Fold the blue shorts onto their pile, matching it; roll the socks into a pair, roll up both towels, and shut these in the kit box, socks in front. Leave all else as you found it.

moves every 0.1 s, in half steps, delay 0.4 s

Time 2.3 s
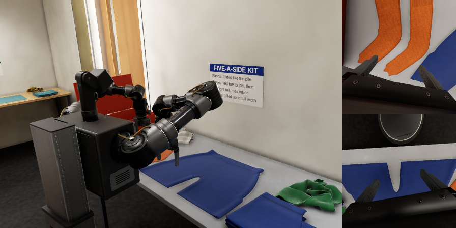C515 R486652577500600500426500567110e536565547 L447655679500600500574500433110e389568671

hold
R518484496502506498500e500472478 L494480502502496498500
R546462487502516494500e497428446 L484448506506492496500
R566444479504524492500e499416422 L478420508510490494500e460446486
R572438475504528490500e505434418 L474412506512488494500e460434478
R574438475504528490500e505452422 L476416508512488494500e460440476
R576438479502528490500e495446422 L476416512512488494500e460444474
R576438481502526490500e487444424 L476418512510488494500e462440468
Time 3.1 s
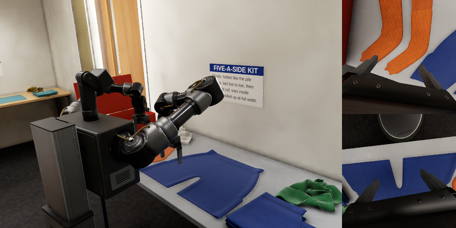C515 R492647576503600501431501572110e536558542 L445649681502600502576500435110e386566670

R572438481504526490500e479442428 L474416510510488496500e466442466
R572438477504528488500e481452434 L474414508510488494500e466452470
R572440477504528490500e475456440 L476416508512488494500e468456470
R576440479504526490500e473460444 L476416512512488494500e470448460
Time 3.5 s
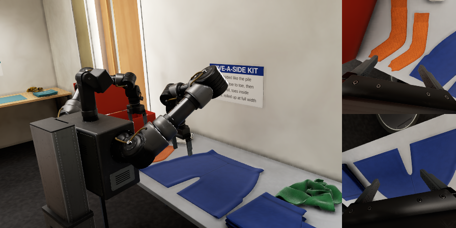C515 R507635571509600502446503584110e536546526 L440632682506599511581502442110e377554666

R574438479504526490500 L476418512510488496500e474450458
R574438477502528488500 L474414510510486494500e474456462
R572438477502528488500 L474416508510488494500e476464466
R574440479502526490500e470470472 L476416510512488494500e478466464
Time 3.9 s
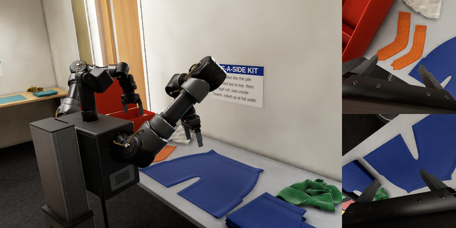C515 R522623567516599502464504593110e532536511 L435615684509598519586502449110e369543660

R574440479504526490500e468470474 L476418512512488496500e483458454
R574438479504526488500e472476482 L476416510512488494500e485456450
R574438477504528488500e476480490 L474414510512488494500e485460452
R572440477502528490500e466474498 L474416510510488494500
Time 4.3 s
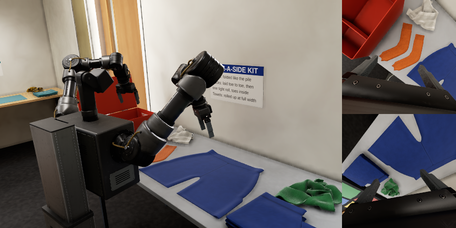C515 R537610562524597501482504598110e528531503 L430597686511596527590501457110e363534652

R572438479502526488500e466474504 L474416512510488496500
R556452485502520490500e478484506 L480438510508490496500
R528478492 L490470504
R508496498
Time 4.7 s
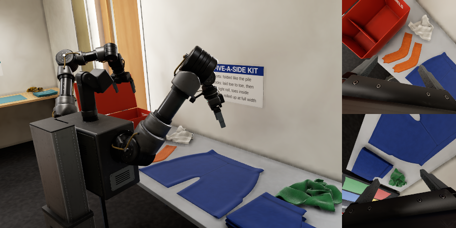C515 R552598558530595498501501600110e523526498 L425580689513593536594501465110e360526643

hold
hold
hold
R498504498500502500500 L502504498500502500497
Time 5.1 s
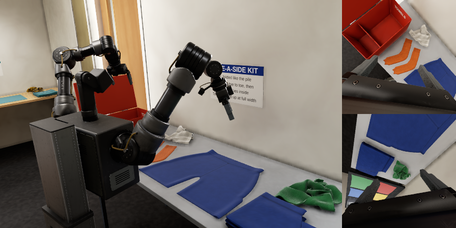C515 R561590555534594496513500599110e518522499 L421570690513591540595500470110e359522637

R490528484500510504500 L516518494500514504500
R482554470500520508500 L532536492498526506494
R478570462500524512500 L542546490498534508500
R480572462500526512500 L544546489498534510497
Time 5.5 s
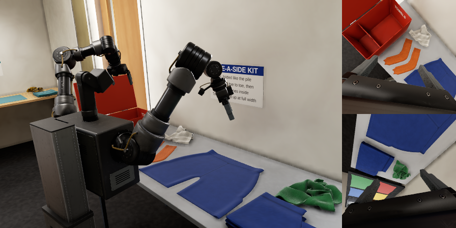C515 R561590555534594496512500599110e518522499 L422570690513591540595500470110e359522637

R478570462500526512500 L540546490498534510500
R476568462500526512500 L540546488496536508496
R474568462500524512500e530530474 L540546488496536508500
R474568462502524512500e530532474 L540546488498536508497
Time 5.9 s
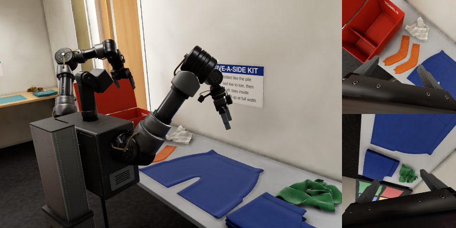C515 R557601550528596492525501597110e523526496 L428577688516592537588504454101e360524640

R476568462500524512500 L540546488498534508500
R478564464500524512500 L536542490498532506500
R486542476500516508500 L524528494498522504500
R494516490
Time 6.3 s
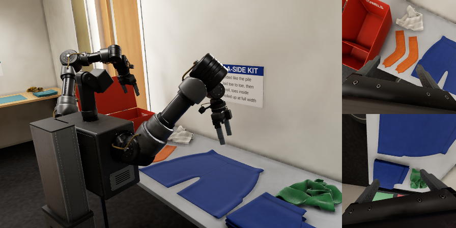C515 R552615542519597488542503591110e530532491 L436587686518594531574508433094e364527644

hold
L496500500
hold
hold
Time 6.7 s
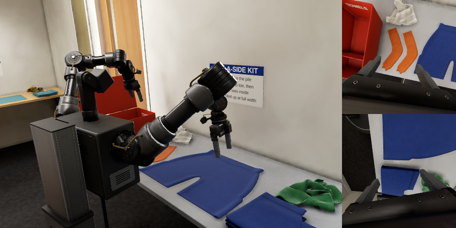C515 R549626536510598486554506584110e535539487 L442594684519595526560510420094e369530647

hold
R502500500 L502498500
Le506494492
hold
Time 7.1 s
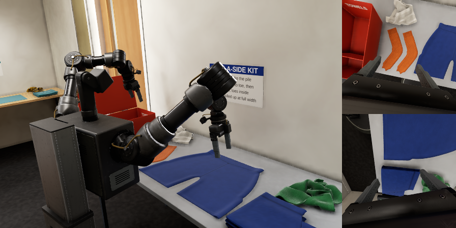C515 R548625536510598486554506584110e536539487 L442594684519595526560510420094e369530648

R500500500
hold
hold
R474514520504494502496 L512516496500510504497
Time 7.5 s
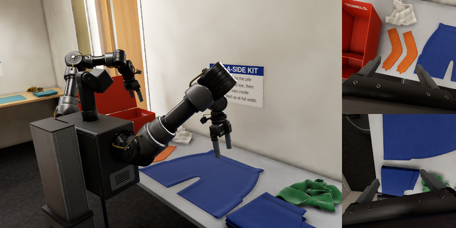C515 R549625536510598486554506584110e536539487 L442594684519595526560510420094e369529647

R448528541506488504491 L524530494498522506500
R435536551508486506500 L532538492498528508500e528518520
R435536553508486508496 L532538494498528506496e528524526
R433536553508486508500e518520540 L530538492498526506500e528522522
R433536551508486508496e526534544 L530536490498526506500
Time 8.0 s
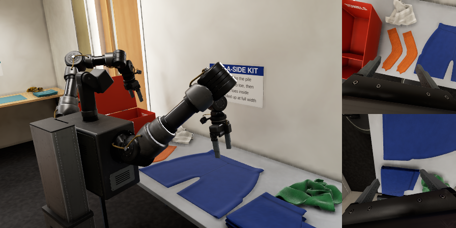C515 R547626537510599487553506585109e536539487 L443594684519595526558510419094e370529647

R433536549508486508500 L530534490498528506500
R433536551510486508496 L532536490498528508495
R433536551510486508500 L530536492498528506500e534522514
R433536551508486508495 L528538492498528506500e534528518
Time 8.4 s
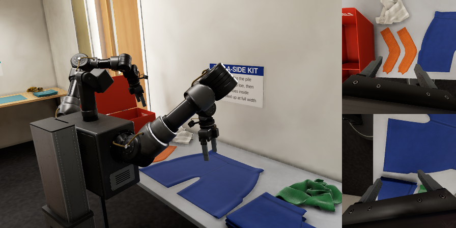C515 R534633548507600493544503590097e538541495 L449602683519596521541512410087e376533651

R433534551508486508500 L528536492498528506500e534526514
R435534551508486508496 L530536492498526506495
R435536551508486510500 L532536490498526506500
R433536549510486508497 L532536490498528508500
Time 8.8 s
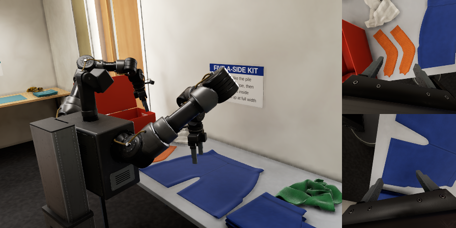C515 R521641558503600499535500594089e541546506 L456609680517597516522512403082e383537653

R428534539512486508500e493522560 L530536492498528508500
R422534529516488508497e493522554 L528536492498528506495e540530510
R420534523516490510500e493526552 L528536492498526506500
R418536523516490510497 L528536492498526506500
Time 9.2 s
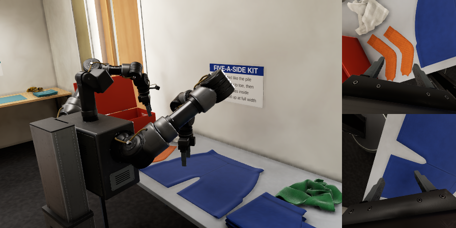C515 R507648568497600504525497597080e541550520 L462617679516598511503511401077e390541655

R420536523516490510500 L530536492498526506500
R420536523516490510500 L530536492498528506495
R418534523516490510500 L530536490498528506500
R420534523516490508495e473542570 L528536492500528506500e546532495
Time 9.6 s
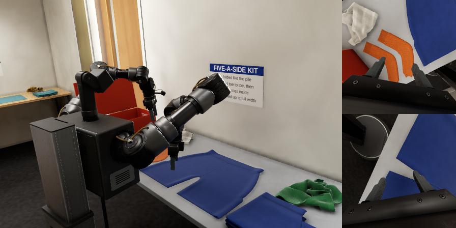C515 R492655575491599513517488598074e539555532 L468624677512599507482509402072e399547656

R418534523518490508500e467546572 L530536492500528506500
R420534523518490508497e463552570 L528536494498526506495
R418534521516490510500e465558566 L530536492498526508500
R420536521516490510497e461560562 L530536492498528508500
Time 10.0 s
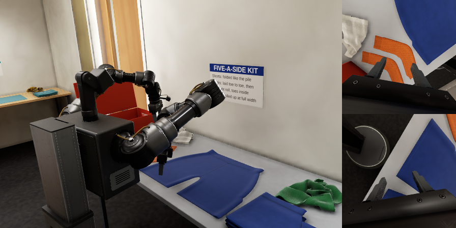C515 R476663580484596523511479597071e536563546 L474632675509600504464507407067e408551654

R422534521516490508500e461566558 L530534492498528506500e550534481
R426532521516490508500e463568550 L526532492498524506500e544540485
R448520515e474546532 L516522494500516504500
Re490518512 L506508498500506502497
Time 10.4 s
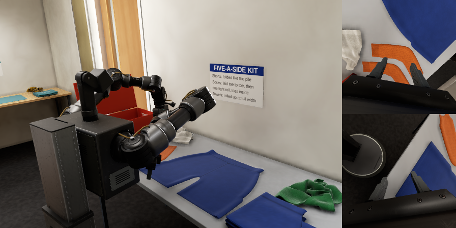C515 R459670585477592532506468595063e528573560 L480639674504600501446503416062e418557652

L502500500500502500497
L500498498500500500497
hold
hold
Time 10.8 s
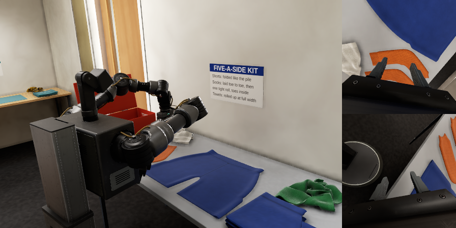C515 R445676589470587539502460591060e521585570 L485646672500600500433500426062e426563648

hold
hold
hold
hold
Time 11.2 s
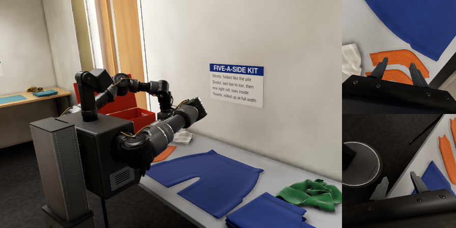C515 R445676589470587540502459591060e521585571 L485646672500600500432500426059e427563648

hold
L496500500
hold
L498500500
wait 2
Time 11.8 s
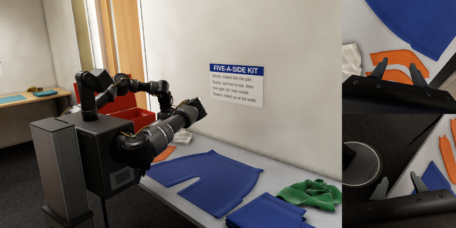C515 R445676589470587539502459591060e521585571 L485646672500600500432500426059e427563648

B504500496
B516500486
B532499473
L510506504500500500500 B545498462
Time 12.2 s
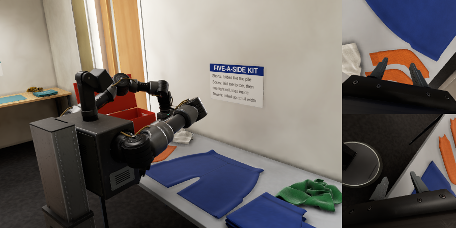C515 R445676589470587539502459591060e521585571 L484646672500600500433500426059e426563648

B551498457
B550498459
B541499466
L492492494 B528499477
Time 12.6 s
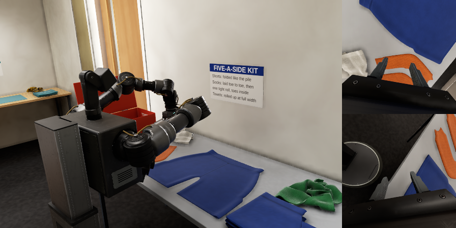C515 R453675592473587541507459591060e527585571 L497645673501600500429500430059e435563652

hold
L492494498
hold
L496498500
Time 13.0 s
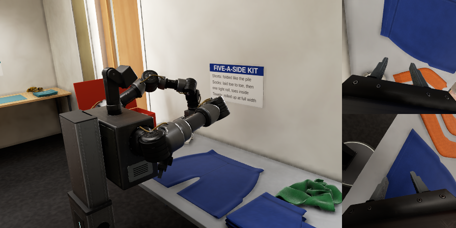C515 R476676600476587544517460590060e546585570 L529646676500600500421500438059e465563662

hold
hold
hold
hold
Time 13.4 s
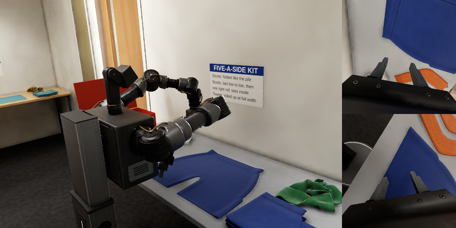C515 R476676600477587544518459590060e548585570 L529645676500600500421500439059e468563663

hold
hold
R490498520498510510500 L510520498498500498500
R478498538496520518500 L520536496496500496500
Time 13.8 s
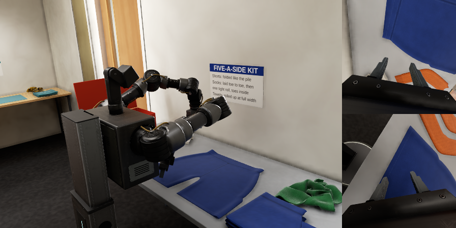C515 R476676601477587544518459590060e548585570 L530646676500600500421500439059e468563663

R473496550494524522500 L524548496494500496500
R473496550494524524497 L526546498494500496500e516550506
R473496550494524524500 L524548496494500494500
R473496548494524524500 L524548496494500494497
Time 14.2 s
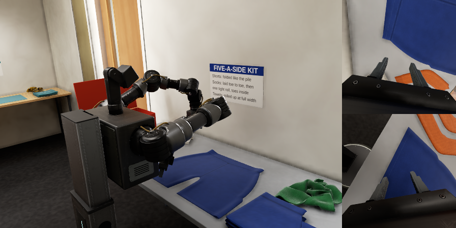C515 R475676603475586544524461589060e548586570 L531648676501600499421500439059e468564663

R473496550494524524500 L524548496494500494500
R473496550496524524500e492520510 L524546496494500496500
R473496550496526522500e486518514 L524546496494500496500
R473494548494526522500 L526546496494500494500
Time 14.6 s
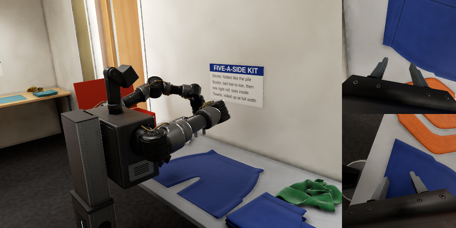C515 R470675613469584545544470585057e548590571 L536658675504600495421500439059e472573664

R473494548494524524500 L526546498494500494500
R475494550496524524497 L524544496494500494500
R475496550496524524497 L518540496496500496500
R477498548496524522500 L512534498
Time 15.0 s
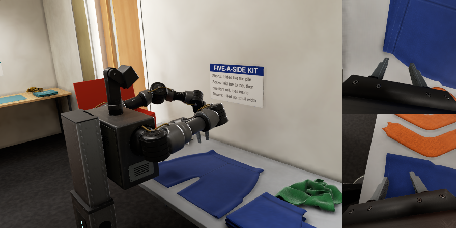C515 R464674623464580548562482576057e546594574 L541667674507599490421500439056e475582663

R480510532496516514500 L506528500
R488520516 L502524498
R494526508 L500522498
R496528506 L500520498
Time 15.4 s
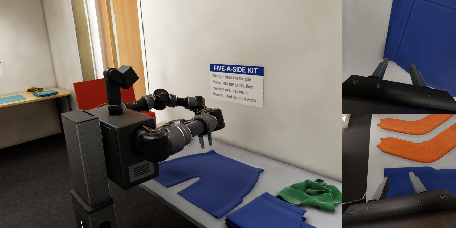C515 R459673634460575552576496565054e543600576 L545676673510599487421500439056e478591661

R494530506 L502522500
R494530506 L500522500
R494528506 L500522500
R496526506 L500520500
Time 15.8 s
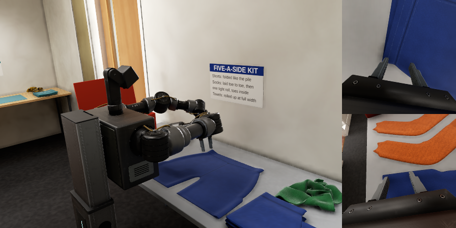C515 R457678637459574553579500561054e541606578 L546681673510599487421500439056e480595659

R496518502 L500514498
hold
L500498500500500500497
L500498500500500500496
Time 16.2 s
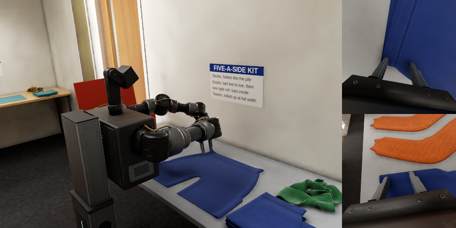C515 R456683639459574553579500561054e540611578 L546685673510599487421500439056e480599659

L500500500500500500509
hold
hold
hold
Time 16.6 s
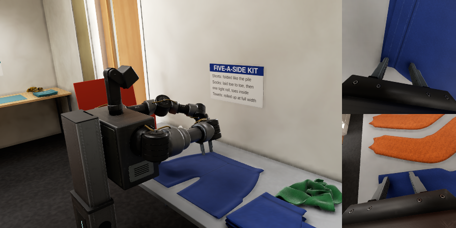C515 R455685639459574553579500561054e539614579 L546686673510599487421500439056e480600658

hold
hold
hold
R498498500
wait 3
R500504500 L500504500
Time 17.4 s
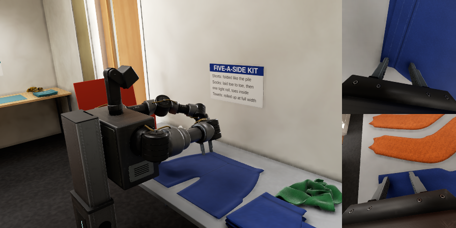C515 R455685639459574553579500561054e539614578 L546687673510599487421500439055e480600658

R500508500 L500506500
L500506500
hold
hold
R500504500
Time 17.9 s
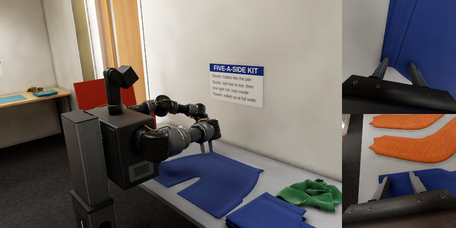C515 R455685639459574553579500561054e539614579 L546687673510599487421500439055e480600658

R500508500
hold
hold
R500506500500500500490 L500504500498500500490
R500506500500500500490 L500506500498500500490
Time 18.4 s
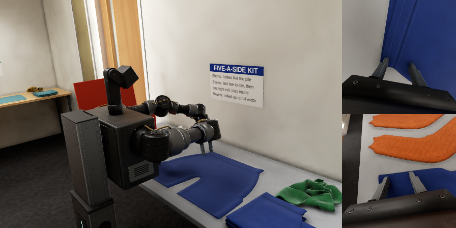C515 R455686639459574553579500561054e539614579 L546687673510599487421500439055e480601658

R500506500498500498490 L500506500500500500490
R500506500498500498490 L498506500500500500490
R500506500498498498492 L498506498498500500490
hold
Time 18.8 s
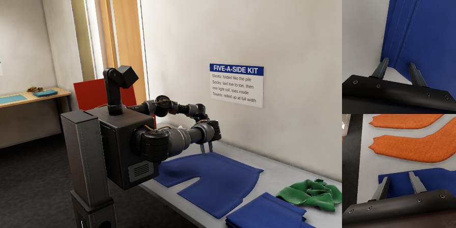C515 R455686639459574554579500561054e539615578 L546687673511598486421500439054e480601658

R502506502500500500500 L500506500500500502504
Re498494502
R500506500500500500492 L500506500500500502494
L498506500498500500490
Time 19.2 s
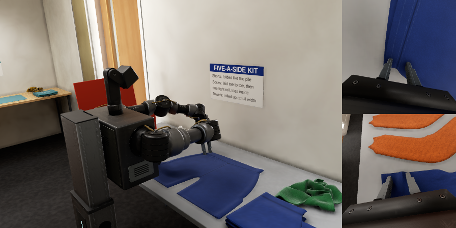C515 R455686639459574553579500561037e539615578 L546687673511598486421500439035e480601659

L498506500498500500490
R500506500498500500503
hold
hold
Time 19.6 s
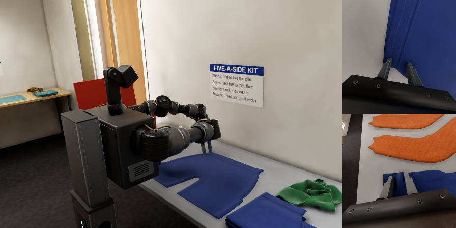C515 R455686639459574554579500561029e539614579 L546687673510599487421500439035e481601658

hold
R500506500498498498490 L498506498500500500490
R500506500498500498490 L498506498500500500490
R500506500500500498490 L498506500500500502490
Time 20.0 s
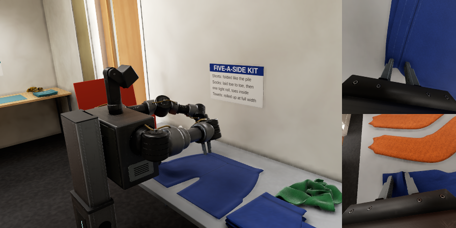C515 R455686639459574554579500561032e539614578 L546687673511598486421500439029e480601658

L500506500498500502497
R500506500 L500506498498500500504
hold
hold
R500506500498500500500 L498506500500500502497
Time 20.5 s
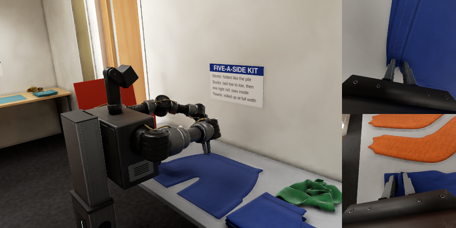C515 R455686639459574554579500561022e539613579 L546687673511599487421501439020e480600659

R500506500498500500490 L498506500500500502490
R500506500498500500490 L498506500500500502490
R500506500498498500490
R498506500 L500506500
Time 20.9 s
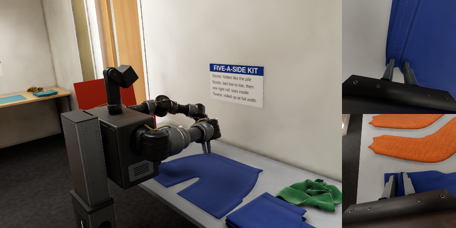C515 R455686639459574554579499561022e539613579 L546687673511598486421501439024e480600659

hold
R498506500500500500503
hold
R498506500500500500492 L500506500498500500493
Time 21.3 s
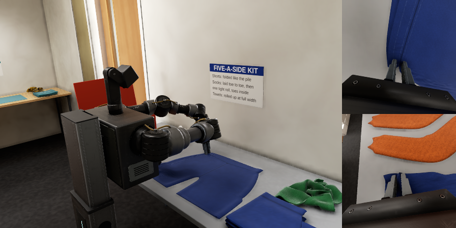C515 R455686639459574553579500561013e539613579 L546687673510599487421500439014e481601658

hold
hold
hold
hold
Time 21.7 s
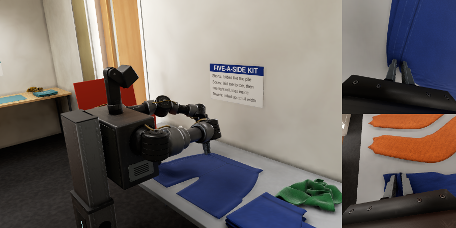C515 R455686639459574554579500561016e539614578 L546687673510599487421500439014e481601658

hold
R498506498498498500495
hold
R496506498
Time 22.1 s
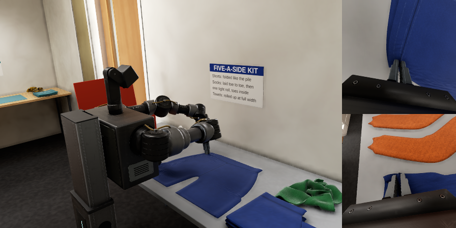C515 R455686639459574554580500561011e539614578 L546687673510598486421500439006e481601658

R496506498498500500500
hold
hold
hold
hold
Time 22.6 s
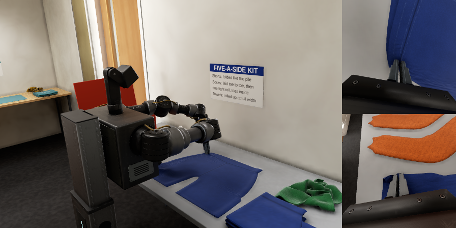C515 R456686639459574554579499561004e539613578 L546687673510598486421499439006e481601658

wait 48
R496490498 L500498500504500498500
R496474498496498502500 L500488500506500496500
R498458496494498504500 L502476498506502492500
R500452494 L504466498508502490495
R504446488494500504500 L506462494510500490500
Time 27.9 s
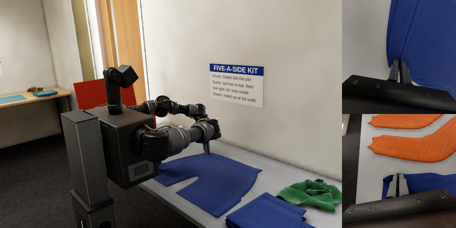C515 R456686639460574554580499560004e539613579 L546687673510598486421500439006e481601658

R506440484494500506500 L510458490510500490500
R512438478494500506500 L512458488510500488500
R514440476494498504500 L514458488512500488500
R516440470494498504500 L516460484512500488500e490464506
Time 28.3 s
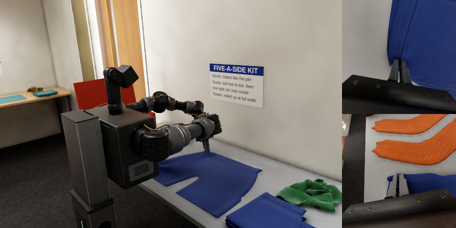C515 R456678638458575552579502561004e540607579 L546682672515598491421506439006e477596663

R518444468494498506500 L518462482510500488500e494464500
R512462476 L512474488508500492500e496478500
Le496492502
hold
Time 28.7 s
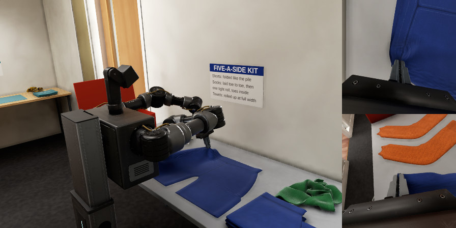C515 R459666635457576549579507561004e544597576 L548675670522598498422516440003e473589668

hold
L504498502500500498500
hold
hold
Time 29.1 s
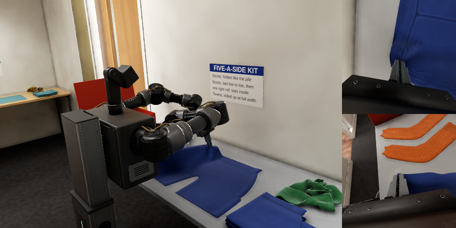C515 R462660631455576547579509561004e547591572 L549670668525597502422521441003e472584667

hold
hold
R516480490496500502500 L500486486504500494500
R534460480494500502500 L502474470508500490500
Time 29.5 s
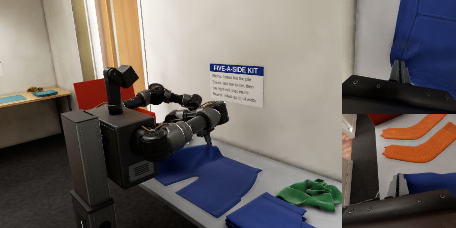C515 R462660631455576547579509561004e547591572 L549670668525597502423521440003e472584667

R542450468492498502500 L510466464510500488500
R538454460490498500500 L516468466510500490500
R535456456488498500500 L522470470510500490500
R535460454488498500500 L524472472510500490500
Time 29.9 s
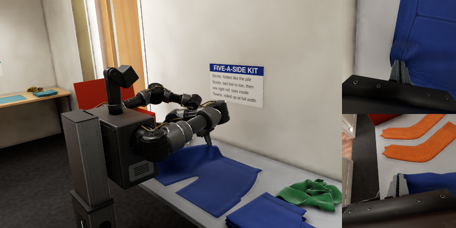C515 R464658630455576546579510560004e548590571 L549669666527596503423524441003e472583668

R537462450488498500500e523454448 L524474468510500490500
R541464446488498500500 L526476466510500490500
R543466444488498498500 L526478464510498490500
R543470444488498498500 L528480466510498490500
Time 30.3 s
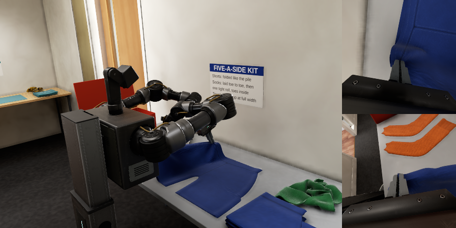C515 R472648622454579541578515560004e554581562 L553663660534594510425533443003e472579667

R545474441488498500500 L528480464510500490500
R545476439490498500500 L530482464510500490500e522488460
R547478437490498500500 L530486460508500492500
R549480435488498498500e517478428 L532488460506498496500
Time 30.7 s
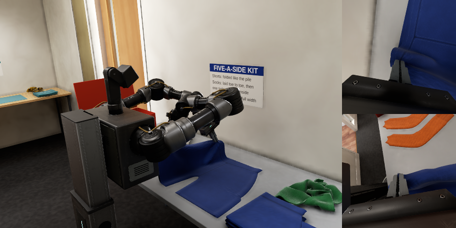C515 R480641611454582534578519560004e559573550 L558658653540590516428542444003e474576662

R549486435488496498500e515480428 L530488460
R549490435490496498500e513484426 L530490462
R549492435490498496500 L530494462502500500500
R547494439492498496500 L530496464
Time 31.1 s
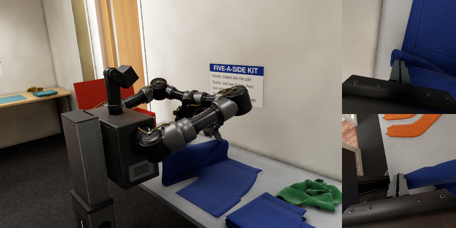C515 R490637599454584528577523559004e564569536 L564655645545587522431549447002e479574654

R530498460 L520498474
hold
hold
R496498504498500498500
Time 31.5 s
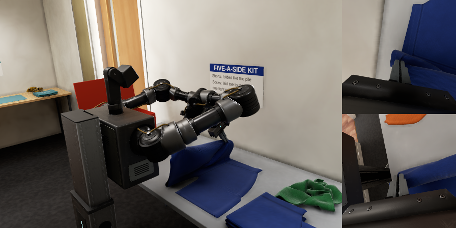C515 R500634586455587521577526559004e566565521 L570653637545586523431550447002e484575645

hold
R500500498
hold
R500500500
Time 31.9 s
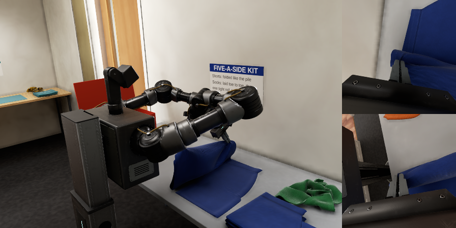C515 R502634582455587520577526559004e567566515 L571653635545586523431550447002e486576640

hold
hold
hold
hold
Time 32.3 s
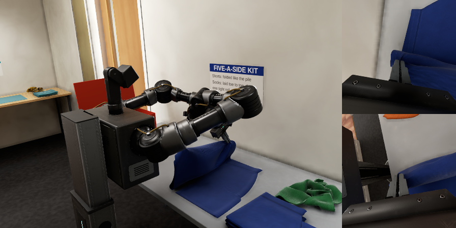C515 R502634582456588519577526559004e567565515 L572653635545586523431550447002e486576640

L502500500
hold
hold
hold
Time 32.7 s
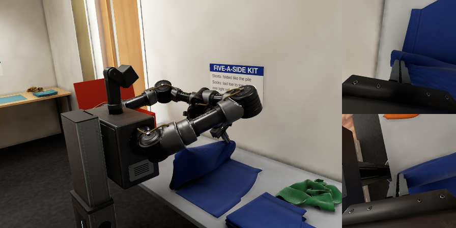C515 R502634582456588519577526559004e567565515 L571653635545586523431550447002e486576640

hold
hold
hold
hold
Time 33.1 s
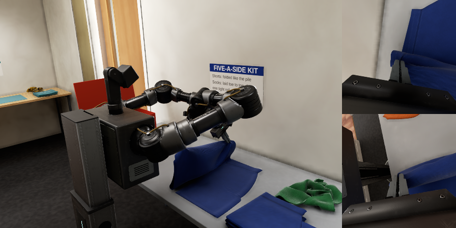C515 R502634582456588519577526559004e567565515 L572653635545586523431550447002e486576640

hold
hold
hold
hold
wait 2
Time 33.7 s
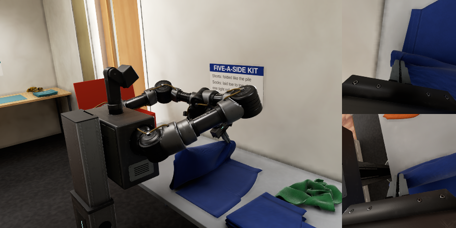C515 R502634582456588519577526559004e567565515 L572653635545586523431550447002e486576640

hold
L498498502
L496498504500498500500 B500500499
R498500502500498500500 B500500497
L498500502 B500500495
R498500502 L498500502 B500500494
R498498504 L496500506502498500500 B500500493
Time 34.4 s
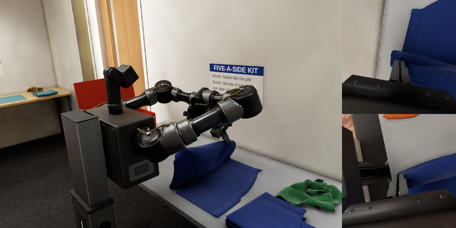C515 R502634582456588519577526559004e567565515 L572653635545586523431550447002e486576640

R498498506500498500500 L494500510 B500500492
R496498508 L490500514500498500500 B500500490
R496500508500496500500 L488500518500496500500 B500500489
R494500510500496500500 L488498520 B500500488
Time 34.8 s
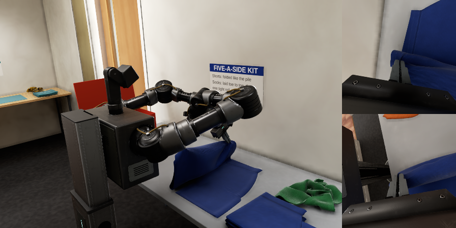C515 R503634582456588520577526558004e567565514 L572653634545586523431550448002e486576640

R494500510500496500500 L488498522500496500500 B500500487
R492500512500496500500 L484498524500496500500 B500500486
R492498514500494500500 L482500526500494500500 B500500485
R492498516500494500500 L482500530500494500500 B500500483
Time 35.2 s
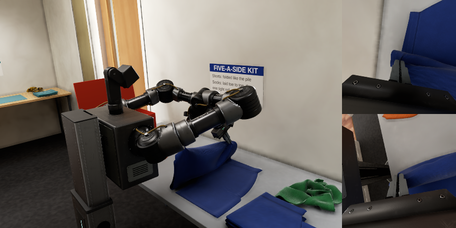C515 R503634581456588520577525558004e565565512 L573653633545586523431550448002e488575641

R492500516500494500500 L482500530500494500500 B500500482
R492500516500494500500 L480498534500494500500 B500500481
R492500518500494500500 L478498536500494500500e486490528 B499500481
R490498520500492500500 L476500540500492500500e484488528 B499500480
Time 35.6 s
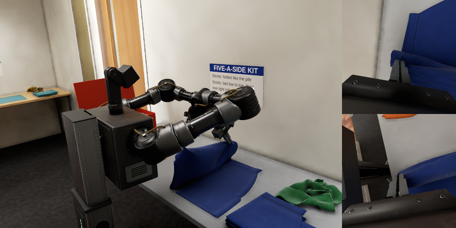C515 R503634580456588520578526557004e564565510 L574653632545586522430550449002e490575642

R488498522500492500500 L474500540500492498500 B500500478
R488498522500492500500 L474500540500492500500 B500500478
R490500522500492502500 L477500544502492500500 B500500478
R490500524500492502500 L475500546502490500500 B500500477
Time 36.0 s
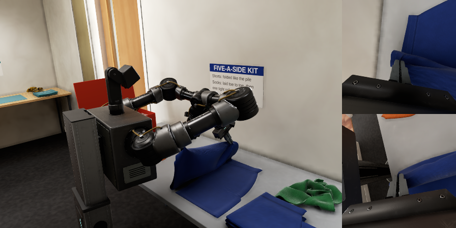C515 R504634580457588521579526556004e561565508 L574653631545587522429549449002e493574645

R488500524500490500500 L471498548500490500500 B500500476
R488500524500490500500 L471498548500490500500 B500500476
R486500526500490500500 L471498550500490500500 B500500475
R488500528500490500500e490490536 L471500550500490500500 B500500474
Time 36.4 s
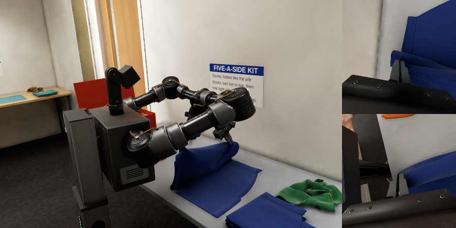C515 R504634579456587521579526556004e558564506 L575653629546586522429550450002e496572647

R488500526500490500500 L471500552500490500500 B499500475
R488498526500490500500 L469500552500490500500e478490538 B499500475
R486498528500490500500 L467500554500490500500 B500500474
R486500528500490500500 L469500552500490500500 B500500473
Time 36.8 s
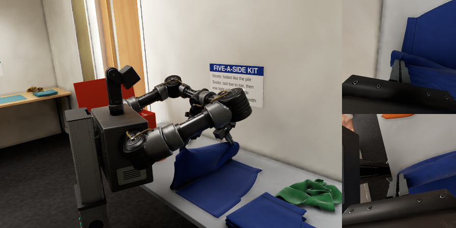C515 R504634579456587521579526556004e554564503 L575653629546586522429550450002e500571650

R488500528500490500500 L471500554500490500500 B500500474
R488500528500490500500 L471500554502490500500 B500500475
R486498528500490500500 L467498556502490500500 B500500475
R486500528500490500500 L467500554500488500500 B500500475
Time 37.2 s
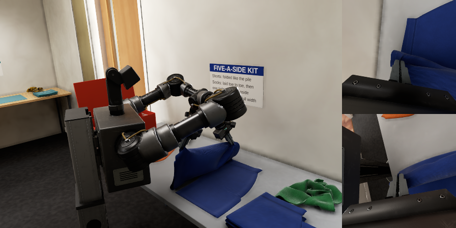C515 R504634579456587521579526556004e549563501 L575653628546586521429550450002e503570652

R486500528500490500500 L469498554500488500500e476494538 B500500475
R488500528500490500500 L471500552500490500500e476490534 B500500476
R488498526500490500500 L471500552500490500500 B499500476
R488498526500490500500 L469500552500490500500 B499500476
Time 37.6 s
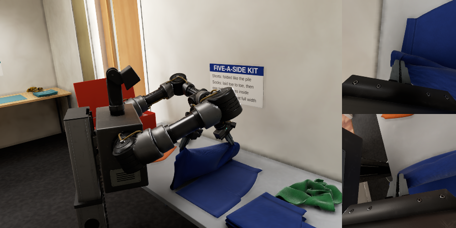C515 R504634579456587521579526555004e544562500 L576653628546586521429550451002e507570655

R486498526500490500500 L469498550502490500500 B500500477
R488500526500490500500 L471498548502490500500 B500500478
R490500526500490500500 L473500550500490500500 B500500479
R488500524500492500500 L473500548500492500500 B500500479
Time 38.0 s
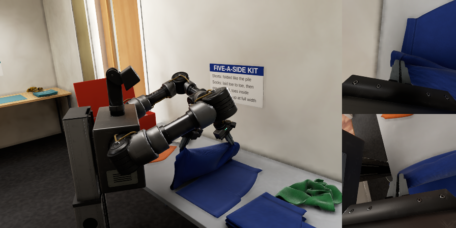C515 R504634579456587521579526555004e539562500 L576653628546586521429550450002e510568657

R488498524500492500500 L473500546500492500500 B500500480
R488500522500492500500 L474500542500492500500 B500500481
R490500520500492500500 L476500542500492500500 B500500482
R490500520500492500500 L476500540500492500500e480494526 B500500483
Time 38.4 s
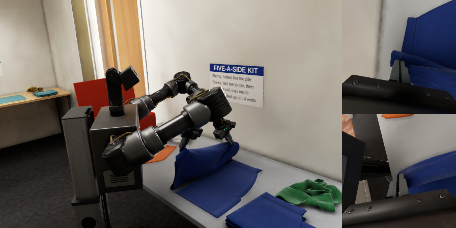C515 R504634579456587521579526556004e535561500 L575653629546586522430550450002e513568659

R492498520500492500500 L478498540502492500500 B500500484
R490500520500492500500 L478498536502492500500 B500500486
R490500518500494500500 L478500534500492500500 B500500487
R492500516500494500500 L480500530500494500500 B500500488
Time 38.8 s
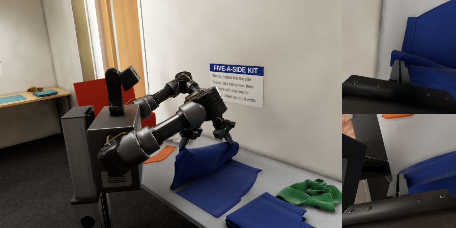C515 R504634579456587521579526556004e531561500 L575653629546586521429550450002e515569662

R494498514500494500500 L484500528500496500500 B500500489
R494500512 L484498526500496500500 B499500490
R494500512500496500500 L486498524500494500500 B499500491
R494498510500496500500 L486498522 B500500492
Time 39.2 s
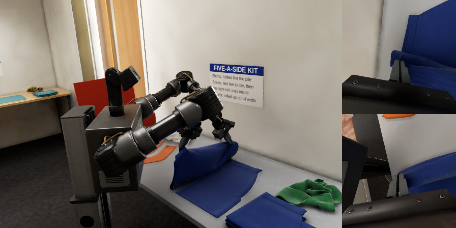C515 R503634580456587520578526557004e527560501 L574653631546586522430550449002e517568663

R494498508500496500500 L490500518502496500500 B500500494
R496500508 L492500516 B500500496
R496500508500498500500 L492500514500496500500 B500500497
R496500506500498500500 L492500512
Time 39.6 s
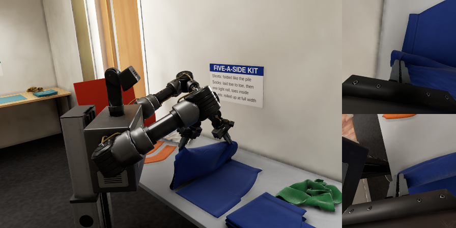C515 R503634580456587520578526557004e525560501 L573653632545586522430550448002e517568665

R496500504 L494500508
R498500502500498500500 L496500506
R500498502 L496498504
hold
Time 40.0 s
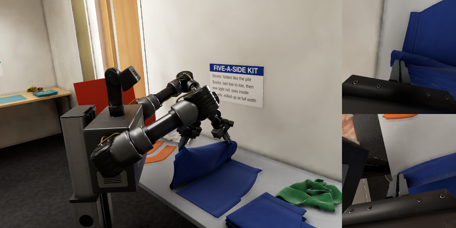C515 R503634581456587520577526558004e523560502 L573653633545586523431550448002e517568666

hold
L500500500
hold
hold
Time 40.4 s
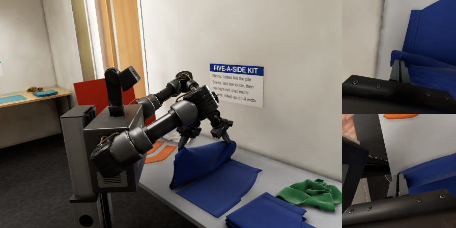C515 R503634582455587519577526558004e523560503 L572653634545586523431550448002e516569667

hold
R514500480502500502500 L506500490502498502500
R530502460506500502500 L514500480504496502500e524482458
R543504444508502504500 L522500468506494504500e531474438
R547506437508502504500 L528500462508494504500e535482434
R545508437508502502500 L528502462506496504500e535492434
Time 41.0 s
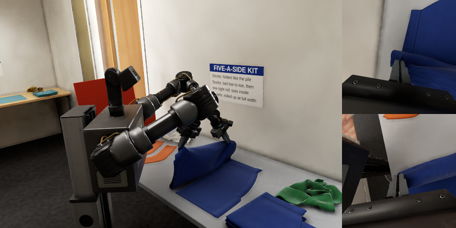C515 R503634582455587519577526559004e523560504 L572653634545586523431550448002e516569667

R543510442508502500500 L528506466506496504500
R543514444508502500500 L526508468506496504500
R543516444508502502500 L526510466506496504500
R543520444508500502500 L526512464506496504500
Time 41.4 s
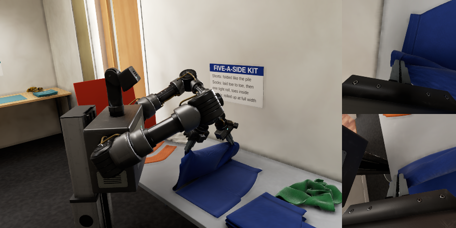C515 R511635571454585525577525559004e526561492 L577654628541587528431550447002e521565657

R541522446510500500500 L526514466506496502500
R539522448510502500500 L526514468506496502500
R537524450508502500500 L524514470506496504500
R537528450508502500500 L524516470506496504500
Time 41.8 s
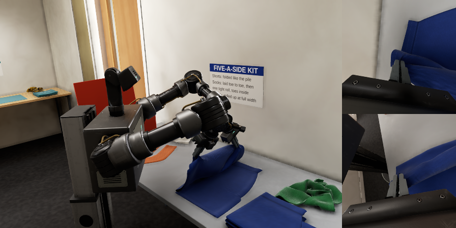C515 R520638559454583531578521559004e528564479 L582656621537587533431550447002e528566645

R535530452510502500500 L522518472506496504500
R533532454510502502500 L522522474506498504500
R532534458508500502500 L520522474506498504500
R532536460508500500500 L520522476506496502500
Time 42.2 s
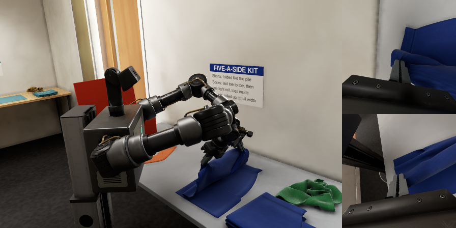C515 R528643549454581536578517560004e528568468 L587659615534586537431550447002e533569633

R530538462508502500500 L518522478506496502500
R528540462510502500500 L518524480506496504500
R526540464510500500500 L516526480506496504500
R524542468508500502500 L516528482506496504500
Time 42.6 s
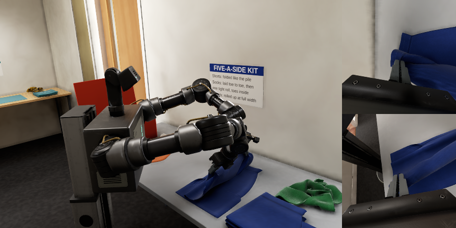C515 R535650540454578542578514561004e528573460 L591663609530586542431550447002e536574622

R522544472508500502500 L514528484506496502500
R518546474508502500500 L512528486506498502500
R516546476510502500500 L510530486506498504500
R514546480510500500500 L510530488506496504500
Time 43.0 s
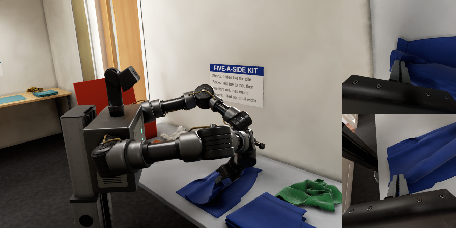C515 R541658532454575548579509561004e529579454 L595668605526585546431550447002e538580611

R512546482508500502500 L510528490506496502500
R508530488 L506520496504498502500
R502512496
R500500500500500500500
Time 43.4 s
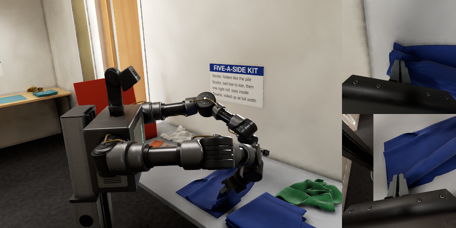C515 R545667527454571553579506561004e529587451 L597674601523584550431550447002e539588602

hold
hold
hold
R482480518 L492486512502500500500
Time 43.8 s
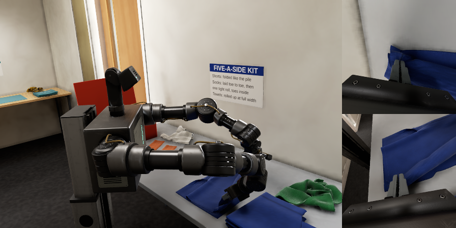C515 R546673525453569556579504561004e529592450 L598678600521583552431550447002e539594595

R466458538498500502500 L484474522
R459446550 L480466530502498500500e500456530
R459444554498500504500 L478466530502498502500e498456524
R461446552 L480466528504498502500e496456518
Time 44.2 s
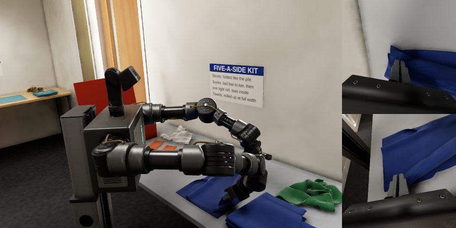C515 R546673526453569556579504561004e529592450 L598677600521583552431550447002e539594595

R461446550500500504500 L480466526e496458522
R459446550500500504500 L480466526502498502500e494456520
R459448550498500504500 L478466526502498502500e492456516
R459446552498500504500 L478466528502498502500e492458516
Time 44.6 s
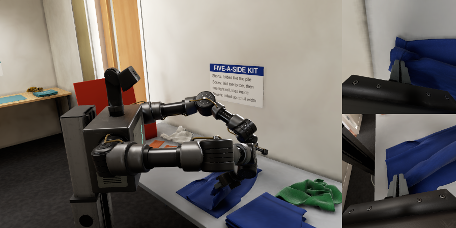C515 R538662536452568555579506561004e529588451 L594671606520582553432550447002e539587600

R461448550500500504500 L478468528502498502500e492464522
R461448552500500504500 L476466530502498502500
R459448552498500502500 L472466534502498502500e488460532
R459446552496500502500 L470468538502498502500e484454526
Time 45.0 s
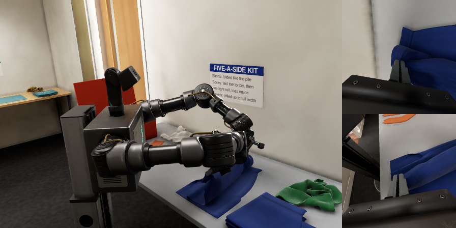C515 R530652546451568554579508561004e529584453 L590664611518582555432551447002e538578605

R459446552496500502500 L470466540502498502500
R457446554496500502500 L470466538
R459448554496500502500 L470466538502498502500
R459446554496500502500 L470466538
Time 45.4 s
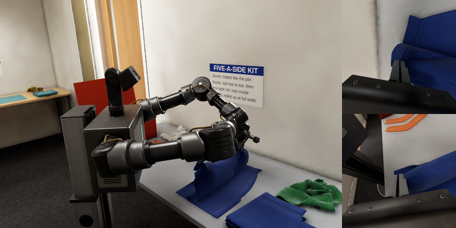C515 R522641556449568554579511561004e530581458 L585658617516581556432550447002e536570611

R459446552496500502500 L470466538504498502500e478460524
R457446552 L470466536e476454514
R457450552498500502500 L468468536502498502500e476460520
R457466554 L463478544e476470540
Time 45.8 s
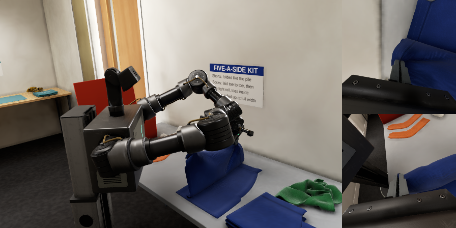C515 R514631567448569551579514560004e531576466 L579651625515581557432550447002e532562618

R459488552 L461492550
R472500536 L474500538
R488500514500500500500
hold
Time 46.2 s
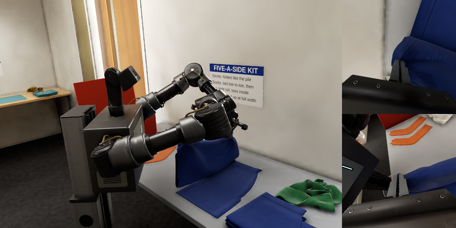C515 R505620578448569550578516560004e530570476 L573645633514580558432550447002e528553623

hold
hold
L498500502
hold
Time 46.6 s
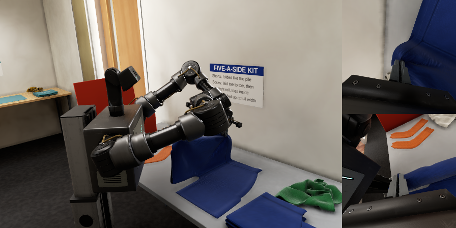C515 R501620585448569549578516560004e530569483 L569645640513580558432550447002e525551630

R500500502
hold
hold
hold
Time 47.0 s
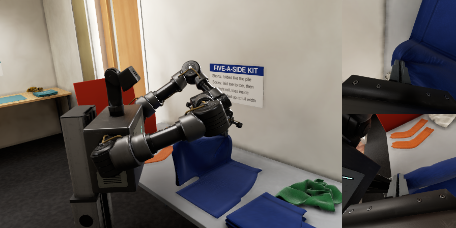C515 R501620584448569550578516560004e530569483 L569645639513580558432550447002e525551630

hold
hold
hold
hold
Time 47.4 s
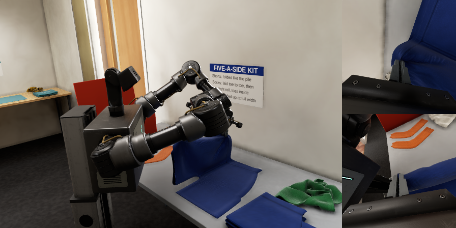C515 R501620584448569550578516560004e530569483 L569645639513580558432550447002e525551630

hold
hold
R508504488 L510502488
R518508474 L518504476502500500500
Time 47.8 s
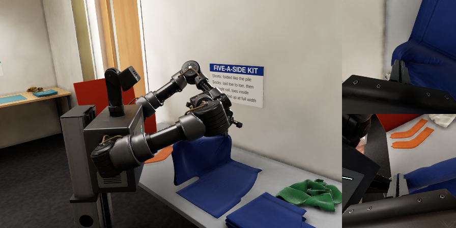C515 R501620584448569550578516560004e530569483 L569645639513580558432550447002e525551630

R526510466 L524506468
R528512464502500500500 L524508468
R526524466 L520514474502500502500
R526536466502500498500 L518522478
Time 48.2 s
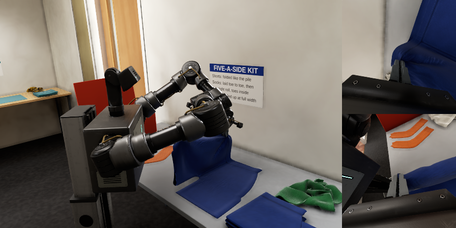C515 R502621583448569550579516560004e530569483 L570645638513580558432550447002e525551629

R528544464504500498500 L518528478502498502500
R530546464 L520528476
R528548462504500500500 L518530476502498500500
R528544464 L518528478502498500500
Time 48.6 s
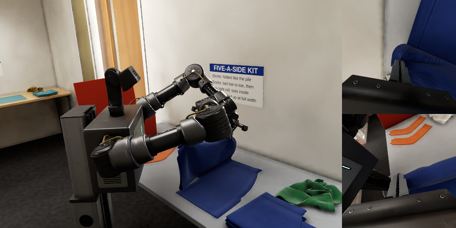C515 R507625576448569551578515560004e530571476 L574647632512579560431550447002e528555622

R526544464502500498500 L516528478502498502500
R528544464504500498500e498514470 L518528478502500502500
R528546462504500498500e498518470 L518528478504500500500
R528546464504500498500 L518528478504498500500
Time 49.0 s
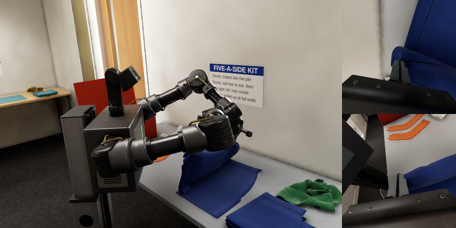C515 R513634568449568553579513560004e531577469 L578653627511579561432550447002e532561616

R528546464 L516528476
R528544464502500498500 L518528478502500502500
R528544464502500498500 L518528478500500500500
R526542466504500498500 L516528478498500498500
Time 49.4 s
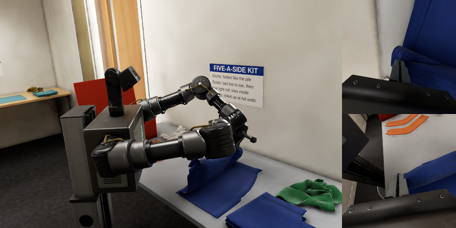C515 R519643561449567554579510561004e531581463 L581659623509578562431550447002e535568609

R526540468 L516524480498502496500
R524542468502500498500 L516524480498504498500
R526540468504500498500 L516526480496504498500
R524540468 L516526480
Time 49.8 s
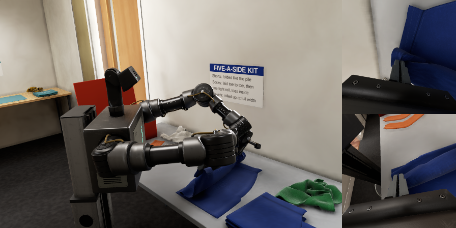C515 R524652554450566556579508561004e531586458 L585665618508577563432550447002e537576601

R526542468504500498500 L516526478498502496500
R526542468 L516526478498502496500
R526540468502502498500 L516524480
R522538468502500500500 L516524482496502498500
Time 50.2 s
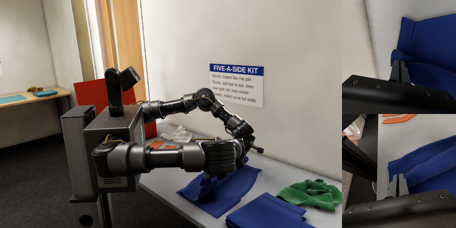C515 R529661547451565557579506561004e530591454 L588670614510579561431550447002e538581598

R514524480502500500500 L510516488
R506510492 L504506496
R500500500
hold
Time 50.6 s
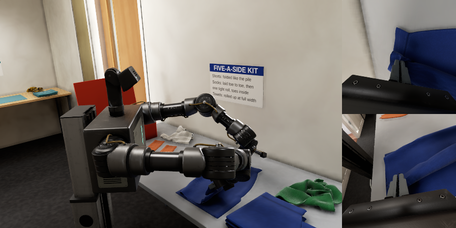C515 R534669541452565559579504561004e530595452 L591675610512579560432550447002e538587594

hold
hold
hold
R500500498
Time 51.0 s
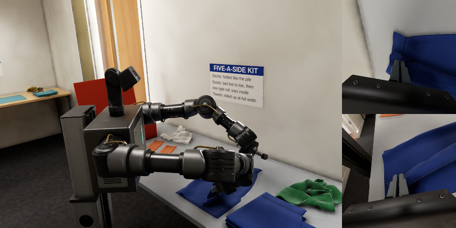C515 R536671539452564559579504561004e530597451 L592677608513580559431550447002e538589593

hold
hold
R500498498
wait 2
R500500500
hold
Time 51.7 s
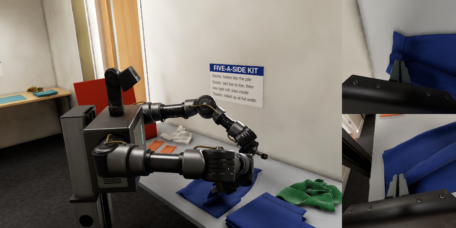C515 R536671539452564559579504561004e530597451 L592677609513580559431550447002e538589593

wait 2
R506512490500500498500 L506506494
R512524482500500496500 L512514488
R516532474500500496500 L516518482
R516532474500500496500 L516518482500502498500
R514532476498500494500 L516518484
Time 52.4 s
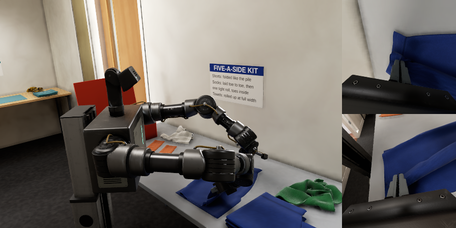C515 R536671538452564559579503561004e530597451 L592677608513580559431550447002e538589593

R512530478 L514516486
R508520486 L508510490
hold
hold
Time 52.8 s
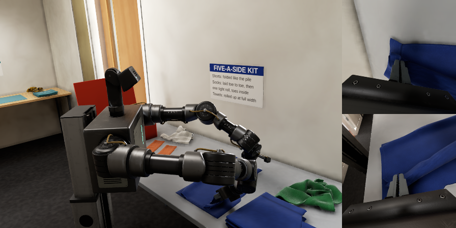C515 R539678534453566559579501561004e529599450 L595680605513580558431550447002e538595589

hold
hold
R500498498500500500508 L502496500498500500510
R500498496500500500519 L502492500500500500517
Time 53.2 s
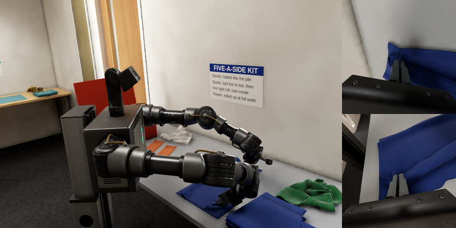C515 R541681531455567559579500561004e529600450 L596682603514580558431550447002e537601586

L502490498
R500496498500500500518 L502490496500500500514
L502490496
R502496500500500500505 L502490498500500500505
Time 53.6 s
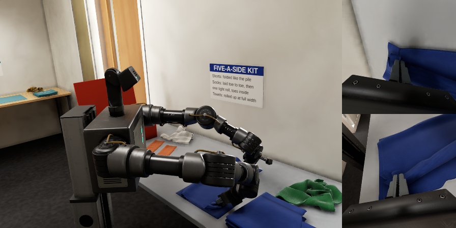C515 R541681531455567559579500561010e529600450 L597682603514580558432550447009e537600586

R502492498 L502488498
R504486496500500498505 L502484498500500500505
R504482496 L502480496
R504480496498500498504 L500478496498500500505
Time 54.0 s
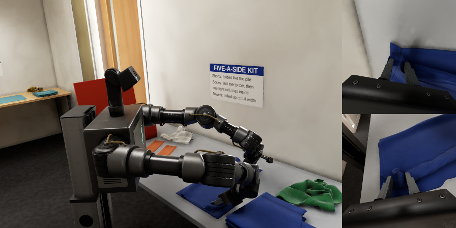C515 R541680531455567559579500561040e529600449 L597680603514580558432550447035e537599586

R512466494490500494500 L490466500492502498500
R520448494482500488503 L476452504482502496505
R524436498478500484500 L468438506476504494500
R520434500478500482504 L466436506474504494505
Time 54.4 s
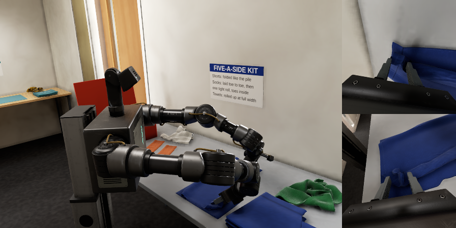C515 R542678530455567559579499561049e529598448 L598676602514580558431550447045e537598585

R524434496478500482500 L466436502476504496500
R526434492478498482504 L468436500476502496505e479424590
R526434494476498482500 L468436500474502496500e473428588
R524438496478500484500 L468440504476502496500e471440582
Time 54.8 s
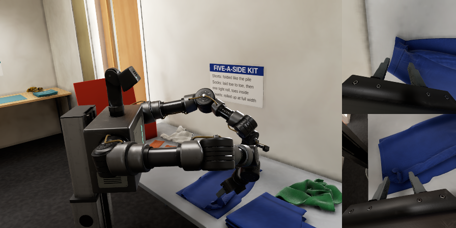C515 R546667529461577551579500561056e529587450 L593667603517586548432545443055e538582599

R514460500486500490500 L478462504484502498500e479466554
hold
hold
hold
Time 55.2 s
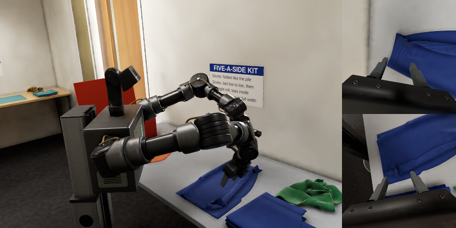C515 R551654528471588537579500561060e527571456 L587654603521592532432537437060e534566618

hold
R504510530498502490491 L466496508494504500503
R513524558496504482483 L434494513486506500505
R517532574494502478500 L416492515482506500500
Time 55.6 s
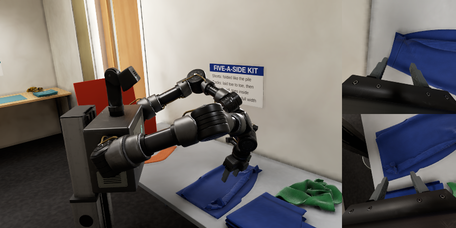C515 R552651527474590534579500561060e526565460 L585651603522594528432535436060e532562625

R519532574494502478490 L418494517482506500503
R521532572496504476500 L418494513482506500500e461486584
R519532568496504478491 L418494511484506502503
R517532568496504478500 L416492511484506502500
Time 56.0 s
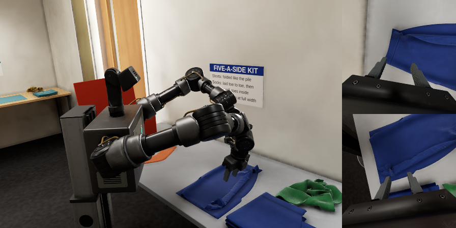C515 R554654534481593532580495560043e527566463 L577650605522595522430531436065e529561632

R519532572494504476492 L416494513482506502503
R519530574496504476500 L416494515482506500500
R519530572496502478492 L416494513482508500503
R519530570496502478500 L416492511484508502500e445506571
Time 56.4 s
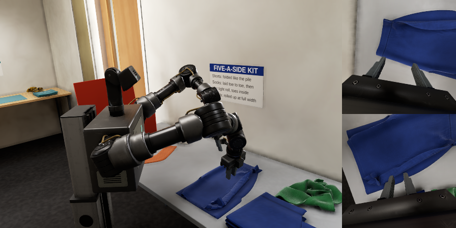C515 R558661549496596529579486559025e530569476 L561649607523597510427524436071e522558649

R519528566494504478491 L422492509484506502503e445506565
R513522548496504482500 L440494509488504502500
R506512528498502488500 L464496506492502502500
R506508516 L478498502496502502500
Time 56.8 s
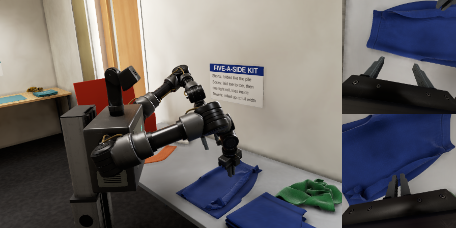C515 R562667563511596525578476558008e530572492 L544647610524597497424517437077e513559665

R506508514500500496500 L482498498496502500500
R504506514500500494500 L480498500496502500500
R502506518498500494500 L478502498496504502500e480476500
R504506518498502494500 L476504494496508504500e470420472
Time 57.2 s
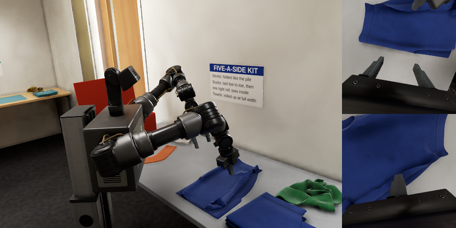C515 R564671572522595522576469557000e529576504 L534646612523597489422512438080e504561675

R504508516498502494500 L482498500496504502500e451380451
R506514508e502522510 L492490508498496500500e452400459
R502528506e506536504 L498492508498496498500e470454480
R504536504
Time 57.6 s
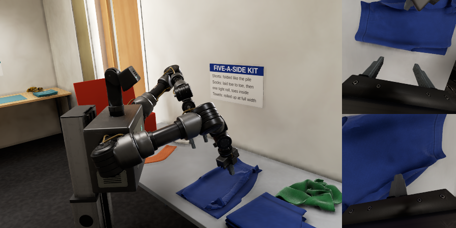C515 R565672576525594521575467558000e528577508 L529647612522597486421509440080e501560677

R504540506
R504538504e506540500
R502538500e508548496
R504526488e508530488 L498498498
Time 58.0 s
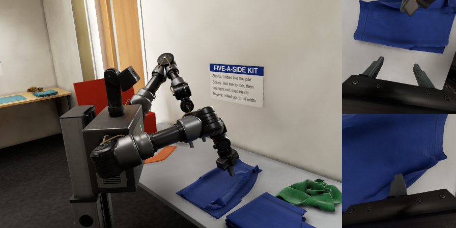C515 R566676577527594521575466557000e528582511 L528645612522596485421509439080e493542670

R510512474
R512502464
R512500462
R512500460
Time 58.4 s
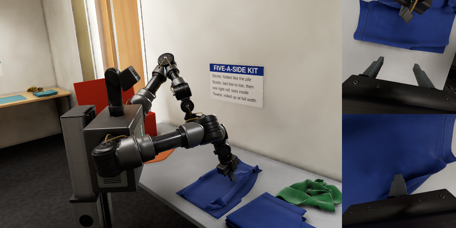C515 R566684578527594521575466557000e529590512 L528646613522596484421508439080e493542670

R512500462
R512498462
R512498462
R510500462
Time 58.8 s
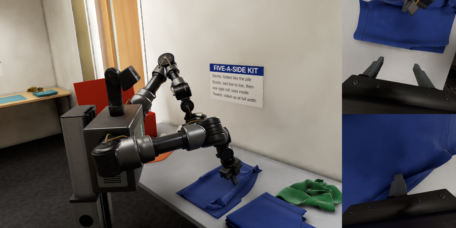C515 R569685571527594521574466557000e531590506 L528646613522596484421508439080e493542670

R510500460
R512500462
R512500462
R500502462498500502500
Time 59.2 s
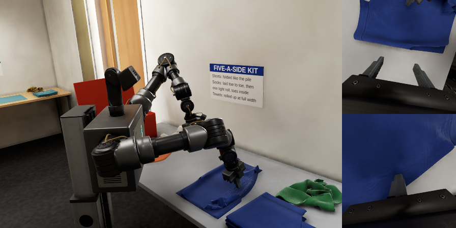C515 R571685563527594521575466557000e533589499 L528646613522596484421508439080e493542670

R484500460496500506500
R474500460494500508500
R472500460492500510500
R472500460492500510500
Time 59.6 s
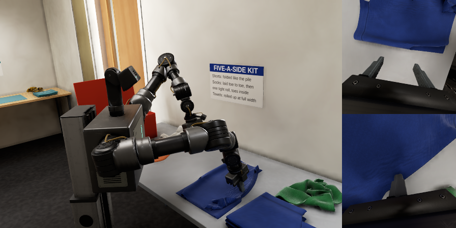C515 R573685556527594521575466557000e534588493 L528646613522596484421508439080e493542670

R472500460492500510500
R472502460492500510500
R470502460492500510500
R470500462492500510500
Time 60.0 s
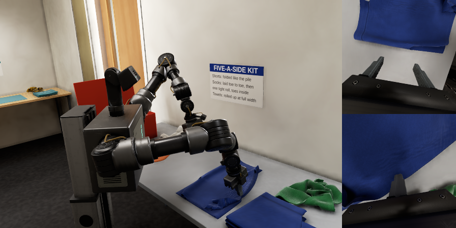C515 R568685548522596517576473559000e534586487 L528646613522596484421508439080e493542670

R472500460492500510500
R476500458
R481500456498500504500
R487500454
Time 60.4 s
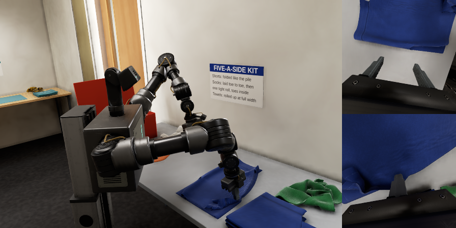C515 R562685540515598512578481560000e534584483 L528646613522596484421508439080e493542670

R489500456500500500513
R492480468502500504500
R496452484504498508525
R500430498506498510500
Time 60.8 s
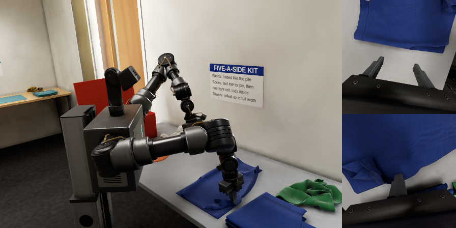C515 R558685531511599509579486560000e533583477 L528646613522596484421508439080e493542670

R498426502506498510513
R498428500506498510500
R500426500508498512512
R500428500508500512500e482456484
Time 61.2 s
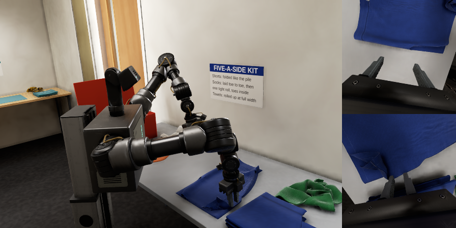C515 R556679526508599511579487561025e532580469 L528646613522596484421508439080e493542670

R502426500508500512500
R500448500
R500474500
hold
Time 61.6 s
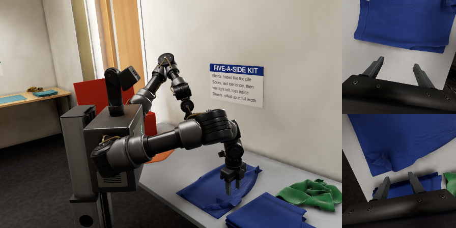C515 R556664526501599516579489561050e529571465 L528646613522596484421508439080e493542670

hold
hold
R484520518498504500488
R468538538496510500475
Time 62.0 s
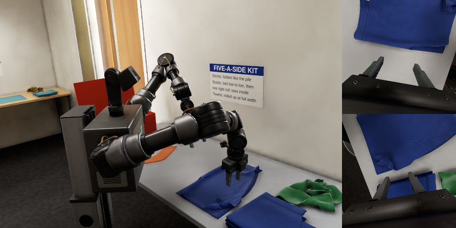C515 R556656526497598519579491561050e526565463 L528646613522596484421508439080e493542670

R459550550496512498500
R463548548496512498471
R461550546496512498500
R461550548496514498487
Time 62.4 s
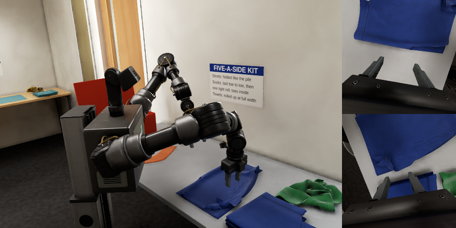C515 R554658528497598518580492559048e527565464 L528645613522596484421508439080e493542670

R459548548496514498500
R465548544496512498500
R476548528
R488548510
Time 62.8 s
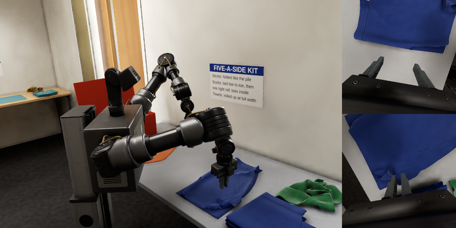C515 R547668538500599515585493552005e530571473 L528646613522596484421508439080e493542670

R498546498
R498544494500500500500
R498528482
R496510470
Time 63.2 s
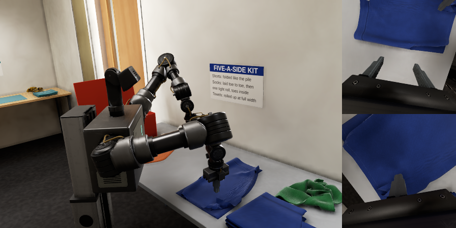C515 R541678546501599512588493546000e532579483 L528646613522596484421508439080e493542670

R496502458
R495500456
R498500458
R496500460
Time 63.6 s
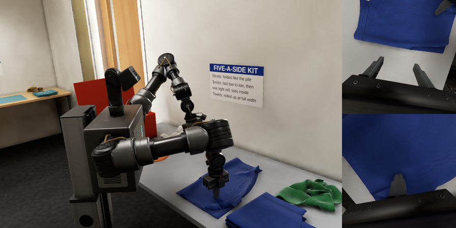C515 R540685543501599512588493546000e534585483 L528646613522596484421508439080e493542670

R496500460
R496500458e494488466
R496500458e494490468
R496500458
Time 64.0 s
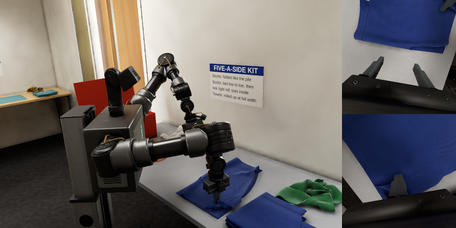C515 R539685535502599513588493546000e533584475 L528646613522596484421508439080e493542670

R496500460
R498500460
R498500458
R496500458
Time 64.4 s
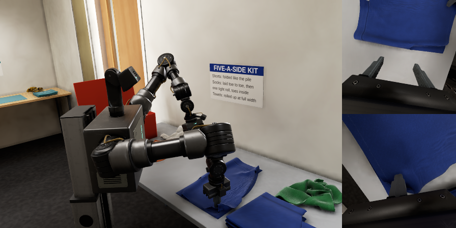C515 R538685527502599513588493546000e532583468 L528646613522596484421508439080e493542670

R496500460
R496496464500500500510
R502472480500496498500
R508444500498490498520
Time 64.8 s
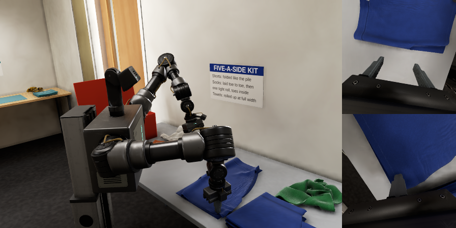C515 R538686518502599513588493546000e531582459 L528646613522596484421508439080e493542670

R514426512498488498500
R516428518498488500519
R526442534498490502500
R539454548498492504516
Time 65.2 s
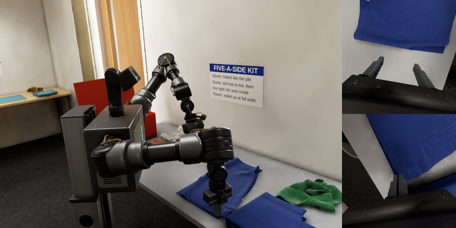C515 R538682513502599513587492548009e528581453 L528646613522596484421508439080e493542670

R547462559498494504500e507472570
R549462563496494504516
R547462561496494504500
R545462559496494504515
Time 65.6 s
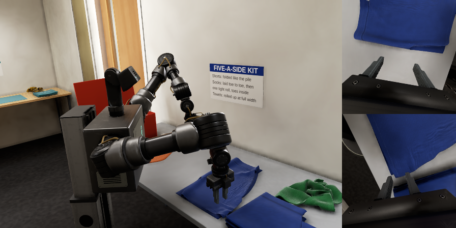C515 R542669518501599511583493555042e527571456 L528645613522596484421508439080e493542670

R547462557496494504500
R545466555496494502500
R528478538498496502500
hold
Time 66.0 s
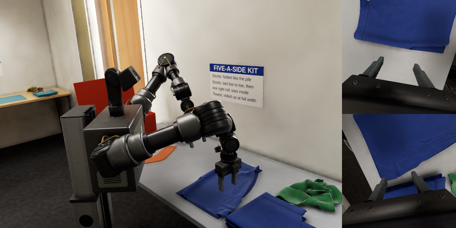C515 R551661530497600509581497558072e528566471 L528646613522596484421508439080e493542670

hold
hold
hold
hold
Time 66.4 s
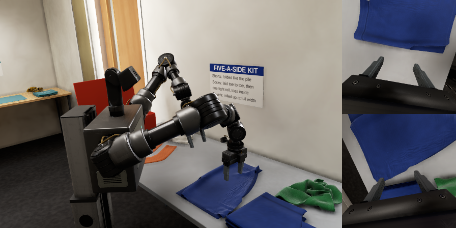C515 R559655539494600507579501561079e528564486 L528646613522596484421508439080e493542670

hold
R500490500e500490500 L500490500e502490498
R500474500e500472500 L500472498e502472498
R500456500e500456500 L500454498e500456500
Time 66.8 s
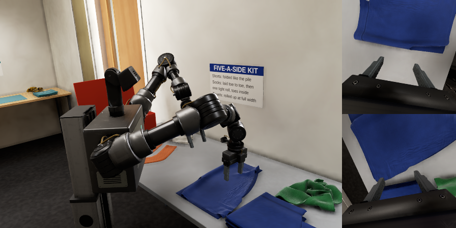C515 R559656539494600507579500561079e528564486 L528646613522596484421508439080e493542670

R498446500e498450498 L498446500e498450500
R498444500e498448498 L498446500e496450500
R500452500e498452498 L500452500e500452500
R500466500e502462500 L500466500e506462498
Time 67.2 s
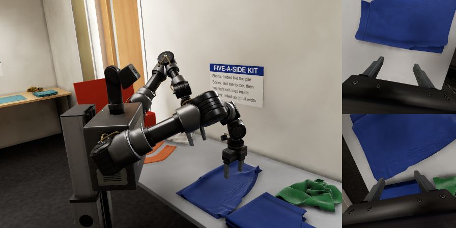C515 R559652539494600507579500561079e528561486 L528642613522596484421508439080e493540670

R500484498 L500484500e508480498
Le502494500
hold
hold
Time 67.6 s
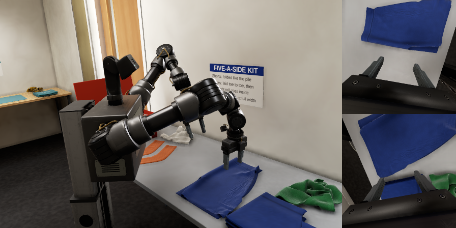C515 R559642539495600507579500561079e527551486 L528632613522596484421508439080e492530670

R500498500
hold
B500500501
B500500505
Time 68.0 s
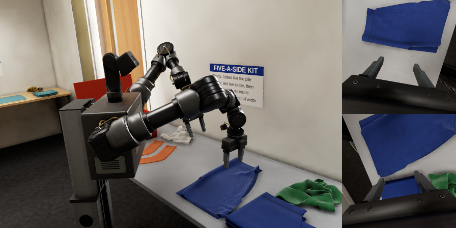C515 R559641539494600507579500561079e528549486 L528631613522596484421508439080e493527670

L500500500 B500500511
B500500518
B500500524
R498500504 B500500530
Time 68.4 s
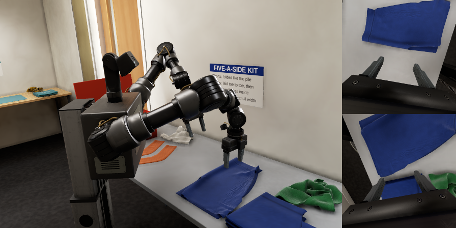C515 R559641539495600507579500561079e528549486 L528631613522596484421508439080e493527670

L500500502 B500500535
B500500540
R500498500 B500500545
B500500551
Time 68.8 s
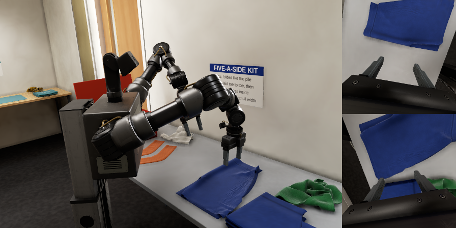C515 R559641547494600507575500566079e531549491 L524631619523596486425508435080e487527673

B500500556
L498498502 B500500562
R500500502 L498500502500498500500 B500500565
B500500569
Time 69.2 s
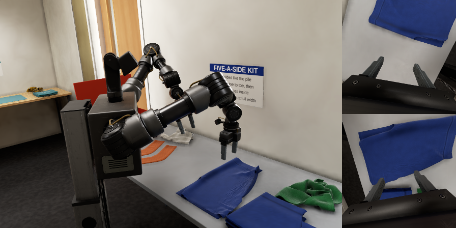C515 R558641563493600506567500574079e536549503 L514631630524596489433508426080e472527680

L498500500 B500500572
B500500576
R498498500 B500500578
B500500581
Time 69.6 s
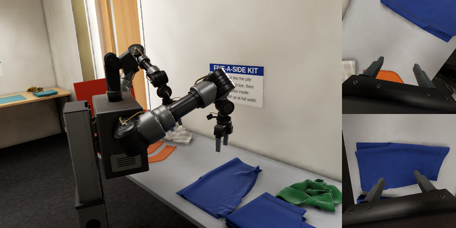C515 R553641587492600505552500585079e542549524 L498631645526596493448508415080e448527686

B500500583
B500500586
B500500586
B500500588
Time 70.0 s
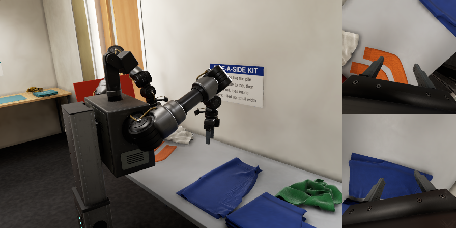C515 R541641615491600503532500595079e544549550 L474631659527596499469508405080e417527687

B500500588
B500500588
B500500588
B500500588
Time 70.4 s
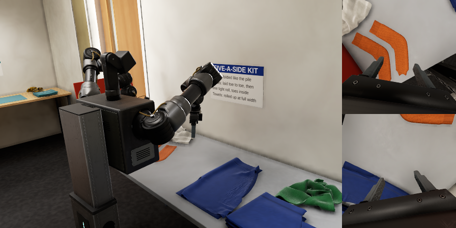C515 R520641642491600500507500600079e540549579 L444631668526596506493508401080e383527681

B500500586
B500500585
B500500583
B500500581
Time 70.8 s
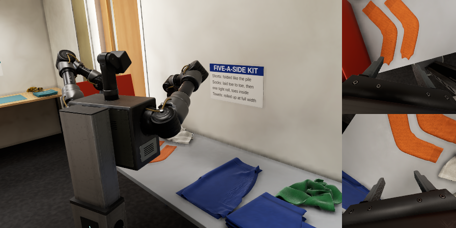C515 R492641663491600498481500598079e528549608 L412631668524596513519508402080e349527665

B500500577
B500500575
B500500572
B500500567
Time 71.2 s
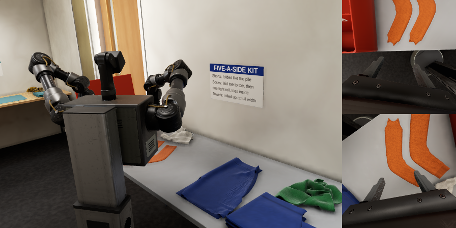C515 R461641676492600496458500591079e509549631 L383631662520596518543508410080e322527643

B500500564
B500500558
R502500500 B500500554
B500500549
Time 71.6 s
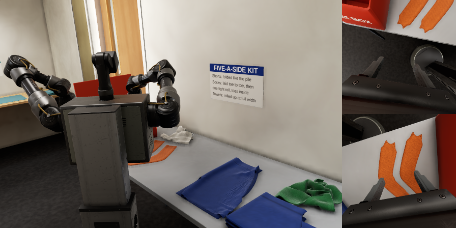C515 R433641681493600494439500579079e489549648 L359631650516596522561508421080e304527618

B500500545
R502500500 L502500500 B500500539
B500500533
B500500528
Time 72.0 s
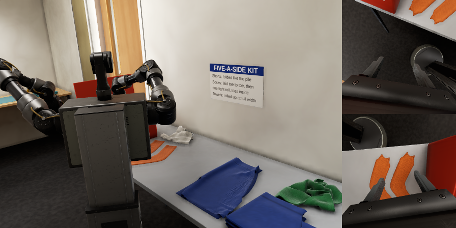C515 R410641680494600493426500568079e470549657 L343631637512596524574508433080e293527595

L518486512506506498500 B500500522
R502500500 L502498500500502500500 B500500516
R504500500 L496504496 B500500510
hold
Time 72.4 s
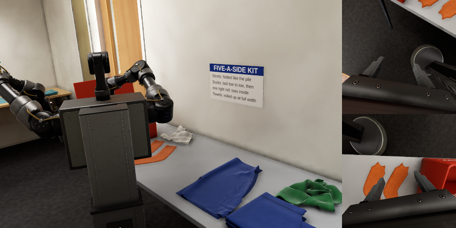C515 R395641677495600493419500559079e457549662 L333631627509596526581508441080e288527579

B494500501
B483500500
B471500500
B460500500
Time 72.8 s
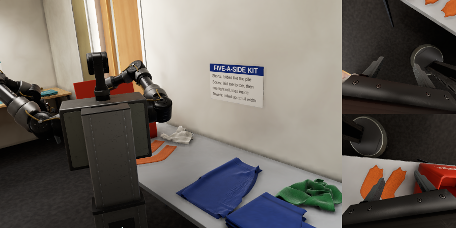C515 R390641676495600493417500556079e451549664 L330631623508596526583508444080e287527572

B451500500
B443500500
B438500501
B434500501
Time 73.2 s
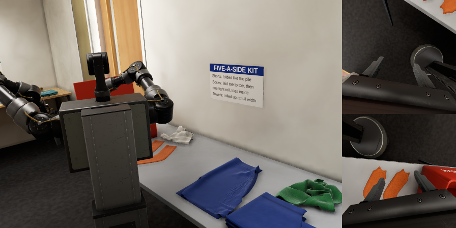C515 R392641669495600492417500556079e452549657 L332631616508596525583508444080e289527566

B433500501
B434500501
B438500501
B444500501
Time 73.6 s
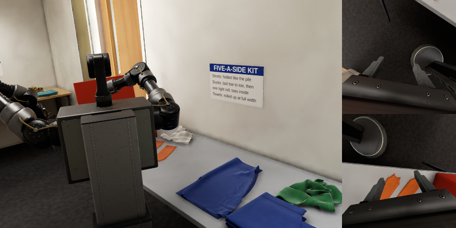C515 R399641644495600492417500555079e459549635 L339631592508596526583508444080e295527543

B452500501
B462500501
B473500500
B485500500
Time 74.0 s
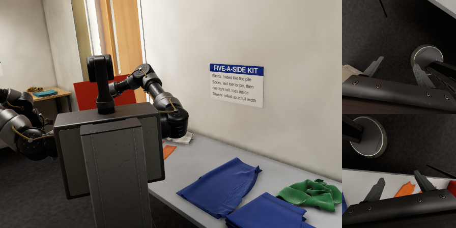C515 R407640618495600493417500555079e466549609 L347630565508596526583508445080e303527517

B495500498
B500500493
B501500485
B501500477
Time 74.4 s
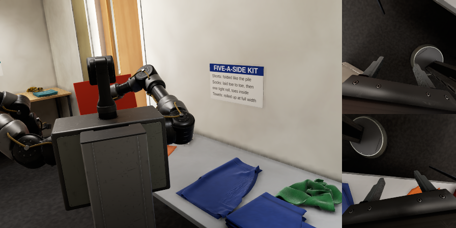C515 R411640603495600493417500555079e471549593 L351630550508596526583509445080e307527500

R504498498 L504498498 B500500469
R504498500 B500500462
B500500455
R502500502 B500500448
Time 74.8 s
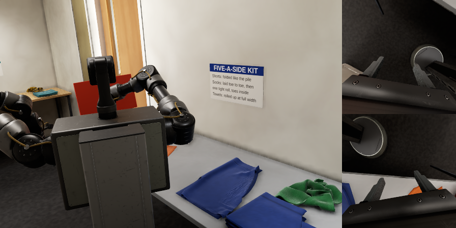C515 R414641605495600493418500557079e473549591 L353631554509596526581508442080e308527502

B500500442
B500500437
L502498500 B500500430
B500500427
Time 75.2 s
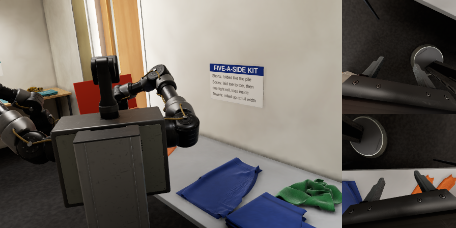C515 R430641608494600493425500567079e486549588 L363631564512596525574508433080e312527517

R502500500 L502500500 B500500422
R502500500500502500500 B500500419
B500500417
B500500415
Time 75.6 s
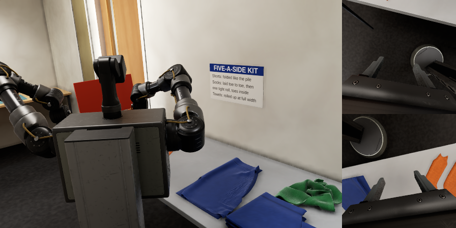C515 R455641608493600495439500580079e506549579 L381630578516596522560508420080e322527540

B500500413
B500500415
R500500498 B500500414
B500500416
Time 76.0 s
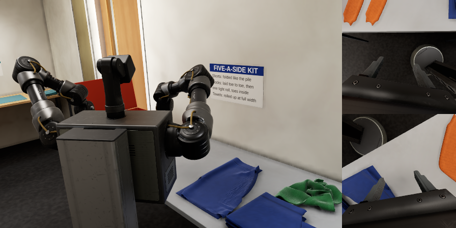C515 R487641602492600496461500592079e528549562 L408631591521596517539508408080e340527568

B500500418
B500500419
B500500422
B500500426
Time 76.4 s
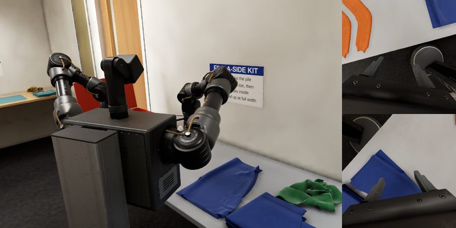C515 R518641588491600499485500599079e548549538 L438631597524596512515508401080e368527591

B500500431
B500500438
B500500443
R498498502 B500500449
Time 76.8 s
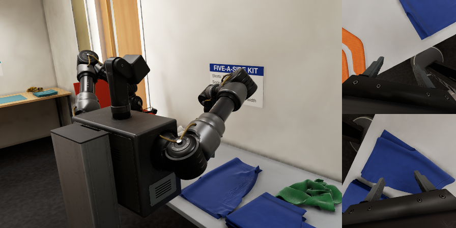C515 R542641568491600501509500600079e560549513 L467631595526596506492508401080e397527607

B500500456
B500500463
R498500500 B500500470
L498500500 B500500479
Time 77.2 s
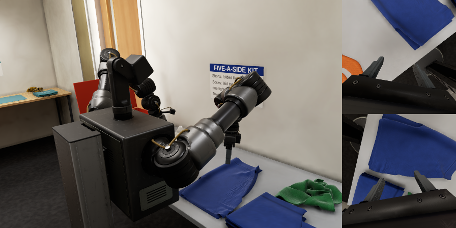C515 R557641549491600502526500596079e565549490 L488631589527596501474508404080e423527614

R498500502500498500500 B500500487
L496500502 B500500494
hold
hold
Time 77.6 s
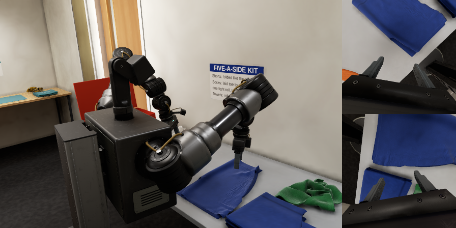C515 R564641538492600503536500593079e566549477 L500631584527596498464508407080e439527615

hold
hold
R502518510500508500500 L522524504500508502500e524534522
R502536520500518500500 L542548510500518502500e544566537
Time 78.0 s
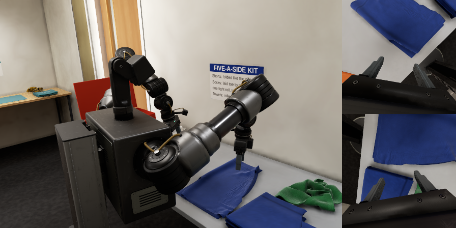C515 R565641536492600503537500593079e566549474 L501631584527596498463508408080e442527616

R502548528498522498500 L552562515498522504500e554584541
R504548528498522498500 L554562515498522504500e552584535
R502546526500522498500 L552558513498520504500e548582529
R500544524500522498500 L550558509498522502500e546584523
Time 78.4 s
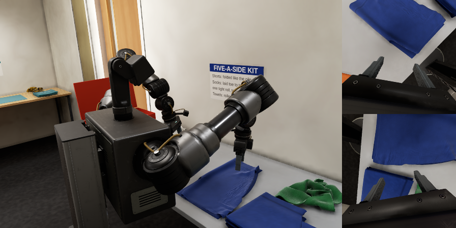C515 R565642537492600504540500592079e566550475 L503633584526596497459508409080e443529617

R502544524500522498500 L552558509500522502500e544582519
R502546524500522498500 L552560511500522502500e546578511
R504548526500522498500 L552562513498520504500e548562501
R502546526500522498500 L552560513498520504500
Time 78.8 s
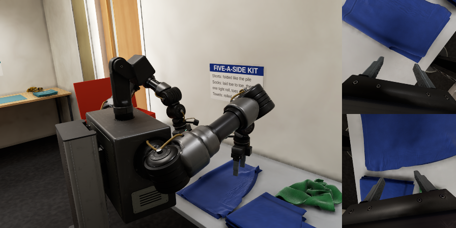C515 R566652543493600504554500584079e565558481 L514646587522597492446505416080e454546624

R502544524500522500500 L552558511500522502500
R502544524500522500500 L550558511500522502500
R502546526500522498500 L552558511498522502500
R500546524500520498500 L548556511498520502500
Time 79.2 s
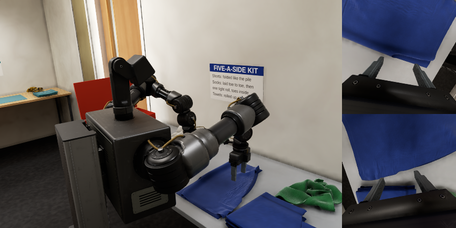C515 R566662548495600504566500575079e563566487 L525658590518598487434502425080e463561627

R502542516500514498500 L532550508
R502540506 L512542502500504500500
R500538500 L502538498
R498538498 L500536496
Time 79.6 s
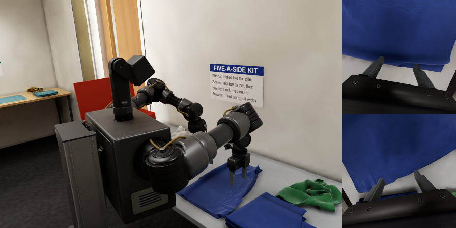C515 R567671553496600504577500564079e559575492 L535670592513598484423500437080e475569623

R500538498 L502538498e504536502
R500536500 L502536498e502536502
R500524500 L500524500
hold
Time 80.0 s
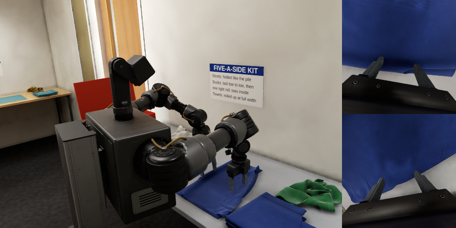C515 R567679554497600504580500560079e557583495 L538679592512598483420499440080e480576621

hold
R500498500
hold
hold
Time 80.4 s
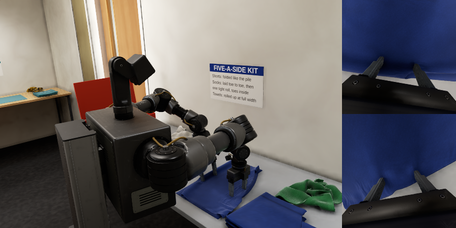C515 R567685554497600504580500560079e556588496 L538685592512598483420499439080e481582621

R500504500 L500504500
R500508498 L500508498
R500512498 L500512498
R500512500 L500512500
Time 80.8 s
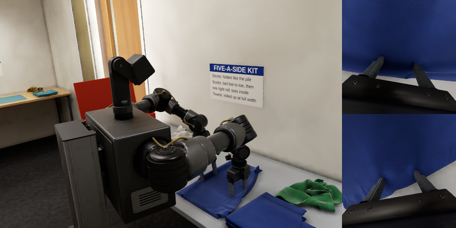C515 R567685554497600504580500560079e556588496 L538685592513598483420500439080e481582621

hold
hold
hold
R500506500500500500490 L500506500500500500490
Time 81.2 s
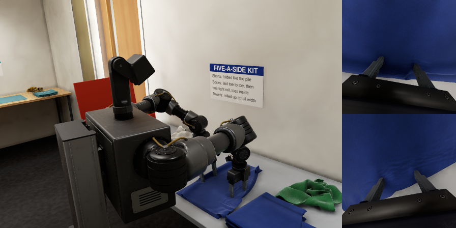C515 R567687554497600504580500560079e555589497 L538687592513598483420500439080e481583621

R500506500500500500490 L500506500500500500490
R500506500500500500490 L500506500500500500490
R500506500500500500490 L500506502500500502490
R500506502500500500490
hold
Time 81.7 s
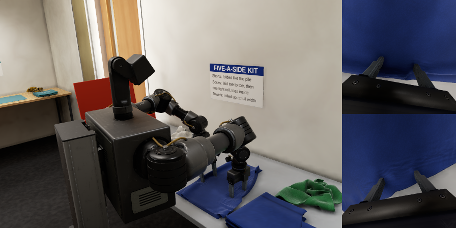C515 R567687554497600504580500560079e555589497 L538687592513598483420500439080e481584621

L500506500500500500497
hold
hold
hold
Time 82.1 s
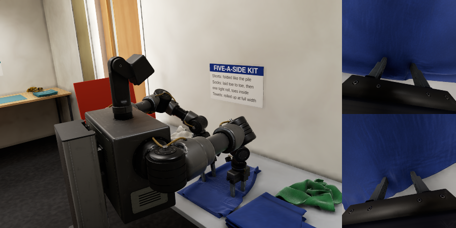C515 R567687554497600504580500560060e555589497 L538687592512598483420500439061e481584621

R502506500500500502490 L500506500500500500490
hold
hold
hold
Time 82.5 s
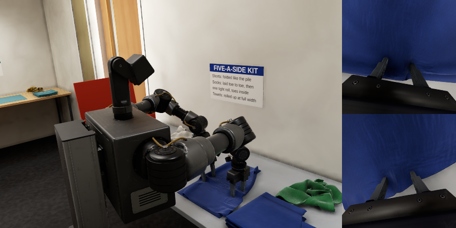C515 R567687554497600504580500560060e555589497 L538687592513598484420500439059e481584621

R500506500
hold
hold
hold
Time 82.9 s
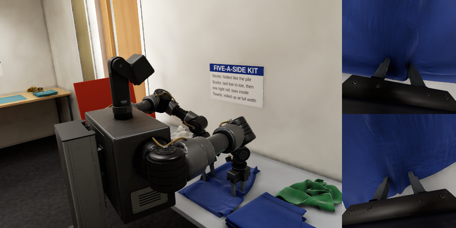C515 R567687554497600504580500560050e555589497 L538687592513598484420500439049e481584621

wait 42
R500506500500500500490 L500506502500500502490
hold
hold
R502506500500500500497
hold
hold
R500506500500500500490 L498506500498500500490
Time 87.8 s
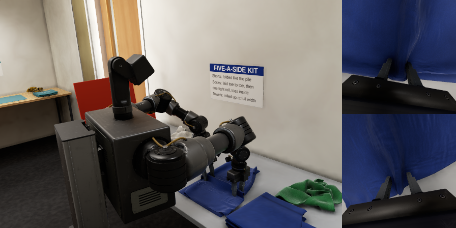C515 R567687554497600504580500560041e555589497 L538687592512598484420500439039e482584621

R500506500500500500490
hold
hold
hold
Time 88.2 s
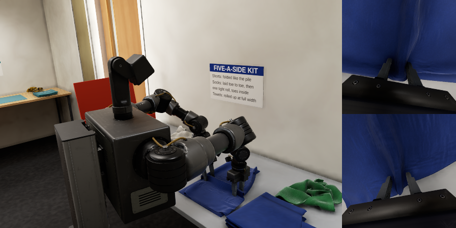C515 R567687554497600504580500560031e555589497 L538687592512598484420500439039e482584621

hold
R502506500500500500490 L500506502500500500490
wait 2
L500506502500500502500
R502508500500500500490 L500506502500500502490
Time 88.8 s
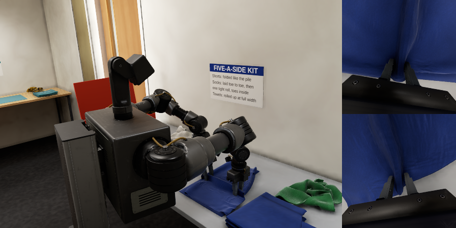C515 R567687554497600504580500560029e555589497 L538687592513598483420500440030e481584621

hold
L500508502500500500497
R502508502
R502508502500500500494 L500506502500500502494
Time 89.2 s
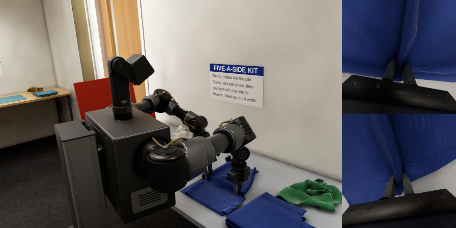C515 R567687554497600504580500560013e555589497 L538687592513598483420500440014e481584621

R502508500500500500494 L500506502500500502494
R502508500500500500495 L500508502500498502495
R502508500500500500495 L500508502500498500495
R502508500500500500495 L500508502500500500495
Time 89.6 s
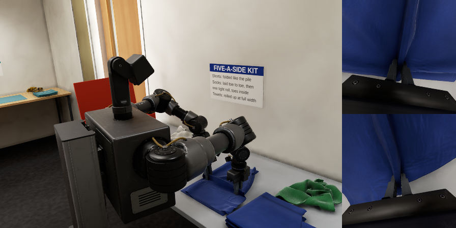C515 R567687554497600505580500560010e555589497 L538686592513598483420500440010e481584621

hold
hold
hold
hold
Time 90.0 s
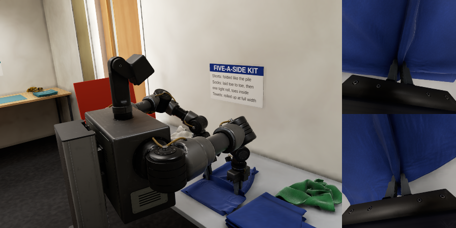C515 R567687554497600505580500560010e555589497 L538686592513598484421501439009e481584621

hold
R500494502 L500494502
R500480502 L500482502
R500470502e506484496 L502472500
R500464502e506480496 L500464498
R500454502e506470496 L502454498
R502446500502500500500e508464490 L502446500500500498500e486464504
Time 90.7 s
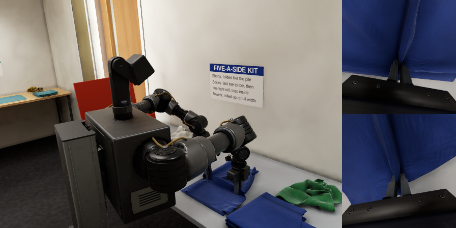C515 R567686554497600505580500560010e556589496 L538685592513598484420501440007e481583621

R504438502 L504438502500500496500e486458504
R502440502504500500500 L502440502e486462504
R502440502504500498500 L502442502500500498500e484464504
R504440502504500498500 L504442502500500496500e484464502
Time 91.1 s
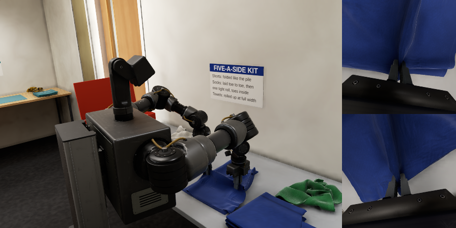C515 R567678555497600505580499560009e557584496 L539678592513598484420500440007e480579622

R502442502 L502442502500500496500e482464502
R502440502504500500500 L502440502
R502440502 L504440502500500496500
R504440500504500498500 L504438500500500496500
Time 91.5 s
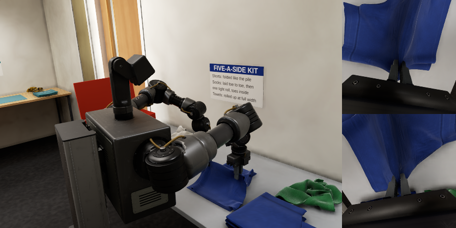C515 R568666555498600507580497560009e559575493 L539666592515597484420503440007e477571623

R506440500504500496500 L506438500502500494500
R510434498506500494500 L510436498502500492500
R512432498506500494500 L512434498502502490500
R510434498506500492500 L512434498502502490500e482462496
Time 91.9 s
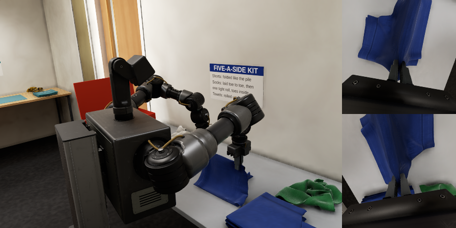C515 R568654556498600510580495560009e560567490 L540654593518597484420505440007e473564623

R510436498506500492500 L510434498504500490500
R512434498506500492500 L510434498504500490500
R512434496506500492500 L512434498504500490500
R510434498506500492500 L512432498504500490500
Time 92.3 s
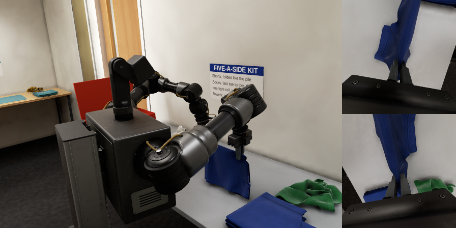C515 R570641556503599513579490560009e560558486 L542641593523596485420510440007e470558623

R510434498506500492500 L512434498504500490500
R512432498506500492500 L512434498504500490500
R512434498506500492500 L512434498504500490500e484466490
R510438498506500494500 L510436498504502490500e484464488
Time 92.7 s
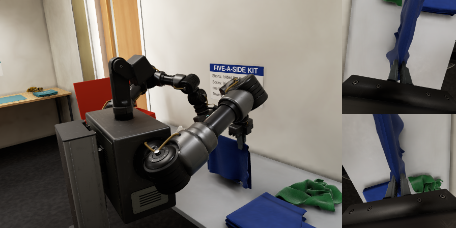C515 R572628555509598517578483559009e560550483 L544628592530595488421517441007e466551622

R506458498504500496500 L506458498e490478492
L502482498
hold
hold
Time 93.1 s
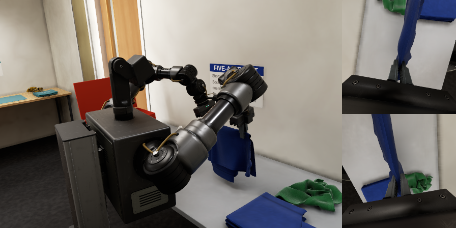C515 R575614555514597521577476559009e558542479 L547614592536593490423524441007e464545620

hold
hold
L498498498500498498500
hold
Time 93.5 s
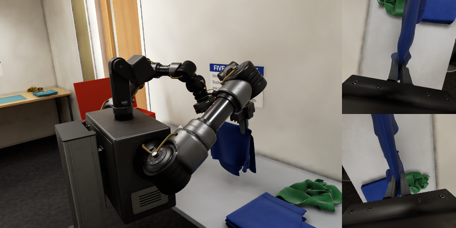C515 R575611555515596522577474558009e557539478 L547611592538592490423525442007e463542619

hold
hold
hold
R500498498
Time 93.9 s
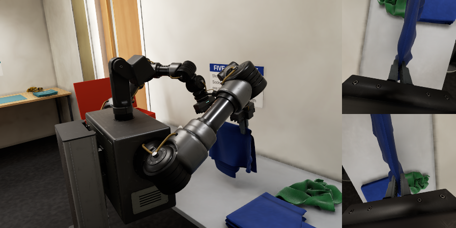C515 R575611555515596522577474558009e557539478 L547611592538592491423526441007e462542619

hold
hold
hold
hold
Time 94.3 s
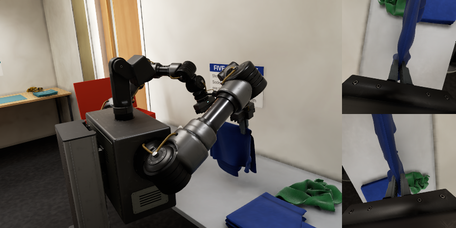C515 R575611555515596522577475558009e557539478 L547611592538592490423526441007e462542619

hold
hold
hold
hold
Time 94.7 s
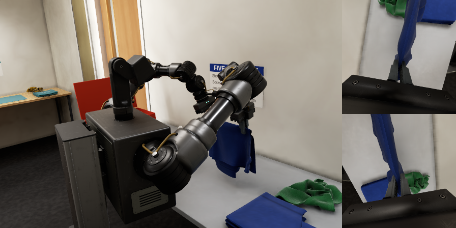C515 R575611555515596522577475558009e557539478 L547611592538592490423526441007e462542619

hold
hold
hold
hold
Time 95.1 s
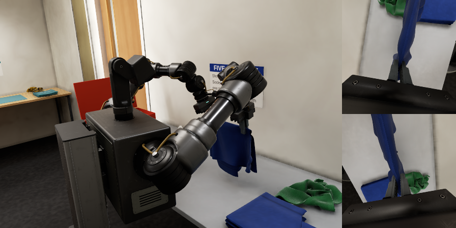C515 R575611555515596522577474558009e557539478 L547611592538592490423526441007e462542619

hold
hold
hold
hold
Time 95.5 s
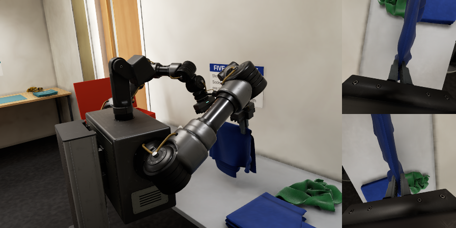C515 R575611555515596522577475558009e557539478 L547611592538592490423526441007e462542619

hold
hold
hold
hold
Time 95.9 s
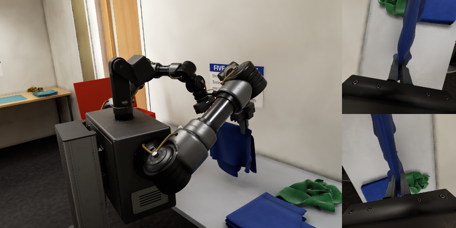C515 R575611555515596522577475558009e557539478 L547611592538592490423526441007e462542619

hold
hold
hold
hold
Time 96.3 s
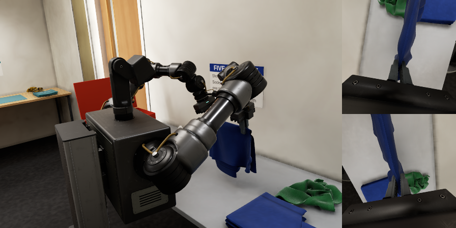C515 R575611555515596522577475558009e557539478 L547611592538592490423526441007e462542619

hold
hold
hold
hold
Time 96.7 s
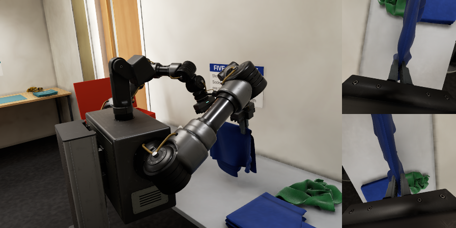C515 R575611555515596522577475558009e557539478 L547611592538592490423526441007e462542619

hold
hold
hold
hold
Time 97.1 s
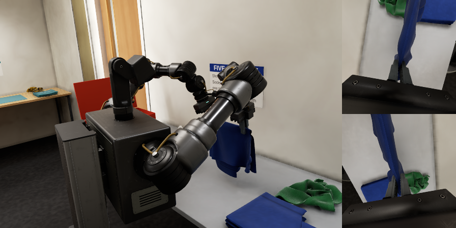C515 R575611555515596522577475558009e557539478 L547611592538592490423526441007e462542619

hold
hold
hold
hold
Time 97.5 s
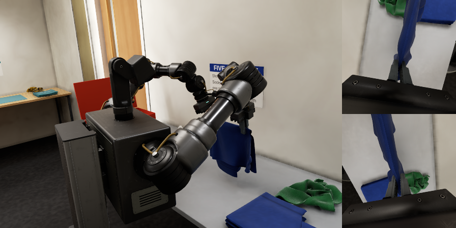C515 R575611555515596522577475558009e557539478 L547611592538592490423526441007e462542619

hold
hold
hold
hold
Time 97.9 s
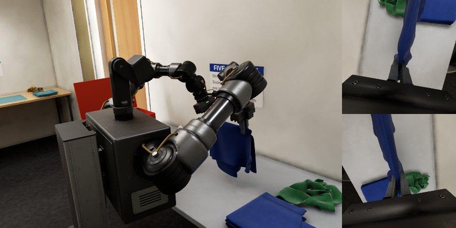C515 R575611555515596522577475558009e557539478 L547611592538592490423526441007e462542619

R524496480502500496500 L524496482502500496500
R546494461504500494500 L548494461504500494500
R561492449506500494500 L561492449506500494500
R563494447506500494500 L563492447506500494500
R561492449506500494500 L561492449506500492500
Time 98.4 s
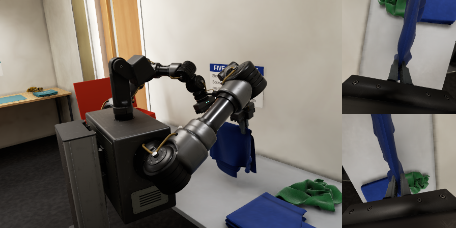C515 R575611555515596522577475558009e557539478 L547611592538592490423526441007e462542619

R557492453506500492500 L555492453504500492500e552488459
R555492453504500492500 L555492455504500492500
R557492451504500492500 L557492453506500492500
R559492449506500494500 L559492449506500492500
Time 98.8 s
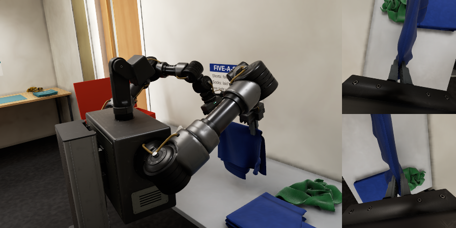C515 R586610546519595525576469558009e563538468 L558610583541591493424530442007e473540613

R561492449506502494500 L559492449506500492500
R559494449506502494500 L559492451506500492500
R557492451504500492500 L559492451506500492500
R553496451 L553496451e545498445
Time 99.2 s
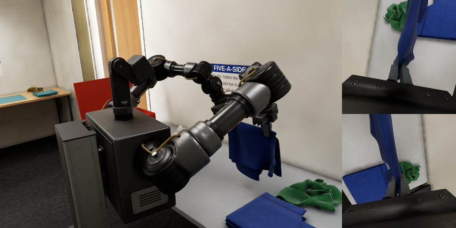C515 R597608537524593528574464557009e569538457 L570608574546589496426536443007e484539605

R551500447502500498500 L549500445e543500444
R549504441 L549504443e543504442
R549504441 L549504441
R549504441 L549502441
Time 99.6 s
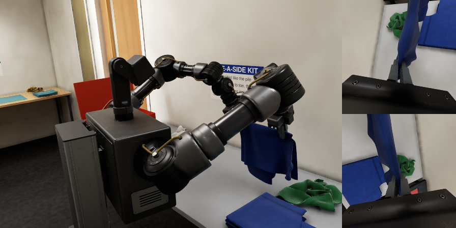C515 R610607527528591532573459555009e573539446 L582607564549587499427541445007e494539594

R549504443 L547502443
R547504443 L547504445
R547504443 L547504445
R549504441 L549502443
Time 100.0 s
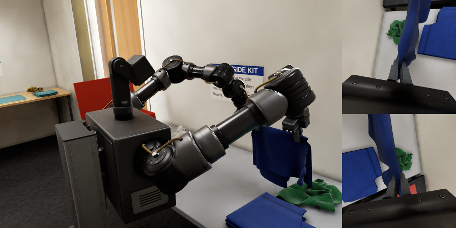C515 R620608516528590533572458555009e576540436 L592608553550587500428542445007e503540582

R543504446 L543504444
R518514458 L517514456
R490524472500500498500 L490524472502500496500
R472528480502500496500 L474528482e494498518
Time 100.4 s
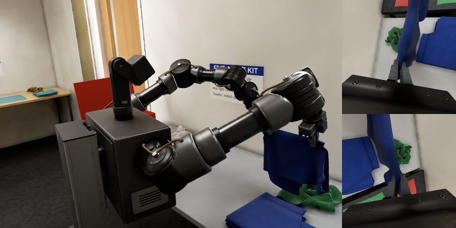C515 R630609504528590533572458555009e577543429 L602609541550587500428542445007e512543568

R468530482 L468530484500500496500
R470530480 L470528480500500496500
R474532478502500500500e500508466 L472532476
R476532478502500498500 L474532478502500498500
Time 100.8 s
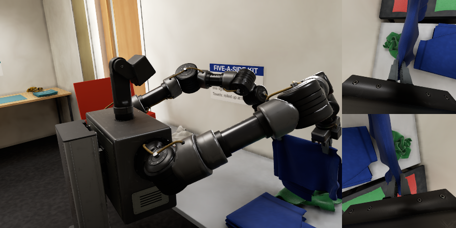C515 R635612495528590533572457554009e578545422 L607612532550586500428542445007e516546559

R472532476 L472532480502500498500
R468532478502500498500 L470532480502500498500
R468532478 L468534478502500498500
R468536476502500498500 L468536476502500498500
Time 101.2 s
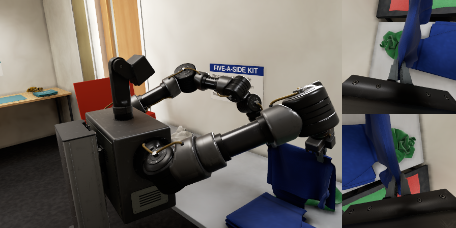C515 R629619491530589534571456554009e579548414 L601619528552585501429544446007e515547562

R470538476 L468536474
R470538476 L468536476502500498500
R468536476502500498500 L468536476
R468536476 L468536478502500498500e506510490
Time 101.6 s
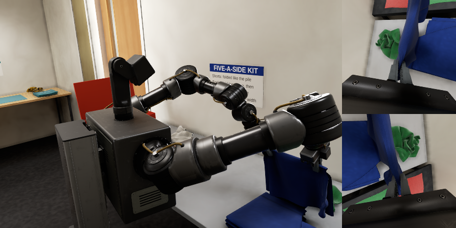C515 R623626487531588535571454553009e579551407 L595626524553585502429546446007e516549563

R468538476 L468538476e508512486
R468538476500500498500 L470536476502500498500e508514488
R470536476502500498500 L470538476e510520488
R470536478 L470536478502500498500e508516486
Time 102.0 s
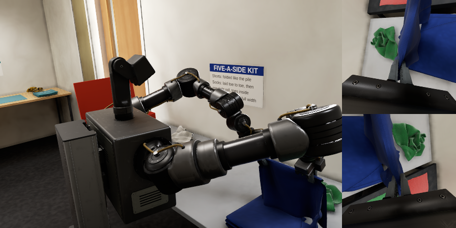C515 R617633482532588535570453553009e579555400 L589633519554584503430547447007e517552563

R470536476 L468536476e510518480
R468536476502500498500 L468536474502500496500e510518480
R470534476 L470534478e510520482
R480524484 L480524486e506512488
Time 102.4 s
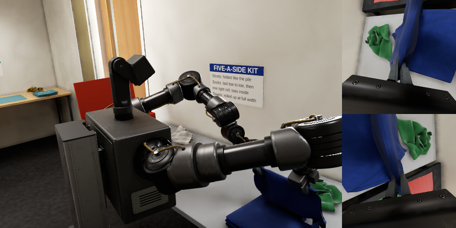C515 R611641477534587536570451552009e578560395 L583641514555583504430548447007e519555560

hold
hold
hold
hold
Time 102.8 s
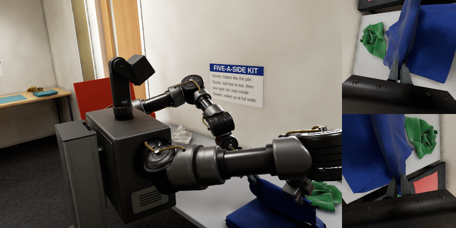C515 R605648473535586537569450552009e578564390 L577648510556582504431550447007e521559556

hold
hold
R488510492 L488510492500502498500
R478524484 L478522484
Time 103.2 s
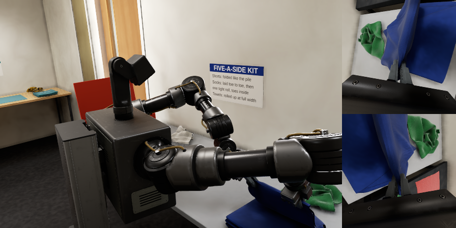C515 R604650472534586537569450552009e578565389 L576650509556582504431550447007e521560556

R472532478500500498500 L472532478
R472532476e496538476 L472532476500500498500
R472530478 L472532476
R472530478502500500500 L470530478498502496500e508532488
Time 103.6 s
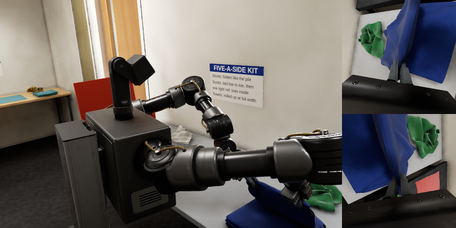C515 R603650471534586537569450552009e578566389 L575650509557582504431550448007e521560556

R472530480 L470530480e508542496
R470530478 L472530480e508542490
R470530480500498498500 L472530478500500498500
R472530478 L472528478
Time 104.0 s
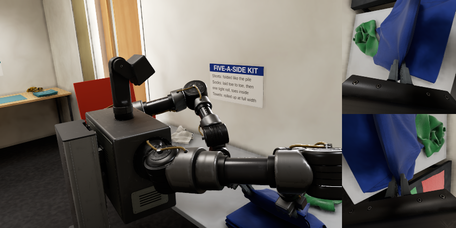C515 R598657467535586537569450552009e577572384 L570657504557582504431551448007e523565552

R474526478 L472524478500502498500
R476520482502500500500 L476520482
R476516484 L476518484
R478516484 L478516484502500498500
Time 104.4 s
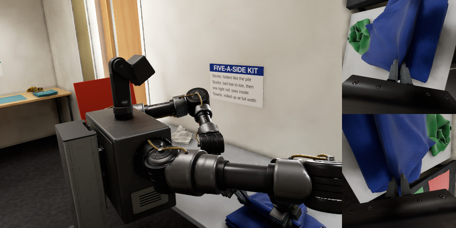C515 R592663463535586538569449552009e575577380 L564663500559581502432551448007e525572549

R478516482500500498500 L476516482e502524476
R478516482 L476516482e502540486
R478516484e484528476 L478516484e502560494
R478516484502500500500e480528472 L480516486500500498500e500566496
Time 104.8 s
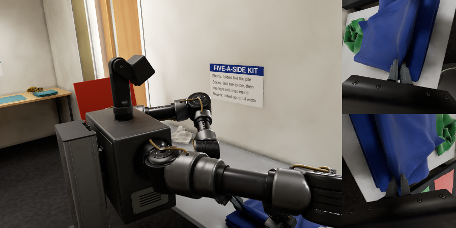C515 R587667459536585539568448552009e573581376 L559667496559580502432552448007e525576545

R486510488e486516480 L486510490e498546500
Re494504492
hold
hold
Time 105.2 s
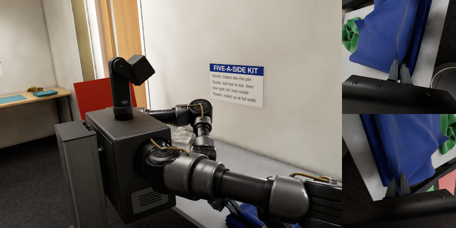C515 R583671456536585539568447552009e570585372 L554671493560580503432552449007e526584541

hold
hold
R498500500500500500510 L498500500500500500504
hold
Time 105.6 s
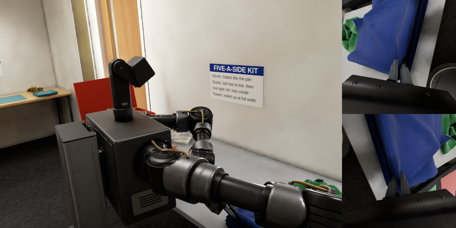C515 R581672454537584539568447551009e569587370 L553672491560580503432553449007e526590541

L498500500
R498498500500500500490
R498498500500500500490
R500498500500500500490
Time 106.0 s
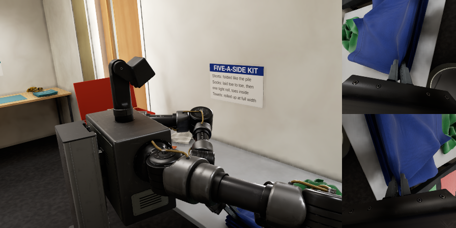C515 R581672454537584539568447551014e569587370 L553672492561580503433553449007e526590541

hold
R500500500500500500494
R498500500500500500511 L500500500500500500511
L498498500
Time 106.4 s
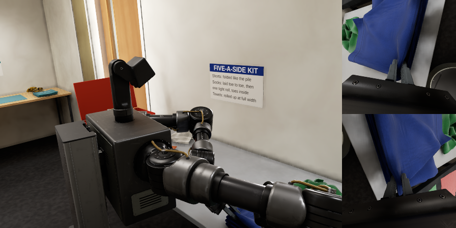C515 R581672454536584539568447551011e569587370 L553672491560580503432553449011e526590541

R498498500
hold
R500498500500500500511 L500500500500500500511
hold
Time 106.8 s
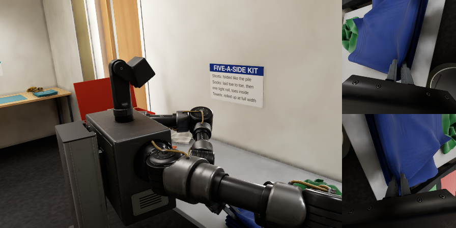C515 R581672454536584539568447551017e569587370 L553672491560580503432553449011e526590541

hold
L498498500
R498494500498500500500 L498492498498500502500
R494482498496500504500 L496482496496500506500e502472506
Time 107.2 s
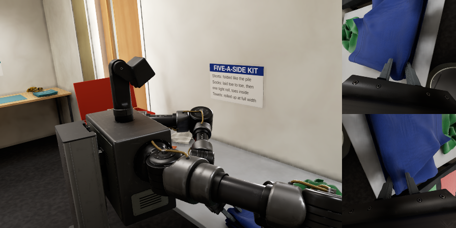C515 R580672454536584539568447551033e569587369 L552672491560580503432553449033e526590541

R492472496492500508500 L494472496494500510500e502454508
R492468494490500510500 L492468496492500510500e498442512
R492466494490500512503 L492466494490500510503e496436512
R492466494492500512500 L492466494492500510500e494436510
R502466502492498508507 L494466504492500512507e492446524
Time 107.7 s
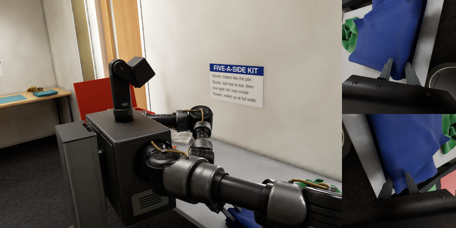C515 R580670454535585538568448552033e569586370 L552670491559581502431551448033e526588541

R516462522490490506500 L498462526494500512500e491456552
R530458540488482504505 L503458546494500514505e487464574
R537456550488480502500 L505456556494498514500e483466584
R537456548490480502505 L505456556492498514505
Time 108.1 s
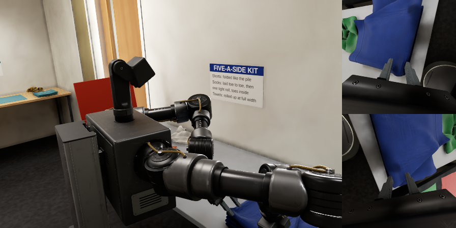C515 R578664453529590533572457555036e571578373 L551664490553585497428543445033e525575543

R536454544490480502500 L503456552494500512500
R536454542492480502505 L503456550496500512505
R536456544490480502500 L505456550496498512500
R537456546490480502505 L505456552494498514505
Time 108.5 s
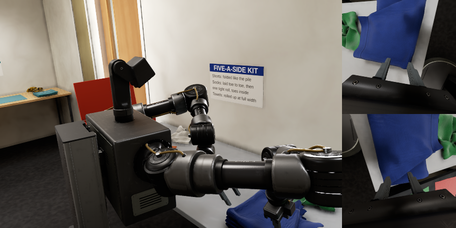C515 R583656459523593529567463564045e575570382 L551656497545589494425534443045e523567556

R537456546490480502500 L505456552494500514500
R534456544490480502505 L505458554494500512505
R534454544490480502500e505462560 L503456552494498512500
R536456544492480502504e501460564 L503456552494498512504
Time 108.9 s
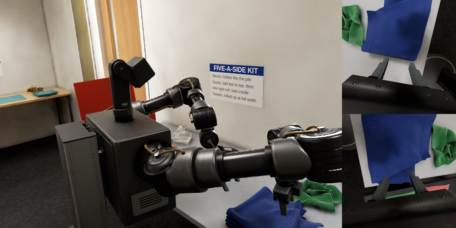C515 R591647468517595526558469575055e578563392 L551647507538592491423526442055e518562570

R536456544492480502500 L503454550494498514500
R530462536492484502500 L504464542496500512500
R516480520494490500500 L502480524498500506500
hold
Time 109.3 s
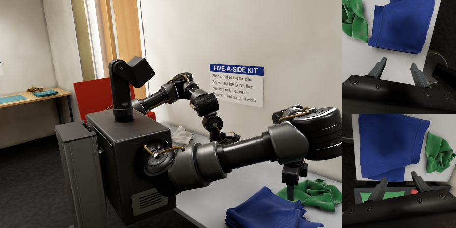C515 R598638477512597521547476585065e579556404 L552638518529595487421516441065e511558582

hold
hold
hold
L500500502
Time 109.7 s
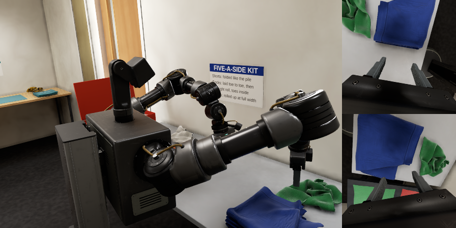C515 R604631484508598517537481591069e579550414 L553631527522596484421508440069e506554589

L500500504
hold
hold
hold
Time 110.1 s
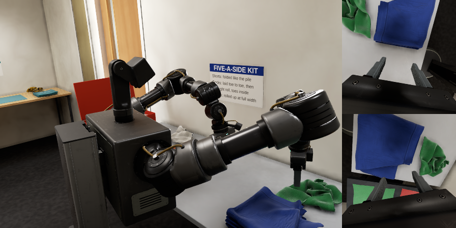C515 R604631483509598517537481591069e579550414 L553631526522596484421509440069e506554589

hold
hold
B508500500
B522500500
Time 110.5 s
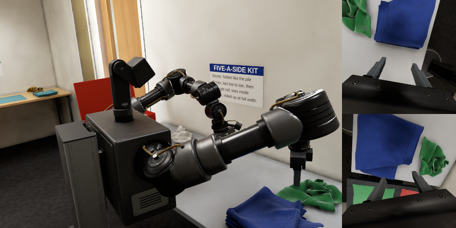C515 R604631484509598517537481591069e579550414 L553631527522596484421509440069e506554589

B537500500
B549500500
B554500500
B555500500
B547500500
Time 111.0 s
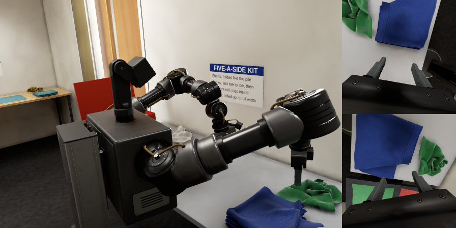C515 R606630485509598518537480591069e582550416 L555630528523596485421509440069e510554591

R494494496 B536500500
B519500500
hold
hold
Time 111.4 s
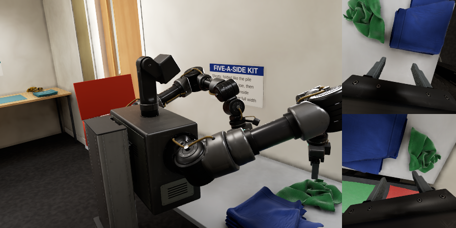C515 R627631496508598517537481591069e601550426 L576631539522596484421508440069e528554601

hold
hold
hold
R514526510496506502496 L520526502502500504496
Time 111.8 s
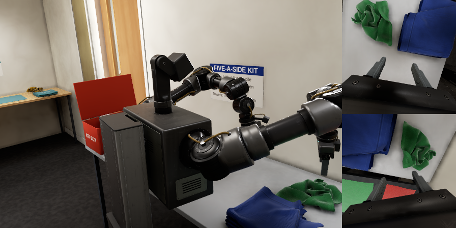C515 R636631501508598517537481591069e610550431 L585631544522596484421508440069e537555605

R520546514492512504493 L534546500504500508492
R526560520490516506500 L544560499504500510500
R532562522492516506495 L548562501504500510496
R532562522492516506500 L548562503506500510500
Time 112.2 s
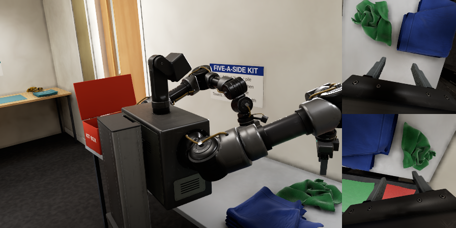C515 R635631500509598517537481591069e610550431 L584631543522596484421509440069e537554605

R528560518490516506496 L546560501506500510496
R524558518490514506500 L544558499506500508500
R526558520492514506497 L544558501504500508496
R528558522492516504500 L544558501504498508500
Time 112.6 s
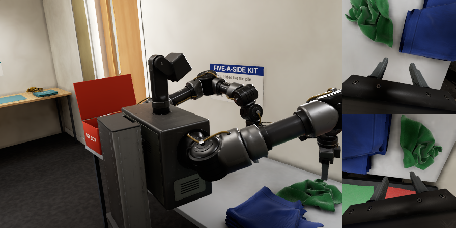C515 R640641504506599511546487588057e613555441 L592641543516598487420505440058e543561599

R526556520492514504500 L542554502504498508500
R516536512494510502500 L526536500504500506500
hold
L500500498
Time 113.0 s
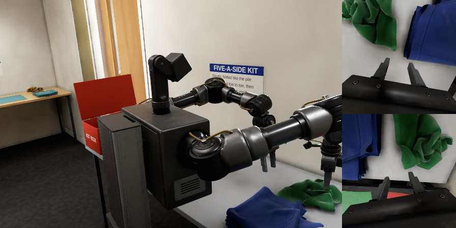C515 R646653507502600504556496583050e614564454 L601653543509599490420501440050e550569588

L498498500
hold
R506514502500498500495 L508516504500500500497
R510538508500494500500 L518544504
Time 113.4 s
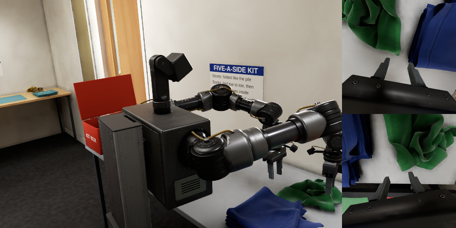C515 R650661510500600500562500579050e614570464 L607661543504600493420499440050e553575579

R514558510500494500492 L526566504502500500500
R516562512500492500500 L532574504502500500500
R512554510500494500500 L526562506
R506542506 L512544502502500500500
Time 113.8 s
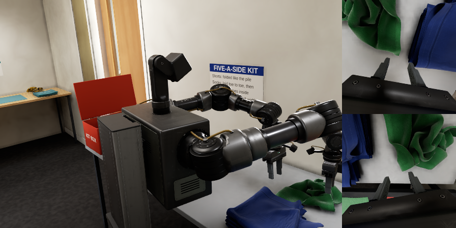C515 R650662510500600500561500579050e614570464 L607662544505600493420499440050e553575579

R500532502 L502530502
R498528500 L498524500500500500497
R498530500 L500524500
R500532500 L500524500500500500497e500510494
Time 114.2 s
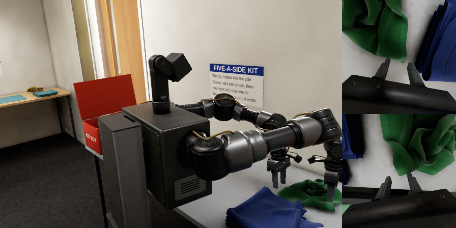C515 R653673512500600500558500582042e614579470 L613675544504600493420499440047e556586571

R502530500 L500524500
R500530500 L498522500
R498524500 L498520500
L500510500
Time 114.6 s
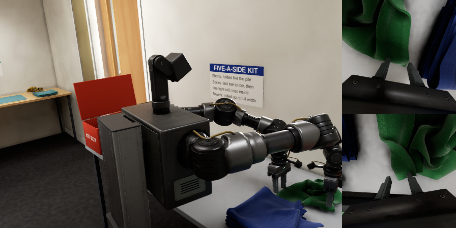C515 R652680512500600500557500582042e613584471 L613681545504600494420499440046e556590569

hold
hold
hold
R500510500 L500506500
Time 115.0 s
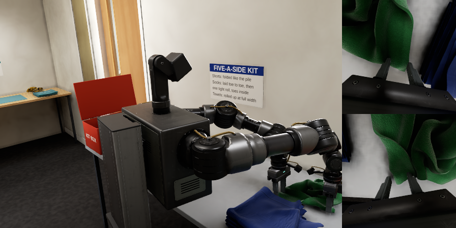C515 R653685512500600500557500582042e613588472 L613686545504600494420499440044e556592567

R500514500 L500510500
R500518498 L500512500
R500520498 L502514500
R500520498
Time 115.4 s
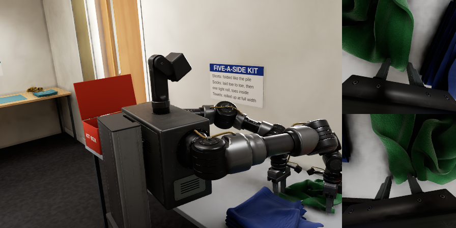C515 R653686512500600500557500582042e613588472 L613686545504600494420500440044e556593567

hold
hold
R502514500496500502494 L500510500498500502493
R502510504496500502489 L500510500498500502490
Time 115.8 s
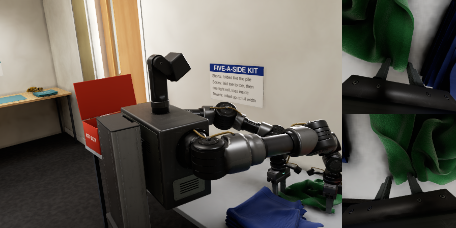C515 R653686512501600501557499582042e613589472 L613687545505600495420500440044e556594567

R504510506
R502510502498500502492 L500510500498500504491
R504510504498500502500
R504510502498500502496 L498510498500500502496
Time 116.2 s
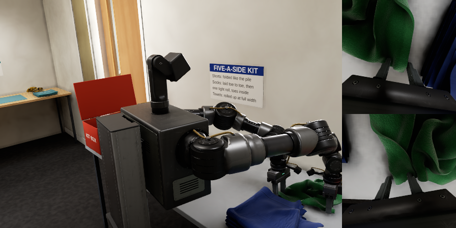C515 R653686512501600501557498582042e613589472 L613687545505600495420501440040e556594567

R504510504
R504510504498500502493 L498510498498500502493
R504510506
R504510504498500500496 L498510498498500504495
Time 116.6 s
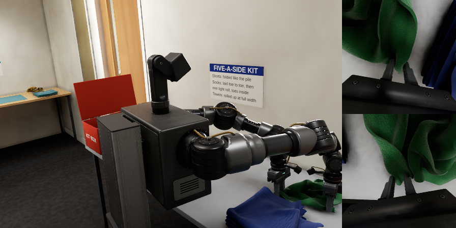C515 R653686514500600501558499582024e613589474 L613687545505600494420500440025e556594567

R504510506
R504510506498500500496 L498510498500500502496
hold
R502510504
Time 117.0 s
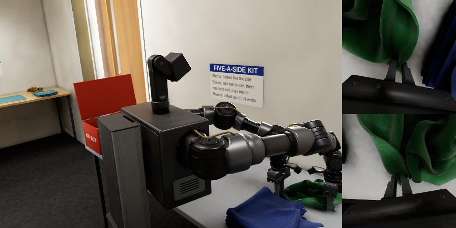C515 R654686515500600501558500582014e612590476 L613687545505600495420501440015e556594567

hold
hold
hold
hold
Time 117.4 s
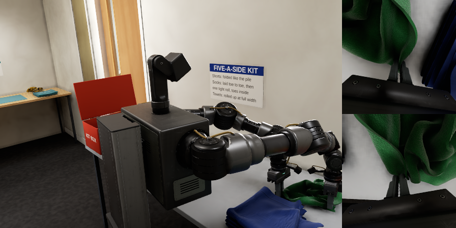C515 R655686515500600500558500582006e611591478 L613687545505600495420501440007e556594567

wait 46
R500510502500500500490
hold
hold
hold
hold
hold
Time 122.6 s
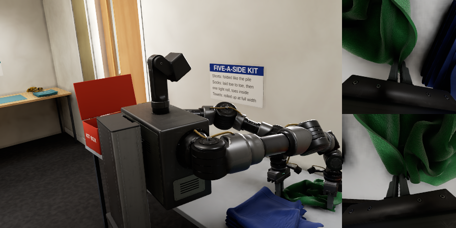C515 R655686516500600500558500582006e611591479 L613687545505600495420501440007e556594567

R500504500 L500502500
R500496500 L500494500
R500488500 L502488502
R500484500 L502484504
R500480500 L502480502
R498476500 L500478502
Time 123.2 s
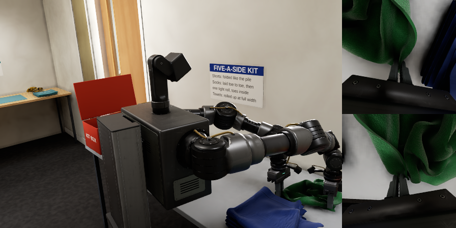C515 R655685516501600500558500582004e611591478 L613687545505600495420501440006e556594567

R498468500504504498500 L504468506502500496500
R498458500508508494500 L508456512504500492500
R498452500508510492500 L508450514506500490500
R498450502508510492500 L508448514506500490500
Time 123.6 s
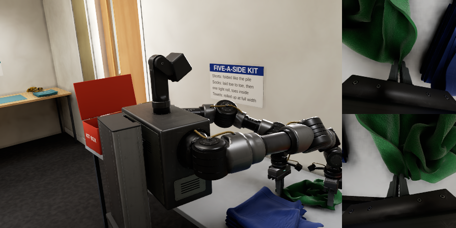C515 R655682516500600500558500582004e611588478 L613683545504600495420500440006e556591568

R498450502510510492500 L508450516508500490500
R498448502510512490500 L508448518508500490500
R498452500508512490500 L508450514506502490500
R498450500508512492500 L508448514506500490500e492454514
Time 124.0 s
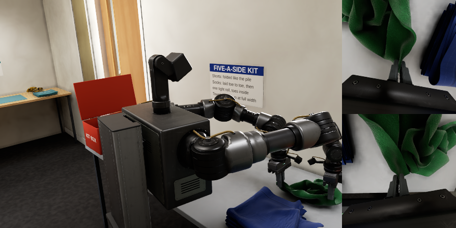C515 R655674516505600504561494579004e614581471 L615675547509600498420506440006e555585572

R498450502510510492500 L508450516506500490500
R498450502510510492500 L508448516508500490500
R498450502510510492500 L508448516508500490500
R498454502508512492500 L508452512508500490500
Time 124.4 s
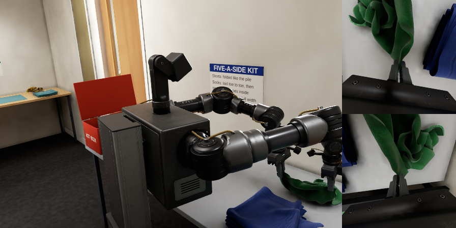C515 R655664516512599509567485573004e615574462 L617664550517599502421515441006e554577576

R498470500506508494500 L506468510
R498488500
hold
hold
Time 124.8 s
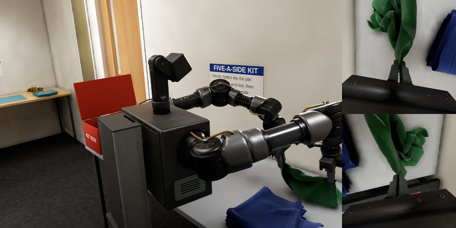C515 R654654516518597515570477567004e615568455 L619654553524597507422523441006e552569578

hold
hold
hold
R498500500 L498500498
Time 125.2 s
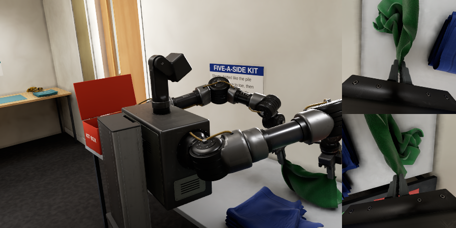C515 R654651516520597516571474565004e615566452 L619651554525596508423525442006e552566579

L498500498
hold
hold
hold
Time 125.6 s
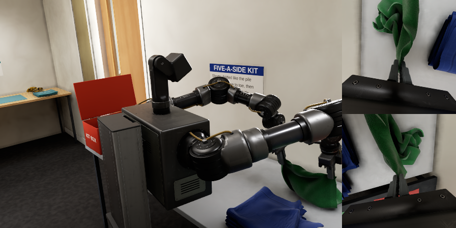C515 R654651516520597516571474565004e615566452 L619651554525596508423525442006e552566579

hold
R498496502 L498496502500500498500
R492476508504502498500 L494476510502500496500
R484454514508502496500 L488454520504502492500
R480440516510504496500 L482440524504502490500
R478438516512504496500 L480440526504502490500
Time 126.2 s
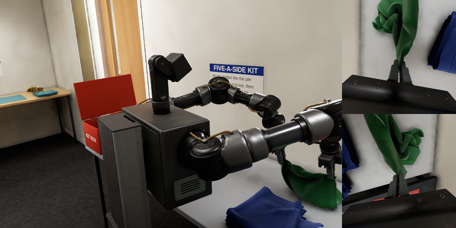C515 R654651516520597516571475565004e615566452 L619651554525596508423525442006e552566579

R480440516512504496500 L482440524504500490500
R482442516512504496500 L484442526504500490500
R482442516512504498500 L486440524504500490500e470454528
R482440518512502496500 L484442526504502492500e470456526
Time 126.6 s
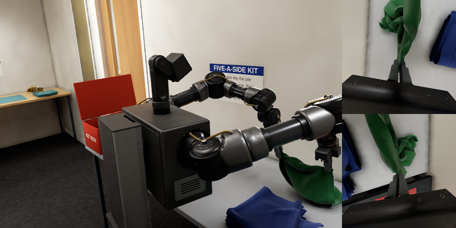C515 R651642519523595520572470562004e614562450 L616642558531595510424531443006e549561584

R480438518512502496500 L482440526504502492500e468456526
R478442518510502496500 L482442526504502492500e468462526
R474448524508502496500 L476446530504500492500e464464530
R468456532508500496500 L468456536504500494500e460468536
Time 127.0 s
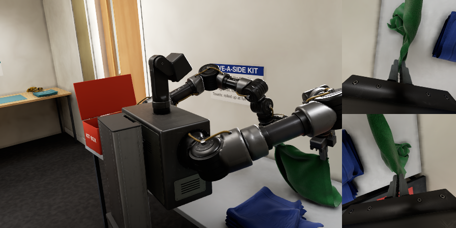C515 R647630522526593527573463558004e613556446 L613630563537592513426537444006e543552591

R462460538508500496500 L460460540504500494500
R460458540506498498500 L460460542504500496500
R460458538506498498500 L460460542504500496500e450458529
R462460536506498496500 L462460540504500496500e446452525
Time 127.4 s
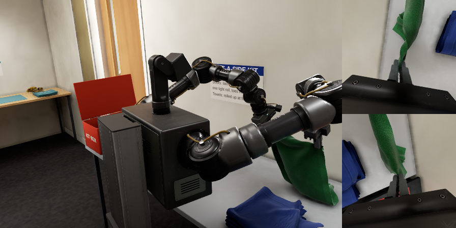C515 R643619527529590533572457555004e611551444 L609619568542589514428543446006e537544597

R462460534506498496500 L460458538504500494500e446460527
R462460534506500496500 L460460538e448472533
R460458538508500496500 L460460542504500496500
R460458540508498496500 L460460542504500496500
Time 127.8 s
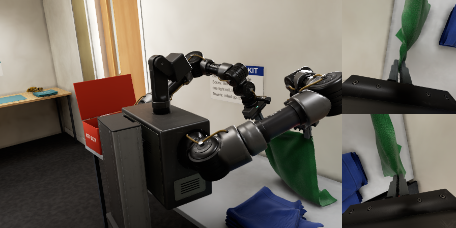C515 R635611535530588537570454554004e609546448 L601611577545587517429547447006e528537604

R460460538506498496500 L460460540504500494500
R462460536506498496500 L462458540504500494500
R462460536506498496500 L462458540504498496500
R462458536506498498500 L462460540504498496500
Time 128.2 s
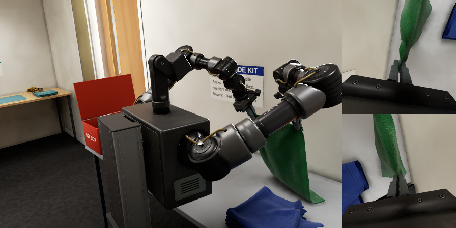C515 R627603542532585541569449552004e606541452 L593603585548586519431550448006e517531611

R462458536506498498500 L462460540504500496500e436472513
R464462534508498496500 L464462538504500496500e434468507
R476476522 L474474524
R490490508 L488490508502500498500
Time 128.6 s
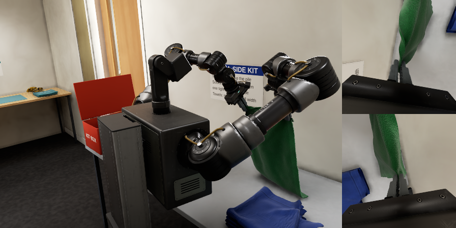C515 R619595549533583545567446551004e602537457 L586595594551583521433554449006e506527617

R502498500
hold
hold
hold
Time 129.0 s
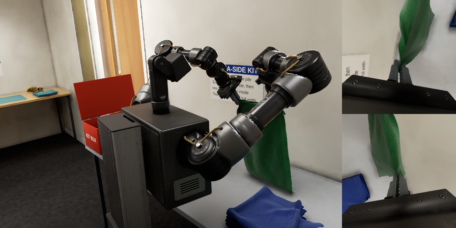C515 R613588555534581548565443550004e599533462 L579588600553581523434557450006e495523619

hold
R498498500 L498498500
hold
R500500500
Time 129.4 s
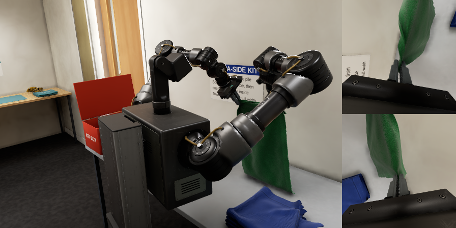C515 R614589555534581548565443550004e599532462 L580589600554581523434557451006e494523620

hold
hold
hold
R500496500 L500496500
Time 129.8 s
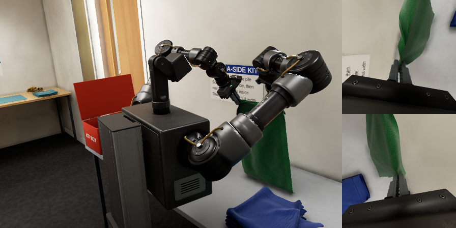C515 R614588555534581548565443550004e599532462 L580589600554581523434557451006e494523620

R500486500e496482500 L500488500e500486500
R500472500e496468500 L500474500e502472500
R498460498e498458500 L498460498e502460500
R498450498e498454498 L498450498e500454498
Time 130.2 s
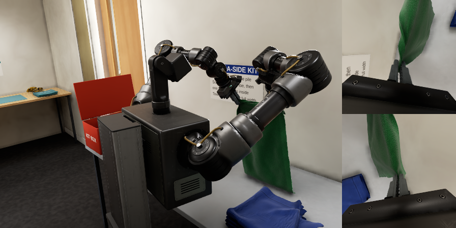C515 R613588555534581548565443550004e599532462 L580588600554581523434557451006e494523619

R500442498e496450498 L500442500e496450496
R500448500e498452500 L500448500e498454498
R500454500e500456500 L500454500e500456500
R500456500e500456500 L500456500e500456500
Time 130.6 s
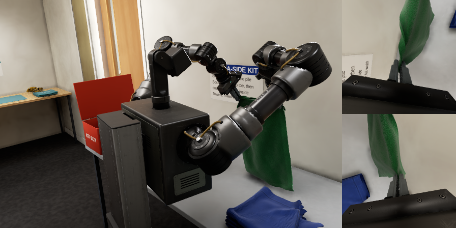C515 R613582555534581548565443550004e598527462 L580582600554581523434557451006e494518619

R500458500e500458500 L500458500e500456500
R500458500e500458500 L500458500e500456500
R500458498e500458500 L500458500e502458500
R500456498e500456500 L500456500e500458500
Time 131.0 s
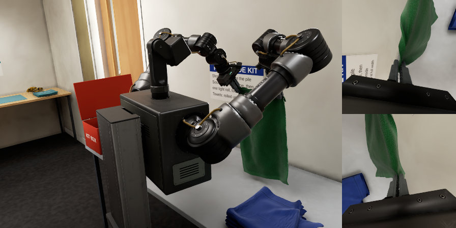C515 R613572555534581548565443550004e598517462 L580572600554581523434557451006e494509619

R500456500e500456500 L498456500e500458500
R500458500e500458500 L498458500e500458500
R500458500e500458500 L500458500e500458500
R500458500e502458500 L500458500e502458500
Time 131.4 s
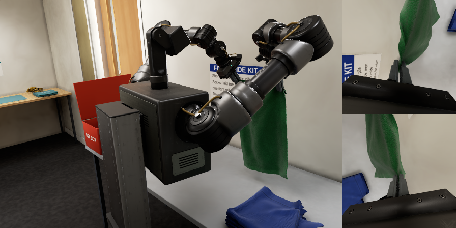C515 R614563555534581548565443550004e598509462 L580563600554581523434557451006e494500619

R500464498e504462500 L500464500e504458502
R500476498e504470500 L500476500e504468502
Re502486500
hold
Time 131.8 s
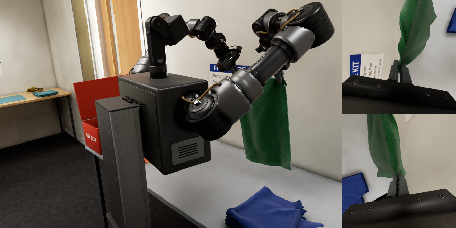C515 R614555555534581548565443550004e598500462 L580555600554581523434557451006e494491619

L500500500
hold
hold
hold
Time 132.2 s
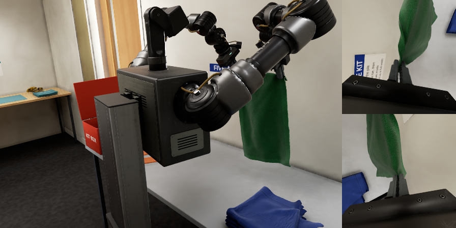C515 R613551555534581548565443550004e598494462 L580551600554581523434557451006e494485619

hold
hold
hold
hold
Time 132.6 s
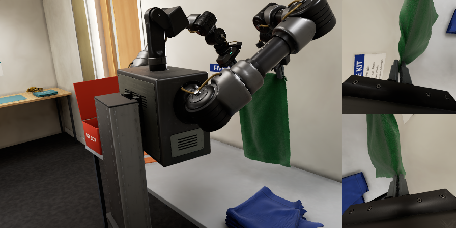C515 R614551555534581548565443550004e598494462 L580551600554581523434557451006e494485619

hold
hold
hold
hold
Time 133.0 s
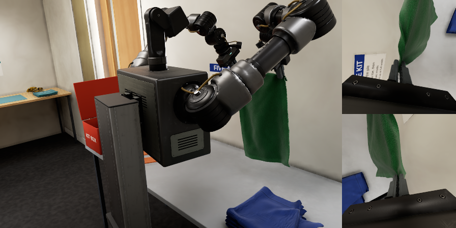C515 R614551555534581548565443550004e598494462 L580551600554581523434557451006e494485619

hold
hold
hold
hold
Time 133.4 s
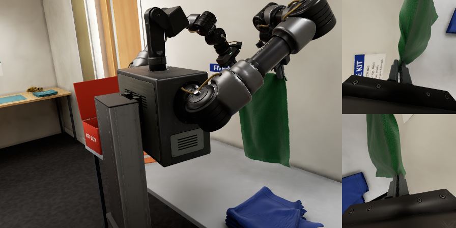C515 R614551555534581548565443550004e598494462 L580551600554581523434557451006e494485619

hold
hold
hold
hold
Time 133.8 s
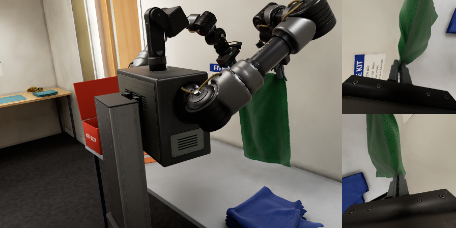C515 R614551555534581548565443550004e598494462 L580551600554581523434557451006e494485619

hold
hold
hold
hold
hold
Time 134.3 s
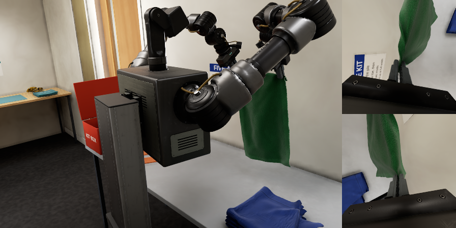C515 R614551555534581548565443550004e598494462 L580551600554581523434557451006e494485619

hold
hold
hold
R500506500e500508502 L498506500e500508500
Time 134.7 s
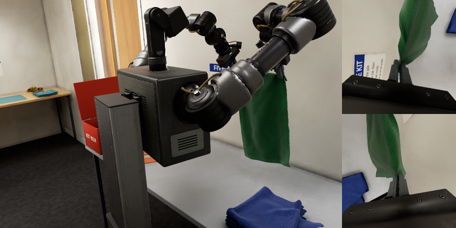C515 R614551555534581548565443550004e598494462 L580551600554581523434557451006e494485619

R500520500e500522502 L500520500e500522500
R500538500e500538502 L500538500e502538500
R500550500e502548500 L500550500e502546500
R500558500e504552502 L500558500e504550502
R500550500e502548500 L500550500e502548502
R500546500e500546500 L500546500e502546500
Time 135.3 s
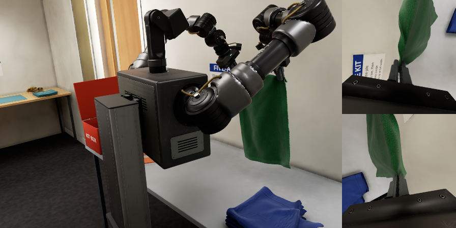C515 R613554555534581548565443550004e598496462 L580554600554581523434557451006e494487620

R498544500e500544500 L498544500e500546500
R498544498e500544500 L498544498e500544500
R500542498e500544500 L500542498e500544500
R500542500e500544500 L500542500e500544498
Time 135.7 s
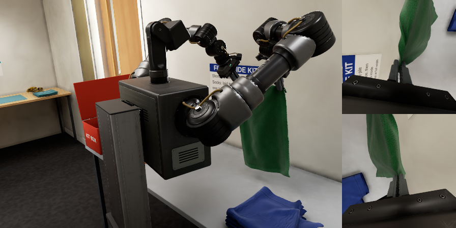C515 R614565555534581548565443550004e599506462 L580565600554581523434557451006e495497620

R500538500e498542500 L500538500e498542498
R500528500e496536500 L500528500e496536496
hold
L498502500
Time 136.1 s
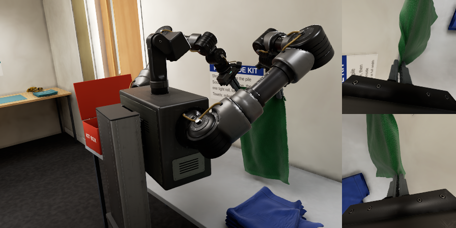C515 R614574555534581548565443550004e599515462 L580574600554581523434557451006e495506620

hold
hold
hold
hold
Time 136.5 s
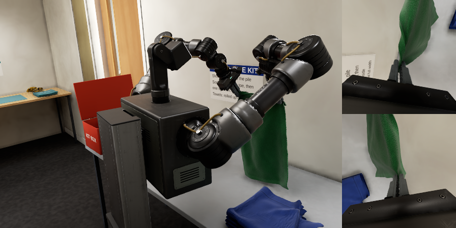C515 R614578555534581548565443550004e598522462 L580578600554581523434557451006e494513619

B500500501
B500500508
B500500521
R498500502 B500500536
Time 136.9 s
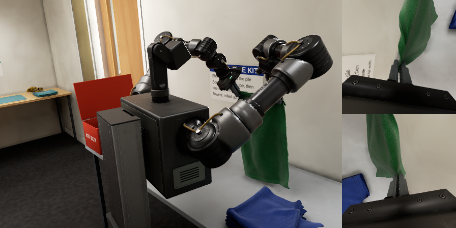C515 R614578555534581548565443550004e598522462 L580578600554581523434557451006e494513620

R496500506 L496500504 B500500549
L494500506 B500500560
B500500568
R496498500 B500500573
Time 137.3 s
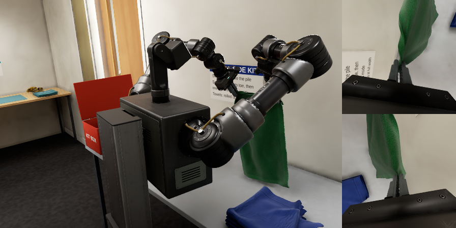C515 R611578560532581549564443552004e599522465 L576578603553581525436557448006e491513620

B500500576
L500498498500498500500 B500500576
R498500500 B500500572
B500500566
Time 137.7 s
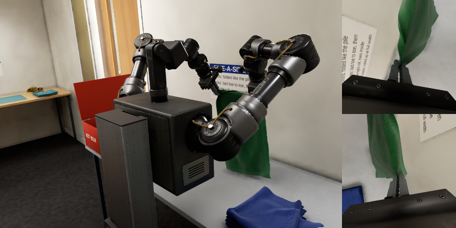C515 R596578584523581554553443562004e602522486 L553579620547581534447557438006e469513621

B500500556
B500500546
R504498496 B500500532
R506500496 L504500496 B500500518
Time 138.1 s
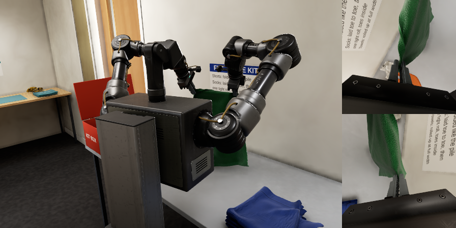C515 R573578607511581558538443572004e600522513 L524578634539581544462557427006e441513616

R506500496 L506500498
L506500498
R504500498
hold
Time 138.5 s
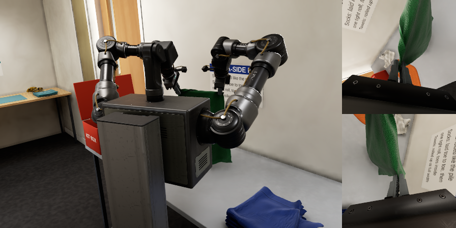C515 R558578618504581559529443577004e595522530 L506578638533581548471557423006e424513610

hold
hold
R506500506506506498500 L516500522506506500500
R516500514510514498500 L534500542510512498500
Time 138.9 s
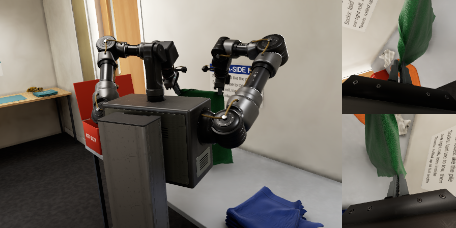C515 R559578618503581559529443577004e596522531 L506578638533581548471557423006e424513609

R520502518512518498500 L545502555514516498500
R520502520512518496500 L545502557514516498500
R516502518514518496500 L543502556514516498500
R516500516514518496500 L543500552514516498500e516520516
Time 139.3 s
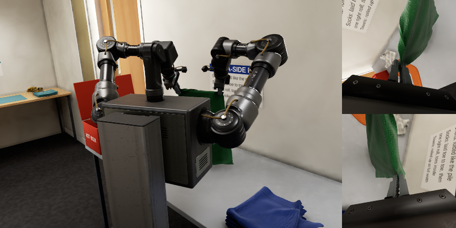C515 R559578619506579561531441574004e596522531 L508578640534580549469559425006e424513610

R518500516514518496500 L543498552516518496500e514518514
R518500516514518496500 L545498551516518496500
R518500516514518496500 L543500554516516496500
R518500518514518496500 L543502554514516498500
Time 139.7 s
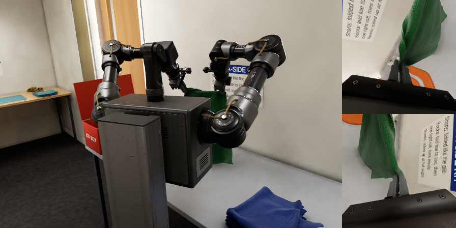C515 R563579623515574566539434565004e594522533 L517579652541575552462565435006e428518614

R518500518514518496500 L545500555516516498500
R518500516514518498500e478492510 L545498553516516498500
R518500514514518498500e470484508 L543500552514516496500
R518498514514516496500e470488510 L541498548514516496500
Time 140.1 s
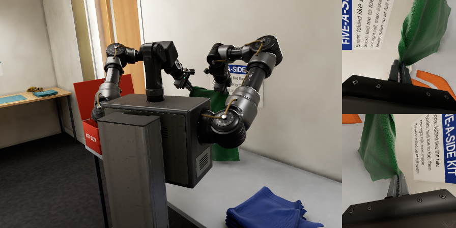C515 R567579626526567570544428553004e592523535 L526579662548569554456572446006e432522617

R510498508508510498500 L524500532510512498500
R504498504 L510500514
R502500498502502500500
L500496498
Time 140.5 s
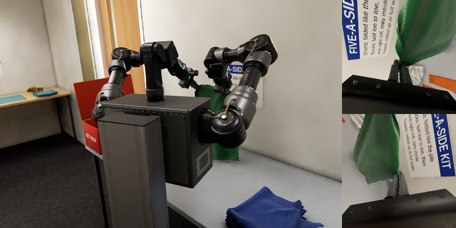C515 R571579629536560572548423541004e587522538 L535580673555564554452577458006e436527620

hold
hold
hold
hold
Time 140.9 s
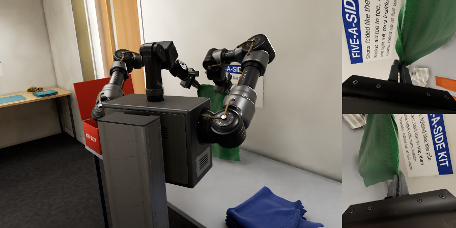C515 R572579630538558572549421537004e585521539 L537580676557562554451579463006e438530621

hold
hold
hold
hold
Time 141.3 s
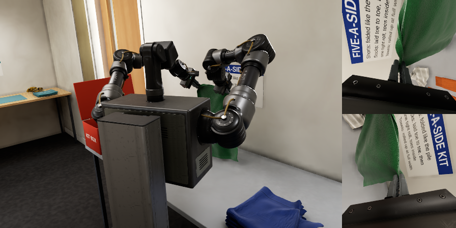C515 R572580630538558572549421537004e585521539 L537580676558562554451579463006e438530621

hold
hold
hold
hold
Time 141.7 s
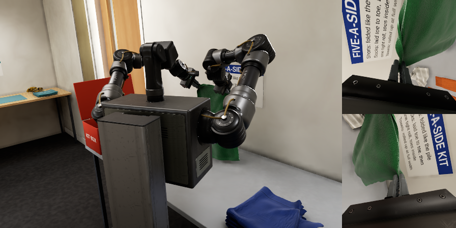C515 R572579630538558572549421537004e585521539 L537579676558561554451579463006e438530621

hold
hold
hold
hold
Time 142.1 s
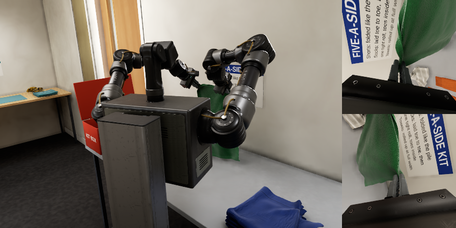C515 R572580630538558572549421537004e585521539 L537579676558562554451579463006e438530621

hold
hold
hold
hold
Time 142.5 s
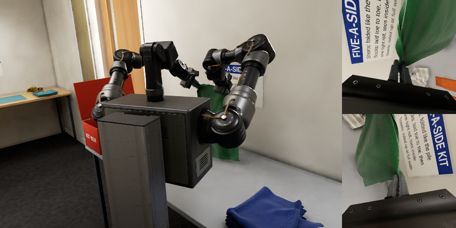C515 R572580630538558572549421537004e585521539 L537579676558562554451579463006e438530621

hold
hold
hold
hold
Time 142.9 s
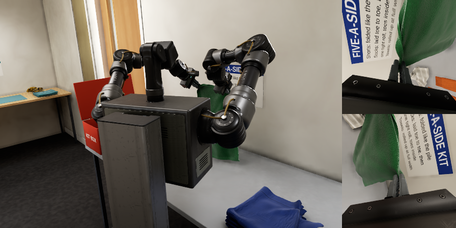C515 R572580630538558572549421537004e585521539 L537579676558562554451579463006e438530621

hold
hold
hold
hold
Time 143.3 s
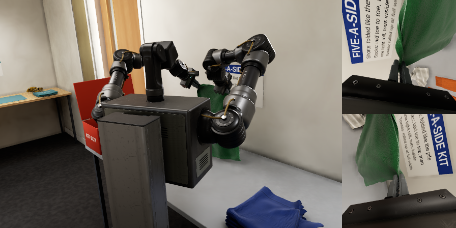C515 R572580630538558572549421537004e585521539 L537579676558562554451579463006e438530621

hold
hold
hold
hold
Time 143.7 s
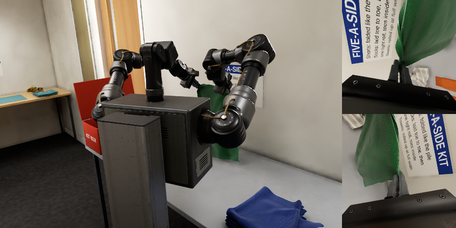C515 R572580630538558572549421537004e585521539 L537579676558562554451579463006e438530621

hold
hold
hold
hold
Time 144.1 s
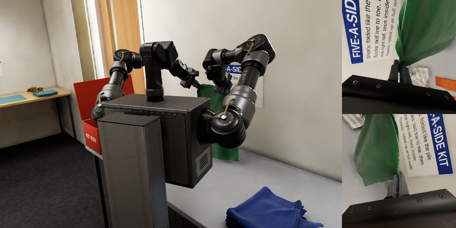C515 R572580630538558572549421537004e585521539 L537579676558562554451579463006e438530621

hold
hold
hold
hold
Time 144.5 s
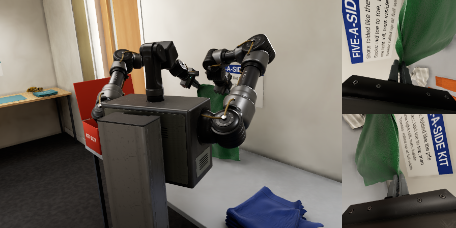C515 R572580630538558572549421537004e585521539 L537579676558562554451579463006e438530621

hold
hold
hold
R494516494498502500500 L490508494500500500500
R488532488 L482518486498500500500
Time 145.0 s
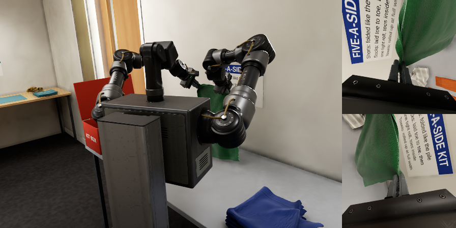C515 R572580630538558572549421537004e585521539 L537579676558562554451579463006e438530621

R482542486498502500500e482502512 L476526484498502500500
R482542486498502500500e476494510 L476526484498502502500
R482542486498502502500e476496512 L476524484498502502500
R484544484498502502500 L478522482498502502500
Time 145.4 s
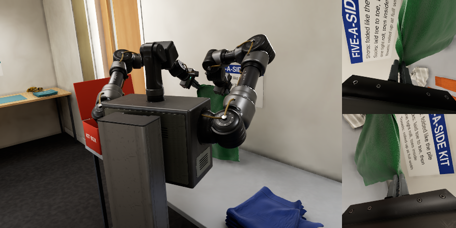C515 R571582629539559571549422538004e585521539 L536580675558562554451579462006e437530621

R486542484498504502500 L478524484498502500500
R484544484496504502500 L478528482496502502500
R478546482494504502500 L472536480494502504500e476506502
R472550478492504504500e472508518 L466546476492504506500e474508502
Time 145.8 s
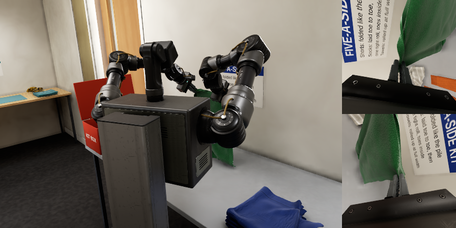C515 R567590627539560570550422538004e581522542 L531585672558563552450578462006e432531623

R472552476492504506500e464500514 L464552472492504506500e470514504
R470550476492504506500e466502516 L462554472492504506500e470518506
R470552476490504506500e474512520 L462556472492504506500
R472550476490504506500 L464554472492502506500
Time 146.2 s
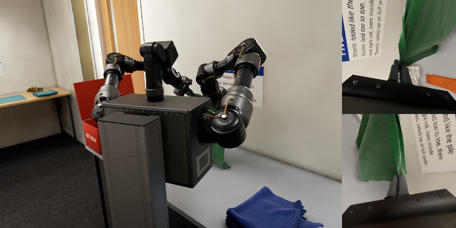C515 R564599624539562567552424540004e578525546 L526592668557566549448575460006e427533624

R472554476492502508500 L466554472492502508500
R470554474494500510500 L466554472492502508500
R468552472496500510500 L466554474492500508500
R468552472496498510500 L464556472494500508500
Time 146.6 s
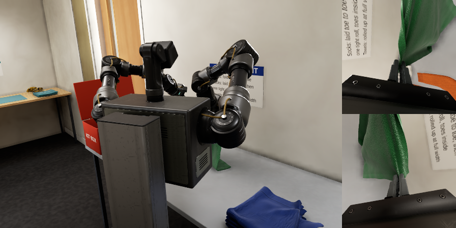C515 R557610619539568563556429543004e572526549 L519603662556570544444571458006e421536625

R466552474496498510500 L464556472494500508500
R468554474494498510500 L464556472494500508500e490512502
R468554474494498510500 L466554474494500508500e492512502
R470552474494500510500 L466552474494500510500
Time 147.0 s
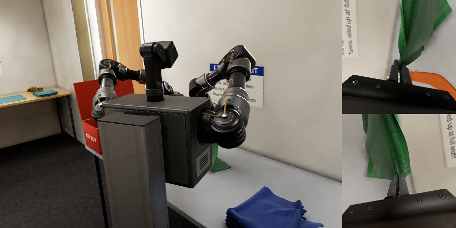C515 R551620614534572560560434545004e570531553 L512614657553575539440566454006e417541626

R468552472496500510500 L466554472494500510500
R468552474496498510500 L464556472494500508500
R468552474496498510500 L464556474494500508500e484540510
R468552474494498510500 L466554474494500508500e484544510
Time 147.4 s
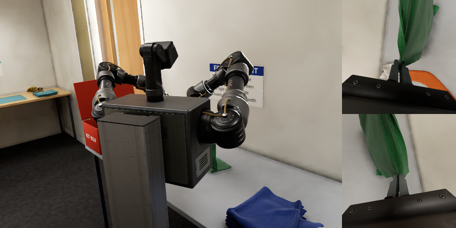C515 R545631609529576558564440548004e569537557 L505625652549579536437561452006e414544627

R466552474494498510500 L464554474492500508500e488536506
R468552474494498510500e494546514 L464554472494500508500
R468552472496498510500e496550514 L466552472494500508500
R468552472496498510500 L466554472494500508500
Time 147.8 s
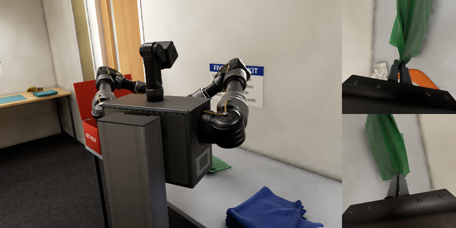C515 R538642604523579556567445550004e567545560 L498636646544584533433555450006e412550628

R468552474496500510500 L466554474494500510500
R468550476494500510500 L464554474494500510490e484544504
R470548474494500508500 L464552474494500508500e488546504
R470544476494498508500 L464552472492498508500e486538502
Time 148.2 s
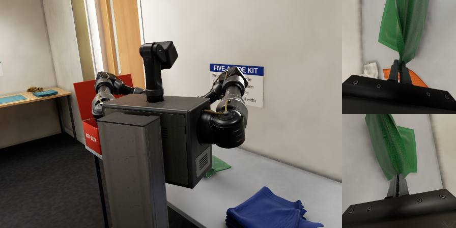C515 R531653599517582554570451553004e565554564 L491647641539587529430549447006e409556629

R470542476492500510500 L466548472492500510500
R472542476492500510500e510552502 L466550472494500510500
R474542474492500510500e516562500 L466548474494500510500
R474542476492500510500e512560498 L466548474492500510500e490536502
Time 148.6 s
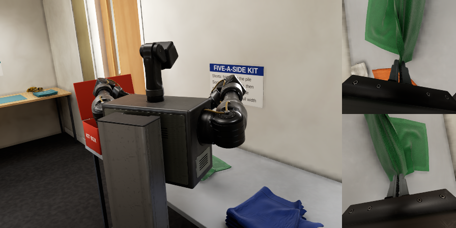C515 R525663594512585552572457554004e563563566 L484658636534590525428543446005e407564630

R472542476492500510500e506550498 L466548474492500510500e486546500
R470540478494500508500 L464548476494500510500
R476530482496500506500 L472538480496500508500
R484522486496500506500 L478530484496500506500
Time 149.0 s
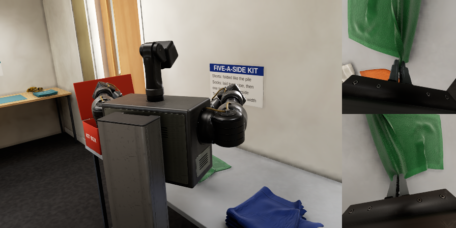C515 R519671590506588547575465556004e563573567 L477668630528594521425535444005e406570631

R490516488496500506500 L484524486496500506500
R490516488496500504500 L484522486
R488516488496500504500e502524496 L484522488496498504500
R488514490496500504500e510526496 L482522488496498504500
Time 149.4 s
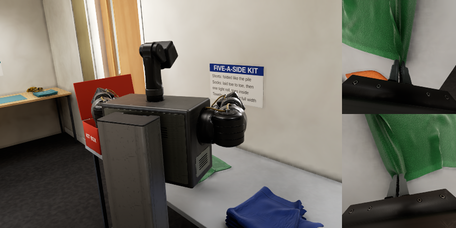C515 R513678586502590544576471557004e563582567 L471677626523596517424529443005e404577630

R492508494e508520496 L488514494498500504500
hold
R502500498
hold
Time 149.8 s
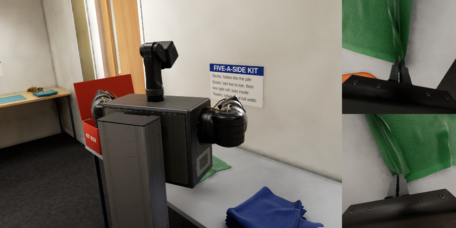C515 R511682584499591542577474558004e563586566 L467682623521597515423525441005e403580630

hold
R516476510502500498500 L514476512502500498500
R528454520504500494500 L530454524504500494500
R536440524506500492500 L538440530506500494500
R536440524506500492500 L538438530508500494500
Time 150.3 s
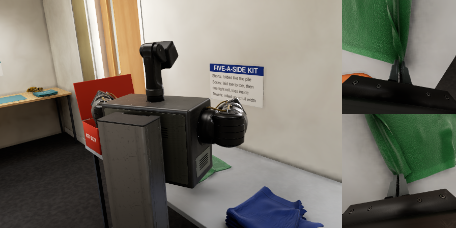C515 R510683583498591541578475558004e564589566 L466683622520597514423524442005e403582630

R536440526506500492500 L538438530508498492500e514458504
R534440526506500492500 L538440530506498492500
R534440526506500492500 L538440532506500492500
R534442524506500492500 L538440532506500492500
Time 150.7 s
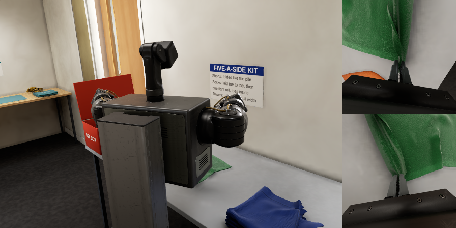C515 R514676586501590544577471558004e566582566 L471676626523596516423528442005e404578630

R534442524506500490500e506436492 L538440530508500492500
R536440526506500490500e494420490 L538438530508500492500
R538442528504502490500e500422486 L542438532508500492500
R538444530504502492500e510442484 L544440535506500492500
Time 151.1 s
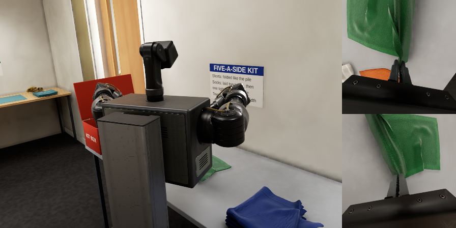C515 R521664592505588547575465556004e569571565 L478664632528594521425535443005e406570631

R540446530506502492500e520452482 L548442537506500492500
R542448530506500490500 L548442537508500492500
R542448530506500490500 L546442535508500492500
R540446530506500490500 L546440535508498492500
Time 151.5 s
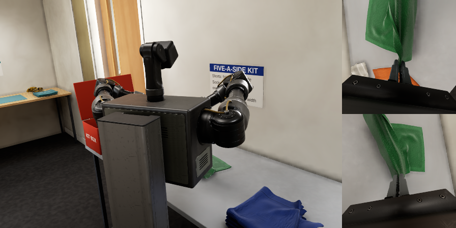C515 R528652597511586551573458555004e570557563 L486652638533591525427541445005e408564631

R540444530506502490500 L546442535508498492500e522470498
R540446530504502490500 L546444533506500492500e522472498
R542446532506502492500 L546442535506500490500e520472496
R540446532506502492500 L548440537508500490500e522478498
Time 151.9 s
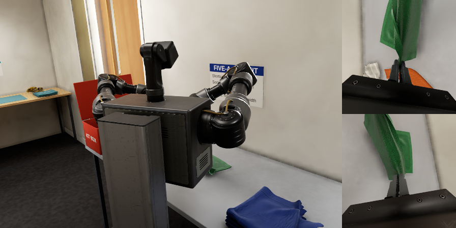C515 R536641603516583553570453553004e574548559 L496640645538588528429547447005e412558630

R540446530506500490500 L546440537508500492500e524480498
R540444530506500490500 L546442535508500492500e526482498
R540446530506502490500 L546442535508500490500e526480496
R542446530506502490500 L548440535508500490500
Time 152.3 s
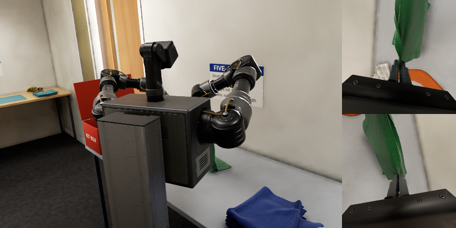C515 R545630609521580556568447551004e578541555 L505629652543585531432553449005e417552630

R540446530506502490500 L546440535508500492500
R540446530506500492500 L546442535508500492500
R540446530506500492500 L546442535506498492500
R538448528506500492500 L544446533506498492500
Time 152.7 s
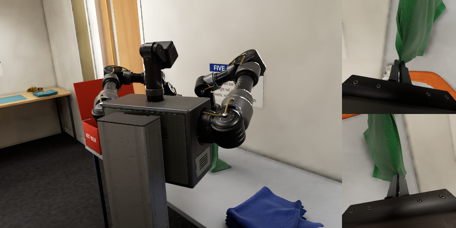C515 R553619616527577559564441548004e580535551 L515617659547581535436559451005e422548629

R524466518504502494500 L528464520506500494500
R510486506 L510484508504500496500
R500498500500500498500
L496500502
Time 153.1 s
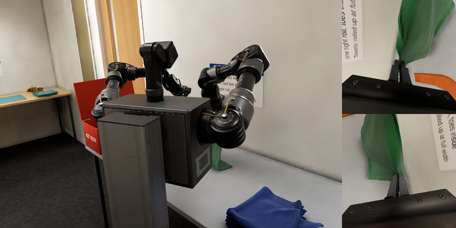C515 R561609622531573561561435546004e583531547 L524605667552577539439564454005e429545628

hold
hold
hold
hold
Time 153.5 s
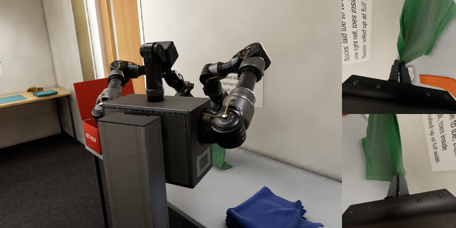C515 R564604624533571562560433545004e583529546 L528601669553574540441567455005e431543628

hold
hold
hold
hold
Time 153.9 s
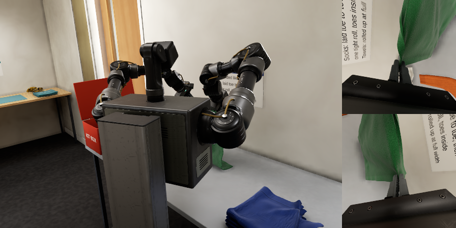C515 R564604624533571562559433545004e583529546 L528601669553574540441567455005e431544628

hold
hold
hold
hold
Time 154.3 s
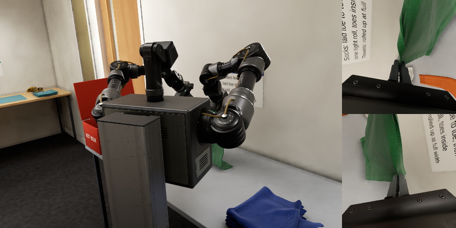C515 R564604624533571562559433545004e583529546 L528601669553574540441567455005e431544628

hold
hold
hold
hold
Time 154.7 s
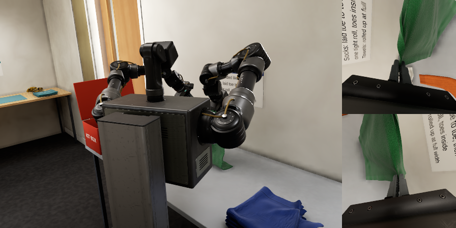C515 R564604624533571562559433545004e583529546 L528601669553574540441567455005e431544628

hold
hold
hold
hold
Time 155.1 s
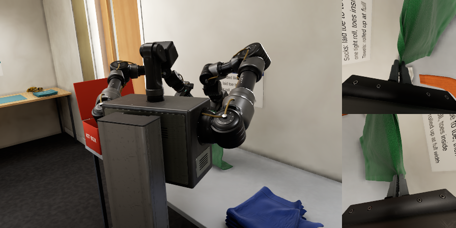C515 R564604624533571562559433545004e583529546 L528601669553574540441567455005e431544628

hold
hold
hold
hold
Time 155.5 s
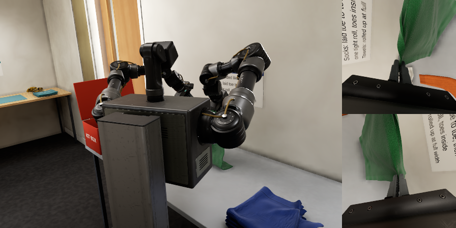C515 R564604624533571562559433545004e583529546 L528601669553574540441567455005e431544628

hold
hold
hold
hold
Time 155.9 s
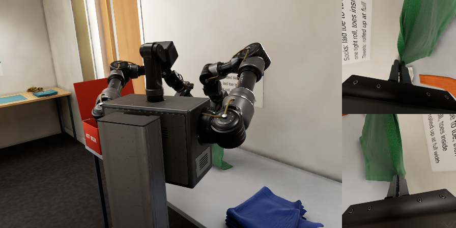C515 R564604624533571562559433545004e583529546 L528601669553574540441567455005e431544628

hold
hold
R514478510504500496500 L514478510504498496500
R528458520508500492500 L530456522508498492500
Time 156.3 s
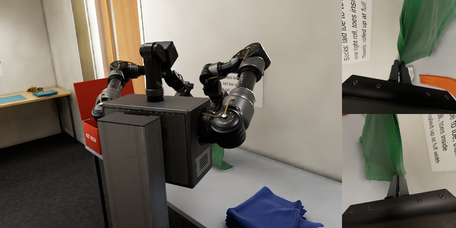C515 R564604624533571562559433545004e583529546 L528601669553574540441567455005e431544628

R536446526510500490500 L538442528510498490500
R536448526510500488500 L538444528510498490500
R536448526508500488500 L538444528512498490500e528480490
R534448526508498490500 L536444530512496490500
R534446526510498490500 L536442530512496490500
R536446526510500490500e500482488 L536442528510498490500
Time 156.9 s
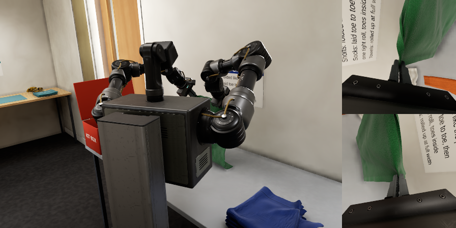C515 R568598627536568564557429542004e584527544 L533594673556571543444571457005e434542627

R536446526510500490500e496482490 L536444528510498490500
R532450526510500490500 L534448528510496490500
R530468522508500490500 L530464526510498492500
R526484518 L526482522
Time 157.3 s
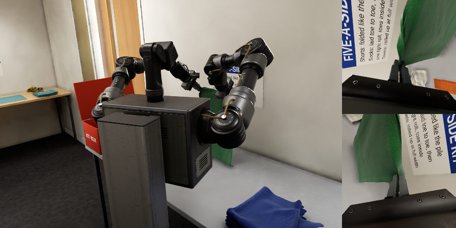C515 R575587633540561568551423539004e584524542 L540583679559564549449577461005e441539625

R524496516504500496500 L522496520504498496500
R524498518504500496500 L524498518504498494500
R524498518504500494500 L522498518504500494500
R520498514 L520498516504500496500
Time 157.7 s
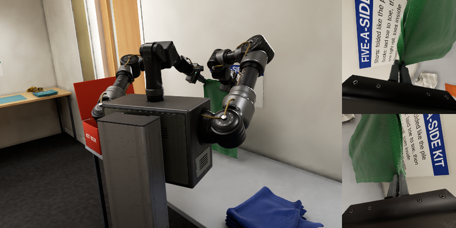C515 R582578638544554572546418534004e584522540 L548573684562557553454582465005e447537623

R512498508502500496500 L512496510
hold
hold
hold
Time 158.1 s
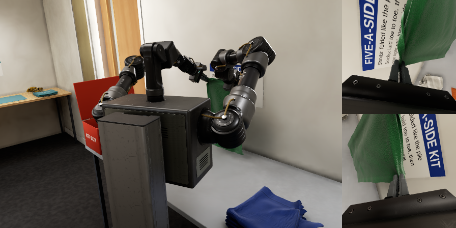C515 R587578642545552573543416533004e585524541 L552572688564555554457584467005e452539623

hold
R498502498 L498502500
R492510492500500502500 L490512492
R482520486498500502500 L480522486500500502500
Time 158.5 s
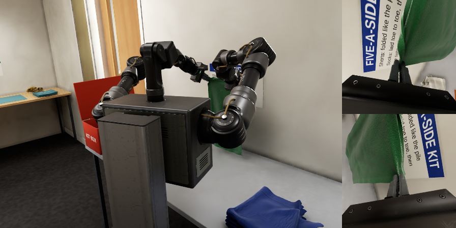C515 R589577643546550573542415532004e586524541 L554572689564554555457584467005e454539623

R476526482498500502500 L474526482498500502500
R474526482498500502500 L472528480498500502500
R476526480498500504500 L472530480498500502500
R478528480 L474530480498500504500
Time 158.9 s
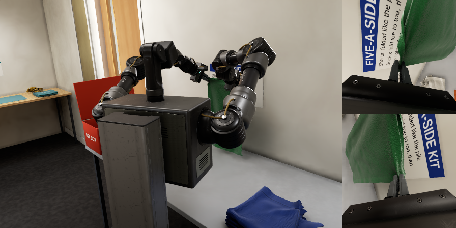C515 R588578642546551573543415532004e586524541 L553573688564554555457584467005e453540623

R478528480498500502500 L476530480
R478528482498500502500 L476530480498500502500
R476526482498500504500 L474530480498500502500e472502504
R474528480496500504500 L472530480496500504500
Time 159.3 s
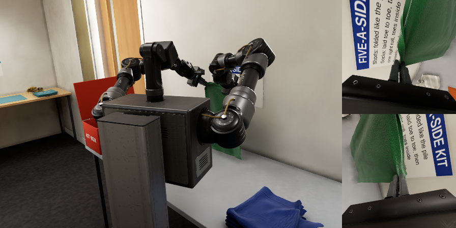C515 R583583639544553572544417534004e586525542 L548579685563556554456583466005e446541625

R472536476494502504500 L468538476496500504500
R468544472494502504500 L464546472494500506500
R464550472494502506500 L462554470492502506500
R466548474492502506500 L462552472492502508500
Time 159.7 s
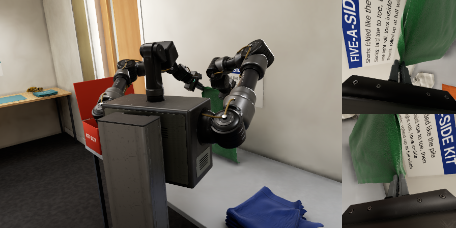C515 R579589635543555572546418535004e585526543 L543585681562558553454582465005e440542627

R478530484 L476534482
R492510492
hold
R502500498500500502500 L502498498
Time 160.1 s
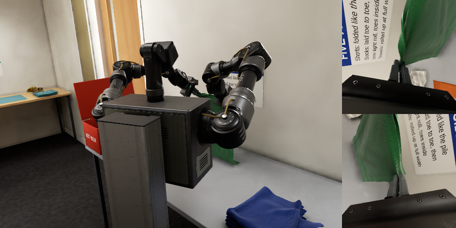C515 R572598630542559569549421537004e583529546 L536593675560562551451579462005e434544628

hold
R500500500
L498500500
R502500500 L500500502
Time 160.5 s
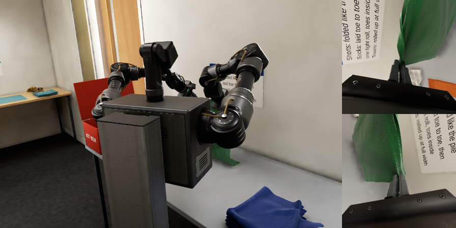C515 R569602628541561568551423539004e581530547 L533598673559564549449577461005e431546629

hold
R502500500
hold
L498500500
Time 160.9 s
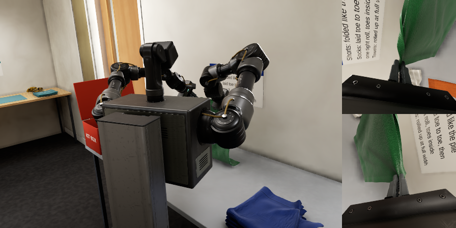C515 R570602628541561568551423539004e582530547 L533598673559564549449577461005e431546629

hold
R496504496 L496504496
R486522486496500504500 L484522486496500504500
R472540476494502506500e484508514 L468542476494502506500
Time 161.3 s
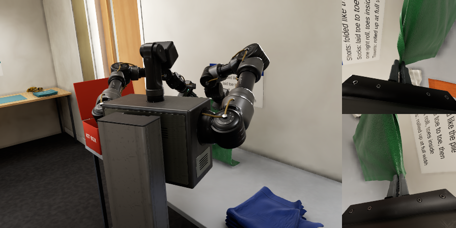C515 R570602629541561568551423539004e582530547 L533598674559564549449577461005e432546629

R464550472492502506500 L460554472492502506500
R462550472492502506500 L458554470492502506500
R462550472492502508500e468502514 L458554470492502508500e474512502
R466550472492502508500e464496514 L462552470492502508500e476510500
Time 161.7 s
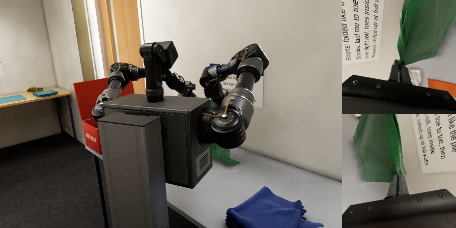C515 R569603628540562567552424539004e582531548 L532599672559565548448576460005e431546629

R466550470492502508500 L462554468492502508500
R464548470490502508500 L460552468492502508500
R464548470492500508500 L460554470492500508500
R464548472494500508500 L460550470494500508500
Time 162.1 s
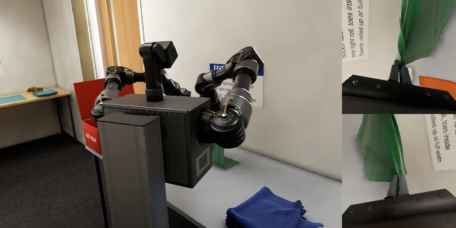C515 R561613622538567564556428542004e577533551 L524610667556570544445572458005e424550630

R464548470496498510500 L462550470494500510500
R464548470496498510500 L462548468494500510500
R462548468496498510500 L462550470492500508500e484512500
R462548470494498510500 L460550470492500508500
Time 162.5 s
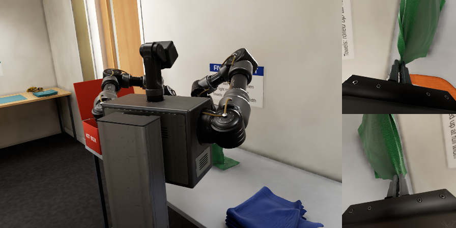C515 R554623617535572560560434545004e572535555 L516621661553575540441567455005e419553630

R462546470494498510500 L460550470494500508500
R462548470494498510500 L460550470494500510500
R464548470496498510500 L462548470494500510500
R464548470496500510500 L462548468494500510500
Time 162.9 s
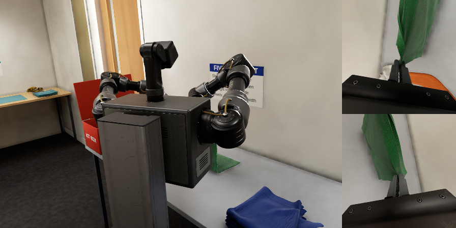C515 R547633611530576558563439547004e570541558 L508631654549579537437561452005e415557631

R464546470496500510500 L460550468494500508500
R462546470494498510500 L460550470492500508500
R462548470494498510500 L460550470492500508500
R464548470496498510500 L460548470494500510500e492518500
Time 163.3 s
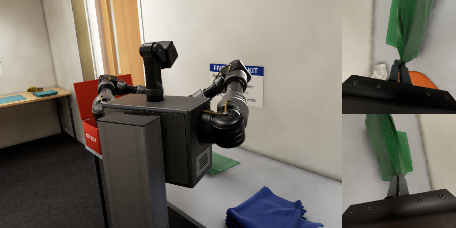C515 R539643605524579556566444550004e567547561 L500641649544583533434556450005e412561631

R464548468496498510500 L460548468494500510500e494514500
R466544470496498510500 L462546470494500508500
R466542472494498510500 L466544472494500508500
R468540476494500510500 L466542474492500508500
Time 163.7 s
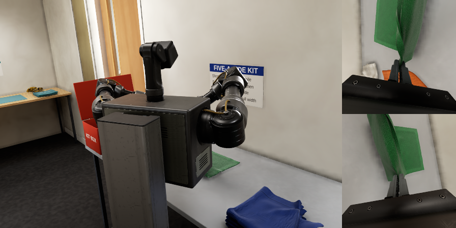C515 R531652600518582554569450552004e564555564 L492651642540587530431550447004e408566631

R472536478494500510500 L468538476492500510500
R474536478496500510500 L470538478494500510500
R472536476496498510500 L470538476494500510500
R472536474494498510500e504542502 L470538476494500508500
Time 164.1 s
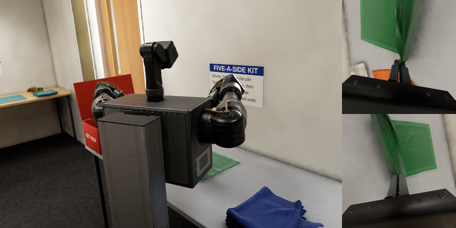C515 R524662594512585552572456554004e561563566 L484661636535590526428544446004e406569631

R472534476494500508500e506552500 L468538476494500508500
R472536476494500508500 L468538476494500508500
R472536476494500510500 L470536476494500508500
R472538476494500510500e510558494 L468540474494500510500
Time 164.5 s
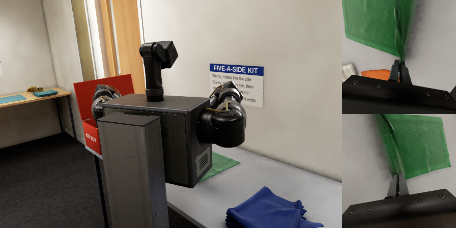C515 R518669589506587549574463556004e560571567 L478668632529593522426537444004e405573631

R472536476494500510500e514566490 L468538474494500510500
R474532478496500508500e512556494 L472534478494500508500
R484520486498498506500 L482520488
hold
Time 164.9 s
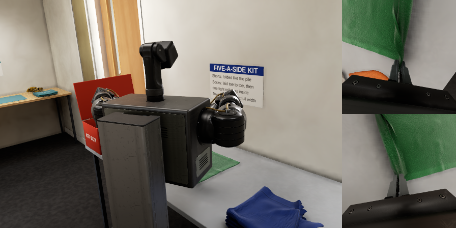C515 R512676585501589546576470557004e561580567 L472676627525595518424531443004e404578630

L498500500
hold
hold
R498502496 L494502496
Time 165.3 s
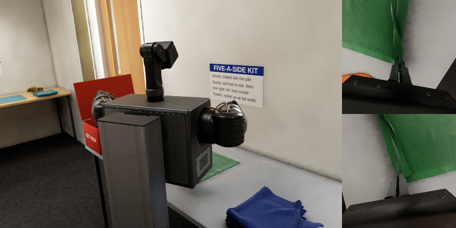C515 R507683581496590544577475558004e562591566 L467683623520597515423525442004e403581630

R490506492500500500510 L488506490500500502510
R488506490500500500506 L486506490500500502505
R494502494498500500516 L490502494498500502515
R498498498 L496498498
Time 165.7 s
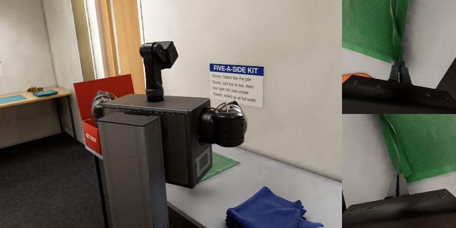C515 R507683581495590544577475559004e563591566 L466683623520597515423525442004e403581630

R500496498500502500520 L500496498500500500521
R498496498 L500496498
R498496498 L498496498
R500484500498500502500 L498484500498500502500
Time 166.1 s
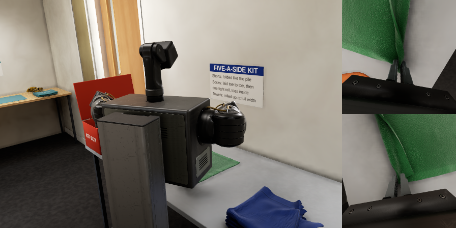C515 R505684580495590543577476559011e561592566 L464684621519597514422524442012e401582629

R508468504494500504500 L498468504496500506505
R514456508492500508500 L500454508494500508500
R518452510492500508500 L500452510492500510500
R516450508492500508500 L500452510492500510500
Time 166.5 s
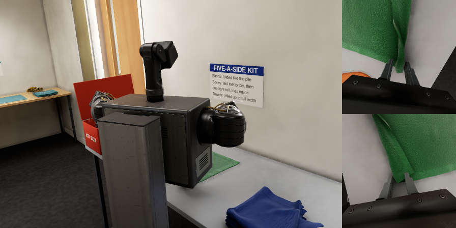C515 R505683579496590543578476558030e560592566 L464683621519597514422524442030e401582629

R514450508492500508500 L498452510494500510505
R514452508490500508500 L498452510494500508500
R516454508490500506500 L498452510494500508500
R514462508492500504500 L500464508494500508500
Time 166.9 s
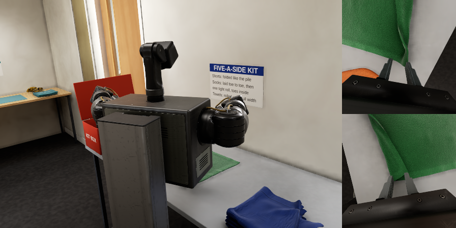C515 R508674581491592539579482559030e567585566 L463674623514599510421517441035e402575630

L500482502
R500496502500500502500 L500496500
hold
hold
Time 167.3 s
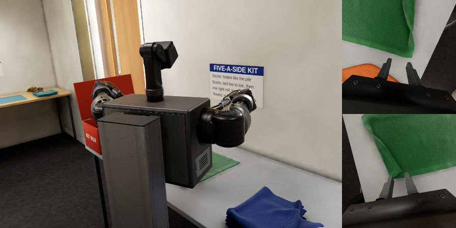C515 R511664582487593533579490560030e575577563 L463664625509599506421510440040e404567630

hold
hold
R502500498 L502500498
R502502498
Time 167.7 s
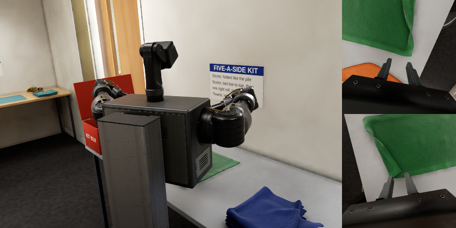C515 R511663583486594532579491560030e577576562 L463663625507600505420509440040e405566630

L502500500
L502500500
hold
hold
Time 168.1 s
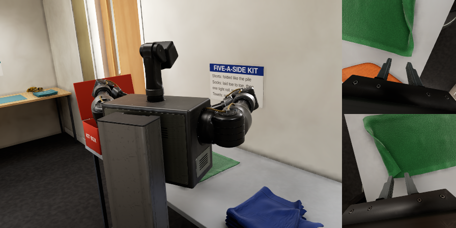C515 R511663583486594532579491560030e578576562 L463663625507600505420509440040e405566630

B500500501
B499500505
B498500512
B496500521
B494500529
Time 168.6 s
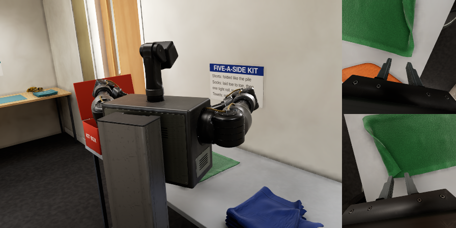C515 R511664583486594532579491560030e578576562 L464663625507600505420509440040e406566630

R496498500 L496500498 B493500538
B492500545
B490500552
B489499558
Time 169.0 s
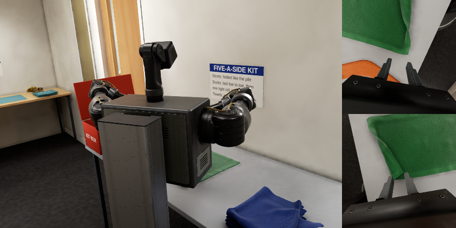C515 R507664583484594532577491563030e575576565 L458663623507600505423508437040e401566627

L498498498 B488499564
B487499569
B486499573
L500500498500498500500 B485499577
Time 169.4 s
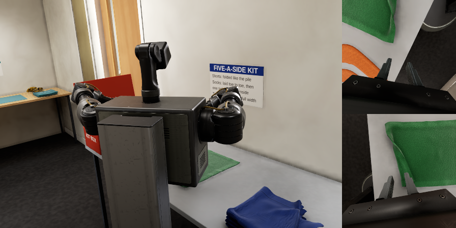C515 R492664583480594529567491573030e563576573 L438664616506600506432509427040e383566613

B484499581
R500500498 B484499584
L500498498 B484499586
B484499586
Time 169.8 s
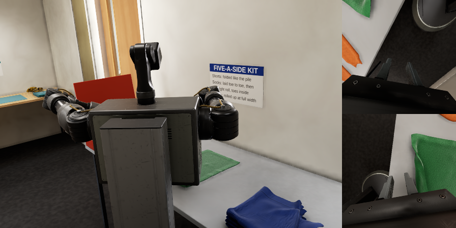C515 R471663579475594525551491586030e543576584 L410663600505600507449509414040e358566587

B484499586
B484499585
B484499583
B484499581
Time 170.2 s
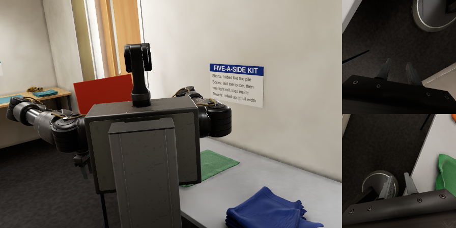C515 R447664568470594518528491595030e516576591 L383663574503600508472509404040e336566549

B485499576
B486499573
B487499567
B488499562
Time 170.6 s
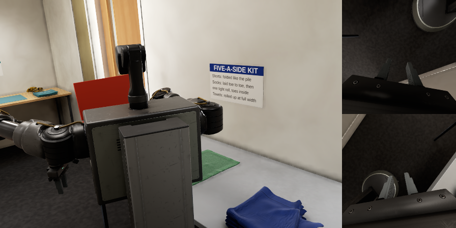C515 R426664552466594510504491600030e487576591 L363663542501600509496509400040e323566506

B490499556
B491499548
L500500504 B492499541
B493499533
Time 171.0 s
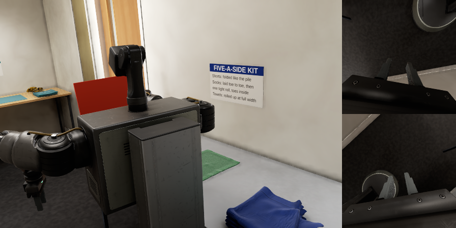C515 R412664535465594502484491598030e464576586 L353663512499600509517509402040e321566468

B495499525
R502500502 L502500502 B497500517
R502500504 L502500504500502500500 B499500509
B502500502
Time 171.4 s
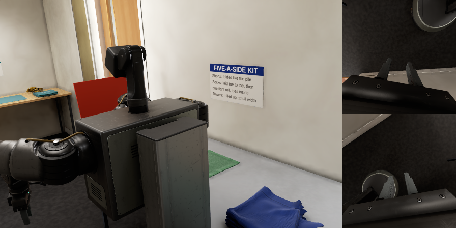C515 R405664523465594498470491595030e448576579 L350663492498600508530509405040e325566441

B508500500
B517500500
B526500501
B534500502
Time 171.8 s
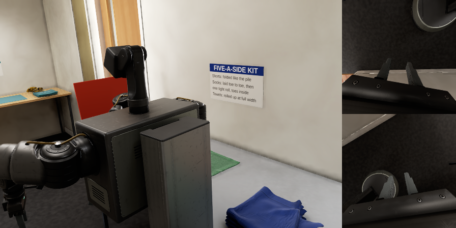C515 R404663519465594496466491594030e443576576 L349663486497600508534509406040e327566432

B542500502
B548500502
B555500501
B561500501
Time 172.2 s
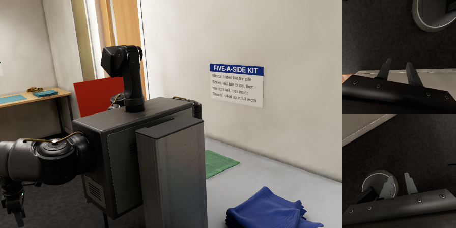C515 R399663525465593496466491594030e439576581 L344663492497600509534509406040e323566437

B566500501
B568500502
B570500501
B573500501
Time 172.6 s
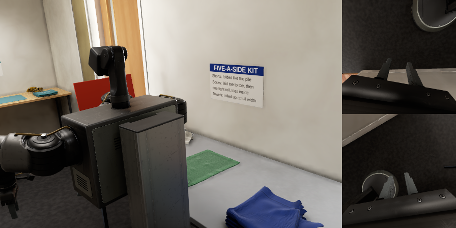C515 R384663540465593496466491594030e425576595 L330663507497600509534509406040e309566451

B574500501
B572500501
B571500501
B567500501
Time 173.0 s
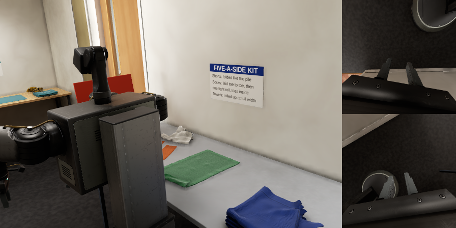C515 R363663561465594496466491594030e405576616 L309663528497600508534509406040e290566471

B563500501
B560500501
B554500501
B547500501
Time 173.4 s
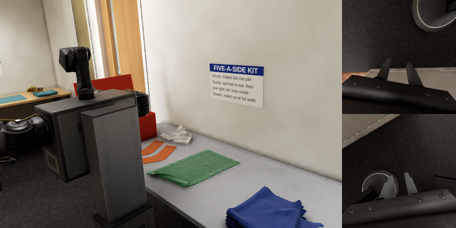C515 R342664583465594496465491593030e383576638 L288664550497600508534508406040e269566493

B540500501
B532500501
B524500500
B515500500
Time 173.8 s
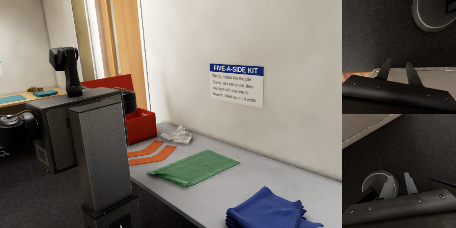C515 R325664601465594496465491593030e366576657 L271664567497600508535509407040e251566511

L502498498 B507500499
B502500495
B499500486
B499500476
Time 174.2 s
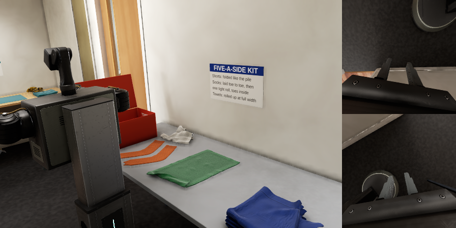C515 R316664610465594495465491593030e355576667 L262664576497600508535508407040e242566521

B500500465
L500500506 B500500456
B500500447
B500500441
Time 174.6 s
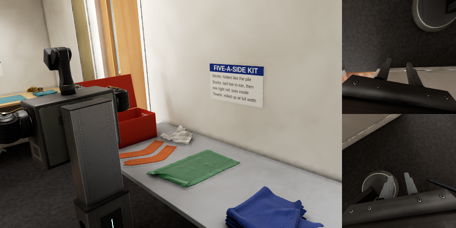C515 R317663611465594497467491594030e356576669 L263663579498600509533509406040e240566524

R504498500 B500500434
B500500428
L502500502 B500500422
B500500420
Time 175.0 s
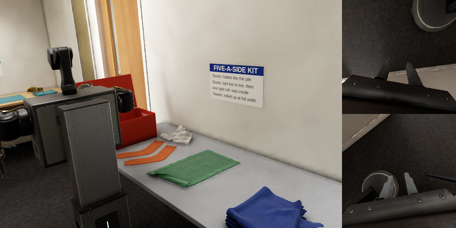C515 R326664622465594501480491598030e370576672 L267663597499600509520509402040e238566543

B500500418
B500500417
B500500416
B499500419
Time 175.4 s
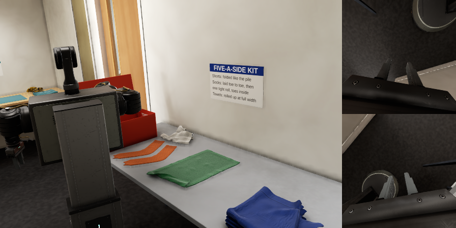C515 R343663634466594509501491600030e396576675 L280664623501600509498509400040e240566576

B500500422
B500500427
B500500431
R500500500 B500500439
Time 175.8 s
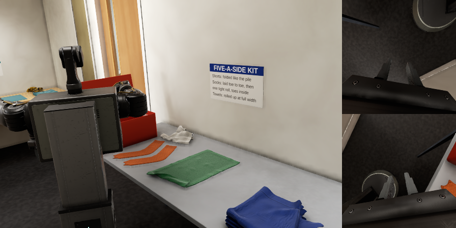C515 R364663644469594517525491596030e426576670 L301663648503600508474509404040e250566613

B500500446
L498498498 B500500455
B500500464
B500500473
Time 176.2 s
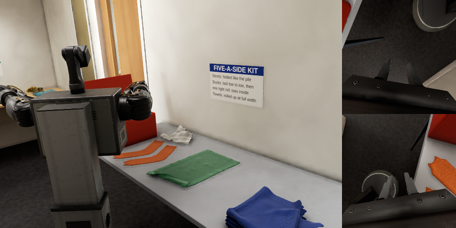C515 R385664648473594523545491589030e451576661 L324663666504600507455509411040e267566642

R498500500 B500500484
R496500500 L496500498
hold
hold
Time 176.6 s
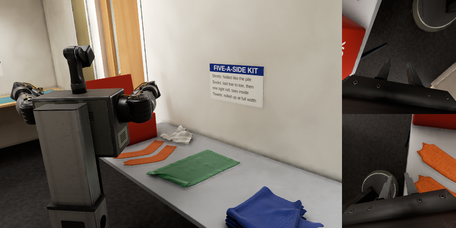C515 R397663649476594526556491582030e466576652 L338663673505600507444509418040e281566659

L500500500
hold
hold
hold
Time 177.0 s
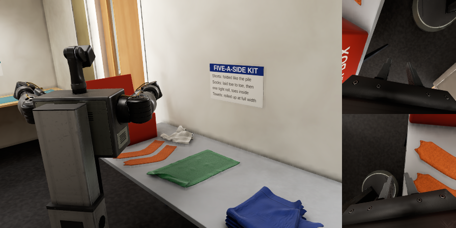C515 R399664649477594527558491581030e468576649 L340663674505600507442509419040e283566662

hold
R522496522502502502503 L522494492502506504500
R546492543504504504505 L548490485502514508500
R563492557504506506500 L564486483502518510500
R565492557504504506505 L566486483502518510503
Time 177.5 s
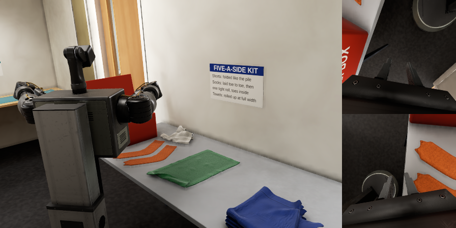C515 R399664649477594527557491581030e468576650 L340663674505600507442509419040e283566662

R561492557504504504500 L562486481502518510500
R557490555504504504500 L558488481502518508500
R557490555504506504500 L558488481502518508500e596478523
R559490555504506504505 L560488483502518510500
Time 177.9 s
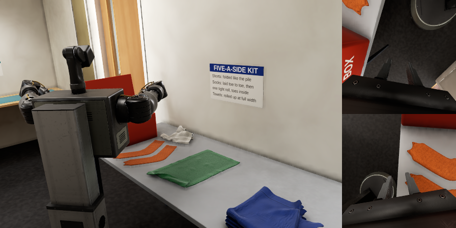C515 R406662656475593529559491580035e479576648 L347662672502600508436507423040e293564667

R561490557504504504500 L562486483504518510500
R559490557504504506500 L560486483504516510500
R557492555504504506500e552498473 L558488481502516508500e594478503
R557492557506504504500 L558490485502518508500e598466495
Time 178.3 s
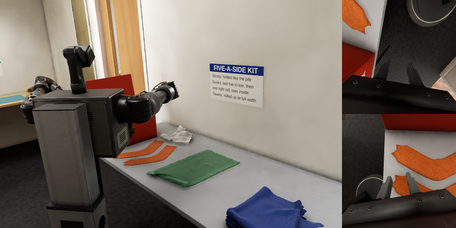C515 R417661667474591532562491578037e494577644 L359659668497599510427504432043e311561673

R551500561504504504500 L552498503502518506500e578476493
R545508567502504506503 L546510521504518504500
R539514572500502508500 L542516534504516500500
R537514574502502508500 L540520536504516500500
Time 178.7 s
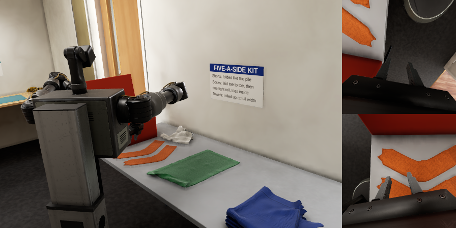C515 R430659679472589535565491576042e506577639 L372657665491599513419500442043e330556675

R539514572502502506500 L540518536504516500500
R541512570502502506500 L542518534504516500500
R539514568502502506500 L542516534504516500500
R539514570502502506500 L542516536504516500500e526522500
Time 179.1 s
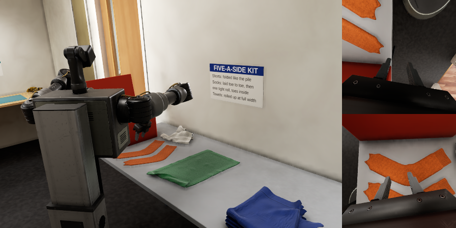C515 R439660692469587537567492574045e511579636 L382658668490598516412499452043e343555674

R539514572500502506500 L540518536504516500500e526524500
R537512572500502508500 L540518536504516500500
R539512572502502508500 L540516536504516500500
R539514572502502506500 L542516534504518500500
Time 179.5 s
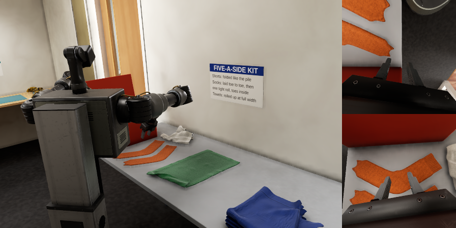C515 R447663706465586538568495573045e510582636 L390661675491598519407499462043e349558674

R541514572502502506500 L544516533504518500500
R535518566502502506500 L538518532504516500500
R523526544 L524528520
R508536518 L510538508
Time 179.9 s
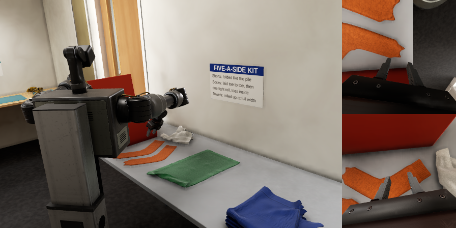C515 R455666721461584539569498573045e504586639 L399665682493597522404500473043e354563674

R502544502 L502544500502500500500
R502546498 L500546498
R500548498 L500546500
R500544502 L498542500
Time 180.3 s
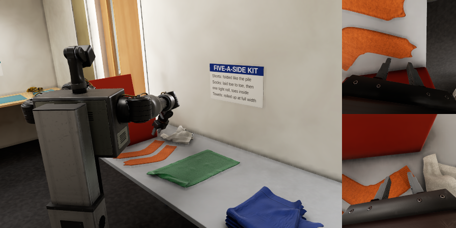C515 R462669733458582540569501572045e490592644 L406669688495597525401500483043e360567673

R498528502 L498528500
L500510500
hold
hold
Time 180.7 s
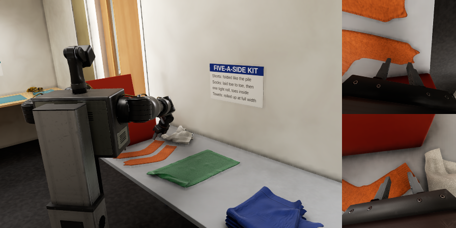C515 R462679733458582540570500572045e484599644 L407678688495597526401500483043e362574673

hold
R500506500 L500506500
R498510500 L500512500
R498514500 L500516498
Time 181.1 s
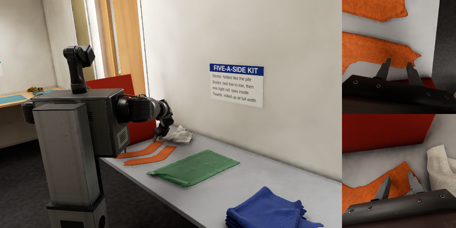C515 R462682733459582540570500572045e480602644 L406682688495597526401500483043e362577672

R500512500 L500516500
R500514500 L500516500e494522500
R502512500 L498514500e488526502
R498508500 L498510500
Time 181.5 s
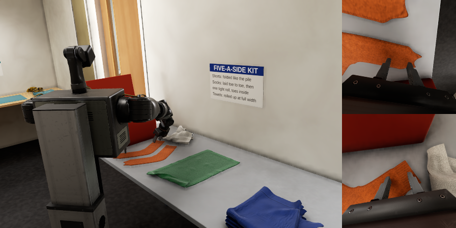C515 R462683733459582540570500572045e479603644 L407683688495597526401500483043e362578672

hold
hold
hold
hold
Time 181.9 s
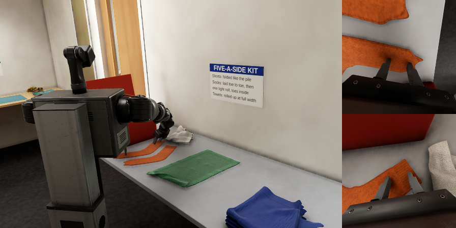C515 R462686733459582540570500572045e475607644 L407687688495597526401500483043e361582672

R500504500e504498500 L500502500
R500504500500500500492e506502498 L500504500500500500495
R500504498 L502506500
R498506496500500500490 L504504500500500500490
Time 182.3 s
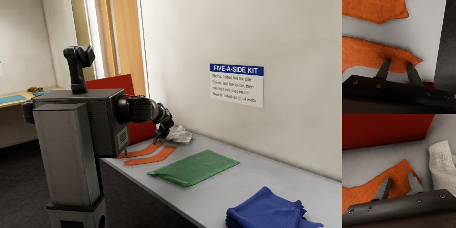C515 R462686733459582540570500572045e475607644 L406687688495597526401500483043e361583672

R496506496498500500496 L506504500500500500490
R496504496498500500497 L506504502500500500495
R494504494 L506504502
R496504494500500500490 L506504502498500500495
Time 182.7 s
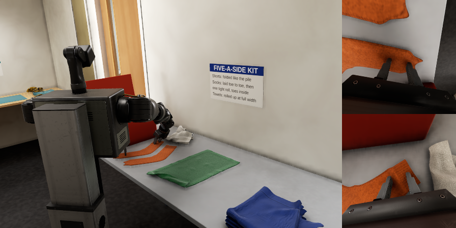C515 R462686733459582540570500572032e476607643 L407687688496596526401500483034e361583672

R496504494 L508504502
R496504496500500500495 L508504502500500500495
R496504496 L506504502
R496504496498500500494 L504504502500500500495
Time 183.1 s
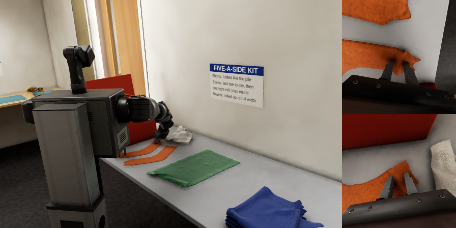C515 R461686732458582540570500572024e478605643 L408687688496596526401500483024e362583672

R496504494 L506504502
R496504496498500498497 L506504502500500500496
R496504496 L506504502
R496504496500500500497 L506504502500500500497
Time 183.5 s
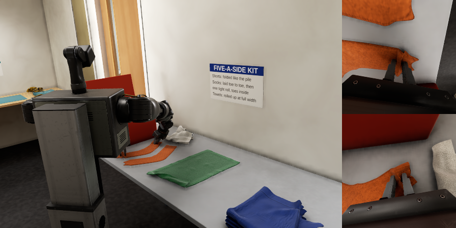C515 R460686732458581541570500572013e482604643 L409687688495597526401500483014e363583672

R498504494 L506504502
R498504494500500500495 L506504502
R496506496 L506504502
R496506496 L506504502
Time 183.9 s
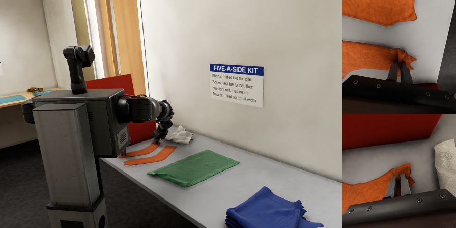C515 R459686731459582540570500572004e483603643 L410687689495597526402500483004e364584671

hold
hold
hold
hold
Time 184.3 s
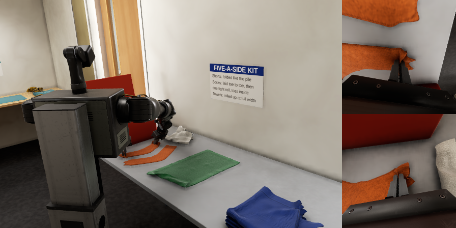C515 R459686730459582541570499572003e485602643 L411687689495597526402500483004e365584671

R500494498 L502494502
R500482498 L502482502
R500472500 L502472502
R498468498 L502470498
R502466494 L504468494498500500500
R506464490 L506464492494500498500
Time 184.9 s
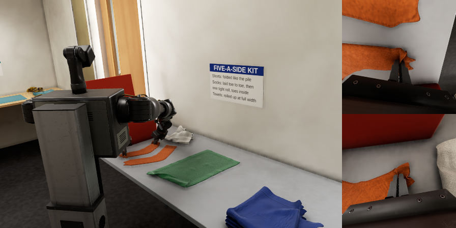C515 R458686730459582540570500572003e487602643 L411687689495597526401500483004e366584671

R510464488 L508464490492500498500
R510464488 L510464488492500498500
R510462490 L510462488494500500500
R508462488 L508462488494500500500
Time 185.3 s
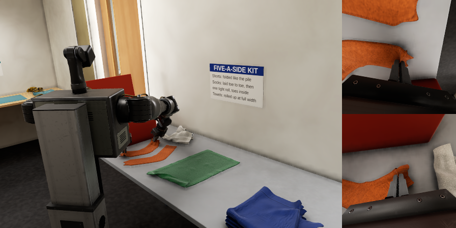C515 R458680729459582540570500572003e491597642 L412681689495597525401500483004e365579671

R510462488 L510462488494500498500
R510464488 L508464488492500498500
R508464488 L508464488492500500500
R508466488 L508466490494500500500e504468496
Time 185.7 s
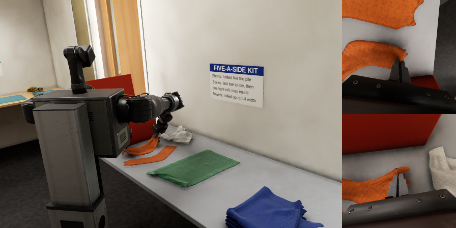C515 R460673727459582540570500572003e499591641 L414674686496598520401500483004e364574672

R506476492 L506478492496500500500e500480498
Le498494500
hold
R498500502
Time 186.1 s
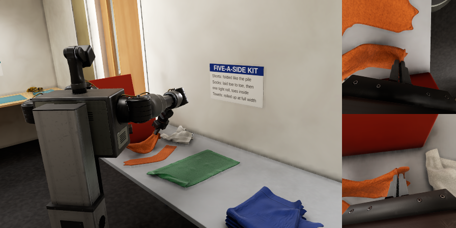C515 R462665725459582540570500572003e504585639 L415666684497599516401500483004e364569672

L500500500
hold
hold
R500498500
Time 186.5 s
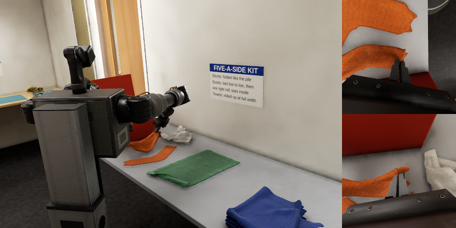C515 R463662723459582540570500572003e507583638 L416663683497599514401500483004e364567671

L500498500
hold
hold
hold
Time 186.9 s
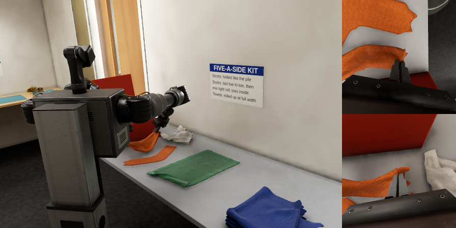C515 R463662724459582540570500572003e506583638 L416663683497599514401500483004e364567671

R514498482502500496500 L514500482492500500500
R528496464506500494500 L528498464482500500500
R537494452510500492500 L535496454478500500500
R537496452510500492500 L537494452478500500500
R535496454510500492500 L537494454478500500500
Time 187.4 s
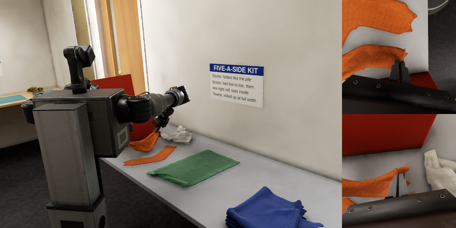C515 R463662724459582540570500572003e506583638 L416663683497599514401500483004e364567671

R533496456508500492500 L535496454478500502500
R533498456508500490500 L532500458480498502500
R533502456508500490500 L533502456482498502500
R533504456510500492500 L533502456482498502500
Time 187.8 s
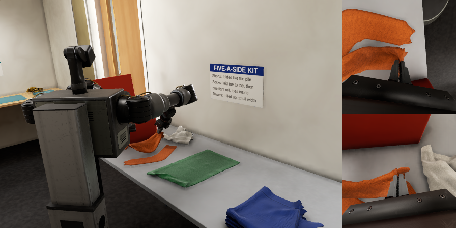C515 R469661716463581545570492571003e518581631 L423662675497600501402497483004e369568670

R534504458510500492500 L533502456482498504500e544502477
R534504458508500492500 L534504458482498504500e546496475
R532502458508500492500 L534502458484500502500e542498474
R532502458508500492500 L534502458484500502500
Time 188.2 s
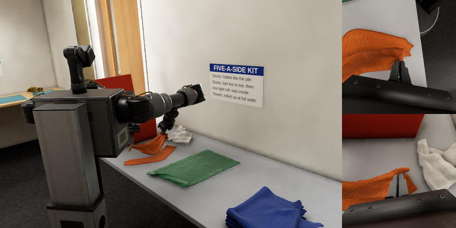C515 R476661707469581550569483571003e527579623 L429662666496599486402493483004e376571667

R530504460508500492500 L530504460484498502500
R518514476506500494500 L518512476490498502500
R506522494 L504522494
R496526504 L496528504
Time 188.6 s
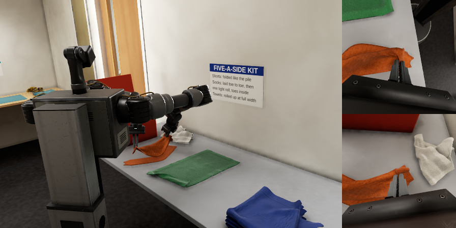C515 R483662698473579555568475569003e535580614 L436663657493596474402489483004e385571662

R494528508 L492528508
R492526508 L492524508502500500500
R490524510 L492524510504500500500
R488522510 L492524514506500502500
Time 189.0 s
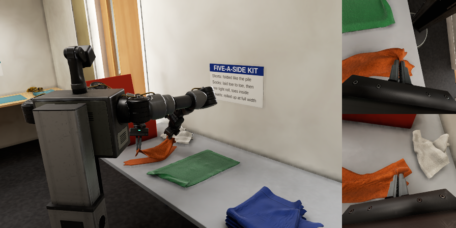C515 R487664692476578558567469568003e539581609 L440665652492594467402486483004e390575658

R488522512 L490524516
R486522512 L492522514504502500500
R486524512 L490522514506502500500
R486522512 L490522514
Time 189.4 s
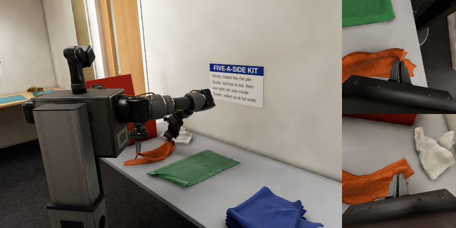C515 R486670694476578558566469568003e537585611 L439670653492595468402486483004e390578658

R488522512 L490522512506500500500
R492522512498500504500 L490522512506500500500
R494522512494500506500 L490522510508500498500
R496520510492500508500 L490522508508502494500
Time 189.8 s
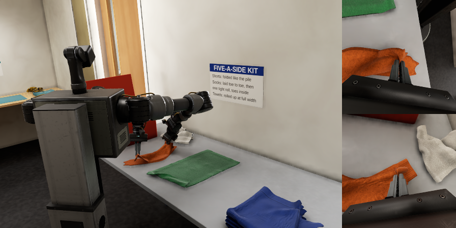C515 R483674697477578558566469568003e534588614 L437675657491596472402486483004e390581658

R496522508490500508500 L490522506508502494500
R496522510490500508500 L488522508508500494500
R494520510490500508500 L492520506508500494500
R498512506494500506500 L494512504
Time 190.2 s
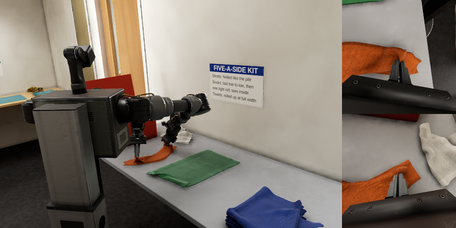C515 R481679699475578557567472569003e531591617 L435680659492597476402487483004e388583659

L498504500
hold
L500500500
hold
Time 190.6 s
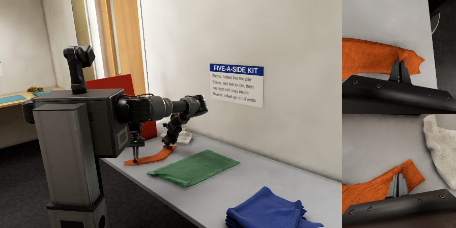C515 R481683701470581551569481570003e528594620 L433684661496598481402493483004e383585662

hold
hold
R498502502 L498502500
hold
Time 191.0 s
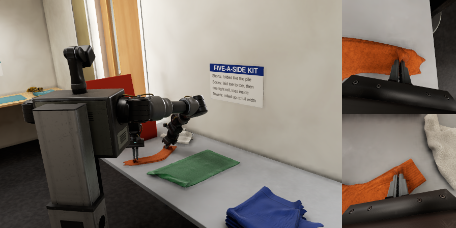C515 R481684701469581550569483571003e528594620 L433685661496598482402493483004e383585662

hold
L500500502
hold
hold
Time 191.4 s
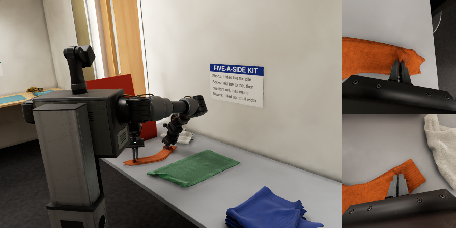C515 R480684702469581550569483571003e528594620 L433685661496598482402493483004e383585662

R498492498510500492500
R496484496518500482500
R494478494524500476500e510490492
R494478494524500476500e508490494
R494478492524500478500e506498494
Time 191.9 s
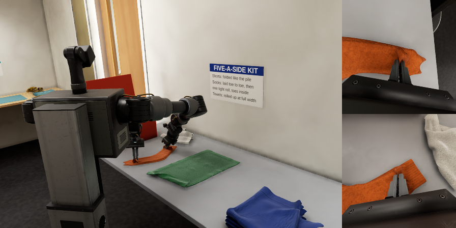C515 R480684702469581550569483571003e527594620 L433685661496598482402493483004e383586662

R496480494524500478500e504500496
R500494502518500484500
R506508510510500492500
R510518512504500496500
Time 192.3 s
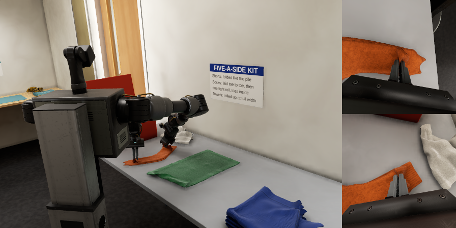C515 R479681701480576561565464567003e529593619 L433685661496598482402493483004e383585662

R512516512504500496512
R508508508
R504498504502500500527
R502492502
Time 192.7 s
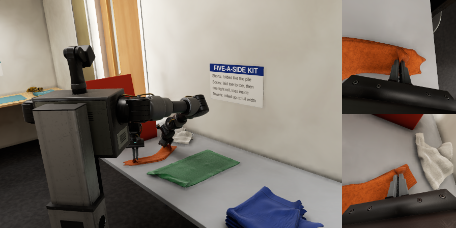C515 R479679701488570570560449562003e529594618 L433685661496598482402493483004e383586662

R502492502500500500516
R502492504
R500490500
R496470488494500504500
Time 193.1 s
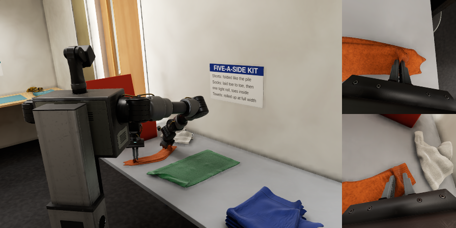C515 R481681703489569571559447561029e529595618 L433685661496598482402493483004e383586662

R492446472490500510500
R490432466488500512500
R490434460488500512500
R485438456488496510500
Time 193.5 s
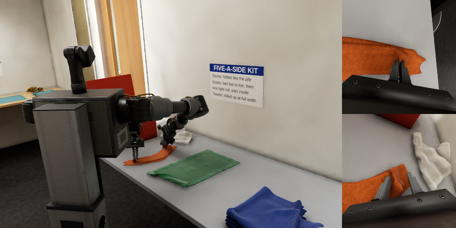C515 R481679703489569571559447561045e529594618 L433685661496598482402493483004e383586662

R483446452488494508500
R481450450488492508500
R481450446490492508500
R481452446490490508500e518458476
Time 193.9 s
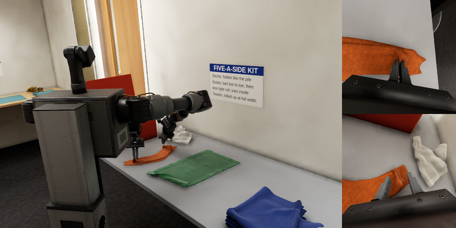C515 R480668697484573566563456564045e534586615 L433685661496598482402493483004e383586662

R481450446490490508500
R481450446488490508500
R481452450490492508500
R490470468
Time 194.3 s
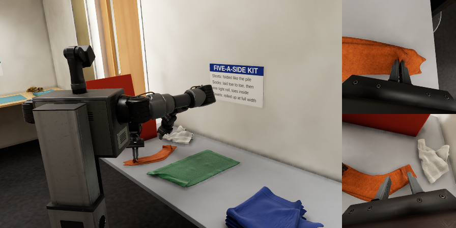C515 R476657687476577560562464570045e538578610 L433685661496598482402493483004e383586662

R496490486496498502500
hold
hold
hold
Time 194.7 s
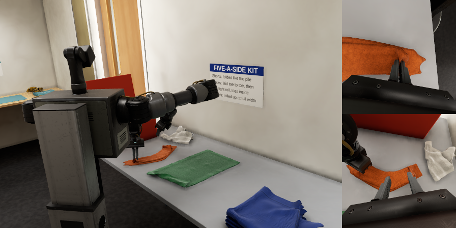C515 R473647676469579553559472576045e542570604 L433685661496598482402493483004e383586662

hold
hold
L498500500 B500500499
R502500498 B500500497
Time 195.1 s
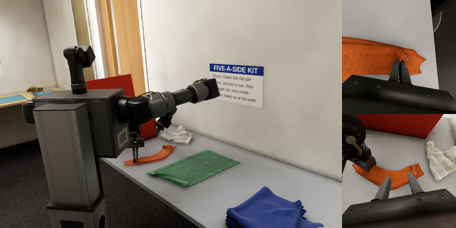C515 R472646675467579551559474577045e542569603 L433685661496598482402493483004e383586662

R504498496 L496500500 B500500495
R506498496 L496500500500498500500 B500500494
R506500496500502500500 L494500502 B500500493
R506500496 L492500502500498500500 B500500491
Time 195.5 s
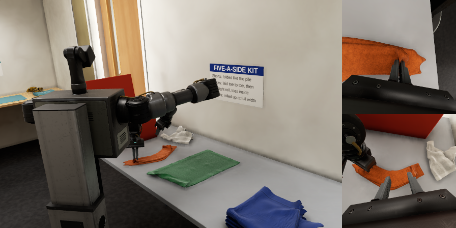C515 R473646674467579551559474577045e542569603 L433685661496598482402493483004e383586662

R504500496500502500500 L488500504500498500500 B500500490
R504500496 L488500504500496500500 B500500489
R504500496 L484500504500496500500 B500500488
R506500496500502500500 L482500506500496500500 B500500486
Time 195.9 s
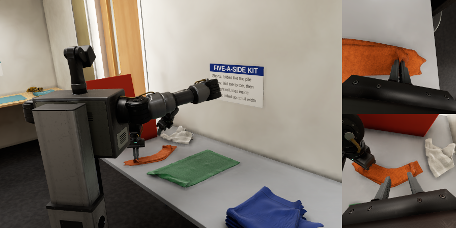C515 R476646672469579552561474575045e543569600 L434685661496598482402493484004e384586663

R506500496 L480500506500496500500 B500500485
R506500496 L480500508500494500500 B500500484
R506500496 L476500508500494500500 B500500482
R504498496500502500500 L476500508500494500500 B500500482
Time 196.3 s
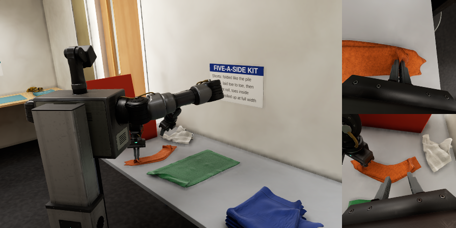C515 R481646669471579554564474573045e546570594 L435685660496598482401493485004e385586665

R504498496 L474500508500492500500 B500500481
L472500510500492500500 B500500480
R502500498 L468500510498492500500 B500500478
R504500496 L468500512500492500500 B500500478
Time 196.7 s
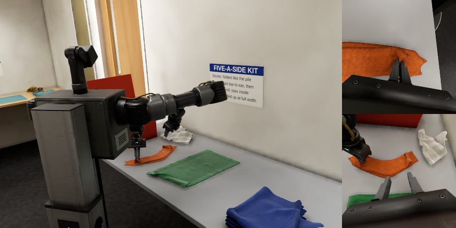C515 R488646663474579555568474569045e548570585 L436685660496598482401493486004e386585668

L468500512500492500500 B500500478
R502500496500502500500 L466500512500492500500 B500500477
L464500512500490500500 B500500476
R502500498 L462500512500490500500 B500500475
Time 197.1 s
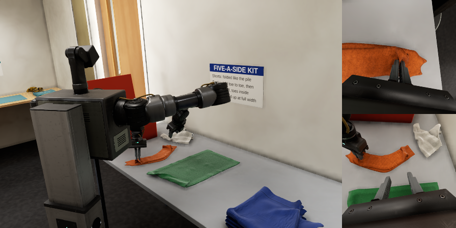C515 R495646657478579557572474564045e550570575 L437685659496598482401493487004e386586672

R502500498 L462500514500490500500 B500500475
R502500498 L462500514500490500500 B500500475
L462500514500490500500 B500500475
R500500498 L460500514498490500500 B500500474
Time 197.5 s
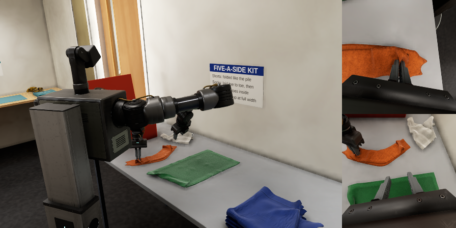C515 R502646649482579558577474558045e552570564 L437685659496598482401493487004e388586677

L460500514500490500500 B500500475
L458500514500490500500 B500500474
L460500514500490502500 B500500475
L460500516500490502500 B500500475
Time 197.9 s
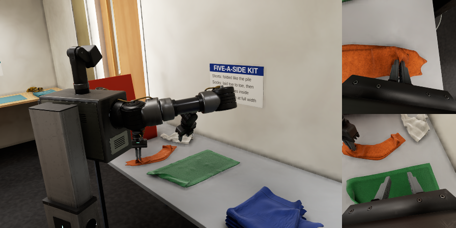C515 R510646640487579560581474552045e552570552 L438685659496598482401493487004e389586682

L460500516500490500500 B500500475
L460500514500490500500 B500500475
L460500514500490500500 B500500475
L462500514500490500500 B500500476
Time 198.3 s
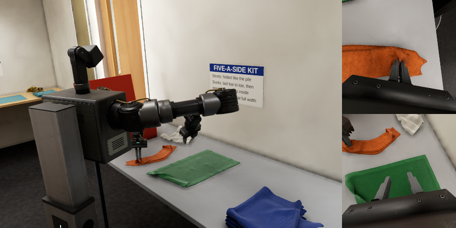C515 R516646631491579560585474546045e552570540 L438685659495598482401493488004e390586686

R500500502 L462500514500488500500 B500500477
L462500514500490500500 B500500477
R498500504 L462500514500490500500 B500500478
L462500514498490500500 B500500478
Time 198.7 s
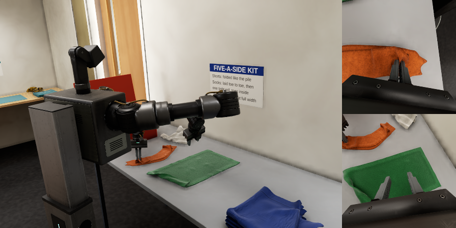C515 R521646622496579561588474540045e551570528 L438685659495598482401493488004e392586691

R498498504 L464500512498492500500 B500500479
R498498504 L466500512500492500500 B500500480
R498500504500498500500 L466500512500492500500e468492512 B500500482
R498500504 L468500512500492500500e468490512 B500500483
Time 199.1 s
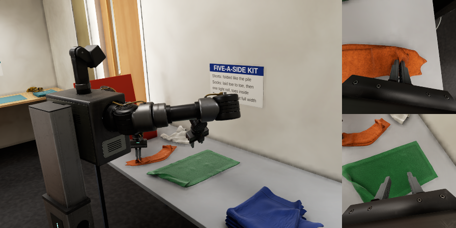C515 R526646614500579561590474534045e549570518 L438685659496598482401493487004e393586694

R496500506 L470500512500492500500e472498510 B500500484
L472500510500492502500 B500500484
R498500504 L474500510500492500500 B500500486
R498500504500498500500 L476500508500494500500 B500500487
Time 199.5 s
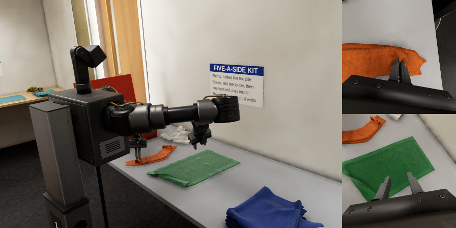C515 R529646607503579561592474529045e546570510 L437685659496598482401493487004e394586698

R498500506 L476500508500494500500 B500500488
R498498508 L478500508500494500500 B500500489
R498498506 L480500508 B500500491
R496500506500498500500 L482500506500496500500 B500500493
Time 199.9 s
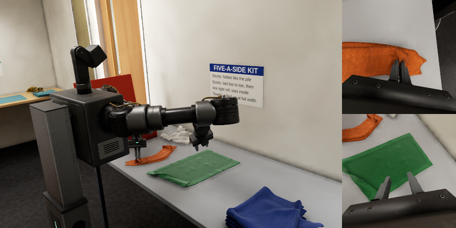C515 R531646602505579561593474526045e545570504 L436685660496598482401493486004e394586700

R496500506 L484500506500496500500 B500500494
R496500506 L486500504500496500500 B500500495
R498500506500498500500 L490500502 B500500496
R498500506 L492500502500498500500
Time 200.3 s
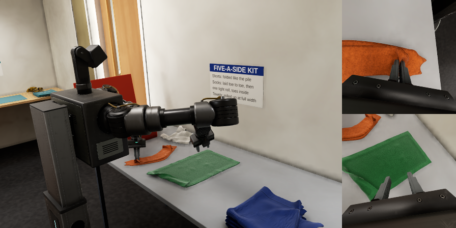C515 R532646599506579561594474524045e543570500 L435685660496598482401493485004e394586702

R498500508 L492500502
R496498508 L494500502
R496500506500498500500 L494500502
hold
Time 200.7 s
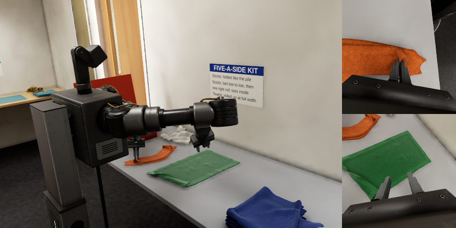C515 R532646598506579561594474524045e543570499 L434685660496598482401493484004e393586702

R500500500
hold
hold
hold
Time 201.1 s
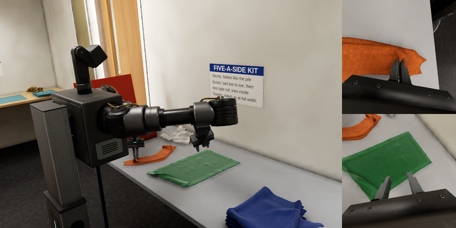C515 R531646600506579561593474525045e543570501 L433685661496598482402493484004e392586703

L506488502502500510500
L512476502502502522500
L520470502502502528500
L518470502504500530500
L516470504504500528495
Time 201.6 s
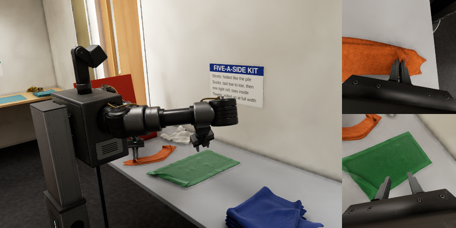C515 R531646600506579561593474525045e543570501 L433685661496598482402493484004e392586703

L514470502502502528500e578466463
L508480502500502530500e580470459
L504492500498500532500e575484453
L500500498494500532500e569498453
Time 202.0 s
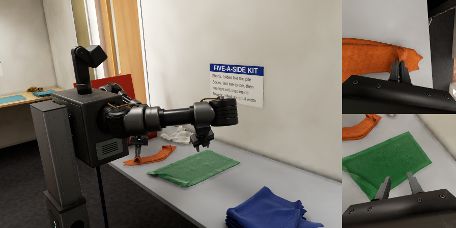C515 R532646600506579561593474525045e543570501 L436680661480597484404477484004e405581699

L500498500494500532500
L500496502494500532500e571506441
L498498500494500532500
L498498500494500532500e573514423
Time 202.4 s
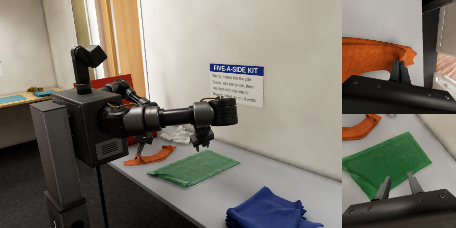C515 R531646600506579561593474525045e543570501 L438676662460591484410458485003e419577690

L500498498496500530500
L504498500498502520500
hold
hold
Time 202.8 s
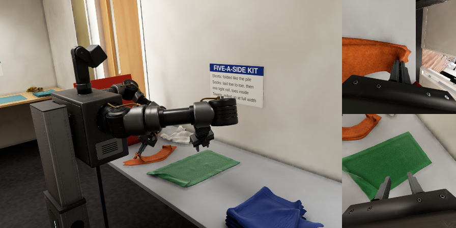C515 R531646600506579561593474525045e543570501 L438675662441579481422439487003e433578679

hold
hold
hold
L500508500
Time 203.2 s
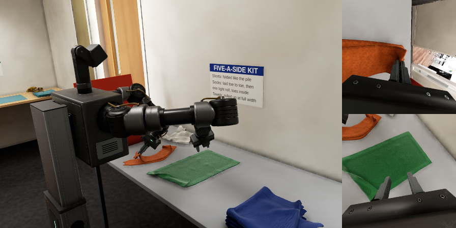C515 R532646600506579561593475525045e543570501 L439675661431569480432428488003e443582667

L500516500
L500522500
L500520500
L490520498500500496500
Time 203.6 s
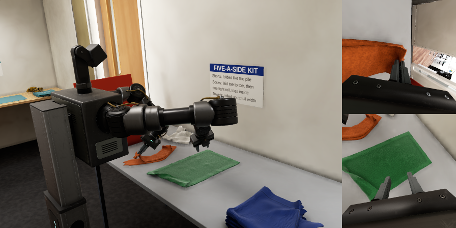C515 R531646600506579561593474525045e543570501 L438675662431569480432428488003e442582667

L482518498502500492500
L476516498502500490500
L476514496502500490500
L476514494502498490500
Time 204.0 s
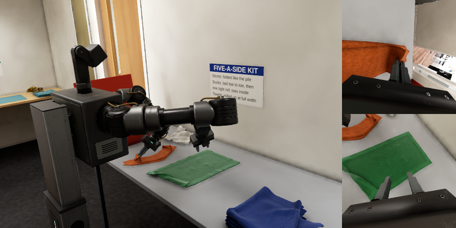C515 R531646600506579561593474525045e543570501 L438679662431569479432428489003e443585666

L478512494502498490510
L484504496500500492507
L492496498500500492517
L496490500502500492500
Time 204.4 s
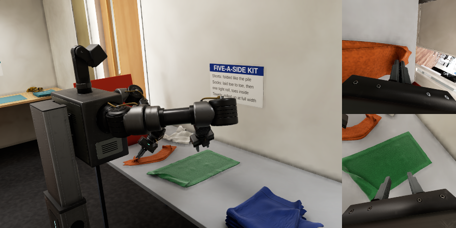C515 R531646600506579561593474525045e543570501 L434682661435573481428432488003e437584674

L496490500502500494520
L498490500500500494500
L498490498500500492508
L494482500506500484500
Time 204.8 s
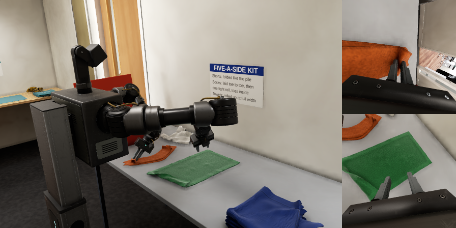C515 R532646600506579561593474525045e543570501 L431683660440577481423437487010e431583680

L492474500510502476507e454454539
L494468500510502470500
L494468498510502470508
L496468498512502470500
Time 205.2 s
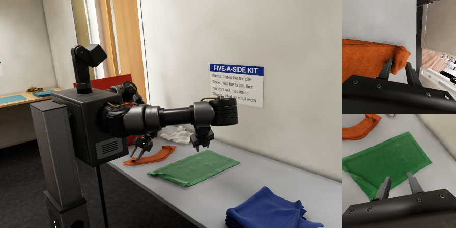C515 R532646600506579561593474525045e543570501 L431681660444580481420441487038e428580684

L496468498512502470507
L496468500510502470500
L496468500510502472500
L496478498506502482500
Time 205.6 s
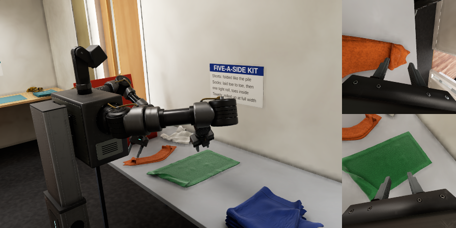C515 R531646600506579561593474525045e543570501 L429676660460591488411458484053e418571691

hold
hold
L500502500500500500500
hold
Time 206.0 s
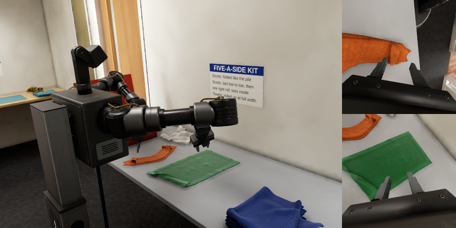C515 R532646600506579561593474525045e543570501 L428669660480598496404479483060e408564696

L498500500
L490512502502500494484
L476534502504500482500e452546527
L462550502504500472468e422570537
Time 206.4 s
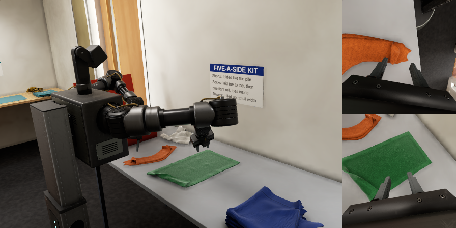C515 R532646600506579561593475525045e543570501 L429668660483598497403483484060e406563697

L454556503504500468500e408574537
L464550502504500474500e420570525
L482540500504500486500e454562509
L500534498
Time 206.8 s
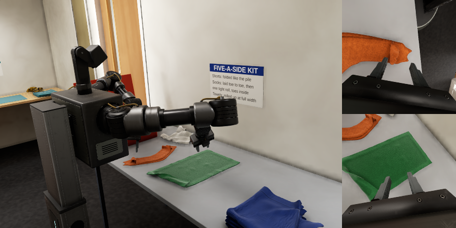C515 R532646600506579561593475525045e543570501 L427671660488599498402488483057e402567699

L504532498
L502526500
L500514500
hold
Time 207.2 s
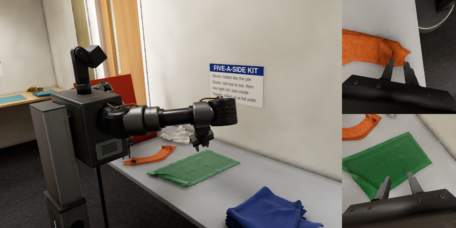C515 R531645600506579561593474525045e543570501 L419681661505600501402505483028e388581704

hold
hold
hold
hold
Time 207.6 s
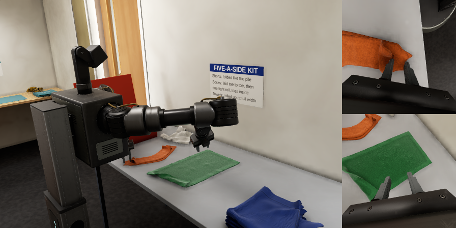C515 R532646600506579561593475525045e543570501 L420686660505600501402505483028e387586704

L500504502
L500508502
L500510500
L500510500500500500496
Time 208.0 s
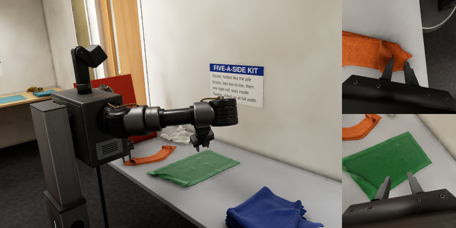C515 R532646600506579561593474525045e543570501 L420686660505600501402505483028e388586704

L502508500
L502506500500500502490
L502506500500500502490
L502506500500500502490
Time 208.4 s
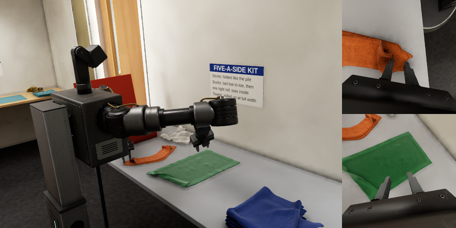C515 R531646600506579561593474525045e543570501 L420687660505600501402505483028e387587704

hold
L502506502498500502490
L498506502498500502491
L498506500500500502500
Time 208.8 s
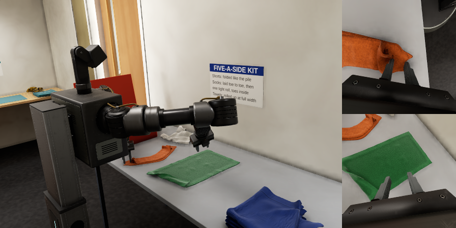C515 R531646600506579561593474525045e543570501 L421687660505600501402505483027e388587704

hold
L498506500500500504497
hold
L498508502
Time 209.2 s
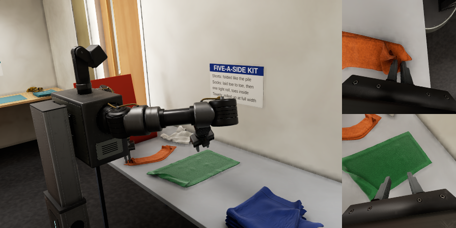C515 R532646600506579561593474525045e543570501 L421687661505600500402505483008e388587704

L500508502
hold
hold
hold
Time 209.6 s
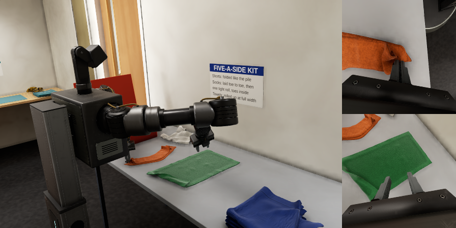C515 R532646600506579561593474525045e543570501 L422687660505600501402505483002e388587704

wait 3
L500498502500500504500
L500490502500500508500
L502484502500500508500
L504480500498500508500
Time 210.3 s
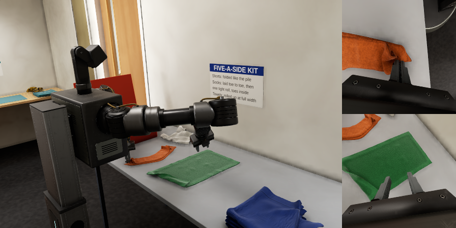C515 R531646600506579561593474525045e543570501 L422687660504600500402504483002e389587704

L504478498498500506500
L504480500498500508500
L508482502498500514500
L514484502496500520500
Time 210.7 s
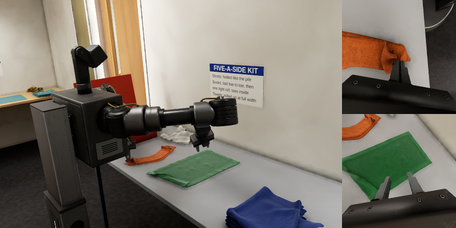C515 R532646600506579561593475525045e543570501 L422685661500600500401500483002e391585703

L520482504496500524500
L518482504496500524500
L516482504496500524500
L518484504496500526500
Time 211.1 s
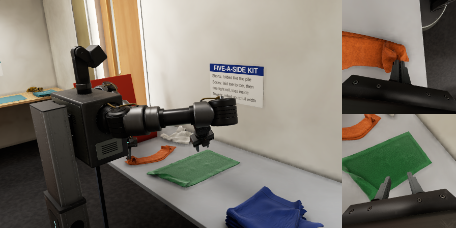C515 R531646600506579561593474525045e543570501 L423681661492600499402492483002e395581702

L522490504496500526500
L524498504496500528500e568496461
L524502502494500528500e572494457
L526500504494500528500e575492449
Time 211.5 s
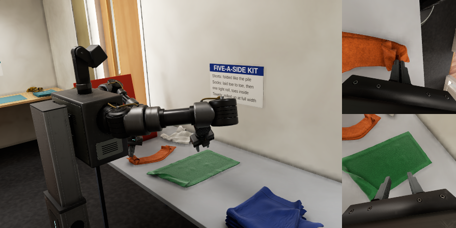C515 R532646600506579561593474525045e543570501 L427678662476597496404475484002e404578699

L526500506496500528500e575502445
L526500506496500526500e571504439
L520508502496500522500e565510443
L518512504496500520500e557518443
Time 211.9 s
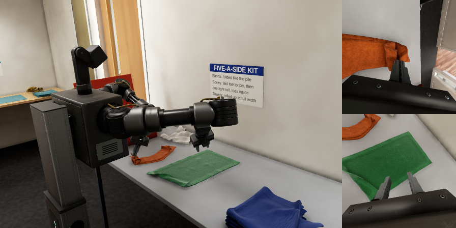C515 R532646600506579561593474525045e543570501 L432677662458590492411457485002e417577692

L514518504498500518500e549532447
L516518502498500516500e545536445
L516518502498500516500e543536438
L514516502498500514500e543534438
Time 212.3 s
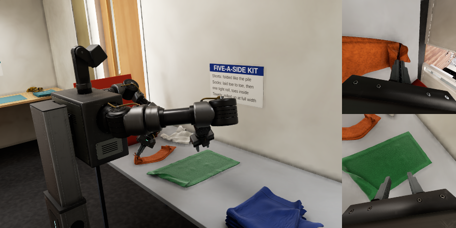C515 R532646600506579561593474525045e543570501 L437678663443581490420442486002e432577680

L510510502
L506504500500502502500
hold
hold
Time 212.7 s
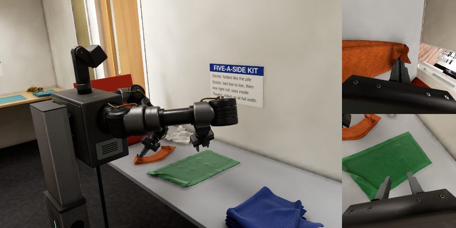C515 R531646600506579561593474525045e543570501 L440681664433573488428432487002e441584669

hold
L500500500500500500506
L502500500500500500512
hold
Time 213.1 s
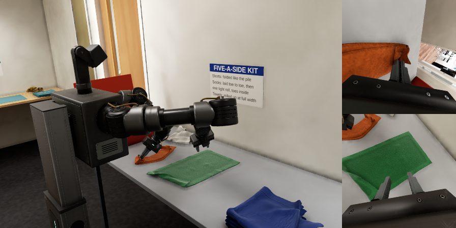C515 R531646600506579561593474525045e543570501 L441682664432572489429431488002e445587663

L502500502500500500513
L504492502500500496500
L508484502502500490503
L510476502502500486500
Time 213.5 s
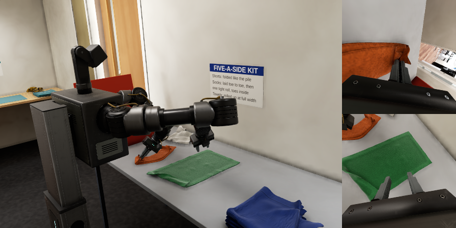C515 R532646600506579561593474525045e543570501 L441682664432572489429431488011e445587663

L506478502502500484506
L500482502504500478500
L494488500504500472506
L492490498506498470500
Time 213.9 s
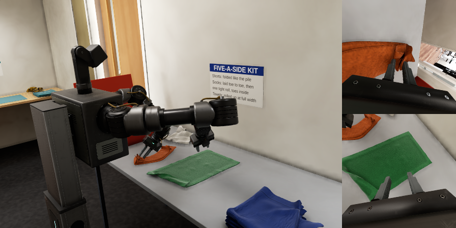C515 R532646600506579561593474525045e543570501 L442680664435575489426434487020e444584665

L490492498506498468506
L490492498506500468500
L492490498504500470506
L492490496504500470500
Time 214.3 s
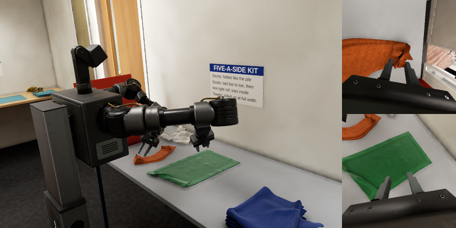C515 R532646600506579561593475525045e543570501 L442677664448585492416447486032e436576676

L492490498504500470506
L490490498506500470500
L490490498506500468505
L492488498506500468500
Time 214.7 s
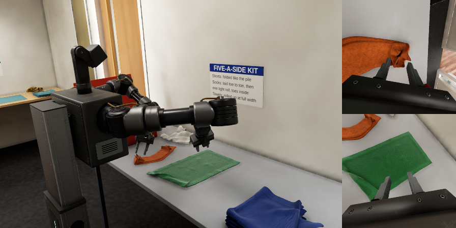C515 R531646600506579561593474525045e543570501 L440675664467594495407467484044e423570688

L492488500504500472500
L494492500502500482500
hold
hold
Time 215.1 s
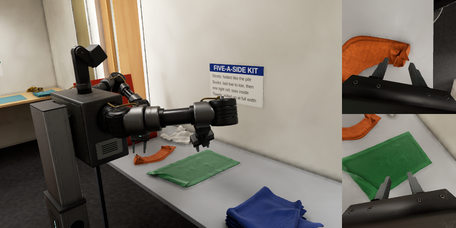C515 R532646600506579561593474525045e543570501 L439673663489599499402489483055e411567695

hold
L500514500500500496503e492524504
L498528500502500494506e484546510
L496538502502500492500
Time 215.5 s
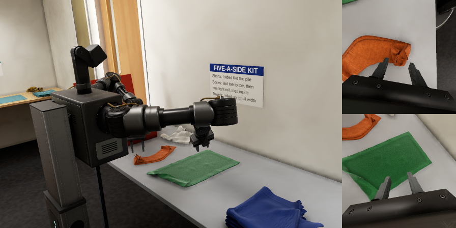C515 R531646600506579561593474525045e543570501 L438672664500600500401500483055e403567699

L498536502502500492509
L500536502502500490500
L502536500502500490500
L500536500502500490500
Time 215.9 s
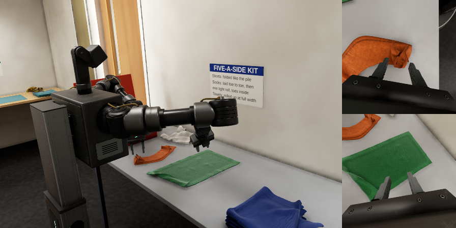C515 R531646600506579561593474525045e543570501 L438675663502600500401502483060e402571700

L500532500502500492497
L500522502500500494500
L504508502500500494500
L504502500
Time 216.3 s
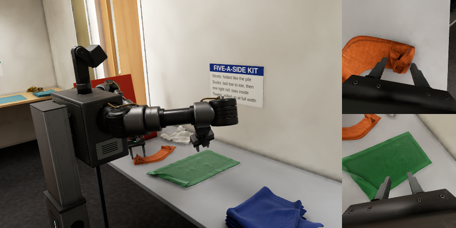C515 R532646600506579561593474525045e543570501 L438683664509600502402509483064e399579701

L506500500502500496500
L506500500502500496489
L506500500500500496483
L504500500500500496500
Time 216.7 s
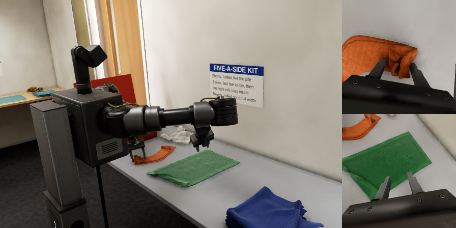C515 R531646600506579561593474525045e543570501 L438686664513599502402513483062e396583702

L504500502500500496496
L504500502
L504500502500500498496
L504498500
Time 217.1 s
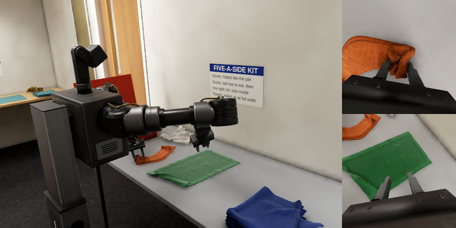C515 R532646600506579561593474525045e543570501 L439686664515599502403516483044e396583702

L504498500500500500495
L504498500
L504500500500500500496
L504498500
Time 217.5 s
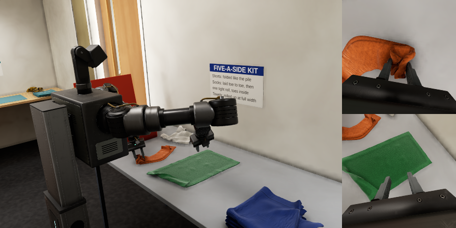C515 R531646600506579561593474525045e543570501 L440686664517598503403517484036e395584702

L504498500
hold
hold
hold
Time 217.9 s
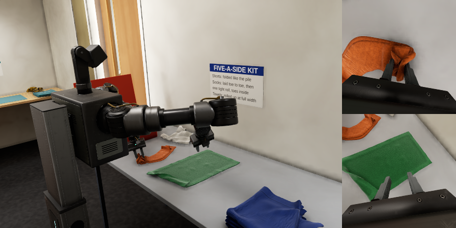C515 R532646600506579561593474525045e543570501 L441686664517599503403517484027e395584702

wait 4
L500500500500500502500
L500498500498500512500
L498496500496500522500
L500494500494500530500
L498496500494500532500
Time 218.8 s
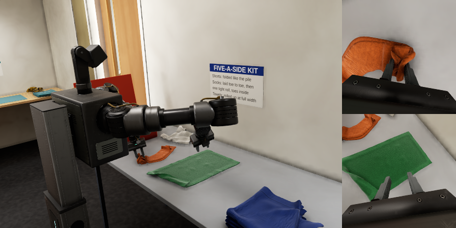C515 R532646600506579561593474525045e543570501 L441686664517599503403517484027e396583702

L498494500496500532500e558486473
L496494500496500530500
L498494500494500530500
L498496498494500532500
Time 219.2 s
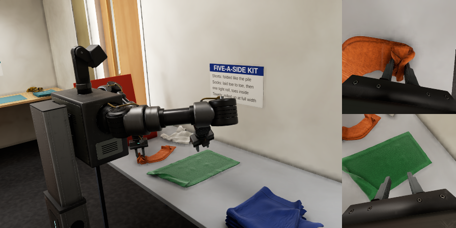C515 R532646600506579561593474525045e543570501 L441685665501600500401501483027e402581700

L498496498494500530500
L498496500496500528500
L498494500496500528500
L498494500496500530500
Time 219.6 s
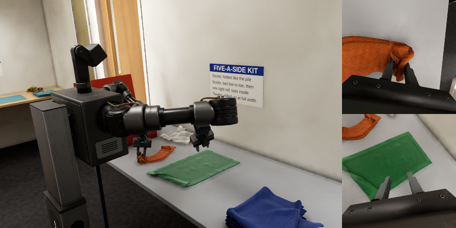C515 R531646600506579561593474525045e543569501 L441684665480598496403480484027e413579694

L498494500494500530500
L498496500494500528500e553512453
L498496500494500528500e557508445
L498496498496500528500e563508435
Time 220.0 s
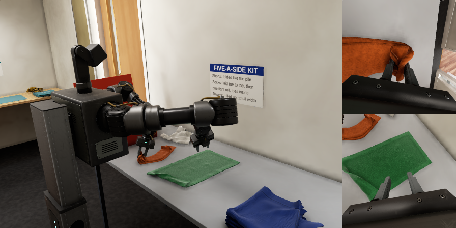C515 R531646600506579561593474525045e543569501 L440683664461592493410460485027e423580688

L498494500496500528500e563510427
L498494500496500526500
L500496500498500518500
hold
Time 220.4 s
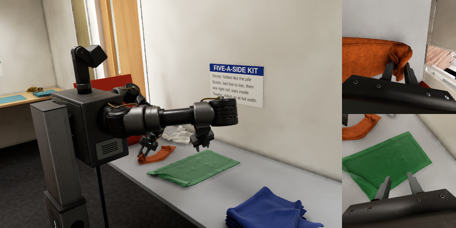C515 R532646600506579561593474525045e543570501 L440683664443582490420442486027e433583678

hold
hold
L500500500
L500500500
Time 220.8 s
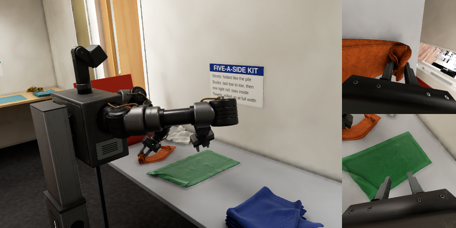C515 R532646600506579561593474525045e543570501 L440682664431572488429430487027e444586665

L494500498
L486500498498500504500
L482500498
L480500496498500506500
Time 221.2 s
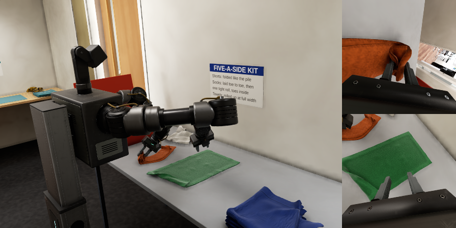C515 R531646600506579561593474525045e543570501 L440682664431572488429430487027e444587664

L480500496
L482502496500500506500
L490502500500500506500
L498502500498500506505
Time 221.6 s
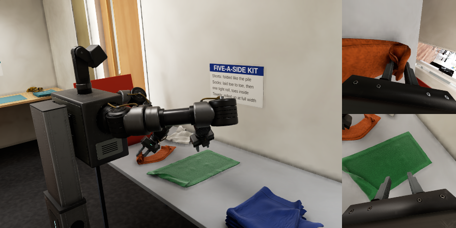C515 R531646600506579561593474525045e543570501 L437682664430570488431429488027e443587665

L506502502502500492500
L512502502506500474511
L518500504508500462500
L520502504506500458507
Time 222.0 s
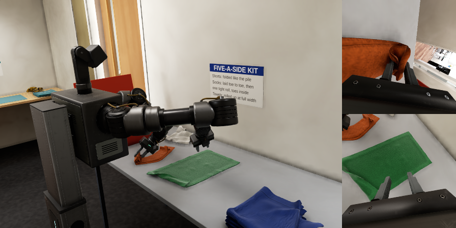C515 R531646600506579561593474525045e543570501 L434682664427567488434426488027e443588665

L520500504506500460500
L520500502506500460507
L520496502506500462500
L520490502506500464503
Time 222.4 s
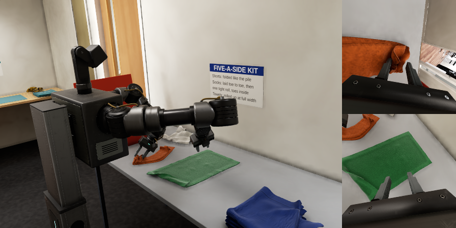C515 R531646600506579561593474525045e543570501 L437682664440579490422439486044e438583673

L520482504506500464500
L520474504506500464503
L506470502506500466500
L490470498506500466500
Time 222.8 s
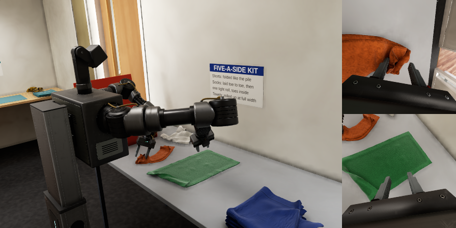C515 R532646600506579561593475525045e543570501 L441682664463593494409462485055e426576685

L474480496506500464500
L470490496506500464500
L478498496504500476500
L490500498
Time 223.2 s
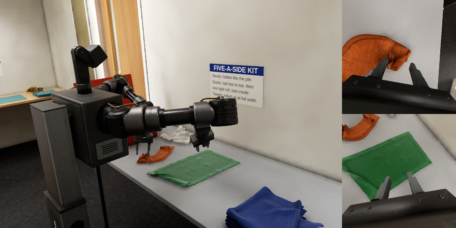C515 R532646600506579561593475525045e543570501 L444677665487599498402487484058e415571693

hold
hold
hold
hold
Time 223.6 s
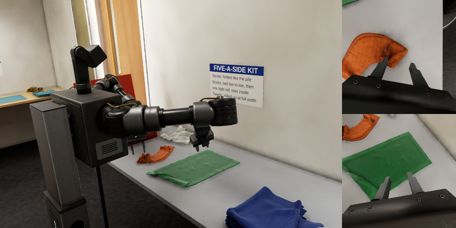C515 R531645600506579561593474525045e543570501 L439675664507600501402507484058e401570700

hold
hold
L500500500500500500497
L492502504500510498500
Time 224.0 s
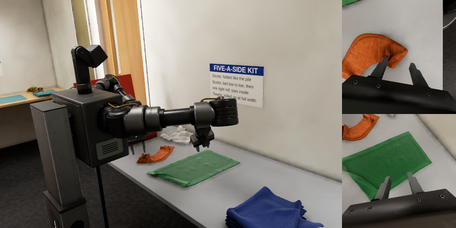C515 R532646600506579561593474525045e543570501 L439675664507600501402507484058e400570700

L484506508500522494500
L478508510500530494500e456522517
L478508512500530494497e446530519
L480506512500530492500
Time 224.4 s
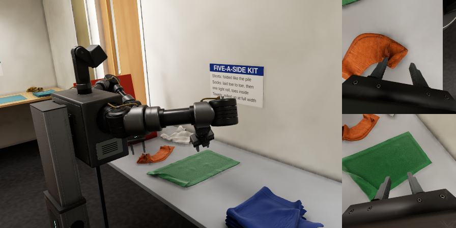C515 R532646600506579561593474525045e543570501 L439675664507600501402507484058e400570700

L482508510500528492497
L494516504500518496500
L506524500500506498497
L516524498
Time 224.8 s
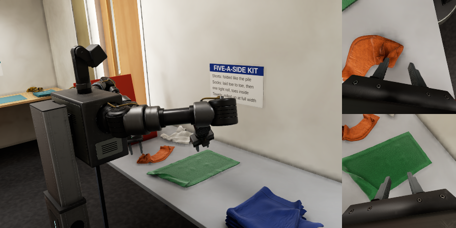C515 R531646600506579561593474525045e543570501 L435676666511599499401511504052e392574703

L518522498500500500497
L520520498
L516522498500500500497
L510520498
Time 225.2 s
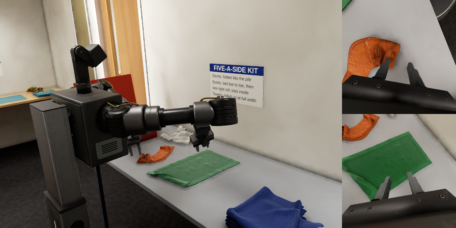C515 R531646600506579561593474525045e543570501 L434680667514599498402514514046e387577705

L506516500500500502500
L506514498
L506512498500500502497
L506508500
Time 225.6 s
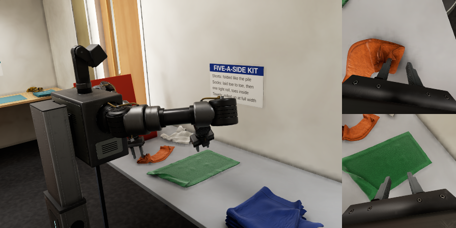C515 R532646600506579561593474525045e543570501 L438684667514599498402514514040e390581704

L504504500500500498497
L504504500
L504504500500500498497
L506504500500500498500
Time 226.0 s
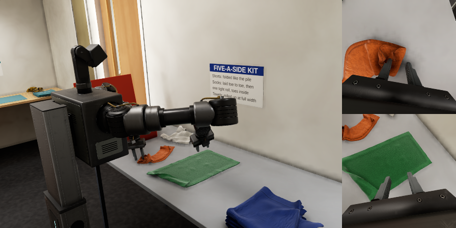C515 R532646600506579561593474525045e543570501 L439687667513599498402513514037e393583703

L506504500500500498497
L506502500502500508500
L504502500502500520497
L504500500504500528500
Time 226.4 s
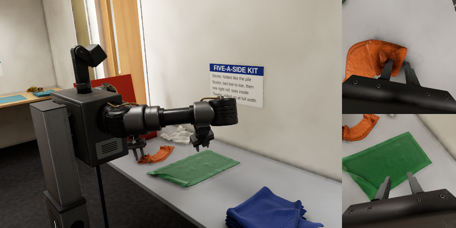C515 R531646600506579561593474525045e543570501 L440687666514599498402514515031e392583703

L504500500504498530497
L504502500504498530500
L502502500504500528497
L502502500504500518500e552494473
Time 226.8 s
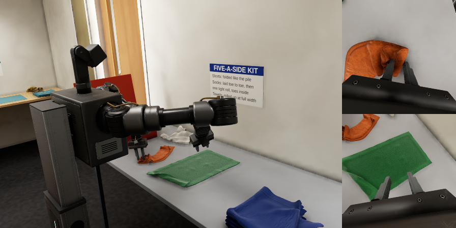C515 R531646600506579561593474525045e543570501 L441686666507600499401507515025e397583702

L500504500502500510497
hold
L496504500500500502497
hold
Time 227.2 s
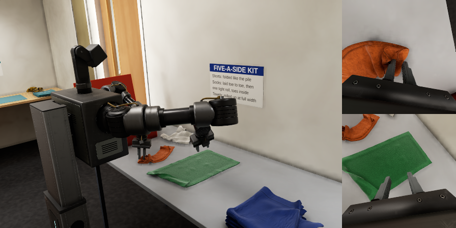C515 R531646600506579561593474525045e543570501 L442686666489599502402488514019e410581696

hold
L502506500500500500497
L504506500
L504506500500500502497
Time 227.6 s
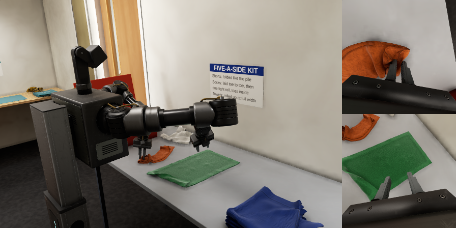C515 R531646600506579561593474525045e543570501 L442686666486599502402486514013e414580694

hold
L500506500500500500497
hold
hold
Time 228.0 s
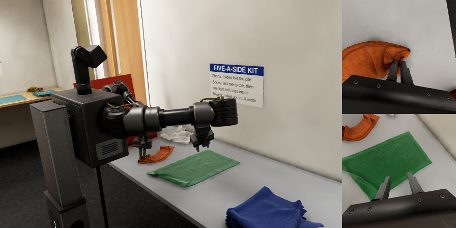C515 R531646600506579561593474525045e543570501 L443686666487599502402487514005e414580694

L496490486498492498500
L492476476498484494500
L484466482500478498508
L474464498500476506500
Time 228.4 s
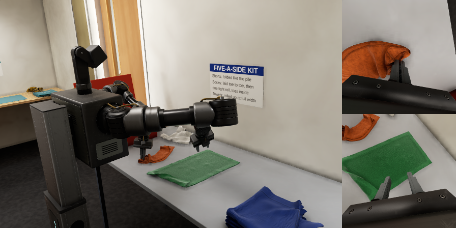C515 R531646600506579561593474525045e543570501 L443686666487599503402486514003e414580694

L466468506498474514500
L464474504498472518500
L466482500498472518500
L472486498498476516500
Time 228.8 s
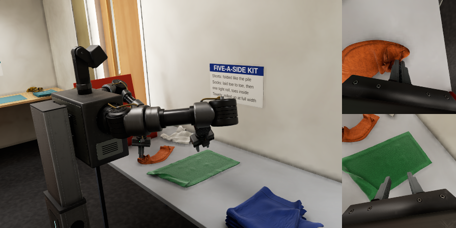C515 R532646600506579561593474525045e543570501 L441681663488599501401488503003e412578695

L482494498498484510500
hold
hold
hold
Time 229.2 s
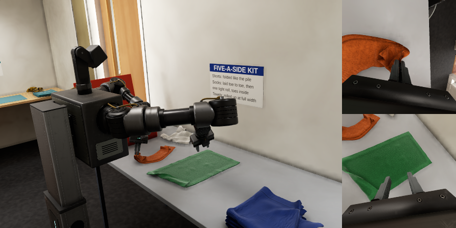C515 R532646600506579561593474525045e543570501 L434676664477597496404477484004e410575696

hold
L518498502498500510500
L538498506496500520500
L550502509494502528500e587502447
L550506509494502532500e599504429
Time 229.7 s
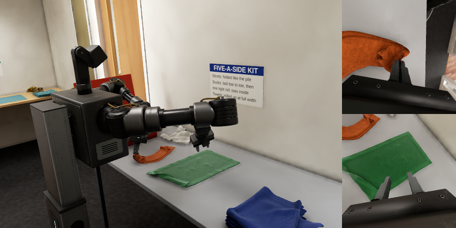C515 R532646600506579561593474525045e543570501 L433676664475597495405474480004e409575697

L546508509494500534500e607508413
L540510508494500534500e607520399
L536516510494500532500
L534520508494500528500
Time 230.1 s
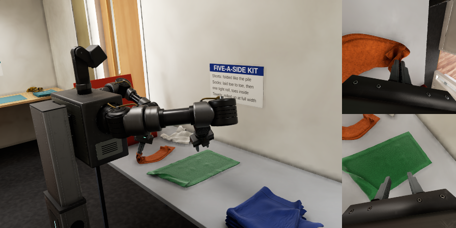C515 R531646600506579561593474525045e543570501 L440676665461592492410460482004e419576691

L526516504496500518500e553570405
Le523544452
hold
hold
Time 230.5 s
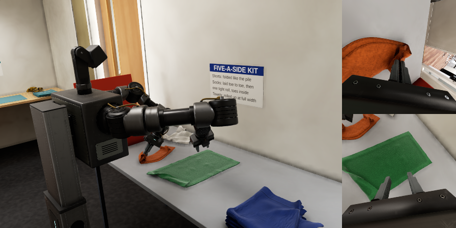C515 R531646600506579561593474525045e543570501 L448678667440579487422439484003e440580671

L498502500
hold
hold
hold
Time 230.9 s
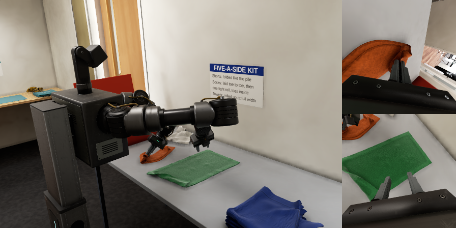C515 R532646600506579561593474525045e543570501 L450680667436576487426435485003e447590659

L500506502502500492500
L504514504504500484512e473472550
L504510504504498486500
L500500500502498492517
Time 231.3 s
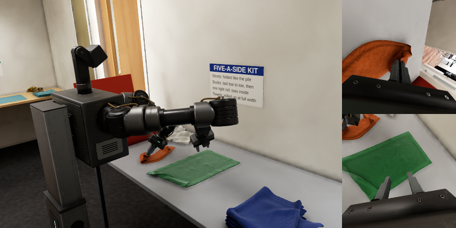C515 R532646600506579561593475525045e543570501 L450680667436576487426435485003e447590658

L500494498500500498500
L500492500
L504490500500500498500
L506482502502500494505
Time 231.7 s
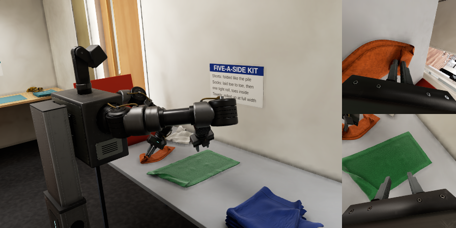C515 R531646600506579561593474525045e543570501 L451682667442581488421441483016e444586665

L510470504504500484500
L510460504506500474506
L498464500506500466500
L484476496508500462504
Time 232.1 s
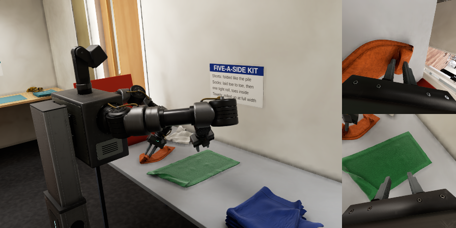C515 R532646600506579561593474525045e543570501 L451680667443582488420442483025e443584667

L478484496508500460500
L478486496508500460500
L478494494506500464500
L480502494506500468505
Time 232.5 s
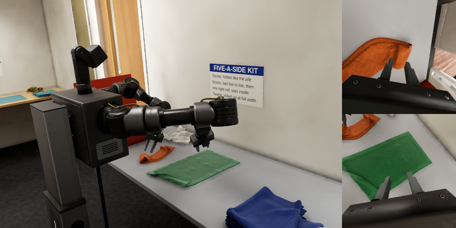C515 R532646600506579561593475525045e543570501 L452673667459591492411459481035e433574678

L480506494506500470500
L480506494506500468500e436502533
L480506494506500468500
L478506496506500468503
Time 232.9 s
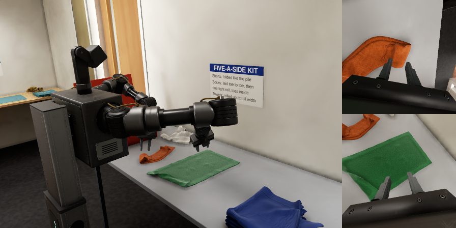C515 R531646600506579561593474525045e543570501 L447672667485599497403485480040e415569693

L478506496506500470500
L480504496506500472500
L488504496504500480500
L494502498
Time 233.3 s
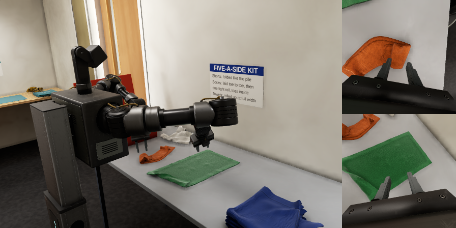C515 R532646600506579561593474525045e543570501 L444673666507600502402508480043e403570699

hold
hold
L498512500502502498497
L494526502502504494500
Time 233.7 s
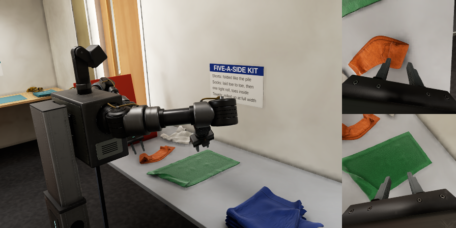C515 R531646600506579561593474525045e543570501 L440674665524597505405525480043e391575704

L490534502502504490500
L492532502502504490497
L496526500
L502520498
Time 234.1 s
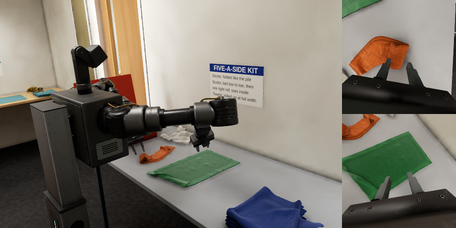C515 R532646600506579561593474525045e543570501 L440675665525597505405526481040e391575704

L504518498
L504518500
L502518500500500498500
L500516500500500498497
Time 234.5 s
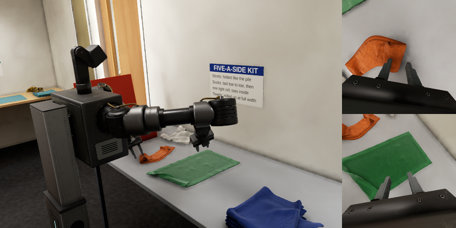C515 R531646600506579561593474525045e543570501 L439681665530595506406531483037e386583705

L502510502500500498500
L506504502500500496500
L508502500502500492497
L508500500502500486500e476510502
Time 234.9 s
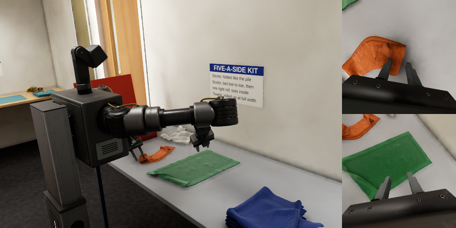C515 R532646600506579561593474525045e543570501 L440685665530595506406531484037e386586705

L506500500504500482497
L506500502504500478500
L506500500504502478497
L508500502504500478500
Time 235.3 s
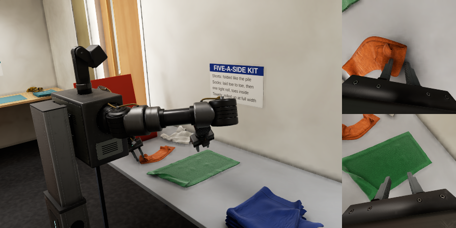C515 R532646600506579561593474525045e543570501 L441686665534594506408535484031e384588705

L508500500502500478497
L508500502502500480500
L504498504502500488497
hold
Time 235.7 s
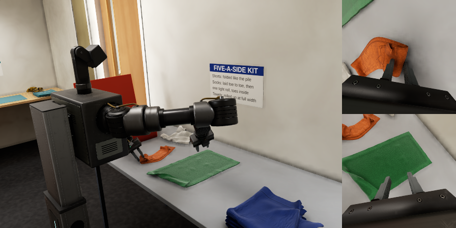C515 R531646600506579561593474525045e543570501 L442685665547588508413548486026e375592705

L502500500500500498497
hold
L500500498500500500497
hold
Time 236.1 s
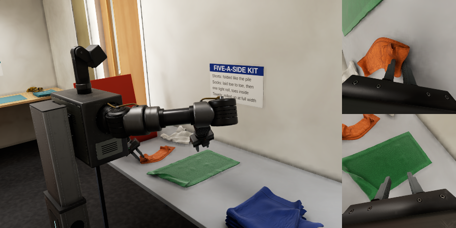C515 R531646600506579561593474525045e543570501 L443685666556582510419557486020e364598705

L500500500500500500497
hold
L500500500500500500497
hold
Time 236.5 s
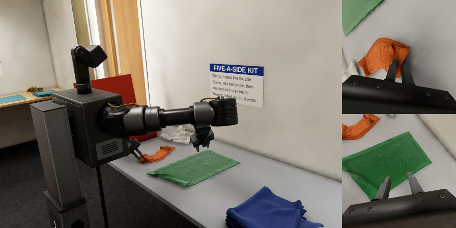C515 R531646600506579561593474525045e543570501 L443685666557582510419557486014e364599705

hold
hold
hold
L502494498496496514500
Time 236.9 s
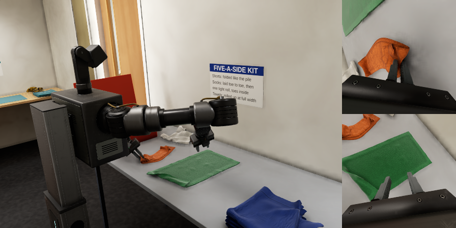C515 R531646600506579561593474525045e543570501 L443685666557582510419558486010e364599705

L506486498494494526500
L512478504494490534500
L512480508494490536497
L514480508492488536500
L512482508492488536500
L514484508492488536500
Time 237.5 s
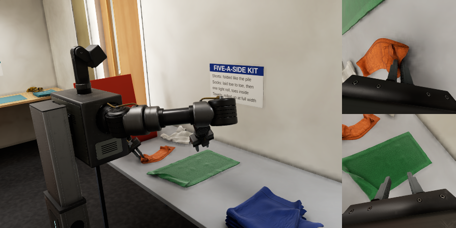C515 R531645600506579561593474525045e543570501 L443684665550586509416551483009e372594705

L518486508490490534500e574458475
L522490508490490534500
L520492510490490534500
L520496508488490534500
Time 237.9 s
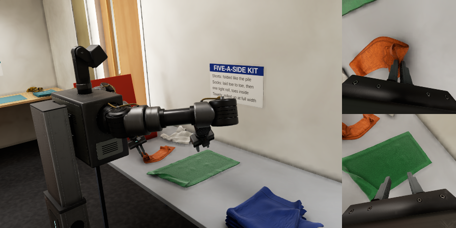C515 R532646600506579561593474525045e543570501 L446680667528596507408529475007e392582703

L520496508486490532500
L522500508486490532500
L522504508488490532500
L520508506488490532500
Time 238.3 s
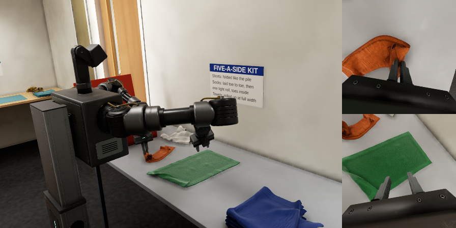C515 R532646600506579561593474525045e543570501 L450678668504600502406505467007e406575698

L516510506486490530500
L514512506484490530500
L512514506484490532500
L508516504484490532500e587546405
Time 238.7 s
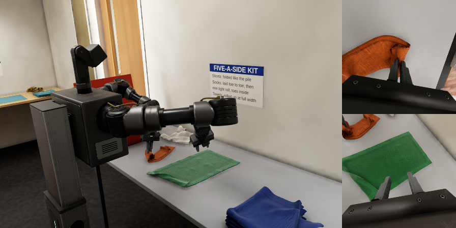C515 R531646600506579561593474525045e543570501 L454678670482598492410480461007e418576691

L510514502486490528500e583554391
L512506502492494516500
hold
hold
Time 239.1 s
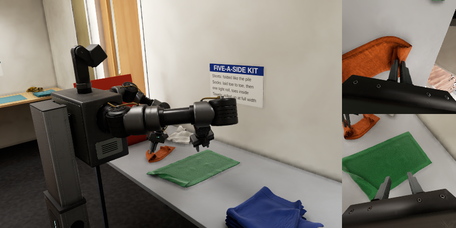C515 R531646600506579561593474525045e543570501 L457680671462590480420457459007e433582679

hold
hold
hold
hold
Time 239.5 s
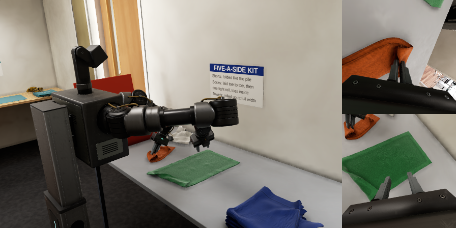C515 R532646600506579561593475525045e543570501 L459682671451583473428444459006e444590663

hold
L504504504504500494500
L510504508506500488511
L508500506506500488500
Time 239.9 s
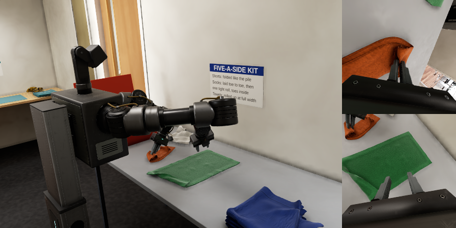C515 R532646600506579561593474525045e543570501 L459682671451583473428444459006e444590663

L502496502504500494515
L500496498
L500494498500500500503
L502488500
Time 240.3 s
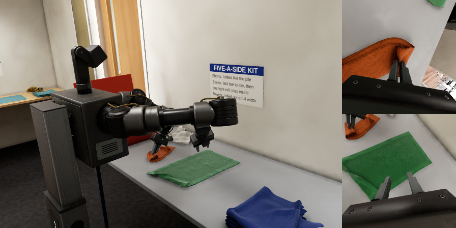C515 R532646600506579561593474525045e543570501 L460682672455585474426448458007e442589667

L506482504502500496504
L508470508508500486500
L508460508514500476504
L500458502516500472500
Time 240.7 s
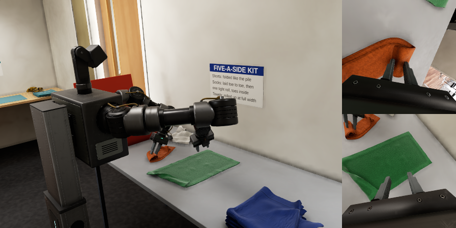C515 R532646600506579561593474525045e543570501 L460682672457587476425451457024e440587670

L490464494516502472505
L484468490514502474500
L482472488514502474500e433464549
L484486488516502472500e438478541
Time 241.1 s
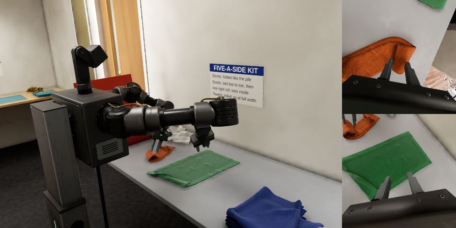C515 R532646600506579561593475525045e543570501 L461676673464591480421459455032e434580678

L484500490518502468505e440490537
L484508490518502466500e446502531
L484508492518502466500
L484508490518502466500
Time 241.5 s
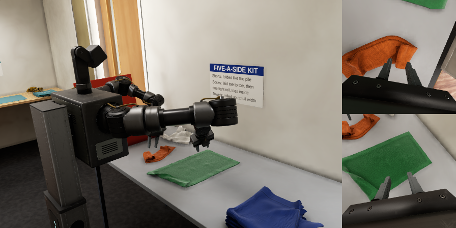C515 R531646600506579561593474525045e543570501 L459670672482598491414480452037e419571690

L484508492518502468500
L490504494510502478500
L496502498504500490503
hold
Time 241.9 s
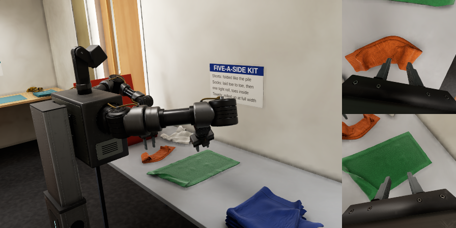C515 R531646600506579561593474525045e543570501 L456670670506600504412507453042e408570697

hold
hold
hold
hold
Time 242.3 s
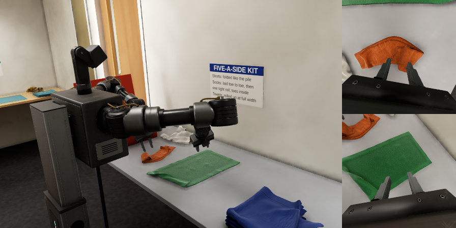C515 R531646600506579561593474525045e543570501 L454671669522597511414525455042e402573700

L484510496502510498497
L470520490502522494500
L460528488502528492500
L458528488502526492497
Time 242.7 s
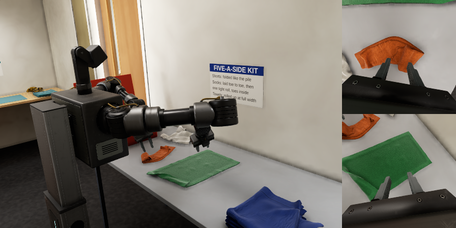C515 R532646600506579561593474525045e543570501 L454671669522597512414525455045e403573700

L460526488502526492500
L464526488502524492497
L478524492502516496500
L492522496502506498497e492514502
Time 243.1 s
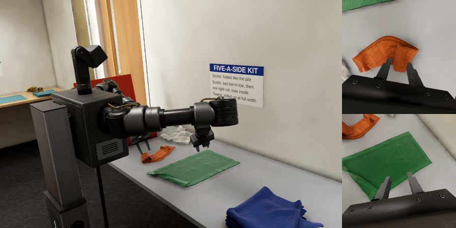C515 R532646600506579561593474525045e543570501 L448675667527596510410529467039e397577702

L502520500
L504522500500500500497
L502522500
L502518500500500500497
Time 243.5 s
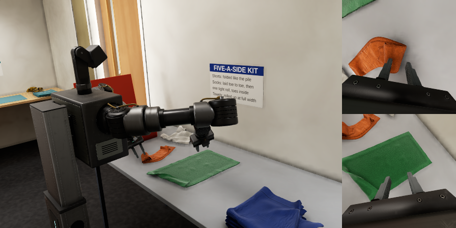C515 R531646600506579561593474525045e543570501 L442680665532595507407533481033e387584704

L502512502500500498500
L504506500500500496497
L506502500502500490500
L506500500502500486497
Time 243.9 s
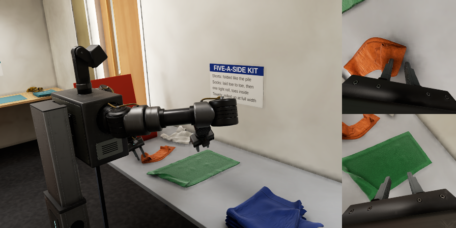C515 R532646600506579561593474525045e543570501 L443685665532595507407533481027e388586704

L504500500502500484500
L504498502504500482497
L506498504504500486500
L506498504504500490497
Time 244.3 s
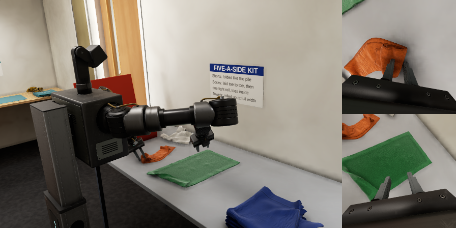C515 R532646600506579561593474525045e543570501 L444686665536593508409537481021e386589704

L508496502502500492500
L506498500502500492497
L504498500
hold
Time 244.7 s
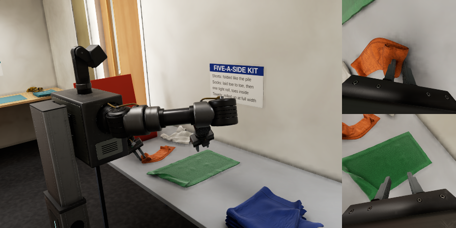C515 R531646600506579561593474525045e543570501 L445685666545589510413546482015e378593705

hold
L500500500500500500497
hold
L500500500500500500497
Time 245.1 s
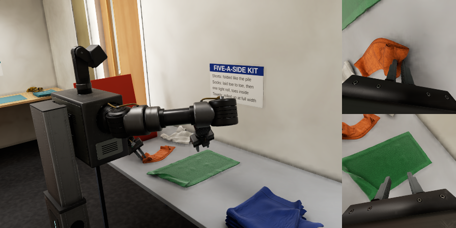C515 R531646600506579561593474525045e543570501 L446685666549587511415550483012e375595705

hold
hold
hold
L500492494496496512500
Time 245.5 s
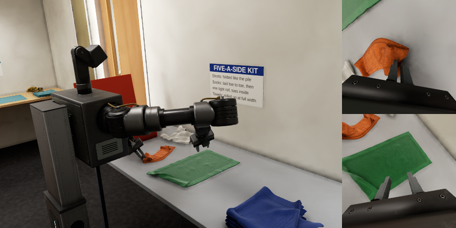C515 R532646600506579561593474525045e543570501 L446685666549587511415550483004e375595705

L500482492492492524500
L506474494492490530500
L506476498492490532500
L508478498492490532497
L508480500492490532500e574452481
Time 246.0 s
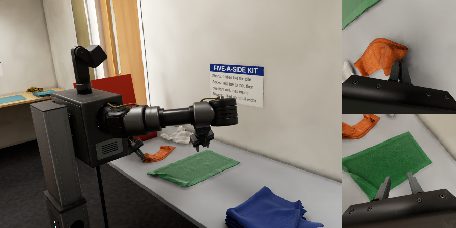C515 R531646600506579561593474525045e543570501 L445685666547588510414548481004e377594705

L510482500490490532500e568456477
L512486500490488532508
L520488504490488530500
L524492508490490530500
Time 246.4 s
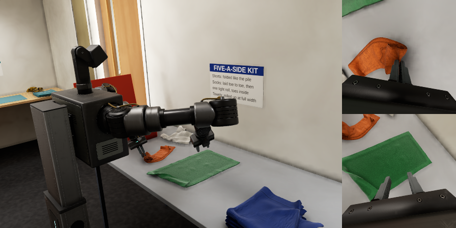C515 R532646600506579561593474525045e543570501 L447680665527596507408528474004e394583703

L526494510488490528500
L526498510488490528500
L526502512488490528500
L524506510486490528500
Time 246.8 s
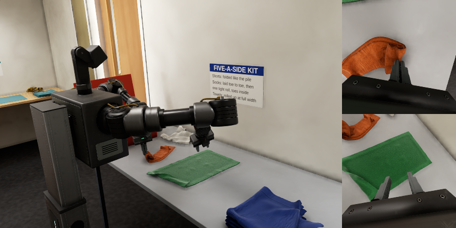C515 R532646600506579561593474525045e543570501 L449677665506600502406506465003e407576698

L524510510486490528500
L522512510486490528500
L518514508486492528500
L514516508486490528500
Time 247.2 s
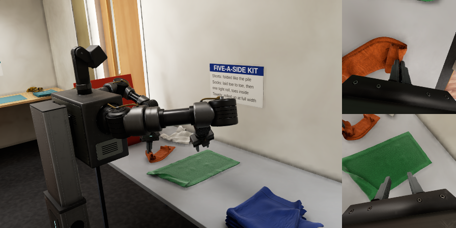C515 R531646600506579561593474525045e543570501 L454677667486599494410484459003e417576692

L510520506484490528500e581544407
L512518504486490524500e579550395
L514508502492494514500e553536421
Le520520466
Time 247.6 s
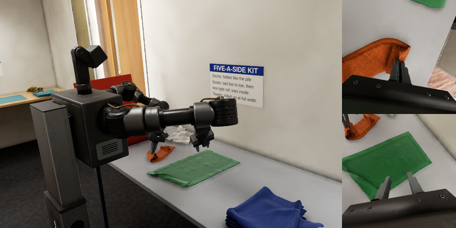C515 R532646600506579561593474525045e543570501 L459679669467593482418463456003e430581682

hold
hold
hold
hold
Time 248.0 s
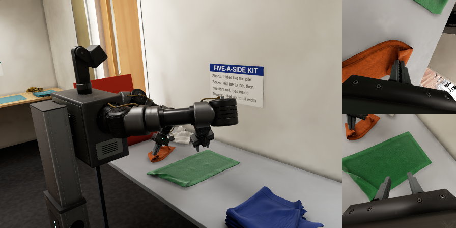C515 R532646600506579561593474525045e543570501 L461682669454584472429446456003e444590664

hold
hold
hold
L506496508502492496500
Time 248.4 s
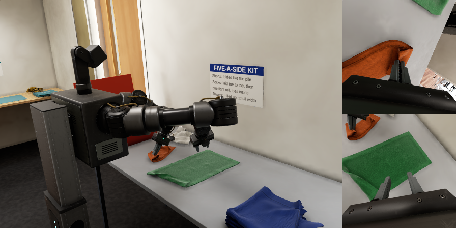C515 R531646600506579561593474525045e543570501 L461682670454584471429446455003e444590663

L514494514504484494500e486482524
L518494518506478492500
L518498518506478492500
L518502518504478494500
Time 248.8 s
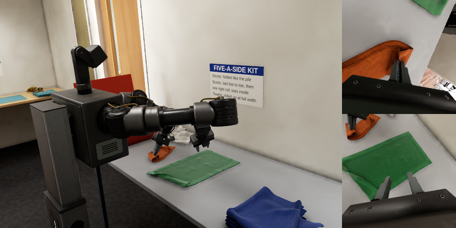C515 R531646600506579561593474525045e543570501 L462682670454584472429446455003e444590663

L516506516504478496500
L514508512504482496500
L512508510504484496500
L506506506
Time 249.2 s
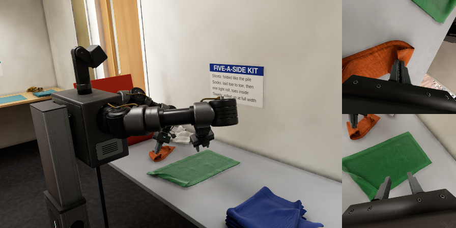C515 R532646600506579561593474525045e543570501 L465681673462587469433451445003e441588668

hold
hold
hold
hold
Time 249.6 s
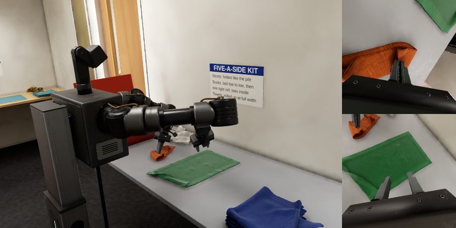C515 R532646600506579561593474525045e543570501 L468682675468589467439454435003e440590669

hold
L502504504508500494512
L506506508514500486519
L508504510518500482500
L508502510518500484508
L508502508518500484500
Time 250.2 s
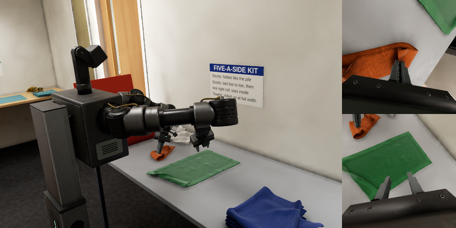C515 R532646600506579561593474525045e543570501 L468683676469589466440454434003e440590669

L508500508516500486500
L506492504514500488500
L502480502512500488504
L500466500514500486500
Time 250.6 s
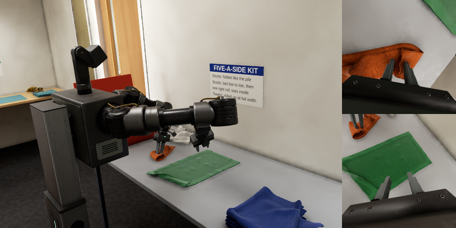C515 R531646600506579561593474525045e543570501 L469684677478595476436468430025e432587679

L496456498516500484505
L486462486520504482500
L476476474522508480505
L470484466522510478500
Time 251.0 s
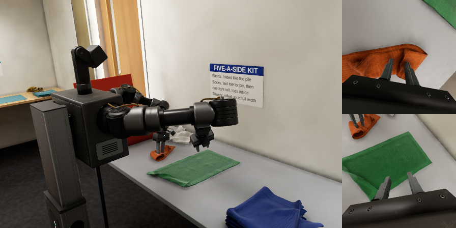C515 R532646600506579561593475525045e543570501 L471682678487598487434482427029e426584685

L468484466522510478504
L468484464522510478500
L472486466520508480500
L482490478512506488500
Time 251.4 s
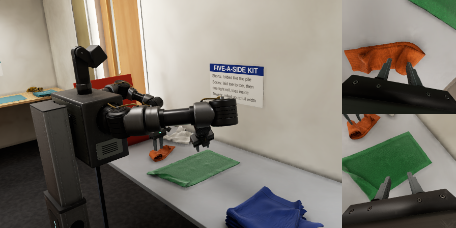C515 R532646600506579561593474525045e543570501 L468675676500600500431500428039e417578692

hold
hold
L500502500
hold
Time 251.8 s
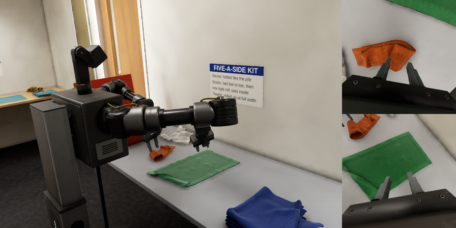C515 R531646600506579561593474525045e543570501 L462672669516598515428522434043e411576695

L496506498502506498497e500498502
L492514500504516496500
L488522500504524492500
L488526500504528492497
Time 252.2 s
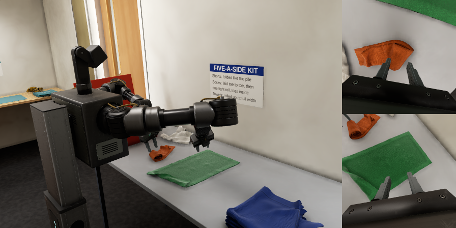C515 R532646600506579561593474525045e543570501 L461672668518597516428524436043e411576695

L488524500506528492500
L488524500506528492497
L490524498504522492500
L496522500
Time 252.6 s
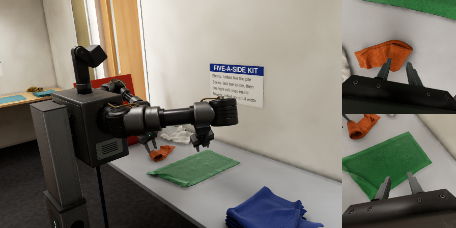C515 R532646600506579561593474525045e543570501 L460674667522596516422528443040e409578697

L500522500
L502520502500500500500
L502522500
L502520502500500500497
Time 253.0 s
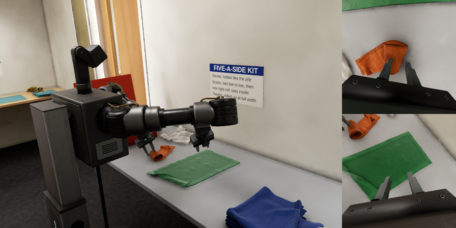C515 R532646600506579561593474525045e543570501 L458679668530594515415534459035e403583699

L502516502
L504510502502500498497
L506504502502500494500
L506502502504500490497
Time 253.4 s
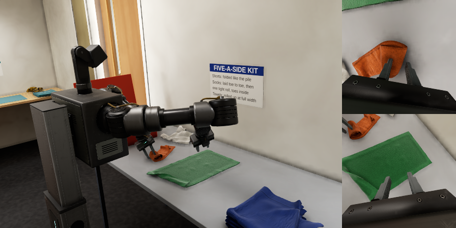C515 R532646600506579561593474525045e543570501 L458683668531594515415534461035e402587699

L504502502506500486500
L504502502508500482497
L506502504508500482500e476518506
L506500504506500488497
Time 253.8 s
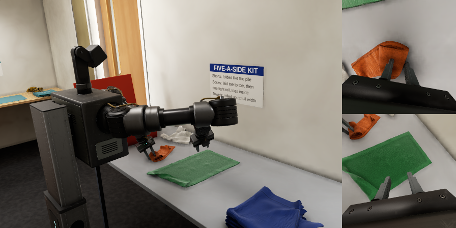C515 R531646600506579561593474525045e543570501 L459685668533593516415536461029e401589699

L506498502
L506498502502500498497
L506498502
L504500502500500500497
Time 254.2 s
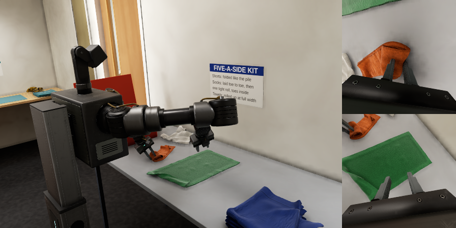C515 R531646600506579561593474525045e543570501 L460685669543588520420547463023e397592700

hold
L500502500500500500497
hold
L500502500498500500497
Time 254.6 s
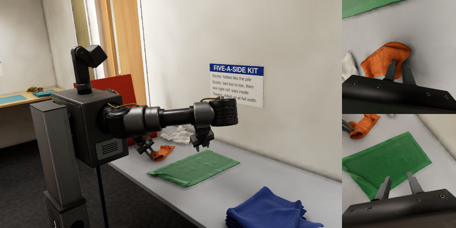C515 R532646600506579561593474525045e543570501 L461685669545586522421550464018e397592700

hold
L500500500500500500497
hold
hold
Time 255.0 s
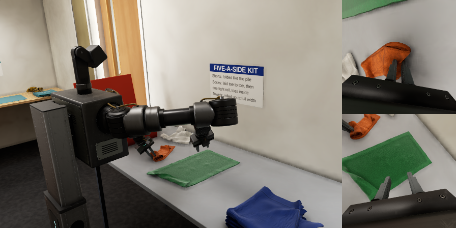C515 R531646600506579561593474525045e543570501 L461685669545586522421550464012e397592700

L500502500
hold
hold
hold
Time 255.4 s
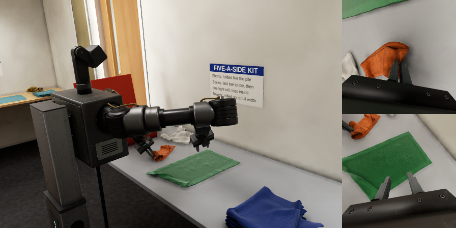C515 R531646600506579561593474525045e543570501 L461685669546586521422550464006e397592701

L500492496494492510500
L498482494490484518500
L500476494488480522500
L502476496486480524500
L502476498486480524500
L502478502486478522500
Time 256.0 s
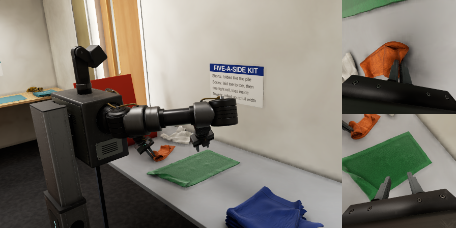C515 R531646600506579561593474525045e543570501 L461684669544588521421548462006e398591700

L502482504484478522500
L506484506484480522500
L510486510482480520500e520482490
L512490516482480520500e520484490
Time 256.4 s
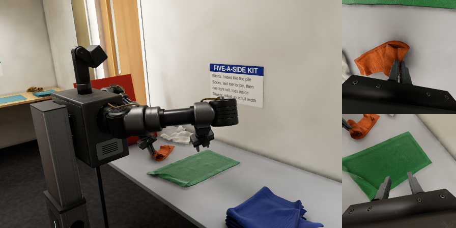C515 R532646600506579561593474525045e543570501 L461680668527595517421532447005e407584697

L516492522482480518500
L516496526482480518500
L518500528480480516500
L518504528478480516500
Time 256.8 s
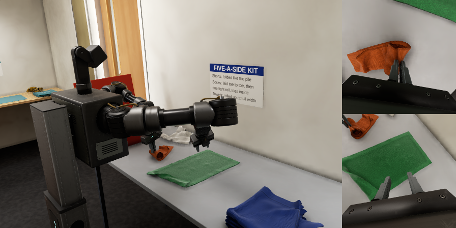C515 R532646600506579561593474525045e543570501 L462676669510599509426514434005e412580695

L518506526478480516500
L516508526480480514500
L516512524480480514500
L512514522478480514500
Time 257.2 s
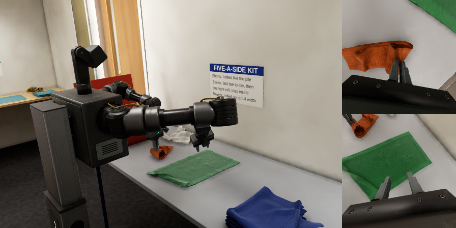C515 R531646600506579561593474525045e543570501 L465675674497600497436495423005e416579693

L512516518478478512500e549524455
L510518518478478512500e557530443
L508522516476478510500e565546431
L510518512478482508500
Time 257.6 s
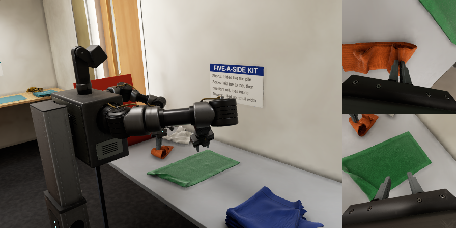C515 R532646600506579561593474525045e543570501 L469677679488597480449477417005e422583688

L510508508486488504497
hold
hold
hold
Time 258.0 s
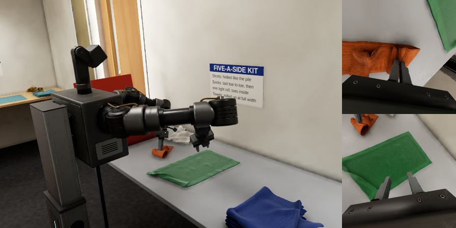C515 R531646600506579561593474525045e543570501 L471681683483591462465459416005e434590677

hold
hold
L500500500500500500508
hold
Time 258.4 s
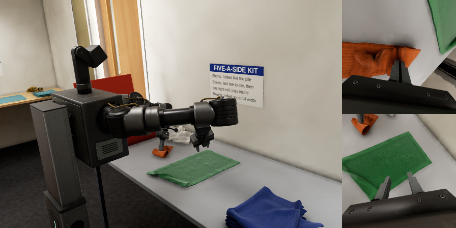C515 R531646600506579561593474525045e543570501 L472682683484588456470453417004e438595671

hold
hold
L500504502512500496510
L498506502522500494508e463482546
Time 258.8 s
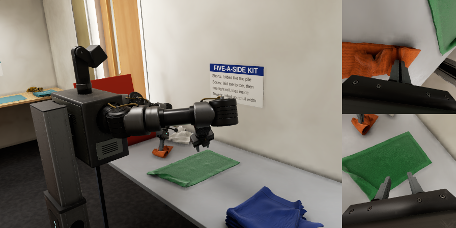C515 R532646600506579561593474525045e543570501 L472682683484588456470453417004e438595671

L498500506528500492510
L504496514530502488500
L506500518530500488525e445478553
L504504518522498492500
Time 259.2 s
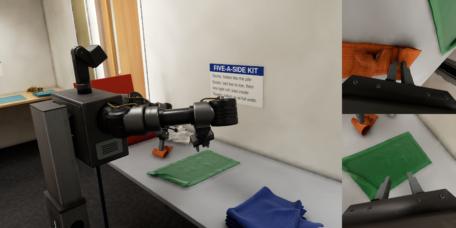C515 R532646600506579561593474525045e543570501 L472683684485590458469456416014e437594672

L504508516512496496518
L504510516506498496500
L504508518506498498516
L504504518510500496500
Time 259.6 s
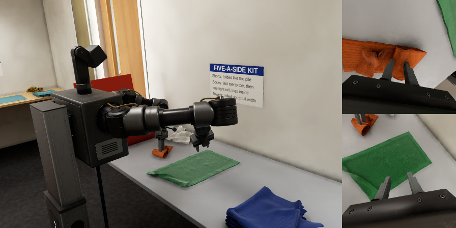C515 R531646600506579561593474525045e543570501 L472683686491597477466475409034e425590685

L506502518512500496518
L506502518512500496500
L506500518508500498518
L506500520506500498500
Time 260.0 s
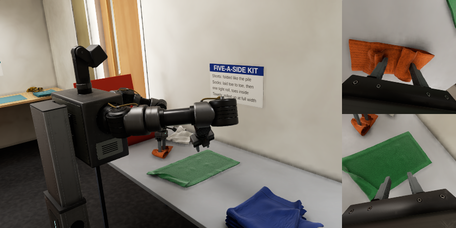C515 R532646600506579561593474525045e543570501 L473684689494598484468483407066e423590686

L506500520504500498511
L504500518
L504498516498500502500
L506496520490500504500
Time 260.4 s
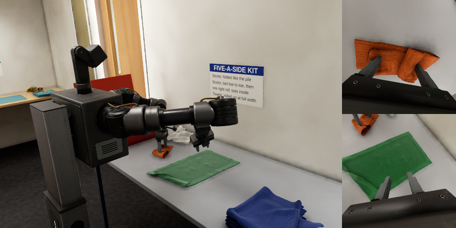C515 R531646600506579561593474525045e543570501 L474684693497600491467490406098e423589687

L506494522484500506500
L506494522484500506500e565524431
L510490522490500504497
L510470520500500500500e518488482
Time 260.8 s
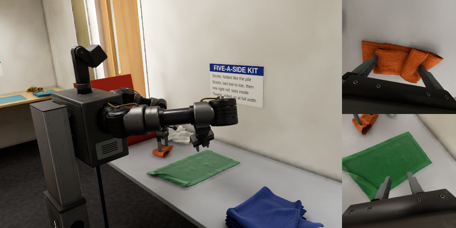C515 R531646600506579561593474525045e543570501 L475684696497600492467491406109e424589685

L504452512510500496500e470450540
L494454492516504494497
L490464470518510492500
L491468456520514490497
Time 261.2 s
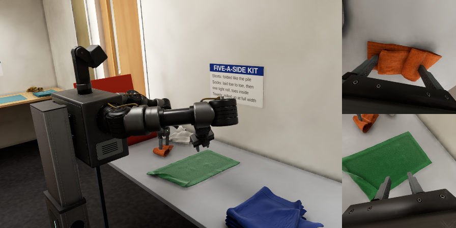C515 R532646600506579561593474525045e543570501 L477683701493598482468480407109e436593673

L489470446522516490500
L481476438522518490497e454462535
Re500498500 L463490432524516490500e458470528
L451500431524516488497
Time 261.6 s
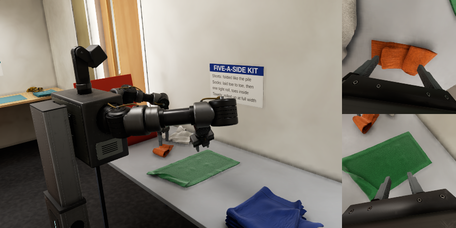C515 R531646600506579561593474525045e543570501 L477675700496600491465490407104e426584685

L447506429524516486500
L455504439520514488497
L474504464
L492502486504502500497
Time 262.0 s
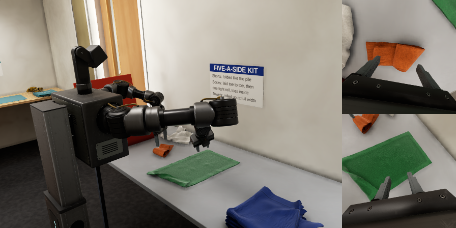C515 R532646600506579561594475525045e543570501 L473670688504600508454509411098e415577693

hold
L500502500500500500497
hold
L498500500498500500497
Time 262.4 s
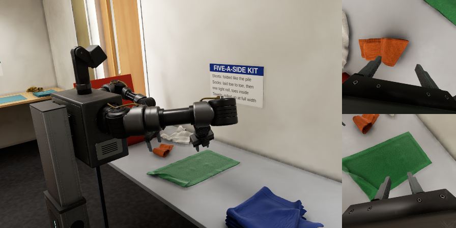C515 R531646600506579561593474525045e543570501 L464671677513597521448525418092e411578695

L500498498
L500500500500500500497
L500500500
L500500500500500500497
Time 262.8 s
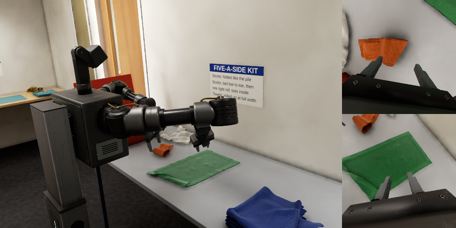C515 R532646600506579561593474525045e543570501 L464671677513597521449525418086e412578695

hold
L500500500500500500497
L500500500
L500500500500500500497
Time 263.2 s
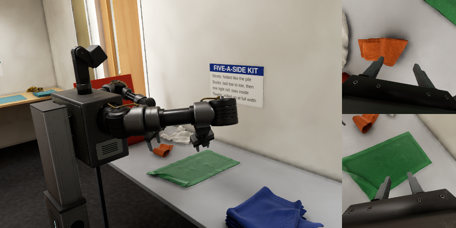C515 R532646600506579561593474525045e543570501 L464671677513597521449525418080e411578695

hold
L500500500500500500497
hold
L500500500500500500497
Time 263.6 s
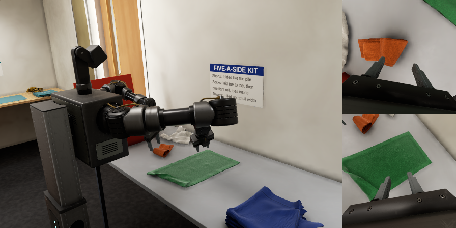C515 R531646600506579561593474525045e543570501 L464671677513597521449524418074e411578695

hold
L500500500500500500497
hold
L498500498500500500497
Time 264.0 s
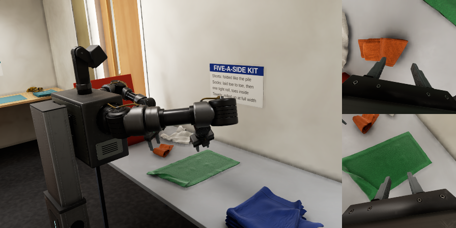C515 R531646600506579561593474525045e543570501 L464671677513597521449524418068e412578695

hold
L500498500500500500497
hold
L500500500500500500497
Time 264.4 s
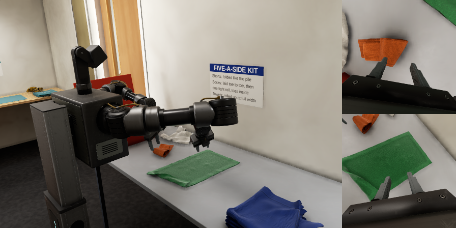C515 R532646600506579561593474525045e543570501 L464671677513597521449524418062e412578695

hold
L500500500500500500497
hold
L500500500500500500497
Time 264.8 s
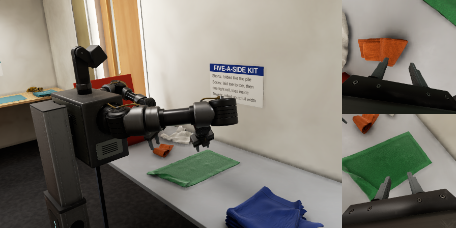C515 R532646600506579561593474525045e543570501 L464671677513597521449524418056e412578695

L504508504500502500500
L508516508500506500500
L512522510500508500500
L512522510500506500500
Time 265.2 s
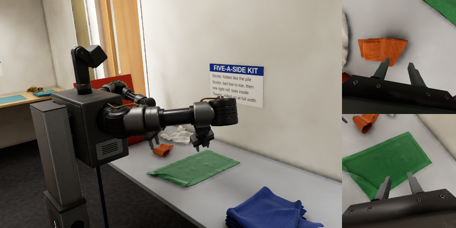C515 R532646600506579561593474525045e543570501 L464671677513597521449524418050e412578695

L512522510500506500500
L512522510500506500500
L508524506
L504524504
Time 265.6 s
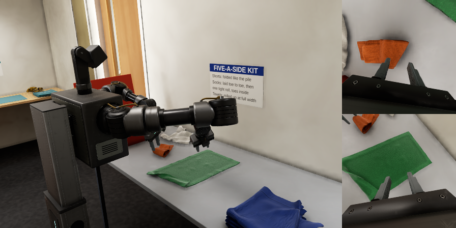C515 R532646600506579561593474525045e543570501 L466674678513597520446524419047e412580695

L500526502
L500526502
L500526502e504512496
L502524502502502500497
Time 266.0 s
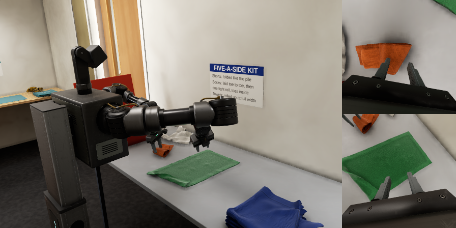C515 R532646600506579561593474525045e543570501 L468678680514597519443524421047e412583694

L504516504502500498500
L504508506504500498497
L504502508506500494500
L506502508510500492497
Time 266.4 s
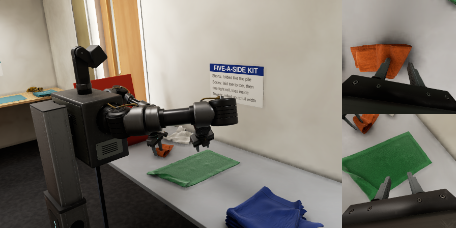C515 R531646600506579561593474525045e543570501 L468684680514597520443524421047e413587694

L506500508514500490500
L506500508518500488497
L506500508518500488500
L506500508516500488497
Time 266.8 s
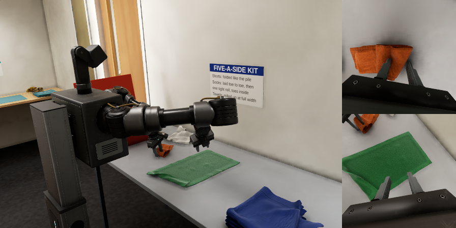C515 R531646600506579561593474525045e543570501 L469686681516596522443527422041e413588693

L506500508514500490500
L504500506514500490497
hold
L500500502504500498497
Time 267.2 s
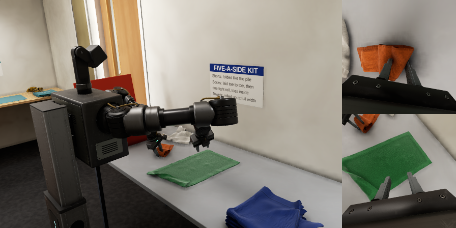C515 R531646600506579561593474525045e543569501 L470685683523592533446540426035e413589693

hold
L500500500500500500497
L500500500
L500500500500500500497
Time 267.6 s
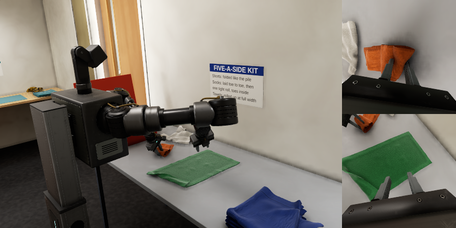C515 R531646600506579561593474525045e543569501 L471685684529587540449550430029e414590693

hold
L500502500500500500497
hold
L500502500500500500497
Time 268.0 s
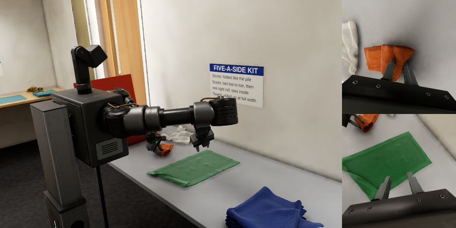C515 R532646600506579561593474525045e543569501 L471685684529587541449550430024e414591693

hold
L498500500500500500497
hold
L500500502500500500497
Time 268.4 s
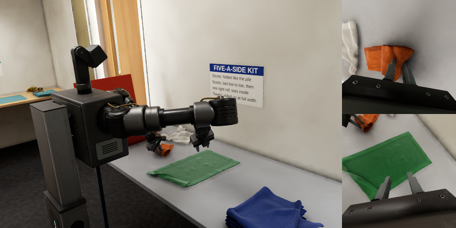C515 R532646600506579561593474525045e543569501 L471685684529586541449550430019e414591692

hold
hold
L500502500
hold
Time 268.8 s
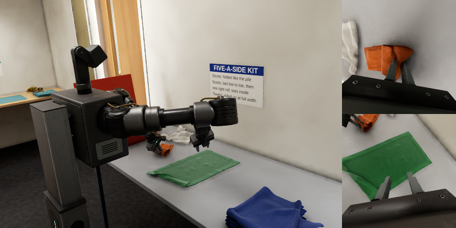C515 R532646600506579561593474525045e543569501 L471685684529586541449550430014e414591693

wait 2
L496494490488498508500
L490488478476496516500
L486486466470494520500e506476500
L484488458468492522500e510476498
L483488454466490522497
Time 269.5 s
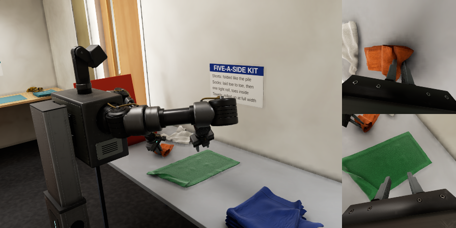C515 R531646600506579561593474525045e543569501 L471685684529586541449550430013e414591693

L481490454464488522500
L484492458464490520500
L486492466466490520500
L490492476466490518500
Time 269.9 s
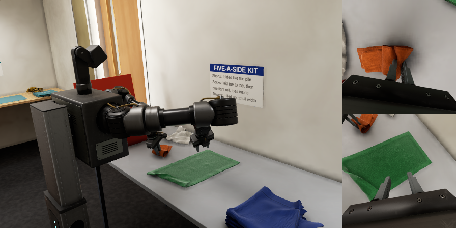C515 R531646600506579561593474525045e543570501 L468683678517595525447530421013e415587693

L494492482464490518500
L496494492464490518500e512494494
L498494498464490518500e518486488
L502494506464490518500
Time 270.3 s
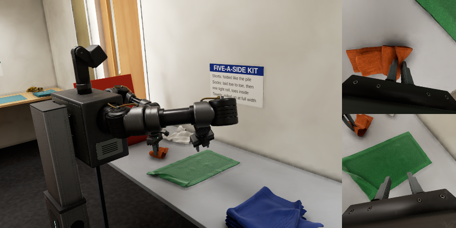C515 R531646600506579561593474525045e543570501 L465681670501600502450503413011e415586692

L504494510464490516500
L504496512464490514500
L506496518466490514500e553510455
L508498522472490510500
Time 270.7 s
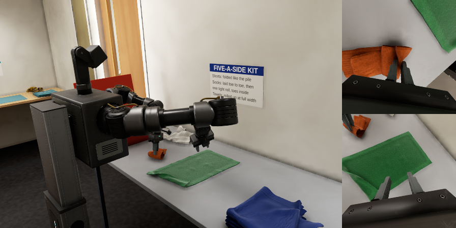C515 R531646600506579561593474525045e543570501 L464680667489597477458475413011e417585691

L512500524480490506500
L512502526488490504500
L512506528496490502500
L510508530500490500497
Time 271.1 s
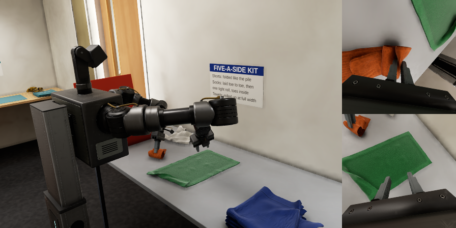C515 R531646600506579561593474525045e543570501 L465679670481586453468450420011e426587685

L510512528500490500508
L506508518500494500508
L502504508
hold
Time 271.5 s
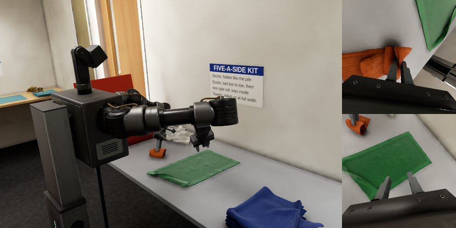C515 R532646600506579561593474525045e543570501 L468679675482581444475441423011e434592676

hold
hold
hold
hold
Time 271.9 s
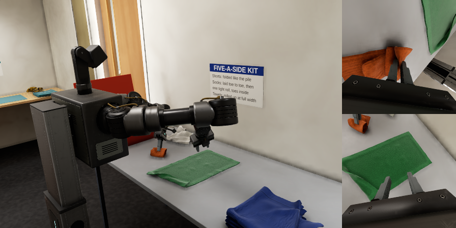C515 R532646600506579561593474525045e543570501 L469680679485581443479441422009e435595674

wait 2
L502504510504494498500
L504508518510488498512
L502510520516486498500e478490528
L500508516524490496524e457480548
L500504516530494494500e441474563
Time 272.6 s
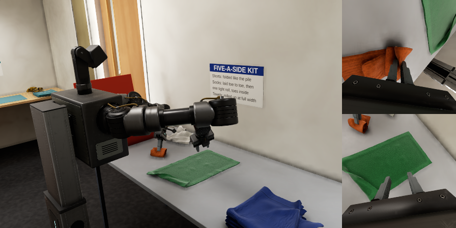C515 R532646600506579561593474525045e543570501 L469680679485581443479441422010e435595674

L502502518534498494532e441470557
L504502518536500494500
L504504514536500494508
L504502512534500494500
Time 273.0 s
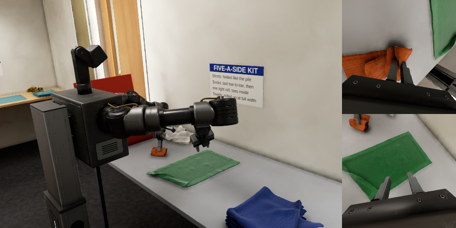C515 R532646600506579561593474525045e543570501 L470682682490587451484450415013e431593679

L502502508534500494500
L500500506536500494500
L500496502538500494497
L500494500540500494500
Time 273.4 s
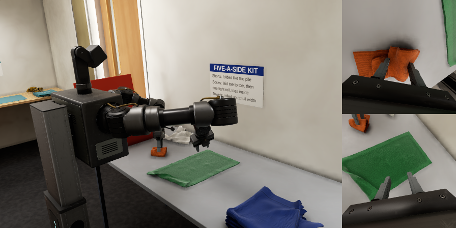C515 R531646600506579561593474525045e543570501 L470683686495596473483473405050e420588689

L500492496540500494500
L498492494540500494497
L498492494540500494500
L498494494538500494497
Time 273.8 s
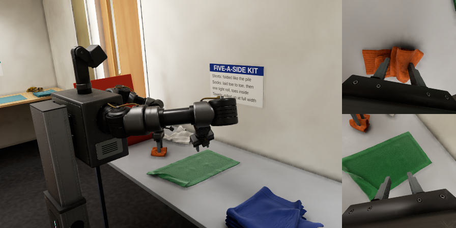C515 R531646600506579561593474525045e543570501 L470683687499600498483498402050e417585692

L500496494534500494500
L500496496520502496500
hold
L500500502502500500500
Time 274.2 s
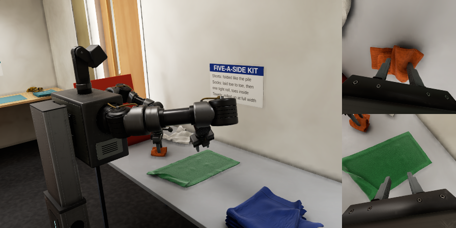C515 R531646600506579561593474525045e543570501 L470681686504597525483526405044e420584690

hold
L500502500500500500497
hold
hold
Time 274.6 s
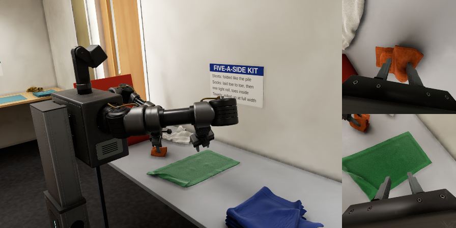C515 R532646600506579561593474525045e543569501 L470680685508591540484541410041e424584687

hold
L500500500502500500497e508494494
L498500496512500498500e526486480
L500498492520500498497e542486466
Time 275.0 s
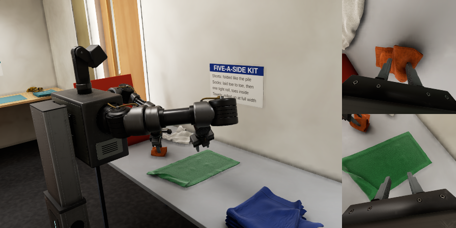C515 R532646600506579561593474525045e543569501 L470680685508591540484541410038e424584687

L500500490516500498500e532494474
L500502492506500498497e514502486
L496504496496500500500e498500500
L496506496488500502497
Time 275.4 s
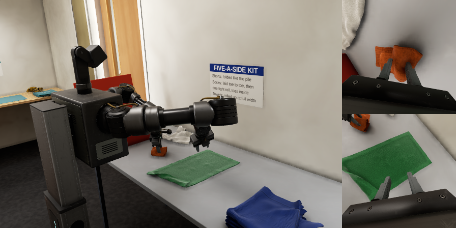C515 R531646600506579561593474525045e543569501 L470680685508590543484544411035e426583685

L498508496478500504500
L498508496470500506497
L500506496464500506500
L498506498462500506497
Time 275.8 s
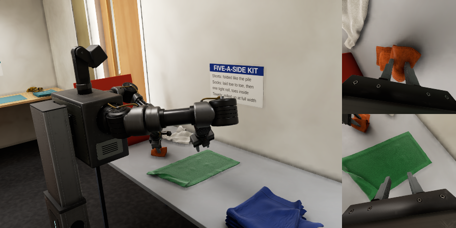C515 R532646600506579561593474525045e543569501 L470680683509587548484549414029e430582682

L498508498460500506500
L500508496460500506500
L500506494460500506500
L500504492462500506516
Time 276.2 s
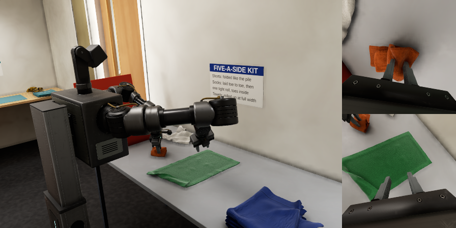C515 R532646600506579561593474525045e543569501 L470682682505595531483531407023e424581687

L498502488470500504500
L496500484482500502528
L496502482506500500500
L496506484526500496505
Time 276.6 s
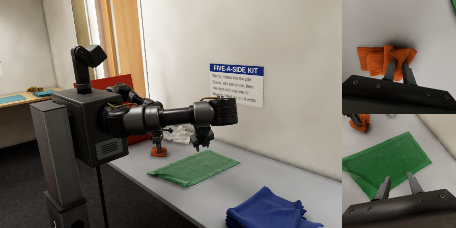C515 R531646600506579561593474525045e543569501 L470683681501600504482504402020e418583691

L498508488538500494500
L498510494538500494500e528496482
L502510500536500494497
L502508504530500494500
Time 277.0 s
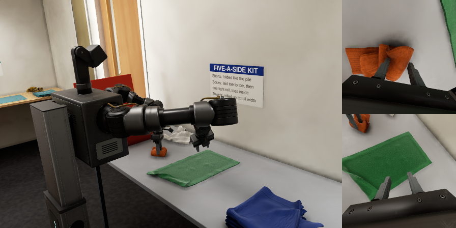C515 R531646600506579561593474525045e543569501 L469683679499600492482492402048e417584692

L500506504520500496500
L500504506510500498497
L500504508508500500500
L500504510508500500497
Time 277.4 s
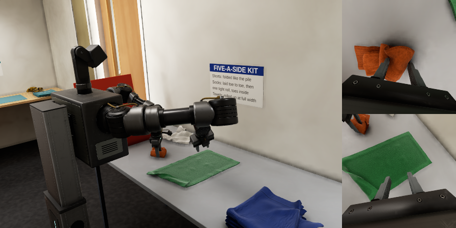C515 R531646600506579561593474525045e543569501 L469685677503598518482518403050e421584689

L502502508510500498500
L502500508514500498497
L500502508516500498500
L500502508518500496497
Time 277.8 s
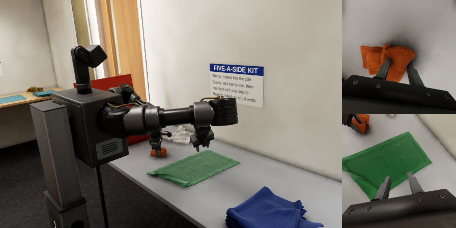C515 R531646600506579561593474525045e543569501 L469685679505596528483529406044e424584686

L502500508522500496500
L502500508522500496497
L502502508516500498500
L500500510508500500497
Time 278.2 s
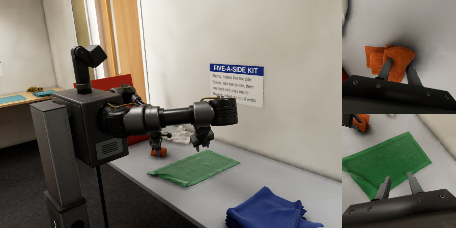C515 R531646600506579561593474525045e543569501 L469685680507593537483538409038e427585684

L500502508502500500500
L500500506500500500497
hold
L500500500500500500497
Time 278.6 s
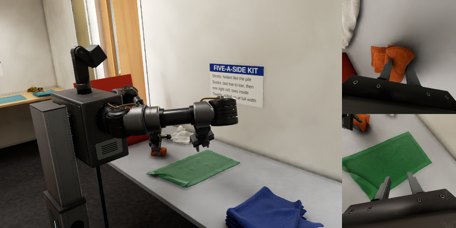C515 R531646600506579561593474525045e543569501 L470685681509587549485550415033e431586680

hold
L500502500500500500497
L500500500
L500500500500500500497
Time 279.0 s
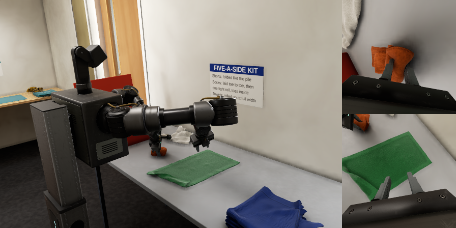C515 R531646600506579561593474525045e543569501 L470685682509586549484550415028e431586680

hold
L500502500500500500497
hold
L500502500500500500497
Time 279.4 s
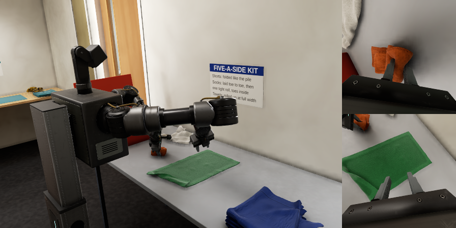C515 R532646600506579561593474525045e543569501 L470685682509586550484550415023e431587680

hold
hold
L498496488486500502500
L498490476472500504500
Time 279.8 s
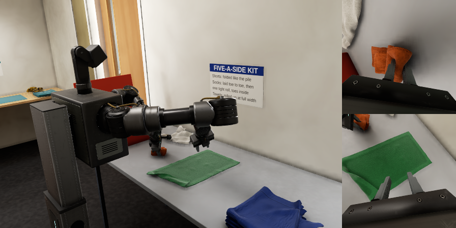C515 R531646600506579561593474525045e543569501 L470685682509586550484551415018e431587680

L498486464464498504500
L495488456460496506500e474480524
L497490452460494506500
L497490454460496506500
L498490460460496506500
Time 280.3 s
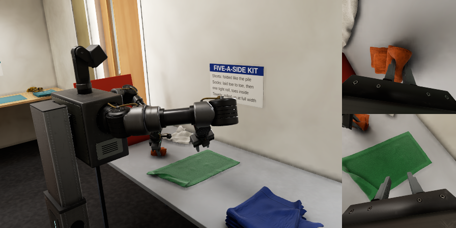C515 R532646600506579561593474525045e543569501 L469684680507590542484543411018e428585683

L498490470460494504500
L498490478458494504500
L498490486460496504500
L500490492460496504500
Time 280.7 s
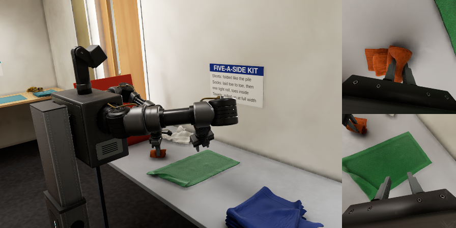C515 R532646600506579561593474525045e543570501 L469682671502599517485517403018e423582687

L500490498460494504500
L500492508460494502500
L500492514460494502497
L500494520462496502500
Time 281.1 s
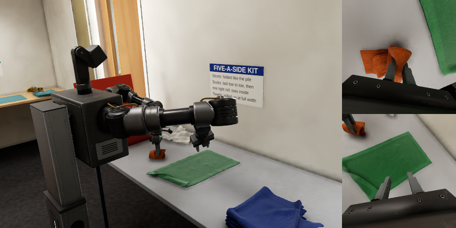C515 R531646600506579561593474525045e543570501 L468680666499599489489489401018e418584691

L500498522464496502500
L502502526468496502500
L502504530474494502500
L504504530482494500500
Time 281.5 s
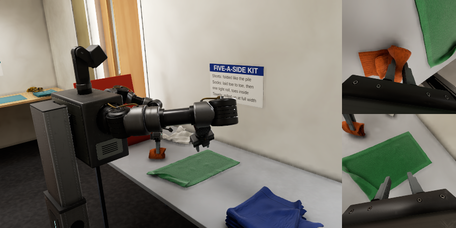C515 R532646600506579561593474525045e543570501 L468678667497592462493462408018e414587693

L502508532490494500500
L500510532498496500500
L500510532504496500500
L502510530508498500500
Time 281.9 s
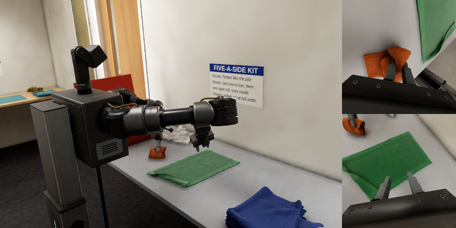C515 R532646600506579561593474525045e543570501 L469678672497582442496442419017e419590690

L502510524508498500500
L502506516506500500500
hold
hold
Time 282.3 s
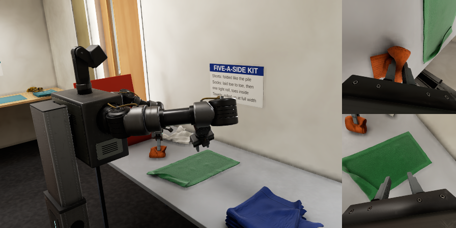C515 R532646600506579561593474525045e543570501 L469680679500580439499439420017e423592686

hold
L498500510500494500500
L496500522500488500500
L496502530502484500500
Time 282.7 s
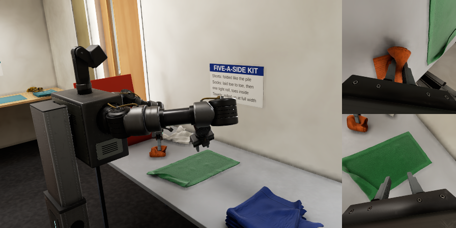C515 R532646600506579561593474525045e543570501 L470681682500582443499443418017e424593685

L496504530506486500513
L496506526514490502500
L496504520524496504527
L496502522530498504500
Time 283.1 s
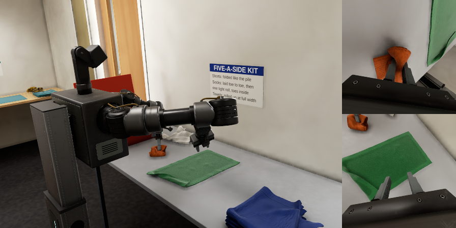C515 R532646600506579561593474525045e543570501 L469681685503582443504443418017e423593686

L498500526534500504524
L498500528532500502500
L498500530532500502508
L496500530530500504500
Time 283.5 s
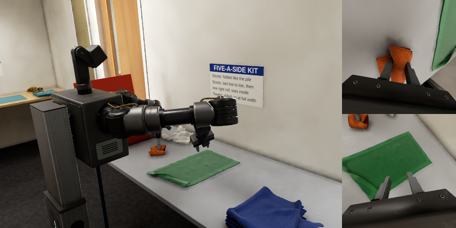C515 R532646600506579561593474525045e543570501 L469682690504588453509453412039e419592689

L496500528530500504506e498478506
L496496522530500504500
L496492518530500504508
L498476514528500504500
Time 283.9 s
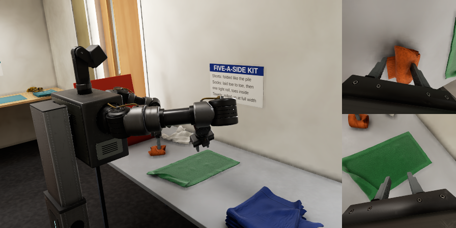C515 R531646600506579561593474525045e543570501 L468682696503597474510474404064e414589693

L500460508526500502510
L500444502522500502500
L498440492520500502506
L494454470516498504500
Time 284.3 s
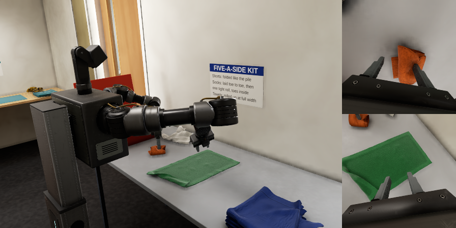C515 R532646600506579561593474525045e543570501 L468681700501600495510495401078e413585694

L489474448512496504506e510476494
L487484436510496502500e518470488
L487486438508496502500e518472488
L490492458506498502500e512482492
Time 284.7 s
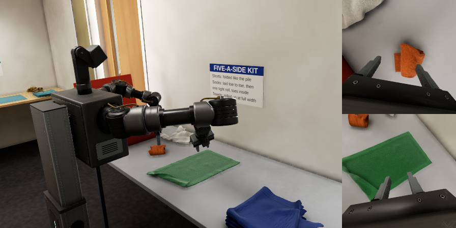C515 R531646600506579561593474525045e543570501 L467670700500599510511510401094e413577695

Le506494496
L498500498500500500500
hold
L500500500
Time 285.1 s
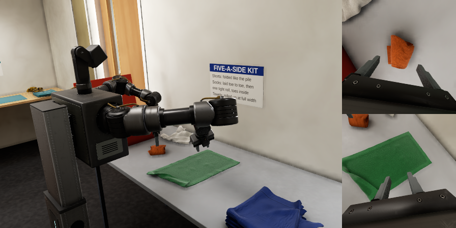C515 R532646600506579561593474525045e543569501 L465667688498599517513517402100e415571693

hold
hold
hold
R486510492496488490500 L500498474498512498497
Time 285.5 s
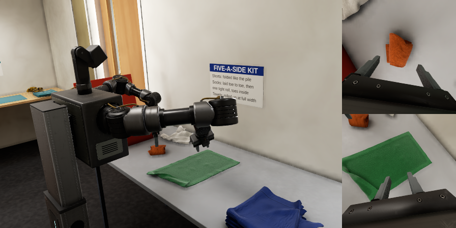C515 R531646600506579561593474525045e543570501 L465667687498598518513518403100e416571692

R472520484490478480497 L501494446496526496500
R462524480488472474500 L501490430494534496500
R462524480486472472500 L499488430494534496497
R464524480486472472500 L499490432494532496500
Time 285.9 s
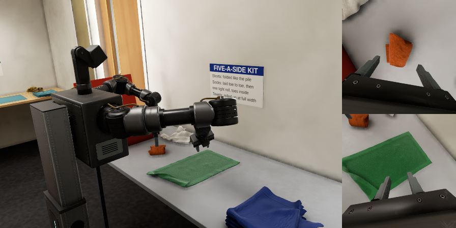C515 R531646600506579561593474525045e543570501 L465667687498598518513518402100e416571692

R466524480488472474500 L501492434494532496497
R466524480488472474500 L501492434494532496500
R464526480488474476497 L499492428494534496497
R460526482488486486500 L497500420494534496500e520496486
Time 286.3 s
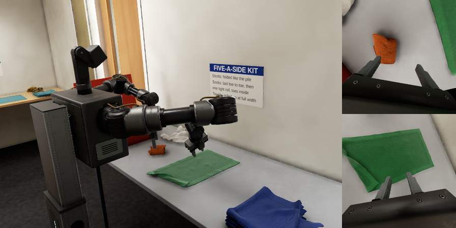C515 R524651596509583555581461545042e543569505 L465665673505599514491514401094e416570692

R456528483488500498500 L495512414492534498497
R454528483490508504500 L493518410492534498500
R454528483490510504500 L493520406492534498497
R454528483490510504500 L493520406494534498500
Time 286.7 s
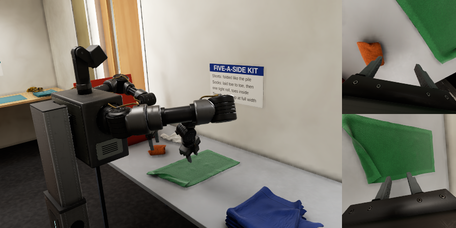C515 R517656592514585550563453562042e543570512 L465663659510599508469511406088e418569691

R454528483490510506500e489496574 L493520406492534498497
R454528485490510506500e485500574 L493518408492532496500
R454528485490510504497e479504578 L491518406492534496497
R454530483490508504500e477508576 L491520408494534498500
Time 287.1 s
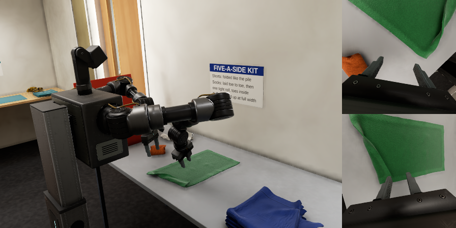C515 R508661589515589543567459562039e543571523 L464667641513599501447507415082e424572687

R456526485492508504500e475510572 L493518412494532498497
R472518488494506504500 L495512440494520498500
R488506494 L498502476498508498497
hold
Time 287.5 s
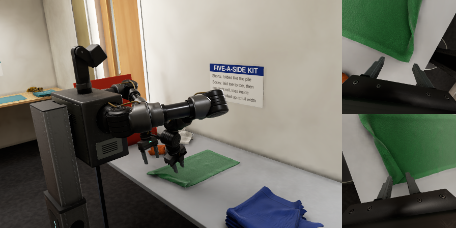C515 R499667585514592536573466559036e540571538 L462671622514599493429505430076e432577680

L500500502500500500497
L500500502
L500500500500500500497
hold
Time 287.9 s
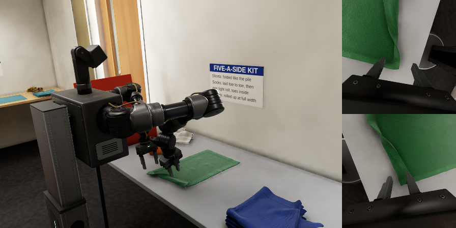C515 R494670583513594533575469558036e537573548 L461673612514598489421504439070e437581674

L500500500500500500497
hold
L500500500500500500497
hold
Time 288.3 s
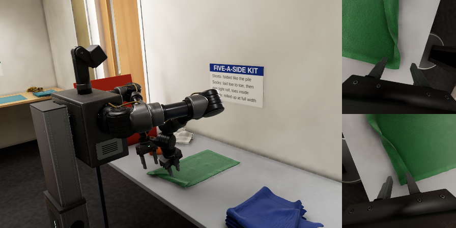C515 R494670583513594533575469558036e537573548 L461673612514598489421504439064e437581674

L500500500500500500497
hold
L500498500500500500497
L498504500
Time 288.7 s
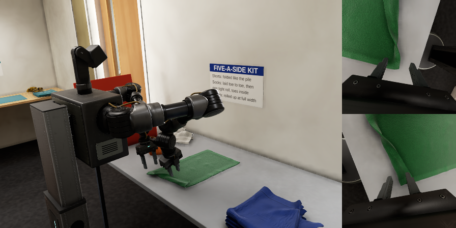C515 R494670583513594533575469558036e537573547 L461673612514598489421504439058e437581674

L498522500498500502497
L496542500496500504500
L496550502496500504497
L496546502498500504500
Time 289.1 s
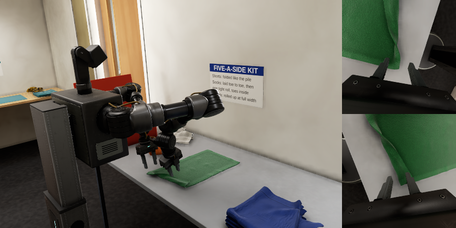C515 R494670583513594533575469558036e537573547 L461673612514598489421504439052e437581674

L498536500500500502497
L500526498
L500524498500500500497
L500520500
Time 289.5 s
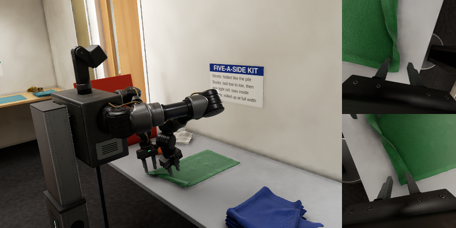C515 R494670583513594533575469558036e537573547 L461681612511598487421501439046e436587675

L502512502500500500497
L504504504
L504504506500500500497
L504504506
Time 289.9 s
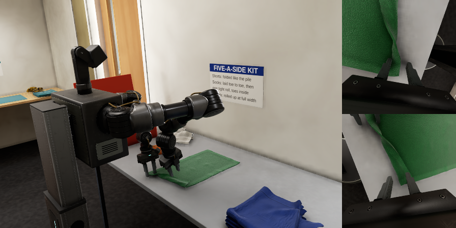C515 R494670583513594533575469558036e537573547 L461686612510599487421500439040e435593674

L504502506500500500497
L504502506
L504504504498500500497
L504504504e500492502
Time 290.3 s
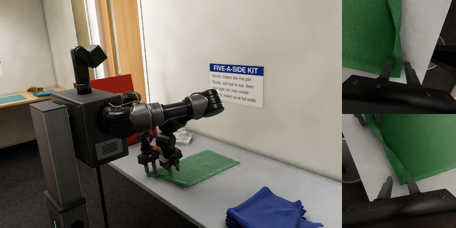C515 R494670583513594533575469558036e537573547 L461687613511599487421501439034e435594674

L506502506500500500497e502492500
hold
L504504504500498502497
hold
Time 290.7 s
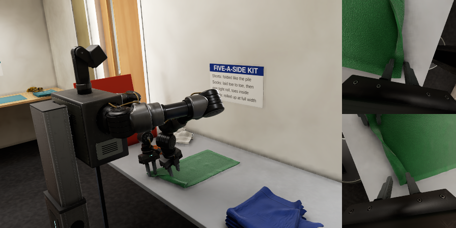C515 R494670583513594533575469558036e537573547 L462687613511598486421500439027e435593675

L500502502500500500497
hold
L498504500500500500497
hold
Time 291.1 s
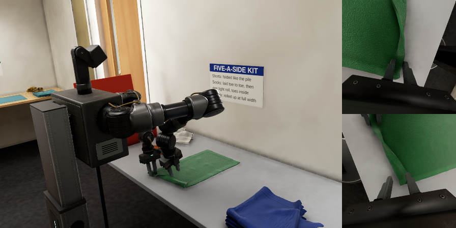C515 R494670583513594533575469558036e537573547 L463687614511599487421500439021e435592675

L498504500500500502497
hold
L500504500498500500497
hold
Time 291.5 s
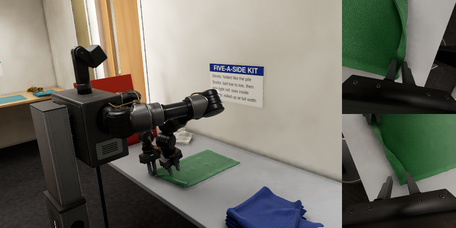C515 R494670583513594533575469558036e537573547 L463687614511598487421501439016e435592675

L498504500500500500497
L498504500500500502500
L498504500500500502497
hold
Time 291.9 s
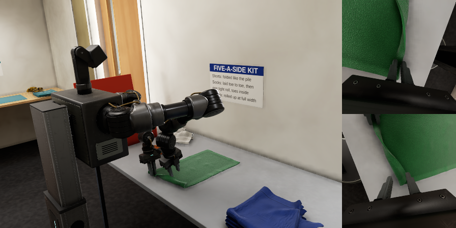C515 R494670583513594533575469558036e537573547 L463687614511598487421501439011e435592675

hold
hold
hold
L498496500492500512507
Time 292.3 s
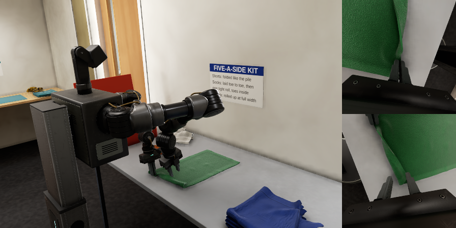C515 R494670583513594533575469558036e537573547 L463687614511599487421501439004e435592675

L500486502482500522500
L506476504478498528500
L508472508478500528500
L512474510478500528500
L516480512478500526500
L520486514478500526500
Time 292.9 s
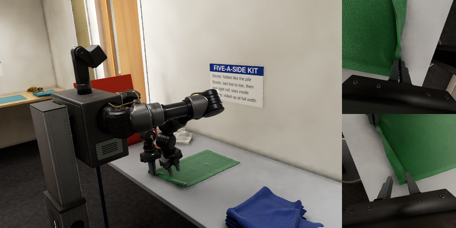C515 R494670583513594533575469558036e537573547 L463686614504598482421492439004e434591676

L522492516478500528500
L522500518478500528500
L524506518478500526500
L522510518480500526500
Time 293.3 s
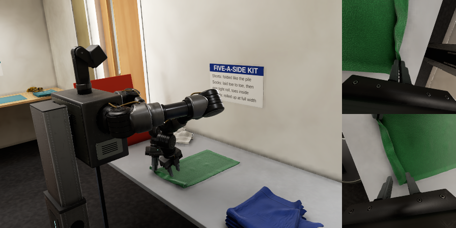C515 R494670583513594533575469558036e537573547 L465681616485593467425468442004e434589676

L520514518482500524500
L514518514484500522500
L516516512488500516500
L514506506494500508500
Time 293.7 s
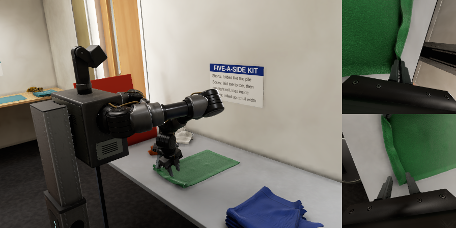C515 R494670583513594533575469558036e537573548 L470680620468582453434445449004e440591669

hold
hold
hold
hold
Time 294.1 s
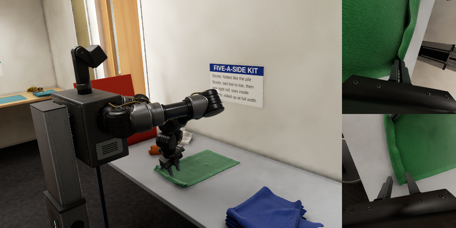C515 R494670583513594533575469558036e537573548 L474683623456571444443430456004e450596651

L500502500500500498510
L498506502508500490500
L498506506516500480516
L502504512522500474500
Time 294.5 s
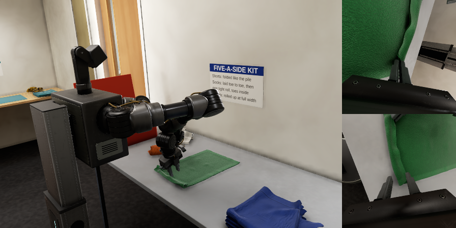C515 R494670584513594533575469558036e537573547 L475683623456570444444430457004e451597648

L506506518524500470500
L510506518526500468500
L512504516526500466504
L512502514524500468500
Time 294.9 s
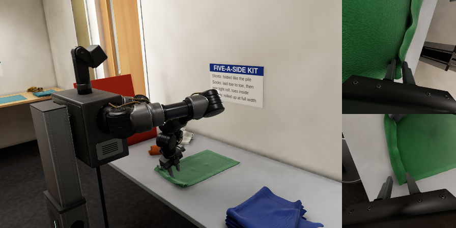C515 R494670583513594533575469558036e537573547 L474684623460575448440436453019e448596655

L512504516524500468500
L512502516524500468500
L514496514524500468504
L512482506524498472500
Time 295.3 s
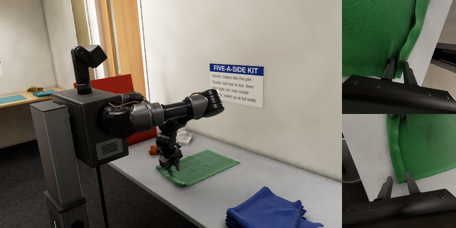C515 R494670583513594533575469558036e537573547 L476685627478590462428459444023e439593670

L506468496522500472504
L496454478522500472500e502466504
L486450460522500474500e518460488
L477460452518500478500
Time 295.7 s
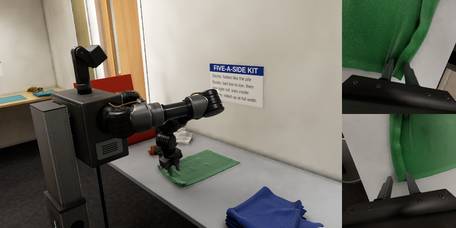C515 R494670584513594533575469558036e537573547 L479685630500597478422486440028e433592677

L473476454514500482504
R500500500 L474488458512500484500
L476490460512500486500
L482494474
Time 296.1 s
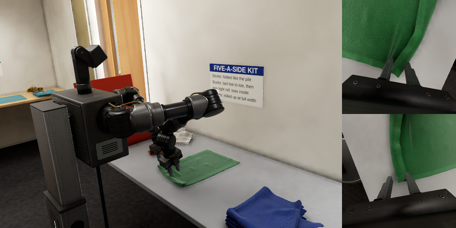C515 R494670584513594533575469558036e537573547 L478677626519598493422511439032e434585677

hold
hold
hold
R494522512492500508497 L502516510494510508497
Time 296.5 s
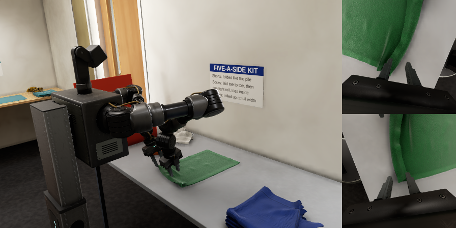C515 R494670584513594533575469558036e537573547 L473673617531595502424526441036e440583671

R488544520484500518500 L506532518490520516500
R486554528482500524500 L508542526486524520500
R488550528484500522500 L508542524486524520500
R492538518490500514500 L504532516490516512500
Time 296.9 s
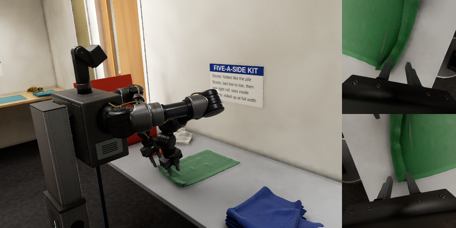C515 R494670584513594533575469558036e537573548 L472673616532595503424528441036e441583669

R496526506 L502522506
R500518498 L498518500
R500518498500500500500 L500518500
R500518500 L502518502
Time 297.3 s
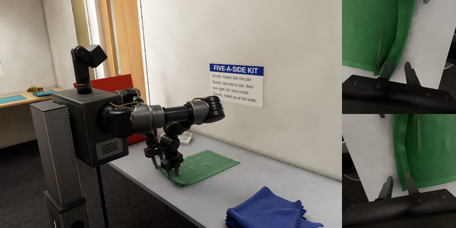C515 R492680588500598522578486561033e538580546 L474680620519598492414513451033e435589676

R502518504500500500497 L502518502500500500497
L502512502
R504506502500500500497 L502504502500500500497
R504502502502500498500 L504502502502500498500
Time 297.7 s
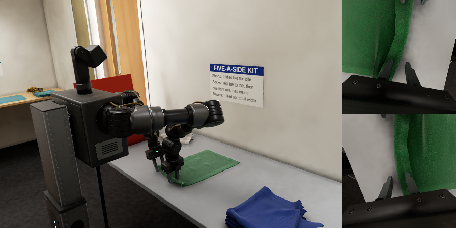C515 R491684589498598520579489561033e537584546 L474684621517598489412511454033e433592677

R504502504502500498497 L504502504502500496497
R504502504502500496500 L506502504502500496500e502494500
R506502504502500496497 L504500504502500496497
R506500504504500496500 L504500504502500496500
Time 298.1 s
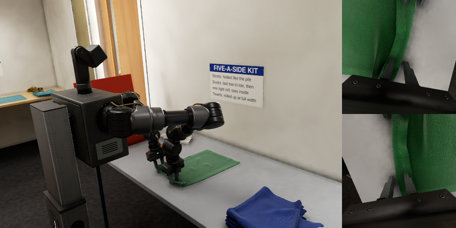C515 R492687590498598520579489561027e537586546 L474687621517598489412511454027e433594676

R506500504504500496497 L504502504502500496497
R504500504 L506502504502500496500
R504502504502500496497 L504500504502500496497
hold
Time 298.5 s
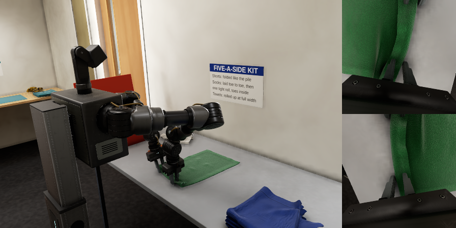C515 R492687590500598522578486561021e537586546 L475687622520598491412514454021e433593676

R502502500502500500497 L502500502502500500497
Re500492500
R500500500500500500497 L502502500500500500497
hold
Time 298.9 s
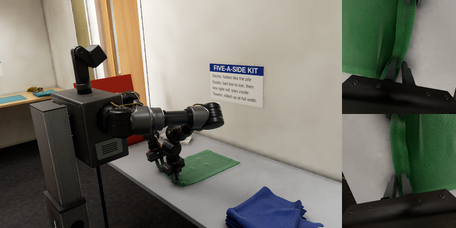C515 R493686591502597524578483561015e537587546 L476687623523597492413517454016e433593677

R500502500500500500497 L500502500500500500497
L500502500
L500504500500500500497
hold
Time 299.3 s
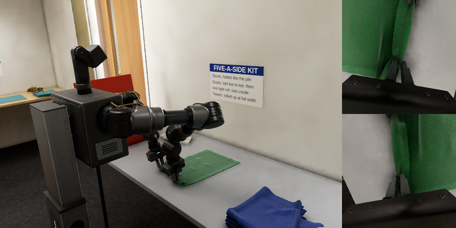C515 R494686591503597525578482560009e537585547 L476686623523597493413517454012e433593677

hold
R498498496496500504507 L496502496496490506500
R496496492492500510500 L490500490494480510500
R494494490490500512500 L488498486492474514500
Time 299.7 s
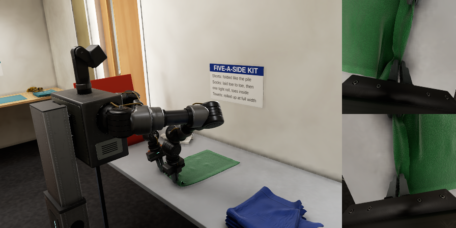C515 R494686591503597525578482560005e537585546 L476686623523597493413518454006e433593677

R494494490488500514500 L486496482490476514500
R492490484484500518500 L482490476486484520500
R490486478480500524500 L476486468482494526500
R488480476478500528500 L476480466478498528500
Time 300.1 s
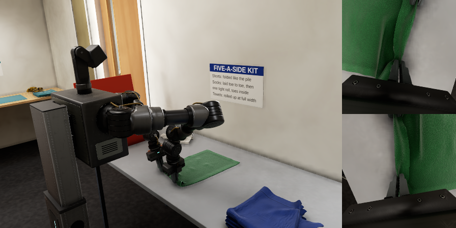C515 R493686590500597523578486561005e537585546 L476686622521597492415514449005e433593676

R492476478476500530500 L478478466476500530500
R498476484476500532500 L486476476476500532500
R506476492474500532500 L498476486476500532500
R516482502474500532500 L514482500474500532500
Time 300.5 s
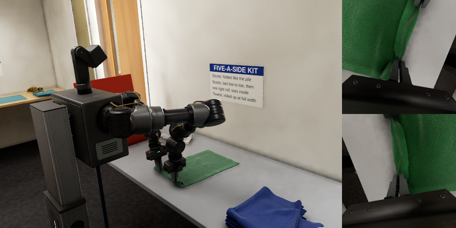C515 R491684587488599512579502561005e538582544 L472684618509598485421498439005e435593675

R524488512474500530500 L524488512474500532500
R530498518474500530500 L528498520476500532500
R530506522474500530500 L530506520476500532500e551500427
R528514522476500530500 L526516520476500530500e559504407
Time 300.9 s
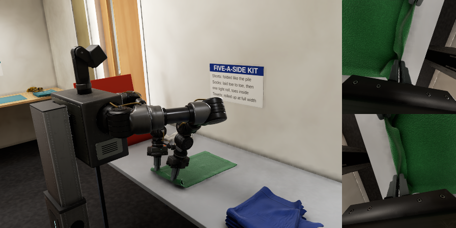C515 R491679584467594497576529559005e539579541 L469679612488595470424472441004e436593673

R524520518480500528500 L526520520478500526500e561510385
R520522516484500522500 L524522516484498520500
R516520512488500514500 L520516512490498512500
R508512508 L508510506494500506500
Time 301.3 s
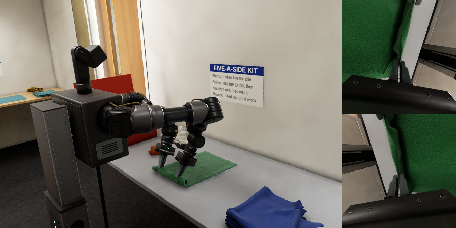C515 R497678587447583481566554551005e536581550 L474679615468583454434445448004e443593664

hold
hold
L500502500
hold
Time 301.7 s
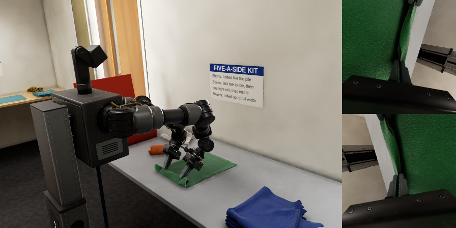C515 R501682590435570472556570544005e528588564 L479683619457571444443431456004e453597643

L500500500
hold
R502500502 L504500504502500498500
R508500506504500496510 L512500510504500496508e500492506
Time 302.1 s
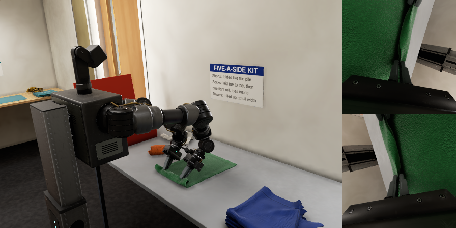C515 R501683591435570471556570543005e527589565 L479683619456570444444429457004e453598641

R510504508510500488508 L514504512510500488500
R510504506518500478517 L508506508518500478517
R508504506522500470500 L506504506522500472500
R508502506526500468515 L508502508526500468507
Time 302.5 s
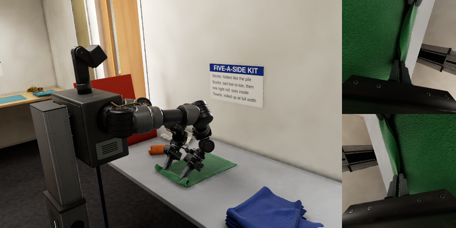C515 R502683591435570471556570543005e527589565 L480683619456570444444430456004e453598641

R506502508526500468500 L510502508526500468500
R508504508524500470500 L510504508526500468503
R508502506524500470500 L510502506524500468500
R504500504526500470504 L506500504524500468500
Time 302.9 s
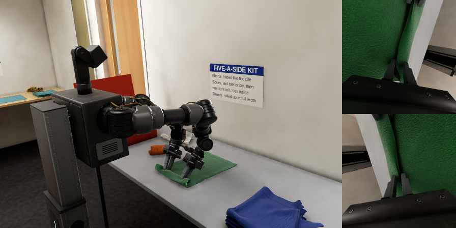C515 R504684592445581479565557550021e532586558 L482684621466581452436442450021e450594652

R502490502526500470500 L504490502524500470500
R502478502524500472500 L502478502522500472504
R502466500522502472500 L500464500522500472500
R496454498522500472504 L496454498522500472500
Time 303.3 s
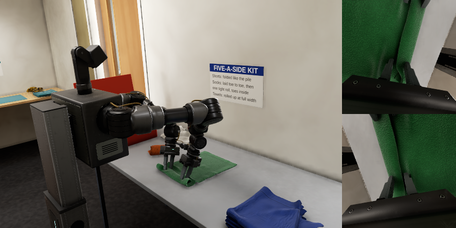C515 R505685594464593494575533558028e537582548 L484685622485593467425468442030e442592666

R484456488522500474500 L484458488520500472500
R470470476520500474500 L468472474520500474504
R460484466518500474500e494492518 L456482465520500476500e516484484
R456488467518500474500e488496536 L454486463520500476500e532484468
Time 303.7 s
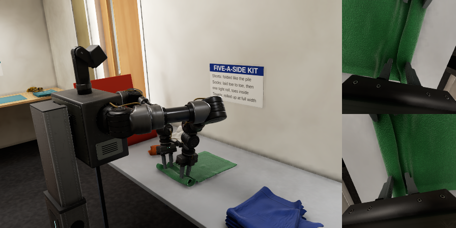C515 R506681594484598510579506561032e539578541 L484681623505598483421494439034e438588672

R466490474516500482500e490500538 L464490472516500482500
R484494488508500492503e494500520
Re500500506 L496500498
hold
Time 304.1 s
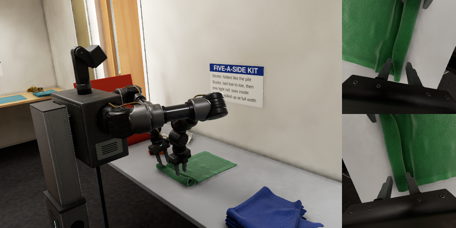C515 R500674590503597524578483560036e540574540 L479674619524597497422517439038e439583672

hold
hold
hold
hold
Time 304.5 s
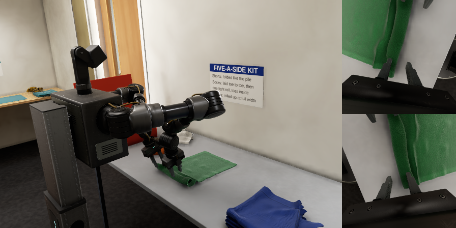C515 R496672586511595531576472559039e538574545 L474673615532595503424528441038e442582668

hold
R506514504496500504497 L502512512496500504497
R514526506494500508500 L504526522492500508500
R518534508492500512500 L506534528490500510497
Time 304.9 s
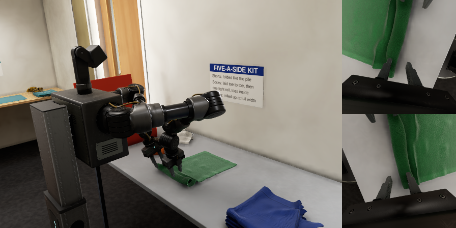C515 R496673587511595530576473559039e538574545 L474673615532595503424527441038e442582667

R516532508492500512497 L506532526492502510500
R510528504494500508500 L504528518494502508500
R504524502 L500524508
R502522500 L498524500
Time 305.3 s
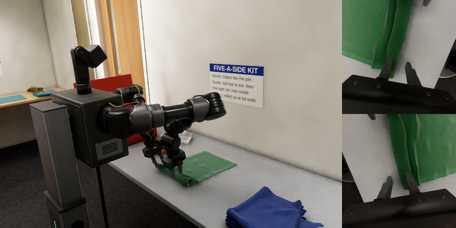C515 R497675587508596528577476559036e539576543 L474675617529596501424524440035e440584670

R500522500 L500522500
R502522500 L502522500
R502522500500500500497 L502522502500498500497
R502516502498500502500 L502514502
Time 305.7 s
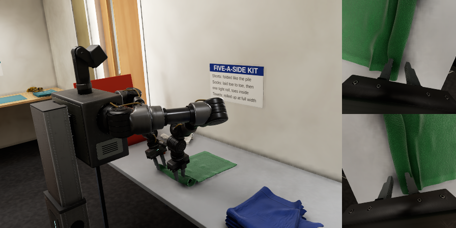C515 R500681588503597524578483560033e540580539 L475681621524597497422517440032e436589674

R504506504 L502506502498500502500
R504502504500500500497 L502504502500502500497
R504502504504500496500 L504504504502500496500
R504502504506500494497 L504504504506500494497
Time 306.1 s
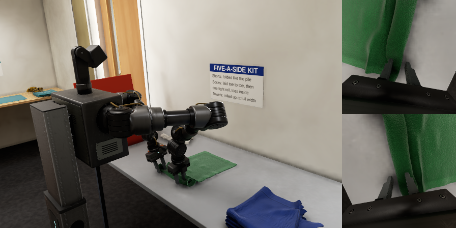C515 R500686588503597524578483560033e540584539 L476686621524597497422517440033e436592674

R506502504506500492500 L504504506506500494500
R506502504504500492497 L504502504506500494497
R504500504504500494500 L506502506504500494500
R504500504504500494497 L504502506504500494497
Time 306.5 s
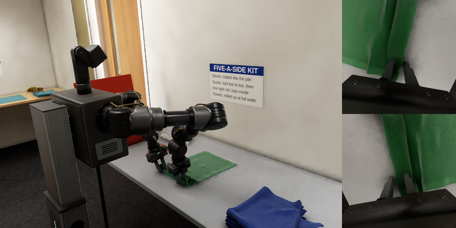C515 R501686589504597525578482560027e540585539 L476686621526597497422519440027e436593674

R504500504504500496500 L504502506504500496500
R504502502502500496497 L502502504504500498497
hold
R500502500500500500497 L500504502500500500497
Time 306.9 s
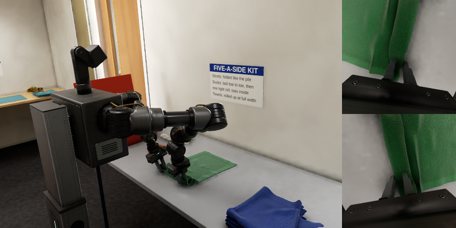C515 R502686590509595528577475559021e539586539 L477686622530595501423525441021e436593673

hold
R500502500500500500497 L500504502500498500497
hold
R500502500500500500497 L500504500500500500497
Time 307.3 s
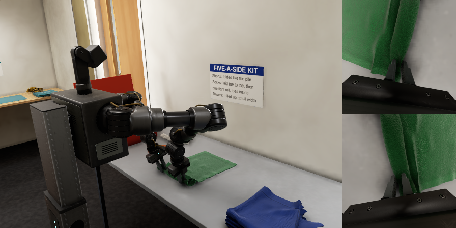C515 R502686590511595530576472559015e539586539 L478686623532595503424528441016e437593673

hold
R500502500500500500497 L500504502
hold
hold
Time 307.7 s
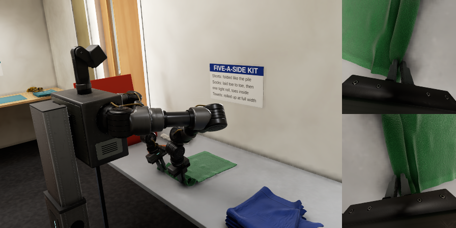C515 R502686590511595530576472559010e539586539 L478686623533595503424528441011e437593673

hold
hold
R502494502494500508525
R502490500490500514535
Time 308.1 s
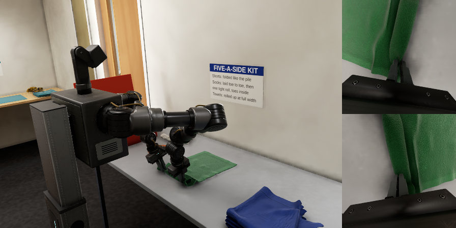C515 R502686590511595531576472559003e539586539 L478686622533594503424528441009e436593673

R498494496488500516500e500478500
R492500492488500514500
R492504496490500512500
R496508498492500510500
R498510500494500508500
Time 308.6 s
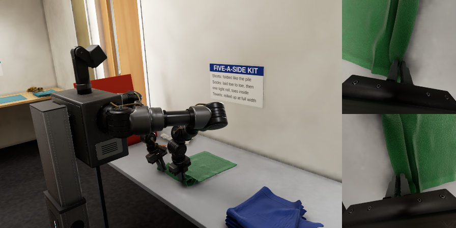C515 R502685590506596526577479560016e540585539 L478686623533594503424528441009e436593673

R500510500494500508497
R502506502
R504504504
R504506504500500500497
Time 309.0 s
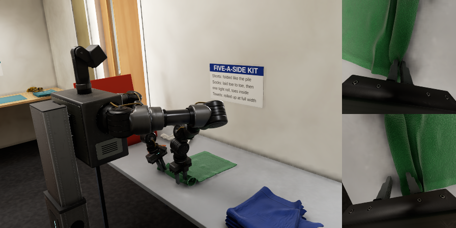C515 R501686589498598520579489561038e540583539 L478686623533594503424528441009e436593673

R506506504500500498500
R506506504502500498497
R508504506502500496500
R508504506502500496497
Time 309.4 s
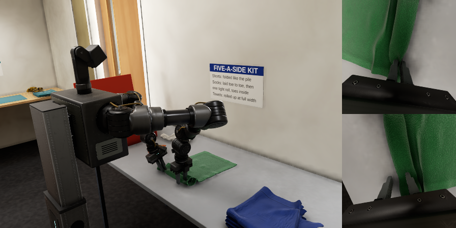C515 R502686590496598519579492561032e540583539 L478686623533594503424528441009e436593673

R508504506502500496500
R508504504504500498497
R506504504504500496500
R504504504502500498497
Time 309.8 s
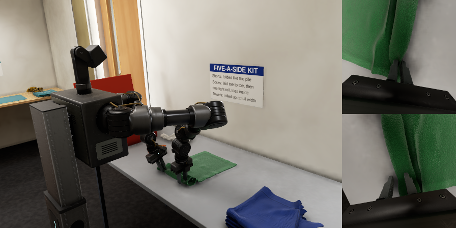C515 R503686590498598520579489561026e540583539 L478686622533594503424528441009e436593673

hold
R502504502500500500497
hold
R500504500498500500497
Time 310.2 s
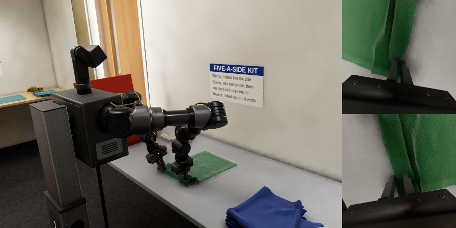C515 R504686591500597523578486560020e540584539 L478686622533594503424528441009e436593673

hold
R500504500500500500497
hold
R500504498500500502497
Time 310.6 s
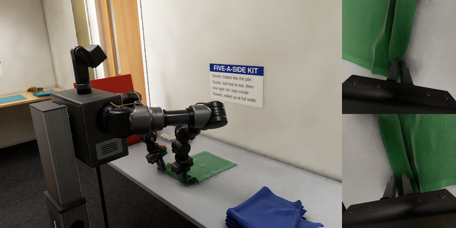C515 R504686592501597523578485560014e540584539 L478686622533594503424528441009e436593673

hold
R500506498498500500497
hold
hold
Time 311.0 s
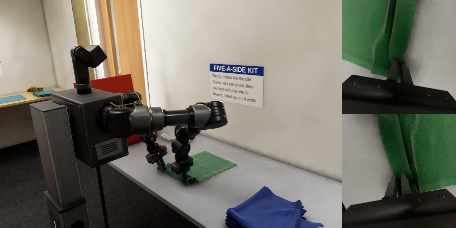C515 R504686592501597523578485560009e540583539 L478686622533594503424528441009e436593673

hold
hold
R494500494498500504500 L494500496494500510500
R488496488496500506500 L490498492486500518500
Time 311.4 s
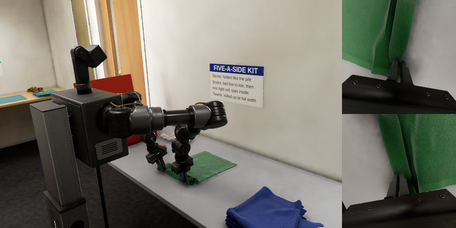C515 R504686592501597522578485561005e540583539 L478686623533594503424528441009e436593673

R486494486494500506500 L486496490482500522497e496488506
R482492484494500508500 L484494486482500522500
R472486476488500516500 L474490478480500526500
R464482466480500526500 L464484470476500530500
R462480464476500530500 L462480468474500532500
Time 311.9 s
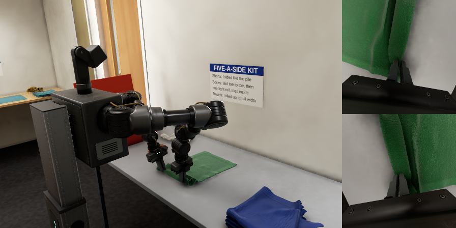C515 R503686590498598521579488561005e540583539 L477685622526597498422519440008e436593673

R464478468474500530500 L466478472474500532500
R474476478474500530500 L476476480476500532500
R486474488474500532500 L488474488476500532500
R504480502474500532500e494490522 L504478500474500532500
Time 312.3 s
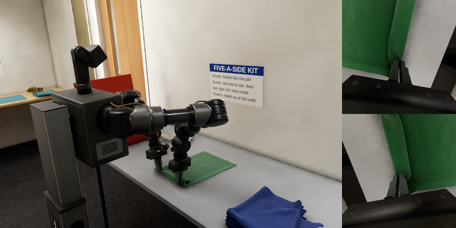C515 R497683585485598511579505561004e540581538 L471683617507598484421496439004e435591675

R518488512474500532500 L518488514474500532500
R528498520474500532500 L526498522474500532500
R530504524476500532500 L528506524476500532500
R530512524476500530500 L528512522478500532500
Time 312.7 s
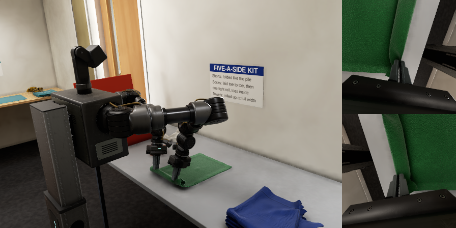C515 R492678581464593494575532558004e540579538 L467678613486593467425468442004e435590675

R528514522480500524500 L530514522480500526500
R524518520494500508500 L528516520494500506500
R520518516508500490500 L522518516508500488500
R512518510516498478500 L512516512518500478500
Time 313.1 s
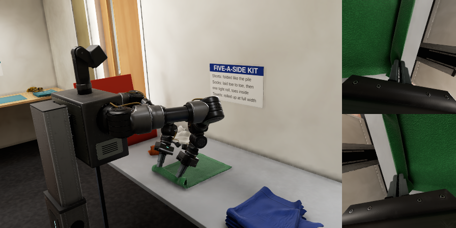C515 R498677585445581480565557550003e537580547 L472678617466581452435443450004e441591668

R506512508518500476500 L508512508518498476500
R504506504514500482500 L506506506514498484500
hold
hold
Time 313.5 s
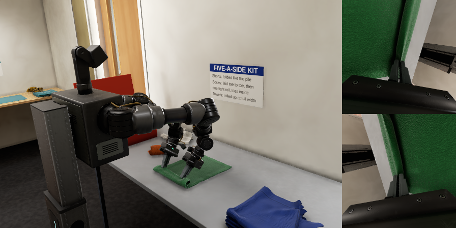C515 R503681589442578478563560549003e533584556 L478681621464579450436440451004e448593656

hold
R500500502
hold
L500500500
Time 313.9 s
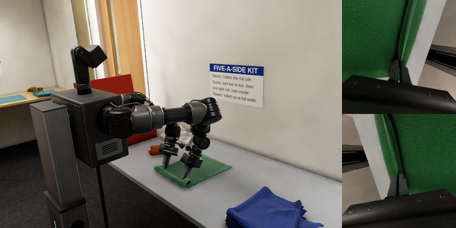C515 R503682590451585484569550553003e535582551 L478682622472585456432450447004e444593663

R500500498500500498514 L500500500500500498513
R500498500508500492500 L500498500508500490500
R502496502514500482514 L500496502514500482518
R502494502520500476500 L502494502520500476500
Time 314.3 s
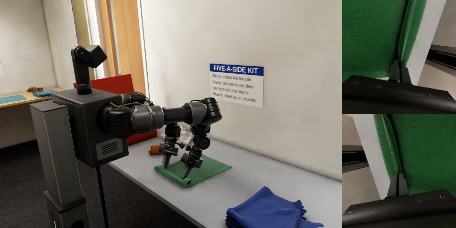C515 R503682590451585484569550553003e535582551 L478682622472585456432450447004e444593663

R502492502522500474503 L504494502522500474505e478480532
R502488502522500474500 L504488502522500472500
R504482502522500472505 L504482502522500472505
R502472500522500472500 L500470500522500472500
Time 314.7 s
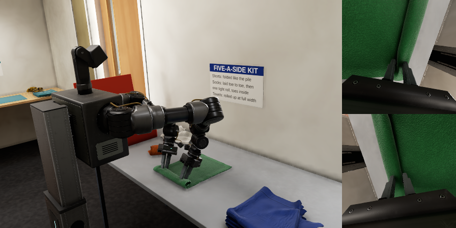C515 R504682590458590489572541556022e537581548 L479682622479590462428459444022e442592667

R496462498524500470503 L496462498524500470500
R486468492522500472500 L488468490522500472500
R480482484520500474500 L480482484520500476505
R478490480518500476500 L476490482518502478500
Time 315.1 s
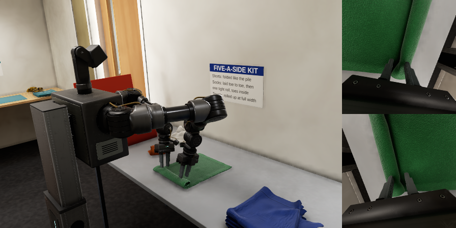C515 R504679590476597503578517560030e539577542 L479679622497597476422483439030e437588673

R476490480518500478505e496494514 L476492480518502478500
R474490482518500478500e492498528 L476490480518500476500
R476490482518500478500 L476490482518500478500
R484494488 L486492488510500486500
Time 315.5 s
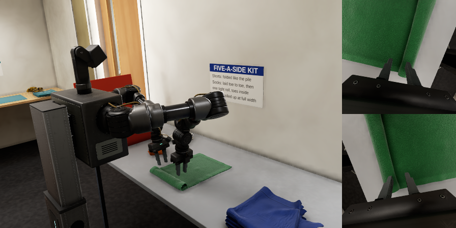C515 R502674588495598518579493561033e540573537 L477674620516598491422507438035e436584675

R494496496504500494500 L496496494504500496503
hold
hold
hold
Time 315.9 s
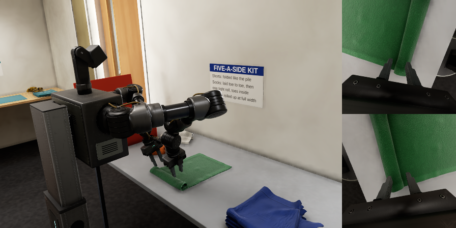C515 R497672584510595530576473559038e539573542 L472672617531595502424527441035e440583671

hold
hold
hold
R490518490494500510497 L490518492494500508497
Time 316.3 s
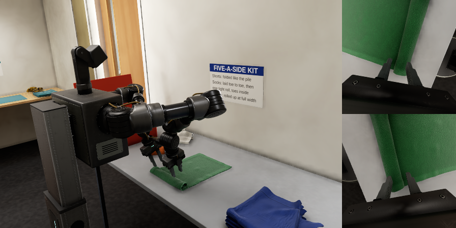C515 R497672585511595530576472559038e538573544 L472672617532595503424527441038e441582670

R478534480486500518500 L480534482486500516500
R472544474484500522500 L476544476482500520500e486536510
R472540476484500520497 L478540478484500520497
R482534484490500512500 L486534488490500512500
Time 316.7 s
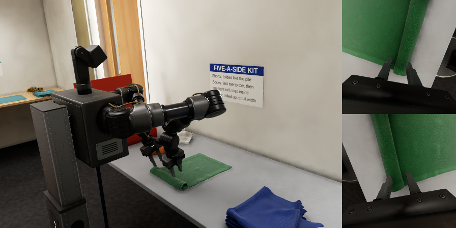C515 R496672584511595530576473559038e538573544 L472672616531595503424527441038e441582670

R494526494 L494526496
R500522500 L500522500
R502520500 L500522500
R502520502 L502520500
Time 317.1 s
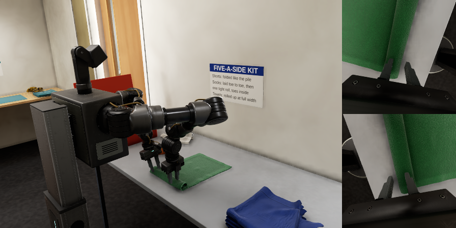C515 R491680580497598520579490561032e540579540 L467680612518598493421510439032e439588671

R502520502500500502497 L500520502500500502497
R502512502498500502500 L502514502498500502500
R504506502498500502500 L504508502498500502500
R504506502498500502497 L504506504498500502497
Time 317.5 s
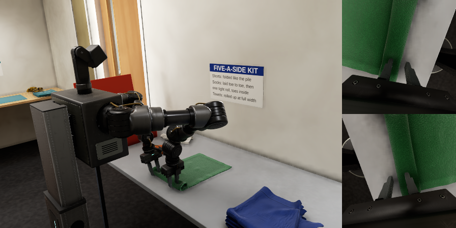C515 R491685579497598519579491561032e540584539 L467685612518598492421509439032e438593671

R504506504500500500500 L504506504500500500500
R504506504502500498497 L504506504502500498497
R506506504502500496500 L506506504504500498500
R506506504502500498497 L506506504502500498497
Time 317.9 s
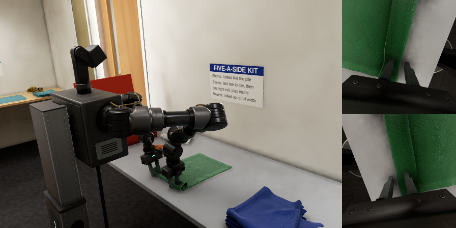C515 R491686580496598519579492561026e540585539 L468686612517598491421509439027e437595672

R508506504502500498500 L506506506502500498500
R508506504502500498497 L506506506500500498497
R506506504 L508506506
R504506502500500500497 L506506504500500500497
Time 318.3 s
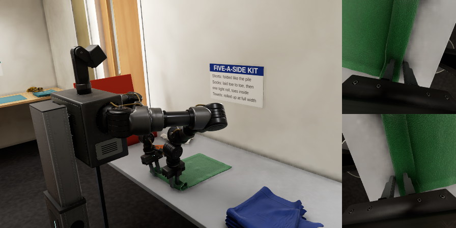C515 R492686581498598520579489561020e540586539 L468686613519598493421511439021e437594671

R504506502 L504506504
R502506500500500500497 L502506502500500500497
hold
R502506500498500500497 L500506502500500500497
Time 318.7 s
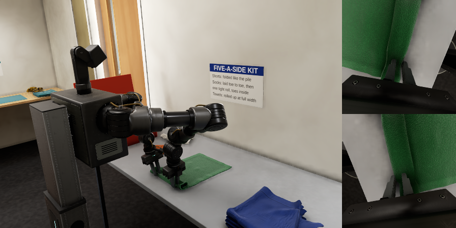C515 R493686581499598522579487561015e540586538 L469686614520598494422512439015e437594672

hold
R502506500498500502497 L500506502500500502497
hold
L500506502500500500497
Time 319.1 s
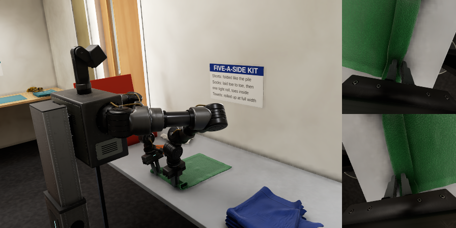C515 R493686581499598522578487561011e540586538 L470686614521598494422513439011e437594672

R502506498500500500500 L500506502500500500500
hold
hold
hold
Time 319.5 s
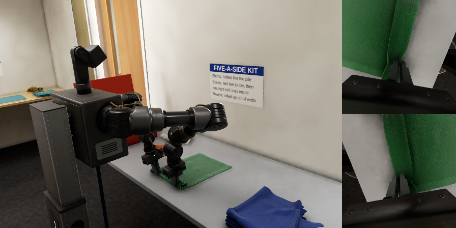C515 R493686582499598521579488561007e540586538 L470686614520598494422512439005e437594671

R496502496490500510500 L496500498492500512507
R492494492482500522500e502476500 L490494494484500522500
R488488488476500530497e502474498 L484488490476500530500
R486482486474500530500 L480482486474500532500
R482478486474500532500 L480476486474500532500
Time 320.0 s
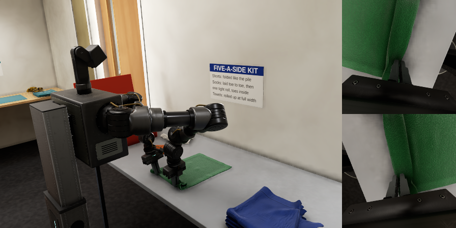C515 R493686582499598522578487561007e540586538 L470686614521598494422513439005e437594672

R484474488474500532500 L482474486476500532500
R490472490474500532500 L488474490476500532500
R496472496476500530500 L496474496476500532500
R510480508478500526500 L508478508478500528500
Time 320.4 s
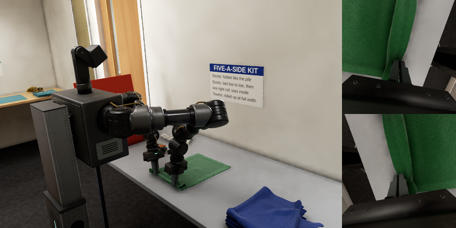C515 R491684580482598508579510561003e540582538 L467684612503598480421490439004e436594674

R522488518482500522500 L522486518482500522500
R532498526484500520500 L532498526484500520500
R536506528484500520500 L536506528484500520500
R538514528484500518500 L536514528486500518500
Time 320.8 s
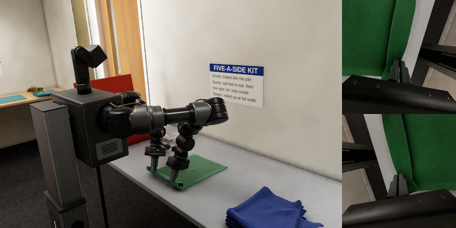C515 R489678578461592492574536557003e540579538 L464679610482592465427464443004e436593674

R534518528488500514500 L534518528490500512500
R528522524500500498500 L530522524502500498500
R524524520514500482500 L524524520514500484500
R516518510518500478500 L514518512518500478500
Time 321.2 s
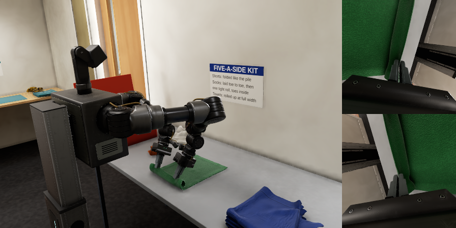C515 R495677582447583482567554552003e538580545 L470677614468583454434446448004e440592668

R508510506516500480500 L508512506516500478500e480492532
R504508504514500482500 L506508504514500480500
R504508506514500482500 L506508506514500484500
R504506502 L504504504508498490500
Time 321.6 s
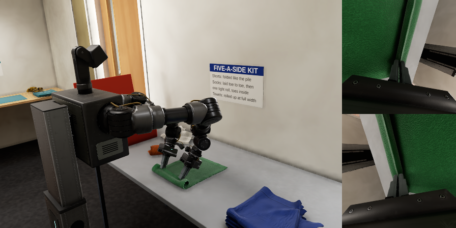C515 R501682587447583481566555551003e535582551 L477682619468582453434445449004e444593662

R502502500504500496500 L502500502504500496500
hold
hold
hold
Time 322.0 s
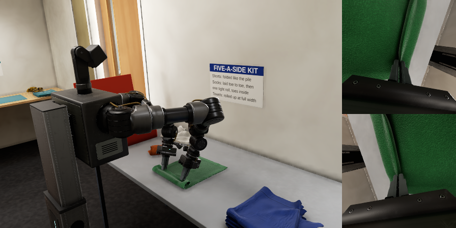C515 R502684588458590490573540556003e537581546 L478684620480590462427460444004e441592667

R502502500510500486500 L500502502510500488500
R504502502518500474510 L502502504520500476510
R506500504524500468500e510484476 L504500504526500468508
R506500506526500470512 L506498506524500468514
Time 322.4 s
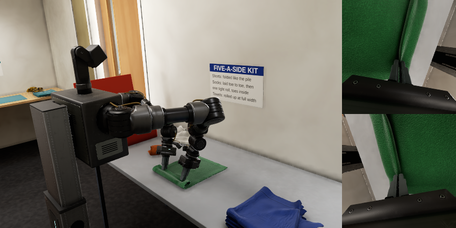C515 R503684589460591491573538557003e538581546 L478684620481591464427462443004e441592668

R508496508524500472500 L508498506522500472500
R510494508520500474503 L512496508520500476505
R508494506516500478500 L510494506518500480500
R506492504514500482500 L506490504514500482503
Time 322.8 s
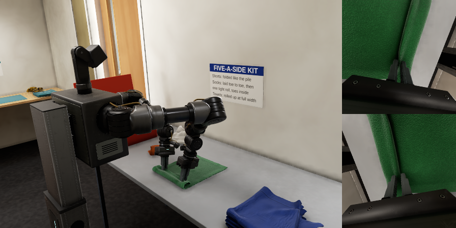C515 R503684589473596501577521560013e539579542 L479684621494596474423479440014e438591672

R504478504512500484500 L502478502512500484500e502480500
R498466500512500484510 L498466500512500484507e504466500
R482454486512500484500 L482454486512500484500
R462452468512500486504 L462452470512500484504
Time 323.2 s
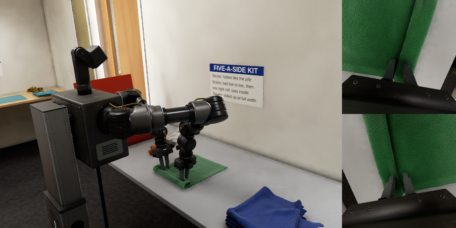C515 R505683590491598515579498561022e540578539 L481683622511599488421501439022e437589673

R450462461510500488500 L450462459510500488500
R450478463508500492500e490488532 L452478461508500492500
R468494476504500496500 L468494474504500496500
hold
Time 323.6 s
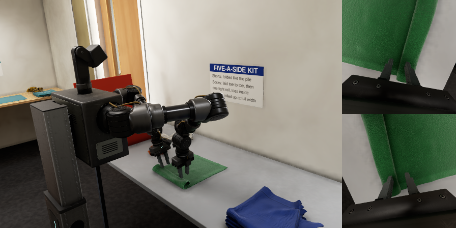C515 R504677590502597523578484560032e540574538 L480677622523597496422516439032e437584673

hold
R500500500
hold
R498508498498500502500 L498508498498500502500
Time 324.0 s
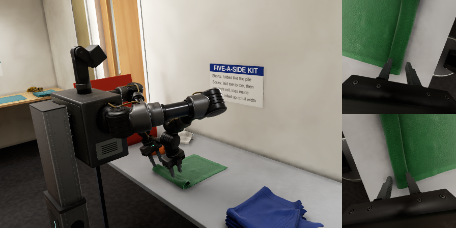C515 R495671583508595529577476559036e539571542 L471671615530595501423525440036e441580669

R498526498496500504500 L498524498496500506500
R496540498492500508497e506548484 L498540500494500508497
R496544498492500510500e506546482 L500544500492500510500
R498538496494500508500e502538484 L500538500494500508500
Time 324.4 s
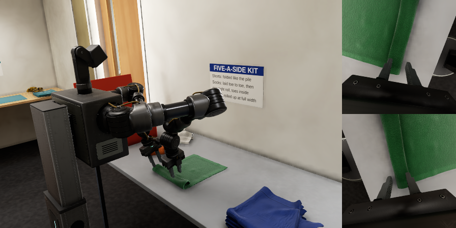C515 R495672583508596529577476559036e539571543 L471672615530596501423524440036e441580669

R498528498e504524492 L500528500
R498522500 L498522500
R500518502 L500518502
R502520502 L502520502
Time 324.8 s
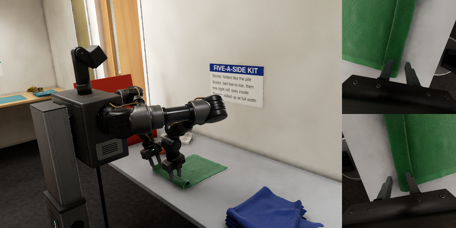C515 R495678582503597524578482560033e539578540 L470678615525597497422518440033e440586670

R502520500 L502520500
R502516500500500500497 L502516502498500500497
R504508502 L504508502
R504506504 L504506504500500500500
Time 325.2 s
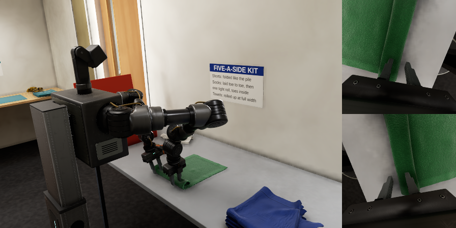C515 R494683582502597523578484560033e540583540 L470683615523597497422516440033e439590671

R506506504500500500500 L504506504502500498497
R506506504502500498497 L506506506504500496500
R508504504504500494500 L506504506504500496497
R506504504506500494497 L506504506504500494500
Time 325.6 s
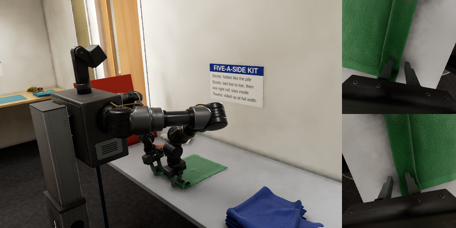C515 R495686583502597524578483560032e540585539 L471686615523597496422516439030e438593671

R506504504506500494500 L506504504504500494497
R506504504504500494497 L506504504506500494500
R508504504504500494500 L506504504506500496497
R506504504502500496497 L506504504504500496500
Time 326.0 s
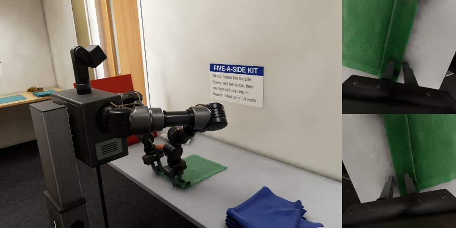C515 R496686583504597525578481560027e539585539 L472686616526597498423520440024e438593671

L504504504500500498497
R502504500500500500497 L502504502500500500500
L500504502500500502497
R500504500500500500497
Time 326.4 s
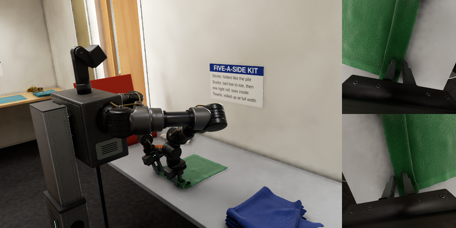C515 R497686584509595529576475559021e539587539 L473686616530595502423525441018e439593669

L500504500500500500497
R500504500498500500497
L500504502500500500497
R502504500500500502497
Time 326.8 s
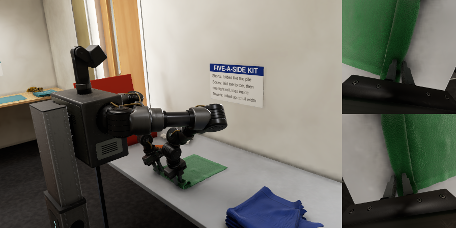C515 R497686584510595530576474559016e539587539 L473686617531595502424526441014e439593669

hold
R502504500500500500497
hold
R500504502498502500497
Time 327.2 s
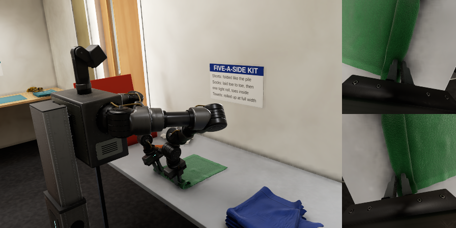C515 R497686584510595529576474559013e539587540 L473686617531595502424527441011e439593669

L500504500
hold
R502504500
hold
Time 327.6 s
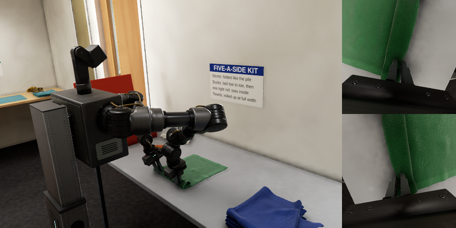C515 R497686584510595530576473559009e539587539 L473686617531595502424527441011e439593669

hold
R494500496492500512500 L492500494490500512497
R486494488484500522500 L484494488482500522500e492486512
R480486482476498530500 L476488482476500530500
R474482480474498532500 L472484478476500532500
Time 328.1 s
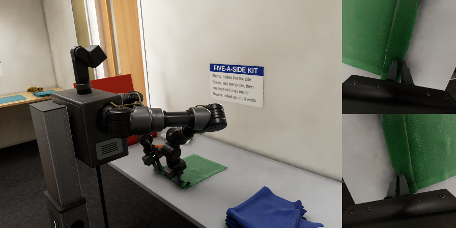C515 R497686584510595529577474559005e539587540 L473686617531595502424527441011e439593669

R474478480474500532500 L472478478474500532497
R476476482474502532500 L476476480474500532500
R484474488476500532500e502474502 L482474486474500532500
R492476494476500530500e500480506 L490476492476500530500
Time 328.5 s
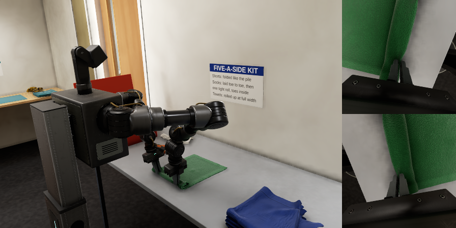C515 R494684582495598518579492561005e540583538 L470684614517598491421508439007e438591672

R504480502478500526500e498486510 L502480502478500526500
R510488508482500522500 L512490508482500522507
R514494510486500518500 L516494512484500518500
R516496512486500518500 L516496512486500518500
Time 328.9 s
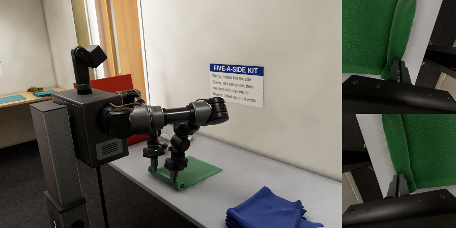C515 R490679579474596502578520560005e540579537 L465679611495597474423480440004e436590674

R518500514486500518500 L516498514486500518500
R518504516486500518500 L518504514488500518500
R520506516486500518500 L520506516488500518500
R520506516484500518500 L520508518486500520500
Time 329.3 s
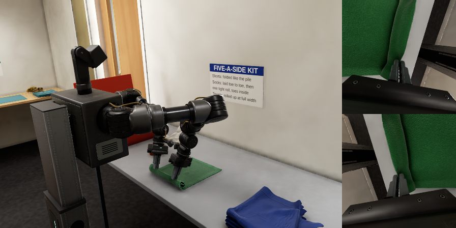C515 R492677580460591491573538556005e540577539 L468677612481591463427461444004e436589674

R528510520482500522500 L524512522482500524500
R532516524482500522500 L530516526482500522500e555512409
R530520526496500506500 L534518524496500504500e531504444
R526520522512500484500 L530520522514500484500e498494504
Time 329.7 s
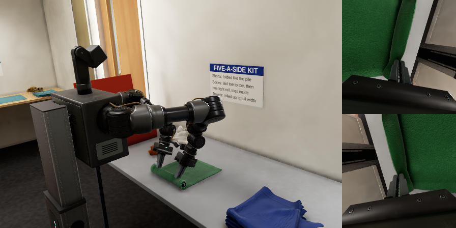C515 R496677583448584482567553552004e538579545 L471677615469584455433447448004e440590669

R516516514520500474500 L516516514520500474500
R506508506518500476500 L508508506518500476500
R504506506516500480500 L506506506516500478500
R506506504514500482500 L506506504514500482500
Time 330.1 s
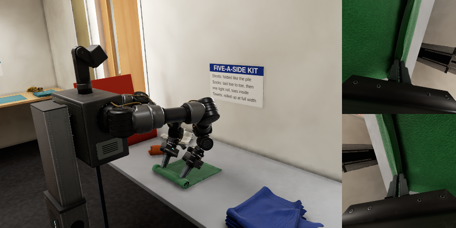C515 R502681588441577477562562548004e533583556 L478681620462577449438438452004e448592655

R506506504510500488500 L504504502510498488500
L502502500
R500500500502500498500
hold
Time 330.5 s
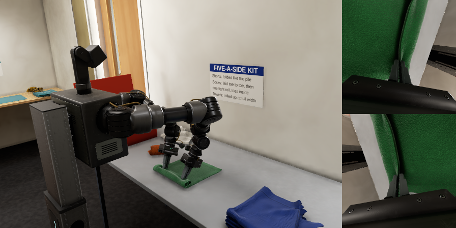C515 R504683590454588487571545555004e536581550 L479683622476588459429455446004e444590663

hold
R502502500510500488500 L500502502510500488500
R502502502518500476508 L502502504520500476510
R504500504524500468500 L504500506526502468509
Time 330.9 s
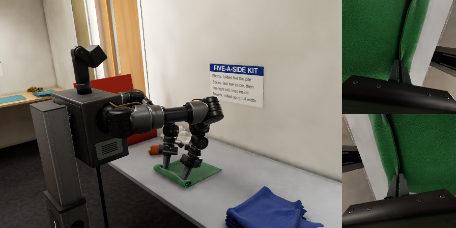C515 R504683590458590489572540556004e537581548 L480683622479590462428459444004e442590666

R506498506524500470514 L506498506524500468515
R510496508524500472500 L510496506522500472500
R510496508520500476503 L512496508520500476509
R508494506520500476500 L508494506518500476500
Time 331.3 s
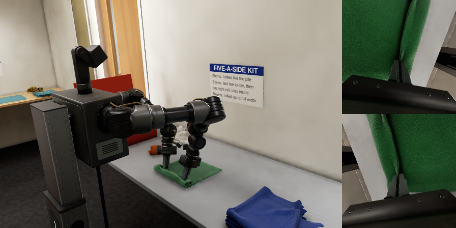C515 R505683590468595497576528559005e538580545 L480683622489595470424472441010e440589669

R504490504518500476503 L504490504518500476503
R502478502516500480500 L502478502516500480500
R498466498514500482507e502472496 L498466500514500484507e506466498
R482456484512500484500 L482456486514500484500
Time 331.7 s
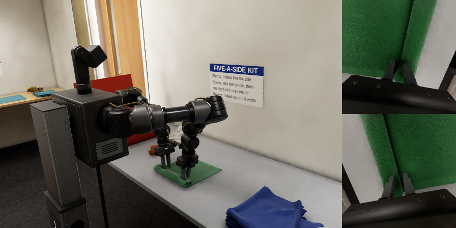C515 R507683592486598512579504561021e540578540 L482683624508598484421496439022e438587673

R462456470512500486504 L462456468512500484504
R450466463510500488500 L450466459510500488500
R450482461506500490500 L450482461508500492500
R468494476 L468494474
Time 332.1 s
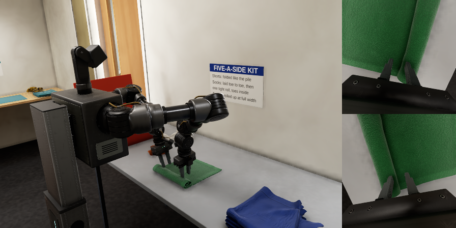C515 R507677592500597522578486560031e540575538 L482678624521598495422514439032e438583673

R488500490
R500502500500500500500 L500500502500500500500
hold
hold
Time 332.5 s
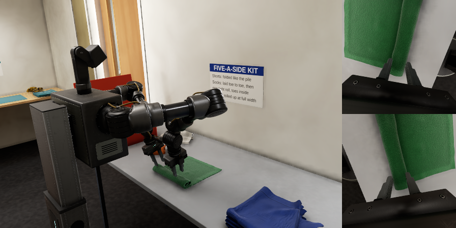C515 R497671584508596528577476559035e539571540 L473672616529596501423524441036e441578670

R496512498498500504500 L496514496498500504500
R494526496496500506500 L492528494494500506500
R494534496494500508500 L492536494494500508500
R496532498494500508500 L494532496494500508500
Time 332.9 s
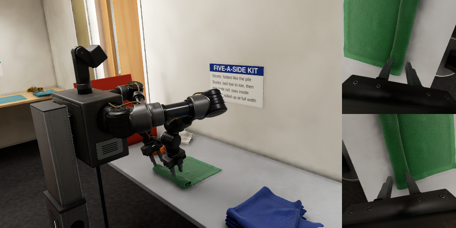C515 R497672584508596528577476559035e539571542 L472672616530595501424525440036e441578669

R496530498 L494530498
R498528498 L496526500
R500526500e502534490 L500526500
R502526502e502538486 L502526502
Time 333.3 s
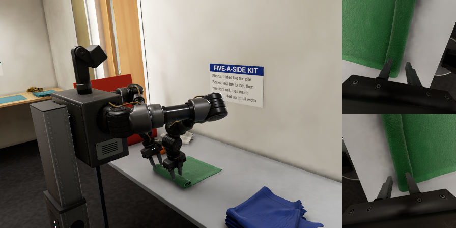C515 R496677584504597526578481560035e539575541 L471677615526597498423519440036e440582670

R502526500e500534488 L502526502
R502524500500500500497e498528492 L502524502500500500497
R502516502 L502516502
R504510502 L504510504
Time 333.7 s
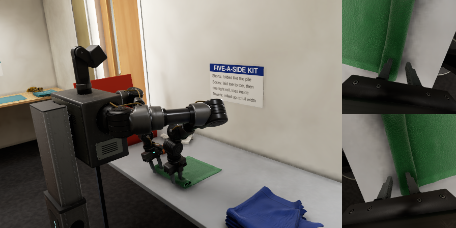C515 R496682583503597525578482560035e540581539 L471682615524597497422518440036e440588670

R506508502498500500497 L504508504500500500497
R506508504500500498500 L506508506502500498500
R506508504504500494497 L506508506504500494497
R508506504506500492500 L506508506506500492500
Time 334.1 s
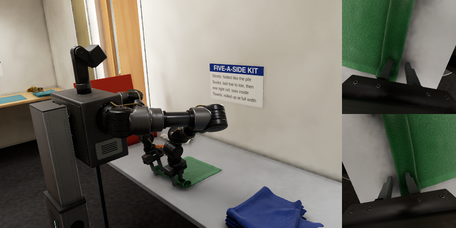C515 R496685584504597525578481560033e540586537 L471685615525597497422518440033e439591670

R508506504506500492497 L506508506506500492497e508498488
R508506506504500494500 L506506506506500494500e508498490
R508506504504500494497 L506506506506500496497
R508506504504500496500 L506506506504500496500
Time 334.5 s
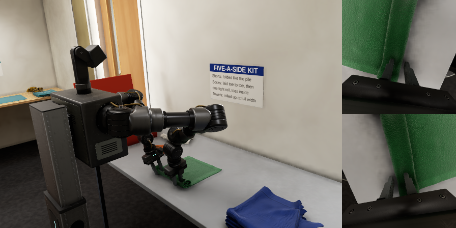C515 R497685584507596527577478560027e540587538 L472685616528596500423522440027e439591670

R506506502502500498497 L504506504502500498497
R504506502 L504506504
R502506500498500500497 L502506502500500502497
hold
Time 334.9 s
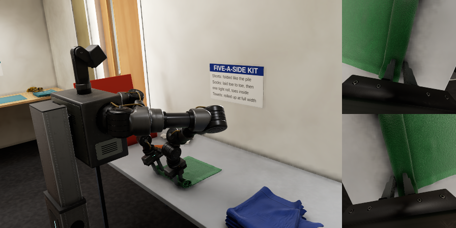C515 R498685585511594531576471559021e539588538 L473685617533594504424529441022e441590668

R502506500498500500497 L500508502498500502497
hold
R502508500500500500497 L500508500500500502497
hold
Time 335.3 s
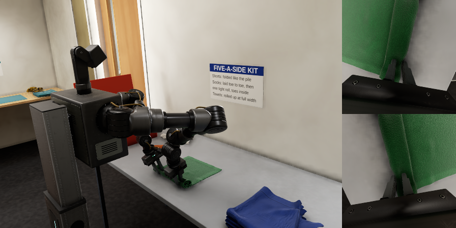C515 R498685586512594532575470559017e539588538 L473685617534594504424530442017e441590668

hold
hold
hold
R492502492490502512500 L490502494490498512500
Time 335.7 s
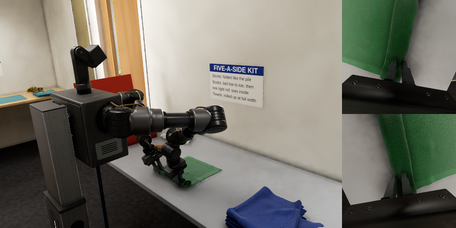C515 R498685586513594532575470559014e539588538 L474685617534594504424530442015e441590668

R484496484480502522500 L482496486482498522500
R474490478474500530497 L474490480476500530497
R468484474474500532500 L468484476474502532500
R468478474474500532500 L468480476474500532500
R470474476474500532497 L472476478474500532497
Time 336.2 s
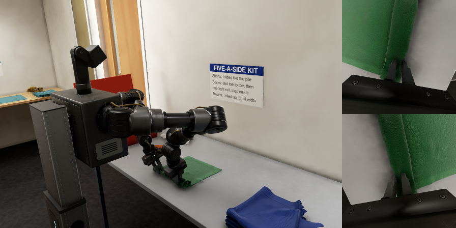C515 R498685585511595531576472559014e539588538 L473685617532595503424527441014e441590668

R480474484474500532500e502474498 L482474484474500532500
R490474492476500532497e502476502 L490474492474500532497
R502480502478500528500 L502480502478500528500
R510488508482500524500 L510488508482500522500
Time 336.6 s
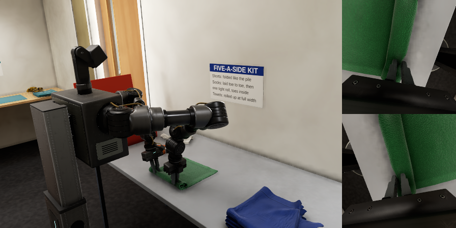C515 R492682581491599514579499561011e540583537 L467682613512598487421502439013e438588673

R516494512484500520500 L516494512484500520500
R518496514484500520500 L518496514484500520500e510498488
R520500516484500520507 L520500516484500520500e514498482
R520504516484500518500 L520504518486500520500
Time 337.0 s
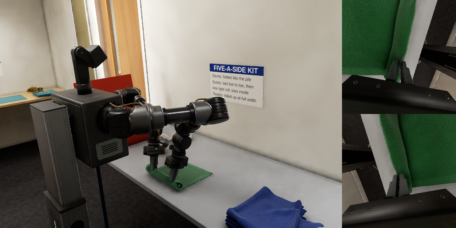C515 R490677579470595498577525559005e540578537 L465677611491595471424475441010e436587675

R522506516486500518500 L520506518486500520500
R524506518484500520500 L522506518484500520500
R528512522480500524500 L526512522482500524500
R534516528480500524500 L532518526480500526500
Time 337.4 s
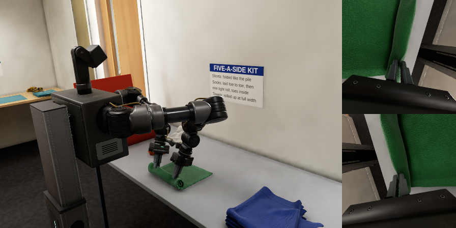C515 R493676582456589488572543555005e539578540 L469676613478589461428458444010e438587673

R534520530494500508500 L536520526494500508500
R530522524512500486500 L534520524512500484500
R518518514520500474500 L520516516520500474500
R508510508518500476500 L510510508518498476500e475484548
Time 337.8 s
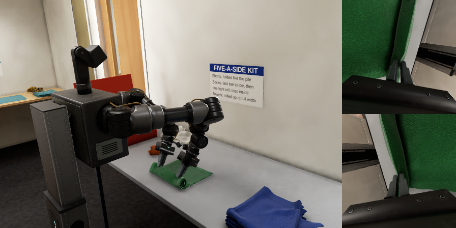C515 R498677585444580479564559549005e536582550 L473678617465580451436441450010e444589664

R504506506516500478500 L506506506516498478500e479484544
R506506506516500480500 L508506506516500480500
R506504504 L506506504510500486500
hold
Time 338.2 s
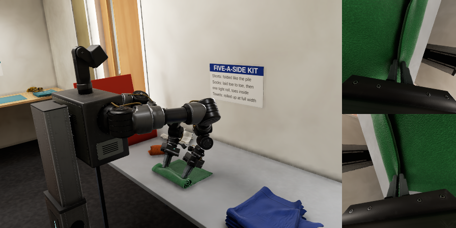C515 R504682590446582481566555551005e534583554 L479682622467582453434445449009e447591659

R500500502502500498500
hold
hold
hold
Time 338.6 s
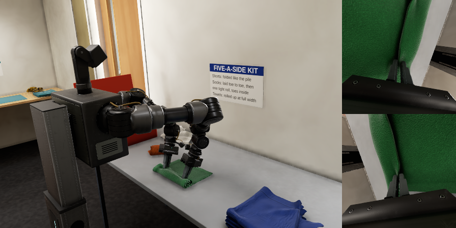C515 R505683591457590489572541556005e536581548 L481683623479590461428459444009e443588665

hold
R502502500510500488500 L502502502512500488500
R504502502518500476510 L504502504520500476504
R506500502524500468508 L504500504524500470500
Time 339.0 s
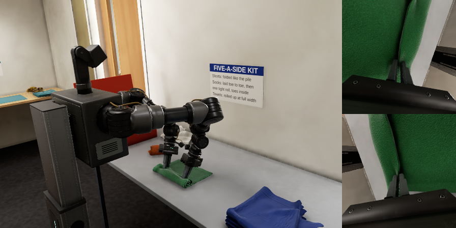C515 R505683591458590489572540556005e537581548 L481683623479590461428459444009e443588666

R506498504524500470518 L504500504524500470513
R508498508524500472500 L508498506524500470500
R512496510522500474513 L512496510520500474503
R510494508520500476500 L512494508518500476500
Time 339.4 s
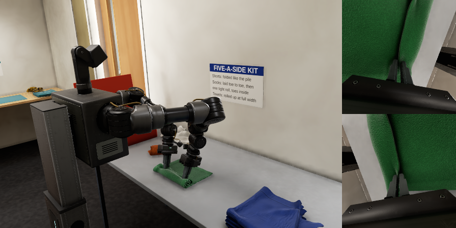C515 R506683591467594496576528559006e538580545 L481683623489595469424472441013e441587668

R506490504518500478503 L508490506518500478503
R504478502516500480500 L504478502516500480500
R498464498514500482507 L498464498514500482507
R478454482512500484500 L478454482514500484500e508458496
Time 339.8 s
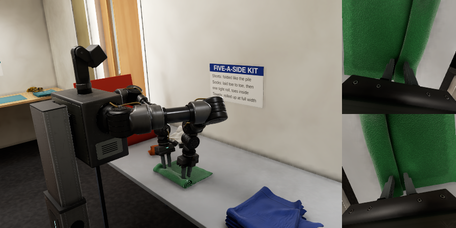C515 R508682593487598512579503561026e540579540 L483682625508598484421496439025e438585672

R456454465510500486504e498468508 L454454467512500486504
R441464455510500488500e494476520 L441464455510500488500
R444480457508500490500e490490530 L443480455508500490500
R464494472e492498526 L464494472
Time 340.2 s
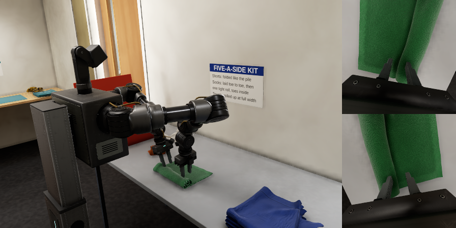C515 R508677593500597522578486561036e540576537 L483677625522597494422514439035e438581673

R486500490e496502514
Re498500500
L500502500
hold
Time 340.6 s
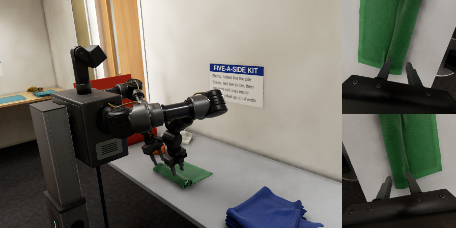C515 R497670584508595529577476559040e540572540 L472671616530595501423524441039e441575669

R498508498 L498510498
R498522498498500502500 L500522500498500502500
R498536498496500504500 L500536502498500504500
R500538500496500504500 L502540502496500504500
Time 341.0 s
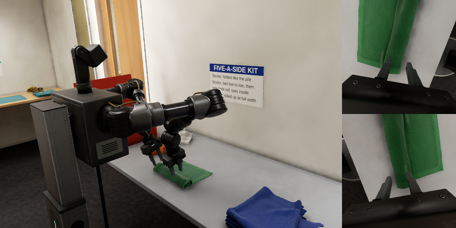C515 R496671584508596528577476559040e539571542 L472671616530596501423524440039e442575668

R500536500 L502536500
R500530500 L500528500498500502500
R500524500 L500524502
R500522500 L500522502
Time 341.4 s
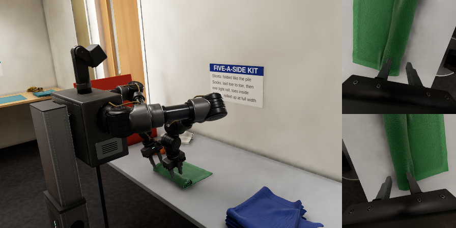C515 R496676584507596527577478560040e539575541 L472676616528596500423523440039e442578669

R502524500 L500524502
R500524500 L502524502
R502520502500500500497 L502520502502500498497
R504512502502500500500 L504512502
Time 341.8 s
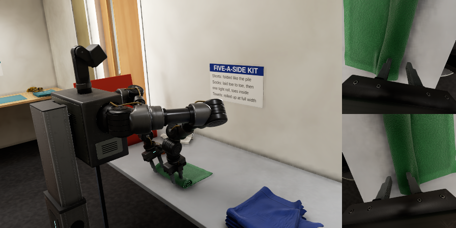C515 R496682584506596526577479560040e539581540 L472682616527596499423521440039e441584669

R506508504504500496500 L504506502504500496497
R506506504506500494497 L506504504506500494500
R508506506506500490500 L506504506508500490497
R508506506508500490497 L508504506508500490500
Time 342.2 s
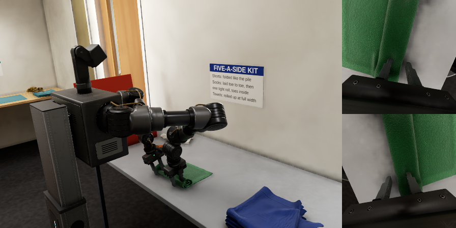C515 R496685584507596527577478560040e539585539 L472685617528596500423522440037e440588669

R508506506508500490500 L506504506508500490497
R508504504508500490497 L506502506510500490500
R508504504508500488500 L506502506510500488497
R506504504508500488497 L506502506510500488500e514502480
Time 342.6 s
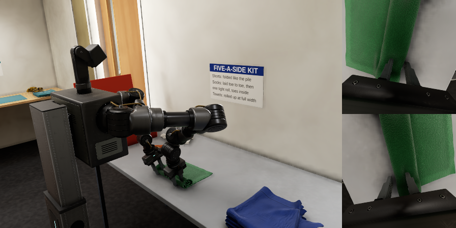C515 R497685585512594532575470559031e539587539 L474685617534594504424529441031e441589668

R504504504506500492500 L504502504506500492497
R504504502504502496497
L502502502502500500497
R500504500498500500497
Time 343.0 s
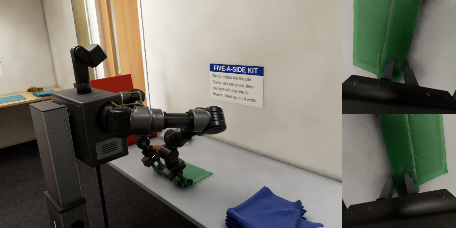C515 R499685586520591537573461557026e539589540 L475685618541591510427539444025e443590665

L502502500500500500497
R500504498498500502497
L500502500500500500497
R500504500500500500497
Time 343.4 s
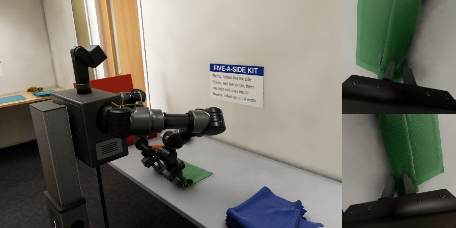C515 R499685586523589540572457555021e538591541 L475685618544589512428543445020e444590663

L500504500500500502497
R500506500498500502497
R500506500498500502500 L500502502498500502497
hold
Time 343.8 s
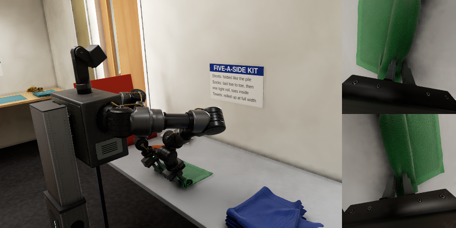C515 R499685586523589539572457555018e538591541 L475685618544589512429543445016e444590663

R500504498 L500502502500500500500
L500504502500500500497
hold
R500506500498500502497
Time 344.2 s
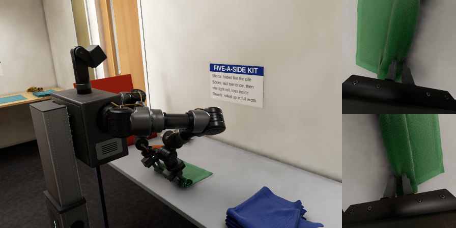C515 R499685586523589540572457555016e538591541 L475685618544589512428542445013e444590663

hold
hold
R500504500500500500500
hold
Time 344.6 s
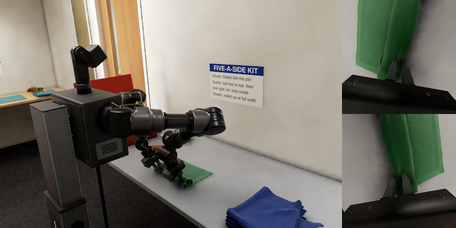C515 R499685586523589540571457555016e538591541 L475685618544589512429543445013e444590663

hold
hold
R492498494488500514500 L490496496490500514500
R482492488478500526500 L480488488482500526500
R472484482474500532497 L470482482476500532500
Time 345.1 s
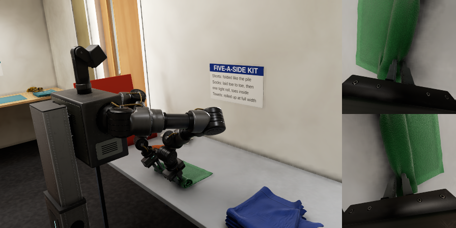C515 R499685586523589540571457555015e538591541 L475685618544589512429543445013e444590663

R466480478474500532500 L466478478474500532500
R470478480480500526497 L472478482478500526497
R480480486484500520500 L480480486484500520500
R486482490486500518497 L484484488486500518500e492482514
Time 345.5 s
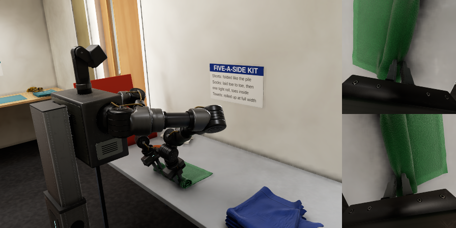C515 R498684585516593534574466558015e539587541 L473684617537593507425534442012e443588666

R488484494486500518500 L486484492486500518500
R490486496486500518500 L490484496486500516500
R494484498486500516500 L494484498488500516500
R498484500486500516500 L496484500488500516500
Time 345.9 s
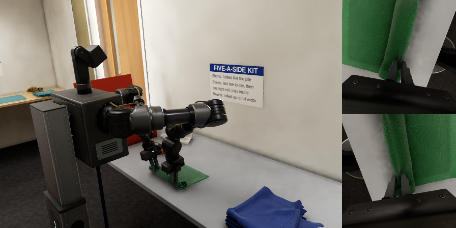C515 R492680582498598521579489561012e540581540 L468680614519598493421511439011e439585671

R500484502486500518500 L500484502486500518500
R508486508482500524500 L506486510480500524500
R514488516476500528500 L514488516476500528500
R518494518474500532500 L518494518474500532500
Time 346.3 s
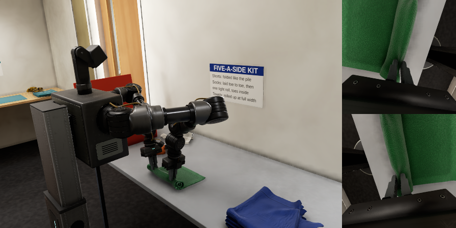C515 R490677581486598511579504561011e540578538 L465677613507598484421496439011e437582674

R516502516474500532500 L516504516474500532500
R516510512474500534500 L514512512474500534500
R514514510474500532500 L514514510476500532500
R514514510478500526500 L514512510480500526500
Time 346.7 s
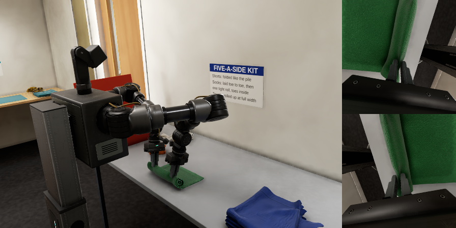C515 R491674582471596499577524559011e540575538 L467674614492596472423476441011e436581676

R516510512484500520500 L516510512484500520500
R516506514486500518500 L516508514486500518500
R518506514488500514500 L518508516490500514500
R522514520500500500500 L524514518502500500500
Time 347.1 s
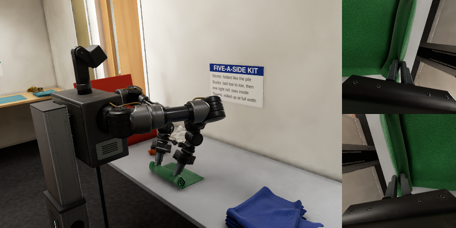C515 R495675585449585483568551552011e538579546 L470675617471585455432449447010e440586671

R526520522512500484500 L528520522514500484500
R522518518518500478500 L522518518518500478500
R514514514518500478500 L514514514516500478500
R510512508514500480500 L510512508514500480500
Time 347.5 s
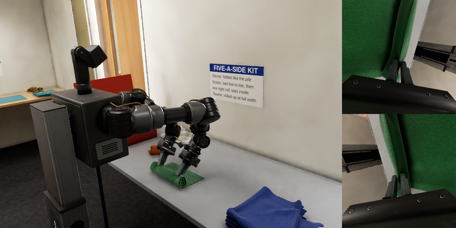C515 R498677588439575475560565547011e533583555 L473677620460575447440435453010e446589661

R510512508512500484500 L512510508514500482500
R508508506508500490500 L508508506
R504504502504500496497
R502500500502500498507
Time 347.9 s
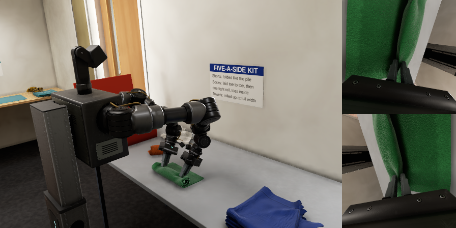C515 R502680591448584482567553552010e534582553 L478681623469584455433447448010e445588663

hold
R500500500500500500507
hold
hold
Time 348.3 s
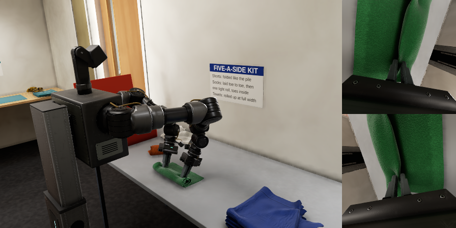C515 R504682592455588487571544555010e535582551 L479682624476588460429456445010e443588666

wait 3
R502502500510500486500 L500502502510500488500e486486518
R504502502520500474510 L502502504520500476503
R504498502524500468505 L502498504526500468500
R504498504524500470513e512482472 L504496504526500468514
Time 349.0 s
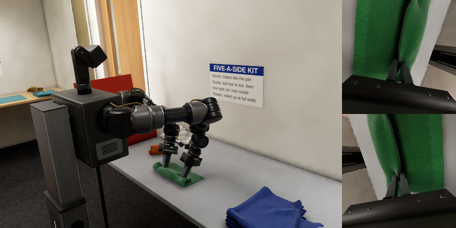C515 R504682592455588487571544555008e536582550 L479682624476588460429456445010e443588666

R508496508524500472500 L508496506522500472500
R514496512522500474514 L514496510520500474503
R512494510522500474500 L514492510522500472500
R506490504522500472503 L508490506522500472503
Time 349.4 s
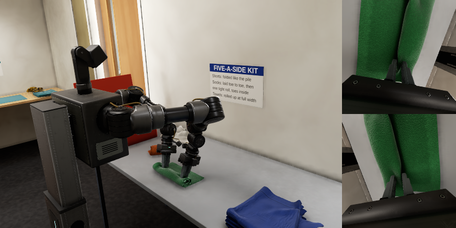C515 R504682593468595497576528559018e538580545 L480682625489595470424472441014e440585671

R502476502520500476500 L502476504520500476500
R498462500516500480507 L496464498516500480507e502464500
R478452484512500484500 L478454482514500484500
R456452465512500484504 L456452465512500486504
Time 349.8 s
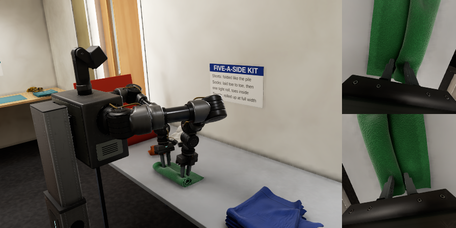C515 R507681594487598512579504561027e539577542 L482681626508598484421497439027e437583674

R441466455510500488500 L443464455510500488500
R444480457508500492500 L443478455506500490500
R466494474 L466494472
R488500490500500498500 L488500492502500500500
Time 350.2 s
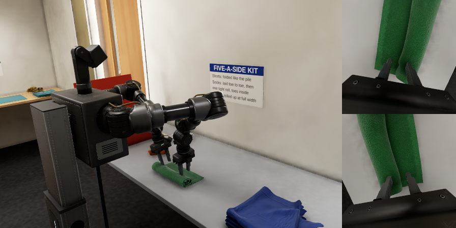C515 R505674594502597523578484560038e540573540 L481675625523597496422516439038e438576674

hold
R500500500
hold
R496508500 L498508498
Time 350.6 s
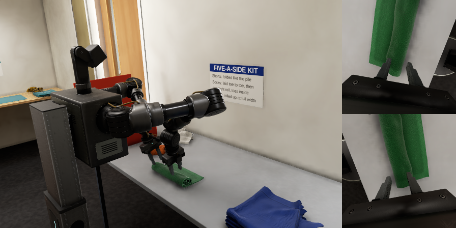C515 R495669586508595529577476559042e539571543 L470669617530595501424524440042e441573670

R496522500 L496522498
R496534500500500500497e500528508 L494534498500500500497
R496538500 L496536500
R496536502 L496536500e500528498
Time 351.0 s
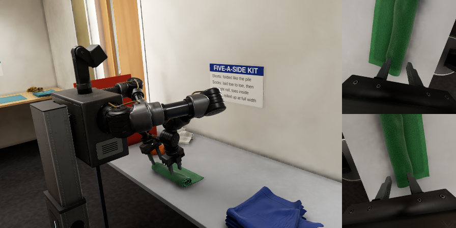C515 R495670585508595529577476559042e538571544 L471670618529596501423524440042e441573669

R496532500 L496532500e500524502
R500528500 L500528500e500520500
R502528500 L500526502e496526500
R502528500 L502528500e498524502
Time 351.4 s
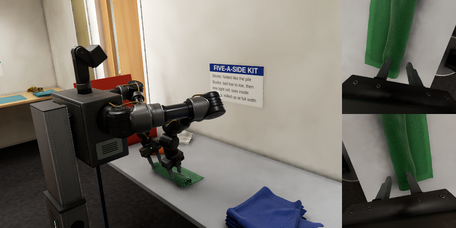C515 R494675586508595529577476559039e538576545 L470675617529596501424524440039e441578669

R502528500 L500528500
R502522502500500500497 L502522502500500500497
R504514504 L504514504
R508508504500500498500 L506510506500500498497
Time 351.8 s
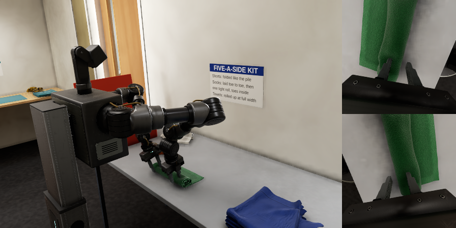C515 R494681586508595529577476559038e538582545 L470681617529596501423524440039e441583669

R508508504504500496497e498516494 L508510506504500494500
R510508506508500490500e498524496 L508510508508500492497
R510508506510502488497e496526502 L508508508510500488500
R510508506510500486500 L508508508510500488497
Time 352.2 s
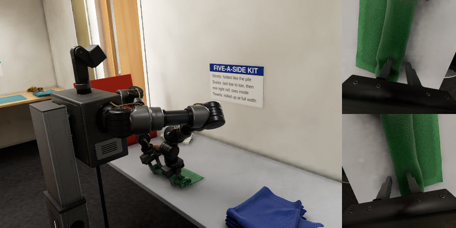C515 R494685586509595529576475559036e538585544 L470685617530595502424525440036e441586669

R508506504508500488497 L506508506510500488500
R508506504508500488500 L506506506510500490497
R508506504508500490497e494520506 L506506506510500490500
R506504504506500492500e492522502 L506506506508500492497
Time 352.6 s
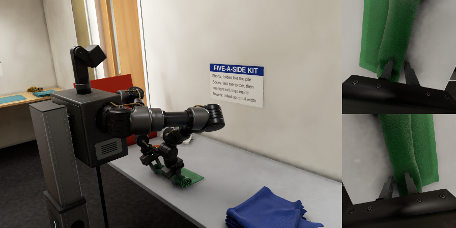C515 R496685587515593534575467558030e538588544 L471685618537593506426533442030e442587667

R504504502502502496497
L502506502500500500497
R502506502500500500497
L500506502498500502497
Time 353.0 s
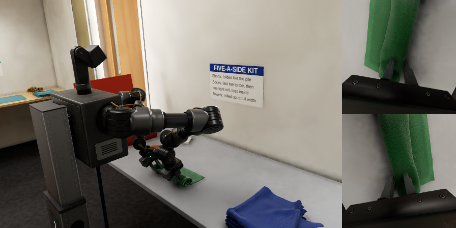C515 R497685588523589540571456555025e536591546 L472685619545589513429544445025e445588663

R502506500498500502497
L500508500500500502497
R502506500498500502497
hold
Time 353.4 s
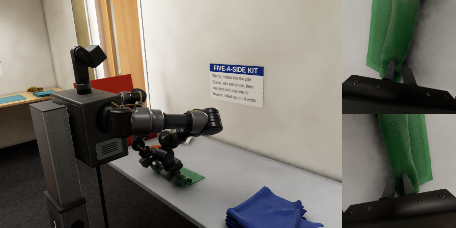C515 R497685588525587542570454554021e536593546 L473685620547587514430546446020e445589662

R502506498498502500497
hold
R502506500498500500497
hold
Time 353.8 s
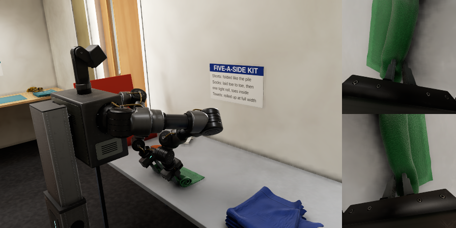C515 R497685588525587542570454555018e536593546 L473685620547587514430547446018e445589662

R502506500500500502497
hold
R502506500
R502504500496500504500 L498506500496500506500
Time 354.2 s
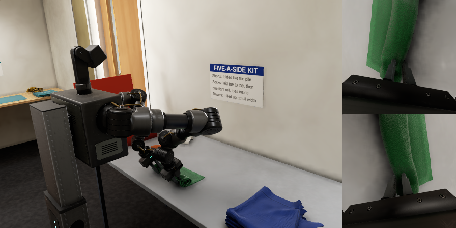C515 R497685588525587541570454554015e536593547 L473685620547587514430547446018e445589662

R496500496488500514500 L494500498488500516500
R490492492480502524497 L488492494480498526500
R484484488474502530500 L482484490476500532497
R480478486474500532497 L480480486474500532500
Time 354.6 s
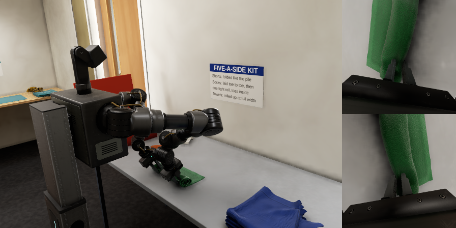C515 R497685588525587542570454554014e536593546 L473685620547587514430547446018e445589662

R482476488478500528500 L482478488478500526500e478476530
R486480490484500522497 L488480490482500520497e484478522
R492482494486500518500 L490482492484500518500
R492484494486500518500 L492484494486500518497
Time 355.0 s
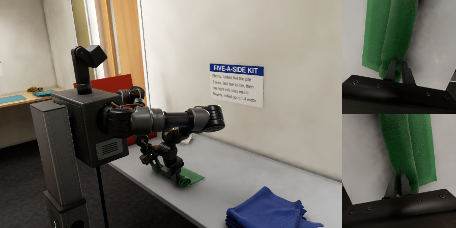C515 R495683587513594532575469558012e538588544 L471683618534594505425531442017e442585668

R494482498486500516500 L494484498486500518500
R496484498486500516500 L498482500486500518500
R498484498486500516500 L498484500486500516500
R502484500486500518500 L500484502486500518500
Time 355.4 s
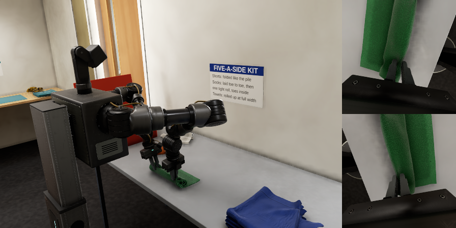C515 R492679585497598520579490561008e539581540 L468679616519598493422511439014e438581673

R510484508482500524500 L508486508482500522500
R518488516478500528500e498484510 L518486516478500528500
R520494518474500532500 L520494518474500532500
R518502516474500532500 L518502516474500532500
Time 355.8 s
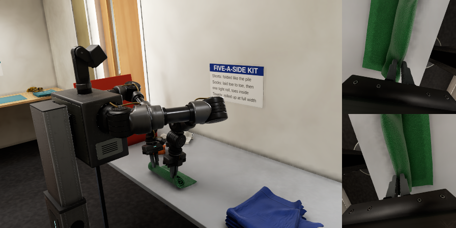C515 R491675584486598511579505561007e540578539 L467675616507598483421495439013e436579675

R516510512474500534500 L514512512474500534500
R514516510474500532500 L514516512474500532500
R516514512476498528500 L516514512478500528500
R520510516480500524500 L520510516482500524500
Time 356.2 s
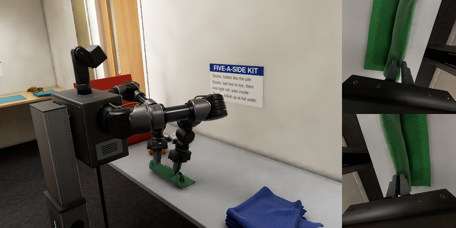C515 R494673587468595497576527559007e539575541 L470673618489595470424473441013e436579676

R522506518482500522500 L522508518484500522500
R524508518486500518500 L524508520486500518497
R530514524498500502500 L532512524498500502500
R536522528510500486500 L536518528512500486500
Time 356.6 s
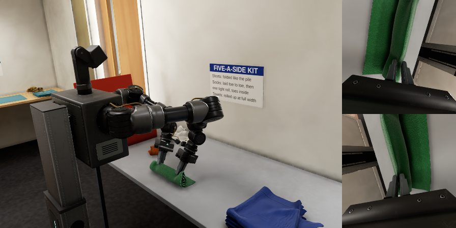C515 R498675589448583482567553552007e536580550 L473675621469583454433447448013e441585669

R532524526518500474500 L532524528520500476500
R526522522522500472500 L526524524522500472500
R516514512516500480500 L516516514516500480500
R508506506 L508506506
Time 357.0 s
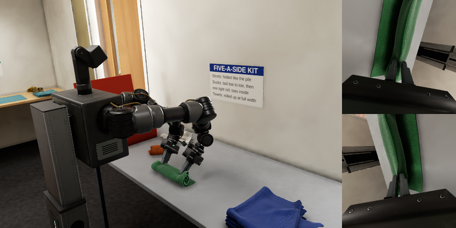C515 R503677594439575475561564547006e530584561 L479677625461576447439436453013e449588655

hold
L502502500500500500497
hold
hold
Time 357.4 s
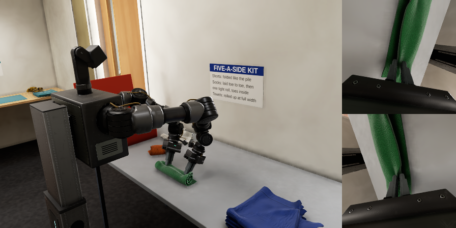C515 R508681598452586485569548554007e532583557 L484681630474587457431452446012e447588660

L500500500
hold
hold
R502502500510500486500 L500502502510500488500
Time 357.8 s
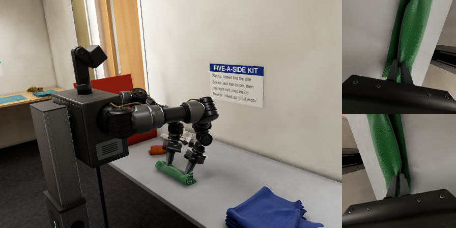C515 R509681598452587486570547554007e532583557 L484682630474587458430453446010e447588660

R504502502520500474506 L502502504520500476503e471478550
R504500502524500468500 L504500504526500468500
R504498504524500470513 L504498504526500468515
R508496508524500472500 L510498508522500470500
R512496512522500474500 L514496510520500474500
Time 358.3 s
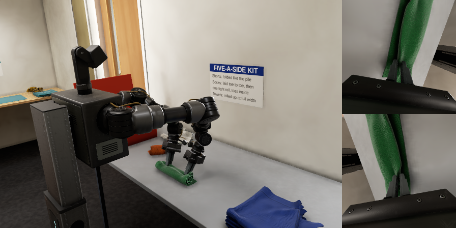C515 R509682598457590489572541556007e533582556 L484682630478590461428459444010e446587662

R510496510518500478500 L512496508518500478500
R506494504516500480503 L506496504516500480503
R504494502516500482500 L502494502514500480500
R502492500514500482500 L502492502514500480503
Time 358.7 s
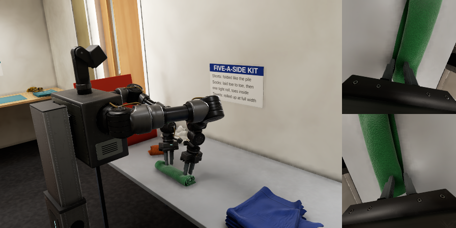C515 R510681599477597504578516560025e537579547 L486681631498597477422484439025e440583671

R500480500514500482500 L502480502514500482500
R502466496512500484507 L500468500514500486514
R510454476512500488500 L500462490510500494500
R517450450510498492505 L500464476506500502515e520464476
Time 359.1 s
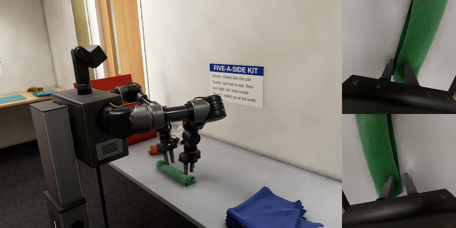C515 R512680600491598516579498561028e539578543 L487680632513598488421503439031e437581674

R523450434510498494500 L500466468504500508500
R527450430510498496500 L502466466502498510512
R531454432508496496500 L506474466502498510500
R537456432506492496500e503472388 L512484466504500510511
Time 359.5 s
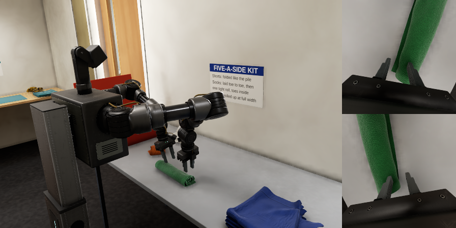C515 R513673597501597524578484560040e540574538 L487674631520598495422513439052e437576674

R541458432506490496500e497476380 L516490466504500510500
R545458429506490498500e489482376 L516490464504500510512
R545458425506490498500e481488376 L518488464504500508500
R543460428506490496500e475494376 L514490464504500508511
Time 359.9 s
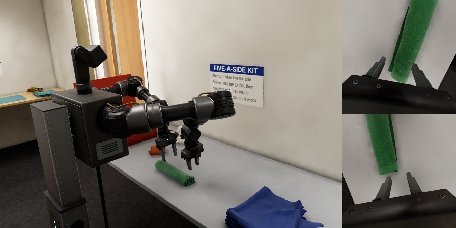C515 R519663583504595530576478561040e543567518 L488668624514599498422510439078e442571668

R543456430508490496500e465496378 L516488466504498508500
R539462436506490496500e463502392 L514490468504498510500
R526478458 L510494478
R512490482 L504496492
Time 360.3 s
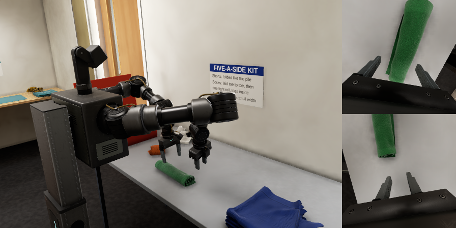C515 R527655569504594535571473565040e541564494 L491666617508600500421507439101e448569658

R502498500500500500500
hold
hold
L498526498498502502500
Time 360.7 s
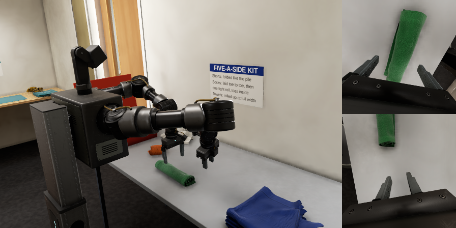C515 R534648557504592539567469568040e534564473 L494664611503600503421504439105e453568648

L496554498498504502503
L494570498496506504500
L494566500
L494558500498504502500
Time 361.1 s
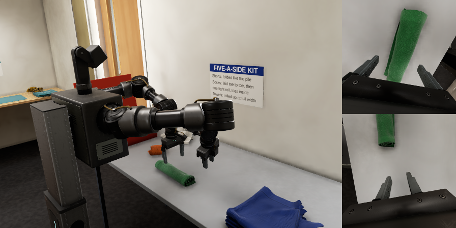C515 R534648558504592539567469568040e534564473 L494665612503600502421504439105e453568648

L496548500
L500544500500500500500e504526488
L500542498
L500526500
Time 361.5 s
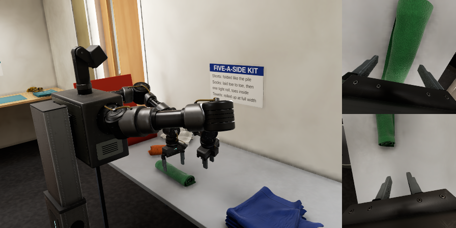C515 R534648558504592539567469568040e534564473 L493678611500600500419500441108e453577648

hold
L500500502
L498500500500500500484
hold
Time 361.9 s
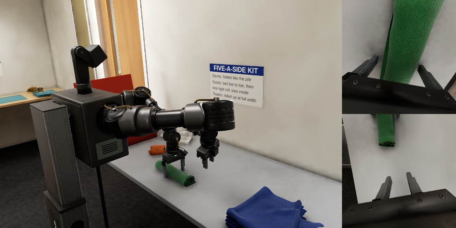C515 R534648558504592539567469568040e534564473 L492687611500600500419500442108e454583646

hold
hold
hold
hold
L500500500500500500483
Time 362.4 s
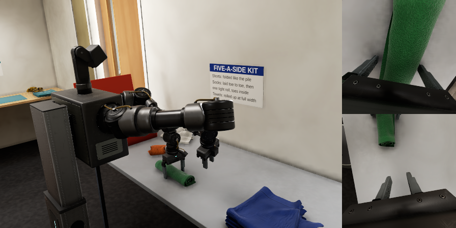C515 R534648558504592539567469568040e534564473 L492687611500600500419500442101e454585645

hold
L498500500500500500490
L498498500500500500490
L498498498500500500490
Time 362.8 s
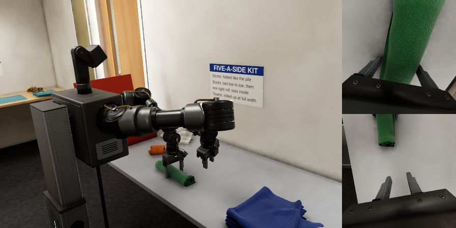C515 R534648558504592539567469568040e534564473 L492687611500600500419500441085e454585645

L498498498500500500490
L498500498500500500490
L498500500500500500490
L498498500500500500490
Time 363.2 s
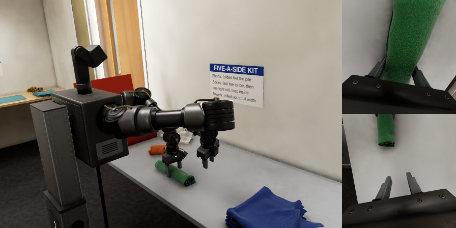C515 R534648558504592539567469568040e534564473 L492687611500600500419500441059e454585645

L498498500500500500490
L498500500500500500490
L498502500500500500490
L498502500500500500490
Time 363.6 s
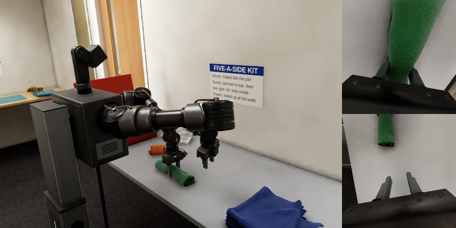C515 R534648558504592539567469568040e534564473 L492687611500600500419500441039e454584645

L498502500500500500490
hold
L500502500
hold
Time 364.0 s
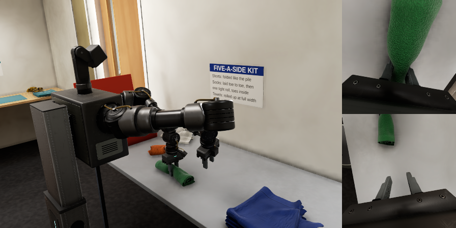C515 R534648558504592539567469568040e534564473 L492687611500600500419500441023e454584646

L500502500500500500495
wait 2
L500490500
L500478500
L500470500
L500464500
L498448502
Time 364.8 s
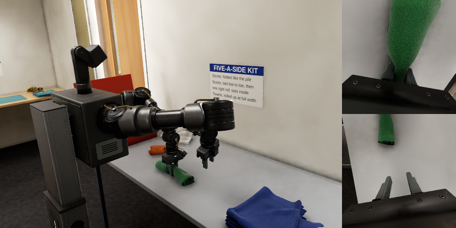C515 R534648558504592539567469568040e534564473 L492687611500600500419500442021e454584646

L496432504
L496422502
L496420502
L498420502e492438506
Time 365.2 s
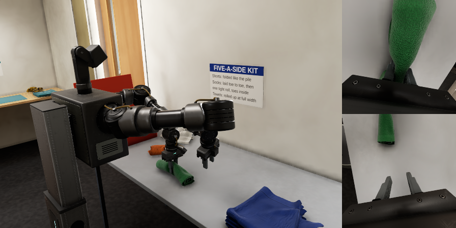C515 R534648558504592539567469568040e534564473 L492681611500600500419500442020e454580647

L498422504e490438506
L498420504e488440506
L496420504e486442506
L496422504
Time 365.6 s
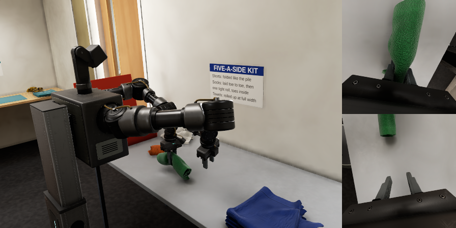C515 R534648558504592539567469568040e534564473 L491667611501600500419500442020e452570650

L496426502
L498452502
hold
hold
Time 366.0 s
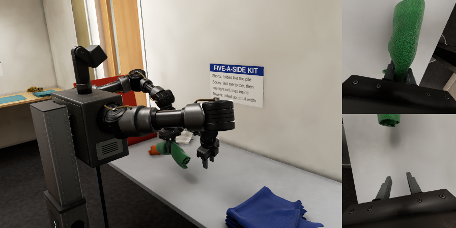C515 R534648558504592539567469568040e534564473 L491651612500600500419500442020e450558651

hold
hold
hold
hold
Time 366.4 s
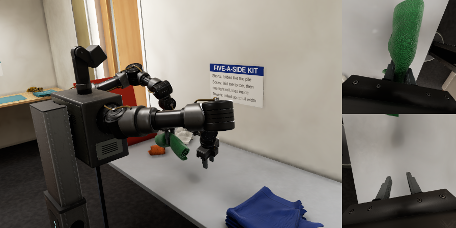C515 R534648558504592539567469568040e534564473 L490641612500600500419500442020e448551652

hold
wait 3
L498498500
R500492500e502494502 L498492500e500490498
R500480500e502482502 L500478502e500478498
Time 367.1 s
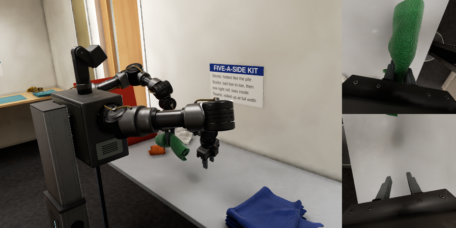C515 R534648558504592539567469568040e534564473 L490641612500600500419500442020e448551652

R500464502e500464502 L500464500e500464498
R498450500e500456500 L498450500e498456500
R498444500e500452500 L498444500e498450500
R498448500e500452500 L498448500e500450500
R498452500e500452502 L500452500e500452498
R500456500e500456502 L500456500e500456498
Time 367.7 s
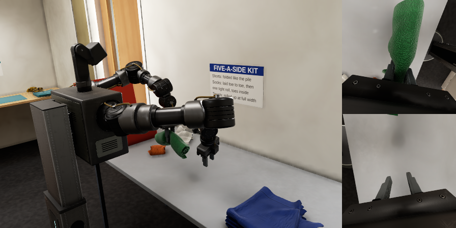C515 R534645558504592539567469568040e534560473 L490637612500600500419500442020e448547652

R500460500e500460500 L500458500e500460498
R500462500e500464502 L500462500e502464500
R500456500e500458500 L500456500e500456500
R500456500e500456502 L498456500e500456500
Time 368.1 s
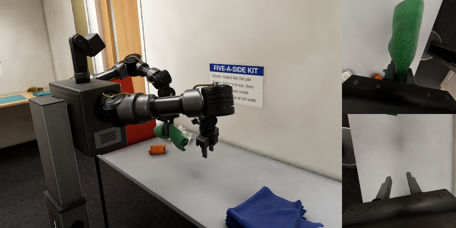C515 R534634558504592539567469568040e534551473 L490626612500600500419500442020e447537652

R498466500e502460502 L498466500e502462500
R498480500e502474504 L498482500e504478500
R500494500
hold
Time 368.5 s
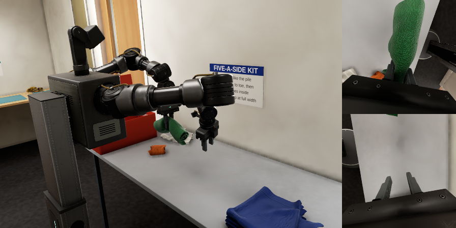C515 R534625558504592539567469568040e534542473 L490618612500600500419500442020e447529652

hold
hold
hold
hold
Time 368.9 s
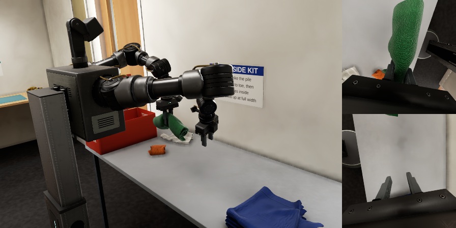C515 R534621558504592539567469568040e534537473 L490613612500600500419500442020e448523652

B500500504
B500500514
B500500526
R498498504 L498498504 B500500538
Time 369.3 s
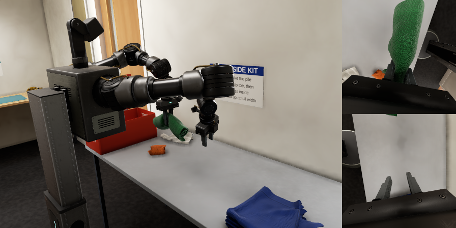C515 R534621558504592539567469568040e534537473 L490613612500600500419500442020e448523652

R498498506 L498498506 B500500548
R498498506 L498498506500498500500 B500500558
R498500504 B500500565
R498500502500498500500 L498500500 B500500573
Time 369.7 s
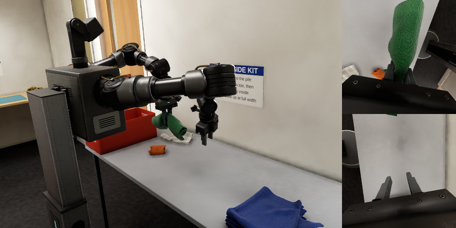C515 R534621563502592539564469570040e537537478 L488613615500600500421500439020e444523654

B500500576
B500500580
B500500581
B500500579
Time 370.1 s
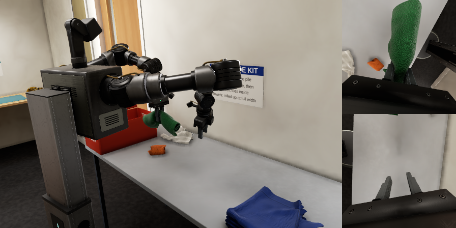C515 R530621586496592539552469580040e547537503 L476613631500600500432500426020e427523661

L498498500 B500500577
B500500573
B500500566
B500500556
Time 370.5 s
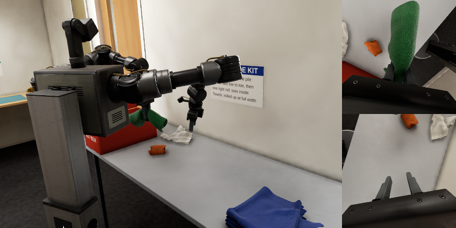C515 R518621617487592536531469590040e554537539 L456613647500600500451500413020e401523665

B500500548
B500500538
R502500496 L502498496 B500500526
B500500514
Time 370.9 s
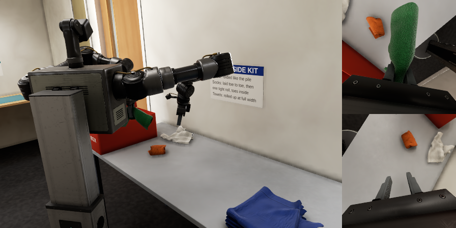C515 R501621642479592533512469594040e553537574 L434613659500600500470500404020e376523664

R504500496500502500500 L504500498 B504500504
B515500500
B530500499
B544500499
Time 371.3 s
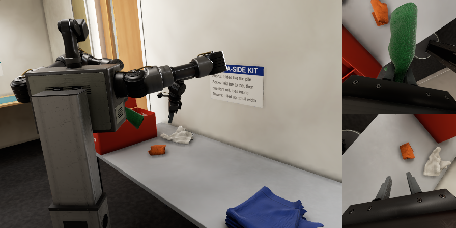C515 R490621653476592530501469595040e549537592 L421613662500600500482500402020e363523661

B554500499
B557500500
B556500500
R500496494 B549500500
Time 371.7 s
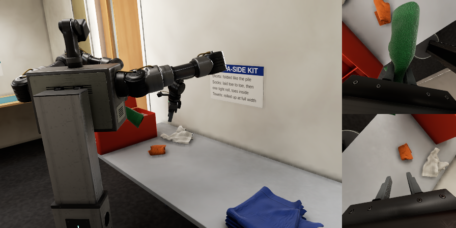C515 R491620658476592531501468595040e550537599 L421612666500600501482501402020e363523667

B539500500
B523500500
B509500498
B501500489
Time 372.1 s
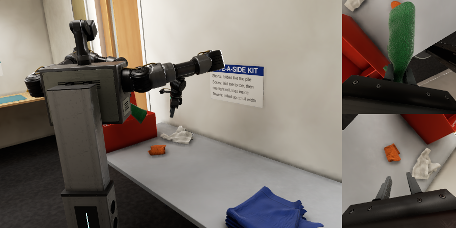C515 R493621684476592530501470595040e552537622 L424614693500600500483500402020e366523690

B499500475
R502498494 L502496494 B499500460
L506500500 B500500448
R506504502 B500500439
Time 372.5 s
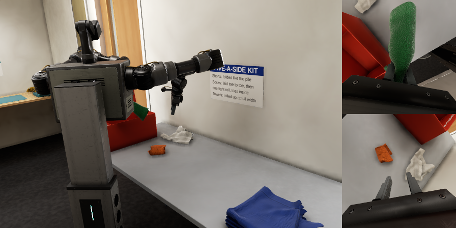C515 R494621695476592530501470595040e553537633 L425614704500600500482500402020e367523701

B500500430
R500498496 L500498496500502500500 B500500425
B500500424
B500500426
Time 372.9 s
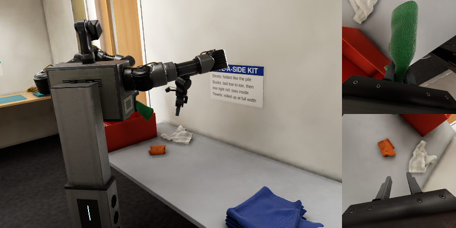C515 R504620683479592532511469595040e557537616 L436613699500600500473500404020e379523704

B500500429
B500500437
B500500446
B500500458
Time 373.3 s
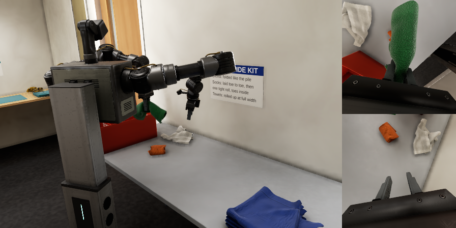C515 R522621658486592536530469590040e558537582 L458613688500600500453500412020e403523705

R496498500 L496498502 B500500473
R496498502 B500500487
R496500506 L496500506
R498500508
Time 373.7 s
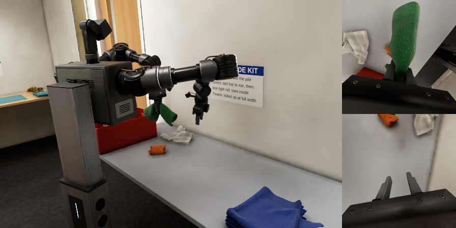C515 R532621633493592538547469583040e554537551 L476613675500600500437500422020e425523702

L498500502
hold
hold
hold
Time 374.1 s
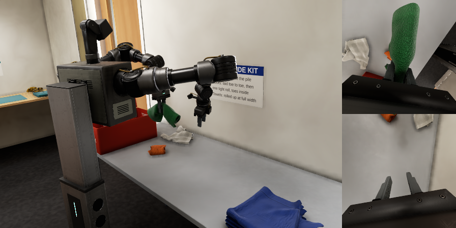C515 R534621626495592539551469580040e551537543 L480613671500600500433500426020e430523701

hold
hold
L482498524500488500500e482494520
L465498546500476500500e464482534
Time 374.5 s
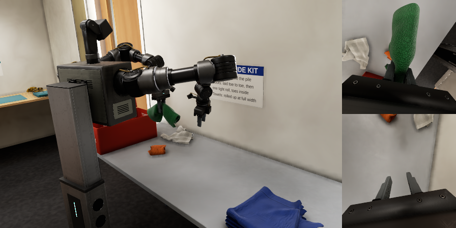C515 R534621627495592538551469580040e552537544 L480613671500600500433500426020e430523701

L455498561500468500500e453482547
L453498563498468500500e451492549
L455496563498466500500e449500551
L455498563500466500500e449500547
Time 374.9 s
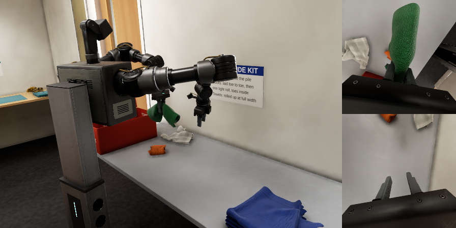C515 R534621627495592538551469580040e552537544 L479613672500600500435500424020e429523702

L457498560500466500500
L457496560500466502500
L457496560500466502500
L455498561502466500500
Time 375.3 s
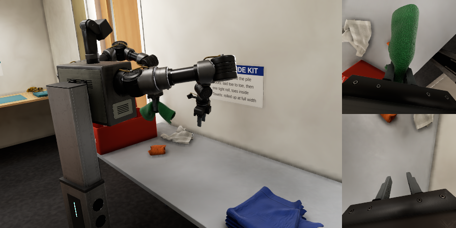C515 R534621627495592538551469580040e552537544 L470613685500600500454500411020e419521712

L455498561502466500500
L455498563500466500500e442496531
L455498565500466500500e444482523
L453498567500468500500e442480521
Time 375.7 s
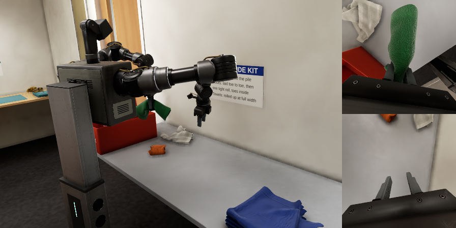C515 R534621627495592538551469580040e552537544 L461612697500600500475500403020e408521720

L451498569500468500500e440490523
L449500571500470500500e438502525
L449500571500470500500e444504521
L449498571500470500500
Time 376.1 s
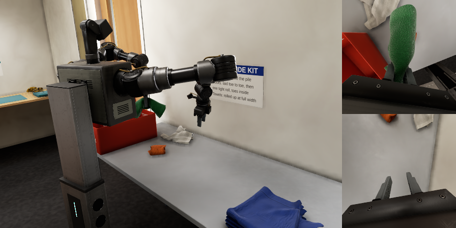C515 R534621627495592538551469580040e552537544 L452612710500600500498500400020e397521727

L451498571500470500500
L451498571502468502500
L451500569502470502500
L449500571500470500500
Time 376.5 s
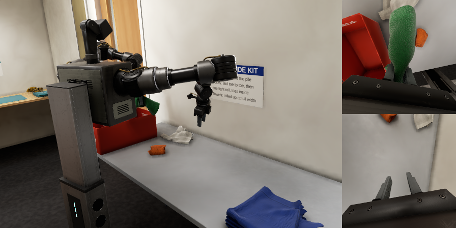C515 R534621627495592538551469580040e552537544 L442612724500600500519500402020e385520731

L449500571500470500500
L449500571500470500500e460504506
L453502565500478500500e468502504
L457502558502486500500e470500502
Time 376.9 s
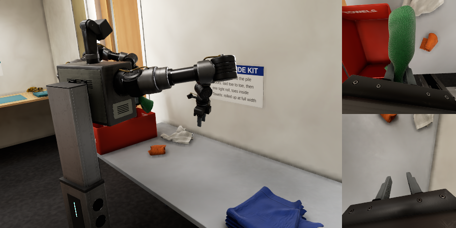C515 R534621627495592538551469580040e552537544 L432612738500600500539500408020e375521734

L457502554502492500500
L457502554502492500500
L457504554500492500500
L459504552500492502500
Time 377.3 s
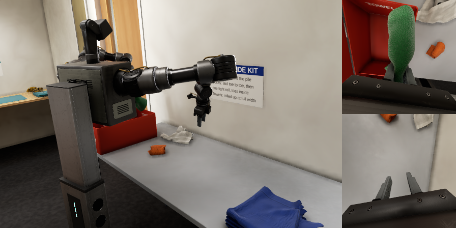C515 R534621627495592538551469580040e552537544 L422612752500600499556499417019e366523736

L474502534
L490500512
hold
hold
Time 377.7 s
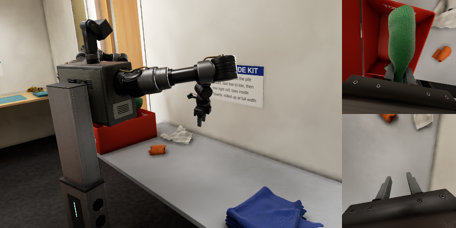C515 R534621627495592538551469580040e552537544 L413613764500600500560500420019e361524737

hold
hold
hold
hold
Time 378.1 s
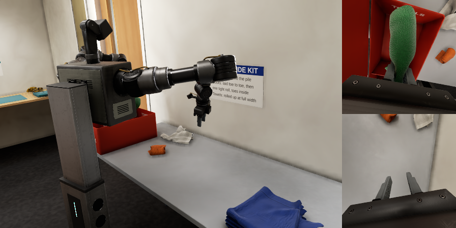C515 R534621627495592538551469580040e552537544 L410613768500600500561500421019e361525737

hold
hold
hold
hold
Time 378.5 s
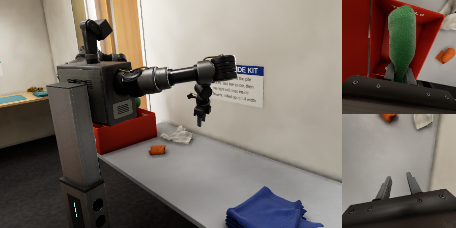C515 R534621627495592538551469580040e552537544 L410613768500600500561500421019e361525737

hold
hold
hold
hold
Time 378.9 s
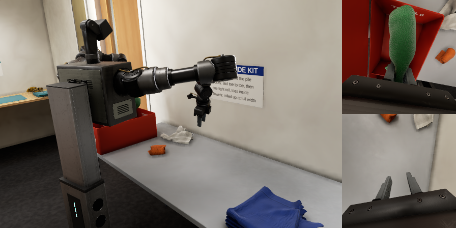C515 R534621627495592538551469580040e552537544 L410613768500600500561500421019e361525737

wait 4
L492528502
L482556504
L476576506
L478576508
L484582506
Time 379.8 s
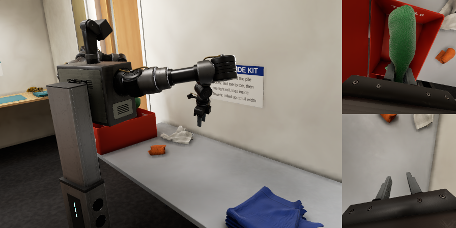C515 R534621627495592538551469580040e552537544 L410614768500600500561500421019e361525737

L492584504500498498500
L496588504
L496586506
L496590506
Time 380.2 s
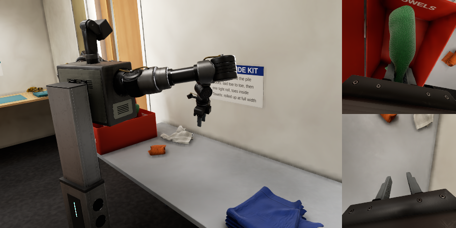C515 R534621627495592538551469580040e552537544 L406628769499600500561500421019e359533739

L496588504
L496588504
L496586502
L504576494500500498500
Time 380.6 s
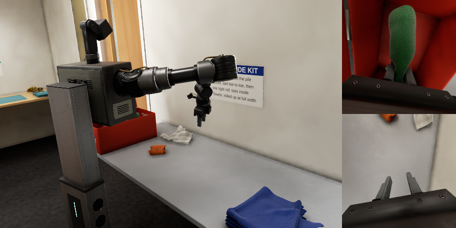C515 R534621627495592538551469580040e552537544 L405646770500600500562500421019e360544740

L514562484498500498500
L522552474496498496500
L528548466494498494500
L530546460492500492500
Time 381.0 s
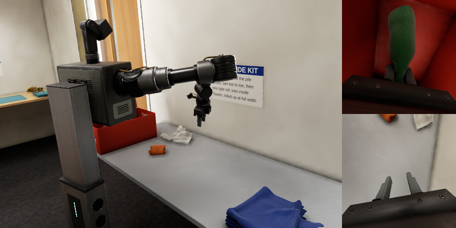C515 R534621627495592538551469580040e552537544 L404664771500600500561500421019e364557739

L532546458490500490500
L530540460488498490500
L530534464488498490500e516526492
L524524470488500492500
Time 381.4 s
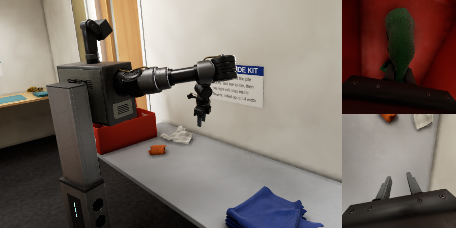C515 R534621627495592538551469580040e552537544 L409675765503600496561495421019e368566738

L518518476490500492500
L510510486
hold
hold
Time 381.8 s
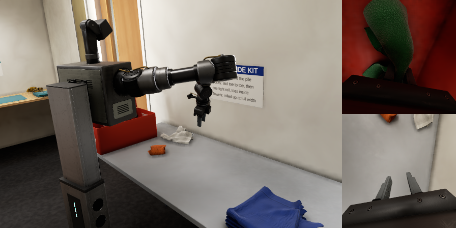C515 R534621627495592538551469580040e552537544 L415683758509599488561485422019e371573736

hold
L502478494500500502500
L502454494
L502444496
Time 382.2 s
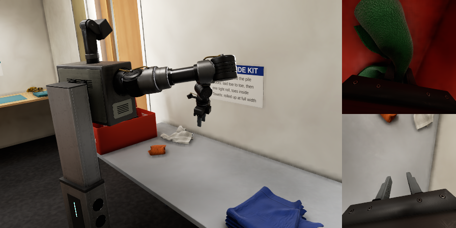C515 R534621627495592538551469580040e552537544 L416684756512598486561482423020e371574735

L500454496
L502458498500500500500
L502462498
L502474498
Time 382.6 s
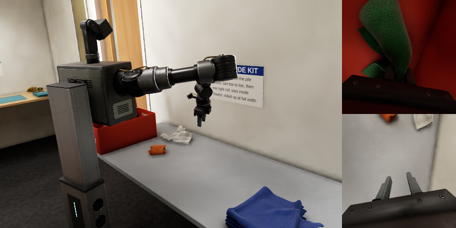C515 R534621627495592538551469580040e552537544 L417679755511598487561483423019e370571736

hold
L502498498
hold
hold
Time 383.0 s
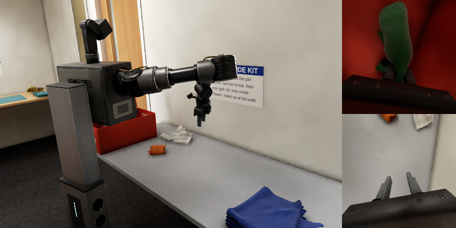C515 R534621627495592538551469580040e552537544 L417671754511599487561483423019e367565738

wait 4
L498512500
L496526502
L494534504
L496532506
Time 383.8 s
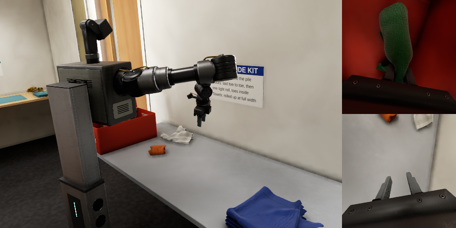C515 R534621627495592538551469580040e552537544 L417670754511599487561483423019e367565738

L498530504
L498526502
L498526500
L500524500
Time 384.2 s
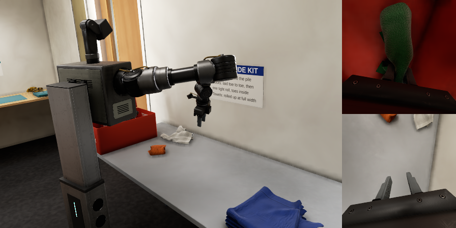C515 R534621627495592538551469580040e552537544 L416675755511599486561483423019e368568737

L500526500e514512496
L498524500
L500514502
hold
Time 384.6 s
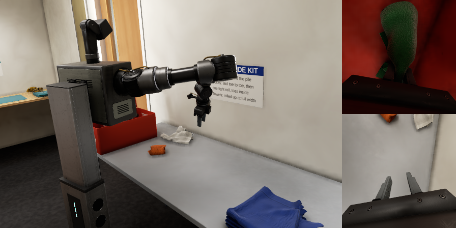C515 R534621627495592538551469580040e552537544 L416681755511599487561483422019e370572736

hold
hold
L498506498498502500514
hold
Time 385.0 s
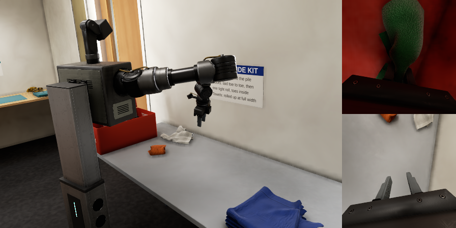C515 R534621627495592538551469580040e552537544 L416684756511599487561483422019e372574735

hold
hold
hold
hold
L500498500500500500516
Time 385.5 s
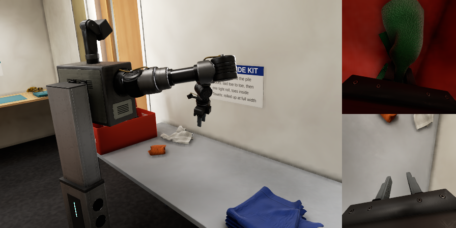C515 R534621627495592538551469580040e552537544 L416684756511598486560483422022e372574735

hold
L500496500500500500514
L500496500
L498486502504500502504
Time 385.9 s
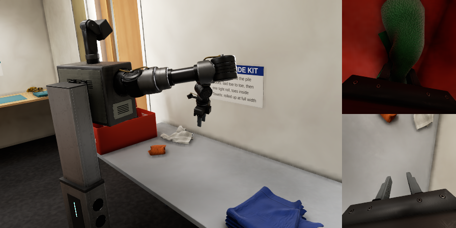C515 R534621627495592538551469580040e552537544 L416685755511598486560482422034e372574735

L496472504508500506500
L494448508512500508504
L490424512514500510500
L488402516512500510505
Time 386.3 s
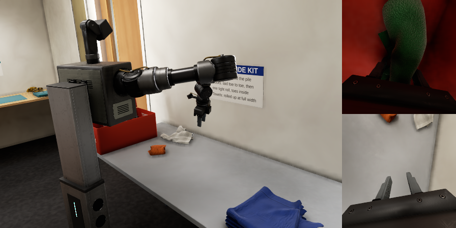C515 R534621627495592538551469580040e552537544 L416684755511598486560482422062e372574735

L490388514508500508500
L490384512506500506505e480414510
L490382512506500506500
L492408510
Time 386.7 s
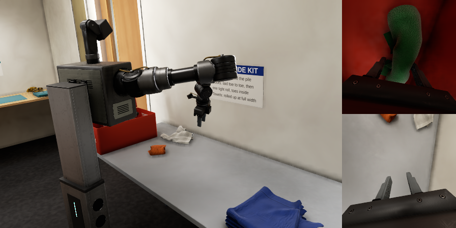C515 R534621627495592538551469580040e552537544 L415675757506600493561491421070e369566738

L498450504
hold
hold
hold
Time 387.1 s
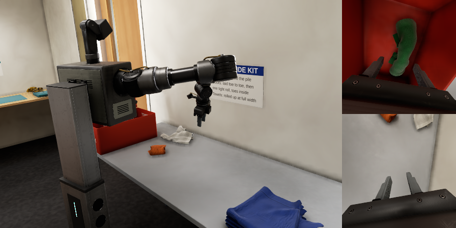C515 R534621627495592538551469580040e552537544 L413652760501600500561499421080e364550740

L518522512498500500507
L536544522498500498513
L548558525496500498500
L548558527496500498514
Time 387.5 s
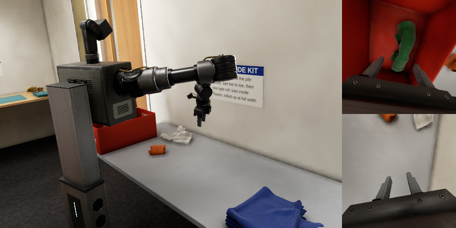C515 R534621627495592538551469580040e552537544 L413646760501600500561499421080e363546740

L548558527498500496500
L544558525498500496500
L534558518
L522558510
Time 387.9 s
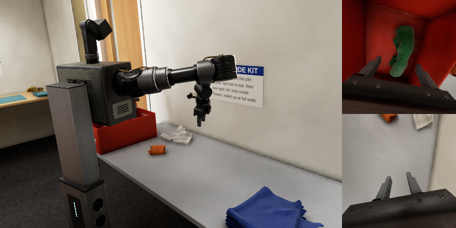C515 R534621627495592538551469580040e552537544 L418653764501600498561497421093e371552739

L516560506
L514562504
L510556502
L504548500
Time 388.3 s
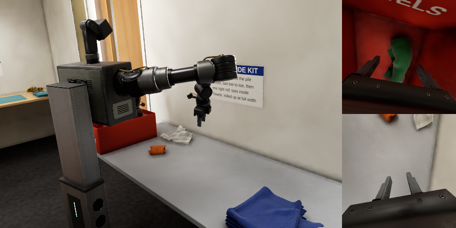C515 R534621627495592538551469580040e552537544 L427665769503600495561494421099e386564734

L500542502e522540474
L500540500e522542472
L500526500
hold
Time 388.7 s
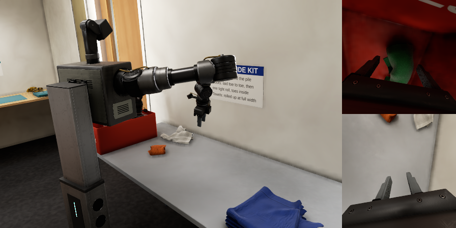C515 R534621627495592538551469580040e552537544 L430677769503600495561494421099e396576728

hold
L500500500
hold
hold
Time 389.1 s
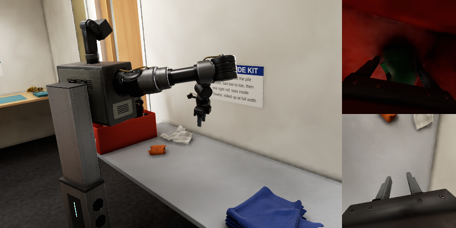C515 R534621627495592538551469580040e552537544 L430684769503600495561494421099e400584722

L502500498500500500480
L504500496500500500460
L504500494
L502500496500500500460
L500498498500500500490
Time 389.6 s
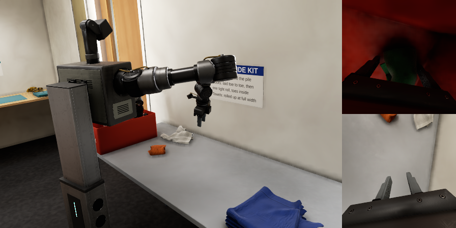C515 R534621627495592538551469580040e552537544 L430684769503600496561495421099e400584722

L502498498500500500490
L502500498500500500490
hold
hold
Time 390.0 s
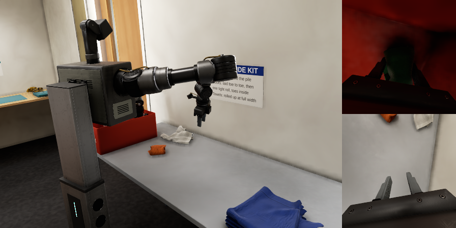C515 R534621627495592538551469580040e552537544 L431685768503600496561495421056e400583722

L500498500500500500490
L498498500500500500490
L498500500500500500490
hold
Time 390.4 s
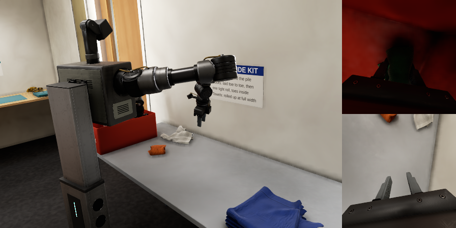C515 R534621627495592538551469580040e552537544 L431685768503600496561495421043e400583722

hold
L500500500
L500500500500500500490
hold
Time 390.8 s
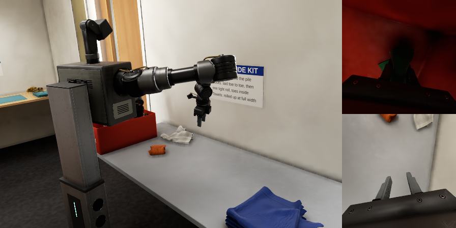C515 R534621627495592538551469580040e552537544 L431684768503600496561495421030e400583723

L500500500500500500497
hold
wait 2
L498492504
L496478510
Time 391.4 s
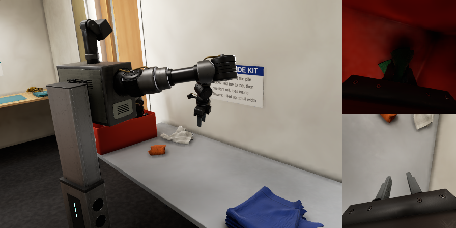C515 R534621627495592538551469580040e552537544 L431684768503600496561495421021e400583722

L492466514
L490464514
L490462516
L490462514
L492462514
L492462514
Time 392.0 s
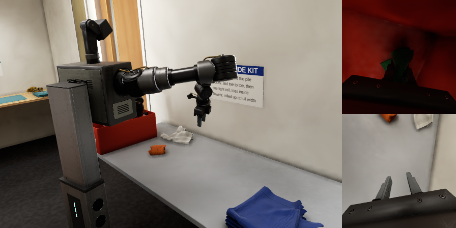C515 R534621627495592538551469580040e552537544 L430681770503600496561495421021e399580725

L494470512
L496484506
hold
hold
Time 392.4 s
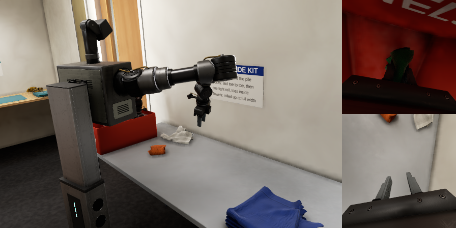C515 R534621627495592538551469580040e552537544 L429673773503600496561495421021e396574728

hold
L502504502506498488500
L508504506514498478500
L510500510520498470500
L514504506520498468500
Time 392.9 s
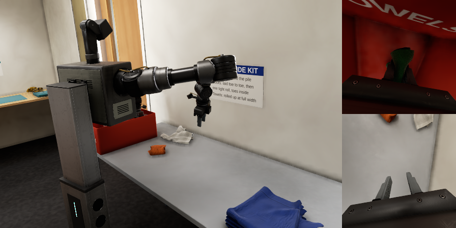C515 R534621627495592538551469580040e552537544 L428670774503600496561495421021e395571729

L518524500520496466500e412516513
L526542492516498466500
L524550484506498474500
L518548482498498486500
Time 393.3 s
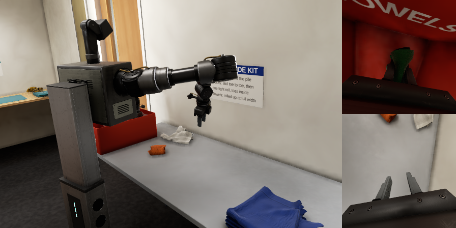C515 R534621627495592538551469580040e552537544 L429670775515599504561494421021e381569735

L516542482494500494500
L510534486492502500513
L506520492
hold
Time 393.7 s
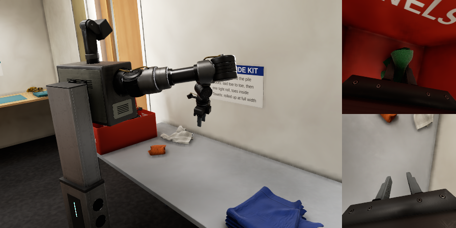C515 R534621627495592538551469580040e552537544 L433677774535593514561489422021e368575736

hold
L500500500500500500516
hold
hold
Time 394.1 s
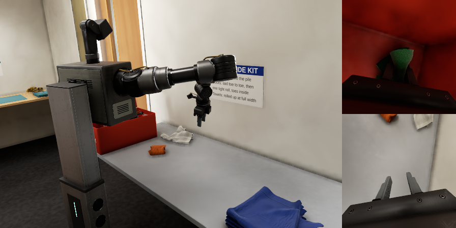C515 R534621627495592538551469580040e552537544 L436684772536593510560484422032e372580733

hold
L498500502500500500514
L498498502500500504500
L494494504500500508507
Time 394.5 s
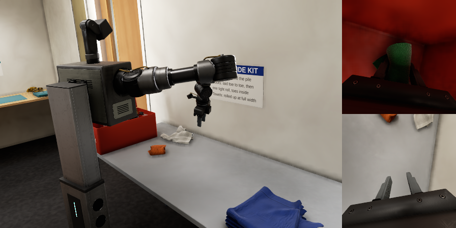C515 R534621627495592538551469580040e552537544 L436684771536593509560484422050e372581733

L492480500498500512500
L486460498496502518506
L472434494494502526500
L458414488494502530503
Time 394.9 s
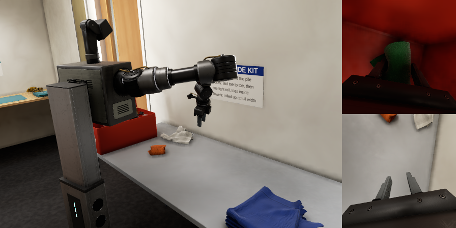C515 R534621627495592538551469580040e552537544 L436684771536593510560485422064e372580733

L448408485494502526500e486416520
L446414481494502520503
L446420479492500516500
L448420479492500516503
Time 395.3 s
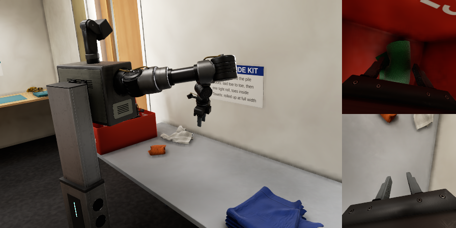C515 R534621627495592538551469580040e552537544 L433677771524597507561491422076e375573735

L448420479492502516500
L452424479494502516500
L468450484
hold
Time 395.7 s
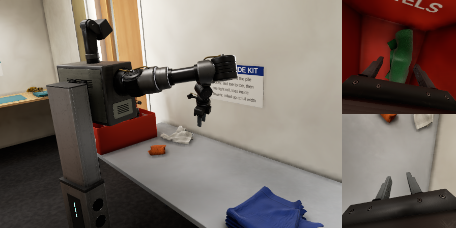C515 R534621627495592538551469580040e552537544 L422659768510599504562497421082e369558739

hold
hold
hold
L506478490500502500505e502480498
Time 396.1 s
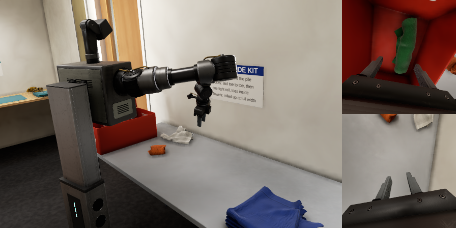C515 R534621627495592538551469580040e552537544 L413645764501600501561500421085e364548740

L512454482500504500510
L516442480500504500500
L518446476498504500505
L532456458500508500500
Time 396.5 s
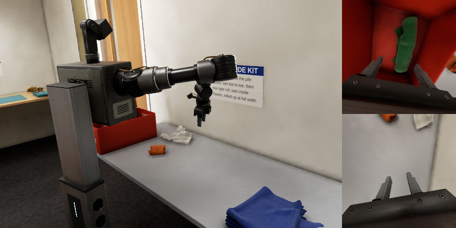C515 R534621627495592538551469580040e552537544 L413645764500600500561500421085e364548740

L547470435500512500503
L553486425500514500500e540484494
L553496425498514500503e544494493
L551502429498512502500e546500493
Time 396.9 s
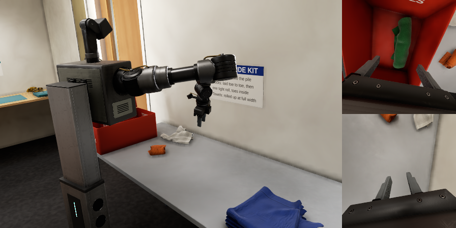C515 R534621627495592538551469580040e552536544 L416635760500600500559500419100e364541740

L551504429500512500504e552504491
L551506431500512500500e550502491
L551508429500512500500e554508489
L555522425498512500500e564518485
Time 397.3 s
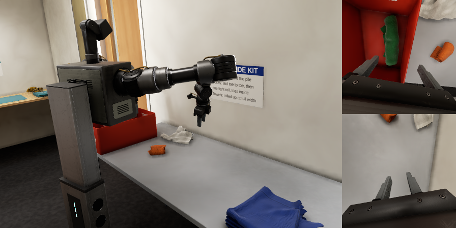C515 R534621627495592538551469580040e552537544 L425631747500600500552500414106e370538739

L555538421500512500500e570524481
L557548419500512500500
L559550417500514500500
L557550419498514500500
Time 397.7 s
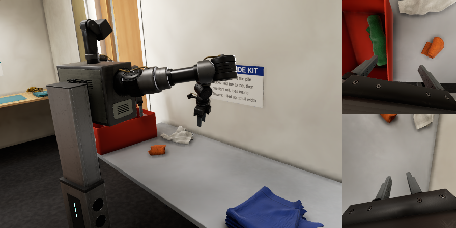C515 R534621627495592538551469580040e552537544 L436632733500600500544500410110e380539737

L555550423500514498500
L547554435500512498500
L537560448500510500500
L531564456500508500500
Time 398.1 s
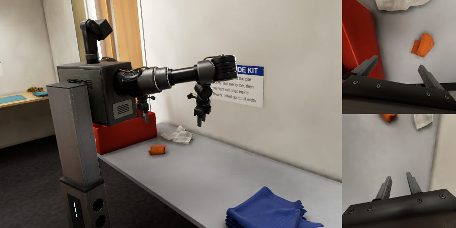C515 R534621627495592538551469580040e552537544 L448641716500600500536500407110e395546732

L532566458500508498500e544544466
L530566458500508498500
L528560460500508500500
L520538472
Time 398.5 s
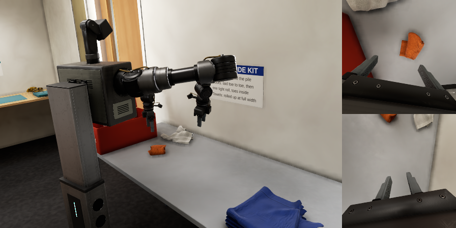C515 R534621627495592538551469580040e552537544 L457652703500600500528500404110e408555725

L508514490
hold
hold
hold
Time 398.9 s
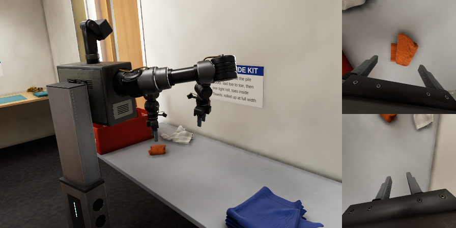C515 R534621627495592538551469580040e552537544 L463665694500600500523500403110e417564717

hold
L500544502
L498582504
L496586502
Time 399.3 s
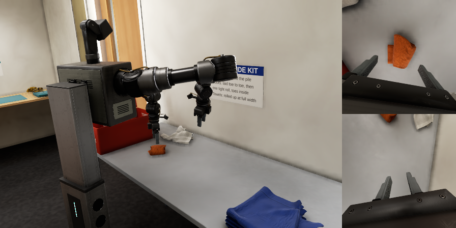C515 R534621627495592538551469580040e552537544 L464667693500600500522500402110e418566716

L498562504
L500546502e504526484
L500540500
L500524498
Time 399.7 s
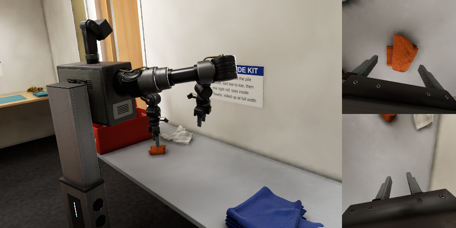C515 R534621627495592538551469580040e552537544 L464675693499600500522500402110e418572714

L500510500
hold
L498500500500500498484
hold
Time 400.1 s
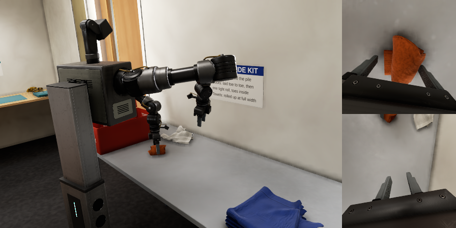C515 R534621627495592538551469580040e552537544 L464686694500600500522500402110e419579711

L500500500500500500500
hold
L500500500
hold
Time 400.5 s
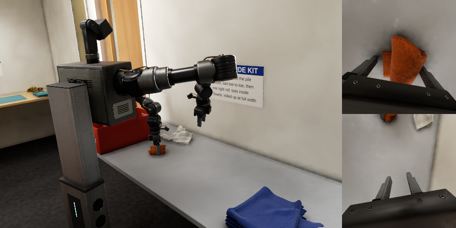C515 R534621627495592538551469580040e552537544 L464687694500600500522500402110e419580710

L498500500500500500490
L498500502500500500490
L500500500500500500490
L500500500500500500490
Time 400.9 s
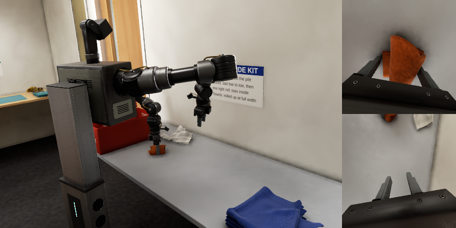C515 R534621627495592538551469580040e552537544 L464687693500600500522500402094e419580710

L500498500500500500490
L500498500500500500490
L500500500500500500504
hold
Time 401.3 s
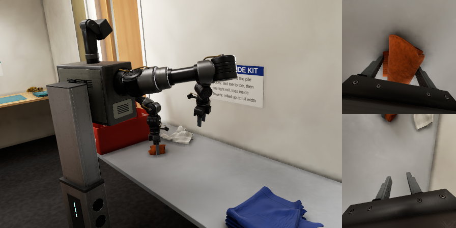C515 R534621627495592538551469580040e552537544 L464687694500600500522500402084e419580710

L500500500500500500490
hold
hold
hold
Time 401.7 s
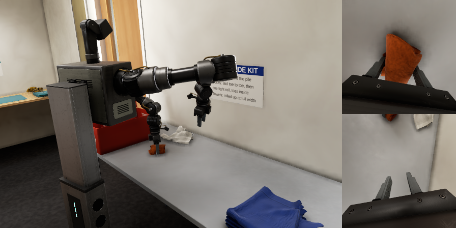C515 R534621627495592538551469580040e552537544 L464687694500600500522500402073e419580710

hold
hold
L498500500500500500490
hold
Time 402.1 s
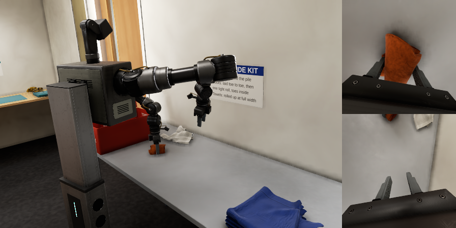C515 R534621627495592538551469580040e552537544 L464687694500600500522500402063e419580710

L500500500500500500497
hold
hold
hold
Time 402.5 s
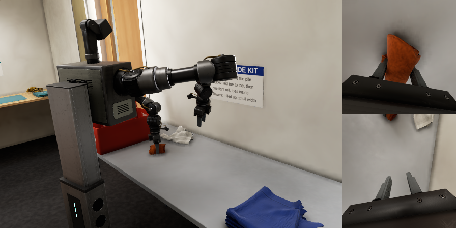C515 R534621627495592538551469580040e552537544 L464687693500600500522500402053e419580710

hold
hold
L498500500500500500490
hold
hold
L500500502500500500497
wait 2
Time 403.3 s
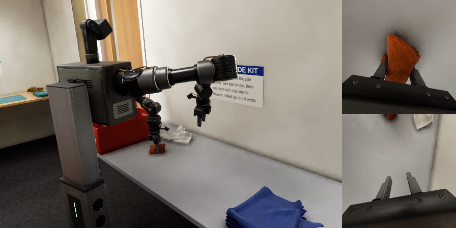C515 R534621627495592538551469580040e552537544 L464687693500600500522500402050e419580710

L500500500500500500490
L500500500500500500490
hold
hold
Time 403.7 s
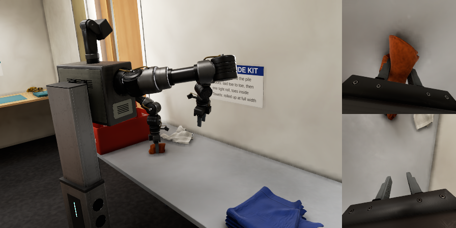C515 R534621627495592538551469580040e552537544 L464687694500600500522500402038e419580710

L500502500500500500490
L500502500500500500490
hold
hold
L498500500500500500490
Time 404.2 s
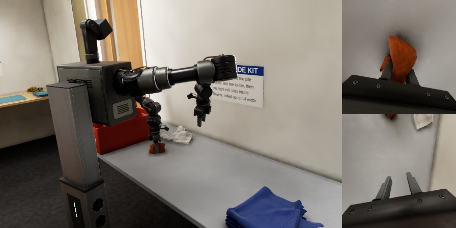C515 R534621627495592538551469580040e552537544 L464687694500600500522500402029e419580710

L498500500500500500490
L500500500500500500497
L500492500500502500500
L500480500500506500500
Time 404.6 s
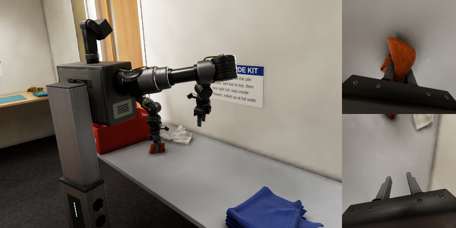C515 R534621627495592538551469580040e552537544 L464687694500600500522500402018e419580710

L498460498500514500500
L494444496500524500495
L490430494500532500500e494438526
L484420494500538500500e492428528
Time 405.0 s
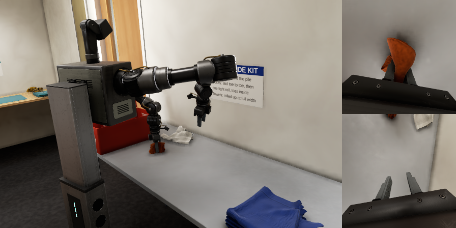C515 R534621627495592538551469580040e552537544 L464686694500600500521500402019e419579710

L478414496500540500500e486424530
L476420496500538500500e484430526
L482448496498524502500
L492478498498510502500
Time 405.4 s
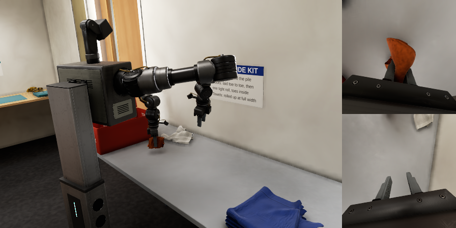C515 R534621627495592538551469580040e552537544 L463674693500600500504500400019e418571714

hold
hold
L500500500500502500500
hold
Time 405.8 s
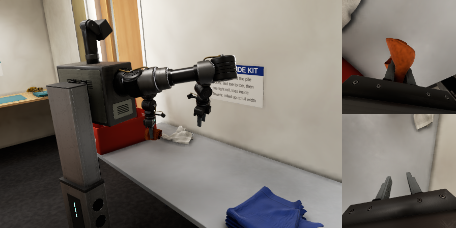C515 R534621627495592538551469580040e552537544 L459661692500600500483500401019e416558719

hold
hold
hold
hold
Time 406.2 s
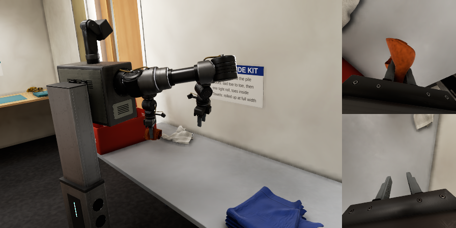C515 R534621627495592538551469580040e552537544 L459661692500600500482500402019e416558719

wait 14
L488480500500518500500
L474462500500534500500
L466450502500542500500
L466450502500542500500
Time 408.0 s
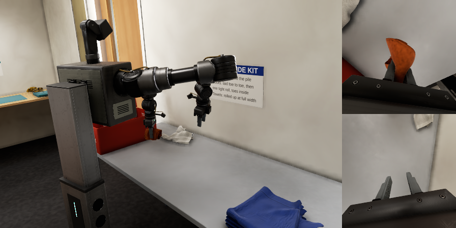C515 R534621627495592538551469580040e552537544 L459661692500600500482500402019e416558719

L468450502500542500500
L466450502500544500500e476448514
L466450502500542502500e474446514
L466450502498542502500e478448508
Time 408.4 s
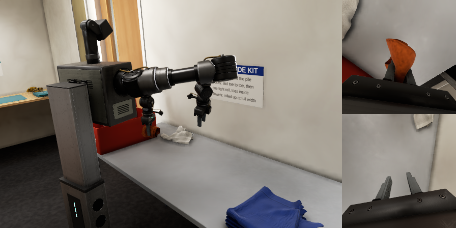C515 R534621627495592538551469580040e552537544 L455655692500600500465500406018e413552722

L468452502498542502500
L466452504500542500500
L458462506500540500500
L450472513500540500500
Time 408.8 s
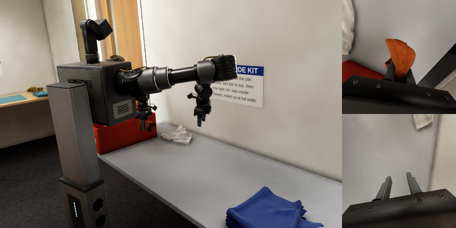C515 R534621627495592538551469580040e552537544 L448644693501600500439501421018e408542725

L446480515500538502500
L446480517500538500500
L446480515500536500500
L444480515500538500500
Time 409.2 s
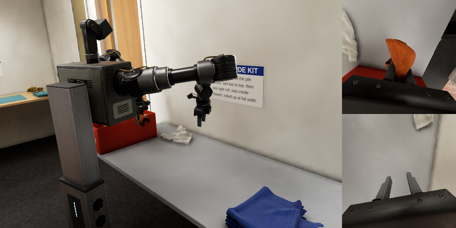C515 R534621627495592538551469580040e552537544 L441635694501600500419501441018e402533727

L446480515500538502500
L446480515500538502500
L446478517500538500500e446476507
L446480517500538500500
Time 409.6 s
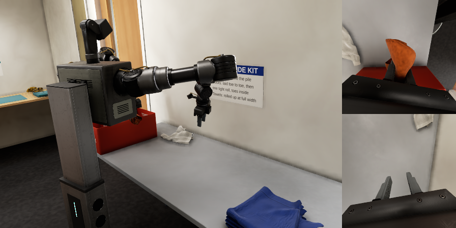C515 R534621627495592538551469580040e552537544 L430631697501600500407501464018e392529731

L446478515500538500500
L448480513500534500500
L466488508500522500500
L488496504500510502500
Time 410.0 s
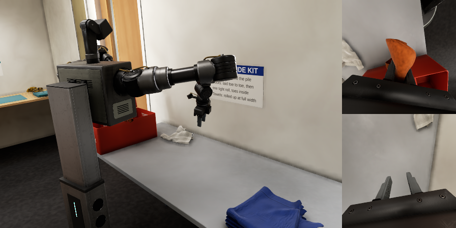C515 R534621627495592538551469580040e552537544 L419627700500600500401500490018e381525734

hold
hold
hold
hold
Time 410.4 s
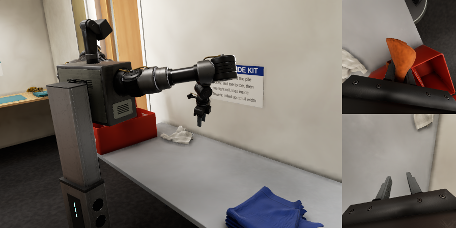C515 R534621627495592538551469580040e552537544 L410623703501600500401501512018e369522735

hold
L496500500
hold
hold
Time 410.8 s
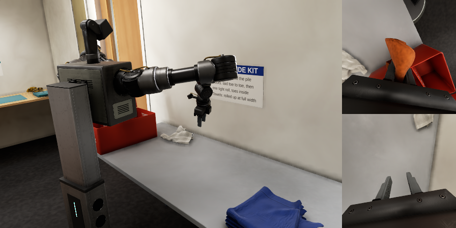C515 R534621627495592538551469580040e552537544 L410623703500600500401500513018e370522735

L500498500
hold
hold
hold
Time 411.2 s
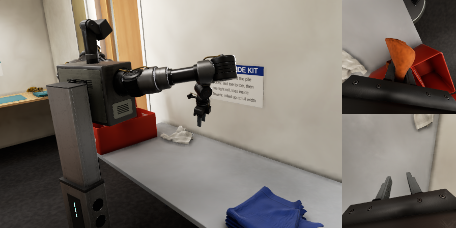C515 R534621627495592538551469580040e552537544 L409623703500600500401500513018e369522735

hold
hold
hold
hold
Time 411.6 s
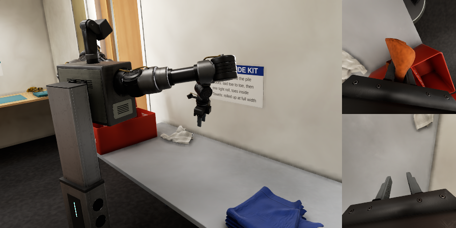C515 R534621627495592538551469580040e552537544 L410623703500600500401500513018e369522735

hold
L500500500
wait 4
L468500520500514500500
L434500541500530500500
L415500553500538498500
L413500553500538500500e380512497
L417500553500536500500e386508487
L419500551500538502500
L421498551502538502500
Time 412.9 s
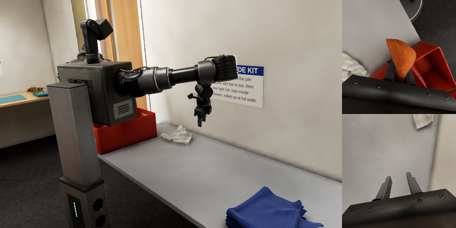C515 R534621627495592538551469580040e552537544 L404623707500600500402500522018e360523736

L419498551502538500500
L417500553500538500500
L421504551500536500500
L440518539500532502500
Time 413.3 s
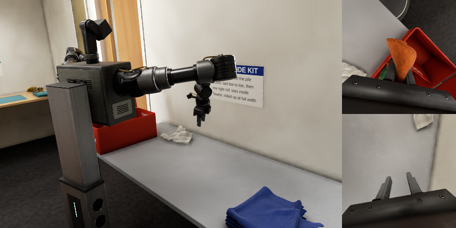C515 R534621627495592538551469580040e552537544 L387623717500600499411501546018e336526735

L462532526502526502500
L478542520502522502500
L482540518502520500500
L488524512
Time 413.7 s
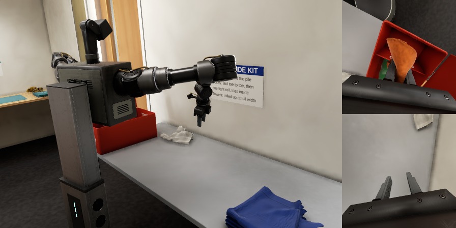C515 R534621627495592538551469580040e552537544 L371623728501600499425501567018e314532728

L492510504
L498500500500502500500
hold
hold
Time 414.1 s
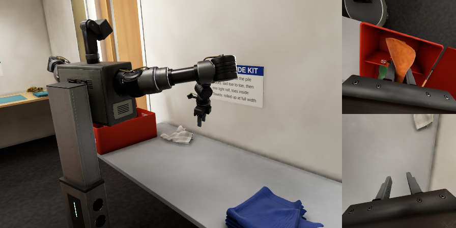C515 R534621627495592538551469580040e552537544 L365631733500600500437500578018e310537726

hold
hold
hold
L500536498e504530506
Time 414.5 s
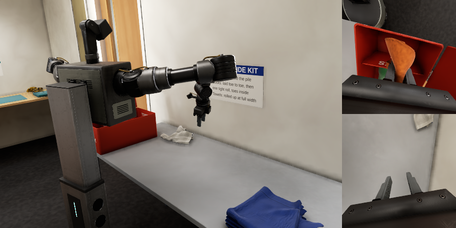C515 R534621627495592538551469580040e552537544 L364632733500600500439500579018e309538726

L502572498e506552510
L500594498e512560512
Re500502498 L502594502e514558508
L502592500
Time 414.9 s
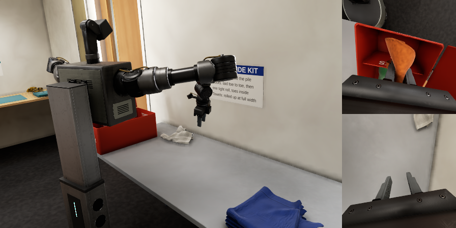C515 R534621627495592538551469580040e552537544 L364632733500600500439500579018e309538726

L500592498
L500590498
L500588500
L500578500
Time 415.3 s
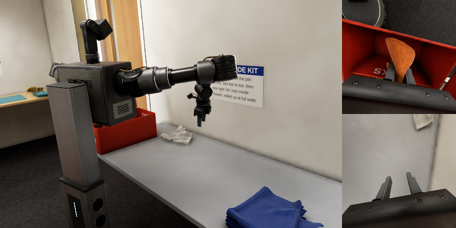C515 R534621627495592538551469580040e552537544 L364648733500600500439500579018e312549728

L498562504
L496542504
L496528504
L498514502
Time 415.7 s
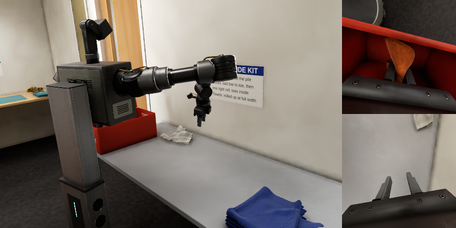C515 R534621627495592538551469580040e552537544 L364667733500600500439500579018e317558731

hold
hold
hold
hold
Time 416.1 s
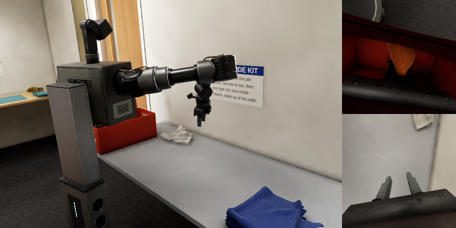C515 R534621627495592538551469580040e552537544 L364677734500600500439500579018e320563731

hold
L502498500
hold
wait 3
L498502502500500500510
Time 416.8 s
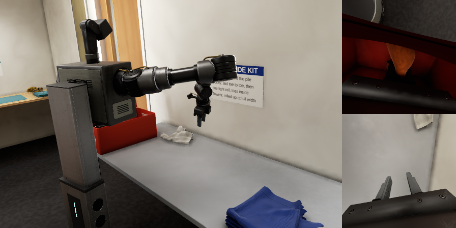C515 R534621627495592538551469580040e552537544 L364677734500600500439500579018e320564731

L496502504500500500514
L496502504
L496500506500500500512
L496500506
L496500504500500500512
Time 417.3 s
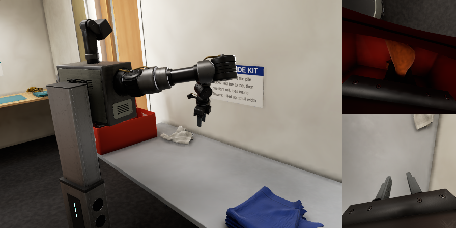C515 R534621627495592538551469580040e552537544 L364678734500600500439500579022e321564731

hold
L498500500500500500514
L500500500
hold
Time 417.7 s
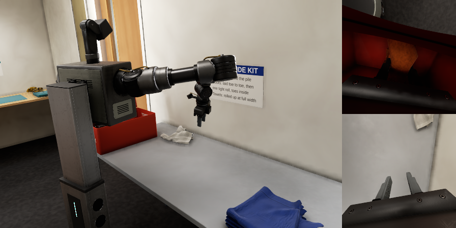C515 R534621627495592538551469580040e552537544 L363678735500600500439500579049e320564731

hold
L500500498500500500514
L502498498
L502492496500500500506
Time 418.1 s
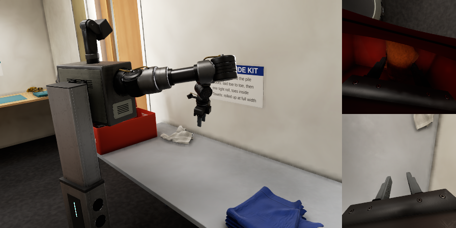C515 R534621627495592538551469580040e552537544 L363678735500600500439500579068e320564731

L504470496
L502446496
L504420496e474456494
L502402494e472448492
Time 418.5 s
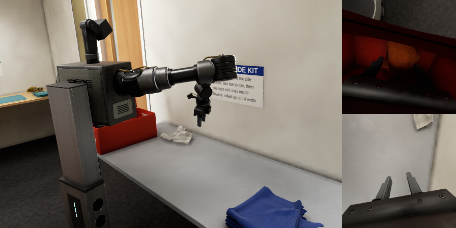C515 R534621627495592538551469580040e552537544 L363678735500600500439500579087e320564731

L502394494e468450488
L500394494e472454488
L502394496
L502400496
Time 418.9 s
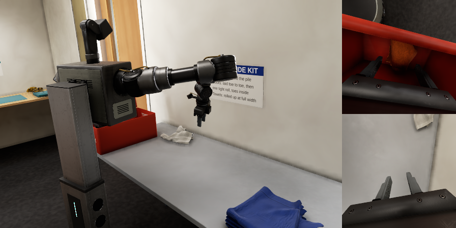C515 R534621627495592538551469580040e552537544 L364665734500600500439500579087e317559730

L500434496
hold
hold
hold
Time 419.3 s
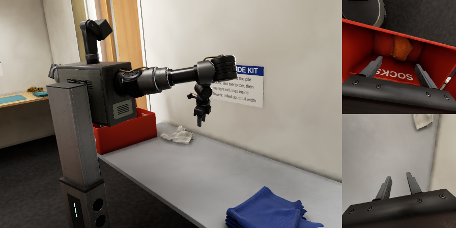C515 R534621627495592538551469580040e552537544 L364644733501600500439500579087e310549727

L500500500
L502492498500498500492
L510460496500486500500
L522430494500474500488
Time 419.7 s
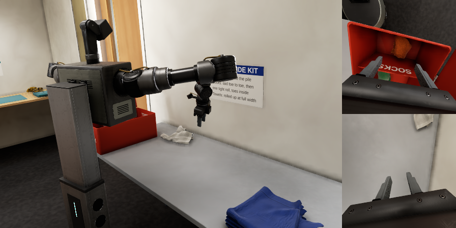C515 R534621627495592538551469580040e552537544 L364638733500600500439500579087e308546726

L540436492500464500500e530460514
L554464489500460500496e552458523
L564482489500460502500
L566484489500460500496
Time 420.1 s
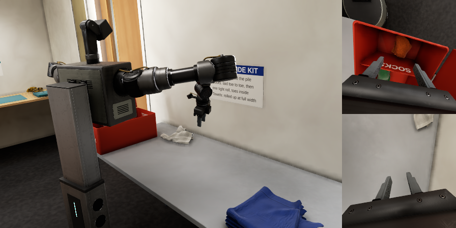C515 R534621627495592538551469580040e552537544 L365633733500600500434500575076e309545726

L564486487500460500500
L562486485500460500496
L562486485498460500500e570474519
L566484485500458498496e570464515
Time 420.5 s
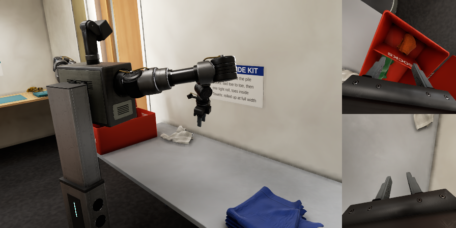C515 R534621627495592538551469580040e552537544 L376626730500600500416500555067e317538730

L564484487500460500500e572464511
L564486487500460500500
L564488493498462498500
L564490497496462494496
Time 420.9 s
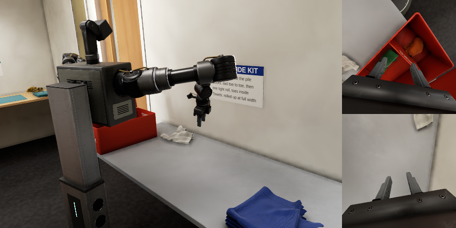C515 R534621627495592538551469580040e552537544 L389623728500600500404500529059e331534735

L564492501496464494500
L564494503496464494500
L564494501496464494500
L566492501496464494496
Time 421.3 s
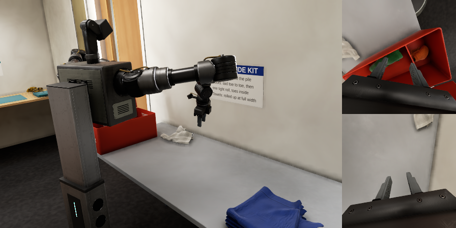C515 R534621627495592538551469580040e552537544 L402620726501600500400501501055e345528737

L566492501496464494500
L566492501496464494500
L566492501496462492500e542498498
L566492503496462492496
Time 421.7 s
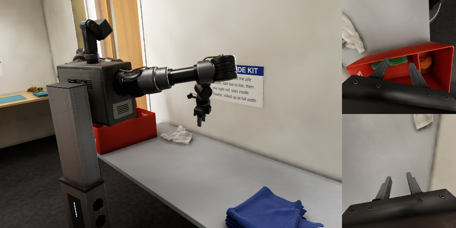C515 R534621627495592538551469580040e552537544 L415619726505600497403504476051e354528738

L566492503496464494500
L564492503496464494500
L564494501498464494500
L566494503498464494497
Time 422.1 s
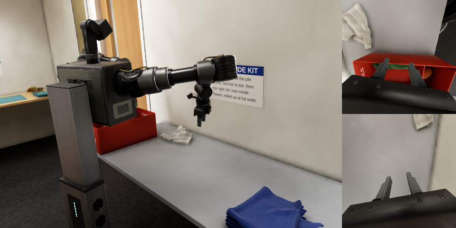C515 R534621627495592538551469580040e552537544 L428617726510599496413507451047e363529738

L564494507498466492500
L560494511498468488500
L560494515498468486500
L558496515498470488500
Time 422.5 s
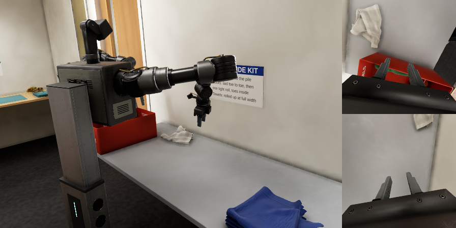C515 R534621627495592538551469580040e552537544 L442616727515599497429508431044e372529737

L560496515498470488500
L560496515498468488497e528506494
L562496515498468488500
L560496517500468488500
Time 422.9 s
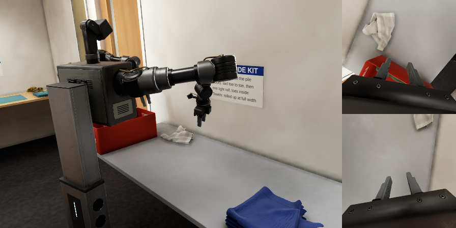C515 R534621627495592538551469580040e552537544 L454615729522597499447511416044e379531736

L560496515500470486500
L560494517498468486500
L558494517498468488500
L556496515498470488500
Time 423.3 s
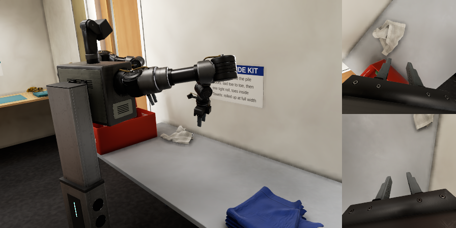C515 R534621627495592538551469580040e552537544 L467614732530595503468513406041e386533734

L536498510500482492500
L514498504
hold
hold
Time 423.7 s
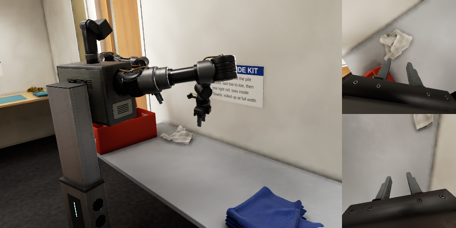C515 R534621627495592538551469580040e552537544 L478613736536593509490514401041e393536732

hold
L500500500500498500500
hold
R500508500e500508500 L500508500500500500500e502504498
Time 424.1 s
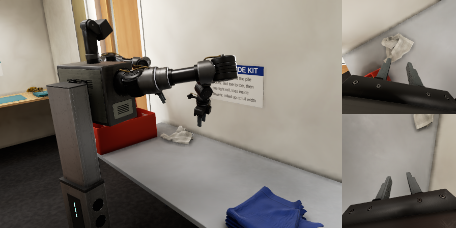C515 R534621627495592538551469580040e552537544 L482613736538592511496514401041e396537731

R500522500e500522500 L500522500e500516500
R498536500e500534500 L498536500e500534500
R500548500e500544500 L500548500e500546500
R500558500e500552502 L500558500e500554500
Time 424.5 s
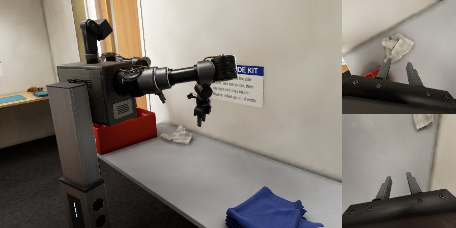C515 R534621627495592538551469580040e552537544 L482613736538592512497514401041e396537731

R500554500e500554500 L500556500e500554500
R500550500e500552500 L500550500e500552500
R500546500e500548500 L500546500e500548500
R498546500e500546500 L498546500e500546500
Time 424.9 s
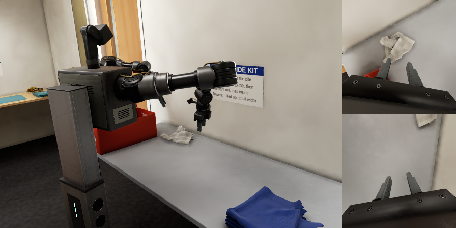C515 R534629627495592538551469580040e552543544 L482621736538592511496514401041e396543731

R498546500e500546500 L500546500e500546500
R500544500e500546500 L500544500e500546500
R500542500e500544498 L500540500e500542500
R500532500e498538498 L500532500e500536500
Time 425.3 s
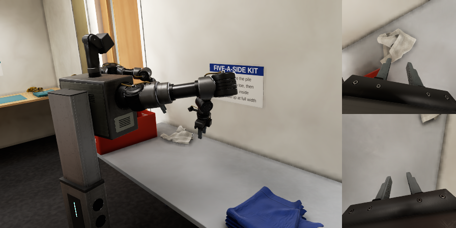C515 R534639627495592538551469580040e552553544 L482632736538592511496514401041e396554731

Re498520500 L500516500
hold
hold
hold
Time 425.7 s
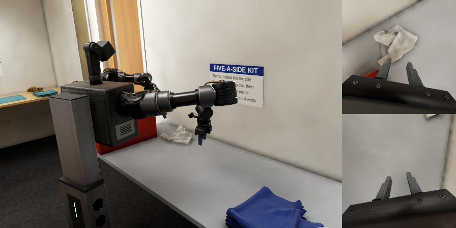C515 R534648627495592538551469580040e552563544 L482641736538592511496514401041e396563731

hold
R500502500
B503500500
B514500500
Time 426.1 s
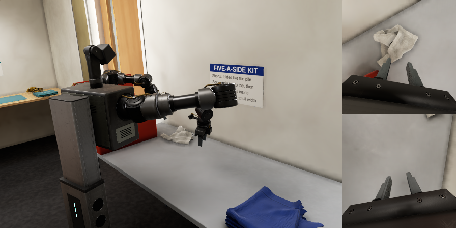C515 R534649627495592538551469580040e552565544 L482642736538592511496514401041e396565731

B528500500
B536500499
B533500499
B521500500
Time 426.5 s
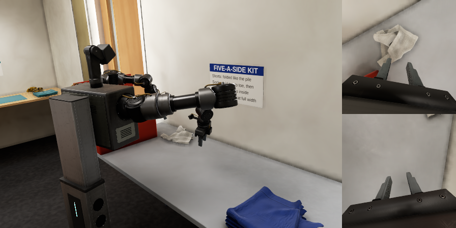C515 R534649628495592539551469580040e552565544 L482641737538592512496514401041e396565731

hold
hold
hold
hold
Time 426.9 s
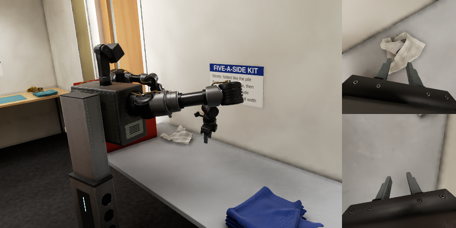C515 R544650640495592538551470580040e560565554 L492643749538592511496513401041e404565741

hold
hold
hold
hold
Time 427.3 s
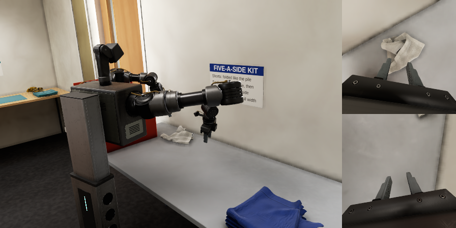C515 R542648637496592539551468580040e561565555 L490640747539591512496515401041e405565743

hold
hold
L500512508502510512500
L496522512504522522500
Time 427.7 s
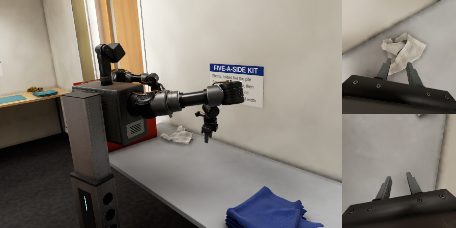C515 R543650639495592538551470580040e561565556 L492642749538592511496514401041e405565743

L494524510506528528500
L490522508506528528500
L492522510506528528500
L492524512506526528500
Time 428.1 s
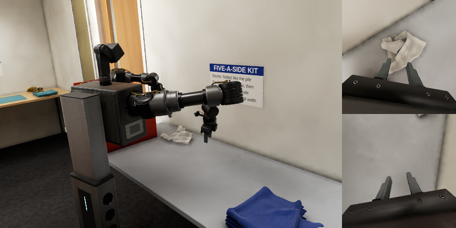C515 R543649639495592538551469580040e561565556 L491643749534593511491515401041e406565742

L492526514508526528500
L492524514508528528500
L490522512508528528500
L492520512506526528500
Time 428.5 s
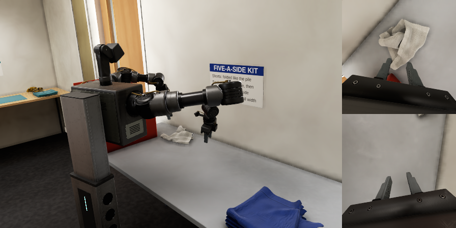C515 R543649639495592538551469580040e561565556 L489648751517598509469515406041e417564736

L490522512506526530500
L492522514508528528497
L490528516512528524500
L484536516516528520500
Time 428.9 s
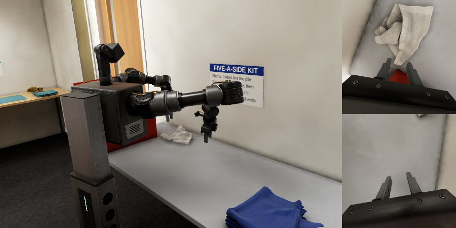C515 R543649639495592538551469580040e561565556 L488653754500599513449511415041e430566726

L480542518516530518500
L480542520516530518500
L482542518518528518500
L484542516518528518497e504536490
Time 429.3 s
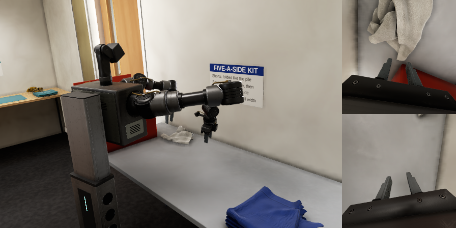C515 R543650639495592538551469580040e561565556 L486658757485597520432505427038e443574713

L486542516516528516500e502542496
L484540516514526516500e500536494
L488524512510518510500e500520500
L496508506506508504500e500508500
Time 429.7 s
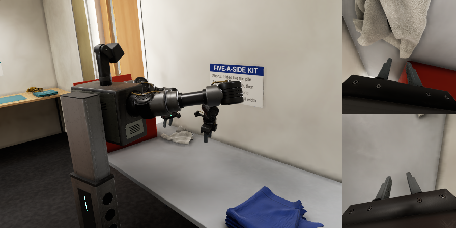C515 R543649639495592538551469580040e561565556 L482666760479591535418503443038e445579711

hold
hold
hold
L498500500
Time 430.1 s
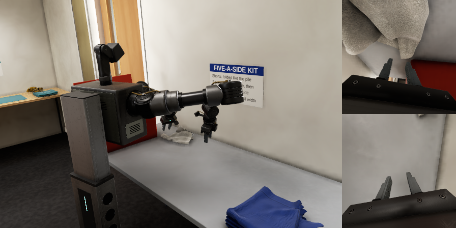C515 R543649639495592538551469580040e561565556 L480673763478586546410500457035e445586710

hold
hold
hold
L490532520504504502497e496542498
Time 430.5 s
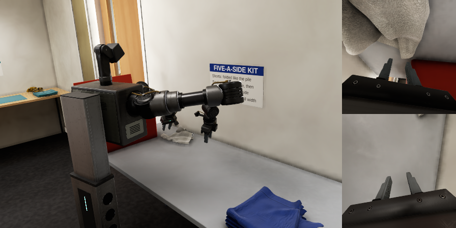C515 R543649639495592538551469580040e561565556 L480673763478586546410500456035e445586710

L482562538506508504500e492582488
L480566534
L488544520504502500497
L494532508
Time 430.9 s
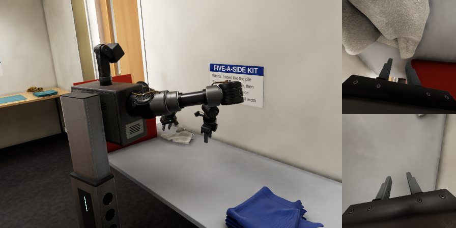C515 R543649639495592538551469580040e561565556 L480673763478586547410500457035e445586710

L496526504502500500497
L496516502
L496508500500500500497
L494510500e492496512
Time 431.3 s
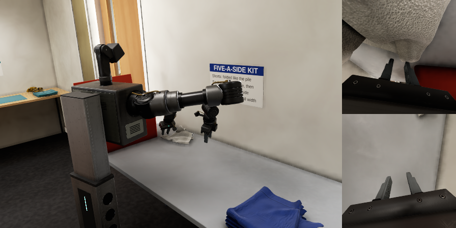C515 R543649639495592538551469580040e561565556 L476684769478584550409500459030e444600708

L494508500498500498497e490500514
L492508498e488504518
L492508498498500500497e488498518
L492508498e488494520
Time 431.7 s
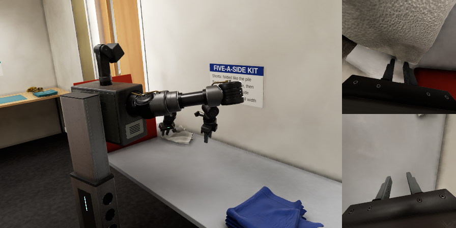C515 R543649638495592539551469580040e561565556 L476686769477583550409500459023e444604705

L494508498500500500497e486494520
L492508498
L494508498498500500497
L494508498
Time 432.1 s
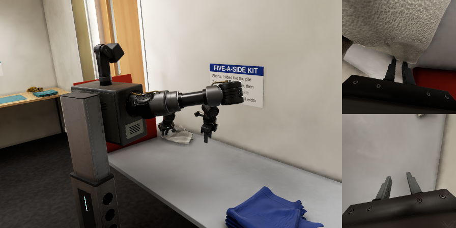C515 R543649639495592538551469580040e561565556 L475686769478584550409500460017e442604708

L496508500498500500497
L496508500
L498508500500500498497
hold
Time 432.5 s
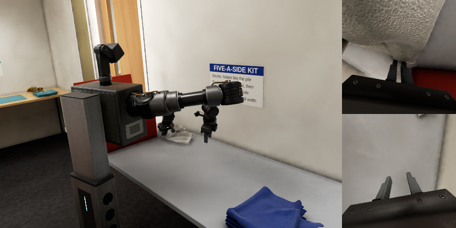C515 R543649639495592538551469580040e561565556 L474686769478584550409500459011e441602711

hold
hold
L502494496
L506476492
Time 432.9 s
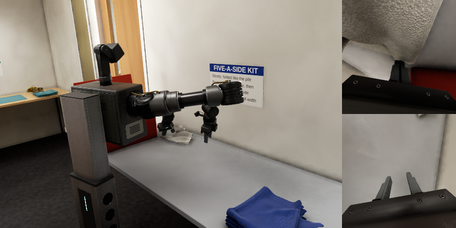C515 R543649639495592538551469580040e561565556 L473686768478583550409500459002e440602712

L510454482494498492500
L516432472490494482500
L518418458486490472500e453406571
L514430462488490474500e461414552
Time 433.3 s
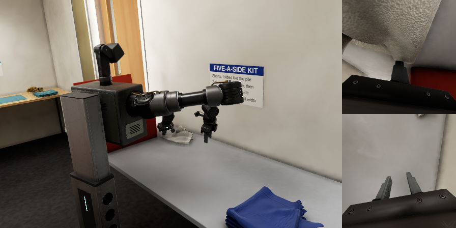C515 R543649639495592538551469580040e561565556 L474685768478584550409500459000e439601713

L506464478e476454524
L502492492
hold
hold
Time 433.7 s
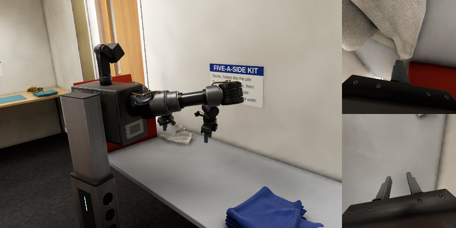C515 R543649639495592538551469580040e561565556 L477672762487589544411510455000e433588724

hold
L496514514500500508517
L498526526498500514500
L500524522498500512500e534538464
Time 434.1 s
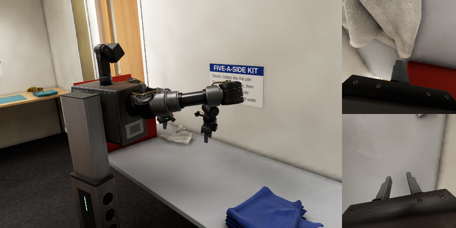C515 R543650639495592538551469580040e561565556 L477670760489590542412511453000e430582727

Le506528488
Le494524502
Le494522504
Le496520502
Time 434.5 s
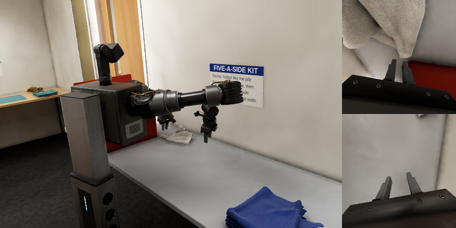C515 R543649639495592538551469580040e561565556 L477673763484590541412506453017e434585723

L500504502500500502517
L500510508500500506500
L508510516
L520504526504502502500e541524442
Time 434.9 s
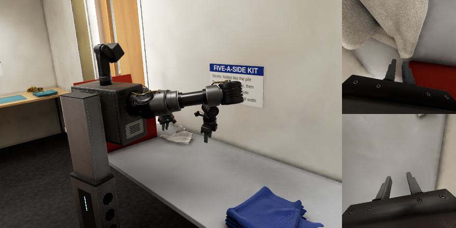C515 R543649639495592538551469580040e561565556 L477673764483590541412505453017e435590722

L502514520502502508500e543524436
L474540510496500514500e520524466
L472556510496500512500e490528506
L480554516496498508500e474532522
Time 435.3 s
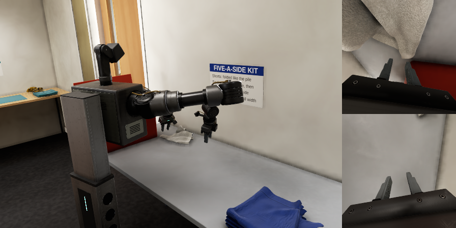C515 R543649639495592538551469580040e561565556 L478675766481589541412503453034e438593717

L488538512e480526516
L496524504500500500496e486522508
L502510498502500500500e492514504
L498504496500500502500e490510508
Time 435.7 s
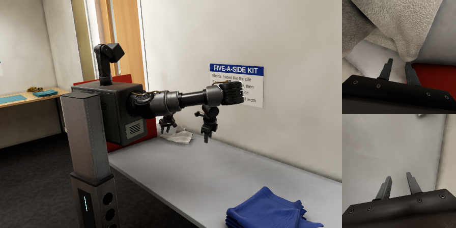C515 R543649639495592538551469580040e561565556 L475682768475588540411496454034e442598711

L496500498498500502496e490506508
L494502500498500502500e492506508
L494502498498500504496e496504504
L494500496498500504500e496504502
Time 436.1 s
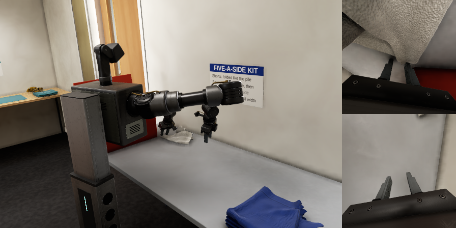C515 R543649639495592538551469580040e561565556 L474686769473588539412494453030e439603713

L494500496498500506496e498504502
L494502498496500506500e498504502
L494502498496500506496e498504502
L494500498e494506504
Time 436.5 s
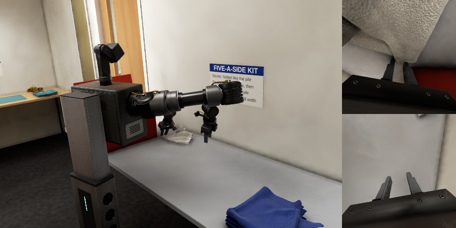C515 R543649639495592538551469580040e561565556 L473686769471588538412491453023e438604714

L496500498500500502496e492508506
L496500498e490508508
L498500500500500500497
hold
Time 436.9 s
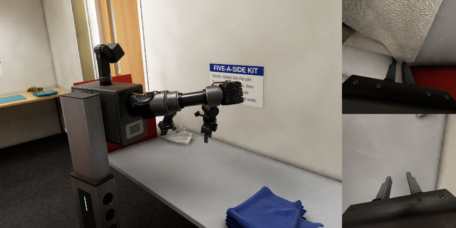C515 R543649639495592538551469580040e561565556 L472686768468588536412487454015e437604715

L500500500500500500497
hold
hold
hold
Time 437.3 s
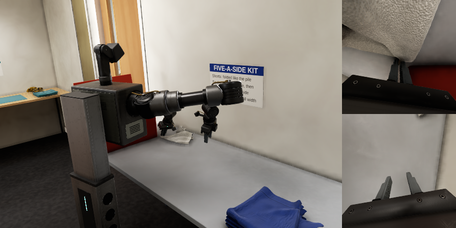C515 R543649639495592538551469580040e561565556 L472686768467587536412486454007e436606716

Le494506504
L500502500e480524512
Le466542516
Le460556512
Le462558504
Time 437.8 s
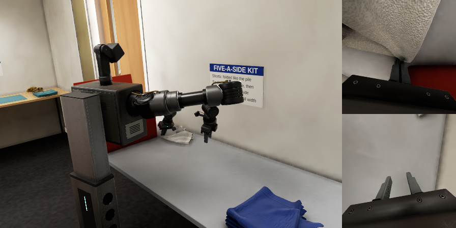C515 R543649639495592538551469580040e561565556 L472686768467587536412486454002e436605716

L498502502e464558498
Le470554494
Le474550490
Le476546488
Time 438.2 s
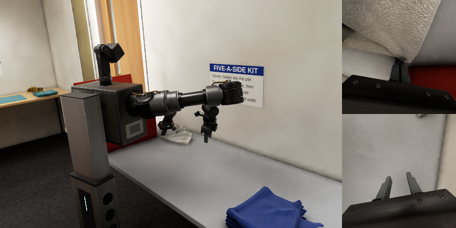C515 R543649639495592538551469580040e561565556 L472686768467587536412486454002e430612718

Le480538488
Le484532488
L498500500
L500490496502500496500e482526492
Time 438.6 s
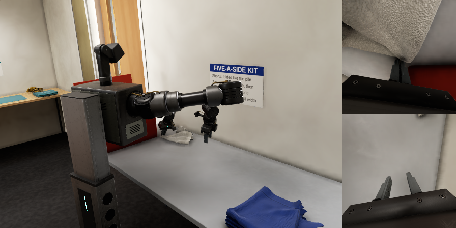C515 R543649639495592538551469580040e561565556 L472686768467587536412486454002e424623717

L500478490504500492500
L506462480506498484500
L510446472506496474500
L498502500500500500500
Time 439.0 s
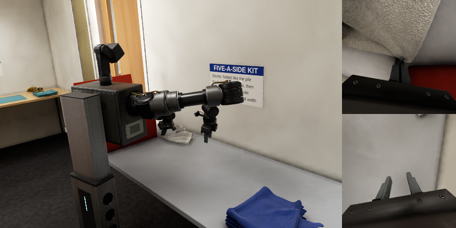C515 R543649639495592538551469580040e561565556 L472686768467588536412486454002e421629715

hold
hold
hold
hold
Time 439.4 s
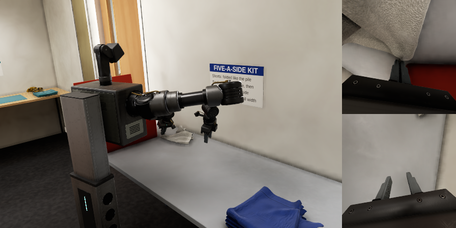C515 R543649638495592538551469580040e561565556 L472683766471588537412491453002e417634714

hold
R500494502 L500498502
R500484502e500484500 L500486502e502484500
R500470502e500468500 L500472502e502466500
R498456502e500456502 L500456502e500454500
R498446498e500452500 L498446498e500454500
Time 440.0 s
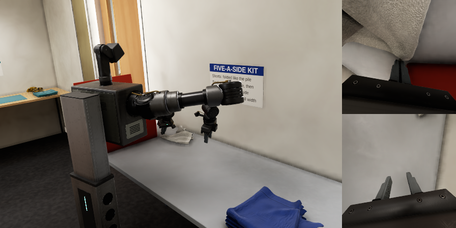C515 R543649638495592538551469580040e561565556 L472682766472588538412492453002e417634714

R498444498e500452498 L498444498e500454500
R500450500e500454500 L500450500e500456500
R500454502e500454500 L500454500e500456500
R500460502e500456502 L500458500e500456500
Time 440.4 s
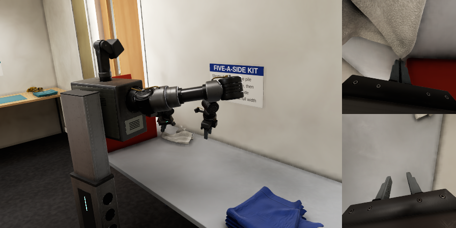C515 R543643639495592538551469580040e561560556 L472676767472588537412492453002e417628714

R500460500e500458500 L500458500e500456500
R500458498e500458500 L500458500e500456500
R500456498e500456500 L500458500e500456500
R498454500e500454500 L500456500e500454500
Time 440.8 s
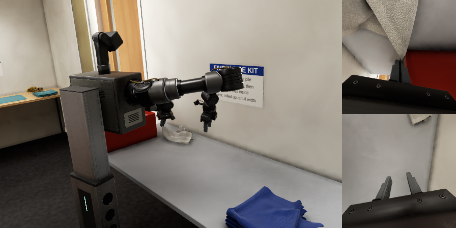C515 R543632639495592538551469580040e561550555 L472665766472588537412492453002e417619714

R498454500e500454500 L498454500e500454500
R500454500e500454500 L498452500e500454500
R500454500e500456500 L500454500e500456500
R500462500e500460502 L500462500e500458498
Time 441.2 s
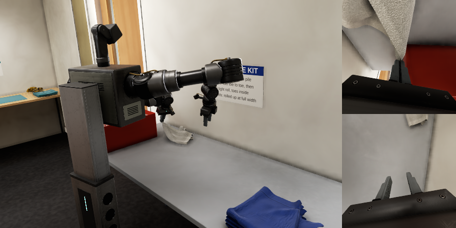C515 R543624639495592538551469580040e561541555 L472656766472588537412492453002e417610714

R498472500e502464504 L500472500e500460498
hold
hold
hold
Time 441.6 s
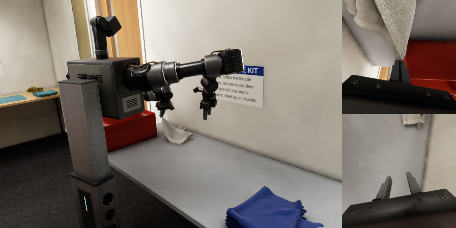C515 R543614639495592538551469580040e561532555 L472647766472588537412492453002e417601714

hold
hold
R500498500
R500498500
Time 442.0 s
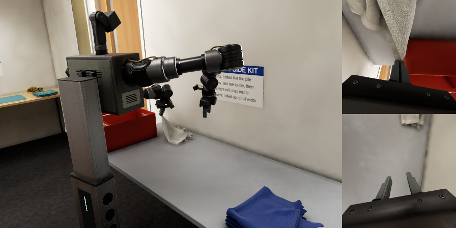C515 R543612639495592538551469580040e561528556 L472645766472588537412492453002e417596714

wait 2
Le506490504
Le512482508
Le516474510
Le518470512
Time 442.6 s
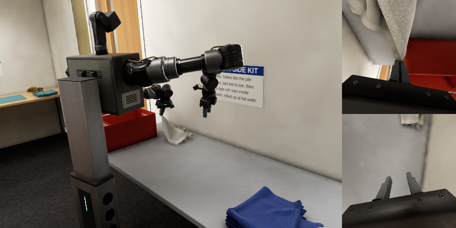C515 R543612639495592538551469580040e561528556 L472645766472588537412492453002e417596714

Le520462514
Le522456514
Le526448516
Le528442516
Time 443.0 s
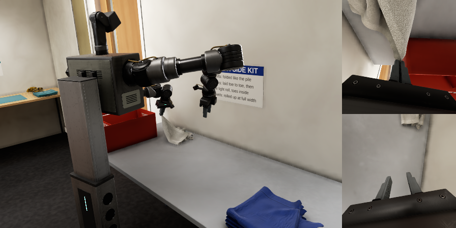C515 R543612639495592538551469580040e561528556 L472645766472588538412492453002e419593715

Le532438512
L500498500e532436508
Le534440500
Le536444492
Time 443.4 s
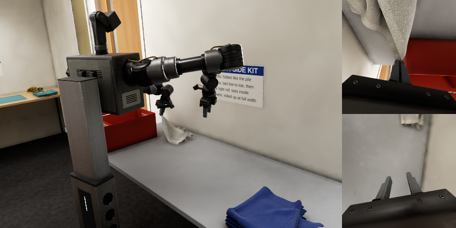C515 R543612639495592538551469580040e561528556 L472645766472588538412492453002e423585718

Le538450484
Le540456476
Le542462468
Le542470462
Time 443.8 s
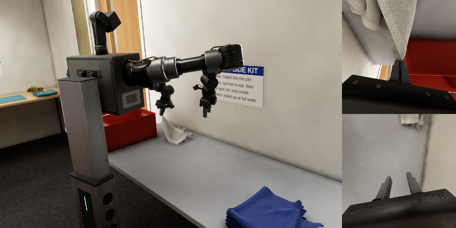C515 R543612639495592538551469580040e561528556 L472645766472588538412492453002e430573720

hold
hold
L498500500
hold
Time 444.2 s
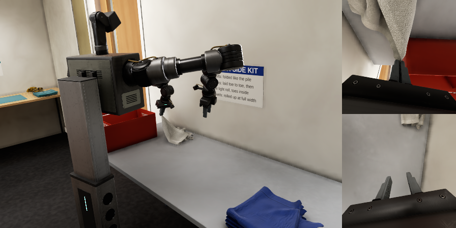C515 R543612639495592538551469580040e561528556 L472645766472588538412492453002e438564715

hold
hold
R500500498500502502500 L506492498500500496500
R500502496502506504500 L506486494500500494500e494496510
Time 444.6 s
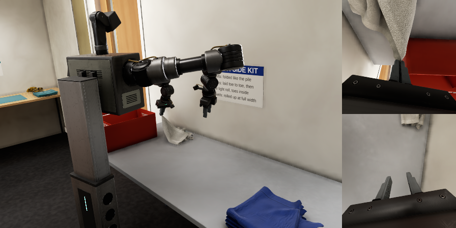C515 R543612639495592538551469580040e561528556 L472645766472588537412492453002e441562712

R498504496502508506500 L502482490498500494500e488494518
R498504496502506506500 L500482488498498494500e480496524
R498504498502506506500 L506480492498498492500
R498504498502506506500 L522474498502500488500e482482526
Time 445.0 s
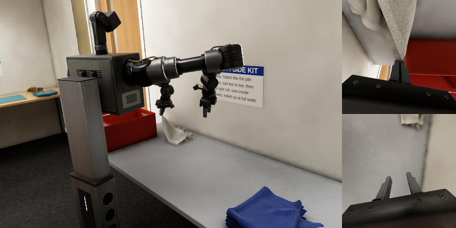C515 R543612639495592538552469580040e561528556 L473644766473589537412493453002e440562713

R498504496500508506500 L516478494500502490500e490464522
R500506494502512508503 L498474482496498492500e478448536
R500510490504518514500 L492462472494494488500e455440555
R496514488506522518500 L504442468494494478500e445434563
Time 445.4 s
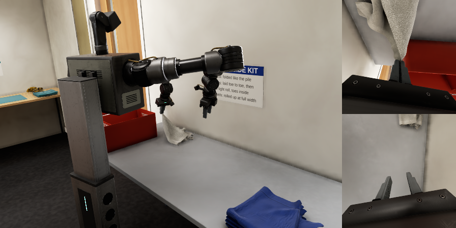C515 R543613638493591540557470577040e560529553 L473641764477590537412497453002e437561717

R496514488506524520500 L512432466494496474500e445430555
R496514490506526520500e490526462 L516430466494498472500e450430543
R498514490508526520500e488528462 L520432466496498472500e454430535
R500512490506520516500 L516446472496498478500e464446524
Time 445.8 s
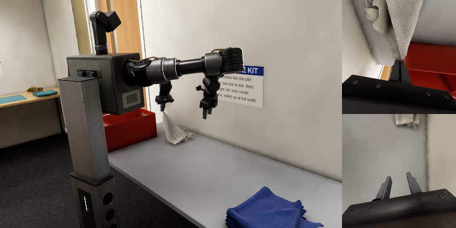C515 R543614637491590542565473571043e560531551 L475635761483592536413503452002e432552725

R502504494504510508500 L512468486e482470510
Le496490502
L502500502
hold
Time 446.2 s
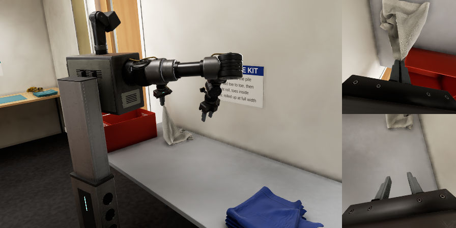C515 R542618635487587548580480557043e558536543 L477622755499595532415517449002e421538734

hold
R494508492504502506503 L510476464498500490500e492470502
R490518486508504510504 L519454428498500482500e494436496
R488524480512504512500 L525442408498500480500e498418488
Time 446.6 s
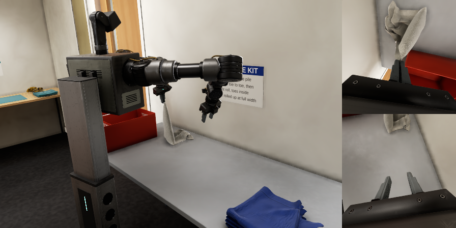C515 R542618634486585551583482553043e557537541 L479618753504595531417520449002e419534736

R488524480514504514505 L525442404496500480500e500432486
R490524482514504514500 L523442406494502480500
R490524484512504514500 L525444410496502480500e500458488
R490522486512502512500 L525444414496500480500e508456482
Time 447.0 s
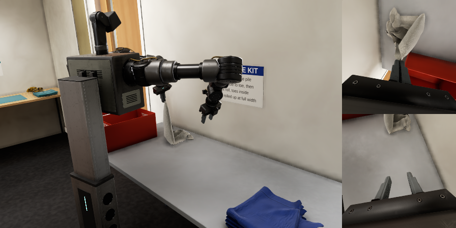C515 R541620633483584552584484552043e556539539 L480614747509595530418524448002e418529736

R488524484512504512500 L523446410496500480500e512458478
R486526482512504514500 L517458408496502482500
R482524482512506514500 L513472410496502484500
R480524484514506514500 L511480412496502484500e524468468
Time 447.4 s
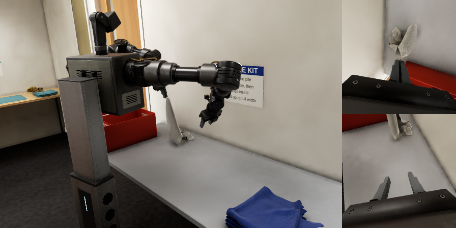C515 R539625630478576560587487548048e553542532 L485603728523593528422534448002e419517733

R480524486514506514500e492516488 L509482416496502486500e528460460
R480524486512504514500 L507482416496504486500e530466458
R480526482512504514500 L507482412496504486500
R482522484512506514500 L509480412498502484500
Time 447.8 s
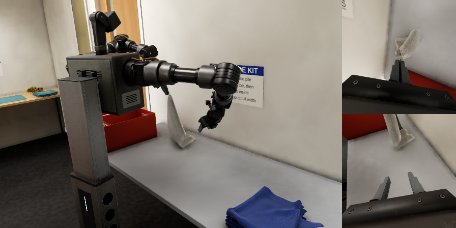C515 R536630626473569567589492545048e551545529 L489594709535590525426543448002e422511728

R482524484512506514500 L509482418498502486500
R488514490e496516500 L505488446498502492500
R494506496504500504500
hold
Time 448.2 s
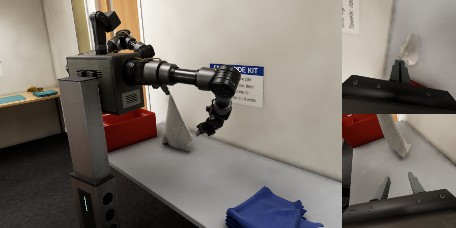C515 R533635624469560574591496541048e550547528 L491591692544587523430549448002e428504720

hold
hold
hold
hold
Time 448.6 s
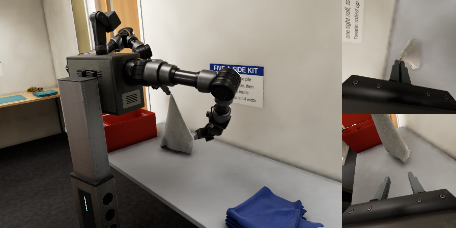C515 R530638621467553578592500539048e550550528 L492588680549584521432553448002e433502713

L500500498500500498500
hold
hold
hold
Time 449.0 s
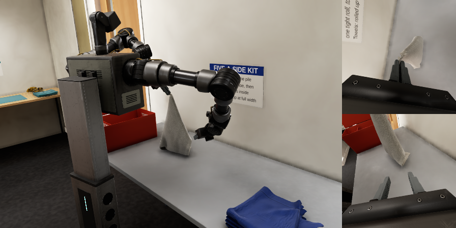C515 R530638622467553578592500539048e550550528 L492588681549584521432552448002e432502714

hold
hold
hold
hold
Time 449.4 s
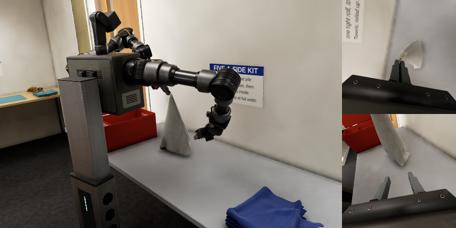C515 R530638621467553578592500539048e550550528 L492588681550584521433553448002e432502714

hold
hold
hold
L500498500
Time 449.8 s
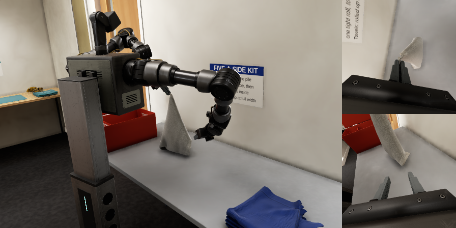C515 R530638621467553578592500539048e550550528 L492588681550584521433553448002e432502714

hold
hold
hold
hold
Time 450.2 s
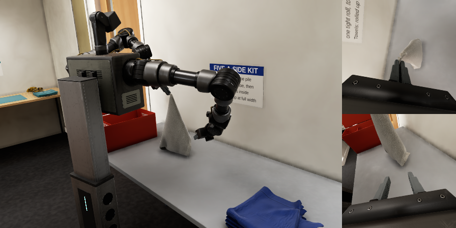C515 R530638622467553578592500539048e550550528 L492588681550584521433553448002e432502714

hold
hold
hold
hold
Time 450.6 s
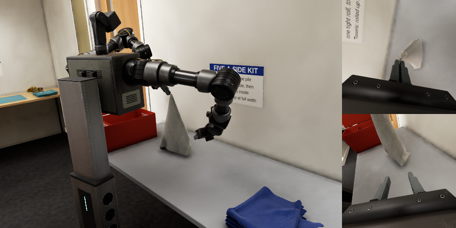C515 R530638621467553578592500539048e550550528 L492588681550584521433553448002e432502714

hold
hold
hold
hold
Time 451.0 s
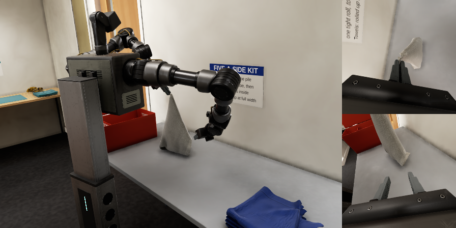C515 R530638621467553578592500539048e550550528 L492588681550584521433553448002e432502714

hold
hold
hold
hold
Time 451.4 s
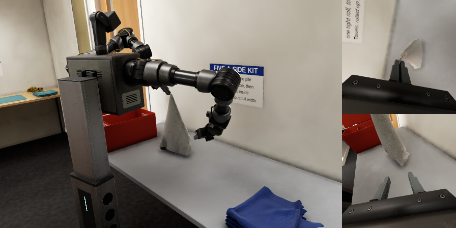C515 R530638621467553578592500539048e550550528 L492588681550584521433553448002e432502714

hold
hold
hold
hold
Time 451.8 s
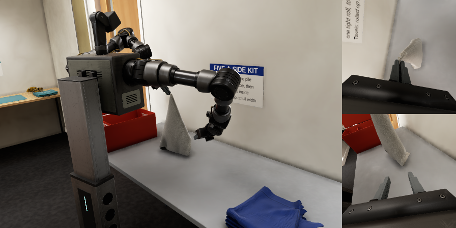C515 R530638621467553578592500539048e550550528 L492588681550584521433553448002e432502714

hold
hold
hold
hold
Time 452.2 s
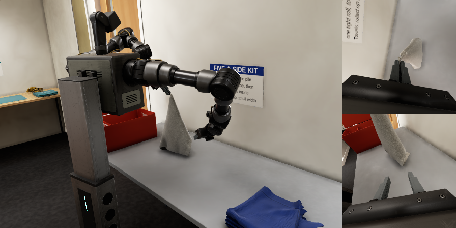C515 R530638621467553578592500539048e550550528 L492588681550584521433553448002e432502714

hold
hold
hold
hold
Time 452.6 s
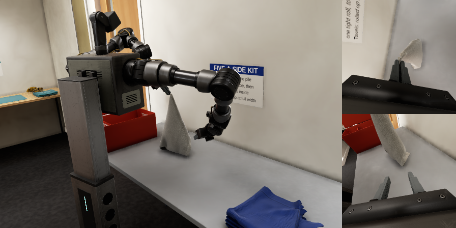C515 R530638621467553578592500539048e550550528 L492588681550584521433553448002e432502714

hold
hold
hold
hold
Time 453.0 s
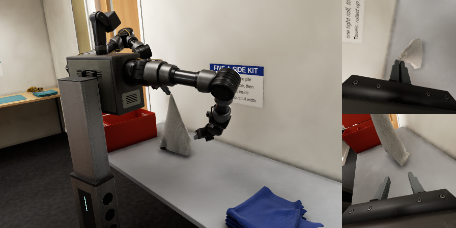C515 R530638621467553578592500539048e550550528 L492588681550584521433553448002e432502714

R502490528490492494500 L482500502498500504500
R505482556482482488497 L464500502494500508500
R507474574478476484500 L454500505492500510500
R505474574476474484500 L452500509492500510500
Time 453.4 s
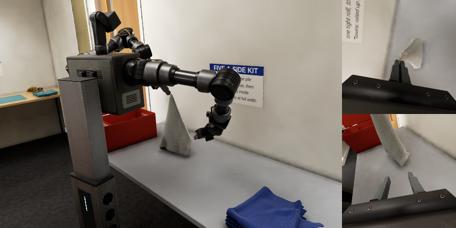C515 R530638621467553578592500539048e550550528 L492588681550584521433553448002e432502714

R507474574476474484500 L452500507492500510500
R509474570476476484497e539482604 L454498503492500510500
R511474568476476484500e535474612 L454500501492500510500
R509476570478476484500e529468620 L454500503492500510500
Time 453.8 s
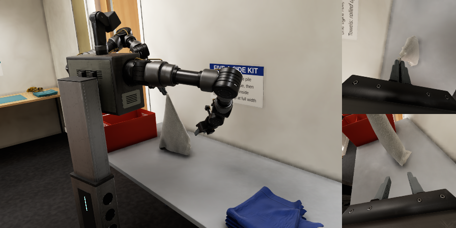C515 R531635632462564567587498550045e553550534 L485588681545587518430547446002e429501717

R497488582480476482500e522478634 L450502507490498510500
R487502594482476480497e512484648 L446504509490500512500
R481510602484478480500e502486658 L442506509490500512500
R483510600486478480500e488480654 L444506509490500512500
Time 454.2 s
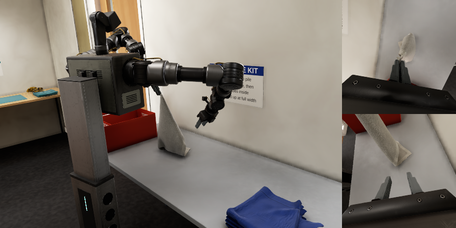C515 R533629646460578548576499565042e561547554 L476588682539591513427540444002e424500721

R483508598488478480500 L444504507490500514500
R483508598488478480500 L444504505490500514500
R483510598486478480500 L444504503490500514500
R483510600486478480497 L444504507490500512500
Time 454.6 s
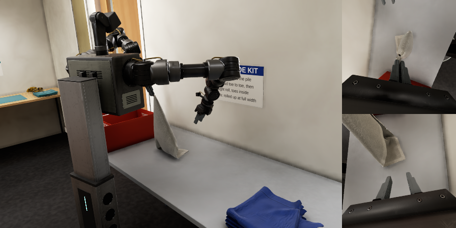C515 R531630665464588532565499576039e564543582 L465589684532594507425530442002e417500727

R483508600486478480500 L444504509490500512500
R485508596488480480500 L446504509490500512500e456502521
R491504562492486486500 L464502502492500508500
L486500498496500504500
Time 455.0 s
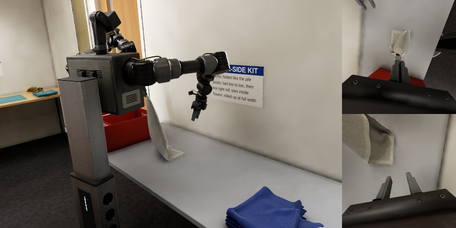C515 R528632685472594518552499586039e557539613 L454590684523597501422519440002e409501732

hold
L506498494
hold
hold
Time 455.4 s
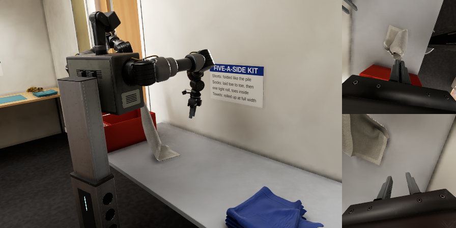C515 R525633701481598507541501591036e541538638 L445591686517598495421511439002e401502737

hold
hold
hold
hold
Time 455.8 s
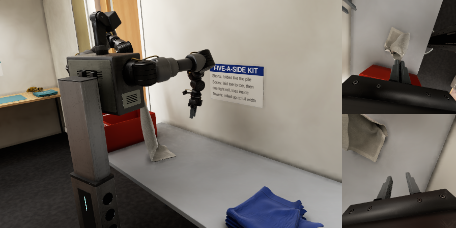C515 R526633700481598508541500591036e541538638 L446590685517598495421510439002e401502737

hold
hold
R498500502
R498508502e500506500 L498508500e502508498
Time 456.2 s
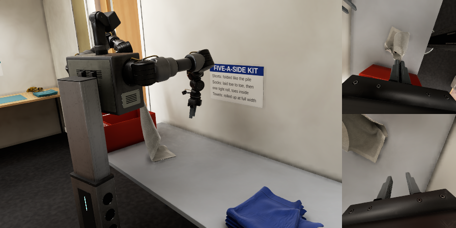C515 R525633701481598508541500591036e541538639 L445591686517598495421510439002e401502737

R498520500e500518500 L500520500e502520498
R500534498e502532498 L500536498e502534500
R502546498e500544500 L502546500e504546500
R502552500e500548500 L500550500e504550502
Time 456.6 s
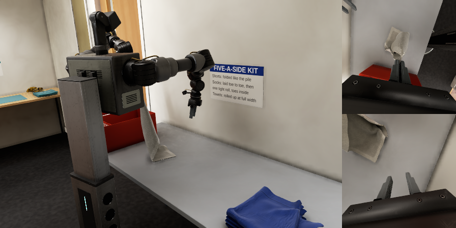C515 R526633701481598508541500591036e541538638 L445591686517598495421510439002e401502737

R500548502e500544500 L500546502e502546500
R498542500e500540500 L498542500e500542500
R498538498e502538498 L498538498e500540500
R500536498e502538498 L498536498e500538500
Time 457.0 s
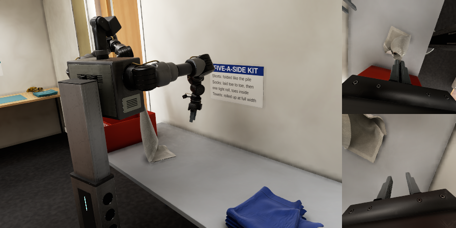C515 R526641700481598508541500591036e541544639 L445599686517598495421510439002e402508737

R502534500e502536498 L500536500e500536500
R500536500e500536500 L500536500e500536500
R500536500e500536500 L500536500e500536498
R498536500e500536500 L500536500e500538498
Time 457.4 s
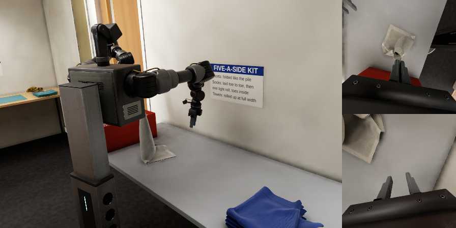C515 R525650700481598508541500591036e541553639 L445607686517598495421511439002e402517737

R500536500e502536498 L500536500e500538498
R500538500e502538498 L498538500e500540500
R500536500e502538498 L500536500e500538500
R500536500e500536498 L500536500e500536498
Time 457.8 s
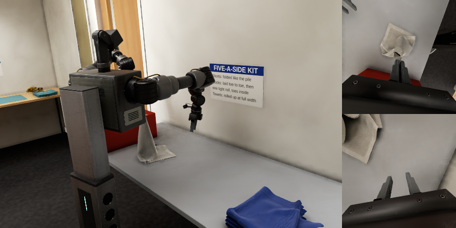C515 R526657701481598508541500591036e541560639 L445615686517598495421510439002e402525737

R500530500e502532498 L500530500e496532496
R500518500e502522498 L498518498e494522496
hold
hold
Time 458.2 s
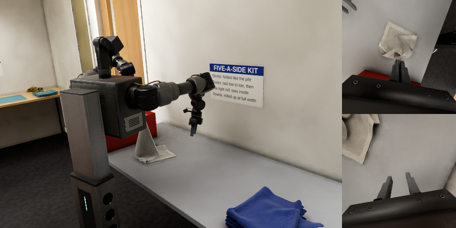C515 R526665700481598508541500591036e541568639 L445622686517598495421510439002e402532737

L500500500
hold
hold
hold
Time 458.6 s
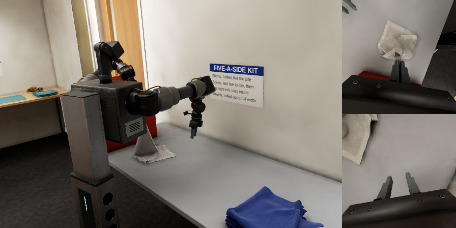C515 R526668701481598508541500591036e541572638 L445625686517598495421511439002e401537737

hold
R478502480500514500500 L484530492496500504500
R456504463500526500500 L470560484494500506500
R443506451498532500500 L462576480492500506500
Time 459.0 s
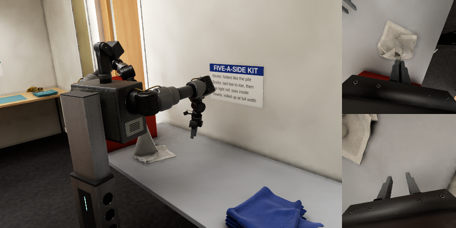C515 R526668701481598508541500591036e541572639 L445625686517598495421510439002e401537737

R443506453498532500500 L462574480492500506500e516548510
R445506453498534498500 L462574480490500506500e520502490
R445506453498532500500 L464574480492500506500e532478480
R448510457498532500500 L466572484492500508500e528508490
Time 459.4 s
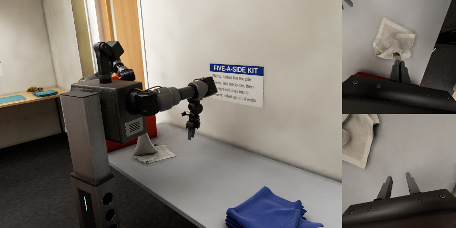C515 R520669696482598510551500586036e544573635 L442633684514599492421507439002e403542738

R452518465498530500500 L470568486492500510500e516550510
R452520473496530500500 L470570490490500510500e506572518
R452522477496530502497 L470570492490500510500e502576518
R454520475498528502500 L470570490492500510500e500578516
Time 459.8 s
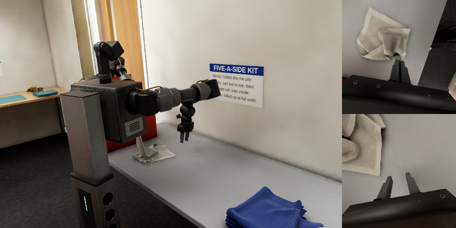C515 R509670686485598513569501572036e547575630 L434648680510599487421500439002e408545737

R456520473498528500500 L472568488492500510509
R472512480498518500500 L480560488
L488548492498500502520
L498524498
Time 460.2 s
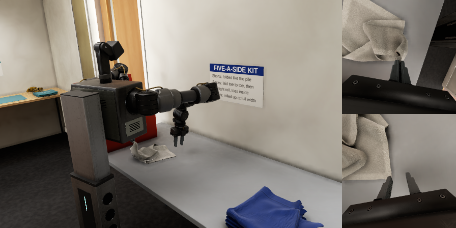C515 R499674681488598514583503555034e547580631 L428663678503598481421490439002e410558740

L508498506502500500505
L518474516504500498500
L526460524504500494505
L528452530506500492500
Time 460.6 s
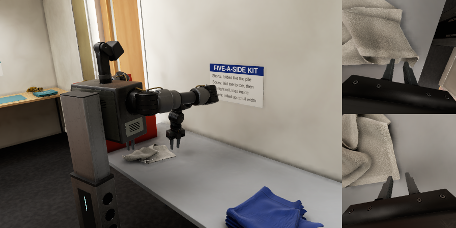C515 R494676678489598514589503546033e545583632 L424674676499597478422486439024e410572741

L526454530506500492500
L518470520
L508488508
hold
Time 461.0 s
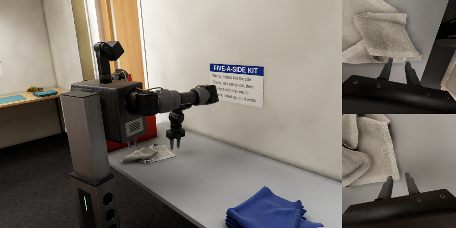C515 R495676677489598514588503547033e545583633 L429668680502598480421489439034e409568742

hold
hold
hold
hold
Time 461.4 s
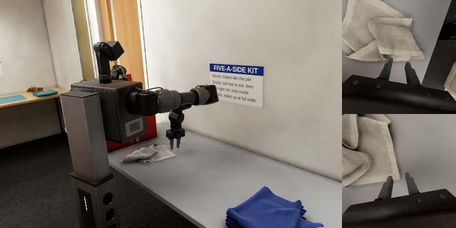C515 R494676677489598514588503547033e545583633 L431663683505598482421493439034e406561742

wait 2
R494532498500502500500
R490562498500504500500 L498500500
R492566496
R498542500502500500497
R498520498500500500500
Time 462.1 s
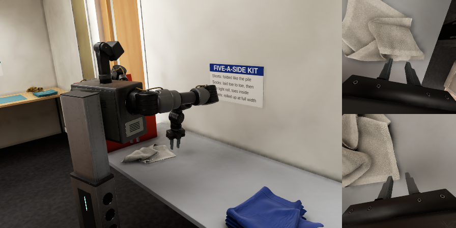C515 R494676678489598514588503547033e545583633 L431663683505598482421492439034e406561742

R496508496500500502500
R496506498500500502497
R496504498498500502500
R496504496498500502497
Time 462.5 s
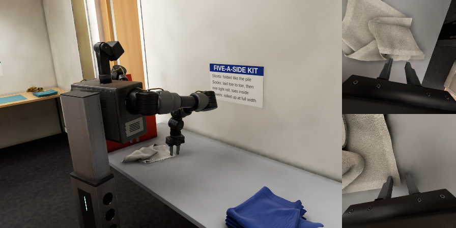C515 R493687677489598514589503545033e544592633 L431663683505598482421492439034e406561742

R494504496498500504500
R494504496498500504497
R492504496498500504500
R494504496498500504497
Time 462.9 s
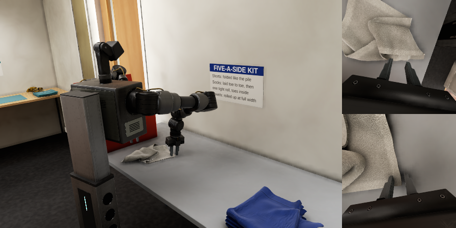C515 R492687677487598513589505545024e544592633 L431663683505598482421493439034e406561742

R494504496498500504500
R494504498498500502497
hold
R496504498500500500497
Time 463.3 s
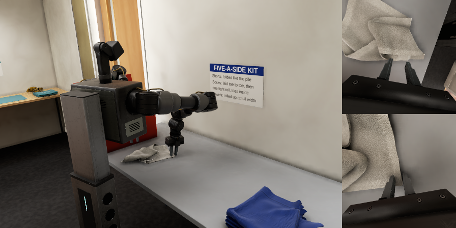C515 R491687676485598512589508545018e544593632 L431663683505598482421493439034e406561742

hold
R500504498500500500497
hold
R500504500500500500497
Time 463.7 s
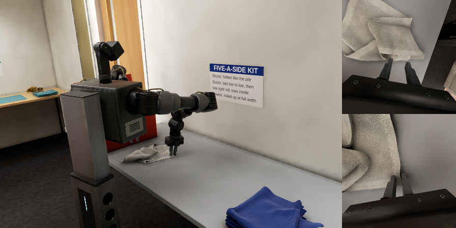C515 R490687676483598511589510545014e544593632 L431663683505598482421493439034e406561742

R500498496500500498500
R504486492504500494497
R512480480506500490500 L514500512
R524482462506500490497e520476480 L538500534502500498500e494490502
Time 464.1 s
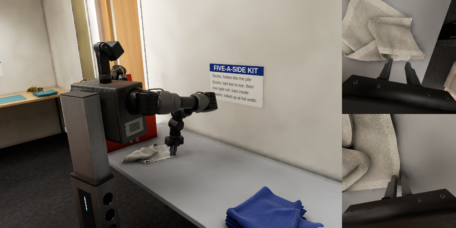C515 R490687676483598511589510545010e544593632 L431663683505598482421493439034e406561742

R531486448504498492500 L559500551e494488500
R535486444502498494500 L565500557502500498500e496490500
R533490446502496496500 L565502555e500496500
R529496450 L563506549502498498500e510502496
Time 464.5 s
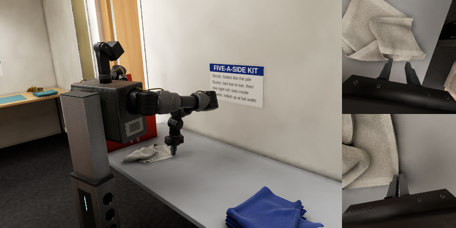C515 R492685673488598514589504545003e545591631 L433663685505598482421492439034e406561742

R527500454500496498507 L560512543e518508494
R527500454 L560514541502500498500e522510492
R527500454500496500500 L560512543e522510492
R527500454 L560512543502500498500e524512490
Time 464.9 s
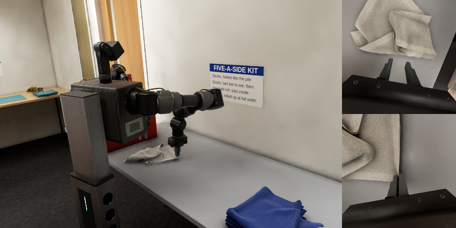C515 R498682662491598516588500547002e551587623 L446664696506598483421494439034e405559742

R522500464500498500500 L548510533e520510492
R512500480 L524506516e510506496
Le500500500
hold
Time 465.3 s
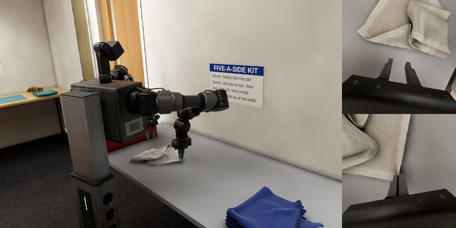C515 R504682653491598516587500549003e556587613 L458666705506598484421495439034e409561740

hold
hold
L528504504502512500500
L552506507504524502500
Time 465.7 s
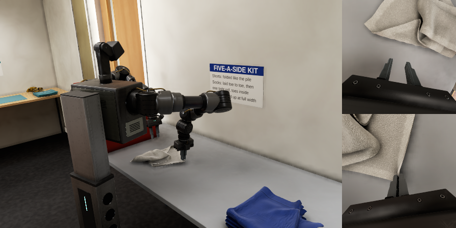C515 R506682649491598516587500549003e558587607 L463667708507598484421496439034e412562739

L566508509504530502500
L566508509504530502500
L566508509504530502500
L566510507506530502500
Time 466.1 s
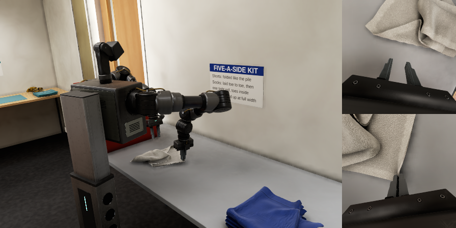C515 R506682649492598515587500549003e558587608 L466668708506599485418496443034e413562739

L572520501506532500500e565534445
L580530495506534500500e567558439
L584538493506536502500e571572425
L578536493504534502500e571570413
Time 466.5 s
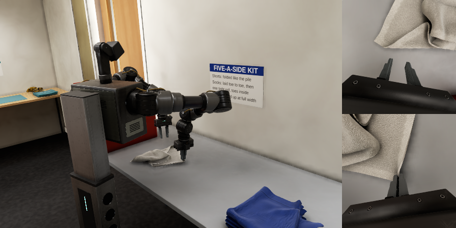C515 R506682649492598515587500549003e558587608 L479669710501599486408496461034e426564730

L550522493504522500500e545550439
L520506498502510498500e520518476
hold
hold
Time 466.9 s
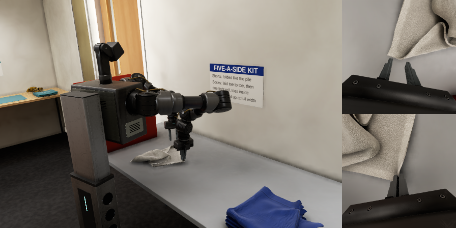C515 R506683649492598516587500549003e558587608 L495676709497599490401496485034e440574717

hold
hold
hold
L502498498
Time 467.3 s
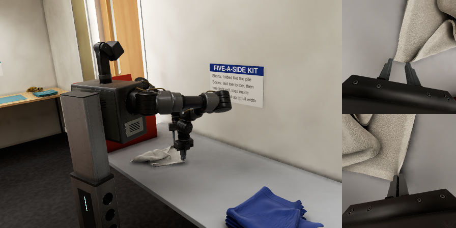C515 R506682649491598515587500550003e558587608 L499678709497600491400496492034e446580709

hold
hold
hold
L508526490500502500500
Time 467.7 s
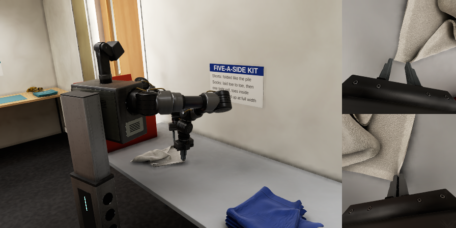C515 R506682649491598515587500549003e558587608 L500678709497600491400496492034e446580709

L514552484e518554464
L512558484500502500500e516560462
L504542494502502500497
L498522500
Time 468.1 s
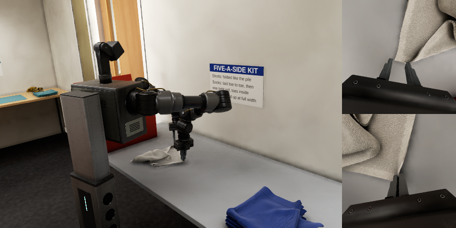C515 R506682649491598515587500549003e558587608 L500678709497600491400496492034e446580709

L494508500500500502500
L492504500500500502497
L494504500500500502497
L494504500500500504497
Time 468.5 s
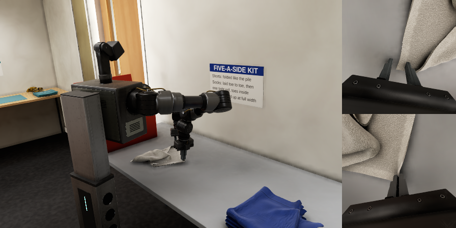C515 R506682649491598516587500549003e558587608 L502687706496600491400496494034e449589703

L492504500498500504497
L492504500500500504497
L492504500500500506497
L492504498500500506497
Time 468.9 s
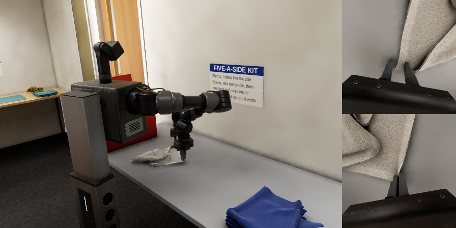C515 R506682649491598516587500549003e558587608 L501687706495600491400494493027e449590702

L492504498498500504497
L492502498
L494504500500500502497
L494504500
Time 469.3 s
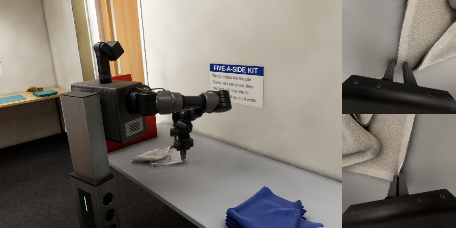C515 R506682649492598515587500549003e558587608 L500688706491599491401491494021e450590700

L496502500500500502497
hold
L500504500500500500497
hold
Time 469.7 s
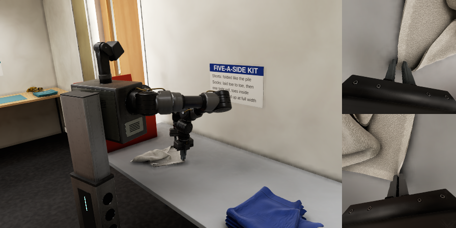C515 R506682649492598515587500549003e558587608 L499688706490599491401489494017e450590699

L498504500500500500497
hold
L498504498498500500497
hold
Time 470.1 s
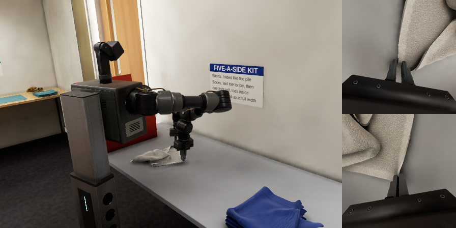C515 R506682649491598516587500549003e558587608 L499687706490599491401489493013e450591699

L498504500500500500497
L498502500
L498504498
hold
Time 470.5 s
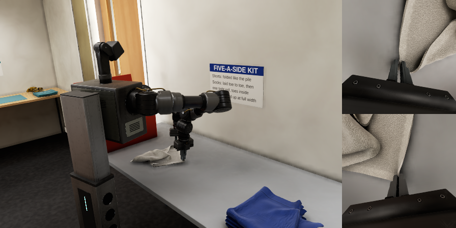C515 R506682649491598516587500549003e558587608 L499687706490599491401489493008e450590699

L498504500500500500497
hold
hold
hold
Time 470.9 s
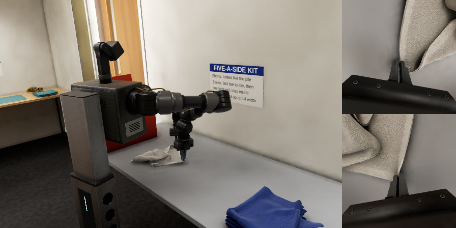C515 R506682649491598516587500549003e558587608 L499687706490599491401489493005e450590699

hold
R502494502500502500505 L498490498500498494505
R504482504 L496468498500494488500
R510462504500504498500 L498444500498490484500
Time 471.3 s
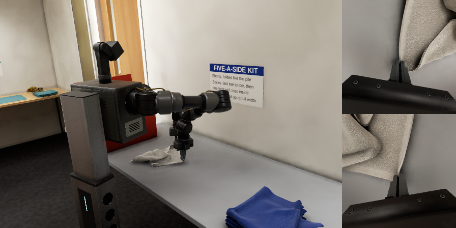C515 R506682649492598516587500549003e558587608 L498686706490599491401489493003e450590700

R516446504502504494500 L502430498496486484500
R520436502504504492500 L504424496494484484500
R522434500504502492500 L506424496494482484500
R530426506504498492500 L508418502498482486500
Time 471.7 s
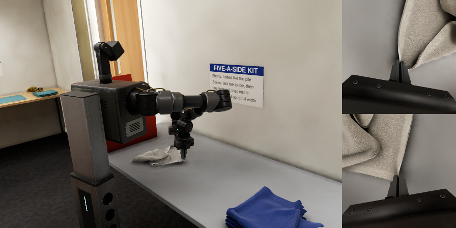C515 R507680649492598516587500548003e558586607 L498683706495599491401494491003e447586706

R538416514504496490500 L512414506502484488500
R542410516506494490500 L512412506504484488500
R542410516506494490500e498424474 L512412506504484488500
R542412516506494490500 L512410506504484488500
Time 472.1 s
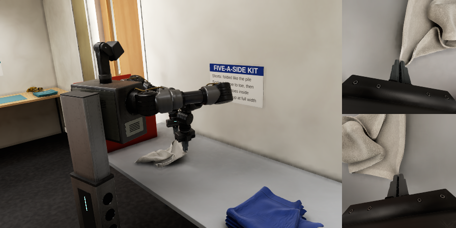C515 R511667650497598518588494546003e559576606 L499667705507599488402505479003e438577719

R542412518506494488500 L512410506504484488500
R542412518506494488500 L512412506504484488500e482444504
R542410518506494488500 L514412506504486488500e484442500
R542408520508494486500e486430470 L518408508506486486500
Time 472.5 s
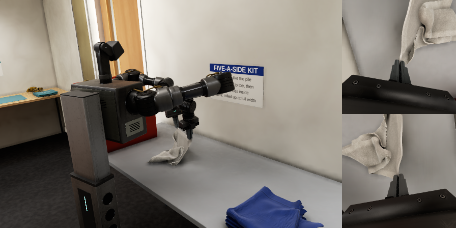C515 R519649653503597522586486549003e560562601 L502649707517598492406514469003e433566725

R540408522512494482500e480424472 L520408512510488482500
R540410524514496480500e480434472 L520410514512488480500
R540408526514496480500e476438472 L522408516512488478500
R542406528514496480500e474436472 L524406514512490478500
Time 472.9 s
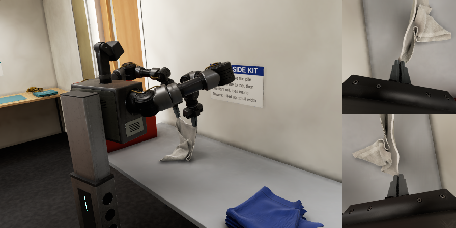C515 R528631656509596527582477552003e559550594 L504631708526597497411523460003e429555726

R540408526514496480500e476446474 L522408514512490480500
R540408524514496480500e482460476 L522408514512490480500
R540406524514496480500e484468476 L522406514512488478500
R540408524516496476500e480464476 L524410516516490474500
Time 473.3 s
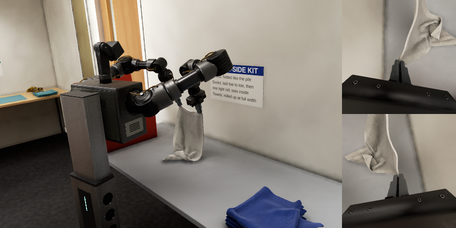C515 R536612661521591536576462552003e555536588 L509613711539592507419538455003e425545725

R536410526520498472500e474456476 L524410516520492472500
R534408526524498468500e476460476 L526408518524494470500
R534410524524498468500e482472478 L524410516524494470500
R536408524524498468500e488482482 L526408518524494468500
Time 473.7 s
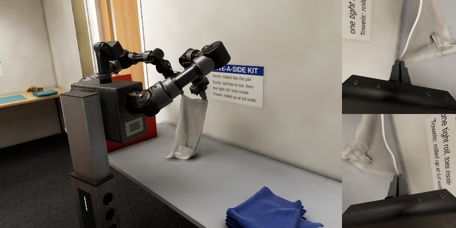C515 R545594666532584545569447550003e550526583 L513594714551584518429553453003e422535723

R534416522522498472500e492490484 L524416516522494470500
R522444516516498482500e496494490 L516444510514496480500
hold
hold
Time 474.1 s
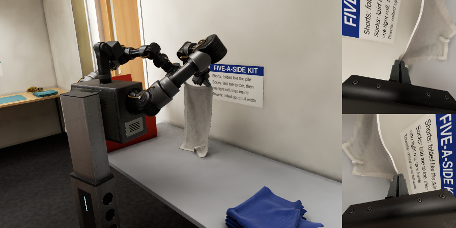C515 R552575671547567557554427541002e546519578 L518576717566568532445573460003e419527721

hold
hold
hold
hold
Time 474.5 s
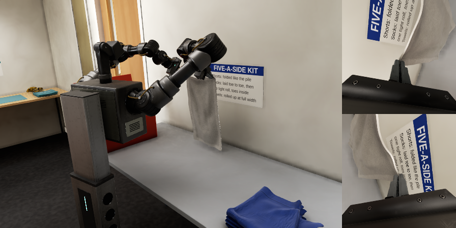C515 R556566674553556563545418535002e545518576 L521566718572557539454582465003e417524719

L498500500
hold
hold
hold
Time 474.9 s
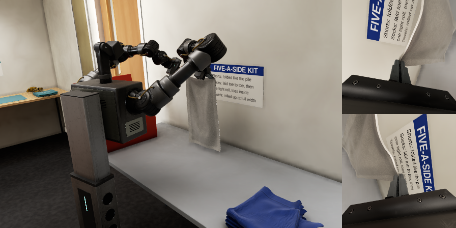C515 R556566674553557563546418535002e545518576 L521566719572557539454582465003e417524719

hold
R498498498
hold
hold
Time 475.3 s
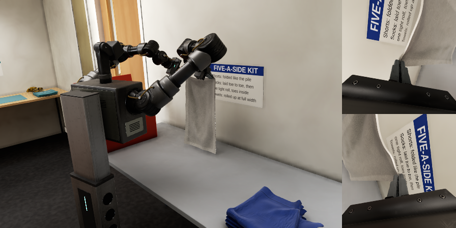C515 R556566674553557563546418535002e545518576 L521566719572557539454582465003e417524719

R500500500
hold
hold
hold
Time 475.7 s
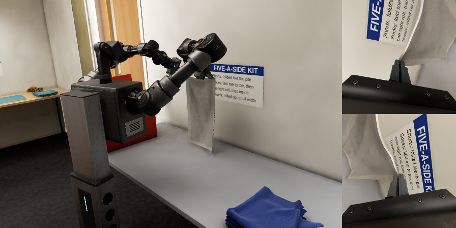C515 R556566673553557563546418535002e545518576 L521566719572557539454582465003e417524719

hold
hold
hold
hold
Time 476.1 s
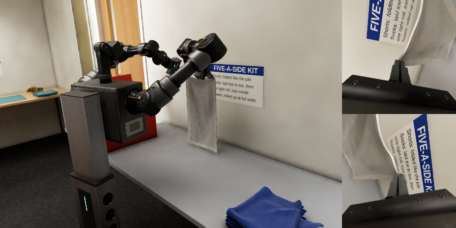C515 R556566673553557563546418535002e545518576 L521566719572557539454582465003e417524719

hold
hold
hold
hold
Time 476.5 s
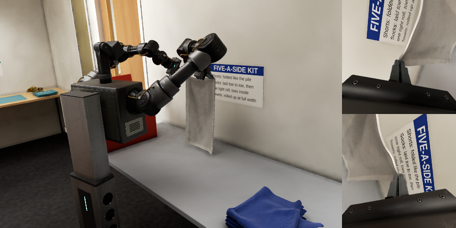C515 R556566673553557563546418535002e545518576 L521566719572557539454582465003e417524719

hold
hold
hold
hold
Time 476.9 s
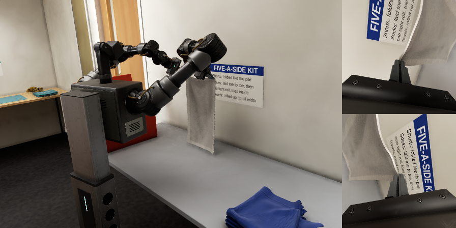C515 R556566673553557563546418535002e545518576 L521566719572557539454582465003e417524719

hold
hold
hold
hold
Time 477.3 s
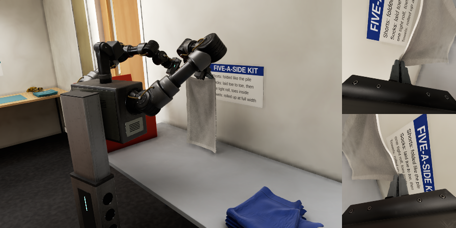C515 R556566673553557563546418535002e545518576 L521566719572557539454582465003e417524719

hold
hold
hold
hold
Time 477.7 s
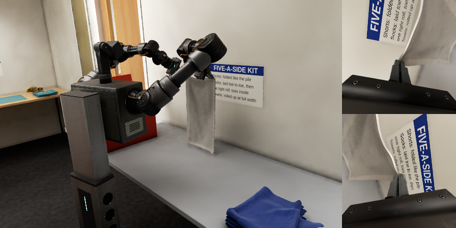C515 R556566673553557563546418535002e545518576 L521566719572557539454582465003e417524719

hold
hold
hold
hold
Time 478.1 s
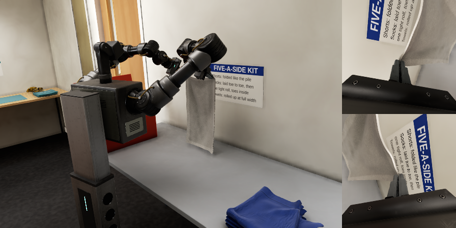C515 R556566673553557563546418535002e545518576 L521566719572557539454582465003e417524719

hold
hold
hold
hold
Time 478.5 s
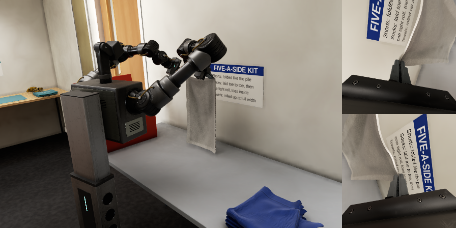C515 R556566673553557563546418535002e545518576 L521566719572557539454582465003e417524719

L500498502
R500500504 L498498504 B499500499
R500500506 L500500506 B498500498
R502498510 L502500508 B496500497
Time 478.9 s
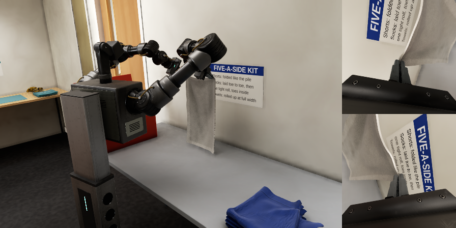C515 R556566673553557563546418535002e545518576 L521566719572557539454582465003e417524719

R504498512 L502498510 B495500496
R504498514500498498500 L502498512500498500500 B494500495
R504498518 L502500518 B492500494
R506500522 L504500522 B491500493
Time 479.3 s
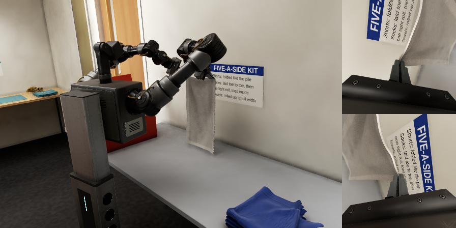C515 R556566673553557563546418535002e545518576 L521566719572557539454582465003e417524719

R506500528502498500500 L502498524502498498500 B490500492
R506498532502496500500 L502498528502496498500 B489500490
R508498536 L502498532500496500500 B488500490
R508498538500496500500 L502498534500496500500 B487500489
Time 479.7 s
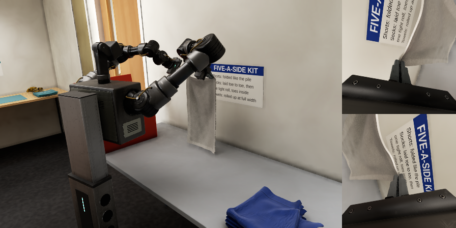C515 R556566672554557563545418535002e543518574 L522567718572557538454581465003e417525718

R506500542500496500500 L500500538500496500500 B486500489
R507500544500496498500 L500500540500496498500 B485500488
R509498550502496498500 L501500544500496500500 B484500487
R509498550502494500500 L501498546500496500500 B483500487
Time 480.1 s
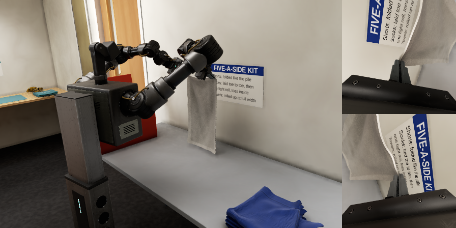C515 R557566671554556562546418534002e540519571 L523566717573557538454582466003e417526715

R509498550500494500500 L501498546500494500500 B483500487
R509500552500494500500e494500540 L501498546502494498500 B483500486
R509498556 L501500548502494498500 B483500485
R509500556502496500500 L501500550500494500500 B483500486
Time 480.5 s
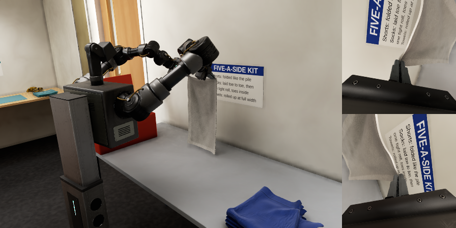C515 R557566670555556562546418534002e535520569 L524567716573557537453582466003e416528712

R507500556500494498500 L499500550500494500500 B483500486
R507498556500492498500 L499498550500494500500 B483500486
R509498556 L499498550 B483500486
R509498556502494500500 L499498548500494498500 B483500486
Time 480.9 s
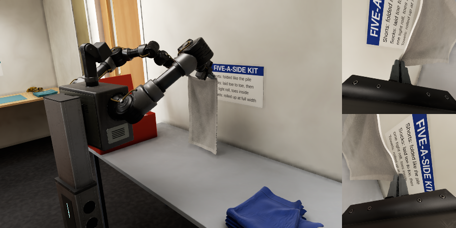C515 R558566669555557562547418534002e529521566 L524566715573557537454582466003e415529708

R507500556502494500500 L497500548500494498500 B484500487
R507498554502494500500 L497500548500494500500e498500502 B484500487
R505500552500494500500 L499500548500494500500 B485500488
R505498550 L499498544 B486500488
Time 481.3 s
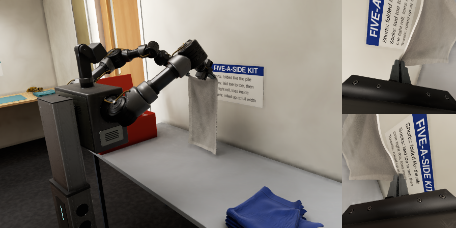C515 R558566669555557562546418534002e522522565 L525566715573557537453582466003e414531703

R505498546500496498500 L496498542502496500500 B487500489
R503500546502496498500 L494500540502494500500 B487500490
R501500544502494500500 L494500538500494500500 B488500491
R500500538 L494498534 B490500492
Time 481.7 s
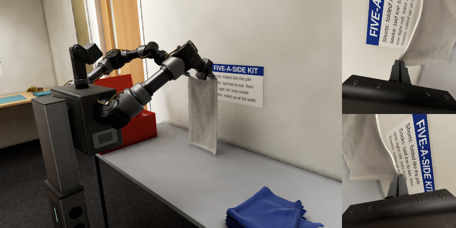C515 R558566669554557562546418534002e515525565 L524566715573557537454582466003e413532699

R502498534500496500500 L496498530500496500500 B491500493
R500500532500496498500 L496500528 B492500494
R500500528 L494502524500496498500 B493500494
R498498522500498500500 L494500520 B495500496
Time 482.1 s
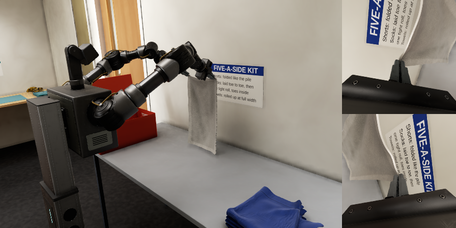C515 R557566670554556562546418534002e509527566 L524566716573557538454582466003e412533695

R498498518500498500500 L494500516500498500500 B496500497
R496500516 L492498514500498500500
R496500512 L494498510
R498500508500498500500 L494498506500498500500
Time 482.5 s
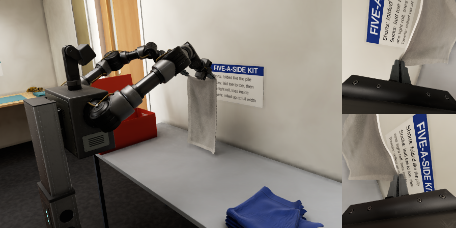C515 R557566671554556562546418534002e504528567 L523566716573557538454582465003e412534694

R498500506 L496500504
hold
R498498500
hold
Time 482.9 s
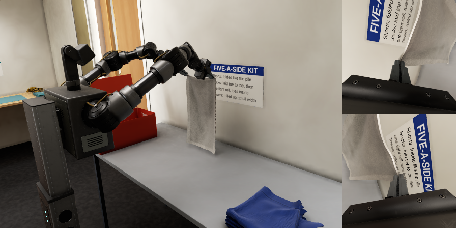C515 R556566672554556563546418535002e502529569 L522566718573557538454582465003e410534694

hold
hold
hold
hold
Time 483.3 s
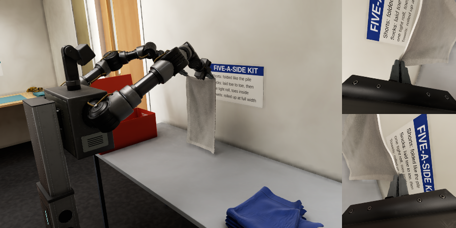C515 R556566673553556563545418535002e502529569 L521566718572557539454582465003e410534694

hold
hold
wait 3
R482512484496500504500 L476510484496500504500
R464526468494500508500 L456524471494500508500
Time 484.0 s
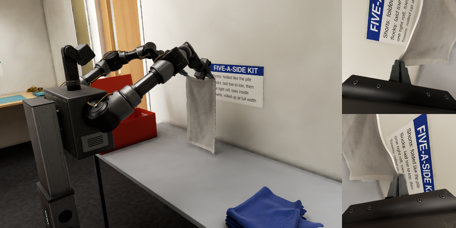C515 R556566673553557563545418535002e502529570 L521566719572557539454582465003e410534694

R456532461492500510500 L448530467492500508500
R456534463492500510500 L452534469492500508500
R462536466494500508500 L458536470492500508500
R464542468494500508500 L460540472494500508500
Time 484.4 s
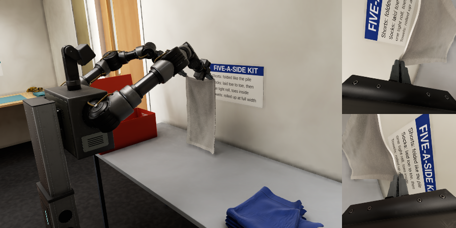C515 R554568671552558562547420536002e502528569 L519568717571559538453580464003e409534695

R462548464494500508500 L458546470494500508500
R454554463492500508500 L452552467494500508500
R452554461492500508500 L450556463494500510500e482508516
R450556461492500508500 L450558463492500510500
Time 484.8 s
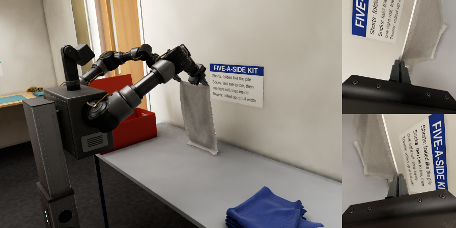C515 R545575664549564560551424540002e505527562 L509575710568564535449576460003e404534700

R452558461494500508500 L450558463492500510500
R454558461494500510500 L452558463492500508500
R452562461492500510500 L450562461492500510500
R448568459490500512500 L446568459492500512500
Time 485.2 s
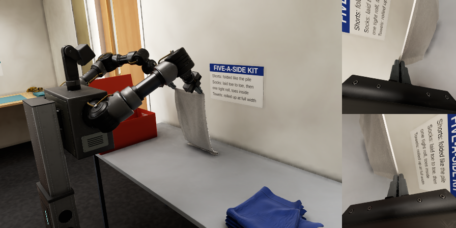C515 R536585657545569557555429543002e507529557 L500585704564569532445571457003e400536704

R446568459490500512500e508512496 L444568459492500512500e498512508
R444570457490500512500e508512496 L444570459492500512500e496496502
R446568457490500510500 L446568457490500512500e498498500
R445570455490500510500 L446568457490500512500e502510502
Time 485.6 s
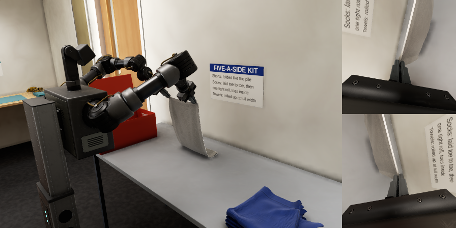C515 R526598649540574553560434546002e510532553 L490598696560575528440566454003e397540708

R448568457490500512500 L446568457490500512500
R446568459490500512500 L446570459492500512500
R446568459490500512500 L446570459492500512500
R446568457492500512500 L446568459490500512500
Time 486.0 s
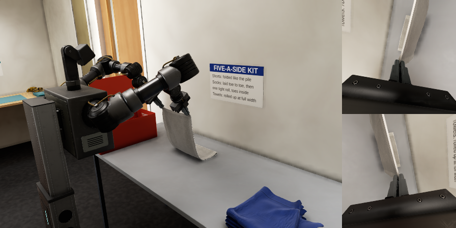C515 R515612640535580549564442550002e512535553 L478612687554581524436558450003e397541709

R448566459492500512500 L448566459490500512500
R448566459490500510500 L448566459490500512500
R450564461490500510500e504528522 L450564461492500512500
R450566461490500512500e504530520 L448564461492500512500
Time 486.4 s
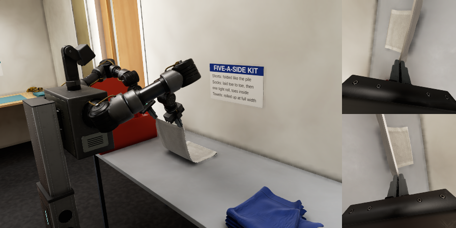C515 R504626632528586544569451553002e514540554 L468626679548586519432550447003e399546710

R448564461490500512500 L448564461492500512500
R448566459490500512500 L448566459490500512500e516538498
R450562461492500512500 L450562461490500512500
R450564461492500512500 L450562461490500512500
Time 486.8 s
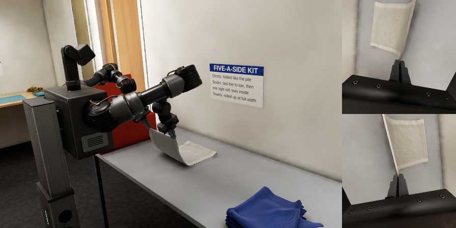C515 R494639624521590539572459556002e515547557 L457639671541590514428541444003e402553710

R450564459490500510500 L450564461490500512500
R450562461490500510500 L450562461492500510500
R454558465490500510500 L452558465492500510500
R458552466492500512500 L458552468492500510500
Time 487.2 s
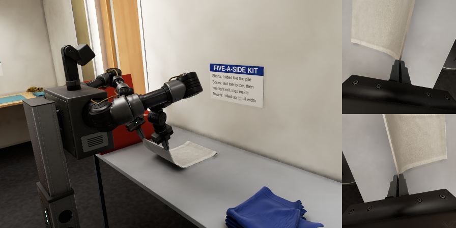C515 R483652616514593533575469558002e516555561 L447652663533594508425531442003e405561709

R462548470492500512500e502546506 L462550470492500512500
R464548470492500510500e500546508 L464548468492502512500
R464548470492498510500e498546504 L464548470490502510500
R464546472492500510500 L464546474492500510500
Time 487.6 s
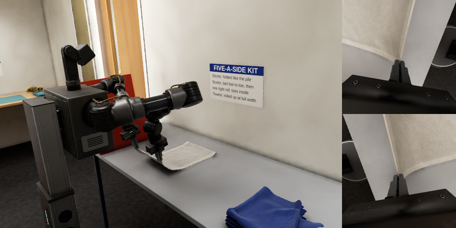C515 R473664608507596527577478559002e517566566 L437664655526596503423523440003e409572708

R476528482494500506500 L476530482
R490512490 L490512492498500502500
hold
R500500498500500502500
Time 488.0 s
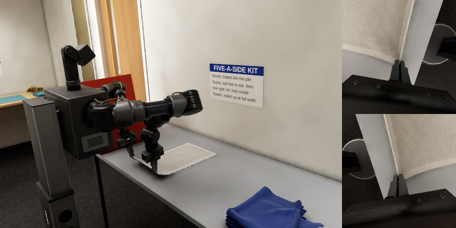C515 R466674602500598522578487561002e517575567 L430674649519598497421513440003e409582707

hold
L500498500500500502500
hold
hold
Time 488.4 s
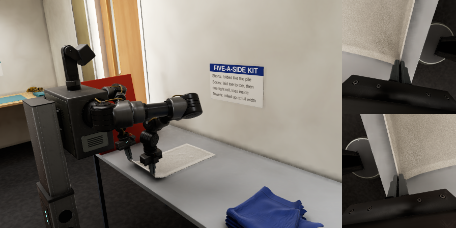C515 R464677600498598520579489561002e516579567 L427677648517598495421511439003e409586707

hold
R510498508490500512500 L508500508488500510500
R522498516480500524500 L520498516476500520500
R530498524474500530500 L528498524470500528500
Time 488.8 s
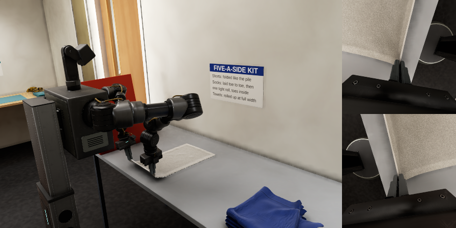C515 R464677601497598520579490561002e517580566 L428677648517599495421510439003e409586707

R528500524474500532500 L530500524470500530500e474492518
R526504522476500532500 L528504522472500530500e498494502
R526508520476500532500 L526508520474500530500
R526512518474500532500 L524512518476500530500
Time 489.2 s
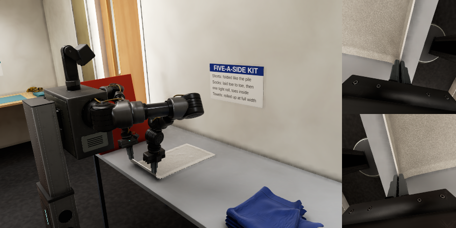C515 R466677602487598512579503561002e518578563 L430677649508599486421497439003e404586711

R524514518476500530500 L522516518476498530500
R520518518480500524500 L522518518480498526500
R518520516486500516500 L520520516486500516500
R516524512496500504500 L516524512498500504500
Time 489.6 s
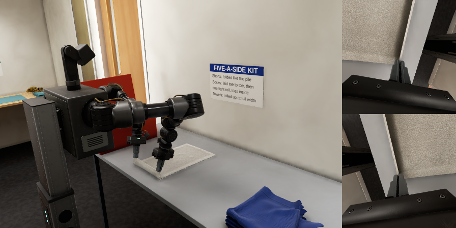C515 R472678607465594495575531558002e518578562 L436678654487594468424469442003e402585712

R512524508506500492500 L510524508508500494500
R506516504508500490500 L504516506508500492500
hold
hold
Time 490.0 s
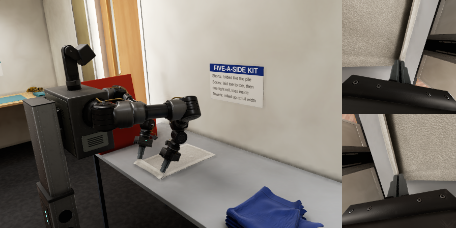C515 R476682610451586484569549553002e515583570 L440682657473586456431451447003e408589707

R500502500
hold
hold
R504502502502500498507 L504502502504500496507
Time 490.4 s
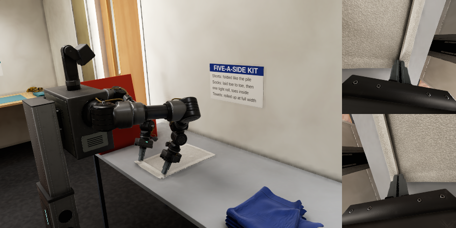C515 R477684611455589487571544555003e515584570 L441684658476588460429456445003e408590707

R508504506506500492500 L508504506506500492500
R508504506514500482500 L508504506514500484500
R506502504520500474510 L504502506520500476510
R506500504524500470500 L504500504524500468500
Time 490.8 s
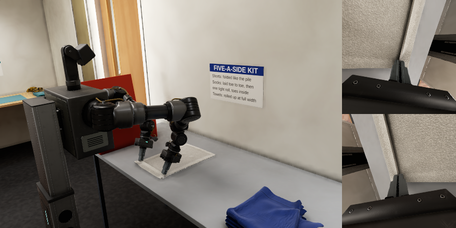C515 R477684611455589487571544555003e515584570 L441684658477588460429456445003e408590707

R506496506524500470506 L506498504524500468506
R506496508524500472500e508488482 L510496506524500470500
R510496508522500474503e504486492 L512496506520500474503
R508494506520500476500e504492492 L508494506518500478500
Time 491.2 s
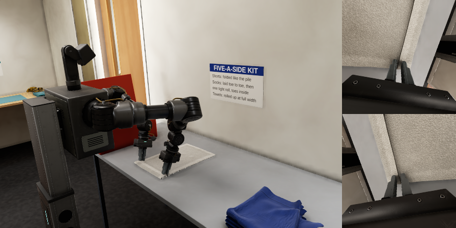C515 R479685612468595496576528559013e516583567 L442685659488594469424471441013e406590709

R506490504518500478503e502494494 L504490504518500478503e498488504
R502476504516500480500 L502476502516500480500
R496466502514500482507 L500466496514500482507
R468460504512500484500 L492460474514500484500
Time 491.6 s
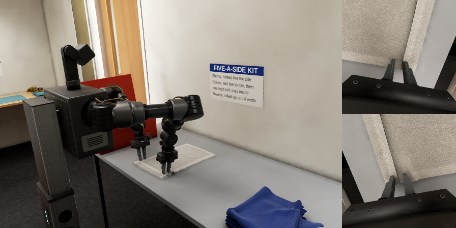C515 R481685614487598512579503561022e518581564 L444685660508598484421496439022e402588712

R438462505510500486500 L483460448512500486500
R418470503504500494500 L477470430504500494500
R418482499498500502500 L475484428498500502500
R448494499 L483494454
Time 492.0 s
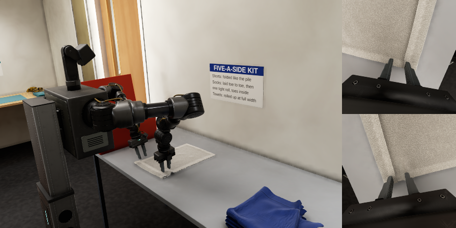C515 R480679614500597522578486560032e518578563 L445679660522598495422514439032e402585712

R480498500498500502503 L494498482500500504503
L500500498500500502500
hold
hold
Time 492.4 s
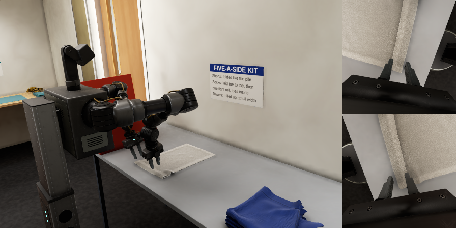C515 R465674615503597525578482560032e513575575 L440674647525597497422518440032e411582706

hold
hold
R500514498498500504497 L498514498496500504497
R498526498494500508500 L498526496494500508500
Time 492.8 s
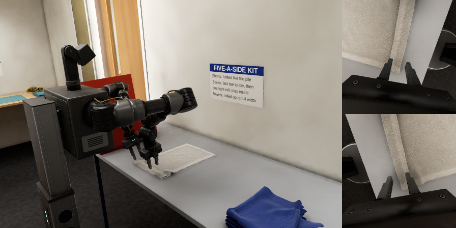C515 R464674615503597524578483560035e511575578 L440674646524597497422517440035e413582704

R498534498492500510500 L496532496492500510500
R498532500494500510500 L498530498492500508500
R498528500496500506500 L496528498
R500522500 L498524500
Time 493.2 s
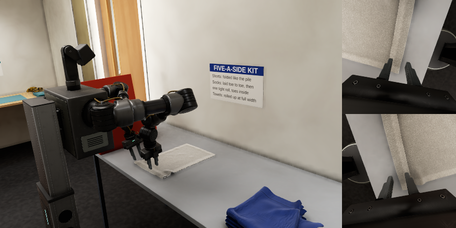C515 R464676614502597523578485560032e512576577 L440676646522597495422515439035e413583704

R500518500500500500497 L500520500
R502520500500500500497e498510502 L502520500500500500497e502510496
R502520502e496510504 L502518500500500500497
R502518502500500500497 L502518502
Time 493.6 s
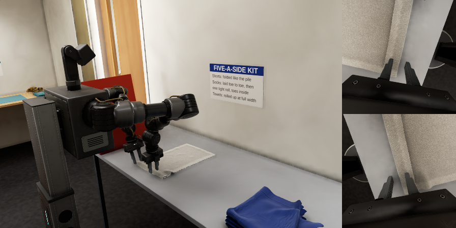C515 R464682615496598519579491561032e513582574 L439682646518598491421509439032e410589705

R502512500498500502500 L502512502498500502497
R502506502498500502497 L502506502
R504502502 L502502504500500502497
R504502504502500498497 L504502504502500498500
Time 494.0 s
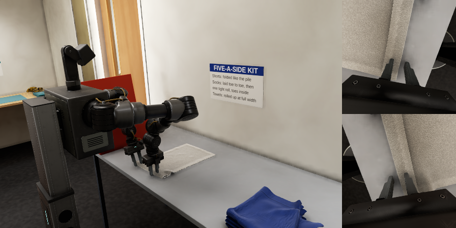C515 R464686615496598519579491561026e512584575 L440686646518598491421509439029e410591705

R506502504 L504502504502500496497
R504502504502500496497 L504502504504500496500
R506502504502500496500 L504502504502500498497
R506502504502500498497 L506502506502500498500
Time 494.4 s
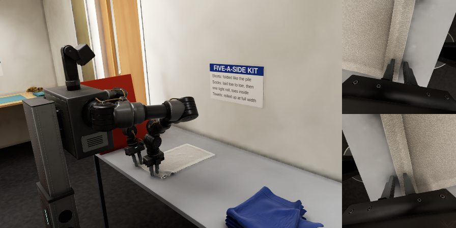C515 R465687615496598518579492561020e512585575 L440687646517598491421508439023e410592705

R506502504502500498500 L506502506502500498497
R506502504502500498497 L506502506
L504500504502500500497
L502500502500500500500
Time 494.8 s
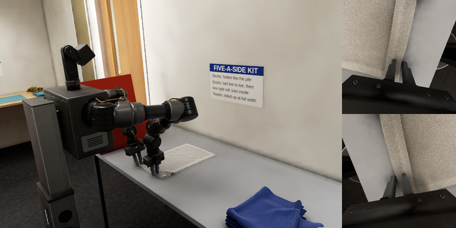C515 R466687616498598520579489561014e512585575 L441687647519598493422511439017e410592705

L500502500
R502502500500500500497 L500502500500500500497
R502502500500500500507
R500502500500500500497 L500502500500500500497
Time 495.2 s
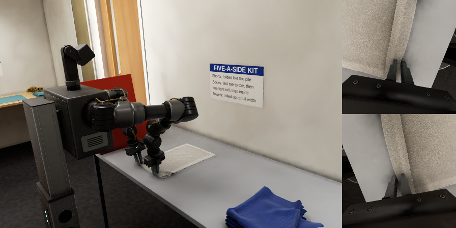C515 R466687616499598521578488561012e512585575 L442686648520598494422512439012e410592705

hold
L500502500500500500497
hold
hold
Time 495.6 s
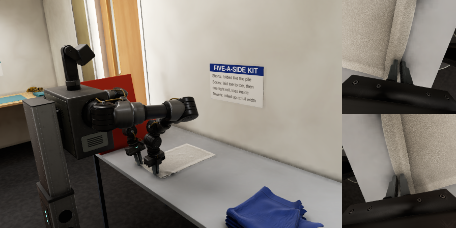C515 R467687617499598521578488561009e512585575 L442687648520598494422512439003e410592705

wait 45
R500492500498500502512 L500492500498500502512
R498480500498500504538 L498480500498500504538
R496470498496500504500 L496470498496500504500
R494470494496500504500 L494468494
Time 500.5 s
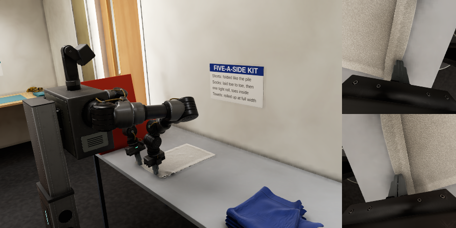C515 R467687617499598521578487561000e512585575 L442687648520598494422512439000e410592705

R494478494 L496478494498500502500
hold
L500500500
hold
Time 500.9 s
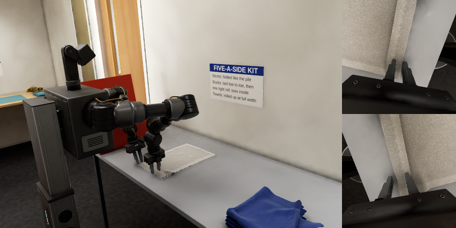C515 R466682616497598519579490561038e513582574 L441682648518598492421510439025e410590706

hold
hold
hold
R498512500504500496497 L500512500504500496497
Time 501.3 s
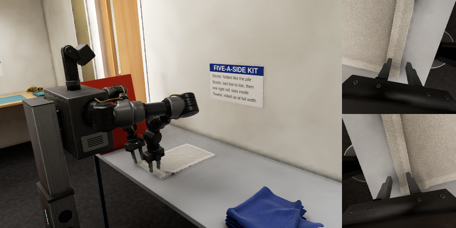C515 R466681616496598519579491561038e513580574 L441681647517598491421509439038e410588706

R498524500508500492500 L502524500506500492500
R498524498 L500524500506500492500
R500516500 L502516500
R502510500 L502510500
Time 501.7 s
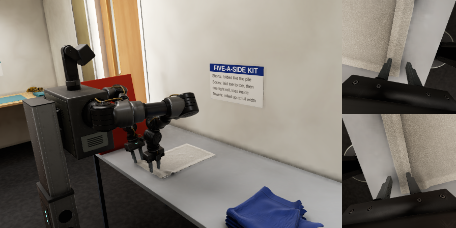C515 R466681616496598519579491561038e513580574 L441681647518598492421509439038e410588706

R502510500 L500510502
R502510500 L500510502
R502510502500500500497 L500510502500500502497
R502506502498500500500 L502506502498500502500
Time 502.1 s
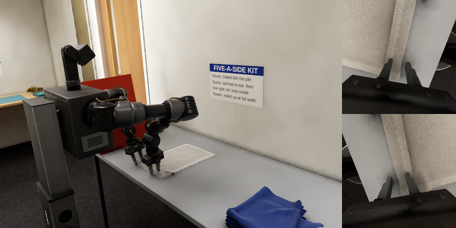C515 R465685616500597522578486561035e512584575 L441685647522597495422514439035e410591705

R504502502498500502500 L504502502498500502497
R504502502500500500497
R504502504502500498500 L504502502502500498497
R504502504502500496497 L506502504
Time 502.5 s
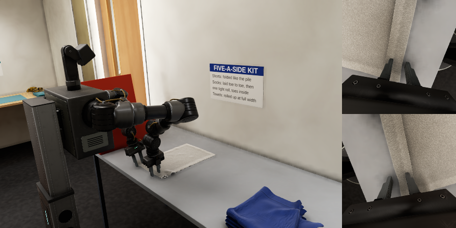C515 R466687616500598522578486561032e512586574 L441687647521598495422514439032e410593705

R506500504502500496500 L506502504502500496497
R504502504504500494497 L506500504504500494500
R504502504506500494500 L504502504506500494497
R504500504506500494497 L506500504506500494500
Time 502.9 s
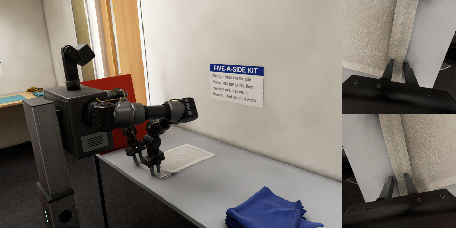C515 R467687617500597522578486561026e512586574 L442687648522598495422514439026e410593705

R506500504504500496500 L506500504504500494497
R506500504502500496497 L506500506
R506500506502500496500 L504500506502500496497
R502500504502500498497 Le504494496
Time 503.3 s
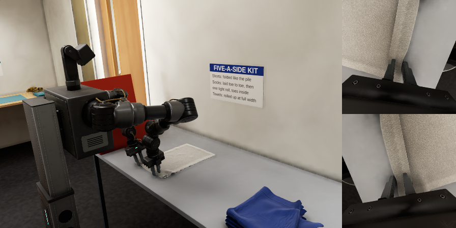C515 R467687617504597525578481560020e512586575 L443687649525597498422519440021e410593705

L500500500502500500497
R500500500500500500497
L500502500500500500497
R500500500500500500497
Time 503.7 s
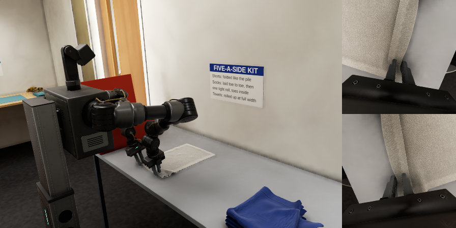C515 R469687618507596527577478560015e512586576 L444687650528596499423522440015e410594705

L500502500500500500497
R500502500500500500497
hold
hold
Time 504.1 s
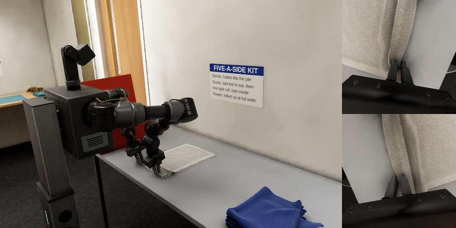C515 R469687618507596527577478560009e512586576 L444686649528596500423523440010e411593704

L498502500500500500497
R500500500500500500497
hold
R500502500
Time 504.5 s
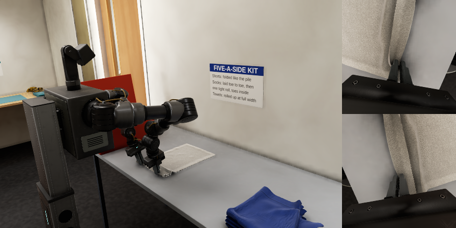C515 R469687618507596527577477560005e512586576 L444686649528596500423523440007e411593704

hold
L498504500498500502507
R500504500500500500507
hold
hold
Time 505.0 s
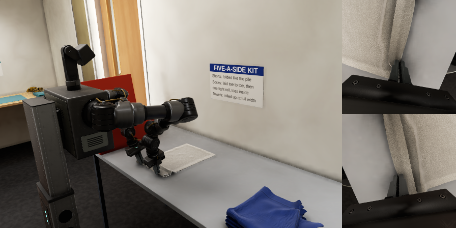C515 R469686618507596528577477560003e512586576 L444686649529596500423523440004e411592704

R492494494490500514500 L494498498492500512500
R482484488480500526500 L490490494482500524500
R478476484476500530500 L486484490476500532500
R478474482476500530500e506470492 L486482486474500532500
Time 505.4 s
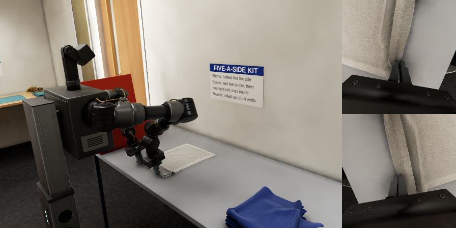C515 R469687618507596528577477560001e512587576 L444686649528596499423522440004e411593704

R482474484480500526500e504474494 L488482488478500526500
R486478488484500520500 L490484492482500520500
R490482492486500518500 L492486494486500516500
R492482494486500518500 L494488496488500516500
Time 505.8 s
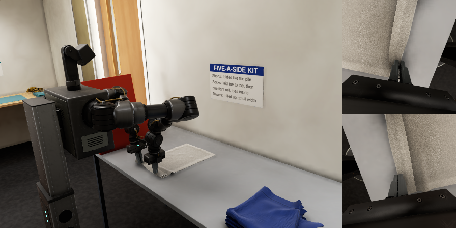C515 R465683615491598515579497561001e513584573 L442684648512599488421503439004e409590706

R496482498486500516500 L496488496488500518500
R500484500486500516500 L498488498486500518500
R502486502486500516500 L500488500486500516500
R504486502486500518500 L502488502486500518500
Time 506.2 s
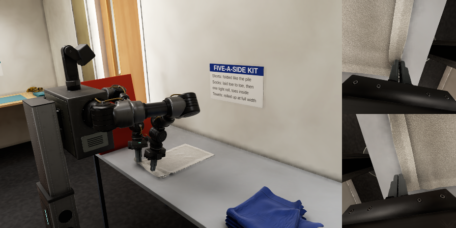C515 R462679613477597504578516560001e514579572 L440681646499597476422484439004e408588707

R514484512482500522500 L510490508482500524500
R528484522478500528500 L518492514478500528500
R534494526474500532500 L520498518474500532500
R530504524476500532500 L518504514476500530500
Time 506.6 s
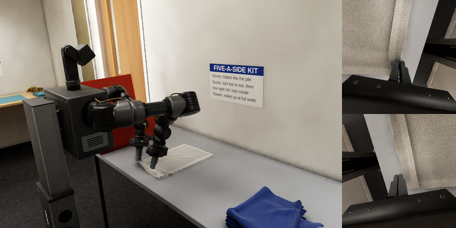C515 R462676613466594495575531558001e514578572 L440679646487594468425470442004e408587707

R524512520482500522500 L516510512482500522500
R522516518492500512500 L514514510490500512500
R522520518 L514512510
R524522520500500498500 L516510512502500498500
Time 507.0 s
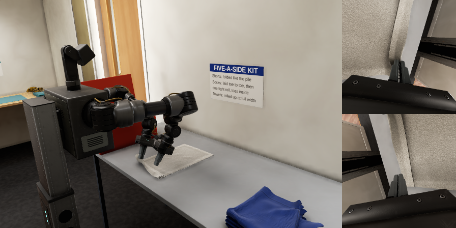C515 R468674617448583481567553552001e512579576 L443677649469583454433446448004e413588703

R524524520508500488500 L516514514510500488500
R522526518516500478500 L516516514518500480500e482490520
R516522512518500476500 L512514510518500478500e478488524
R510516508516500480500 L510508504516500480500
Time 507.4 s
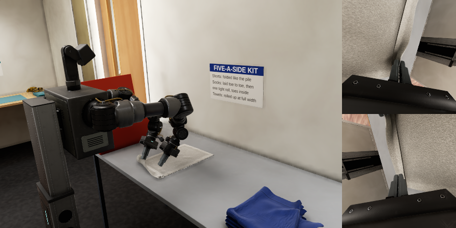C515 R473677621441577477562562548001e507583584 L446680651463577449438438452004e419591696

R506512504516500482500 L506508504514500482500
R506512504514500484500 L506508504514500482500
R504508504510500490500
L500502502
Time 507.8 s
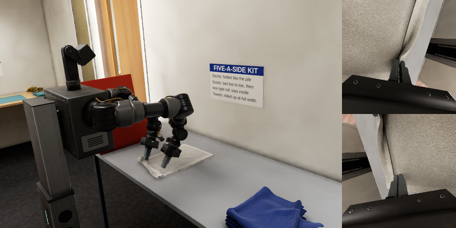C515 R477682624452586484569548554001e507583584 L449682653473586457431451447004e418589698

hold
L500502500
hold
R498496500502500496508
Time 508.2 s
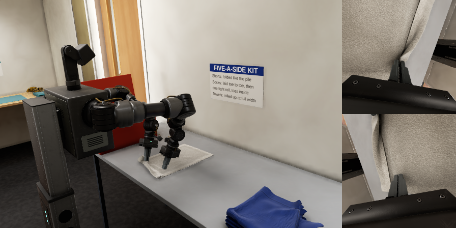C515 R478684625460591491573538557001e509583580 L450684654481591463427462443004e414588702

R494488498508500488500
R492482498512500484513
R492480496514500484500
R488482494514500482507
R478484488514500482500
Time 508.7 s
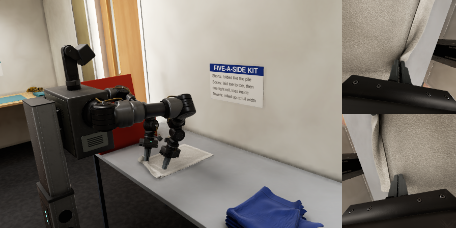C515 R477684625461592492573537557003e510582580 L450684654481591463427462443004e414589702

R472488482514500482507
R470488480514500484500
R470492480514500484505
R470500478512500482500
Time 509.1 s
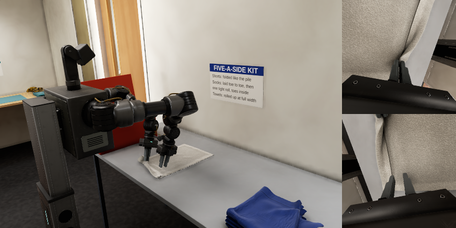C515 R476680624472596500577522560023e512578576 L450684654481591463427462443004e414589702

R470508476512500482505
R468512476514500484500
R474508480512500488500
R486504488506500492500
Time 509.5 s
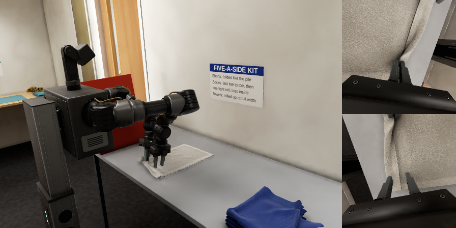C515 R470678621484598510579507561035e514576573 L450684654481591463427462443004e414589702

hold
hold
hold
hold
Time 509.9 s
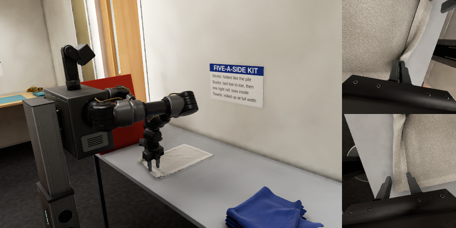C515 R464680616495598519579492561040e512579576 L450684654481591463427462443004e414589702

R486516508502510500497e486512520
R472530514502518498500
R476530510502516498500
R490516506500506498500 L500500502500500498500
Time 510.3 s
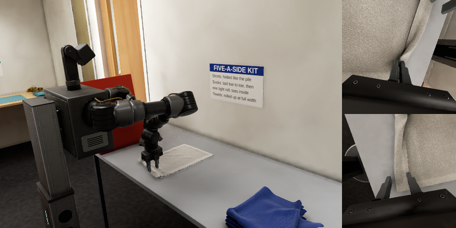C515 R463680616496598519579491561040e512579577 L450684654481591463427462443004e414589702

R500510500
R502510500
R504510500
R502510502500500500497
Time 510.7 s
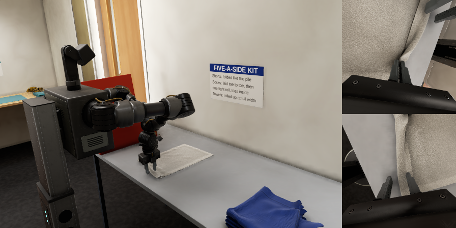C515 R460684618499598520584490554037e508583582 L450684654481591463427462443004e414589702

R502506502500500502500
R502504502498500504496
R504502502500500502500
R504502504502500498496
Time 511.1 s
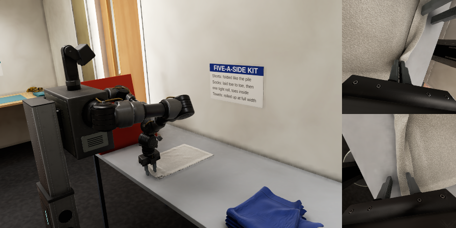C515 R460686618499598520584489554037e508584582 L450684654482591463427462443004e414589702

R504504504502500496500
R504504504502500496496
R504502504502500496500
R504502504502500496496
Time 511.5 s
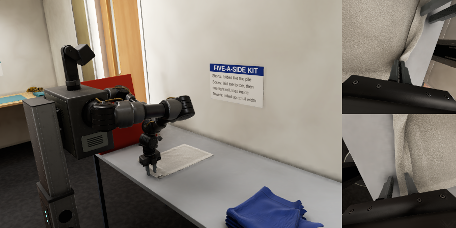C515 R460687618498598520584491554030e509585581 L450684654482591463427462443004e414589702

R504502504502500496500
R504502504502500496496
R506502504504500496500
R506502502504500496496
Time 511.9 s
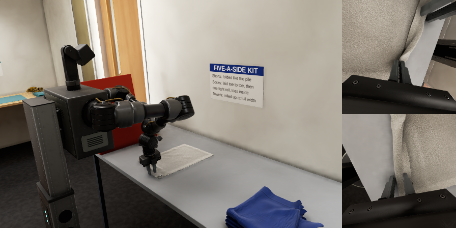C515 R461687619501598521583487554022e508585582 L450684654482591463427462443004e414589702

R506502502502500496500
R506502502502500496500
hold
R502502500
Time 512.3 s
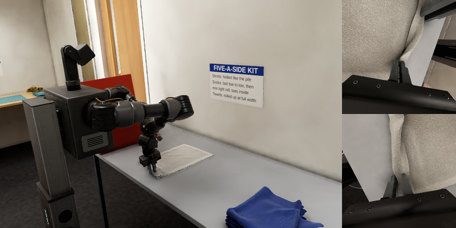C515 R462687620504597523583484553015e507585583 L450684654482591463427462443004e414589702

hold
R502502500500500500497
hold
R500502500500500500497
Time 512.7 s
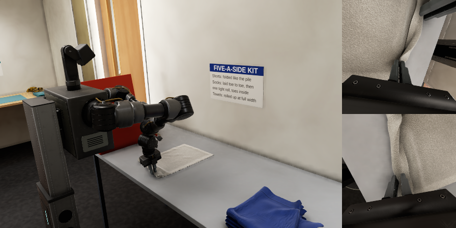C515 R463687620506597525583481553012e507585583 L450684654482591463427462443004e414589702

hold
R500502500500500500497
hold
hold
hold
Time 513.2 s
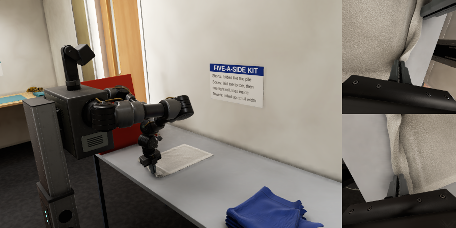C515 R463687620506597525583481553004e507585583 L450684654482591463427462443004e414589702

R500488498496500502512 L494492496508500492500
R498474498494498506536 L486480490516500482500
R490466498496496506500 L478466482522500472500
R484464498498492506530 L472458476524500470500
R480466496498488502500 L462460468524500470500
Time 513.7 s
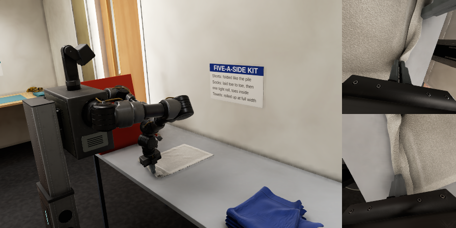C515 R463686620506597525583481553000e507585583 L450684654482591463427462443004e414589702

R482470494498488500500 L454468465524500470500e504474498
R484480494498492500500 L456480465522500472500
R490490496500496500500 L464488470518500476500
R494496498 L480496482510500486500
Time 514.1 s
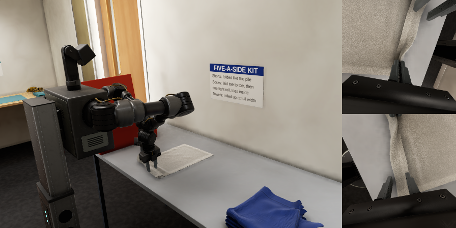C515 R461681620502597523582485555042e508580583 L446678651497597476422483440004e409584707

R498500498
L498502500502500500500
hold
hold
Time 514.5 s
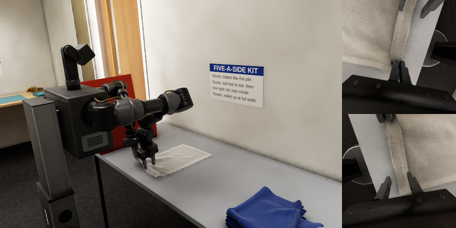C515 R458676619501598522578486560043e507576584 L438673645517598490421507439004e412581705

hold
hold
R498496500 L512480510496500506500
R494492502 L524460520490500512500
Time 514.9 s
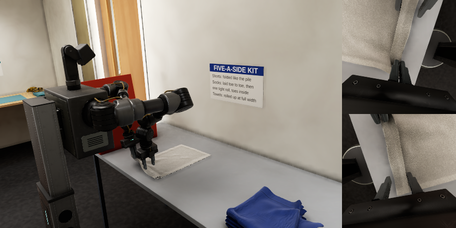C515 R458676619501597522578486561043e507576585 L437673644519598493422510439004e413581704

L530452524490500512500
R494498502 L524460518492500508500
R498500502 L514476510496500504500
L506490504498500502500
hold
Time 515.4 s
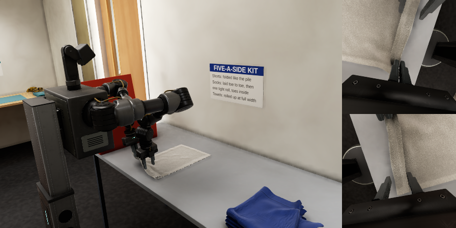C515 R458675619501597522578486561043e507576585 L439670646515598490421506439004e411577706

hold
hold
R496524496502510500496
R494546494502518498500e488540516
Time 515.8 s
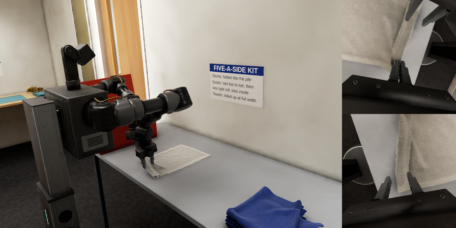C515 R457675619501598522578486561043e506575586 L442664648511598486421500439004e409573708

R494544494502514498500e484536516
R498526500500506498497e492520510
R500516500
R500516500500500500500
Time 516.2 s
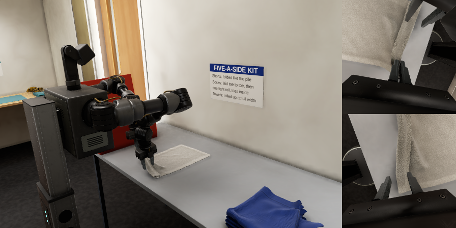C515 R456678619502597523581485557043e506577586 L442664648511598486421500439004e409573708

R502516500
R502516502500500500496
R502510502500500502500
R502504502498500502496
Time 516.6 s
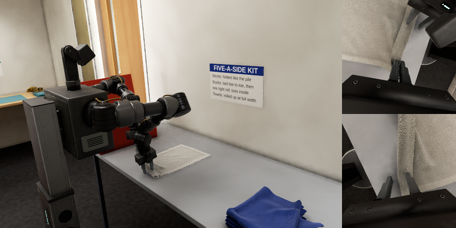C515 R456684619504597523583484553036e504583588 L442664648511598486421500439004e409573708

R506500502500500500500
R506500504504500496496
R504502504504500494500
R502502504504500494496
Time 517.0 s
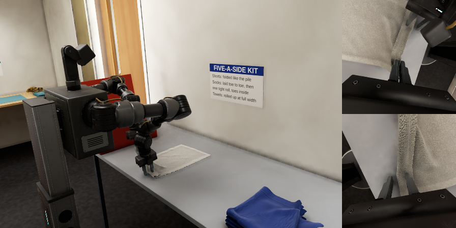C515 R457686619503597523583485553029e504585587 L442664648511598486421500439004e409573708

R504500504504500494500
R504500504504500492496
R506500504504500492500
R504498504504500494496
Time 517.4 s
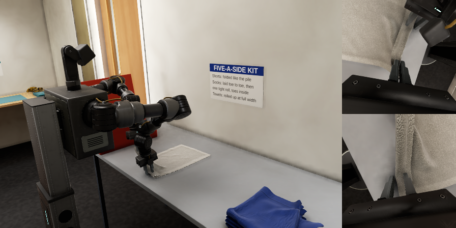C515 R457687620505597524583482553021e504585587 L442664648511598486421500439004e409573708

R506498504504500494500
R504498504504500494500
R502500502
R500500500502500498500
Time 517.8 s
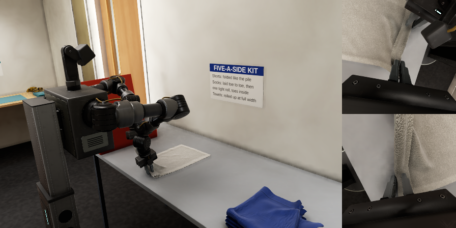C515 R458686621510596527582476552013e503586590 L442664648511598486421500439004e409573708

hold
R500500498500500500497
hold
R500500500
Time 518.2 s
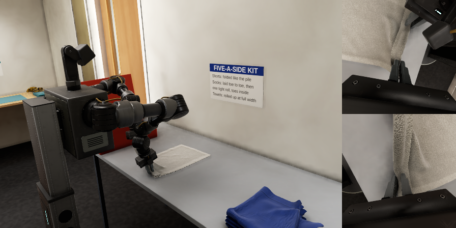C515 R459686621513595529581473552013e501585591 L442664648511598486421500439004e409573708

R500500500500500500497
hold
R500500500500500500497
hold
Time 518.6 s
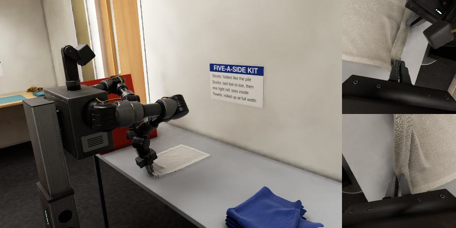C515 R459686621513595529581473552010e501586591 L442664648511598486421500439004e409573708

hold
hold
hold
R500484492494496508506 L494512494502500498500
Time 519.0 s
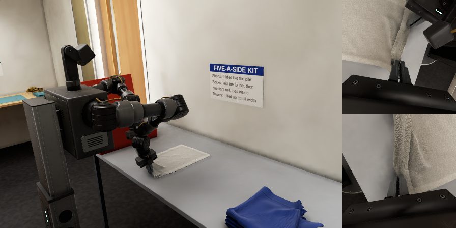C515 R459686621513595529581473552004e501586591 L442664648511598486421500439004e409573708

R500466482486492518500 L488524488504500496500
R502456476484488522500 L482532484504500496500
R502456474484486522500 L482534482
R500462472486490522500 L482536480498500502500
R500470474484496522500 L482536482494500506500
R498490482480500526500 L486530486486500516500e494524502
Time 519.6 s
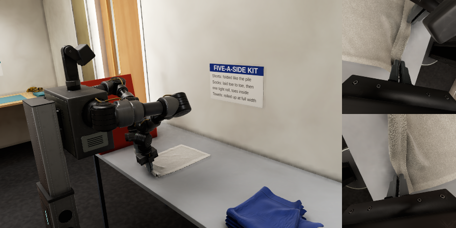C515 R459682619505597524581482556004e505582587 L441667647513598488421502439004e410575707

R496506490476500528500 L492520494480500526500
R506508504474500530500 L506508506476500532500
R520500516474500532500e504502496 L518500516474500532500
R530498524474500532500e498504506 L528498522474500530500
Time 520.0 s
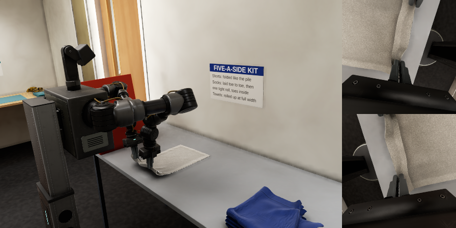C515 R459675614489598514579500561004e512575577 L437674643510598486421499439004e411582706

R530502524476500532500e492512516 L528502524474500530500
R528506522476500532500e484518530 L528506522476500532500
R528510522476500530500 L528510520476500530500
R528516520476500528500 L526516518478500528500
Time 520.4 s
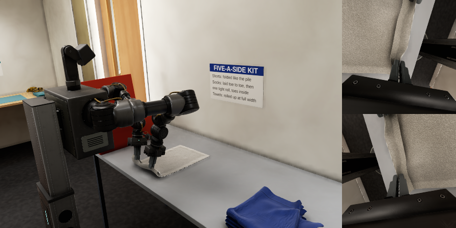C515 R462676615468595497576527559004e513577574 L439676644489595470424473441004e409584707

R526518522482500522500 L524518520482500522500
R524520522498500504500 L524520520498500504500
R522522520512500484500 L524522518512500484500
R518516514518502478500 L516516514518500478500
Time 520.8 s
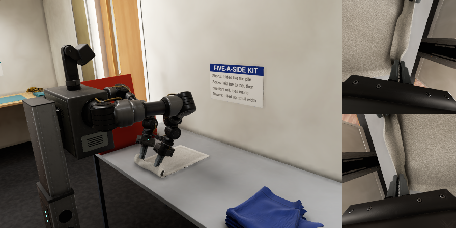C515 R468677620448584482567552552004e510580579 L445677649470584454433447448004e414586702

R512512510516502480500 L510512508516498480500
R510510508516500482500 L510510506516498482500
R508510506514500482500 L508510506514500482500
hold
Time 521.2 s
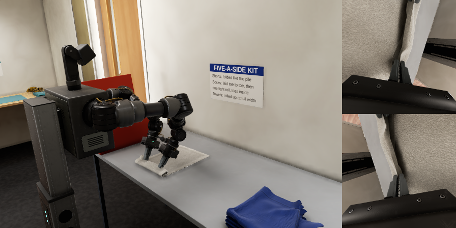C515 R473682624449584482567553552004e506583585 L450682653470584454432447448004e419589696

R502502502 L502502502
hold
hold
hold
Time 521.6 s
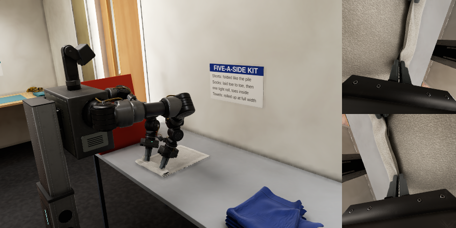C515 R475684625459591491573539556004e509582582 L451684654481591463427461444004e416588700

hold
R504502502492500510500 L500502502492500512500
R508502504484500518500 L500502502486500520500
R508504506494500506500 L504504502496500506500
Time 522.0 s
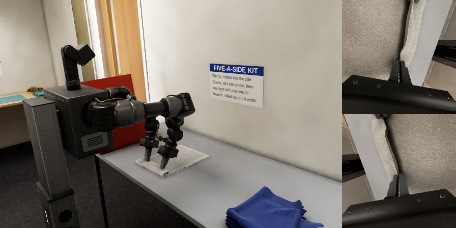C515 R475684625460591491573538556004e509582581 L452684654481591463427462444004e415588701

R506502506512500484510 L504504504512500484510
R506500504524500472509 L504500504522500470509
R506496506526500468515 L504498504526500468515e474478528
R508496508524500472500 L510496506524500472500
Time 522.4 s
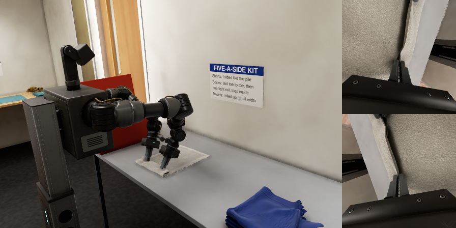C515 R476684626453587485570547554004e507583584 L452684654474587458430453446004e418589698

R510496510520500474507 L512496508520500474507
R508496508518500478500 L510498506518500476500
R504494504518500476500 L504496504518500476500
R502494500520500476500 L502492502518500476500
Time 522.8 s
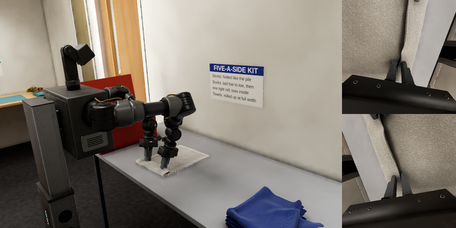C515 R477684627470595499577525559019e510581580 L453684655491595471423475441013e414587702

R502490500518500478505 L500488500518500478505
R502480500516500480500 L502478500516500480500
R498466500514500482507 L500468500514500482507
R478454484512500484500 L484456488514500484500
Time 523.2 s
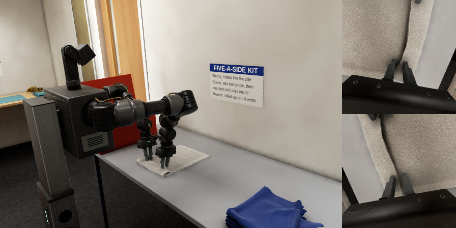C515 R478683628487598511579504561020e512578577 L454683656508598484421496439020e411585705

R456450467512500486504 L466450474512500486504
R444462457510500488500 L452460463510500488500e522468480
R446480457508500490500 L448480459508500492500
R466494470 L464494472504500496500
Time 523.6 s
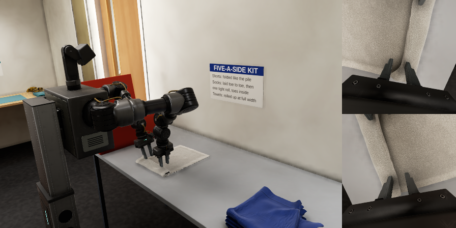C515 R478678628500597522578486560032e512575576 L454678656522597494422514439032e410582706

hold
R498502500
hold
L500500498
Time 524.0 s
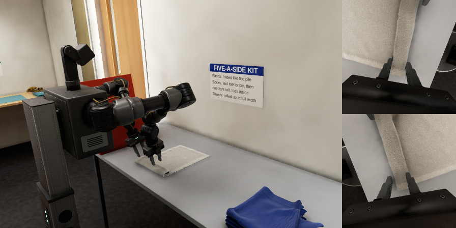C515 R468671620508595529577476559036e510570579 L445671649529596501423524441036e414577703

R500510498496500500500 L496510500500500504500
R504528498490502500500 L488528504502498512500
R506544498484502498500e484522528 L482544510502498518500
R506548500482502498500e480524530 L482550512502498522500
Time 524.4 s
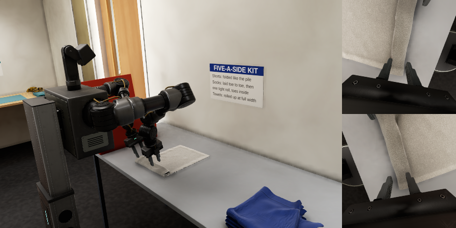C515 R467672619508595529577476559036e509570581 L444672649529596501423524440036e415577702

R504540500486502498500e486522526 L486542510502498516500
R502530498 L492530504
R502520498 L498520500
R502516500500500500500 L502516500500500502500
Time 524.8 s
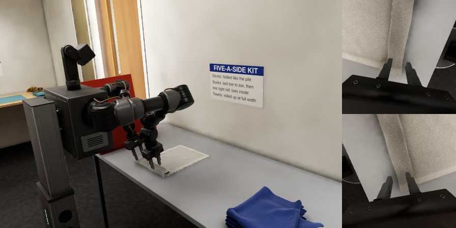C515 R468678619509597521577480560036e508573583 L442678650521598502422518440036e416580701

R502516502 L502518500
R500516502 L502518502
R502514502500500500497 L500514502500500500497
R502508502 L502508502498500500500
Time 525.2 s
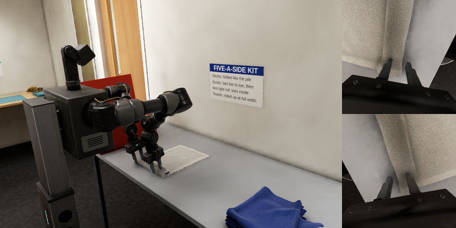C515 R468684619510598516578482560036e506577586 L441684651516599503422514440036e417584700

R504504502 L504502502
R504502502502500498497 L506500504500500500497
R504502504504500496500 L506500504502500498497
R504502504504500494497 L504502504502500496497
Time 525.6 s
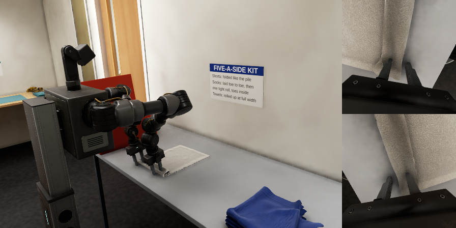C515 R469686619510598516578483560036e506580586 L441687651515599503421513440036e416587700

R504502504506500494500 L504502502504500496497
R504500504506500492497e498512502 L504502504506500494497
R504500502506500492500 L506500504506500494497
R506502502504500494497 L504500504504500494497
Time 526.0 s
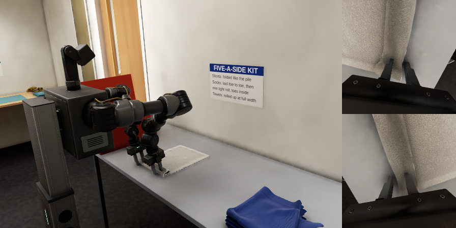C515 R470686620512598518577480560028e506580586 L442687652516599503422514440028e416587700

R506502504504500494500 L504500504502500496497
R506500504504500494497 L504500504502500496497
R504500504504500496500
R502500502502500498497 L502500502502500498497
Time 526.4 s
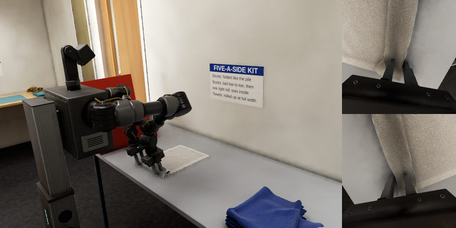C515 R470686621517596522576473559022e505582587 L443687652520598506422519440022e417588700

hold
R500502500500500500497 L500502500500500500497
R500502500
R500502500500500500497 L500500500500500500497
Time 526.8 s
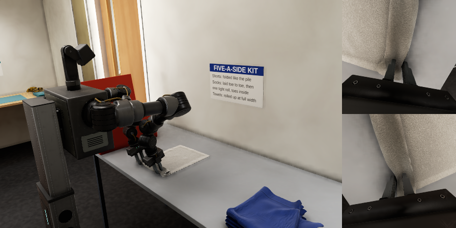C515 R471686621520595524575470559017e504582588 L444687653522597507423522440017e417588700

hold
R500502500500500500497 L502502500500500500497
hold
R500502500500500500497 L500502500500500500497
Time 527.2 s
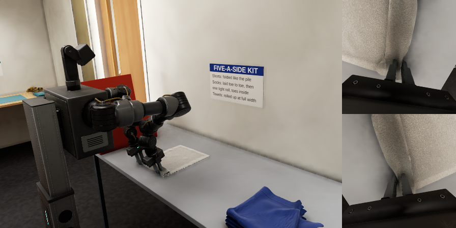C515 R471686621520595524575469559011e504582588 L444687653522597508423522440012e417588700

hold
hold
hold
R500502500
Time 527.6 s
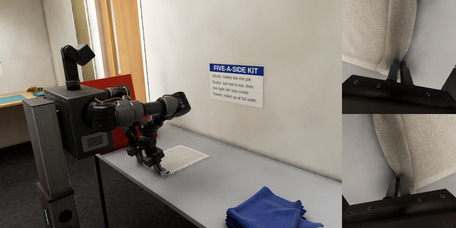C515 R471686621520595524575469558005e504582588 L444686653522597508423523440007e417588699

R500502500500500500506
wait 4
R492496492490502512500 L492496496490500514500
R484488484480502526500 L486488492480500526500
R474482480474500532500 L482480486476500532500
R472480478476498532500 L480478484476500530500e490478512
R474480480480500526500 L484476484478500526500
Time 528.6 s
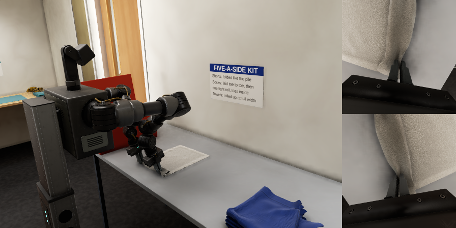C515 R471686621520595525575469558005e504582588 L444686653523597508423523441007e417588699

R480482486484500522500 L488480490482500522500
R486486490486500518500 L490484492486500518500
R490488492486500518500 L492484494486500516497
R492486494486500516500 L496484496486500516500
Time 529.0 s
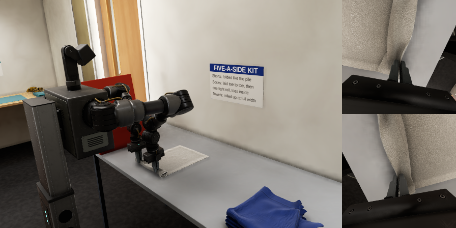C515 R467683618502599510579492561005e507578584 L440683651504600494421500439006e414584702

R496486496486500516500 L498484498488500516500
R498486498486500516500 L498484498488500518500
R502488500486500518500 L500486500486500518500
R510488506482500524500 L510486508482500524500
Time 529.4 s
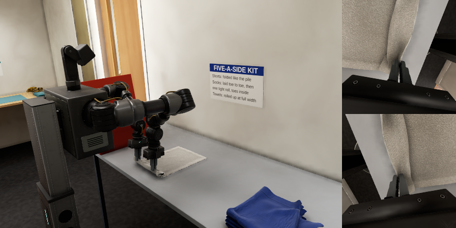C515 R463680615488599500579509561005e509577581 L438679649490598483422482440006e413582704

R516490512476500528500 L518488516478500530506
R518496516474500532500 L520494518474500532500
R518504514474500532500 L518504514474500532500
R516512512474500534500 L514512512478500528500
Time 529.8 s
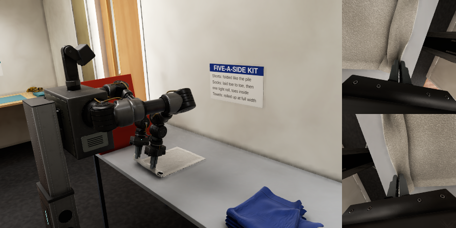C515 R463677615477597491577524559004e510576580 L438676649479594475425468442004e414581703

R514514512474500532500 L514514510482500522500
R520514516482500522500 L518514514490500514500
R526512524490500510500 L526514518498500504500
R532514526506500492500 L526518522510500488500
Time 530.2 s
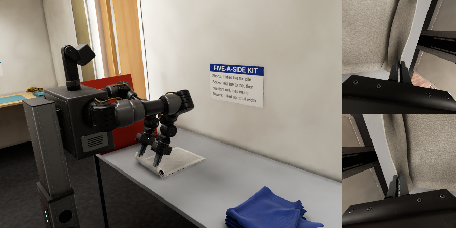C515 R467676617457587476569549553004e507579584 L442675652460582460435444450005e419583697

R530516524516500478500 L524522520518500476500
R522514516520500474500 L518518516520500474500
R514510512518500478500 L512514508518500478500e476488532
R510508510518500480500 L510512506516500480500e478488528
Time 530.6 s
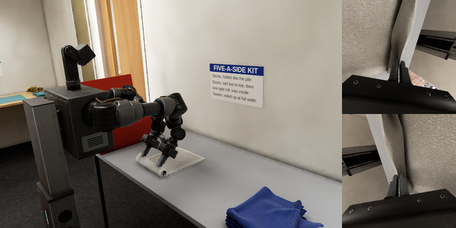C515 R471679621444575465559566546004e498585595 L446678655451574454441433455005e427587687

R510508508516500482500 L510510506516498480500e480488526
R506506504510500488500 L506506504510498486500
hold
hold
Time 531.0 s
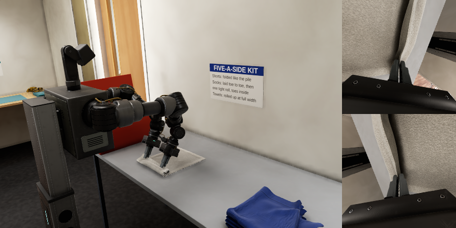C515 R475682625456586474568551553004e501583591 L449682658464586463432449448005e423586692

hold
hold
hold
R500498500490500510500 L502500504492502512500
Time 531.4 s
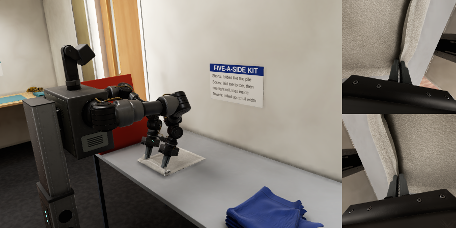C515 R477683626463591480572541556004e504581588 L451683658472591469428459444005e421584696

R502498500480500522500 L504498508482502524500
R504502502476500530500 L508502508476500532500
R506504504478500528500 L510504506478500528500
R504502504494500508500 L508504502494500506500
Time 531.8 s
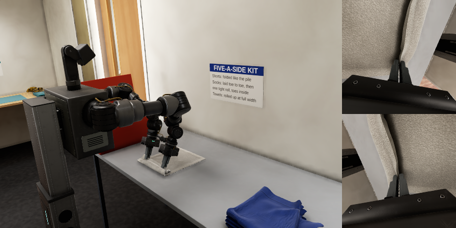C515 R477683626463591480572541556004e504581588 L451683658472591469428459444005e421584696

R502500502512500484510 L504502502514500484510
R504498504524500470509 L504498506524500472508
R504498508526500470513 L508498506524500468514
R510498510524500472500 L514498508522500470500
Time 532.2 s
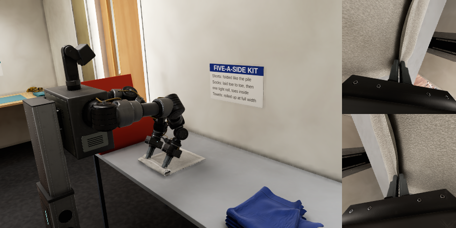C515 R478683626448579468563561549004e494587598 L452683660456579457438439452005e430589682

R514498510522500474504 L514500508520500474507
R510496508520500474500 L510498506522500474500
R504496504522500474500 L504496502522500472500
R500494502524500472500 L500494502522500470500
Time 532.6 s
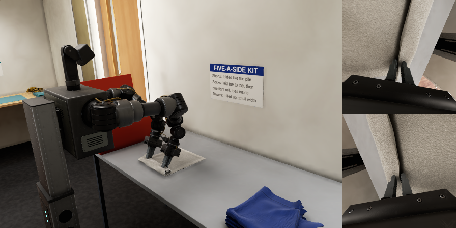C515 R478683627461589478571545555016e502583591 L453683661469589467429455445013e423587692

R500494500524500472500 L500494502522500472500
R502494502522500472500 L502494502522500472500
R504490502522500472505 L504490500522500472505
R502478502518500476500 L502478502518500476500
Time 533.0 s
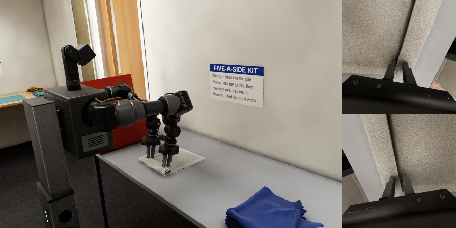C515 R480683628479597492577522560020e507579585 L455683662487597482423478440020e418584699

R496464498516500482509 L496464498514500480512
R478456484512500484500 L476456482512500484500
R460456468512500484504 L454456465512500486504
R448466459510500488500 L446466457512500488500
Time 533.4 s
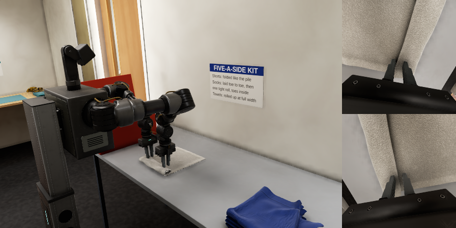C515 R481682629498600507579497561023e509576582 L456682662507600496421503439020e414582703

R450480461508500492500 L450482459508500492500
R468494474 L470494474504500496500
R488500490500500498500 L488498492
hold
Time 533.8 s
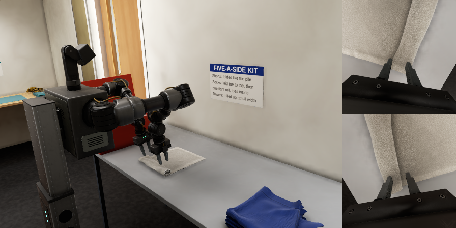C515 R477674626511598517577481560036e508570582 L451674659519598506422519440036e414577703

hold
hold
R498518496498500502500 L502518500496500504500
R498536496 L504536502494500508500e492524506
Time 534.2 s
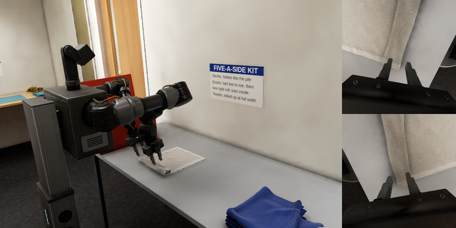C515 R470671620515597521577476559036e506569585 L444671654524597509423525441036e417576700

R500548496496500504500 L506548506492500510500
R500546498 L506546506492500510500
R500536496498500502500 L504536504
R500526498e502518500 L502526500
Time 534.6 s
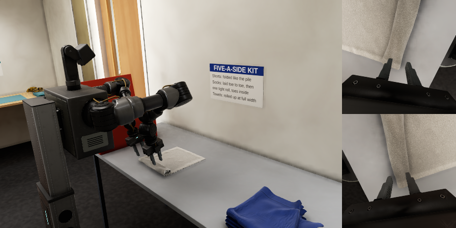C515 R470672620514597520577476559036e506570586 L444672654523597509423523441036e417577701

R500518500 L500520500
R500518500 L500520500
R500520500 L502520502
R502518502500500500497 L502520502500500500497
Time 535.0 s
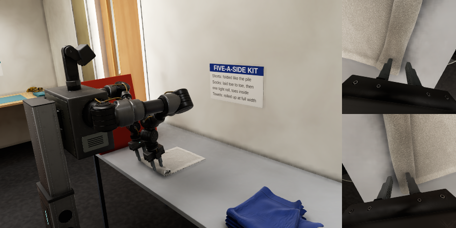C515 R470681620513598518577479560036e507578585 L446681655516599504422515439036e415583702

R504512504500500500496 L502514500
R504506504 L502506502500500500497
R504504504502500500500 L504504504500500500497
R504504504502500498497 L504506504502500498500
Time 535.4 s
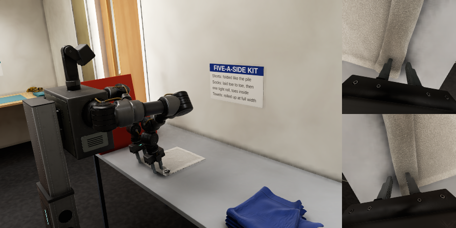C515 R470685620512598518577479560036e506581585 L446685655517599504422516439036e415587702

R506504504504500496500 L504504504504500496497
R506504504504500494497 L506504504506500494500
R506504502506500492500 L506504504506500494497
R506504502508500490497 L506504506506500492500
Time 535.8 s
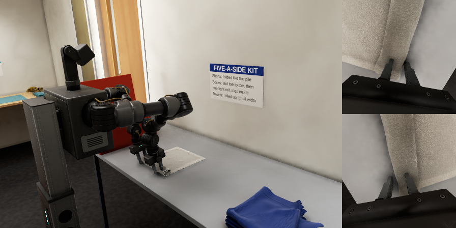C515 R471686620513597519577478560032e507582585 L446686655517598504422516440030e414588702

R506504504508500490500 L506504506506500494497
R506502504506500492497 L506504506504500494500
R506502504506500492500 L504504506504500494497
R504502504506500494497 L504502506504500496500
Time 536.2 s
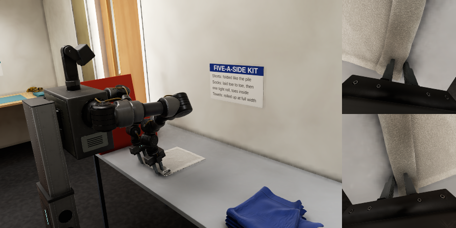C515 R472686621517596522576473559026e506582586 L447686656521597508423522440024e415588701

R504502502504500496500 L502502504504500498497
R502502502500500498497
L502504502500498500497
R502502502500500500497
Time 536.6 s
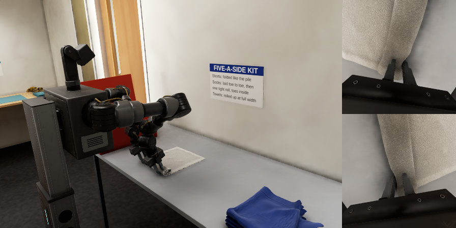C515 R473686622523593527574465557020e504583588 L448686656526596511424527441020e415589701

L502504502500500500497
R502504500500500500497
L502504502500500500497
R502504500498500500497
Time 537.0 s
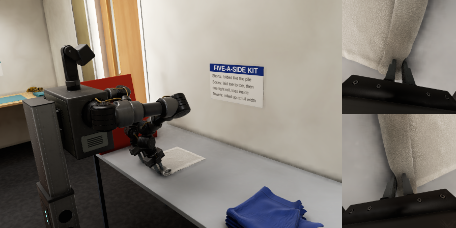C515 R473686622525593529573463557017e503584589 L449686657527595512424529442016e416589700

L500504502500500500497
R502504502500500500497
R502504502500500500497 L500504502500500502497
R500504500500500500497
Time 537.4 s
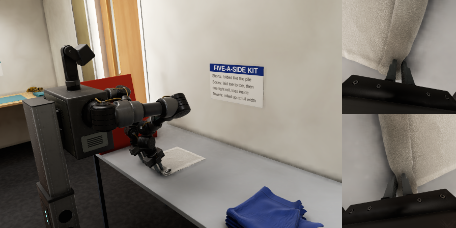C515 R473686622525592529573462557015e504584588 L449686657528595512424529442014e416589700

L502504502500500502497
R500504500498500502497
L502506502500498500497
R502504502498500500497
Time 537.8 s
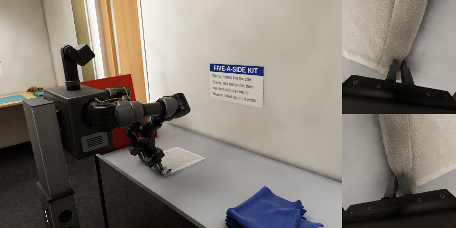C515 R473686622526592529573462557013e504584589 L448686657528595512424530442012e416589700

R502504502500500500500 L500506502
R500504500500500500497
hold
R500504500498500502497
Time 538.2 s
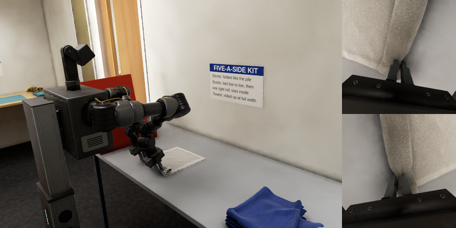C515 R473685622525592529573462557013e504584589 L449686657528595512424529442010e416589700

hold
hold
hold
R492498494490500512500 L490498494490500514500
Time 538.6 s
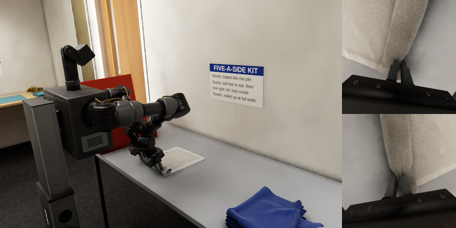C515 R473685622526592529573462557013e503584589 L449686657528595512425530441010e416589700

R482492486480500524500 L480490486480500526500
R474484478474500532500 L472484478476500532500e490476514
R468480474474500532497 L468480474476500532497e492476512
R472480478480500526500 L472480478478500526500e492480510
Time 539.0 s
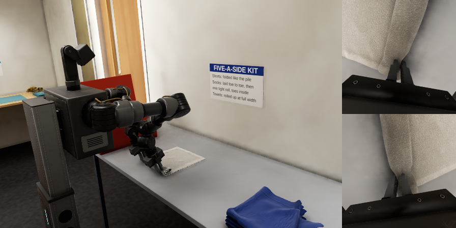C515 R473685622525592529573462557013e503584589 L449686657528595512425530441010e416589700

R478484484484500522500 L480482484482500520500e492490508
R484486488486500518497 L486484490486500518500
R488486490486500518500 L488486490486500518500
R492486494486500518500 L492486492486500516500
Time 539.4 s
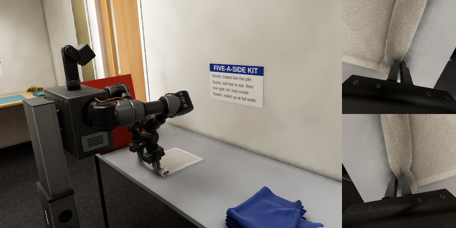C515 R468683618508599514578485560012e507579584 L444683653509600499421506439008e414585702

R496486496486500518500 L494486496486500516500
R500486500488500516500 L498486498488500516500
R500486500486500516500 L500486500486500518500
R508488506482500522500 L508486506482500524500
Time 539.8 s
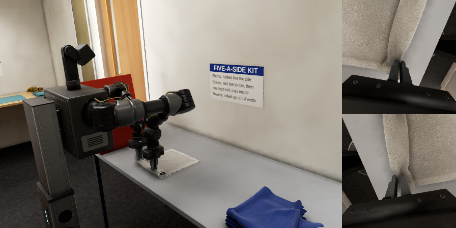C515 R464680616494600504579502561010e509577581 L440680651496599488422489439006e413583704

R516490512476500528500 L516488514478502530500
R520496516474500532500 L520496516474502532500
R518504514474500534500 L518504514474500532500
R516512510474500532500 L514512512474500532500
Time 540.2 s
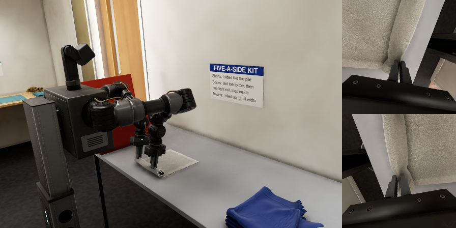C515 R464677615482598495578517560009e510576579 L440677650484596479424474441006e413582704

R514514510474500532500 L514514510476500532500
R522514516476500528500 L520514514482500522500
R530512524482500524500 L528512520
R534514530496500508500 L530514524504500496500
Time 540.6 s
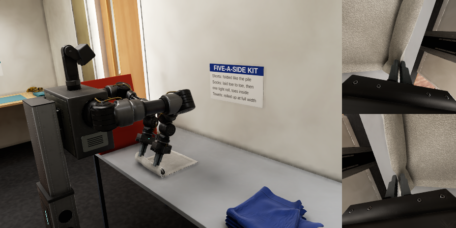C515 R468676618462590479572543555009e509578582 L443676653464586464432450447006e418584699

R532516530508500492500 L528518524512500488500
R528520522514500482500 L522520520516500482500
R522518516514500480500 L518520514516500480500
R512512510510500486500 L512512508510500486500
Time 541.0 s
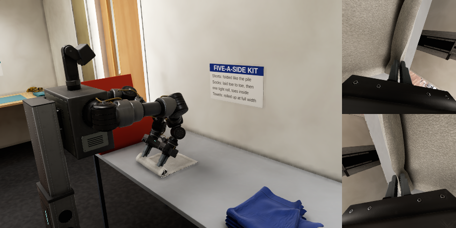C515 R472678621445576466560565547009e499584594 L447678656452574453441433455006e428588685

hold
R502502502502500498500
hold
hold
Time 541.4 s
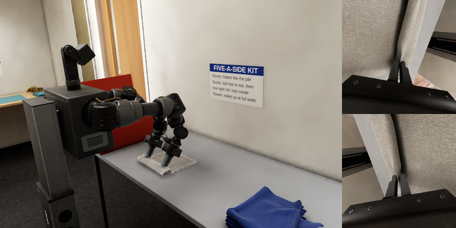C515 R478682626451582471565556551009e498585595 L452682660460583461434444449006e427588687

hold
hold
R502502500510500486500 L500502502510500488500
R504502500520500474503 L502502504520500476507e463478552
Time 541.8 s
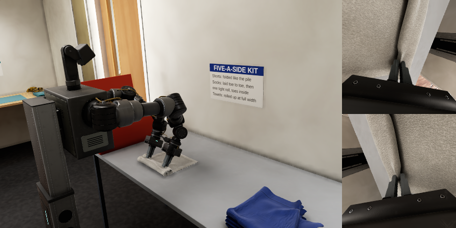C515 R479683626454584473567553552010e499585594 L453682660462584462433446449006e426588688

R504498502526500468500 L504500504526500468500
R504498504524500470513 L506498502526500468517
R508498508522500472500 L510496506522500470500
R512498512522500474500 L512496510520500474500
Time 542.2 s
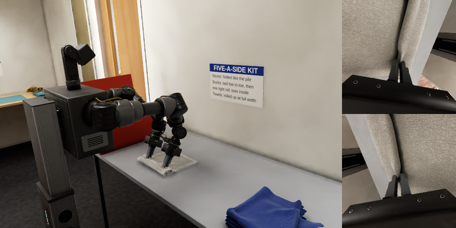C515 R479683626458588476570547554010e500584593 L453683660466587465431452447006e425588690

R510496508520500474500 L510498508520500474500
R504494504520500474503e508480490 L504496504520500474503e490496512
R502492502522500474500 L502492502520500474500
R502488502522500474503 L502488502520500474503
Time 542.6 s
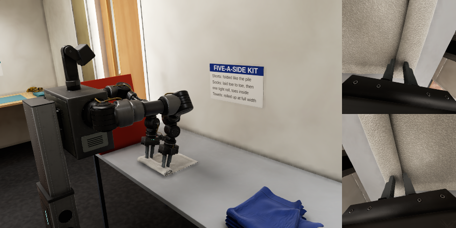C515 R480682627478597491577523560023e507579584 L454682661486597481423477441023e418584699

R502480500518500478500 L502478502518500476500e496476506
R498466498514500482507 L498466498516500482507
R478454482512500484500 L476454482512500484500
R456452465512500486504 L454452463512500486504
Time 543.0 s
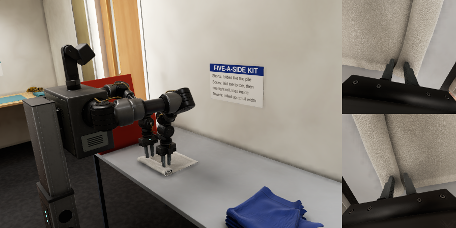C515 R481681628496600506579499561029e509576582 L456681662504600495421500439029e415582702

R441464455510500488500 L439462453510500488500
R442480457506500490500e476482532 L441478455508500492500
R464492472e478490530 L464494472504500496500
R486498490500500498500e488494516
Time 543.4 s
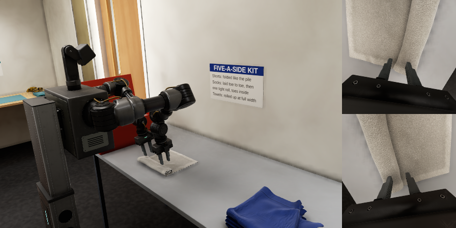C515 R479674626509598516578483560040e509571581 L453674660518598505422517440040e414576703

R500502500500500500500 L500502500
hold
R500500498
R500508498 L500508500
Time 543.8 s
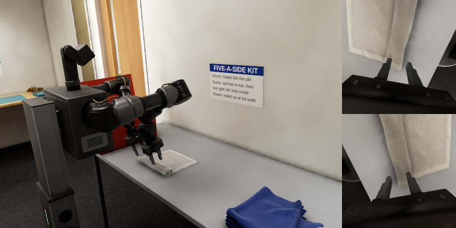C515 R470670619515597520577476559040e505567586 L443670653524597509423525441040e418573699

R500526500 L500528500
R502542502 L502544502498500502500
R504548504 L504548504
R504542502 L504540504498500502500
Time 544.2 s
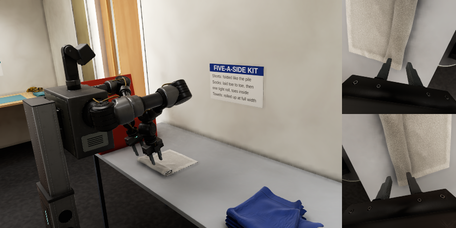C515 R470670619515597520577476559040e505567586 L444670653523597509423524441040e418573699

R502532502 L502530500
R500522500 L500522500
R500520500 L500522500
R502520502 L500522500e502512496
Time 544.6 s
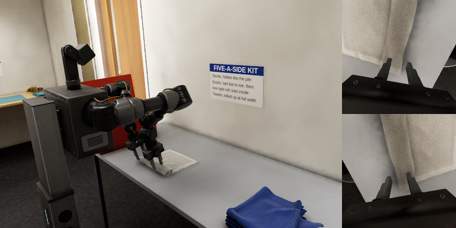C515 R470678620515597520577476559040e506574586 L444678654522597508423523440040e417580700

R502522502 L502522502e502512494
R502516502500500500497 L502516502500500500497
R504508502502500498500 L502508502
R504506502504500496497 L504504504502500498500
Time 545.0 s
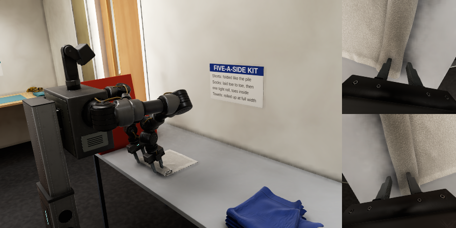C515 R470683620515597520577476559040e506579586 L444683654522597508423522440040e417585700

R504504504504500494497 L506504506504500496497
R506504504504500494497 L506504506506500492497
R506502504506500492497 L504504504508500490497
R506504504508500490497 L504502504508500490497
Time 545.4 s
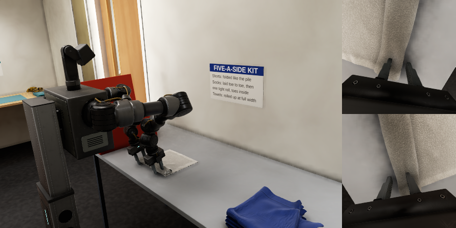C515 R471686620516596521577474559035e506581586 L445686654522597508423523440037e417587700

R506504504510500488497 L504502504508500490497
R506502504508500488497e488514514 L506502506510500490497
R506500504506500490497 L506502506510498490497
R506500504506500492497 L506502506508498490500
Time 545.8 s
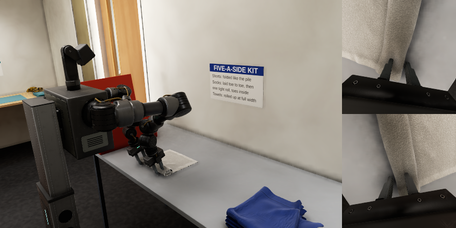C515 R472686621521594525575468558029e505582587 L446686655528595513424530442031e418588699

R506502504506500494497 L504500504508500490497
R504502502504500496497 L504502504506500492500
L502502502504500496497
R500502500500500500497
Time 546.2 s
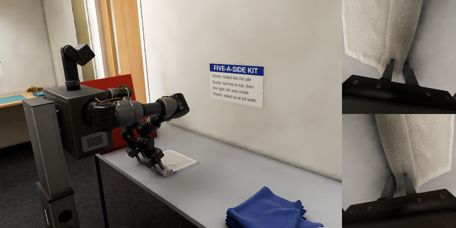C515 R473685622528591531572459556023e502584590 L447686655535592518427539443026e420589696

L502502502500500500497
R500502500498500500497
L500502502500500500497
R502502500500500500497
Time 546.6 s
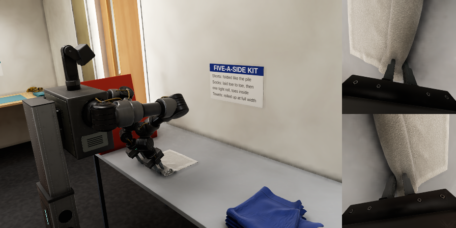C515 R473685622530589533571456555018e501585591 L447686656539590521429544445021e422590694

R502504500 L500502500500500500497
R502504500500500500497
L500502502500500502497
R500504500498500500497
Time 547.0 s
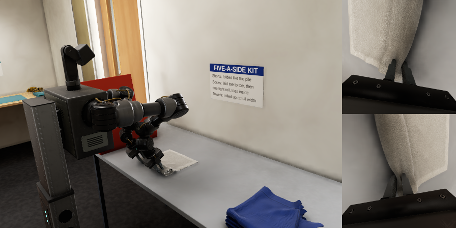C515 R473685622530590532571456555014e501585591 L447686656539589521429544445017e422590694

L500504502500500502497
hold
L500504502500498500497
R500504500500500502497
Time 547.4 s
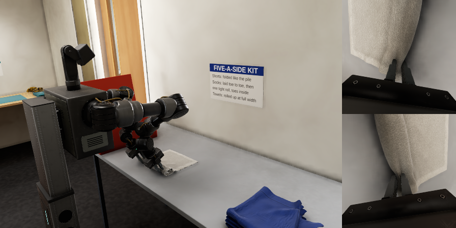C515 R473685622531589533571455555011e501585591 L447685656539590521429544445015e422590694

L500502502500500500497
hold
L500504502500500502497
L500504502500500502497
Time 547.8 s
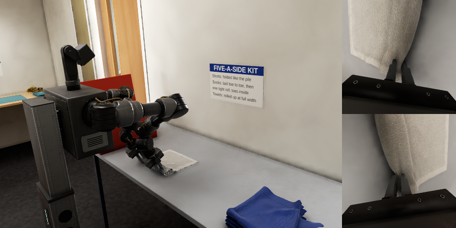C515 R473685622531589533571455555010e501585592 L447686656539589521429544445014e422590694

hold
R498502498496500502500 L500502500498500502497
R492496492488500512500 L490496494490498512500
R482488484480500524500 L480488488480498524497
R472482476476500532500 L472480480476500532497
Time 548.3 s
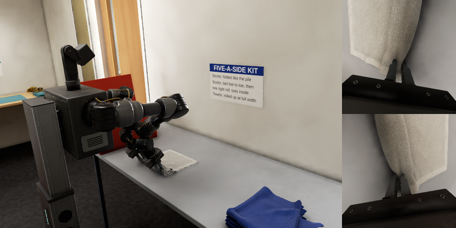C515 R473685622531589533571455555010e501585591 L447685656539590521429544445014e422590694

R468478472474500532497 L470476474476500532497
R472478478478500528500 L472478476478500526497
R480480484482500522500 L480480484482500520497e486476516
R484484488486500518500 L484484488486500518500
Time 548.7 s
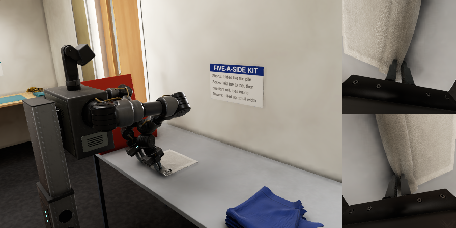C515 R471684621521594525575468558010e504582589 L445684654529595514425532442013e420588697

R488484490486500518500 L488484490486500518497
R492484494486500518500 L492484494486500518500
R496486498486500516500 L496484498486500516500
R498486500486500516500 L498484500486500516500
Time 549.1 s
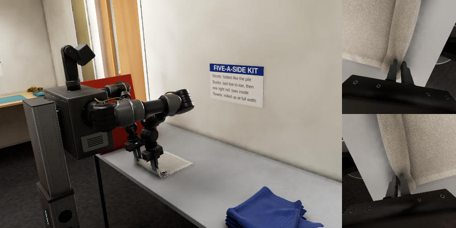C515 R466680616504599512579490561008e508578583 L440680650513599501421511439012e416583701

R500486500486500518500 L500486500486500518500
R508486504482500524500 L508486506482500524497
R518488510478500528500 L518486512478500528500
R520494516474500532500 L520494516474500532500
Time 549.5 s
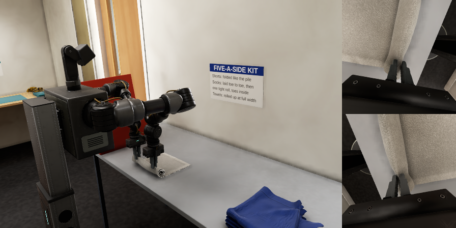C515 R464677615493600503579504561008e510575581 L438677649501600492421495439011e414580703

R518502514474500534500 L518504514474500532500
R514512512472500534500 L514512514474500534500
R514516510474500532500 L512514512476500532500
R514512510478500526500 L514514510478500526500
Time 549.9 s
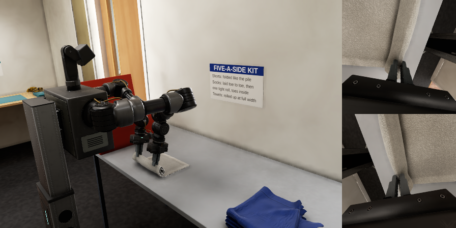C515 R467674617476597490577525559008e511575578 L441674651484596479424474441009e413578704

R516508512482500522500 L516510512482500522500
R516506512484500520500 L514506514486500520500
R516508514486500516500 L516506514488500516500
R522512518496500502500 L524512518498500502500
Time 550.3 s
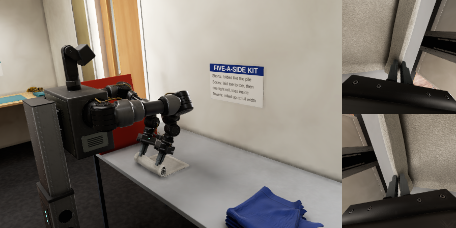C515 R470676619454585474567552552007e507579584 L444676653463585462433448448009e418583699

R526518522508500488500 L528518522510500488500
R526522520518500480500 L524522520518500480500
R520520514520500476500 L520520516520500478500
R512512510 L512514510514500484500
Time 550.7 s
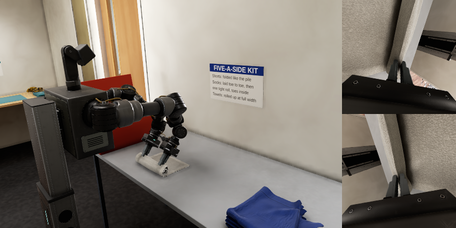C515 R473678622444576466560565546007e499584594 L447677656453576454440435454009e427586688

R506504504506500492500
hold
hold
hold
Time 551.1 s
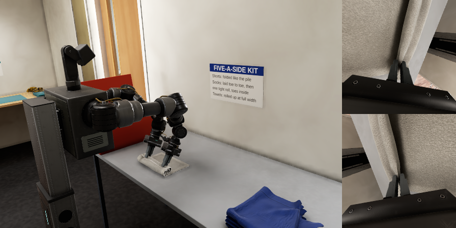C515 R478682626455585474568552552007e500584593 L452681659463585463432448447009e425586690

R502502500508500488500 L502500502510500488500
R504502502518500476506 L502502504520500476504e468476540
R504498502524500468500 L504498504524500468500
R504498504526500468513 L504496504524500468515
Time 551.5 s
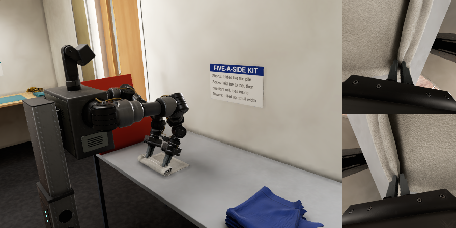C515 R478682626456586475569550553007e501583591 L452682660465586464432450447009e424586691

R508496508524500472500 L510496506522500470500
R512496512522500476500 L514498508520500474500
R510496508518500476500 L512498506518500476500
R506496504518500476503 L504496504518500476503
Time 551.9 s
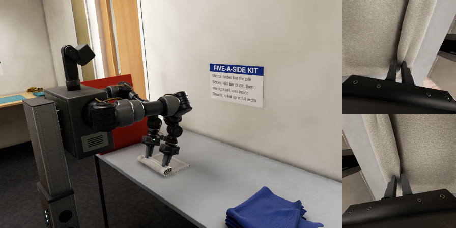C515 R479682626471595486575532558020e506581586 L453682660479595475425468442020e420583697

R502492502518500476500 L502492502520500476500
R502490500518500478503 L502488502520500476503
R502478500516500480500 L502478502516500480500
R498466498514500482508e498468502 L498466498514500484508
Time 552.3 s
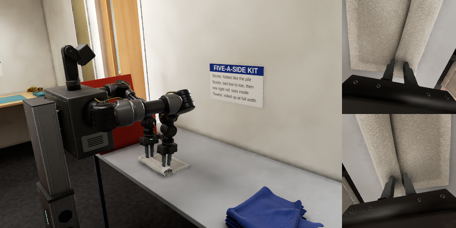C515 R481681628489599500579509561027e509578582 L455681662497599489421491439027e416580701

R478454484512500484500e494456506 L478454482512500486500
R456450467512500486504 L454450465512500486504
R441462455510500488500 L441462455510500488500
R444478457508500490500 L446478457508500490500e528482472
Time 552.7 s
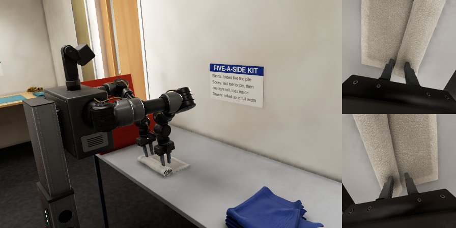C515 R481678628504599512579490561036e510575580 L455678662513599501422511439036e414578703

R466494470 L466496472
R488500490 L486500490
hold
hold
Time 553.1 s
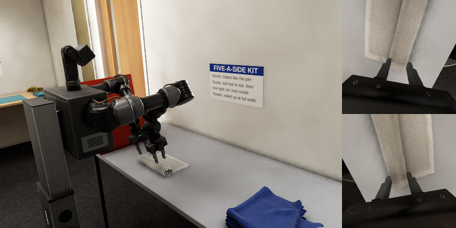C515 R473669622513597520577477559042e508567583 L447669655522597508423523440042e416572701

hold
R498516498500498498500 L502516500
R500536500502498496500 L504534502502500498500
R502548502504500496500 L504548504
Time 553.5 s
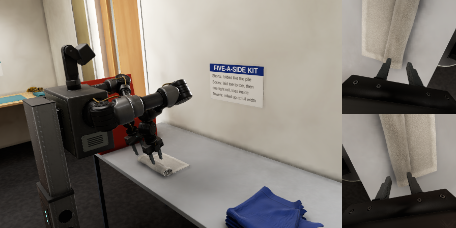C515 R470669619515597520577476559042e506567586 L443669653523597509424524440042e419571698

R504544504 L506544504502502498500
R502536502502500498500 L504538504
R502528500 L500530502
R500526500 L500526500
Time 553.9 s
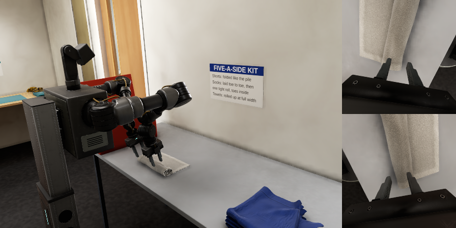C515 R470674619516596521576474559042e505570587 L444673653524597510424525440042e419574698

R502524500 L500524500
R502526500 L502524502
R502524500500500500497 L502524502500500500497
R502516502 L502516502502500498500
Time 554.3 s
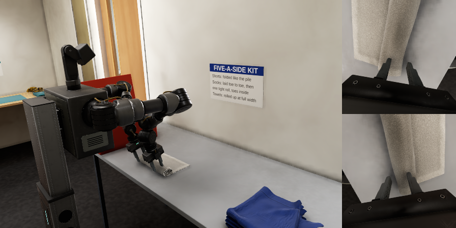C515 R470681620517596522576473559042e505577587 L444681654524596510423526441042e418581699

R504508504 L504508504502498496500
R504506504502500498497 L504504504504500496497e508498494
R506504504504500496500 L506504504504500494500
R506506504506500492497 L504504504506500492497
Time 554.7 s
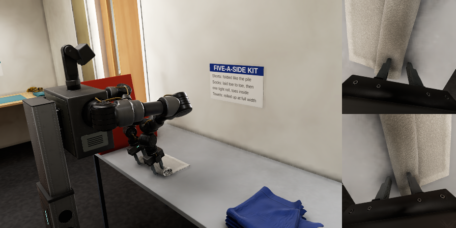C515 R471685620518596523576472559039e505582586 L445685654525596510423526441039e418586699

R508504504508500490500 L506504506508500490500
R506506504510500486497e482518518 L506504506510500488497
R508504504512500484500e482530514 L506502506512500488500
R506504504508500488497e488530508 L504502504508500490497
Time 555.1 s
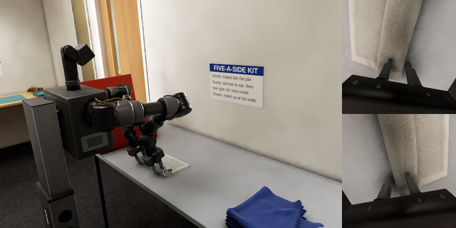C515 R471685621520595525575469558033e505583587 L446685655529595513425531442033e419586698

R506502504 L506502504
R506502504500502500497 L504502504502498498497
R506502504 L504502504
R504502502500500500497 L504502504502500500497
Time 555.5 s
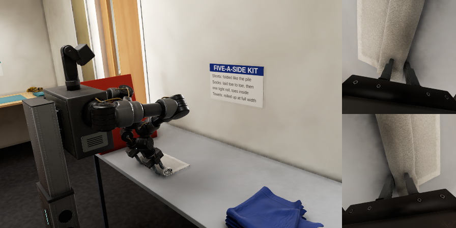C515 R472685622529590532571457556028e502585590 L447685655537591520428542445028e421588694

hold
R502504500500500500497 L502502502500500500497
hold
R502504500498500502497 L500502502500500500497
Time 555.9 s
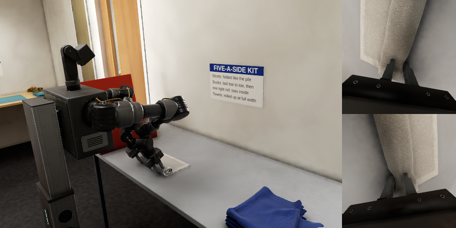C515 R473685622530590532571456555024e502587590 L447685656539590521429544445024e422588693

hold
R502504500498500500497 L500504502500500500497
hold
R502504500500500500497 L500504502500500502497
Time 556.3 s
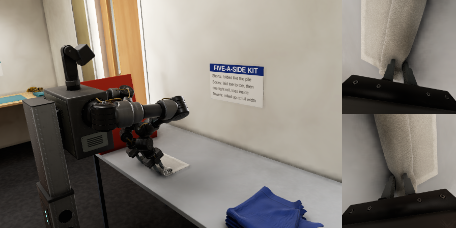C515 R473685622531589533571455555021e502587590 L448685656539590521429544445020e422588693

hold
R502506500500500502497 L502502502500500502497
R502506500498500500497
R502504500498500500497 L500504502500500500497
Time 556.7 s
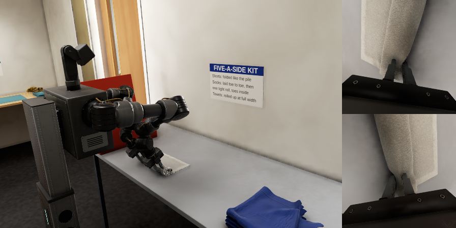C515 R473685622531589532571456555019e502587590 L447685656540589521429544445018e422588693

L500504502500500500497
R502506500500500502497 L500504502500500500497
R502506500500500502497
R502506500500500500497 L500504502500498502497
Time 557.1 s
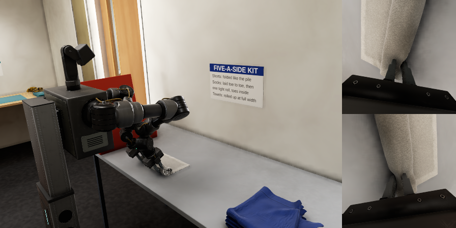C515 R473685622531589533571456555018e502587590 L448685656539590521429544445016e422588693

hold
R502506500498500500497 L502504502500500502497
hold
R502506500498502502497 L500504502500500500497
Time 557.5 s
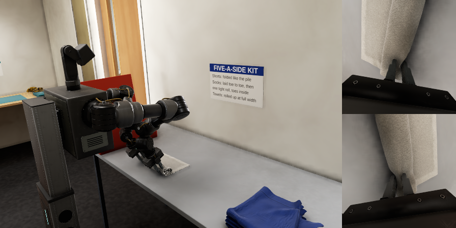C515 R473685622530589533571456555017e503587589 L448685656540589521429545445015e422588693

R502506500498502502497
R502506500500500502497 L500504502500500502497
hold
R502506500500500500497 L500504502500500502497
R502506500498500500500 L500506502498500500497
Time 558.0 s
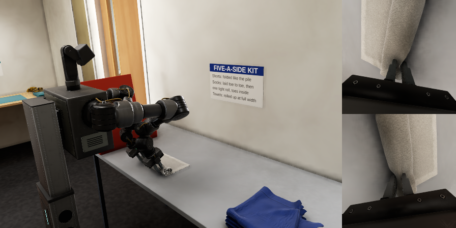C515 R473685622531589533571456555016e502587590 L448685656539589521429544445015e422588693

R502506500498500500497
hold
R502506500498500502497
hold
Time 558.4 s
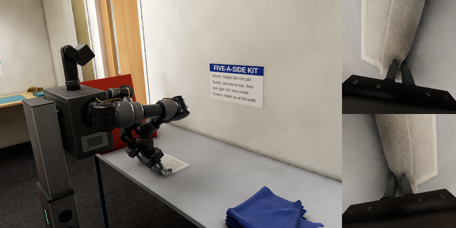C515 R473685622530589533571456555016e502587589 L448685656539590522429544445015e422588693

hold
R502506500500500500497 L500504502
hold
R502506500500500500497
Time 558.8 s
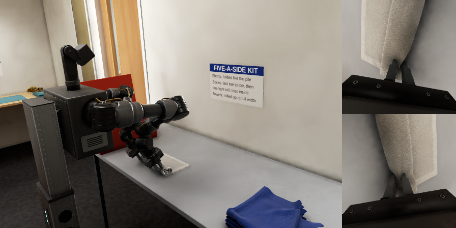C515 R473685622531589533571456555016e502587590 L448685656540589521429544445015e422588694

hold
R500506498496500502497 L500504500500498504500
R494500492488502512500 L492498494492498514500
R484490486480502524500 L482488488482500524500
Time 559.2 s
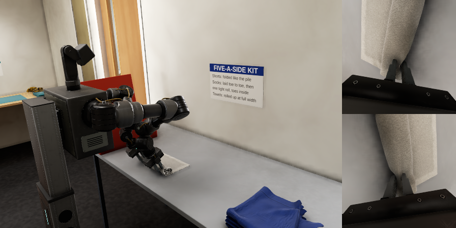C515 R473685622531589533571456555016e502587589 L448685656540589521429544445015e422588694

R474482478474500532497 L474482480474500532497
R468478474474498534497 L470478476474500532497
R474480478480500528497 L474478478478500526497
R482482484484500522497 L480480484482500522497e486478514
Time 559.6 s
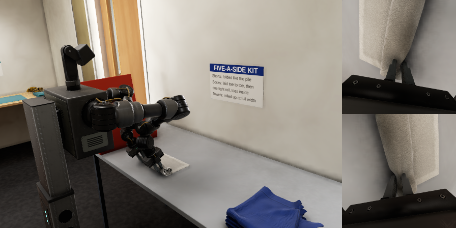C515 R472684621527592529573461556015e503586589 L447684655535592518427539443014e422587694

R486484488486500518497 L486484488486500518497e492478510
R488484490486500518497 L488484490486500516497
R492484494486500518497 L492484494486500516500
R496484498486500516500 L496484498486500518497
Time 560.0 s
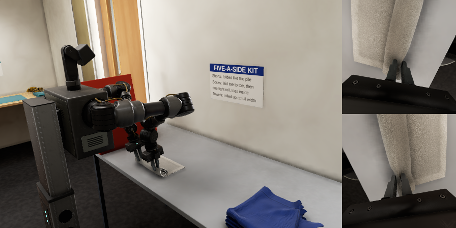C515 R467680617507599515578485560013e508581582 L441680651516599503422514439012e417582700

R498484500486500516497e504486496 L498486500486500518500
R500486500486500518500e506486496 L500484500486500518500
R508486506482500524500 L508486506482500522500
R518486512476500528500 L516486514478500528500
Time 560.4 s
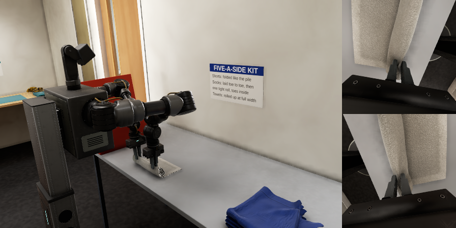C515 R465677616495600505579501561011e510579579 L439677650504600494421499439011e415578702

R520494514474500532500 L520496516474500532500
R516504514474500532500 L518504514474500532500
R514512512474500532500 L514512512474500534500
R514516510474500532500 L512514510476500532500
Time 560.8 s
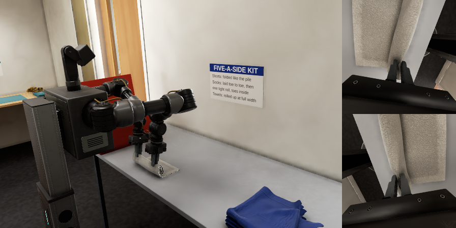C515 R466674616481598494578519560010e511576578 L440674650490598483422481440011e413577704

R514514510478500528500 L514512512478500528500
R516508512482500522500 L514510512482500522500
R516506512484500520500 L516508514484500520500
R518506514486500516497 L518506514488500516500
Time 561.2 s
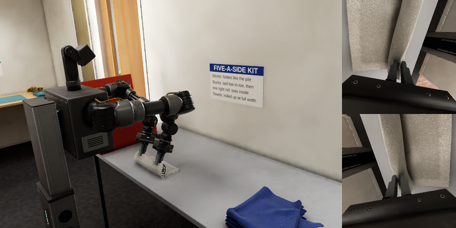C515 R469675619459588477570546554010e509579582 L444675653467588466430453446010e417580701

R522512520498500502500 L524510518498500504500
R528518524510500488500 L528518522510500490500
R526522518516500478500 L524524522518500480497
R522522516518498476500 L520522516520500476500
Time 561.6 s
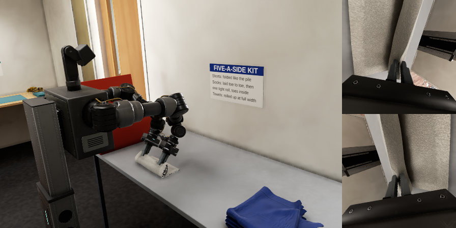C515 R473677622445577467561564547010e501584592 L447677656454577455439436453010e425584691

R512512510512500484500 L512514510514500482500
hold
R502502502502500498500
R502502500 L502500500
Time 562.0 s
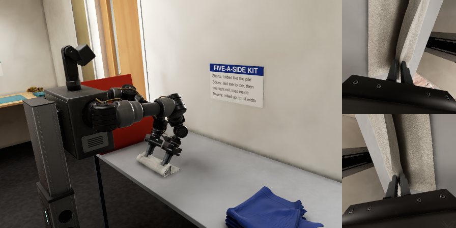C515 R478680626452583471566556551008e498585594 L452680660460583460435444449009e428586687

hold
hold
hold
R504502500510500488500 L502502502510500488500
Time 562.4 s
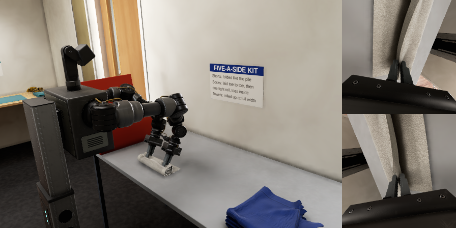C515 R479681627456586475568550553008e501584592 L453681661465586464432450447009e425585690

R506502502520500476504 L504502504520502476504e466480540
R504500504526500468500 L504500504526500468500
R504498504526500468517 L504498504526500468516
R508498508524500470500 L510496506522500470500
R512496512520500474500 L514496510520500474500e486482516
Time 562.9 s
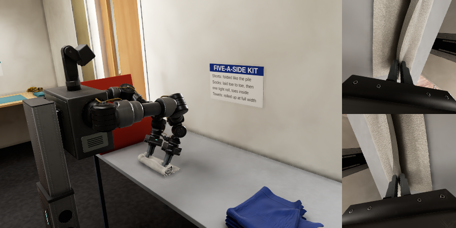C515 R479681626458588476570548554008e502584591 L453681661467588465431452446009e424585692

R510496510520500476500 L512498508518500476500e488484512
R506494504520500478500 L504494504518500478503
R502494500520500478500 L502492502518500476500
R502490502518500478506 L502488502518500476503
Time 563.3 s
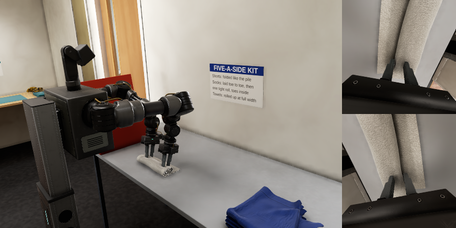C515 R480681627478597492577522560025e508580583 L454681662487597481423478440025e418581700

R502480502514500480500 L500480502516500480500
R498464498514500482515 L496466498514500484509
R476450482512500484500 L476452480514500484500
R452448463512500484504 L452446461512500486504e510454488
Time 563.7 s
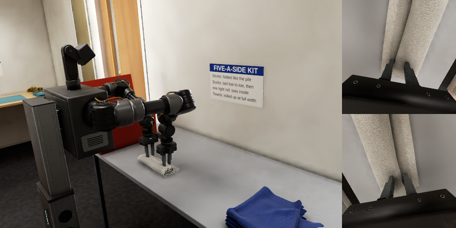C515 R482680629495600505579501561025e510577580 L456680663504600494421499439028e415578702

R437460453510500486500 L437458449510500488500
R441478453508500490500 L439478453508500492500
R464492470 L462494470504500496500
R488500488 L486500490
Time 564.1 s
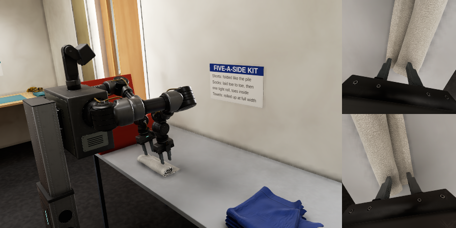C515 R481674628508599515578485560040e510572579 L455674662517599504422516439040e415574703

R500502500
hold
hold
R498516498502500498500 L498518498502500498500
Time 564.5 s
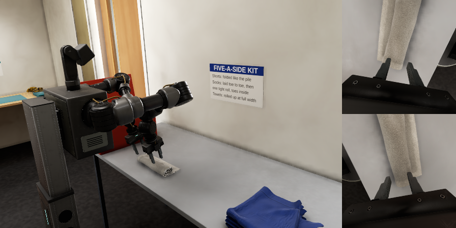C515 R470668619515597521577475559044e507568584 L444668653524597509423524441044e419569698

R498536498504500496497 L500536500502500496497
R498548498504500494500 L502546500502500496500
R498544500504500494500 L502544502502500496500
R498538500 L500538502
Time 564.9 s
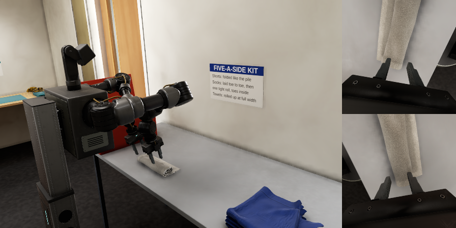C515 R470668619515597521577476559044e507568584 L444668653523597509423524440044e419569698

R500530500 L500530500
R502526500 L502526500
R502528500 L502528500
R502528500 L500528502
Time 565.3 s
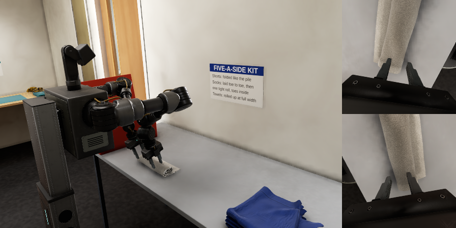C515 R469676619518596523576472559041e505576587 L444676653526596511424527441041e420577698

R500526502500500500497 L500526502502500500497e504516496
R502518502502500498500 L502516502502500498500
R504512502502500498500 L504508504502500498500
R506508502502500496497 L504506504504500496497
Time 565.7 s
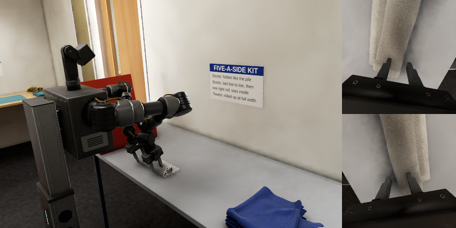C515 R470682619519595523576471558041e505582586 L444682653526596511424527441041e419583698

R508506502504500494500 L506506506506500494500
R508506502506500492497 L506506506508500490497
R508506502506500490500e486504518 L506504506510500488500
R508506502506500488497e484504524 L506504506510500488497
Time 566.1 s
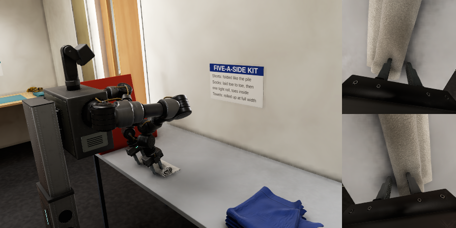C515 R470685620520595525575468558039e505585586 L444685654528595512424529441038e420585697

R510504504506500490500e480502520 L508502508510500490500
R508504504504502494497e492506510 L506502506506500494497
R508502504e498502502 L506502504
R508504502500500500497e502500496 L504502504500498500497
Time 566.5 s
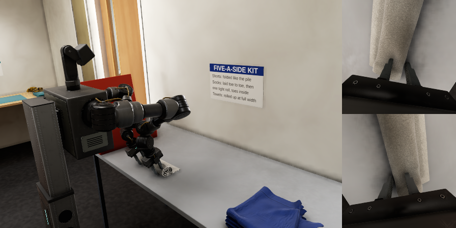C515 R471685620526592529573462557033e503586589 L445685654534592517427538443033e422586694

R508504502e506496496 L504502504
R506504500498500500497e502502496 L502502504500500502497
R504504500
R504506500498502500497 L502504502500500500497
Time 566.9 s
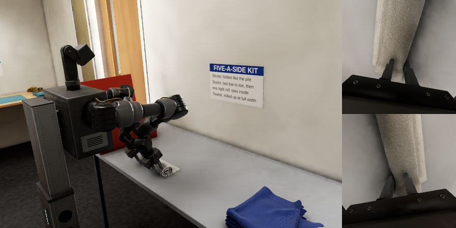C515 R471685621530590533571456555028e501586591 L446685655539590521429544445027e424587692

hold
R502506500498500502497 L500504502500500502497
hold
R504504500500500500497 L502506502498500502497
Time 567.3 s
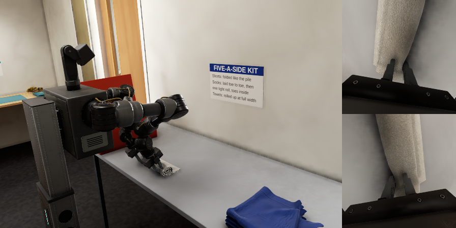C515 R472684622530589533571456555023e501586591 L447685655539590521429544445023e424587692

R502504500500502500500
R502506500498502500497 L500506502500500500497
hold
R504506500498500502497 L500506500500500502497
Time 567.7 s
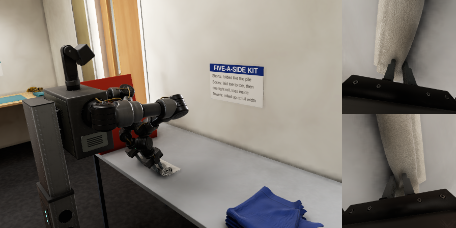C515 R472684622530590533571456555020e501586591 L447684656539589522429544445020e424586692

hold
R502506500500500500497 L500508502498498502497
hold
R502506500498500500497 L498506500498500502497
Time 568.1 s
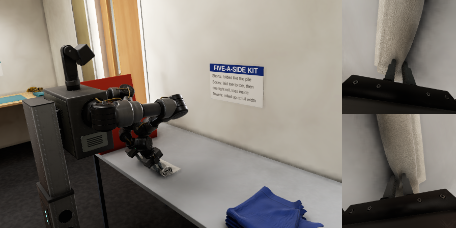C515 R472684622531589532571456555016e501586592 L447684656540589522429545446018e424587692

hold
R504504500498502502497 L500508502498500502497
hold
R502506500500500502497 L498508500500500502497
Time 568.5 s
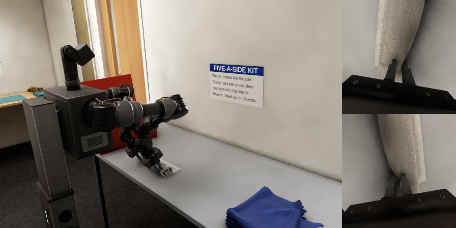C515 R472684621531589533570455555014e501586591 L447684656540589522429545445016e424586692

R502506500500500500500
L498508500498500502497
hold
R502506502498500502497 L498508502498500502497
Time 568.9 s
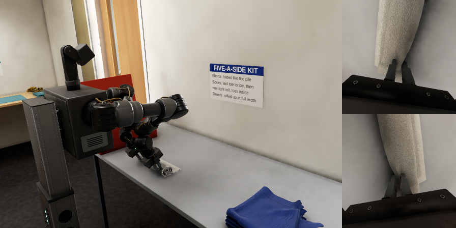C515 R472684621531590532571456555012e501585591 L447684656540589521429545445016e423586692

hold
R504506500 L498508500500498504497
L498508500498498504497
L498508502498500502500
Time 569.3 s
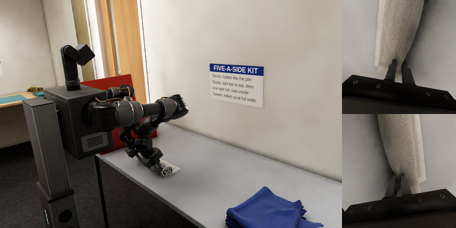C515 R472684621531589533571455555011e501586591 L447684656540589521429545445016e423587692

hold
hold
hold
R498498496488502512500 L492500496490498516500
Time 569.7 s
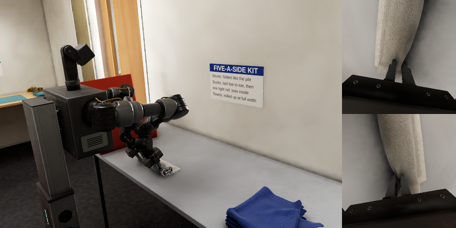C515 R472684621530590533571456555009e502586591 L447684656540589522429545445016e424587692

R492490492480500524500 L486492492480498528500
R488482488474500530497 L482484488474500532497
R484478486476500532500 L480478486474500532497
R482478488478500528500 L484476486478500528497
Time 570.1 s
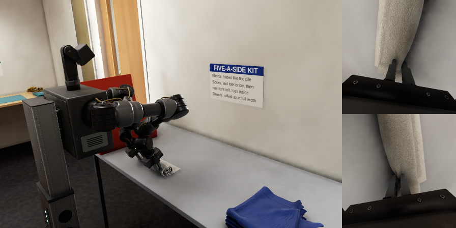C515 R472684621530590533571456555009e502586591 L447684656540589521429545445015e423587692

R488480490482500522500 L488480490482500522497e484476518
R492482492486500518500 L490484492484500518497e488476514
R492484494486500518500 L492484494486500516497e490480512
R496484496486500518500 L494484496486500518497e490488510
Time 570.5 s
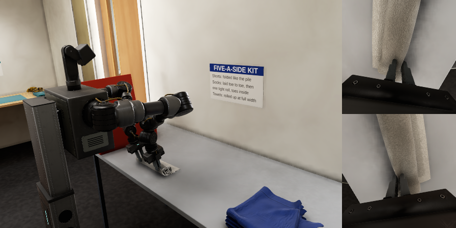C515 R470681620513597519577478560007e507580584 L444681654522597508423522440014e418581699

R498484498486500516500 L498484498486500518497
R500484498486500516500 L500482500486500518497
R502486500486500518500 L500484500486500518497
R510486508482500524500 L508486508482500522497
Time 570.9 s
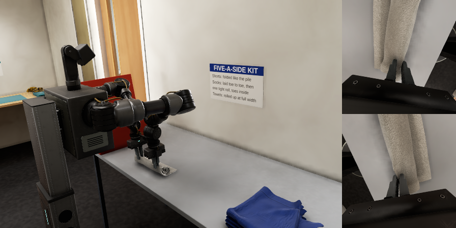C515 R468678618499600509579495561005e510577580 L442678652508600497421505439013e416577702

R518488514476500528500 L518488516478500528497
R520494516474500532500 L522494518474500532497
R518504514474500532500 L518504514474500532497
R516512512474500532500 L514512512474500532500
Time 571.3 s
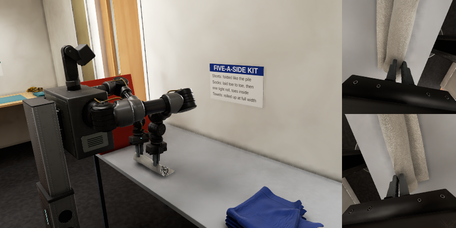C515 R468674618488599499579510561005e511575578 L442674652496599488421489439013e414575703

R514514510474500532500 L512514512476500532497
R516512512478500528500 L514512512478500528500
R518510512482500522500 L518510514482500522497
R520508514484500518500 L518508516486500520500
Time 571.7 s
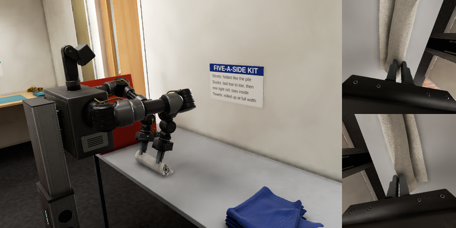C515 R471673621467593483574537557005e509577581 L445673655476593472427463443012e416577701

R520508516486500516500 L520508518488500518500
R528512524498500502500 L530512522498500502500
R534518528510500488500 L534518526510500488500
R532524522516500478500 L530524526518500478500
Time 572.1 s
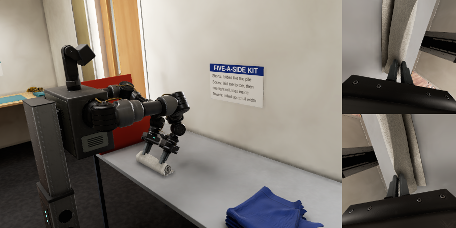C515 R475676623449581470564559550005e501582591 L449675657458581458436441450010e425582691

R524522518518500476500 L524524520520500476500
R516514512514500482500 L514514512514500484500
hold
hold
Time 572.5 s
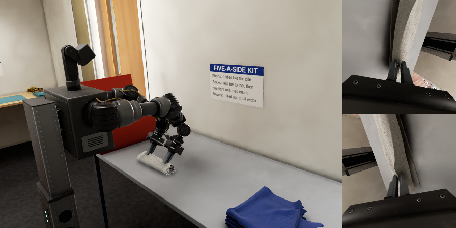C515 R480678628447578468562562548005e493586600 L454678661456578456438438452010e431586681

L502502502
hold
hold
R502504500510498488500 L500502502510502488500
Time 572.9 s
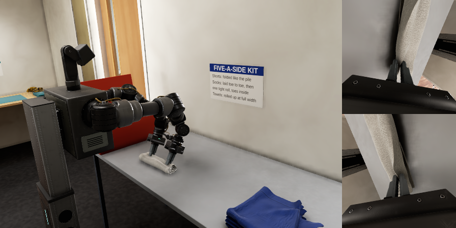C515 R483681630456586475569550553006e497585596 L457681664465586464432450447010e428585686

R504504502518498474510 L502502504520502476503
R506500504526500468507 L504498504526500468500e455468563
R506498504526500468519 L506496504524500468512
R508498506524500472500 L510496506522500470500
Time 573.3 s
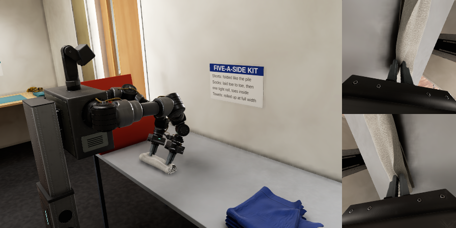C515 R483681630456586475569550553006e497585596 L457681664465586464432450447010e428585686

R512498510522500474513 L514496508520500474500
R510496510520502476500 L512496508520500476500
R504494504518500476500 L506494504518500476503
R502494502520500476500 L502494502518500476500
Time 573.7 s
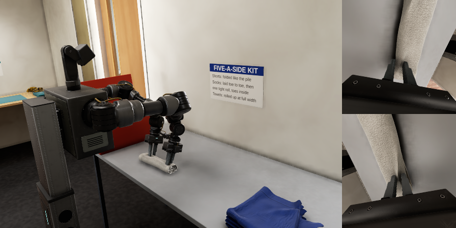C515 R484681631474596488576528559013e505581586 L458681665482596478424472441025e421580696

R502490502520500478505 L500488500518500476503
R502478502516500480500 L502478500516500480500
R502464498512500484505 L500464500512500484514
R500444486510500486500 L494444496508500490500
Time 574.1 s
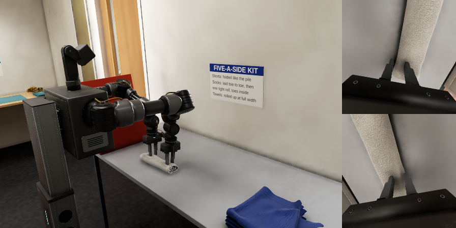C515 R486680632491600501579507561026e509578582 L460680666499600491421494439028e417578700

R504430470508500492500 L486432488502500498518
R522430460512498498500 L492430476498500504500e502446494
R543438454516498504504 L500442468494500508521e512450482
R557446449518496508500 L510450462492500510500e518460476
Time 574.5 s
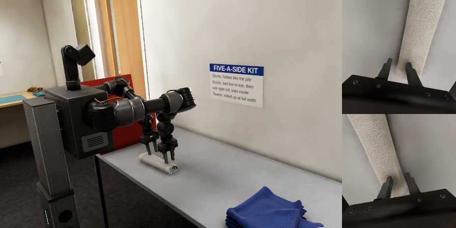C515 R486676632505599513579488561036e510574580 L461676666514599502421512439045e415574702

R557448453516496510500 L512454464492500510500
R536466470510498506500 L506470478
R512486490 L500488492
hold
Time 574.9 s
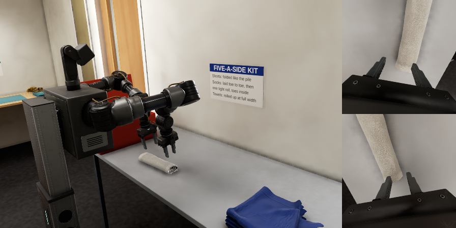C515 R490663625508597521578481560040e516565567 L459663662513599501421511439077e415565702

hold
L500502502500500502500
L502500498
hold
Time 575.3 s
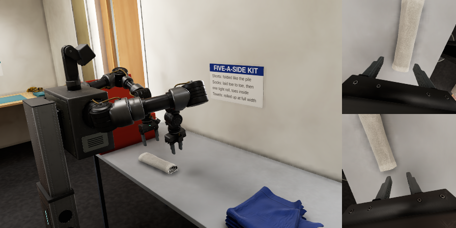C515 R498656618504596529577479560040e521562550 L460657657509600498421506439080e417560699

hold
R510484470498500500500 L508506488500498500506
R521468436496500500500e507468432 L520514472500498502513
R529458416496500502500e505462412 L528516460500498504500
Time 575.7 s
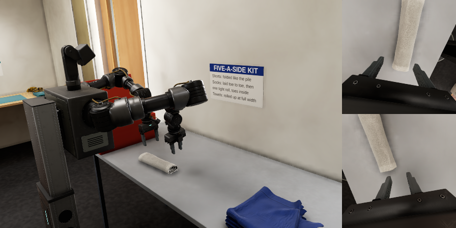C515 R498656619504596529578479560040e521562550 L460657658508600498421505439080e417560699

R531458412496500502500e501466410 L528514458502496506507
R529460414 L526516460
R525460418494500500500 L526518464500496504504
R523460410 L533530454500498504500
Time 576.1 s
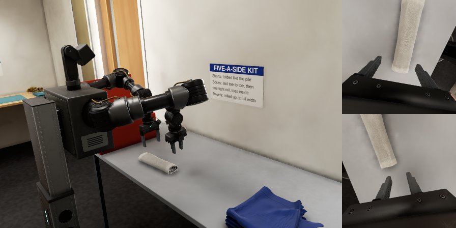C515 R500653613504596527578480560040e521559544 L462658655508600498422504438093e420561696

R523460402494502498500 L541540440502498504504
R523462390496502498500 L547550429502498506500
R521468396496500498500e469490394 L545544433502498504500
R513480434496500498500e477492436 L530528458502498502500
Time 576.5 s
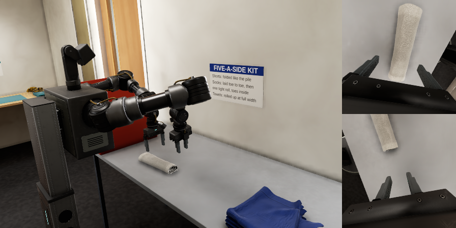C515 R506644595503597525578482560040e521553524 L468662647504600498423502436104e427565687

R504490476e492496478 L512510484
hold
hold
hold
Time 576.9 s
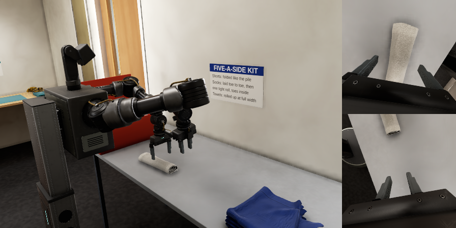C515 R510637575504597523578482560040e516551502 L476670634500600499424499435108e437573672

hold
hold
R502500498 L500500498
R502498498
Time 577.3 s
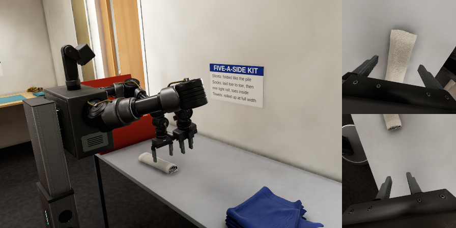C515 R511636572505598521578483560040e515551499 L478672633500600500424500435108e438574668

hold
hold
hold
hold
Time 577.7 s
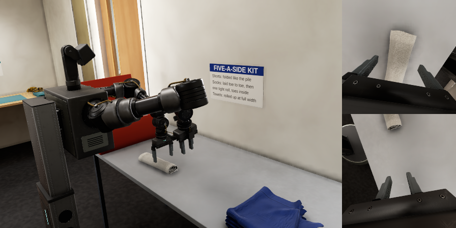C515 R511636571505598521578483560040e515551499 L478672632500600500424500435108e438574668

L500528504500498500500
L500556508500496500500
L498562506
L500548502
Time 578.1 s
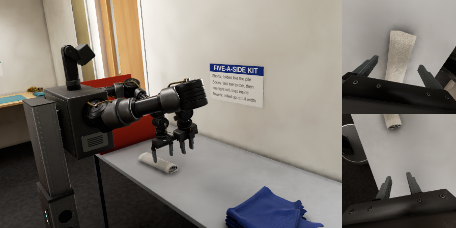C515 R511636571505598521578483560040e515551498 L478672632500600500424500435108e438574668

L500538500e502520490
R498500500 L500534500
L500522500
hold
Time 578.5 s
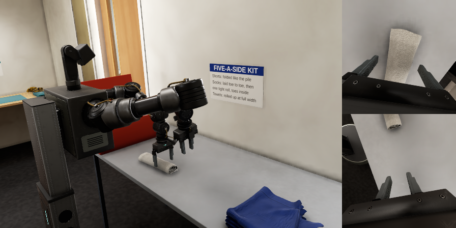C515 R511636571505598521578483560040e515551498 L478680633500600500425500433108e438581668

hold
L498500500500500500484
hold
hold
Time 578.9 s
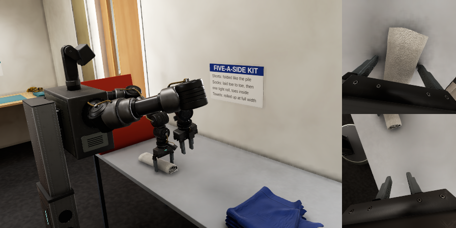C515 R511636571505598521578483560040e515551498 L478687633500600500425500433108e438585666

hold
L500500500500500500483
hold
hold
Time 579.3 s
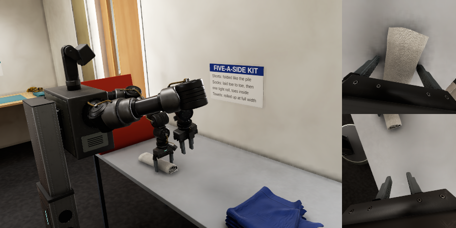C515 R511636571505598521578483560040e515551498 L478687633500600500425500433095e438585666

hold
L498498500500500500483
hold
L500498500500500500495
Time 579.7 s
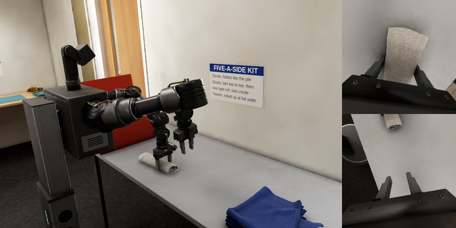C515 R511636571505598521578483560040e515551498 L478687633500600500425500433075e438585666

L500500500500500500490
L500500500500500500490
L498500500500500500490
hold
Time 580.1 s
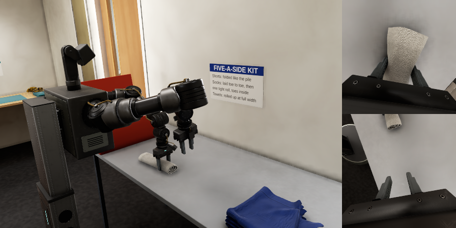C515 R511636571505598521578483560040e515551498 L478687633500600500425500433058e438585666

L498500500500500500503
hold
L500500498500500500490
L500500498500500500490
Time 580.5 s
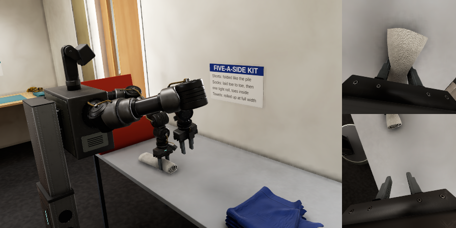C515 R511636571505598521578483560040e515551498 L478687633500600500425500433039e438585666

L498500500500500500490
L498500500500500500494
hold
L500500500500500500493
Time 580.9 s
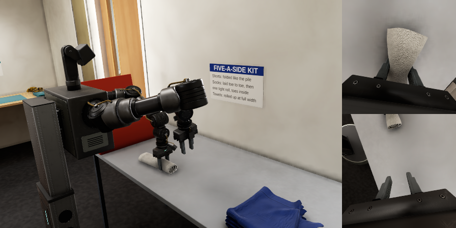C515 R511636571505598521578483560040e515551498 L478687633500600500425500433042e438585666

hold
hold
hold
hold
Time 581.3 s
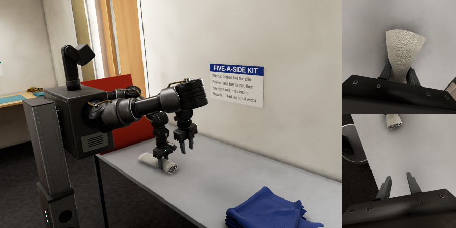C515 R511636571505598521578483560040e515551498 L478687632500600500425500433029e438585666

L496476504496500496490
L494452508490500492500
L490432512486500488494
L486428516484500486500
L484426516484500484500
L484426516482498486500e451456579
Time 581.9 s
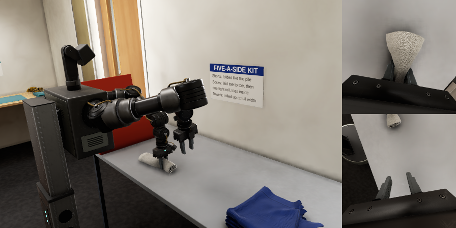C515 R511636571505598521578483560040e515551498 L477686632501600499425500434021e438584667

L478420524484500486500e443452579
L472416532484500488500e435450579
L468414536484500488500
L466416538484500488500
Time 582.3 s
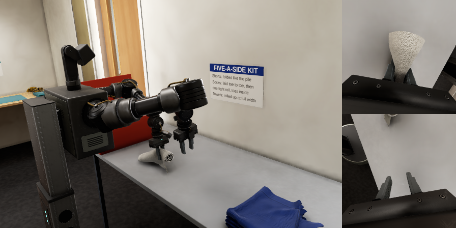C515 R511636571505598521578483560040e515551498 L475671635510599489425501434020e431575683

L468422536488500490500
L472430532492500494500
L474434528494500498500
L474434528496500498500
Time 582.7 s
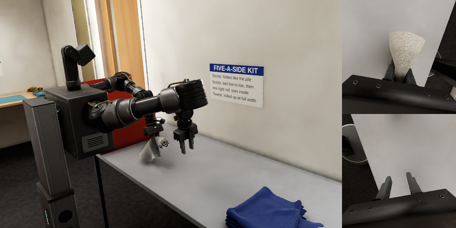C515 R511636571505598521578483560040e515551498 L470655641520596478425501434020e418566699

L472436530496500498500e444460529
L474440530496500496500e444464527
L482460520496500498500e464476514
hold
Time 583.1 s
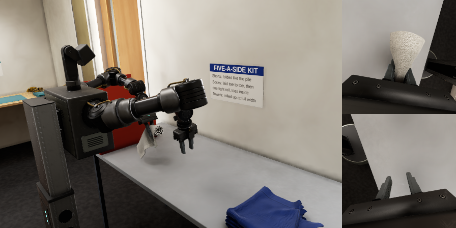C515 R511636571505598521578483560040e515551498 L464640648525593472425500434020e405558709

hold
hold
hold
hold
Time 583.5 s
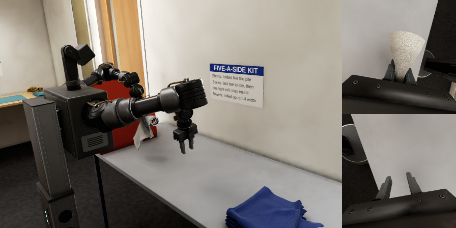C515 R511636571505598521578483560040e515551498 L459628654528591470425501434020e395552714

L496500504
hold
hold
hold
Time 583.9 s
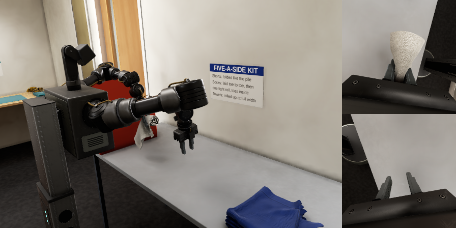C515 R511636571505598521578483560040e515551498 L460628654527591470425500434020e395551714

L500500500
hold
hold
hold
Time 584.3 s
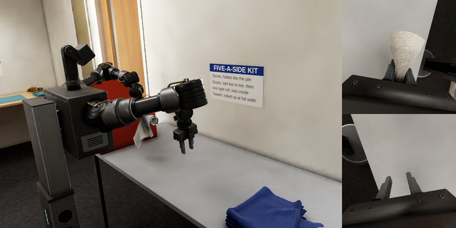C515 R511636571505598521578483560040e515551498 L459628654527591470425500434020e394551714

hold
hold
hold
hold
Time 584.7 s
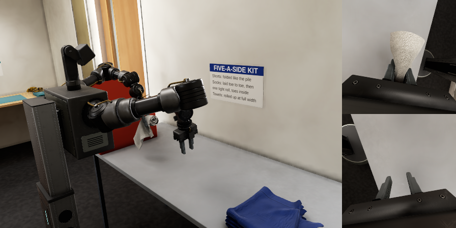C515 R511636571505598521578483560040e515551498 L459628654527591470425500434020e394552714

hold
hold
hold
hold
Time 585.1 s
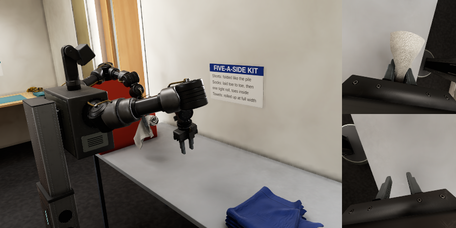C515 R511636571505598521578483560040e515551498 L459628654527591470425500434020e394552714

hold
hold
L492488502500514502500
L486476506502528504500
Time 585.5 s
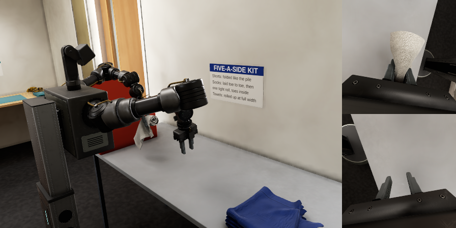C515 R511636571505598521578483560040e515551498 L459628654527591470425500434020e394552714

L482470508504538504500
L482470508504538504500
L482472508504540506500
L484470510504538506500
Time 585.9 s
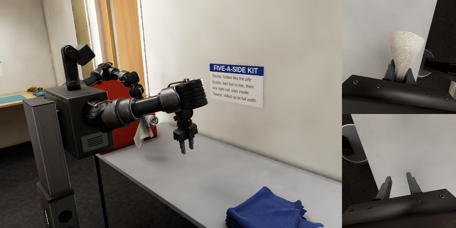C515 R511636571505598521578483560040e515551498 L459628654526591469423500436019e394551714

L482470510504540504500
L482470510504540504500e504462482
L482472510504540504500e506460478
L482472510504538504500
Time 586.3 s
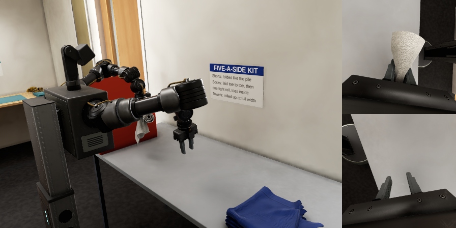C515 R511636571505598521578483560040e515551498 L455622656515593466409499458019e393546713

L482472510504540504500
L484472510504536506500
L488482508502524504500
L494492502
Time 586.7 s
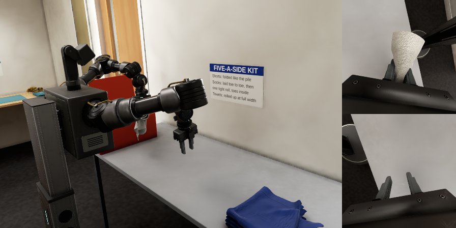C515 R511636571505598521578483560040e515551498 L452616658503594466401497483019e394539710

L498498500500504500500
hold
L500500500
hold
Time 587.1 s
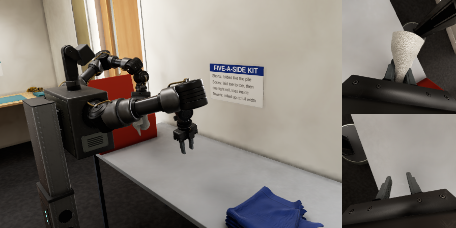C515 R511636571505598521578483560040e515551498 L449611660493595469400495506019e395533706

R500490500e500490500 L500492500e502488498
R500476500e500474500 L500476500e502472498
R500458500e500458500 L500458500e500456498
R498448500e498452498 L498446500502502500500e500450498
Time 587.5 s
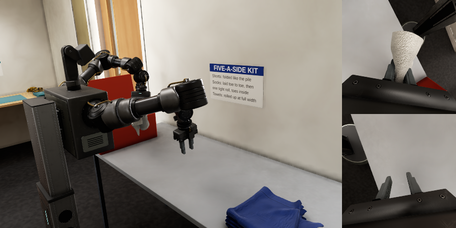C515 R511636571505598521578483560040e515551498 L449611660493595469400495507019e395533705

R498444500e498452498 L498444500e498448498
R498450500e500454500 L498450500e500452498
R500454500e500454500 L500454500e500454500
R500454500e500454500 L500454500e500454500
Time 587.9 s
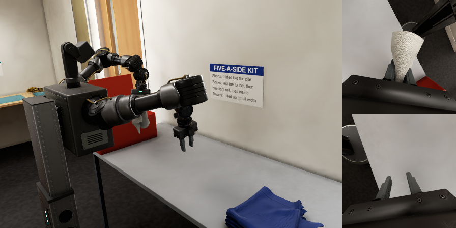C515 R511631571505598521578483560040e515547498 L449606660493595469400495507019e395528705

R500458500e500456500 L500458500e500456500
R500470500e502464502 L500470500e502464502
R500486500 Le504480502
L500496500
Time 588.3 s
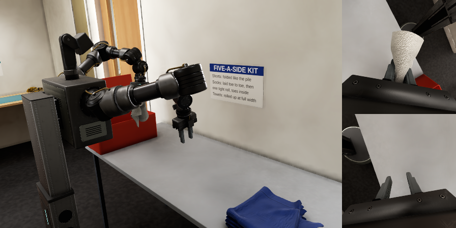C515 R511621571505598521578483560040e515537498 L449596660493595470400495507019e395518705

hold
hold
hold
hold
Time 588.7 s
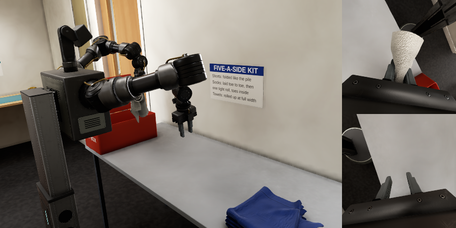C515 R511614571505598521578483560040e515530499 L449589660493595470400495507019e395511705

B501500501
B509500507
L500500500 B523500519
B538501531
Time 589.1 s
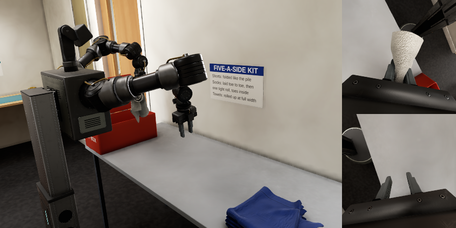C515 R511615571505598521578483560040e515530498 L449590660493595470400495507019e395511705

R508504514 L508506512 B550502541
B557502546
L502504512 B559502547
B556502546
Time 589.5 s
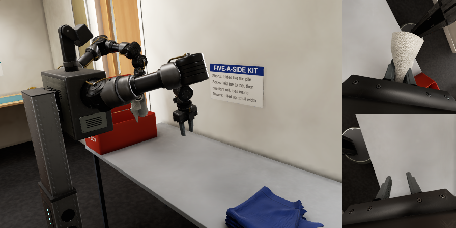C515 R513614575505597522576482562040e520530504 L449589663494595470400495505019e396511708

B549502541
L494496492500498500500 B538501531
B525501520
hold
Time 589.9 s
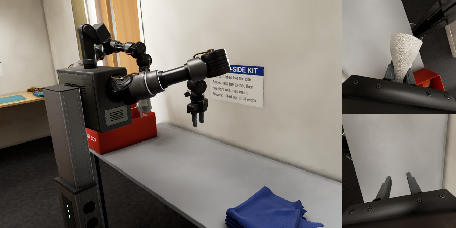C515 R530615611501598522568483571040e544530538 L455590689497595469400495493019e395511725

R498498490 L498496492
hold
hold
hold
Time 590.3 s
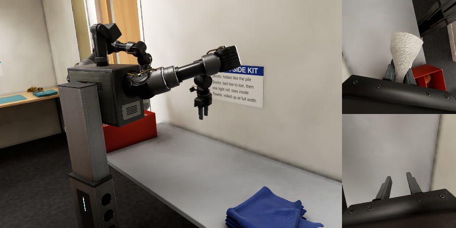C515 R538615636499598521561483578040e560530566 L456590707500595468402495483019e393511737

L504504508500498500500
L502502506
hold
hold
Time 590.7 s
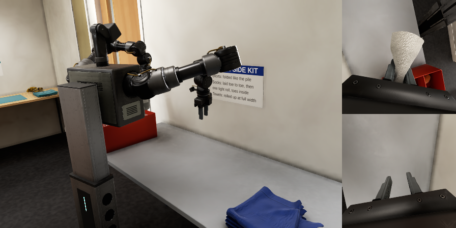C515 R538614634500597522561483578040e560530566 L455589705500595469402495483019e393511737

hold
hold
hold
hold
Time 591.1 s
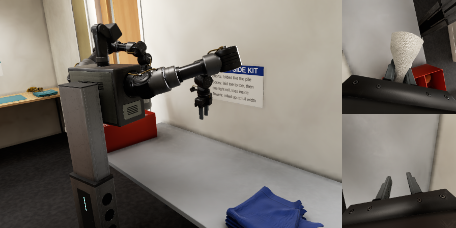C515 R538615636499598522561483578040e560530566 L456590707501595468402495483019e393511737

L496500504500502500500
L474500522504514500500
L451500545506526502500
L437500561508534502500
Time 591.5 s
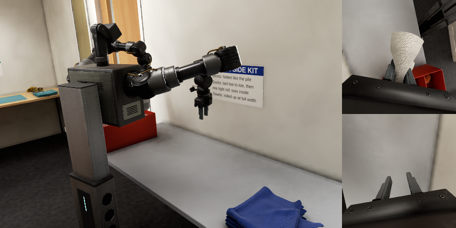C515 R538615635500598522561483578040e560530566 L456590706501595469402495483019e393511737

L433502565508538502500
L433502565508538502500
L435500561508538502500e472476492
L437500561508540502500e472474490
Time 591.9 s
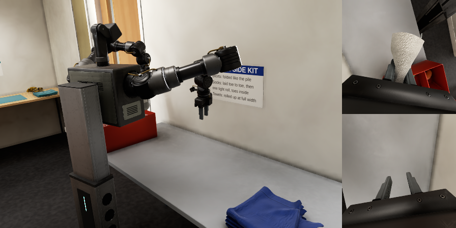C515 R538615635499598522561483578040e560530566 L451590711498596470400495492019e390510737

L437500561508540502500
L435502565508540502500
L437502565508538502500
L441506559510534500500
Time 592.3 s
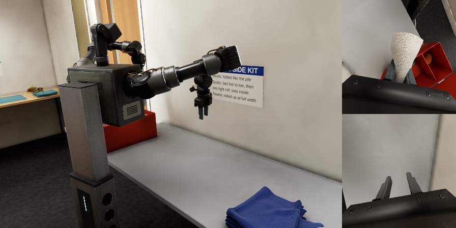C515 R538614635500598522561483578040e560530566 L438590724490597477402494517019e383506737

L447508551510530500500
L451512545510528498500
L453512545508528498500e464498500
L453512547508526498500e462498500
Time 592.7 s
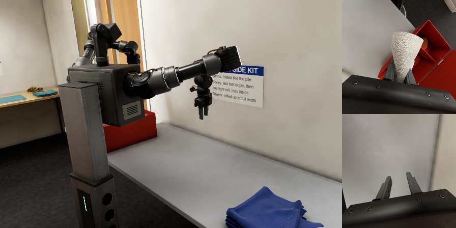C515 R538615635499598522561483578040e560530566 L425591736485598485409492541019e377503736

L453510549510526498500e462500500
L451512549510526498500e458504502
L453510547510526498500
L453510547508528498500
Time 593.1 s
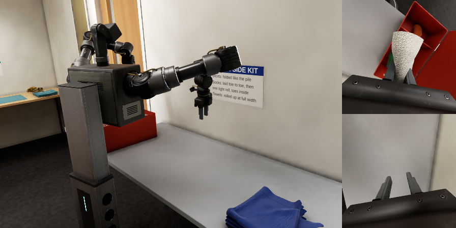C515 R538615635499598522561483578040e560530566 L415593746484599494419491558019e369503736

L454510543508526498500
L470508528506516500500
L488502510
hold
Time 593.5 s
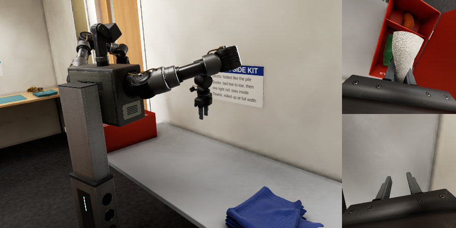C515 R538614635499598522561483578040e560530566 L405595756486599502430488570019e361504737

L502498498500502500500
hold
hold
L498500500502502500500
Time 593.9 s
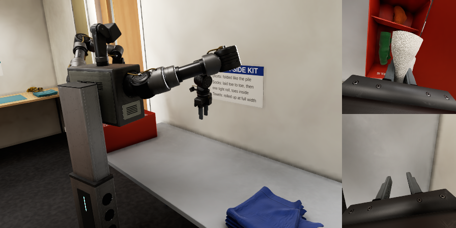C515 R538614635500598522561483578040e560530566 L399597762487599507438486578019e355505737

hold
hold
hold
hold
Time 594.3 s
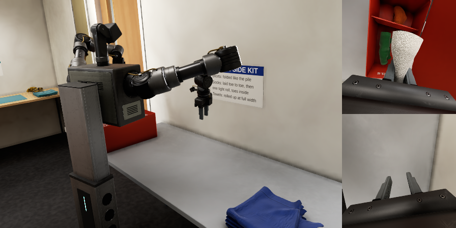C515 R538615635499598522561483578040e560530566 L399597762487599507439486578019e354505737

L500500500500502500500
hold
hold
hold
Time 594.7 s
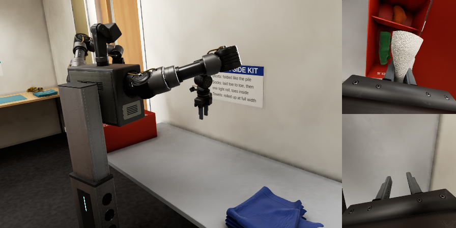C515 R538614635500598522561483578040e560530566 L399597762487599508439486578019e354505737

hold
L500498500
hold
hold
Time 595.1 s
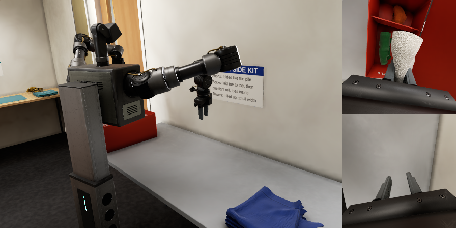C515 R538614635500598522561483578040e560530566 L399597762488599508439486578019e354506737

hold
hold
hold
hold
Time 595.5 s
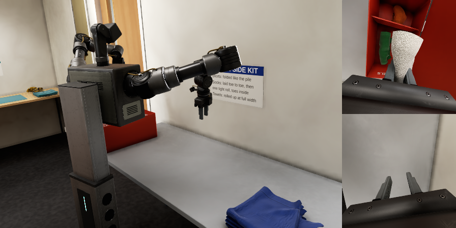C515 R538614635500598522561483578040e560530566 L399597762488599508439486578019e354505737

hold
hold
hold
hold
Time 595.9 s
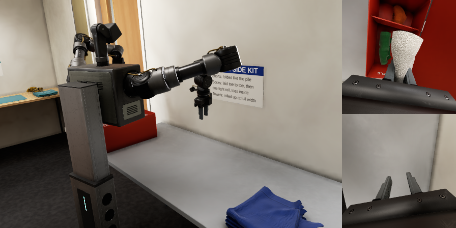C515 R538614635500598522561483578040e560530566 L399597762488599508439486578019e354505737

hold
hold
hold
L498522504
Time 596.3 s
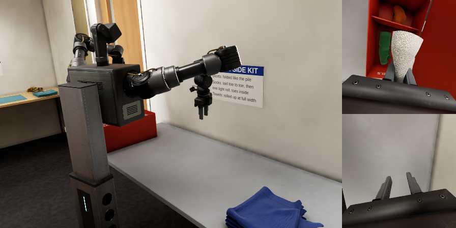C515 R538614635500598522561483578040e560530566 L399597762488599508439486578019e354505737

L498544508504502500500
L496558510e498546524
L496556510506502500500e496548522
L496556512
L498554510506502500500
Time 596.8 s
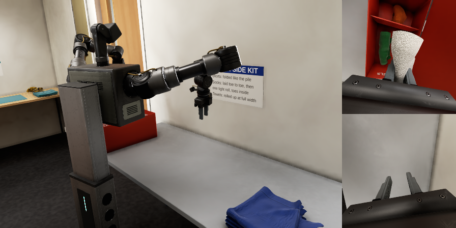C515 R538614635500598522561483578040e560530566 L399600762487599508439486578019e354506738

L498554508e496548520
L498554508506502500500e496550520
L496556510e498542516
L496556512506502500500e500540514
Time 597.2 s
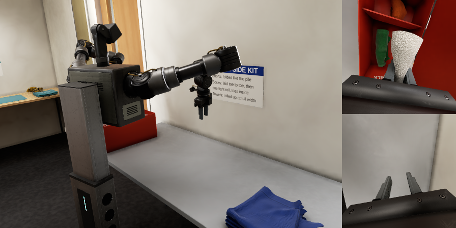C515 R538614635500598522561483578040e560530566 L398611765488599511440484578019e354515742

L494558510e502548514
L496558508506500504500e510546514
L494558508
L496558508504500506500
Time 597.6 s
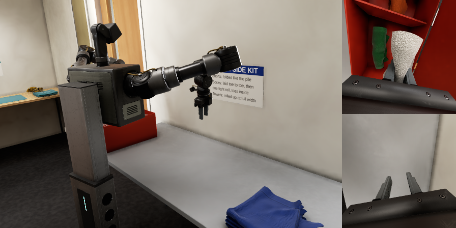C515 R538614635500598522561483578040e560530566 L398623767488598514440482578019e355524746

L494558508504500506500e514548510
L494558508506502506500e516552510
L494558508506502506500
L494558508506500506500e516544506
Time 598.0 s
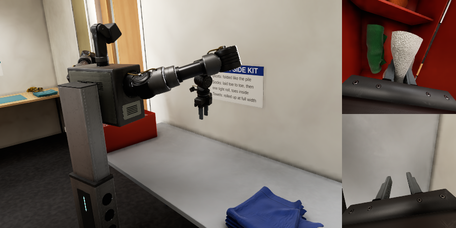C515 R538614635500598522561483578040e560530566 L397634769486598516440478577019e356533748

L494558508e516554506
L496554508504500504500e512548504
L498534506
hold
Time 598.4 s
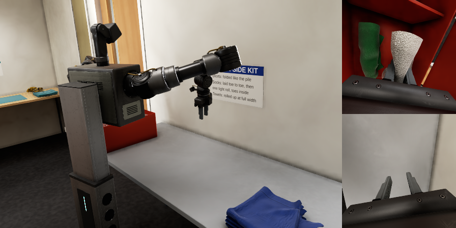C515 R538614635500598522561483578040e560530566 L396647770482596519441474577019e360543750

hold
L498498498502500502500
L498498498
hold
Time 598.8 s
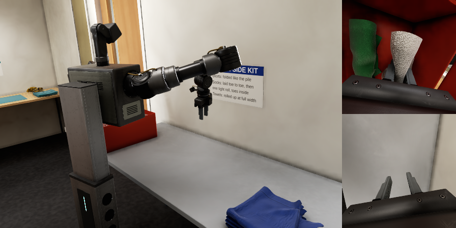C515 R538615635500598522561483578040e560530566 L395656772480596521442471576019e363552751

hold
hold
hold
hold
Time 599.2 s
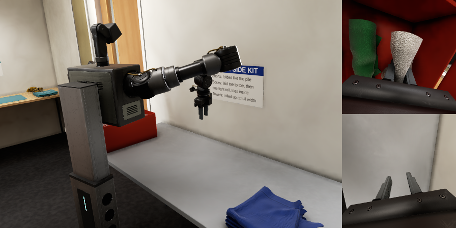C515 R538614635500598522561483578040e560530566 L395656771479596521442471576019e363551751

hold
hold
hold
hold
hold
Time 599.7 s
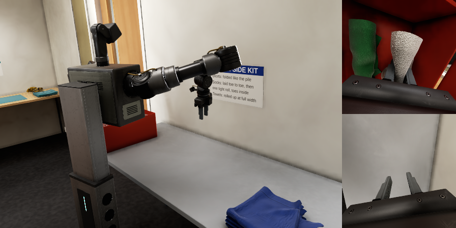C515 R538614635500598522561483578040e560530566 L395656771479596521442471576019e363551751

hold
L496516500502498504500
L490532500502498508500
L488540500502498510500
L488540502502498508500e514534500
L488540502502498508500e508544498
L486540500502500510500
L488538500502498510500
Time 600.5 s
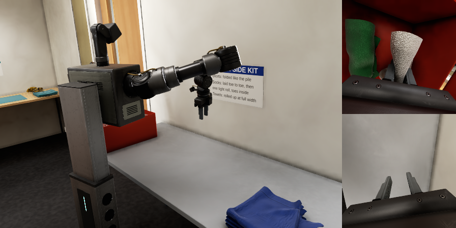C515 R538614635500598522561483578040e560530566 L394660771476595521442468575019e365554751

L488540498502498510500
L486538496502498510500
L484536494502498510500
L482536492502496508500
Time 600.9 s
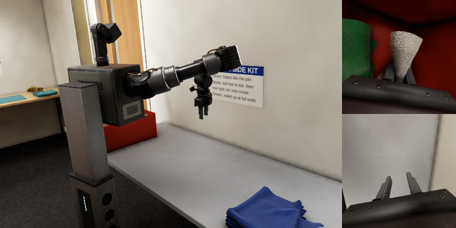C515 R538614635500598522561483578040e560530566 L391668772470593522443465574019e367561751

L482536492500496508500
L484536490500498510500
L484534490500498510500
L490522494
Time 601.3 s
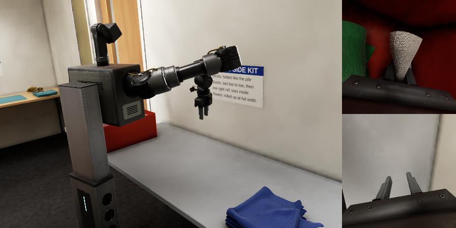C515 R538615635499598522561483578040e560530566 L389676771464591521444461573019e372568750

hold
hold
hold
hold
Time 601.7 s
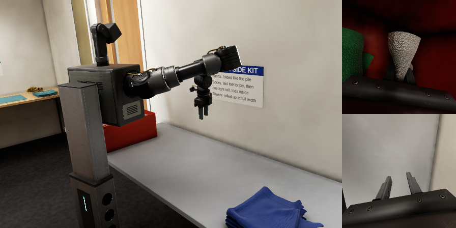C515 R538614635500598522561483578040e560530566 L385683769459589520444458572019e376574748

L496502498502502494500
L492502494506506488500e448504503
L488502492510508486500
L488502492510508486510
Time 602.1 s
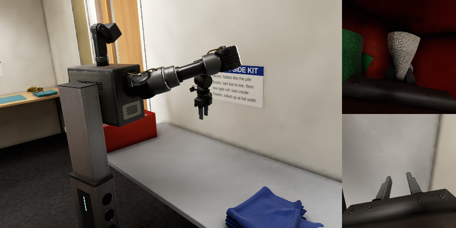C515 R538614635500598522561483578040e560530566 L385683769459589520444458571019e376575748

L494500496506506490507
hold
L502500500500500500494
hold
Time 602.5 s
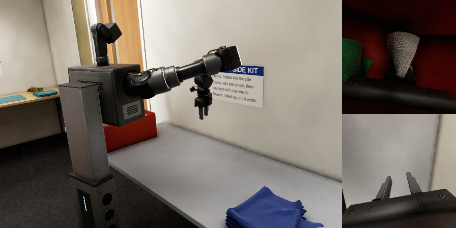C515 R538614635499598522561483578040e560530566 L384683768466591526444459572019e368575749

hold
L498500500500500500511
hold
hold
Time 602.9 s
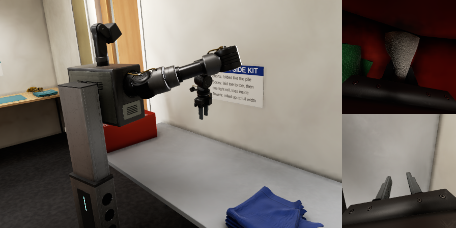C515 R538615635499598522561483578040e560530566 L383683767470591528444459572025e364574749

hold
L500498500500500500512
hold
L500500500500500500512
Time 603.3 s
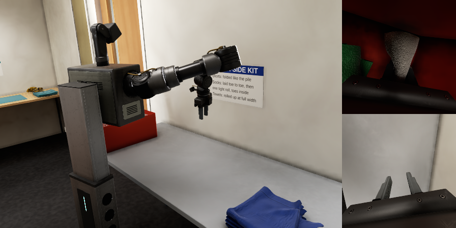C515 R538614635500598522561483578040e560530566 L383683767470591528444459572032e364574749

hold
hold
hold
hold
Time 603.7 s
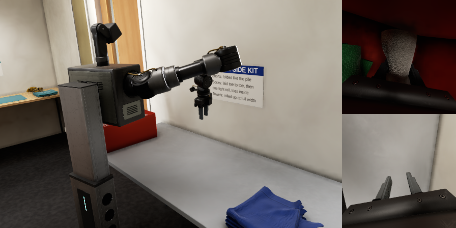C515 R538614635500598522561483578040e560530566 L383683768469591528444459572054e364574749

hold
L510484490498502496503
L518462484498502494504
L520446484498502494500
L518444486498502496500
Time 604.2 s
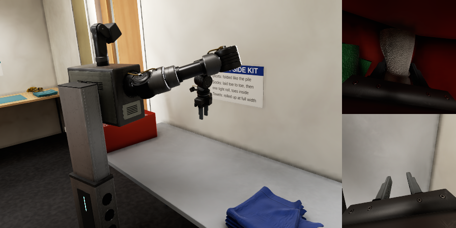C515 R538614635500598522561483578040e560530566 L383683768469591528444459572059e363574749

L516446486498500496500
L518446488498500494504
L526448496496502492500
L532446506494502488503
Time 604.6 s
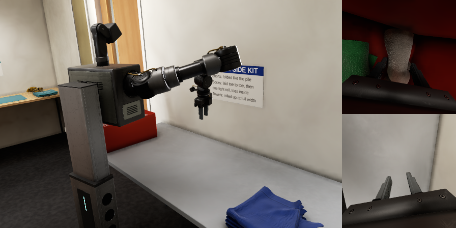C515 R538615635500598522561483578040e560530566 L386675765473592527444462573063e361570750

L536448512492502486500
L538448514492502486500
L536448514494502486500
L538448514494502486505e490466500
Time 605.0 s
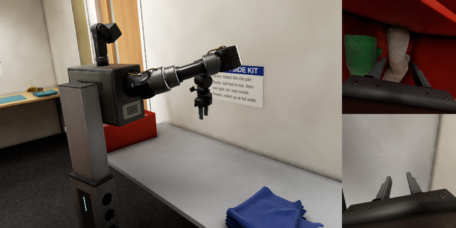C515 R538614635500598522561483578040e560530566 L390664764478594526443466574070e359563750

L536448514494502486500e488466498
L536446514494502486500e488470498
L532448516494500488500e490472498
L530450520496500488504
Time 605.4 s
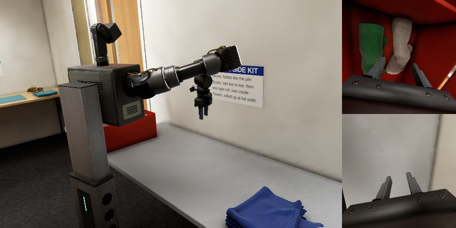C515 R538614635500598522561483578040e560530566 L398654766487597521441475577075e355557750

L530452524498500490500
L530452524498502490500
L530450524498502490500
L526454520498500490500
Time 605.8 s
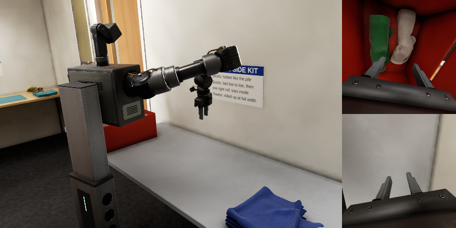C515 R538614635500598522561483578040e560530566 L405643769496598517439484578079e353550750

L516470514498500494500
L506488506
hold
hold
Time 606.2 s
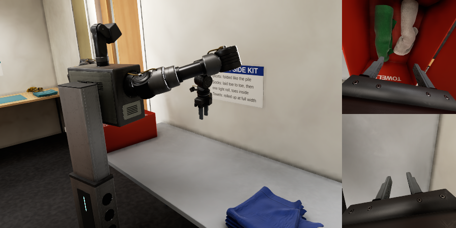C515 R538614635500598522561483578040e560530566 L411633774504599516439490579079e353546750

L498526504506500500503
L496552508510500502504
L492568510512502502500
L494568512514502502500
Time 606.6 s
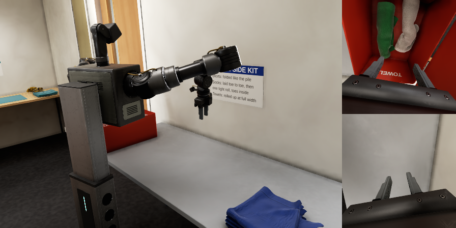C515 R538614635500598522561483578040e560530566 L412631775505599515439491579079e353544750

L492568512514502504500
L494566510514500504504e514532504
L494566510514500502500e512530502
L494566510514502502500e510538500
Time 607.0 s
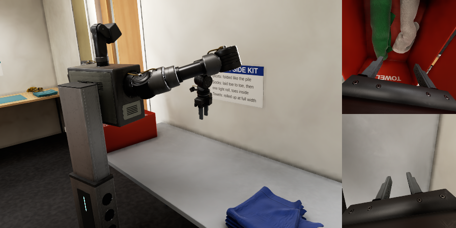C515 R538614635500598522561483578040e560530566 L411641777504598521440486579083e354549750

L494564510514502502500e508538500
L494562510512502502500
L494540506508500502500
L498516502
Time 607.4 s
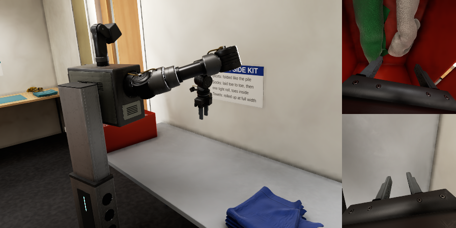C515 R538614635500598522561483578040e560530566 L410654779502595531440477577087e356556751

hold
hold
hold
L500516506500500500504
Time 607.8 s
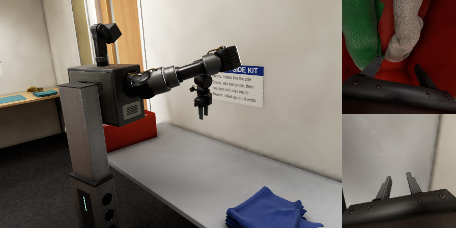C515 R538614635500598522561483578040e560530566 L409664781501593537441471576087e359563750

L500532514500500500507
L498542518
L498540518
L500542514
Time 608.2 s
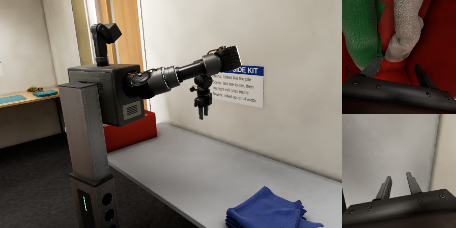C515 R538614635500598522561483578040e560530566 L409664781501593537441471576087e359563750

L504542514
L502542514
L502542512500500498489
L502528508
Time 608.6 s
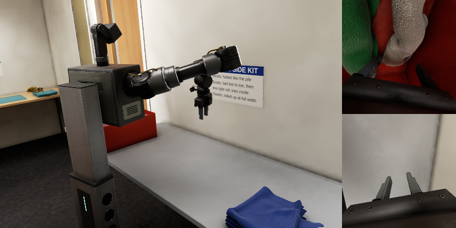C515 R538614635500598522561483578040e560530566 L409673785501593537441471576094e361568750

L500514502500500500478
L500504500
L500504498502500500484
hold
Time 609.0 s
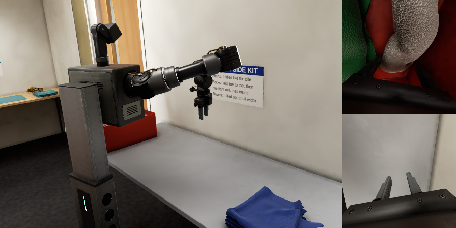C515 R538614635500598522561483578040e560530566 L410681787502593537441471576094e364574749

L500504498500500500490
hold
L500504498500500500490
L502504498
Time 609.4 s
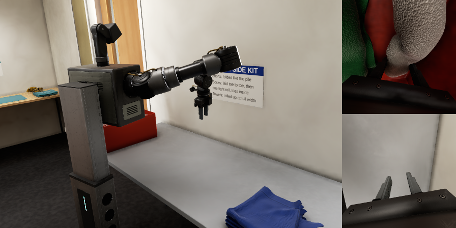C515 R538614635500598522561483578040e560530566 L410683787502593538441471575061e365575749

L502504498500500500490
L500504500
L500504500500500500490
L500506498
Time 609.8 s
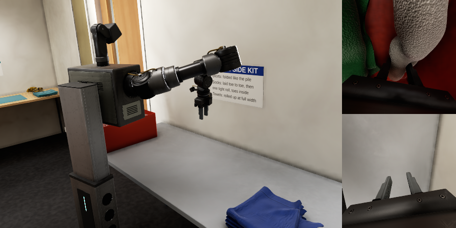C515 R538614635500598522561483578040e560530566 L410683787502593537441471575041e365576748

L502508498498500500490
L502508498498500500490
L504508498
hold
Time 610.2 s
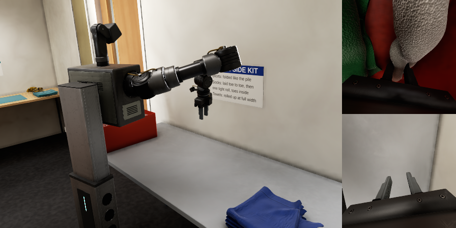C515 R538614635500598522561483578040e560530566 L410683787502593538441470575025e365576748

hold
hold
L504496500
L508486500500502498500
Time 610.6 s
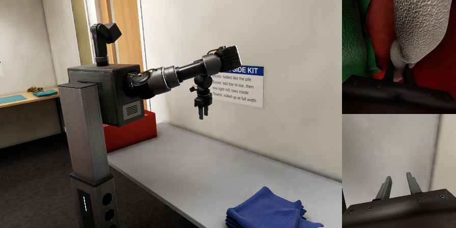C515 R538614635500598522561483578040e560530566 L410684786501593538441470575021e366576748

L510478500
L508476500
L506474500502500498500
L508472502
L510474504
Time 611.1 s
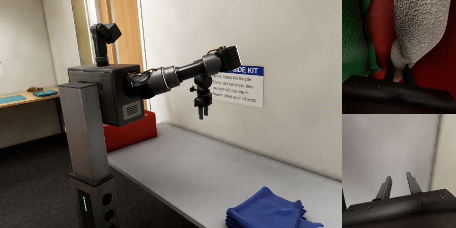C515 R538615635500598522561483578040e560530566 L411683786502593537442471576020e366575749

L516476504502500500500
L518478504504500500500
L520478504504500500500
L518478504504500500500
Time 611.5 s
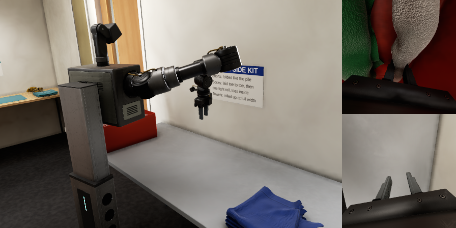C515 R538614635500598522561483578040e560530566 L412678787503592538441471576020e364572749

L520478504504502500500
L520478504504502500500
L518480504504500500500
L510486502
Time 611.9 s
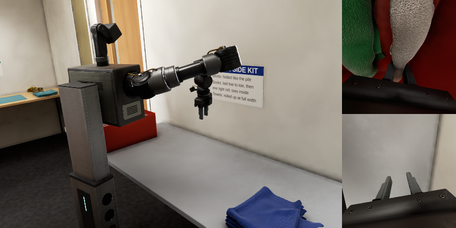C515 R538614635500598522561483578040e560530566 L416673787504592540441470575020e366570750

L504494500
hold
hold
L500500500
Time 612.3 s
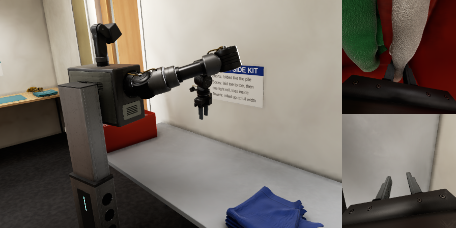C515 R538614635500598522561483578040e560530566 L420669788504591542442468575020e368568750

L502500498494500494500
L506500496486500488500
L506500496480500484500
L506500494478502484500
L506500494478500482500e478496500
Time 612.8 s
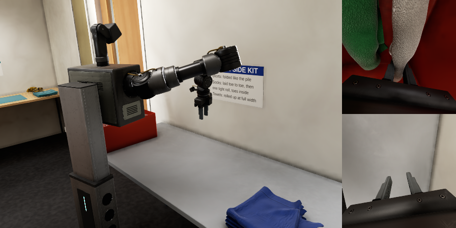C515 R538614635500598522561483578040e560530566 L420668788504591542442468575020e368568750

L508500494478500482500
L508500496478500482500
L508498494478500482500
L508498494480500482500
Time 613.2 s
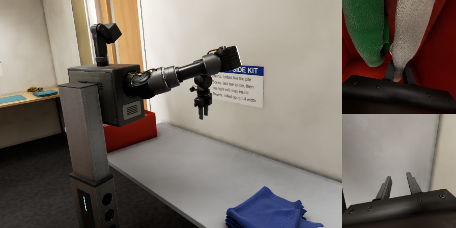C515 R538614635500598522561483578040e560530566 L422668787514595529440485578020e364568750

L506500494482498484500
L502508500
L500520504498500498500
L500526506504500502500
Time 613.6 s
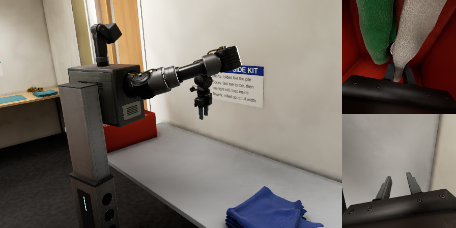C515 R538614635500598522561483578040e560530566 L423668786525596515439504579020e360568750

L498526510508498504500
L496526508508498504500
L496526508508500504500
L494522510512500506500
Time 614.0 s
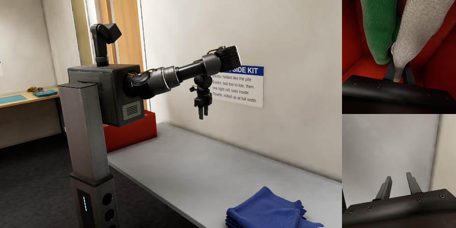C515 R538614635500598522561483578040e560530566 L424671786530595509440511579019e360570749

L492516514518498510500
L492514514520498512506
L492514514520500512500
L492516514520500512500
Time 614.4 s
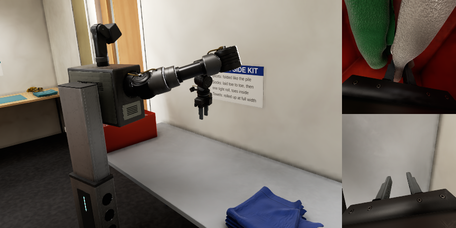C515 R538614635500598522561483578040e560530566 L423676788528595515439505579019e362573749

L490514514520500512500
L490514514520500512500
L488512514522500514500
L488514514524500516500
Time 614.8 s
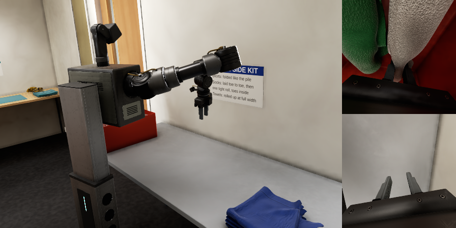C515 R538614635500598522561483578040e560530566 L422679791521594527439490579020e364575749

L488514516524500516500
L488512514516500512500
hold
hold
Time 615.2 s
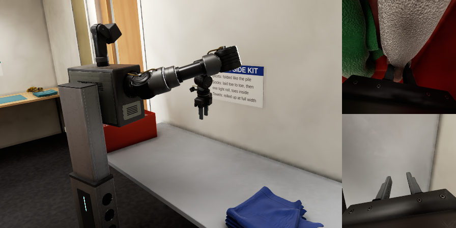C515 R538614635500598522561483578040e560530566 L420681793513591540441475577020e366577748

hold
hold
L494502504500498500500
L498496500498500498510
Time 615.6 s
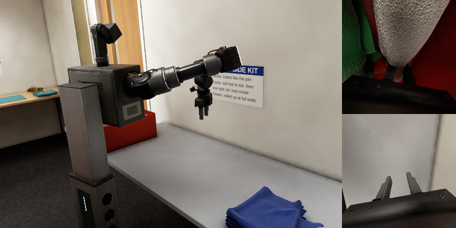C515 R538615635499598522561483578040e560530565 L420682794509588547443466574020e369578748

L498496500498500498507
L498496500498500500518
L498496500
L500492500500500500523
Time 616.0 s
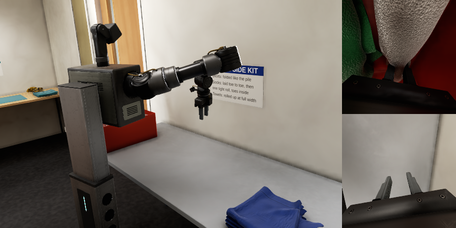C515 R538615635499598522561483578040e560530566 L420681794509588547442466574020e369578748

L500492500
L500490502500500500510
L498490500
L500486498
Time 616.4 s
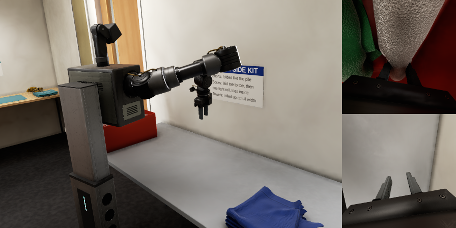C515 R538614635500598522561483578040e560530566 L419680794510588546442468575043e368577748

L498474490
L500462484498500500504
L500456478496498500500e488466506
L500456476494498502500e492464506
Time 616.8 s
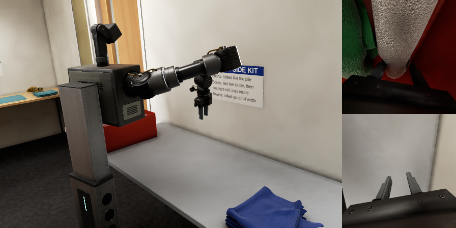C515 R538614635500598522561483578040e560530566 L419678794510588546442468575060e367576748

L498458478494498502500e490470504
L498458478494498500508e488470504
L496450478490498500500
L492442476486498500507
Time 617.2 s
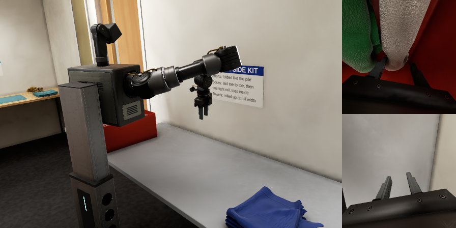C515 R538614635500598522561483578040e560530566 L419671790510589544442469575064e364571749

L492438478484498500500
L492438476484498500506
L492438476482498500500
L492440476482498500505
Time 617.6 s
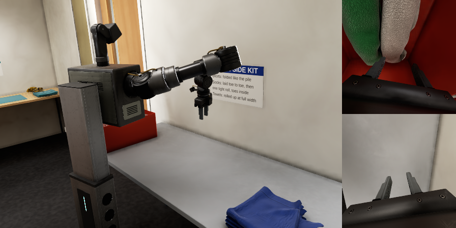C515 R538615635499598522561483578040e560530566 L419661786509591540441473576078e362564750

L490444482484498500500
L488448486486498502505
L488452488486498504500
L490450490486500504505
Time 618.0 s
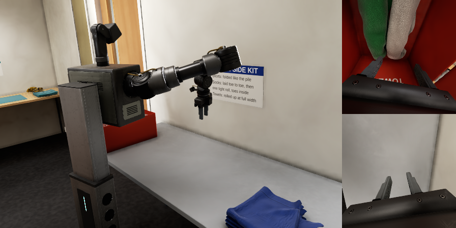C515 R538614635500598522561483578040e560530566 L417649781509595529440482578090e358556751

L488450490488500502500
L488454488488498502500
L492470492492498502500
hold
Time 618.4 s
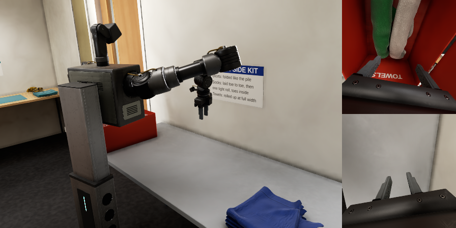C515 R538614635500598522561483578040e560530566 L414638778507598520439489578100e355550750

hold
hold
L500500500
L498494498500500500495e498486498
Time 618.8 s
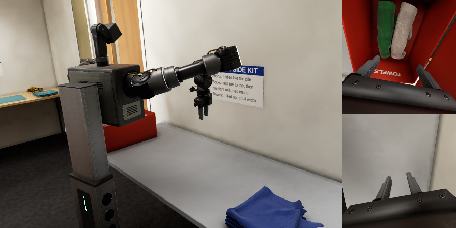C515 R538614635500598522561483578040e560530566 L413630777506599513439493579100e354546750

L490468496504500500500e486464494
L480438494506502498490e470448488
L474420494508502498500e462440484
L472418492508500498495e460440480
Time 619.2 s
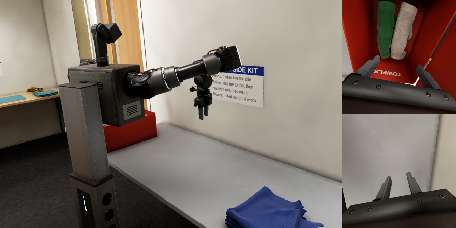C515 R538615635500598522561483578040e560530566 L413631777505599513439493579100e354545750

L474420492508500498500e464440478
L474420492508500498495e462446476
L474420492508500498500e460450474
L472422494508502498494e464450472
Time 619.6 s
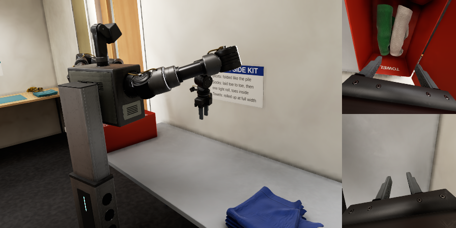C515 R538614635499598522561483578040e560530566 L409618776507598518439490579085e349536748

L462422504508502498500e456458471
L452422513508502498494e450466469
L446424519510500498500e448474467
L444424521510500498493e450468463
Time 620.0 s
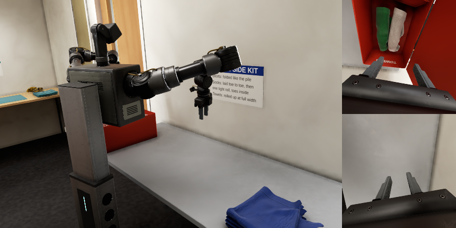C515 R538615635499598522561483578040e560530566 L403602774509597523439487578074e341525743

L444422521510502498500e452472463
L446422521510502498494
L446424519510502498500
L450428519510500498500e466484470
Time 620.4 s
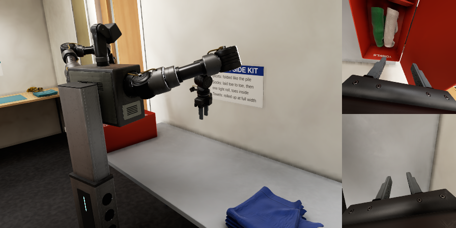C515 R538615635499598522561483578040e560530566 L394587777511595530440483578062e331518737

L468452512e478482476
L486480506
hold
hold
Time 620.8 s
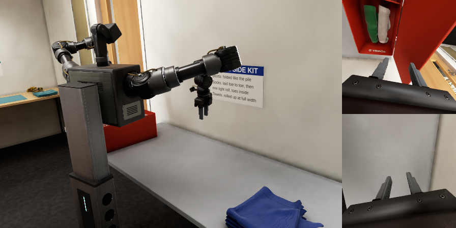C515 R538614635499598522561483578040e560530566 L383571781514592536440479577055e321515730

L502502500
L494498512502502496500
L482492532504502492500
L473490548506502488500
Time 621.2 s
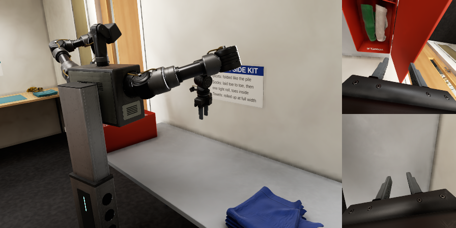C515 R538614635500598522561483578040e560530566 L380567782514592537440478577055e319512727

L471490556506502486500
L471488558506504484500
L473486556506504486500
L478490542504502488500
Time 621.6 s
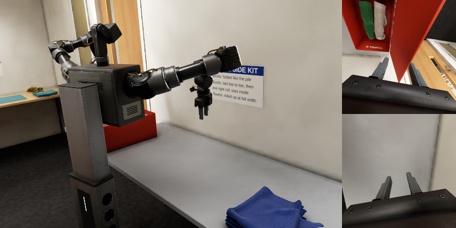C515 R538614635500598522561483578040e560530566 L378566786517591539440478577055e317514727

L488494520
hold
L502498500
hold
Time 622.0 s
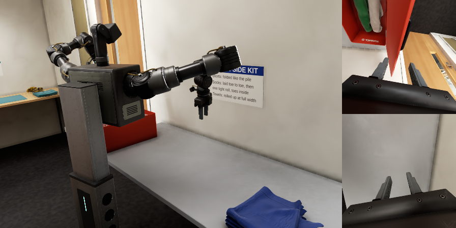C515 R538614635500598522561483578040e560530566 L372563798528587541440482578055e313519727

hold
hold
L518506510500500500496
L538512520500500500493
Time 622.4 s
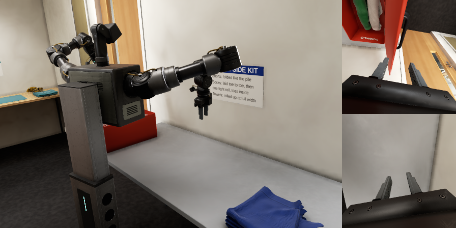C515 R538614635500598522561483578040e560530566 L372563799529586541440483578055e313520727

L550514525498500500500
L552514525498500500496
L550512525498500500500
L544516523498500500500
L534528520
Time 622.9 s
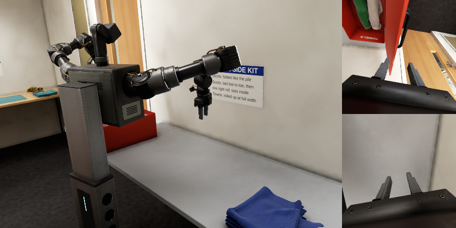C515 R538614635500598522561483578040e560530566 L375564801529586541440483578048e316519729

L524544516e518522520
L520552516e508532518
L518552514500500500497
L512532508
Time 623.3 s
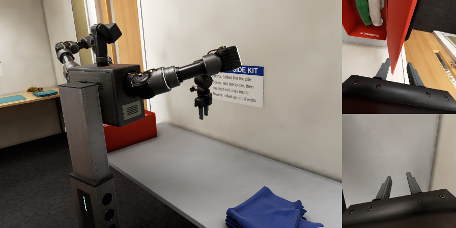C515 R538615635500598522561483578040e560530566 L385567806529587540440484578044e325516733

L504512502
hold
hold
hold
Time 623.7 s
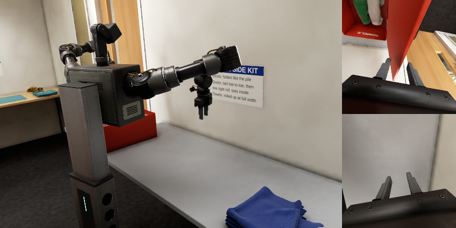C515 R538614635500598522561483578040e560530566 L390577809528587539440485578044e329521737

hold
hold
hold
hold
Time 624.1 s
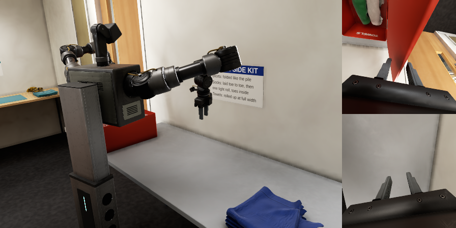C515 R538614635500598522561483578040e560530566 L390578809528587539440484578041e329521737

hold
L500498500
hold
hold
hold
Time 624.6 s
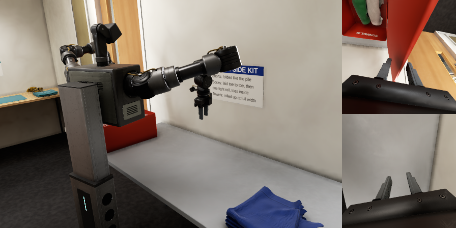C515 R538614635500598522561483578040e560530566 L390578810528587539440484578041e329521737

L502496496502500502489
L506494492502500504486
L514494482502498506500
L524496470502498508497
L532496460504500512500
L535498456504500512500
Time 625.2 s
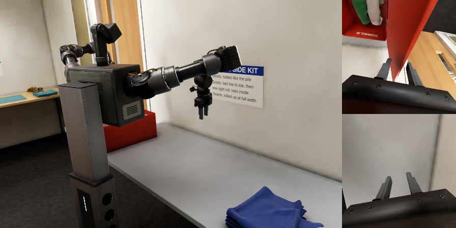C515 R538614635500598522561483578040e560530566 L390578810528587540440484578038e329521737

L539500452504498514500
L541504450504496514500
L543508448506498516500
L543512444508498518500e558466501
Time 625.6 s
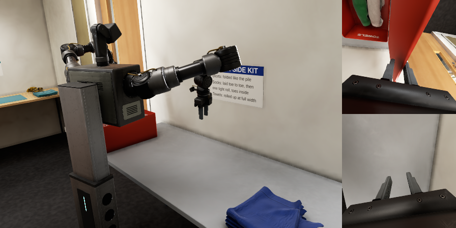C515 R538614635500598522561483578040e560530566 L394577804523588542440479577024e331519737

L545516441508498520500
L545518443510496520500e586456497
L545524445510496520500e596456493
L543528446510496522500e606460491
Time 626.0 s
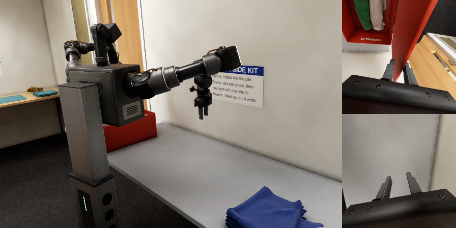C515 R538614635500598522561483578040e560530566 L402578794513588546441470575024e338514738

L541534446510494522500e618466487
L537534452510494518500e616474483
L524524468506496512500
hold
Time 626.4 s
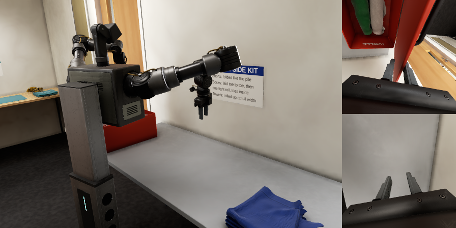C515 R538614635500598522561483578040e560530566 L411581783500585552445457571024e355506737

hold
hold
hold
L516518480504498508500e552498491
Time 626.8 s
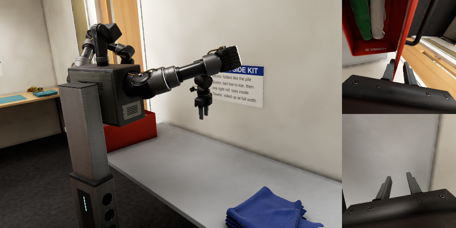C515 R538615635499598522561483578040e560530566 L419588773488581558449445566024e376501734

L532538462508496516500e608496475
L539550452510494520500e636508468
L539552454512494520504e634522464
L534556460510494518500e628532461
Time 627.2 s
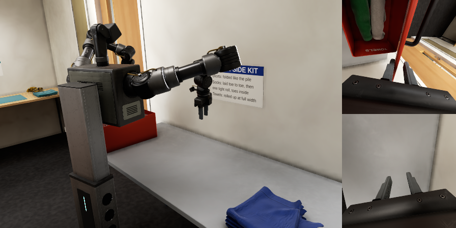C515 R538614635500598522561483578040e560530566 L418588773488581557448446566024e376501734

L526558464508492516507e619534455
L522560468506492514500e606546461
L522562470506492514500e590560471
L520562474506494514500e576568477
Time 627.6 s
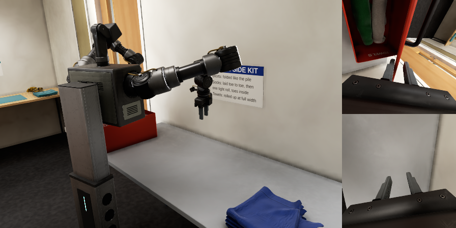C515 R538615635499598522561483578040e560530566 L425597765476575562453435560024e400503729

L518562478504494512505e566570479
L514560484504494510500
L512562486502494508500
L508560488500494506500
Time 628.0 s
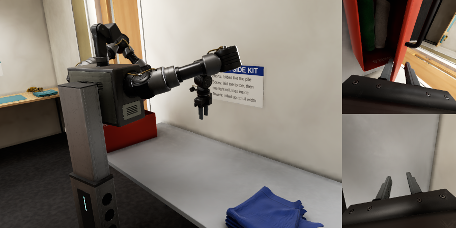C515 R538614635500598522561483578040e560530566 L430609758465568564458427554031e422512721

L506554492500494506503
L504546494500496506500e516554500
L502536496500496504500e508544504
L500520498e502524504
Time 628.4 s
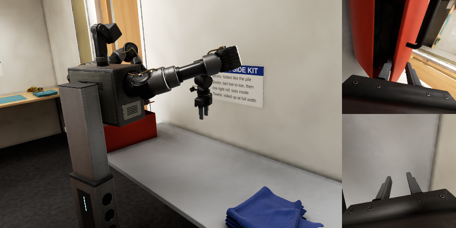C515 R538614635500598522561483578040e560530566 L434622754457564564461423550036e433526717

hold
hold
hold
L504502496
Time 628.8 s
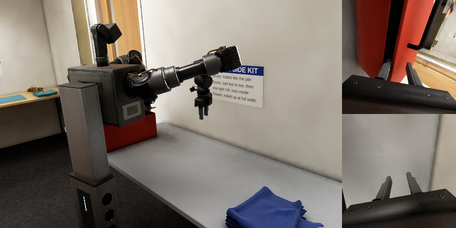C515 R538615635500598522561483578040e560530566 L435631753452562562462421549039e437538717

L508504490498500498500
L510506486496500498500
L508506488496500496500
L508510490496500496500
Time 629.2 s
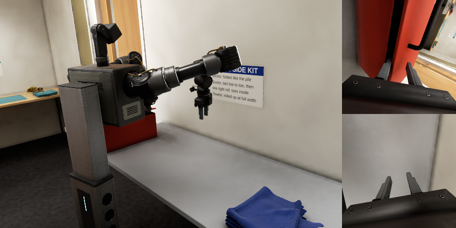C515 R538615635500598522561483578040e560530566 L435632752452562562462421549039e437539717

L506514492496500496500
L504516494496500498500
L502514496496500498500
L502514496496500496500
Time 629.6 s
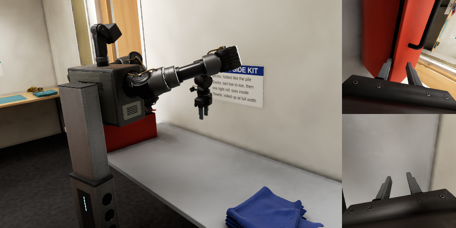C515 R538615635500598522561483578040e560530566 L437634750453564561461423551039e438539716

L504512494496500496500
L506510492496500496500
L508508490496500498500
hold
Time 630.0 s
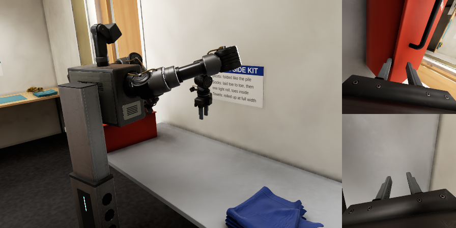C515 R538615635500598522561483578040e560530566 L437637749454567559459425553039e438541717

L502502496
hold
hold
hold
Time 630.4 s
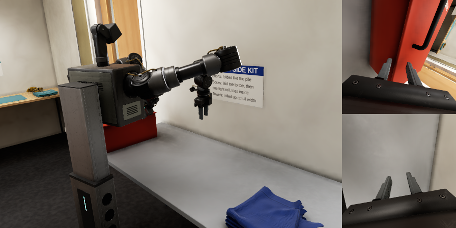C515 R538614635500598522561483578040e560530566 L439639747456569557458428555039e437541718

hold
L510490488496500496506
L522480474492500494516
L530464462490500492500e498452490
L531458456488500490508e500436480
L525456446486500486500e494430482
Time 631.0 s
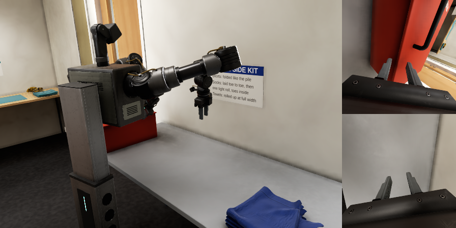C515 R538614635500598522561483578040e560530566 L439639747456569557458428555039e438541717

L519462436486500486506
L513466434486502486500
L513468432486502486506
L511468434486502486500
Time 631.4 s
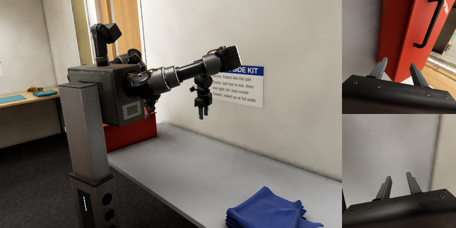C515 R538614635500598522561483578040e560530566 L444633740460575552454434559061e437533715

L513468432488500486506
L513466432488500486500
L513468436488502488500
L508480460490502492500
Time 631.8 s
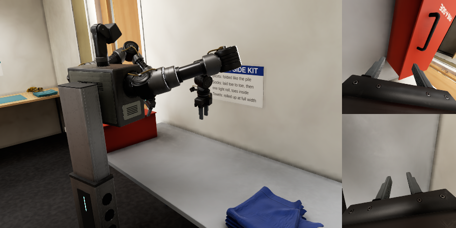C515 R538614635499598522561483578040e560530566 L448626727468583545449445566073e434522714

hold
L500500500
hold
hold
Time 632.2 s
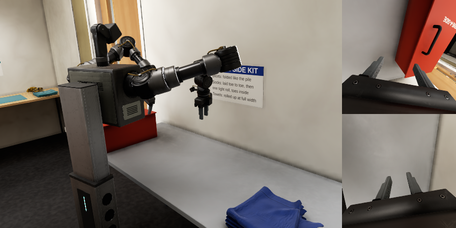C515 R538615635499598522561483578040e560530566 L450619713477589538445456571079e431515713

hold
hold
hold
hold
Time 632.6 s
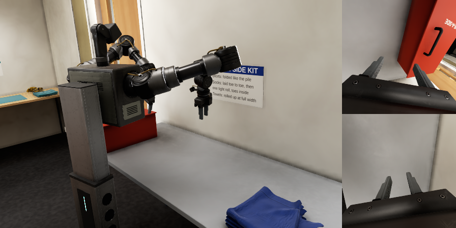C515 R538615635500598522561483578040e560530566 L451618712478591536445458572079e430514714

hold
hold
hold
hold
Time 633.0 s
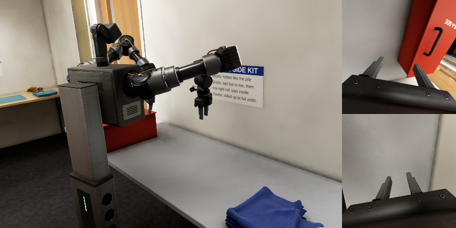C515 R538614635500598522561483578040e560530566 L451618711478591536445458572079e430514714

hold
hold
hold
hold
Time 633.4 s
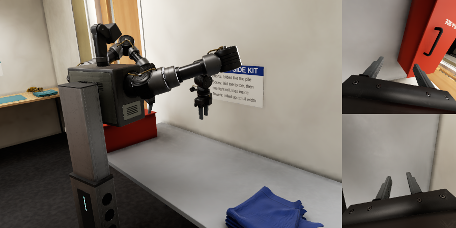C515 R538614635500598522561483578040e560530566 L451618712478591536445458572079e430514714

hold
hold
hold
hold
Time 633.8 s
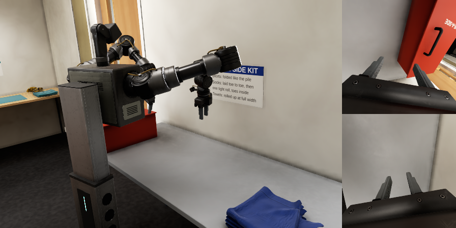C515 R538614635500598522561483578040e560530566 L451618712478591536445458572079e430514714

done
